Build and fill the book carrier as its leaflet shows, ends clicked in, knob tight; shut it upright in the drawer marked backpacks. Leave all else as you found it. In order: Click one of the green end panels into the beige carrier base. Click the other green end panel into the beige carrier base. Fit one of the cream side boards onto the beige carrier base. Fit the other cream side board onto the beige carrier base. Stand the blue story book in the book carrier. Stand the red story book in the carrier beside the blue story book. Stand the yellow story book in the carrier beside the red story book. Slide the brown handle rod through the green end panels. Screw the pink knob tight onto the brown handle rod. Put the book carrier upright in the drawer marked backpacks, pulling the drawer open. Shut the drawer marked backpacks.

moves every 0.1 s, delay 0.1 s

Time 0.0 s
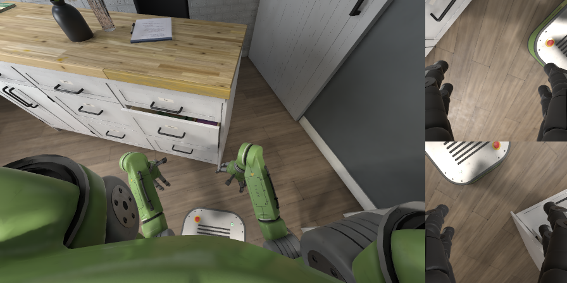C558 R524674301484599498422489562126t518426647i518574647m482574647r482426647e553631230 L430686310503599515554510417126t518574647i518426647m482426647r482574647e462635233 E507558

hold
E493497
E474491
E446481
E415470
E385459
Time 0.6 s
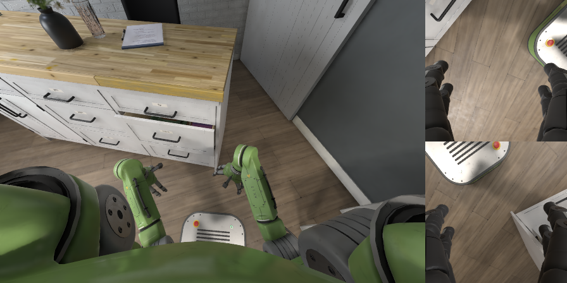C557 R518674302484599497417489555126t518426647i518574647m482574647r482426647e553632234 L423686303502599515561510422126t518574647i518426647m482426647r482574647e462636229 E503557

E361450
E343444
E334440
E333440
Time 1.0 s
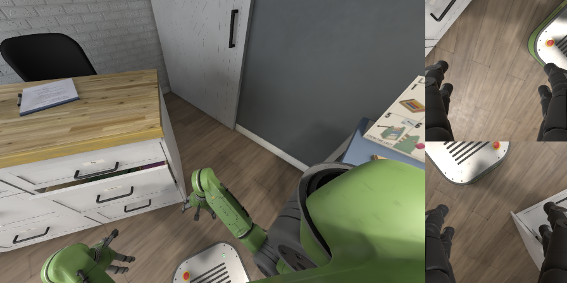C546 R479678298488599489401489506126t518426647i518574647m482574647r482426647e544636257 L397690252494599514592510463126t518574647i518426647m482426647r482574647e468640207 E472546

E340443
E355449
E378457
E407467
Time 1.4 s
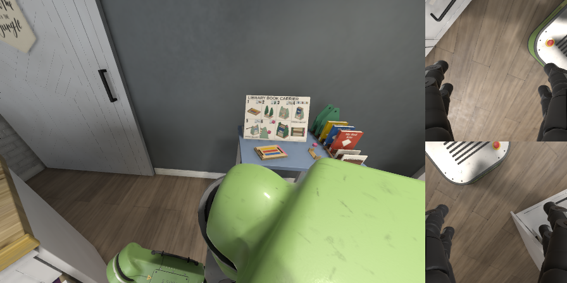C532 R439684267497599484419489443126t518426647i518574647m482574647r482426647e515641276 L405696179487599507595510529126t518574647i518426647m482426647r482574647e488646189 E433532

E441478
hold
hold
hold
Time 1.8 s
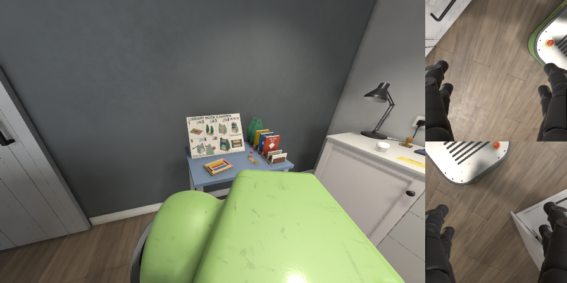C525 R429687245502599484441489420126t518426647i518574647m482574647r482426647e499644277 L424699151485599503581510558126t518574647i518426647m482426647r482574647e500649186 E415525

hold
hold
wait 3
Re500499500 Le499506500
hold
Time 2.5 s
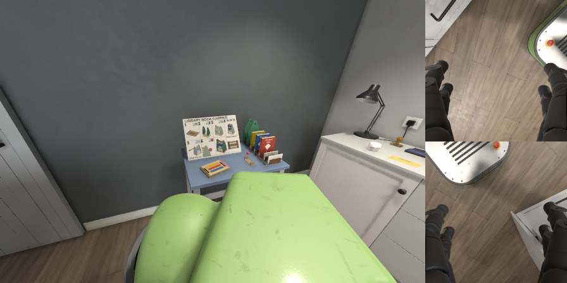C525 R429687244503599484443489419126t518426647i518574647m482574647r482426647e498644277 L426699150485599503580510559126t518574647i518426647m482426647r482574647e501649186 E414525

R501500500
hold
hold
hold
B499499498
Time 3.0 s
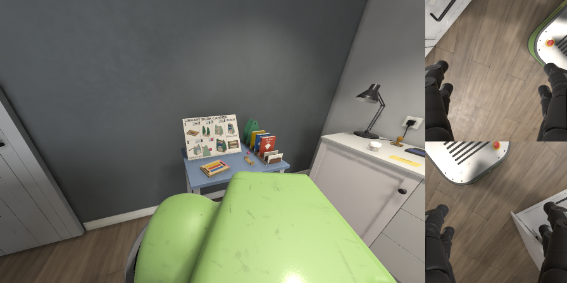C525 R429686244503599484442489419126t518426647i518574647m482574647r482426647e498643277 L425698150485599503580510559126t518574647i518426647m482426647r482574647e500649186 E414525

B497496492
B493490484
B488485474
B484480465
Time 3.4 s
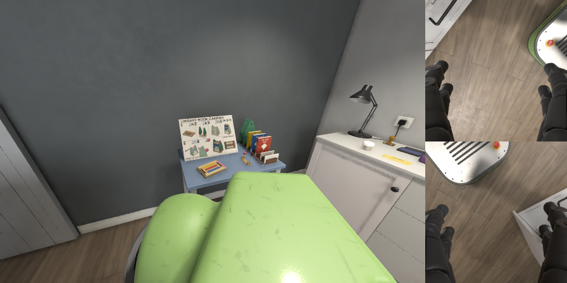C525 R430686245503599485442489419126t518426647i518574647m482574647r482426647e498643278 L426699150486599503580510559126t518574647i518426647m482426647r482574647e501650186 E414525

B480476457
B476471450
B472467442
B470464435
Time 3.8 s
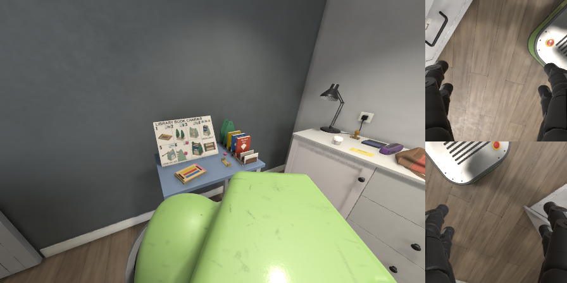C525 R430686244503599484442489419126t518426647i518574647m482574647r482426647e496643276 L426699150485599503580510559126t518574647i518426647m482426647r482574647e500649185 E414525

B467461430
B464459425
B462457421
B460455418
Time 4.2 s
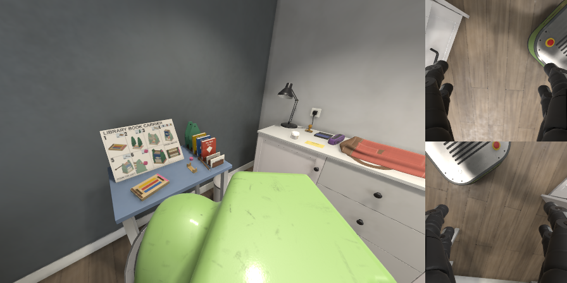C525 R430686244503599484442489419126t518426647i518574647m482574647r482426647e495643275 L426699150485599503580510559126t518574647i518426647m482426647r482574647e500649183 E414525

L502499500 B459453416
B458453413
B458453413
B459453414
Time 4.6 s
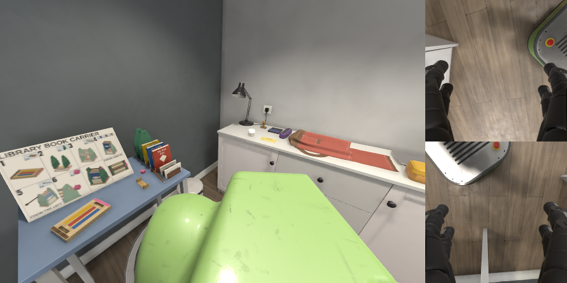C525 R429686244503599484442489419126t518426647i518574647m482574647r482426647e495643274 L426698149485599502580510559126t518574647i518426647m482426647r482574647e500649183 E414525

B460454416
B461456419
B462457422
B465459427
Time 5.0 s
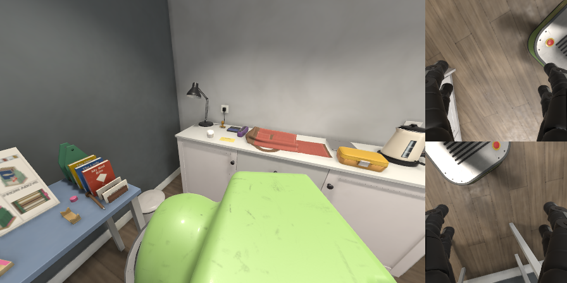C525 R429686244503599484442489419126t518426647i518574647m482574647r482426647e495643274 L426698149485599502580510559126t518574647i518426647m482426647r482574647e500649183 E414525

B468463432
L500500499 B471466438
B474469445
B478473452
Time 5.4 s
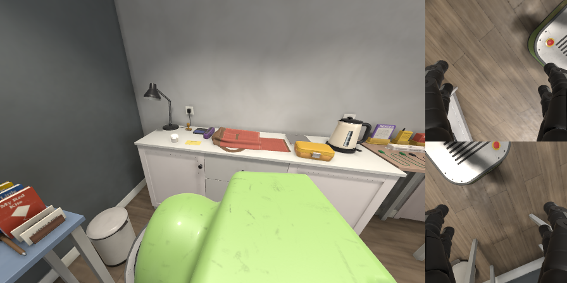C525 R429686244503599484443488419126t518426647i518574647m482574647r482426647e495643275 L425698149485599502580511559126t518574647i518426647m482426647r482574647e500649183 E414525

B482478460
B486482469
B490487477
B494492486
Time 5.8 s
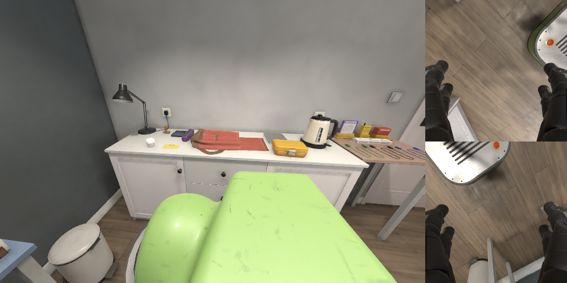C525 R429686244503599484443488419126t518426647i518574647m482574647r482426647e497643276 L425698149485599502580511559126t518574647i518426647m482426647r482574647e500649185 E414525

hold
hold
hold
hold
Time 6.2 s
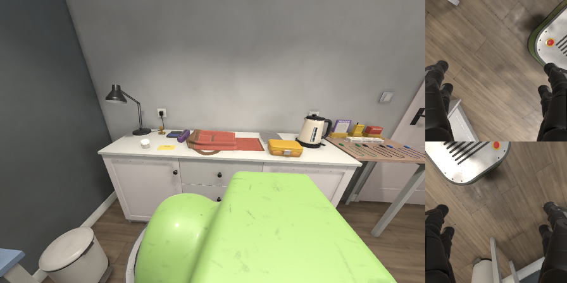C525 R429686244503599484442489419126t518426647i518574647m482574647r482426647e498643277 L425698150485599503580510559126t518574647i518426647m482426647r482574647e500649186 E414525

hold
hold
hold
R500497500e500497500 L500497500e500497500
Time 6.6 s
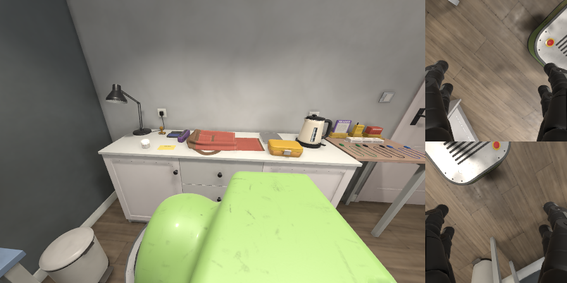C525 R429686244503599484443489419126t518426647i518574647m482574647r482426647e498643277 L425698150485599503580510559126t518574647i518426647m482426647r482574647e500649186 E414525

R500492500e500492500 L500492500e500492500
R500486500e500487500 L500486500e500486500
R501482500e500482500 L501482500e500482500
R501478500e500479500 L501478500e500479500
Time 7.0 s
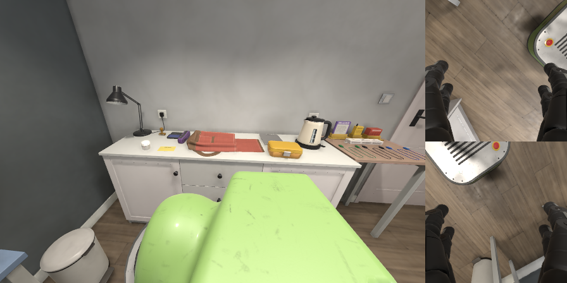C525 R429686244503599484443489419126t518426647i518574647m482574647r482426647e498644277 L425698150485599503580510559126t518574647i518426647m482426647r482574647e500650186 E414525

R501474500e500476500 L500474500e500477500
R500471500e499475500 L500471500e499476499
R500473500e499475500 L501473500e500476500
R500476500e500476500 L501476500e500476500
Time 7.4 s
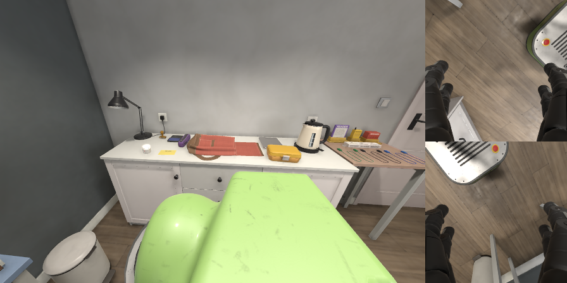C525 R429685244503599484442489419126t518426647i518574647m482574647r482426647e498644277 L425697150485599503580511559126t518574647i518426647m482426647r482574647e500651186 E414525

R501477500e500476500 L500477500e500476500
R501476501e500476500 L500476500e500476500
R500476501e500477500 L501476500e500477500
R500476500e500477500 L501476500e500477500
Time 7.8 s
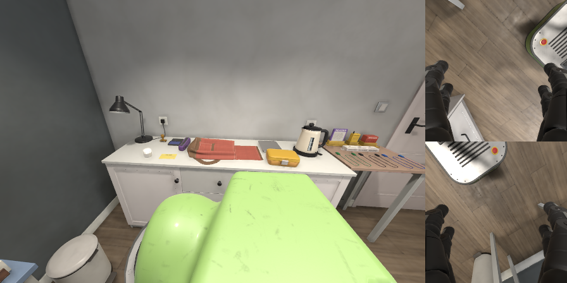C525 R429685244503599484442489419126t518426647i518574647m482574647r482426647e498644277 L426697150485599503580510559126t518574647i518426647m482426647r482574647e500650186 E414525

R500477500e500477500 L500477500e500477500
R501477500e500477500 L500477501e500477500
R501478500e500478500 L500478501e500477500
R500478500e500478500 L501478500e500477500
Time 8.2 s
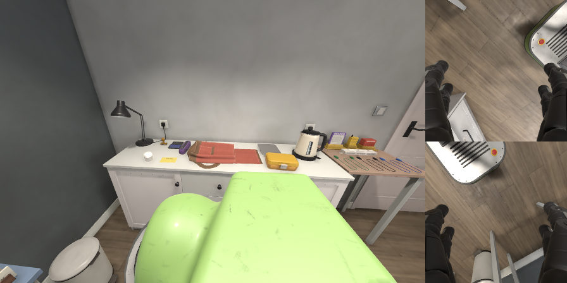C525 R429685244503599484442489419126t518426647i518574647m482574647r482426647e498644277 L425697150485599503580510559126t518574647i518426647m482426647r482574647e500650186 E414525

R500478500e500477500 L501478500e500477500
R500476500e500476500 L501476500e500477500
R501476500e500476500 L500476500e500477500
R501476500e500477500 L500476500e500477500
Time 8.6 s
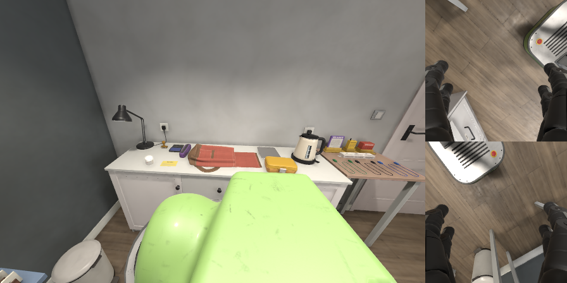C525 R429685244503599484442489419126t518426647i518574647m482574647r482426647e498644277 L426697150485599503580510559126t518574647i518426647m482426647r482574647e500650186 E414525

R501478501e500478500 L500478500e500477500
R500477501e500477500 L501477500e500477500
R500478500e500477500 L501477500e500477500
R500479500e500478500 L500478500e500478500
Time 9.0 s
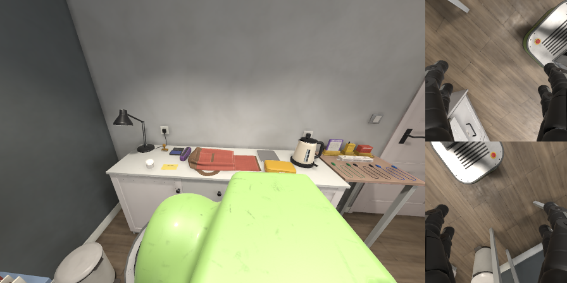C525 R429685244503599484442489419126t518426647i518574647m482574647r482426647e498644277 L426697150485599503580510559126t518574647i518426647m482426647r482574647e500650186 E414525

R501482500e501480500 L500482500e501479500
R501486500e501484500 L501487500e501483500
R501491500e501490500 L501492500e501489500
hold
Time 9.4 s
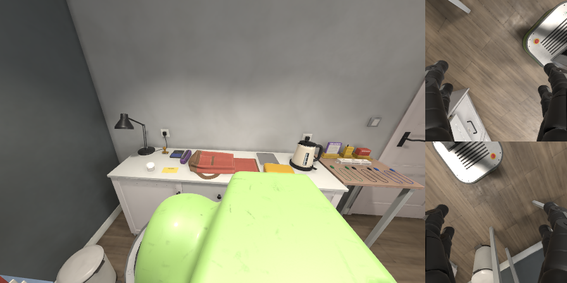C525 R429686244503599484442489419126t518426647i518574647m482574647r482426647e498644277 L426698150485599503580510559126t518574647i518426647m482426647r482574647e500650186 E414525

R500499500
hold
hold
hold
E509505
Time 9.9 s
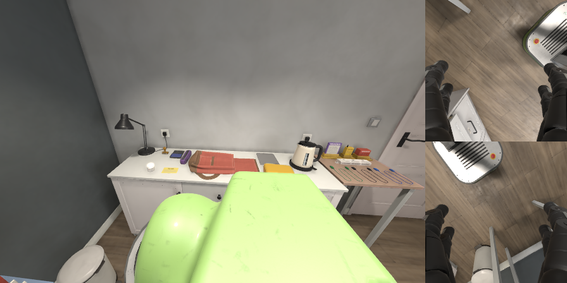C525 R429686244503599484442489419126t518426647i518574647m482574647r482426647e498643277 L426698150485599503580510559126t518574647i518426647m482426647r482574647e500649186 E414525

E530514
E562528
E595543
E624556
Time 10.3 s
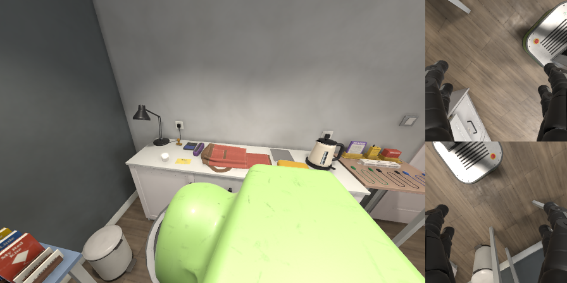C529 R432684254501599484432489428126t518426647i518574647m482574647r482426647e505642277 L416697161486599505588510547126t518574647i518426647m482426647r482574647e495647187 E422529

E645565
E657571
E659571
E650567
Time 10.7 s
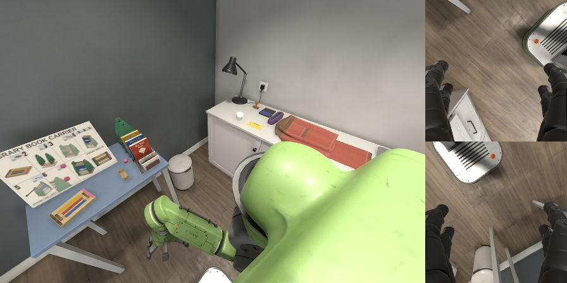C544 R460678289491599486403489479126t518426647i518574647m482574647r482426647e534635268 L394690222491599512599510490126t518574647i518426647m482426647r482574647e474641198 E456544

E631559
E603546
E568531
hold
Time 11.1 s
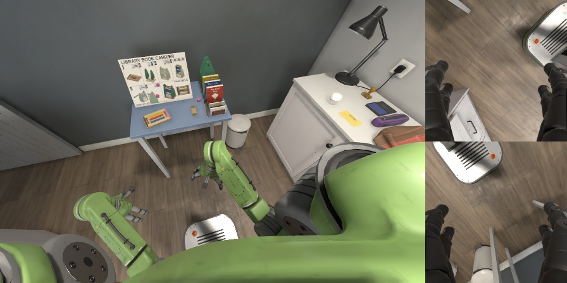C558 R498673304486599493406489531126t518426647i518574647m482574647r482426647e550630248 L407685280498599515580510441126t518574647i518426647m482426647r482574647e463636219 E487558

hold
hold
hold
hold
hold
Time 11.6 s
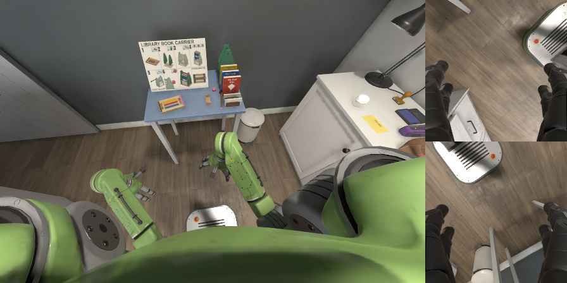C560 R504672305485599494409489539126t518426647i518574647m482574647r482426647e551629244 L411684289500599515574510434126t518574647i518426647m482426647r482574647e462635223 E492560

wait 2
L499500502501500500500
L495501505502500500500
L491502508503501501500
L487502512505501501500
L483502517507501501500
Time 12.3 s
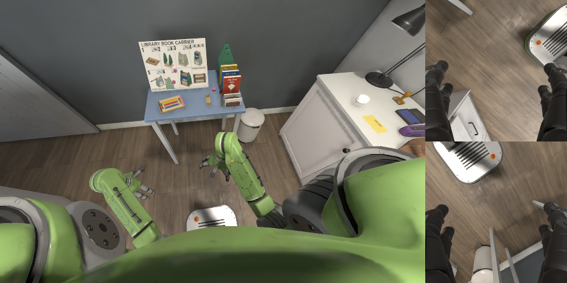C560 R504672305485599494409489539126t518426647i518574647m482574647r482426647e551629244 L409685291499598517574512434126t518574647i518426647m482426647r482574647e461636224 E492560

L479501524510501502500
L476498532513502503500
L475492539517503504500
L477485545521504504500
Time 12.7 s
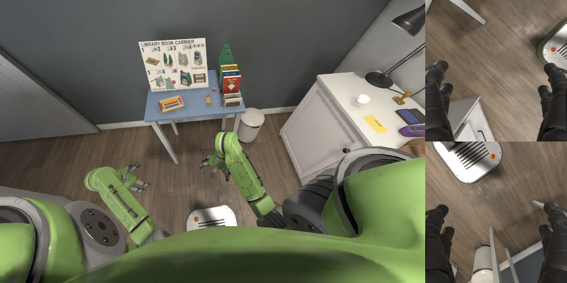C560 R504672305485599494409489539126t518426647i518574647m482574647r482426647e551629244 L401685301498595530572523435126t518574647i518426647m482426647r482574647e457638230 E492560

L479477550524503505500
L481468553527503505500
L483458554529503506500e490498509
L484449553531501507500e491496508
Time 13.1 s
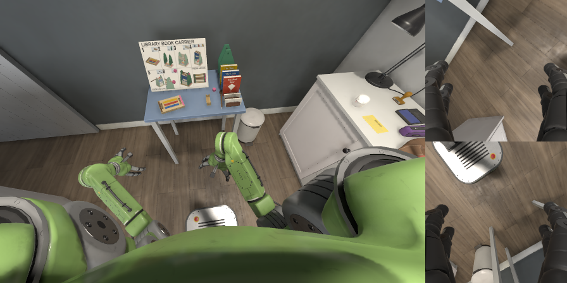C560 R504672305485599494409489539126t518426647i518574647m482574647r482426647e551629244 L392676322495581559567546442126t518574647i518426647m482426647r482574647e452640235 E492560

Re500500500 L483439551533499507500e492495507
L481433545534498507500
L478426538535495508500
L473423530535492508500
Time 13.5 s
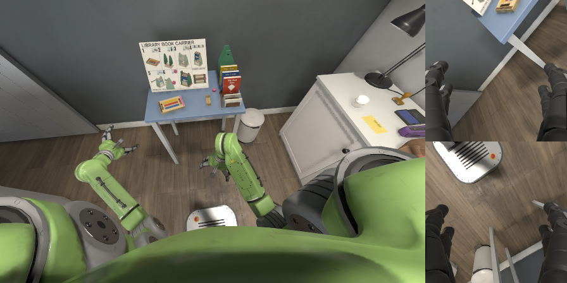C560 R504673305485599494409489539126t518426647i518574647m482574647r482426647e551630244 L384653344489547588562572469126t518574647i518426647m482426647r482574647e448639239 E492560

L469421520535488508500
L464421509534485506500
L460425497532482504500
L456431487529479502500
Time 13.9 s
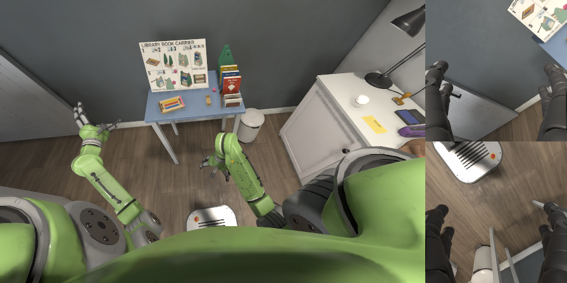C560 R504673305485599494409489539126t518426647i518574647m482574647r482426647e551630244 L371621354472500596555582516126t518574647i518426647m482426647r482574647e443640243 E492560

L453440478527476500500
L452452470524473497500
L451465464521472493500
L454478460518472489500e496476506
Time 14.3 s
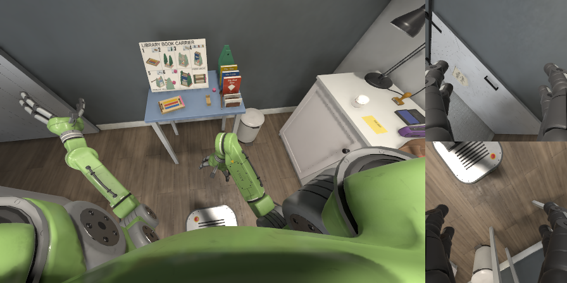C560 R504673305485599494409489539126t518426647i518574647m482574647r482426647e551630244 L350596346443468576542568560126t518574647i518426647m482426647r482574647e439638247 E492560

L456491457515472485500e493487509
L453508455512470478500e491493511
L458522460508472474500e491490512
L471532467505477474500
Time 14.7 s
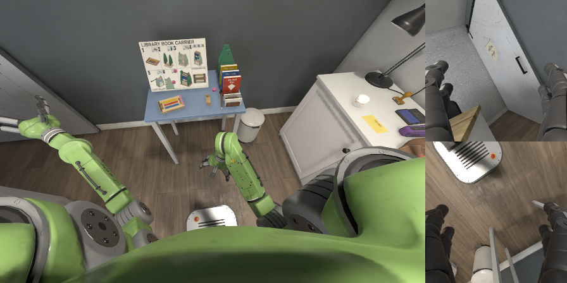C560 R504673305485599494409489539126t518426647i518574647m482574647r482426647e551630244 L330590329415468542525546585126t518574647i518426647m482426647r482574647e436631250 E492560

L480535473503481473500
L488539478502484472500e492491511
L496540484501487471500
L502540490500490470500
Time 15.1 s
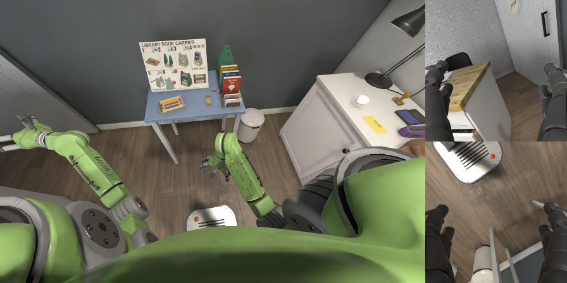C560 R504673305485599494409489539126t518426647i518574647m482574647r482426647e552630244 L320606317401502515515535593126t518574647i518426647m482426647r482574647e434627254 E492560

L506535495499493470500
L509530499499496471500
L512522502500498472500
L514515504501499473500
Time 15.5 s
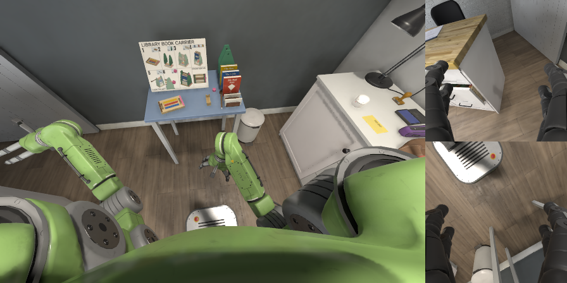C560 R504673305485599494409489539126t518426647i518574647m482574647r482426647e551630244 L322623314409542505518529594126t518574647i518426647m482426647r482574647e429621258 E492560

L515507505502501475500
L516501506503502478500
L516496506503503481500
L515494505503503483500
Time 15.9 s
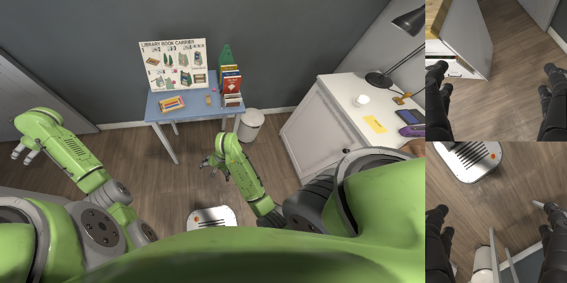C560 R504673305485599494409489539126t518426647i518574647m482574647r482426647e552630244 L328628317429570507528519594126t518574647i518426647m482426647r482574647e424613262 E492560

L513492504502503486500
L512492503502503489500
L510493502502502492500
L507495501501501495500
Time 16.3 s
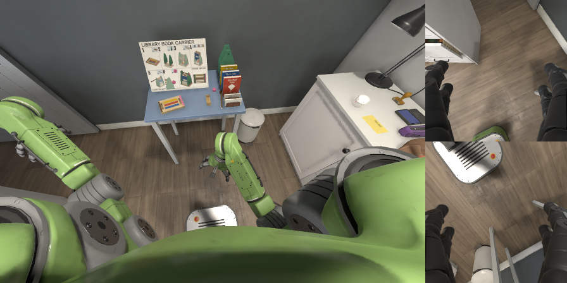C560 R504673305485599494409489539126t518426647i518574647m482574647r482426647e552630244 L334626319445583512535510593126t518574647i518426647m482426647r482574647e420606264 E492560

L505497500501501497500
hold
Le504483496
hold
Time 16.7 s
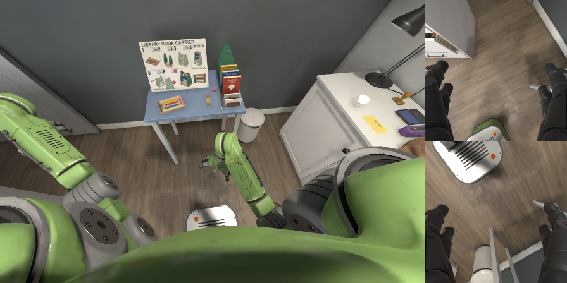C560 R504673305485599494409489539126t518426647i518574647m482574647r482426647e552630244 L336625320450585514537506593126t518574647i518426647m482426647r482574647e419605264 E492560

hold
L501498499
hold
L507500501500501497500
L520502507501505490500
L537501514503509481500
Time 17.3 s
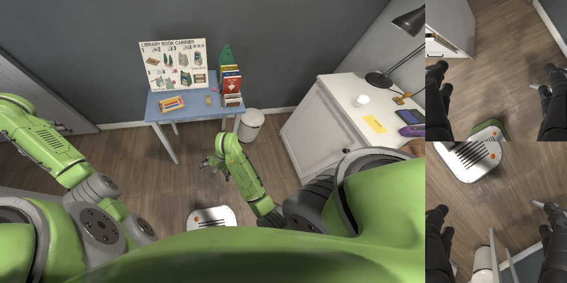C560 R504673305485599494409489539126t518426647i518574647m482574647r482426647e552630244 L337625320451586514537506593126t518574647i518426647m482426647r482574647e419604264 E492560

L552496518505513474500
L561490520507516471500
L561484518509517472500
L550482513508514478500
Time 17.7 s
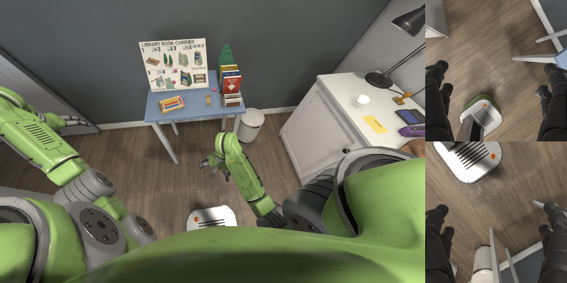C560 R504673305485599494409489539126t518426647i518574647m482574647r482426647e552630244 L357624327484595526551486585126t518574647i518426647m482426647r482574647e418598265 E492560

L531486507505508486500
L513493502502503493500
hold
L501499499
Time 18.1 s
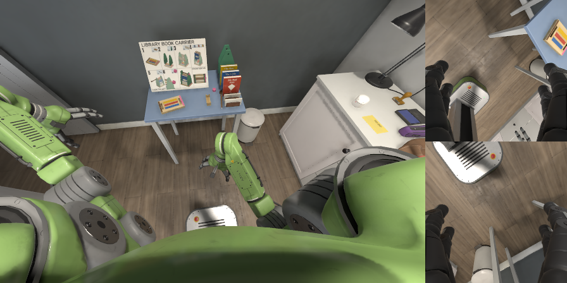C560 R504673305485599494409489539126t518426647i518574647m482574647r482426647e551630244 L371619332508594533557468576126t518574647i518426647m482426647r482574647e418594265 E492560

hold
hold
hold
L502498498
L502498498
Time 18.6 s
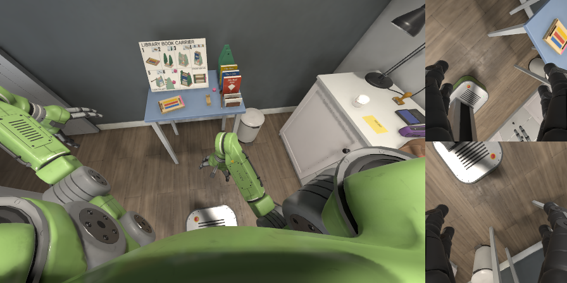C560 R504673305485599494409489539126t518426647i518574647m482574647r482426647e551630244 L371619332509594533557468576126t518574647i518426647m482426647r482574647e418594265 E492560

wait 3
R502500501501500500500
R504500504502499499500
R506501509504498498500
R509502515507496497500
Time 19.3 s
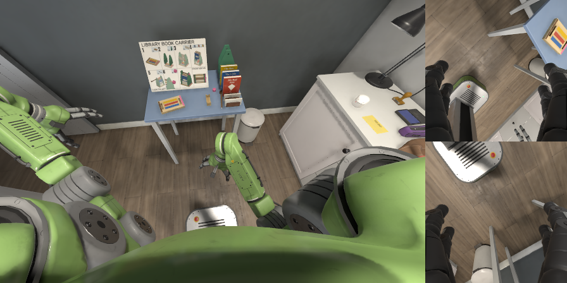C560 R505673305486599495408489539126t518426647i518574647m482574647r482426647e551630244 L371619331509594533557468576126t518574647i518426647m482426647r482574647e418594265 E492560

R512503520509495495500
R516502525511494494500
R518501531513493493500
R521499535515492491500
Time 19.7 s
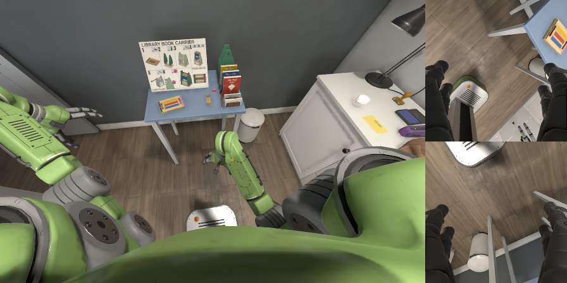C560 R509674314492600506405491531126t518426647i518574647m482574647r482426647e551631245 L371619331509594533557468576126t518574647i518426647m482426647r482574647e418594265 E492560

R524497539516491488500e497500504
R528493543517489486500e497499505
R530489548519487484500e497500505
R532485550520486481500e497502506
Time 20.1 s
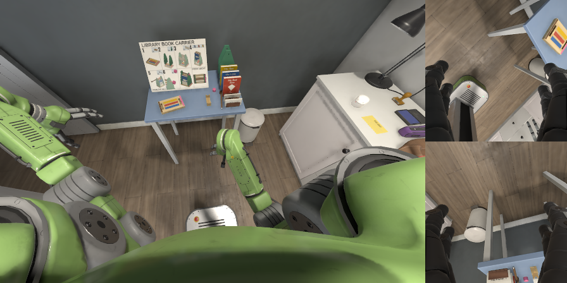C560 R519673331505596527401501517126t518426647i518574647m482574647r482426647e549632247 L371619331509594533557468576126t518574647i518426647m482426647r482574647e418594265 E492560

R533479551520486479500e497502506
R534473553521485476500e497501507
R535467553521484473500
R533461552520483470500
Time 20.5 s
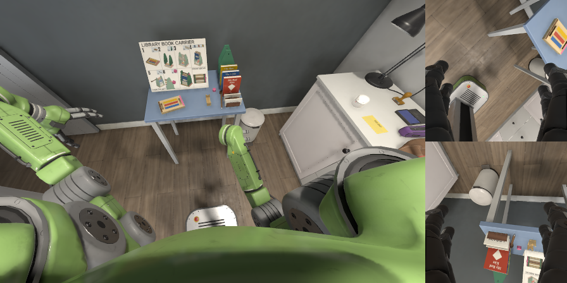C560 R533665353523581554404527500126t518426647i518574647m482574647r482426647e548632250 L371619331509594533557468576126t518574647i518426647m482426647r482574647e418594265 E492560

R530454550519483467500
R527449548519483463500
R522445544518483460500
R516443540517483458500
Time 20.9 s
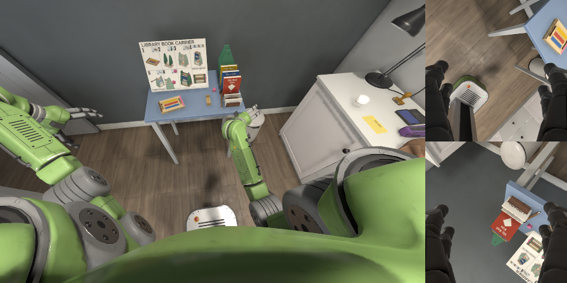C560 R545646375537549579427568491126t518426647i518574647m482574647r482426647e547633255 L371619331509594533557468576126t518574647i518426647m482426647r482574647e418594265 E492560

R508441536516484455500
R501442532514484453500
R493445527513485451500
R486450523512486449500
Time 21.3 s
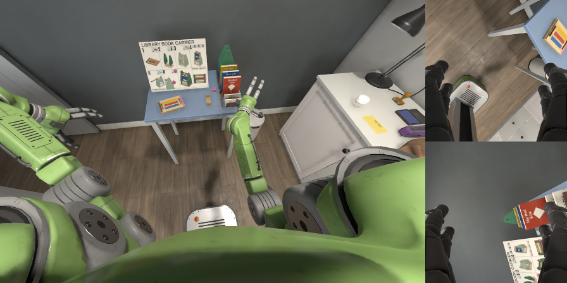C560 R549621391534508594483599498126t518426647i518574647m482574647r482426647e546633259 L371619331509594533557468576126t518574647i518426647m482426647r482574647e418594264 E492560

R478458519511486447500
R473467516510486446500
R469478513509487446500
R466489510509487446500
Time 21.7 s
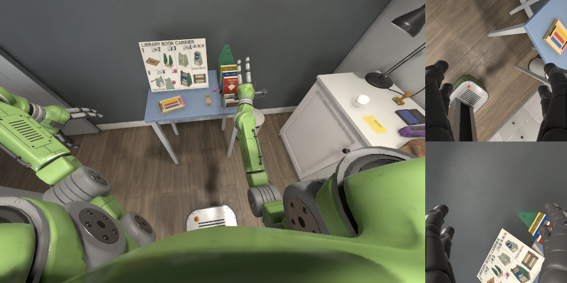C560 R540603400508476597553583516126t518426647i518574647m482574647r482426647e546633264 L371619331509594533557468576126t518574647i518426647m482426647r482574647e418594264 E492560

R465501507508487445500
R468513505507486445500
R472524502506486446500
R476534499505485448500
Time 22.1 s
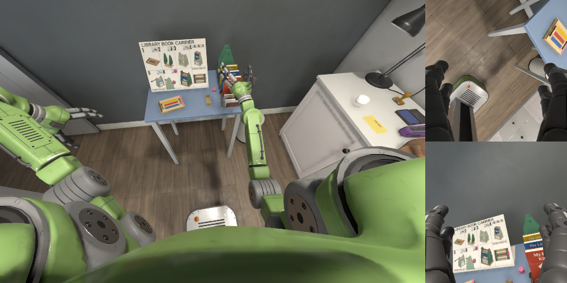C560 R524603404470474592591521535126t518426647i518574647m482574647r482426647e547633270 L371619331509594533557468576126t518574647i518426647m482426647r482574647e418594264 E492560

R481542496503484449500
R486546494501482451500
R492547491499482454500
R497545489497482457500
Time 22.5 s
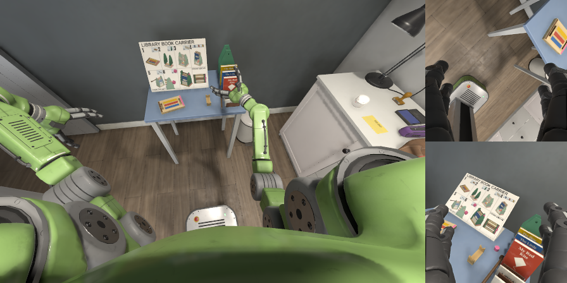C560 R515620403441502581572456554126t518426647i518574647m482574647r482426647e549632276 L371619331509594533557468576126t518574647i518426647m482426647r482574647e418594264 E492560

R503541488494482459500
R509535488490485461500
R516527489488489463500
R523518490487493465500
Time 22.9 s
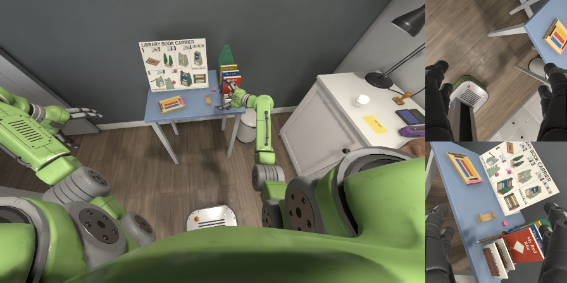C560 R515639398437545564522432570126t518426647i518574647m482574647r482426647e550628283 L371619331509594533557468576126t518574647i518426647m482426647r482574647e418594264 E492560

R529508491487497467500 L501499498
R533498492488502468500
R536490492489506470500
R538481492490509472500
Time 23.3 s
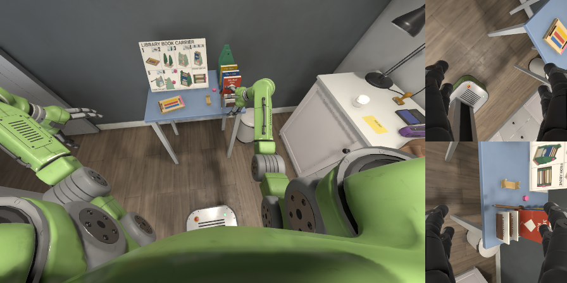C560 R528645394465579550488443581126t518426647i518574647m482574647r482426647e549620290 L371619331509594533557468576126t518574647i518426647m482426647r482574647e418594264 E492560

R538475492492511475500
R536471491494512477500e492484513
R534469490496512479500e492487512
R531468489497512481500e492488511
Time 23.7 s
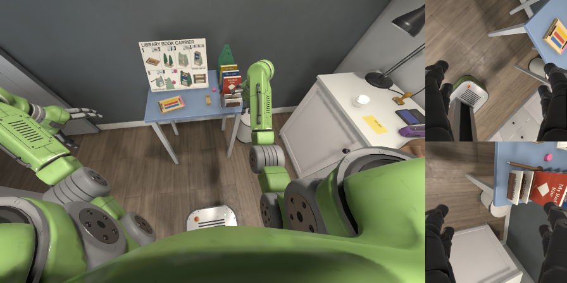C560 R544636391503590543482459589126t518426647i518574647m482574647r482426647e546613295 L371619331509594533557468576126t518574647i518426647m482426647r482574647e418594264 E492560

R527468489498512483500
R522471489499511486500
R518475490499509489500
R515479491499508491500
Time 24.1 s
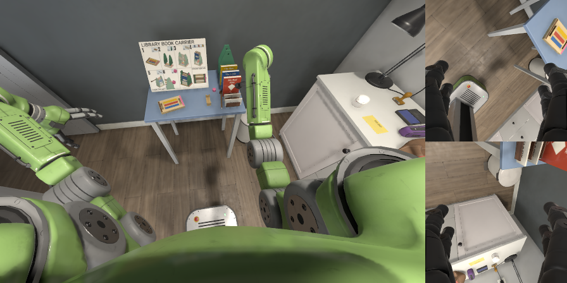C560 R557623386531588537488465593126t518426647i518574647m482574647r482426647e544608298 L371619331509594533557468576126t518574647i518426647m482426647r482574647e418594264 E492560

R511484493500506493500
R507489495500504495500
R504494496
R502497498
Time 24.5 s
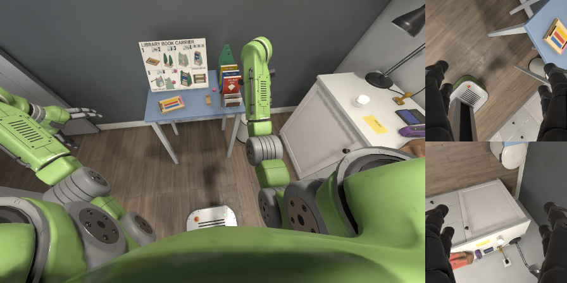C560 R562616384543584533492467594126t518426647i518574647m482574647r482426647e543605299 L371619331509594533557468576126t518574647i518426647m482426647r482574647e418594264 E492560

hold
hold
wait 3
R502499498
hold
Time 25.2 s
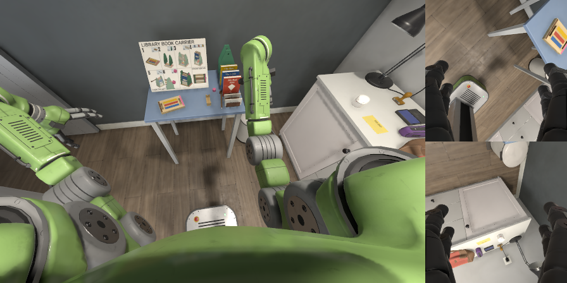C560 R562615384544584533493467594126t518426647i518574647m482574647r482426647e543605299 L371619331509594533557468576126t518574647i518426647m482426647r482574647e418594264 E492560

hold
R501500498
hold
hold
B502500500
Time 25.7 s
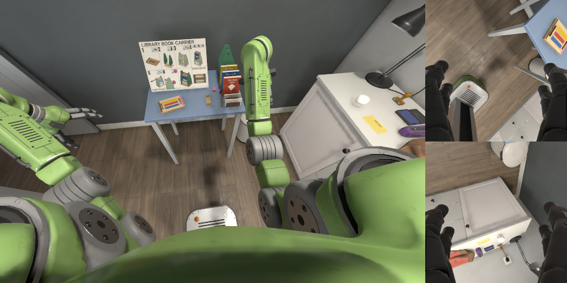C560 R562615383544584533493467594126t518426647i518574647m482574647r482426647e543605298 L371619331509594533557468576126t518574647i518426647m482426647r482574647e418594264 E492560

B506500501
B512501501
B518501501
B524501501
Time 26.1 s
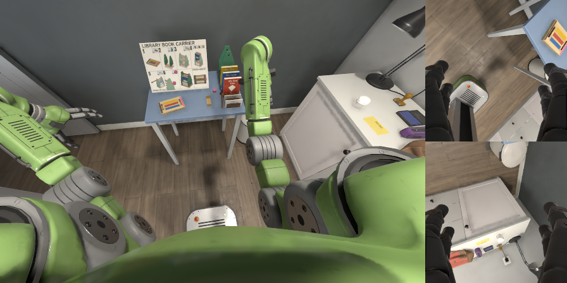C560 R562615384544584533493467594126t518426647i518574647m482574647r482426647e543605299 L371619332509594534557468576126t518574647i518426647m482426647r482574647e418594265 E492560

B529501502
B534501503
B538501503
B542501503
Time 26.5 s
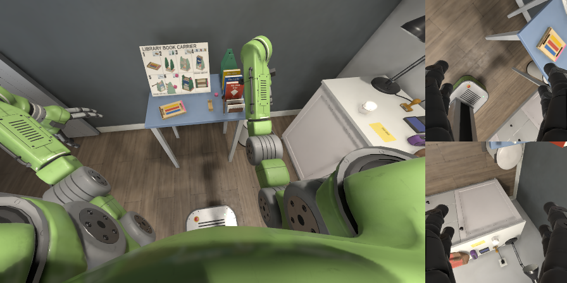C560 R562615384544584533492467594126t518426647i518574647m482574647r482426647e543605297 L371619331509594533557468576126t518574647i518426647m482426647r482574647e418594263 E492560

B546502503
B549502504
B552502504
B554502504
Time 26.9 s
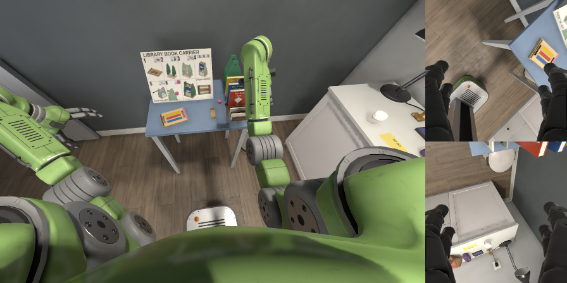C560 R562615384544584533493467594126t518426647i518574647m482574647r482426647e543605297 L371619331509594533557468576126t518574647i518426647m482426647r482574647e418594262 E492560

B556502504
B558502504
B559502504
B559502504
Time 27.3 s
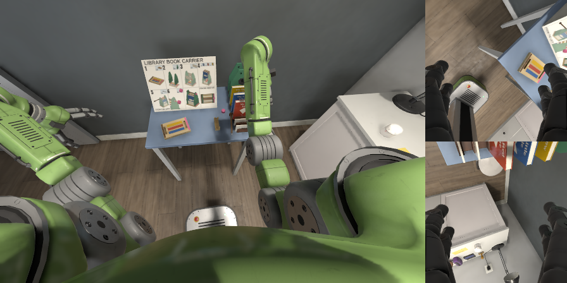C560 R562615383544584533492467594126t518426647i518574647m482574647r482426647e543605296 L371619331509594533557468576126t518574647i518426647m482426647r482574647e419594261 E492560

B558502504
B557502504
B556502504
B554502504
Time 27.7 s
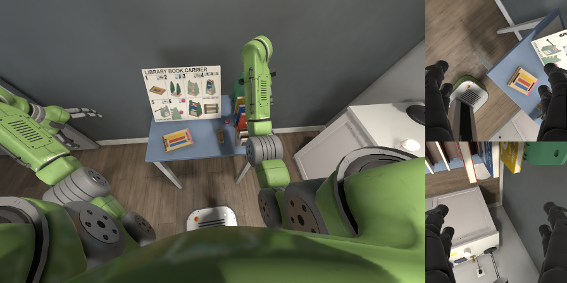C560 R562615383544584533493467594126t518426647i518574647m482574647r482426647e543605295 L371619331509594533557468576126t518574647i518426647m482426647r482574647e419594261 E492560

B551502504
B548502504
B545502504
B541502503
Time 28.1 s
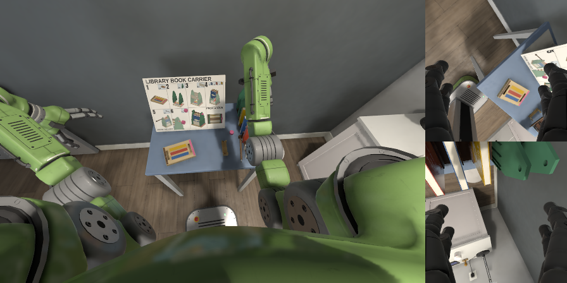C560 R562615383544584533493467594126t518426647i518574647m482574647r482426647e543605295 L371619331509594533557468576126t518574647i518426647m482426647r482574647e419594261 E492560

B537501502
B532501502
B527501502
B521501502
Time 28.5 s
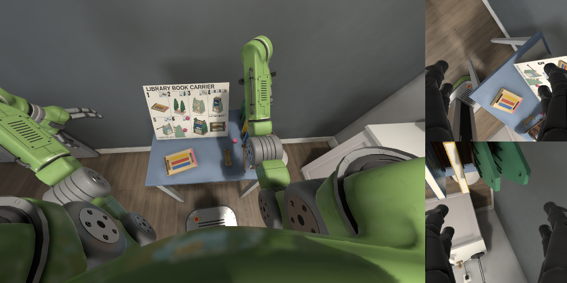C560 R562615383544584533493467594126t518426647i518574647m482574647r482426647e543605296 L371619330509594533557468576126t518574647i518426647m482426647r482574647e419594262 E492560

B516500501
B510500501
B505500500
hold
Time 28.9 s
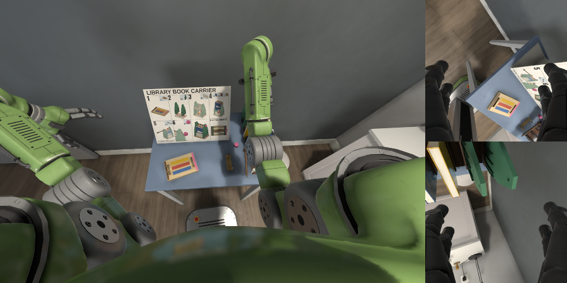C560 R562615382544584533493467594126t518426647i518574647m482574647r482426647e543605297 L371619330509594533557468576126t518574647i518426647m482426647r482574647e418594263 E492560

hold
hold
hold
hold
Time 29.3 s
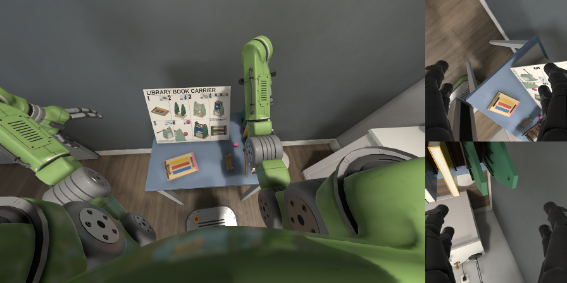C560 R562615383544584533493467594126t518426647i518574647m482574647r482426647e543605299 L371619331509594533557468576126t518574647i518426647m482426647r482574647e418594264 E492560

R502505501t500504500i500496500m500496500r500504500
R503510501t500510500i500490500m500490500r500510500
R504513501495501501500t500512500i500488500m500488500r500512500
R505514501489501501500t500510500i500489500m500489500r500511500
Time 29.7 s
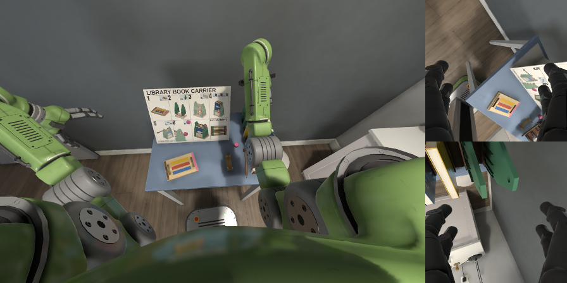C560 R563618384544584532493467594117t518433647i518566647m482566647r482434647e543606298 L371619331509594533557468576126t518574647i518426647m482426647r482574647e418594264 E492560

R504512502485501502500t500507500i500489500m500489500r500511500
R503511503483500502500t500505500i500489500m500489500r500511500
R502510502483500502500t500505500i500489500m500489500r500511500
R501511501485500502500t500506500i500489500m500489500r500511500
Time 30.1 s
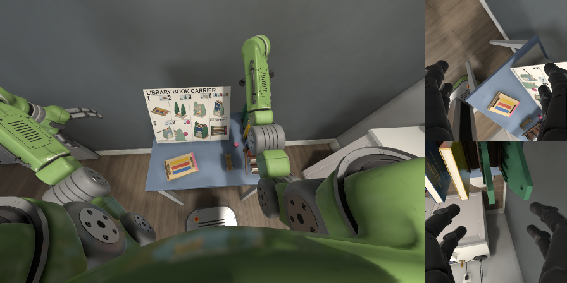C560 R564624385542590513494489599094t518443647i518553647m482553647r482447647e544599305 L371619331509594533557468576126t518574647i518426647m482426647r482574647e418594264 E492560

R501511499491500501500t500507500i500489500m500489500r500511500
R501511498496500501500t500508500i500489500m500489500r500511500e501495503 Le499501501
R501507497t500509500i500489500m500489500r500511500
Rt500509500i500488500m500488500r500512500
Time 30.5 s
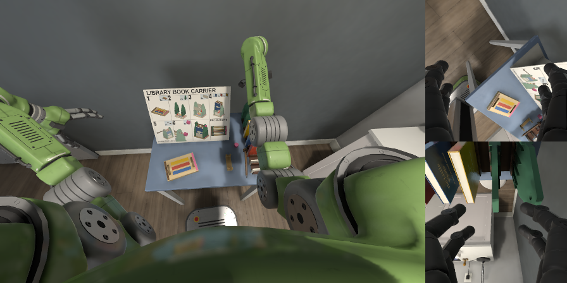C560 R564629384541591501495501600072t518452647i518540647m482540647r482460647e544594309 L371620331509594533557468576126t518574647i518426647m482426647r482574647e418594263 E492560

Rt500509500i500488500m500488500r500512500
Rt500510500i500494500m500494500r500506500
Rt500512500i500494500m500494500r500506500
Rt500512500
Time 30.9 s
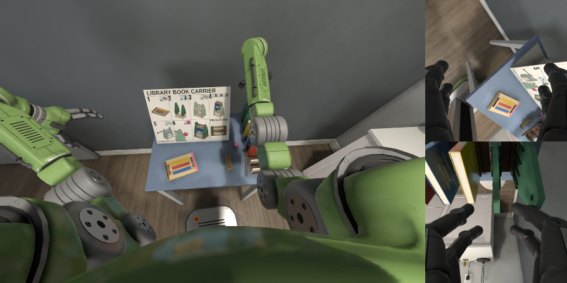C560 R564629384540591502495501600048t518464647i518528647m482528647r482472647e544594309 L371620331509594533557468576126t518574647i518426647m482426647r482574647e418595264 E492560

Rt500505499i500489498m500489498r500511498
Rt500502500i500499500m500499500r500501500
Rt500502500i500501500m500501500r500499500
R501500499t500503500
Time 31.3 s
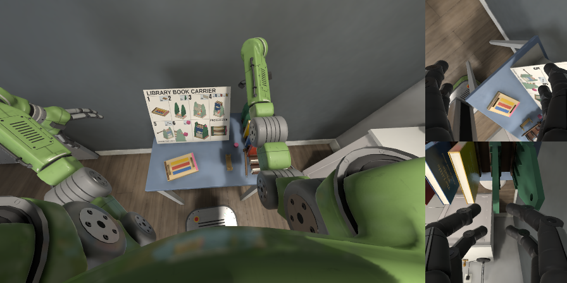C560 R564629384540591502495501600034t518472647i518522646m482522646r482478646e544594309 L371620331509594533557468576126t518574647i518426647m482426647r482574647e418595264 E492560

R501504499
R501510498
R501517498
R501521498
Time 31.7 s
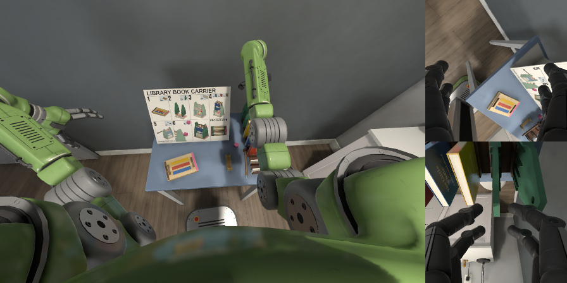C560 R564632384540591502495501600034t518475647i518525647m482525647r482475647e544595309 L371620331509594533557468576126t518574647i518426647m482426647r482574647e418595264 E492560

R501523498501500500500
R501524498
R501520499
R501514499
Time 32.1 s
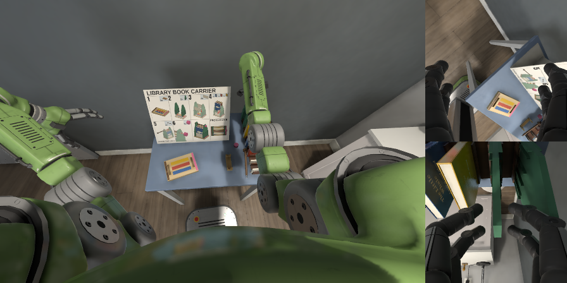C560 R564642384540591502495500600034t518475647i518525647m482525647r482475647e544601307 L371620331509594533557468576126t518574647i518426647m482426647r482574647e418595264 E492560

R501507499
hold
hold
Rt500502500i500497500m500497500r500503500
Rt500505500i500495500m500495500r500505500
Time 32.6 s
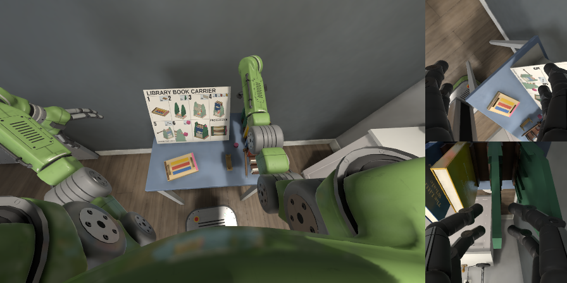C560 R564645384540591502495500600034t518475647i518525647m482525647r482475647e544603307 L371620331509594533557468576126t518574647i518426647m482426647r482574647e418595264 E492560

Rt500505500i500495500m500495500r500505500
Rt500505500i500495500m500495500r500505500
Rt500505500i500495500m500495500r500505500
Rt500505500i500495500m500495500r500505500
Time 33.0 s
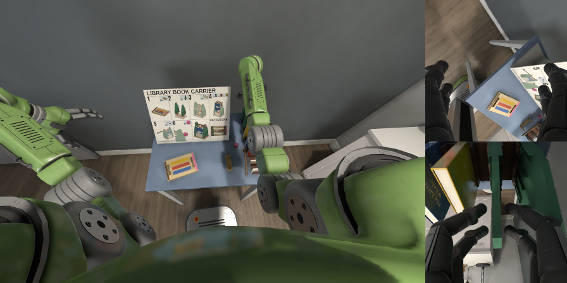C560 R564645384540591502495500600022t518481647i518519647m482519647r482481647e544603307 L371620331509594533557468576126t518574647i518426647m482426647r482574647e418595264 E492560

Rt500505500i500495500m500495500r500505500
Rt500505500i500495500m500495500r500505500
Rt500505500i500495500m500495500r500505500
Rt500505500i500494500m500494500r500506500
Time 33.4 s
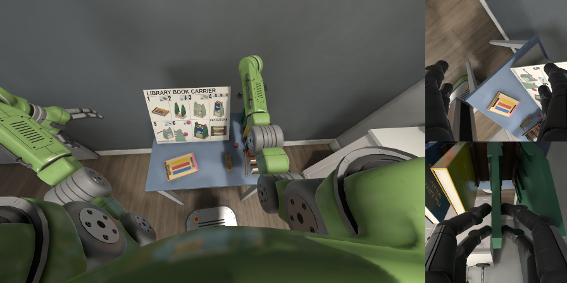C560 R564645384540591502495500600010t518487647i518513647m482513647r482487647e544603307 L371620331509594533557468576126t518574647i518426647m482426647r482574647e418595264 E492560

Rt500501500i500497500m500494500r500506500
Rt500506497i500491496m500491496r500509496
Rt500518490i500473485m500474485r500526485
Rt500529482i500460472m500460471r500540471
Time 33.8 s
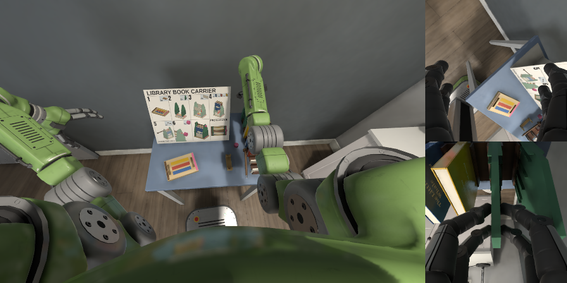C560 R564645384540591502495500600006t518489647i518511647m482511647r482489647e544603307 L371620331509594533557468576126t518574647i518426647m482426647r482574647e418595264 E492560

Rt500532479i500456466m500457466r500543466
Rt500531480i500457467m500457467
hold
Rr500542468
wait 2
R500495498
R500488498
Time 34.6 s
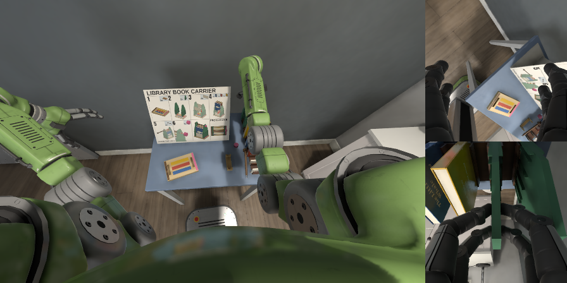C560 R564645384540591502495500600003t518491646i518510646m482510646r482491646e544603307 L371620331509594533557468576126t518574647i518426647m482426647r482574647e418595264 E492560

R501478499
R501470499
R499461498500499500500
R496454497501497499500
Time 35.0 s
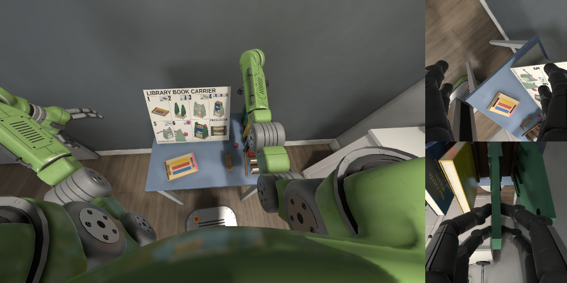C560 R564637384540591502495500600003t518491646i518510646m482510646r482491646e544599308 L371620331509594533557468576126t518574647i518426647m482426647r482574647e418595264 E492560

R492452495502491499500
R488455492502486500500
R486461489502483500500
R484468486503482499500
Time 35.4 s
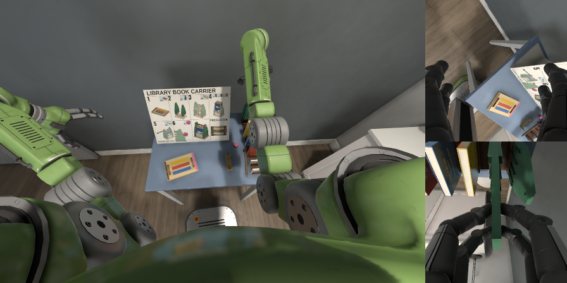C560 R560618383540591510483497598003t518491646i518510646m482510646r482491646e543591306 L371620331509594533557468576126t518574647i518426647m482426647r482574647e418595264 E492560

R483475483503481499500
R482480482503482499500
R482484481503482499500
R482488480503482499500e497507475 Le499501501
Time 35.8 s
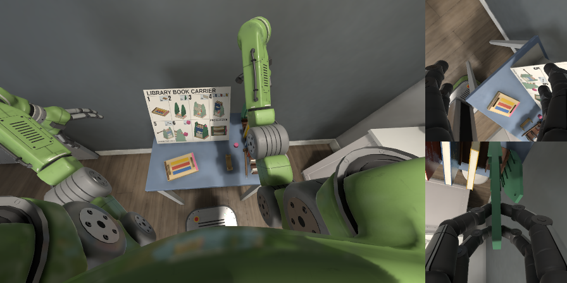C560 R553607377537590524457493590003t518491646i518510646m482510646r482491646e541592298 L371620331509594533557468576126t518574647i518426647m482426647r482574647e418595264 E492560

R482491479503482498500e497510476
R482493479503482498500
R482495479503482499500
R483496479504482499500
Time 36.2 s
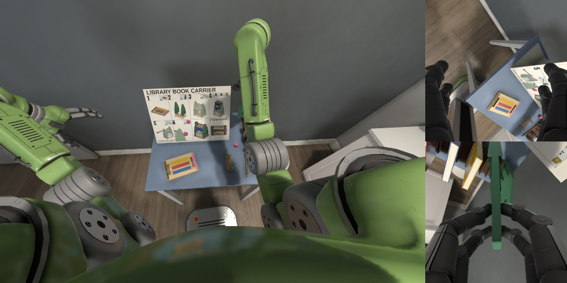C560 R545602370531587538435491575003t518491646i518510646m482510646r482491646e539596288 L371619331509594533557468576126t518574647i518426647m482426647r482574647e418594264 E492560

R484499478503482498500
R483500478503482498500
R484501478503482498500
R484502478503482498500
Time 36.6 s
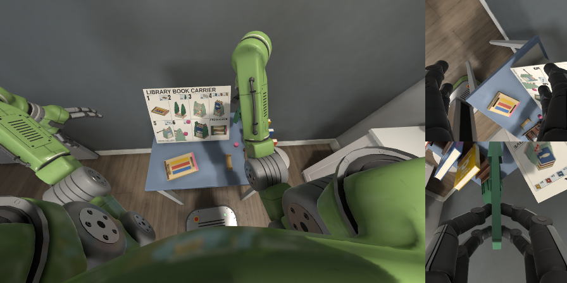C560 R537601361522584549417489555003t518491646i518510646m482510646r482491646e540602278 L371619331509594533557468576126t518574647i518426647m482426647r482574647e418594265 E492560

R483502478503481498500
R483503478503481499500
R483503478502482499500
R482504478502482498500
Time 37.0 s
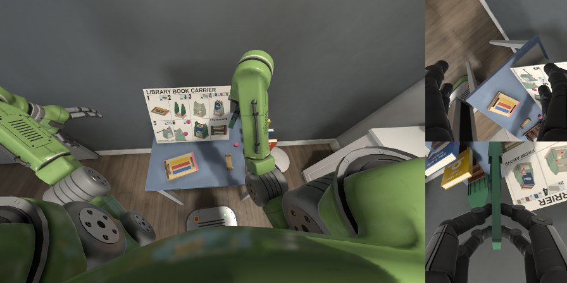C560 R529601353510581558405489531003t518491646i518510646m482510646r482491646e541609270 L371619331509594533557468576126t518574647i518426647m482426647r482574647e418594265 E492560

R482505478502482498500
R481506477502482498500
R480506476502481498500
R478507476501481498500
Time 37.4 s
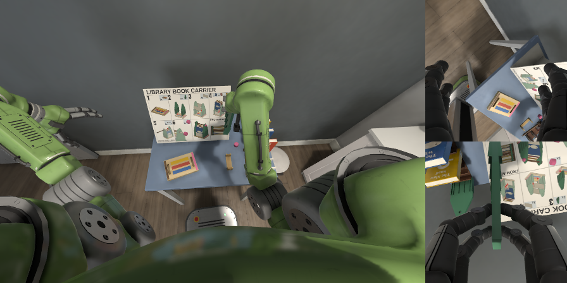C560 R521603344497579562400492505003t518491645i518510646m482510646r482491646e543615262 L371619331509594533557468576126t518574647i518426647m482426647r482574647e418594265 E492560

R477508475500481498500
R474508473500482499500
R469510469499484499500
R464512466497487500500
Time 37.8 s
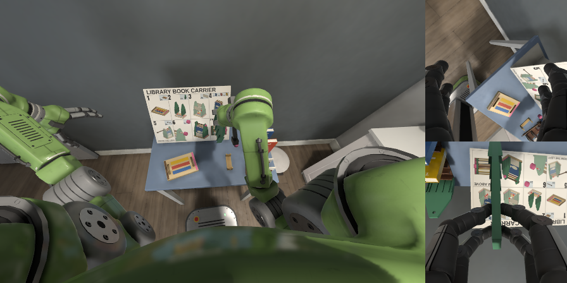C560 R510607334483578560403495478003t518491645i518510646m482510646r482491646e545618256 L371619331509594533557468576126t518574647i518426647m482426647r482574647e418594265 E492560

R460513466495492500500e500501493
R458513467494497500500e496498499
R455514468493499499500e490494503
R453514470492500499500
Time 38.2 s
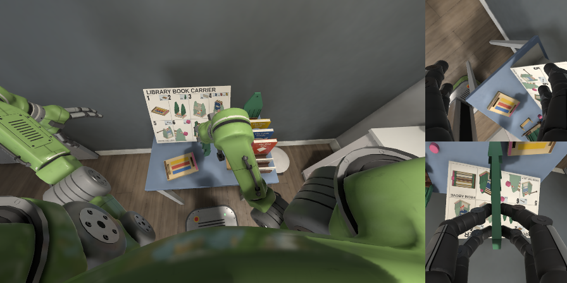C560 R493612321476581553406494467003t518491645i518510646m482510646r482491646e545619253 L371619331509594533557468576126t518574647i518426647m482426647r482574647e418594265 E492560

R451513474492500498500
R450512478493500497500
R448511484494499496500e463489511
R446510489495499496500
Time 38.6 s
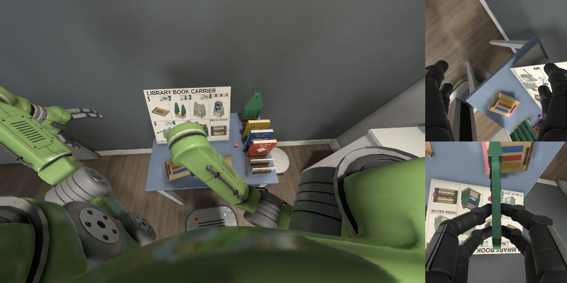C560 R473619309480587545406495467003t518491645i518510646m482510646r482491646e537615255 L371620331509594533557468576126t518574647i518426647m482426647r482574647e418595265 E492560

R446510497496500497500
R449512504497500497500
R459515510
R470519512499500500500
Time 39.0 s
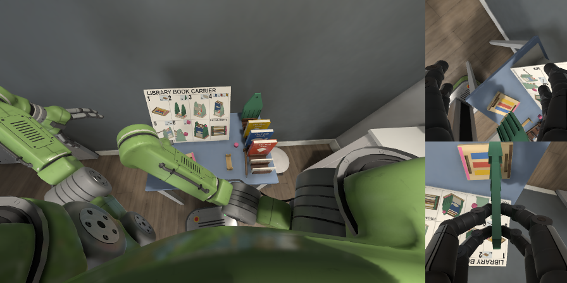C560 R451624307486591539406499467003t518491645i518510646m482510646r482491646e520610260 L371620331509594533557468576126t518574647i518426647m482426647r482574647e418595265 E492560

R482524510500500500500
R492527507
R498523503
R501516501
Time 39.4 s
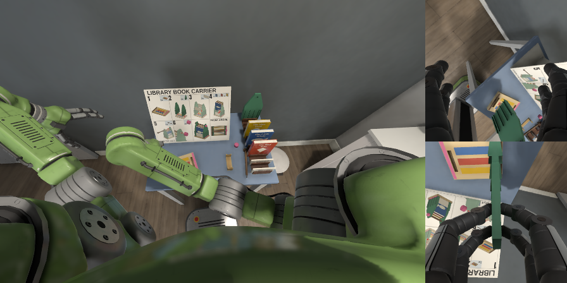C560 R442634311487591538406501467003t518491645i518510646m482510646r482491646e514613263 L372620331509594533557468576126t518574647i518426647m482426647r482574647e419595264 E492560

R501508500
R501503500
hold
hold
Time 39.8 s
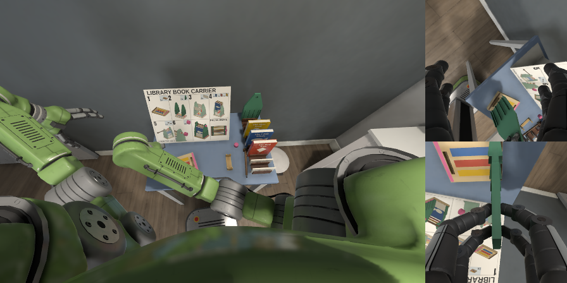C560 R441639312487591539406500467003t518491645i518510646m482510646r482491646e514615263 L372620331509594533557468576126t518574647i518426647m482426647r482574647e418595265 E492560

hold
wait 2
R502498499
hold
hold
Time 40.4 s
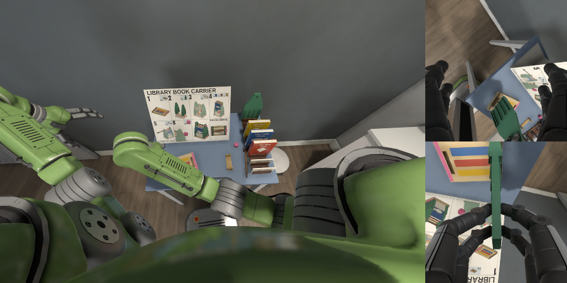C560 R441639312487591539406500467003t518491645i518510646m482510646r482491646e515615263 L372620331509594533557468576126t518574647i518426647m482426647r482574647e418595265 E492560

hold
R501503498499499500500
R501506498499498500500
R501509499
R501509499
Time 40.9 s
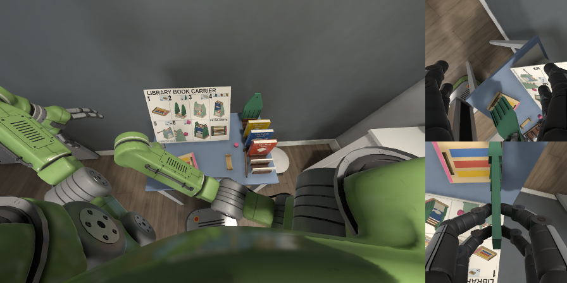C560 R441640312486592538406500466003t518491645i518510646m482510646r482491646e515616263 L372620331509594533557468576126t518574647i518426647m482426647r482574647e418595265 E492560

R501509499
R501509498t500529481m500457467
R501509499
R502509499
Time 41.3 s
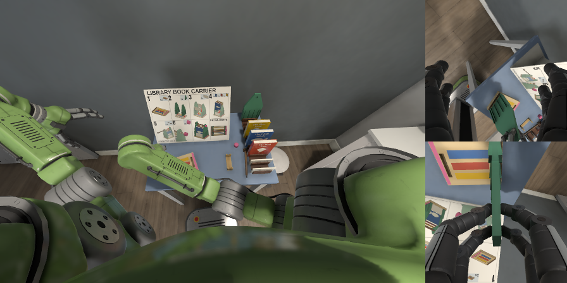C560 R441644312486592537406500466003t518491645i518510646m482510646r482491646e516618262 L372620331509594533557468576126t518574647i518426647m482426647r482574647e418595265 E492560

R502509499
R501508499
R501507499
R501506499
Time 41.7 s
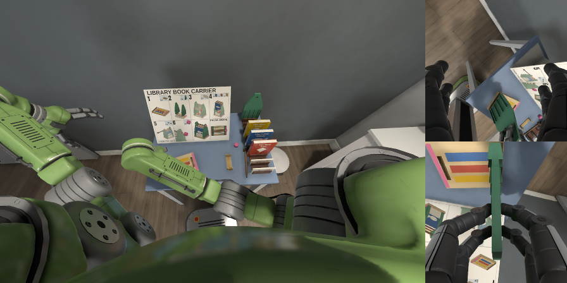C560 R441648312486592537406500465003t518491645i518510646m482510646r482491646e517619262 L372620331509594533557468576126t518574647i518426647m482426647r482574647e418595265 E492560

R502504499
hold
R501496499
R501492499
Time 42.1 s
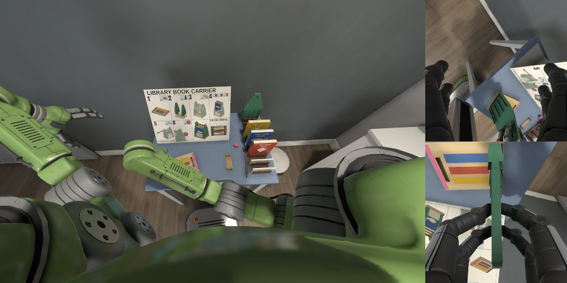C560 R441650312486592537406500466003t518491645i518510646m482510646r482491646e517620262 L372620331509594533557468576126t518574647i518426647m482426647r482574647e418595265 E492560

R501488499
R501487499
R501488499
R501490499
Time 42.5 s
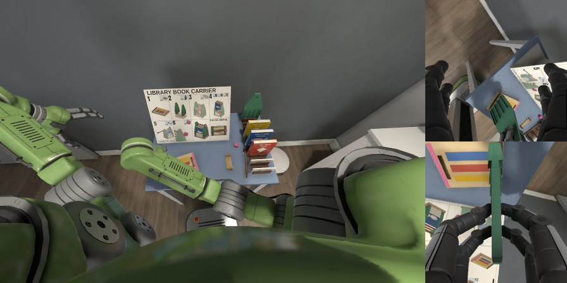C560 R441646312486592538406500466003t518491645i518510646m482510646r482491646e516618262 L372620331509594533557468576126t518574647i518426647m482426647r482574647e418595265 E492560

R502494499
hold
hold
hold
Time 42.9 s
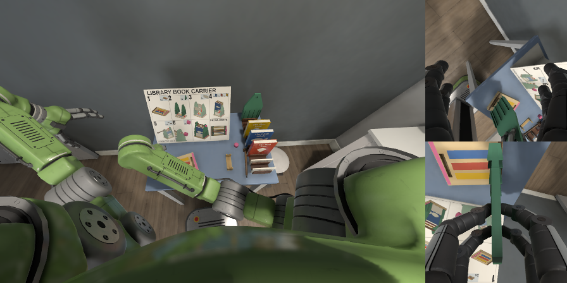C560 R441644312486592537406500465003t518491645i518510646m482510646r482491646e516617262 L372620331509594533557468576126t518574647i518426647m482426647r482574647e418595265 E492560

R501502499
R501506499
R501508499
R501508499
R501509499
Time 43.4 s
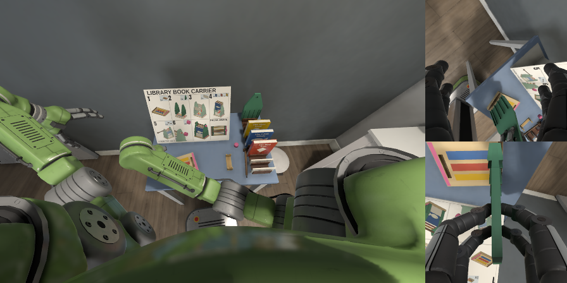C560 R441646312486592538406500466003t518491645i518510646m482510646r482491646e516618262 L372620331509594533557468576126t518574647i518426647m482426647r482574647e418595265 E492560

R501509499
R501508499
R502508498
R502511498
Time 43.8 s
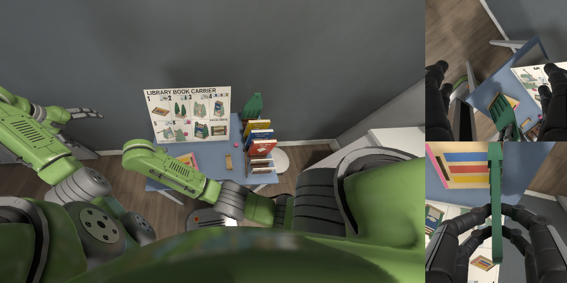C560 R441649312486592538406500466003t518491645i518510646m482510646r482491646e517619262 L372620331509594533557468576126t518574647i518426647m482426647r482574647e418595265 E492560

R502514499
R502516500t500530480
R502519500
R502522500
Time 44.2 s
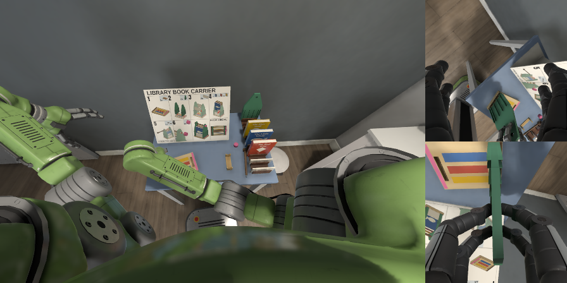C560 R440650312485591538406499466003t518491645i518510646m482510646r482491645e516620263 L371620332509594533557468576126t518574647i518426647m482426647r482574647e417595266 E492560

R502524499
R502524500
hold
R502519500
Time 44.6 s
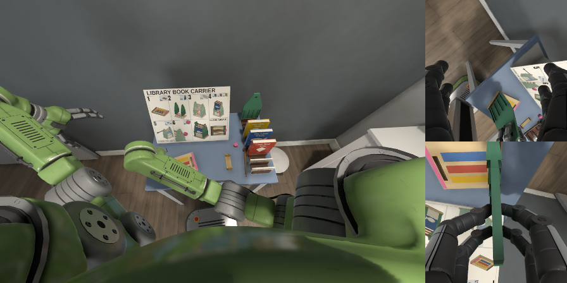C560 R440650313484591539406498466003t518491645i518510645m482510645r482491645e516620263 L371619332509594533557468576126t518574647i518426647m482426647r482574647e417595266 E492560

R502515500
R502509500
R502503499
R502498499
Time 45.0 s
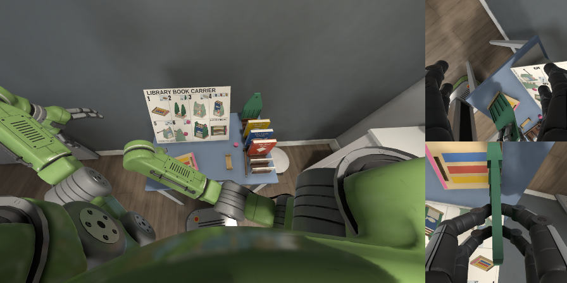C560 R440649312485591538406499466003t518491645i518510645m482510646r482491645e517620262 L371620332509594533557468576126t518574647i518426647m482426647r482574647e418595265 E492560

R502495499
R502494499
hold
hold
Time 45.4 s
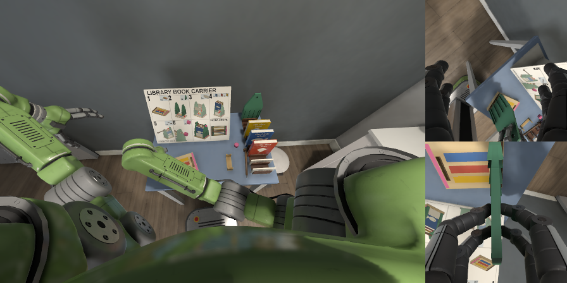C560 R441648311486592537406500465003t518491645i518510645m482509646r482490645e517619262 L372619331509594533557468576126t518574647i518426647m482426647r482574647e418595264 E492560

hold
hold
hold
hold
hold
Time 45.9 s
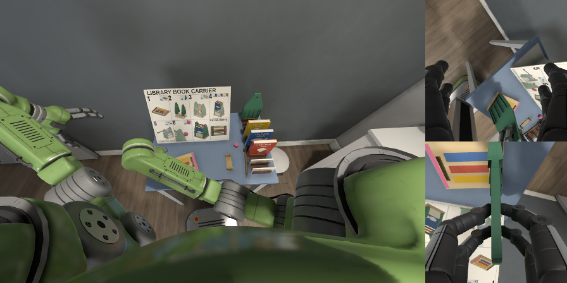C560 R441648312486592537406500466003t518491645i518510645m482509646r482490645e517619262 L372620331509594533557468576126t518574647i518426647m482426647r482574647e418595265 E492560

hold
R502500499
R501501499
R501502499
R501501499t500524486i500466478m500466478r500534478
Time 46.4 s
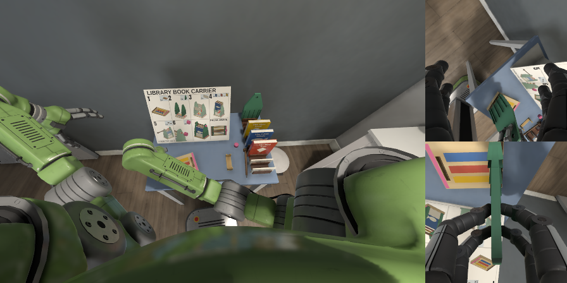C560 R441649312486592537406500466003t518491645i518510645m482509646r482490645e517619262 L372619331509594533557468576126t518574647i518426647m482426647r482574647e418595265 E492560

Rt500508497i500487495m500487495r500513495
Rt500499500i500500501m500500501r500500501
Rt500499500i500501500m500501500r500499500
Rt500499499i500501499m500501499r500499499
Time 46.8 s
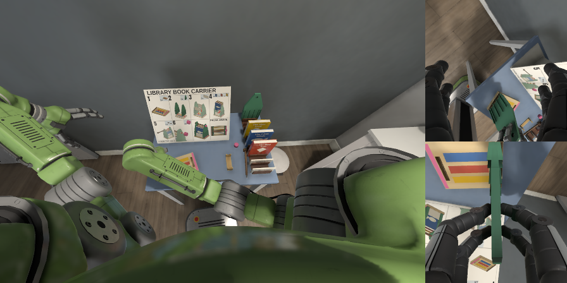C560 R441649312486592538406500466006t518489646i518511646m482511647r482489647e517619262 L372620331509594533557468576126t518574647i518426647m482426647r482574647e418595265 E492560

R501501499t500499499i500501499m500501499r500499499
Rt500494499i500505499m500506499r500494499
Rt500489501i500510500m500511500r500490500
Rt500492501m500509500
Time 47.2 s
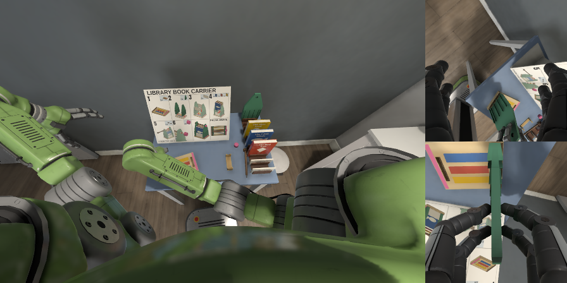C560 R441649312486592538406500466011t518486645i518514646m482513646r482486646e517619262 L372620331509594533557468576126t518574647i518426647m482426647r482574647e418595265 E492560

Ri500505501m500505501r500495501
R502498499t500499501
R502494499
R501487499
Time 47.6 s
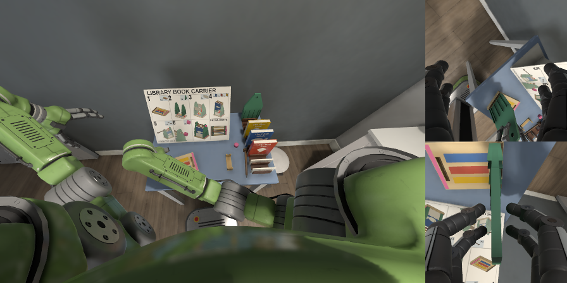C560 R441649312486592537406500465028t518478646i518522646m482522647r482478647e517619262 L372620331509594533557468576126t518574647i518426647m482426647r482574647e418595265 E492560

R501475499
R501465499t500497500i500503500m500503500r500498500
R502459500r500497500
R504457501
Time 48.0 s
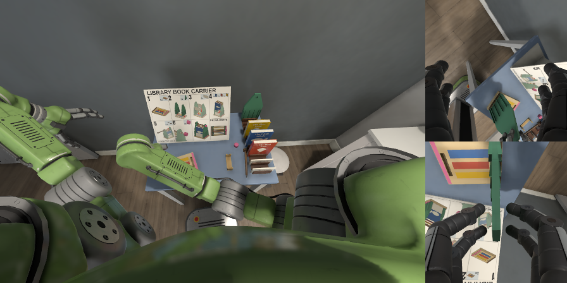C560 R441640312486592538406500465029t518477647i518522647m482522647r482478647e515615263 L372620331509594533557468576126t518574647i518426647m482426647r482574647e418595265 E492560

R510458505500501500500
R517461511500504500500
R527466519501508501500
R535469525502513503500
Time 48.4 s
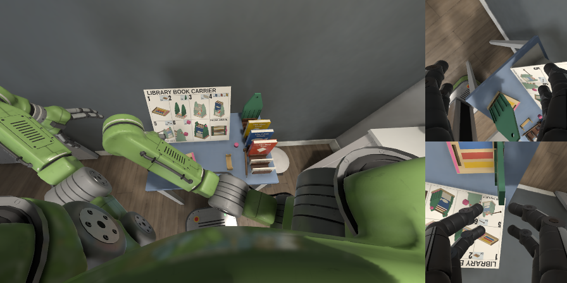C560 R444623314487592538405500467034t518475647i518525647m482525647r482475647e513606265 L372620331509594533557468576126t518574647i518426647m482426647r482574647e418595265 E492560

R541475529502516503500
R542480530503518503500e512496508
R541485530503519504500e510501509
R540488528504519504500
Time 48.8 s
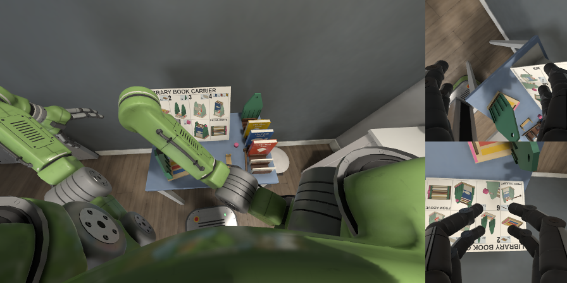C560 R460612326491590543401496488034t518475647i518525647m482525647r482475647e518602267 L372619331509594533557468576126t518574647i518426647m482426647r482574647e418595265 E492560

R538490527504519503500
R537491526503519503500
R536492526503519503500
R536493525503519503500
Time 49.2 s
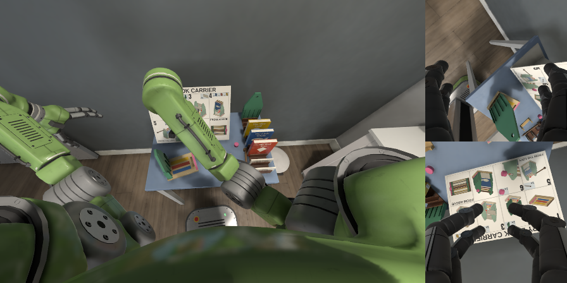C560 R475607338498588548402490514034t518475647i518525647m482525647r482475647e523601270 L371619331509594533557468576126t518574647i518426647m482426647r482574647e418594265 E492560

R536494525503519502500
R535495525502519502500
R534495525502519502500
R534495524501519502500
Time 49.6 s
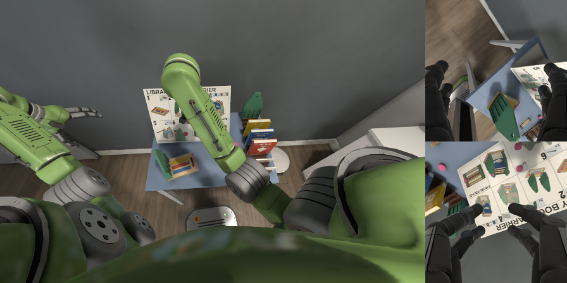C560 R490605349508586550410485540034t518475647i518525647m482525647r482475647e526599274 L371619331509594533557468576126t518574647i518426647m482426647r482574647e418594265 E492560

R535495524501519502500
R535496525500519501500
R536498525499519501500
R536497525499519501500
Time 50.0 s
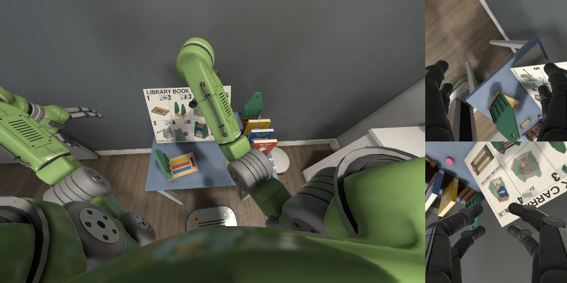C560 R504603360519586547424483563034t518475647i518525647m482525647r482475647e527596280 L371619331509594533557468576126t518574647i518426647m482426647r482574647e418594265 E492560

R536498526498519501500e502492527 Le499499501
R537498526497519501500
R538500527497519500500
R539500527497518500500
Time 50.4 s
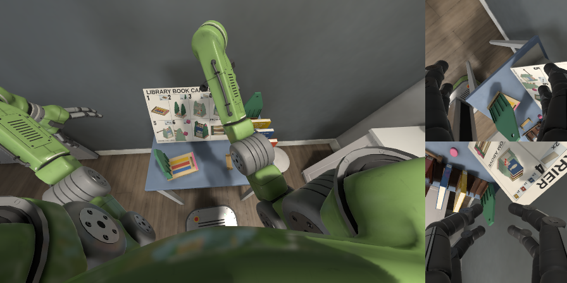C560 R519602370530588536445485582034t518475647i518525647m482525647r482475647e529590290 L371618331509594533557468576126t518574647i518426647m482426647r482574647e418594264 E492560

R540501528496518500500e509475529 Le499501501
R541503529496518501500
R543506530495518500500
R545510531495517500500
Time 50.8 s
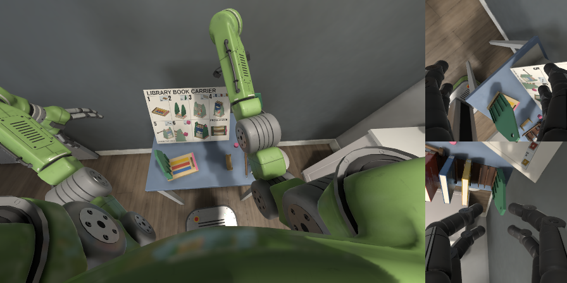C560 R535605382537590521468491594034t518475647i518525647m482525647r482475647e533582302 L371620331509594533557468576126t518574647i518426647m482426647r482574647e418595264 E492560

R546513532496516500500
R545519531497513500500e517492538
R539526526497508500500e516504531 Le500497500
R532531520e514510523
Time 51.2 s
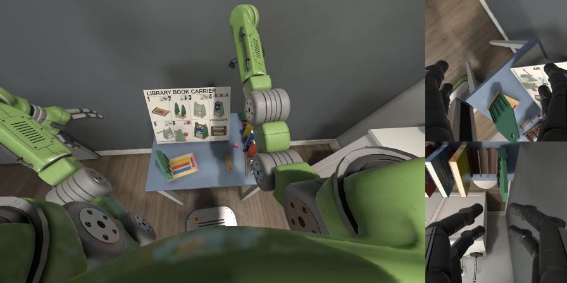C560 R553610395541591505492498600034t518475647i518525647m482525647r482475647e539574318 L371620331509594533557468576126t518574647i518426647m482426647r482574647e418595264 E492560

R521534513500500500500e510515513 Le500497501
R512535506e505519506 Le499498502
R504528502501499500500e502517503 Le499497502
R501519500
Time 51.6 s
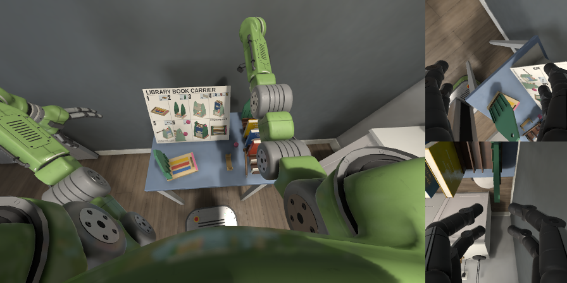C560 R563623401540591501495501600034t518475647i518525647m482525647r482475647e543577324 L371618331509594533557468576126t518574647i518426647m482426647r482574647e418593263 E492560

R500509499
hold
hold
hold
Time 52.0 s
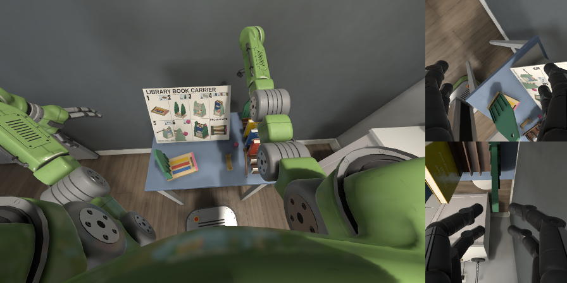C560 R563628402540591502495501600034t518475647i518525647m482525647r482475647e544581324 L371618331509594533557468576126t518574647i518426647m482426647r482574647e418592263 E492560

hold
hold
R500500498
hold
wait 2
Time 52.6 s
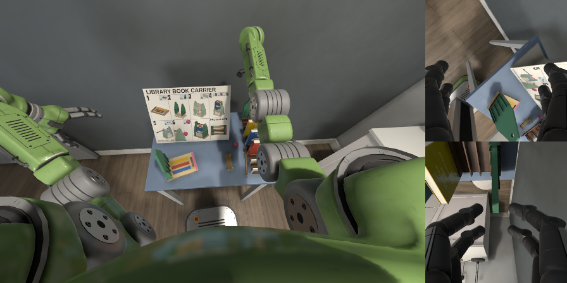C560 R563628402540591502494500600034t518475647i518525647m482525647r482475647e544581324 L371618331509594533557468576126t518574647i518426647m482426647r482574647e418592264 E492560

R500504497
R500510497
R500517497
R501521498
R501524498
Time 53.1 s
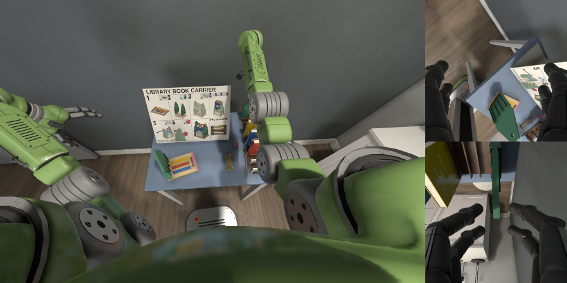C560 R563632401540591502494500600034t518475647i518525647m482525647r482475647e543583323 L371618331509594533557468576126t518574647i518426647m482426647r482574647e418592264 E492560

R501524498
R501520498
R500514498
R500506498
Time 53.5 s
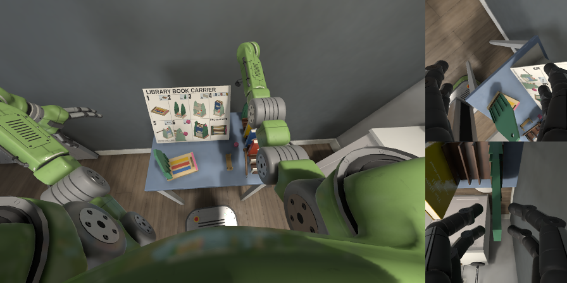C560 R563641401540591502494501600034t518475647i518525647m482525647r482475647e543588323 L371618331509594533557468576126t518574647i518426647m482426647r482574647e418592263 E492560

hold
R501499499
Rt500503500i500497500m500497500r500503500
Rt500505500i500495500m500494500r500505500
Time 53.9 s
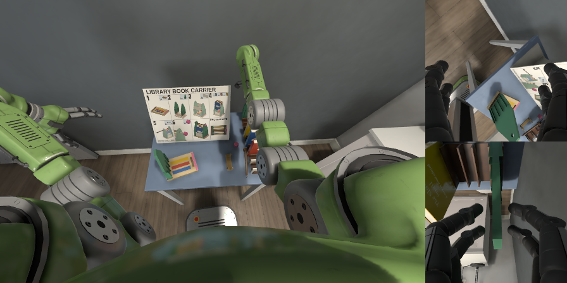C560 R563643401540591502494500600034t518475647i518525647m482525647r482475647e543589322 L371618331509594533557468576126t518574647i518426647m482426647r482574647e418592264 E492560

Rt500505500i500495500r500505500
Rt500505500i500495500m500494500r500505500
Rt500505500i500495500m500494500r500505500
Rt500505500i500495500m500494500r500505500
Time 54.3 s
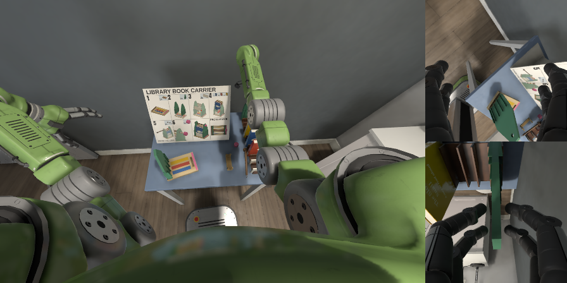C560 R563643401540591502494500600023t518481647i518520647m482519647r482480647e543589323 L371618331509594533557468576126t518574647i518426647m482426647r482574647e418592263 E492560

Rt500505500i500495500m500494500r500505500
Rt500505500i500495500m500494500r500505500
Rt500505500i500495500m500494500r500505500
Rt500505500i500495500m500494500r500505500
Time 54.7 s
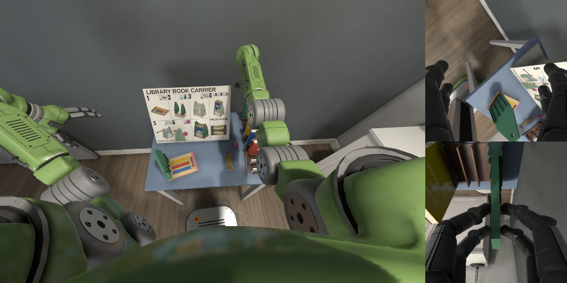C560 R563643401540591502494500600011t518487647i518514647m482512647r482486647e543589323 L371618331509594533557468576126t518574647i518426647m482426647r482574647e418592264 E492560

Rt500500499i500494500m500499499r500501500
Rt500513494i500482491m500481490r500518491
Rt500525486i500467479m500465477r500534479
Rt500534478i500458466m500455465r500545466
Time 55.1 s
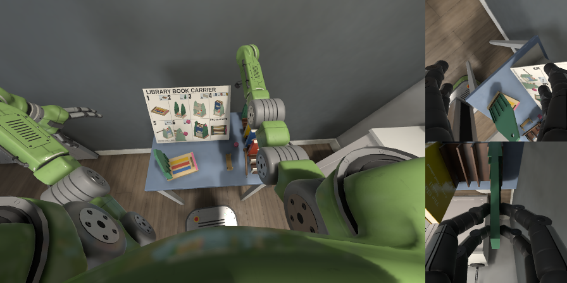C560 R563643401540591502494500600006t518488647i518510647m482510647r482488647e543589323 L371618331509594533557468576126t518574647i518426647m482426647r482574647e418593264 E492560

Ri500458467m500456466r500543467
Rt500532479i500459468m500457467r500543468
hold
hold
R501494498
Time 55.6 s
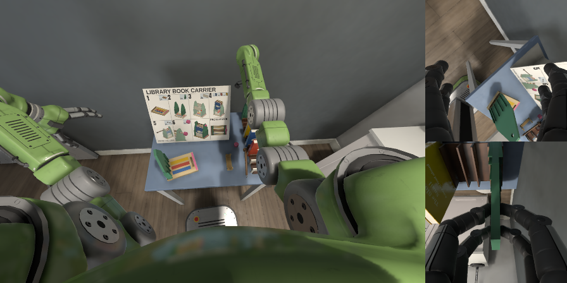C560 R563643401540591502494500600003t519490646i518509646m482509646r482490646e543589323 L371618331509594533557468576126t518574647i518426647m482426647r482574647e418592263 E492560

R501487498
R501477498
R500469498
R500461497500498500500
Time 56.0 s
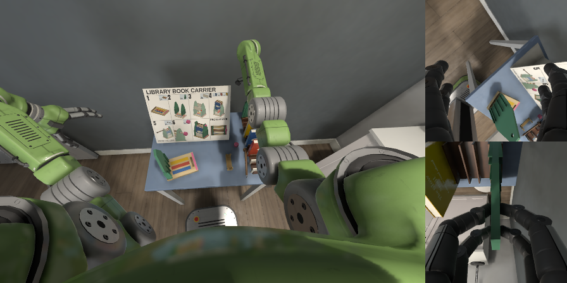C560 R563637401540591502494500600003t519490646i518509646m482509646r482490646e543587322 L371618331509594533557468576126t518574647i518426647m482426647r482574647e418592263 E492560

R499456494501495500500
R498455491501490500500
R496458488501485500500
R495464485501482500500
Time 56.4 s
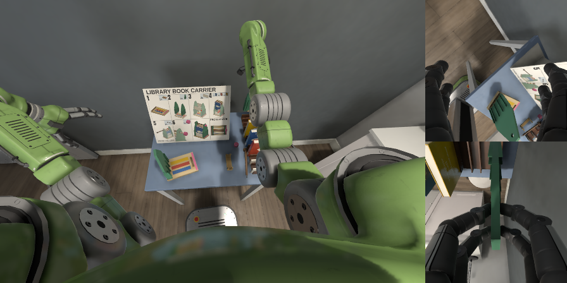C560 R562619399540591508484499599003t519490646i518509646m482509646r482490646e543581320 L371618331509594533557468576126t518574647i518426647m482426647r482574647e418592263 E492560

R494470483501482499500
R492476481501482499500
R491480480500481499500
R490485478500481499500
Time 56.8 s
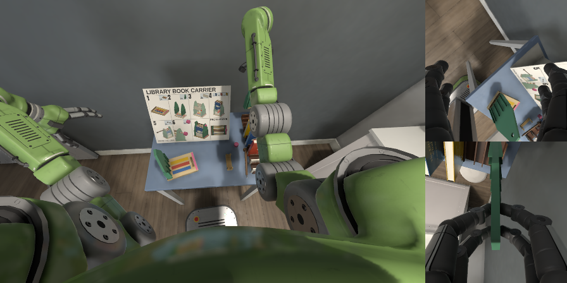C560 R558607393537591520459497591003t519490646i518509646m482509646r482490646e543583312 L371618331509594533557468576126t518574647i518426647m482426647r482574647e418592264 E492560

R489488478501482500500
R488491477501482500500
R488493477501481499500
R488495477501481499500
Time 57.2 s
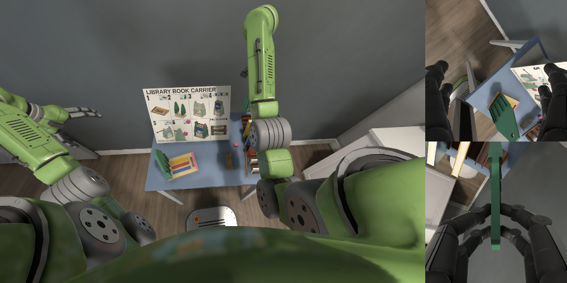C560 R553602385531590531436496577003t519490646i518509646m482509646r482490646e542588303 L371618331509594533557468576126t518574647i518426647m482426647r482574647e418592264 E492560

R487497477501482499500
R487499477500482499500
R487501478500481499500
R487502479500481499500
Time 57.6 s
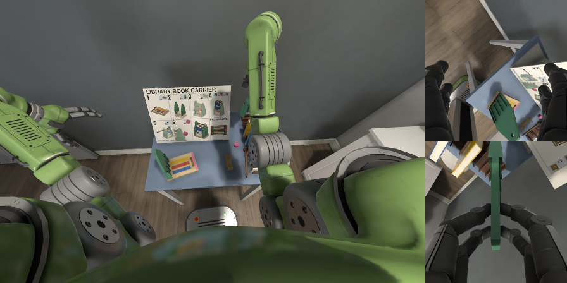C560 R547601376523589540418496557003t519490646i518509646m482509646r482490646e542594293 L371618331509594533557468576126t518574647i518426647m482426647r482574647e418592264 E492560

R486503479500482500500
R485503479500482500500
R485504479501481499500
R485504479501481499500
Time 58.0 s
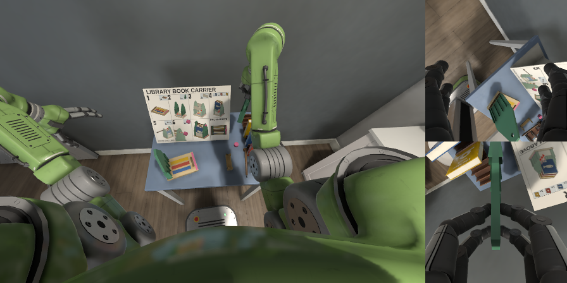C560 R541602368513588546406497533003t519490646i518509646m482509646r482490646e543599285 L371618331509594533557468576126t518574647i518426647m482426647r482574647e418592264 E492560

R485505478500482499500
R484506479500482499500
R483506479500482500500
R481507479500481500500
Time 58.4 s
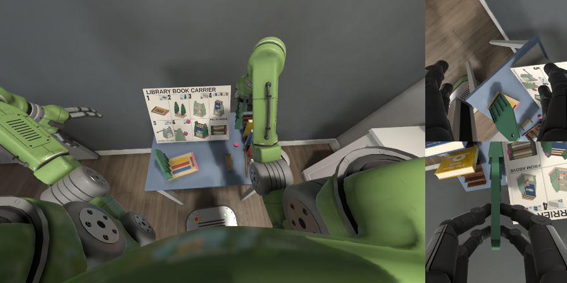C560 R534605360502587549400498507003t519490646i518509646m482509646r482490646e543604277 L371618331509594533557468576126t518574647i518426647m482426647r482574647e418592264 E492560

R480507478499481499500i500458467m500457468
R478509477499482499500
R476510476499482499500
R469513472499485500500
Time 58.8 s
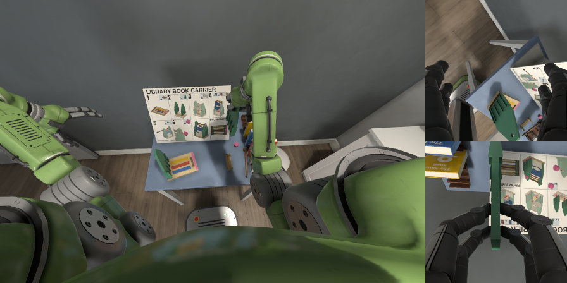C560 R524608351490588547402500481003t519490646i518509646m482509646r482490646e544607269 L371618331509594533557468576126t518574647i518426647m482426647r482574647e418593264 E492560

R464514469498488500500
R459516468497493500500
R457517470496498500500
R455518471496500500500
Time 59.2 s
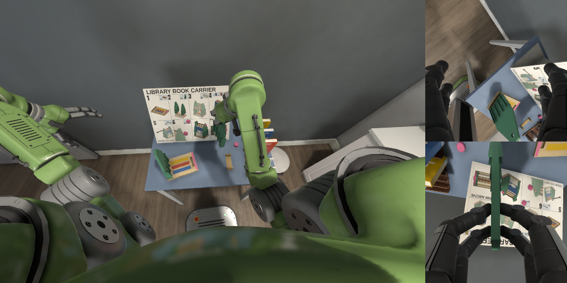C560 R508614339484589543406500467003t519490646i518509646m482509646r482490646e543611262 L371618331509594533557468576126t518574647i518426647m482426647r482574647e418593264 E492560

R455518473497500500500
R454519476497500500500
R454520478498500500500
R457521481498499499500
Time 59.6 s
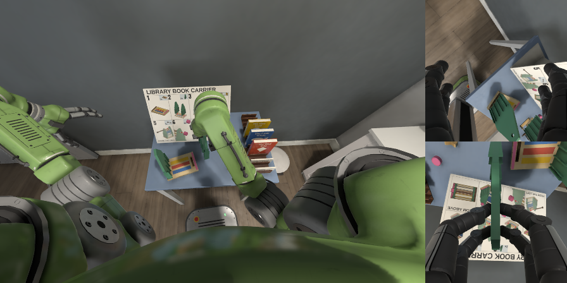C560 R489622328486591540405499468003t519490646i518509646m482509646r482490646e540612259 L371618331509594533557468576126t518574647i518426647m482426647r482574647e418593265 E492560

R461522485
R472524490
R483525494
R493521497
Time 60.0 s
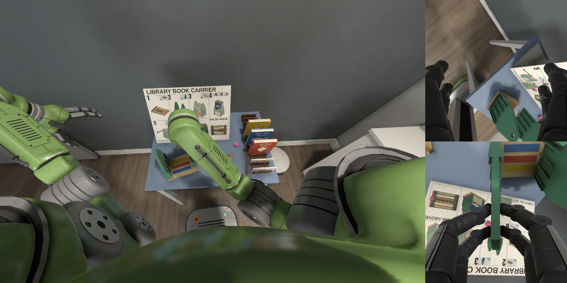C560 R474632323487591538406500467003t519490646i518509646m482509646r482490646e535614259 L371618331509594533557468576126t518574647i518426647m482426647r482574647e418593264 E492560

R499514499
R502507499
hold
hold
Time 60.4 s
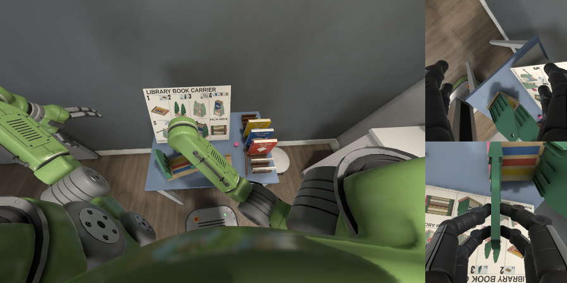C560 R473638322486591538406500467003t519490646i518509646m482509646r482490646e536618259 L371618331509594533557468576126t518574647i518426647m482426647r482574647e418593264 E492560

hold
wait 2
R502499500
hold
hold
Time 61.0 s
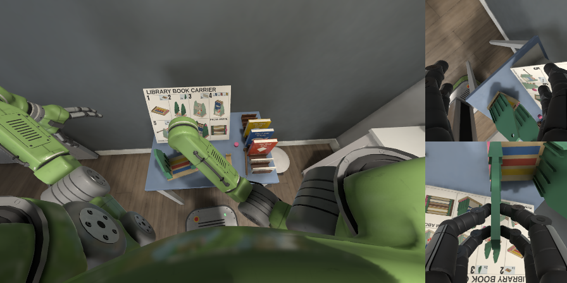C560 R473638323486591538406500467003t519490646i518509646m482509646r482490646e536618259 L371618331509594533557468576126t518574647i518426647m482426647r482574647e418593264 E492560

hold
R500503499500500499500
R500506499499499498500
R500509499
R501509499
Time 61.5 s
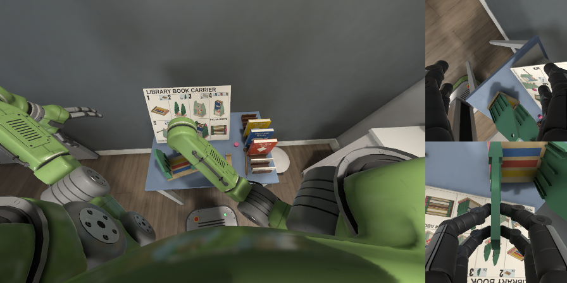C560 R472639323487592537406501466003t519490646i518509646m482509646r482490646e535618259 L371618331509594533557468576126t518574647i518426647m482426647r482574647e418593264 E492560

R501509499
R501509499
R501509499i500458466m500458469
R501508499
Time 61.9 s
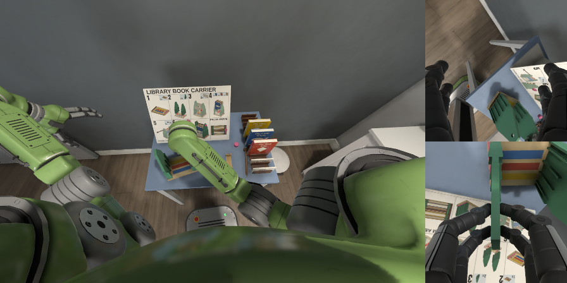C560 R472643323487592537406501466003t519490646i518509646m482509646r482490646e536620259 L371618331509594533557468576126t518574647i518426647m482426647r482574647e418593264 E492560

R502512499
R502515499
R502517499i500458469m500457467
R502519499
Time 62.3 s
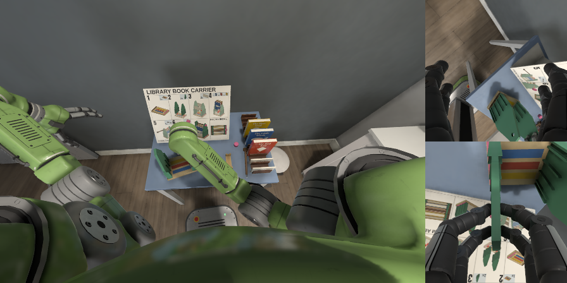C560 R472644324487591538406500466003t518491645i518509645m482509646r482490645e536620259 L371618332509594533557468576126t518574647i518426647m482426647r482574647e418593265 E492560

hold
hold
R502516499
R502512499
R502507499
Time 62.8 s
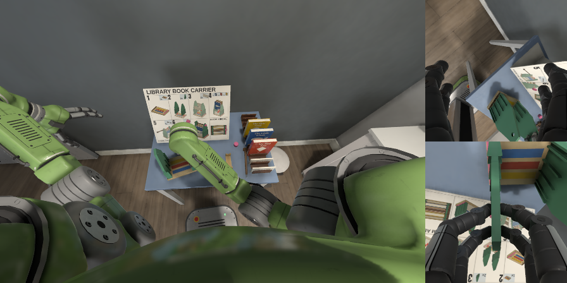C560 R472644324486591539406500466003t518491645i518509645m482509646r482490645e536621259 L371618332509594533557468576126t518574647i518426647m482426647r482574647e418593265 E492560

R502502499
R502498499
R502495499
hold
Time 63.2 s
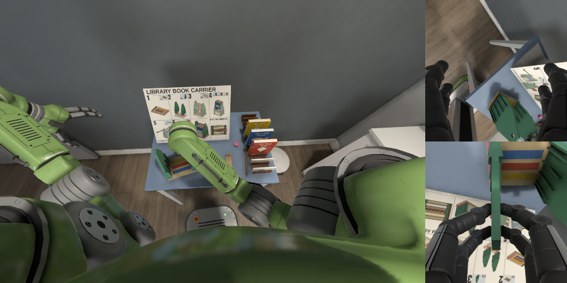C560 R472643323487592537406501466003t519491646i518510646m482509646r482490645e536620258 L371618331509594533557468576126t518574647i518426647m482426647r482574647e418592265 E492560

R502496498
hold
hold
hold
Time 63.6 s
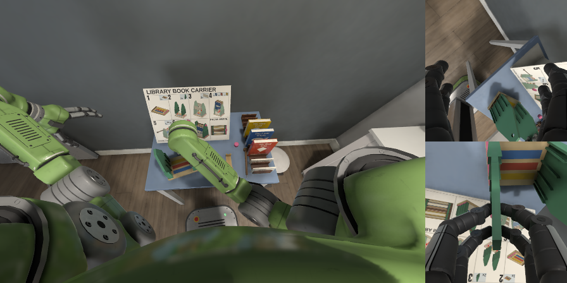C560 R472642323487592537406501466003t519491645i518510646m482509646r482490645e536619258 L371618331509594533557468576126t518574647i518426647m482426647r482574647e418592264 E492560

R501500499
R501501499
R501502499
Rt500524486i500466478m500465477r500534479
R501501499t500509496i500487494m500487494r500513494
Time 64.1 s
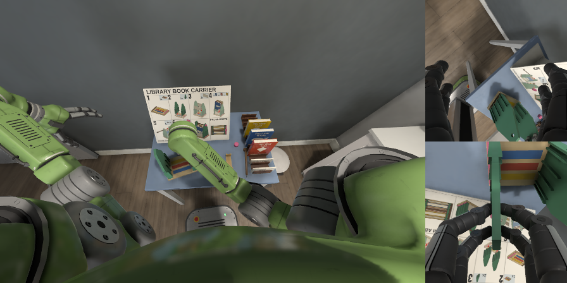C560 R472643323487592537406501466003t519491645i518510646m482509646r482490645e536619258 L371618331509594533557468576126t518574647i518426647m482426647r482574647e418593264 E492560

Rt500499500i500500501m500500501r500500501
Rt500499500i500501500m500501500r500499500
Rt500499500i500501500m500501500r500499500
Rt500499499i500502499m500502499r500499499
Rt500495499i500506499m500507499r500495499
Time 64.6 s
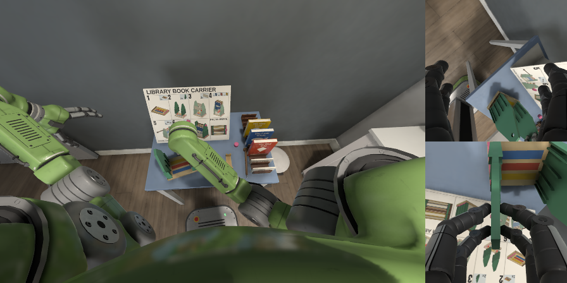C560 R472643323487592537406501466009t519488646i518512647m482511647r482487646e536620258 L371618331509594533557468576126t518574647i518426647m482426647r482574647e418593264 E492560

Rt500489500i500511500m500512500r500490500
Rt500492501i500508501m500509501r500492501
hold
R502498499
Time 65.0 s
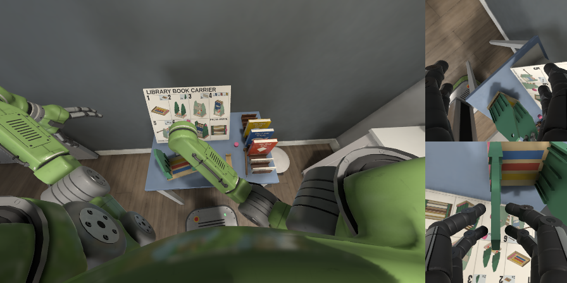C560 R472644323487592537406501466027t519478646i518521647m482521647r482479646e536620258 L371618331509594533557468576126t518574647i518426647m482426647r482574647e418593264 E492560

R502494499
R501488499
R501478499
R502469499t500503500i500497500m500496500r500503500
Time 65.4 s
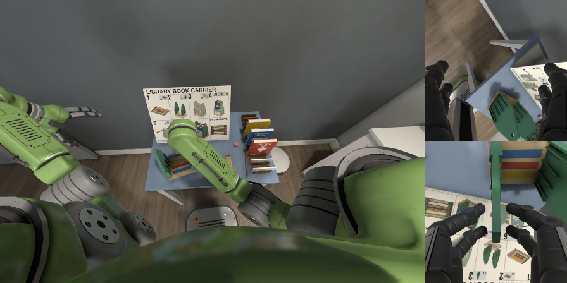C560 R472640323487592537406501466027t519478647i518522647m482522647r482478647e536619259 L371618331509594533557468576126t518574647i518426647m482426647r482574647e418593264 E492560

R505466500500502500500t500505500i500494500m500494500r500505500e492486506
R509468501500504501500t500505500r500505500e493490507
R516475504499508503500t500501500i500498500m500498500r500502500e497495505
R523482506498511504500t500508497i500487495m500487495r500513495e502496503
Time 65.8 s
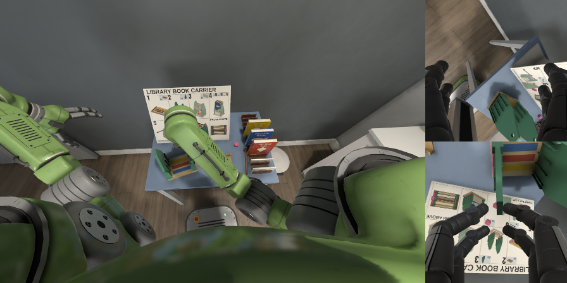C560 R475627323488592538405500469018t519483646i518517647m482517647r482483647e533614261 L371618331509594533557468576126t518574647i518426647m482426647r482574647e418593264 E492560

R527489506498515505500t500502500i500498500m500498500r500502500
R527494506498517506500t500506498i500491497m500491497r500509497
R525500506497517506500t500498502i500505502m500505502r500496502e508502497
R524503506497517506500t500498501e507504498
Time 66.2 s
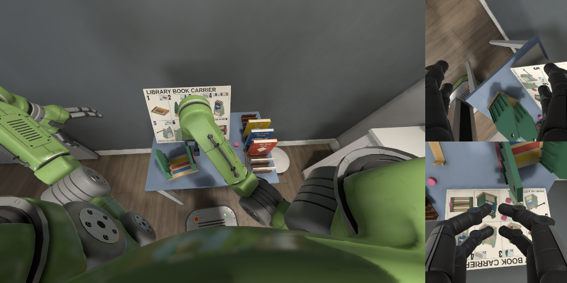C560 R485623326488592537401491491006t519488645i518510645m482510645r482490645e536612261 L371618331509594533557468576126t518574647i518426647m482426647r482574647e418593264 E492560

R523505505498517505500e508504496
R521505505498517505500e508502495
R521507505498517506500e508502495
R521508505498517506500e507504496 Le500499500
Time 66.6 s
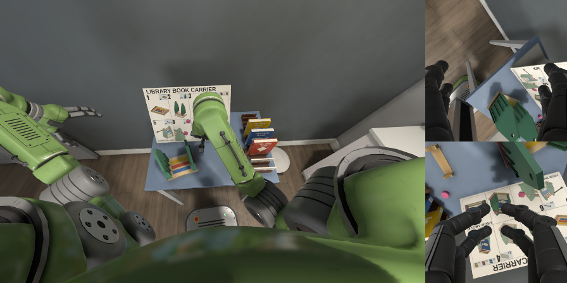C560 R493625329490592537403483515014t519485646i518515646m482515647r482485646e540613259 L371618331509594533557468576126t518574647i518426647m482426647r482574647e418592264 E492560

R520509504498517506500
R519509504497517506500
R519509504497517506500
R519510505498517505500
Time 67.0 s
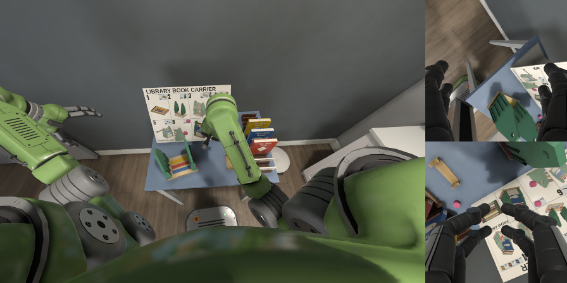C560 R501628331490593536411476539014t519485646i518515647m482515647r482485646e543614257 L371617331509594533557468576126t518574647i518426647m482426647r482574647e418592264 E492560

R519511505498517505500
R520511504498517506500
R521510504498517506500
R522511505498517506500
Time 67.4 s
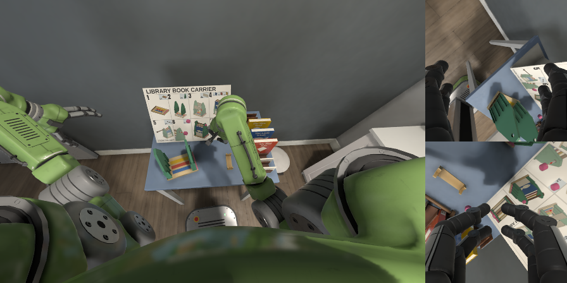C560 R509633333491593535426471560014t519485646i518515647m482515647r482485646e546615255 L371617331509594533557468576126t518574647i518426647m482426647r482574647e418592264 E492560

R523512505498517506500
R525512506498517506500
R527512507498515505500
R528511507499513504500
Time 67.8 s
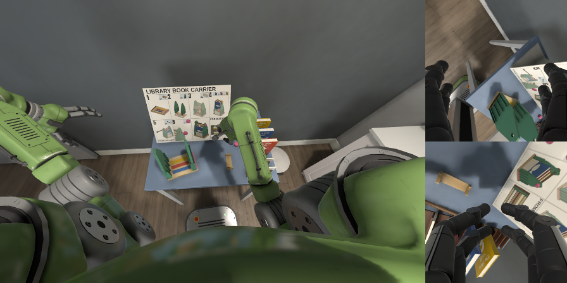C560 R518638336491594534445467577014t519485646i518515647m482515647r482485646e547616252 L371617331509594533557468576126t518574647i518426647m482426647r482574647e418592264 E492560

R524508505499509503500
R517505503500505501500
R508502502500502500500
R503500500
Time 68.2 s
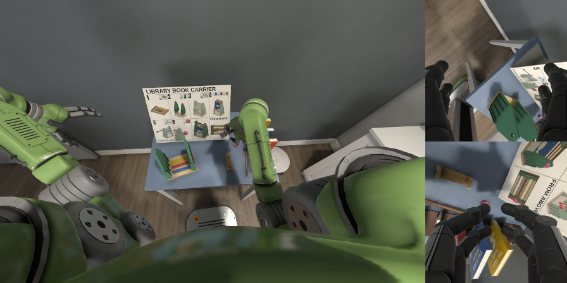C560 R526641338492594533455467583014t519485646i518515647m482515647r482485646e548618251 L371617331509594533557468576126t518574647i518426647m482426647r482574647e418592264 E492560

hold
hold
B500500499
B499501491
B496503477
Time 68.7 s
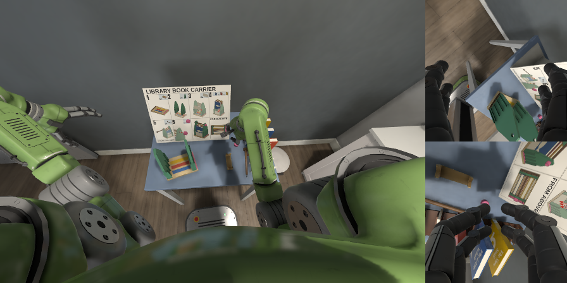C560 R527641338492594533455467583014t519485646i518515647m482515647r482485646e548618251 L371617331509594533557468576126t518574647i518426647m482426647r482574647e418592264 E492560

B493505460
B491507446
B490509436
B489510429
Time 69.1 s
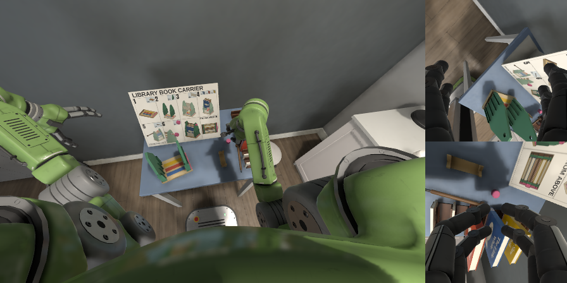C560 R527641338492594533455467583014t519485646i518515647m482515647r482485646e548618252 L371617331509594533557468576126t518574647i518426647m482426647r482574647e417592263 E492560

B489510427
B490509429
B491508436
B492507446
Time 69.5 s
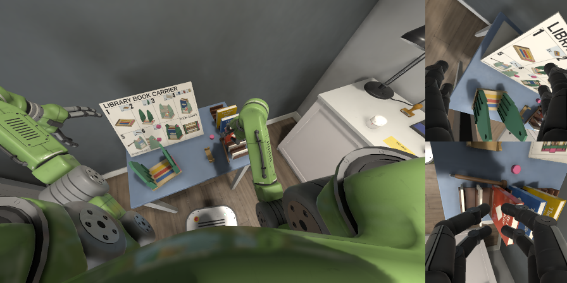C560 R527641339492594533455467583014t519485646i518515647m482515647r482485646e548618253 L371617331509594533557468576126t518574647i518426647m482426647r482574647e417592263 E492560

B494505461
B496503478
hold
hold
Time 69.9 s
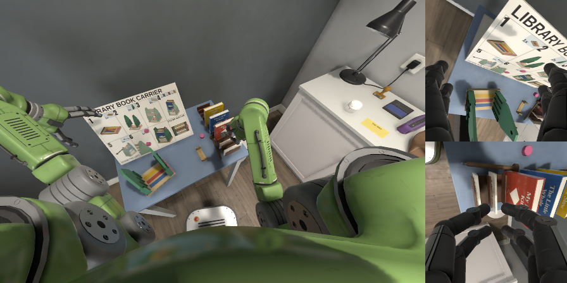C560 R527641339492594533455467583014t519485646i518515647m482515647r482485646e548618251 L371617331509594533557468576126t518574647i518426647m482426647r482574647e418592265 E492560

hold
hold
hold
hold
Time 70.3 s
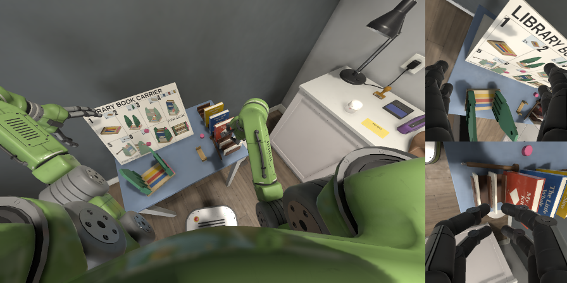C560 R527641338492594533455467583014t519485646i518515647m482515647r482485646e548618251 L371617331509594533557468576126t518574647i518426647m482426647r482574647e418592264 E492560

R501504498
R501510498501500500500
R501521499
R500529499499500500500
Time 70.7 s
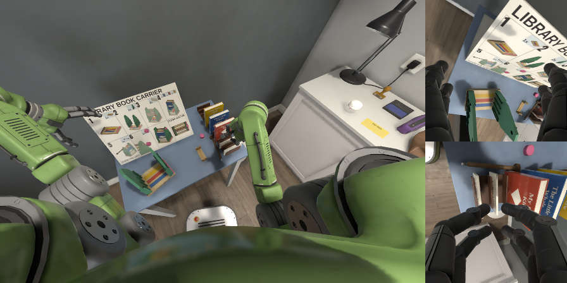C560 R527644338492594534455466583014t519485646i518515647m482515647r482485646e548619250 L371617331509594533557468576126t518574647i518426647m482426647r482574647e418592265 E492560

R500533499493500499500
R500533500487500497500
R500528501484500497500
R500524501483500496500
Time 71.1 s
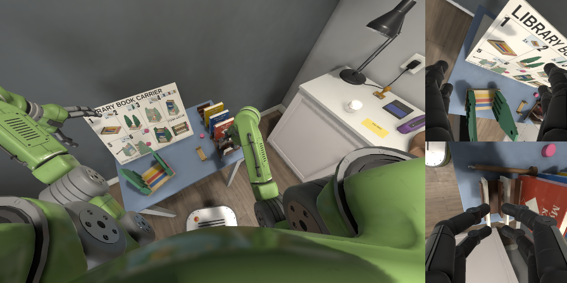C560 R526658338495597522455478586014t519485646i518515647m482515647r482485646e548621252 L371617331509594533557468576126t518574647i518426647m482426647r482574647e418592265 E492560

R501522500485500497500
R501521500488499497500
R501518499493500498500
R501512498497500499500
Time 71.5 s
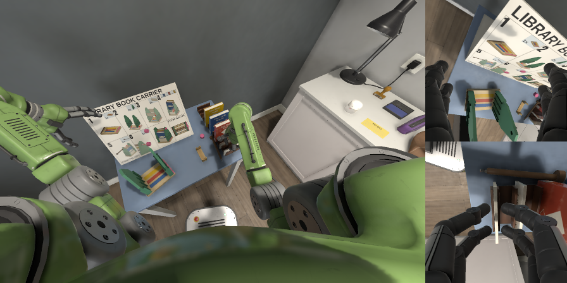C560 R526667338500600502454498589014t519485646i518515647m482515647r482485646e545619262 L371617331509594533557468576126t518574647i518426647m482426647r482574647e418592264 E492560

R501506498
hold
hold
hold
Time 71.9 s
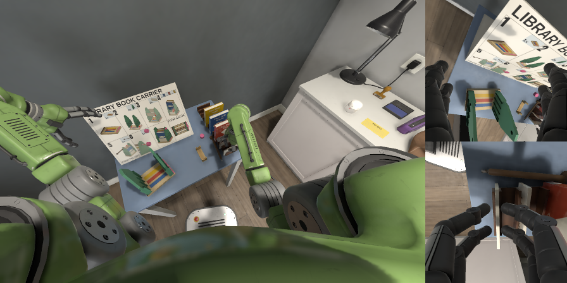C560 R526670338500600500454500589014t519485646i518515647m482515647r482485646e545619264 L371617331509594533557468576126t518574647i518426647m482426647r482574647e418592264 E492560

R501502500
R501505501
R501510501
R501513501499500501500
R501513499
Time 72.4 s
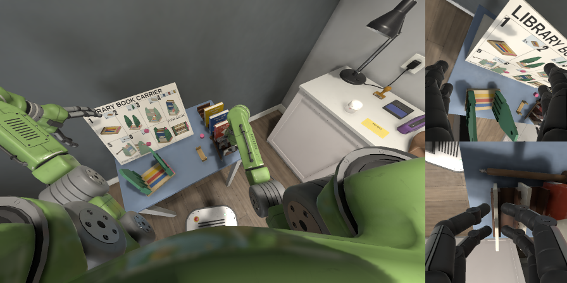C560 R526672338500600501454500589014t519485646i518515647m482515647r482485646e545620264 L371617331509594533557468576126t518574647i518426647m482426647r482574647e418592264 E492560

R501508499500500500500
hold
hold
R501500499
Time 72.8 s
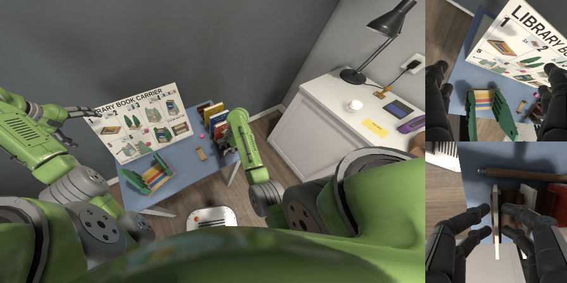C560 R526676338500600500454500589014t519485646i518515647m482515647r482485646e545621264 L371617331509594533557468576126t518574647i518426647m482426647r482574647e418592264 E492560

Rt500505500i500495500m500495500r500505500
hold
Rt500505500i500495500m500495500r500505500
Rt500505500i500495500m500495500r500505500
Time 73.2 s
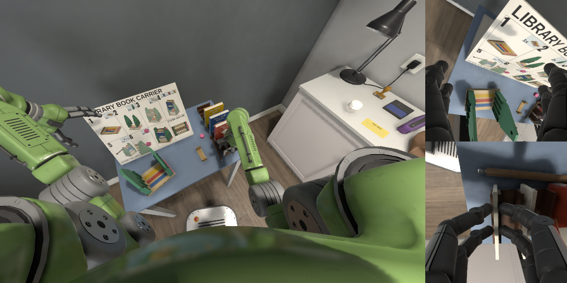C560 R526676338500600500454500589006t519489646i518511647m482511647r482489647e545621264 L371617331509594533557468576126t518574647i518426647m482426647r482574647e418592264 E492560

Rt500505500i500495500m500495500r500505500
Rt500503499i500495498m500495498r500505498
Rt500509495i500485492m500485492r500514493
Rt500515491i500476486m500476486r500523487
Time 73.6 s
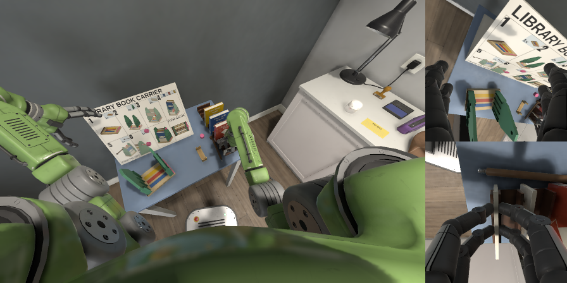C560 R526676338500600500454500589003t519491647i518510647m482509647r482491647e545621264 L371617331509594533557468576126t518574647i518426647m482426647r482574647e418592264 E492560

Rt500517490i500475485m500475485r500525485
Ri500476486m500476486r500524486
Ri500476487
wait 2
R501494499
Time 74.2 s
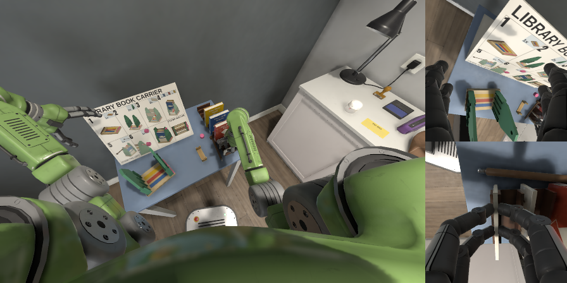C560 R526676338500600500454500589000t519492646i518508646m482508646r482492646e545622264 L371617331509594533557468576126t518574647i518426647m482426647r482574647e418592264 E492560

R501487499
R500478499
R499472497
R493470492500499500500
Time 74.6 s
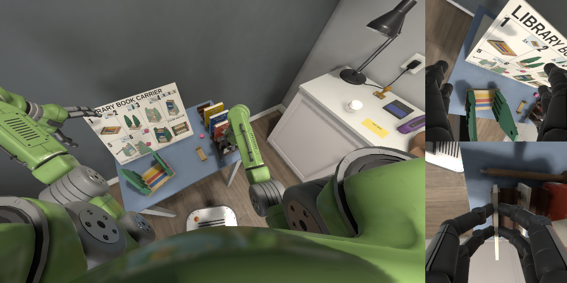C560 R526670338500600500454500589000t519492646i518508646m482508646r482492646e545619264 L371617331509594533557468576126t518574647i518426647m482426647r482574647e418592264 E492560

R485472487
R475477479499497500500e497493493
R468482472499495500500e497498491
R463486466499494500500e497500489
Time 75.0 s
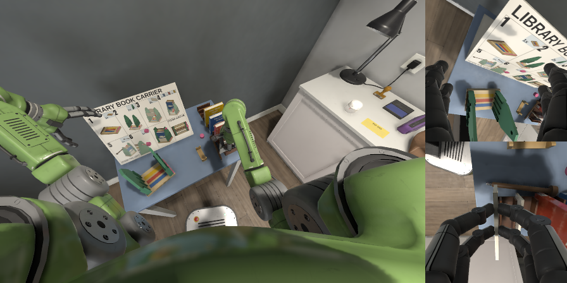C560 R518659332500600500451500587000t519492646i518508646m482508646r482492646e544614262 L371617331509594533557468576126t518574647i518426647m482426647r482574647e418591264 E492560

R460489464499493500500e497498490
R457491463499492500500e496499493
R457493463499492500500e495497496
R456494464499491500500e493497498
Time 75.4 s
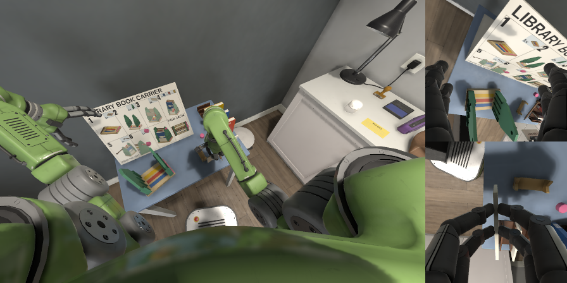C560 R501654318501600500442501582000t519492646i518508646m482508646r482492646e543614258 L371617331509594533557468576126t518574647i518426647m482426647r482574647e418591265 E492560

R455494465499491501500e489497502
R454495468499491501500e485498505
R452495469499491501500e480497507
R450495471499491501500
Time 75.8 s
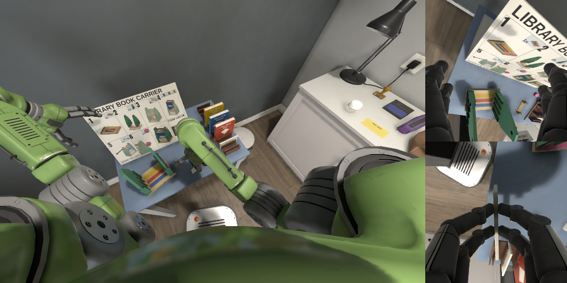C560 R482652305501600500432501574000t519492646i518508646m482508646r482492646e539613258 L371617331509594533557468576126t518574647i518426647m482426647r482574647e418592265 E492560

R449495473500492501500
R449495476500493501500
R448495478500494501500
R447495480500495502500
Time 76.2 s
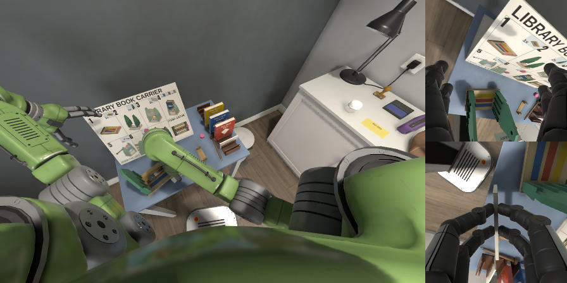C560 R461650294501600500425501566000t519492646i518508646m482508646r482492646e528610260 L371617331509594533557468576126t518574647i518426647m482426647r482574647e418592264 E492560

R448495481500497502500
R454494482
R461494484
R474495488
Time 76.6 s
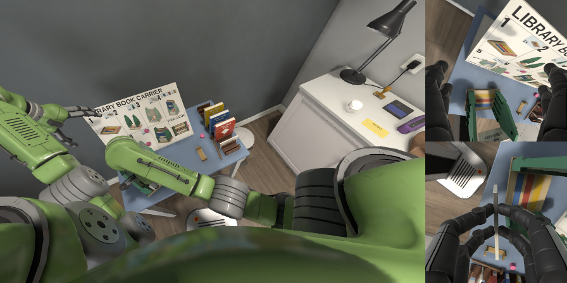C560 R441648287501600500423501563000t519492646i518508646m482508646r482492646e513606262 L372617331509594533557468576126t518574647i518426647m482426647r482574647e419592264 E492560

R484497491
R494498495
hold
hold
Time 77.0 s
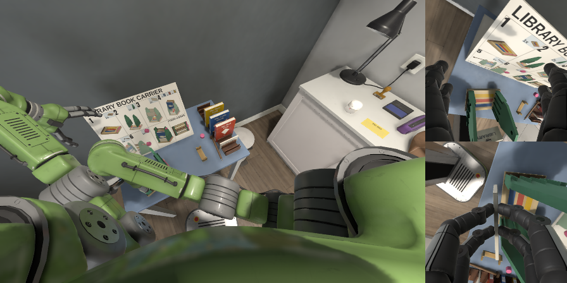C560 R435647284500600500422500563000t519492646i518508646m482508646r482492646e506604262 L372617331509594533557468576126t518574647i518426647m482426647r482574647e419592264 E492560

R501500500
hold
R500501500
R499501502501499501500
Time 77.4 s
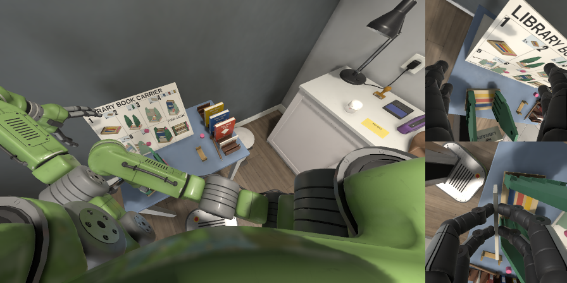C560 R434647284500600500422500563000t519492646i518508646m482508646r482492646e506604262 L372617331509594533557468576126t518574647i518426647m482426647r482574647e419591264 E492560

R498501504e496505503 Le499499501
R497499506e494504504 Le499498500
R498499506500501500500
R500499504500503500500
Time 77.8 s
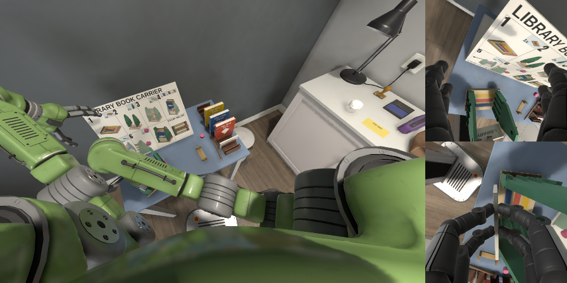C560 R433647286499600501422499563000t519492646i518508646m482508646r482492646e505604263 L372616331509594533557468576126t518574647i518426647m482426647r482574647e419590264 E492560

R501500503500504500500
R500499502500505501500
R498499503500507501500
R497499504501508500500
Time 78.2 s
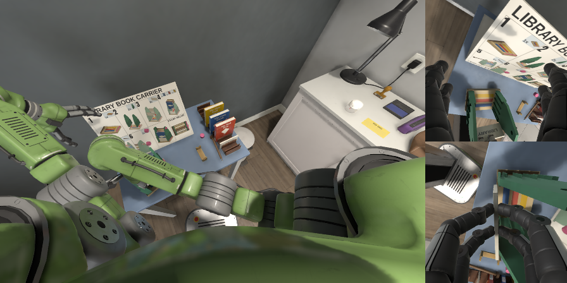C560 R432647288499600500426499567000t519492646i518508646m482508646r482492646e504604264 L372616331509594533557468576126t518574647i518426647m482426647r482574647e419590264 E492560

R497499504
R496499503
hold
R500499500
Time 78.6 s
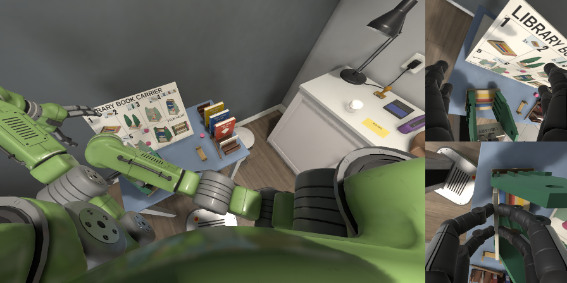C560 R430647290499600501430499572000t519492646i518508646m482508646r482492646e502603265 L372616331509594533557468576126t518574647i518426647m482426647r482574647e419590264 E492560

hold
hold
R502503499
R502506499500500501500
R502509499
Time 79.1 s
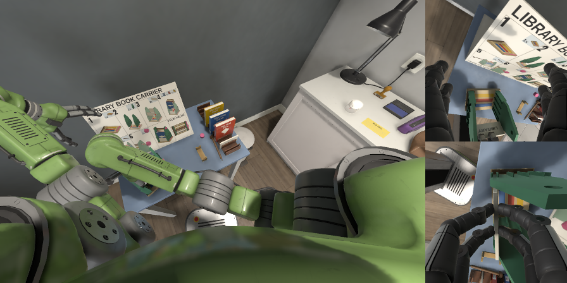C560 R430648290499600501430499571000t519492646i518508646m482508646r482492646e502603265 L372616331509594533557468576126t518574647i518426647m482426647r482574647e419590264 E492560

R501510499
R501512499
R501513499
R501519499
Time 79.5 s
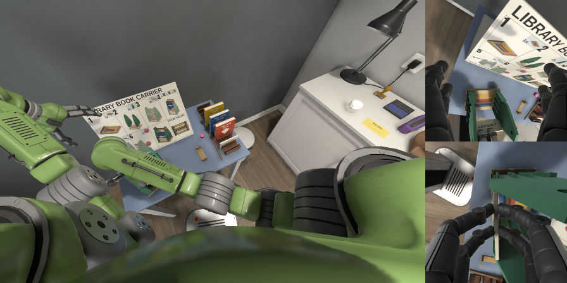C560 R430653290499600501430498572000t519492646i518508646m482508646r482492646e503606265 L372616331509594533557468576126t518574647i518426647m482426647r482574647e419590264 E492560

R502525499
R502528499
R501527499
R501522499
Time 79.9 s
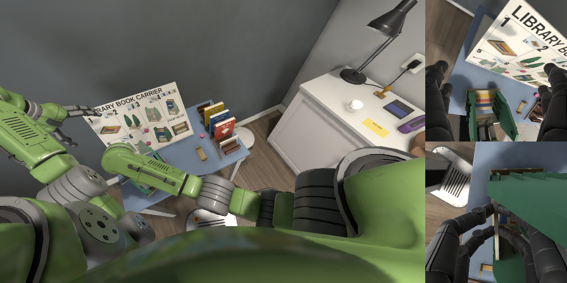C560 R430663290499600501430499571000t519492646i518508646m482508646r482492646e504610265 L372616331509594533557468576126t518574647i518426647m482426647r482574647e419590264 E492560

R501515499
R501511499
R502509499
R501507499
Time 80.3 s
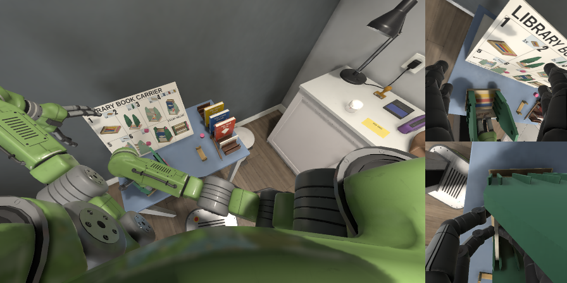C560 R430670290499600501430498571000t519492646i518508646m482508646r482492646e504614265 L372616331509594533557468576126t518574647i518426647m482426647r482574647e419590264 E492560

R502507499
R501504499
hold
hold
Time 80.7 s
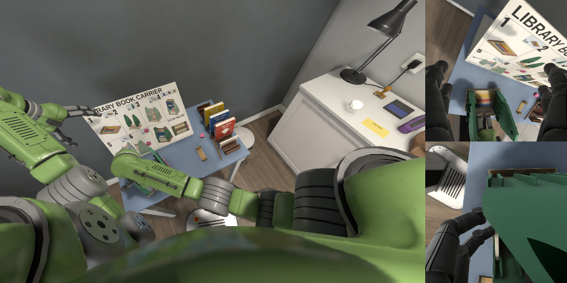C560 R430672290499600501430498571000t519492646i518508646m482508646r482492646e505615264 L372616331509594533557468576126t518574647i518426647m482426647r482574647e419590264 E492560

hold
Rt500508496i500488494m500487494r500513494e499493501 L498499495500499500500t500494500i500506500m500506500r500494500
Rt500500499i500499500m500499500r500501500 L493499490500497500500t500489500i500511500m500511500r500489500
R501493499t500499500i500501500m500501500r500499500 L486499481500493500500t500489500i500512500m500512500r500488500
R502487499t500499500i500501500m500501500r500499500 L479500473500490500500t500491500i500511500m500511500r500489500
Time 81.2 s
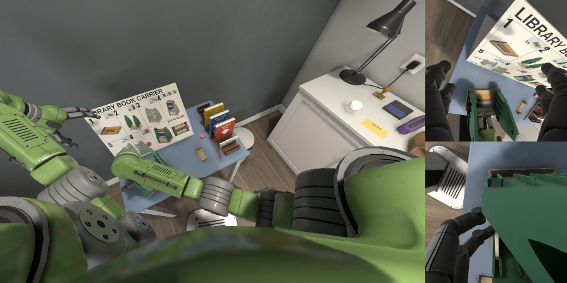C560 R430674290498600501430498571002t519491646i518509646m482509646r482491646e505615264 L370618330508594533555468577119t518568647i518432647m482432647r482568647e419591263 E492560

R501473499t500499500i500502500m500501500r500499500 L472498467500488499500t500494500i500511500m500511500r500489500
R502463499t500498500i500502500m500502500r500498500 L470499464500487499500t500495500i500511500m500511500r500489500
R501453499t500498499i500503499m500503499r500498499 L471499466500488500500t500495500i500511500m500511500r500489500
R501449499t500499500i500502500r500498500 L475499470500489500500t500493500i500511500m500511500r500489500
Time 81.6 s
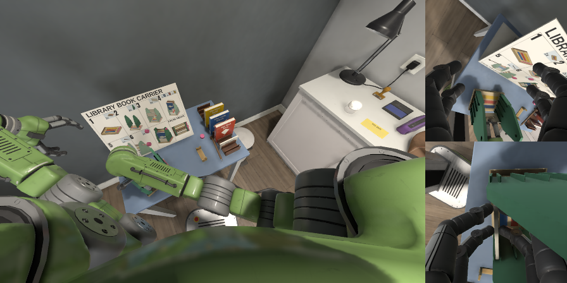C560 R430664290498600501430498571006t519489646i518511646m482511647r482489647e505611264 L359618318504594535542467585095t518558647i518446647m482446647r482554647e416592258 E492560

R501446499t500498500i500502500m500502500r500498500 L482499478499492500500t500492500i500511500m500511500r500489500
R502448500t500498501i500502501m500502501r500497501e492471503 L490499486499495500500t500491500i500511500m500511500r500489500
R503452502r500498500e494472504 L496499493t500491500i500512500m500512500r500488500e493510501
R505459505e495472504 Lt500491500i500511500m500511500r500489500
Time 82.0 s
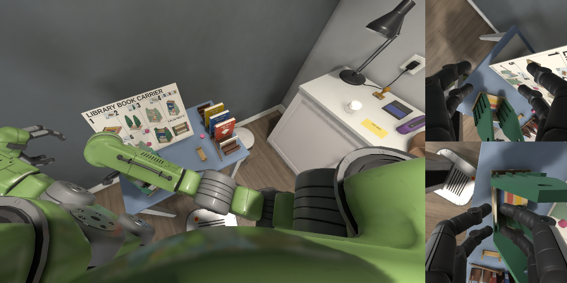C560 R431643290498600501430498571011t519487646i518514646m482514646r482487646e503600265 L350618308501594534531467589073t518548647i518459647m482459647r482541647e413592255 E492560

R510468510500501500500t500499500r500499500 Lt500492500i500505500m500505500r500495500
R516474518501501502500 Lt500490500i500504500m500504500r500496500
R527486526502502503500 Lt500497499i500506499m500506499r500494499
R536491532503503505500 Lt500487497i500522494m500522494r500478494
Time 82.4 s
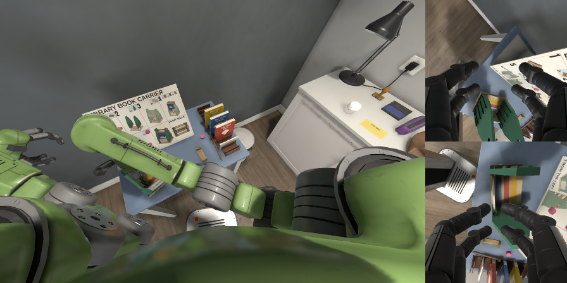C560 R434630294497600502431497572013t519485646i518514647m482514647r482485646e505593267 L350620308500594534531467589053t518537647i518468647m482468647r482532647e412595256 E492560

R544499534505504507500 Lt500496500i500500499m500500499r500500499
R548504533507505508500 Lt500491499i500507498m500507498r500493498
R551509529507506507500 Lt500501502i500489503m500489503r500511503
R551511526508506506500 Lt500501501
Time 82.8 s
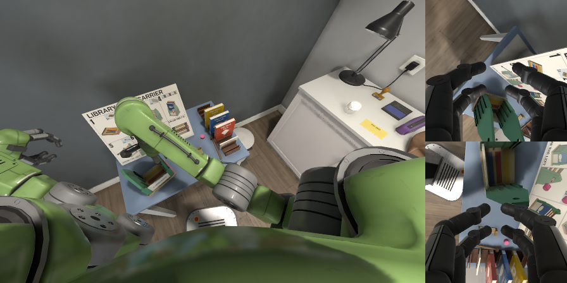C560 R450629308487599509436485575013t519485646i518514647m482514647r482485647e519599267 L350619308500594534531467589035t518529646i518477645m482477645r482522645e412595255 E492560

R552514523508506505500
R552516521507506504500 Lt500501500
R553518520505506502500 Li500499500m500499500
R553519519504506500500
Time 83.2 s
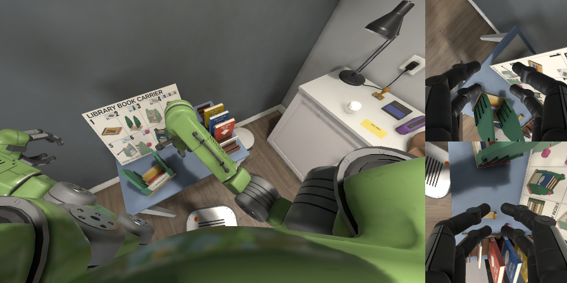C560 R471634319480596520444472578013t519485646i518514647m482514647r482485647e535610262 L350619308500594534531467589043t518529647i518471647m482471647r482529647e411595256 E492560

R552520519502506497500
R551521519500506496500
R550522521498506495500
R549523523496505495500
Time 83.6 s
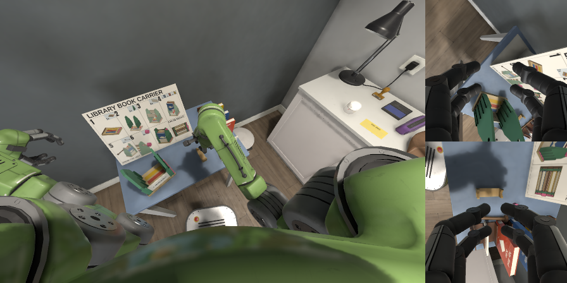C560 R492642328483596524450471582013t519485646i518514647m482514647r482485647e543616257 L349619308500594534531467589043t518530647i518470647m482470647r482530647e411595256 E492560

R547525525495504495500
R544527527495504496500
R538531529495503497500
R531533528496501497500
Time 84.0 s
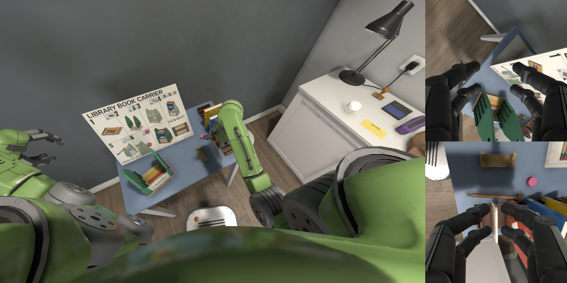C560 R511653338490598518454480586013t519485646i518514647m482514647r482485647e545618259 L349619308500594534531467589043t518530647i518470647m482470647r482530647e411595256 E492560

R522534523497500498500
R513533515
R506526508
R502518502
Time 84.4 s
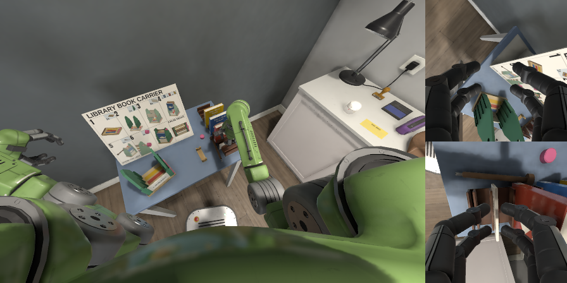C560 R521667347493599513454486588013t519485646i518514647m482514647r482485647e544622266 L349619308500594534531468589043t518530647i518470647m482470647r482530647e411595255 E492560

R501508500
hold
hold
hold
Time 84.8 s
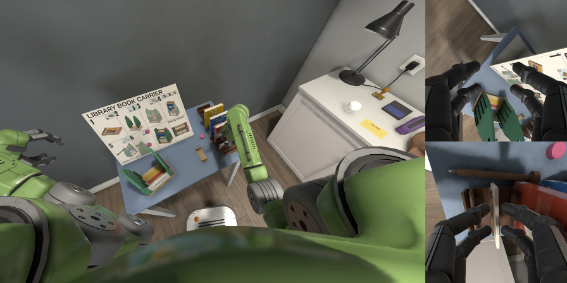C560 R521672348493599513454485588013t519485646i518514647m482514647r482485647e544624266 L349619308500594534531467589043t518530647i518470647m482470647r482530647e411595256 E492560

hold
hold
R500503499499500500500
R500506500
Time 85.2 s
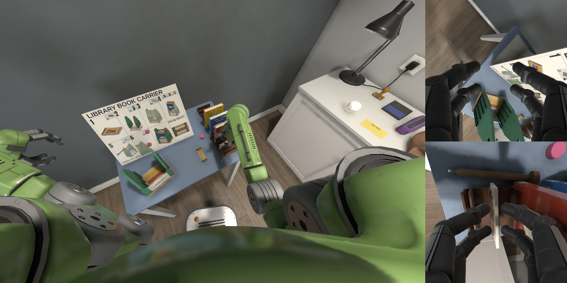C560 R521672348493599513454485588013t519485646i518514647m482514647r482485647e544624266 L349619308500594534531467589043t518530647i518470647m482470647r482530647e411595255 E492560

R500511500
R500514500
R500512500
R501508499500500500500
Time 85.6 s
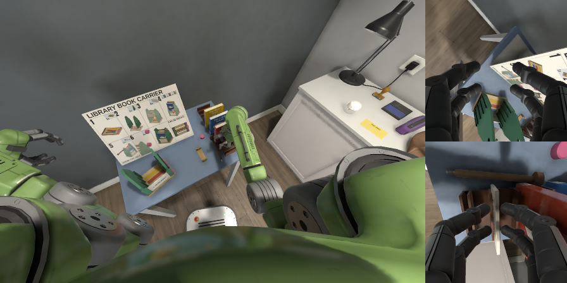C560 R521676348493599512454486588013t519485646i518514647m482514647r482485647e544625267 L349619308500594534531467589043t518530647i518470647m482470647r482530647e411595255 E492560

R501504499
hold
hold
Rt500502500i500497500m500497500r500503500
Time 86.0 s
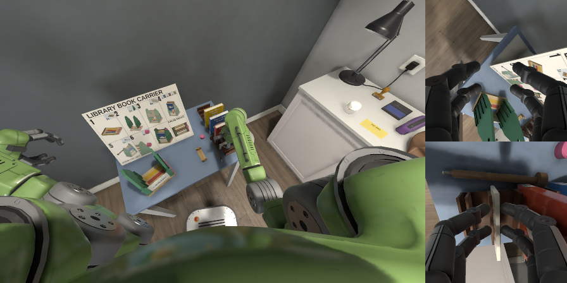C560 R521678349493599512454486588013t519485646i518514647m482514647r482485647e544625267 L349619308500594534531467589043t518530647i518470647m482470647r482530647e411595255 E492560

Rt500504500i500494500m500494500r500505500
Rt500504500
Rt500504500i500494500m500494500r500505500
Rt500504500i500494499m500497499r500505500
Rt499500500i500498499r500501499
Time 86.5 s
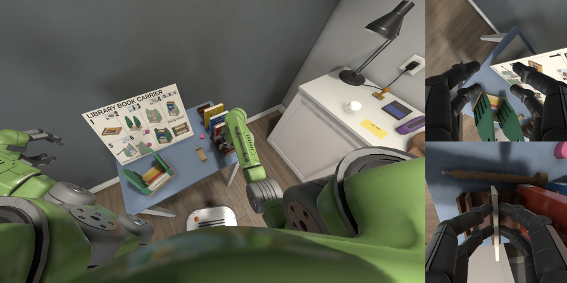C560 R521678349493599512454486588004t519489647i518509647m482510647r482490647e544625267 L349619308500594534531467589043t518530647i518470647m482470647r482530647e411595255 E492560

Rt500506497i500489495m500488495r500511495
Rt500513493i500479489m500479489r500520489
Rt500517491i500473485m500473485r500526486
Rr500525486
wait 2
R502494499
R502487498
R501476498
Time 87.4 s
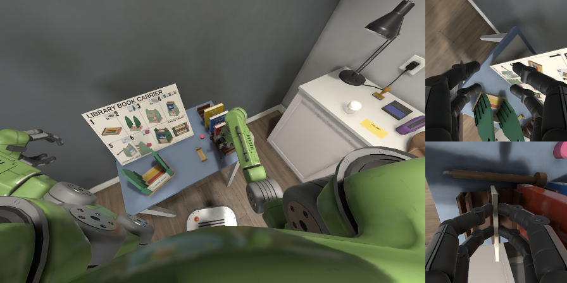C560 R521677348493599512454486588000t518491646i518507646m482508646r482491646e544625267 L349619308500594534531467589043t518530647i518470647m482470647r482530647e411595255 E492560

R499469497
R494464493
R488464487499500500500
R476464483499499500500
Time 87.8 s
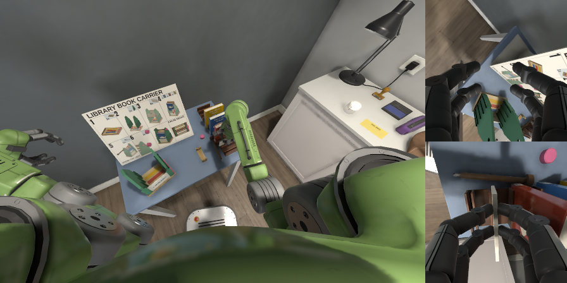C560 R519664347493599512454486588000t518491646i518507646m482508646r482491646e544621267 L349619308500594534531467589043t518530647i518470647m482470647r482530647e411595255 E492560

R465467480498498499500
R456471480498498499500
R451474483498498499500e483487510
R448477487498498500500e478489515
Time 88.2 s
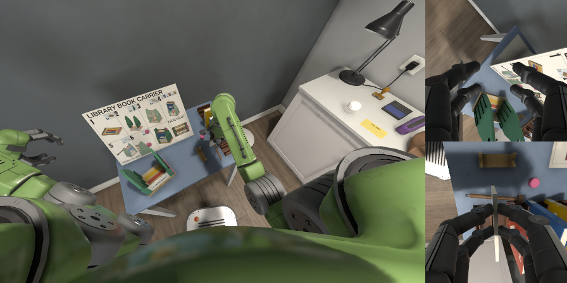C560 R504651339495599511452488587000t518491646i518507646m482508646r482491646e541614267 L349619308500594534531467589043t518530647i518470647m482470647r482530647e411595256 E492560

R447479490498498500500e475486518
R446481492498498499500
R446483493498497499500
R446484495498497500500
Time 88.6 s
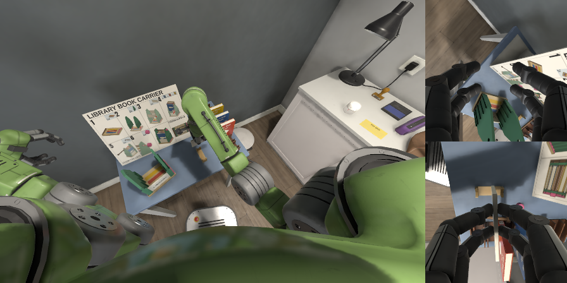C560 R481644335497600508449491586000t518491646i518507646m482508646r482491646e531608273 L349620308500594534531468589043t518530647i518470647m482470647r482530647e411595255 E492560

R445484496498498500500
R444486497498498500500
R444488498498497500500
R444489498499497500500
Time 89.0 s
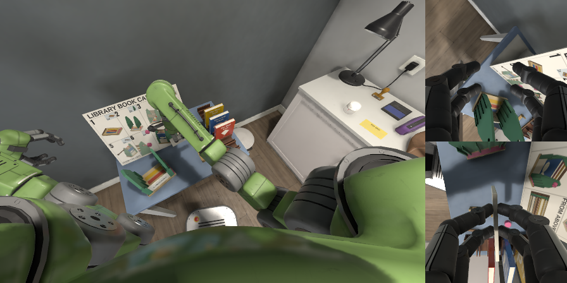C560 R458638334498600504446495584000t518491646i518507646m482508646r482491646e516599280 L350620308500594534531468589043t518530647i518470647m482470647r482530647e412595255 E492560

R444491498499497500500
R443493497499498500500
R444496496499498501500e456481513 Le499499501
R447501493499498501500
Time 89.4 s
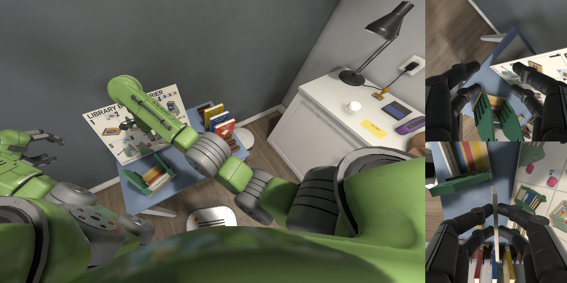C560 R434635333500600502443499582000t518491646i518507646m482508646r482491646e499588287 L350620308500594534531468589043t518530647i518470647m482470647r482530647e412595255 E492560

R452507490500498501500
R463512485500498501500
R475519479500498501500
R486524473
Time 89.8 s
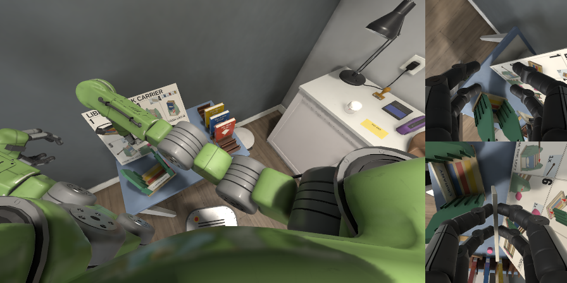C560 R416638328501600500441501581000t518491646i518507646m482508646r482491646e484579289 L350619307500594534531468589043t518530647i518470647m482470647r482530647e413594255 E492560

R493526468500499501500
R495523468
R492516471500499501500
R491509479
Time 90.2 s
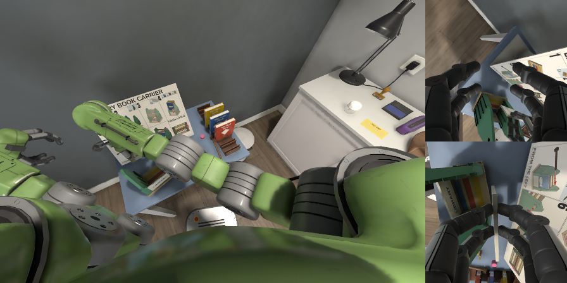C560 R411647316500600500440500580000t518491646i518507646m482508646r482491646e481585283 L350618308500594534531467589043t518530647i518470647m482470647r482530647e412594255 E492560

R492504486
R496501493
hold
hold
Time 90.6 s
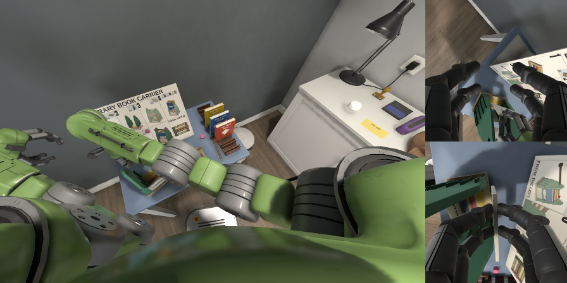C560 R408649311500600500440500580000t518491646i518507646m482508646r482491646e480585280 L350619308500594534531467589043t518530647i518470647m482470647r482530647e412594255 E492560

R503499499
hold
hold
hold
R502499498502500501500
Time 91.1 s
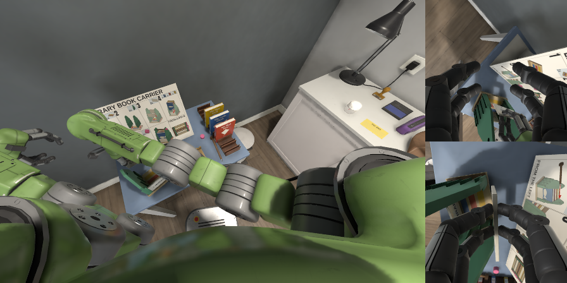C560 R408649311500600500440500580000t518491646i518507646m482508646r482491646e480585280 L350618308500594534531467589043t518530647i518470647m482470647r482530647e412594255 E492560

R502499498503501502500
R503499497504501503500
R503499497504500502500
R503500497503500501500t501516492i499475485m499475486r499524487
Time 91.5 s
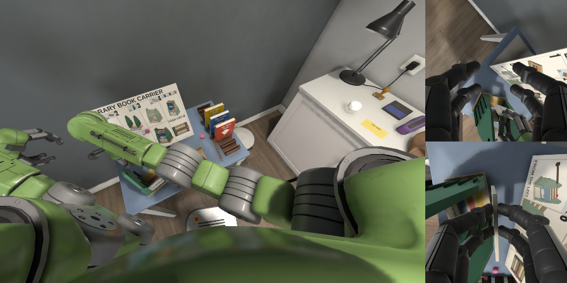C560 R408649311497600504440496580000t518491646i518507646m482508646r482491646e482588278 L350619308500594534531467589043t518530647i518470647m482470647r482530647e412594255 E492560

R504499496502500501500
R507499495
R508499496500499500500
R507499497500498500500
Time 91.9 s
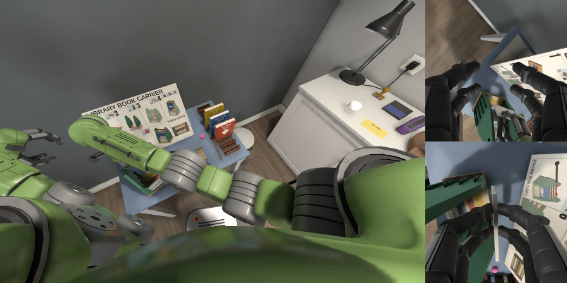C560 R410649310496600507440492580000t519491646i518507646m482508646r482491646e484592277 L350619308500594534531467589043t518530647i518470647m482470647r482530647e412594255 E492560

R506499498500496500500
R506499497500494500500
R506499495500493500500
R506500494500493500500
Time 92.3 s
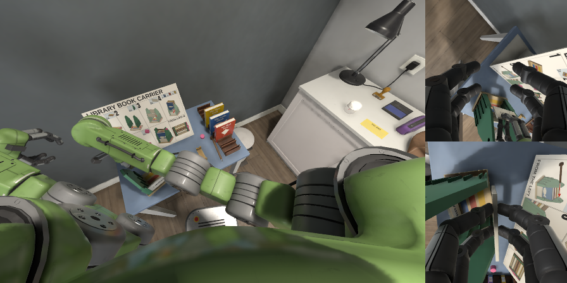C560 R412649309496600506436492577000t519491646i518507646m482508646r482491646e486593276 L350619308500594534531467589043t518530647i518470647m482470647r482530647e412594255 E492560

R505500494500495500500
R503499495
R503499496
R503499496
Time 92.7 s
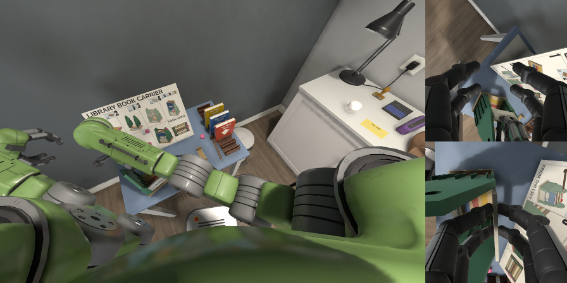C560 R413649307495600506431492572000t519491646i518507646m482508646r482491646e488595275 L350619308500594534531467589043t518530647i518470647m482470647r482530647e412594255 E492560

hold
hold
hold
R502503499
R502507499
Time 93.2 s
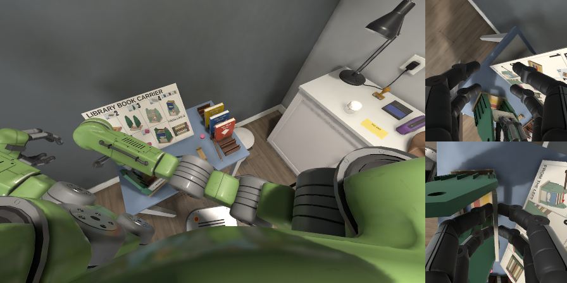C560 R413649307495600506431492572000t519491646i518507646m482508646r482491646e488595274 L350619308500594534531467589043t518530647i518470647m482470647r482530647e412594255 E492560

R502509499499499500500
R501510500
R502511500500500500500
R502513499
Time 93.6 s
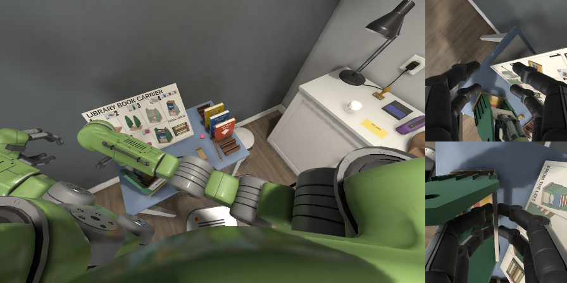C560 R413653307495600505430493571000t519491646i518507646m482508646r482491646e488597275 L350619308500594534531467589043t518530647i518470647m482470647r482530647e412594255 E492560

R501518498
R501524498
R502527499
R502528499
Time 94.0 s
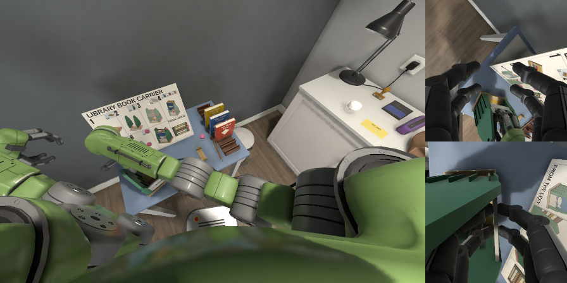C560 R413661307496600505431493572000t519491646i518507646m482508646r482491646e488600274 L350619308500594534531467589043t518530647i518470647m482470647r482530647e412594255 E492560

R502523499
R501516499
R501511499
R502509499
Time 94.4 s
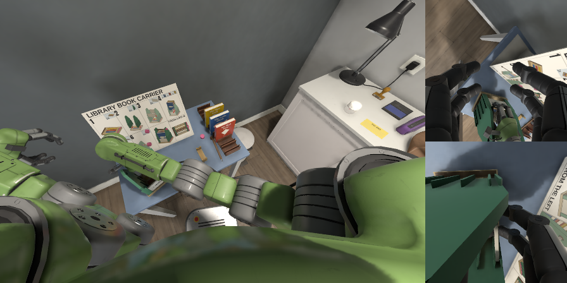C560 R413671307496600505431493572000t519491646i518507646m482508646r482491646e488603274 L350619308500594534531467589043t518530647i518470647m482470647r482530647e412594255 E492560

R502508499
R502507499500500501500
hold
Re498505501
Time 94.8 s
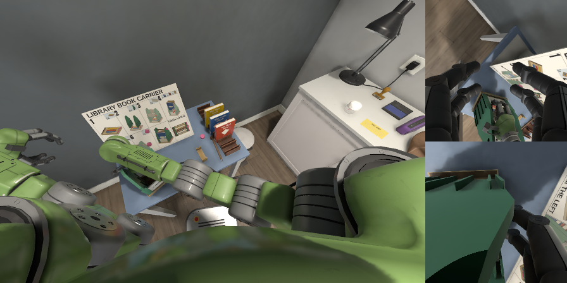C560 R413675307495600505431493572000t519491646i518507646m482508646r482491646e488604274 L350619308500594534531467589043t518530647i518470647m482470647r482530647e412594255 E492560

hold
hold
Rt500512494i500481490m500481490r500519490
Rt500504498i500493497m500493497r500507497
Rt500499500i500501500m500501500r500499500
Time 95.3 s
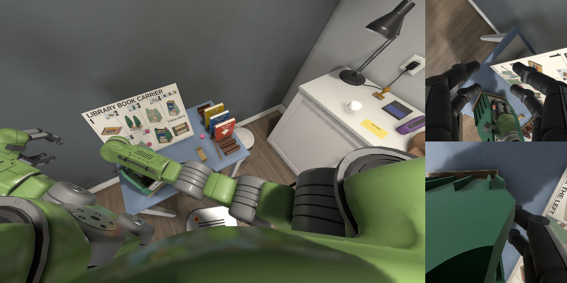C560 R413675307495600505431493572002t519490646i518508647m482508647r482491646e488605274 L350619308500594534531467589043t518530647i518470647m482470647r482530647e412594255 E492560

Rt500499500i500501500m500501500r500499500
Rt500498500i500501500m500501500r500499500
Rt500498500i500502500m500502500r500498500
Rt500497500m500502500r500498500
Rt500499500r500498500
Ri500504500m500503500r500498500
hold
R501498499t500499501
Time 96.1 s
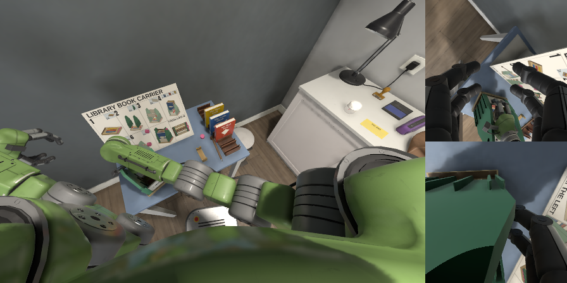C560 R413675307495600505431493572009t519487646i518512647m482512647r482487646e488605274 L350619308500594534531467589043t518530647i518470647m482470647r482530647e412594255 E492560

R501494499r500499500
R502487499m500501500
R502475499e499495500
R502464499e498491500
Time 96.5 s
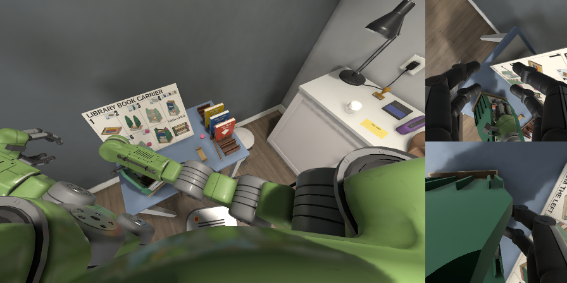C560 R413673307495600505431493572013t519486647i518514647m482514647r482486646e489605274 L350619308500594534531467589043t518530647i518470647m482470647r482530647e412594255 E492560

R501454499e496486501
R501450499
R501448499
R502448499t500498500i500502500m500502500r500498500
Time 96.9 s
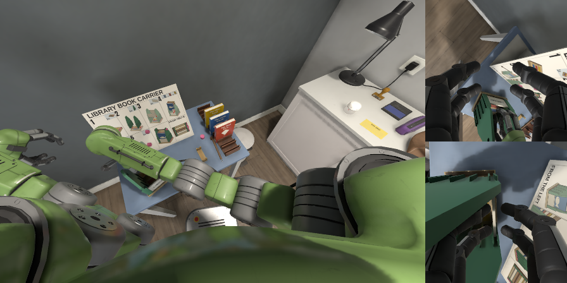C560 R413657307494600505431492572013t519486647i518514647m482514647r482486646e488601274 L350619308500594534531467589043t518530647i518470647m482470647r482530647e412594255 E492560

R503451500t500492500i500508500m500508500r500492500
R505455502t500488500i500512500m500512500r500488500
R511463506
R519470511500501501500
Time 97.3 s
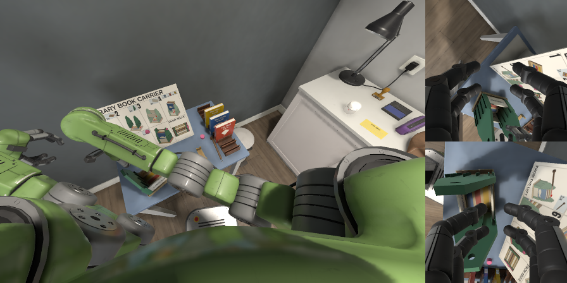C560 R414637307494600505431492572026t519478647i518521647m482521647r482479646e488591275 L350619308500594534531467589043t518530647i518470647m482470647r482530647e412594255 E492560

R530477519500502503500
R539482526500502504500
R545488530501503505500
R548493531501503505500
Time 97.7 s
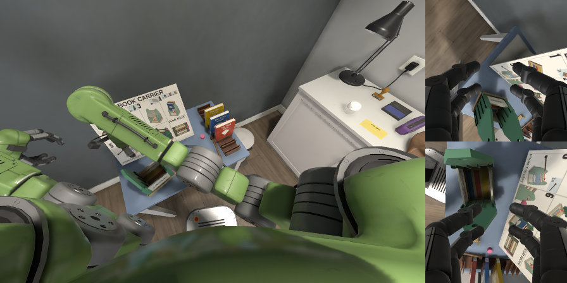C560 R425626315490599506433489573037t519473647i518527647m482526647r482474647e496589278 L350619308500594534531467589043t518530647i518470647m482470647r482530647e413594255 E492560

R549496532501503506500e533517508 Le498499501
R548498533501504506500e531518508 Le499498501
R548501533502504505500
R547501533501504504500
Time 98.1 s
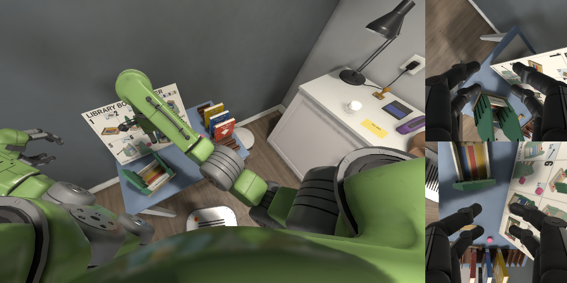C560 R443623328482598508437482576037t519473647i518527647m482527647r482473647e510595280 L350618308500594534531467589043t518530647i518470647m482470647r482530647e412593255 E492560

R547502532500504503500
R548502533499505502500
R548503533498504500500
R548504533497504499500
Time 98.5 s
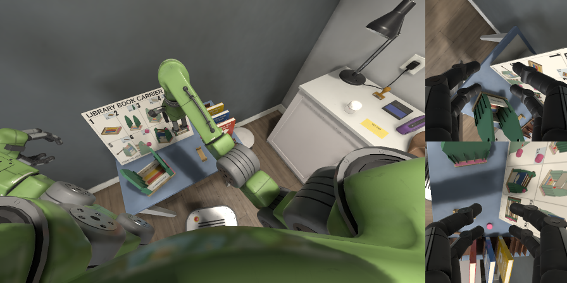C560 R462624342477597510443479579037t519473647i518527647m482527647r482473647e521598283 L350618308500594534531467589043t518530647i518470647m482470647r482530647e412593255 E492560

R547505533496504499500
R546506533494504498500
R547507533493504498500
R547509533493504498500
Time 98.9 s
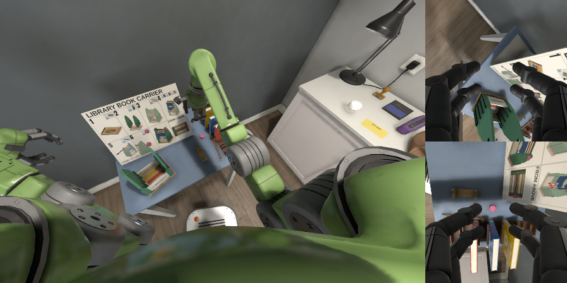C560 R481626356479598504447485584037t519473647i518527647m482527647r482473647e527595291 L350618308500594534531467589043t518530647i518470647m482470647r482530647e412593255 E492560

R546511532493504498500
R545514531493504498500
R541518528495503499500
R535522524497502499500
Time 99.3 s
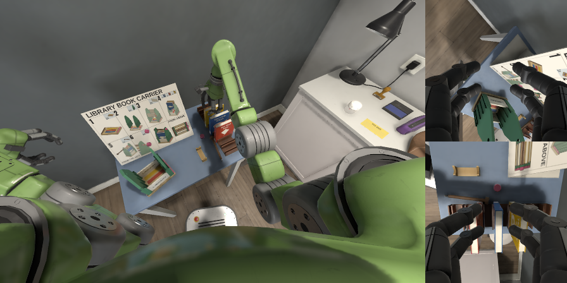C560 R500631370481598494452496587037t519473647i518527647m482527647r482473647e533591302 L350618307500594534531467589043t518530647i518470647m482470647r482530647e412593255 E492560

R525526516
R515528509500501500500
R507524503
R503516501
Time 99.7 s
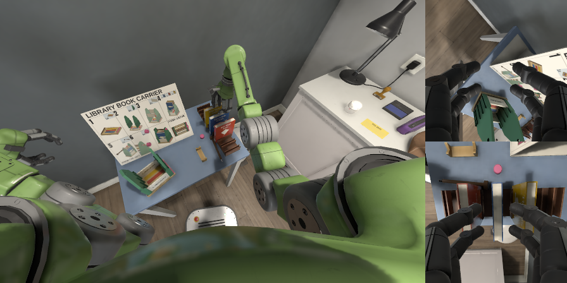C560 R511641377481598490453500588037t519473647i518527647m482527647r482473647e537594308 L349618307500594534531467589043t518530647i518470647m482470647r482530647e412593254 E492560

R502508499
hold
hold
hold
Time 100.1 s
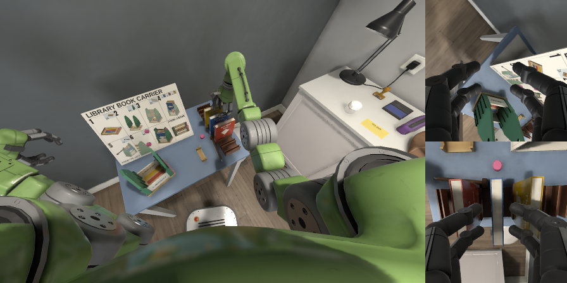C560 R511646378481598491454499589037t519473647i518527647m482527647r482473647e538597309 L349618307500594534531467589043t518530647i518470647m482470647r482530647e412593255 E492560

R501503500
R500508500
R500514500
R500517499499500500500
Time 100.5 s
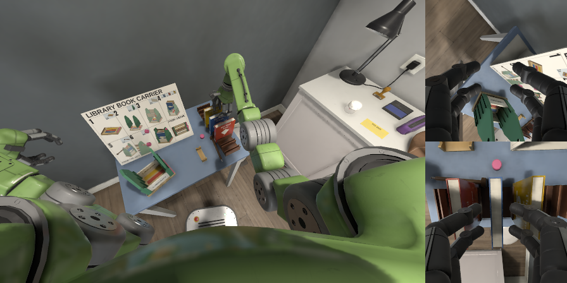C560 R511648378481598491454499589037t519473647i518527647m482527647r482473647e538597309 L349618307500594534531467589043t518530647i518470647m482470647r482530647e412593255 E492560

R501515499
R502510499
R501505499501500500500
hold
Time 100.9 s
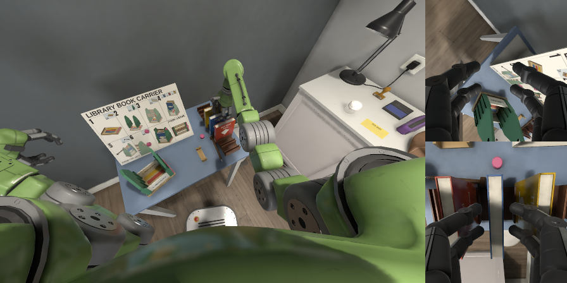C560 R511654378481598490454500589037t519473647i518527647m482527647r482473647e537600309 L349618307500594534531467589043t518530647i518470647m482470647r482530647e412593255 E492560

hold
Rt500504500i500496500m500496500r500503500
Rt500506500i500494500m500494500r500505500
Rt500506500
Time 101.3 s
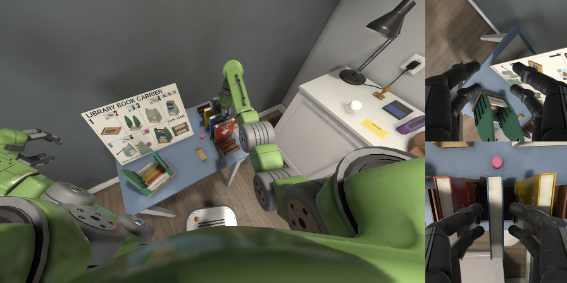C560 R511654378482598490454500589034t519475647i518525647m482525647r482475647e537601309 L349618307500594534531467589043t518530647i518470647m482470647r482530647e412593255 E492560

Rt500506500i500494500m500494500r500505500
Rt500506500i500494500m500494500r500505500
Rt500506500i500494500m500494500r500505500
Rt500506500i500494500m500494500r500505500
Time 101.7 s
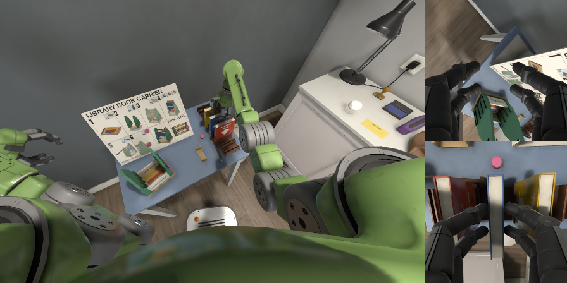C560 R511654378482598490454500589019t519483647i518518647m482518647r482481647e537601309 L349618307500594534531467589043t518530647i518470647m482470647r482530647e412593255 E492560

Rt500501499i500499499m500499499r500505500
Rt500503499i500497499m500497499r500501500
Rt500510496i500487495m500488495r500510496
Rt500517493i500477490m500478490r500519491
Rt500521490i500471486m500472486r500526487
Rr500525488
Rm500473487
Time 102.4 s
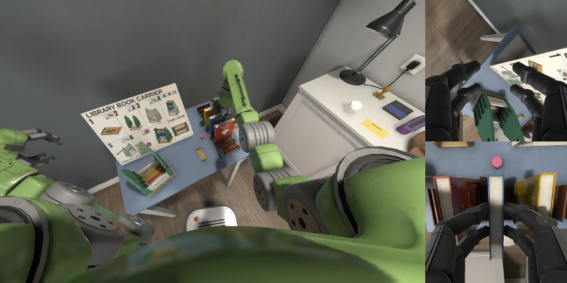C560 R511654378482598490453500589014t519485647i518516647m482515646r482485646e537601309 L349618307500594534531467589043t518530647i518470647m482470647r482530647e412593255 E492560

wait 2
R502494499
R502487499
R501477498
R500470497
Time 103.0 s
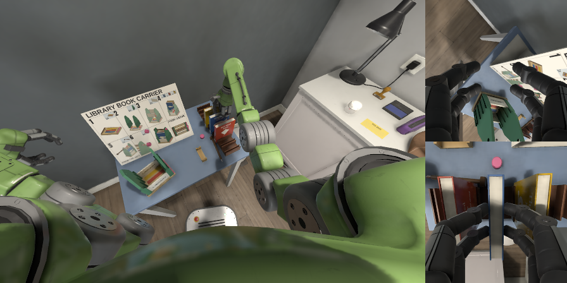C560 R511651378482598491453500589014t519485647i518516647m482515646r482485646e537600309 L349618307500594534531467589043t518530647i518470647m482470647r482530647e412593255 E492560

R497467493
R492467488e496486497 Le498505502
R483471481499499500500e492488491
R473474477e488490490
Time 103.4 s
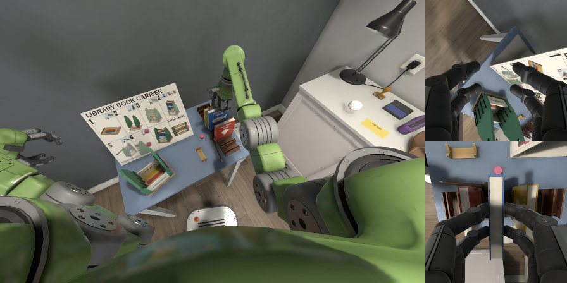C560 R508638375482598491454499589014t519486647i518516647m482515646r482485646e537593307 L349618307500594534531468589043t518530647i518470647m482470647r482530647e411593255 E492560

R464478474499498500500e484488488 Le500499501
R457482474500498500500
R453482476500498500500
R452484478499498500500
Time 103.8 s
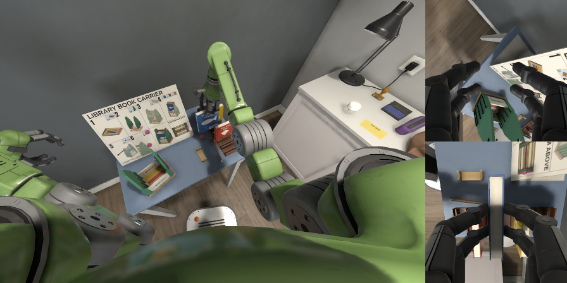C560 R492632366482598491451499587014t519486647i518516647m482515646r482485646e531591302 L349620307500594534531467589043t518530647i518470647m482470647r482530647e411595255 E492560

R451483480500497501500
R450485481500497501500
R450485482500498501500e474490501
R450485482500498501500
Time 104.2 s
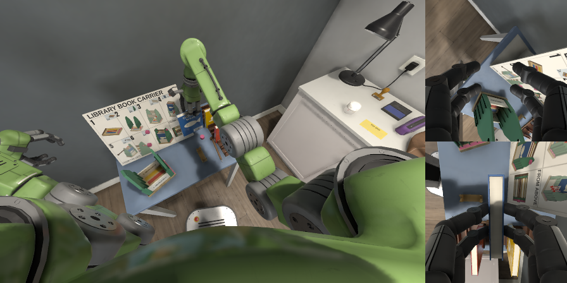C560 R471625358483598490448500586014t519486647i518516647m482515646r482485646e521585299 L350620307500594534531468589043t518530647i518470647m482470647r482530647e412595255 E492560

R450485483500497501500
R449485483500497501500
R449487482500497501500
R450488482
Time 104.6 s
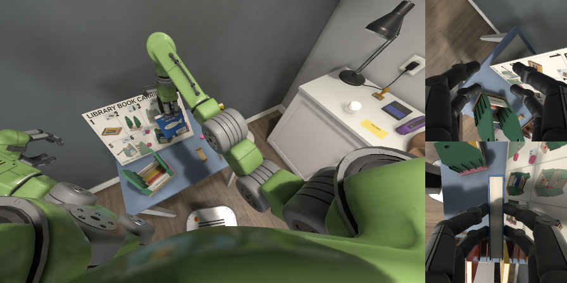C560 R450619351483598489445500584014t519486647i518516647m482515646r482485646e510579300 L350619307500594534531468589043t518530647i518470647m482470647r482530647e412595255 E492560

R450489481500498500500e468487501
R451491480500498500500
R454495476500497501500
R458499473
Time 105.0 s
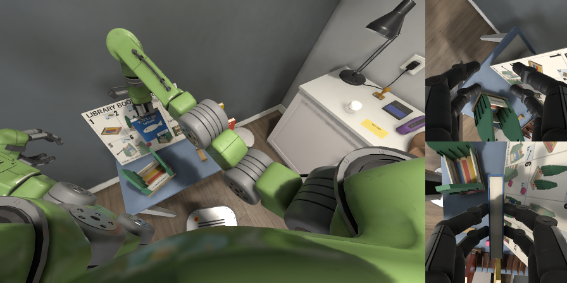C560 R429615343484598487442501582014t519486647i518516647m482515646r482485646e496572300 L350619307500594534531467589043t518530647i518470647m482470647r482530647e412594255 E492560

R468506470501498501500
R478511468
R489518465500499501500
R495521464500499501500
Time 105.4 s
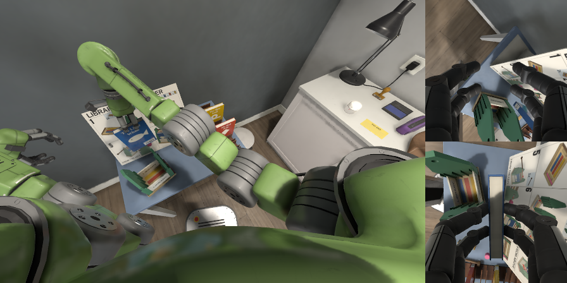C560 R416619331484598488440500580014t519486647i518516647m482515646r482485646e488571295 L350619307500594534531467589043t518530647i518470647m482470647r482530647e412594255 E492560

R496519465
R494513469
R492507477
R493503485
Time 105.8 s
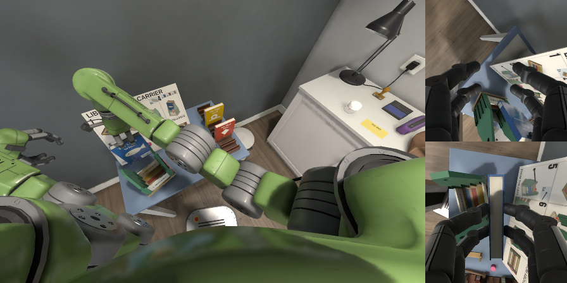C560 R413626318483598488439500580014t519486647i518516647m482515646r482485646e488579287 L350619308500594534531467589043t518530647i518470647m482470647r482530647e412594255 E492560

R497500493
hold
hold
hold
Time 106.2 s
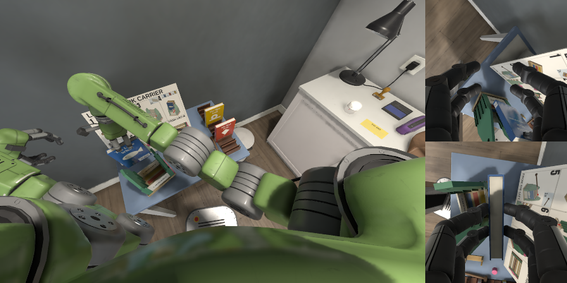C560 R411626316484598487440500580014t519486647i518516647m482515646r482485646e488580285 L350619308500594534531467589043t518530647i518470647m482470647r482530647e412594255 E492560

hold
hold
R502499498500498500500
R503499497500497501500m500474488
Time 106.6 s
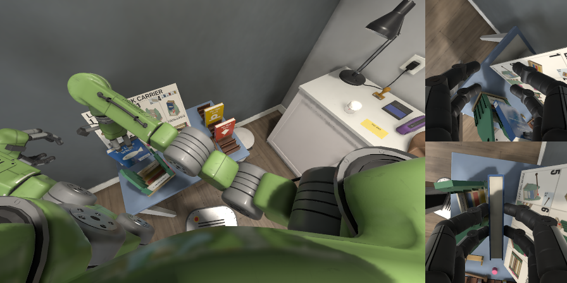C560 R411626315484598487439500580014t519486647i518516647m482515646r482485646e488580285 L350619308500594534531467589043t518530647i518470647m482470647r482530647e412594255 E492560

R506499495
R509499494
R509499496500498500500
R507499498500497500500
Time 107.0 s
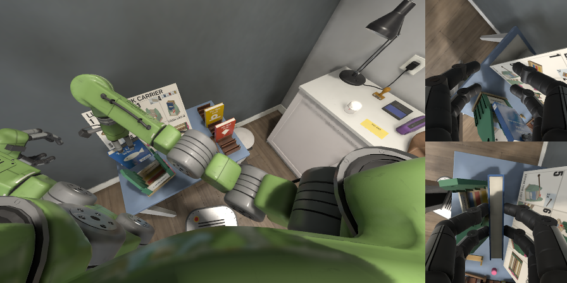C560 R413626314483598487437499578014t519486647i518516647m482515646r482485646e490581284 L350619308500594534531467589043t518530647i518470647m482470647r482530647e412594255 E492560

R505499499500496500500
R504499498500495500500
R505499497500493500500
R506499495500493500500
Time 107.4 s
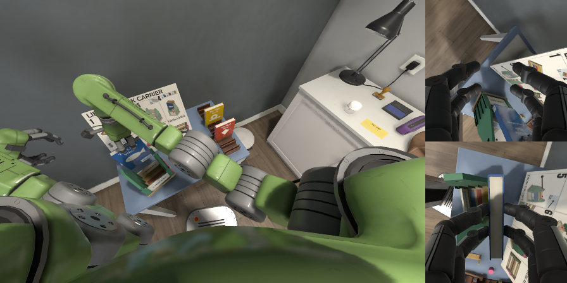C560 R415626314484598486432500574014t519486647i518516647m482515646r482485646e490582284 L350619308500594534531467589043t518530647i518470647m482470647r482530647e412594255 E492560

R508499492500495500500
R510498489
R515498485
R518499481
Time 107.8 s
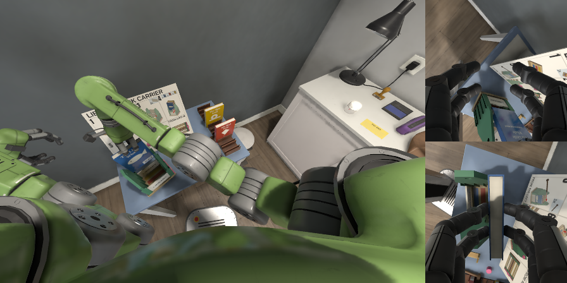C560 R418626311485598485428499569014t519486647i518516647m482515646r482485646e492583283 L350619308500594534531467589043t518530647i518470647m482470647r482530647e412594255 E492560

R520500479
R520499478
R521499479
R520499480
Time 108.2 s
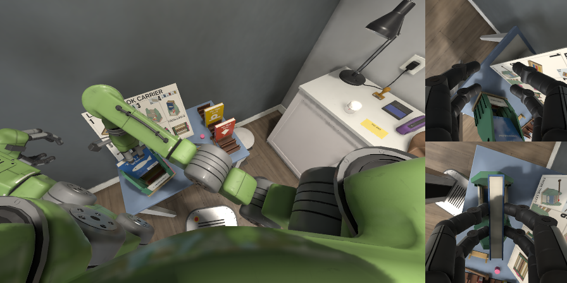C560 R425626303484598485428499570014t519486647i518516647m482515646r482485646e499586277 L350619308500594534531467589043t518530647i518470647m482470647r482530647e412594255 E492560

R516499483
R511499487
R507499493
hold
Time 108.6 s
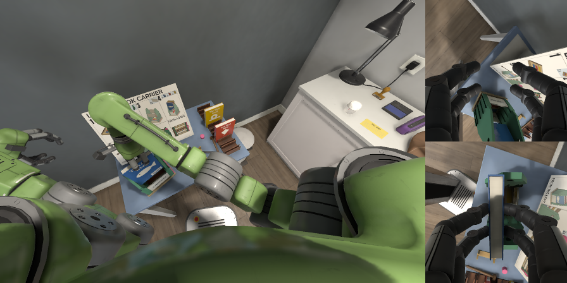C560 R430626297484598485428499570014t519486647i518516647m482515646r482485646e505588272 L350619308500594534531467589043t518530647i518470647m482470647r482530647e412594256 E492560

hold
hold
R501503499
R501507500501500500500
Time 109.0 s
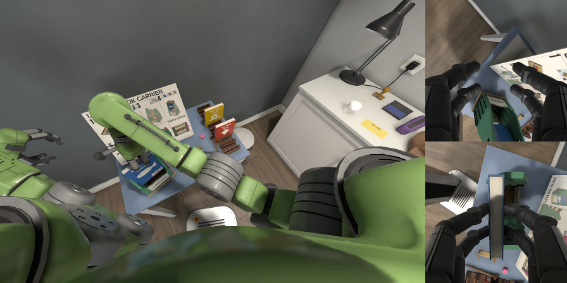C560 R431626297485598485428500569014t519486647i518516647m482515646r482485646e506588272 L350619308500594534531467589043t518530647i518470647m482470647r482530647e412594255 E492560

R501511500
R502513499
R501515499
R501519499
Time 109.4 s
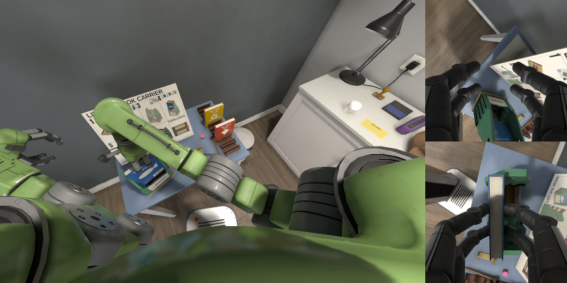C560 R431631297485598486428499569014t519486647i518516647m482515646r482485646e506591272 L350619308500594534531467589043t518530647i518470647m482470647r482530647e412594256 E492560

R502524499
R502527499
R502526499
R502524499
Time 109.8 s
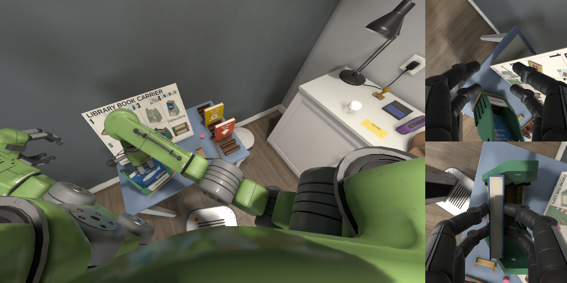C560 R431642297485598486428500569014t519486647i518516647m482515646r482485646e507596271 L350619308500594534531467589043t518530647i518470647m482470647r482530647e412594256 E492560

R501518499
R501514499
R501512499
R502510499
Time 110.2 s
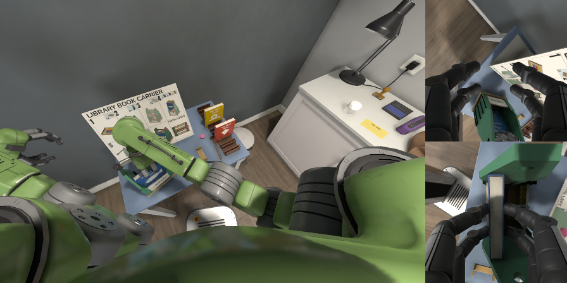C560 R431650297485598486428499569014t519486647i518516647m482515646r482485646e508601271 L350619308500594534531467589043t518530647i518470647m482470647r482530647e412594256 E492560

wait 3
R501500499t499515494i500478491m500480492r500519492
Rt500505498i500492498m500493498r500507498
Rt500499500i500501500m500501500r500499500
Rt500499500i500501500m500501500r500499500
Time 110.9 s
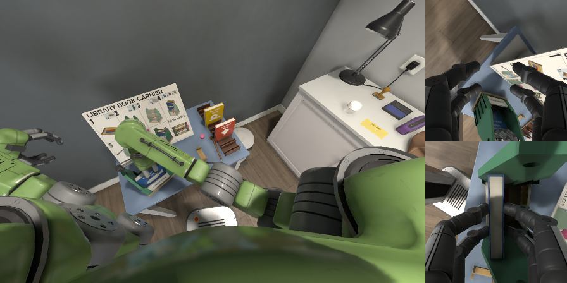C560 R430652297485598486428499569016t519485647i518516647m482516647r482484646e508602271 L350619308500594534531467589043t518530647i518470647m482470647r482530647e412594256 E492560

Rt500499500i500502500m500501500r500499500
Rt500498500i500502500m500502500r500498500
Rt500496500i500503500m500503500r500497500
Rm500503499
hold
Rm500501500
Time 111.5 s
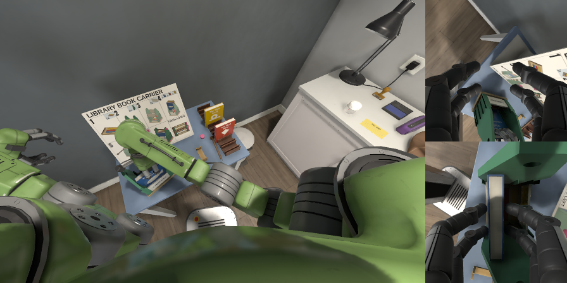C560 R431652297485598486428499569025t519480647i518521647m482520646r482480646e508603271 L350619308500594534531467589043t518530647i518470647m482470647r482530647e412594256 E492560

R501498499i500500499
R501493499
R501486499
R502475499
R502465499e496484502
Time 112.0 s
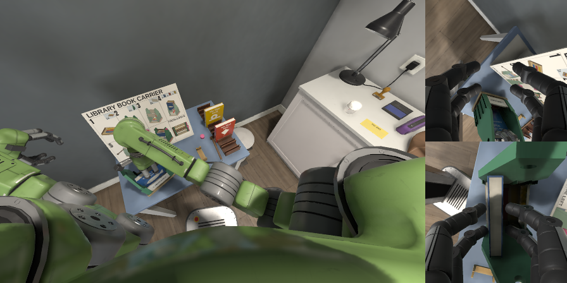C560 R430649297485598486428499569025t519479647i518521646m482521647r482480646e508601271 L350619308500594534531467589043t518530647i518470647m482470647r482530647e412594256 E492560

R502458499
R503458500t500497500i500502500m500502500r500497500
R507462505500501500500t500494500i500506500m500506500r500494500
R513470512
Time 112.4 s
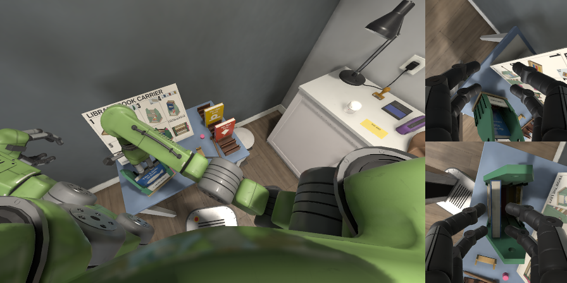C560 R431634297485598486428499570026t519479647i518521646m482521647r482479646e507593272 L350619308500594534531467589043t518530647i518470647m482470647r482530647e412595256 E492560

R523478520501501501500e509496507 Le499499501
R531485527503502502500e514505507 Le499498500
R538492532504503502500
R543496535505504502500
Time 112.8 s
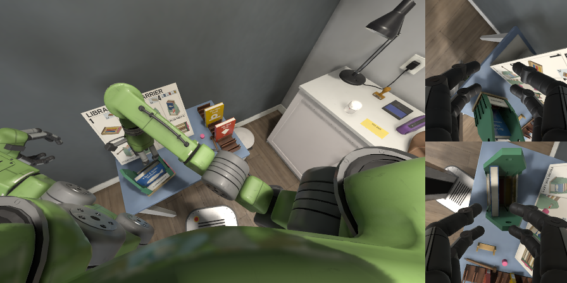C560 R439623305483598488430496571037t519474647i518526646m482526647r482474646e511589274 L350618308500594534531467589043t518530647i518470647m482470647r482530647e412593256 E492560

R546500537506505502500
R546502537507506502500
R545504535507506501500
R545505534506506499500
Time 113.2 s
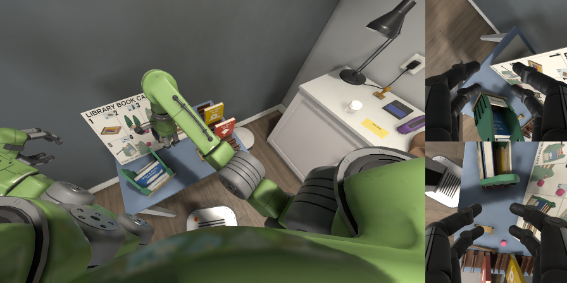C560 R456622321478598497435488575037t519474647i518527646m482527647r482474646e521594275 L350618308500594534531467589043t518530647i518470647m482470647r482530647e412593255 E492560

R546506534505507497500
R547507534504507496500
R547508534503507494500
R547508533501506493500
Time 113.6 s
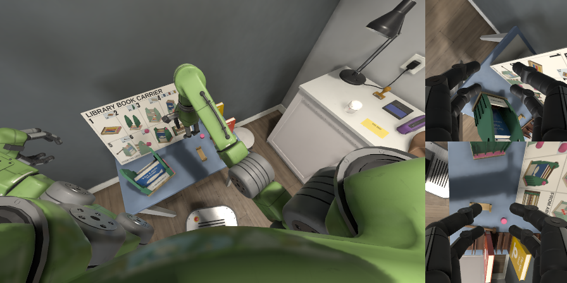C560 R475625336481598506442484580037t519474647i518527646m482527647r482474646e529598276 L350618308500594534531467589043t518530647i518470647m482470647r482530647e412593255 E492560

R548508532499506492500
R548509531497506492500
R548511530497506493500
R547513529497505494500
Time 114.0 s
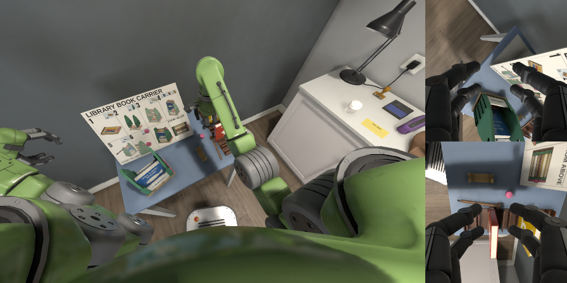C560 R495629349491599505448491585037t519474647i518527646m482527647r482474646e532597282 L350618308500594534531467589043t518530647i518470647m482470647r482530647e411593255 E492560

R545516526497504495500
R541518523498503496500
R531523517499502497500
R521526511e506511505
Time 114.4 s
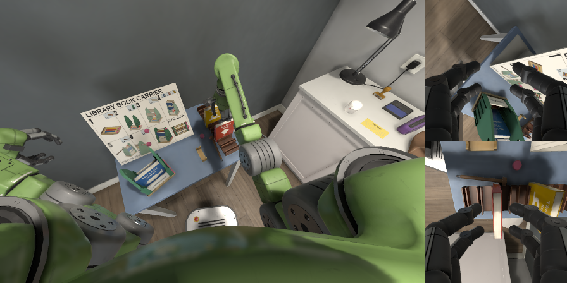C560 R513636360499600501453499588037t519474647i518527646m482527647r482474646e536597290 L350618308500594534531467589043t518530647i518470647m482470647r482530647e411593255 E492560

R512523505e504511501 Le500498501
R505516500
R502508498
R501501499
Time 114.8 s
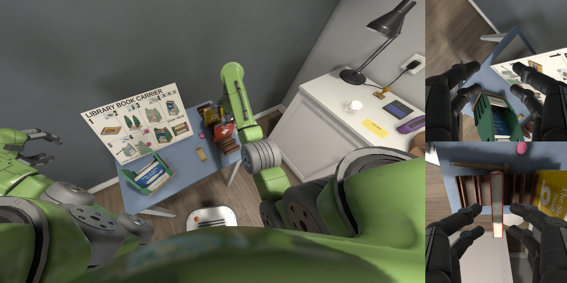C560 R519645364500600500453500588037t519474647i518527646m482527647r482474646e538602291 L349618307500594534531467589043t518530647i518470647m482470647r482530647e411593255 E492560

hold
hold
R500503500
R500507500
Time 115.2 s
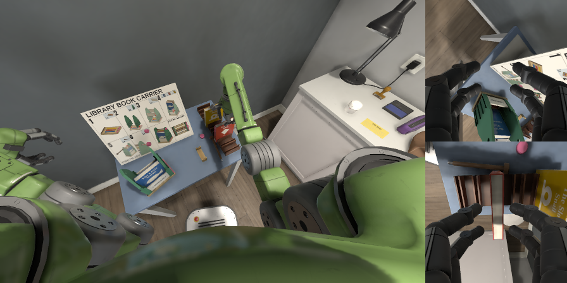C560 R519646364500600501453500588037t519474647i518527646m482527647r482474646e538602291 L349618308500594534531467589043t518530647i518470647m482470647r482530647e412593255 E492560

R500512500
R500514500499500500500
R500513499
R501508499
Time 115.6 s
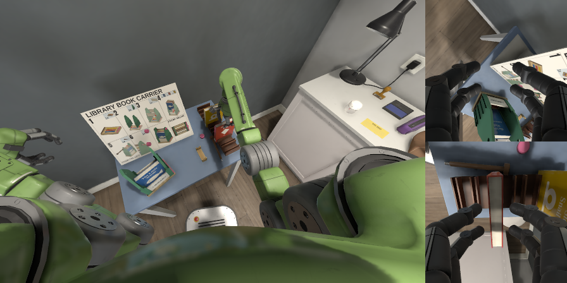C560 R518651364500600499454501589037t519474647i518527646m482527647r482474646e538604292 L349618308500594534531467589043t518530647i518470647m482470647r482530647e412593255 E492560

R502505499
hold
hold
Rt500504500i500498500m500497500r500502500
R501499499t500506500i500496500m500495500r500505500
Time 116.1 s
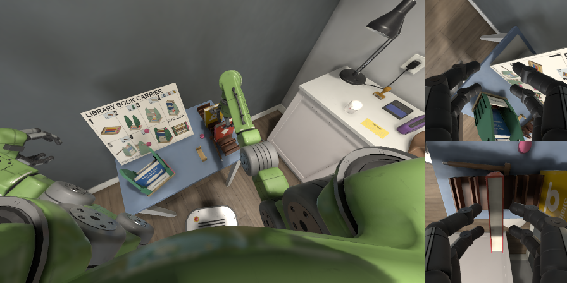C560 R518653364500600499453501589037t519474647i518527646m482527647r482474646e538606291 L349618307500594534531467589043t518530647i518470647m482470647r482530647e412593255 E492560

Rt500506500i500496500m500495500
Rt500506500i500496500m500495500r500505500
Rt500506500i500496500m500495500r500505500
Rt500506500i500496500m500495500r500505500
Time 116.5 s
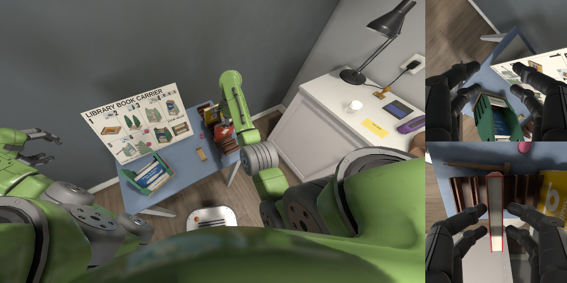C560 R518653364500600499453501589025t519481647i518522646m482521647r482479646e538606291 L349618307500594534531467589043t518530647i518470647m482470647r482530647e412593255 E492560

Rt500506500i500496500m500495500r500505500
Rt500501499i500496500m500499500r500505500
Ri500496500r500505500
Rt500503499i500499500m500498499r500501500
Rt500510497i500490497m500487496r500510496
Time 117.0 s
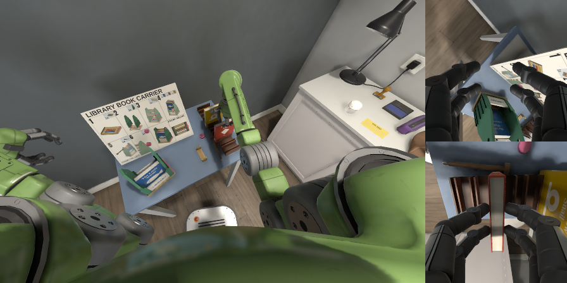C560 R518653364500600499453501588018t519484647i518519647m482519647r482484647e538606292 L349618308500594534531467589043t518530647i518470647m482470647r482530647e412593255 E492560

Rt500517494i500480492m500478491r500519491
Rt500520491i500473487m500472487r500525487
Rr500524488
Ri500475488
hold
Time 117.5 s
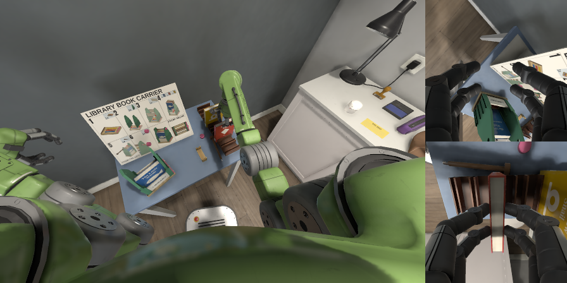C560 R518653364500600499453501588014t519487647i518517646m482517646r482486646e538606292 L349618307500594534531467589043t518530647i518470647m482470647r482530647e411593255 E492560

hold
R501494499
R501487499
R500476499 Le499504501
R498467499
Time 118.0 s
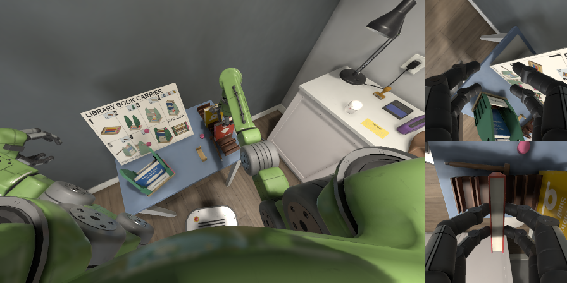C560 R518650364500600499453501588014t519487647i518517646m482517646r482486646e538604291 L349618307500594534531468589043t518530647i518470647m482470647r482530647e412593255 E492560

R491461499
R483460499
R471461500501499501500
R461463502
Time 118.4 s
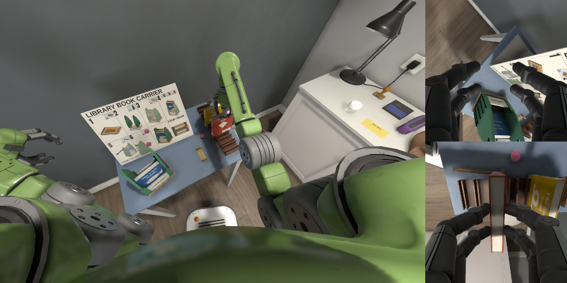C560 R513634364500600500453500588014t519487647i518517646m482516646r482486646e535595293 L349618307500594534531467589043t518530647i518470647m482470647r482530647e411594255 E492560

R455466502501499501500e477474513
R452469502501498501500e475477516
R451471501
R451473501501498501500
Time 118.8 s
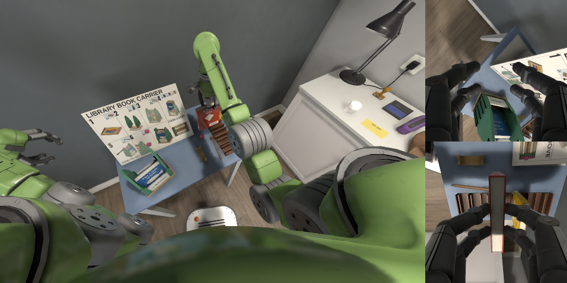C560 R493622366499600501451499587014t519487647i518517646m482516646r482486646e527585298 L349619307500594534531468589043t518530647i518470647m482470647r482530647e411594255 E492560

R449474499501498501500e470479513
R449475498501497501500e469482513
R448477497501497502500e468482513
R447478496501498502500
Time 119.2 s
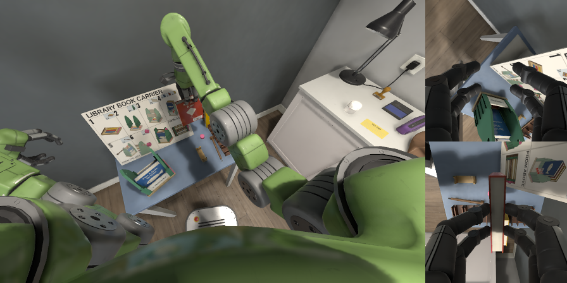C560 R472612366499600502448498586014t519487647i518517646m482516646r482486646e515575303 L350618307500594534531468589043t518530647i518470647m482470647r482530647e412594255 E492560

R447481493501498501500
R447484490501498501500
R447488485501497501500
R448492481501497501500
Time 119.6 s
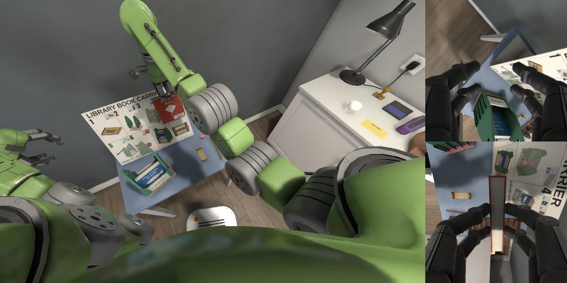C560 R449605363499600502446498584014t519487647i518517646m482516646r482486646e501565306 L350619307500594534531468589043t518530647i518470647m482470647r482530647e412594255 E492560

R452499474500497501500e470491493
R457506467500498501500
R464515461500498501500
R471520456500498500500
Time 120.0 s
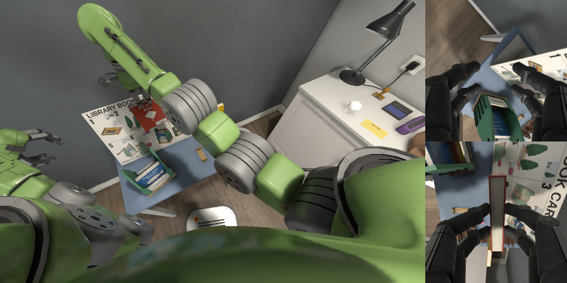C560 R429606352499600501443498582014t519487647i518517646m482516646r482486646e489560303 L350619307500594534531468589043t518530647i518470647m482470647r482530647e412594255 E492560

R479525453499498500500
R484527452499498500500
R488528451499498500500
R488526453e496526475
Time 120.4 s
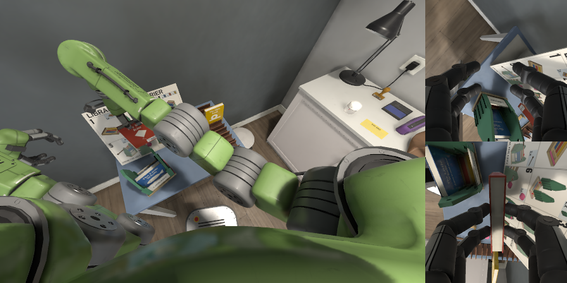C560 R420617333499600501440499580014t519487647i518517646m482516646r482486646e485568293 L350619307500594534531467589043t518530647i518470647m482470647r482530647e412594255 E492560

R486520459500499500500e492519480 Le498500501
R484514466
R485506477i500474488
R490503485
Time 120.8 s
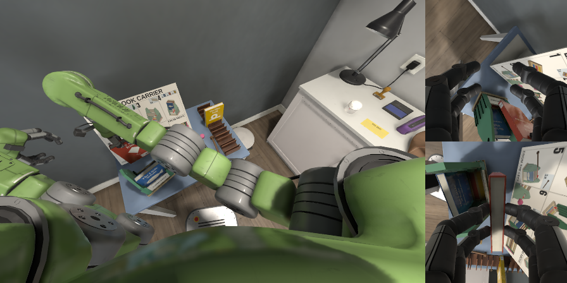C560 R413624318499600501439499580014t519487647i518517646m482516646r482486646e482575284 L350618308500594534531467589043t518530647i518470647m482470647r482530647e412593255 E492560

R496500493
hold
hold
hold
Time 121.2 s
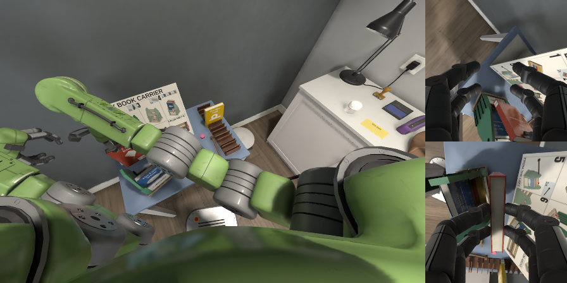C560 R411624315499600500439499580014t519487647i518517646m482516646r482486646e481575282 L350618308500594534531467589043t518530647i518470647m482470647r482530647e412593255 E492560

R502498499
hold
R503498498500499500500
R505499497500498500500
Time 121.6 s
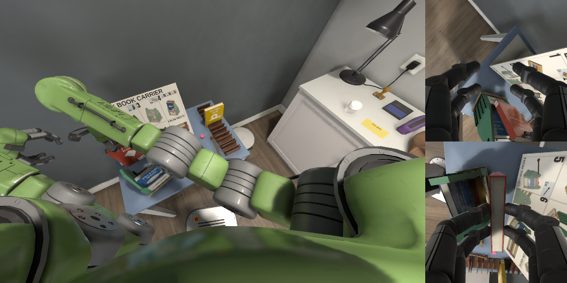C560 R410624315499600500439499580014t519487647i518517646m482516646r482486646e480575282 L350618308500594534531467589043t518530647i518470647m482470647r482530647e412593255 E492560

R507499495499497500500
R509499494
R509499495500499500500
R508499497500498500500
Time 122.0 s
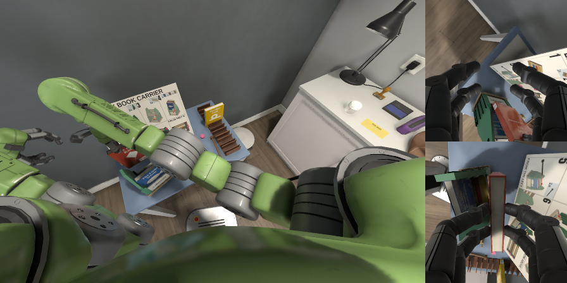C560 R413624314499600500437500578014t519487647i518517646m482516646r482486646e482576282 L350618308500594534531467589043t518530647i518470647m482470647r482530647e412593255 E492560

R506498498500497500500
R506499498500496500500
R505499497500494500500
R505499495500493500500
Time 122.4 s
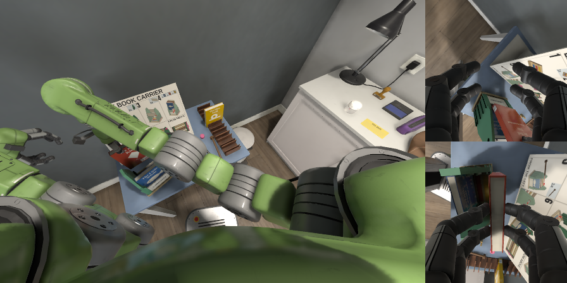C560 R415624314499600500433500574014t519487647i518517646m482516646r482486646e484577281 L350618308500594534531467589043t518530647i518470647m482470647r482530647e412593255 E492560

R506498493500494500500
R508499492
R512499489
R516499484
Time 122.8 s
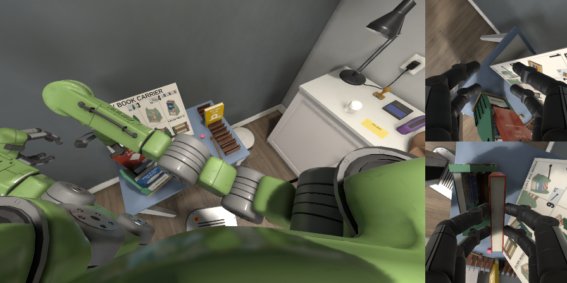C560 R417624311499600500428500570014t519487647i518517646m482516646r482486646e486579280 L350618308500594534531467589043t518530647i518470647m482470647r482530647e412593255 E492560

R518499480t499518492i500474487r500523489
R519499479
R517499482
R513499487
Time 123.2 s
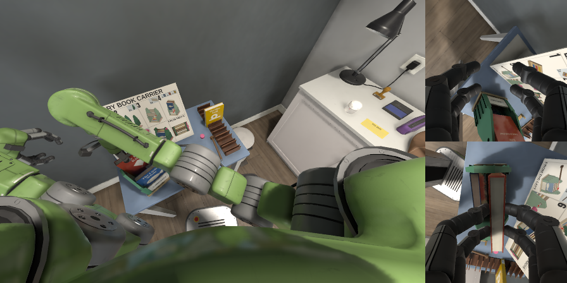C560 R423624304499600500428499570014t518487647i518517646m482516646r482486646e492582275 L350618308500594534531467589043t518530647i518470647m482470647r482530647e412593255 E492560

R508499491
hold
hold
hold
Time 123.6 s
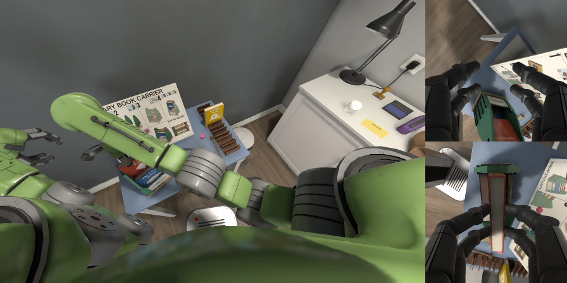C560 R426624301499600500428500570014t518487647i518517646m482516646r482486646e495583273 L350618308500594534531467589043t518530647i518470647m482470647r482530647e412593256 E492560

hold
R502502499
R502506499
R502510499
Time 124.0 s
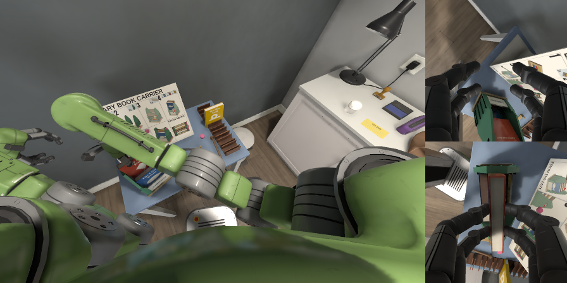C560 R426625301499600499428500570014t518487647i518517646m482516646r482486646e495583273 L350618308500594534531467589043t518530647i518470647m482470647r482530647e412593255 E492560

R501511499
R501513499
R502516499
R502521499
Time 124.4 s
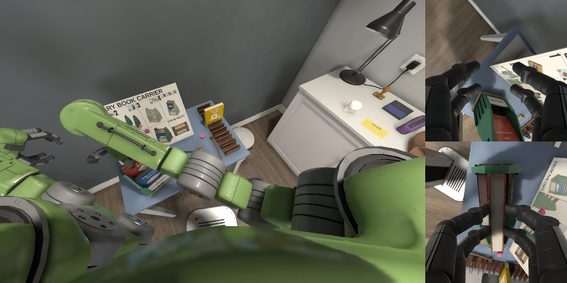C560 R426631301500600499428500570014t518487647i518517646m482516646r482486646e495586272 L350618308500594534531467589043t518530647i518470647m482470647r482530647e412593255 E492560

R501524499
R502526499
R502523499
R501518499
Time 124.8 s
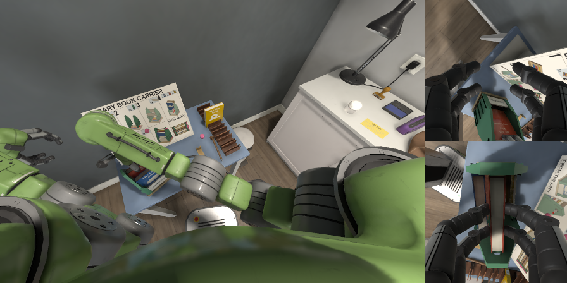C560 R426641302500600499428500570014t518487647i518517646m482516646r482486646e496593272 L350618308500594534531467589043t518530647i518470647m482470647r482530647e412593255 E492560

R500512500
R500508500
R500507501
R500506501
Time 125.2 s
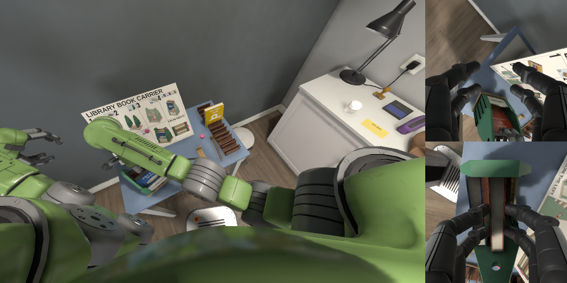C560 R425647302499600499428500570014t518487647i518517646m482516646r482486646e496596272 L350618308500594534531467589043t518530647i518470647m482470647r482530647e412593255 E492560

R500504500
R501502500
hold
hold
R501500499
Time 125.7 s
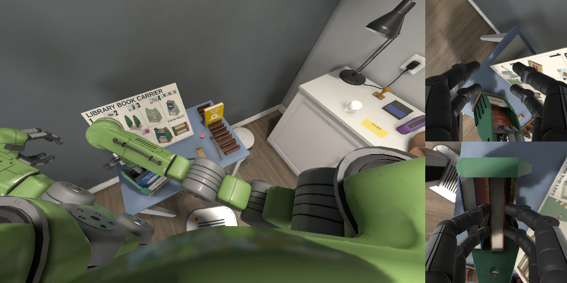C560 R425648303500600499428500570014t518487647i518517646m482516646r482486646e496597273 L350618308500594534531467589043t518530647i518470647m482470647r482530647e412593256 E492560

R501501499t500514494i500479490m500480491r500518492
Rt500505499i500493498m500493498r500506498
Rt500499500i500501500m500501500r500499500
Rt500499500i500501500m500501500r500499500
Rt500498499i500501499m500501499r500498500
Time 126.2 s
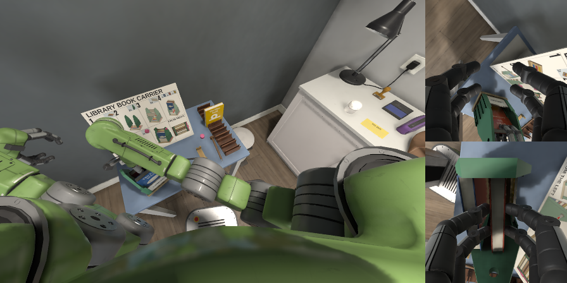C560 R425649302500600499428500570018t518485647i518520647m482519647r482485646e496597273 L350618308500594534531467589043t518530647i518470647m482470647r482530647e412593255 E492560

Rt500498499i500501499m500501499r500497500
Rt500496500i500503500m500503500r500495501
Ri500503500m500503500r500494501
R502499499i500501500m500501500r500494501
R502494499i500499500m500499500r500494501
R502487499i500497500r500494501
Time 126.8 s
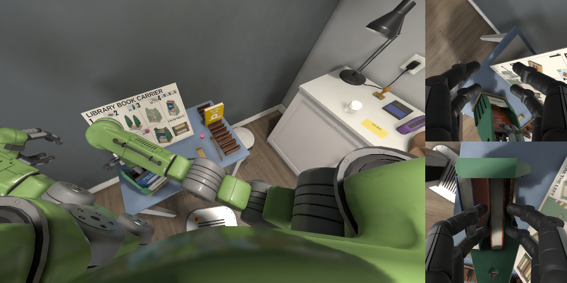C560 R425648302500600499428500570025t518481647i518522646m482522646r482483645e496597273 L350618308500594534531467589043t518530647i518470647m482470647r482530647e412593255 E492560

R501475498
R501464498t500498500i500499500r500501500
R502457499
R503456501t500497500i500503500m500502500r500499500
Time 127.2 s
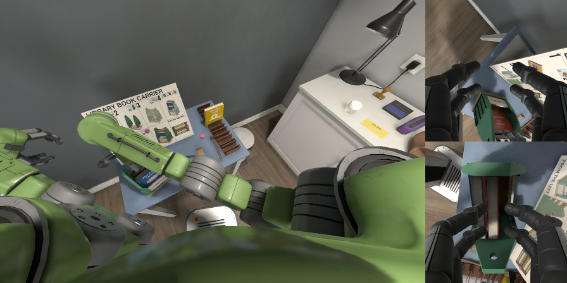C560 R425640302499600499428500570023t518480647i518520646m482520646r482478646e495592273 L350618308500594534531467589043t518530647i518470647m482470647r482530647e412593255 E492560

R507462505t500494500i500507500m500506500r500494500
R512468511501500500500m500506500
R520475520501501501500
R527482528501502502500
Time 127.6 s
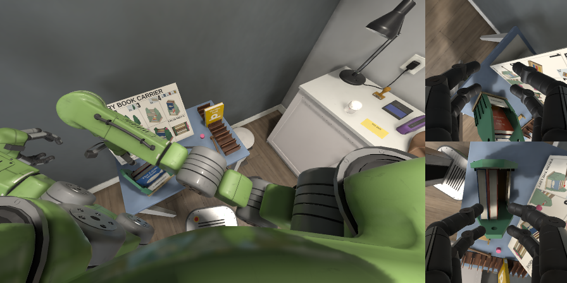C560 R427624305499600500428499570034t518475647i518525646m482525647r482475646e496581274 L350618308500594534531467589043t518530647i518470647m482470647r482530647e412593256 E492560

R534489535502503503500
R538494540503504504500
R540498542504504505500
R540501542505504504500
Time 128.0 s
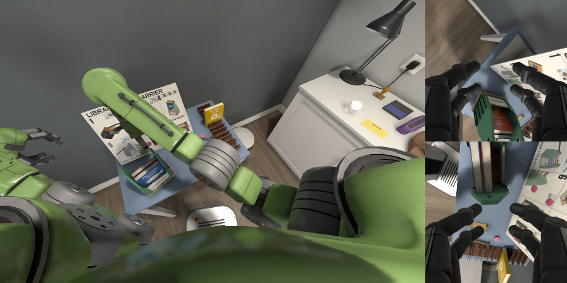C560 R439619319494600503431494573037t518474647i518527646m482526647r482473646e505581278 L350618308500594534531467589043t518530647i518470647m482470647r482530647e412593255 E492560

R540503541505505503500
R539504541505505503500
R539505541504505502500
R539506542503506501500
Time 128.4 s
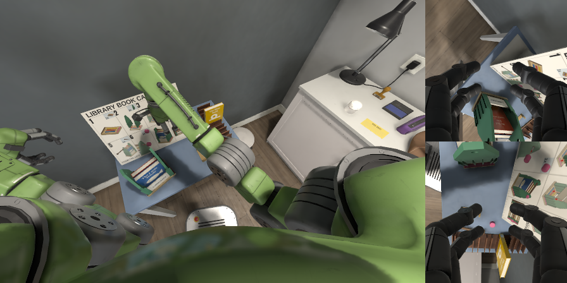C560 R455620337489599510437485576037t518474647i518527646m482526647r482473646e514587282 L350618308500594534531467589043t518530647i518470647m482470647r482530647e412593255 E492560

R539507542502506499500
R539508542501506498500
R539508542499505497500
R539509542497505496500
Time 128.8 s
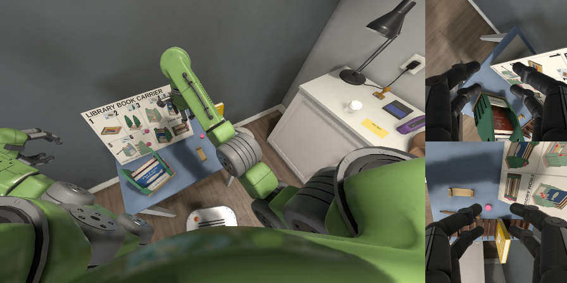C560 R471623355490599513443484581037t518474647i518527646m482526647r482473646e520589289 L350618308500594534531467589043t518530647i518470647m482470647r482530647e412593255 E492560

R538510542496505496500
R538511542496505496500
R538513541496505497500
R537515540496504497500
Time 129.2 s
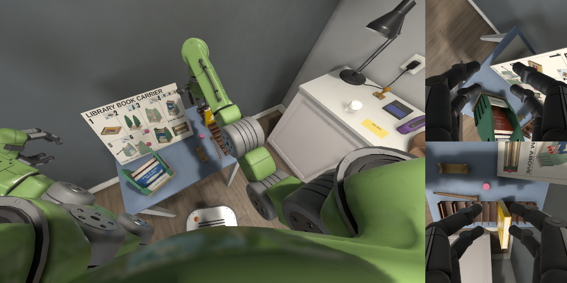C560 R486627372496600507448492585037t518474647i518527646m482526647r482473646e523586302 L350618307500594534531467589043t518530647i518470647m482470647r482530647e412593255 E492560

R534518536497503498500
R529522531498503499500
R522527523499502499500
R515528515
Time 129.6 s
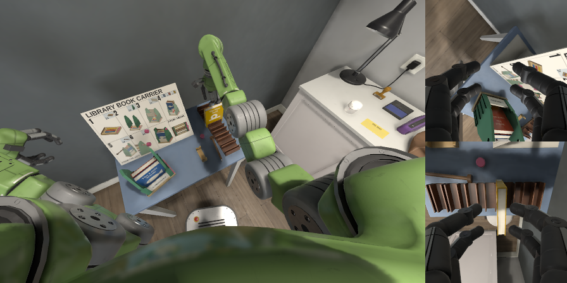C560 R500635388499600501453499588037t518474647i518527646m482526647r482473646e526583315 L350618307500594534531467589043t518530647i518470647m482470647r482530647e412593255 E492560

R507524506
R503517501501500500500
R501508499
hold
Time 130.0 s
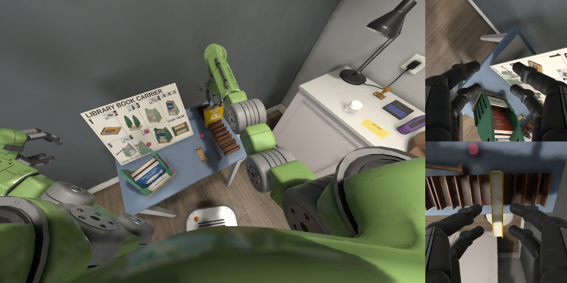C560 R504645392500600500453500588037t518474647i518527646m482526647r482473646e527587318 L349618307500594534531467589043t518530647i518470647m482470647r482530647e411593255 E492560

hold
R501500498
hold
R500502498
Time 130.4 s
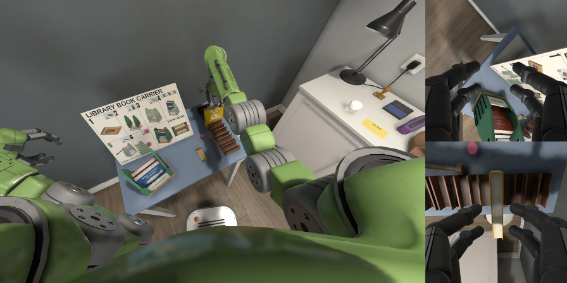C560 R504646392500600500453500588037t518474647i518527646m482526647r482473646e527587318 L350618307500594534531467589043t518530647i518470647m482470647r482530647e412593255 E492560

R499505498
R499511498
R500515499
R501513499
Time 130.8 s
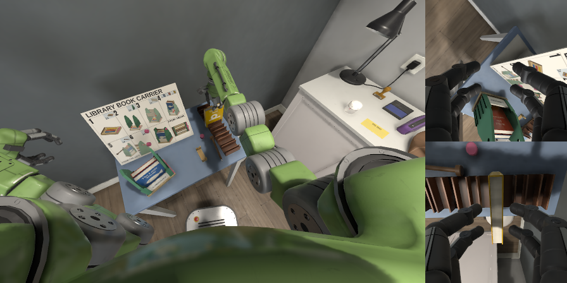C560 R503649392500600500453500588037t518474647i518527646m482526647r482473646e527588318 L350618307500594534531467589043t518530647i518470647m482470647r482530647e412593255 E492560

R502508499
R502504498
hold
hold
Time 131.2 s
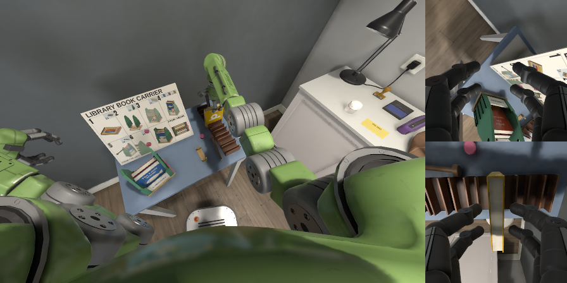C560 R503653392500600500453500588037t518474647i518527646m482526647r482473646e527590318 L350618307500594534531467589043t518530647i518470647m482470647r482530647e412593255 E492560

R501499499t500503500i500498500m500497500r500502500
Rt500506500i500496500m500495500r500504500
hold
Rt500506500i500496500m500495500r500504500
Rt500506500i500496500m500495500r500504500
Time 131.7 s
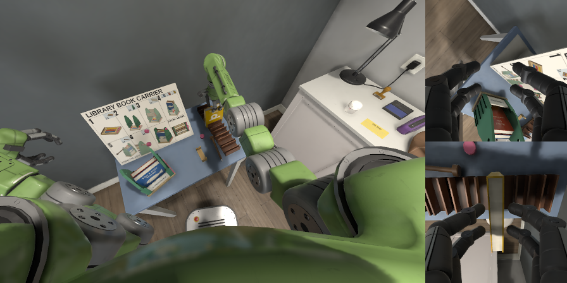C560 R503653392500600500453500588029t518479647i518524646m482523647r482476646e527590318 L350618307500594534531467589043t518530647i518470647m482470647r482530647e412593255 E492560

Rt500506500i500496500m500495500r500504500
Rt500506500i500496500m500495500r500504500
Rt500501500i500496501m500495500r500504501
Ri500496500m500500499r500504500
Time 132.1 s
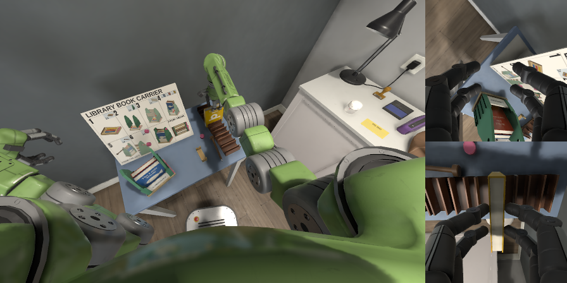C560 R503653392500600500453500588019t518485647i518520646m482518647r482481646e527590318 L350618307500594534531467589043t518530647i518470647m482470647r482530647e412593255 E492560

Ri500501500m500501499r500505500
Rr500502500
Rt500509497i500489497m500488497r500509497
Rt500515494i500478492m500478492r500518492
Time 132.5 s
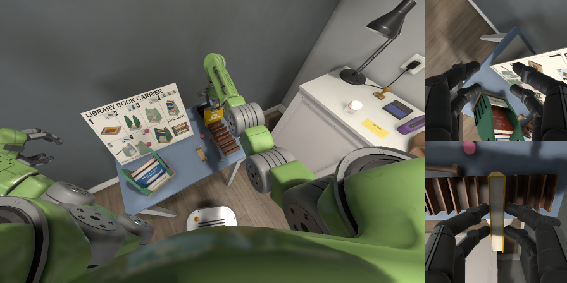C560 R503653392500600500453500588019t518484647i518520647m482519646r482484647e527590318 L350618307500594534531467589043t518530647i518470647m482470647r482530647e412593255 E492560

Rt500520491i500472487m500472487r500525487
Ri500474488m500474488r500526487
hold
Rr500525488
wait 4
R501498498
hold
hold
hold
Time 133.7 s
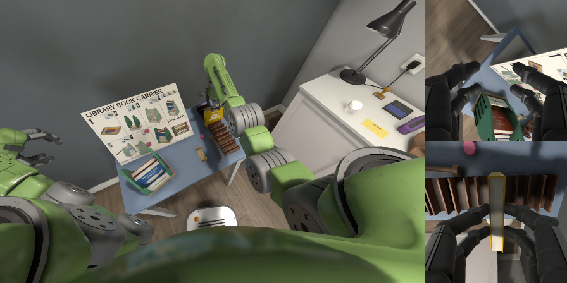C560 R503653392500600500453500588014t518486647i518517646m482516646r482485646e527590318 L350618307500594534531467589043t518530647i518470647m482470647r482530647e412593255 E492560

R502493498
R502486498
R501476498
R498467497
R492461494
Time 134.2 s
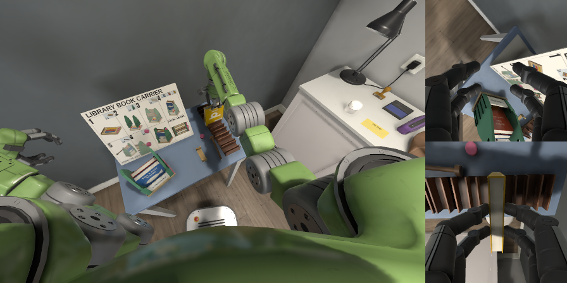C560 R503648392500600500453500588014t518486647i518517646m482516646r482485646e527588317 L350618307500594534531467589043t518530647i518470647m482470647r482530647e412593255 E492560

R484459490e491482500
R474460485499499500500e486484498
R466460481499498500500e482482497
R460462479500498500500e479481496
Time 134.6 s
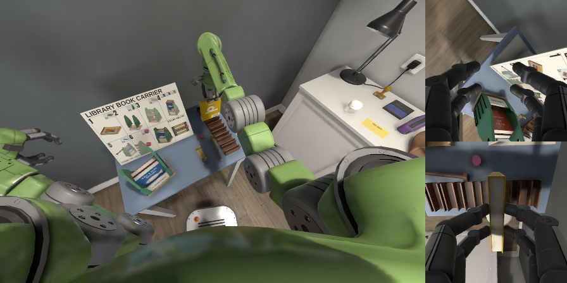C560 R496632389500600501453500588014t518486647i518517646m482516646r482485646e524581317 L349618307500594534531467589043t518530647i518470647m482470647r482530647e411593255 E492560

R459465477500498500500e478480494 Le500501501
R458466476500498501500
R458467475500497501500e477480494
R458470474e476481493 Le499502501
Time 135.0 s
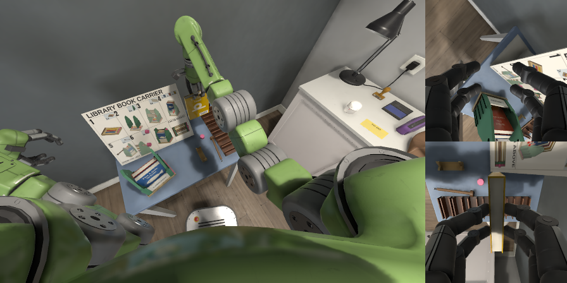C560 R479618380500600501450499587014t518486647i518517646m482516646r482485646e515574313 L350619307500594534531467589043t518530647i518470647m482470647r482530647e412594255 E492560

R458472472499497500500e475484494
R457475470499497500500
R456479468500497501500
R456483465500497501500
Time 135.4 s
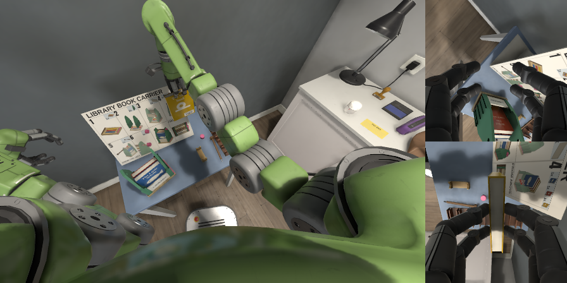C560 R461607369500600501447500585014t518486647i518517646m482516646r482485646e505567309 L350619307500594534531467589043t518530647i518470647m482470647r482530647e412594255 E492560

R457489462500497500500e475493485
R459497460500497500500e475500484
R461504459e478504483
R464511458499498501500e481507481
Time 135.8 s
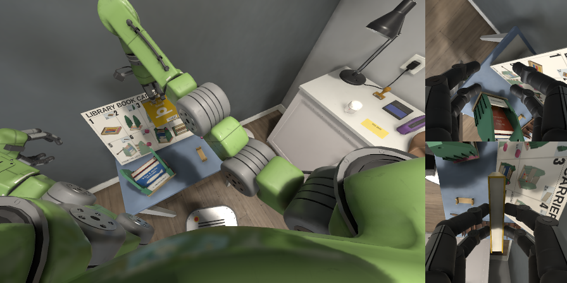C560 R442602355500600501443499582014t518486647i518517646m482516646r482485646e495563302 L350618307500594534531468589043t518530647i518470647m482470647r482530647e412594255 E492560

R467519457499497500500e482514480 Le498500501
R471525457
R473528458500498500500
R475531458
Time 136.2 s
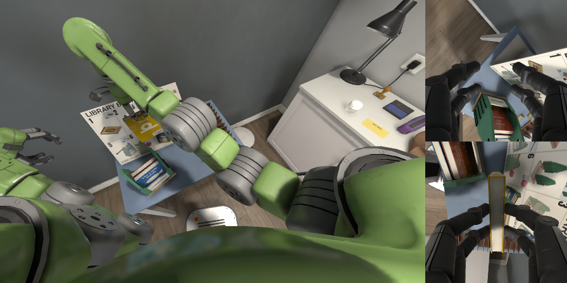C560 R428608338500600500441500581014t518486647i518517646m482516646r482485646e488567294 L350617307500594534531468589043t518530647i518470647m482470647r482530647e412593255 E492560

R475530459499499501500
R476524463
R477517468
R483509476
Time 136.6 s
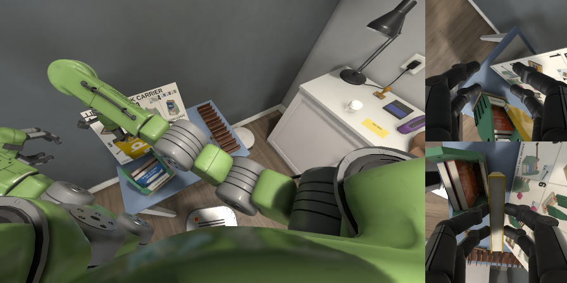C560 R416621322500600500440500580014t518486647i518517646m482516646r482485646e483575286 L350617308500594534531467589043t518530647i518470647m482470647r482530647e412593255 E492560

R489503485
R496500493r500524489
hold
R503498499
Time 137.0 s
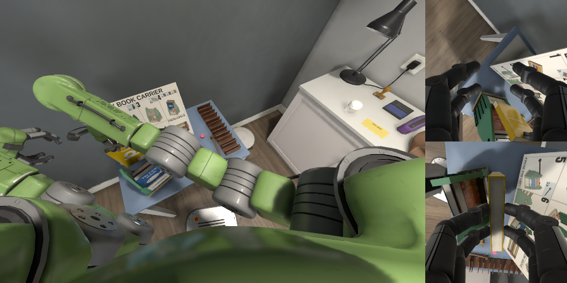C560 R410624315500600500440500580014t518486647i518517646m482516646r482485646e480575283 L350617308500594534531467589043t518530647i518470647m482470647r482530647e412593256 E492560

hold
hold
R504499498501498500500
R507499497501497500500
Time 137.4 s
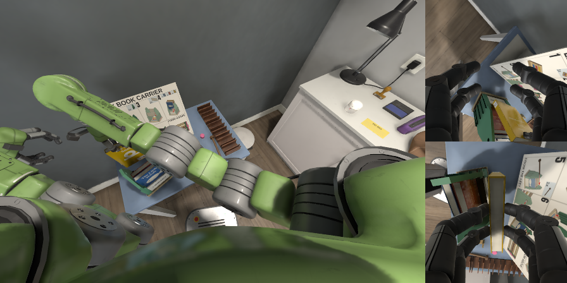C560 R410623315500600499440500580014t518486647i518517646m482516646r482485646e480575283 L350617308500594534531467589043t518530647i518470647m482470647r482530647e412593255 E492560

R509499495501498500500
R510499494
R509499496500499500500
R508499498500497500500
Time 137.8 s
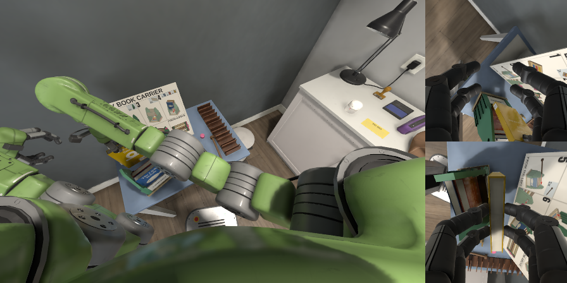C560 R413623314499600501437499578014t518486647i518517646m482516646r482485646e482577281 L350617308500594534531467589043t518530647i518470647m482470647r482530647e412593255 E492560

R506499499500496500500
R504499498500495500500
R504499496500494499500
R505499494500493499500
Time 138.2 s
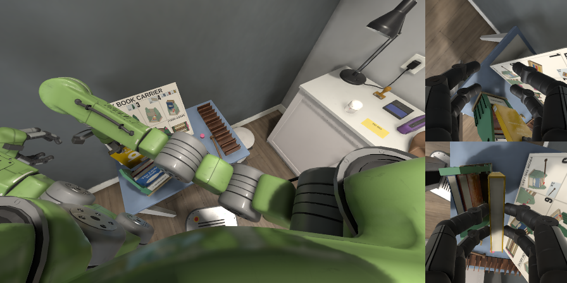C560 R415623314499600501433499575014t518486647i518517646m482516646r482485646e483579281 L350617308500594534531467589043t518530647i518470647m482470647r482530647e412593255 E492560

R507499493500495500500
R508499492
R512499488
R514499485
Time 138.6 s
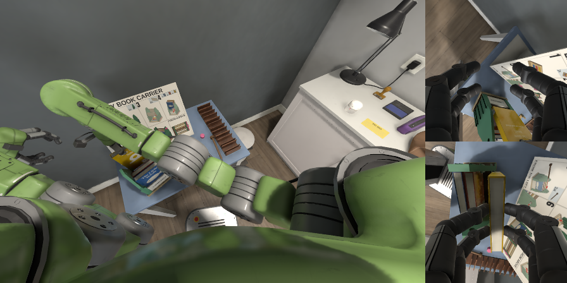C560 R417624312500600501428499570014t518486647i518517646m482516646r482485646e485580279 L350617308500594534531467589043t518530647i518470647m482470647r482530647e412593255 E492560

R512499486
R509499490
R505499494
hold
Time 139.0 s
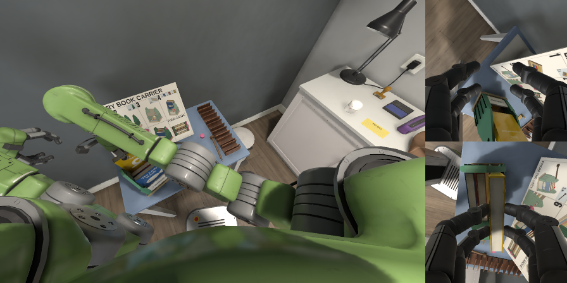C560 R421623307499600501428499570014t518486647i518517646m482516646r482485646e489582276 L350617308500594534531467589043t518530647i518470647m482470647r482530647e412593256 E492560

hold
hold
hold
hold
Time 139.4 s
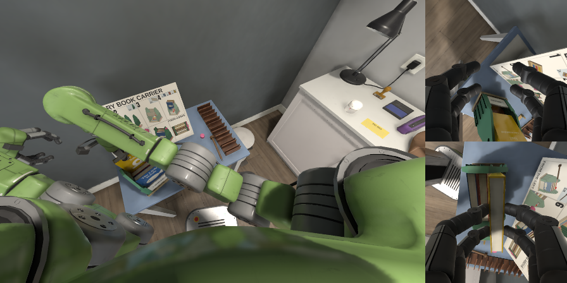C560 R421624306500600500428500570014t518486647i518517646m482516646r482485646e490582276 L350617308500594534531467589043t518530647i518470647m482470647r482530647e412593255 E492560

R502502499
R502506500
R502510500
R502511499500500501500
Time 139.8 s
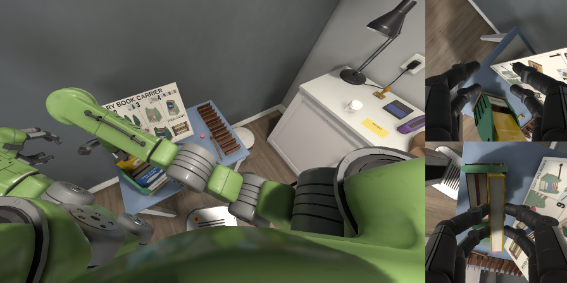C560 R421625307500600500429500570014t518486647i518517646m482516646r482485646e489583276 L350617308500594534531467589043t518530647i518470647m482470647r482530647e412593256 E492560

R501513499
R502516499
R502521499
R502524499
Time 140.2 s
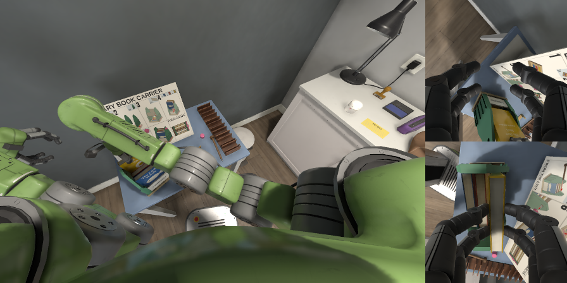C560 R421632307499600500429499570014t518486647i518517646m482516646r482485646e490587276 L350617308500594534531467589043t518530647i518470647m482470647r482530647e412593255 E492560

R501526499
R501523499
R501518499
R501512500
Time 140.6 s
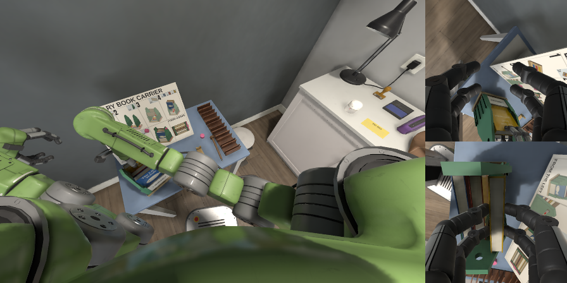C560 R421643307500600500429500570014t518486647i518517646m482516646r482485646e491594276 L350617308500594534531467589043t518530647i518470647m482470647r482530647e412593255 E492560

R500507500
R500506500
R500506500
R500505501
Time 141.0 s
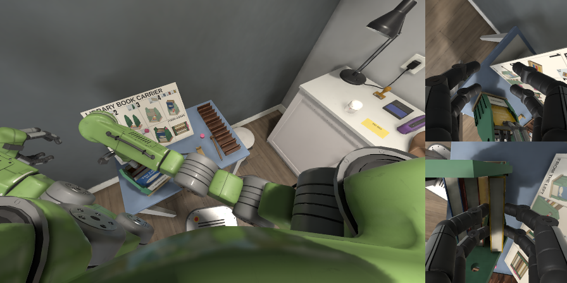C560 R420646307499600500429499570014t518486647i518517646m482516646r482485646e491596276 L350617308500594534531467589043t518530647i518470647m482470647r482530647e412593256 E492560

R501503500
hold
Rm500474487r500522490
hold
Rt500514493i500480491m500480491r500517493
Rt500505498i500493498m500493498r500506498
Rt500499500i500501500m500501500r500499500
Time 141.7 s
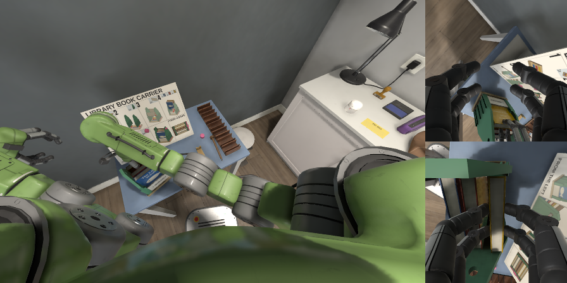C560 R420647308500600500429500570014t518486647i518517646m482516646r482485646e490596276 L350617308500594534531467589043t518530647i518470647m482470647r482530647e412593256 E492560

Rt500499500i500501500m500501500r500499500
Rt500498500i500501499m500501499r500498500
Rt500498500i500501499m500501499r500497500
Rt500496500i500503500m500503500r500495501
Ri500503500m500503500r500494501
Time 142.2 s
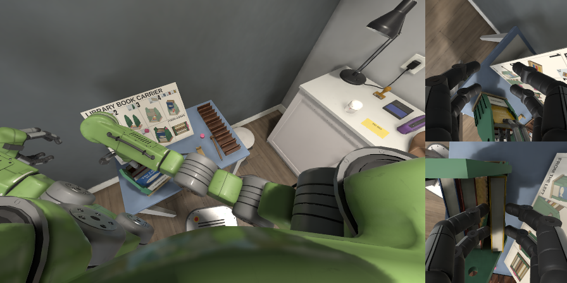C560 R420647308499600500429499570020t518484646i518520646m482519646r482485645e491596276 L350617308500594534531467589043t518530647i518470647m482470647r482530647e412593255 E492560

R502500499t500496500i500501500m500501500r500494501
Ri500499500m500499500r500493501
Ri500498500
R502495499t500498501r500494501
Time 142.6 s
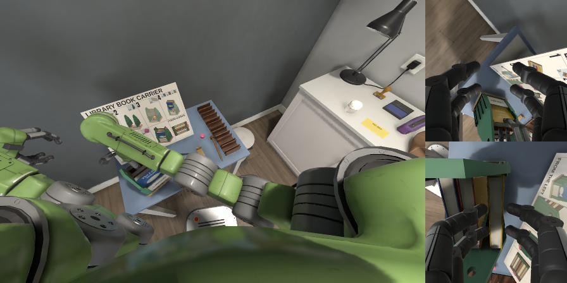C560 R420647308499600500429499570025t518481646i518521646m482521646r482482645e491596276 L350617308500594534531467589043t518530647i518470647m482470647r482530647e412593255 E492560

R502487498
R501474499r500495501
R501464499r500501500
R501458499r500503500
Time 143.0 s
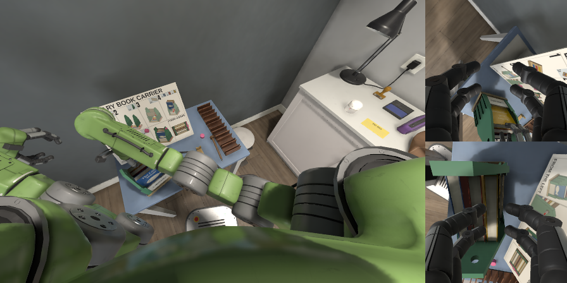C560 R420641308499600500429499570025t518479647i518520646m482520646r482476646e490594276 L350617308500594534531467589043t518530647i518470647m482470647r482530647e412593255 E492560

R503457499t500497499i500503500m500503500r500501500
R509462501t500493499i500507500m500507500r500495500
R516470504t500494500
R525482507501501501500m500505500
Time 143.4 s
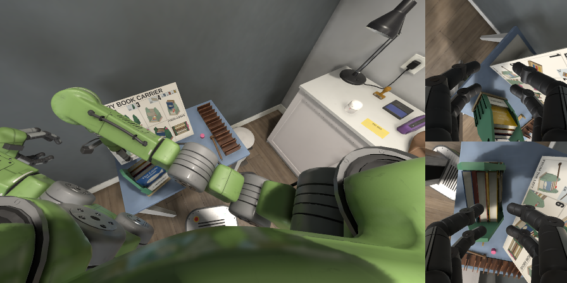C560 R422625308499600501429499570034t518475646i518524647m482524646r482476646e491583277 L350617308500594534531467589043t518530647i518470647m482470647r482530647e412593256 E492560

R533491510501503502500
R543502514502505503500
R549510516503505504500
R553517517503506505500
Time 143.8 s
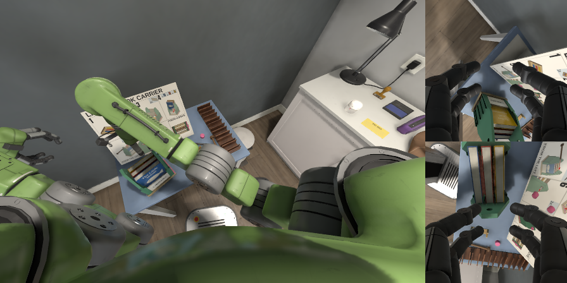C560 R436622313495600503432494573039t518473647i518527647m482527646r482473646e501584276 L350617308500594534531467589043t518530647i518470647m482470647r482530647e412593255 E492560

R552520517504507505500
R552524517504508504500
R550526517504508503500
R549527517502508502500
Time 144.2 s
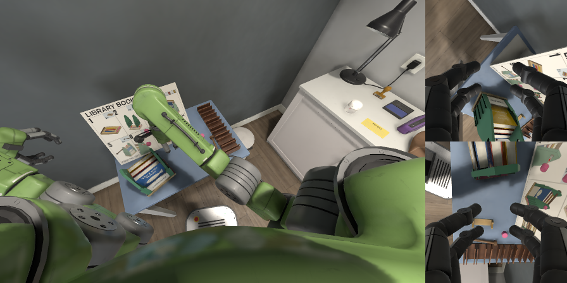C560 R456631321488599509440485579039t518473647i518527647m482527646r482473646e519596272 L350617308500594534531467589043t518530647i518470647m482470647r482530647e411593256 E492560

R549527517501508500500
R548528517500508498500
R547530516499508497500
R546530516497508496500
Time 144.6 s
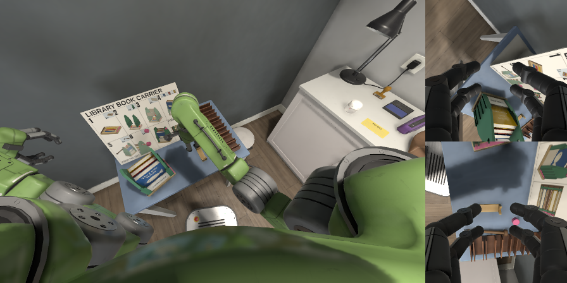C560 R476642328489599512450484585039t518473647i518527647m482527646r482473646e531605268 L350617308500594534531467589043t518530647i518470647m482470647r482530647e411593256 E492560

R546531516496508495500
R544533517495507495500
R543535516494506495500
R540537515495506496500
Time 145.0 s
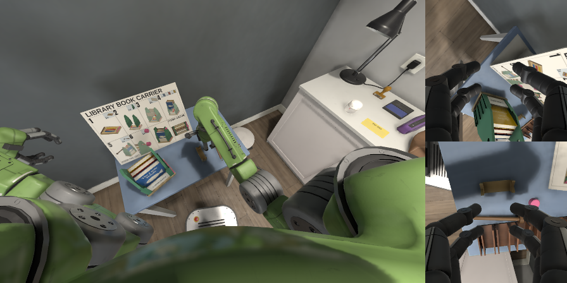C560 R494656335496600506458493591039t518473647i518527647m482527646r482473646e537610268 L350617308500594534531467589043t518530647i518470647m482470647r482530647e411593256 E492560

R536539512496505497500
R527538509498503498500
R517536505
R508527502
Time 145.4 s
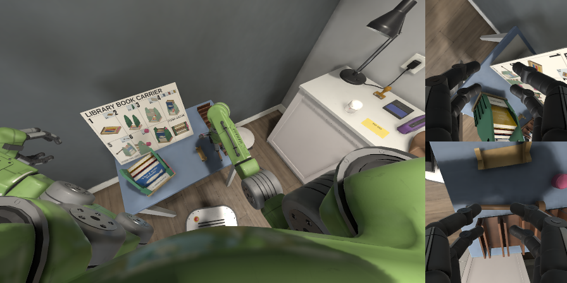C560 R507672340500600500464500593039t518473647i518527647m482527646r482473646e539615270 L349617308500594534531467589043t518530647i518470647m482470647r482530647e411593255 E492560

R504518500
R502508499
R501502499500501500500
hold
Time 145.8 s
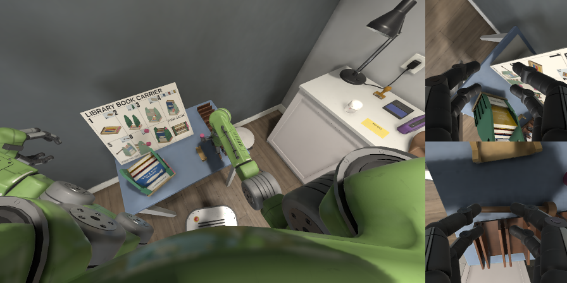C560 R509679340500600500464500593039t518473647i518527647m482527646r482473646e540619270 L349617308500594534531467589043t518530647i518470647m482470647r482530647e411593255 E492560

hold
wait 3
R500500500
hold
hold
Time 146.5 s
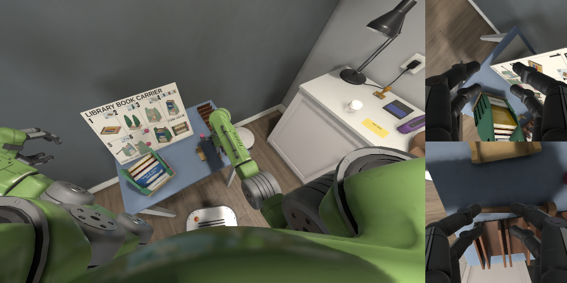C560 R508679341500600500464500593039t518473647i518527647m482527646r482473646e540619270 L349617308500594534531467589043t518530647i518470647m482470647r482530647e411593256 E492560

hold
R501504499
R501509498
R500514498
R500517499501499500500
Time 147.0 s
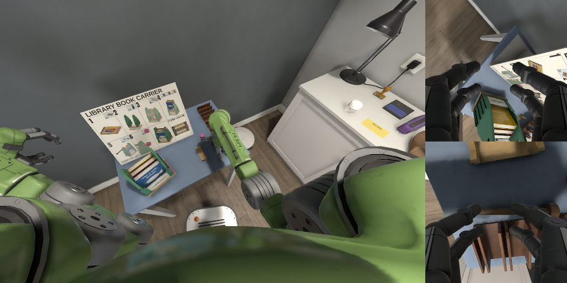C560 R508681341500600500464500593039t518473647i518527647m482527646r482473646e540619270 L349617308500594534531467589043t518530647i518470647m482470647r482530647e411593256 E492560

R501516499
R501513499
R498509498500499501500
R497506497500497500500
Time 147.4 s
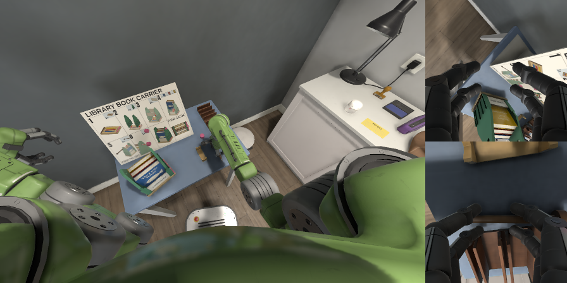C560 R508688340500600500463500593039t518473647i518527647m482527646r482473646e540622270 L349617308500594534531467589043t518530647i518470647m482470647r482530647e411593255 E492560

R495502496501495500500
R494500495500494500500
R494500495500495501500
R495499496500496501500
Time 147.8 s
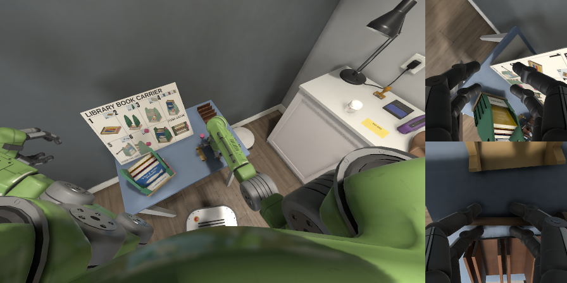C560 R505689339500600500457500590039t518473647i518527647m482527646r482473646e539622269 L349617308500594534531467589043t518530647i518470647m482470647r482530647e411593256 E492560

R496499497500497500500
R498499498500497500500
hold
R501500499
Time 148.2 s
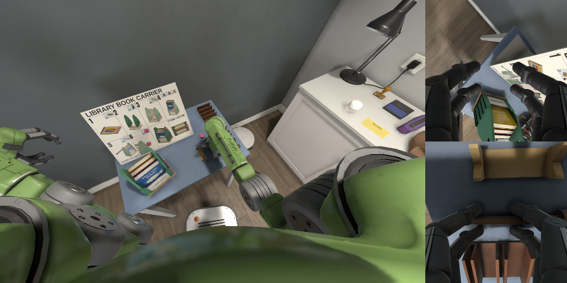C560 R504689338500600500453500588039t518473647i518527647m482527646r482473646e539622269 L350617308500594534531467589043t518530647i518470647m482470647r482530647e411593256 E492560

hold
hold
hold
hold
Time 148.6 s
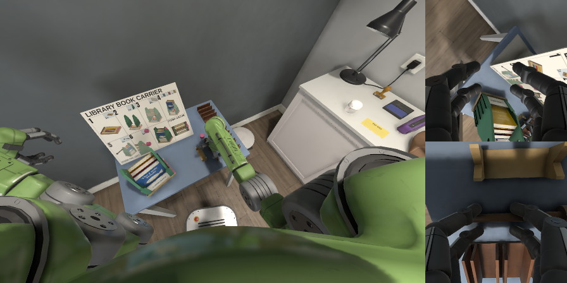C560 R504689338500600500453500588039t518473647i518527647m482527646r482473646e539622269 L350617308500594534531467589043t518530647i518470647m482470647r482530647e411593256 E492560

hold
R500494498e499493500 L506500501t500499500i500502500m500502500r500498500
R499488498e499491500 L512503503t500492498i500511497m500511497r500489497
R500477498e499489500 L522507507t500497500i500503500m500503500r500497500e513515501
R502469499t500503500i500497500m500498500r500502500e500490500 L531512510500501501500t500493499i500510498m500510498r500490498
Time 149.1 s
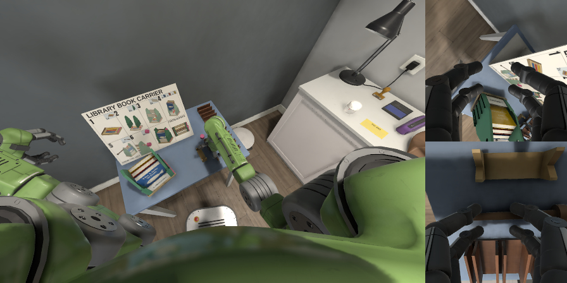C560 R503687338500600500453500588039t518473647i518527647m482527646r482473646e539622269 L352620309500594534531468589033t518525646i518476646m482476646r482524646e413595255 E492560

R504461501500499500500t500506500i500495500m500496500r500505500e500487501 L540513516500503502500t500502501i500497501m500497501r500503501
R508460502501496499500m500496500e500486502 L546515519499505502500
R515464505501491498500i500497500m500496500r500504500e501489502 L549517522499507503500e516509500
R521470508502487497500t500505498i500493498m500493498r500507498 L550517523499508503500
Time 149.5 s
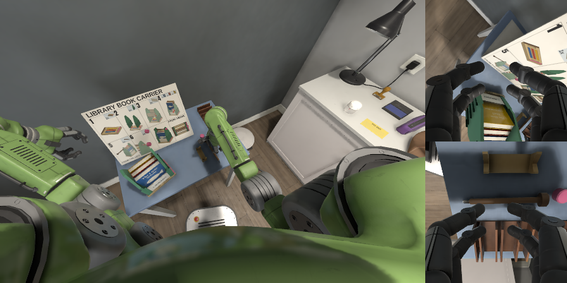C560 R505671339500600502449499586029t518478647i518523646m482524646r482477646e539617269 L369626316499594533536469588035t518526647i518475646m482475646r482525646e422603255 E492560

R524477509503484497500t500500499i500499500m500498500r500501500 L550516523500508504500
R525482509503482497500t500499500 L549516522500509504500r500501500
R525485509503481496500 L548515522499510504500
R524487509503482496500 L548516522499510503500
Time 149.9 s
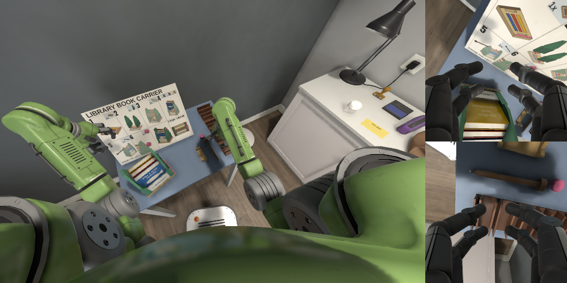C560 R515662343504600506431498572026t518479646i518521646m482521646r482479646e540615269 L388633326497595532549473583036t518526647i518474646m482474646r482526646e433610254 E492560

R523490509504482496500 L549516521499509503500
R523491508504482496500 L550515521498510503500
R523491508504482497500 L550515520498510502500
R523491508503482497500 L550515519498510502500
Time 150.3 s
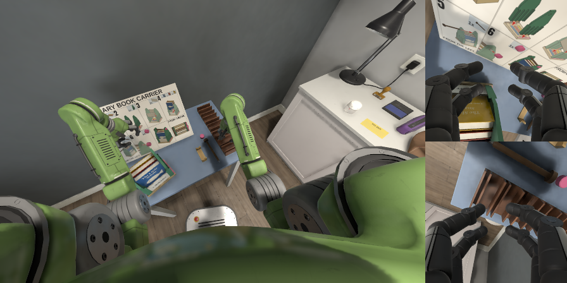C560 R524658347506599512414499551027t518478646i518521646m482521646r482479646e542616268 L409639335497595530561478576036t518526647i518474646m482474646r482527646e441614254 E492560

R523492508503482496500 L550515518497510501500
R523492508504482496500 L550515517496510501500
R523491508504482497500 L551515516495510501500
R523491508504482496500 L550515515495510501500
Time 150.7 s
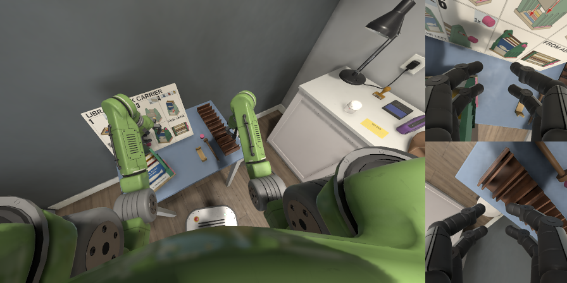C560 R533655351507598519404501527027t518478646i518521646m482521646r482479646e544618268 L429646342498597525572484568036t518526647i518474646m482474646r482527646e445616257 E492560

R524491509504482496500 L551515514495509501500
R525491509504481496500 L552516512494509501500
R527490510504481497500 L552516511494509501500
R528489510503482497500 L551516510494508501500
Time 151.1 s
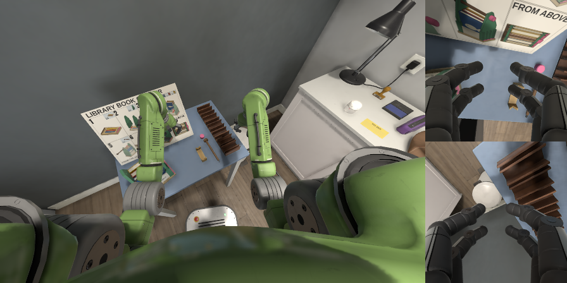C560 R543651355505597525400505501027t518478646i518521646m482521646r482479646e546620268 L451653348499599516580491559036t518526647i518474646m482474646r482527646e450616263 E492560

R530487511503484497500 L552517509494507501500
R530486512503487497500 L552518508494506501500
R524488509502491498500 L551520507496504500500
R516492505 L549522506497502500500
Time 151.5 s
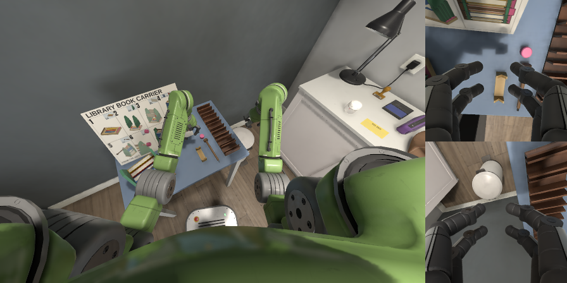C560 R555646360503595530402509480027t518478646i518521646m482521646r482479646e549620272 L472661352497600507586499551036t518526647i518474646m482474646r482527646e457615272 E492560

R507496501501499499500 L544524503
L538526502
L528530500500500499500
L517530500
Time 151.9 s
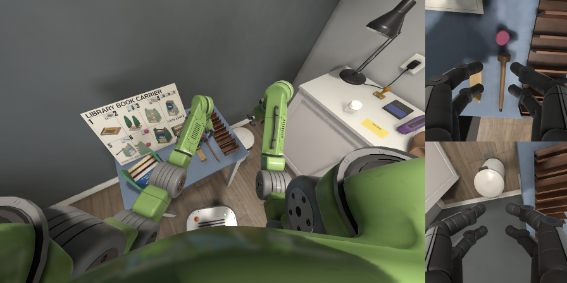C560 R558645361503595531403510478027t518478646i518521646m482521646r482479646e550619273 L490671353496600505586501550036t518526647i518474646m482474646r482527646e465616278 E492560

L507524500
L502516500
R499499499 L499507499
hold
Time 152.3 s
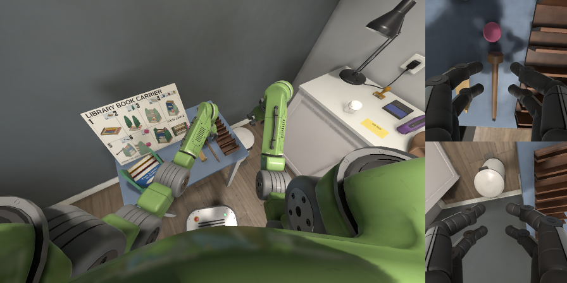C560 R558645361503595531403510478027t518478646i518521646m482521646r482479646e550619273 L494681354497600504586501550036t518526647i518474646m482474646r482527646e467619279 E492560

hold
L499499499
hold
R499499499
R498499499 L498500499
R497499499 L497500499
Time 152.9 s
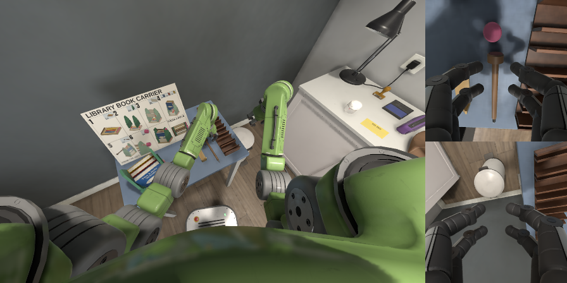C560 R558645361503595531403510478027t518478646i518521646m482521646r482479646e550619273 L493681354497600505586500550036t518526647i518474646m482474646r482527646e467620279 E492560

hold
hold
hold
L499504500
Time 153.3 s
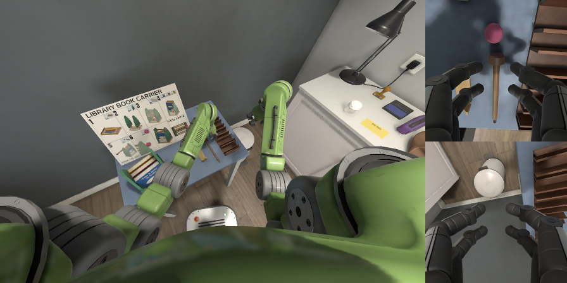C560 R558645361503595531403510478027t518478646i518521646m482521646r482479646e550619273 L493681354497600505586500550036t518526647i518474646m482474646r482527646e467620278 E492560

L499509500
R499499499 L498514500
L499516499
L499515499
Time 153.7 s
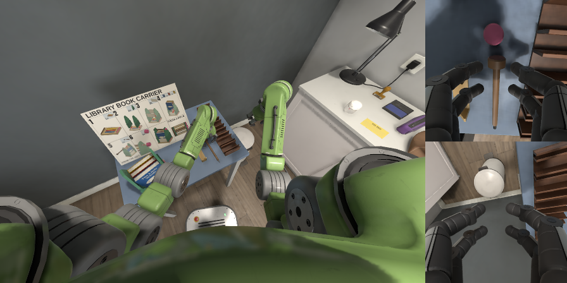C560 R557645361503595531403510478027t518478646i518521646m482521646r482479646e550619273 L492685354497600505586500550036t518526647i518474646m482474646r482527646e466621279 E492560

L499511499
L499506498
hold
hold
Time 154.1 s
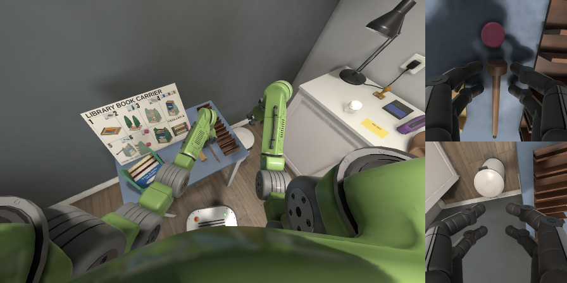C560 R557645361503595531403510478027t518478646i518521646m482521646r482479646e550619273 L492689354497600505586500550036t518526647i518474646m482474646r482527646e467622279 E492560

Lt500497500i500502500m500502500r500497500
Lt500494500i500505500m500505500r500495500
hold
Lt500495500i500505500m500505500r500495500
Lt500495500i500505500m500505500r500495500
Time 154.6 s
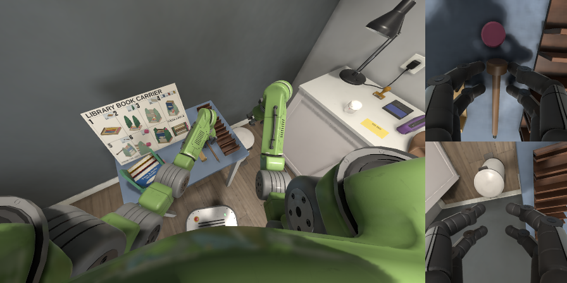C560 R557645361503595531403510478027t518478646i518521646m482521646r482479646e550619273 L492689354497600505586500550028t518522647i518478646m482478646r482523646e466622279 E492560

Lt500499500i500499500m500505500r500495500
Li500499500m500505500r500495500
Lm500505500r500495500
Lm500505500r500495500
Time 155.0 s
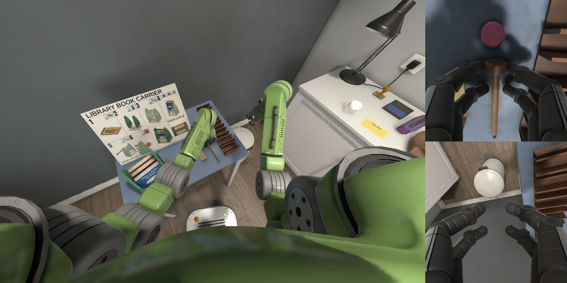C560 R557645361503595531403510478027t518478646i518521646m482521646r482479646e550619273 L492689354497600505586500550027t518520647i518477647m482483646r482517647e466622279 E492560

Li500501500m500505500r500495500
Lm500505500r500495500
Lt500498499i500502499m500501499r500499499
Lt500494498i500507498m500506497r500494497
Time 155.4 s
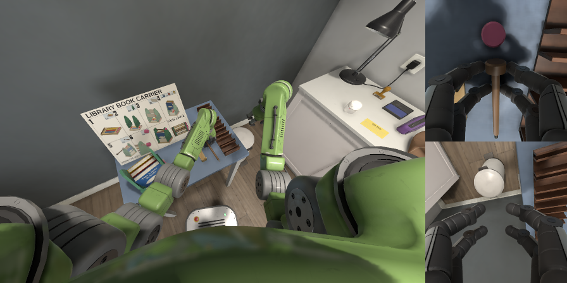C560 R557645361503595531403510478027t518478646i518521646m482521646r482479646e550619273 L492689354497600505586500550027t518520647i518477647m482487647r482513647e466622279 E492560

Lt500491497i500512496m500511495r500489495
Lt500490496i500514495m500513494r500487494
hold
Lt500491497i500513496r500488495
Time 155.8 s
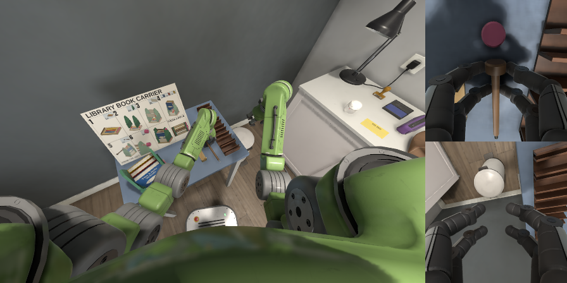C560 R557645361503595531403510478027t518478646i518521646m482521646r482479646e550619273 L492689354497600505586500550023t518518646i518479646m482488646r482512646e466622279 E492560

hold
Lm500512495
hold
L499494499
L499486499
L498476499
L496468499
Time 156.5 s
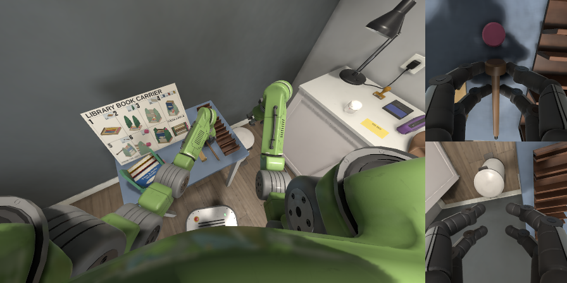C560 R557645361503595531403510478027t518478646i518521646m482521646r482479646e550619273 L492687354497600505586500550023t518519646i518479646m482488646r482512646e466622279 E492560

L488463498500499500500
L477461496500498500500
L465462495501493499500
L456465494502488498500
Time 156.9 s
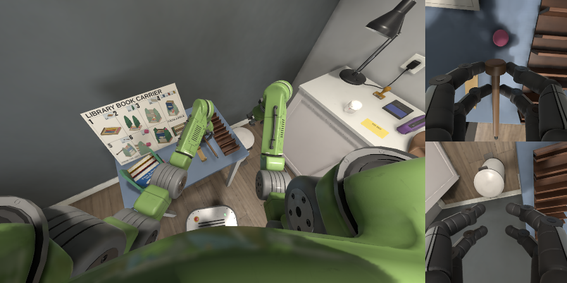C560 R557645361503595531403510478027t518478646i518521646m482521646r482479646e550619273 L488673353497600505586499551023t518519646i518479646m482488646r482512646e464618277 E492560

L452469493502484497500
L452472493502481497500
L454476494502481497500
L456478494502481498500
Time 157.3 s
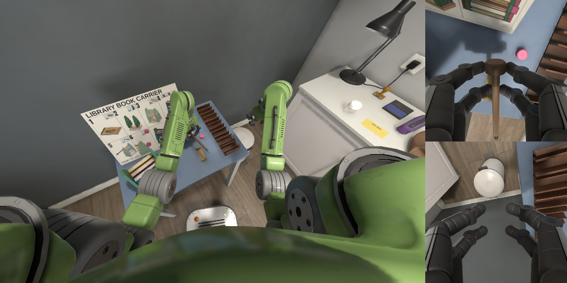C560 R558645361503595531403510478027t518478646i518521646m482521646r482479646e550619273 L470660352500600509573494568023t518519646i518479646m482488646r482512646e457617272 E492560

L458479494502481497500
L460479494503481497500
L460480494503481497500
L460480494503481497500
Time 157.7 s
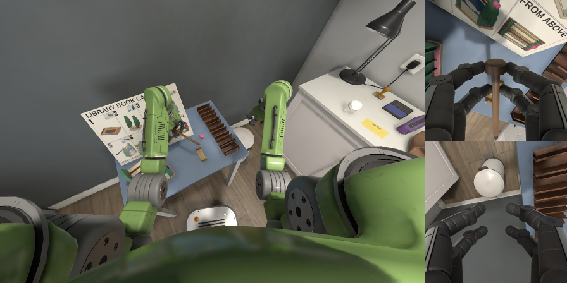C560 R558645361503595531403510478027t518478646i518521646m482521646r482479646e550619273 L452651350502599513552488585023t518519646i518479646m482488646r482512646e450616269 E492560

L459480494503481497500
L458479494503481498500
L456478494503481498500
L455476494503482497500
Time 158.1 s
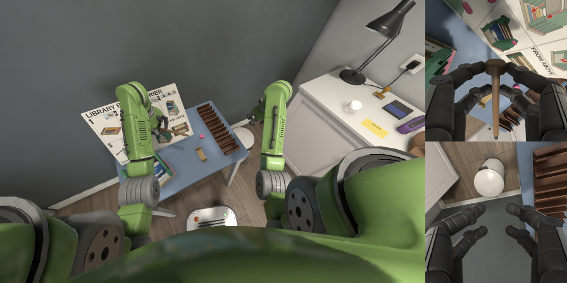C560 R558645362503595531403510478027t518478646i518521646m482521646r482479646e550619273 L436643348502598519526482595023t518519646i518479646m482488646r482512646e445614267 E492560

L452475493503483497500
Re500501501 L450474493503485498500e482482503
L454475493502490499500
L461477494501495500500
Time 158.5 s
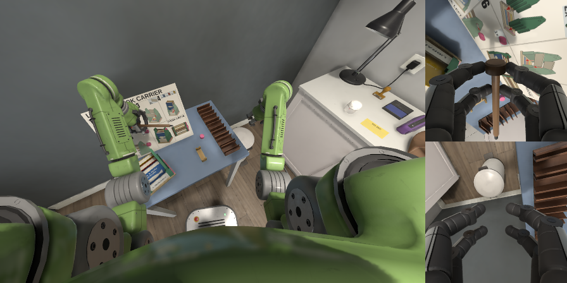C560 R558645361503595531403510478027t518478646i518521646m482521646r482479646e550620273 L416633346502597523502477597023t518519646i518479646m482488646r482512646e438609268 E492560

L473484495500498500500
L484489497
L493494498
L498497499
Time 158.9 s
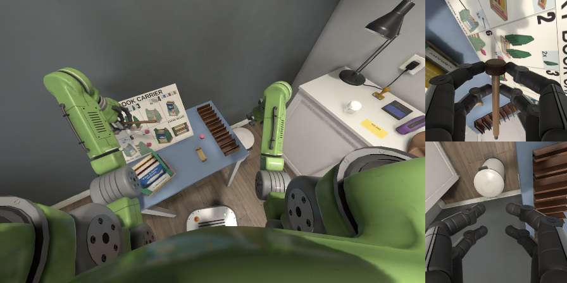C560 R558646362503595531403510478027t518478646i518521646m482521646r482479646e550620273 L404626344501597524497476597023t518519646i518479646m482488646r482512646e433604269 E492560

hold
hold
hold
hold
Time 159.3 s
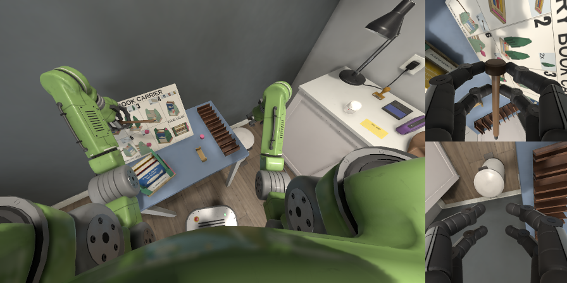C560 R558646361503595531403510478027t518478646i518521646m482521646r482479646e550620273 L403626344501597524497476597023t518519646i518479646m482488646r482512646e433603270 E492560

L501500499
hold
hold
L501499498
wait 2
B499499503
B498496511
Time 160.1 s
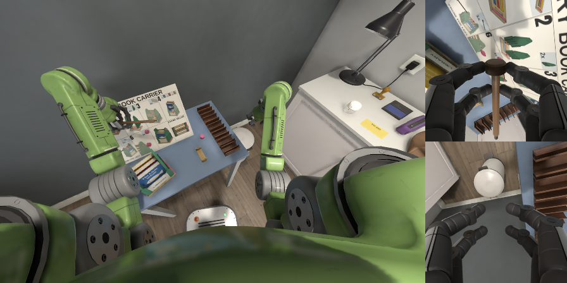C560 R558646361503595531403510478027t518478646i518521646m482521646r482479646e550620273 L403626344501597524497476597023t518519646i518479646m482488646r482512646e433603269 E492560

B496491524
B494486537
B492481548
B490477558
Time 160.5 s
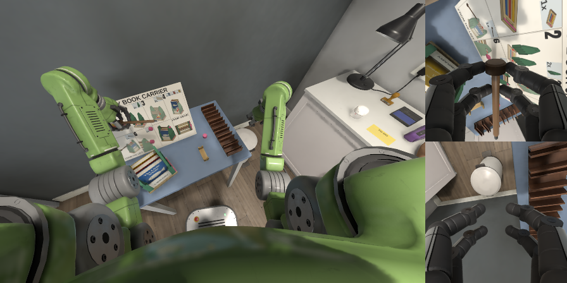C560 R558646361503595531403510478027t518478646i518521646m482521646r482479646e551620273 L404626344501597524497476597023t518519646i518479646m482488646r482512646e434603269 E492560

B489474567
B488472574
B488470578
B488468580
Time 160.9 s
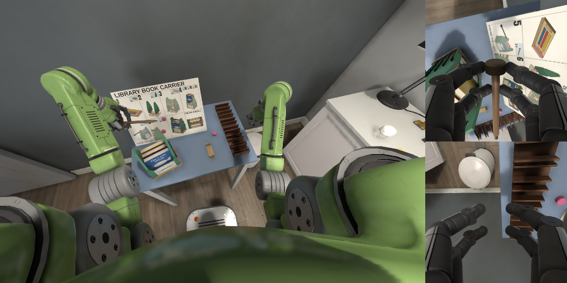C560 R558645361503595531403510478027t518478646i518521646m482521646r482479646e550620274 L403626344501597524497476597023t518519646i518479646m482488646r482512646e433603270 E492560

B488468581
B488469579
B488471575
B489474569
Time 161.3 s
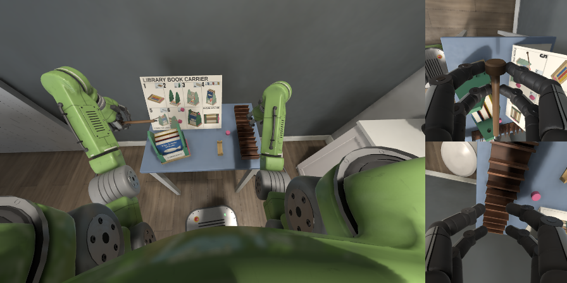C560 R558646362503595531403510478027t518478646i518521646m482521646r482479646e550620274 L403626344501597524497476597023t518519646i518479646m482488646r482512646e433603270 E492560

B490477561
B492481550
B493485540
B496490527
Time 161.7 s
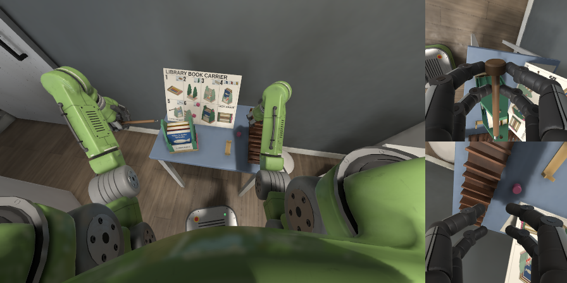C560 R557646362503595531403510478027t518478646i518521646m482521646r482479646e550620274 L403626345501597524497476597023t518519646i518479646m482488646r482512646e433604270 E492560

B498494514
hold
hold
hold
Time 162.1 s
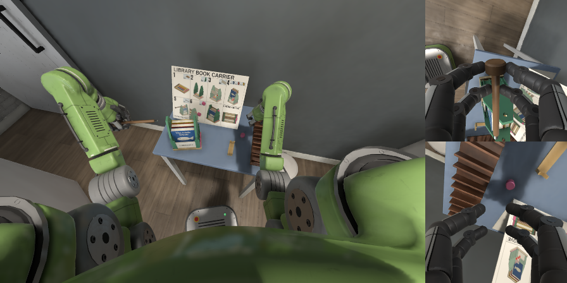C560 R557646362503595531403510478027t518478646i518521646m482521646r482479646e550620274 L403626344501597524497476597023t518519646i518479646m482488646r482512646e433603270 E492560

hold
hold
hold
hold
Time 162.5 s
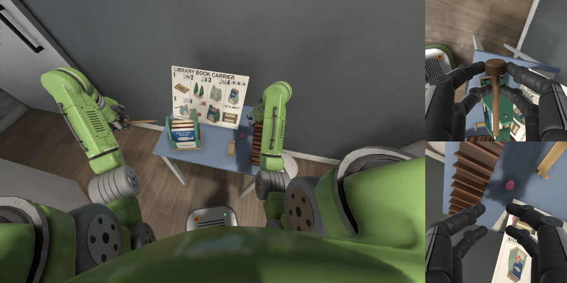C560 R558646361503595531403510478027t518478646i518521646m482521646r482479646e550620273 L403626344501597524497476597023t518519646i518479646m482488646r482512646e433603269 E492560

hold
hold
hold
L500503502502500500500
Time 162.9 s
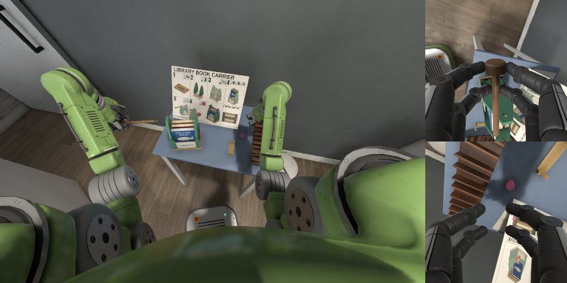C560 R558646361503595531403510478027t518478646i518521646m482521646r482479646e550620273 L403626344501597524497476597023t518519646i518479646m482488646r482512646e433603269 E492560

L499508505504500501500
L498515511508500501500
L498521517511500502500
L502525517513499502500
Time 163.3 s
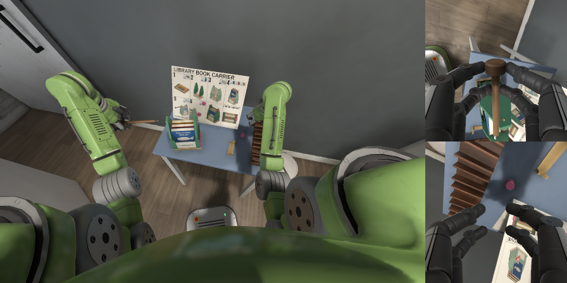C560 R558646362503595531403510478027t518478646i518521646m482521646r482479646e550620273 L403629347500596529497471596023t518519646i518479646m482488646r482512646e433609270 E492560

L506525515513499502500
L507520509510500501500
L507513504507500501500
L505505501
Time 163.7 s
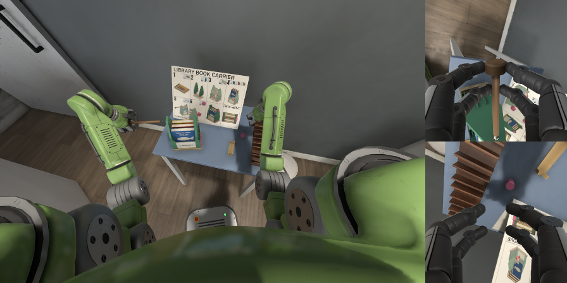C560 R558646361503595531403510478027t518478646i518521646m482521646r482479646e550620273 L404639354498590544497456590023t518519646i518479646m482488646r482512646e435621266 E492560

L502501500
hold
hold
R495498499 L503500499
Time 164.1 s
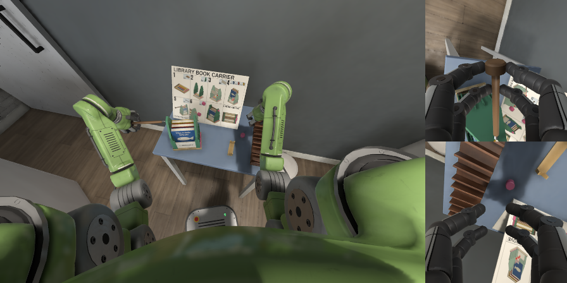C560 R558646362503595531403510478027t518478646i518521646m482521646r482479646e550620274 L405641355497588547498453588023t518519646i518479646m482488646r482512646e436623265 E492560

R488496499500499500500 L507500499
R477493499499496500500 L510499500
R468490499498493500500 L512499500
R460487499496489499500 L512499500
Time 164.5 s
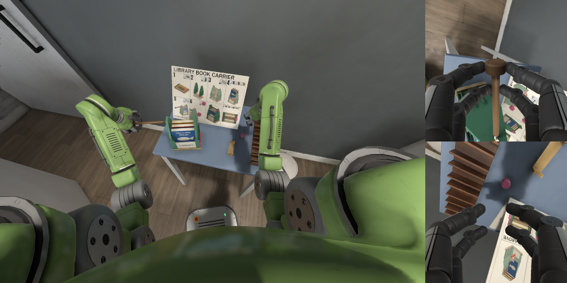C560 R553644362502595530404510476027t518478646i518521646m482521646r482479646e549620274 L407641355497588547498453588023t518519646i518479646m482488646r482512646e437623264 E492560

R456485500495485499500 L512499499
R457484501495483499500 L512499500
R460485501495482500500 L514500500
R463485500494482500500 L518499500
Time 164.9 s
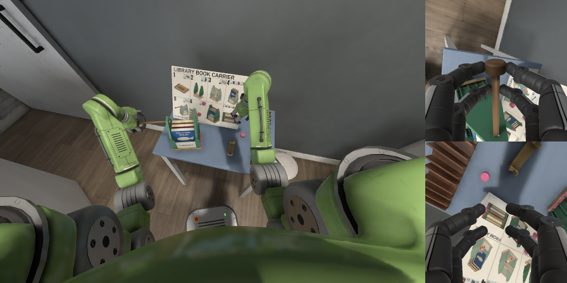C560 R535639362499597525410510457027t518478646i518521646m482521646r482479646e545614279 L412641355497588547498453588023t518519646i518479646m482488646r482512646e439623263 E492560

R465485500494482500500 L522499500
R466485501495483499500 L524499500
R467486501495483499500 L525499500
R468486500494482500500 L525499500
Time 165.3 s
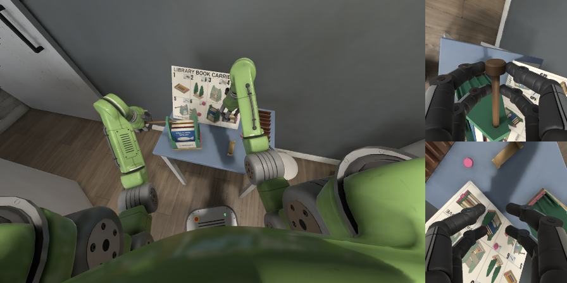C560 R520633362495599516424506435027t518478646i518521646m482521646r482479646e540605285 L421641356497588547498453588023t518519646i518479646m482488646r482512646e442624262 E492560

R468486500494482500500 L524499501
R468487500495482499500 L521499500
R467488500495483499500 L518499500
R467487500495483500500 L515499500
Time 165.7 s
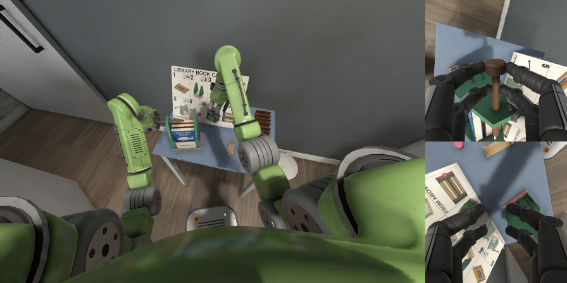C560 R506628363494600506443501418027t518478646i518521646m482521646r482479646e533596292 L430641356497588547498453588023t518519646i518479646m482488646r482512646e445625261 E492560

R467487500495483500500 L513499499
R466489500495482500500 L511500499
R464490499495482499500e479471516 L509500499e501501501
R462490499495482499500 L506499499
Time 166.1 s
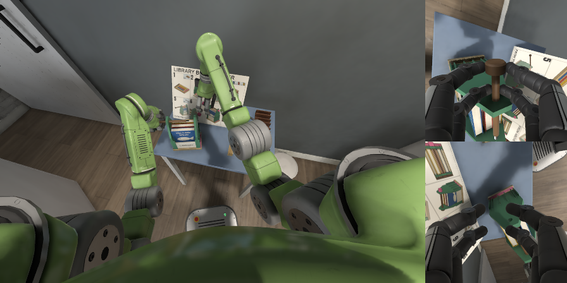C560 R492623363495600496466495406027t518478646i518521646m482521646r482479646e526586299 L436641356497588547498453588023t518519646i518479646m482488646r482512646e447625261 E492560

R460491499495483500500 L502499499
R457495499495483500500
R456498498496484500500
R460504497497487500500
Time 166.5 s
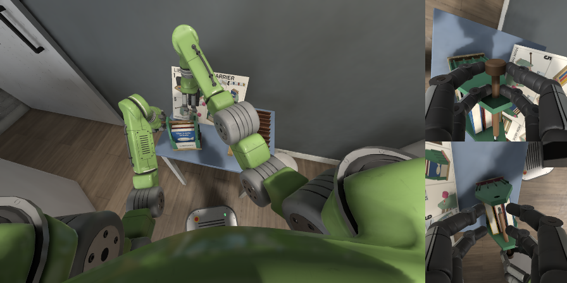C560 R476621363498599487490487401027t518478646i518521646m482521646r482479646e515576306 L437642356497588547498453588023t518519646i518479646m482488646r482512646e447626261 E492560

R468511495498490500500
R478518494
R488523494500498501500
R495521495
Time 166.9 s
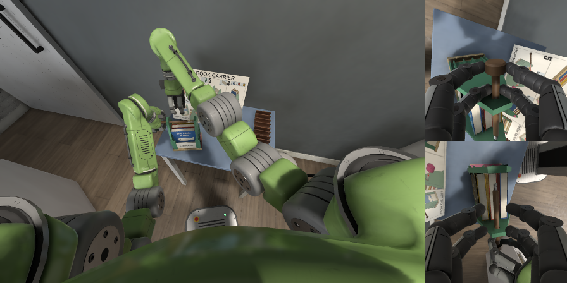C560 R462625361502598482505482402027t518478646i518521646m482521646r482479646e506575310 L437642356497588547498453588023t518519646i518479646m482488646r482512646e448626261 E492560

R499515496
R501508498
hold
hold
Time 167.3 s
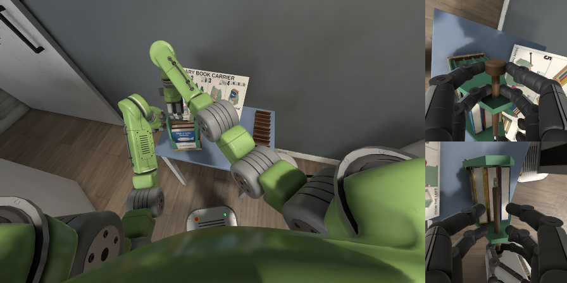C560 R460632360501598482505482402027t518478646i518521646m482521646r482479646e504580309 L437642356497588547498453588023t518519646i518479646m482488646r482512646e447626261 E492560

R502499498
hold
hold
hold
hold
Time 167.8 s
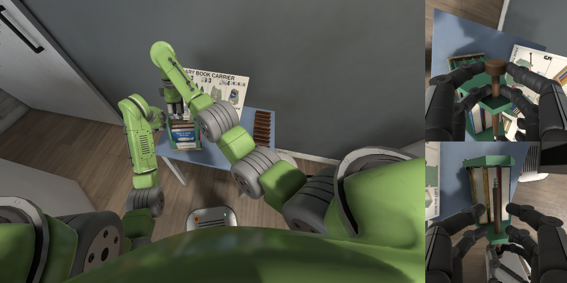C560 R460632360501598482505482402027t518478646i518521646m482521646r482479646e505581309 L437642356497588547498453588023t518519646i518479646m482488646r482512646e447626261 E492560

R502499499 L502499499
R504499498
hold
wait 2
R500504498
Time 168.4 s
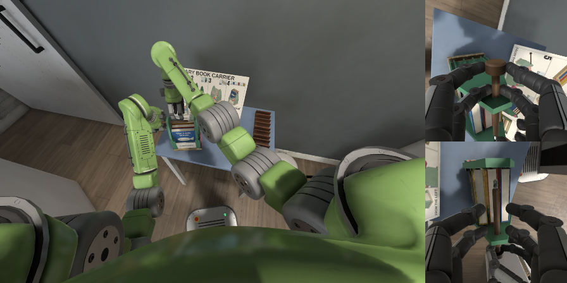C560 R460632360501598483505483402027t518478646i518521646m482521646r482479646e505581309 L437642356497588547498453588023t518519646i518479646m482488646r482512646e447626261 E492560

R499510497501499499500
R500516496
R501518495
R502517495e501517498
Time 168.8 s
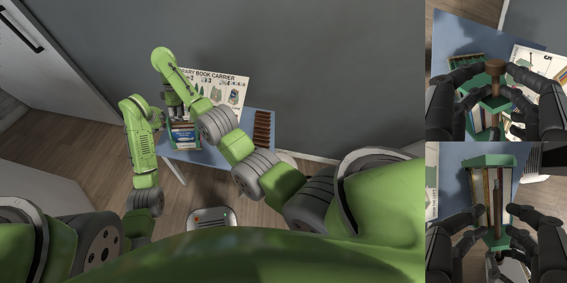C560 R460637359502599483506483402027t518478646i518521646m482521646r482479646e505584308 L437642356497588547498453588023t518519646i518479646m482488646r482512646e448626261 E492560

R502513496e501515499 Le500499502
R502508497
hold
hold
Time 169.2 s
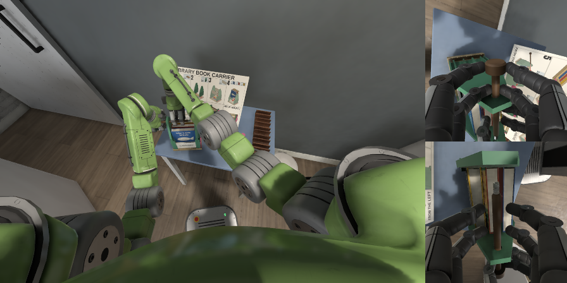C560 R460641358502599483506483402027t518478646i518521646m482521646r482479646e505589307 L437641356497588547498453588023t518519646i518479646m482488646r482512646e447625261 E492560

Rt500502500i500498500m500498500r500502500
Rt500504500i500495500m500496500r500504500
Rt500504500r500504500
Rt500504500i500495500m500496500r500504500
Rt500504500i500495500m500496500r500504500
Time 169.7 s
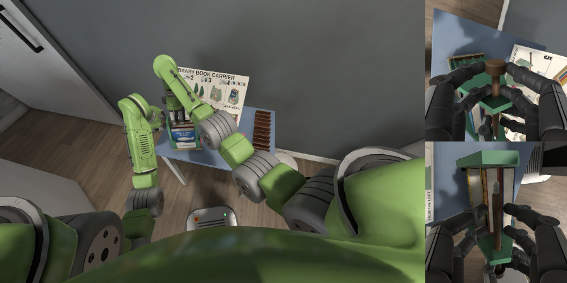C560 R460641358502599483506483402019t518482646i518517646m482518646r482482646e505589307 L437641356497588547498453588023t518519646i518479646m482488646r482512646e447625261 E492560

Rt500504500i500495500m500496500r500504500
Rt500504500i500495500m500496500r500504500
Rt500504500i500495500m500496500r500504500
Rt500504500i500501500m500496500r500504500
Rt500499500i500501499m500501500r500502500
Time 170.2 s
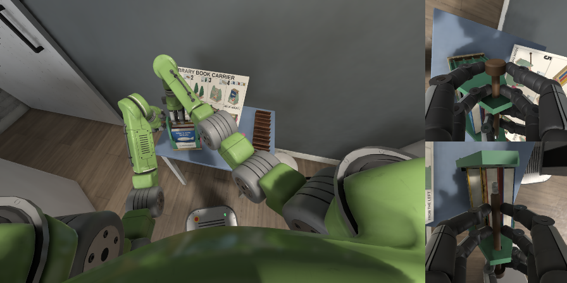C560 R460641358502599483506483402010t518487647i518513647m482513647r482487647e505589307 L437641356497588547497453588023t518518646i518479646m482488646r482512646e447625261 E492560

Rt500503498i500493497m500495498r500504498
Rt500506497i500486495m500489496r500509496
Rt500509496i500484494m500486494r500513494 Lt500493498i500509498m500509497r500491497
Lt500498499i500503499m500503499r500497499
Ri500487495m500488495 Lt500501500i500499500m500499500r500501500
Lt500501500m500499500
Lt500502500i500498500m500498500r500502500
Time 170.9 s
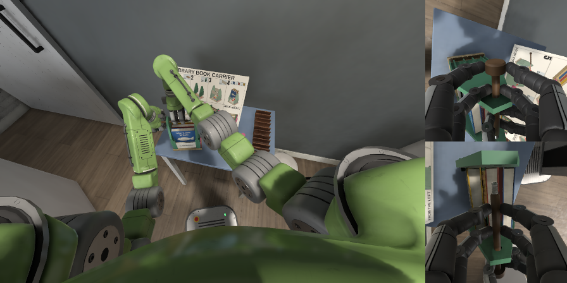C560 R460641358502599483506483402007t518488646i518511646m482512646r482489646e505589307 L437641356497588547497453588027t518520647i518477646m482487646r482513646e447625261 E492560

Lt500502500i500498500m500498500r500502500
Lt500506500i500495500m500493500r500507500
Lt500507500i500492500m500487500r500513500
Li500495500m500488500r500512500
Li500499500
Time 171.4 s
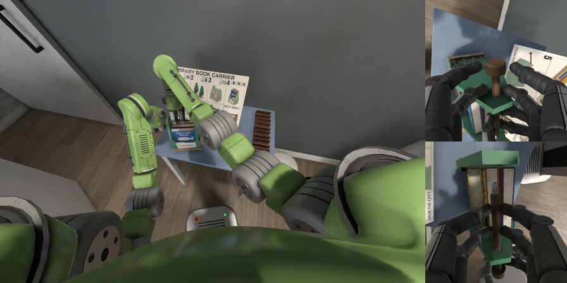C560 R460641358502599483506483402007t518488646i518511646m482512646r482489646e505589307 L437641356497588547498453588039t518527647i518471646m482478646r482522646e447625261 E492560

hold
Lm500498500
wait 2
R503499498500501500500 L502496498
R505499497499502501500 L502492496
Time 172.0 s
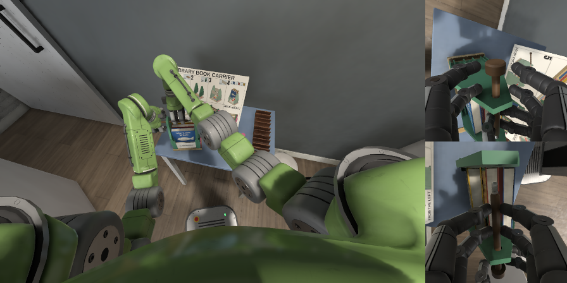C560 R460641358502599483506483402007t518488646i518511646m482512646r482489646e505589307 L437641356497588547498453588041t518528647i518471646m482472646r482528646e447625261 E492560

R508499498 L502486492
R510499499500501500500 L502481489
L502479488
R504499498 L502480489
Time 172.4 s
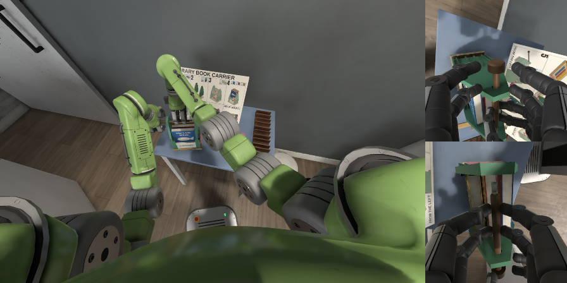C560 R463641358501598483504483402007t518488646i518511646m482512646r482489646e507589307 L438635353497588547498453588041t518528647i518471646m482472646r482528646e447624260 E492560

L501484492
L501490494
L501495497
L501498498
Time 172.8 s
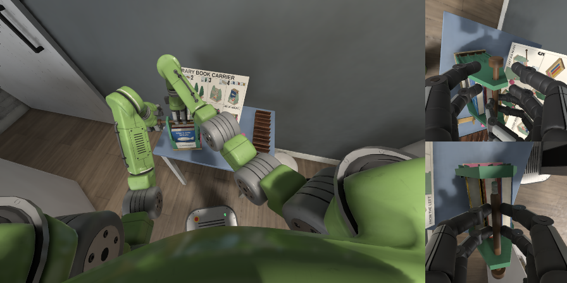C560 R463641358502598483504483402007t518488646i518511646m482512646r482489646e507590307 L438630351497588547498453588041t518528647i518471646m482472646r482528646e448621260 E492560

hold
hold
R505499498
R508500499500499500500
R510500499
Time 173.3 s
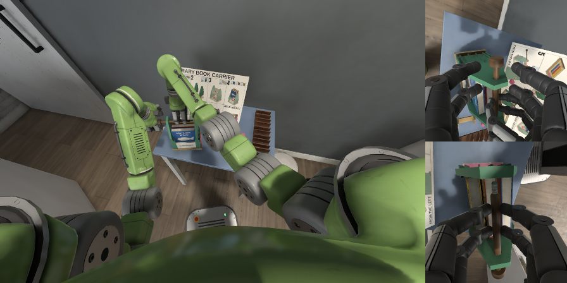C560 R463641358502598483504483402007t518488646i518511646m482512646r482489646e507590307 L438630350497588547498453588041t518528647i518471646m482472646r482528646e448621260 E492560

R510499499
R508499499
R504499499
L501499499
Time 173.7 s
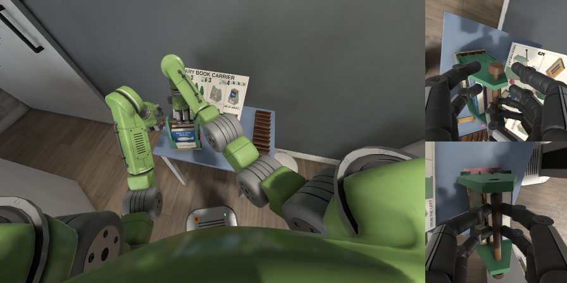C560 R467641358502598483505483402007t518488646i518511646m482512646r482489646e509591306 L438630350497588547498453588041t518528647i518471646m482472646r482528646e447621260 E492560

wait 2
Ri500486494m500489496r500512495
R503499499t500511495i500482492m500485493r500516493 L504499499
R507499499t500512495m500484493e503496500 L509499499e501501501
R510500499 L515499499
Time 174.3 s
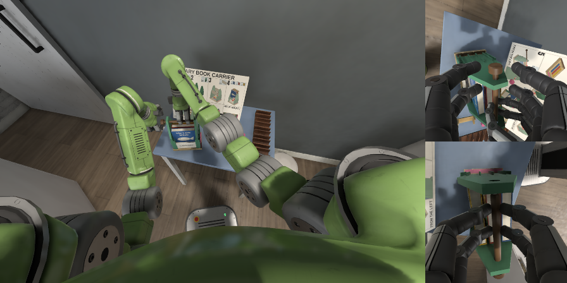C560 R467641358502598483505483402007t518488646i518511646m482512646r482489646e509591306 L438630350497588547498453588041t518528647i518471646m482472646r482528646e448621260 E492560

R512499499i500482491 L520498499500499499500
R510500499 L520498499
L517498499500499499500
L512499499
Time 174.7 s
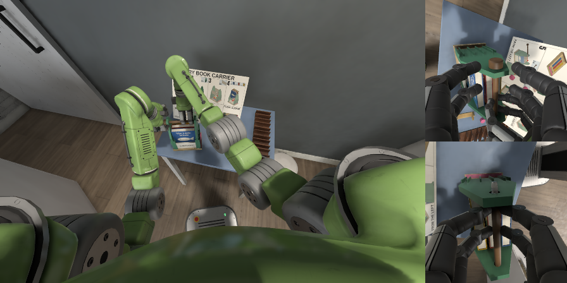C560 R470642359502598483505483402007t518488646i518511646m482512646r482489646e512591305 L445630351497588547496453588041t518528647i518471646m482472646r482528646e449622260 E492560

R501499499500500499500
hold
hold
hold
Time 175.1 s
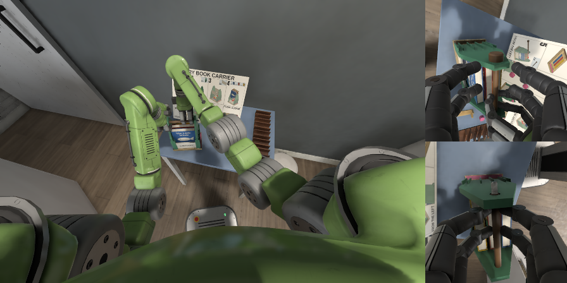C560 R471642359502598483505482402007t518488646i518511646m482512646r482489646e511591306 L447630351498588547496453588041t518528647i518471646m482472646r482528646e450622260 E492560

Rt500506498i500491496m500492497r500509497
Rt500499500i500499500m500499500r500501500
Ri500501500m500501500r500499500
Rt500499500i500501500m500502500r500499500
Rt500498500i500502500m500502500r500498500
Rt500497500i500502500m500502500r500498500
Rt500494500i500507500m500505500r500494500
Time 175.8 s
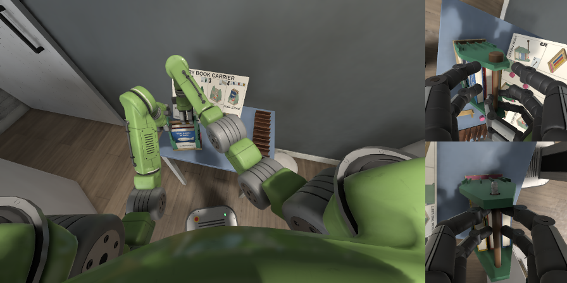C560 R471642359502598483505482402012t518486646i518513647m482514646r482486647e511591306 L447630351498588547496453588041t518528647i518471646m482472646r482528646e450622260 E492560

Rt500496500i500506500m500505500
Rt500497500
Rr500498500
R501496499m500501500
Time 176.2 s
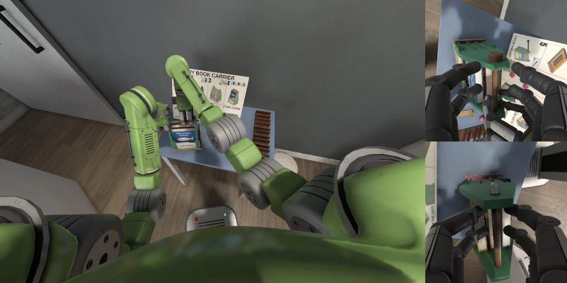C560 R471642359502598483505482402023t518481647i518519647m482519646r482481647e511591305 L447630350498588547496453588041t518528647i518471646m482472646r482528646e450622260 E492560

R501491500 L501499500498499500500
R501483502 L501498503494499500500
R501473504 L501498506490500500500
R504469505 L501498508486500499500
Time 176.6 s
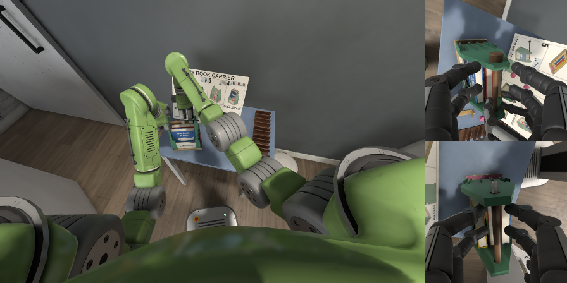C560 R471639359503598483505483402024t518480647i518520647m482520646r482480647e511588306 L447630351497590543495457590041t518528647i518471646m482472646r482528646e450620263 E492560

R511470506501501501500 L500497509483500499500
R521477506502502501500 L500496508483500499500
R530485506502503501500 L501497507485500500500
R540495505504505501500 L502498504488500500500
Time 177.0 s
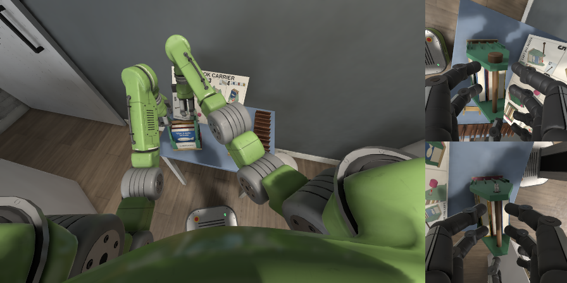C560 R475627362501599484503484401024t518480646i518520647m482520646r482480647e514580307 L447629354499598522495478597041t518528647i518471646m482472646r482528646e450607274 E492560

R549505505506508501500 L502498502492500500500
R554515504507510501500 L501498500496500500500
R553521502508511502500e531530482 Le500491502
R551526501508511501500e529529480
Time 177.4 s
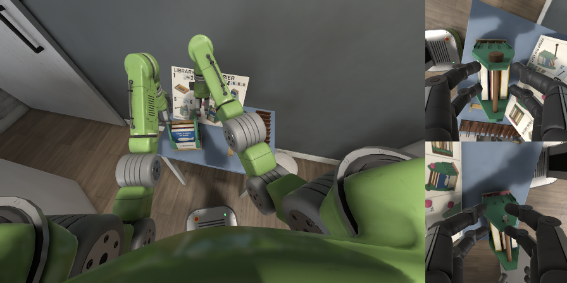C560 R493629365498600492494492401024t518480646i518520647m482520646r482480647e525586301 L447629356499600509495491599041t518528647i518471646m482472646r482528646e449599279 E492560

R549530501507512500500e526529481
R547533501506512500500e522529483
R545534502504512499500
R544536501502512499500
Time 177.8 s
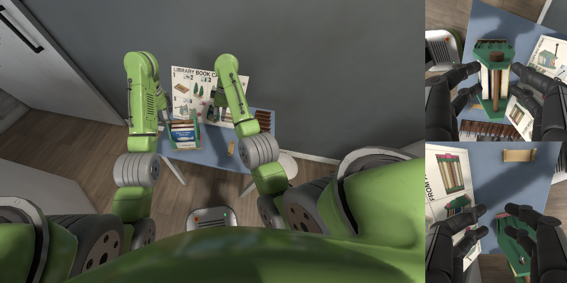C560 R513639367496600503477502403024t518480647i518520647m482520646r482480647e536597293 L447628356499600509495491599041t518528647i518471646m482472646r482528646e449597280 E492560

R543537501500513499500
R543538500499512498500
R542538500498511498500
R540539500497510498500
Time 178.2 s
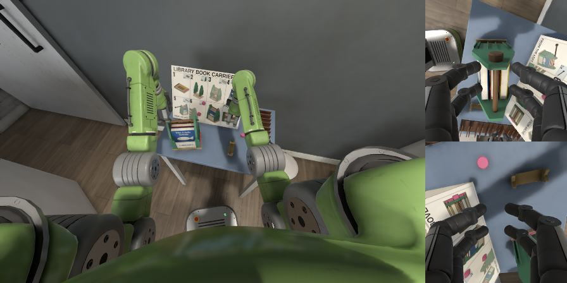C560 R531654367498600504460503408024t518480647i518520647m482520646r482480647e543606289 L447627356499600509495491599041t518528647i518471646m482472646r482528646e449596279 E492560

R538540501498509499500
R532540500499507499500
R523539499499504499500
R513532500
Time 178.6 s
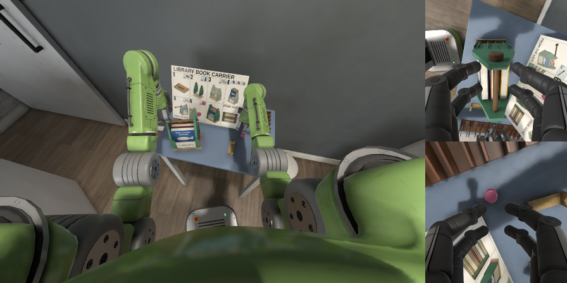C560 R547672368499600500449500414024t518480647i518520647m482520646r482480647e548613290 L447627356499600509495491599041t518528647i518471646m482472646r482528646e449596279 E492560

R505522499
R501511499
R499504498
hold
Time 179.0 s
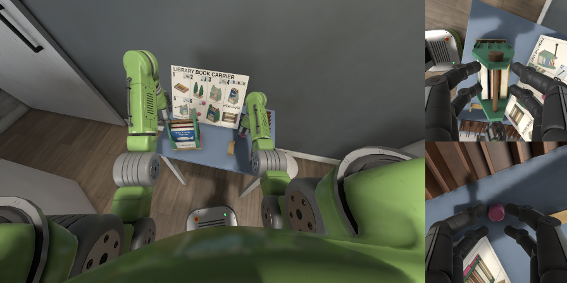C560 R550682368500600499448499415024t518480647i518520647m482520646r482480647e549616291 L447627356499600509495491599041t518528647i518471646m482472646r482528646e449596279 E492560

hold
R500499499
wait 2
R498499499 L499500499
L498500499
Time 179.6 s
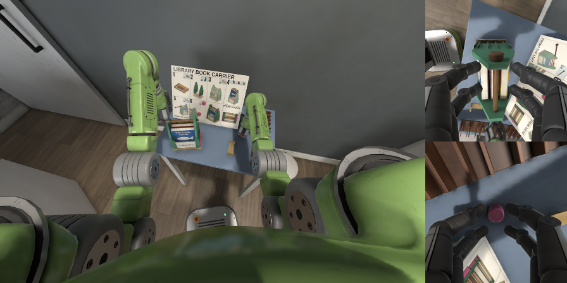C560 R550682368500600500448500415024t518480647i518520647m482520646r482480647e549617290 L447627356499600509495491599041t518528647i518471646m482472646r482528646e449596279 E492560

hold
hold
hold
R500503500 L500503499
R499507501500501500500 L500508499499499499500e500501500
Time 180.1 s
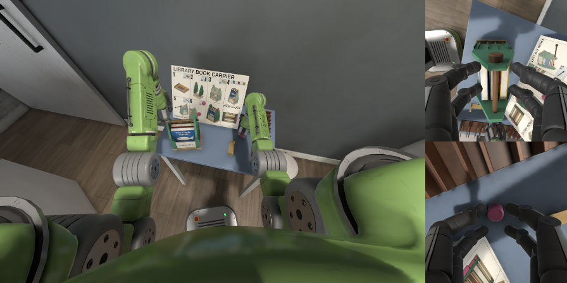C560 R550682368500600500448500415024t518480647i518520647m482520646r482480647e549617291 L447627356499600509495491599041t518528647i518471646m482472646r482528646e449597279 E492560

R499512501 L500514500e499502498
R499514501 L500517500
R500513500501500500500 L499520500
R500509499 L499518501
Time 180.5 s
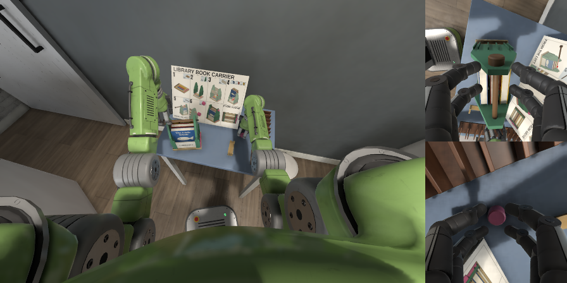C560 R550687369500600499447499415024t518480647i518520647m482520646r482480647e549618292 L447633356500600508494492599041t518528647i518471646m482472646r482528646e449598279 E492560

R500505498 L500516500
L500511499
hold
hold
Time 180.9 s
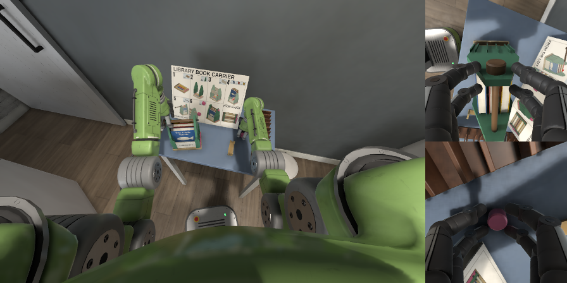C560 R550690369500600500447500415024t518480647i518520647m482520646r482480647e549619291 L447640357500600508494492599041t518528647i518471646m482472646r482528646e449603279 E492560

hold
Lt500495500i500505500m500504500r500496500
L500500499
Lt500495500i500505500m500504500r500496500
Lt500495500i500505500m500504500r500496500
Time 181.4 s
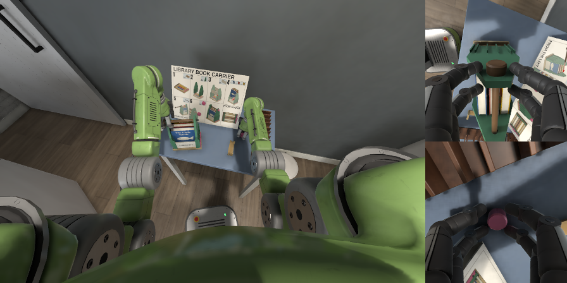C560 R550690369500600500447500415024t518480647i518520647m482520646r482480647e549619291 L447640357500600508494492599034t518524647i518475646m482474646r482525646e449603279 E492560

Lt500495500i500505500m500504500r500496500
Lt500495500i500505500m500504500r500496500
Lt500501500i500501500m500504500r500496500
Lm500504501r500496501
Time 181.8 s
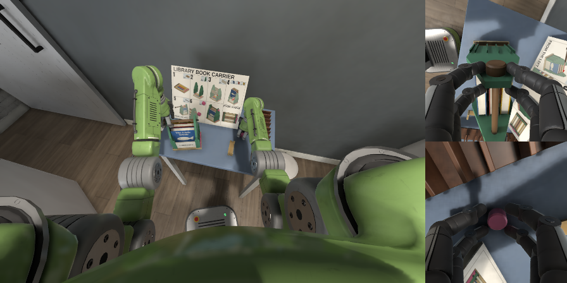C560 R550690369500600500447500415024t518480647i518520647m482520646r482480647e549619291 L447640357500600508494492599026t518520647i518479647m482479646r482520646e449603279 E492560

Li500500499m500504500r500496500
Lm500505500r500495500
Lt500499500m500505500r500494500
Lm500505500r500495500
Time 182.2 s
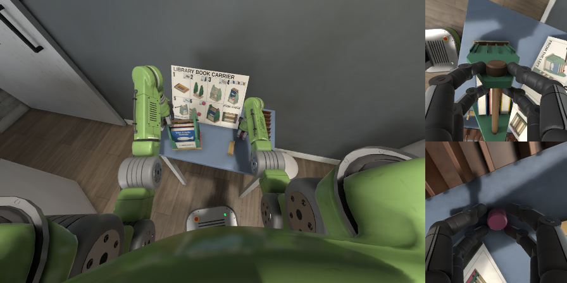C560 R550690369500600500447500415024t518480647i518520647m482520646r482480647e549619291 L447640357500600508494492599028t518522647i518478646m482484647r482515647e449603279 E492560

Li500499501m500505500r500495500
Lm500505500r500499500
Lt500494498i500507498m500508497r500492497
Lt500488496i500516495m500515493r500484493
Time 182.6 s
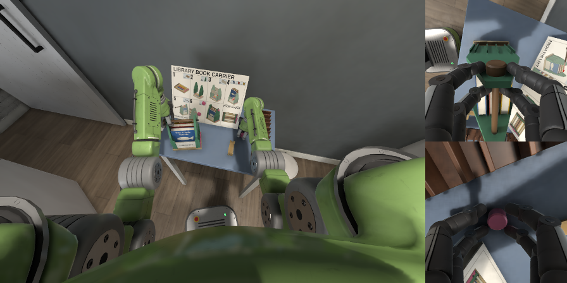C560 R550690369500600500447500415024t518480647i518520647m482520646r482480647e549619291 L447640357500600508494492599028t518521647i518478647m482487648r482513647e449603279 E492560

Lt500484494i500521492m500521489r500477489
Lr500478489
hold
Lt500488495i500516494m500517491r500482491
Lt500491496i500513495m500514493r500485493
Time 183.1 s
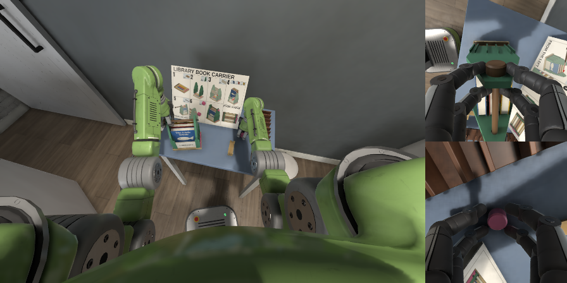C560 R550690369500600500447500415024t518480647i518520647m482520646r482480647e549619291 L447640357500600508494492599023t518519646i518480646m482489646r482511646e449603279 E492560

hold
Lt500491497
hold
hold
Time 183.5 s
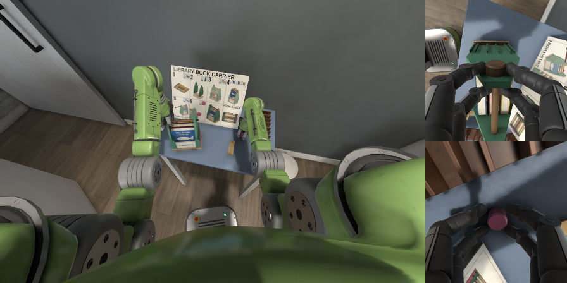C560 R550690369500600500447500415024t518480647i518520647m482520646r482480647e549619291 L447640357500600508494492599023t518519646i518480646m482488646r482511646e449603279 E492560

L500498498
hold
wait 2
Rt500505500i500495500m500495500r500505500
hold
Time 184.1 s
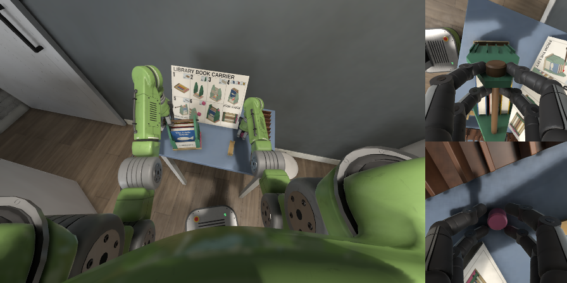C560 R550690369500600500447500415024t518480647i518520647m482520646r482480647e549619291 L447640357500600508494492599023t518519646i518480646m482488646r482511646e449603278 E492560

Rt500505500i500495500m500495500r500505500
Rt500505500i500495500m500495500r500505500
Rt500505500i500495500m500495500r500505500
Rt500505500i500495500m500495500r500505500
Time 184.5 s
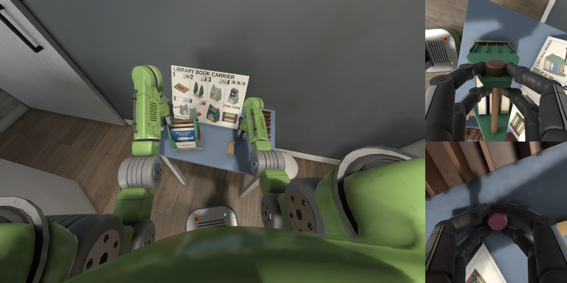C560 R550690369500600500447500415012t518486647i518514647m482514647r482486647e549619291 L447640357500600508494492599023t518519646i518480646m482488646r482511646e449603278 E492560

Rt500505500i500495500m500495500r500505500
Rt500505500i500494500m500495500r500505500
Rt500505500i500494500m500494500r500506500
Rt500503499i500495498m500495498r500505498
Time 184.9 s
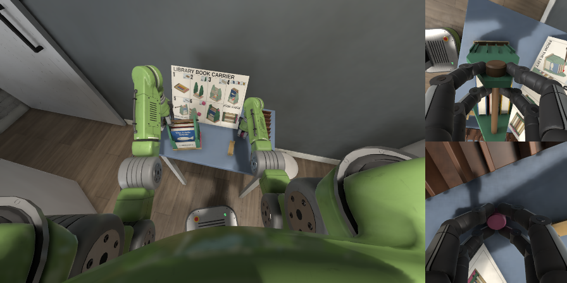C560 R550690369500600500447500415002t519492647i518509647m482510647r482491647e549619291 L447640357500600508494492599023t518519646i518480646m482488646r482511646e449603278 E492560

Rt500509496i500486494m500486494r500514494
Rt500515493i500479489m500479489r500521489
R500496499500499500500t499516492i500477488m500478488r500523488
R500491499500498500500r500520489
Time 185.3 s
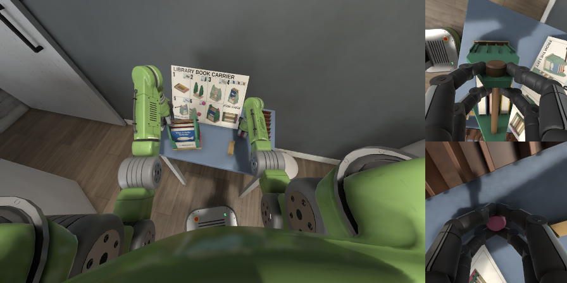C560 R550690369500600500447500415000t520497645i518503646m482504645r482496646e549619291 L447640357500600508494492599023t518519646i518480646m482488646r482511646e449603278 E492560

R498482498500496501500
R496472497501495502500
R491466497502494506500
R485466496503493512500
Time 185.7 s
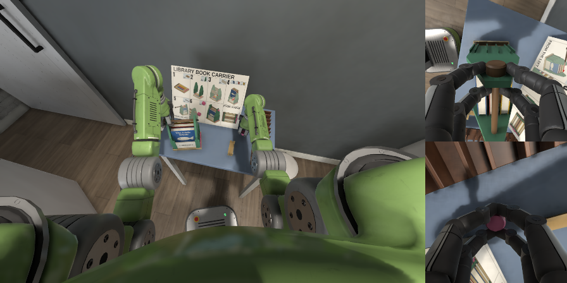C560 R549683368499600501451500413000t520497645i518504646m482502645r482497645e549617290 L447640357500600508494492599023t518519646i518480646m482488646r482511646e449603278 E492560

R481470495504494516500
R481475495504495518500 L500499498
R482479495504496518500
R481482496503496519500
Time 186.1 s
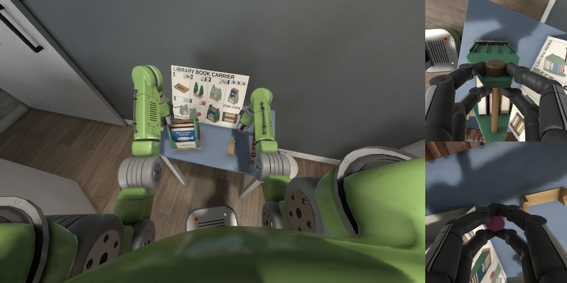C560 R541671367479598505459496409000t520497645i518504646m482502645r482497645e550615287 L447640357500600508494492599023t518519646i518480646m482488646r482511646e449603279 E492560

R482485495503496519500
R482485495503496519500
R483486495504497518500
R483486496504496518500
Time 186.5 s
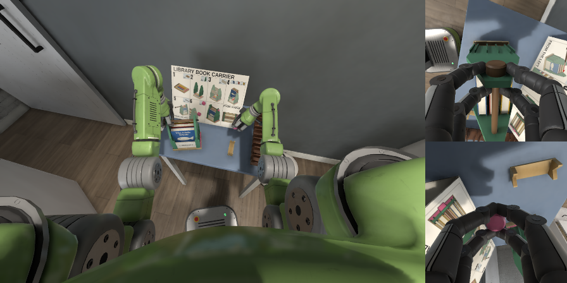C560 R533664366454588508466491406000t520497645i518504646m482502645r482497645e553614284 L447640357500600508494492599023t518519646i518480646m482488646r482511646e449603279 E492560

R483487496503496518500
R483488496503495519500
R483489495504495518500
R483489495504495518500
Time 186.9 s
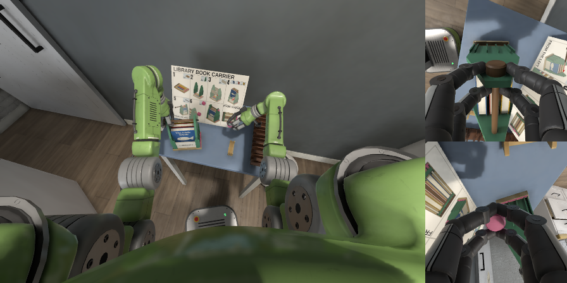C560 R525658365432573509474488404000t520497645i518504646m482502645r482497646e554615283 L447640357500600508494492599023t518519646i518480646m482488646r482511646e449603279 E492560

R483488496505495518500
R483488496505494518500
R482489496506494517500
R482489496507494516500
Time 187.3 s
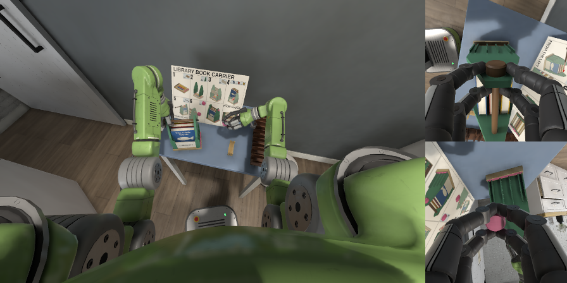C560 R517653363416553507485489402000t520497645i518504646m482502645r482497646e555616283 L447640357500600508494492599023t518519646i518480646m482488646r482511646e449603279 E492560

R481489496507494516500
R481489496507494516500 Lm500514494
R481489496508494516500m500483491
R480490496509494516500
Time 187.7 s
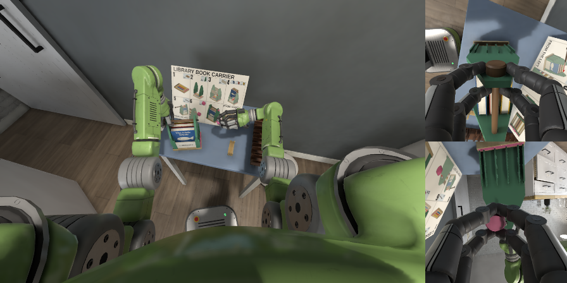C560 R509648362405532503496497400000t520497645i518504646m482502645r482497646e555618285 L447640357500600508494492599023t518519646i518480646m482488646r482511646e449603279 E492560

R478490496510494515500
R476490496511494515500
R475491496512495513500
R475492496512497510500
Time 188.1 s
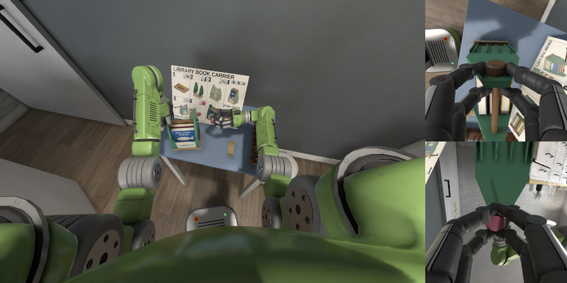C560 R500644361401511497504510401000t520497645i518504646m482502645r482497646e553620288 L447640357500600508494492599023t518519646i518480646m482488646r482511646e449603279 E492560

R478494496511498506500
R484496497508499504500
R492498498504500502500
R497498498502500501500
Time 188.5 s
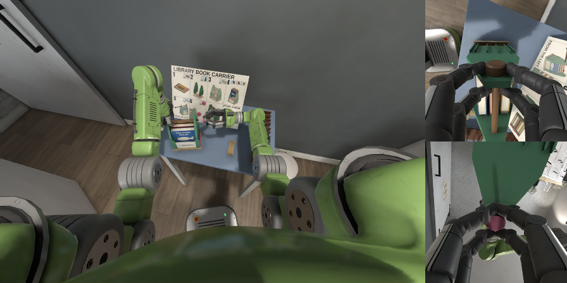C560 R492641360400501494506526403000t520497645i518504646m482502645r482497646e550622288 L447640357500600508494492599023t518519646i518480646m482488646r482511646e449603278 E492560

hold
hold
hold
R498500498
R496501497
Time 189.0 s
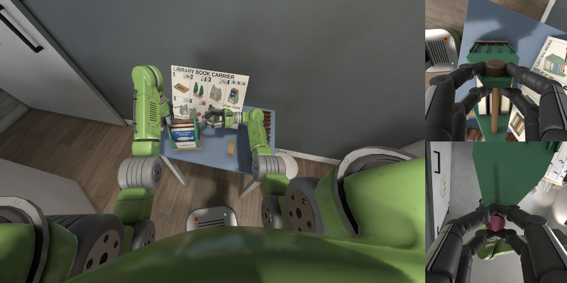C560 R491641360400500494506527404000t520497645i518504646m482502645r482496646e550622288 L447640357500600508494492599023t518519646i518480646m482488646r482511646e449603278 E492560

R495502496
R495501497
R494501497500499499500
R493500497
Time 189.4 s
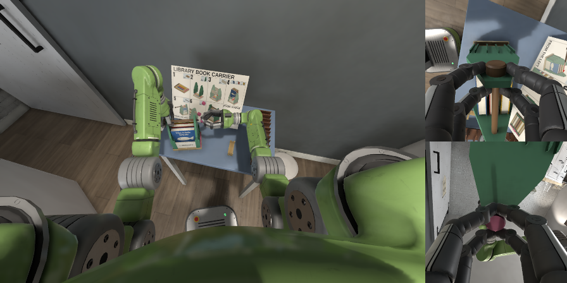C560 R489642359400500494506527404000t520497645i518504646m482502645r482496646e549623288 L447640357500600508494492599023t518519646i518480646m482488646r482511646e449603279 E492560

R492499498500500500500
R492499498
R493499498 Lt500489496i500514495r500484492
R493499498498500500500 Lt500488495i500516494m500516493r500482491
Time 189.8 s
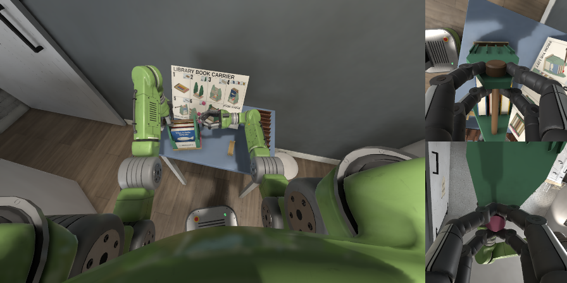C560 R486642359400500494506527404000t520497645i518504646m482502645r482496646e548623287 L446640357499600508494492599023t519519646i518480646m482488646r482511646e449603278 E492560

R494498498491500499500 Lt500486495i500519493m500519492r500480490
R496498498480500499500 Li500520492m500520491r500479489
R497498498464500498500
R497498499450500498500e499489506
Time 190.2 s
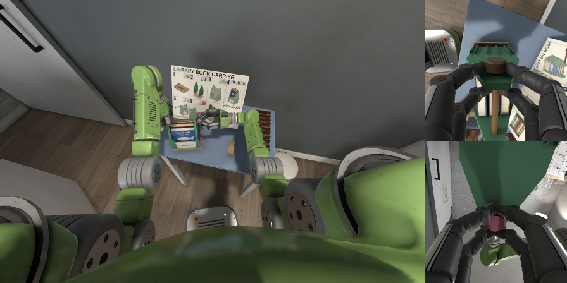C560 R485642358400500494506514401000t520497645i518504646m482502645r482496646e548622287 L446640357499600508493492599023t519519646i518480646m482488646r482511646e449603278 E492560

R497498499443500497500
R497498499441500497500
R497499499441499497500
R497498499441499498500
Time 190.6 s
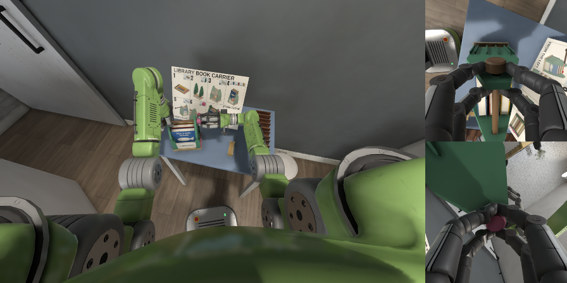C560 R485643359400500494505443418000t520497645i518504646m482502645r482496646e548620288 L446641357499600508493492599022t519518646i518480646m482488646r482511646e449604278 E492560

R498499500441500497500
R500499499441500497500e500498502 Lt500491497i500513496m500513495r500486494
R501499499441500497500
R500499499441500497500e500500502 Lt500490496i500515495m500514494r500484493
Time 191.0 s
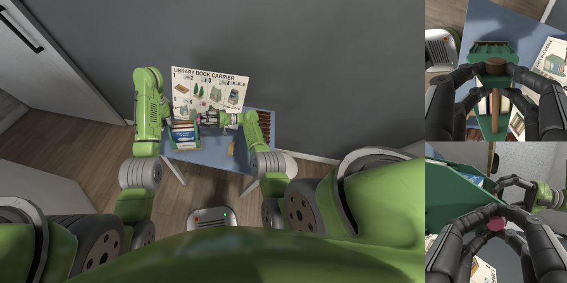C560 R484642359400499495501401489000t520497645i518504646m482502645r482496646e548617289 L447641357500600508494492599023t519519646i518480646m482488646r482511646e449604278 E492560

R500499500442500497500e500500502 Lt500488496i500517494m500517493r500482492
R500500500442500498500e500500503 Lt500490496i500515495m500514494r500484493
R500500500442500498500e500500502 Lt500488496i500517494m500517493r500482492
R500500500442500497500e500499502 Lt500490496i500515495m500514494r500484493
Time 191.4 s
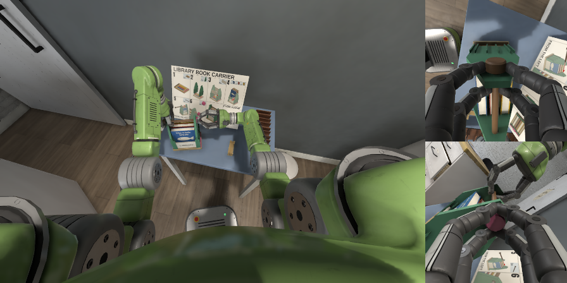C560 R484641359400499495497425566000t520497645i518504646m482502645r482496646e548616289 L447640357500600508494492599023t519519646i518480646m482488646r482511646e449603278 E492560

R500500499442500497500e500500502 Lt500488496i500517494m500517493r500482492
R500499499442500497500e500500502 Lt500487495i500519493m500518492r500480490
R500500498442500497500e500501502 Lt500486494i500520492m500519491r500479489
R500500499442500497500e500501502
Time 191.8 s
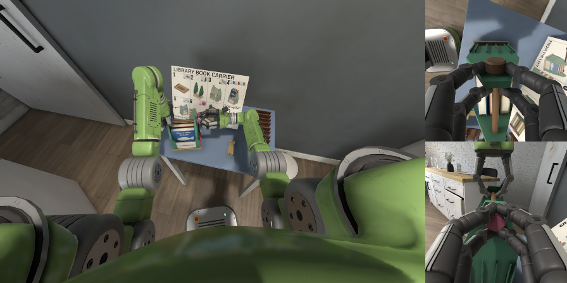C560 R484642360400500496496498600000t520497645i518504646m482502645r482496646e548616289 L447640357500600508493492599023t519519646i518480646m482488646r482511646e449603278 E492560

R500500498442500498500e500501501
R500500498442500498500e500499502
R500500498441500497500e500500501
R500500498441500497500e500499502 Lt499489496i500517494m500516493r500482492
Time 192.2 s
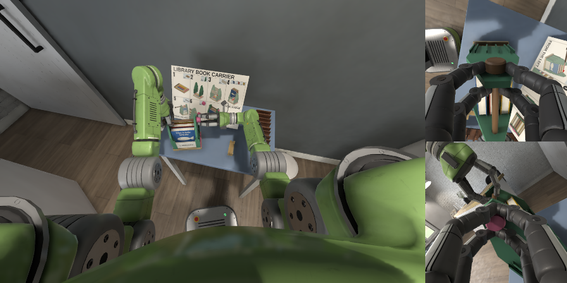C560 R484642359400500495497573569000t520497645i518504646m482502645r482496646e548616289 L447640357500600508494492599022t519518646i518480646m482488646r482511646e449603278 E492560

R500500497442500497500e500500501 Lt499488495i500520492m500518491r500480490
R500499497442500497500e500499501 Lt500487495m500520491r500479490
R500499497442500497500e500499502
R500498498444500497500e500500502
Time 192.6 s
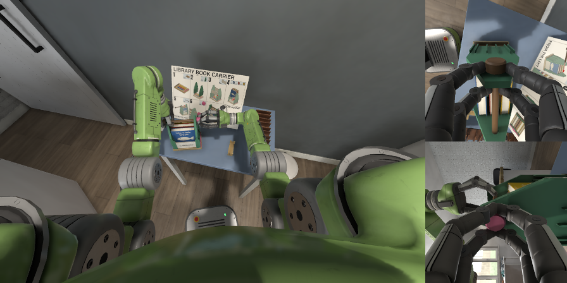C560 R484642359400501495501600492000t520497645i518504646m482502645r482496646e548616289 L447640357500600508493492599023t518519646i518480646m482488646r482511646e449603278 E492560

R500499498455500498500 Lt500491497i500514496m500513495r500486494
R500499498469500499500
R500499498485500499500 Li500514495
Lm500514494
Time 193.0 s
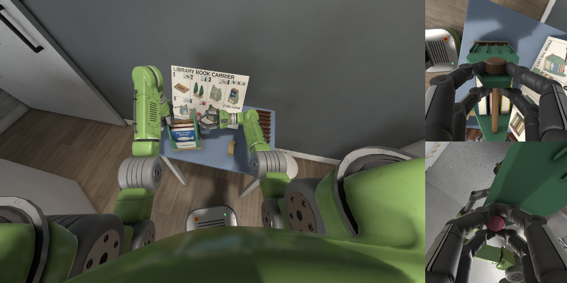C560 R484642359400501494504575434000t520497645i518504646m482502645r482496646e548615289 L447640357500600508494492599023t519519646i518480646m482488647r482511646e449603278 E492560

hold
R500499499500500500500
hold
Lt500492497i500512496m500511495r500487494
Rt499506496i500488493m500491494r500512493 Lt500493498i500510497m500509497r500489496
Rt499494499i500503498m500505499r500497498 Lt500494498i500508497m500507497r500491496
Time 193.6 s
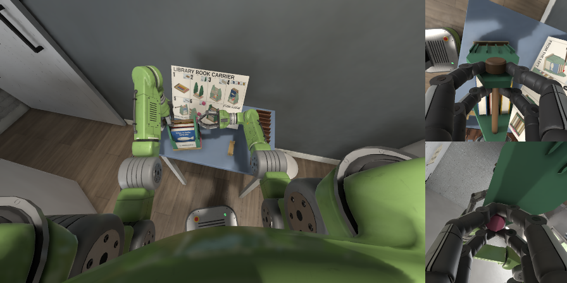C560 R484642359400501494505571430000t520497645i518504646m482502645r482496646e548614290 L447640357500600508494492599023t519519646i518480646m482488647r482511646e449603278 E492560

Rt499486502i500513501m500515502r500487501 Lt500495499i500507498m500506498r500492497
Rt499484502i500516502m500517503r500484502 Lt500496499i500506498r500493497
Rt499486502i500515502m500516503r500485502 Lm500506498
Rt499495500i500507500m500508501r500493500 Lr500494498
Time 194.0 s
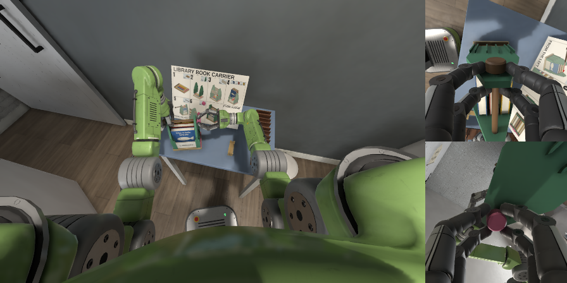C560 R484642359400501494505572430017t519483647i518516647m482515646r482484646e548614290 L447640357500600508494492599024t519519646i518479646m482487647r482511646e449603278 E492560

Rt499500500i500501500m500502500r500499500 Lt500497499i500505499
Rt500502500m500499500 Lm500505498
Ri500498500m500498500r500502500
Lr501494498
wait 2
R498499499515499502500 Lr501495498
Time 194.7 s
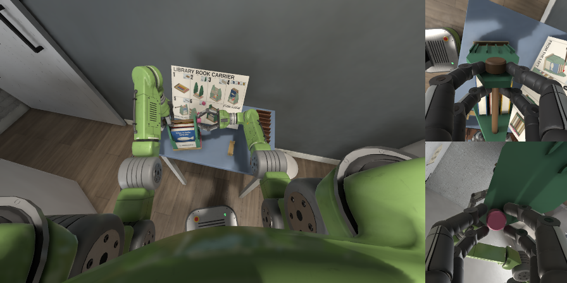C560 R484642359400501494505572430021t519481647i518518647m482518647r482482646e548614290 L447640357500600508494492599025t519520646i518479646m482487647r482512647e449603279 E492560

R497499500532499504500
R497500500546499504500
R499500500554500504500
R500499499558501504500
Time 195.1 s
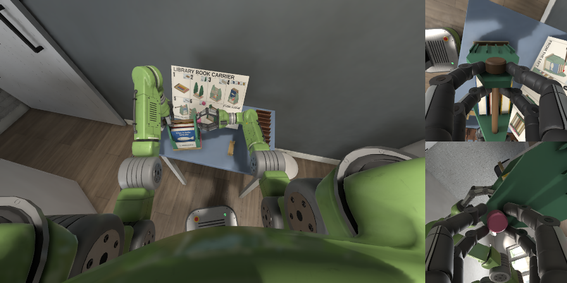C560 R484642359400499493502593462021t519481647i518518647m482518647r482482646e548617290 L447640357500600508494492599025t519520646i518479646m482487647r482512647e449603278 E492560

R500499498558501504500
R500499498558501504500
R500499499558500504500
R500500499558500504500
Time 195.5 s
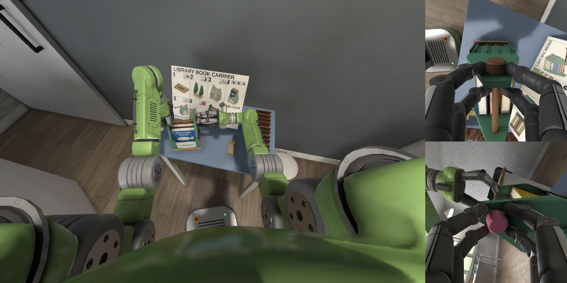C560 R484642359400499493496590543021t519481647i518518647m482518647r482482646e548622289 L447640357500600508494492599025t519520646i518479646m482487647r482512647e449603279 E492560

R500499499558501504500
R500499499558501504500
R500499498558501504500
R500499499559500504500
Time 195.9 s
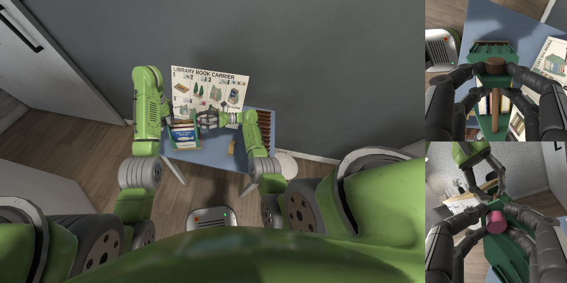C560 R484642359400499493493529595021t519481647i518518647m482518647r482482646e548626288 L447640357500600508494492599025t519520646i518479646m482487647r482512647e449603278 E492560

R500499499558500504500
R500499499558500504500
R500500498558501504500
R500499499559501504500
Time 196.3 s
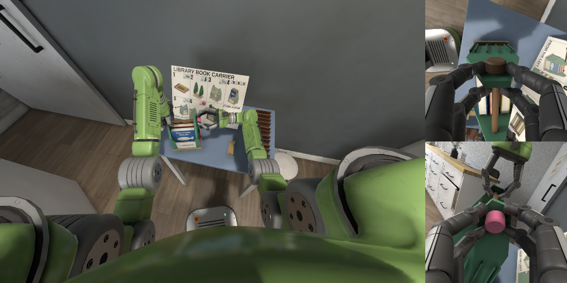C560 R484642359400499493494449586021t519481647i518518647m482518647r482482646e548629288 L447640357500600508494492599025t519520646i518479646m482487647r482512647e449603279 E492560

R500499499558501504500
R500499499558500504500
R500500498559500504500
R500499499559501504500
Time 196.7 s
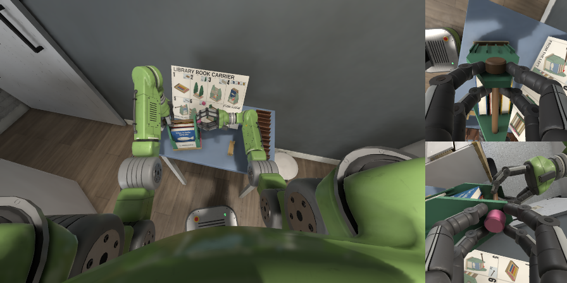C560 R484642359400499493499402520021t519481647i518518647m482518647r482482646e548631287 L447640357500600508494492599025t519520646i518479646m482487647r482512647e449603279 E492560

R500499499558501504500
R500499499558501504500
R500499499558501503500
R500499498558501503500
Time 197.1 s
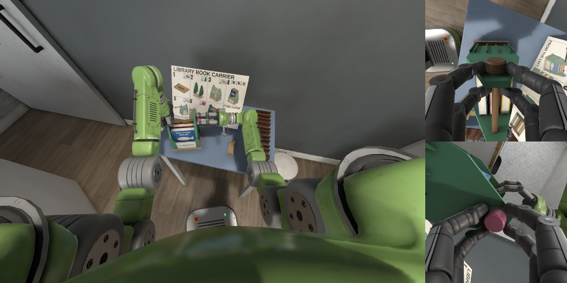C560 R484642359400499493505420441021t519481647i518518647m482518647r482482646e548633287 L447640357500600508494492599025t519520646i518479646m482487647r482512647e449603279 E492560

R500499498557500504500
R500499499551500504500
R499499499542500503500t500503500i500497500m500497500r500502500
R500500498525501501500t500505500i500495500m500495500r500505500
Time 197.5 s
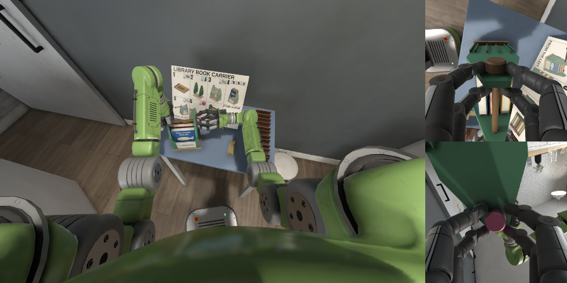C560 R484642359400499493508486401021t519481647i518518647m482518647r482482646e548634287 L447640357500600508494492599025t519520646i518479646m482487647r482512647e449603279 E492560

Rt500505500i500495500m500495500
R500499499t500505500i500495500m500495500r500505500
Rt500505500i500495500m500495500r500505500
Rt500505500i500495500m500495500r500505500
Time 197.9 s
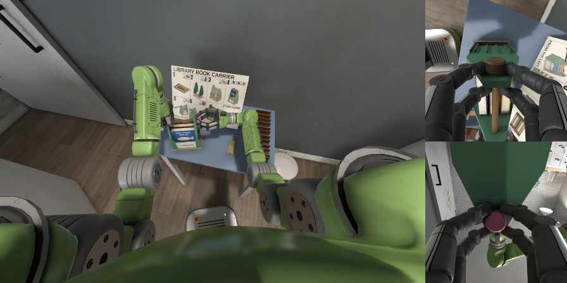C560 R484642359400500493507508401010t519487647i518513647m482513647r482486647e548635286 L447640357500600508494492599025t519520646i518479646m482487647r482512647e449603279 E492560

Rt500501500i500495500m500499500r500505500
Rt500499500i500494500r500505500
Ri500494500r500505500
Rt500506498i500495497m500493497r500504498
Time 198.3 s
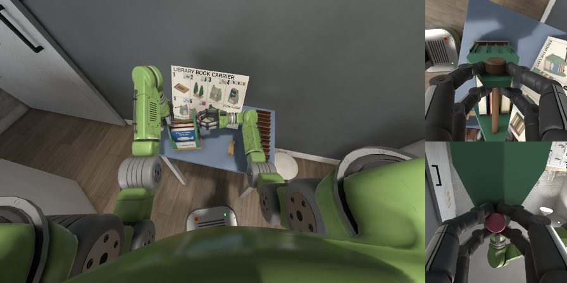C560 R484642359400500493507508401004t519489647i518509647m482511647r482491647e548634286 L447640357500600508494492599025t519520646i518479646m482487647r482512647e449603278 E492560

Rt500512495i500488493m500484493r500512493
Rt500517492i500479488m500477489r500521488
R500500499497500500500t500515492i500479488m500479489r500521488
R500500499480499499500t499511494i500482490m500484491
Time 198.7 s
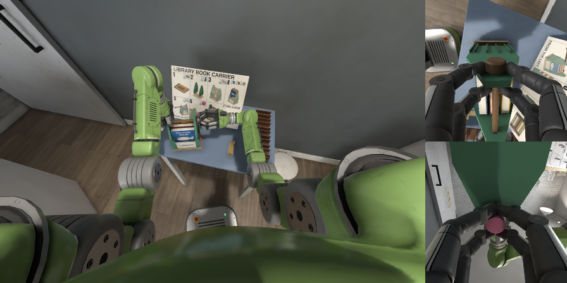C560 R484642359400500493507508401000t520497644i518503644m482502644r482497644e548634286 L447640357500600508494492599025t519520646i518479646m482487647r482512647e449603279 E492560

R500499499461499498500t498509496i500485493m500487494r500515493 Li501506498m501505498r501494497
R500499499449500496500t498507497i500487494m500489495r500512494 Lt500496498i501506498m501506498r501493497
R500500498444500496500t498509496i500485492m500487493r500515492 Li501507498m501506498r501493497
R500500498443499496500t499510495i500482490m500484491r500517491 Lt500495498i501507498m501507497r501492497
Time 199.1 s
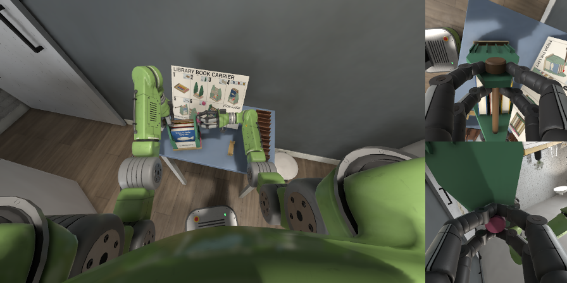C560 R484642359400499493507462408000t520497644i518503645m482503644r482497644e548634287 L447640357500600508494492599024t519519646i518479646m482487647r482512646e449603278 E492560

R500500499442499496500t499511494i500481489m500483490r500518490 Lt500496499i501506498m501505498r501494498
R500500499442499496500 Lt500497499i501504498m501504498r501495498
R500500499441500496500 Li501504498r501495498
R500500499441500496500 Li501504499r501495498
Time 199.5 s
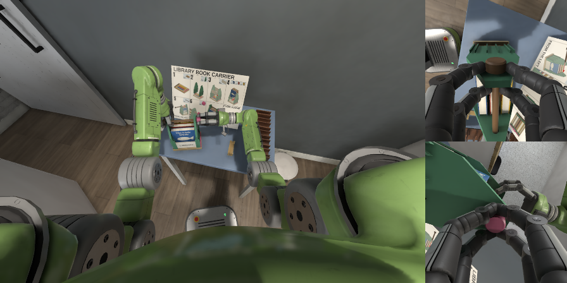C560 R484642359400500493503406465000t520497644i518503645m482503644r482497644e548633287 L447640357500600508494492599025t519520646i518479646m482487647r482512646e449603279 E492560

R500500499442499496500 Li501505499r501495498
R500500498442499496500t498511494e500492503
R500500498442499496500
R500500498442500496500
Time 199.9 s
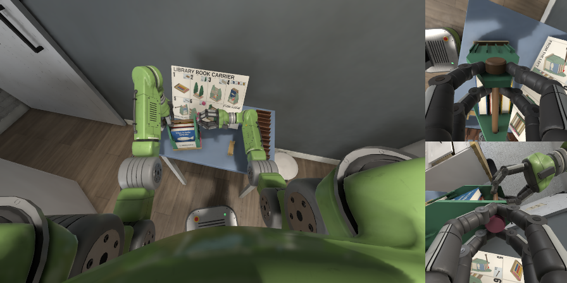C560 R484642359400500493497411546000t520497644i518504645m482502644r482497645e548631287 L447640357500600508494492599025t519520646i518479646m482487646r482512646e449603279 E492560

R500500499442500496500m500483491
R500499499442500496500
R500499499442499496500
R500499499442499496500
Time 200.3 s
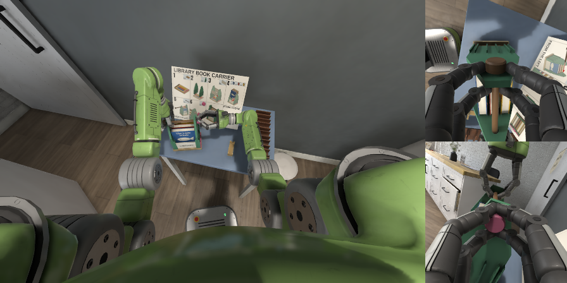C560 R484643359400500493493475597000t520497645i518504645m482502644r482496645e548630287 L447641357500600508494492599025t519520646i518479646m482487646r482512646e449604278 E492560

R500499499442500496500
R500499498442500496500
R500499498442500496500
R500499499442500496500
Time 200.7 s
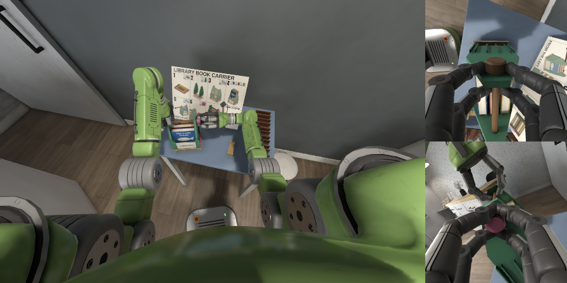C560 R484643359400500493494555584000t520497645i518504645m482502644r482496645e548627288 L447641357500600508494492599025t519520646i518479646m482487646r482512646e449604278 E492560

R500499499441500496500 Li501505499r501495498
R500499499441500496500 Li501505499m501505499r501495498
R500499499442499496500 Li501505499m501505499r501495498
R500499499443499496500 Li501505499m501505499r501495499
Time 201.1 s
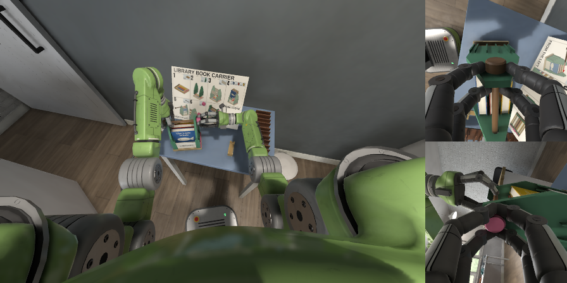C560 R484643359400500493499599515000t520497645i518504645m482502644r482496645e548624289 L447641357500600508494492599025t519520646i518479646m482487646r482512646e449604278 E492560

R500499499443500496500r500519489 Li501505498m501505498r501495498
R500499498445500496500 Li501505498m501505498r501494498
R500499498451500497500r500519490 Li501505499m501505498r501494498
R500499498469500498500t499505497i500488494m500490495r500511494 Li501505499m501504498r501494498
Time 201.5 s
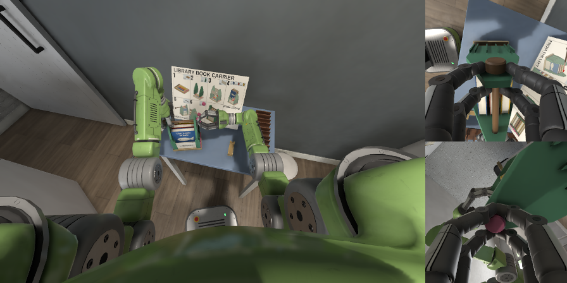C560 R484643359400500493504579439000t520497645i518504645m482502644r482496645e547620290 L447641357500600508494492599025t519520646i518479646m482488647r482512646e449604278 E492560

Rt499494500i500503499m500505500r500497499 Li501505499m501504498r501495498
Rt499486502i500514501m500515502r500487501 Li501505499m501504498r501495498
R500499499500500500500t499485502i500516502m500517503r500485502 Li501505499m501505499r501494498
Rt499487502i500515502m500516503r500485502 Li501505499m501505499r501495499
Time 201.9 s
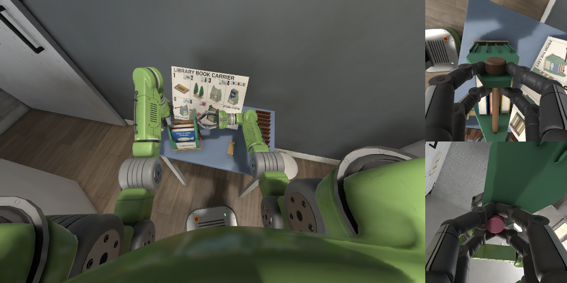C560 R484643359400500493505559420000t520491645i518507645m482506644r482492645e547618290 L447641357500600508494492599025t519520646i518479646m482487646r482512646e449604278 E492560

Rt499495501i500507501m500508501r500493501 Li501505498m501505498r501495498
Rt499500500i500501500m500502500r500499500 Li501505498m501505498r501495498
Rt500502500m500499500 Li501505499m501505498r501495498
Rm500498500 Li501505499m501505498r501495498
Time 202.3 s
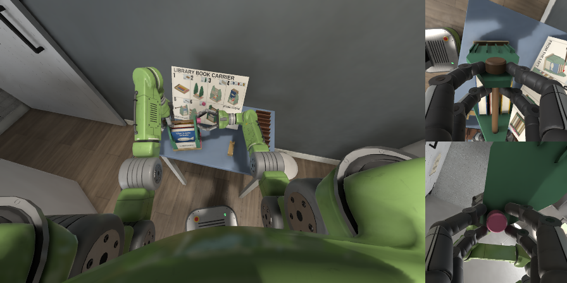C560 R484643359400500493505559420024t518480647i518520647m482520647r482480647e547618290 L447641357500600508494492599025t519520646i518479646m482487647r482512646e449604278 E492560

Li501505499m501505498r501495498
Li501505499m501505498r501495498
Li501505498m501505498r501495498
Rt500498500i500501500m500502500r500499500e499491507 Li501505498m501505498r501495498
R501500499500500502500 Li501505498m501505498r501495498
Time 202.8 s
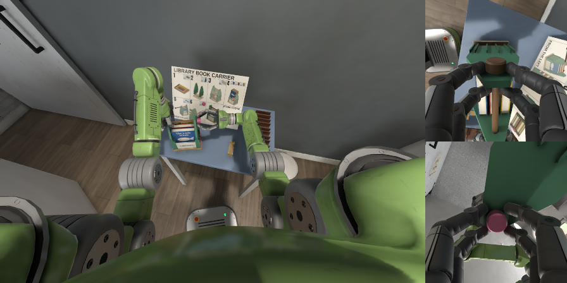C560 R484643359400500493505559420021t519482647i518519646m482518647r482481647e547618290 L447641357500600508494492599025t519520646i518479646m482487647r482512646e449604278 E492560

R502500499500501504500 Li501505499m501505498r501495498
R503501500499501507500i500501500r500499500 Li501504499m501505498r501495498
R503501500499502509500 Li501504499m501505498r501495498
R502501500500502508500 Li501505499m501505498r501495498
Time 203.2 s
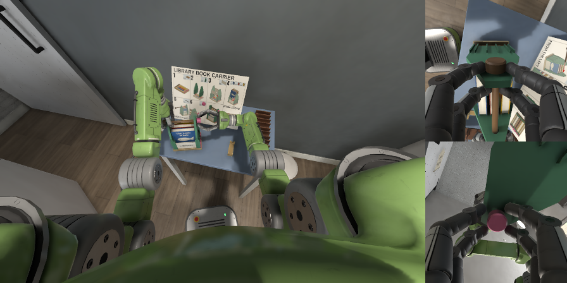C560 R484643360400492494500559419024t519480647i518520647m482520647r482480647e548618292 L447641357500600508494492599025t519520646i518479646m482487646r482512646e449604278 E492560

R502501499502502505500 Li501505499m501505498r501495498
R501499499511502503500 Li501505499m501505498r501495498
R500499498523503502500 Li501505499m501505498r501495498
R499499498538505502500 Li501505499m501505498r501495498
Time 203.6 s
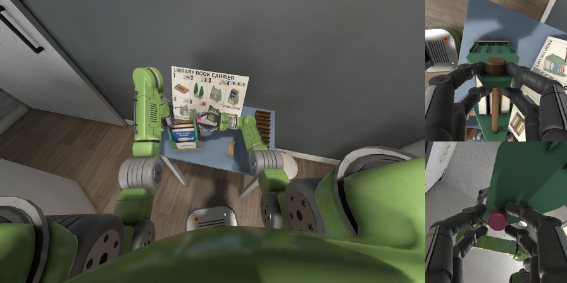C560 R485644360401486496493566426025t519480647i518520647m482520647r482480647e548620292 L447641357500600508494492599025t519520646i518479646m482487646r482512646e449604278 E492560

R500499498550508502500 Li501505499m501505499r501495499
R500499499556509502500 Li502505499m501505499r502495499
R500499499558509502500 Li502505498m501505498r502495498
R500499499558508502500 Li502505499m501505498r502495498
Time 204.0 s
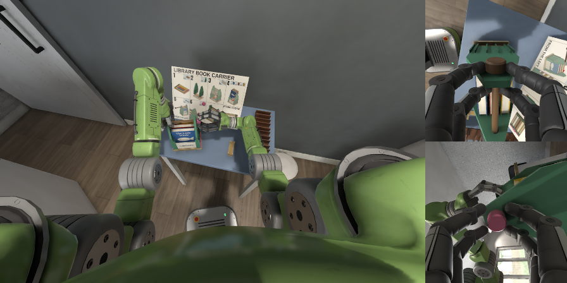C560 R485644360401486496486598488025t519480647i518520647m482520647r482480647e548623290 L447641357500600508494492599025t519520646i518479646m482487647r482512647e449604278 E492560

R500500498558508502500 Li502505499m501505498r502495498
R500499499558509502500 Li502505499m501505499r502495498
R500499499558509503500 Li502505499m501505499r502495498
R500499498558509502500 Li502505498m501505498r502495498
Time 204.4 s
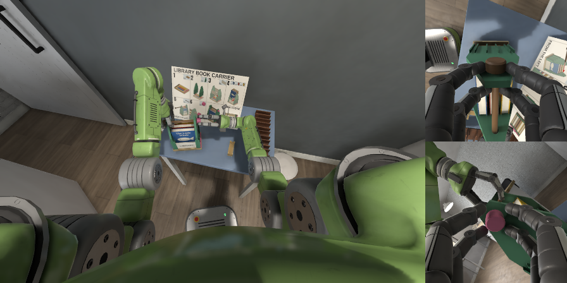C560 R485644360401486496487574566025t519480647i518520647m482520647r482480647e548627289 L447641357500600508494492599025t519520646i518479646m482487647r482512646e449604278 E492560

R500499498558509502500 Li502505499m501505498r502495498
R500499499558508502500 Li502505499m501505498r502495498
R500499499557508502500 Li502505499m501505498r502495498
R500499499557508502500 Li502505498m501505498r502495498
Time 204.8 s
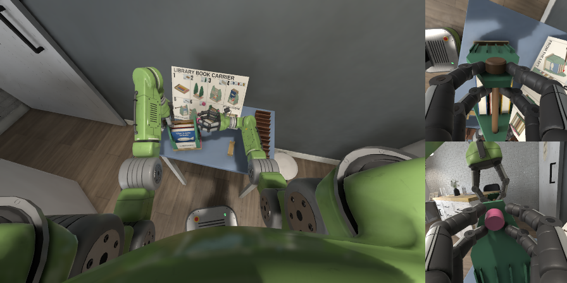C560 R485643360401486496495501600025t519480647i518520647m482520647r482480647e548630288 L447641357500600508494492599025t519520646i518479646m482487647r482512646e449604278 E492560

R500500498558509503500 Li502505498m501505498r502495498
R500499499558509503500 Li502505498m501505498r502495498
R500499499558509502500 Li502505499m501505498r502495498
R500499499558508502500 Li502505499m501505498r502495498
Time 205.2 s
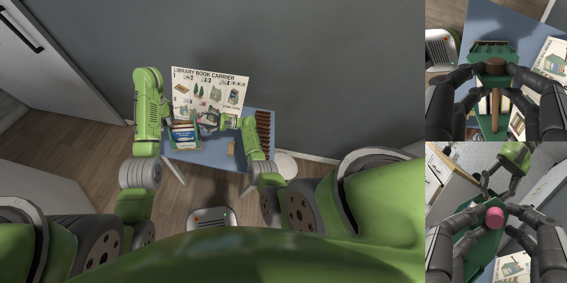C560 R485644360401485496508428569025t519480647i518520647m482520647r482480647e548632287 L447641357500600508494492599025t519520646i518479646m482487647r482512646e449604278 E492560

R500500499558508502500 Li502505499m501505498r502495498
R500499499557509502500 Li502505498m501505498r502495498
R500499499558509502500 Li502505498m501505498r502495498
R500499498558509502500 Li502505498m501505498r502495498
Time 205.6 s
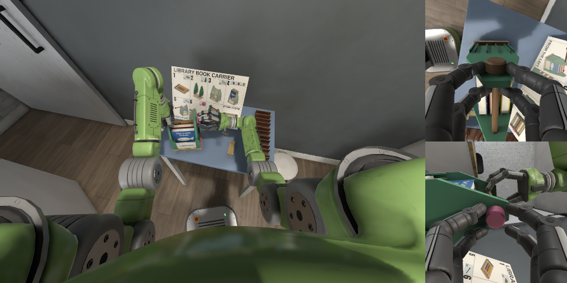C560 R485644360401485496515401493025t519480647i518520647m482520647r482480647e548633287 L447641357500600508494492599025t519520646i518479646m482487647r482512646e449604278 E492560

R500499498558509502500 Li502504499m501505498r502495498
R500499498558509502500 Li502504499m501505498r502495498
R500499499558508502500 Li502504499m501505498r502495498
R500499499558508502500 Li502505499m501505498r502495498
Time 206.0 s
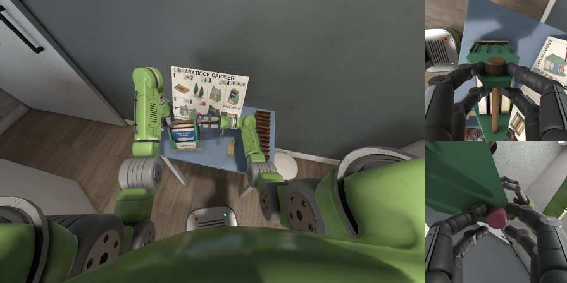C560 R485644360401485496512440421025t519480647i518520647m482520647r482480647e548635287 L447641357500600508494492599025t519520646i518479646m482487646r482512646e449604278 E492560

R500500499555509502500 Li502505499m501505498r502494498
R500499499546507502500 Li502505499m501505498r502495498
R500499499534505501500 Li502505499m501505498r502495498
R500499499518503501500 Li502505499m501505499r502495498
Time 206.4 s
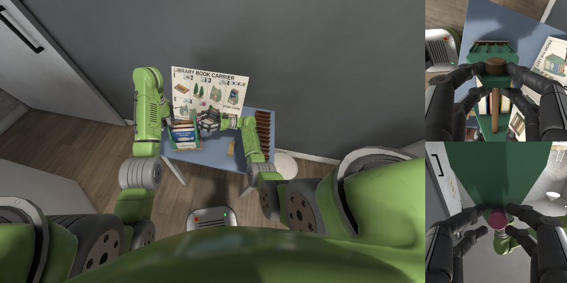C560 R485643360401485495504507400025t519480647i518520647m482520647r482480647e548635287 L447641357500600508494492599025t519520646i518479646m482487646r482512646e449604278 E492560

R500500498 Li502505499m501505499r502495499
R500499498501500500500 Li502505498m501505498r502495498
Li502505499m501505498r502495498
Lt499496499i502507498m501507497r502493497
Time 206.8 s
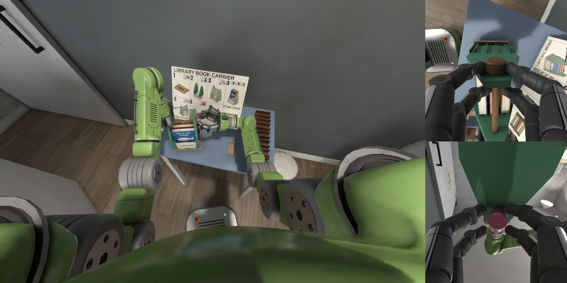C560 R485644360401485496502517402025t519480647i518520647m482520647r482480647e548636287 L447641357500600508494492599025t519520646i518479646m482487647r482512646e449604278 E492560

R499500499 Lt499492498i502512496m501512495r502488495
R499500498500499500500t500503500i500497500m500497500r500503500 Lt500490497i502515495m501515494r502485494
R499500498t500505500i500495500m500495500r500505500 Li502514495m501514494r502485494
Rt500505500m500495500r500505500 Li502514495m501514494r502485494
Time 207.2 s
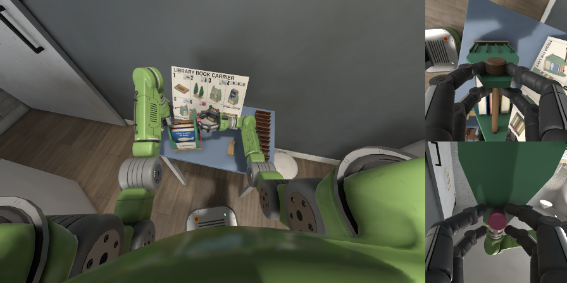C560 R485644359401485495503517402022t519481647i518519647m482519647r482481647e548635287 L447641357500600508494492599023t518519646i518480646m482488646r482511646e449604278 E492560

Rt500505500i500495500m500495500r500505500 Li502514495m501514494r502486494
Rt500505500i500495500m500495500r500505500 Li502514495m501514494r502486494
Rt500505500i500495500m500495500r500505500 Li502514495m501514494r502486494
Rt500505500i500495500m500495500r500505500 Li502514495m501514494r502486494
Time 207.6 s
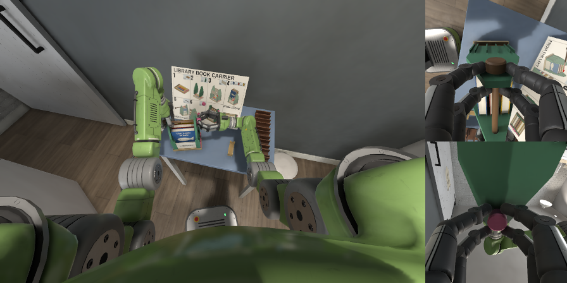C560 R485644359401485495503517402009t519488647i518513647m482513647r482487647e548635287 L447641357500600508494492599023t518519646i518480646m482488646r482511646e449604278 E492560

Rt500505500i500495500m500494500r500505500 Li502514495m501514494r502486494
Rt500505500i500495500m500500499r500505500 Li502515495m501515494r502484493
Rt500501499i500498499m500497499r500502499 Lt500489496i502517494m501517493r502482492
Rt500505497i500491495m500489495r500509495 Lt500487495i502519493m501519491r502480491
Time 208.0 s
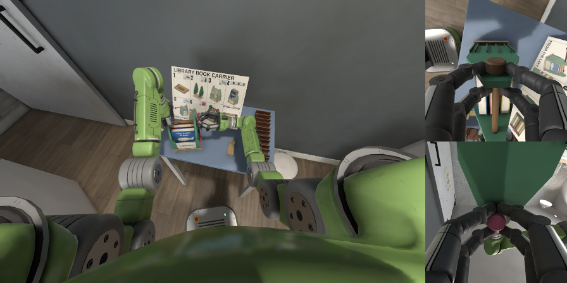C560 R485644359401485495503517402000t519493647i518509647m482511647r482491647e548635287 L447641357500600508494492599023t518519646i518480646m482488646r482511646e449604278 E492560

Rt500509495i500485492m500482492r500515492 Lt500491497i502514495m501514494r502486494
Rm500484493 Lt500493498i501511497m501511496r501489496
R500499499500500498500t499509496i500486494m500486494r500513494 Lt500498499i500504499m500504499r500496499
R500499499500499496500 Lt500501500i500499500m500499500r500500499
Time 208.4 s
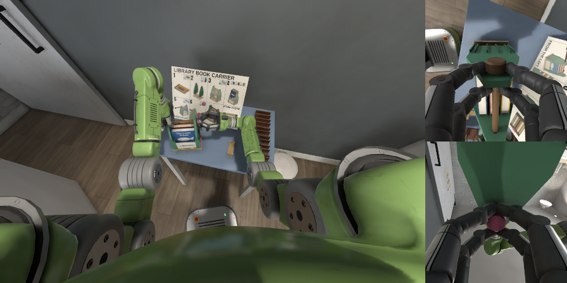C560 R485644360401486495503517402000t519494645i518506645m482506645r482494645e548635287 L447641357500600508494492599024t518519646i518480646m482488647r482511647e449604278 E492560

R500498499501499493500 L498500498t500501500i500499500m500499500r500501500
R500498499501499491500i500488494m500488494 L496500498501500500500t500502500i500498500m500498500r500501500
R500498499501499491500 Lt500502500i500498500m500498500r500502500
R500498499500499494500 L498499498t500505500i500495500m500493500r500507500
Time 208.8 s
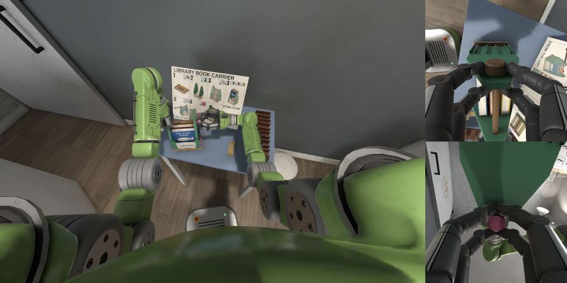C560 R485643360400496493506518402000t519494646i518506645m482506645r482494645e548635287 L446641357500600509494491599028t518521646i518477646m482486647r482513647e449604278 E492560

R500499499500499497500 Lt500505500i500495500m500489500r500514499
R500499499 Lt500502500i500497500r500511500
Li500500501
Li500501500r500502500
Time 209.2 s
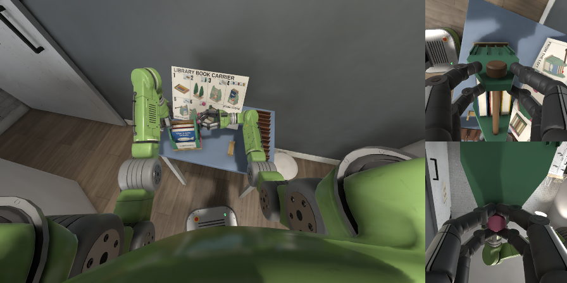C560 R485643360400500492508517402000t519494646i518506645m482506645r482494645e548635288 L446641357500600509494491599037t518526646i518473646m482476647r482525646e449604278 E492560

hold
Lt500498500i500503500m500504500r500497500
Lt500495500i500505500m500506500r500495500
hold
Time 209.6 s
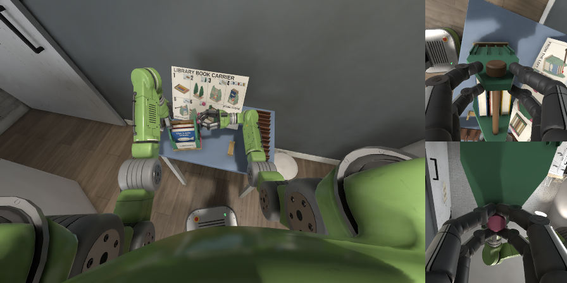C560 R485643360400500492508517402000t519494646i518506645m482506645r482494645e548635287 L446641357500600509494491599033t518524646i518475646m482477647r482525646e449604278 E492560

Lt500495500i500505500m500506500r500495500
Lt500495500i500505500m500506500r500495500
Lt500501500i500501500m500506500r500495500
Lm500506500r500495500
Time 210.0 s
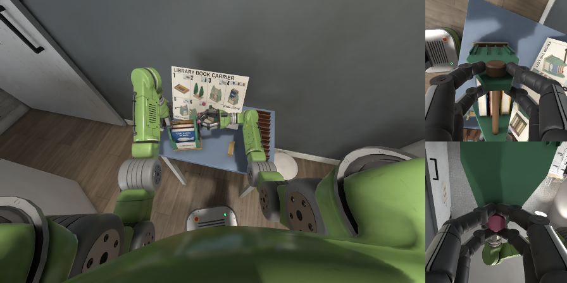C560 R485643360400500492508517402000t519494646i518506645m482506645r482494645e548635287 L446641357500600509494491599025t518520647i518479647m482484647r482519646e449604278 E492560

Li500500499m500506499r500495500
Lm500506500r500495500
Lm500503500r500495500
Lt500493498i500508498m500509496r500492497
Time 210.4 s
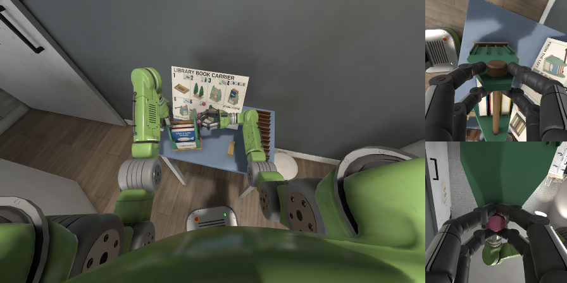C560 R485643360400500492508517402000t519494646i518506645m482506645r482494645e548635287 L446641357500600509494491599027t518522647i518479646m482488647r482514647e449604278 E492560

Lt500480492i500527489m500527485r500474486
Lt500470485i500541477m500540471r500460473
Lt500467482i500544472m500544466r500457468
Li500543473m500543467r500458469
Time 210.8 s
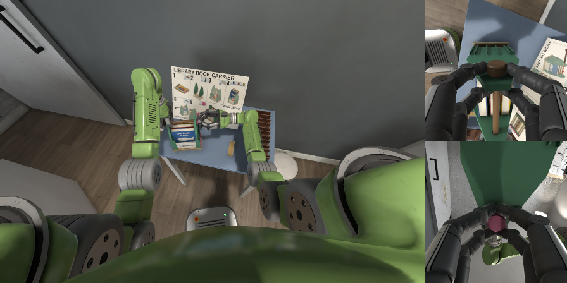C560 R485643360400500492508517402000t519494646i518506645m482506645r482494645e548635287 L446641357500600509494491599021t518519646i518482645m482490646r482512646e449604278 E492560

L501499499
L502499499t500469483
L503499499
hold
L501499499
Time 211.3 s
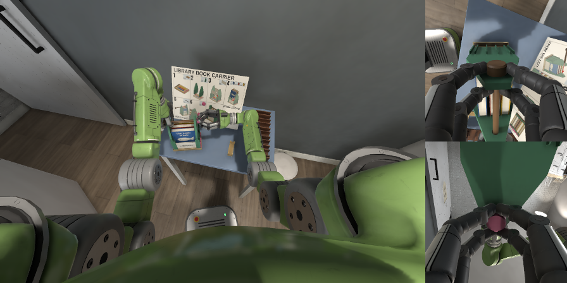C560 R485643360400500492508517402000t519494646i518506645m482506645r482494645e548635287 L446641357500600509494491599021t518519645i518482645m482490646r482511646e449604278 E492560

hold
hold
R499499499500501499500i500487494m500487494
R499499499500501498500r500513494
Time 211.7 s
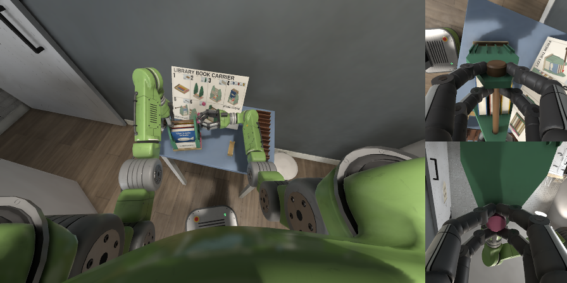C560 R485643360400500492507517402000t519495646i518506645m482506645r482494645e548635287 L447641357500600509494491599021t518519645i518482645m482490646r482511645e449604278 E492560

R499500498501502498500
R499500499501502498500
R499499499t500507497m500486494r500514494
R498500499497500499500t499508496i500487493m500485492r500515493
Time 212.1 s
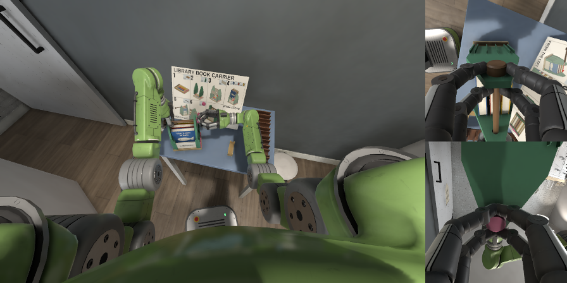C560 R484643360400503495505518402000t519498644i518503644m482504645r482495645e548635286 L446641357499600509494491599021t519519645i518482645m482490646r482511646e449604278 E492560

R498500499486500499500t499507497i500489495m500488494r500513494
R499500499472500498500t499507496i500487493m500486493r500514493
R499500499458500496500t499509495i500485492m500484492r500516492
R499500498447499495500t499510494i500482490m500482490r500518490
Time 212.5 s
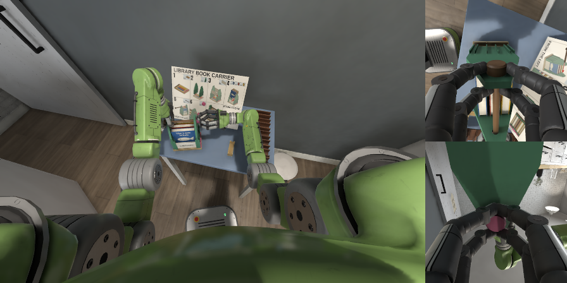C560 R484643360400503494506491401000t520498644i518504645m482504645r482496645e548635286 L446641357500600509493491599021t519519645i518482645m482490646r482511645e449604278 E492560

R500500498443500495500t499511494i500481490m500481490r500519490
R500499498441500495500 Li500543472m500542468r500459470
R500499498442500495500
R500499498442500496500t498511494
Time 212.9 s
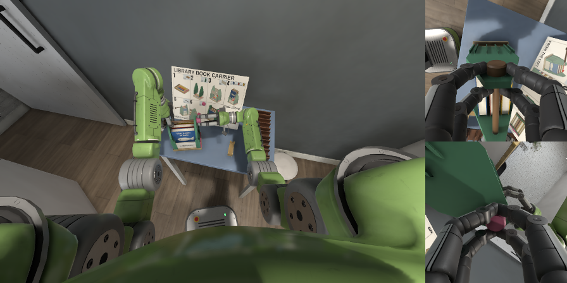C560 R484643359400504491502421438000t520498644i518504645m482503645r482496645e548633287 L447641357500600509494491599021t518519645i518482645m482490646r482511645e449604278 E492560

R499499499442500496500i500481489
R499499499442499496500
R500498499442499496500
R500498500442500496500
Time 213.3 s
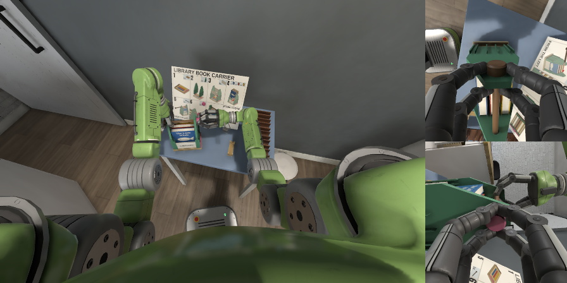C560 R484643359401502489497401516000t520498644i518504645m482502645r482496645e548631289 L446641357500600509494491599021t518519645i518482645m482490646r482511645e449604278 E492560

R500499499442500495500
R499499499441499496500
R499499499441499496500
R500499499442500496500
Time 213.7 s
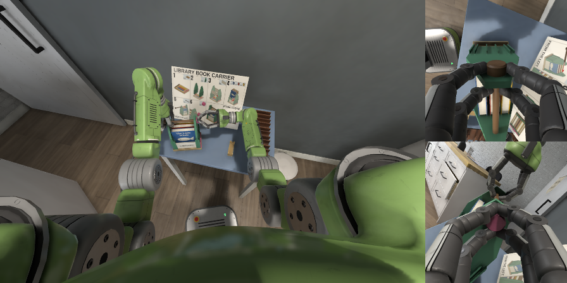C560 R484643360401499489491446584000t520498644i518504645m482502645r482496645e548629290 L446641357500600509494491599021t518519645i518482645m482490646r482511645e449604278 E492560

R500499500442500496500r500519490
R500499500442500496500
R500499499442500496500
R500499499442500496500
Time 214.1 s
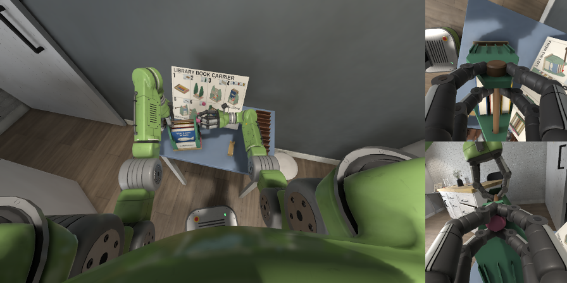C560 R484643360400497491490526596000t520498644i518504645m482502645r482497645e548627290 L447641357500600509493491599021t519519645i518482645m482491646r482511645e449604278 E492560

R500499499442501496500t498512494
R500500499442501496500
R500500499442501496500
R500500499441501496500i500480489
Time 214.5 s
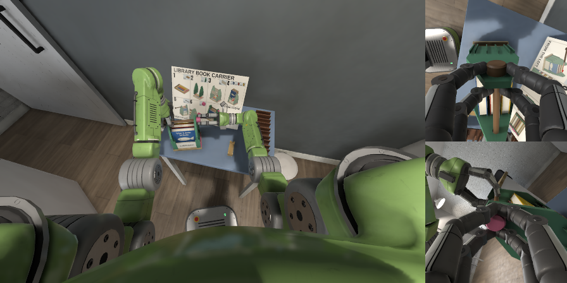C560 R484643360400498494495589546000t520498645i518504645m482502645r482497645e548626289 L447641357500600509493491599021t519519645i518482645m482491646r482511645e449604278 E492560

R500500499441501496500
R500500499443501496500
R500500499451501497500m500482489 L501499498500500500500
R500500499462501497500r500520489
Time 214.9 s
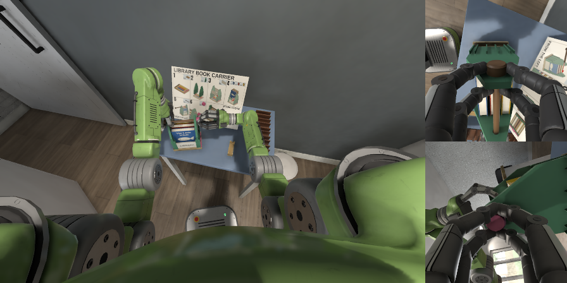C560 R484643360400500496501594466000t520499645i518504646m482502645r482496645e548622288 L446641357500600509493491599021t519519645i518482645m482491646r482511645e449604278 E492560

R500500499479500498500
R500500499492500499500t498511494m500482490 Li500543471m500542469r500459471
hold
Re499487503
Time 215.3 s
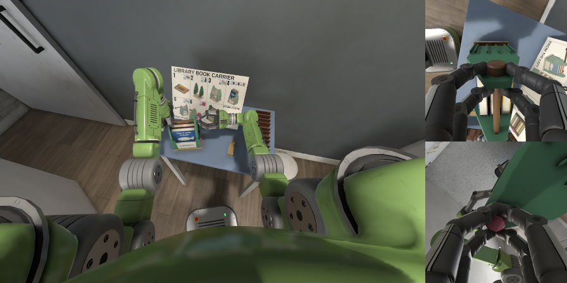C560 R484643360400500495503582442000t520500644i518504646m482502644r482496645e548621289 L447641357499600509493491599021t519519645i518482645m482491646r482512645e449604278 E492560

Rt498509495i500481490m500484491r500518490
Rt498511494i500479488m500482490r500521489
hold
Ri500480488r500520489 Lt500471485i500541474m500539473r500462475
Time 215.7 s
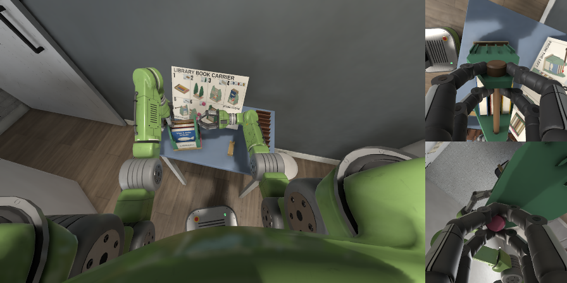C560 R484643360400500496503582442000t520500644i518504646m482502645r482496645e548619289 L447641357499600509493491599021t519519645i518482645m482491646r482512646e449604278 E492560

Rt499504497i500487492m500490494r500512493 Lt500477489i500534481m500532480r500469482
Rt499491501i500503498m500505500r500497499 Lt500483493i500526488m500523488r500477489
Rt499482502i500514501m500516502r500486501 Lt500487495i500520491m500518491r500483492
Rt499480503i500517502m500519503r500484502 Lt500489496i500517493m500514493r500486494
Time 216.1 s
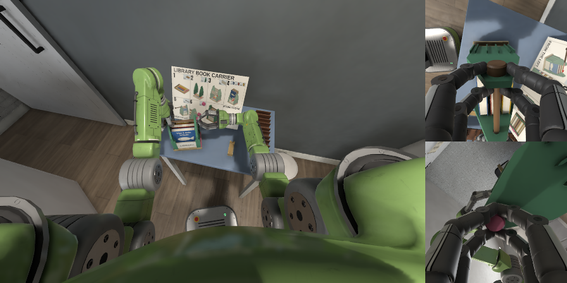C560 R484643360400500496503582443000t520496644i518505645m482503644r482495645e548619289 L447641357500600509493491599022t519520646i518482645m482491646r482512646e449604278 E492560

R500499499t498484502i500516502m500519503r500484502 Lt500491497i500514494m500512495r500488495
Rt499495501i500507501m500508501r500491501 Lt500492497i500512495m500510496r500490496
Rt499501500i500501500m500501500r500498500 Lt500493498i500510496m500509497r500492497
Rr500502500e499493502 Lt500493498i500509497m500508497
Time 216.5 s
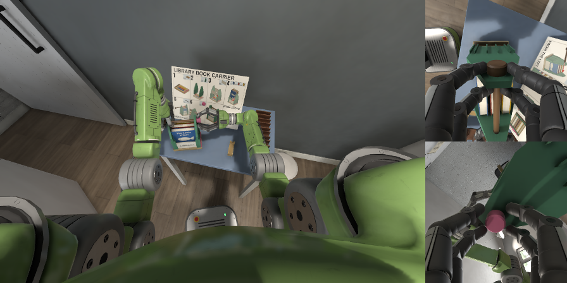C560 R484643360400501496503582443028t519478647i518522647m482522647r482478647e548619289 L447641357500600509493491599023t519521646i518481645m482490646r482513646e449604278 E492560

Lt500494498i500508497m500507497r500493497
Ri500499500 Li500508498r500493498
Lm500506498r500494498
Lt500495498i500507498
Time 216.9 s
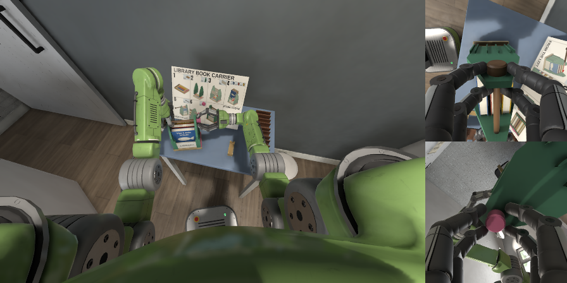C560 R484643360400501496503582443024t518480647i518520647m482520647r482480647e548618289 L447641357500600509493491599024t519521646i518481645m482490647r482513646e449604278 E492560

R500499499502500500500t500501500i500499500m500499500r500501500
R501498500511497501500t500505498i500494498m500494498r500506498
R501497500524494502500t500501500i500498500m500498500r500501500
R501498500540495503500
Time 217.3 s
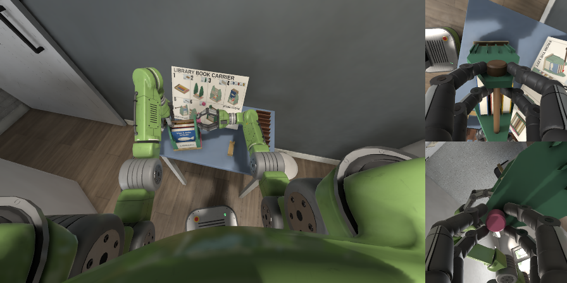C560 R484643360400500493503587451018t518483646i518517646m482517646r482483646e548618290 L447641357500600509493491599024t519521646i518481646m482490647r482514646e449604278 E492560

R500499500551498504500
R500499499557500505500i500501500
R500499498558500506500
R500499498558500506500
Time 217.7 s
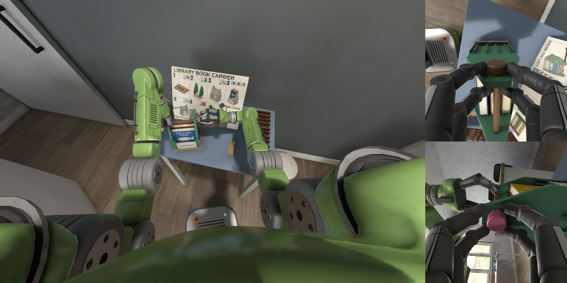C560 R484643360400500490498598522020t518482647i518518647m482518647r482482647e548621292 L447641357500600509493491599024t519521646i518481646m482490647r482514646e449604278 E492560

R500499499558500505500
R500499499559500505500
R500499499558500506500
R500499498558500506500
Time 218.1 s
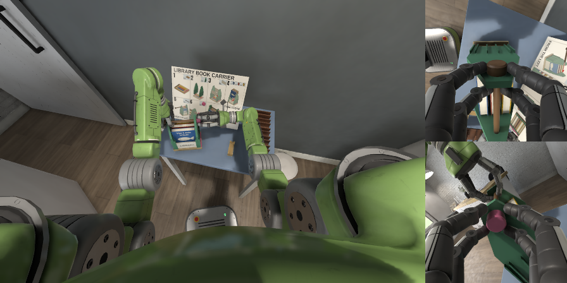C560 R484643360400501490492549587021t518482647i518518646m482518647r482482647e548625291 L447641357500600509493491599024t519521646i518481646m482490647r482514646e449604278 E492560

R500500498558500505500
R500500499558500505500
R500499499558500506500
R500499499559500506500
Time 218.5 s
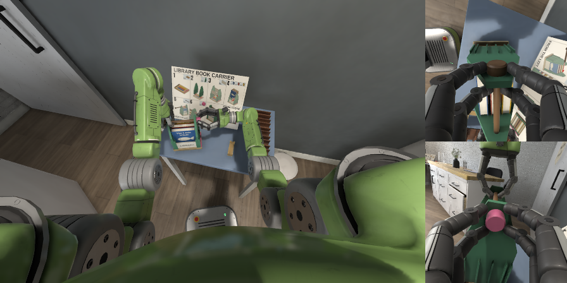C560 R484643360400500490491469595021t518482647i518518646m482518647r482482647e548628290 L447641357500600509493491599024t519521646i518481646m482490647r482514646e449604278 E492560

R500499499559500505500
R500499499558500505500
R500500498558500505500
R500500498558500506500
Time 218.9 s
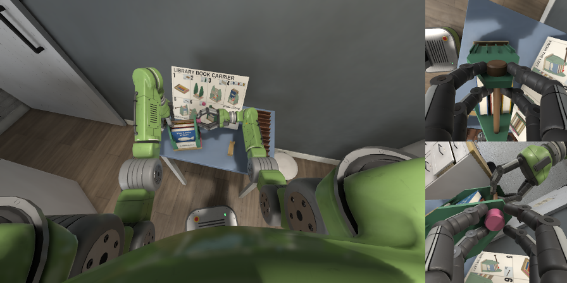C560 R484643360400500490496409540021t518482647i518518646m482518647r482482647e548630290 L447641357500600509493491599024t519521646i518481646m482490647r482514646e449604278 E492560

R500499499558500506500
R500499499558500505500
R500499499558500505500
R500499499559500505500
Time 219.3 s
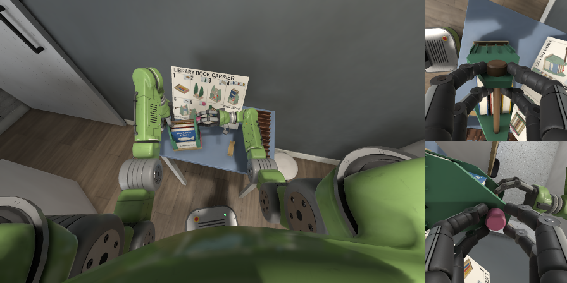C560 R484643360400500490504408460021t518482647i518518646m482518647r482482647e548632290 L447641357500600509493491599024t519521646i518481646m482490647r482514646e449604278 E492560

R500499499558500505500
R500499498558500506500
R500499498556500506500
R500499499547500504500
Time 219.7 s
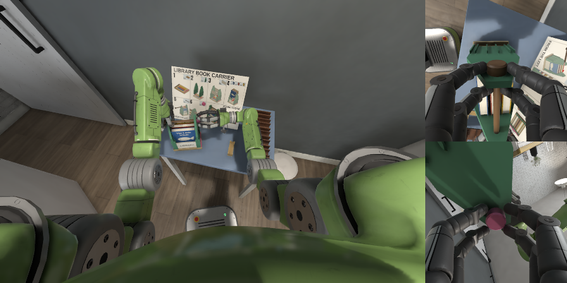C560 R484643360401500490510468406021t518482647i518518646m482518647r482482647e548633290 L447641357500600509493491599024t519521646i518481646m482490647r482514646e449604278 E492560

R500499499535500503500t500503500i500498500m500497500r500503500
R500500499519500502500t500505500i500495500m500495500r500505500
Rt500505500m500495500r500505500
Rt500505500i500495500m500495500r500505500
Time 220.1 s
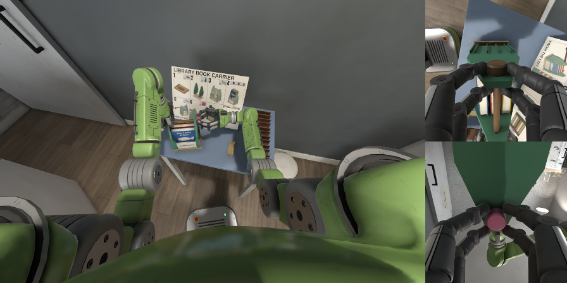C560 R484643360401500490510510401014t518485647i518516646m482515647r482485647e548634290 L447641357500600509493491599024t519521646i518481646m482490647r482514646e449604278 E492560

Rt500505500i500495500m500495500r500505500
Rt500505500i500495500m500495500r500505500
Rt500505500i500495500m500495500r500506500
Rt500506500i500501500m500494500r500506500
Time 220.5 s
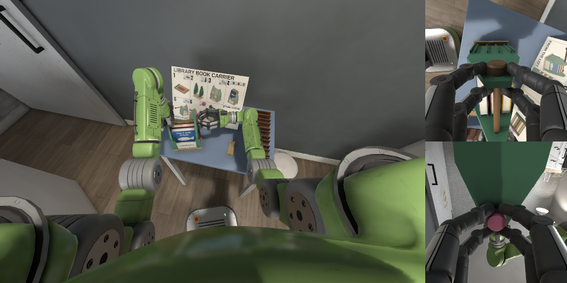C560 R484643360401500490510510401005t518491647i518511647m482510647r482490647e548634290 L447641357500600509493491599024t519521646i518481646m482490647r482514646e449604278 E492560

Rt500504498i500495498m500495498r500505498
Rt500508495i500486493m500487493r500513493
Rt500510494i500481492m500484491r500515491
Ri500484492
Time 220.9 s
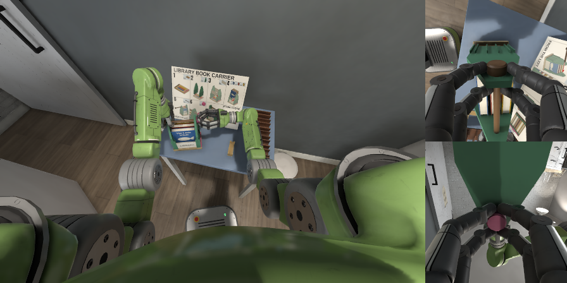C560 R484643360401500490510510401000t519494646i518508646m482507646r482494646e548634290 L447641357500600509493491599024t519521646i518481645m482490647r482514646e449604278 E492560

R500499499497500499500t499510495i500484493m500484492r500515492 L499500499
R500499499481500498500t499509496i500486494m500485493r500514494
R500499499462500496500
R501499499449500495500
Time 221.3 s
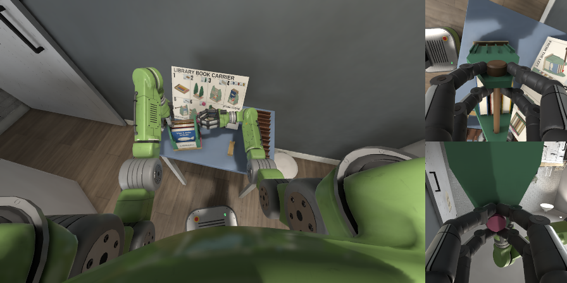C560 R484643360401500490510492401000t519494646i518506645m482506646r482494646e548633290 L447641357500600509493491599024t519521646i518481645m482490647r482514646e449604278 E492560

R501499498444500495500t499511494i500484492m500483491r500516491
R500499498442500495500t499513494i500482491m500481490r500519490
R500499499442500494500t499514493i500480489m500479488r500521488
R501499499442500494500
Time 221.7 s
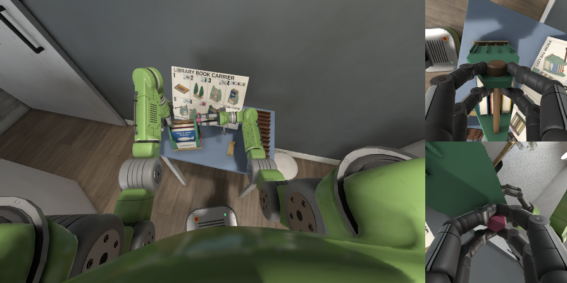C560 R484643360401500490506423437000t519495646i518506645m482506646r482495646e548633290 L447641357500600509493491599024t519521646i518481645m482490647r482514646e449604278 E492560

R501500499442500495500
R500500499442500495500r500520489
R500499499442500494500
R501499499442500494500
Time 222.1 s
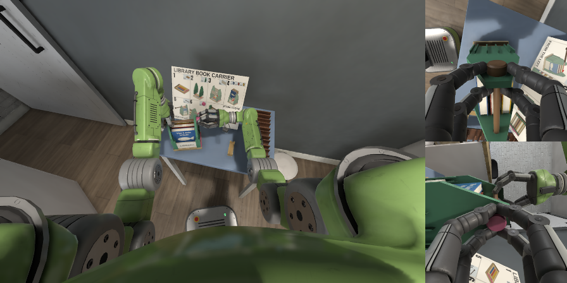C560 R484643360400500490498401514000t519495646i518506645m482506646r482495645e548631290 L447641357500600509493491599024t519521646i518481645m482490647r482514646e449604278 E492560

R501499499442500495500
R501499499442500495500
R501499499442500494500
R501500499441500494500
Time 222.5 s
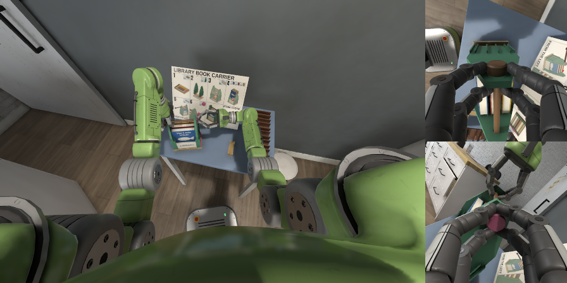C560 R484643360400500490492444583000t519495646i518506645m482506646r482495645e548630290 L447641357500600509493491599024t519521646i518481645m482490647r482514646e449604278 E492560

R501499499442500495500
R501499499442500495500
R501499499442500495500 Lt499495499i501507498m501506498r501494498
R501499499441500494500 Li501507498m501506498r501494498
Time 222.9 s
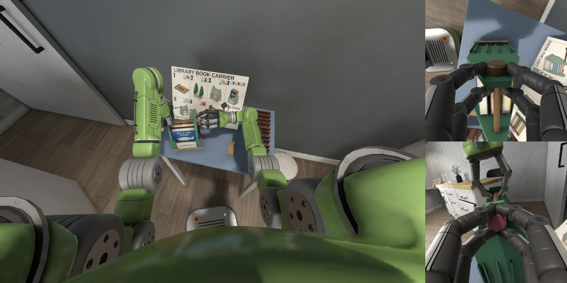C560 R484643360401500490490524597000t519495646i518506645m482506646r482495645e548628291 L447641357500600509493491599024t519521646i518481645m482490647r482514646e449604278 E492560

R501499499442500494500 Li501507498m501506498r501494498
R501499499442500494500 Li501506498m501505498r501494498
R501499499442500495500 Li501506498m501505498r501494498
R501499499442501495500
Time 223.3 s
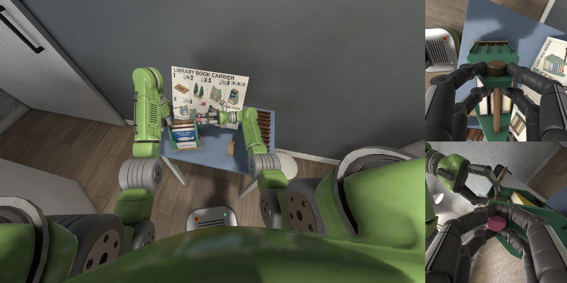C560 R484643360401501490496588547000t519495646i518506645m482506646r482495645e548625291 L447641357500600509493491599024t518521646i518481645m482490647r482514646e449604278 E492560

R501500499442500494500
R501500499442500494500
R501499499443500495500
R501499499445500495500
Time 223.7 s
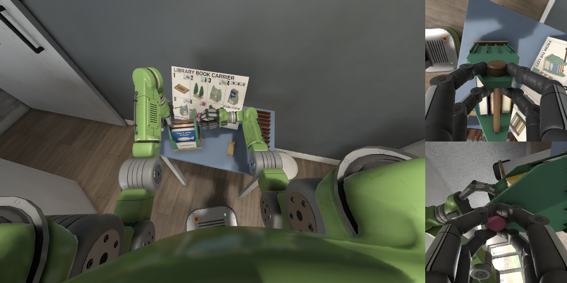C560 R484643360401500490504594467000t519495646i518506645m482506646r482495645e548621292 L447641357500600509493491599024t518521646i518481645m482490647r482514646e449604278 E492560

R501499499451500495500
R501499499469500497500t499507495i500487493m500486492r500512493
Rt500496499i500501498m500501498r500498498
Rt500488501i500511501m500511501r500488501
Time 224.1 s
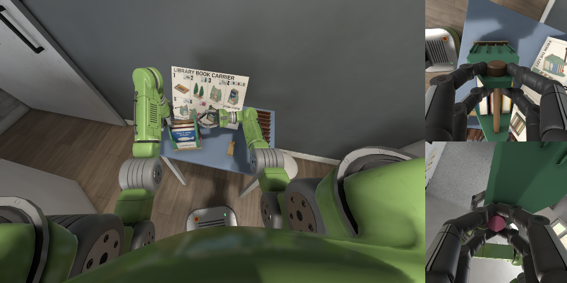C560 R484643360400500490508561421000t519494645i518506645m482506646r482495645e548617293 L447641357500600509493491599024t518521646i518481645m482490647r482514646e449604278 E492560

Rt500488502i500513502m500513502r500487502
Rt499490502i500513502m500513502r500487502
Rt499496500r500494500
Rt500499500i500502500m500502500r500499500
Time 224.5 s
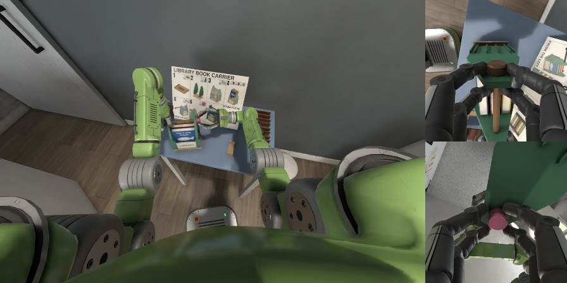C560 R484643360400500490508561421022t518481647i518519647m482519647r482481647e548617293 L446641357499600509493491599024t518521646i518481645m482489647r482514646e449604278 E492560

Ri500499500m500499500
Ri500498500
hold
Ri500499500m500499500
hold
R500499499502500500500 Lt500496499i500505499m500504499r500495499
R500500498515501501500 Lt500499500i500502500m500501500r500498500
R500500498531502502500 Lt500501500i500499500m500499500r500501500
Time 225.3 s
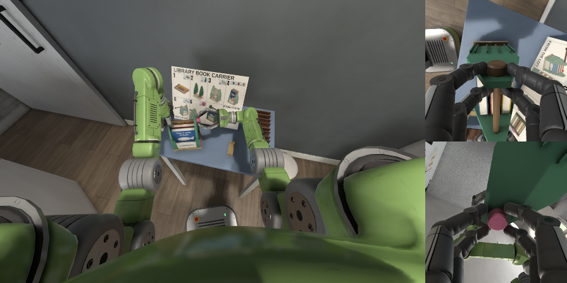C560 R484643360400500490508562422021t519481647i518519647m482519647r482482647e548617293 L447641357500600509493491599024t518521646i518481645m482489647r482514647e449604278 E492560

R500500498546501503500 Lt500501500i500499500m500499500
R500499499554500504500 Lt500502500i500498500m500498500r500502500
R500499499557500505500 Lt500502500i500498500m500497500r500503500
R500499499558500505500 Lt500506500i500494500m500493500r500508500
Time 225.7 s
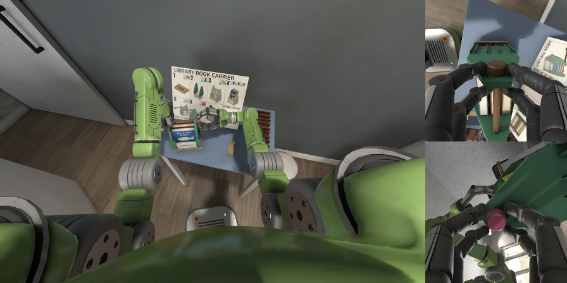C560 R484643360400501491504595469021t519481647i518519647m482519647r482482647e548621291 L447641357500600509493491599027t518523647i518479646m482488647r482515647e449604278 E492560

R500499499558500505500 Li500493501m500487500r500511500
R500499499558500505500 Lt500503500i500495501m500488500
R500499499559500505500 Lt501499500i500498501
R500499498558500504500
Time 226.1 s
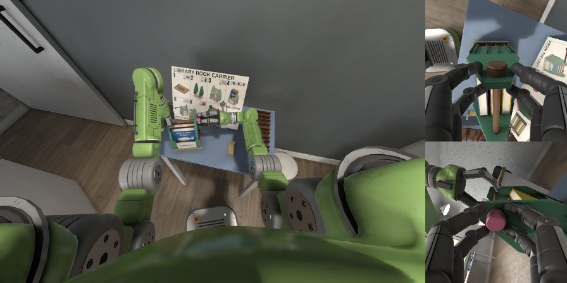C560 R485643360400501492496587549021t519481647i518519647m482519647r482482647e548625290 L447641357500600509493491599039t518528647i518473646m482477647r482525647e449604278 E492560

R500499498558500504500
R500499499557500505500
R500500499551499504500
R500500499541500503500
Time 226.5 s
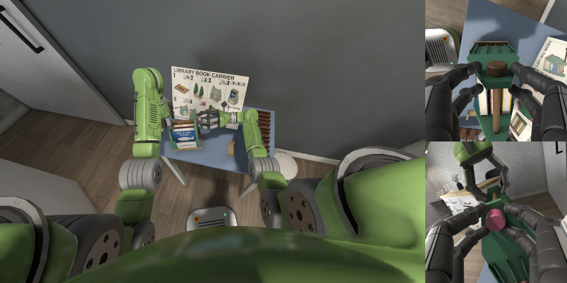C560 R485643360400501492492523597021t519481647i518519647m482519647r482482647e548628289 L447641357500600509493491599038t519527647i518473647m482473647r482527647e449604278 E492560

R500499499525500502500
hold
hold
R499500498500500500500
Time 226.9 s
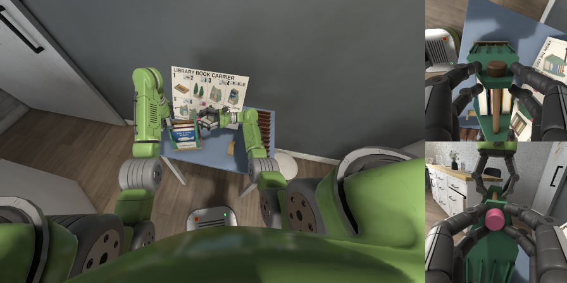C560 R485643360400501492492484598021t519481647i518519647m482519647r482482647e548629289 L447641357500600509493491599038t519527647i518473647m482473647r482527647e449604278 E492560

hold
R500499499
hold
hold
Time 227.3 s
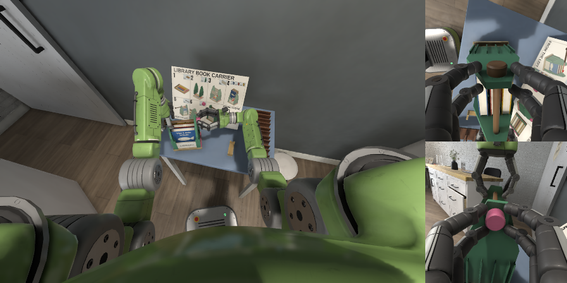C560 R484643360400501492492484598021t519481647i518519647m482519647r482482647e548629289 L447641357500600509493491599038t519527647i518473647m482473647r482527647e449604278 E492560

R500500497 L500499498500499500500
R500500496500499500500t500503500i500497500m500496500r500503500 L501499498500498500500t500497500i500503500m500504500r500496500
Rt500505500i500495500m500494500r500505500 Lt500495500i500506500m500506500r500494500
Rt500505500i500495500m500494500r500505500 L500500499t500495500m500506500
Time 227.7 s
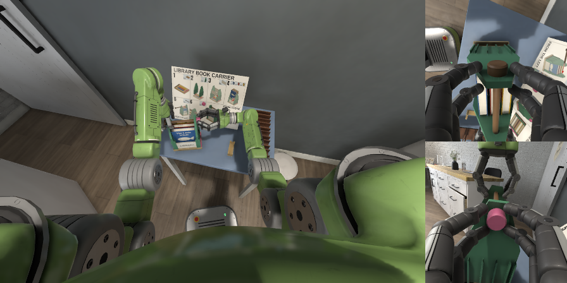C560 R485643360400500491491484598019t519483647i518517647m482517647r482483647e548629289 L447641357499600509492491599035t519525647i518474647m482475647r482525647e449604278 E492560

Rt500505500i500495500m500494500r500505500 Lt500495500i500506500m500506500r500494500
Rt500505500i500495500m500494500r500505500 Lt500495500i500506500m500506500r500494500
Rt500505500i500495500m500498499r500505500 Lt499500500i500506500m500506500r500494500
Rt500505500i500495500r500505500 Lt500501500i500501500m500506500r500494500
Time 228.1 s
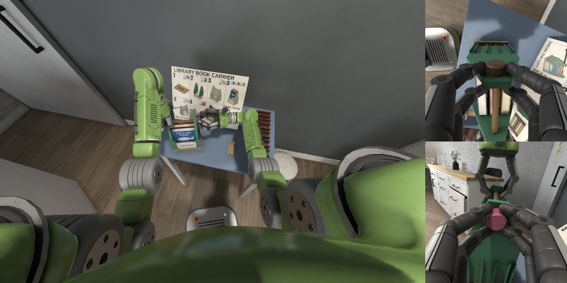C560 R484643360400500491491484598006t519489647i518511647m482511648r482489647e548629289 L447641357499600509491491599026t519521647i518479647m482482647r482518647e449604278 E492560

Rt500506500i500494500r500505500 Li500500499m500506499r500494499
Rt500503499i500496499m500499499 Lm500506499r500494499
Rt500513493i500481490m500479491r500519490 Lm500506499r500499499
Rt500524485i500465477m500462478r500535477 Lt500493498i500510497m500508497r500492497
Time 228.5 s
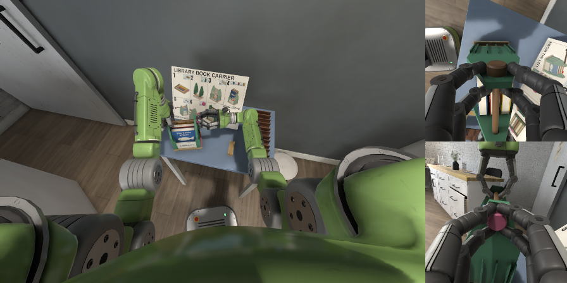C560 R484643360400500491491484598000t519494647i518508647m482511647r482493647e548629289 L447641357499600509491491599027t519522647i518479647m482488647r482513647e449604278 E492560

Rt499531478i500456464m500456466r500542465 Lt500480492i500528488m500526486r500474487
Ri500459467m500462469r500538468 Lt500469484i500541476m500539472r500459473
Lt500466481i500545471m500543467r500456467
Rm500462470 Lr500457468
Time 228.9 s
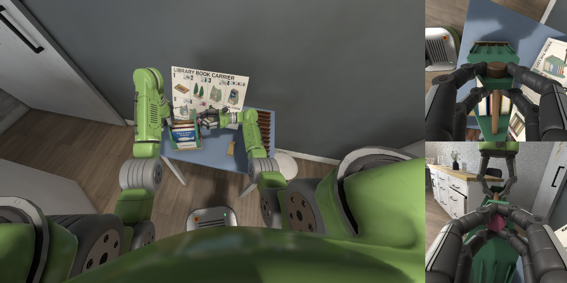C560 R484643359400500491491484598000t520498644i518505645m482503644r482497644e548629289 L447641357499600509491491599021t519519646i518482646m482490646r482511646e449604278 E492560

Rt498527481
Lr500458469
hold
Ri500458466
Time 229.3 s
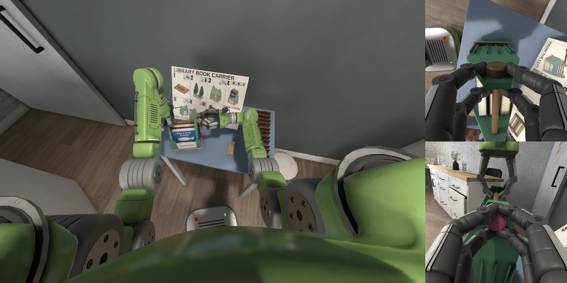C560 R484643359400500491491484598000t520499644i518506646m482503644r482497645e548629289 L447641357499600509492491599021t519519646i518482646m482490646r482511646e449604278 E492560

R500499498499500500500
R500499498490500499500
R500499498480500498500
R500499499474500497500
R500499499475500498500i500457465
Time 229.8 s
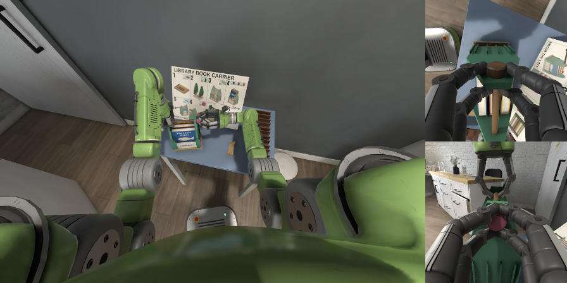C560 R484643359400500491491498600000t520500644i518506646m482503644r482497645e548629289 L447641357499600509492491599021t519519646i518482646m482490646r482511646e449604278 E492560

R501499499484500499500
hold
R500499498499500499500i500456464
hold
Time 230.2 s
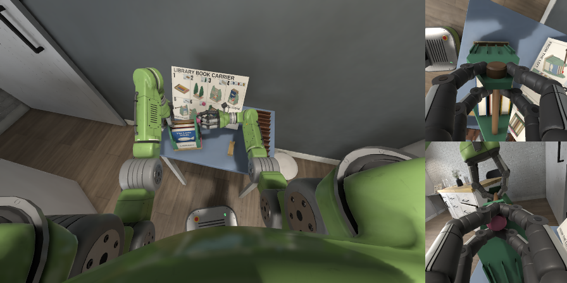C560 R484643359400500491491522597000t520499644i518507647m482503644r482497645e548628289 L447641357499600509491491599021t519519646i518482646m482490646r482511646e449604278 E492560

hold
R501500499493500500500
R501500499486500499500
R500499499482500498500
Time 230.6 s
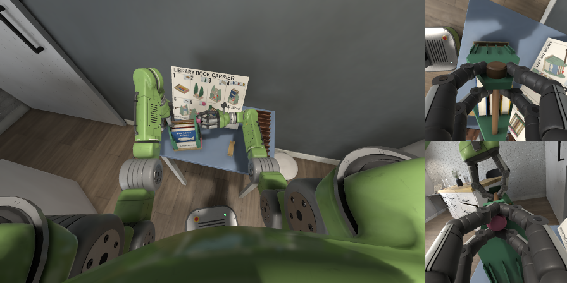C560 R484643359400500491491525596000t520499644i518507647m482503644r482497645e548628289 L447641357499600509492491599021t519519646i518482646m482490646r482511646e449604278 E492560

R500499499483500498500
R501499498489500499500
hold
hold
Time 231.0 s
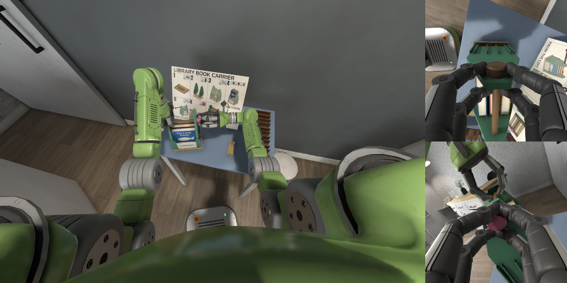C560 R484643359400500491492546588000t520500644i518507647m482503644r482497645e548627289 L447641357499600509491491599021t519519646i518482646m482490646r482511646e449604278 E492560

R500499499
R500499499499500500500
R500499499493500499500
R501499499486500498500 Lt499468483i500545470
R501500499483500498500
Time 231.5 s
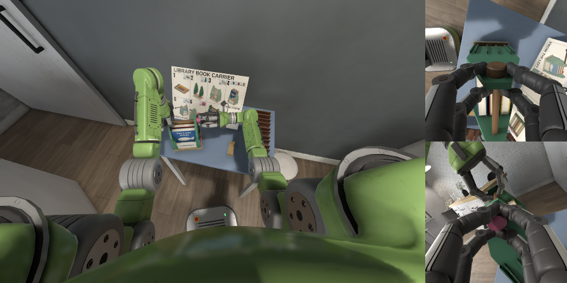C560 R484643359400500491493552585000t520500644i518507647m482503644r482497645e548627289 L447641357499600509492491599021t519519646i518482646m482490646r482511646e449604278 E492560

R500500498483500499500
R500499498489500499500
hold
R501499499
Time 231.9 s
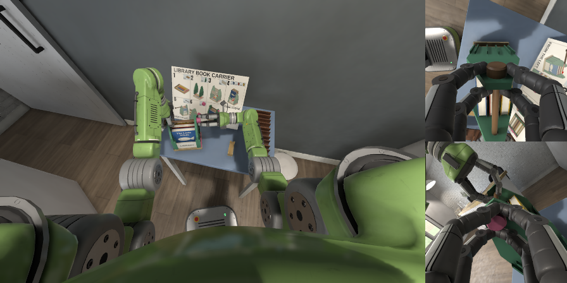C560 R484643359400501491494568573000t520500644i518507647m482503644r482497645e548627289 L447641357499600509491491599021t518519646i518482646m482490646r482511646e449604278 E492560

hold
R500499499499500500500
R500499499493500500500
R501499499486500499500
R501499499483500498500
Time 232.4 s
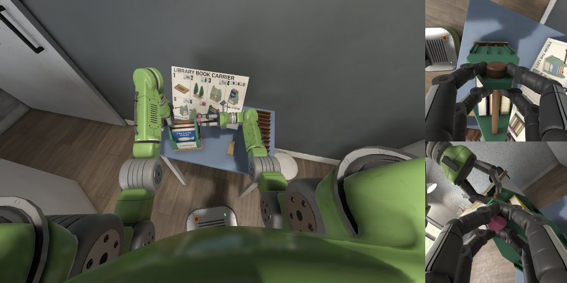C560 R484643359400500491494572569000t520499644i518507647m482503644r482497645e548626289 L447641357499600509491491599021t518519646i518482646m482490646r482511646e449604278 E492560

R500500498483500498500
R500500498489500499500
hold
R501499499
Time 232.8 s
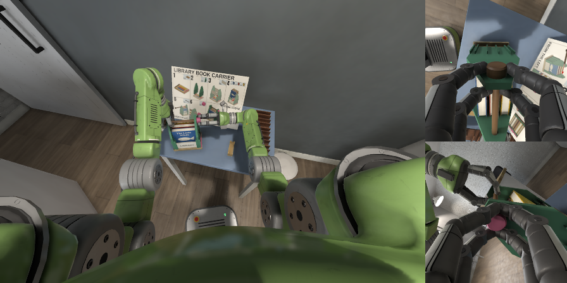C560 R484643359400501491496584554000t520500644i518507647m482503644r482497645e548626289 L447641357499600509491491599021t518519646i518482646m482490646r482511646e449604278 E492560

hold
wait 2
R501499499493499499500
R500499499485500499500
R500499499482500499500
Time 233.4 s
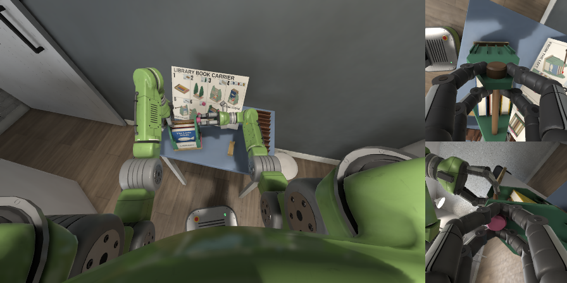C560 R484643360400501491496588548000t520500644i518507647m482503644r482497645e548625289 L447641357499600509491491599021t518519646i518482646m482490646r482511646e449604278 E492560

R501500498483500499500
R501499499489500499500
hold
hold
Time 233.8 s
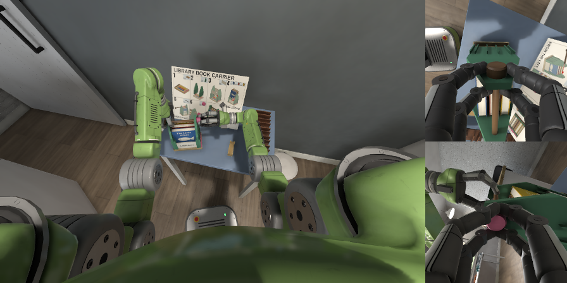C560 R484643359400500491498595530000t520500644i518507647m482503644r482497645e548625290 L447641357499600509491491599021t518519646i518482646m482490646r482511646e449604278 E492560

R501499499493500499500
R501499498486500499500
R500499498482500498500
R500499499483500498500
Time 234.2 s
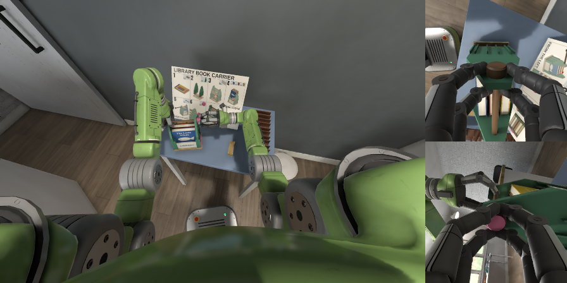C560 R484643359400500491499598517000t520500644i518507647m482503644r482497645e548624290 L447641357499600509491491599021t518519646i518482646m482490646r482511646e449604278 E492560

R501499499489499499500
hold
hold
hold
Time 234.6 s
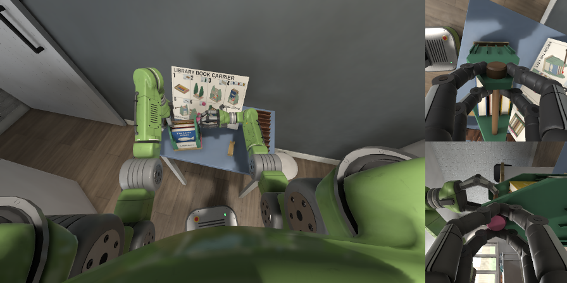C560 R484643359400500491500600504000t520500644i518507647m482503644r482497645e548623290 L447641357499600509491491599021t518519646i518482646m482490646r482511646e449604278 E492560

R501499499493500499500
R500499499486500499500
R500499499482500499500 Lt501469483m499542468
R501500498483500499500
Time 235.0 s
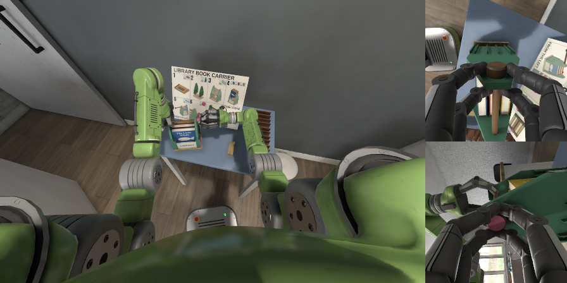C560 R484643359400500491501600491000t520500644i518507647m482503644r482497645e548623290 L447641357499600509491491599021t518519646i518482646m482490646r482511646e449604278 E492560

R501500498489500499500
hold
hold
R501499499493500499500
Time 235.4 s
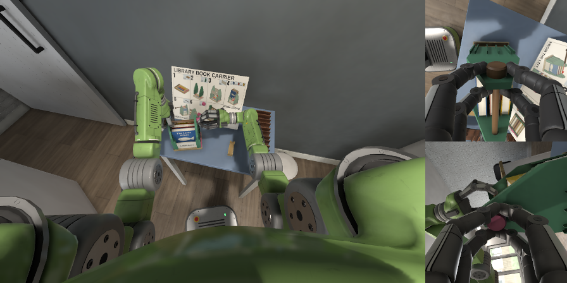C560 R484643359400500491502598478000t520500644i518507647m482503644r482497645e548622290 L447641357499600509492491599021t519519646i518482646m482490646r482511646e449604278 E492560

R501499499486500498500
R501499499482500498500
R501499498483500499500
R501499498489500499500
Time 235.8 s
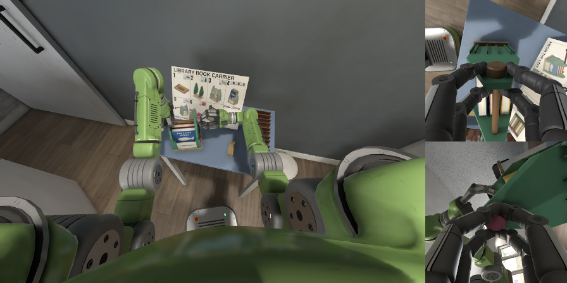C560 R484643360400501491504592460000t520500644i518507647m482503644r482497645e548621291 L447641357499600509492491599021t519519646i518482646m482490646r482511646e449604278 E492560

hold
R500500499499500500500
hold
hold
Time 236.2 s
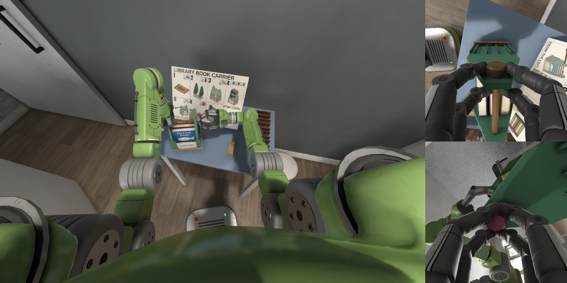C560 R484643360400501491505589454000t520500644i518507647m482503644r482497645e548621291 L447641357499600509492491599021t519519646i518482646m482490646r482511646e449604278 E492560

R501499498493500499500
R501499498486500499500
R501499499482500499500
R501499499483500499500
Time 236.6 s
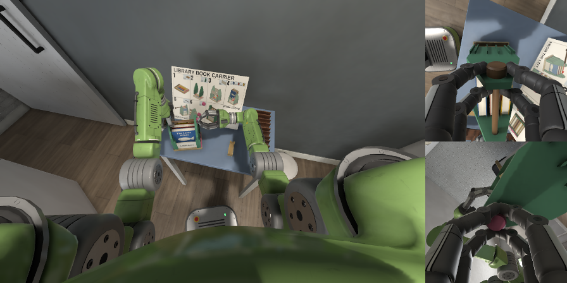C560 R484643359400500491505582443000t520499644i518507647m482503644r482497645e548620291 L447641357499600509492491599021t519519646i518482646m482490646r482511646e449604278 E492560

R501499499489500499500
Lt499469484i500545469
hold
R501499499500500500500
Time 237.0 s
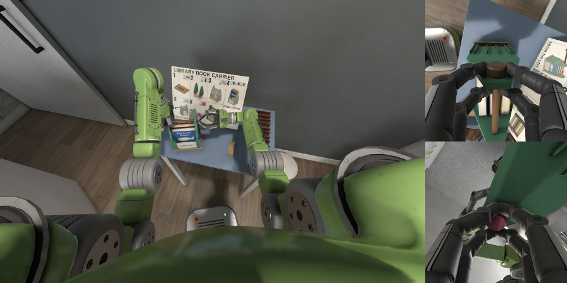C560 R484643359400500491506574433000t520500644i518507647m482503644r482497645e548619291 L447641357499600509492491599021t519519646i518482646m482490646r482511646e449604278 E492560

Rt498525482i500456464m500463471r500539468 Lt500471486i500543473m500539473r500460472
Rt498516489i500466476m500473481r500529479 Lt500477490i500536480m500532480r500467479
Rt499498498i500490492m500496496r500506494 Lt500484495i499528487m499524488r499475487
Rt499484502i500509499m500513502r500487501 Lt500488496i499522490m499519491r499480490
R501499499t499483503i500512500m500516503r500485502 Lt500490497i499519492m499515493r499483492
Rt499485504i500515502m500518504r500483503 Lt500491497i499516494m499512495r499485494
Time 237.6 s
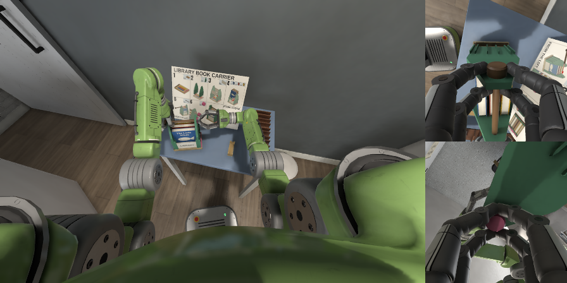C560 R484643359400500491506573432000t520495643i518506644m482503643r482495644e548619291 L447641357499600509491491599022t519520646i518482646m482490646r482512646e449604278 E492560

Rt499494502i500511502m500513503 L500499498500500500500t500492498i499513495m499511496r499487495
Ri500503501m500504501r500497501 Lt500493498i499512496m499509497r499489496
Rt499500500i500499500m500499500r500501500 Lt500493498i499511496m499508497r499489496
Lt500494498i499510497m499508497r499490496
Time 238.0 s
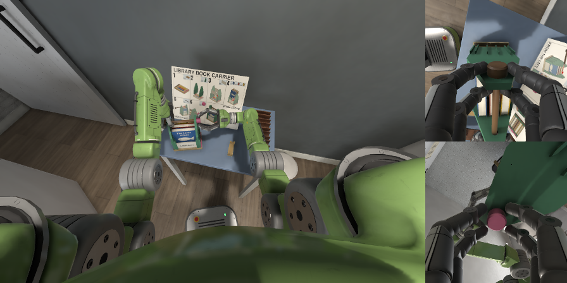C560 R485643360400500491506574433023t519481647i518520647m482521647r482480647e548619291 L447641356499600509491491599023t519521647i518482646m482489646r482513647e449604278 E492560

Li499509497m499507497r499490496
Lm499507497r499491496
Rm500499500 Lm499507497r499491496
R500499498503500500500 Lt500495498i499509497m499507497r499491496
R500499499517500502500 Lm499507497
R500499499533500503500 Lm499506498r499492497
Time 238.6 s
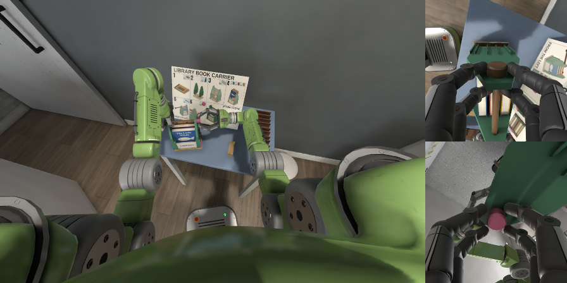C560 R485643359400500491506575434022t518481647i518519647m482519647r482481647e548619291 L447641356499600509491491599024t519521647i518481646m482489646r482513646e449604278 E492560

R500500499546500504500 Li499508497m499506498r499492497
R500500499554500505500 Lt500495499m499506498r499492497
R500499499557500505500
R500498499558500505500
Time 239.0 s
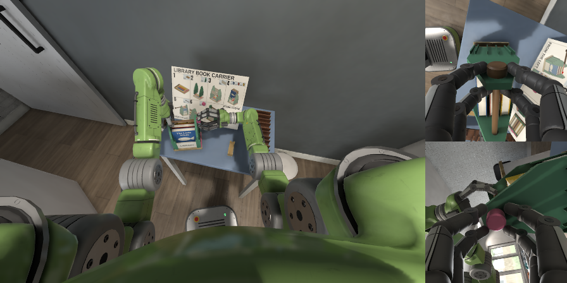C560 R485643360400500491501599487022t518481647i518519647m482518647r482481647e548622291 L447641357499600509491491599024t519521647i518481646m482489646r482513646e449604278 E492560

R500499498558500505500
R500499498558500505500
R500500499559500505500
R500499499558500505500
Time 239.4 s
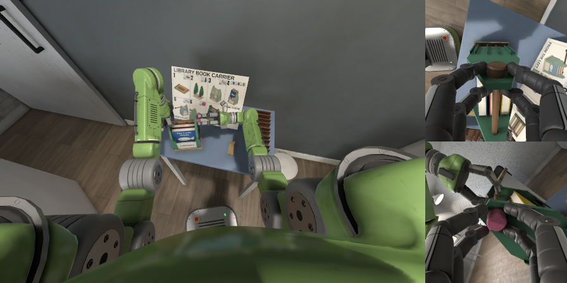C560 R485643360400500491494576564022t518481647i518519647m482518647r482481647e548626290 L447641356499600509491491599024t519521647i518481646m482489647r482513646e449604278 E492560

R500499499558500506500
R500499499558500506500
R500499499558501505500
R500499498559501505500
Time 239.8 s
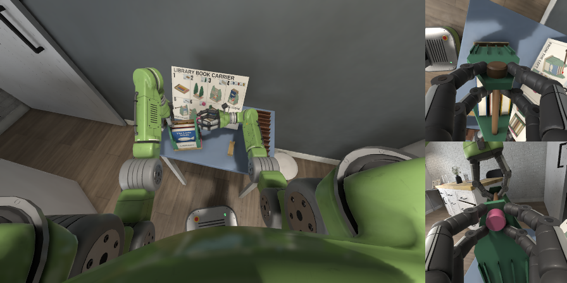C560 R485643360400500491491504599022t518481647i518519647m482518647r482481647e548629290 L447641357499600509491491599024t519521647i518481646m482489647r482513646e449604278 E492560

R500500498558500505500
R500499499558500505500
R500499499558500505500
R500499499559500505500
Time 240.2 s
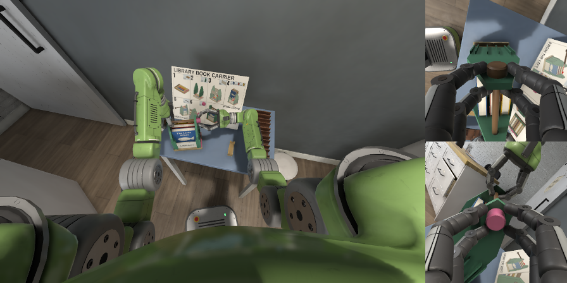C560 R485643360400500491494429570022t518481647i518519647m482518647r482481647e548631289 L447641357499600509491491599024t519521647i518481646m482489647r482513646e449604278 E492560

R500499499558500505500
R500499499558500505500
R500499498558501505500
R500499498557501505500
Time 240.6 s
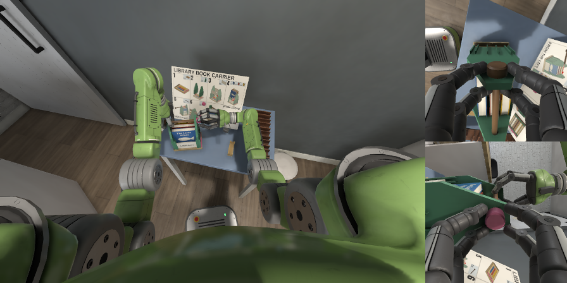C560 R485643360400500491501400494022t518481647i518519647m482518647r482481647e548632289 L447641356499600509491491599024t519521647i518481646m482489647r482513646e449604278 E492560

R500500498552500504500
R500499499544500504500t500503500i500497500m500497500r500503500
R499500499526500502500t500505500i500495500m500495500r500505500
Rt500505500i500495500m500495500r500505500
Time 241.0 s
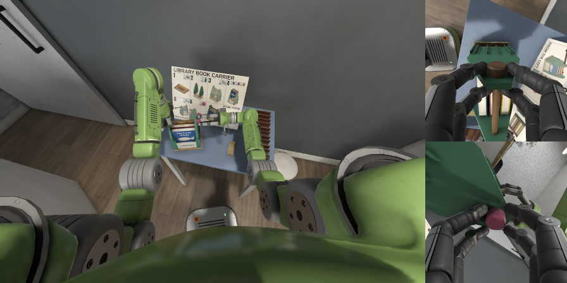C560 R485643360400500491507430429020t518482647i518518647m482518647r482482647e548634289 L447641357499600509491491599024t519521647i518481646m482489647r482513646e449604278 E492560

Rt500505500i500495500m500494500r500505500
R500499498500500500500t500505500i500495500m500494500r500505500
Rt500505500i500495500m500494500r500505500
Rt500505500i500495500m500494500r500505500
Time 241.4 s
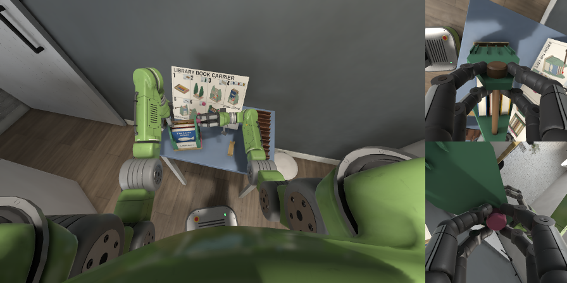C560 R484643360400500491507437423008t518488647i518512647m482511647r482488647e548634288 L447641356499600509491491599024t519521647i518481646m482489647r482513646e449604278 E492560

Rt500500499i500495500m500499500r500505500
R500499499t500504498i500495498m500494497r500505498
Rt500510495i500487493m500486492r500513493
Rt500516493i500480489m500479489r500520489
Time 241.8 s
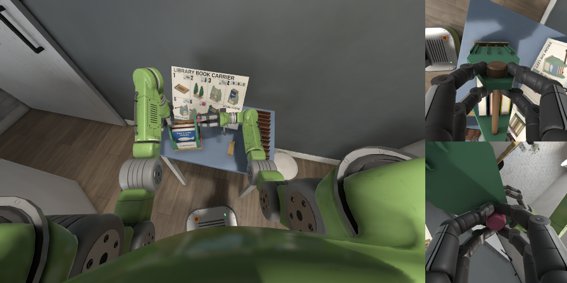C560 R485643360400500491507437423003t518490647i518509647m482508647r482491647e548634288 L447641356499600509491491599024t519521647i518481646m482489647r482513646e449604278 E492560

Rt500515493i500478488m500479489r500521489
R501499499497500500500m500480489
R501499499480500499500t499513493m500480489
R501499499462500497500
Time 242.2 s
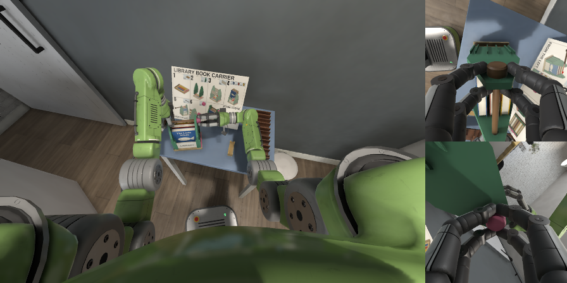C560 R484643360400500491507436424000t519495645i518506645m482505645r482494645e548634288 L447641357499600509491491599024t519521647i518481646m482489647r482513646e449604278 E492560

R501499499449500495500 Li499508498m499506498r499491497
R501499499443500495500
R501499499441500495500
R501499499441500495500
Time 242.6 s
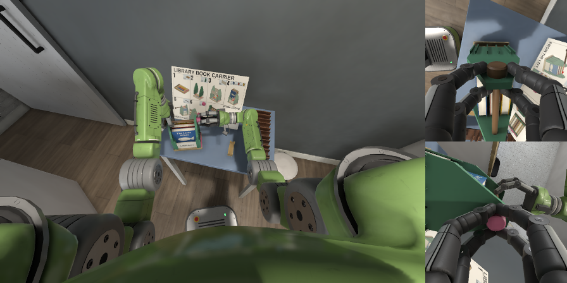C560 R484643360400500491502402478000t519495645i518506645m482505645r482494645e548633288 L447641356499600509491491599024t519521647i518481646m482489647r482513647e449604278 E492560

R501500499442499495500
R501500499441499495500
R501499499441500495500 Li499508498m499506498r499491497
R501499499441500495500 Lt500494498i499508498m499506498r499491496
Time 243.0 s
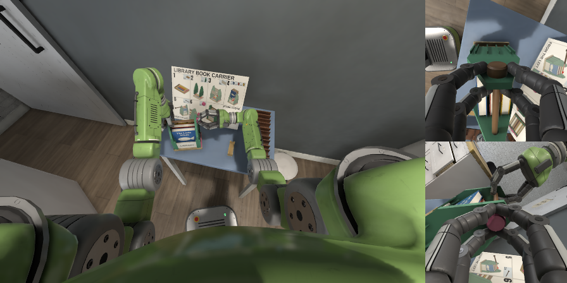C560 R484643360400500490495418557000t519495645i518506645m482505645r482494645e548631289 L447641357499600509491491599024t519521647i518481646m482489647r482513647e449604278 E492560

R501499499442500495500 Li499507498m499505498r499491496
R501499499442500495500 Li499507498m499505498r499491496
R501499498442500495500 Li499507498m499505498r499491496
R501499498442500495500 Li499507498m499505498r499491496
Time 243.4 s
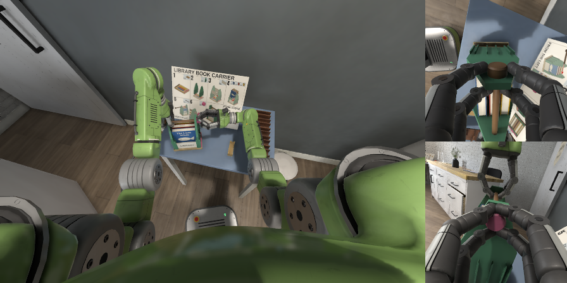C560 R485643360400500491491488599000t519494645i518505645m482505645r482494645e548630289 L447641357499600509491491599024t519522647i518482646m482489646r482513647e449604278 E492560

R501499499442500495500 Li499507498m499505498r499491496
R501499499442500495500 Li499507498m499505499r499491497
R500500499441500495500 Li499507498m499505499r499491497
R500500499441500495500 Li499507498m499505499r499491497
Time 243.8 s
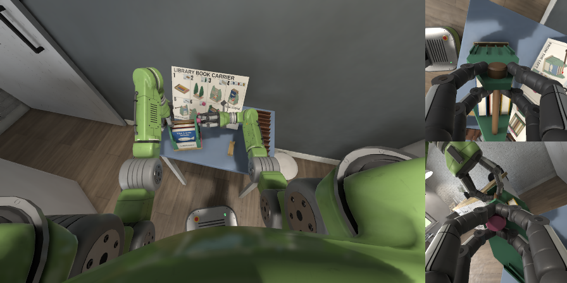C560 R485643360400500491493565576000t519494645i518505645m482505645r482494645e548627289 L447641357499600509491491599024t519522647i518482646m482489646r482513646e449604278 E492560

R501499499441500495500 Li499507498m499505498r499490496
R501499499441500495500 Li499507498m499505498r499490496
R500499499442500495500 Li499507498m499505498r499490496
R500499498443500495500 Li499507498m499505498r499490496
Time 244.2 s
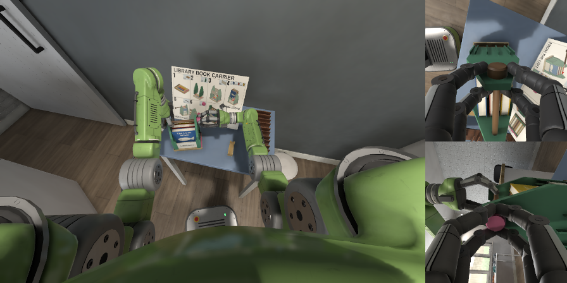C560 R485643360400500491500600502000t519494645i518505645m482505645r482494645e548624290 L447641356499600508491492599024t519522647i518482646m482489646r482513647e449604278 E492560

R501499498445500496500 Li499507498m499505498r499490496
R501499499451500496500 Li499507498m499505499r499490496
R500499499469500497500t499507496i500488494m500487494r500512494 Li499507498m499505499r499490496
Rt499496500i500502499m500502499r500498499e499488507 Li499507498m499505498r499491496
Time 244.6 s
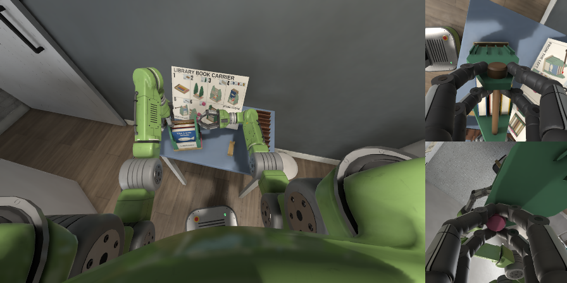C560 R485643360400500491506573432000t519494645i518505645m482505645r482494645e548621291 L447641357499600509491491599024t519521647i518482646m482489646r482513647e449604278 E492560

Rt499488501i500512501m500512501r500489501 Li499507498m499505498r499491496
Rt500488501i500514501m500514501r500488501 Li499507498m499505498r499491496
Rt500490501i500514502m500513501r500487502 Li499507498m499505498r499491496
Rt500497500i500507501m500507501r500494501 Li499507498m499506498r499491496
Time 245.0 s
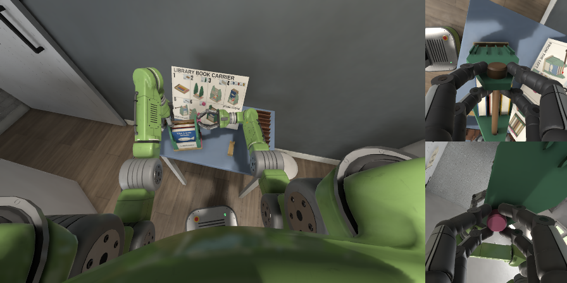C560 R485643360400500491507565425013t518484646i518514645m482514646r482487646e548619292 L447641357499600509491491599024t519521647i518481646m482489646r482513646e449604278 E492560

Ri500501500m500501500r500498500 Li499507498m499506498r499491497
Rt500501500i500499500r500501500 Li499508498m499506498r499491497
Ri500498500m500498500 Li499508498m499506498r499491497
Li499508498m499506498r498491497
Li499508498m499506498r498491497
Li499508498m499506498r498491497
R500499499502500501500 Lt500496499i499506498m499505498r499493497
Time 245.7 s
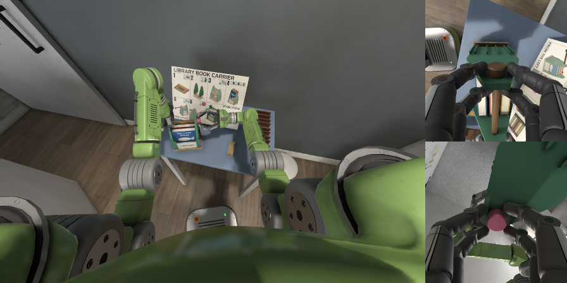C560 R485643360400500491507565425021t518482646i518518646m482518646r482482646e548619292 L447641357499600509491491599024t519521647i518481646m482489647r482512646e449604278 E492560

R501499499514500502500 Lt500499499i500502499m500502499r500498499
R502499499529500503500 Lt500501500i500499500m500499500r500501500
R501500499543501504500 Lt500501500i500499500m500499500r500501500
R500500499553501504500 Lt500502500i500498500m500498500r500502500
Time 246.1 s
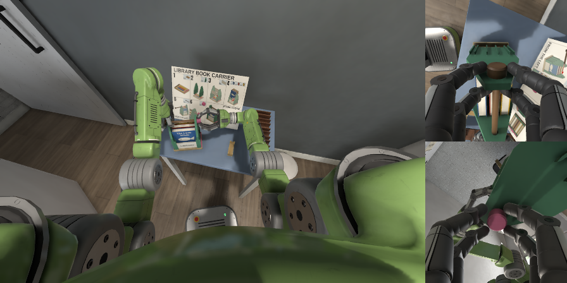C560 R485643360400499491504584445021t518482646i518518646m482518646r482482646e548620291 L447641357499600509491491599026t519522647i518480646m482487647r482514647e449604278 E492560

R500499498558501504500 Lt500503500i500497500m500497500r500502500
R500499499558500505500 Lt500505500i500494500m500493500r500507500
R500499499558500505500 L500499499t500505500i500494500m500487500r500512500
R500499499558501505500 Lt500502500i500496500
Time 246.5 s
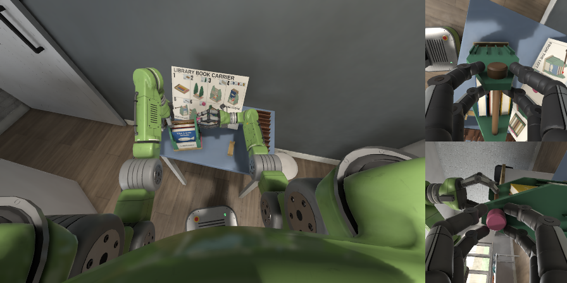C560 R485643360400499491497597523021t518482646i518518646m482518646r482482646e548624290 L447641357499600509491491599035t519526647i518476646m482483647r482518647e449604278 E492560

R500500498559501505500
R500500498558501505500 Lt500499500
R500499499558500505500
R500499499557500504500
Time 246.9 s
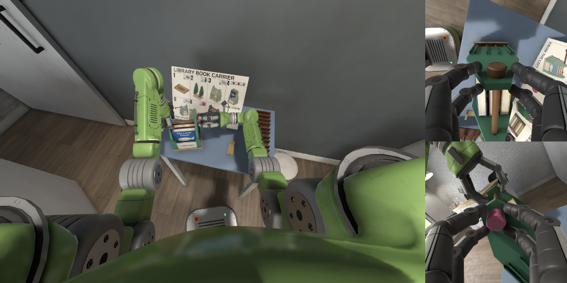C560 R485643360400499492492548587021t518482646i518518646m482518646r482482646e548627289 L447641357499600509491491599038t519527647i518473646m482473647r482527647e449604278 E492560

R500499499550501504500
R500499499539501503500
R500499499523500502500
hold
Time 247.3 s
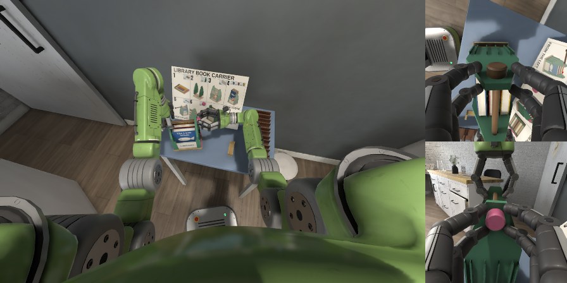C560 R485643360400500492492486599021t518482646i518518646m482518646r482482646e548630289 L447641357499600509491491599038t519527647i518473646m482473647r482527647e449604278 E492560

hold
R500500498
hold
hold
hold
R500499498
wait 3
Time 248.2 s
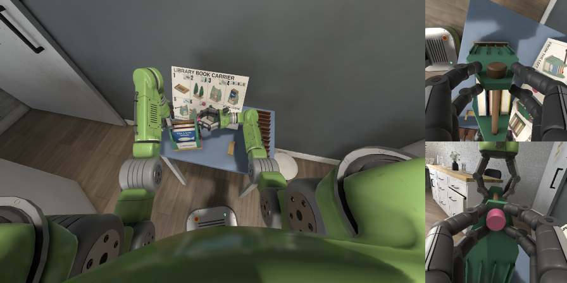C560 R485643360400499491492483598021t518482646i518518646m482518646r482482646e548630289 L447641357499600509491491599038t519527647i518473646m482473647r482527647e449604278 E492560

R500500498 L501500498
R499500497t500502500i500498500m500498500r500502500 L502500497t500497500i500502500m500503500r500497500
Rt500504500i500496500m500495500r500505500 Lt500495500i500505500m500505500r500495500
Rt500504500i500496500 L501499498t500495500m500505500r500495500
Rt500504500i500496500m500495500r500505500 Lt500495500i500505500m500505500r500495500
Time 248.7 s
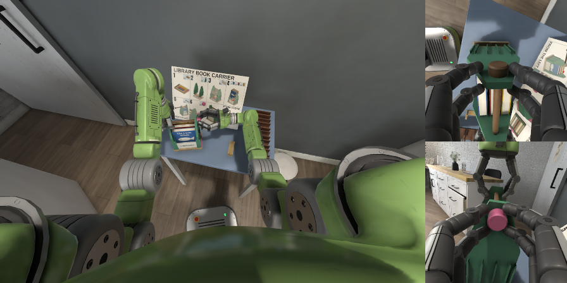C560 R485643359400499491492483598016t518484646i518516646m482516647r482485646e548630288 L447641356499600509491491599032t519524647i518476646m482476647r482524647e449605278 E492560

Rt500504500i500496500m500495500r500505500 Lt500495500i500505500m500505500r500495500
Rt500504500i500496500m500495500r500505500 Lt500500499i500505500m500505500r500495500
Rt500504500i500496500m500495500r500505500 Lt500501499i500505500m500505500r500495500
Rt500504500i500501500m500495500r500505500 Li500499500m500505500r500495500
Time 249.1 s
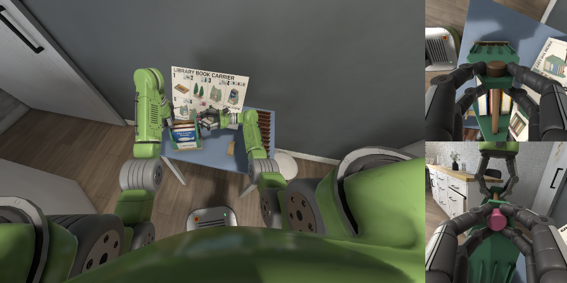C560 R485643359400499491492483598007t518489646i518512647m482511647r482490647e548630288 L447641356499600509491491599026t519522647i518480647m482482647r482518647e449604277 E492560

Rt500505500i500501500m500494500r500500499 Li500499500m500505500r500495500
Rt500505500r500499500 Lt500500501m500505500r500495500
Rt500505497i500490496m500490495r500510496 Lm500505500r500495500
Rt500518490i500471485m500472483r500529485 Lm500505500r500500499
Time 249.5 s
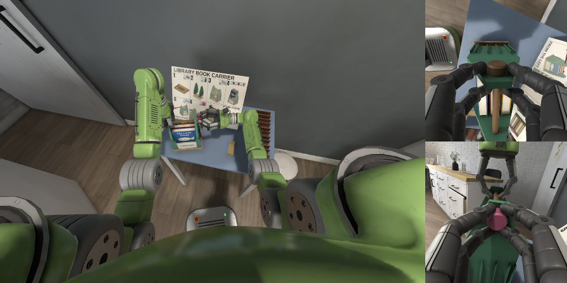C560 R485643359400499491492483598004t519493647i518513647m482507648r482491647e548630288 L447641356499600509491491599028t519523647i518479647m482488647r482514647e449605277 E492560

Rt500528481i500459472m500459468r500542470 Lt500493498i500510497m500509496r500490496
Rt499527482i500462473r500538471 Lt500480491i500528487m500526485r500472485
Rt498521486i500467478m500466475r500535475 Lt500469484i500541475m500540471r500458472
Rt498517489i500472483m500470480r500530480 Lt500467482i500544471m500543467r500455467
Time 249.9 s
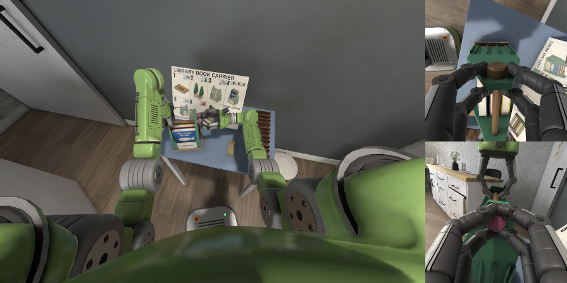C560 R485643359400500491492483598000t520499644i518506644m482503645r482497645e548630288 L447642356499600509491491599022t519520646i518482646m482490646r482512646e449605277 E492560

hold
Lr500457468
hold
hold
Ri500471482
hold
L500496499
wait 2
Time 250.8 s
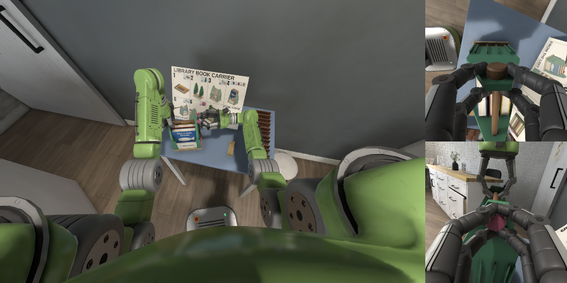C560 R485643359400499491492483598000t520498644i518505645m482503645r482497645e548630288 L447642356499600509491491599021t519519645i518482645m482490646r482511646e449605277 E492560

hold
R500499498490500498500
R500499498479500498500
R500499498474500498500
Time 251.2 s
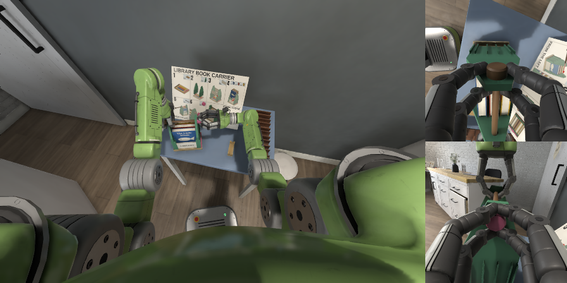C560 R485643359400500492492492599000t520498644i518505645m482503645r482498645e548630288 L447642356499600509491491599021t519519645i518482645m482490646r482511646e449604277 E492560

R500500498475500498500t498521486i500468477m500466474r500533476
R500499499483499498500t498525483i500464473m500462469r500536472
Rt498528481i500461470m500458465r500539468
hold
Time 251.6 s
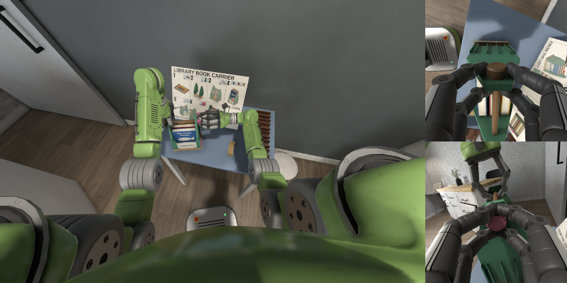C560 R485643359400500491491521597000t520497644i518506645m482505646r482498644e548629288 L447641356499600508491492599021t519519645i518483645m482491646r482511646e449604278 E492560

Ri500461469
R500500498499500500500
R500500498493500499500
R500499498486500498500
R500499498482500498500
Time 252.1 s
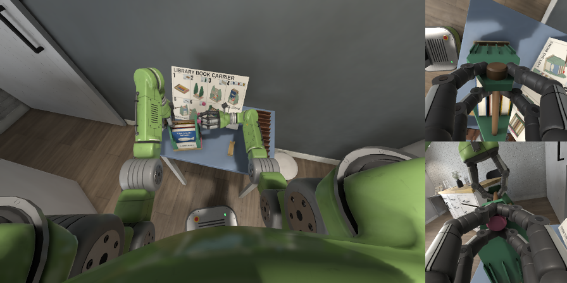C560 R485643359400500491491527596000t520497644i518506645m482505646r482499644e548629288 L447642356499600508491492599021t519519645i518483645m482491646r482511646e449604278 E492560

R500499498482500499500
R500499499488500499500t498528480m500457464
Rm500459466
Rm500458465
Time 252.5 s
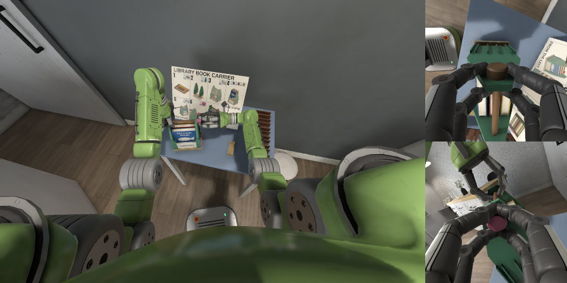C560 R485643359400500491492545589000t520497645i518505644m482505646r482500644e548628288 L447642356499600508491492599021t519519646i518483645m482491646r482511646e449604278 E492560

hold
R501500498499500500500
R501500498493500499500
R500499498486500498500
R500499499482500498500 Lt500469484i500542474r500456467
R500500498482499498500 Lt500476487i500535477m500535472r500465473
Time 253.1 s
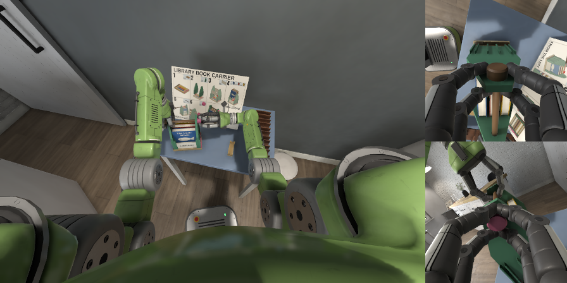C560 R485643359400500492493553584000t520497644i518506644m482505646r482499644e548628288 L447642356499600508491492599004t519511643i518491642m482498643r482503643e449604278 E492560

R500499498489499499500 Li500529480m500537471r500463472
R500499498496499499500m500457464 Lt500481489i500530479
Lt500511506i500490506m500496503r500506504
L500498498t500506506i500494506m500500503r500501504
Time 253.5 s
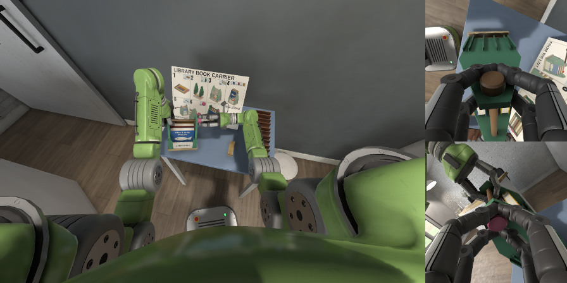C560 R485643359400499492493567574000t520498644i518506645m482505647r482499644e548627288 L447641356499600509491491599000t519506641i518497641m482496644r482504643e449605277 E492560

Li500493505
Rt499524484i500464474m500460469r500534473 Lt500498501i500496501m500503500r500497500
Rt499519489i500470481m500467477r500528481 Lt500495498i500508497m500508496r500493497
R500499499500500500500 Lt500483491i500528485m500526484r500475485
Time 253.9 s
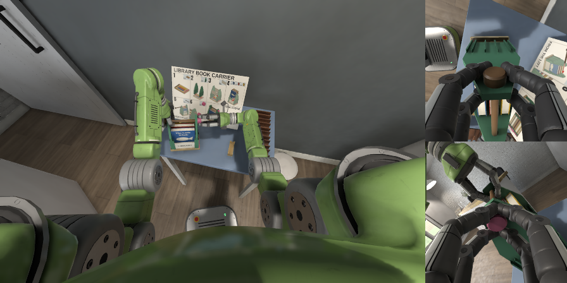C560 R485643359400500491493567574000t520497644i518506645m482505647r482499644e548627289 L447641356499600509491491599010t519513647i518486648m482493648r482507648e449604277 E492560

Rt499514492i500476486m500472482r500522486 Lt500475485i500541473m500538472r500463473
Rt499499498i500493495m500492493r500503496 Lt500479488i500535478m500534476r500467477
Rt499485502i500511501m500511499r500484502 L500498498t500486492i500524485m500530480r500470481
Rt499482502i500515502m500517500r500480502 Lt500487494i500521488m500528483r500473484
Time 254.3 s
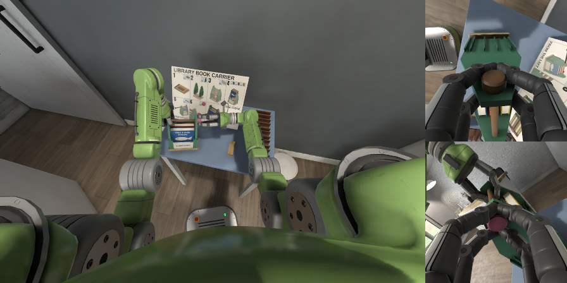C560 R485643359400499491493567574000t520496644i518507645m482505646r482498644e548627288 L447642356499600509491491599000t519506644i518496644m482495646r482505646e449605277 E492560

Rt499484503i500517503m500519502r500479503 Lt500488494i500519489m500526484r500475485
Rt499488502r500484501 Lt500489495i500518490m500525486r500476486
Ri500504500m500504500r500495500 Lr500477487
Rt500499500i500499500r500499500 Lt500490495i500517491m500524487
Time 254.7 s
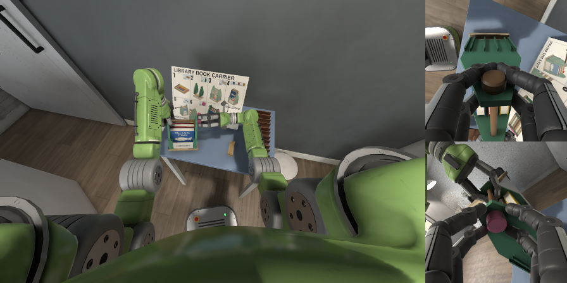C560 R485643359400500491493567574028t519478646i518522647m482522647r482478646e548627289 L447642356500600509491491599000t519506644i518496644m482495646r482505646e449605277 E492560

Rt500502500m500499500r500501501 L499499498r500478488
Ri500499500m500499500 L497501498m500523487
L495502498i500517491
R499499498r500501500 L493503498
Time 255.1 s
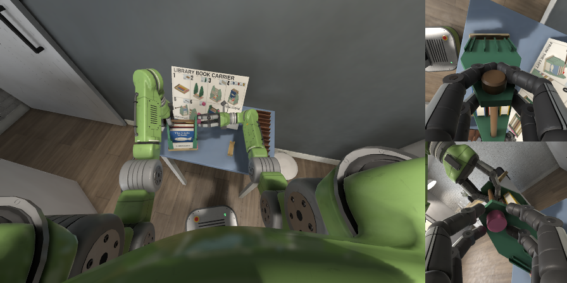C560 R485643359400500491493567574028t519478647i518522647m482522646r482477647e548627289 L446642356499600509491491599000t519506644i518496644m482495647r482505646e449605277 E492560

R498499498 L493503498t500491495
R497499498500499500500 L494503498
R496499498 L496502498i500516492m500523488
R495499499500499500500 L496502498
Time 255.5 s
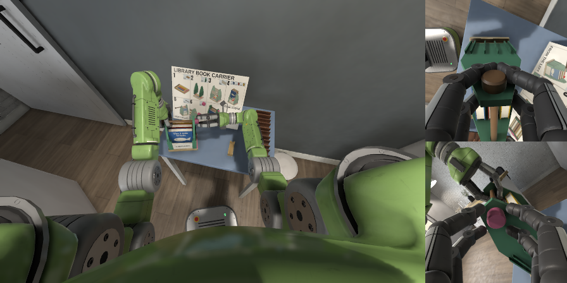C560 R484643359400500490493567574028t519478647i518522647m482522646r482478647e548627289 L444644356500600509491491599000t519507644i518496644m482495647r482505646e448606277 E492560

R496499498500499500500 L496502498
R496499498500499500500 L496502498t500491496i500515492m500521489r500480490
R496499498500499500500 Lt500496499i500507497m500510496r500491496
R496499499 Lt500501500i500499500m500499500r500499500
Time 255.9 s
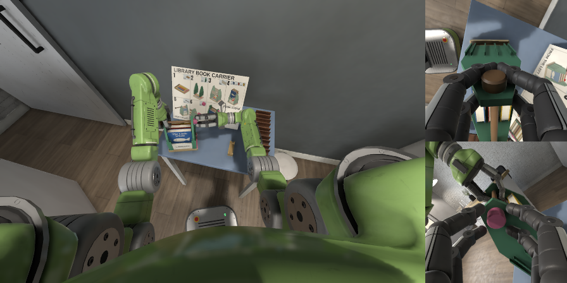C560 R482643359401500489492567574028t519478647i518522647m482522646r482478647e547627290 L442645356499600509491491599000t519507644i518496644m482495647r482505646e448607277 E492560

L501496498r500501500
R499499498 L502492497500499500500t500501499i500499499m500499499r500501499
L503488496500498500500t500502499i500499499m500499499r500502499
L502487496t500503500i500498499m500497500r500503500
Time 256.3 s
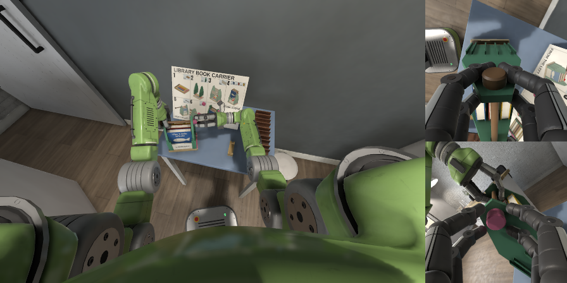C560 R481643358401500489491567574028t519478647i518522647m482522646r482478647e547627290 L442644355500600509490491599003t519510645i518491646m482493647r482507646e448606276 E492560

L502490496500499500500t500511501i500491500m500487500r500512500
L501495497500499500500t500519501i500484499m500482500r500517500
L500498498t500521500i500483499m500484500r500516500
Lt499516500i500486499
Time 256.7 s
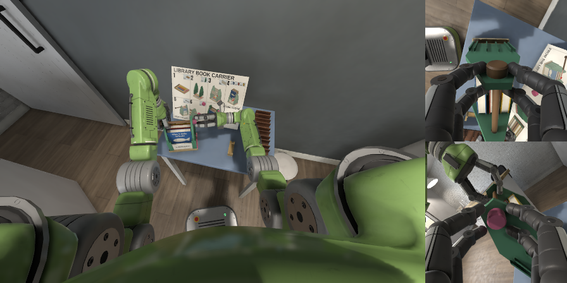C560 R481643359401500489491567574028t519478647i518522647m482522646r482478647e547627290 L443641354500600509489491599032t519526646i518478646m482480647r482520646e448605276 E492560

Lt500504500i500493500
Lt500494501i500501501
Lt500491501i500504501
R501499500 L501501499
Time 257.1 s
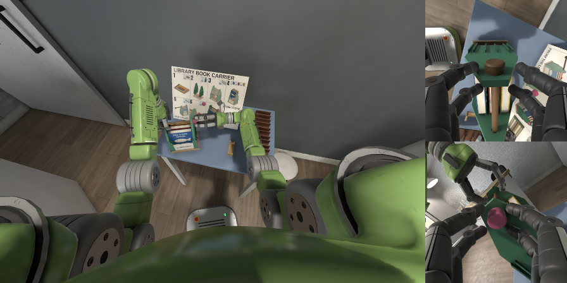C560 R481643359401500489491567574028t519478647i518522647m482522646r482478647e546627290 L443641354499600509488491599046t519531646i518469646m482473647r482527647e448605276 E492560

Li500503500
L500501499i500503500
hold
hold
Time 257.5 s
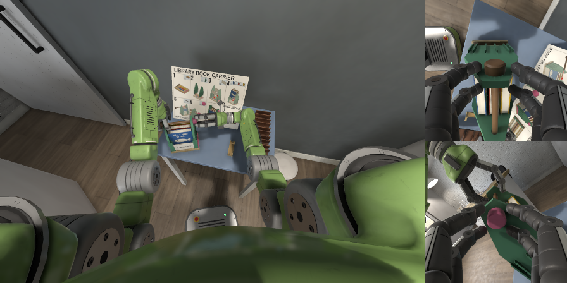C560 R481643359401500489491567574028t519478647i518522647m482522646r482478647e547626291 L443642355499600509489491599038t518527647i518473647m482473647r482527647e448605276 E492560

R498499498501498499500t500503500i500497500m500498500r500503500 L500498497500499501500
R496498498501497499500t500504499i500494499m500495499r500506499 L499497495500498501500t500496500i500503500m500504500r500497500
R497498498500497499500t500514495i500479492m500480493r500521492 L499498495t500494500i500505500m500506500r500495500
Rt500504500i500496500m500497500r500504500 Lt500494500i500505500
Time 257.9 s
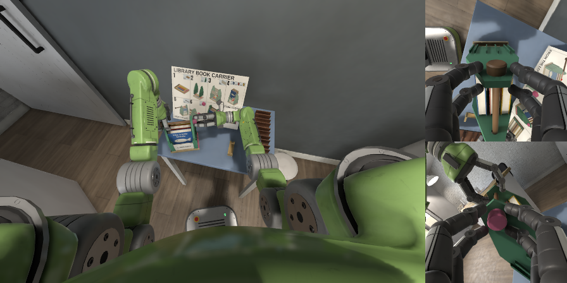C560 R480643359401501486490567574020t519482646i518518646m482519646r482482646e546626292 L443641354498600509487491599034t518525647i518475647m482475647r482526646e448605276 E492560

Rt500501502i500499502m500499502r500501502 Lt500494500i500505500m500506500r500495500
R500499499t500499502i500507503m500507503r500493503 Lt500499500i500505500m500506500r500495500
Rt500503501 Li500505500m500506499r500495500
Rt500505500 Li500500499m500506500r500495500
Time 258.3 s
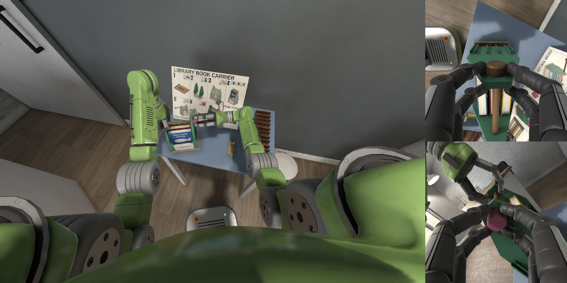C560 R480643359401501485490567574012t519486646i518514646m482516646r482485646e546625292 L443641353498600508487491599026t518521647i518480647m482482647r482520647e448605275 E492560

Rt500504500 Li500499500m500506500r500495500
Rt500505500 L500499499m500505500r500495500
Rt500505500 Lm500506500r500495500
Rt500505500 Lm500503500r500495500
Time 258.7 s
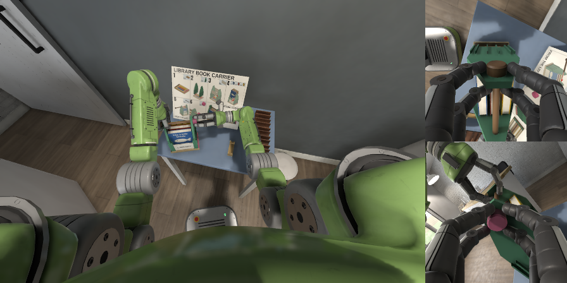C560 R480643359401501485490567574008t519492647i518516646m482518646r482483647e546625292 L443641354498600508487491599027t518522647i518479647m482488647r482514647e448605275 E492560

Rt500511494i500483493m500482493r500518493 Lt500492498i500510497m500509496r500492497
Rt500522486i500466482m500465482r500535481 Lt500479492i500528488m500527485r500474486
Rt500529478i500457470m500457470r500543469 Lt500469484i500542475m500541471r500460472
Rt499525483i500465476m500467478r500530479 Lt500466480i500545471m500544466r500456467
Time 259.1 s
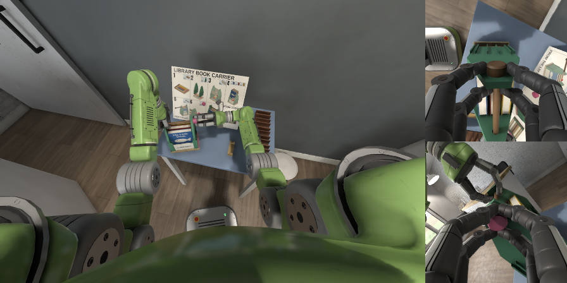C560 R480643359401501485490567574000t520498644i518509644m482507643r482496642e546625292 L443641354499600508487492599022t518520647i518481646m482490646r482512646e448605275 E492560

Rt499527481i500462473m500465475r500532477 Lt500467481m500543467r500457468
Li500544472
Rt499497502i500501503m500503504r500495505 Lr500458469
Rm500502504r500496505
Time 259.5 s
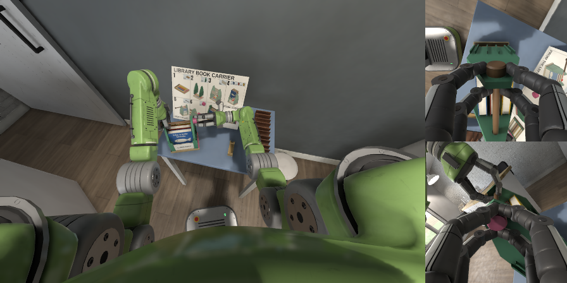C560 R480643358401501485490567574000t520499644i518508643m482506643r482496642e546625292 L443641354499600508487492599021t518519646i518481646m482490646r482511646e448605275 E492560

Ri500500503m500501503r500497504
Ri500497501m500497501r500502502
Rt499501500i500496500m500495500
R498499498t499505498i500492497m500491497r500507497 L500498498
Rt499519490i500474485m500473484r500526484
Rt499530480i500460470m500460469r500540469
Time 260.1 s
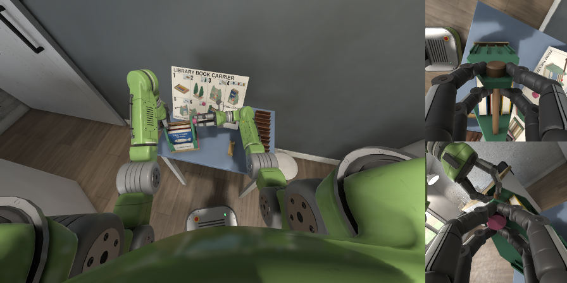C560 R480643359401501485490567574000t519495647i518508647m482507648r482493647e546625292 L442641353498600508487491599021t518518646i518481646m482490646r482511646e448605275 E492560

Rt499532477i500457465m500457464r500542465
Rm500459466r500539467
R500500498495500499500i500458467
R500500498486500498500
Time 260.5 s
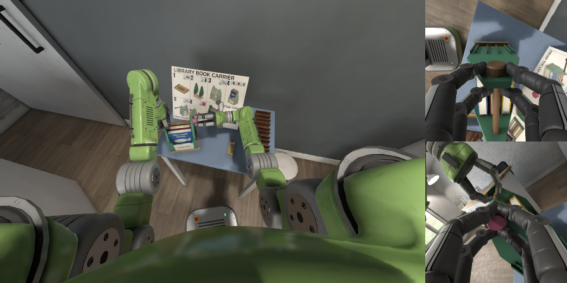C560 R480643358401501485490567574000t520497646i518506645m482505646r482498645e546626292 L443641353499600508487492599021t518518646i518481646m482490646r482511646e448605275 E492560

R500499498478500497500r500538468
R500499499476500497500
R500499499481500497500
R500499498490500498500r500537469
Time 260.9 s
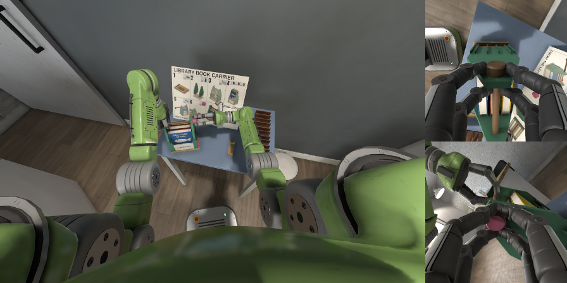C560 R480643358401501485492584554000t520497646i518506645m482505646r482499644e546625292 L443641353499600508487492599021t518519646i518481646m482490646r482511646e448604275 E492560

hold
hold
Rt498529479
Rm500457465 L500499499501499500500
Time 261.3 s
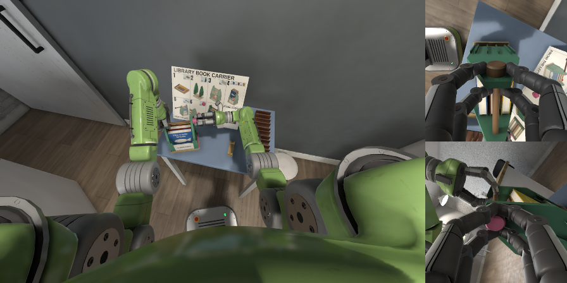C560 R480643358401501486494588547000t520498645i518505645m482506646r482499644e546624292 L443641353499600508487492599021t518519646i518481646m482490646r482511646e448605275 E492560

hold
R501498499m500456464
hold
hold
R501498498
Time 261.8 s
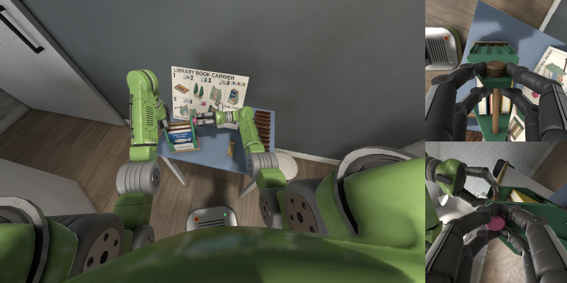C560 R480643358401501486494588547000t520499645i518505645m482507647r482500643e546624292 L443641353499600508487491599021t518519646i518481646m482490646r482511646e448605275 E492560

hold
R501498498499500500500
R500498498494500499500i500458466
R500498499488500498500
R501498499484500498500m500455463
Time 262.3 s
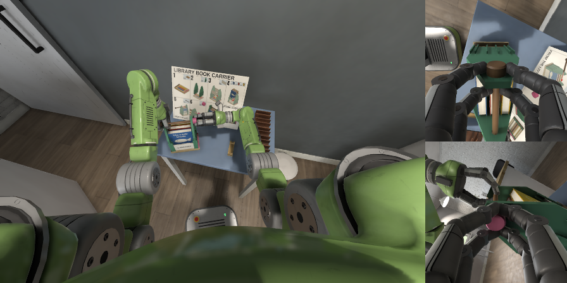C560 R480643358401501486495591542000t521500644i518505646m482508647r482500643e546624292 L443641353499600508487492599021t518519646i518482646m482490646r482511646e448605275 E492560

R501498499485500498500r500536470
R501499498490500499500t497526481
hold
Rt497523483
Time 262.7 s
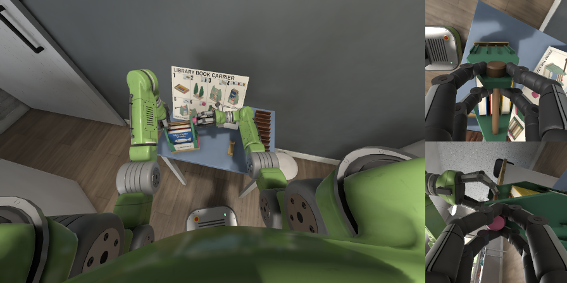C560 R480643358401501486497596526000t521503642i518507647m482508647r482500643e546623292 L443641353499600508487492599021t518519646i518482646m482490646r482511646e448605275 E492560

hold
Ri500457464
R500499498495500499500
R500499499490500498500
R500499499488499498500
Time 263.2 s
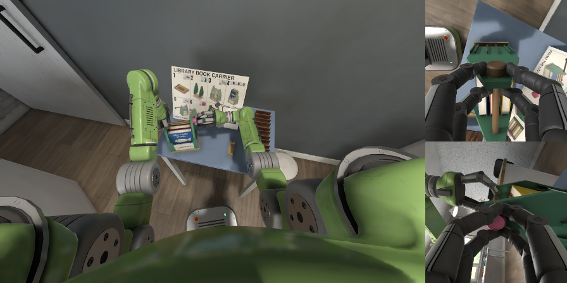C560 R480643358401501486498598522000t521504642i518508647m482508647r482500643e546623292 L443641353499600508487492599021t518519646i518481646m482490646r482511646e448605275 E492560

R500499498489499498500i500455463 Lm500543468
R500499498493500499500
hold
R500499498499500500500
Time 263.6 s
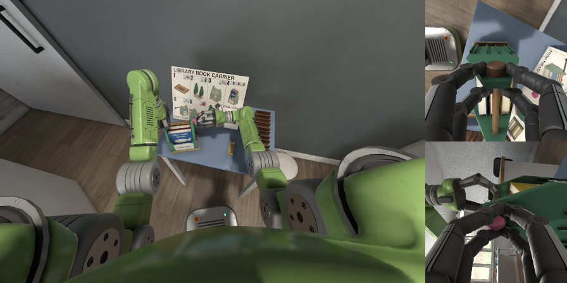C560 R480643358401501485500600510000t521504642i518509648m482508647r482500643e546623293 L443641353499600508487491599021t518519646i518481646m482490646r482511646e448605275 E492560

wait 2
Rt497522484i500455464m500456464r500535471
Rt497511492i500466476m500467477r500524483
Rt498488502i500494493m500495494r500497499
Rt498475505i500515498m500516499r500476503
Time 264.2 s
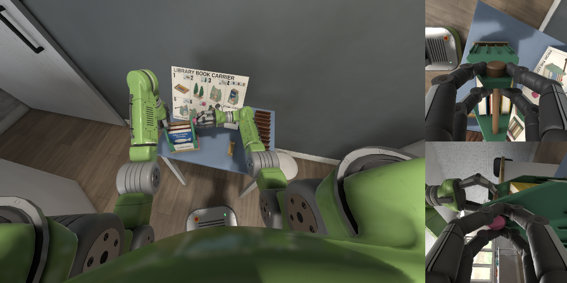C560 R480643358401501485500600509000t521503641i518509648m482508647r482500643e546623293 L442641353499600509487491599021t518519646i518481646m482490646r482511646e448605275 E492560

R500498499t499474506i500518500m500519500r500474504
Rt499472505i500520503r500475504 Lt500467481i500544471m500542469r500459470
Rt498477502i500510501r500479502
Rt498491500i500503500r500490501
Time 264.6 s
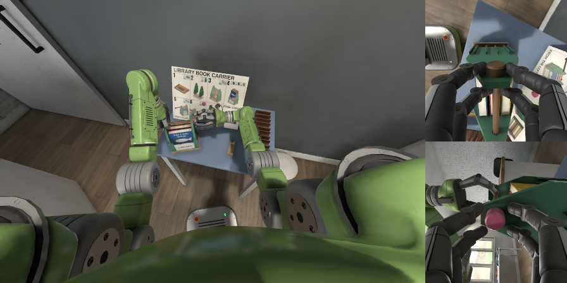C560 R480642359401501485500600509036t520474647i518526647m482525647r482475647e546622293 L442641353499600509486491599021t518518646i518481646m482490646r482511645e448605275 E492560

R500500498t499502500m500501500r500499500
R501500495500498500500r500503500
R503501492500497500500t500504500
R504501490500496500500r500502500
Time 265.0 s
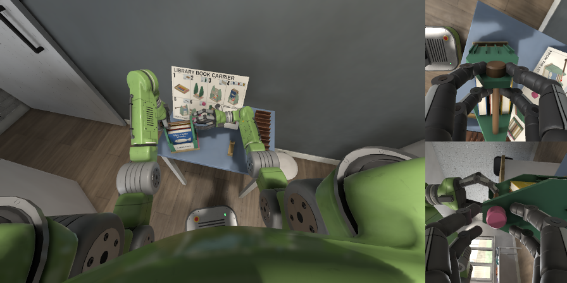C560 R480643357401501484499600509040t518472647i518527647m482527647r482471647e546622293 L442641354498600509486491599021t518518646i518481646m482490646r482511645e448605275 E492560

R503501491503496501500
R501502494516497502500r500501500
R500504498531499504500
R500505501545500506500
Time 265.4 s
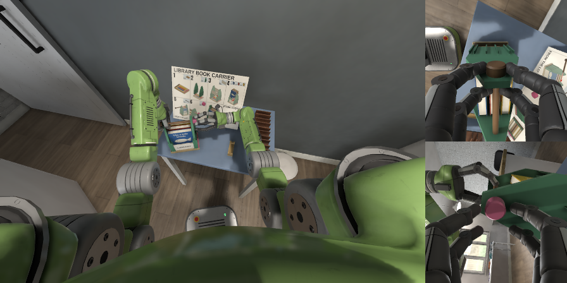C560 R481644355402502480497597523039t518472647i518527647m482527647r482472647e546623293 L442641354498600509486491599021t518518646i518481646m482490646r482511645e448605275 E492560

R500505502553500507500
R500505504557500507500
R499504505558500508500
R499502506558500508500
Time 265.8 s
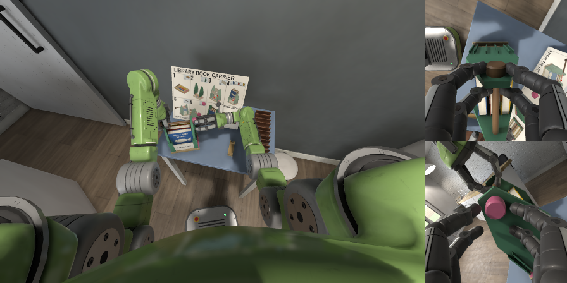C560 R481646357402506482489555583039t518472647i518527647m482527647r482473647e546626292 L442641354498600509486491599021t518518646i518481646m482490646r482511645e448605275 E492560

R499501506557500508500
R499500506551500507500
R499499505541501506500
R500498502525501503500
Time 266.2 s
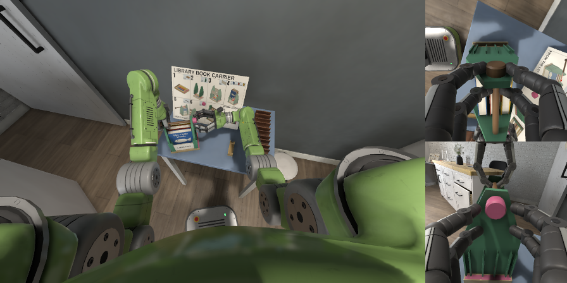C560 R480647360401507487486481597039t518472647i518527647m482527647r482473647e546628292 L442641353498600509486491599021t518518646i518481646m482490646r482511645e448605275 E492560

R500499499510500501500
hold
R500499499
hold
R500498498500499500500 L500498498
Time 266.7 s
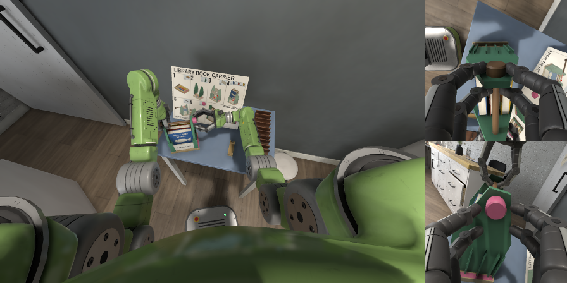C560 R480647361401507488487467593039t518472647i518527647m482527647r482473647e546629292 L442641353498600509486491599021t518518646i518481646m482490646r482511645e448605275 E492560

R499498498500498499500t500503500i500497500m500497500r500503500
R499498498t500505500i500495500m500495500r500505500
Rt500505500i500495500m500495500r500505500
Rt500505500i500495500m500495500r500505500
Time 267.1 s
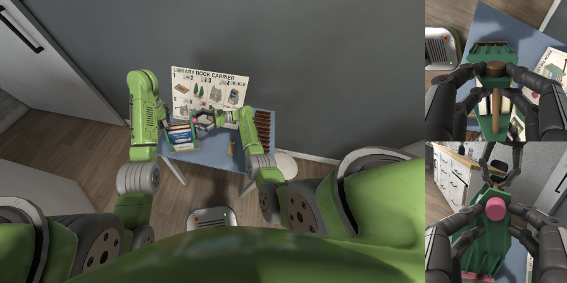C560 R480647360401508487485467593032t518476647i518524647m482524647r482476647e546629292 L442641353498600509486491599021t518518646i518481646m482490646r482511645e448605275 E492560

Rt500505500i500495500m500495500r500505500
Rt500505500i500495500m500495500r500505500
Rt500501500i500499500m500495500r500505500
Rm500495500r500505500
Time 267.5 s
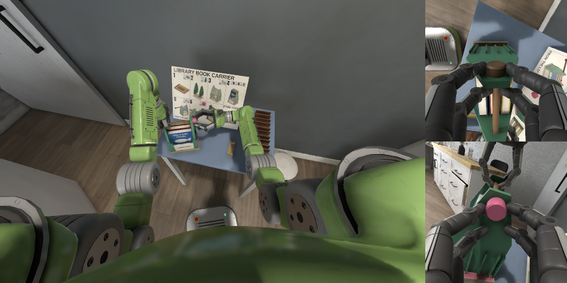C560 R480646360401508487485467593025t518480647i518521647m482518647r482481647e546629292 L442641353498600509486491599021t518518646i518481646m482490646r482511645e448605275 E492560

Rt500500499m500495500r500505500
Rm500495500r500505500
Rm500495500r500505500 Li500545470r500459471
Rm500495500r500505500
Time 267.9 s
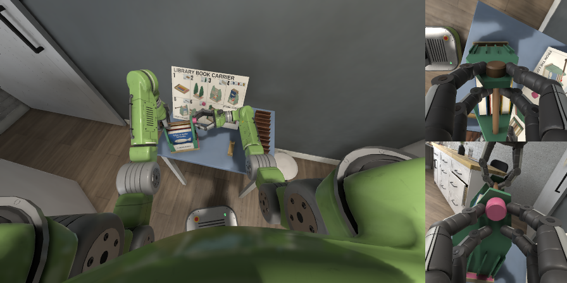C560 R480646360401508487485467593026t518479647i518521647m482512647r482487647e546629292 L442641353498600509486491599021t518518646i518481646m482490646r482511645e448605275 E492560

Rm500494500r500506500
Rm500494500r500506500
Ri500497499m500498499r500502499
Rt500511496i500482493m500486492r500514492
Rt500517493i500474489m500478487r500522487
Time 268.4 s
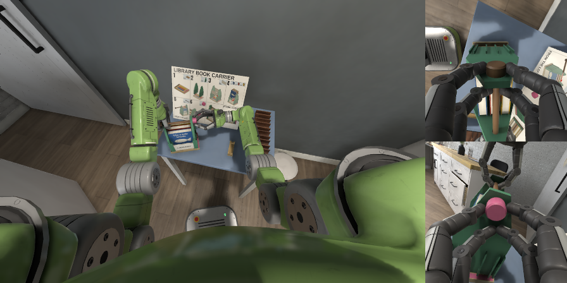C560 R480646360401508487485467593024t518480646i518520647m482506646r482494646e546629292 L442641353498600509486491599021t518518646i518481646m482490646r482511646e448605275 E492560

Ri500476490m500480488r500520488
Rt500516494m500480489r500520489
Rt500517494i500476490m500479488r500521488
Rt500517493i500475489m500478487
Rt500518493i500474489m500477487r500523487
Rt500518492i500473488m500477486r500523486
R501499498499500500500t500519492i500472487m500475485r500525485
R501500497491500499500t500520491i500471486
R501500496483500498500t500521491i500470486m500474484r500526484
R501500496479500497500t500522490i500468484m500471482r500529482
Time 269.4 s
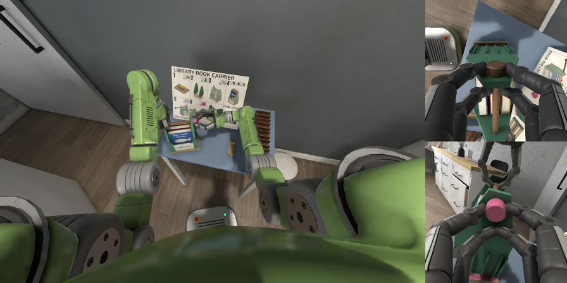C560 R480647360401508486485475596021t518482646i518518646m482505645r482495645e546629292 L443641353498600509486491599021t518518646i518481646m482490646r482511646e448605275 E492560

R502500496480500497500t500525488i500464480m500468478r500532478
R501500497487500498500t500528485i500460476m500464473r500536473
R501501498t501531483i500457472m500461469r500539469 L500498499
Rt501531482i500456471m500460468r500540468
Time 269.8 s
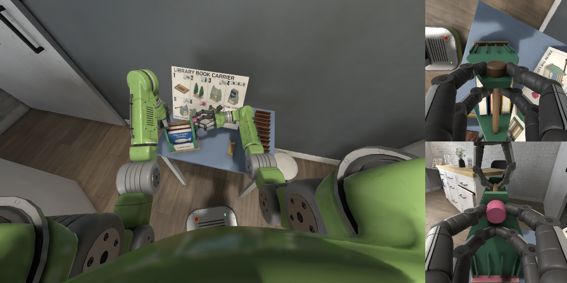C560 R480646359401507485484497599020t517482646i518518646m482504645r482495645e546628293 L443641353498600508486492599021t518519646i518482645m482490646r482511646e448605275 E492560

hold
R501501498498500499500
R501501498495500499500 L500498499
R501501497491500499500
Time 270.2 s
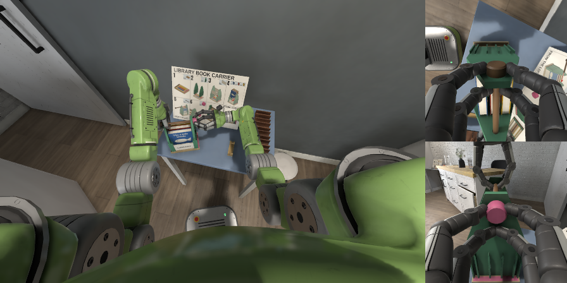C560 R480646359402508485484498599019t518483645i518518646m482504645r482495645e546628293 L443641353499600508486492599021t518519646i518482645m482490646r482511646e448605276 E492560

R501502497489500498500
R502506496489500497500
R502508496492500498500t499525485i500461473m500461468
Rt498520489i500465476m500460468r500541468
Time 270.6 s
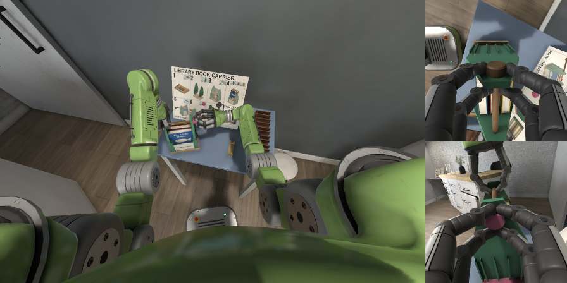C560 R480644360401507485485511598000t520496640i518507642m482503644r482496644e546627294 L443641354499600509486491599021t518519646i518482645m482490646r482511646e448605276 E492560

Rt498515492i500467477
Rr500540468
R502510496t498491507i500508504m500501502r500501502
R501505497t498492507
R499500498t498488506i500508503m500511501r500490501 Lt500474487i500535481m500534480r500467481
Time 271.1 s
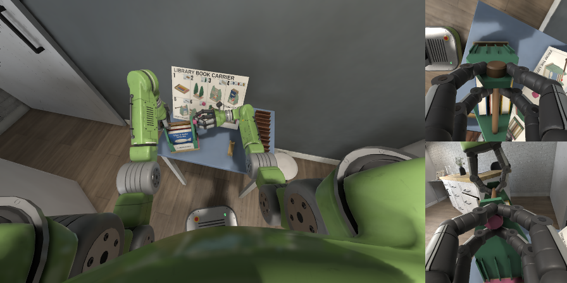C560 R480644360401507484485513598000t521495643i518509645m482505646r482494647e546627294 L442641354498600509487491599021t518519646i518482645m482490646r482511646e448605276 E492560

R498499497500499499500t497482503i500510501m500515499r500486499 Lt500491497i500513496m500513495r500488495
R498499497t498479502i500510501m500515500r500483499 Lt500501500i500500501m500501500r500501500
Rt498480501r500485499 Lt500501500i500499500m500500499
Rt497486501i500504500r500489499 Lt500501499i500498499m500501498r500503500
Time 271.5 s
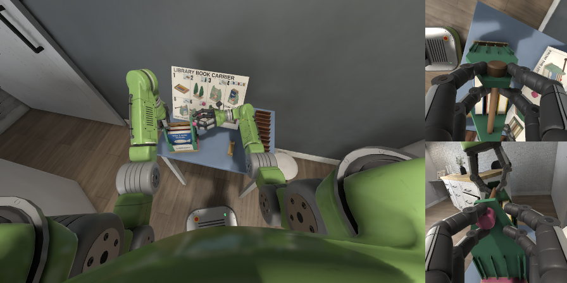C560 R480644359402507484485514598026t520478646i518520647m482520646r482480647e546627293 L442641353498600509487491599025t518522647i518481646m482486648r482511646e448605275 E492560

Lt500501499i500498499m500501498r500503500
Rt499507499i500490497m500490497r500508498 Lt500504500i500494500m500495499r500508500
Rt501522494i500475490m500475490r500528491 Lt501511501i500486501m500482500r500516501
Rt501534487i500461478m500461478r500542480 Li500484501r500515501
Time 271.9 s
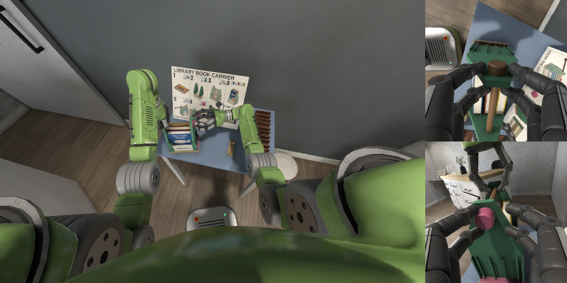C560 R480644359402508484485514598029t517472646i518517645m482517645r482477645e546627293 L442641354498600509486491599031t518525646i518478646m482483646r482516646e448605275 E492560

Rt501529486i500466478m500466478r500537479 Lt500504500i500490500m500489500
Rt500516494i500485492m500485492r500520490 Lt500498500i500499500m500497500r500505500
Rt500507499i500493498m500490497r500514495 Li500504500
R502500499t499500502i500504503m500502502r500503501
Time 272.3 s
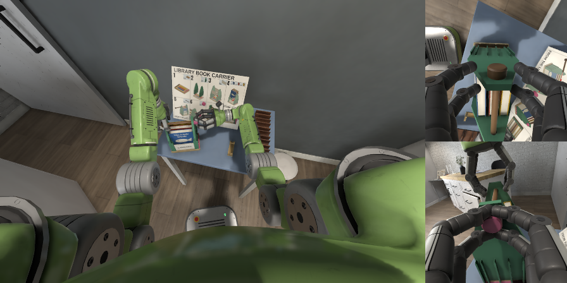C560 R480643359402507484485513598000t519491641i518501639m482503640r482493641e546627293 L443641353499600509486491599048t518531647i518466646m482470646r482529647e448605275 E492560

R506500500t499496501i500508503m500505502r500498501 L500497498502500500500
R512500501t499495502i500510504m500508503r500495502 L500494496504500501500
R521499502t500494502i500510504m500509503r500493502 L501489493508500501500
R527497503t500495502i500508503m500508503r500493502 L502485491512500502500
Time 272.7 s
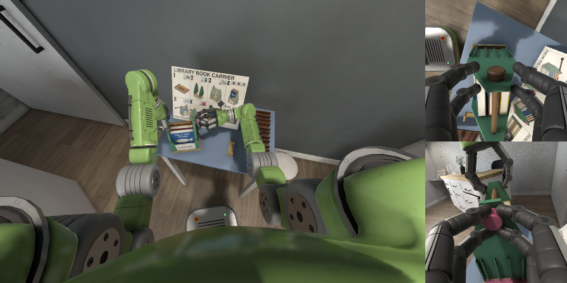C560 R483644360402508484485514598008t519486644i518510643m482510643r482490644e547626293 L443639353498599513486487598044t518530647i518470646m482470647r482530647e448605274 E492560

R526496502t500500501i500497501m500497501r500501501 L503481488515500502500
R518497501503500500500t500495502i500508502m500507502r500493502 L504480487516500502500t500497500i500502500m500503500r500497500
R508499500516499503500t500495501i500509501m500509501r500492501 L505482489516500502500t500494500i500505500m500505500r500495500
R502499500530497505500i500509501r500492501 L509487492515500502500m500505500r500495500
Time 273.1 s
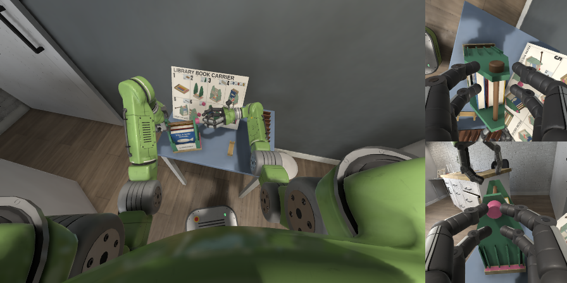C560 R492643361402508484485510598018t519481646i518515646m482515646r482484646e550625295 L443631349495594534487466593041t518528647i518471646m482471647r482529647e449611263 E492560

R499500499537497506500 L517494495515500502500t500496500i500504500m500505500r500495500
R499500499536497506500 L526500497515500502500t500497499i500503499m500504499r500496499
R500499499524498504500 L529502498515500502500t500490497i500513497m500513496r500486496
L528503498513499502500t500499500i500501500m500501500r500499500
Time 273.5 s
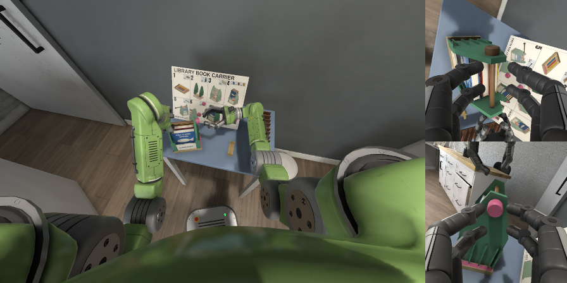C560 R492643361402507483482461590028t519478646i518522646m482523646r482478646e551626295 L452629348492584553488446583030t518522646i518476646m482477646r482523646e451620253 E492560

L520508499510499501500t500503501i500499501
L512513500506500501500r500506502
R499500499 L504514502503501500500
L501512502
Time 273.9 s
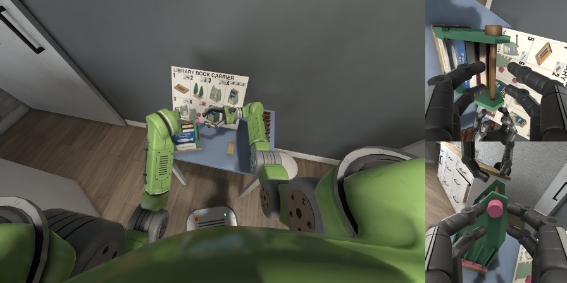C560 R492643361402507483482458589028t519478646i518522646m482523646r482478646e550627296 L459633349490577563489436576029t518523647i518477646m482478646r482522646e452626246 E492560

L499507501
hold
hold
hold
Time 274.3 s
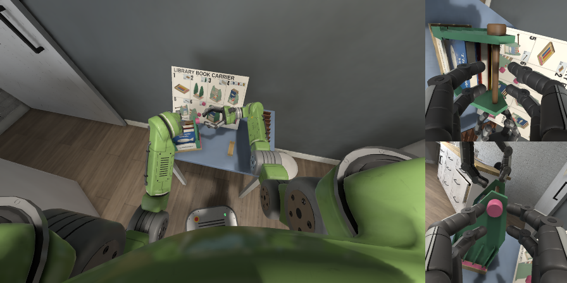C560 R492643361402507483482458589028t519478646i518522646m482523646r482478646e550626295 L459635350491577564489436576030t518523647i518477646m482478646r482523646e452628245 E492560

L503501500
L505504501
L507507503
L507508505
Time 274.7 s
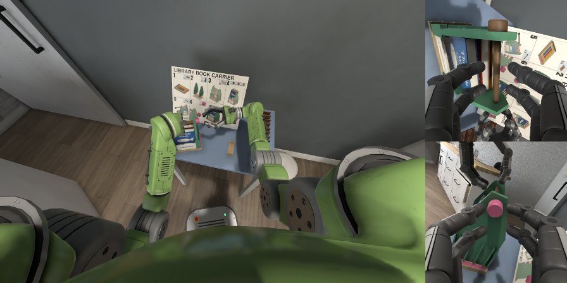C560 R492643361402507483482458589028t519478646i518522646m482523646r482478646e550627296 L460637350491577564489436576030t518523647i518477646m482478646r482523646e452628245 E492560

L504509508
L501510508
L499509507
L499507505
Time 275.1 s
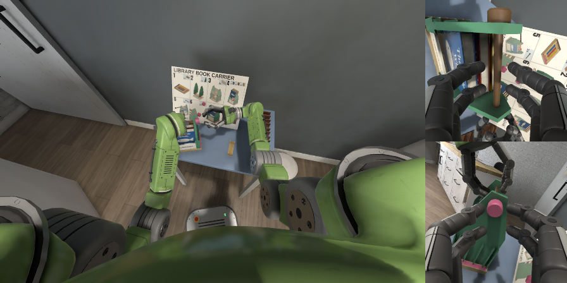C560 R492643361402507483482458589028t519478646i518522646m482523646r482478646e550626295 L462641354491577564489436576030t518523647i518477646m482478646r482523646e453629247 E492560

L499504502
hold
hold
Lt500497500i500502500m500502500r500498500
Lt500495500i500504500m500504500r500495500
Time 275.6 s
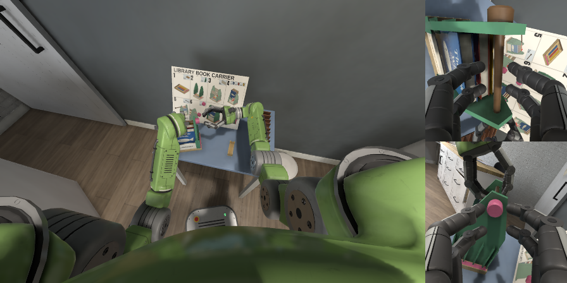C560 R492643361402507483482458589028t519478646i518522646m482523646r482478646e550627295 L462642355491577564489436576030t518523647i518477646m482478646r482523646e453629248 E492560

Lt500495500
Lt500495500i500504500m500504500r500495500
Lt500495500i500504500m500504500r500495500
Lt500495500i500504500m500504500r500495500
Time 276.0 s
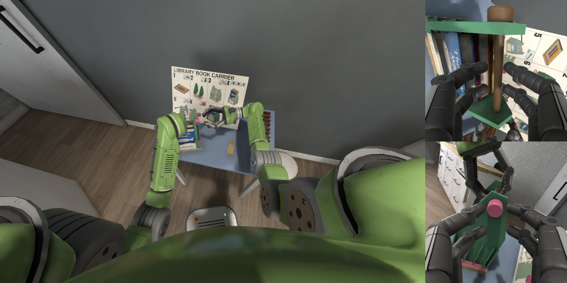C560 R492643361402507483482458589028t519478646i518522646m482523646r482478646e550626295 L462642355491577564489436576019t518517647i518482646m482482646r482517646e453629248 E492560

Lt500495500i500504500m500504500r500495500
Lt500500499i500504500m500504500r500495500
Lt500501499i500504500m500504500r500500499
Li500504500m500504500r500501499
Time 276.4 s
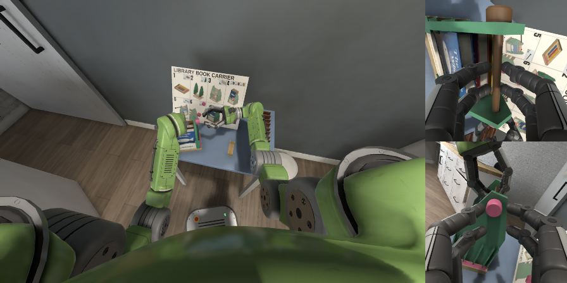C560 R492643361402507483482458589028t519478646i518522646m482523646r482478646e550627295 L462642355491576564489436576012t518514647i518486646m482487646r482514647e453629248 E492560

Li500504500m500504500
Li500504500m500505500
Li500505500m500499500
Lt500488495i500516492m500516492r500483493
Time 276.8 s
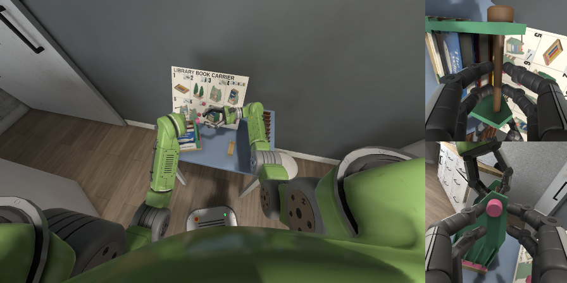C560 R492643361402507483482458589028t519478646i518522646m482523646r482478646e550627295 L462642355491577564489436576010t518516646i518490647m482490647r482516646e453629248 E492560

Lt500476488i500531480m500532479r500466481
Lt500467480i500541467m500543467r500456469
Lt500469481i500540469m500541469
Lr500458470
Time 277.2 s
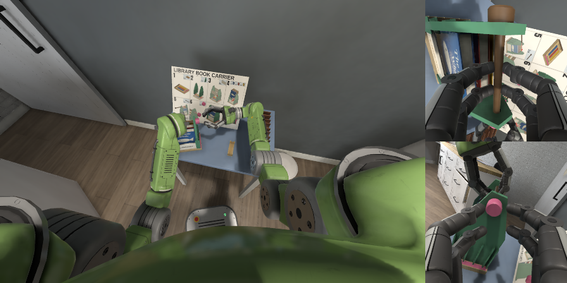C560 R492643361402507483482458589028t519478646i518522646m482523646r482478646e550626295 L462642355491577564489436576005t518513645i518492645m482492645r482513645e453629248 E492560

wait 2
R504496500501501499500t500494500i500506500m500505500r500494500 L500494498
R509491502502502498500t500491500i500509500m500508500r500491500 L500488498
R518484504503504495500t500493500 L500479499
R525479506505505491500r500496500 L500472499501501500500
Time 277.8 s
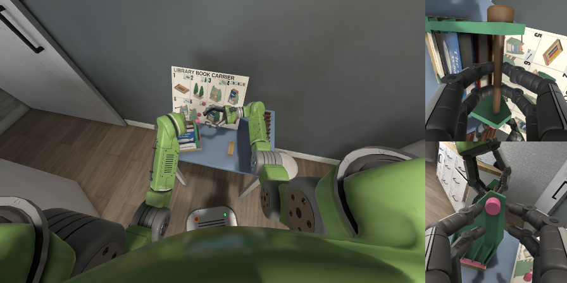C560 R494641362402509485482457589037t519473647i518526646m482527646r482474646e551626295 L462641355491577563489436576005t518513645i518492645m482491645r482513645e453629248 E492560

R528478506506507488500 L500468497501503500500
R526478506507509487500 L500469495500505500500
R523479505508510487500 L500478494500510500500
R521480505508509486500 L499488493501514500500
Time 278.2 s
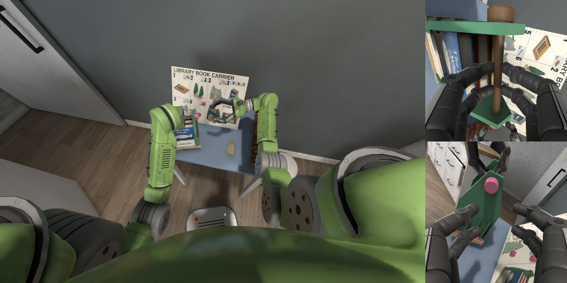C560 R504634365403525496484453587045t519470647i518531646m482531646r482470646e554625291 L462630354493577564492436576005t518513645i518492645m482491645r482513645e453625251 E492560

R520482504508509486500 L498494492501517500500
R519483504508509486500 L498494492501518500500
R518484504508509486500 L498495491500519500500
R518483504508510486500 L498495491500518500500
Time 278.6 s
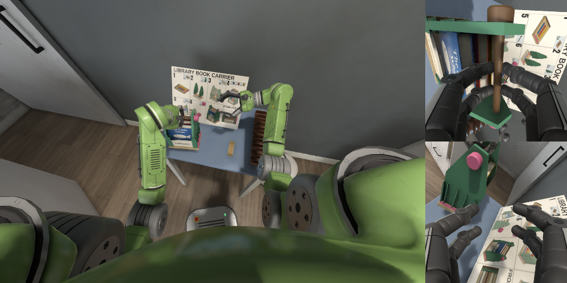C560 R513627368411543513486446583045t519470647i518531646m482531646r482470646e556624288 L462627352508576564509435576005t518513645i518492645m482491645r482513645e451625249 E492560

R518484504508510486500 L499495492501518500500
R518483504508509486500 L499495492501518499500
R517484504508509486500 L499495492500518500500
R517484504508510486500 L499495493500518500500
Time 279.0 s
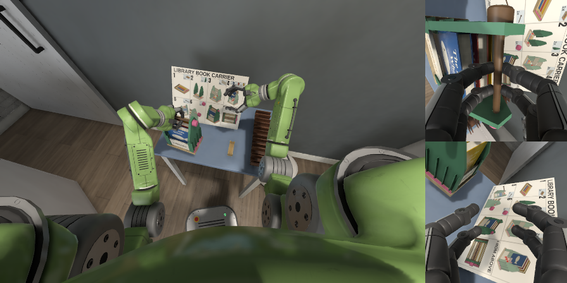C560 R521621371424557530486440578045t519470647i518531646m482531646r482470646e556623287 L462626349525576560529435570005t518513645i518492645m482491645r482513645e449624249 E492560

R517484504508510486500 L499496493500518500500e494498510
R518483504508510486500 L499496492500518500500
R519482504508509485500 L499495492501518500500
R520482504508509485500 L499494493501518500500
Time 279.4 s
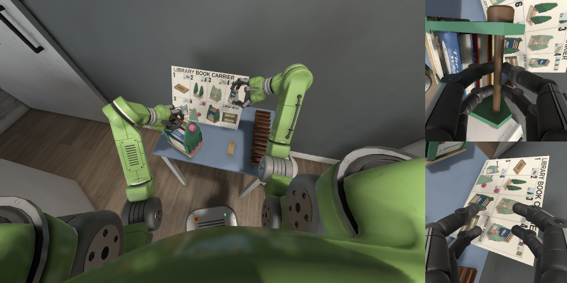C560 R529614374442566547484434573045t519470647i518531646m482531646r482470646e555621287 L462625347539576552546435561005t518513645i518492645m482491645r482512645e447622253 E492560

R521481505508510486500 L499495494500517500500
R523481506508510487500 L499496494500515500500
R525480507507509488500 L499497495500511499500
R526479507506507489500 L500497496500507499500
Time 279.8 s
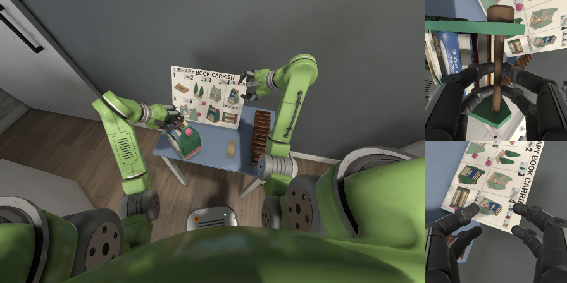C560 R539607377463570561480430568045t519470647i518531646m482531646r482470646e555620288 L462624344551576541559435548005t518513645i518492645m482491645r482513645e445622258 E492560

R521483505504505493500
R514488503502503496500
R507494500
R502497499
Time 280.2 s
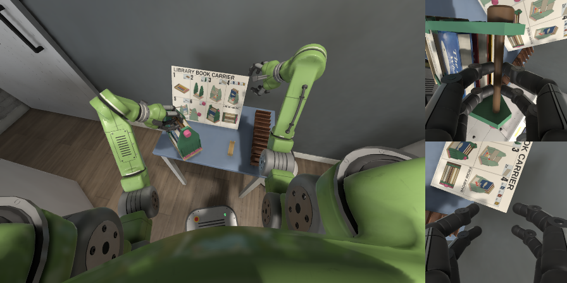C560 R548600381475570567477428566045t519470647i518531646m482531646r482470646e556617291 L462623344554575538561434544005t518513645i518492645m482491645r482512645e444622259 E492560

Li500541468m500541470
hold
hold
hold
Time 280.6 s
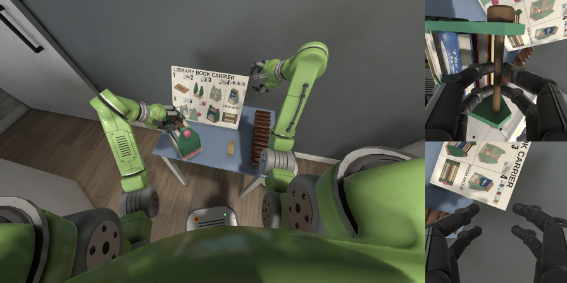C560 R548600381476570567477428566045t519470647i518531646m482531646r482470646e556616291 L462623344554575538561434544005t518513645i518492645m482491645r482512645e444622259 E492560

hold
R500500498
hold
hold
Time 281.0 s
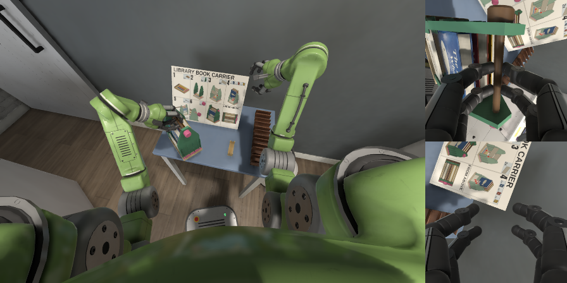C560 R548600381476570567477428566045t519470647i518531646m482531646r482470646e556616291 L462623344554575538561434544005t518513645i518492645m482491645r482512645e444622259 E492560

hold
B500501500
B499504502
B498508504
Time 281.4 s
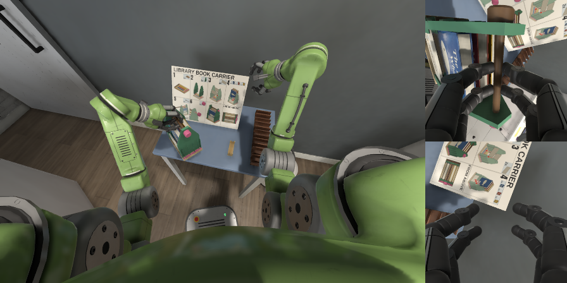C560 R548600381476570567477428566045t519470647i518531646m482531646r482470646e556616291 L462623344554575538561434544005t518513645i518492645m482491645r482512645e444622259 E492560

L498497497 B496513506
B495518507
B494523509
B493527511
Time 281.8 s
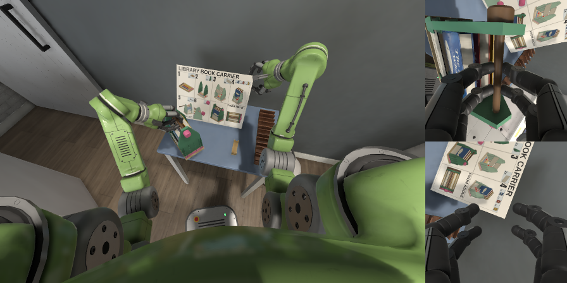C560 R548600381476570567477428566045t519470647i518531646m482531646r482470646e556616291 L462623343554576538561434544005t518513645i518492645m482491645r482512645e444622259 E492560

B491531513
B490535515
B489539517
B488543518
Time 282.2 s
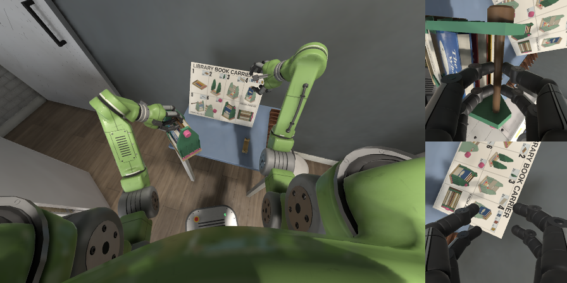C560 R548600381476570567477428566045t519470647i518531646m482531646r482470646e558616291 L462623343554575538561434544005t518513645i518492645m482491645r482512645e446622260 E492560

B486547520
B486550521
B485553523
B484556524
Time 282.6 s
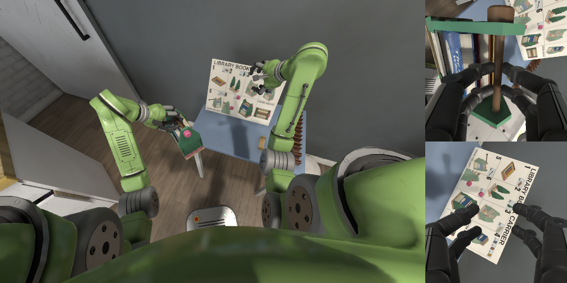C560 R548600381476570567477428566045t519470647i518531646m482531646r482470646e558616291 L462623343554575538561434544005t518513645i518492645m482491645r482512645e446622260 E492560

B482559525
B482562526
B481564527
B481566528
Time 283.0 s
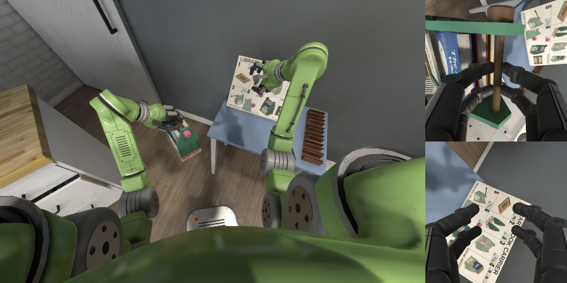C560 R548600381476570567477428566045t519470647i518531646m482531646r482470646e559616292 L462623343554575538561434544005t518513645i518492645m482491645r482512645e447622261 E492560

B480569529
B480570530
B479571530
B478571530
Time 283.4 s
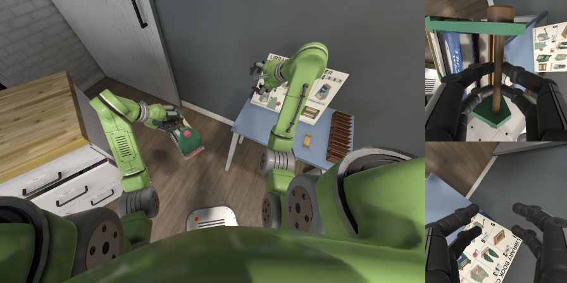C560 R548600381476570567477428566045t519470647i518531646m482531646r482470646e560616292 L462623343554575538561434544005t518513645i518492645m482491645r482512645e448622261 E492560

B478573531
B478573531
B479573531
B479572531
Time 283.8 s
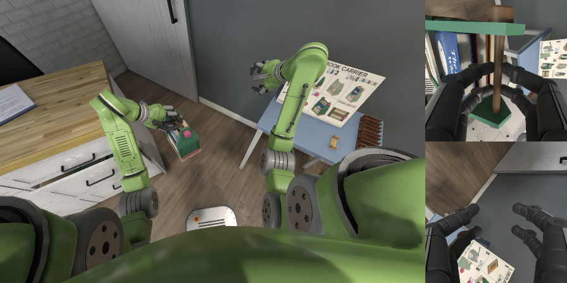C560 R548600381476570567477428566045t519470647i518531646m482531646r482470646e560616292 L462623343554575538561434544005t518513645i518492645m482491645r482512645e448622261 E492560

B479572531
B479571530
B479570529
B479569529
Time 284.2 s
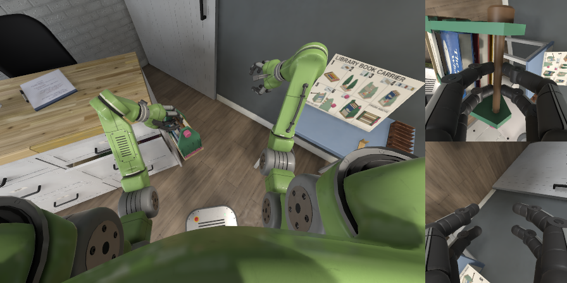C560 R548600381476570567477429566045t519470647i518531646m482531646r482470646e560616292 L462623343554575538561434544005t518513645i518492645m482491645r482512645e448622261 E492560

B480567529
B481565528
B482563527
B482561525
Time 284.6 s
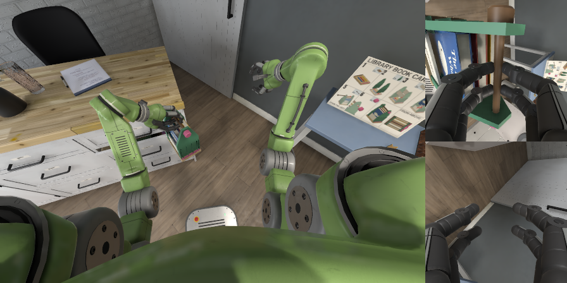C560 R549600381476570567477428566045t519470647i518531646m482531646r482470646e560616292 L462623344554575538561434544005t518513645i518492645m482491645r482512645e448622261 E492560

B483558524
B484555523
B485551522
B486548521
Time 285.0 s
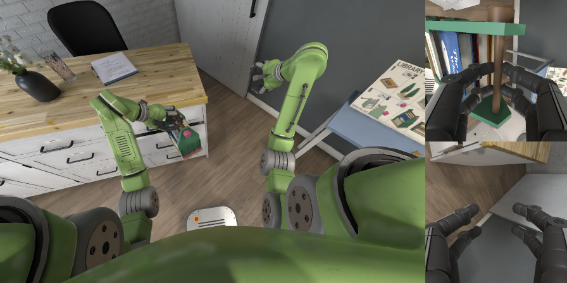C560 R549600381476570567477428566045t519470647i518531646m482531646r482470646e560616292 L462623344554575538561434544005t518513645i518492645m482491645r482512645e448622261 E492560

B488545519
B489541517
B489537516
B490533514
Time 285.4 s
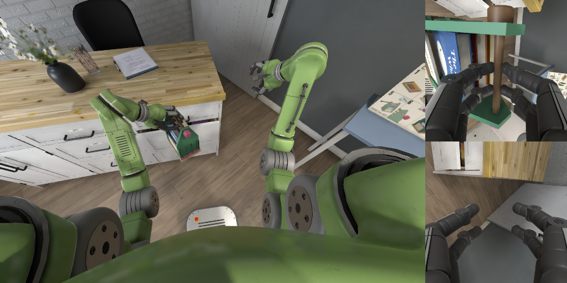C560 R549600381476570567477428566045t519470647i518531646m482531646r482470646e559616292 L462623344554575538561434544005t518513645i518492645m482491645r482512645e447622261 E492560

B492529512
B494525510
B495520509
B496516507
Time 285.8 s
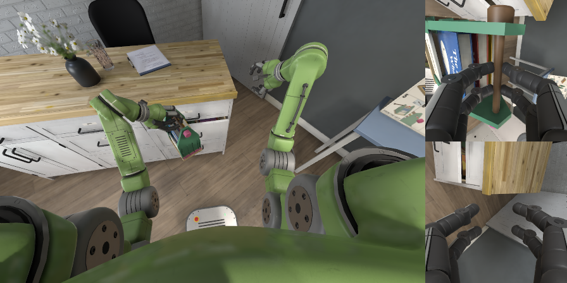C560 R549600381476570567477428566045t519470647i518531646m482531646r482470646e558616292 L462623344554575538561434544005t518513645i518492645m482491645r482512645e446622260 E492560

B497511505
B498506502
hold
hold
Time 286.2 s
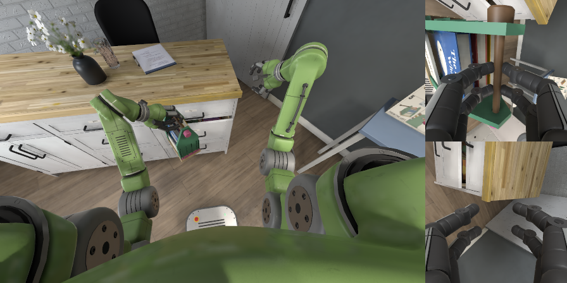C560 R549600381476570567476428566045t519470647i518531646m482531646r482470646e557616292 L462623344554575538561434544005t518513645i518492645m482491645r482512645e445622260 E492560

hold
hold
hold
hold
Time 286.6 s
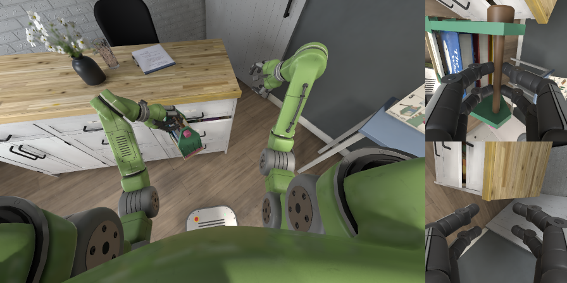C560 R548600381476570567477428566045t519470647i518531646m482531646r482470646e555616291 L462623344554575538561434544005t518513645i518492645m482491645r482512645e443622259 E492560

hold
hold
hold
hold
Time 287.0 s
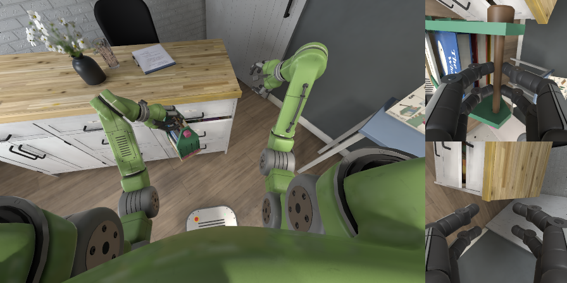C560 R548600381476570567477428566045t519470647i518531646m482531646r482470646e556616291 L462623344554575538561434544005t518513645i518492645m482491645r482512645e444622259 E492560

R501500499 L500499498
R500503498e500504501 L500502498e500503502
R500509498e500510501 L500507498e499509502
R500515498e500516501 L500512498e499515502
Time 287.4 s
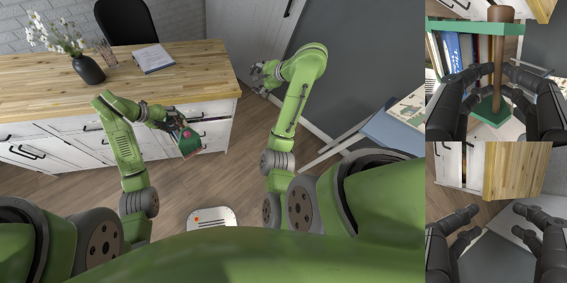C560 R548600381476570567477428566045t519470647i518531646m482531646r482470646e556616291 L462624344554575538561434544005t518513645i518492645m482491645r482512645e444621259 E492560

R500519499e500520501 L499517498e499519502
R500523498e500523500 L499522499e500523501
R500527498e499526498 L500526499e500527501
R500526498e499526499 L500525498e500527501
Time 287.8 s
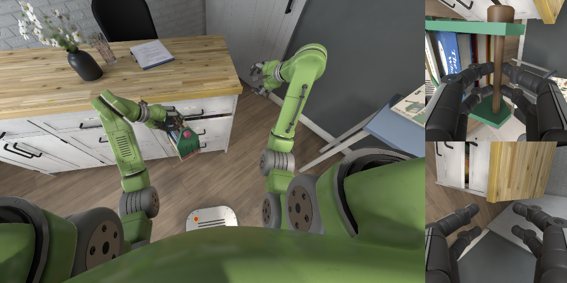C560 R548601381476570567477428566045t519470647i518531646m482531646r482470646e556616291 L462624344554575538561434544005t518513645i518492645m482491645r482512645e444621259 E492560

R500524499e500525501 L500523498e500525501
R500522498e500523502 L500521498t500471483i500541467e499523502
R500522498e500523501 L500521498e499522502
R500521498e500523501 L500520498e499521501
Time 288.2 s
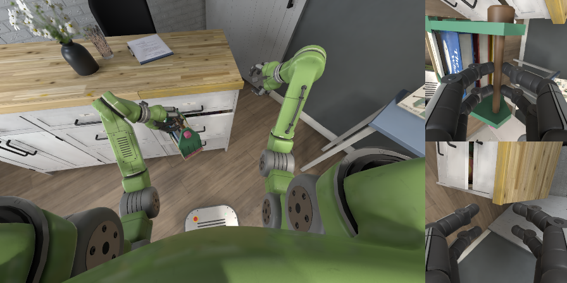C560 R548602381476570567477428566045t519470647i518531646m482531646r482470646e556616291 L462625344554575538561434544005t518513645i518492645m482491645r482512645e444622259 E492560

R500522499e500523501 L499520498e499522502
R500522498e500523501 L499520498e499522502
R500522498e500523501 L499520498e499522502
R500521498e500522501 L500520498e500521501
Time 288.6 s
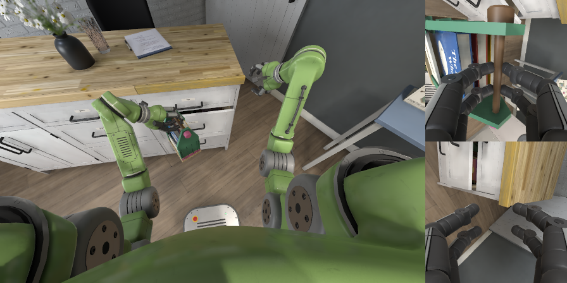C560 R548602381476570567477428566045t519470647i518531646m482531646r482470646e556616291 L462625344554575538561434544005t518513645i518492645m482491645r482512645e444622259 E492560

R500521499e500522501 L500520498e500521501
R500520499e500521501 L500519499e500521502
R500521498e500522501 L500520499e499521502
R500521498e500522501 L500519498e500521501
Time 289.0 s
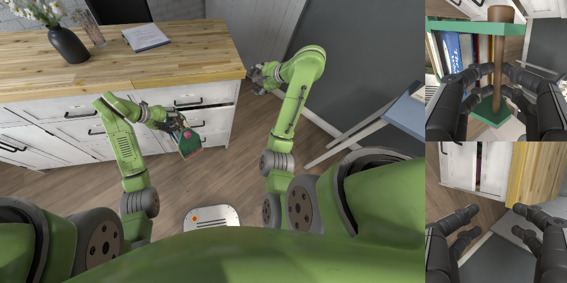C560 R548602381476570567477428566045t519470647i518531646m482531646r482470646e555616291 L462625344554575538561434544005t518513645i518492645m482491645r482512645e444622259 E492560

R500520498e500521501 L499518498e500520501
R500519499e500520501 L499517498e499519501
R500519499e500520501 L499517498e499519501
R500517499e500519502 L500516498e500518501
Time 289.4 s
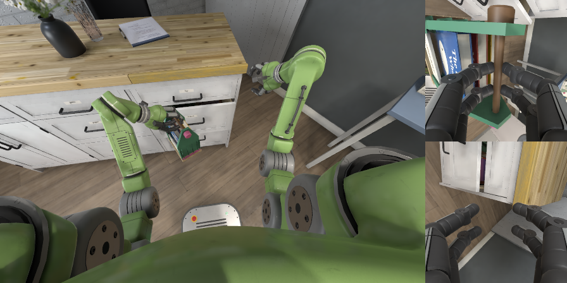C560 R548602381476570567477428566045t519470647i518531646m482531646r482470646e556617291 L462625344554575538561434544005t518513645i518492645m482491645r482512645e444622259 E492560

R500513498e500516503 L500512499e499515502
R500508498e501512503 L500507499e499510503
hold
hold
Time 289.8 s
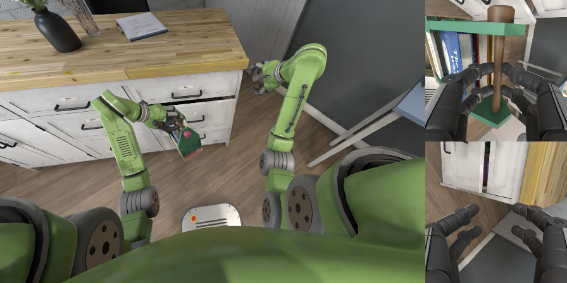C560 R548600381476570567477428566045t519470647i518531646m482531646r482470646e556617291 L462624344554575538561434544005t518513645i518492645m482491645r482512645e444622260 E492560

hold
R500500498
hold
hold
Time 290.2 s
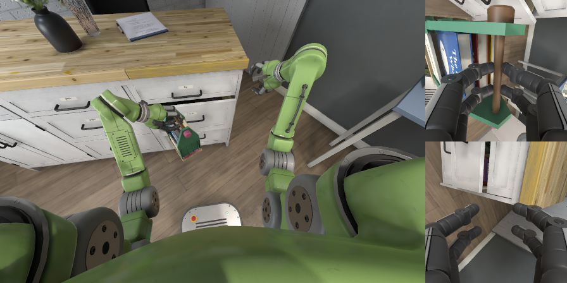C560 R548600381476570567477428566045t519470647i518531646m482531646r482470646e556617292 L462624344554575538561434544005t518513645i518492645m482491645r482512645e444622260 E492560

hold
R500500499e500501501 L500498498e499500501
R500503499e500503501 L500501498e499503501
R500507498e500508501 L500506498e499507501
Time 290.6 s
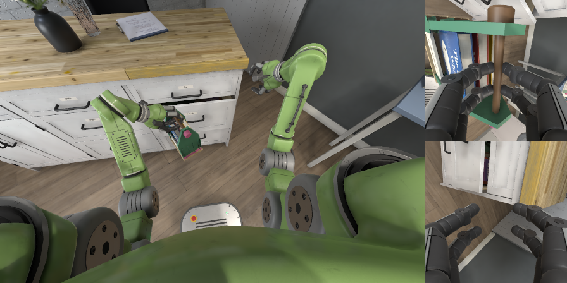C560 R548601381476570567477428566045t519470647i518531646m482531646r482470646e556617292 L462624344554575538561434544005t518513645i518492645m482491645r482512645e444622260 E492560

R500512498e500513500 L499512499e499512501
R500518499e500517498 L499516499e500516500
R500520499e499519498 L500519498e500519501
R500520498e500520499 L500518498e500520501
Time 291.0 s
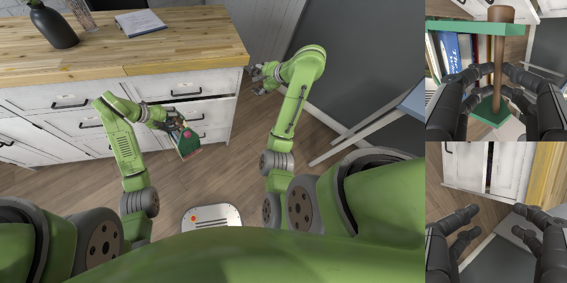C560 R548602381476570567477428566045t519470647i518531646m482531646r482470646e556617291 L462625344554575538561434544005t518513645i518492645m482491645r482512645e444622260 E492560

R500520498e500521500 L500519498e499521502
R500520499e500521501 L500518499e499520502
R500520499e500521501 L500519499e500520501
R500520499e500521501 L499519499e499520501
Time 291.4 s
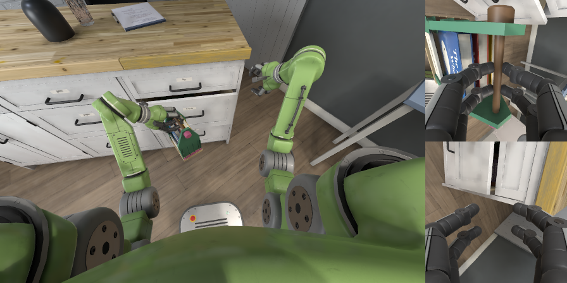C560 R548602381476570567477428566045t519470647i518531646m482531646r482470646e555617291 L462625344554575538561434544005t518513645i518492645m482491645r482512645e444622259 E492560

R501520498e500521501 L499519498e499520501
R500520498e500521501 L500518498e499521501
R500519499e500520501 L500517498e500520501
R500519499e500520501 L500517498e500519501
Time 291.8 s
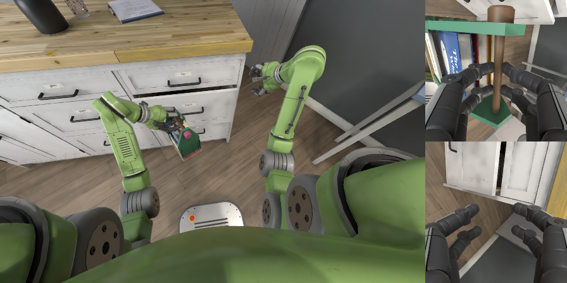C560 R548602381476570567477428566045t519470647i518531646m482531646r482470646e556617291 L462625344554575538561434544005t518513645i518492645m482491645r482512645e444622259 E492560

R500518499e500519501 L499517499e500518501
R500518498e500519501 L499517499e500518501
R500518498e500519501 L500517499e500518501
R500519499e500520500 L500518498e500520501
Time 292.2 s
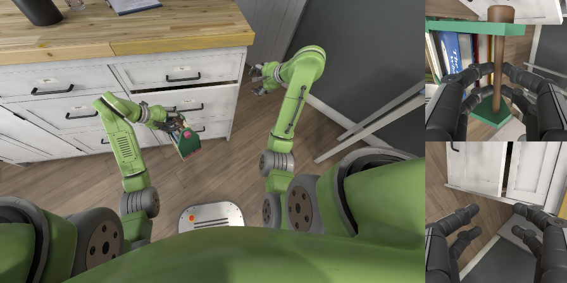C560 R548602381476570567477428566045t519470647i518531646m482531646r482470646e555617291 L462625344554575538561434544005t518513645i518492645m482491645r482512645e444622259 E492560

R500519499e500520501 L500517498e500519501
R500519499e500520501 L499517499e499519501
R500519499e500520501 L499517499e499519501
R500519499e500520500 L500519499e500520501
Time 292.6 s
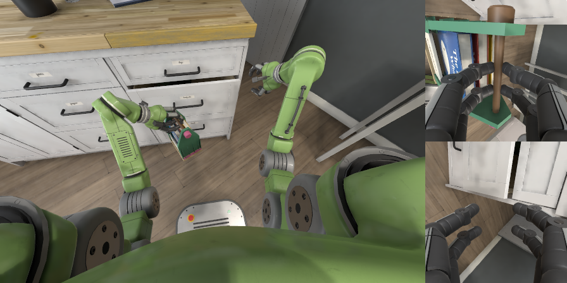C560 R548602381476570567477428566045t519470647i518531646m482531646r482470646e555617291 L462625344554575538561434544005t518513645i518492645m482491645r482512645e444622260 E492560

R500519498e500520500 L500517498e500519501
R500518498e500519501 L500516498e500518501
R500518499e500519501 L500516499e499518501
R500516499e500518501 L500516499e500517501
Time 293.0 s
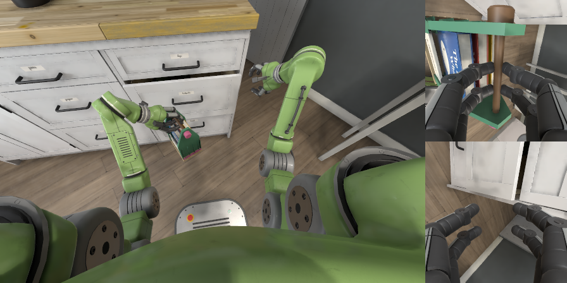C560 R548602381476570567477428566045t519470647i518531646m482531646r482470646e555617291 L462625344554575538561434544005t518513645i518492645m482491645r482512645e444622260 E492560

R500514499e501516503 L499512499e499514502
R500508499e501512504 L499506498e499510502
Re500505502 Le500505501
L500498499
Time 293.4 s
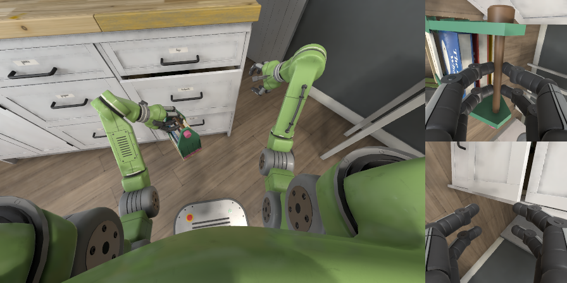C560 R548601381476570567477428566045t519470647i518531646m482531646r482470646e556617292 L462624344554575538561434544005t518513645i518492645m482491645r482512645e444622260 E492560

R500499498e500500500 Le499499501
Re500501500
Re500501501 Le499500501
hold
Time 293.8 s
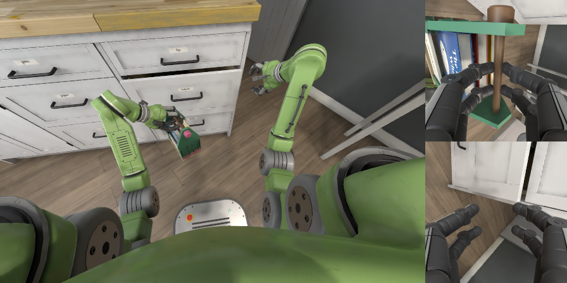C560 R548601381476570567477428566045t519470647i518531646m482531646r482470646e556617292 L462624344554575538561434544005t518513645i518492645m482491645r482512645e444623260 E492560

hold
hold
hold
hold
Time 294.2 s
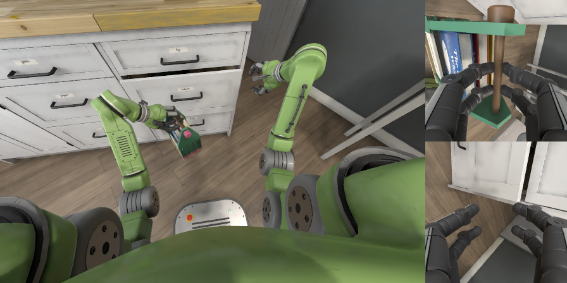C560 R548601381476570567477428566045t519470647i518531646m482531646r482470646e556617292 L462624344554575538561434544005t518513645i518492645m482491645r482512645e444623260 E492560

hold
hold
R495502498501500500500 L497494500500498500500
R489505498502501500500 L493489501500496500500
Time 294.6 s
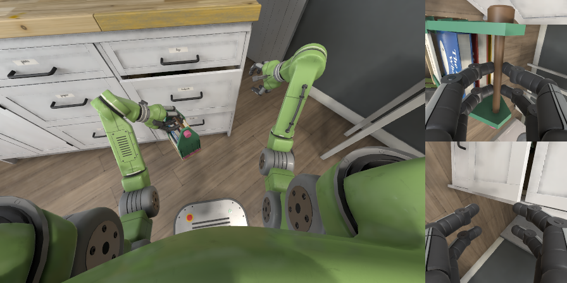C560 R548601381476570567477428566045t519470647i518531646m482531646r482470646e556617292 L462624344554575538561434544005t518513645i518492645m482491645r482512645e444623260 E492560

R478511497503502501500 L486479504501492500500
R467517496505503502500 L481472507501488500500
R457522494507503502500 L478466509500485500500
R451525494507504501500 L476463509500484500500
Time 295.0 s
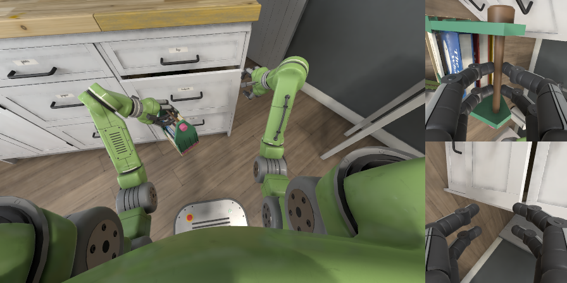C560 R538606380477566572480425562045t519470647i518531646m482531646r482470646e551623288 L456616347548575545555434552005t518513645i518492645m482491645r482512645e442620262 E492560

R449526494508504502500 L475462509501483500500
R449526494508504502500 L475463510501483500500
R449527493508504502500 L475462511501484500500
R449527494508504502500 L476462510501484500500
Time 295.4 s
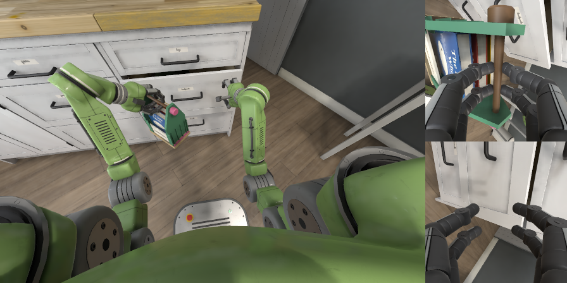C560 R517617378480557580485418555045t519470647i518531646m482531646r482470646e543633275 L445601352536575555541434563005t518513645i518492645m482491645r482512645e439614269 E492560

R450527496508504502500 L476462510501483500500
R451528499508503502500 L476462510501483500500
R453527503507503502500 L476462510501483501500
R457527507507503502500 L476462510500483501500
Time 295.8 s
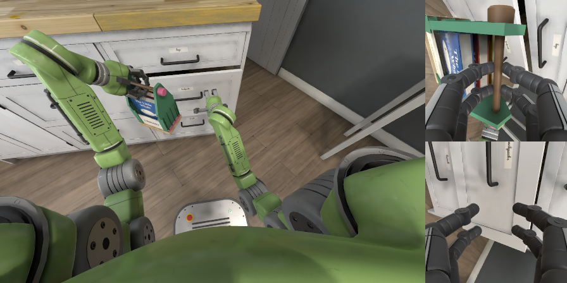C560 R496629378483548586490412547045t519470647i518531646m482531646r482470646e539638267 L435586357523575563525434571005t518513645i518492645m482491645r482512645e436604275 E492560

R463525512506503502500 L476462510501483500500
R469523516505502501500 L477461510501484500500
R477520522503501501500 L477462510501484500500
R483518525502501501500 L477462510501483501500
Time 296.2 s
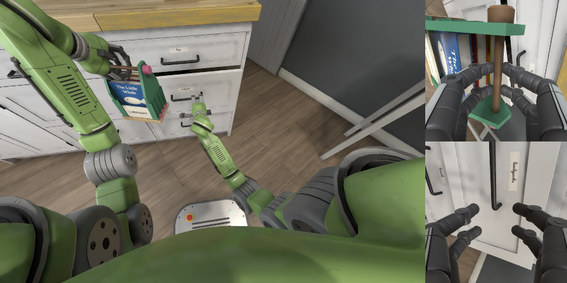C560 R480639383486541590493409540045t519470647i518531646m482531646r482470646e534639268 L424572362507575566507434574005t518513645i518492645m482491645r482512645e434592282 E492560

R492513522e492498511 L478464509501484501500e498470512
R497507516e494500512 L481467508501486501500e499471509
R501502508 L487475505501490500500e499480508
R502499503e499500503 L493483503501493500500e499488506
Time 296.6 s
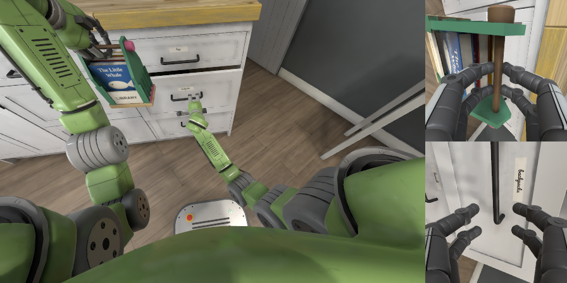C560 R476643391486539591494408539045t519470647i518531646m482531646r482470646e530637274 L415558366493575566492434574005t518513645i518492645m482491645r482512645e433578287 E492560

L497491500e500496504
L500495499e501501502
Le501501501
L502497498
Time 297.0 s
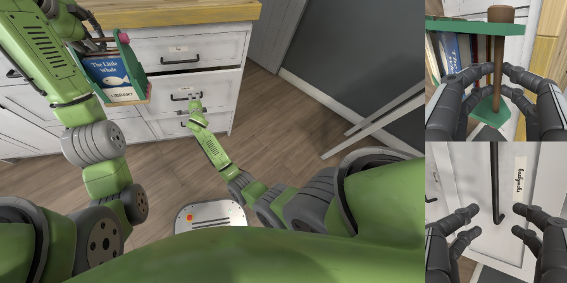C560 R477643392486540591494408539045t519470647i518531646m482531646r482470646e530637275 L413555367490574566488433573005t518513645i518492645m482491645r482512645e432575288 E492560

hold
hold
hold
L502497499
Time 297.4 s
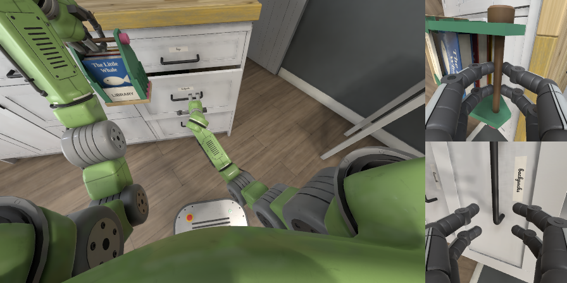C560 R477643392486540591494408539045t519470647i518531646m482531646r482470646e530637275 L413556367490574566488433574005t518513645i518492645m482491645r482512645e432575288 E492560

R502499500 L503497499
hold
hold
Li500542466m500540471
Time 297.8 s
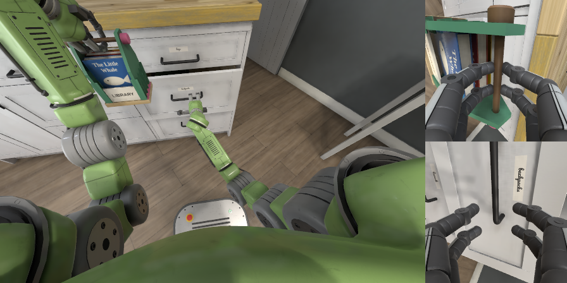C560 R477644392486540591494408539045t519470647i518531646m482531646r482470646e530637275 L413556367490574566489433574005t518513645i518492645m482491645r482512645e432575288 E492560

hold
hold
hold
hold
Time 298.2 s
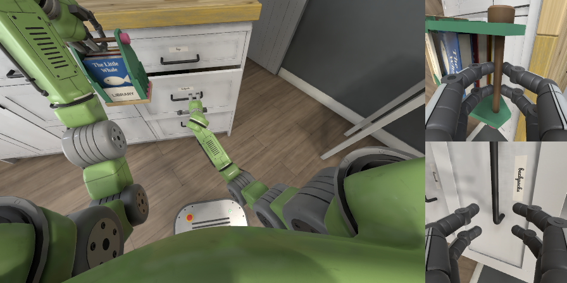C560 R477644392486540591494408539045t519470647i518531646m482531646r482470646e530637275 L413556367490574566489433574005t518513645i518492645m482491645r482512645e432575288 E492560

hold
hold
hold
hold
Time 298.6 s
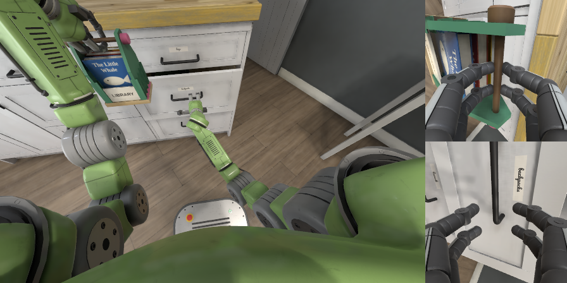C560 R477643392486540591494408539045t519470647i518531646m482531646r482470646e530637275 L413556367490574566489433574005t518513645i518492645m482491645r482512645e432575288 E492560

hold
hold
hold
hold
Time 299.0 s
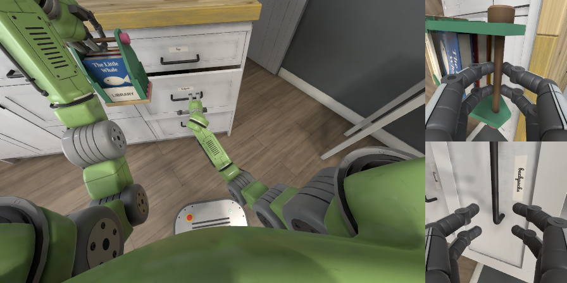C560 R477644392486540591494408539045t519470647i518531646m482531646r482470646e530637275 L413556367490574566489433574005t518513645i518492645m482491645r482512645e432575288 E492560

hold
hold
hold
hold
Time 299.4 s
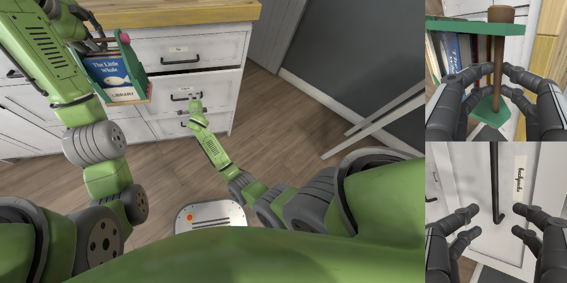C560 R477643392486540591494408539045t519470647i518531646m482531646r482470646e530637275 L413556367490574566489433574005t518513645i518492645m482491645r482512645e432575288 E492560

hold
hold
hold
hold
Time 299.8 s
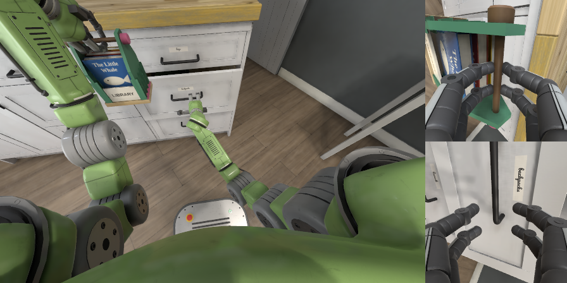C560 R477644392486540591494408539045t519470647i518531646m482531646r482470646e530637275 L413556367490574566489433574005t518513645i518492645m482491645r482512645e432575288 E492560

hold
hold
R501501503
R500503507
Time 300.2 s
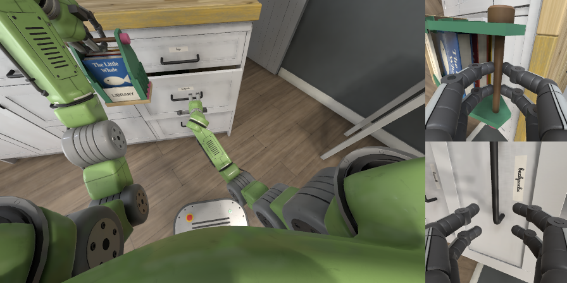C560 R477644392486540591494408539045t519470647i518531646m482531646r482470646e530637275 L413556367490574566489433574005t518513645i518492645m482491645r482512645e432575289 E492560

R499506513
R498508518
R499509521
R498509521501500501500
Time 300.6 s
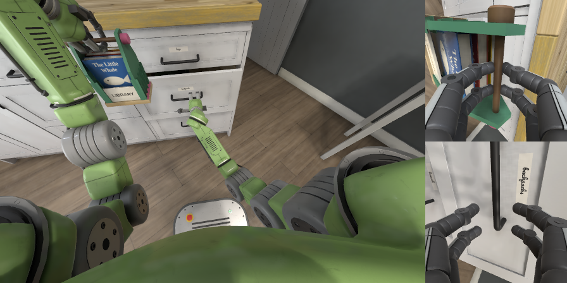C560 R476647399487540591494408539045t519470647i518531646m482531646r482470646e528636278 L413556367490574566489433573005t518513645i518492645m482491645r482512645e432575289 E492560

R498508521
R498508520
R498505516
R499504510
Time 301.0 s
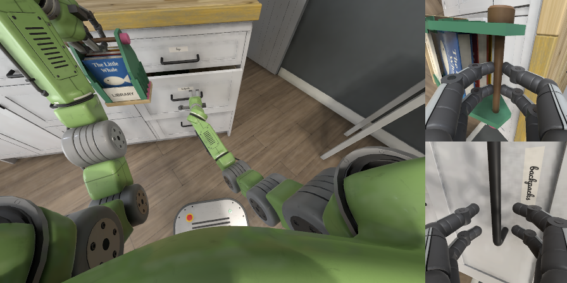C560 R475651407486539591494408539045t519470647i518531646m482531646r482470646e525633285 L413556367490574566489433573005t518513645i518492645m482491645r482512645e432575288 E492560

R500501504
hold
R501498499
Rt500503500i500498500m500498500r500502500
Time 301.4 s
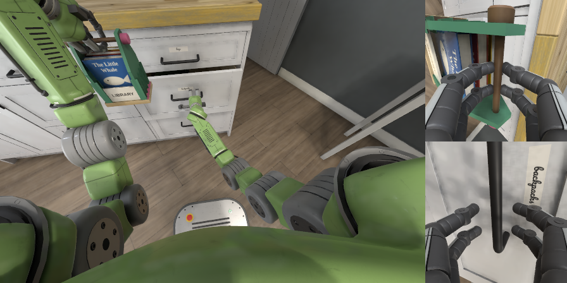C560 R474652409486539591495408539045t519470647i518531646m482531646r482470646e524632287 L413556367490574566489433573005t518513645i518492645m482491645r482512645e432575288 E492560

Rt500505500i500496500m500495500r500505500
Ri500496500
Rt500505500i500496500m500496500r500505500
Rt500505500i500496500m500496500r500505500
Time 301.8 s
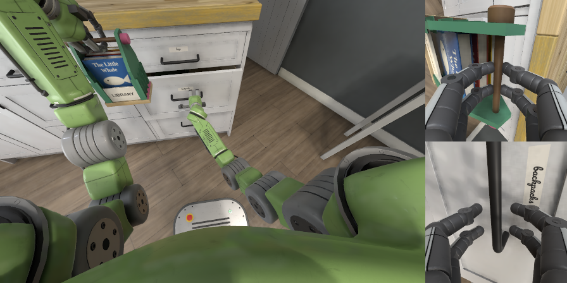C560 R474652409486539591495408539037t519474646i518527646m482527646r482474646e524632287 L413556367490574566489433574005t518513645i518492645m482491645r482512645e432575288 E492560

Rt500505500i500496500m500496500r500505500
Rt500505500i500496500m500496500r500505500
Rt500505500i500496500m500496500r500505500
Rt500505500i500496500m500496500r500504500
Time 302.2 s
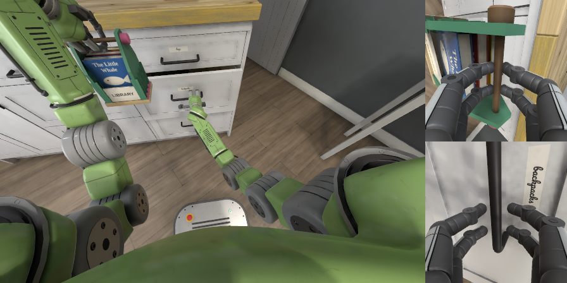C560 R474652409486539591495408539026t519481646i518523646m482522646r482480646e524632287 L413556367490574566489433574005t518513645i518492645m482491645r482512645e432575288 E492560

Rt500505500i500496500m500496500r500505500
Rt500505500i500496500m500496500r500505500
Rt500505500i500496500m500496500r500505500
Rt500505500i500496500m500496500r500505500
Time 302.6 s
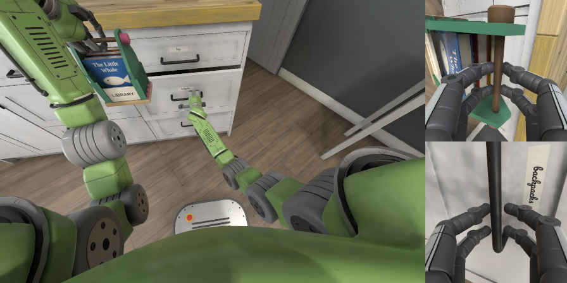C560 R474652409486539591495408539015t519487646i518518646m482518646r482485646e524632287 L413556367490574566489433574005t518513645i518492645m482491645r482512645e432575288 E492560

Rt500505500i500496500m500496500r500505500
Rt500505500i500496500m500496500r500505500
Rt500505500i500496500m500496500r500505500
Ri500496500m500496500r500505500
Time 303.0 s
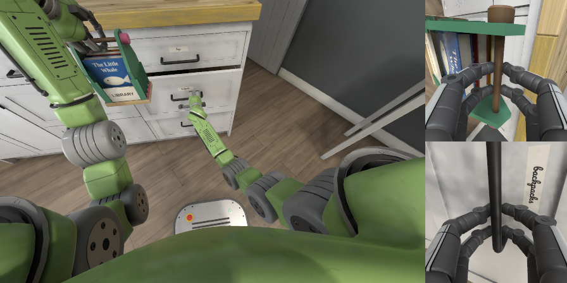C560 R474652409486539591495408539004t519494647i518514646m482513646r482491647e524632287 L413556367490574566489433574005t518513645i518492645m482491645r482512645e432575288 E492560

Ri500496500m500496500r500505500
Rt499500500i500496500m500496500r500503500
Ri500496500m500496500
Ri500495500m500495500
Rt500501500i500495500m500495500
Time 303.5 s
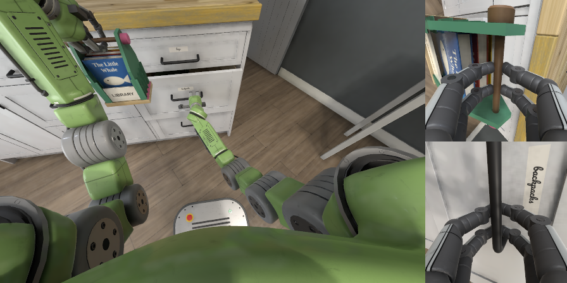C560 R474652409486539591495408539000t518495647i518509647m482509647r482495647e524632287 L413556367490574566489433574005t518513645i518492645m482491645r482512645e432575288 E492560

Rt500509496i500488495m500488495r500513494
Rt500512494i500485492m500485492r500517492
R502499495499500500500t500504499i500496498m500496498r500506498
R502499490t500504498i500496498m500496498r500507497
R503498483498500500500i500496498r500506497
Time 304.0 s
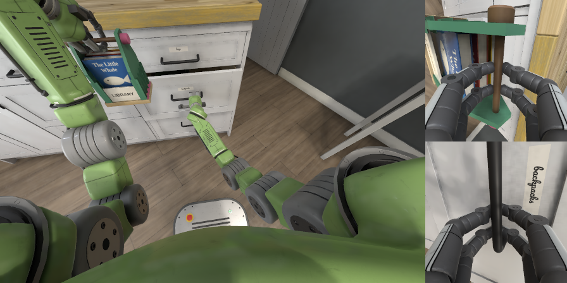C560 R475652409486539591494408539000t518495647i518507647m482507647r482495647e525632287 L413556367490574566489433574005t518513645i518492645m482491645r482512645e432575288 E492560

R504499476497500499500t500516491i500478487m500477487r500522487
R506498465495500499500t500526482i500462473m500462472r500536473
R507498456494500499500t500532477i500456464m500455463r500542464
R508497450494500499500t500529479i500458466m500456464r500540465
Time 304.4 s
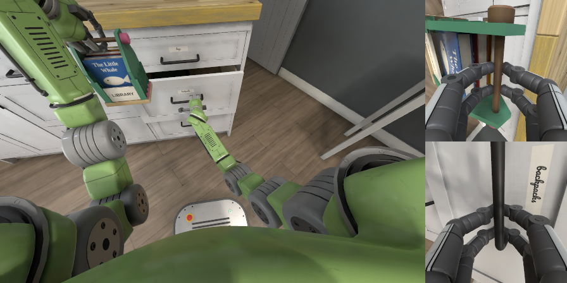C560 R476652400487544589494410543000t518499645i518506646m482508647r482499645e527635280 L413556367490574566489433574005t518513645i518492645m482491645r482512645e433575288 E492560

R508497449494500499500i500459467m500456465r500540466
R508497449493500499500
R507497449493500500500
R508497449493500500500
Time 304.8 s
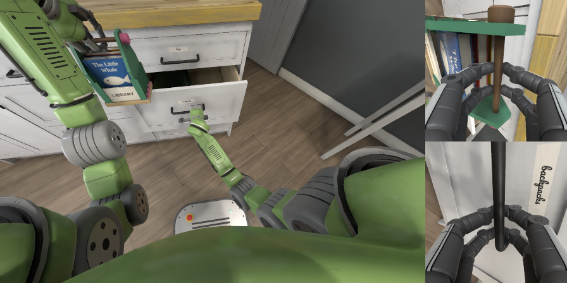C560 R479652380488552584492415552000t518500644i518506645m482508647r482499645e533639269 L413556367490574566489433574005t518513645i518492645m482491645r482512645e432575288 E492560

R508497449493499499500
R508497450493499499500
R507498450493500499500
R507498450493500499500
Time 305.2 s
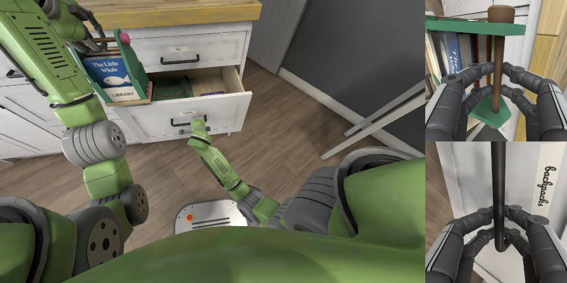C560 R482653360488561579491421560000t517500645i518506645m482508647r482499645e540641258 L413556367490574566489433574005t518513645i518492645m482491645r482512645e432575288 E492560

R508498449493500499500
R508498449493500500500
R508498449493500500500
R508498450493500499500
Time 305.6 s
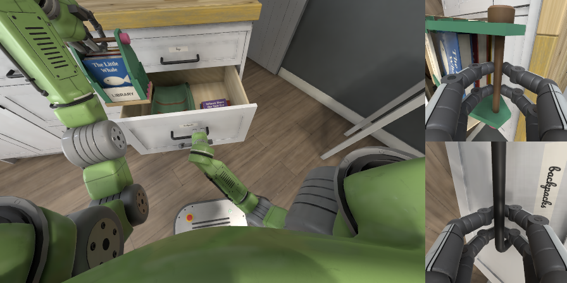C560 R485653340489568573490427567000t517500644i518506646m482508647r482499645e547641250 L413556367490574566489433574005t518513645i518492645m482491645r482512645e432575288 E492560

R508499450493500499500e518499490
R507499451493500499500e517499493
R507499453493500499500e517498495
R506499460495500499500
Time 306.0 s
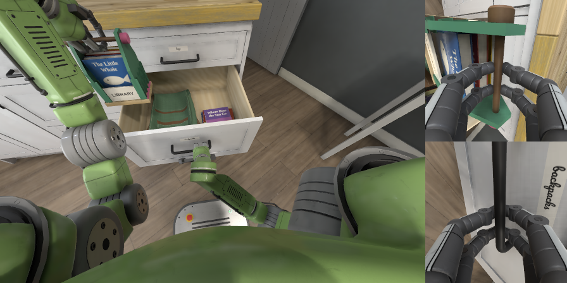C560 R488652320490575566489433574000t517500644i518507646m482508647r482499645e555640245 L413555368490574566489433574005t518513645i518492645m482491645r482512645e432575289 E492560

R505499468496500500500t502527480
R504498475496500500500i500457465
R504498478496500500500
R503499482
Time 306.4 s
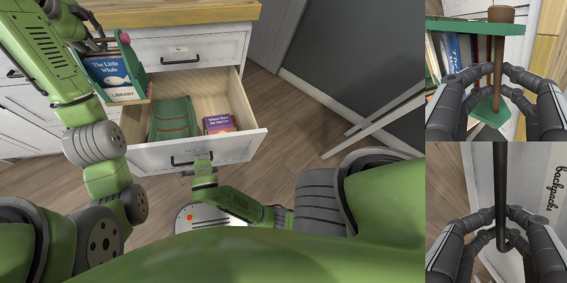C560 R490653306491579561488438578000t517501644i518507647m482508647r482499645e560638245 L413556368490574566489433574005t518513645i518492645m482491645r482512645e432575289 E492560

R503498485498500500500
R502498491
Rm500455464
Ri500455463
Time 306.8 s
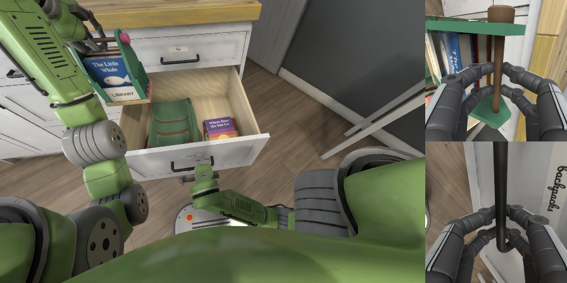C560 R491653301491580559488441580000t518501644i518509647m482508647r482500645e563637245 L413556368490574566489433574005t518513645i518492645m482491645r482512645e432575289 E492560

hold
hold
hold
Rt501519488i500463474m500463475r500530478
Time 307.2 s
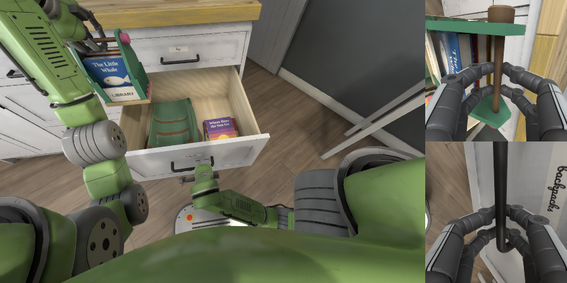C560 R491653301491580559488441580000t518501644i518509648m482508647r482500645e563637245 L413556368490574566489433574005t518513645i518492645m482491645r482512645e432575289 E492560

Rt501504498i500484492m500486493r500509495
Rt501492502i500500499m500502500r500493501
Rt500487502i500506499m500507499r500488501
Rt500483502i500511499m500512500r500484501
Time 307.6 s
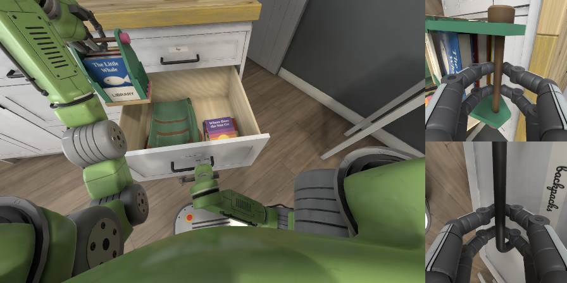C560 R491653301491580559488441580000t518496645i518510648m482510647r482496645e562637245 L413556368490574566489433574005t518513645i518492645m482491645r482512645e432575289 E492560

Rt500486501i500511500m500512500r500485501
Ri500508500m500507500
Rt500496500
hold
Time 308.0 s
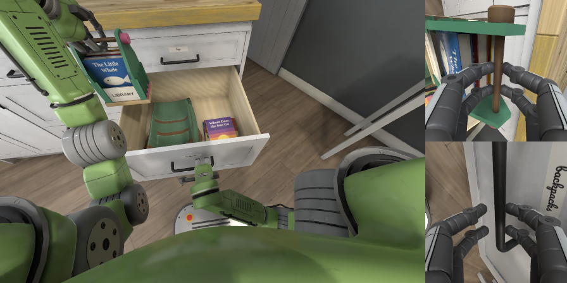C560 R491653301491580559488441580024t518480646i518520647m482521647r482480646e562637245 L413556368490574566489433574005t518513645i518492645m482491645r482512645e432575289 E492560

hold
hold
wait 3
L502497498
R501496496 L506498500
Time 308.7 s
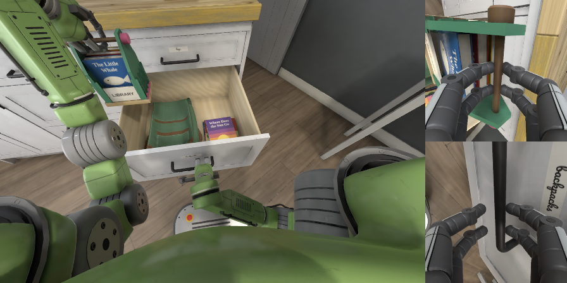C560 R491653301491580559488441580026t518479646i518521647m482521646r482479647e562637245 L413556368490574566489433574005t518513645i518492645m482491645r482512645e432575289 E492560

R501491493 L513499502
R502485488 L524502506
R505482486t500502500i500497500m500498500r500503500 L535505510501501501500
R510483488t500505500i500495500m500500501r500505500 L545508514
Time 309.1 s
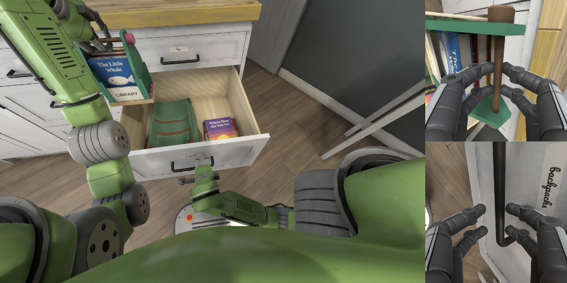C560 R491650298491580559488440579026t518479646i518521647m482521646r482479647e562636246 L418557369490574566489433573005t518513645i518492645m482491645r482512645e435576290 E492560

R515487492i500495500m500501500 L552509516501501500500
R523493498t500505500i500495500m500501500r500505500 L554509516501501500500
R531498502t500505500i500495500r500505500 L555509516
R536501505t500505500i500495500r500505500 L555509516501501500500
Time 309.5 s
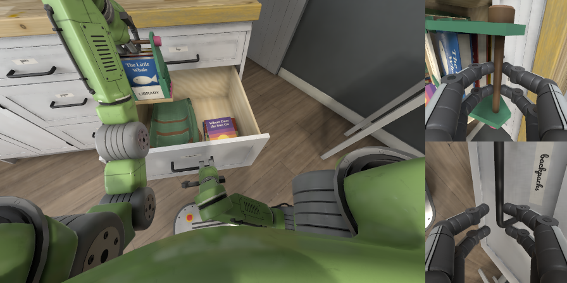C560 R497644295491580559488441580016t518484646i518516647m482521647r482484647e567634246 L438561376491574567490432573005t518513645i518492645m482491645r482512645e447580293 E492560

R536502506t500505500i500495500r500505500 L554510517501502500500
R529505508t500505500i500495500r500505500 L553510517
R519508509t500505500i500495500r500505500 L553510516502501500500
R510509508t500505500i500494500r500505500 L553510516502501500500
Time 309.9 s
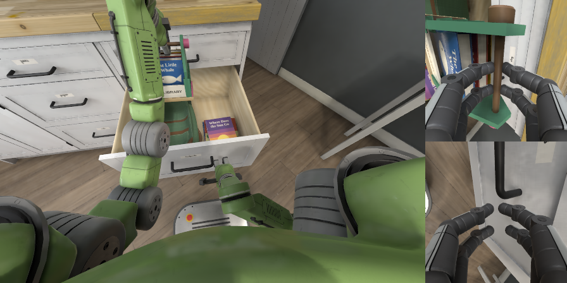C560 R511645298491581558488441580004t518491646i518510647m482521647r482490647e579631237 L460567384491573567492432573005t518513645i518492645m482491645r482512645e459583297 E492560

R504508506t500501500i500498500m500499500r500501500 L552511516
R500505503t500508496i500487494m500485496r500513494 L551513516501501500500
R499502501t500520489i500471482m500469486r500528483 L549514516
Rt500523486i500467478m500466483r500531480 L545516514502502499500
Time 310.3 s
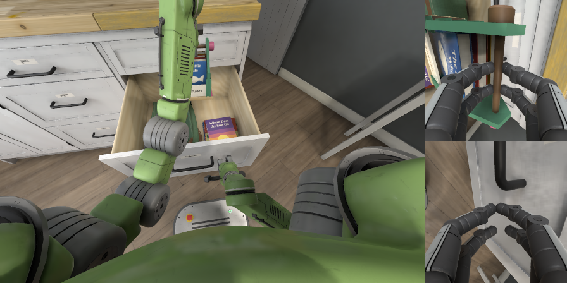C560 R513649301491581559488441580000t518494646i518507647m482518646r482495646e581631232 L482572391492573568492431572005t518513645i518492645m482491645r482512645e471584299 E492560

Rt500516491i500476486m500482491r500517490 L540518513
Rt500508496i500486493m500492497r500506497 L533523511
Rt500501499i500496498m500503501r500496501 L526527509t500472484i500542465r500458470
Rt500500499i500497498m500503501r500496501 L520533509
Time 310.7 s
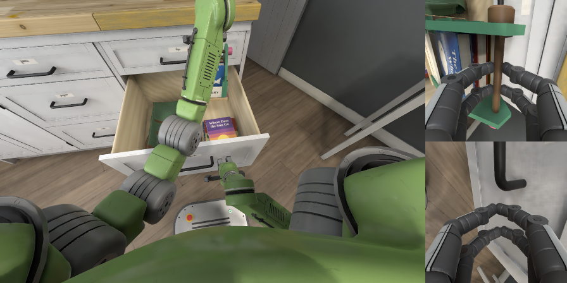C560 R513649301491580559488441580000t518495646i518506646m482512644r482501643e580631232 L499581398493572569493431572005t518513645i518492645m482491645r482512645e479585300 E492560

Rr500497501 L514534510
L508533512
Ri500497499 L502529515
Rt500500501i500500501m500500501r500498502 L498527517
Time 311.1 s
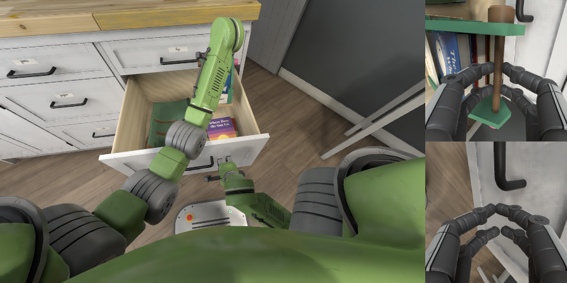C560 R513649301491581559488441580000t518493646i518506646m482514645r482497644e580631232 L507596403493572569493431572005t518513645i518492645m482491645r482512645e482591300 E492560

L496525518
Rm500499502 L495525519
Rt500501500m500497501r500500501 L494525519
Rm500496501 L494525518
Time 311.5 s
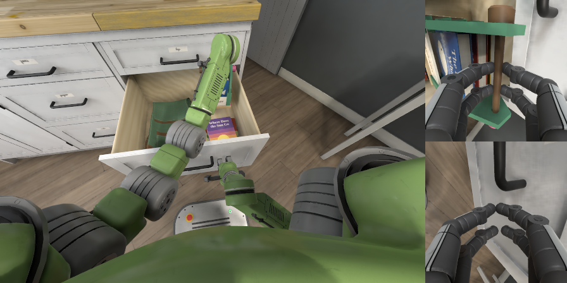C560 R513649301491580559488441580000t518493647i518507647m482515646r482495646e580631232 L506609411493572569493431572005t518513645i518492645m482491645r482512645e481593303 E492560

Rm500494500 L495525515
Rt500502500m500494500 L496523511
Ri500498500m500494500 L497520507
Rt500506496i500490495m500490495r500510495 L497519504
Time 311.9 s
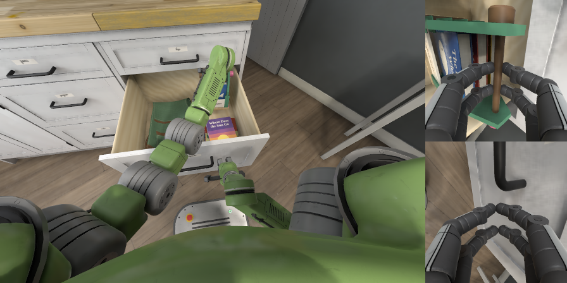C560 R513649301491581559488441580000t518493647i518507647m482510647r482495647e580631232 L505621417493572569493431572005t518513645i518492645m482491645r482512645e480594305 E492560

Rt500519489i500472483m500472483r500528483 L498520501
Rt500523486i500467478m500467478r500533478 L499520499
Rt500515492i500477487m500477487r500523486 L499519498
Rt500507496i500487493m500487493r500513493 L499516498
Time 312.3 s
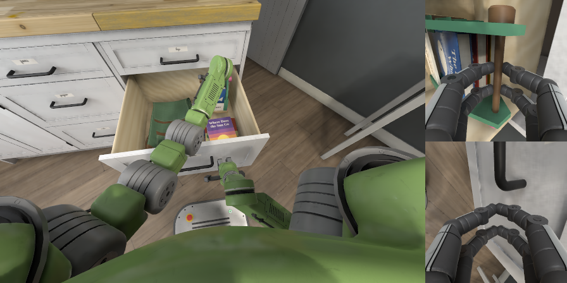C560 R513649301491581559488441580000t518495646i518505646m482507646r482497646e580631232 L505630419493572569493430571005t518513645i518492645m482491645r482512645e479596305 E492560

Rt500500499i500497498m500497498r500503498 L499510499
Rt500500499i500497499m500498498r500503498 L500505499
Ri500497499r500503498 L500505498
Rr500503498 L499503498
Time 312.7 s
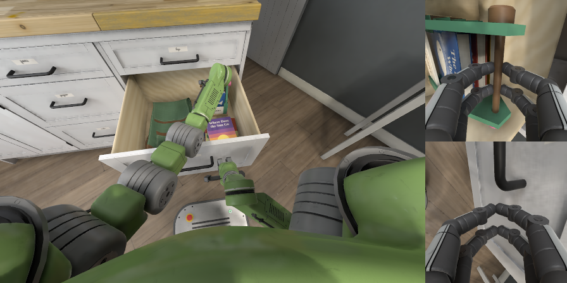C560 R513649301491581559488441580000t518493646i518506646m482508646r482496646e580631232 L504636419493572569493430571005t518513645i518492645m482491645r482512645e479598304 E492560

L499503498
hold
L500498498
hold
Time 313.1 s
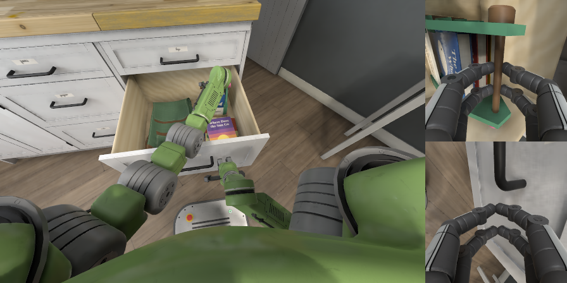C560 R513649301491581559488441580000t518493646i518506646m482508646r482495646e580631232 L504639419493572569493430572005t518513645i518492645m482491645r482512645e479599304 E492560

hold
hold
hold
R499499498 L498496499
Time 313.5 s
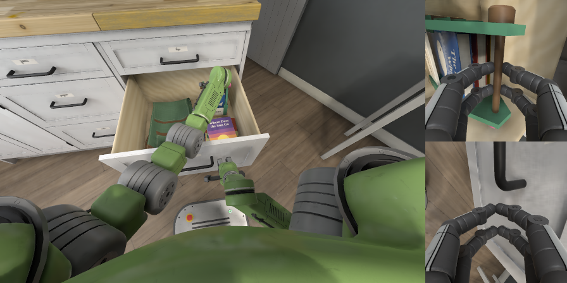C560 R513649301491581559488441580000t518493646i518506646m482508646r482495646e580631232 L505639419493572569493430571005t518513645i518492645m482491645r482512645e479599304 E492560

R498499498 L497496499
hold
hold
hold
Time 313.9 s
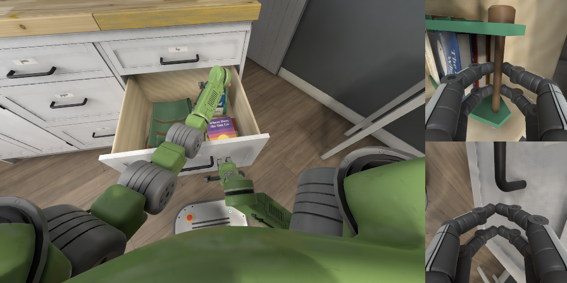C560 R513649301491581559488441580000t518493646i518506646m482508646r482495646e580631233 L504639419493572569493430571005t518513645i518492645m482491645r482512645e478599304 E492560

hold
L500497498
L499498498
L499500498
hold
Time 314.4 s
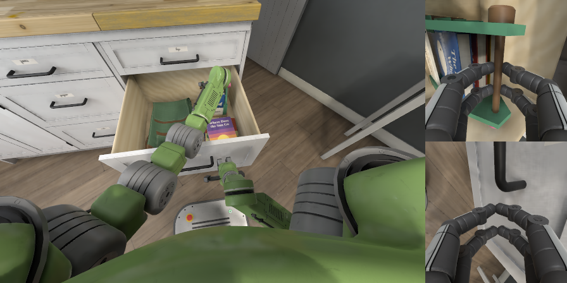C560 R513649301491581559488441580000t518493646i518506646m482508646r482495646e580631233 L504639419493572569493430571005t518513645i518492645m482491645r482512645e478599304 E492560

L500499498500500501500
hold
hold
hold
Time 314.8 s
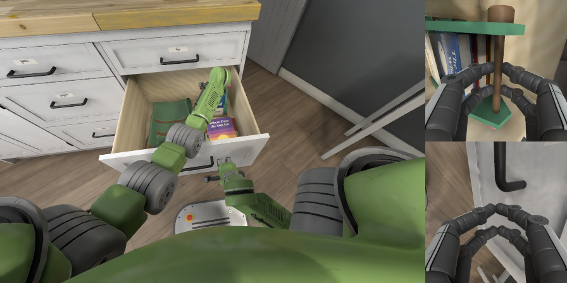C560 R513649301491580559488441580000t518493646i518506646m482508646r482495646e580631233 L504639419493572569493430571005t518513645i518492645m482491645r482512645e479599304 E492560

hold
L499500499t500478489i500535475m500532480r500466479
Lt500492497i500513494m500512495r500487495
Lt500501500i500500501m500500501r500500501
Lt500501500i500499500m500499500r500501500
Lt500501499i500499499m500499499r500501499
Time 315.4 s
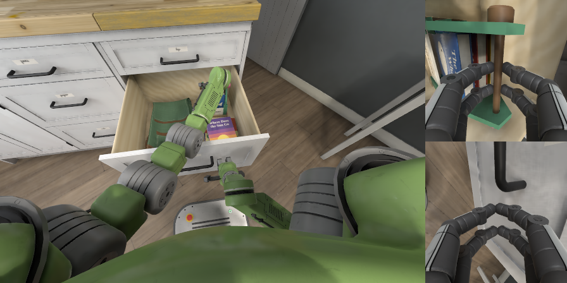C560 R513649301491580559488441580000t518493646i518506646m482508646r482495646e580631233 L504639419493572569493430571008t518514646i518490646m482490646r482514646e479599305 E492560

Lt500502500i500499499m500499499r500501499
Lt500506500i500494500m500493500r500505500
Lt500511501i500485500m500485500r500510500
Lt500508501i500487501m500488501r500509501
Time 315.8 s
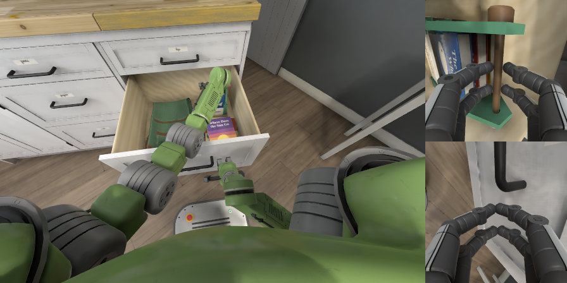C560 R513649301491580559488441580000t518493646i518506646m482508646r482495646e580631233 L504639419493572569494430571014t518518646i518488646m482487646r482516646e479599305 E492560

Lt500503500i500492500
L499499498
Rr500503499 L500495496i500499500
Rt500503499 L500491492t500500501
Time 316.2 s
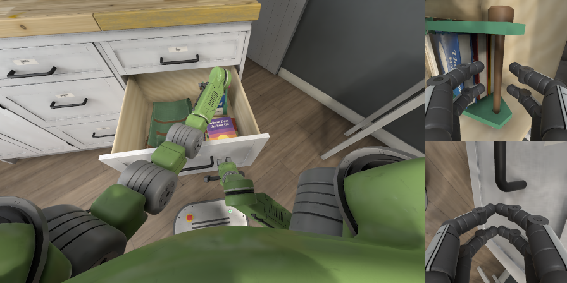C560 R513649301491580559488441580000t518493646i518506646m482508646r482495646e580631233 L504640419493572569494430571033t518524646i518476646m482475647r482525647e479599304 E492560

L501485485t500501501
L500480479
L496475475
L490473472
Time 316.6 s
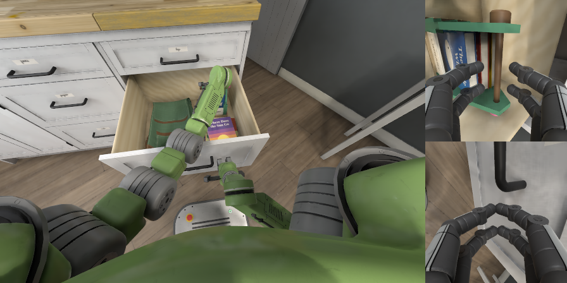C560 R513649301491580559488441580000t518493646i518506646m482508646r482495646e580632233 L504634414493572569494430571034t518525647i518475646m482475647r482525647e478603301 E492560

L481472469
L472471466499499499500
L465472466
Rt500502499 L462473467499498500500
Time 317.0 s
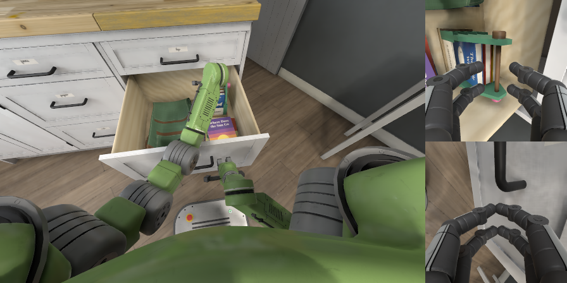C560 R513649301491581559488441580000t518493646i518506646m482508646r482495646e580632233 L497623402493572570493430571034t518525647i518475646m482475647r482525647e474610293 E492560

L461475467498498500500
L461475468
L460475468498499500500
L460475468498498500500
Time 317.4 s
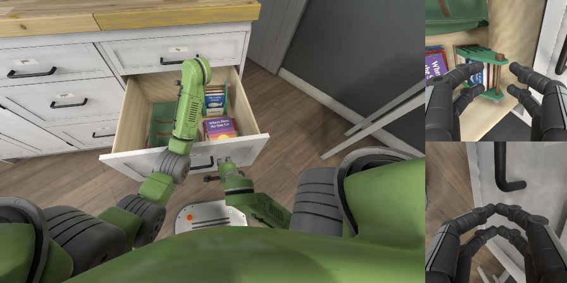C560 R513649301491580559488441580000t518493646i518506646m482508646r482495646e580632233 L482612388493572569491431572034t518525647i518475646m482475647r482525647e467613287 E492560

L459475468497498500500
L459476469
Re500501500 L460475469498499501500e482489487
L460475468497498501500
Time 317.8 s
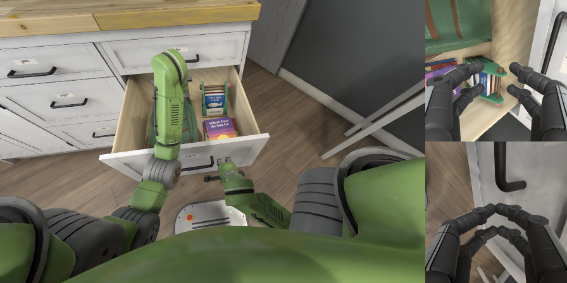C560 R513649301491580559488441580000t518493646i518506646m482508646r482495646e580632233 L466603375492574567490433573034t518525647i518475646m482475647r482525647e460613282 E492560

L460475467
L461476468498499500500
L465478472498499500500
L471481476
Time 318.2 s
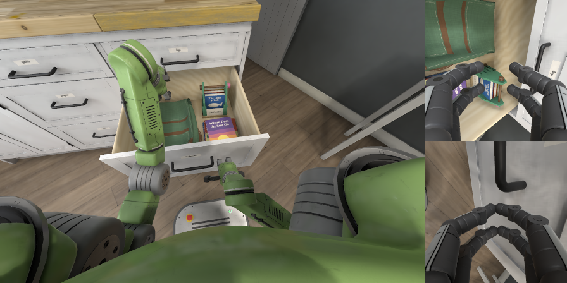C560 R513649301491580559488441580000t518493646i518506646m482508646r482495646e580632233 L450593363491575565489434575034t518525647i518475646m482475647r482525647e453608277 E492560

L480487483
L488491489
L495496495
L498498498
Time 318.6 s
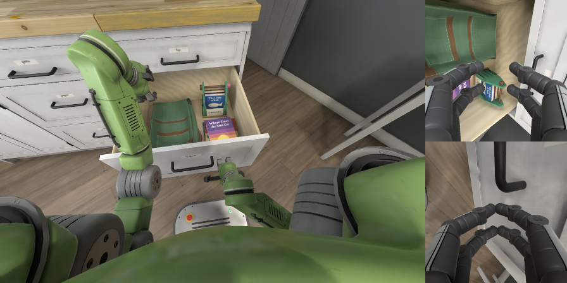C560 R513649301491580559488441580000t518493646i518506646m482508646r482495646e580632233 L441587355491576564489435575034t518525647i518475646m482475647r482525647e449604273 E492560

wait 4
L500500499
Rt500503499
hold
L500500499
hold
R499500500
R499501504
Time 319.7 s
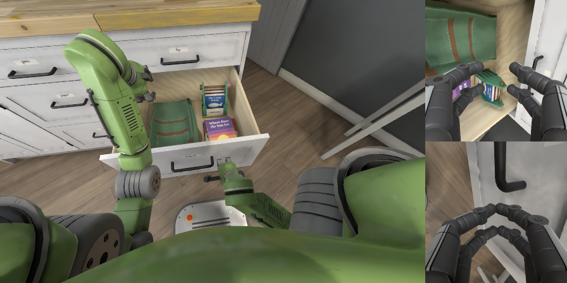C560 R513649301491580559488441580000t518493646i518506646m482508646r482495646e580632233 L441587355490576564489435576034t518525647i518475646m482475647r482525647e449604273 E492560

R499502508r500504499
R498504511501500500500m500496499
R498504513t500502499
R498504514i500496498
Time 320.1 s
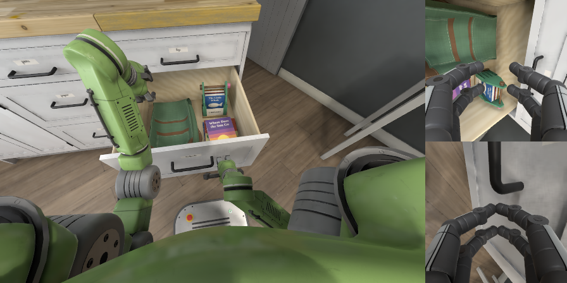C560 R512651304491580559488440579000t518493646i518506646m482508646r482496646e577633232 L441587355490576564489435576034t518525647i518475646m482475647r482525647e449604273 E492560

R498504515
R498504515501500500500
R497504515
R497504520502500500500
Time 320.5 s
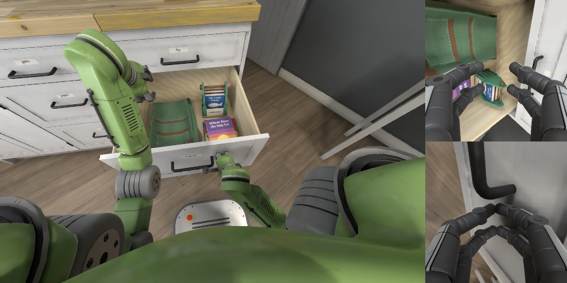C560 R511652311491580559488440579000t518493646i518506646m482506646r482494647e572635231 L441587355490576564489435576034t518525647i518475646m482475647r482525647e449604273 E492560

R496502527503500501500m500499499
R495501537504500501500
R493500545505500501500i500497499r500505498
R492500550506500501500r500505497
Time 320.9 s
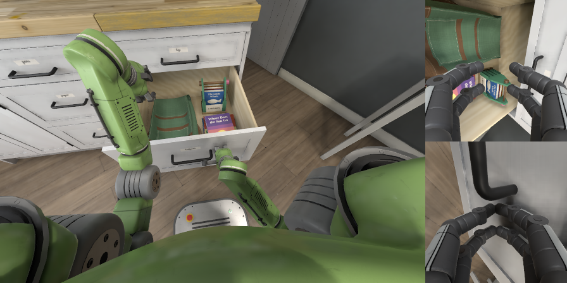C560 R510653321491577563489437577000t518493646i518505646m482505645r482494647e565638233 L441587355490576564489435575034t518525647i518475646m482475647r482525647e449604273 E492560

R492499551507500501500m500500499
R493499551507500501500
R493498551508500501500r500505498
R493498551508500501500i500498499m500501500r500505498
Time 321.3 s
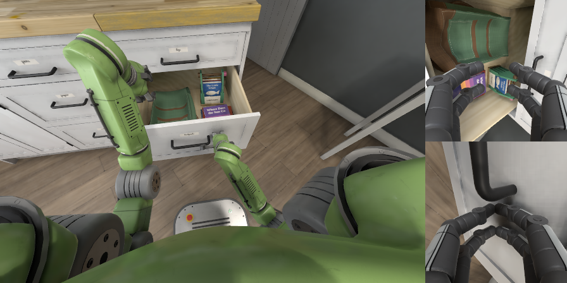C560 R507654341490572569490430571000t518492646i518505646m482505644r482493646e554641242 L441587355490576564489435576034t518525647i518475646m482475647r482525647e449604273 E492560

R492498550507500501500t500502499m500501500
R492498550507500501500r500504498
R492497550508499501500
R493497550508499501500i500499499m500502500
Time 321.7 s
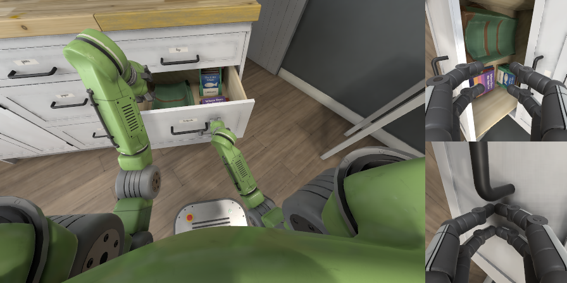C560 R504653362489564576491424564000t518492646i518505646m482505644r482493646e546642253 L441587355490576564489435576034t518525647i518475646m482475647r482525647e449604273 E492560

R493498549508500502500
R493499549507500502500
R492499550507500501500
R492498550508500501500
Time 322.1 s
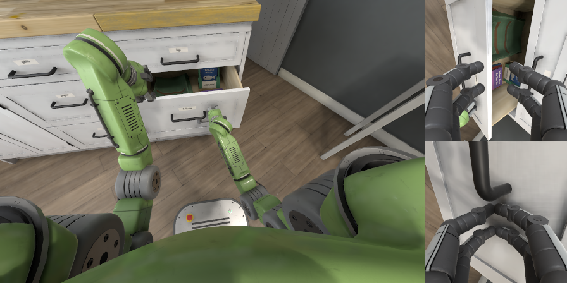C560 R501653383487556582492417555000t518492646i518504645m482505644r482493646e540641265 L441587355490576564489435576034t518525647i518475646m482475647r482525647e449604273 E492560

R493498550508500501500
R493498549507500501500t500502498
R493498548507500501500i500501500
R493498545507500502500
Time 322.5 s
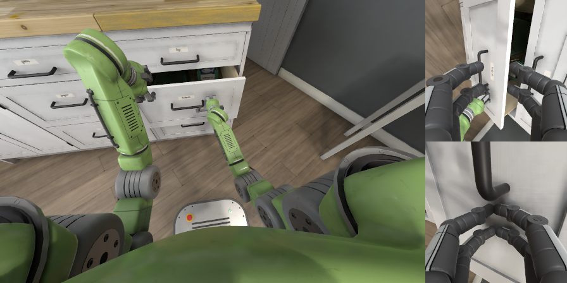C560 R498653404487547587493412546000t518491646i518503645m482505643r482493646e535637279 L441587355490576564489435576034t518525647i518475646m482475647r482525647e449604273 E492560

R494498540507500501500
R496499531505500501500
R497499522503500501500i500501501
R498500515502500500500
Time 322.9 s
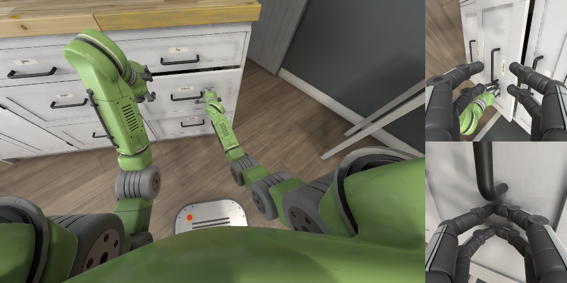C560 R495652420486539591494408538000t518491645i518504644m482506644r482493646e532632291 L441587354490576564489435576034t518525647i518475646m482475647r482525647e449604272 E492560

R498499513502500500500
R498499513502500501500
R498499513502500501500
R498499512502500500500
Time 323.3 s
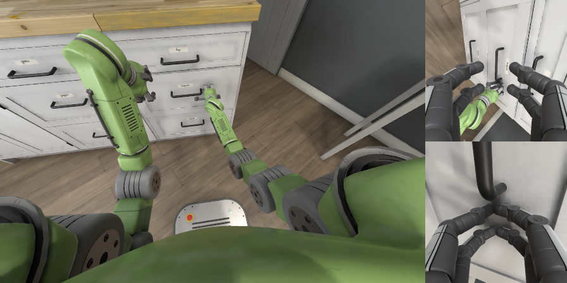C560 R494652427486536592495407535000t518491645i518504644m482506644r482493646e530628297 L441587354490576564489435575034t518525647i518475646m482475647r482525647e449604272 E492560

R499500509
R500501504t500507497i500493496m500493497r500510495
Rt500502500i500500501m500500501r500503499
R500501503500500500500t500502499i500501501m500501501r500503499
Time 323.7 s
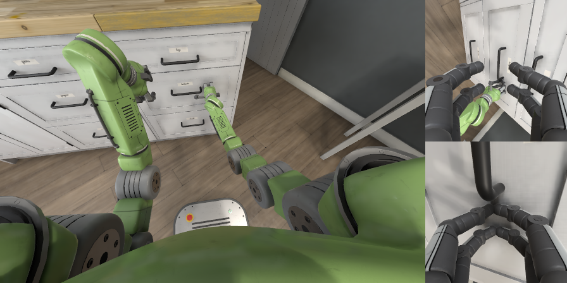C560 R493651430486534593495406533000t518491645i518503644m482506643r482494646e529626300 L441587355490576564489435575034t518525647i518475646m482475647r482525647e449604273 E492560

hold
R500501502t500502499i500502501m500502501r500502499
R501500498t500496500i500509502m500508502r500496500
R502498492t500484501i500521503m500519503r500483501
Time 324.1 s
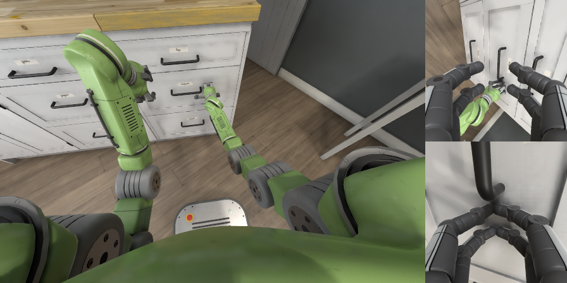C560 R493651430486534593495406533000t518491645i518504644m482506643r482493646e529626300 L441587355490576564489435575034t518525647i518475646m482475647r482525647e449604273 E492560

R503493481t500478501i500527503m500524503r500476501
R504489469i500524502m500521502r500479501
R506487461t500492500i500513500m500511501r500489500
R507486458t500499500i500503500m500503500
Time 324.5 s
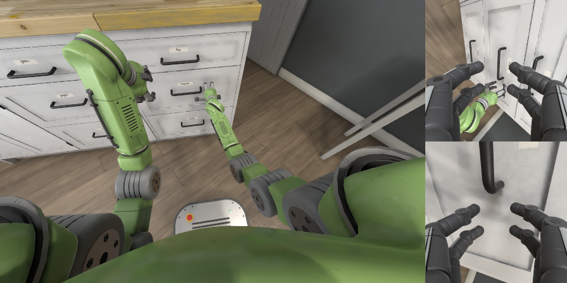C560 R495649421486534593495406534045t518469646i518530647m482529646r482471647e531631293 L441587354491576564489435576034t518525647i518475646m482475647r482525647e449604272 E492560

R507486457m500499500
R506487458t500501500i500498500r500501500
R506488461t500501500i500498500e510514469
R505489464t500501500m500499500e509512473
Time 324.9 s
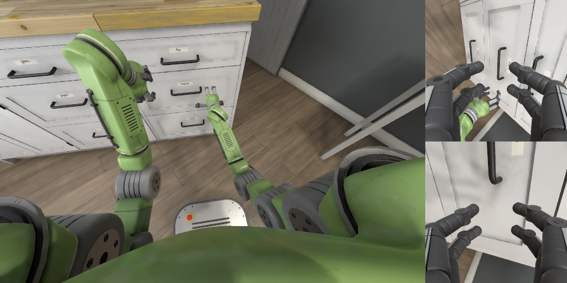C560 R497643404486534593495406534045t518470646i518531647m482530647r482470647e536637278 L441587354491576564489435576034t518525647i518475646m482475647r482525647e449604272 E492560

R504492473t500501500m500499500r500501500e507508481
R502494483t500501500i500499500m500499500r500501500
R501497492t500501500m500499500
R501499497t500501500i500498500m500499500r500501500
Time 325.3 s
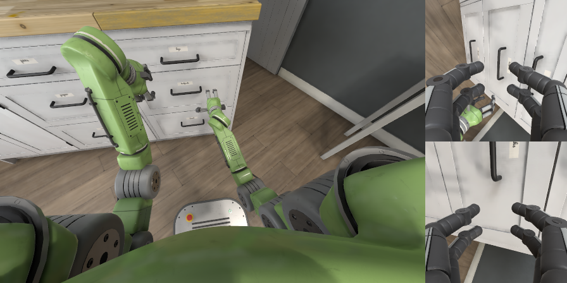C560 R499639395486534593495406533043t518471646i518529647m482529647r482471647e539640270 L441587355490576564489435576034t518525647i518475646m482475647r482525647e449603273 E492560

Rt500501500m500499500
hold
hold
hold
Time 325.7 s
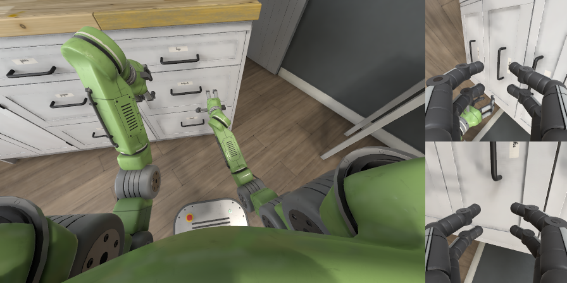C560 R499639395486534593495406534040t518472646i518528647m482528647r482471647e539640270 L441587355490576564489435576034t518525647i518475646m482475647r482525647e449603273 E492560

hold
hold
R501499499
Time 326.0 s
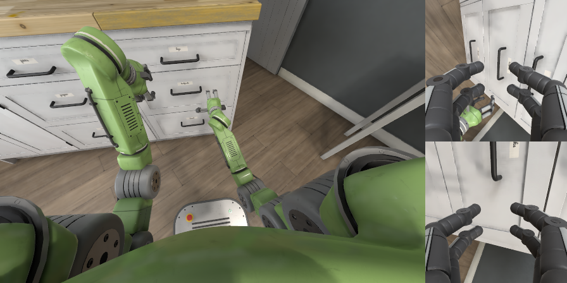C560 R499639395486534593495406534040t518472646i518528647m482528647r482471647e539640270 L441587355490576564489435576034t518525647i518475646m482475647r482525647e449603273 E492560

hold
hold
hold
hold
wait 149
done
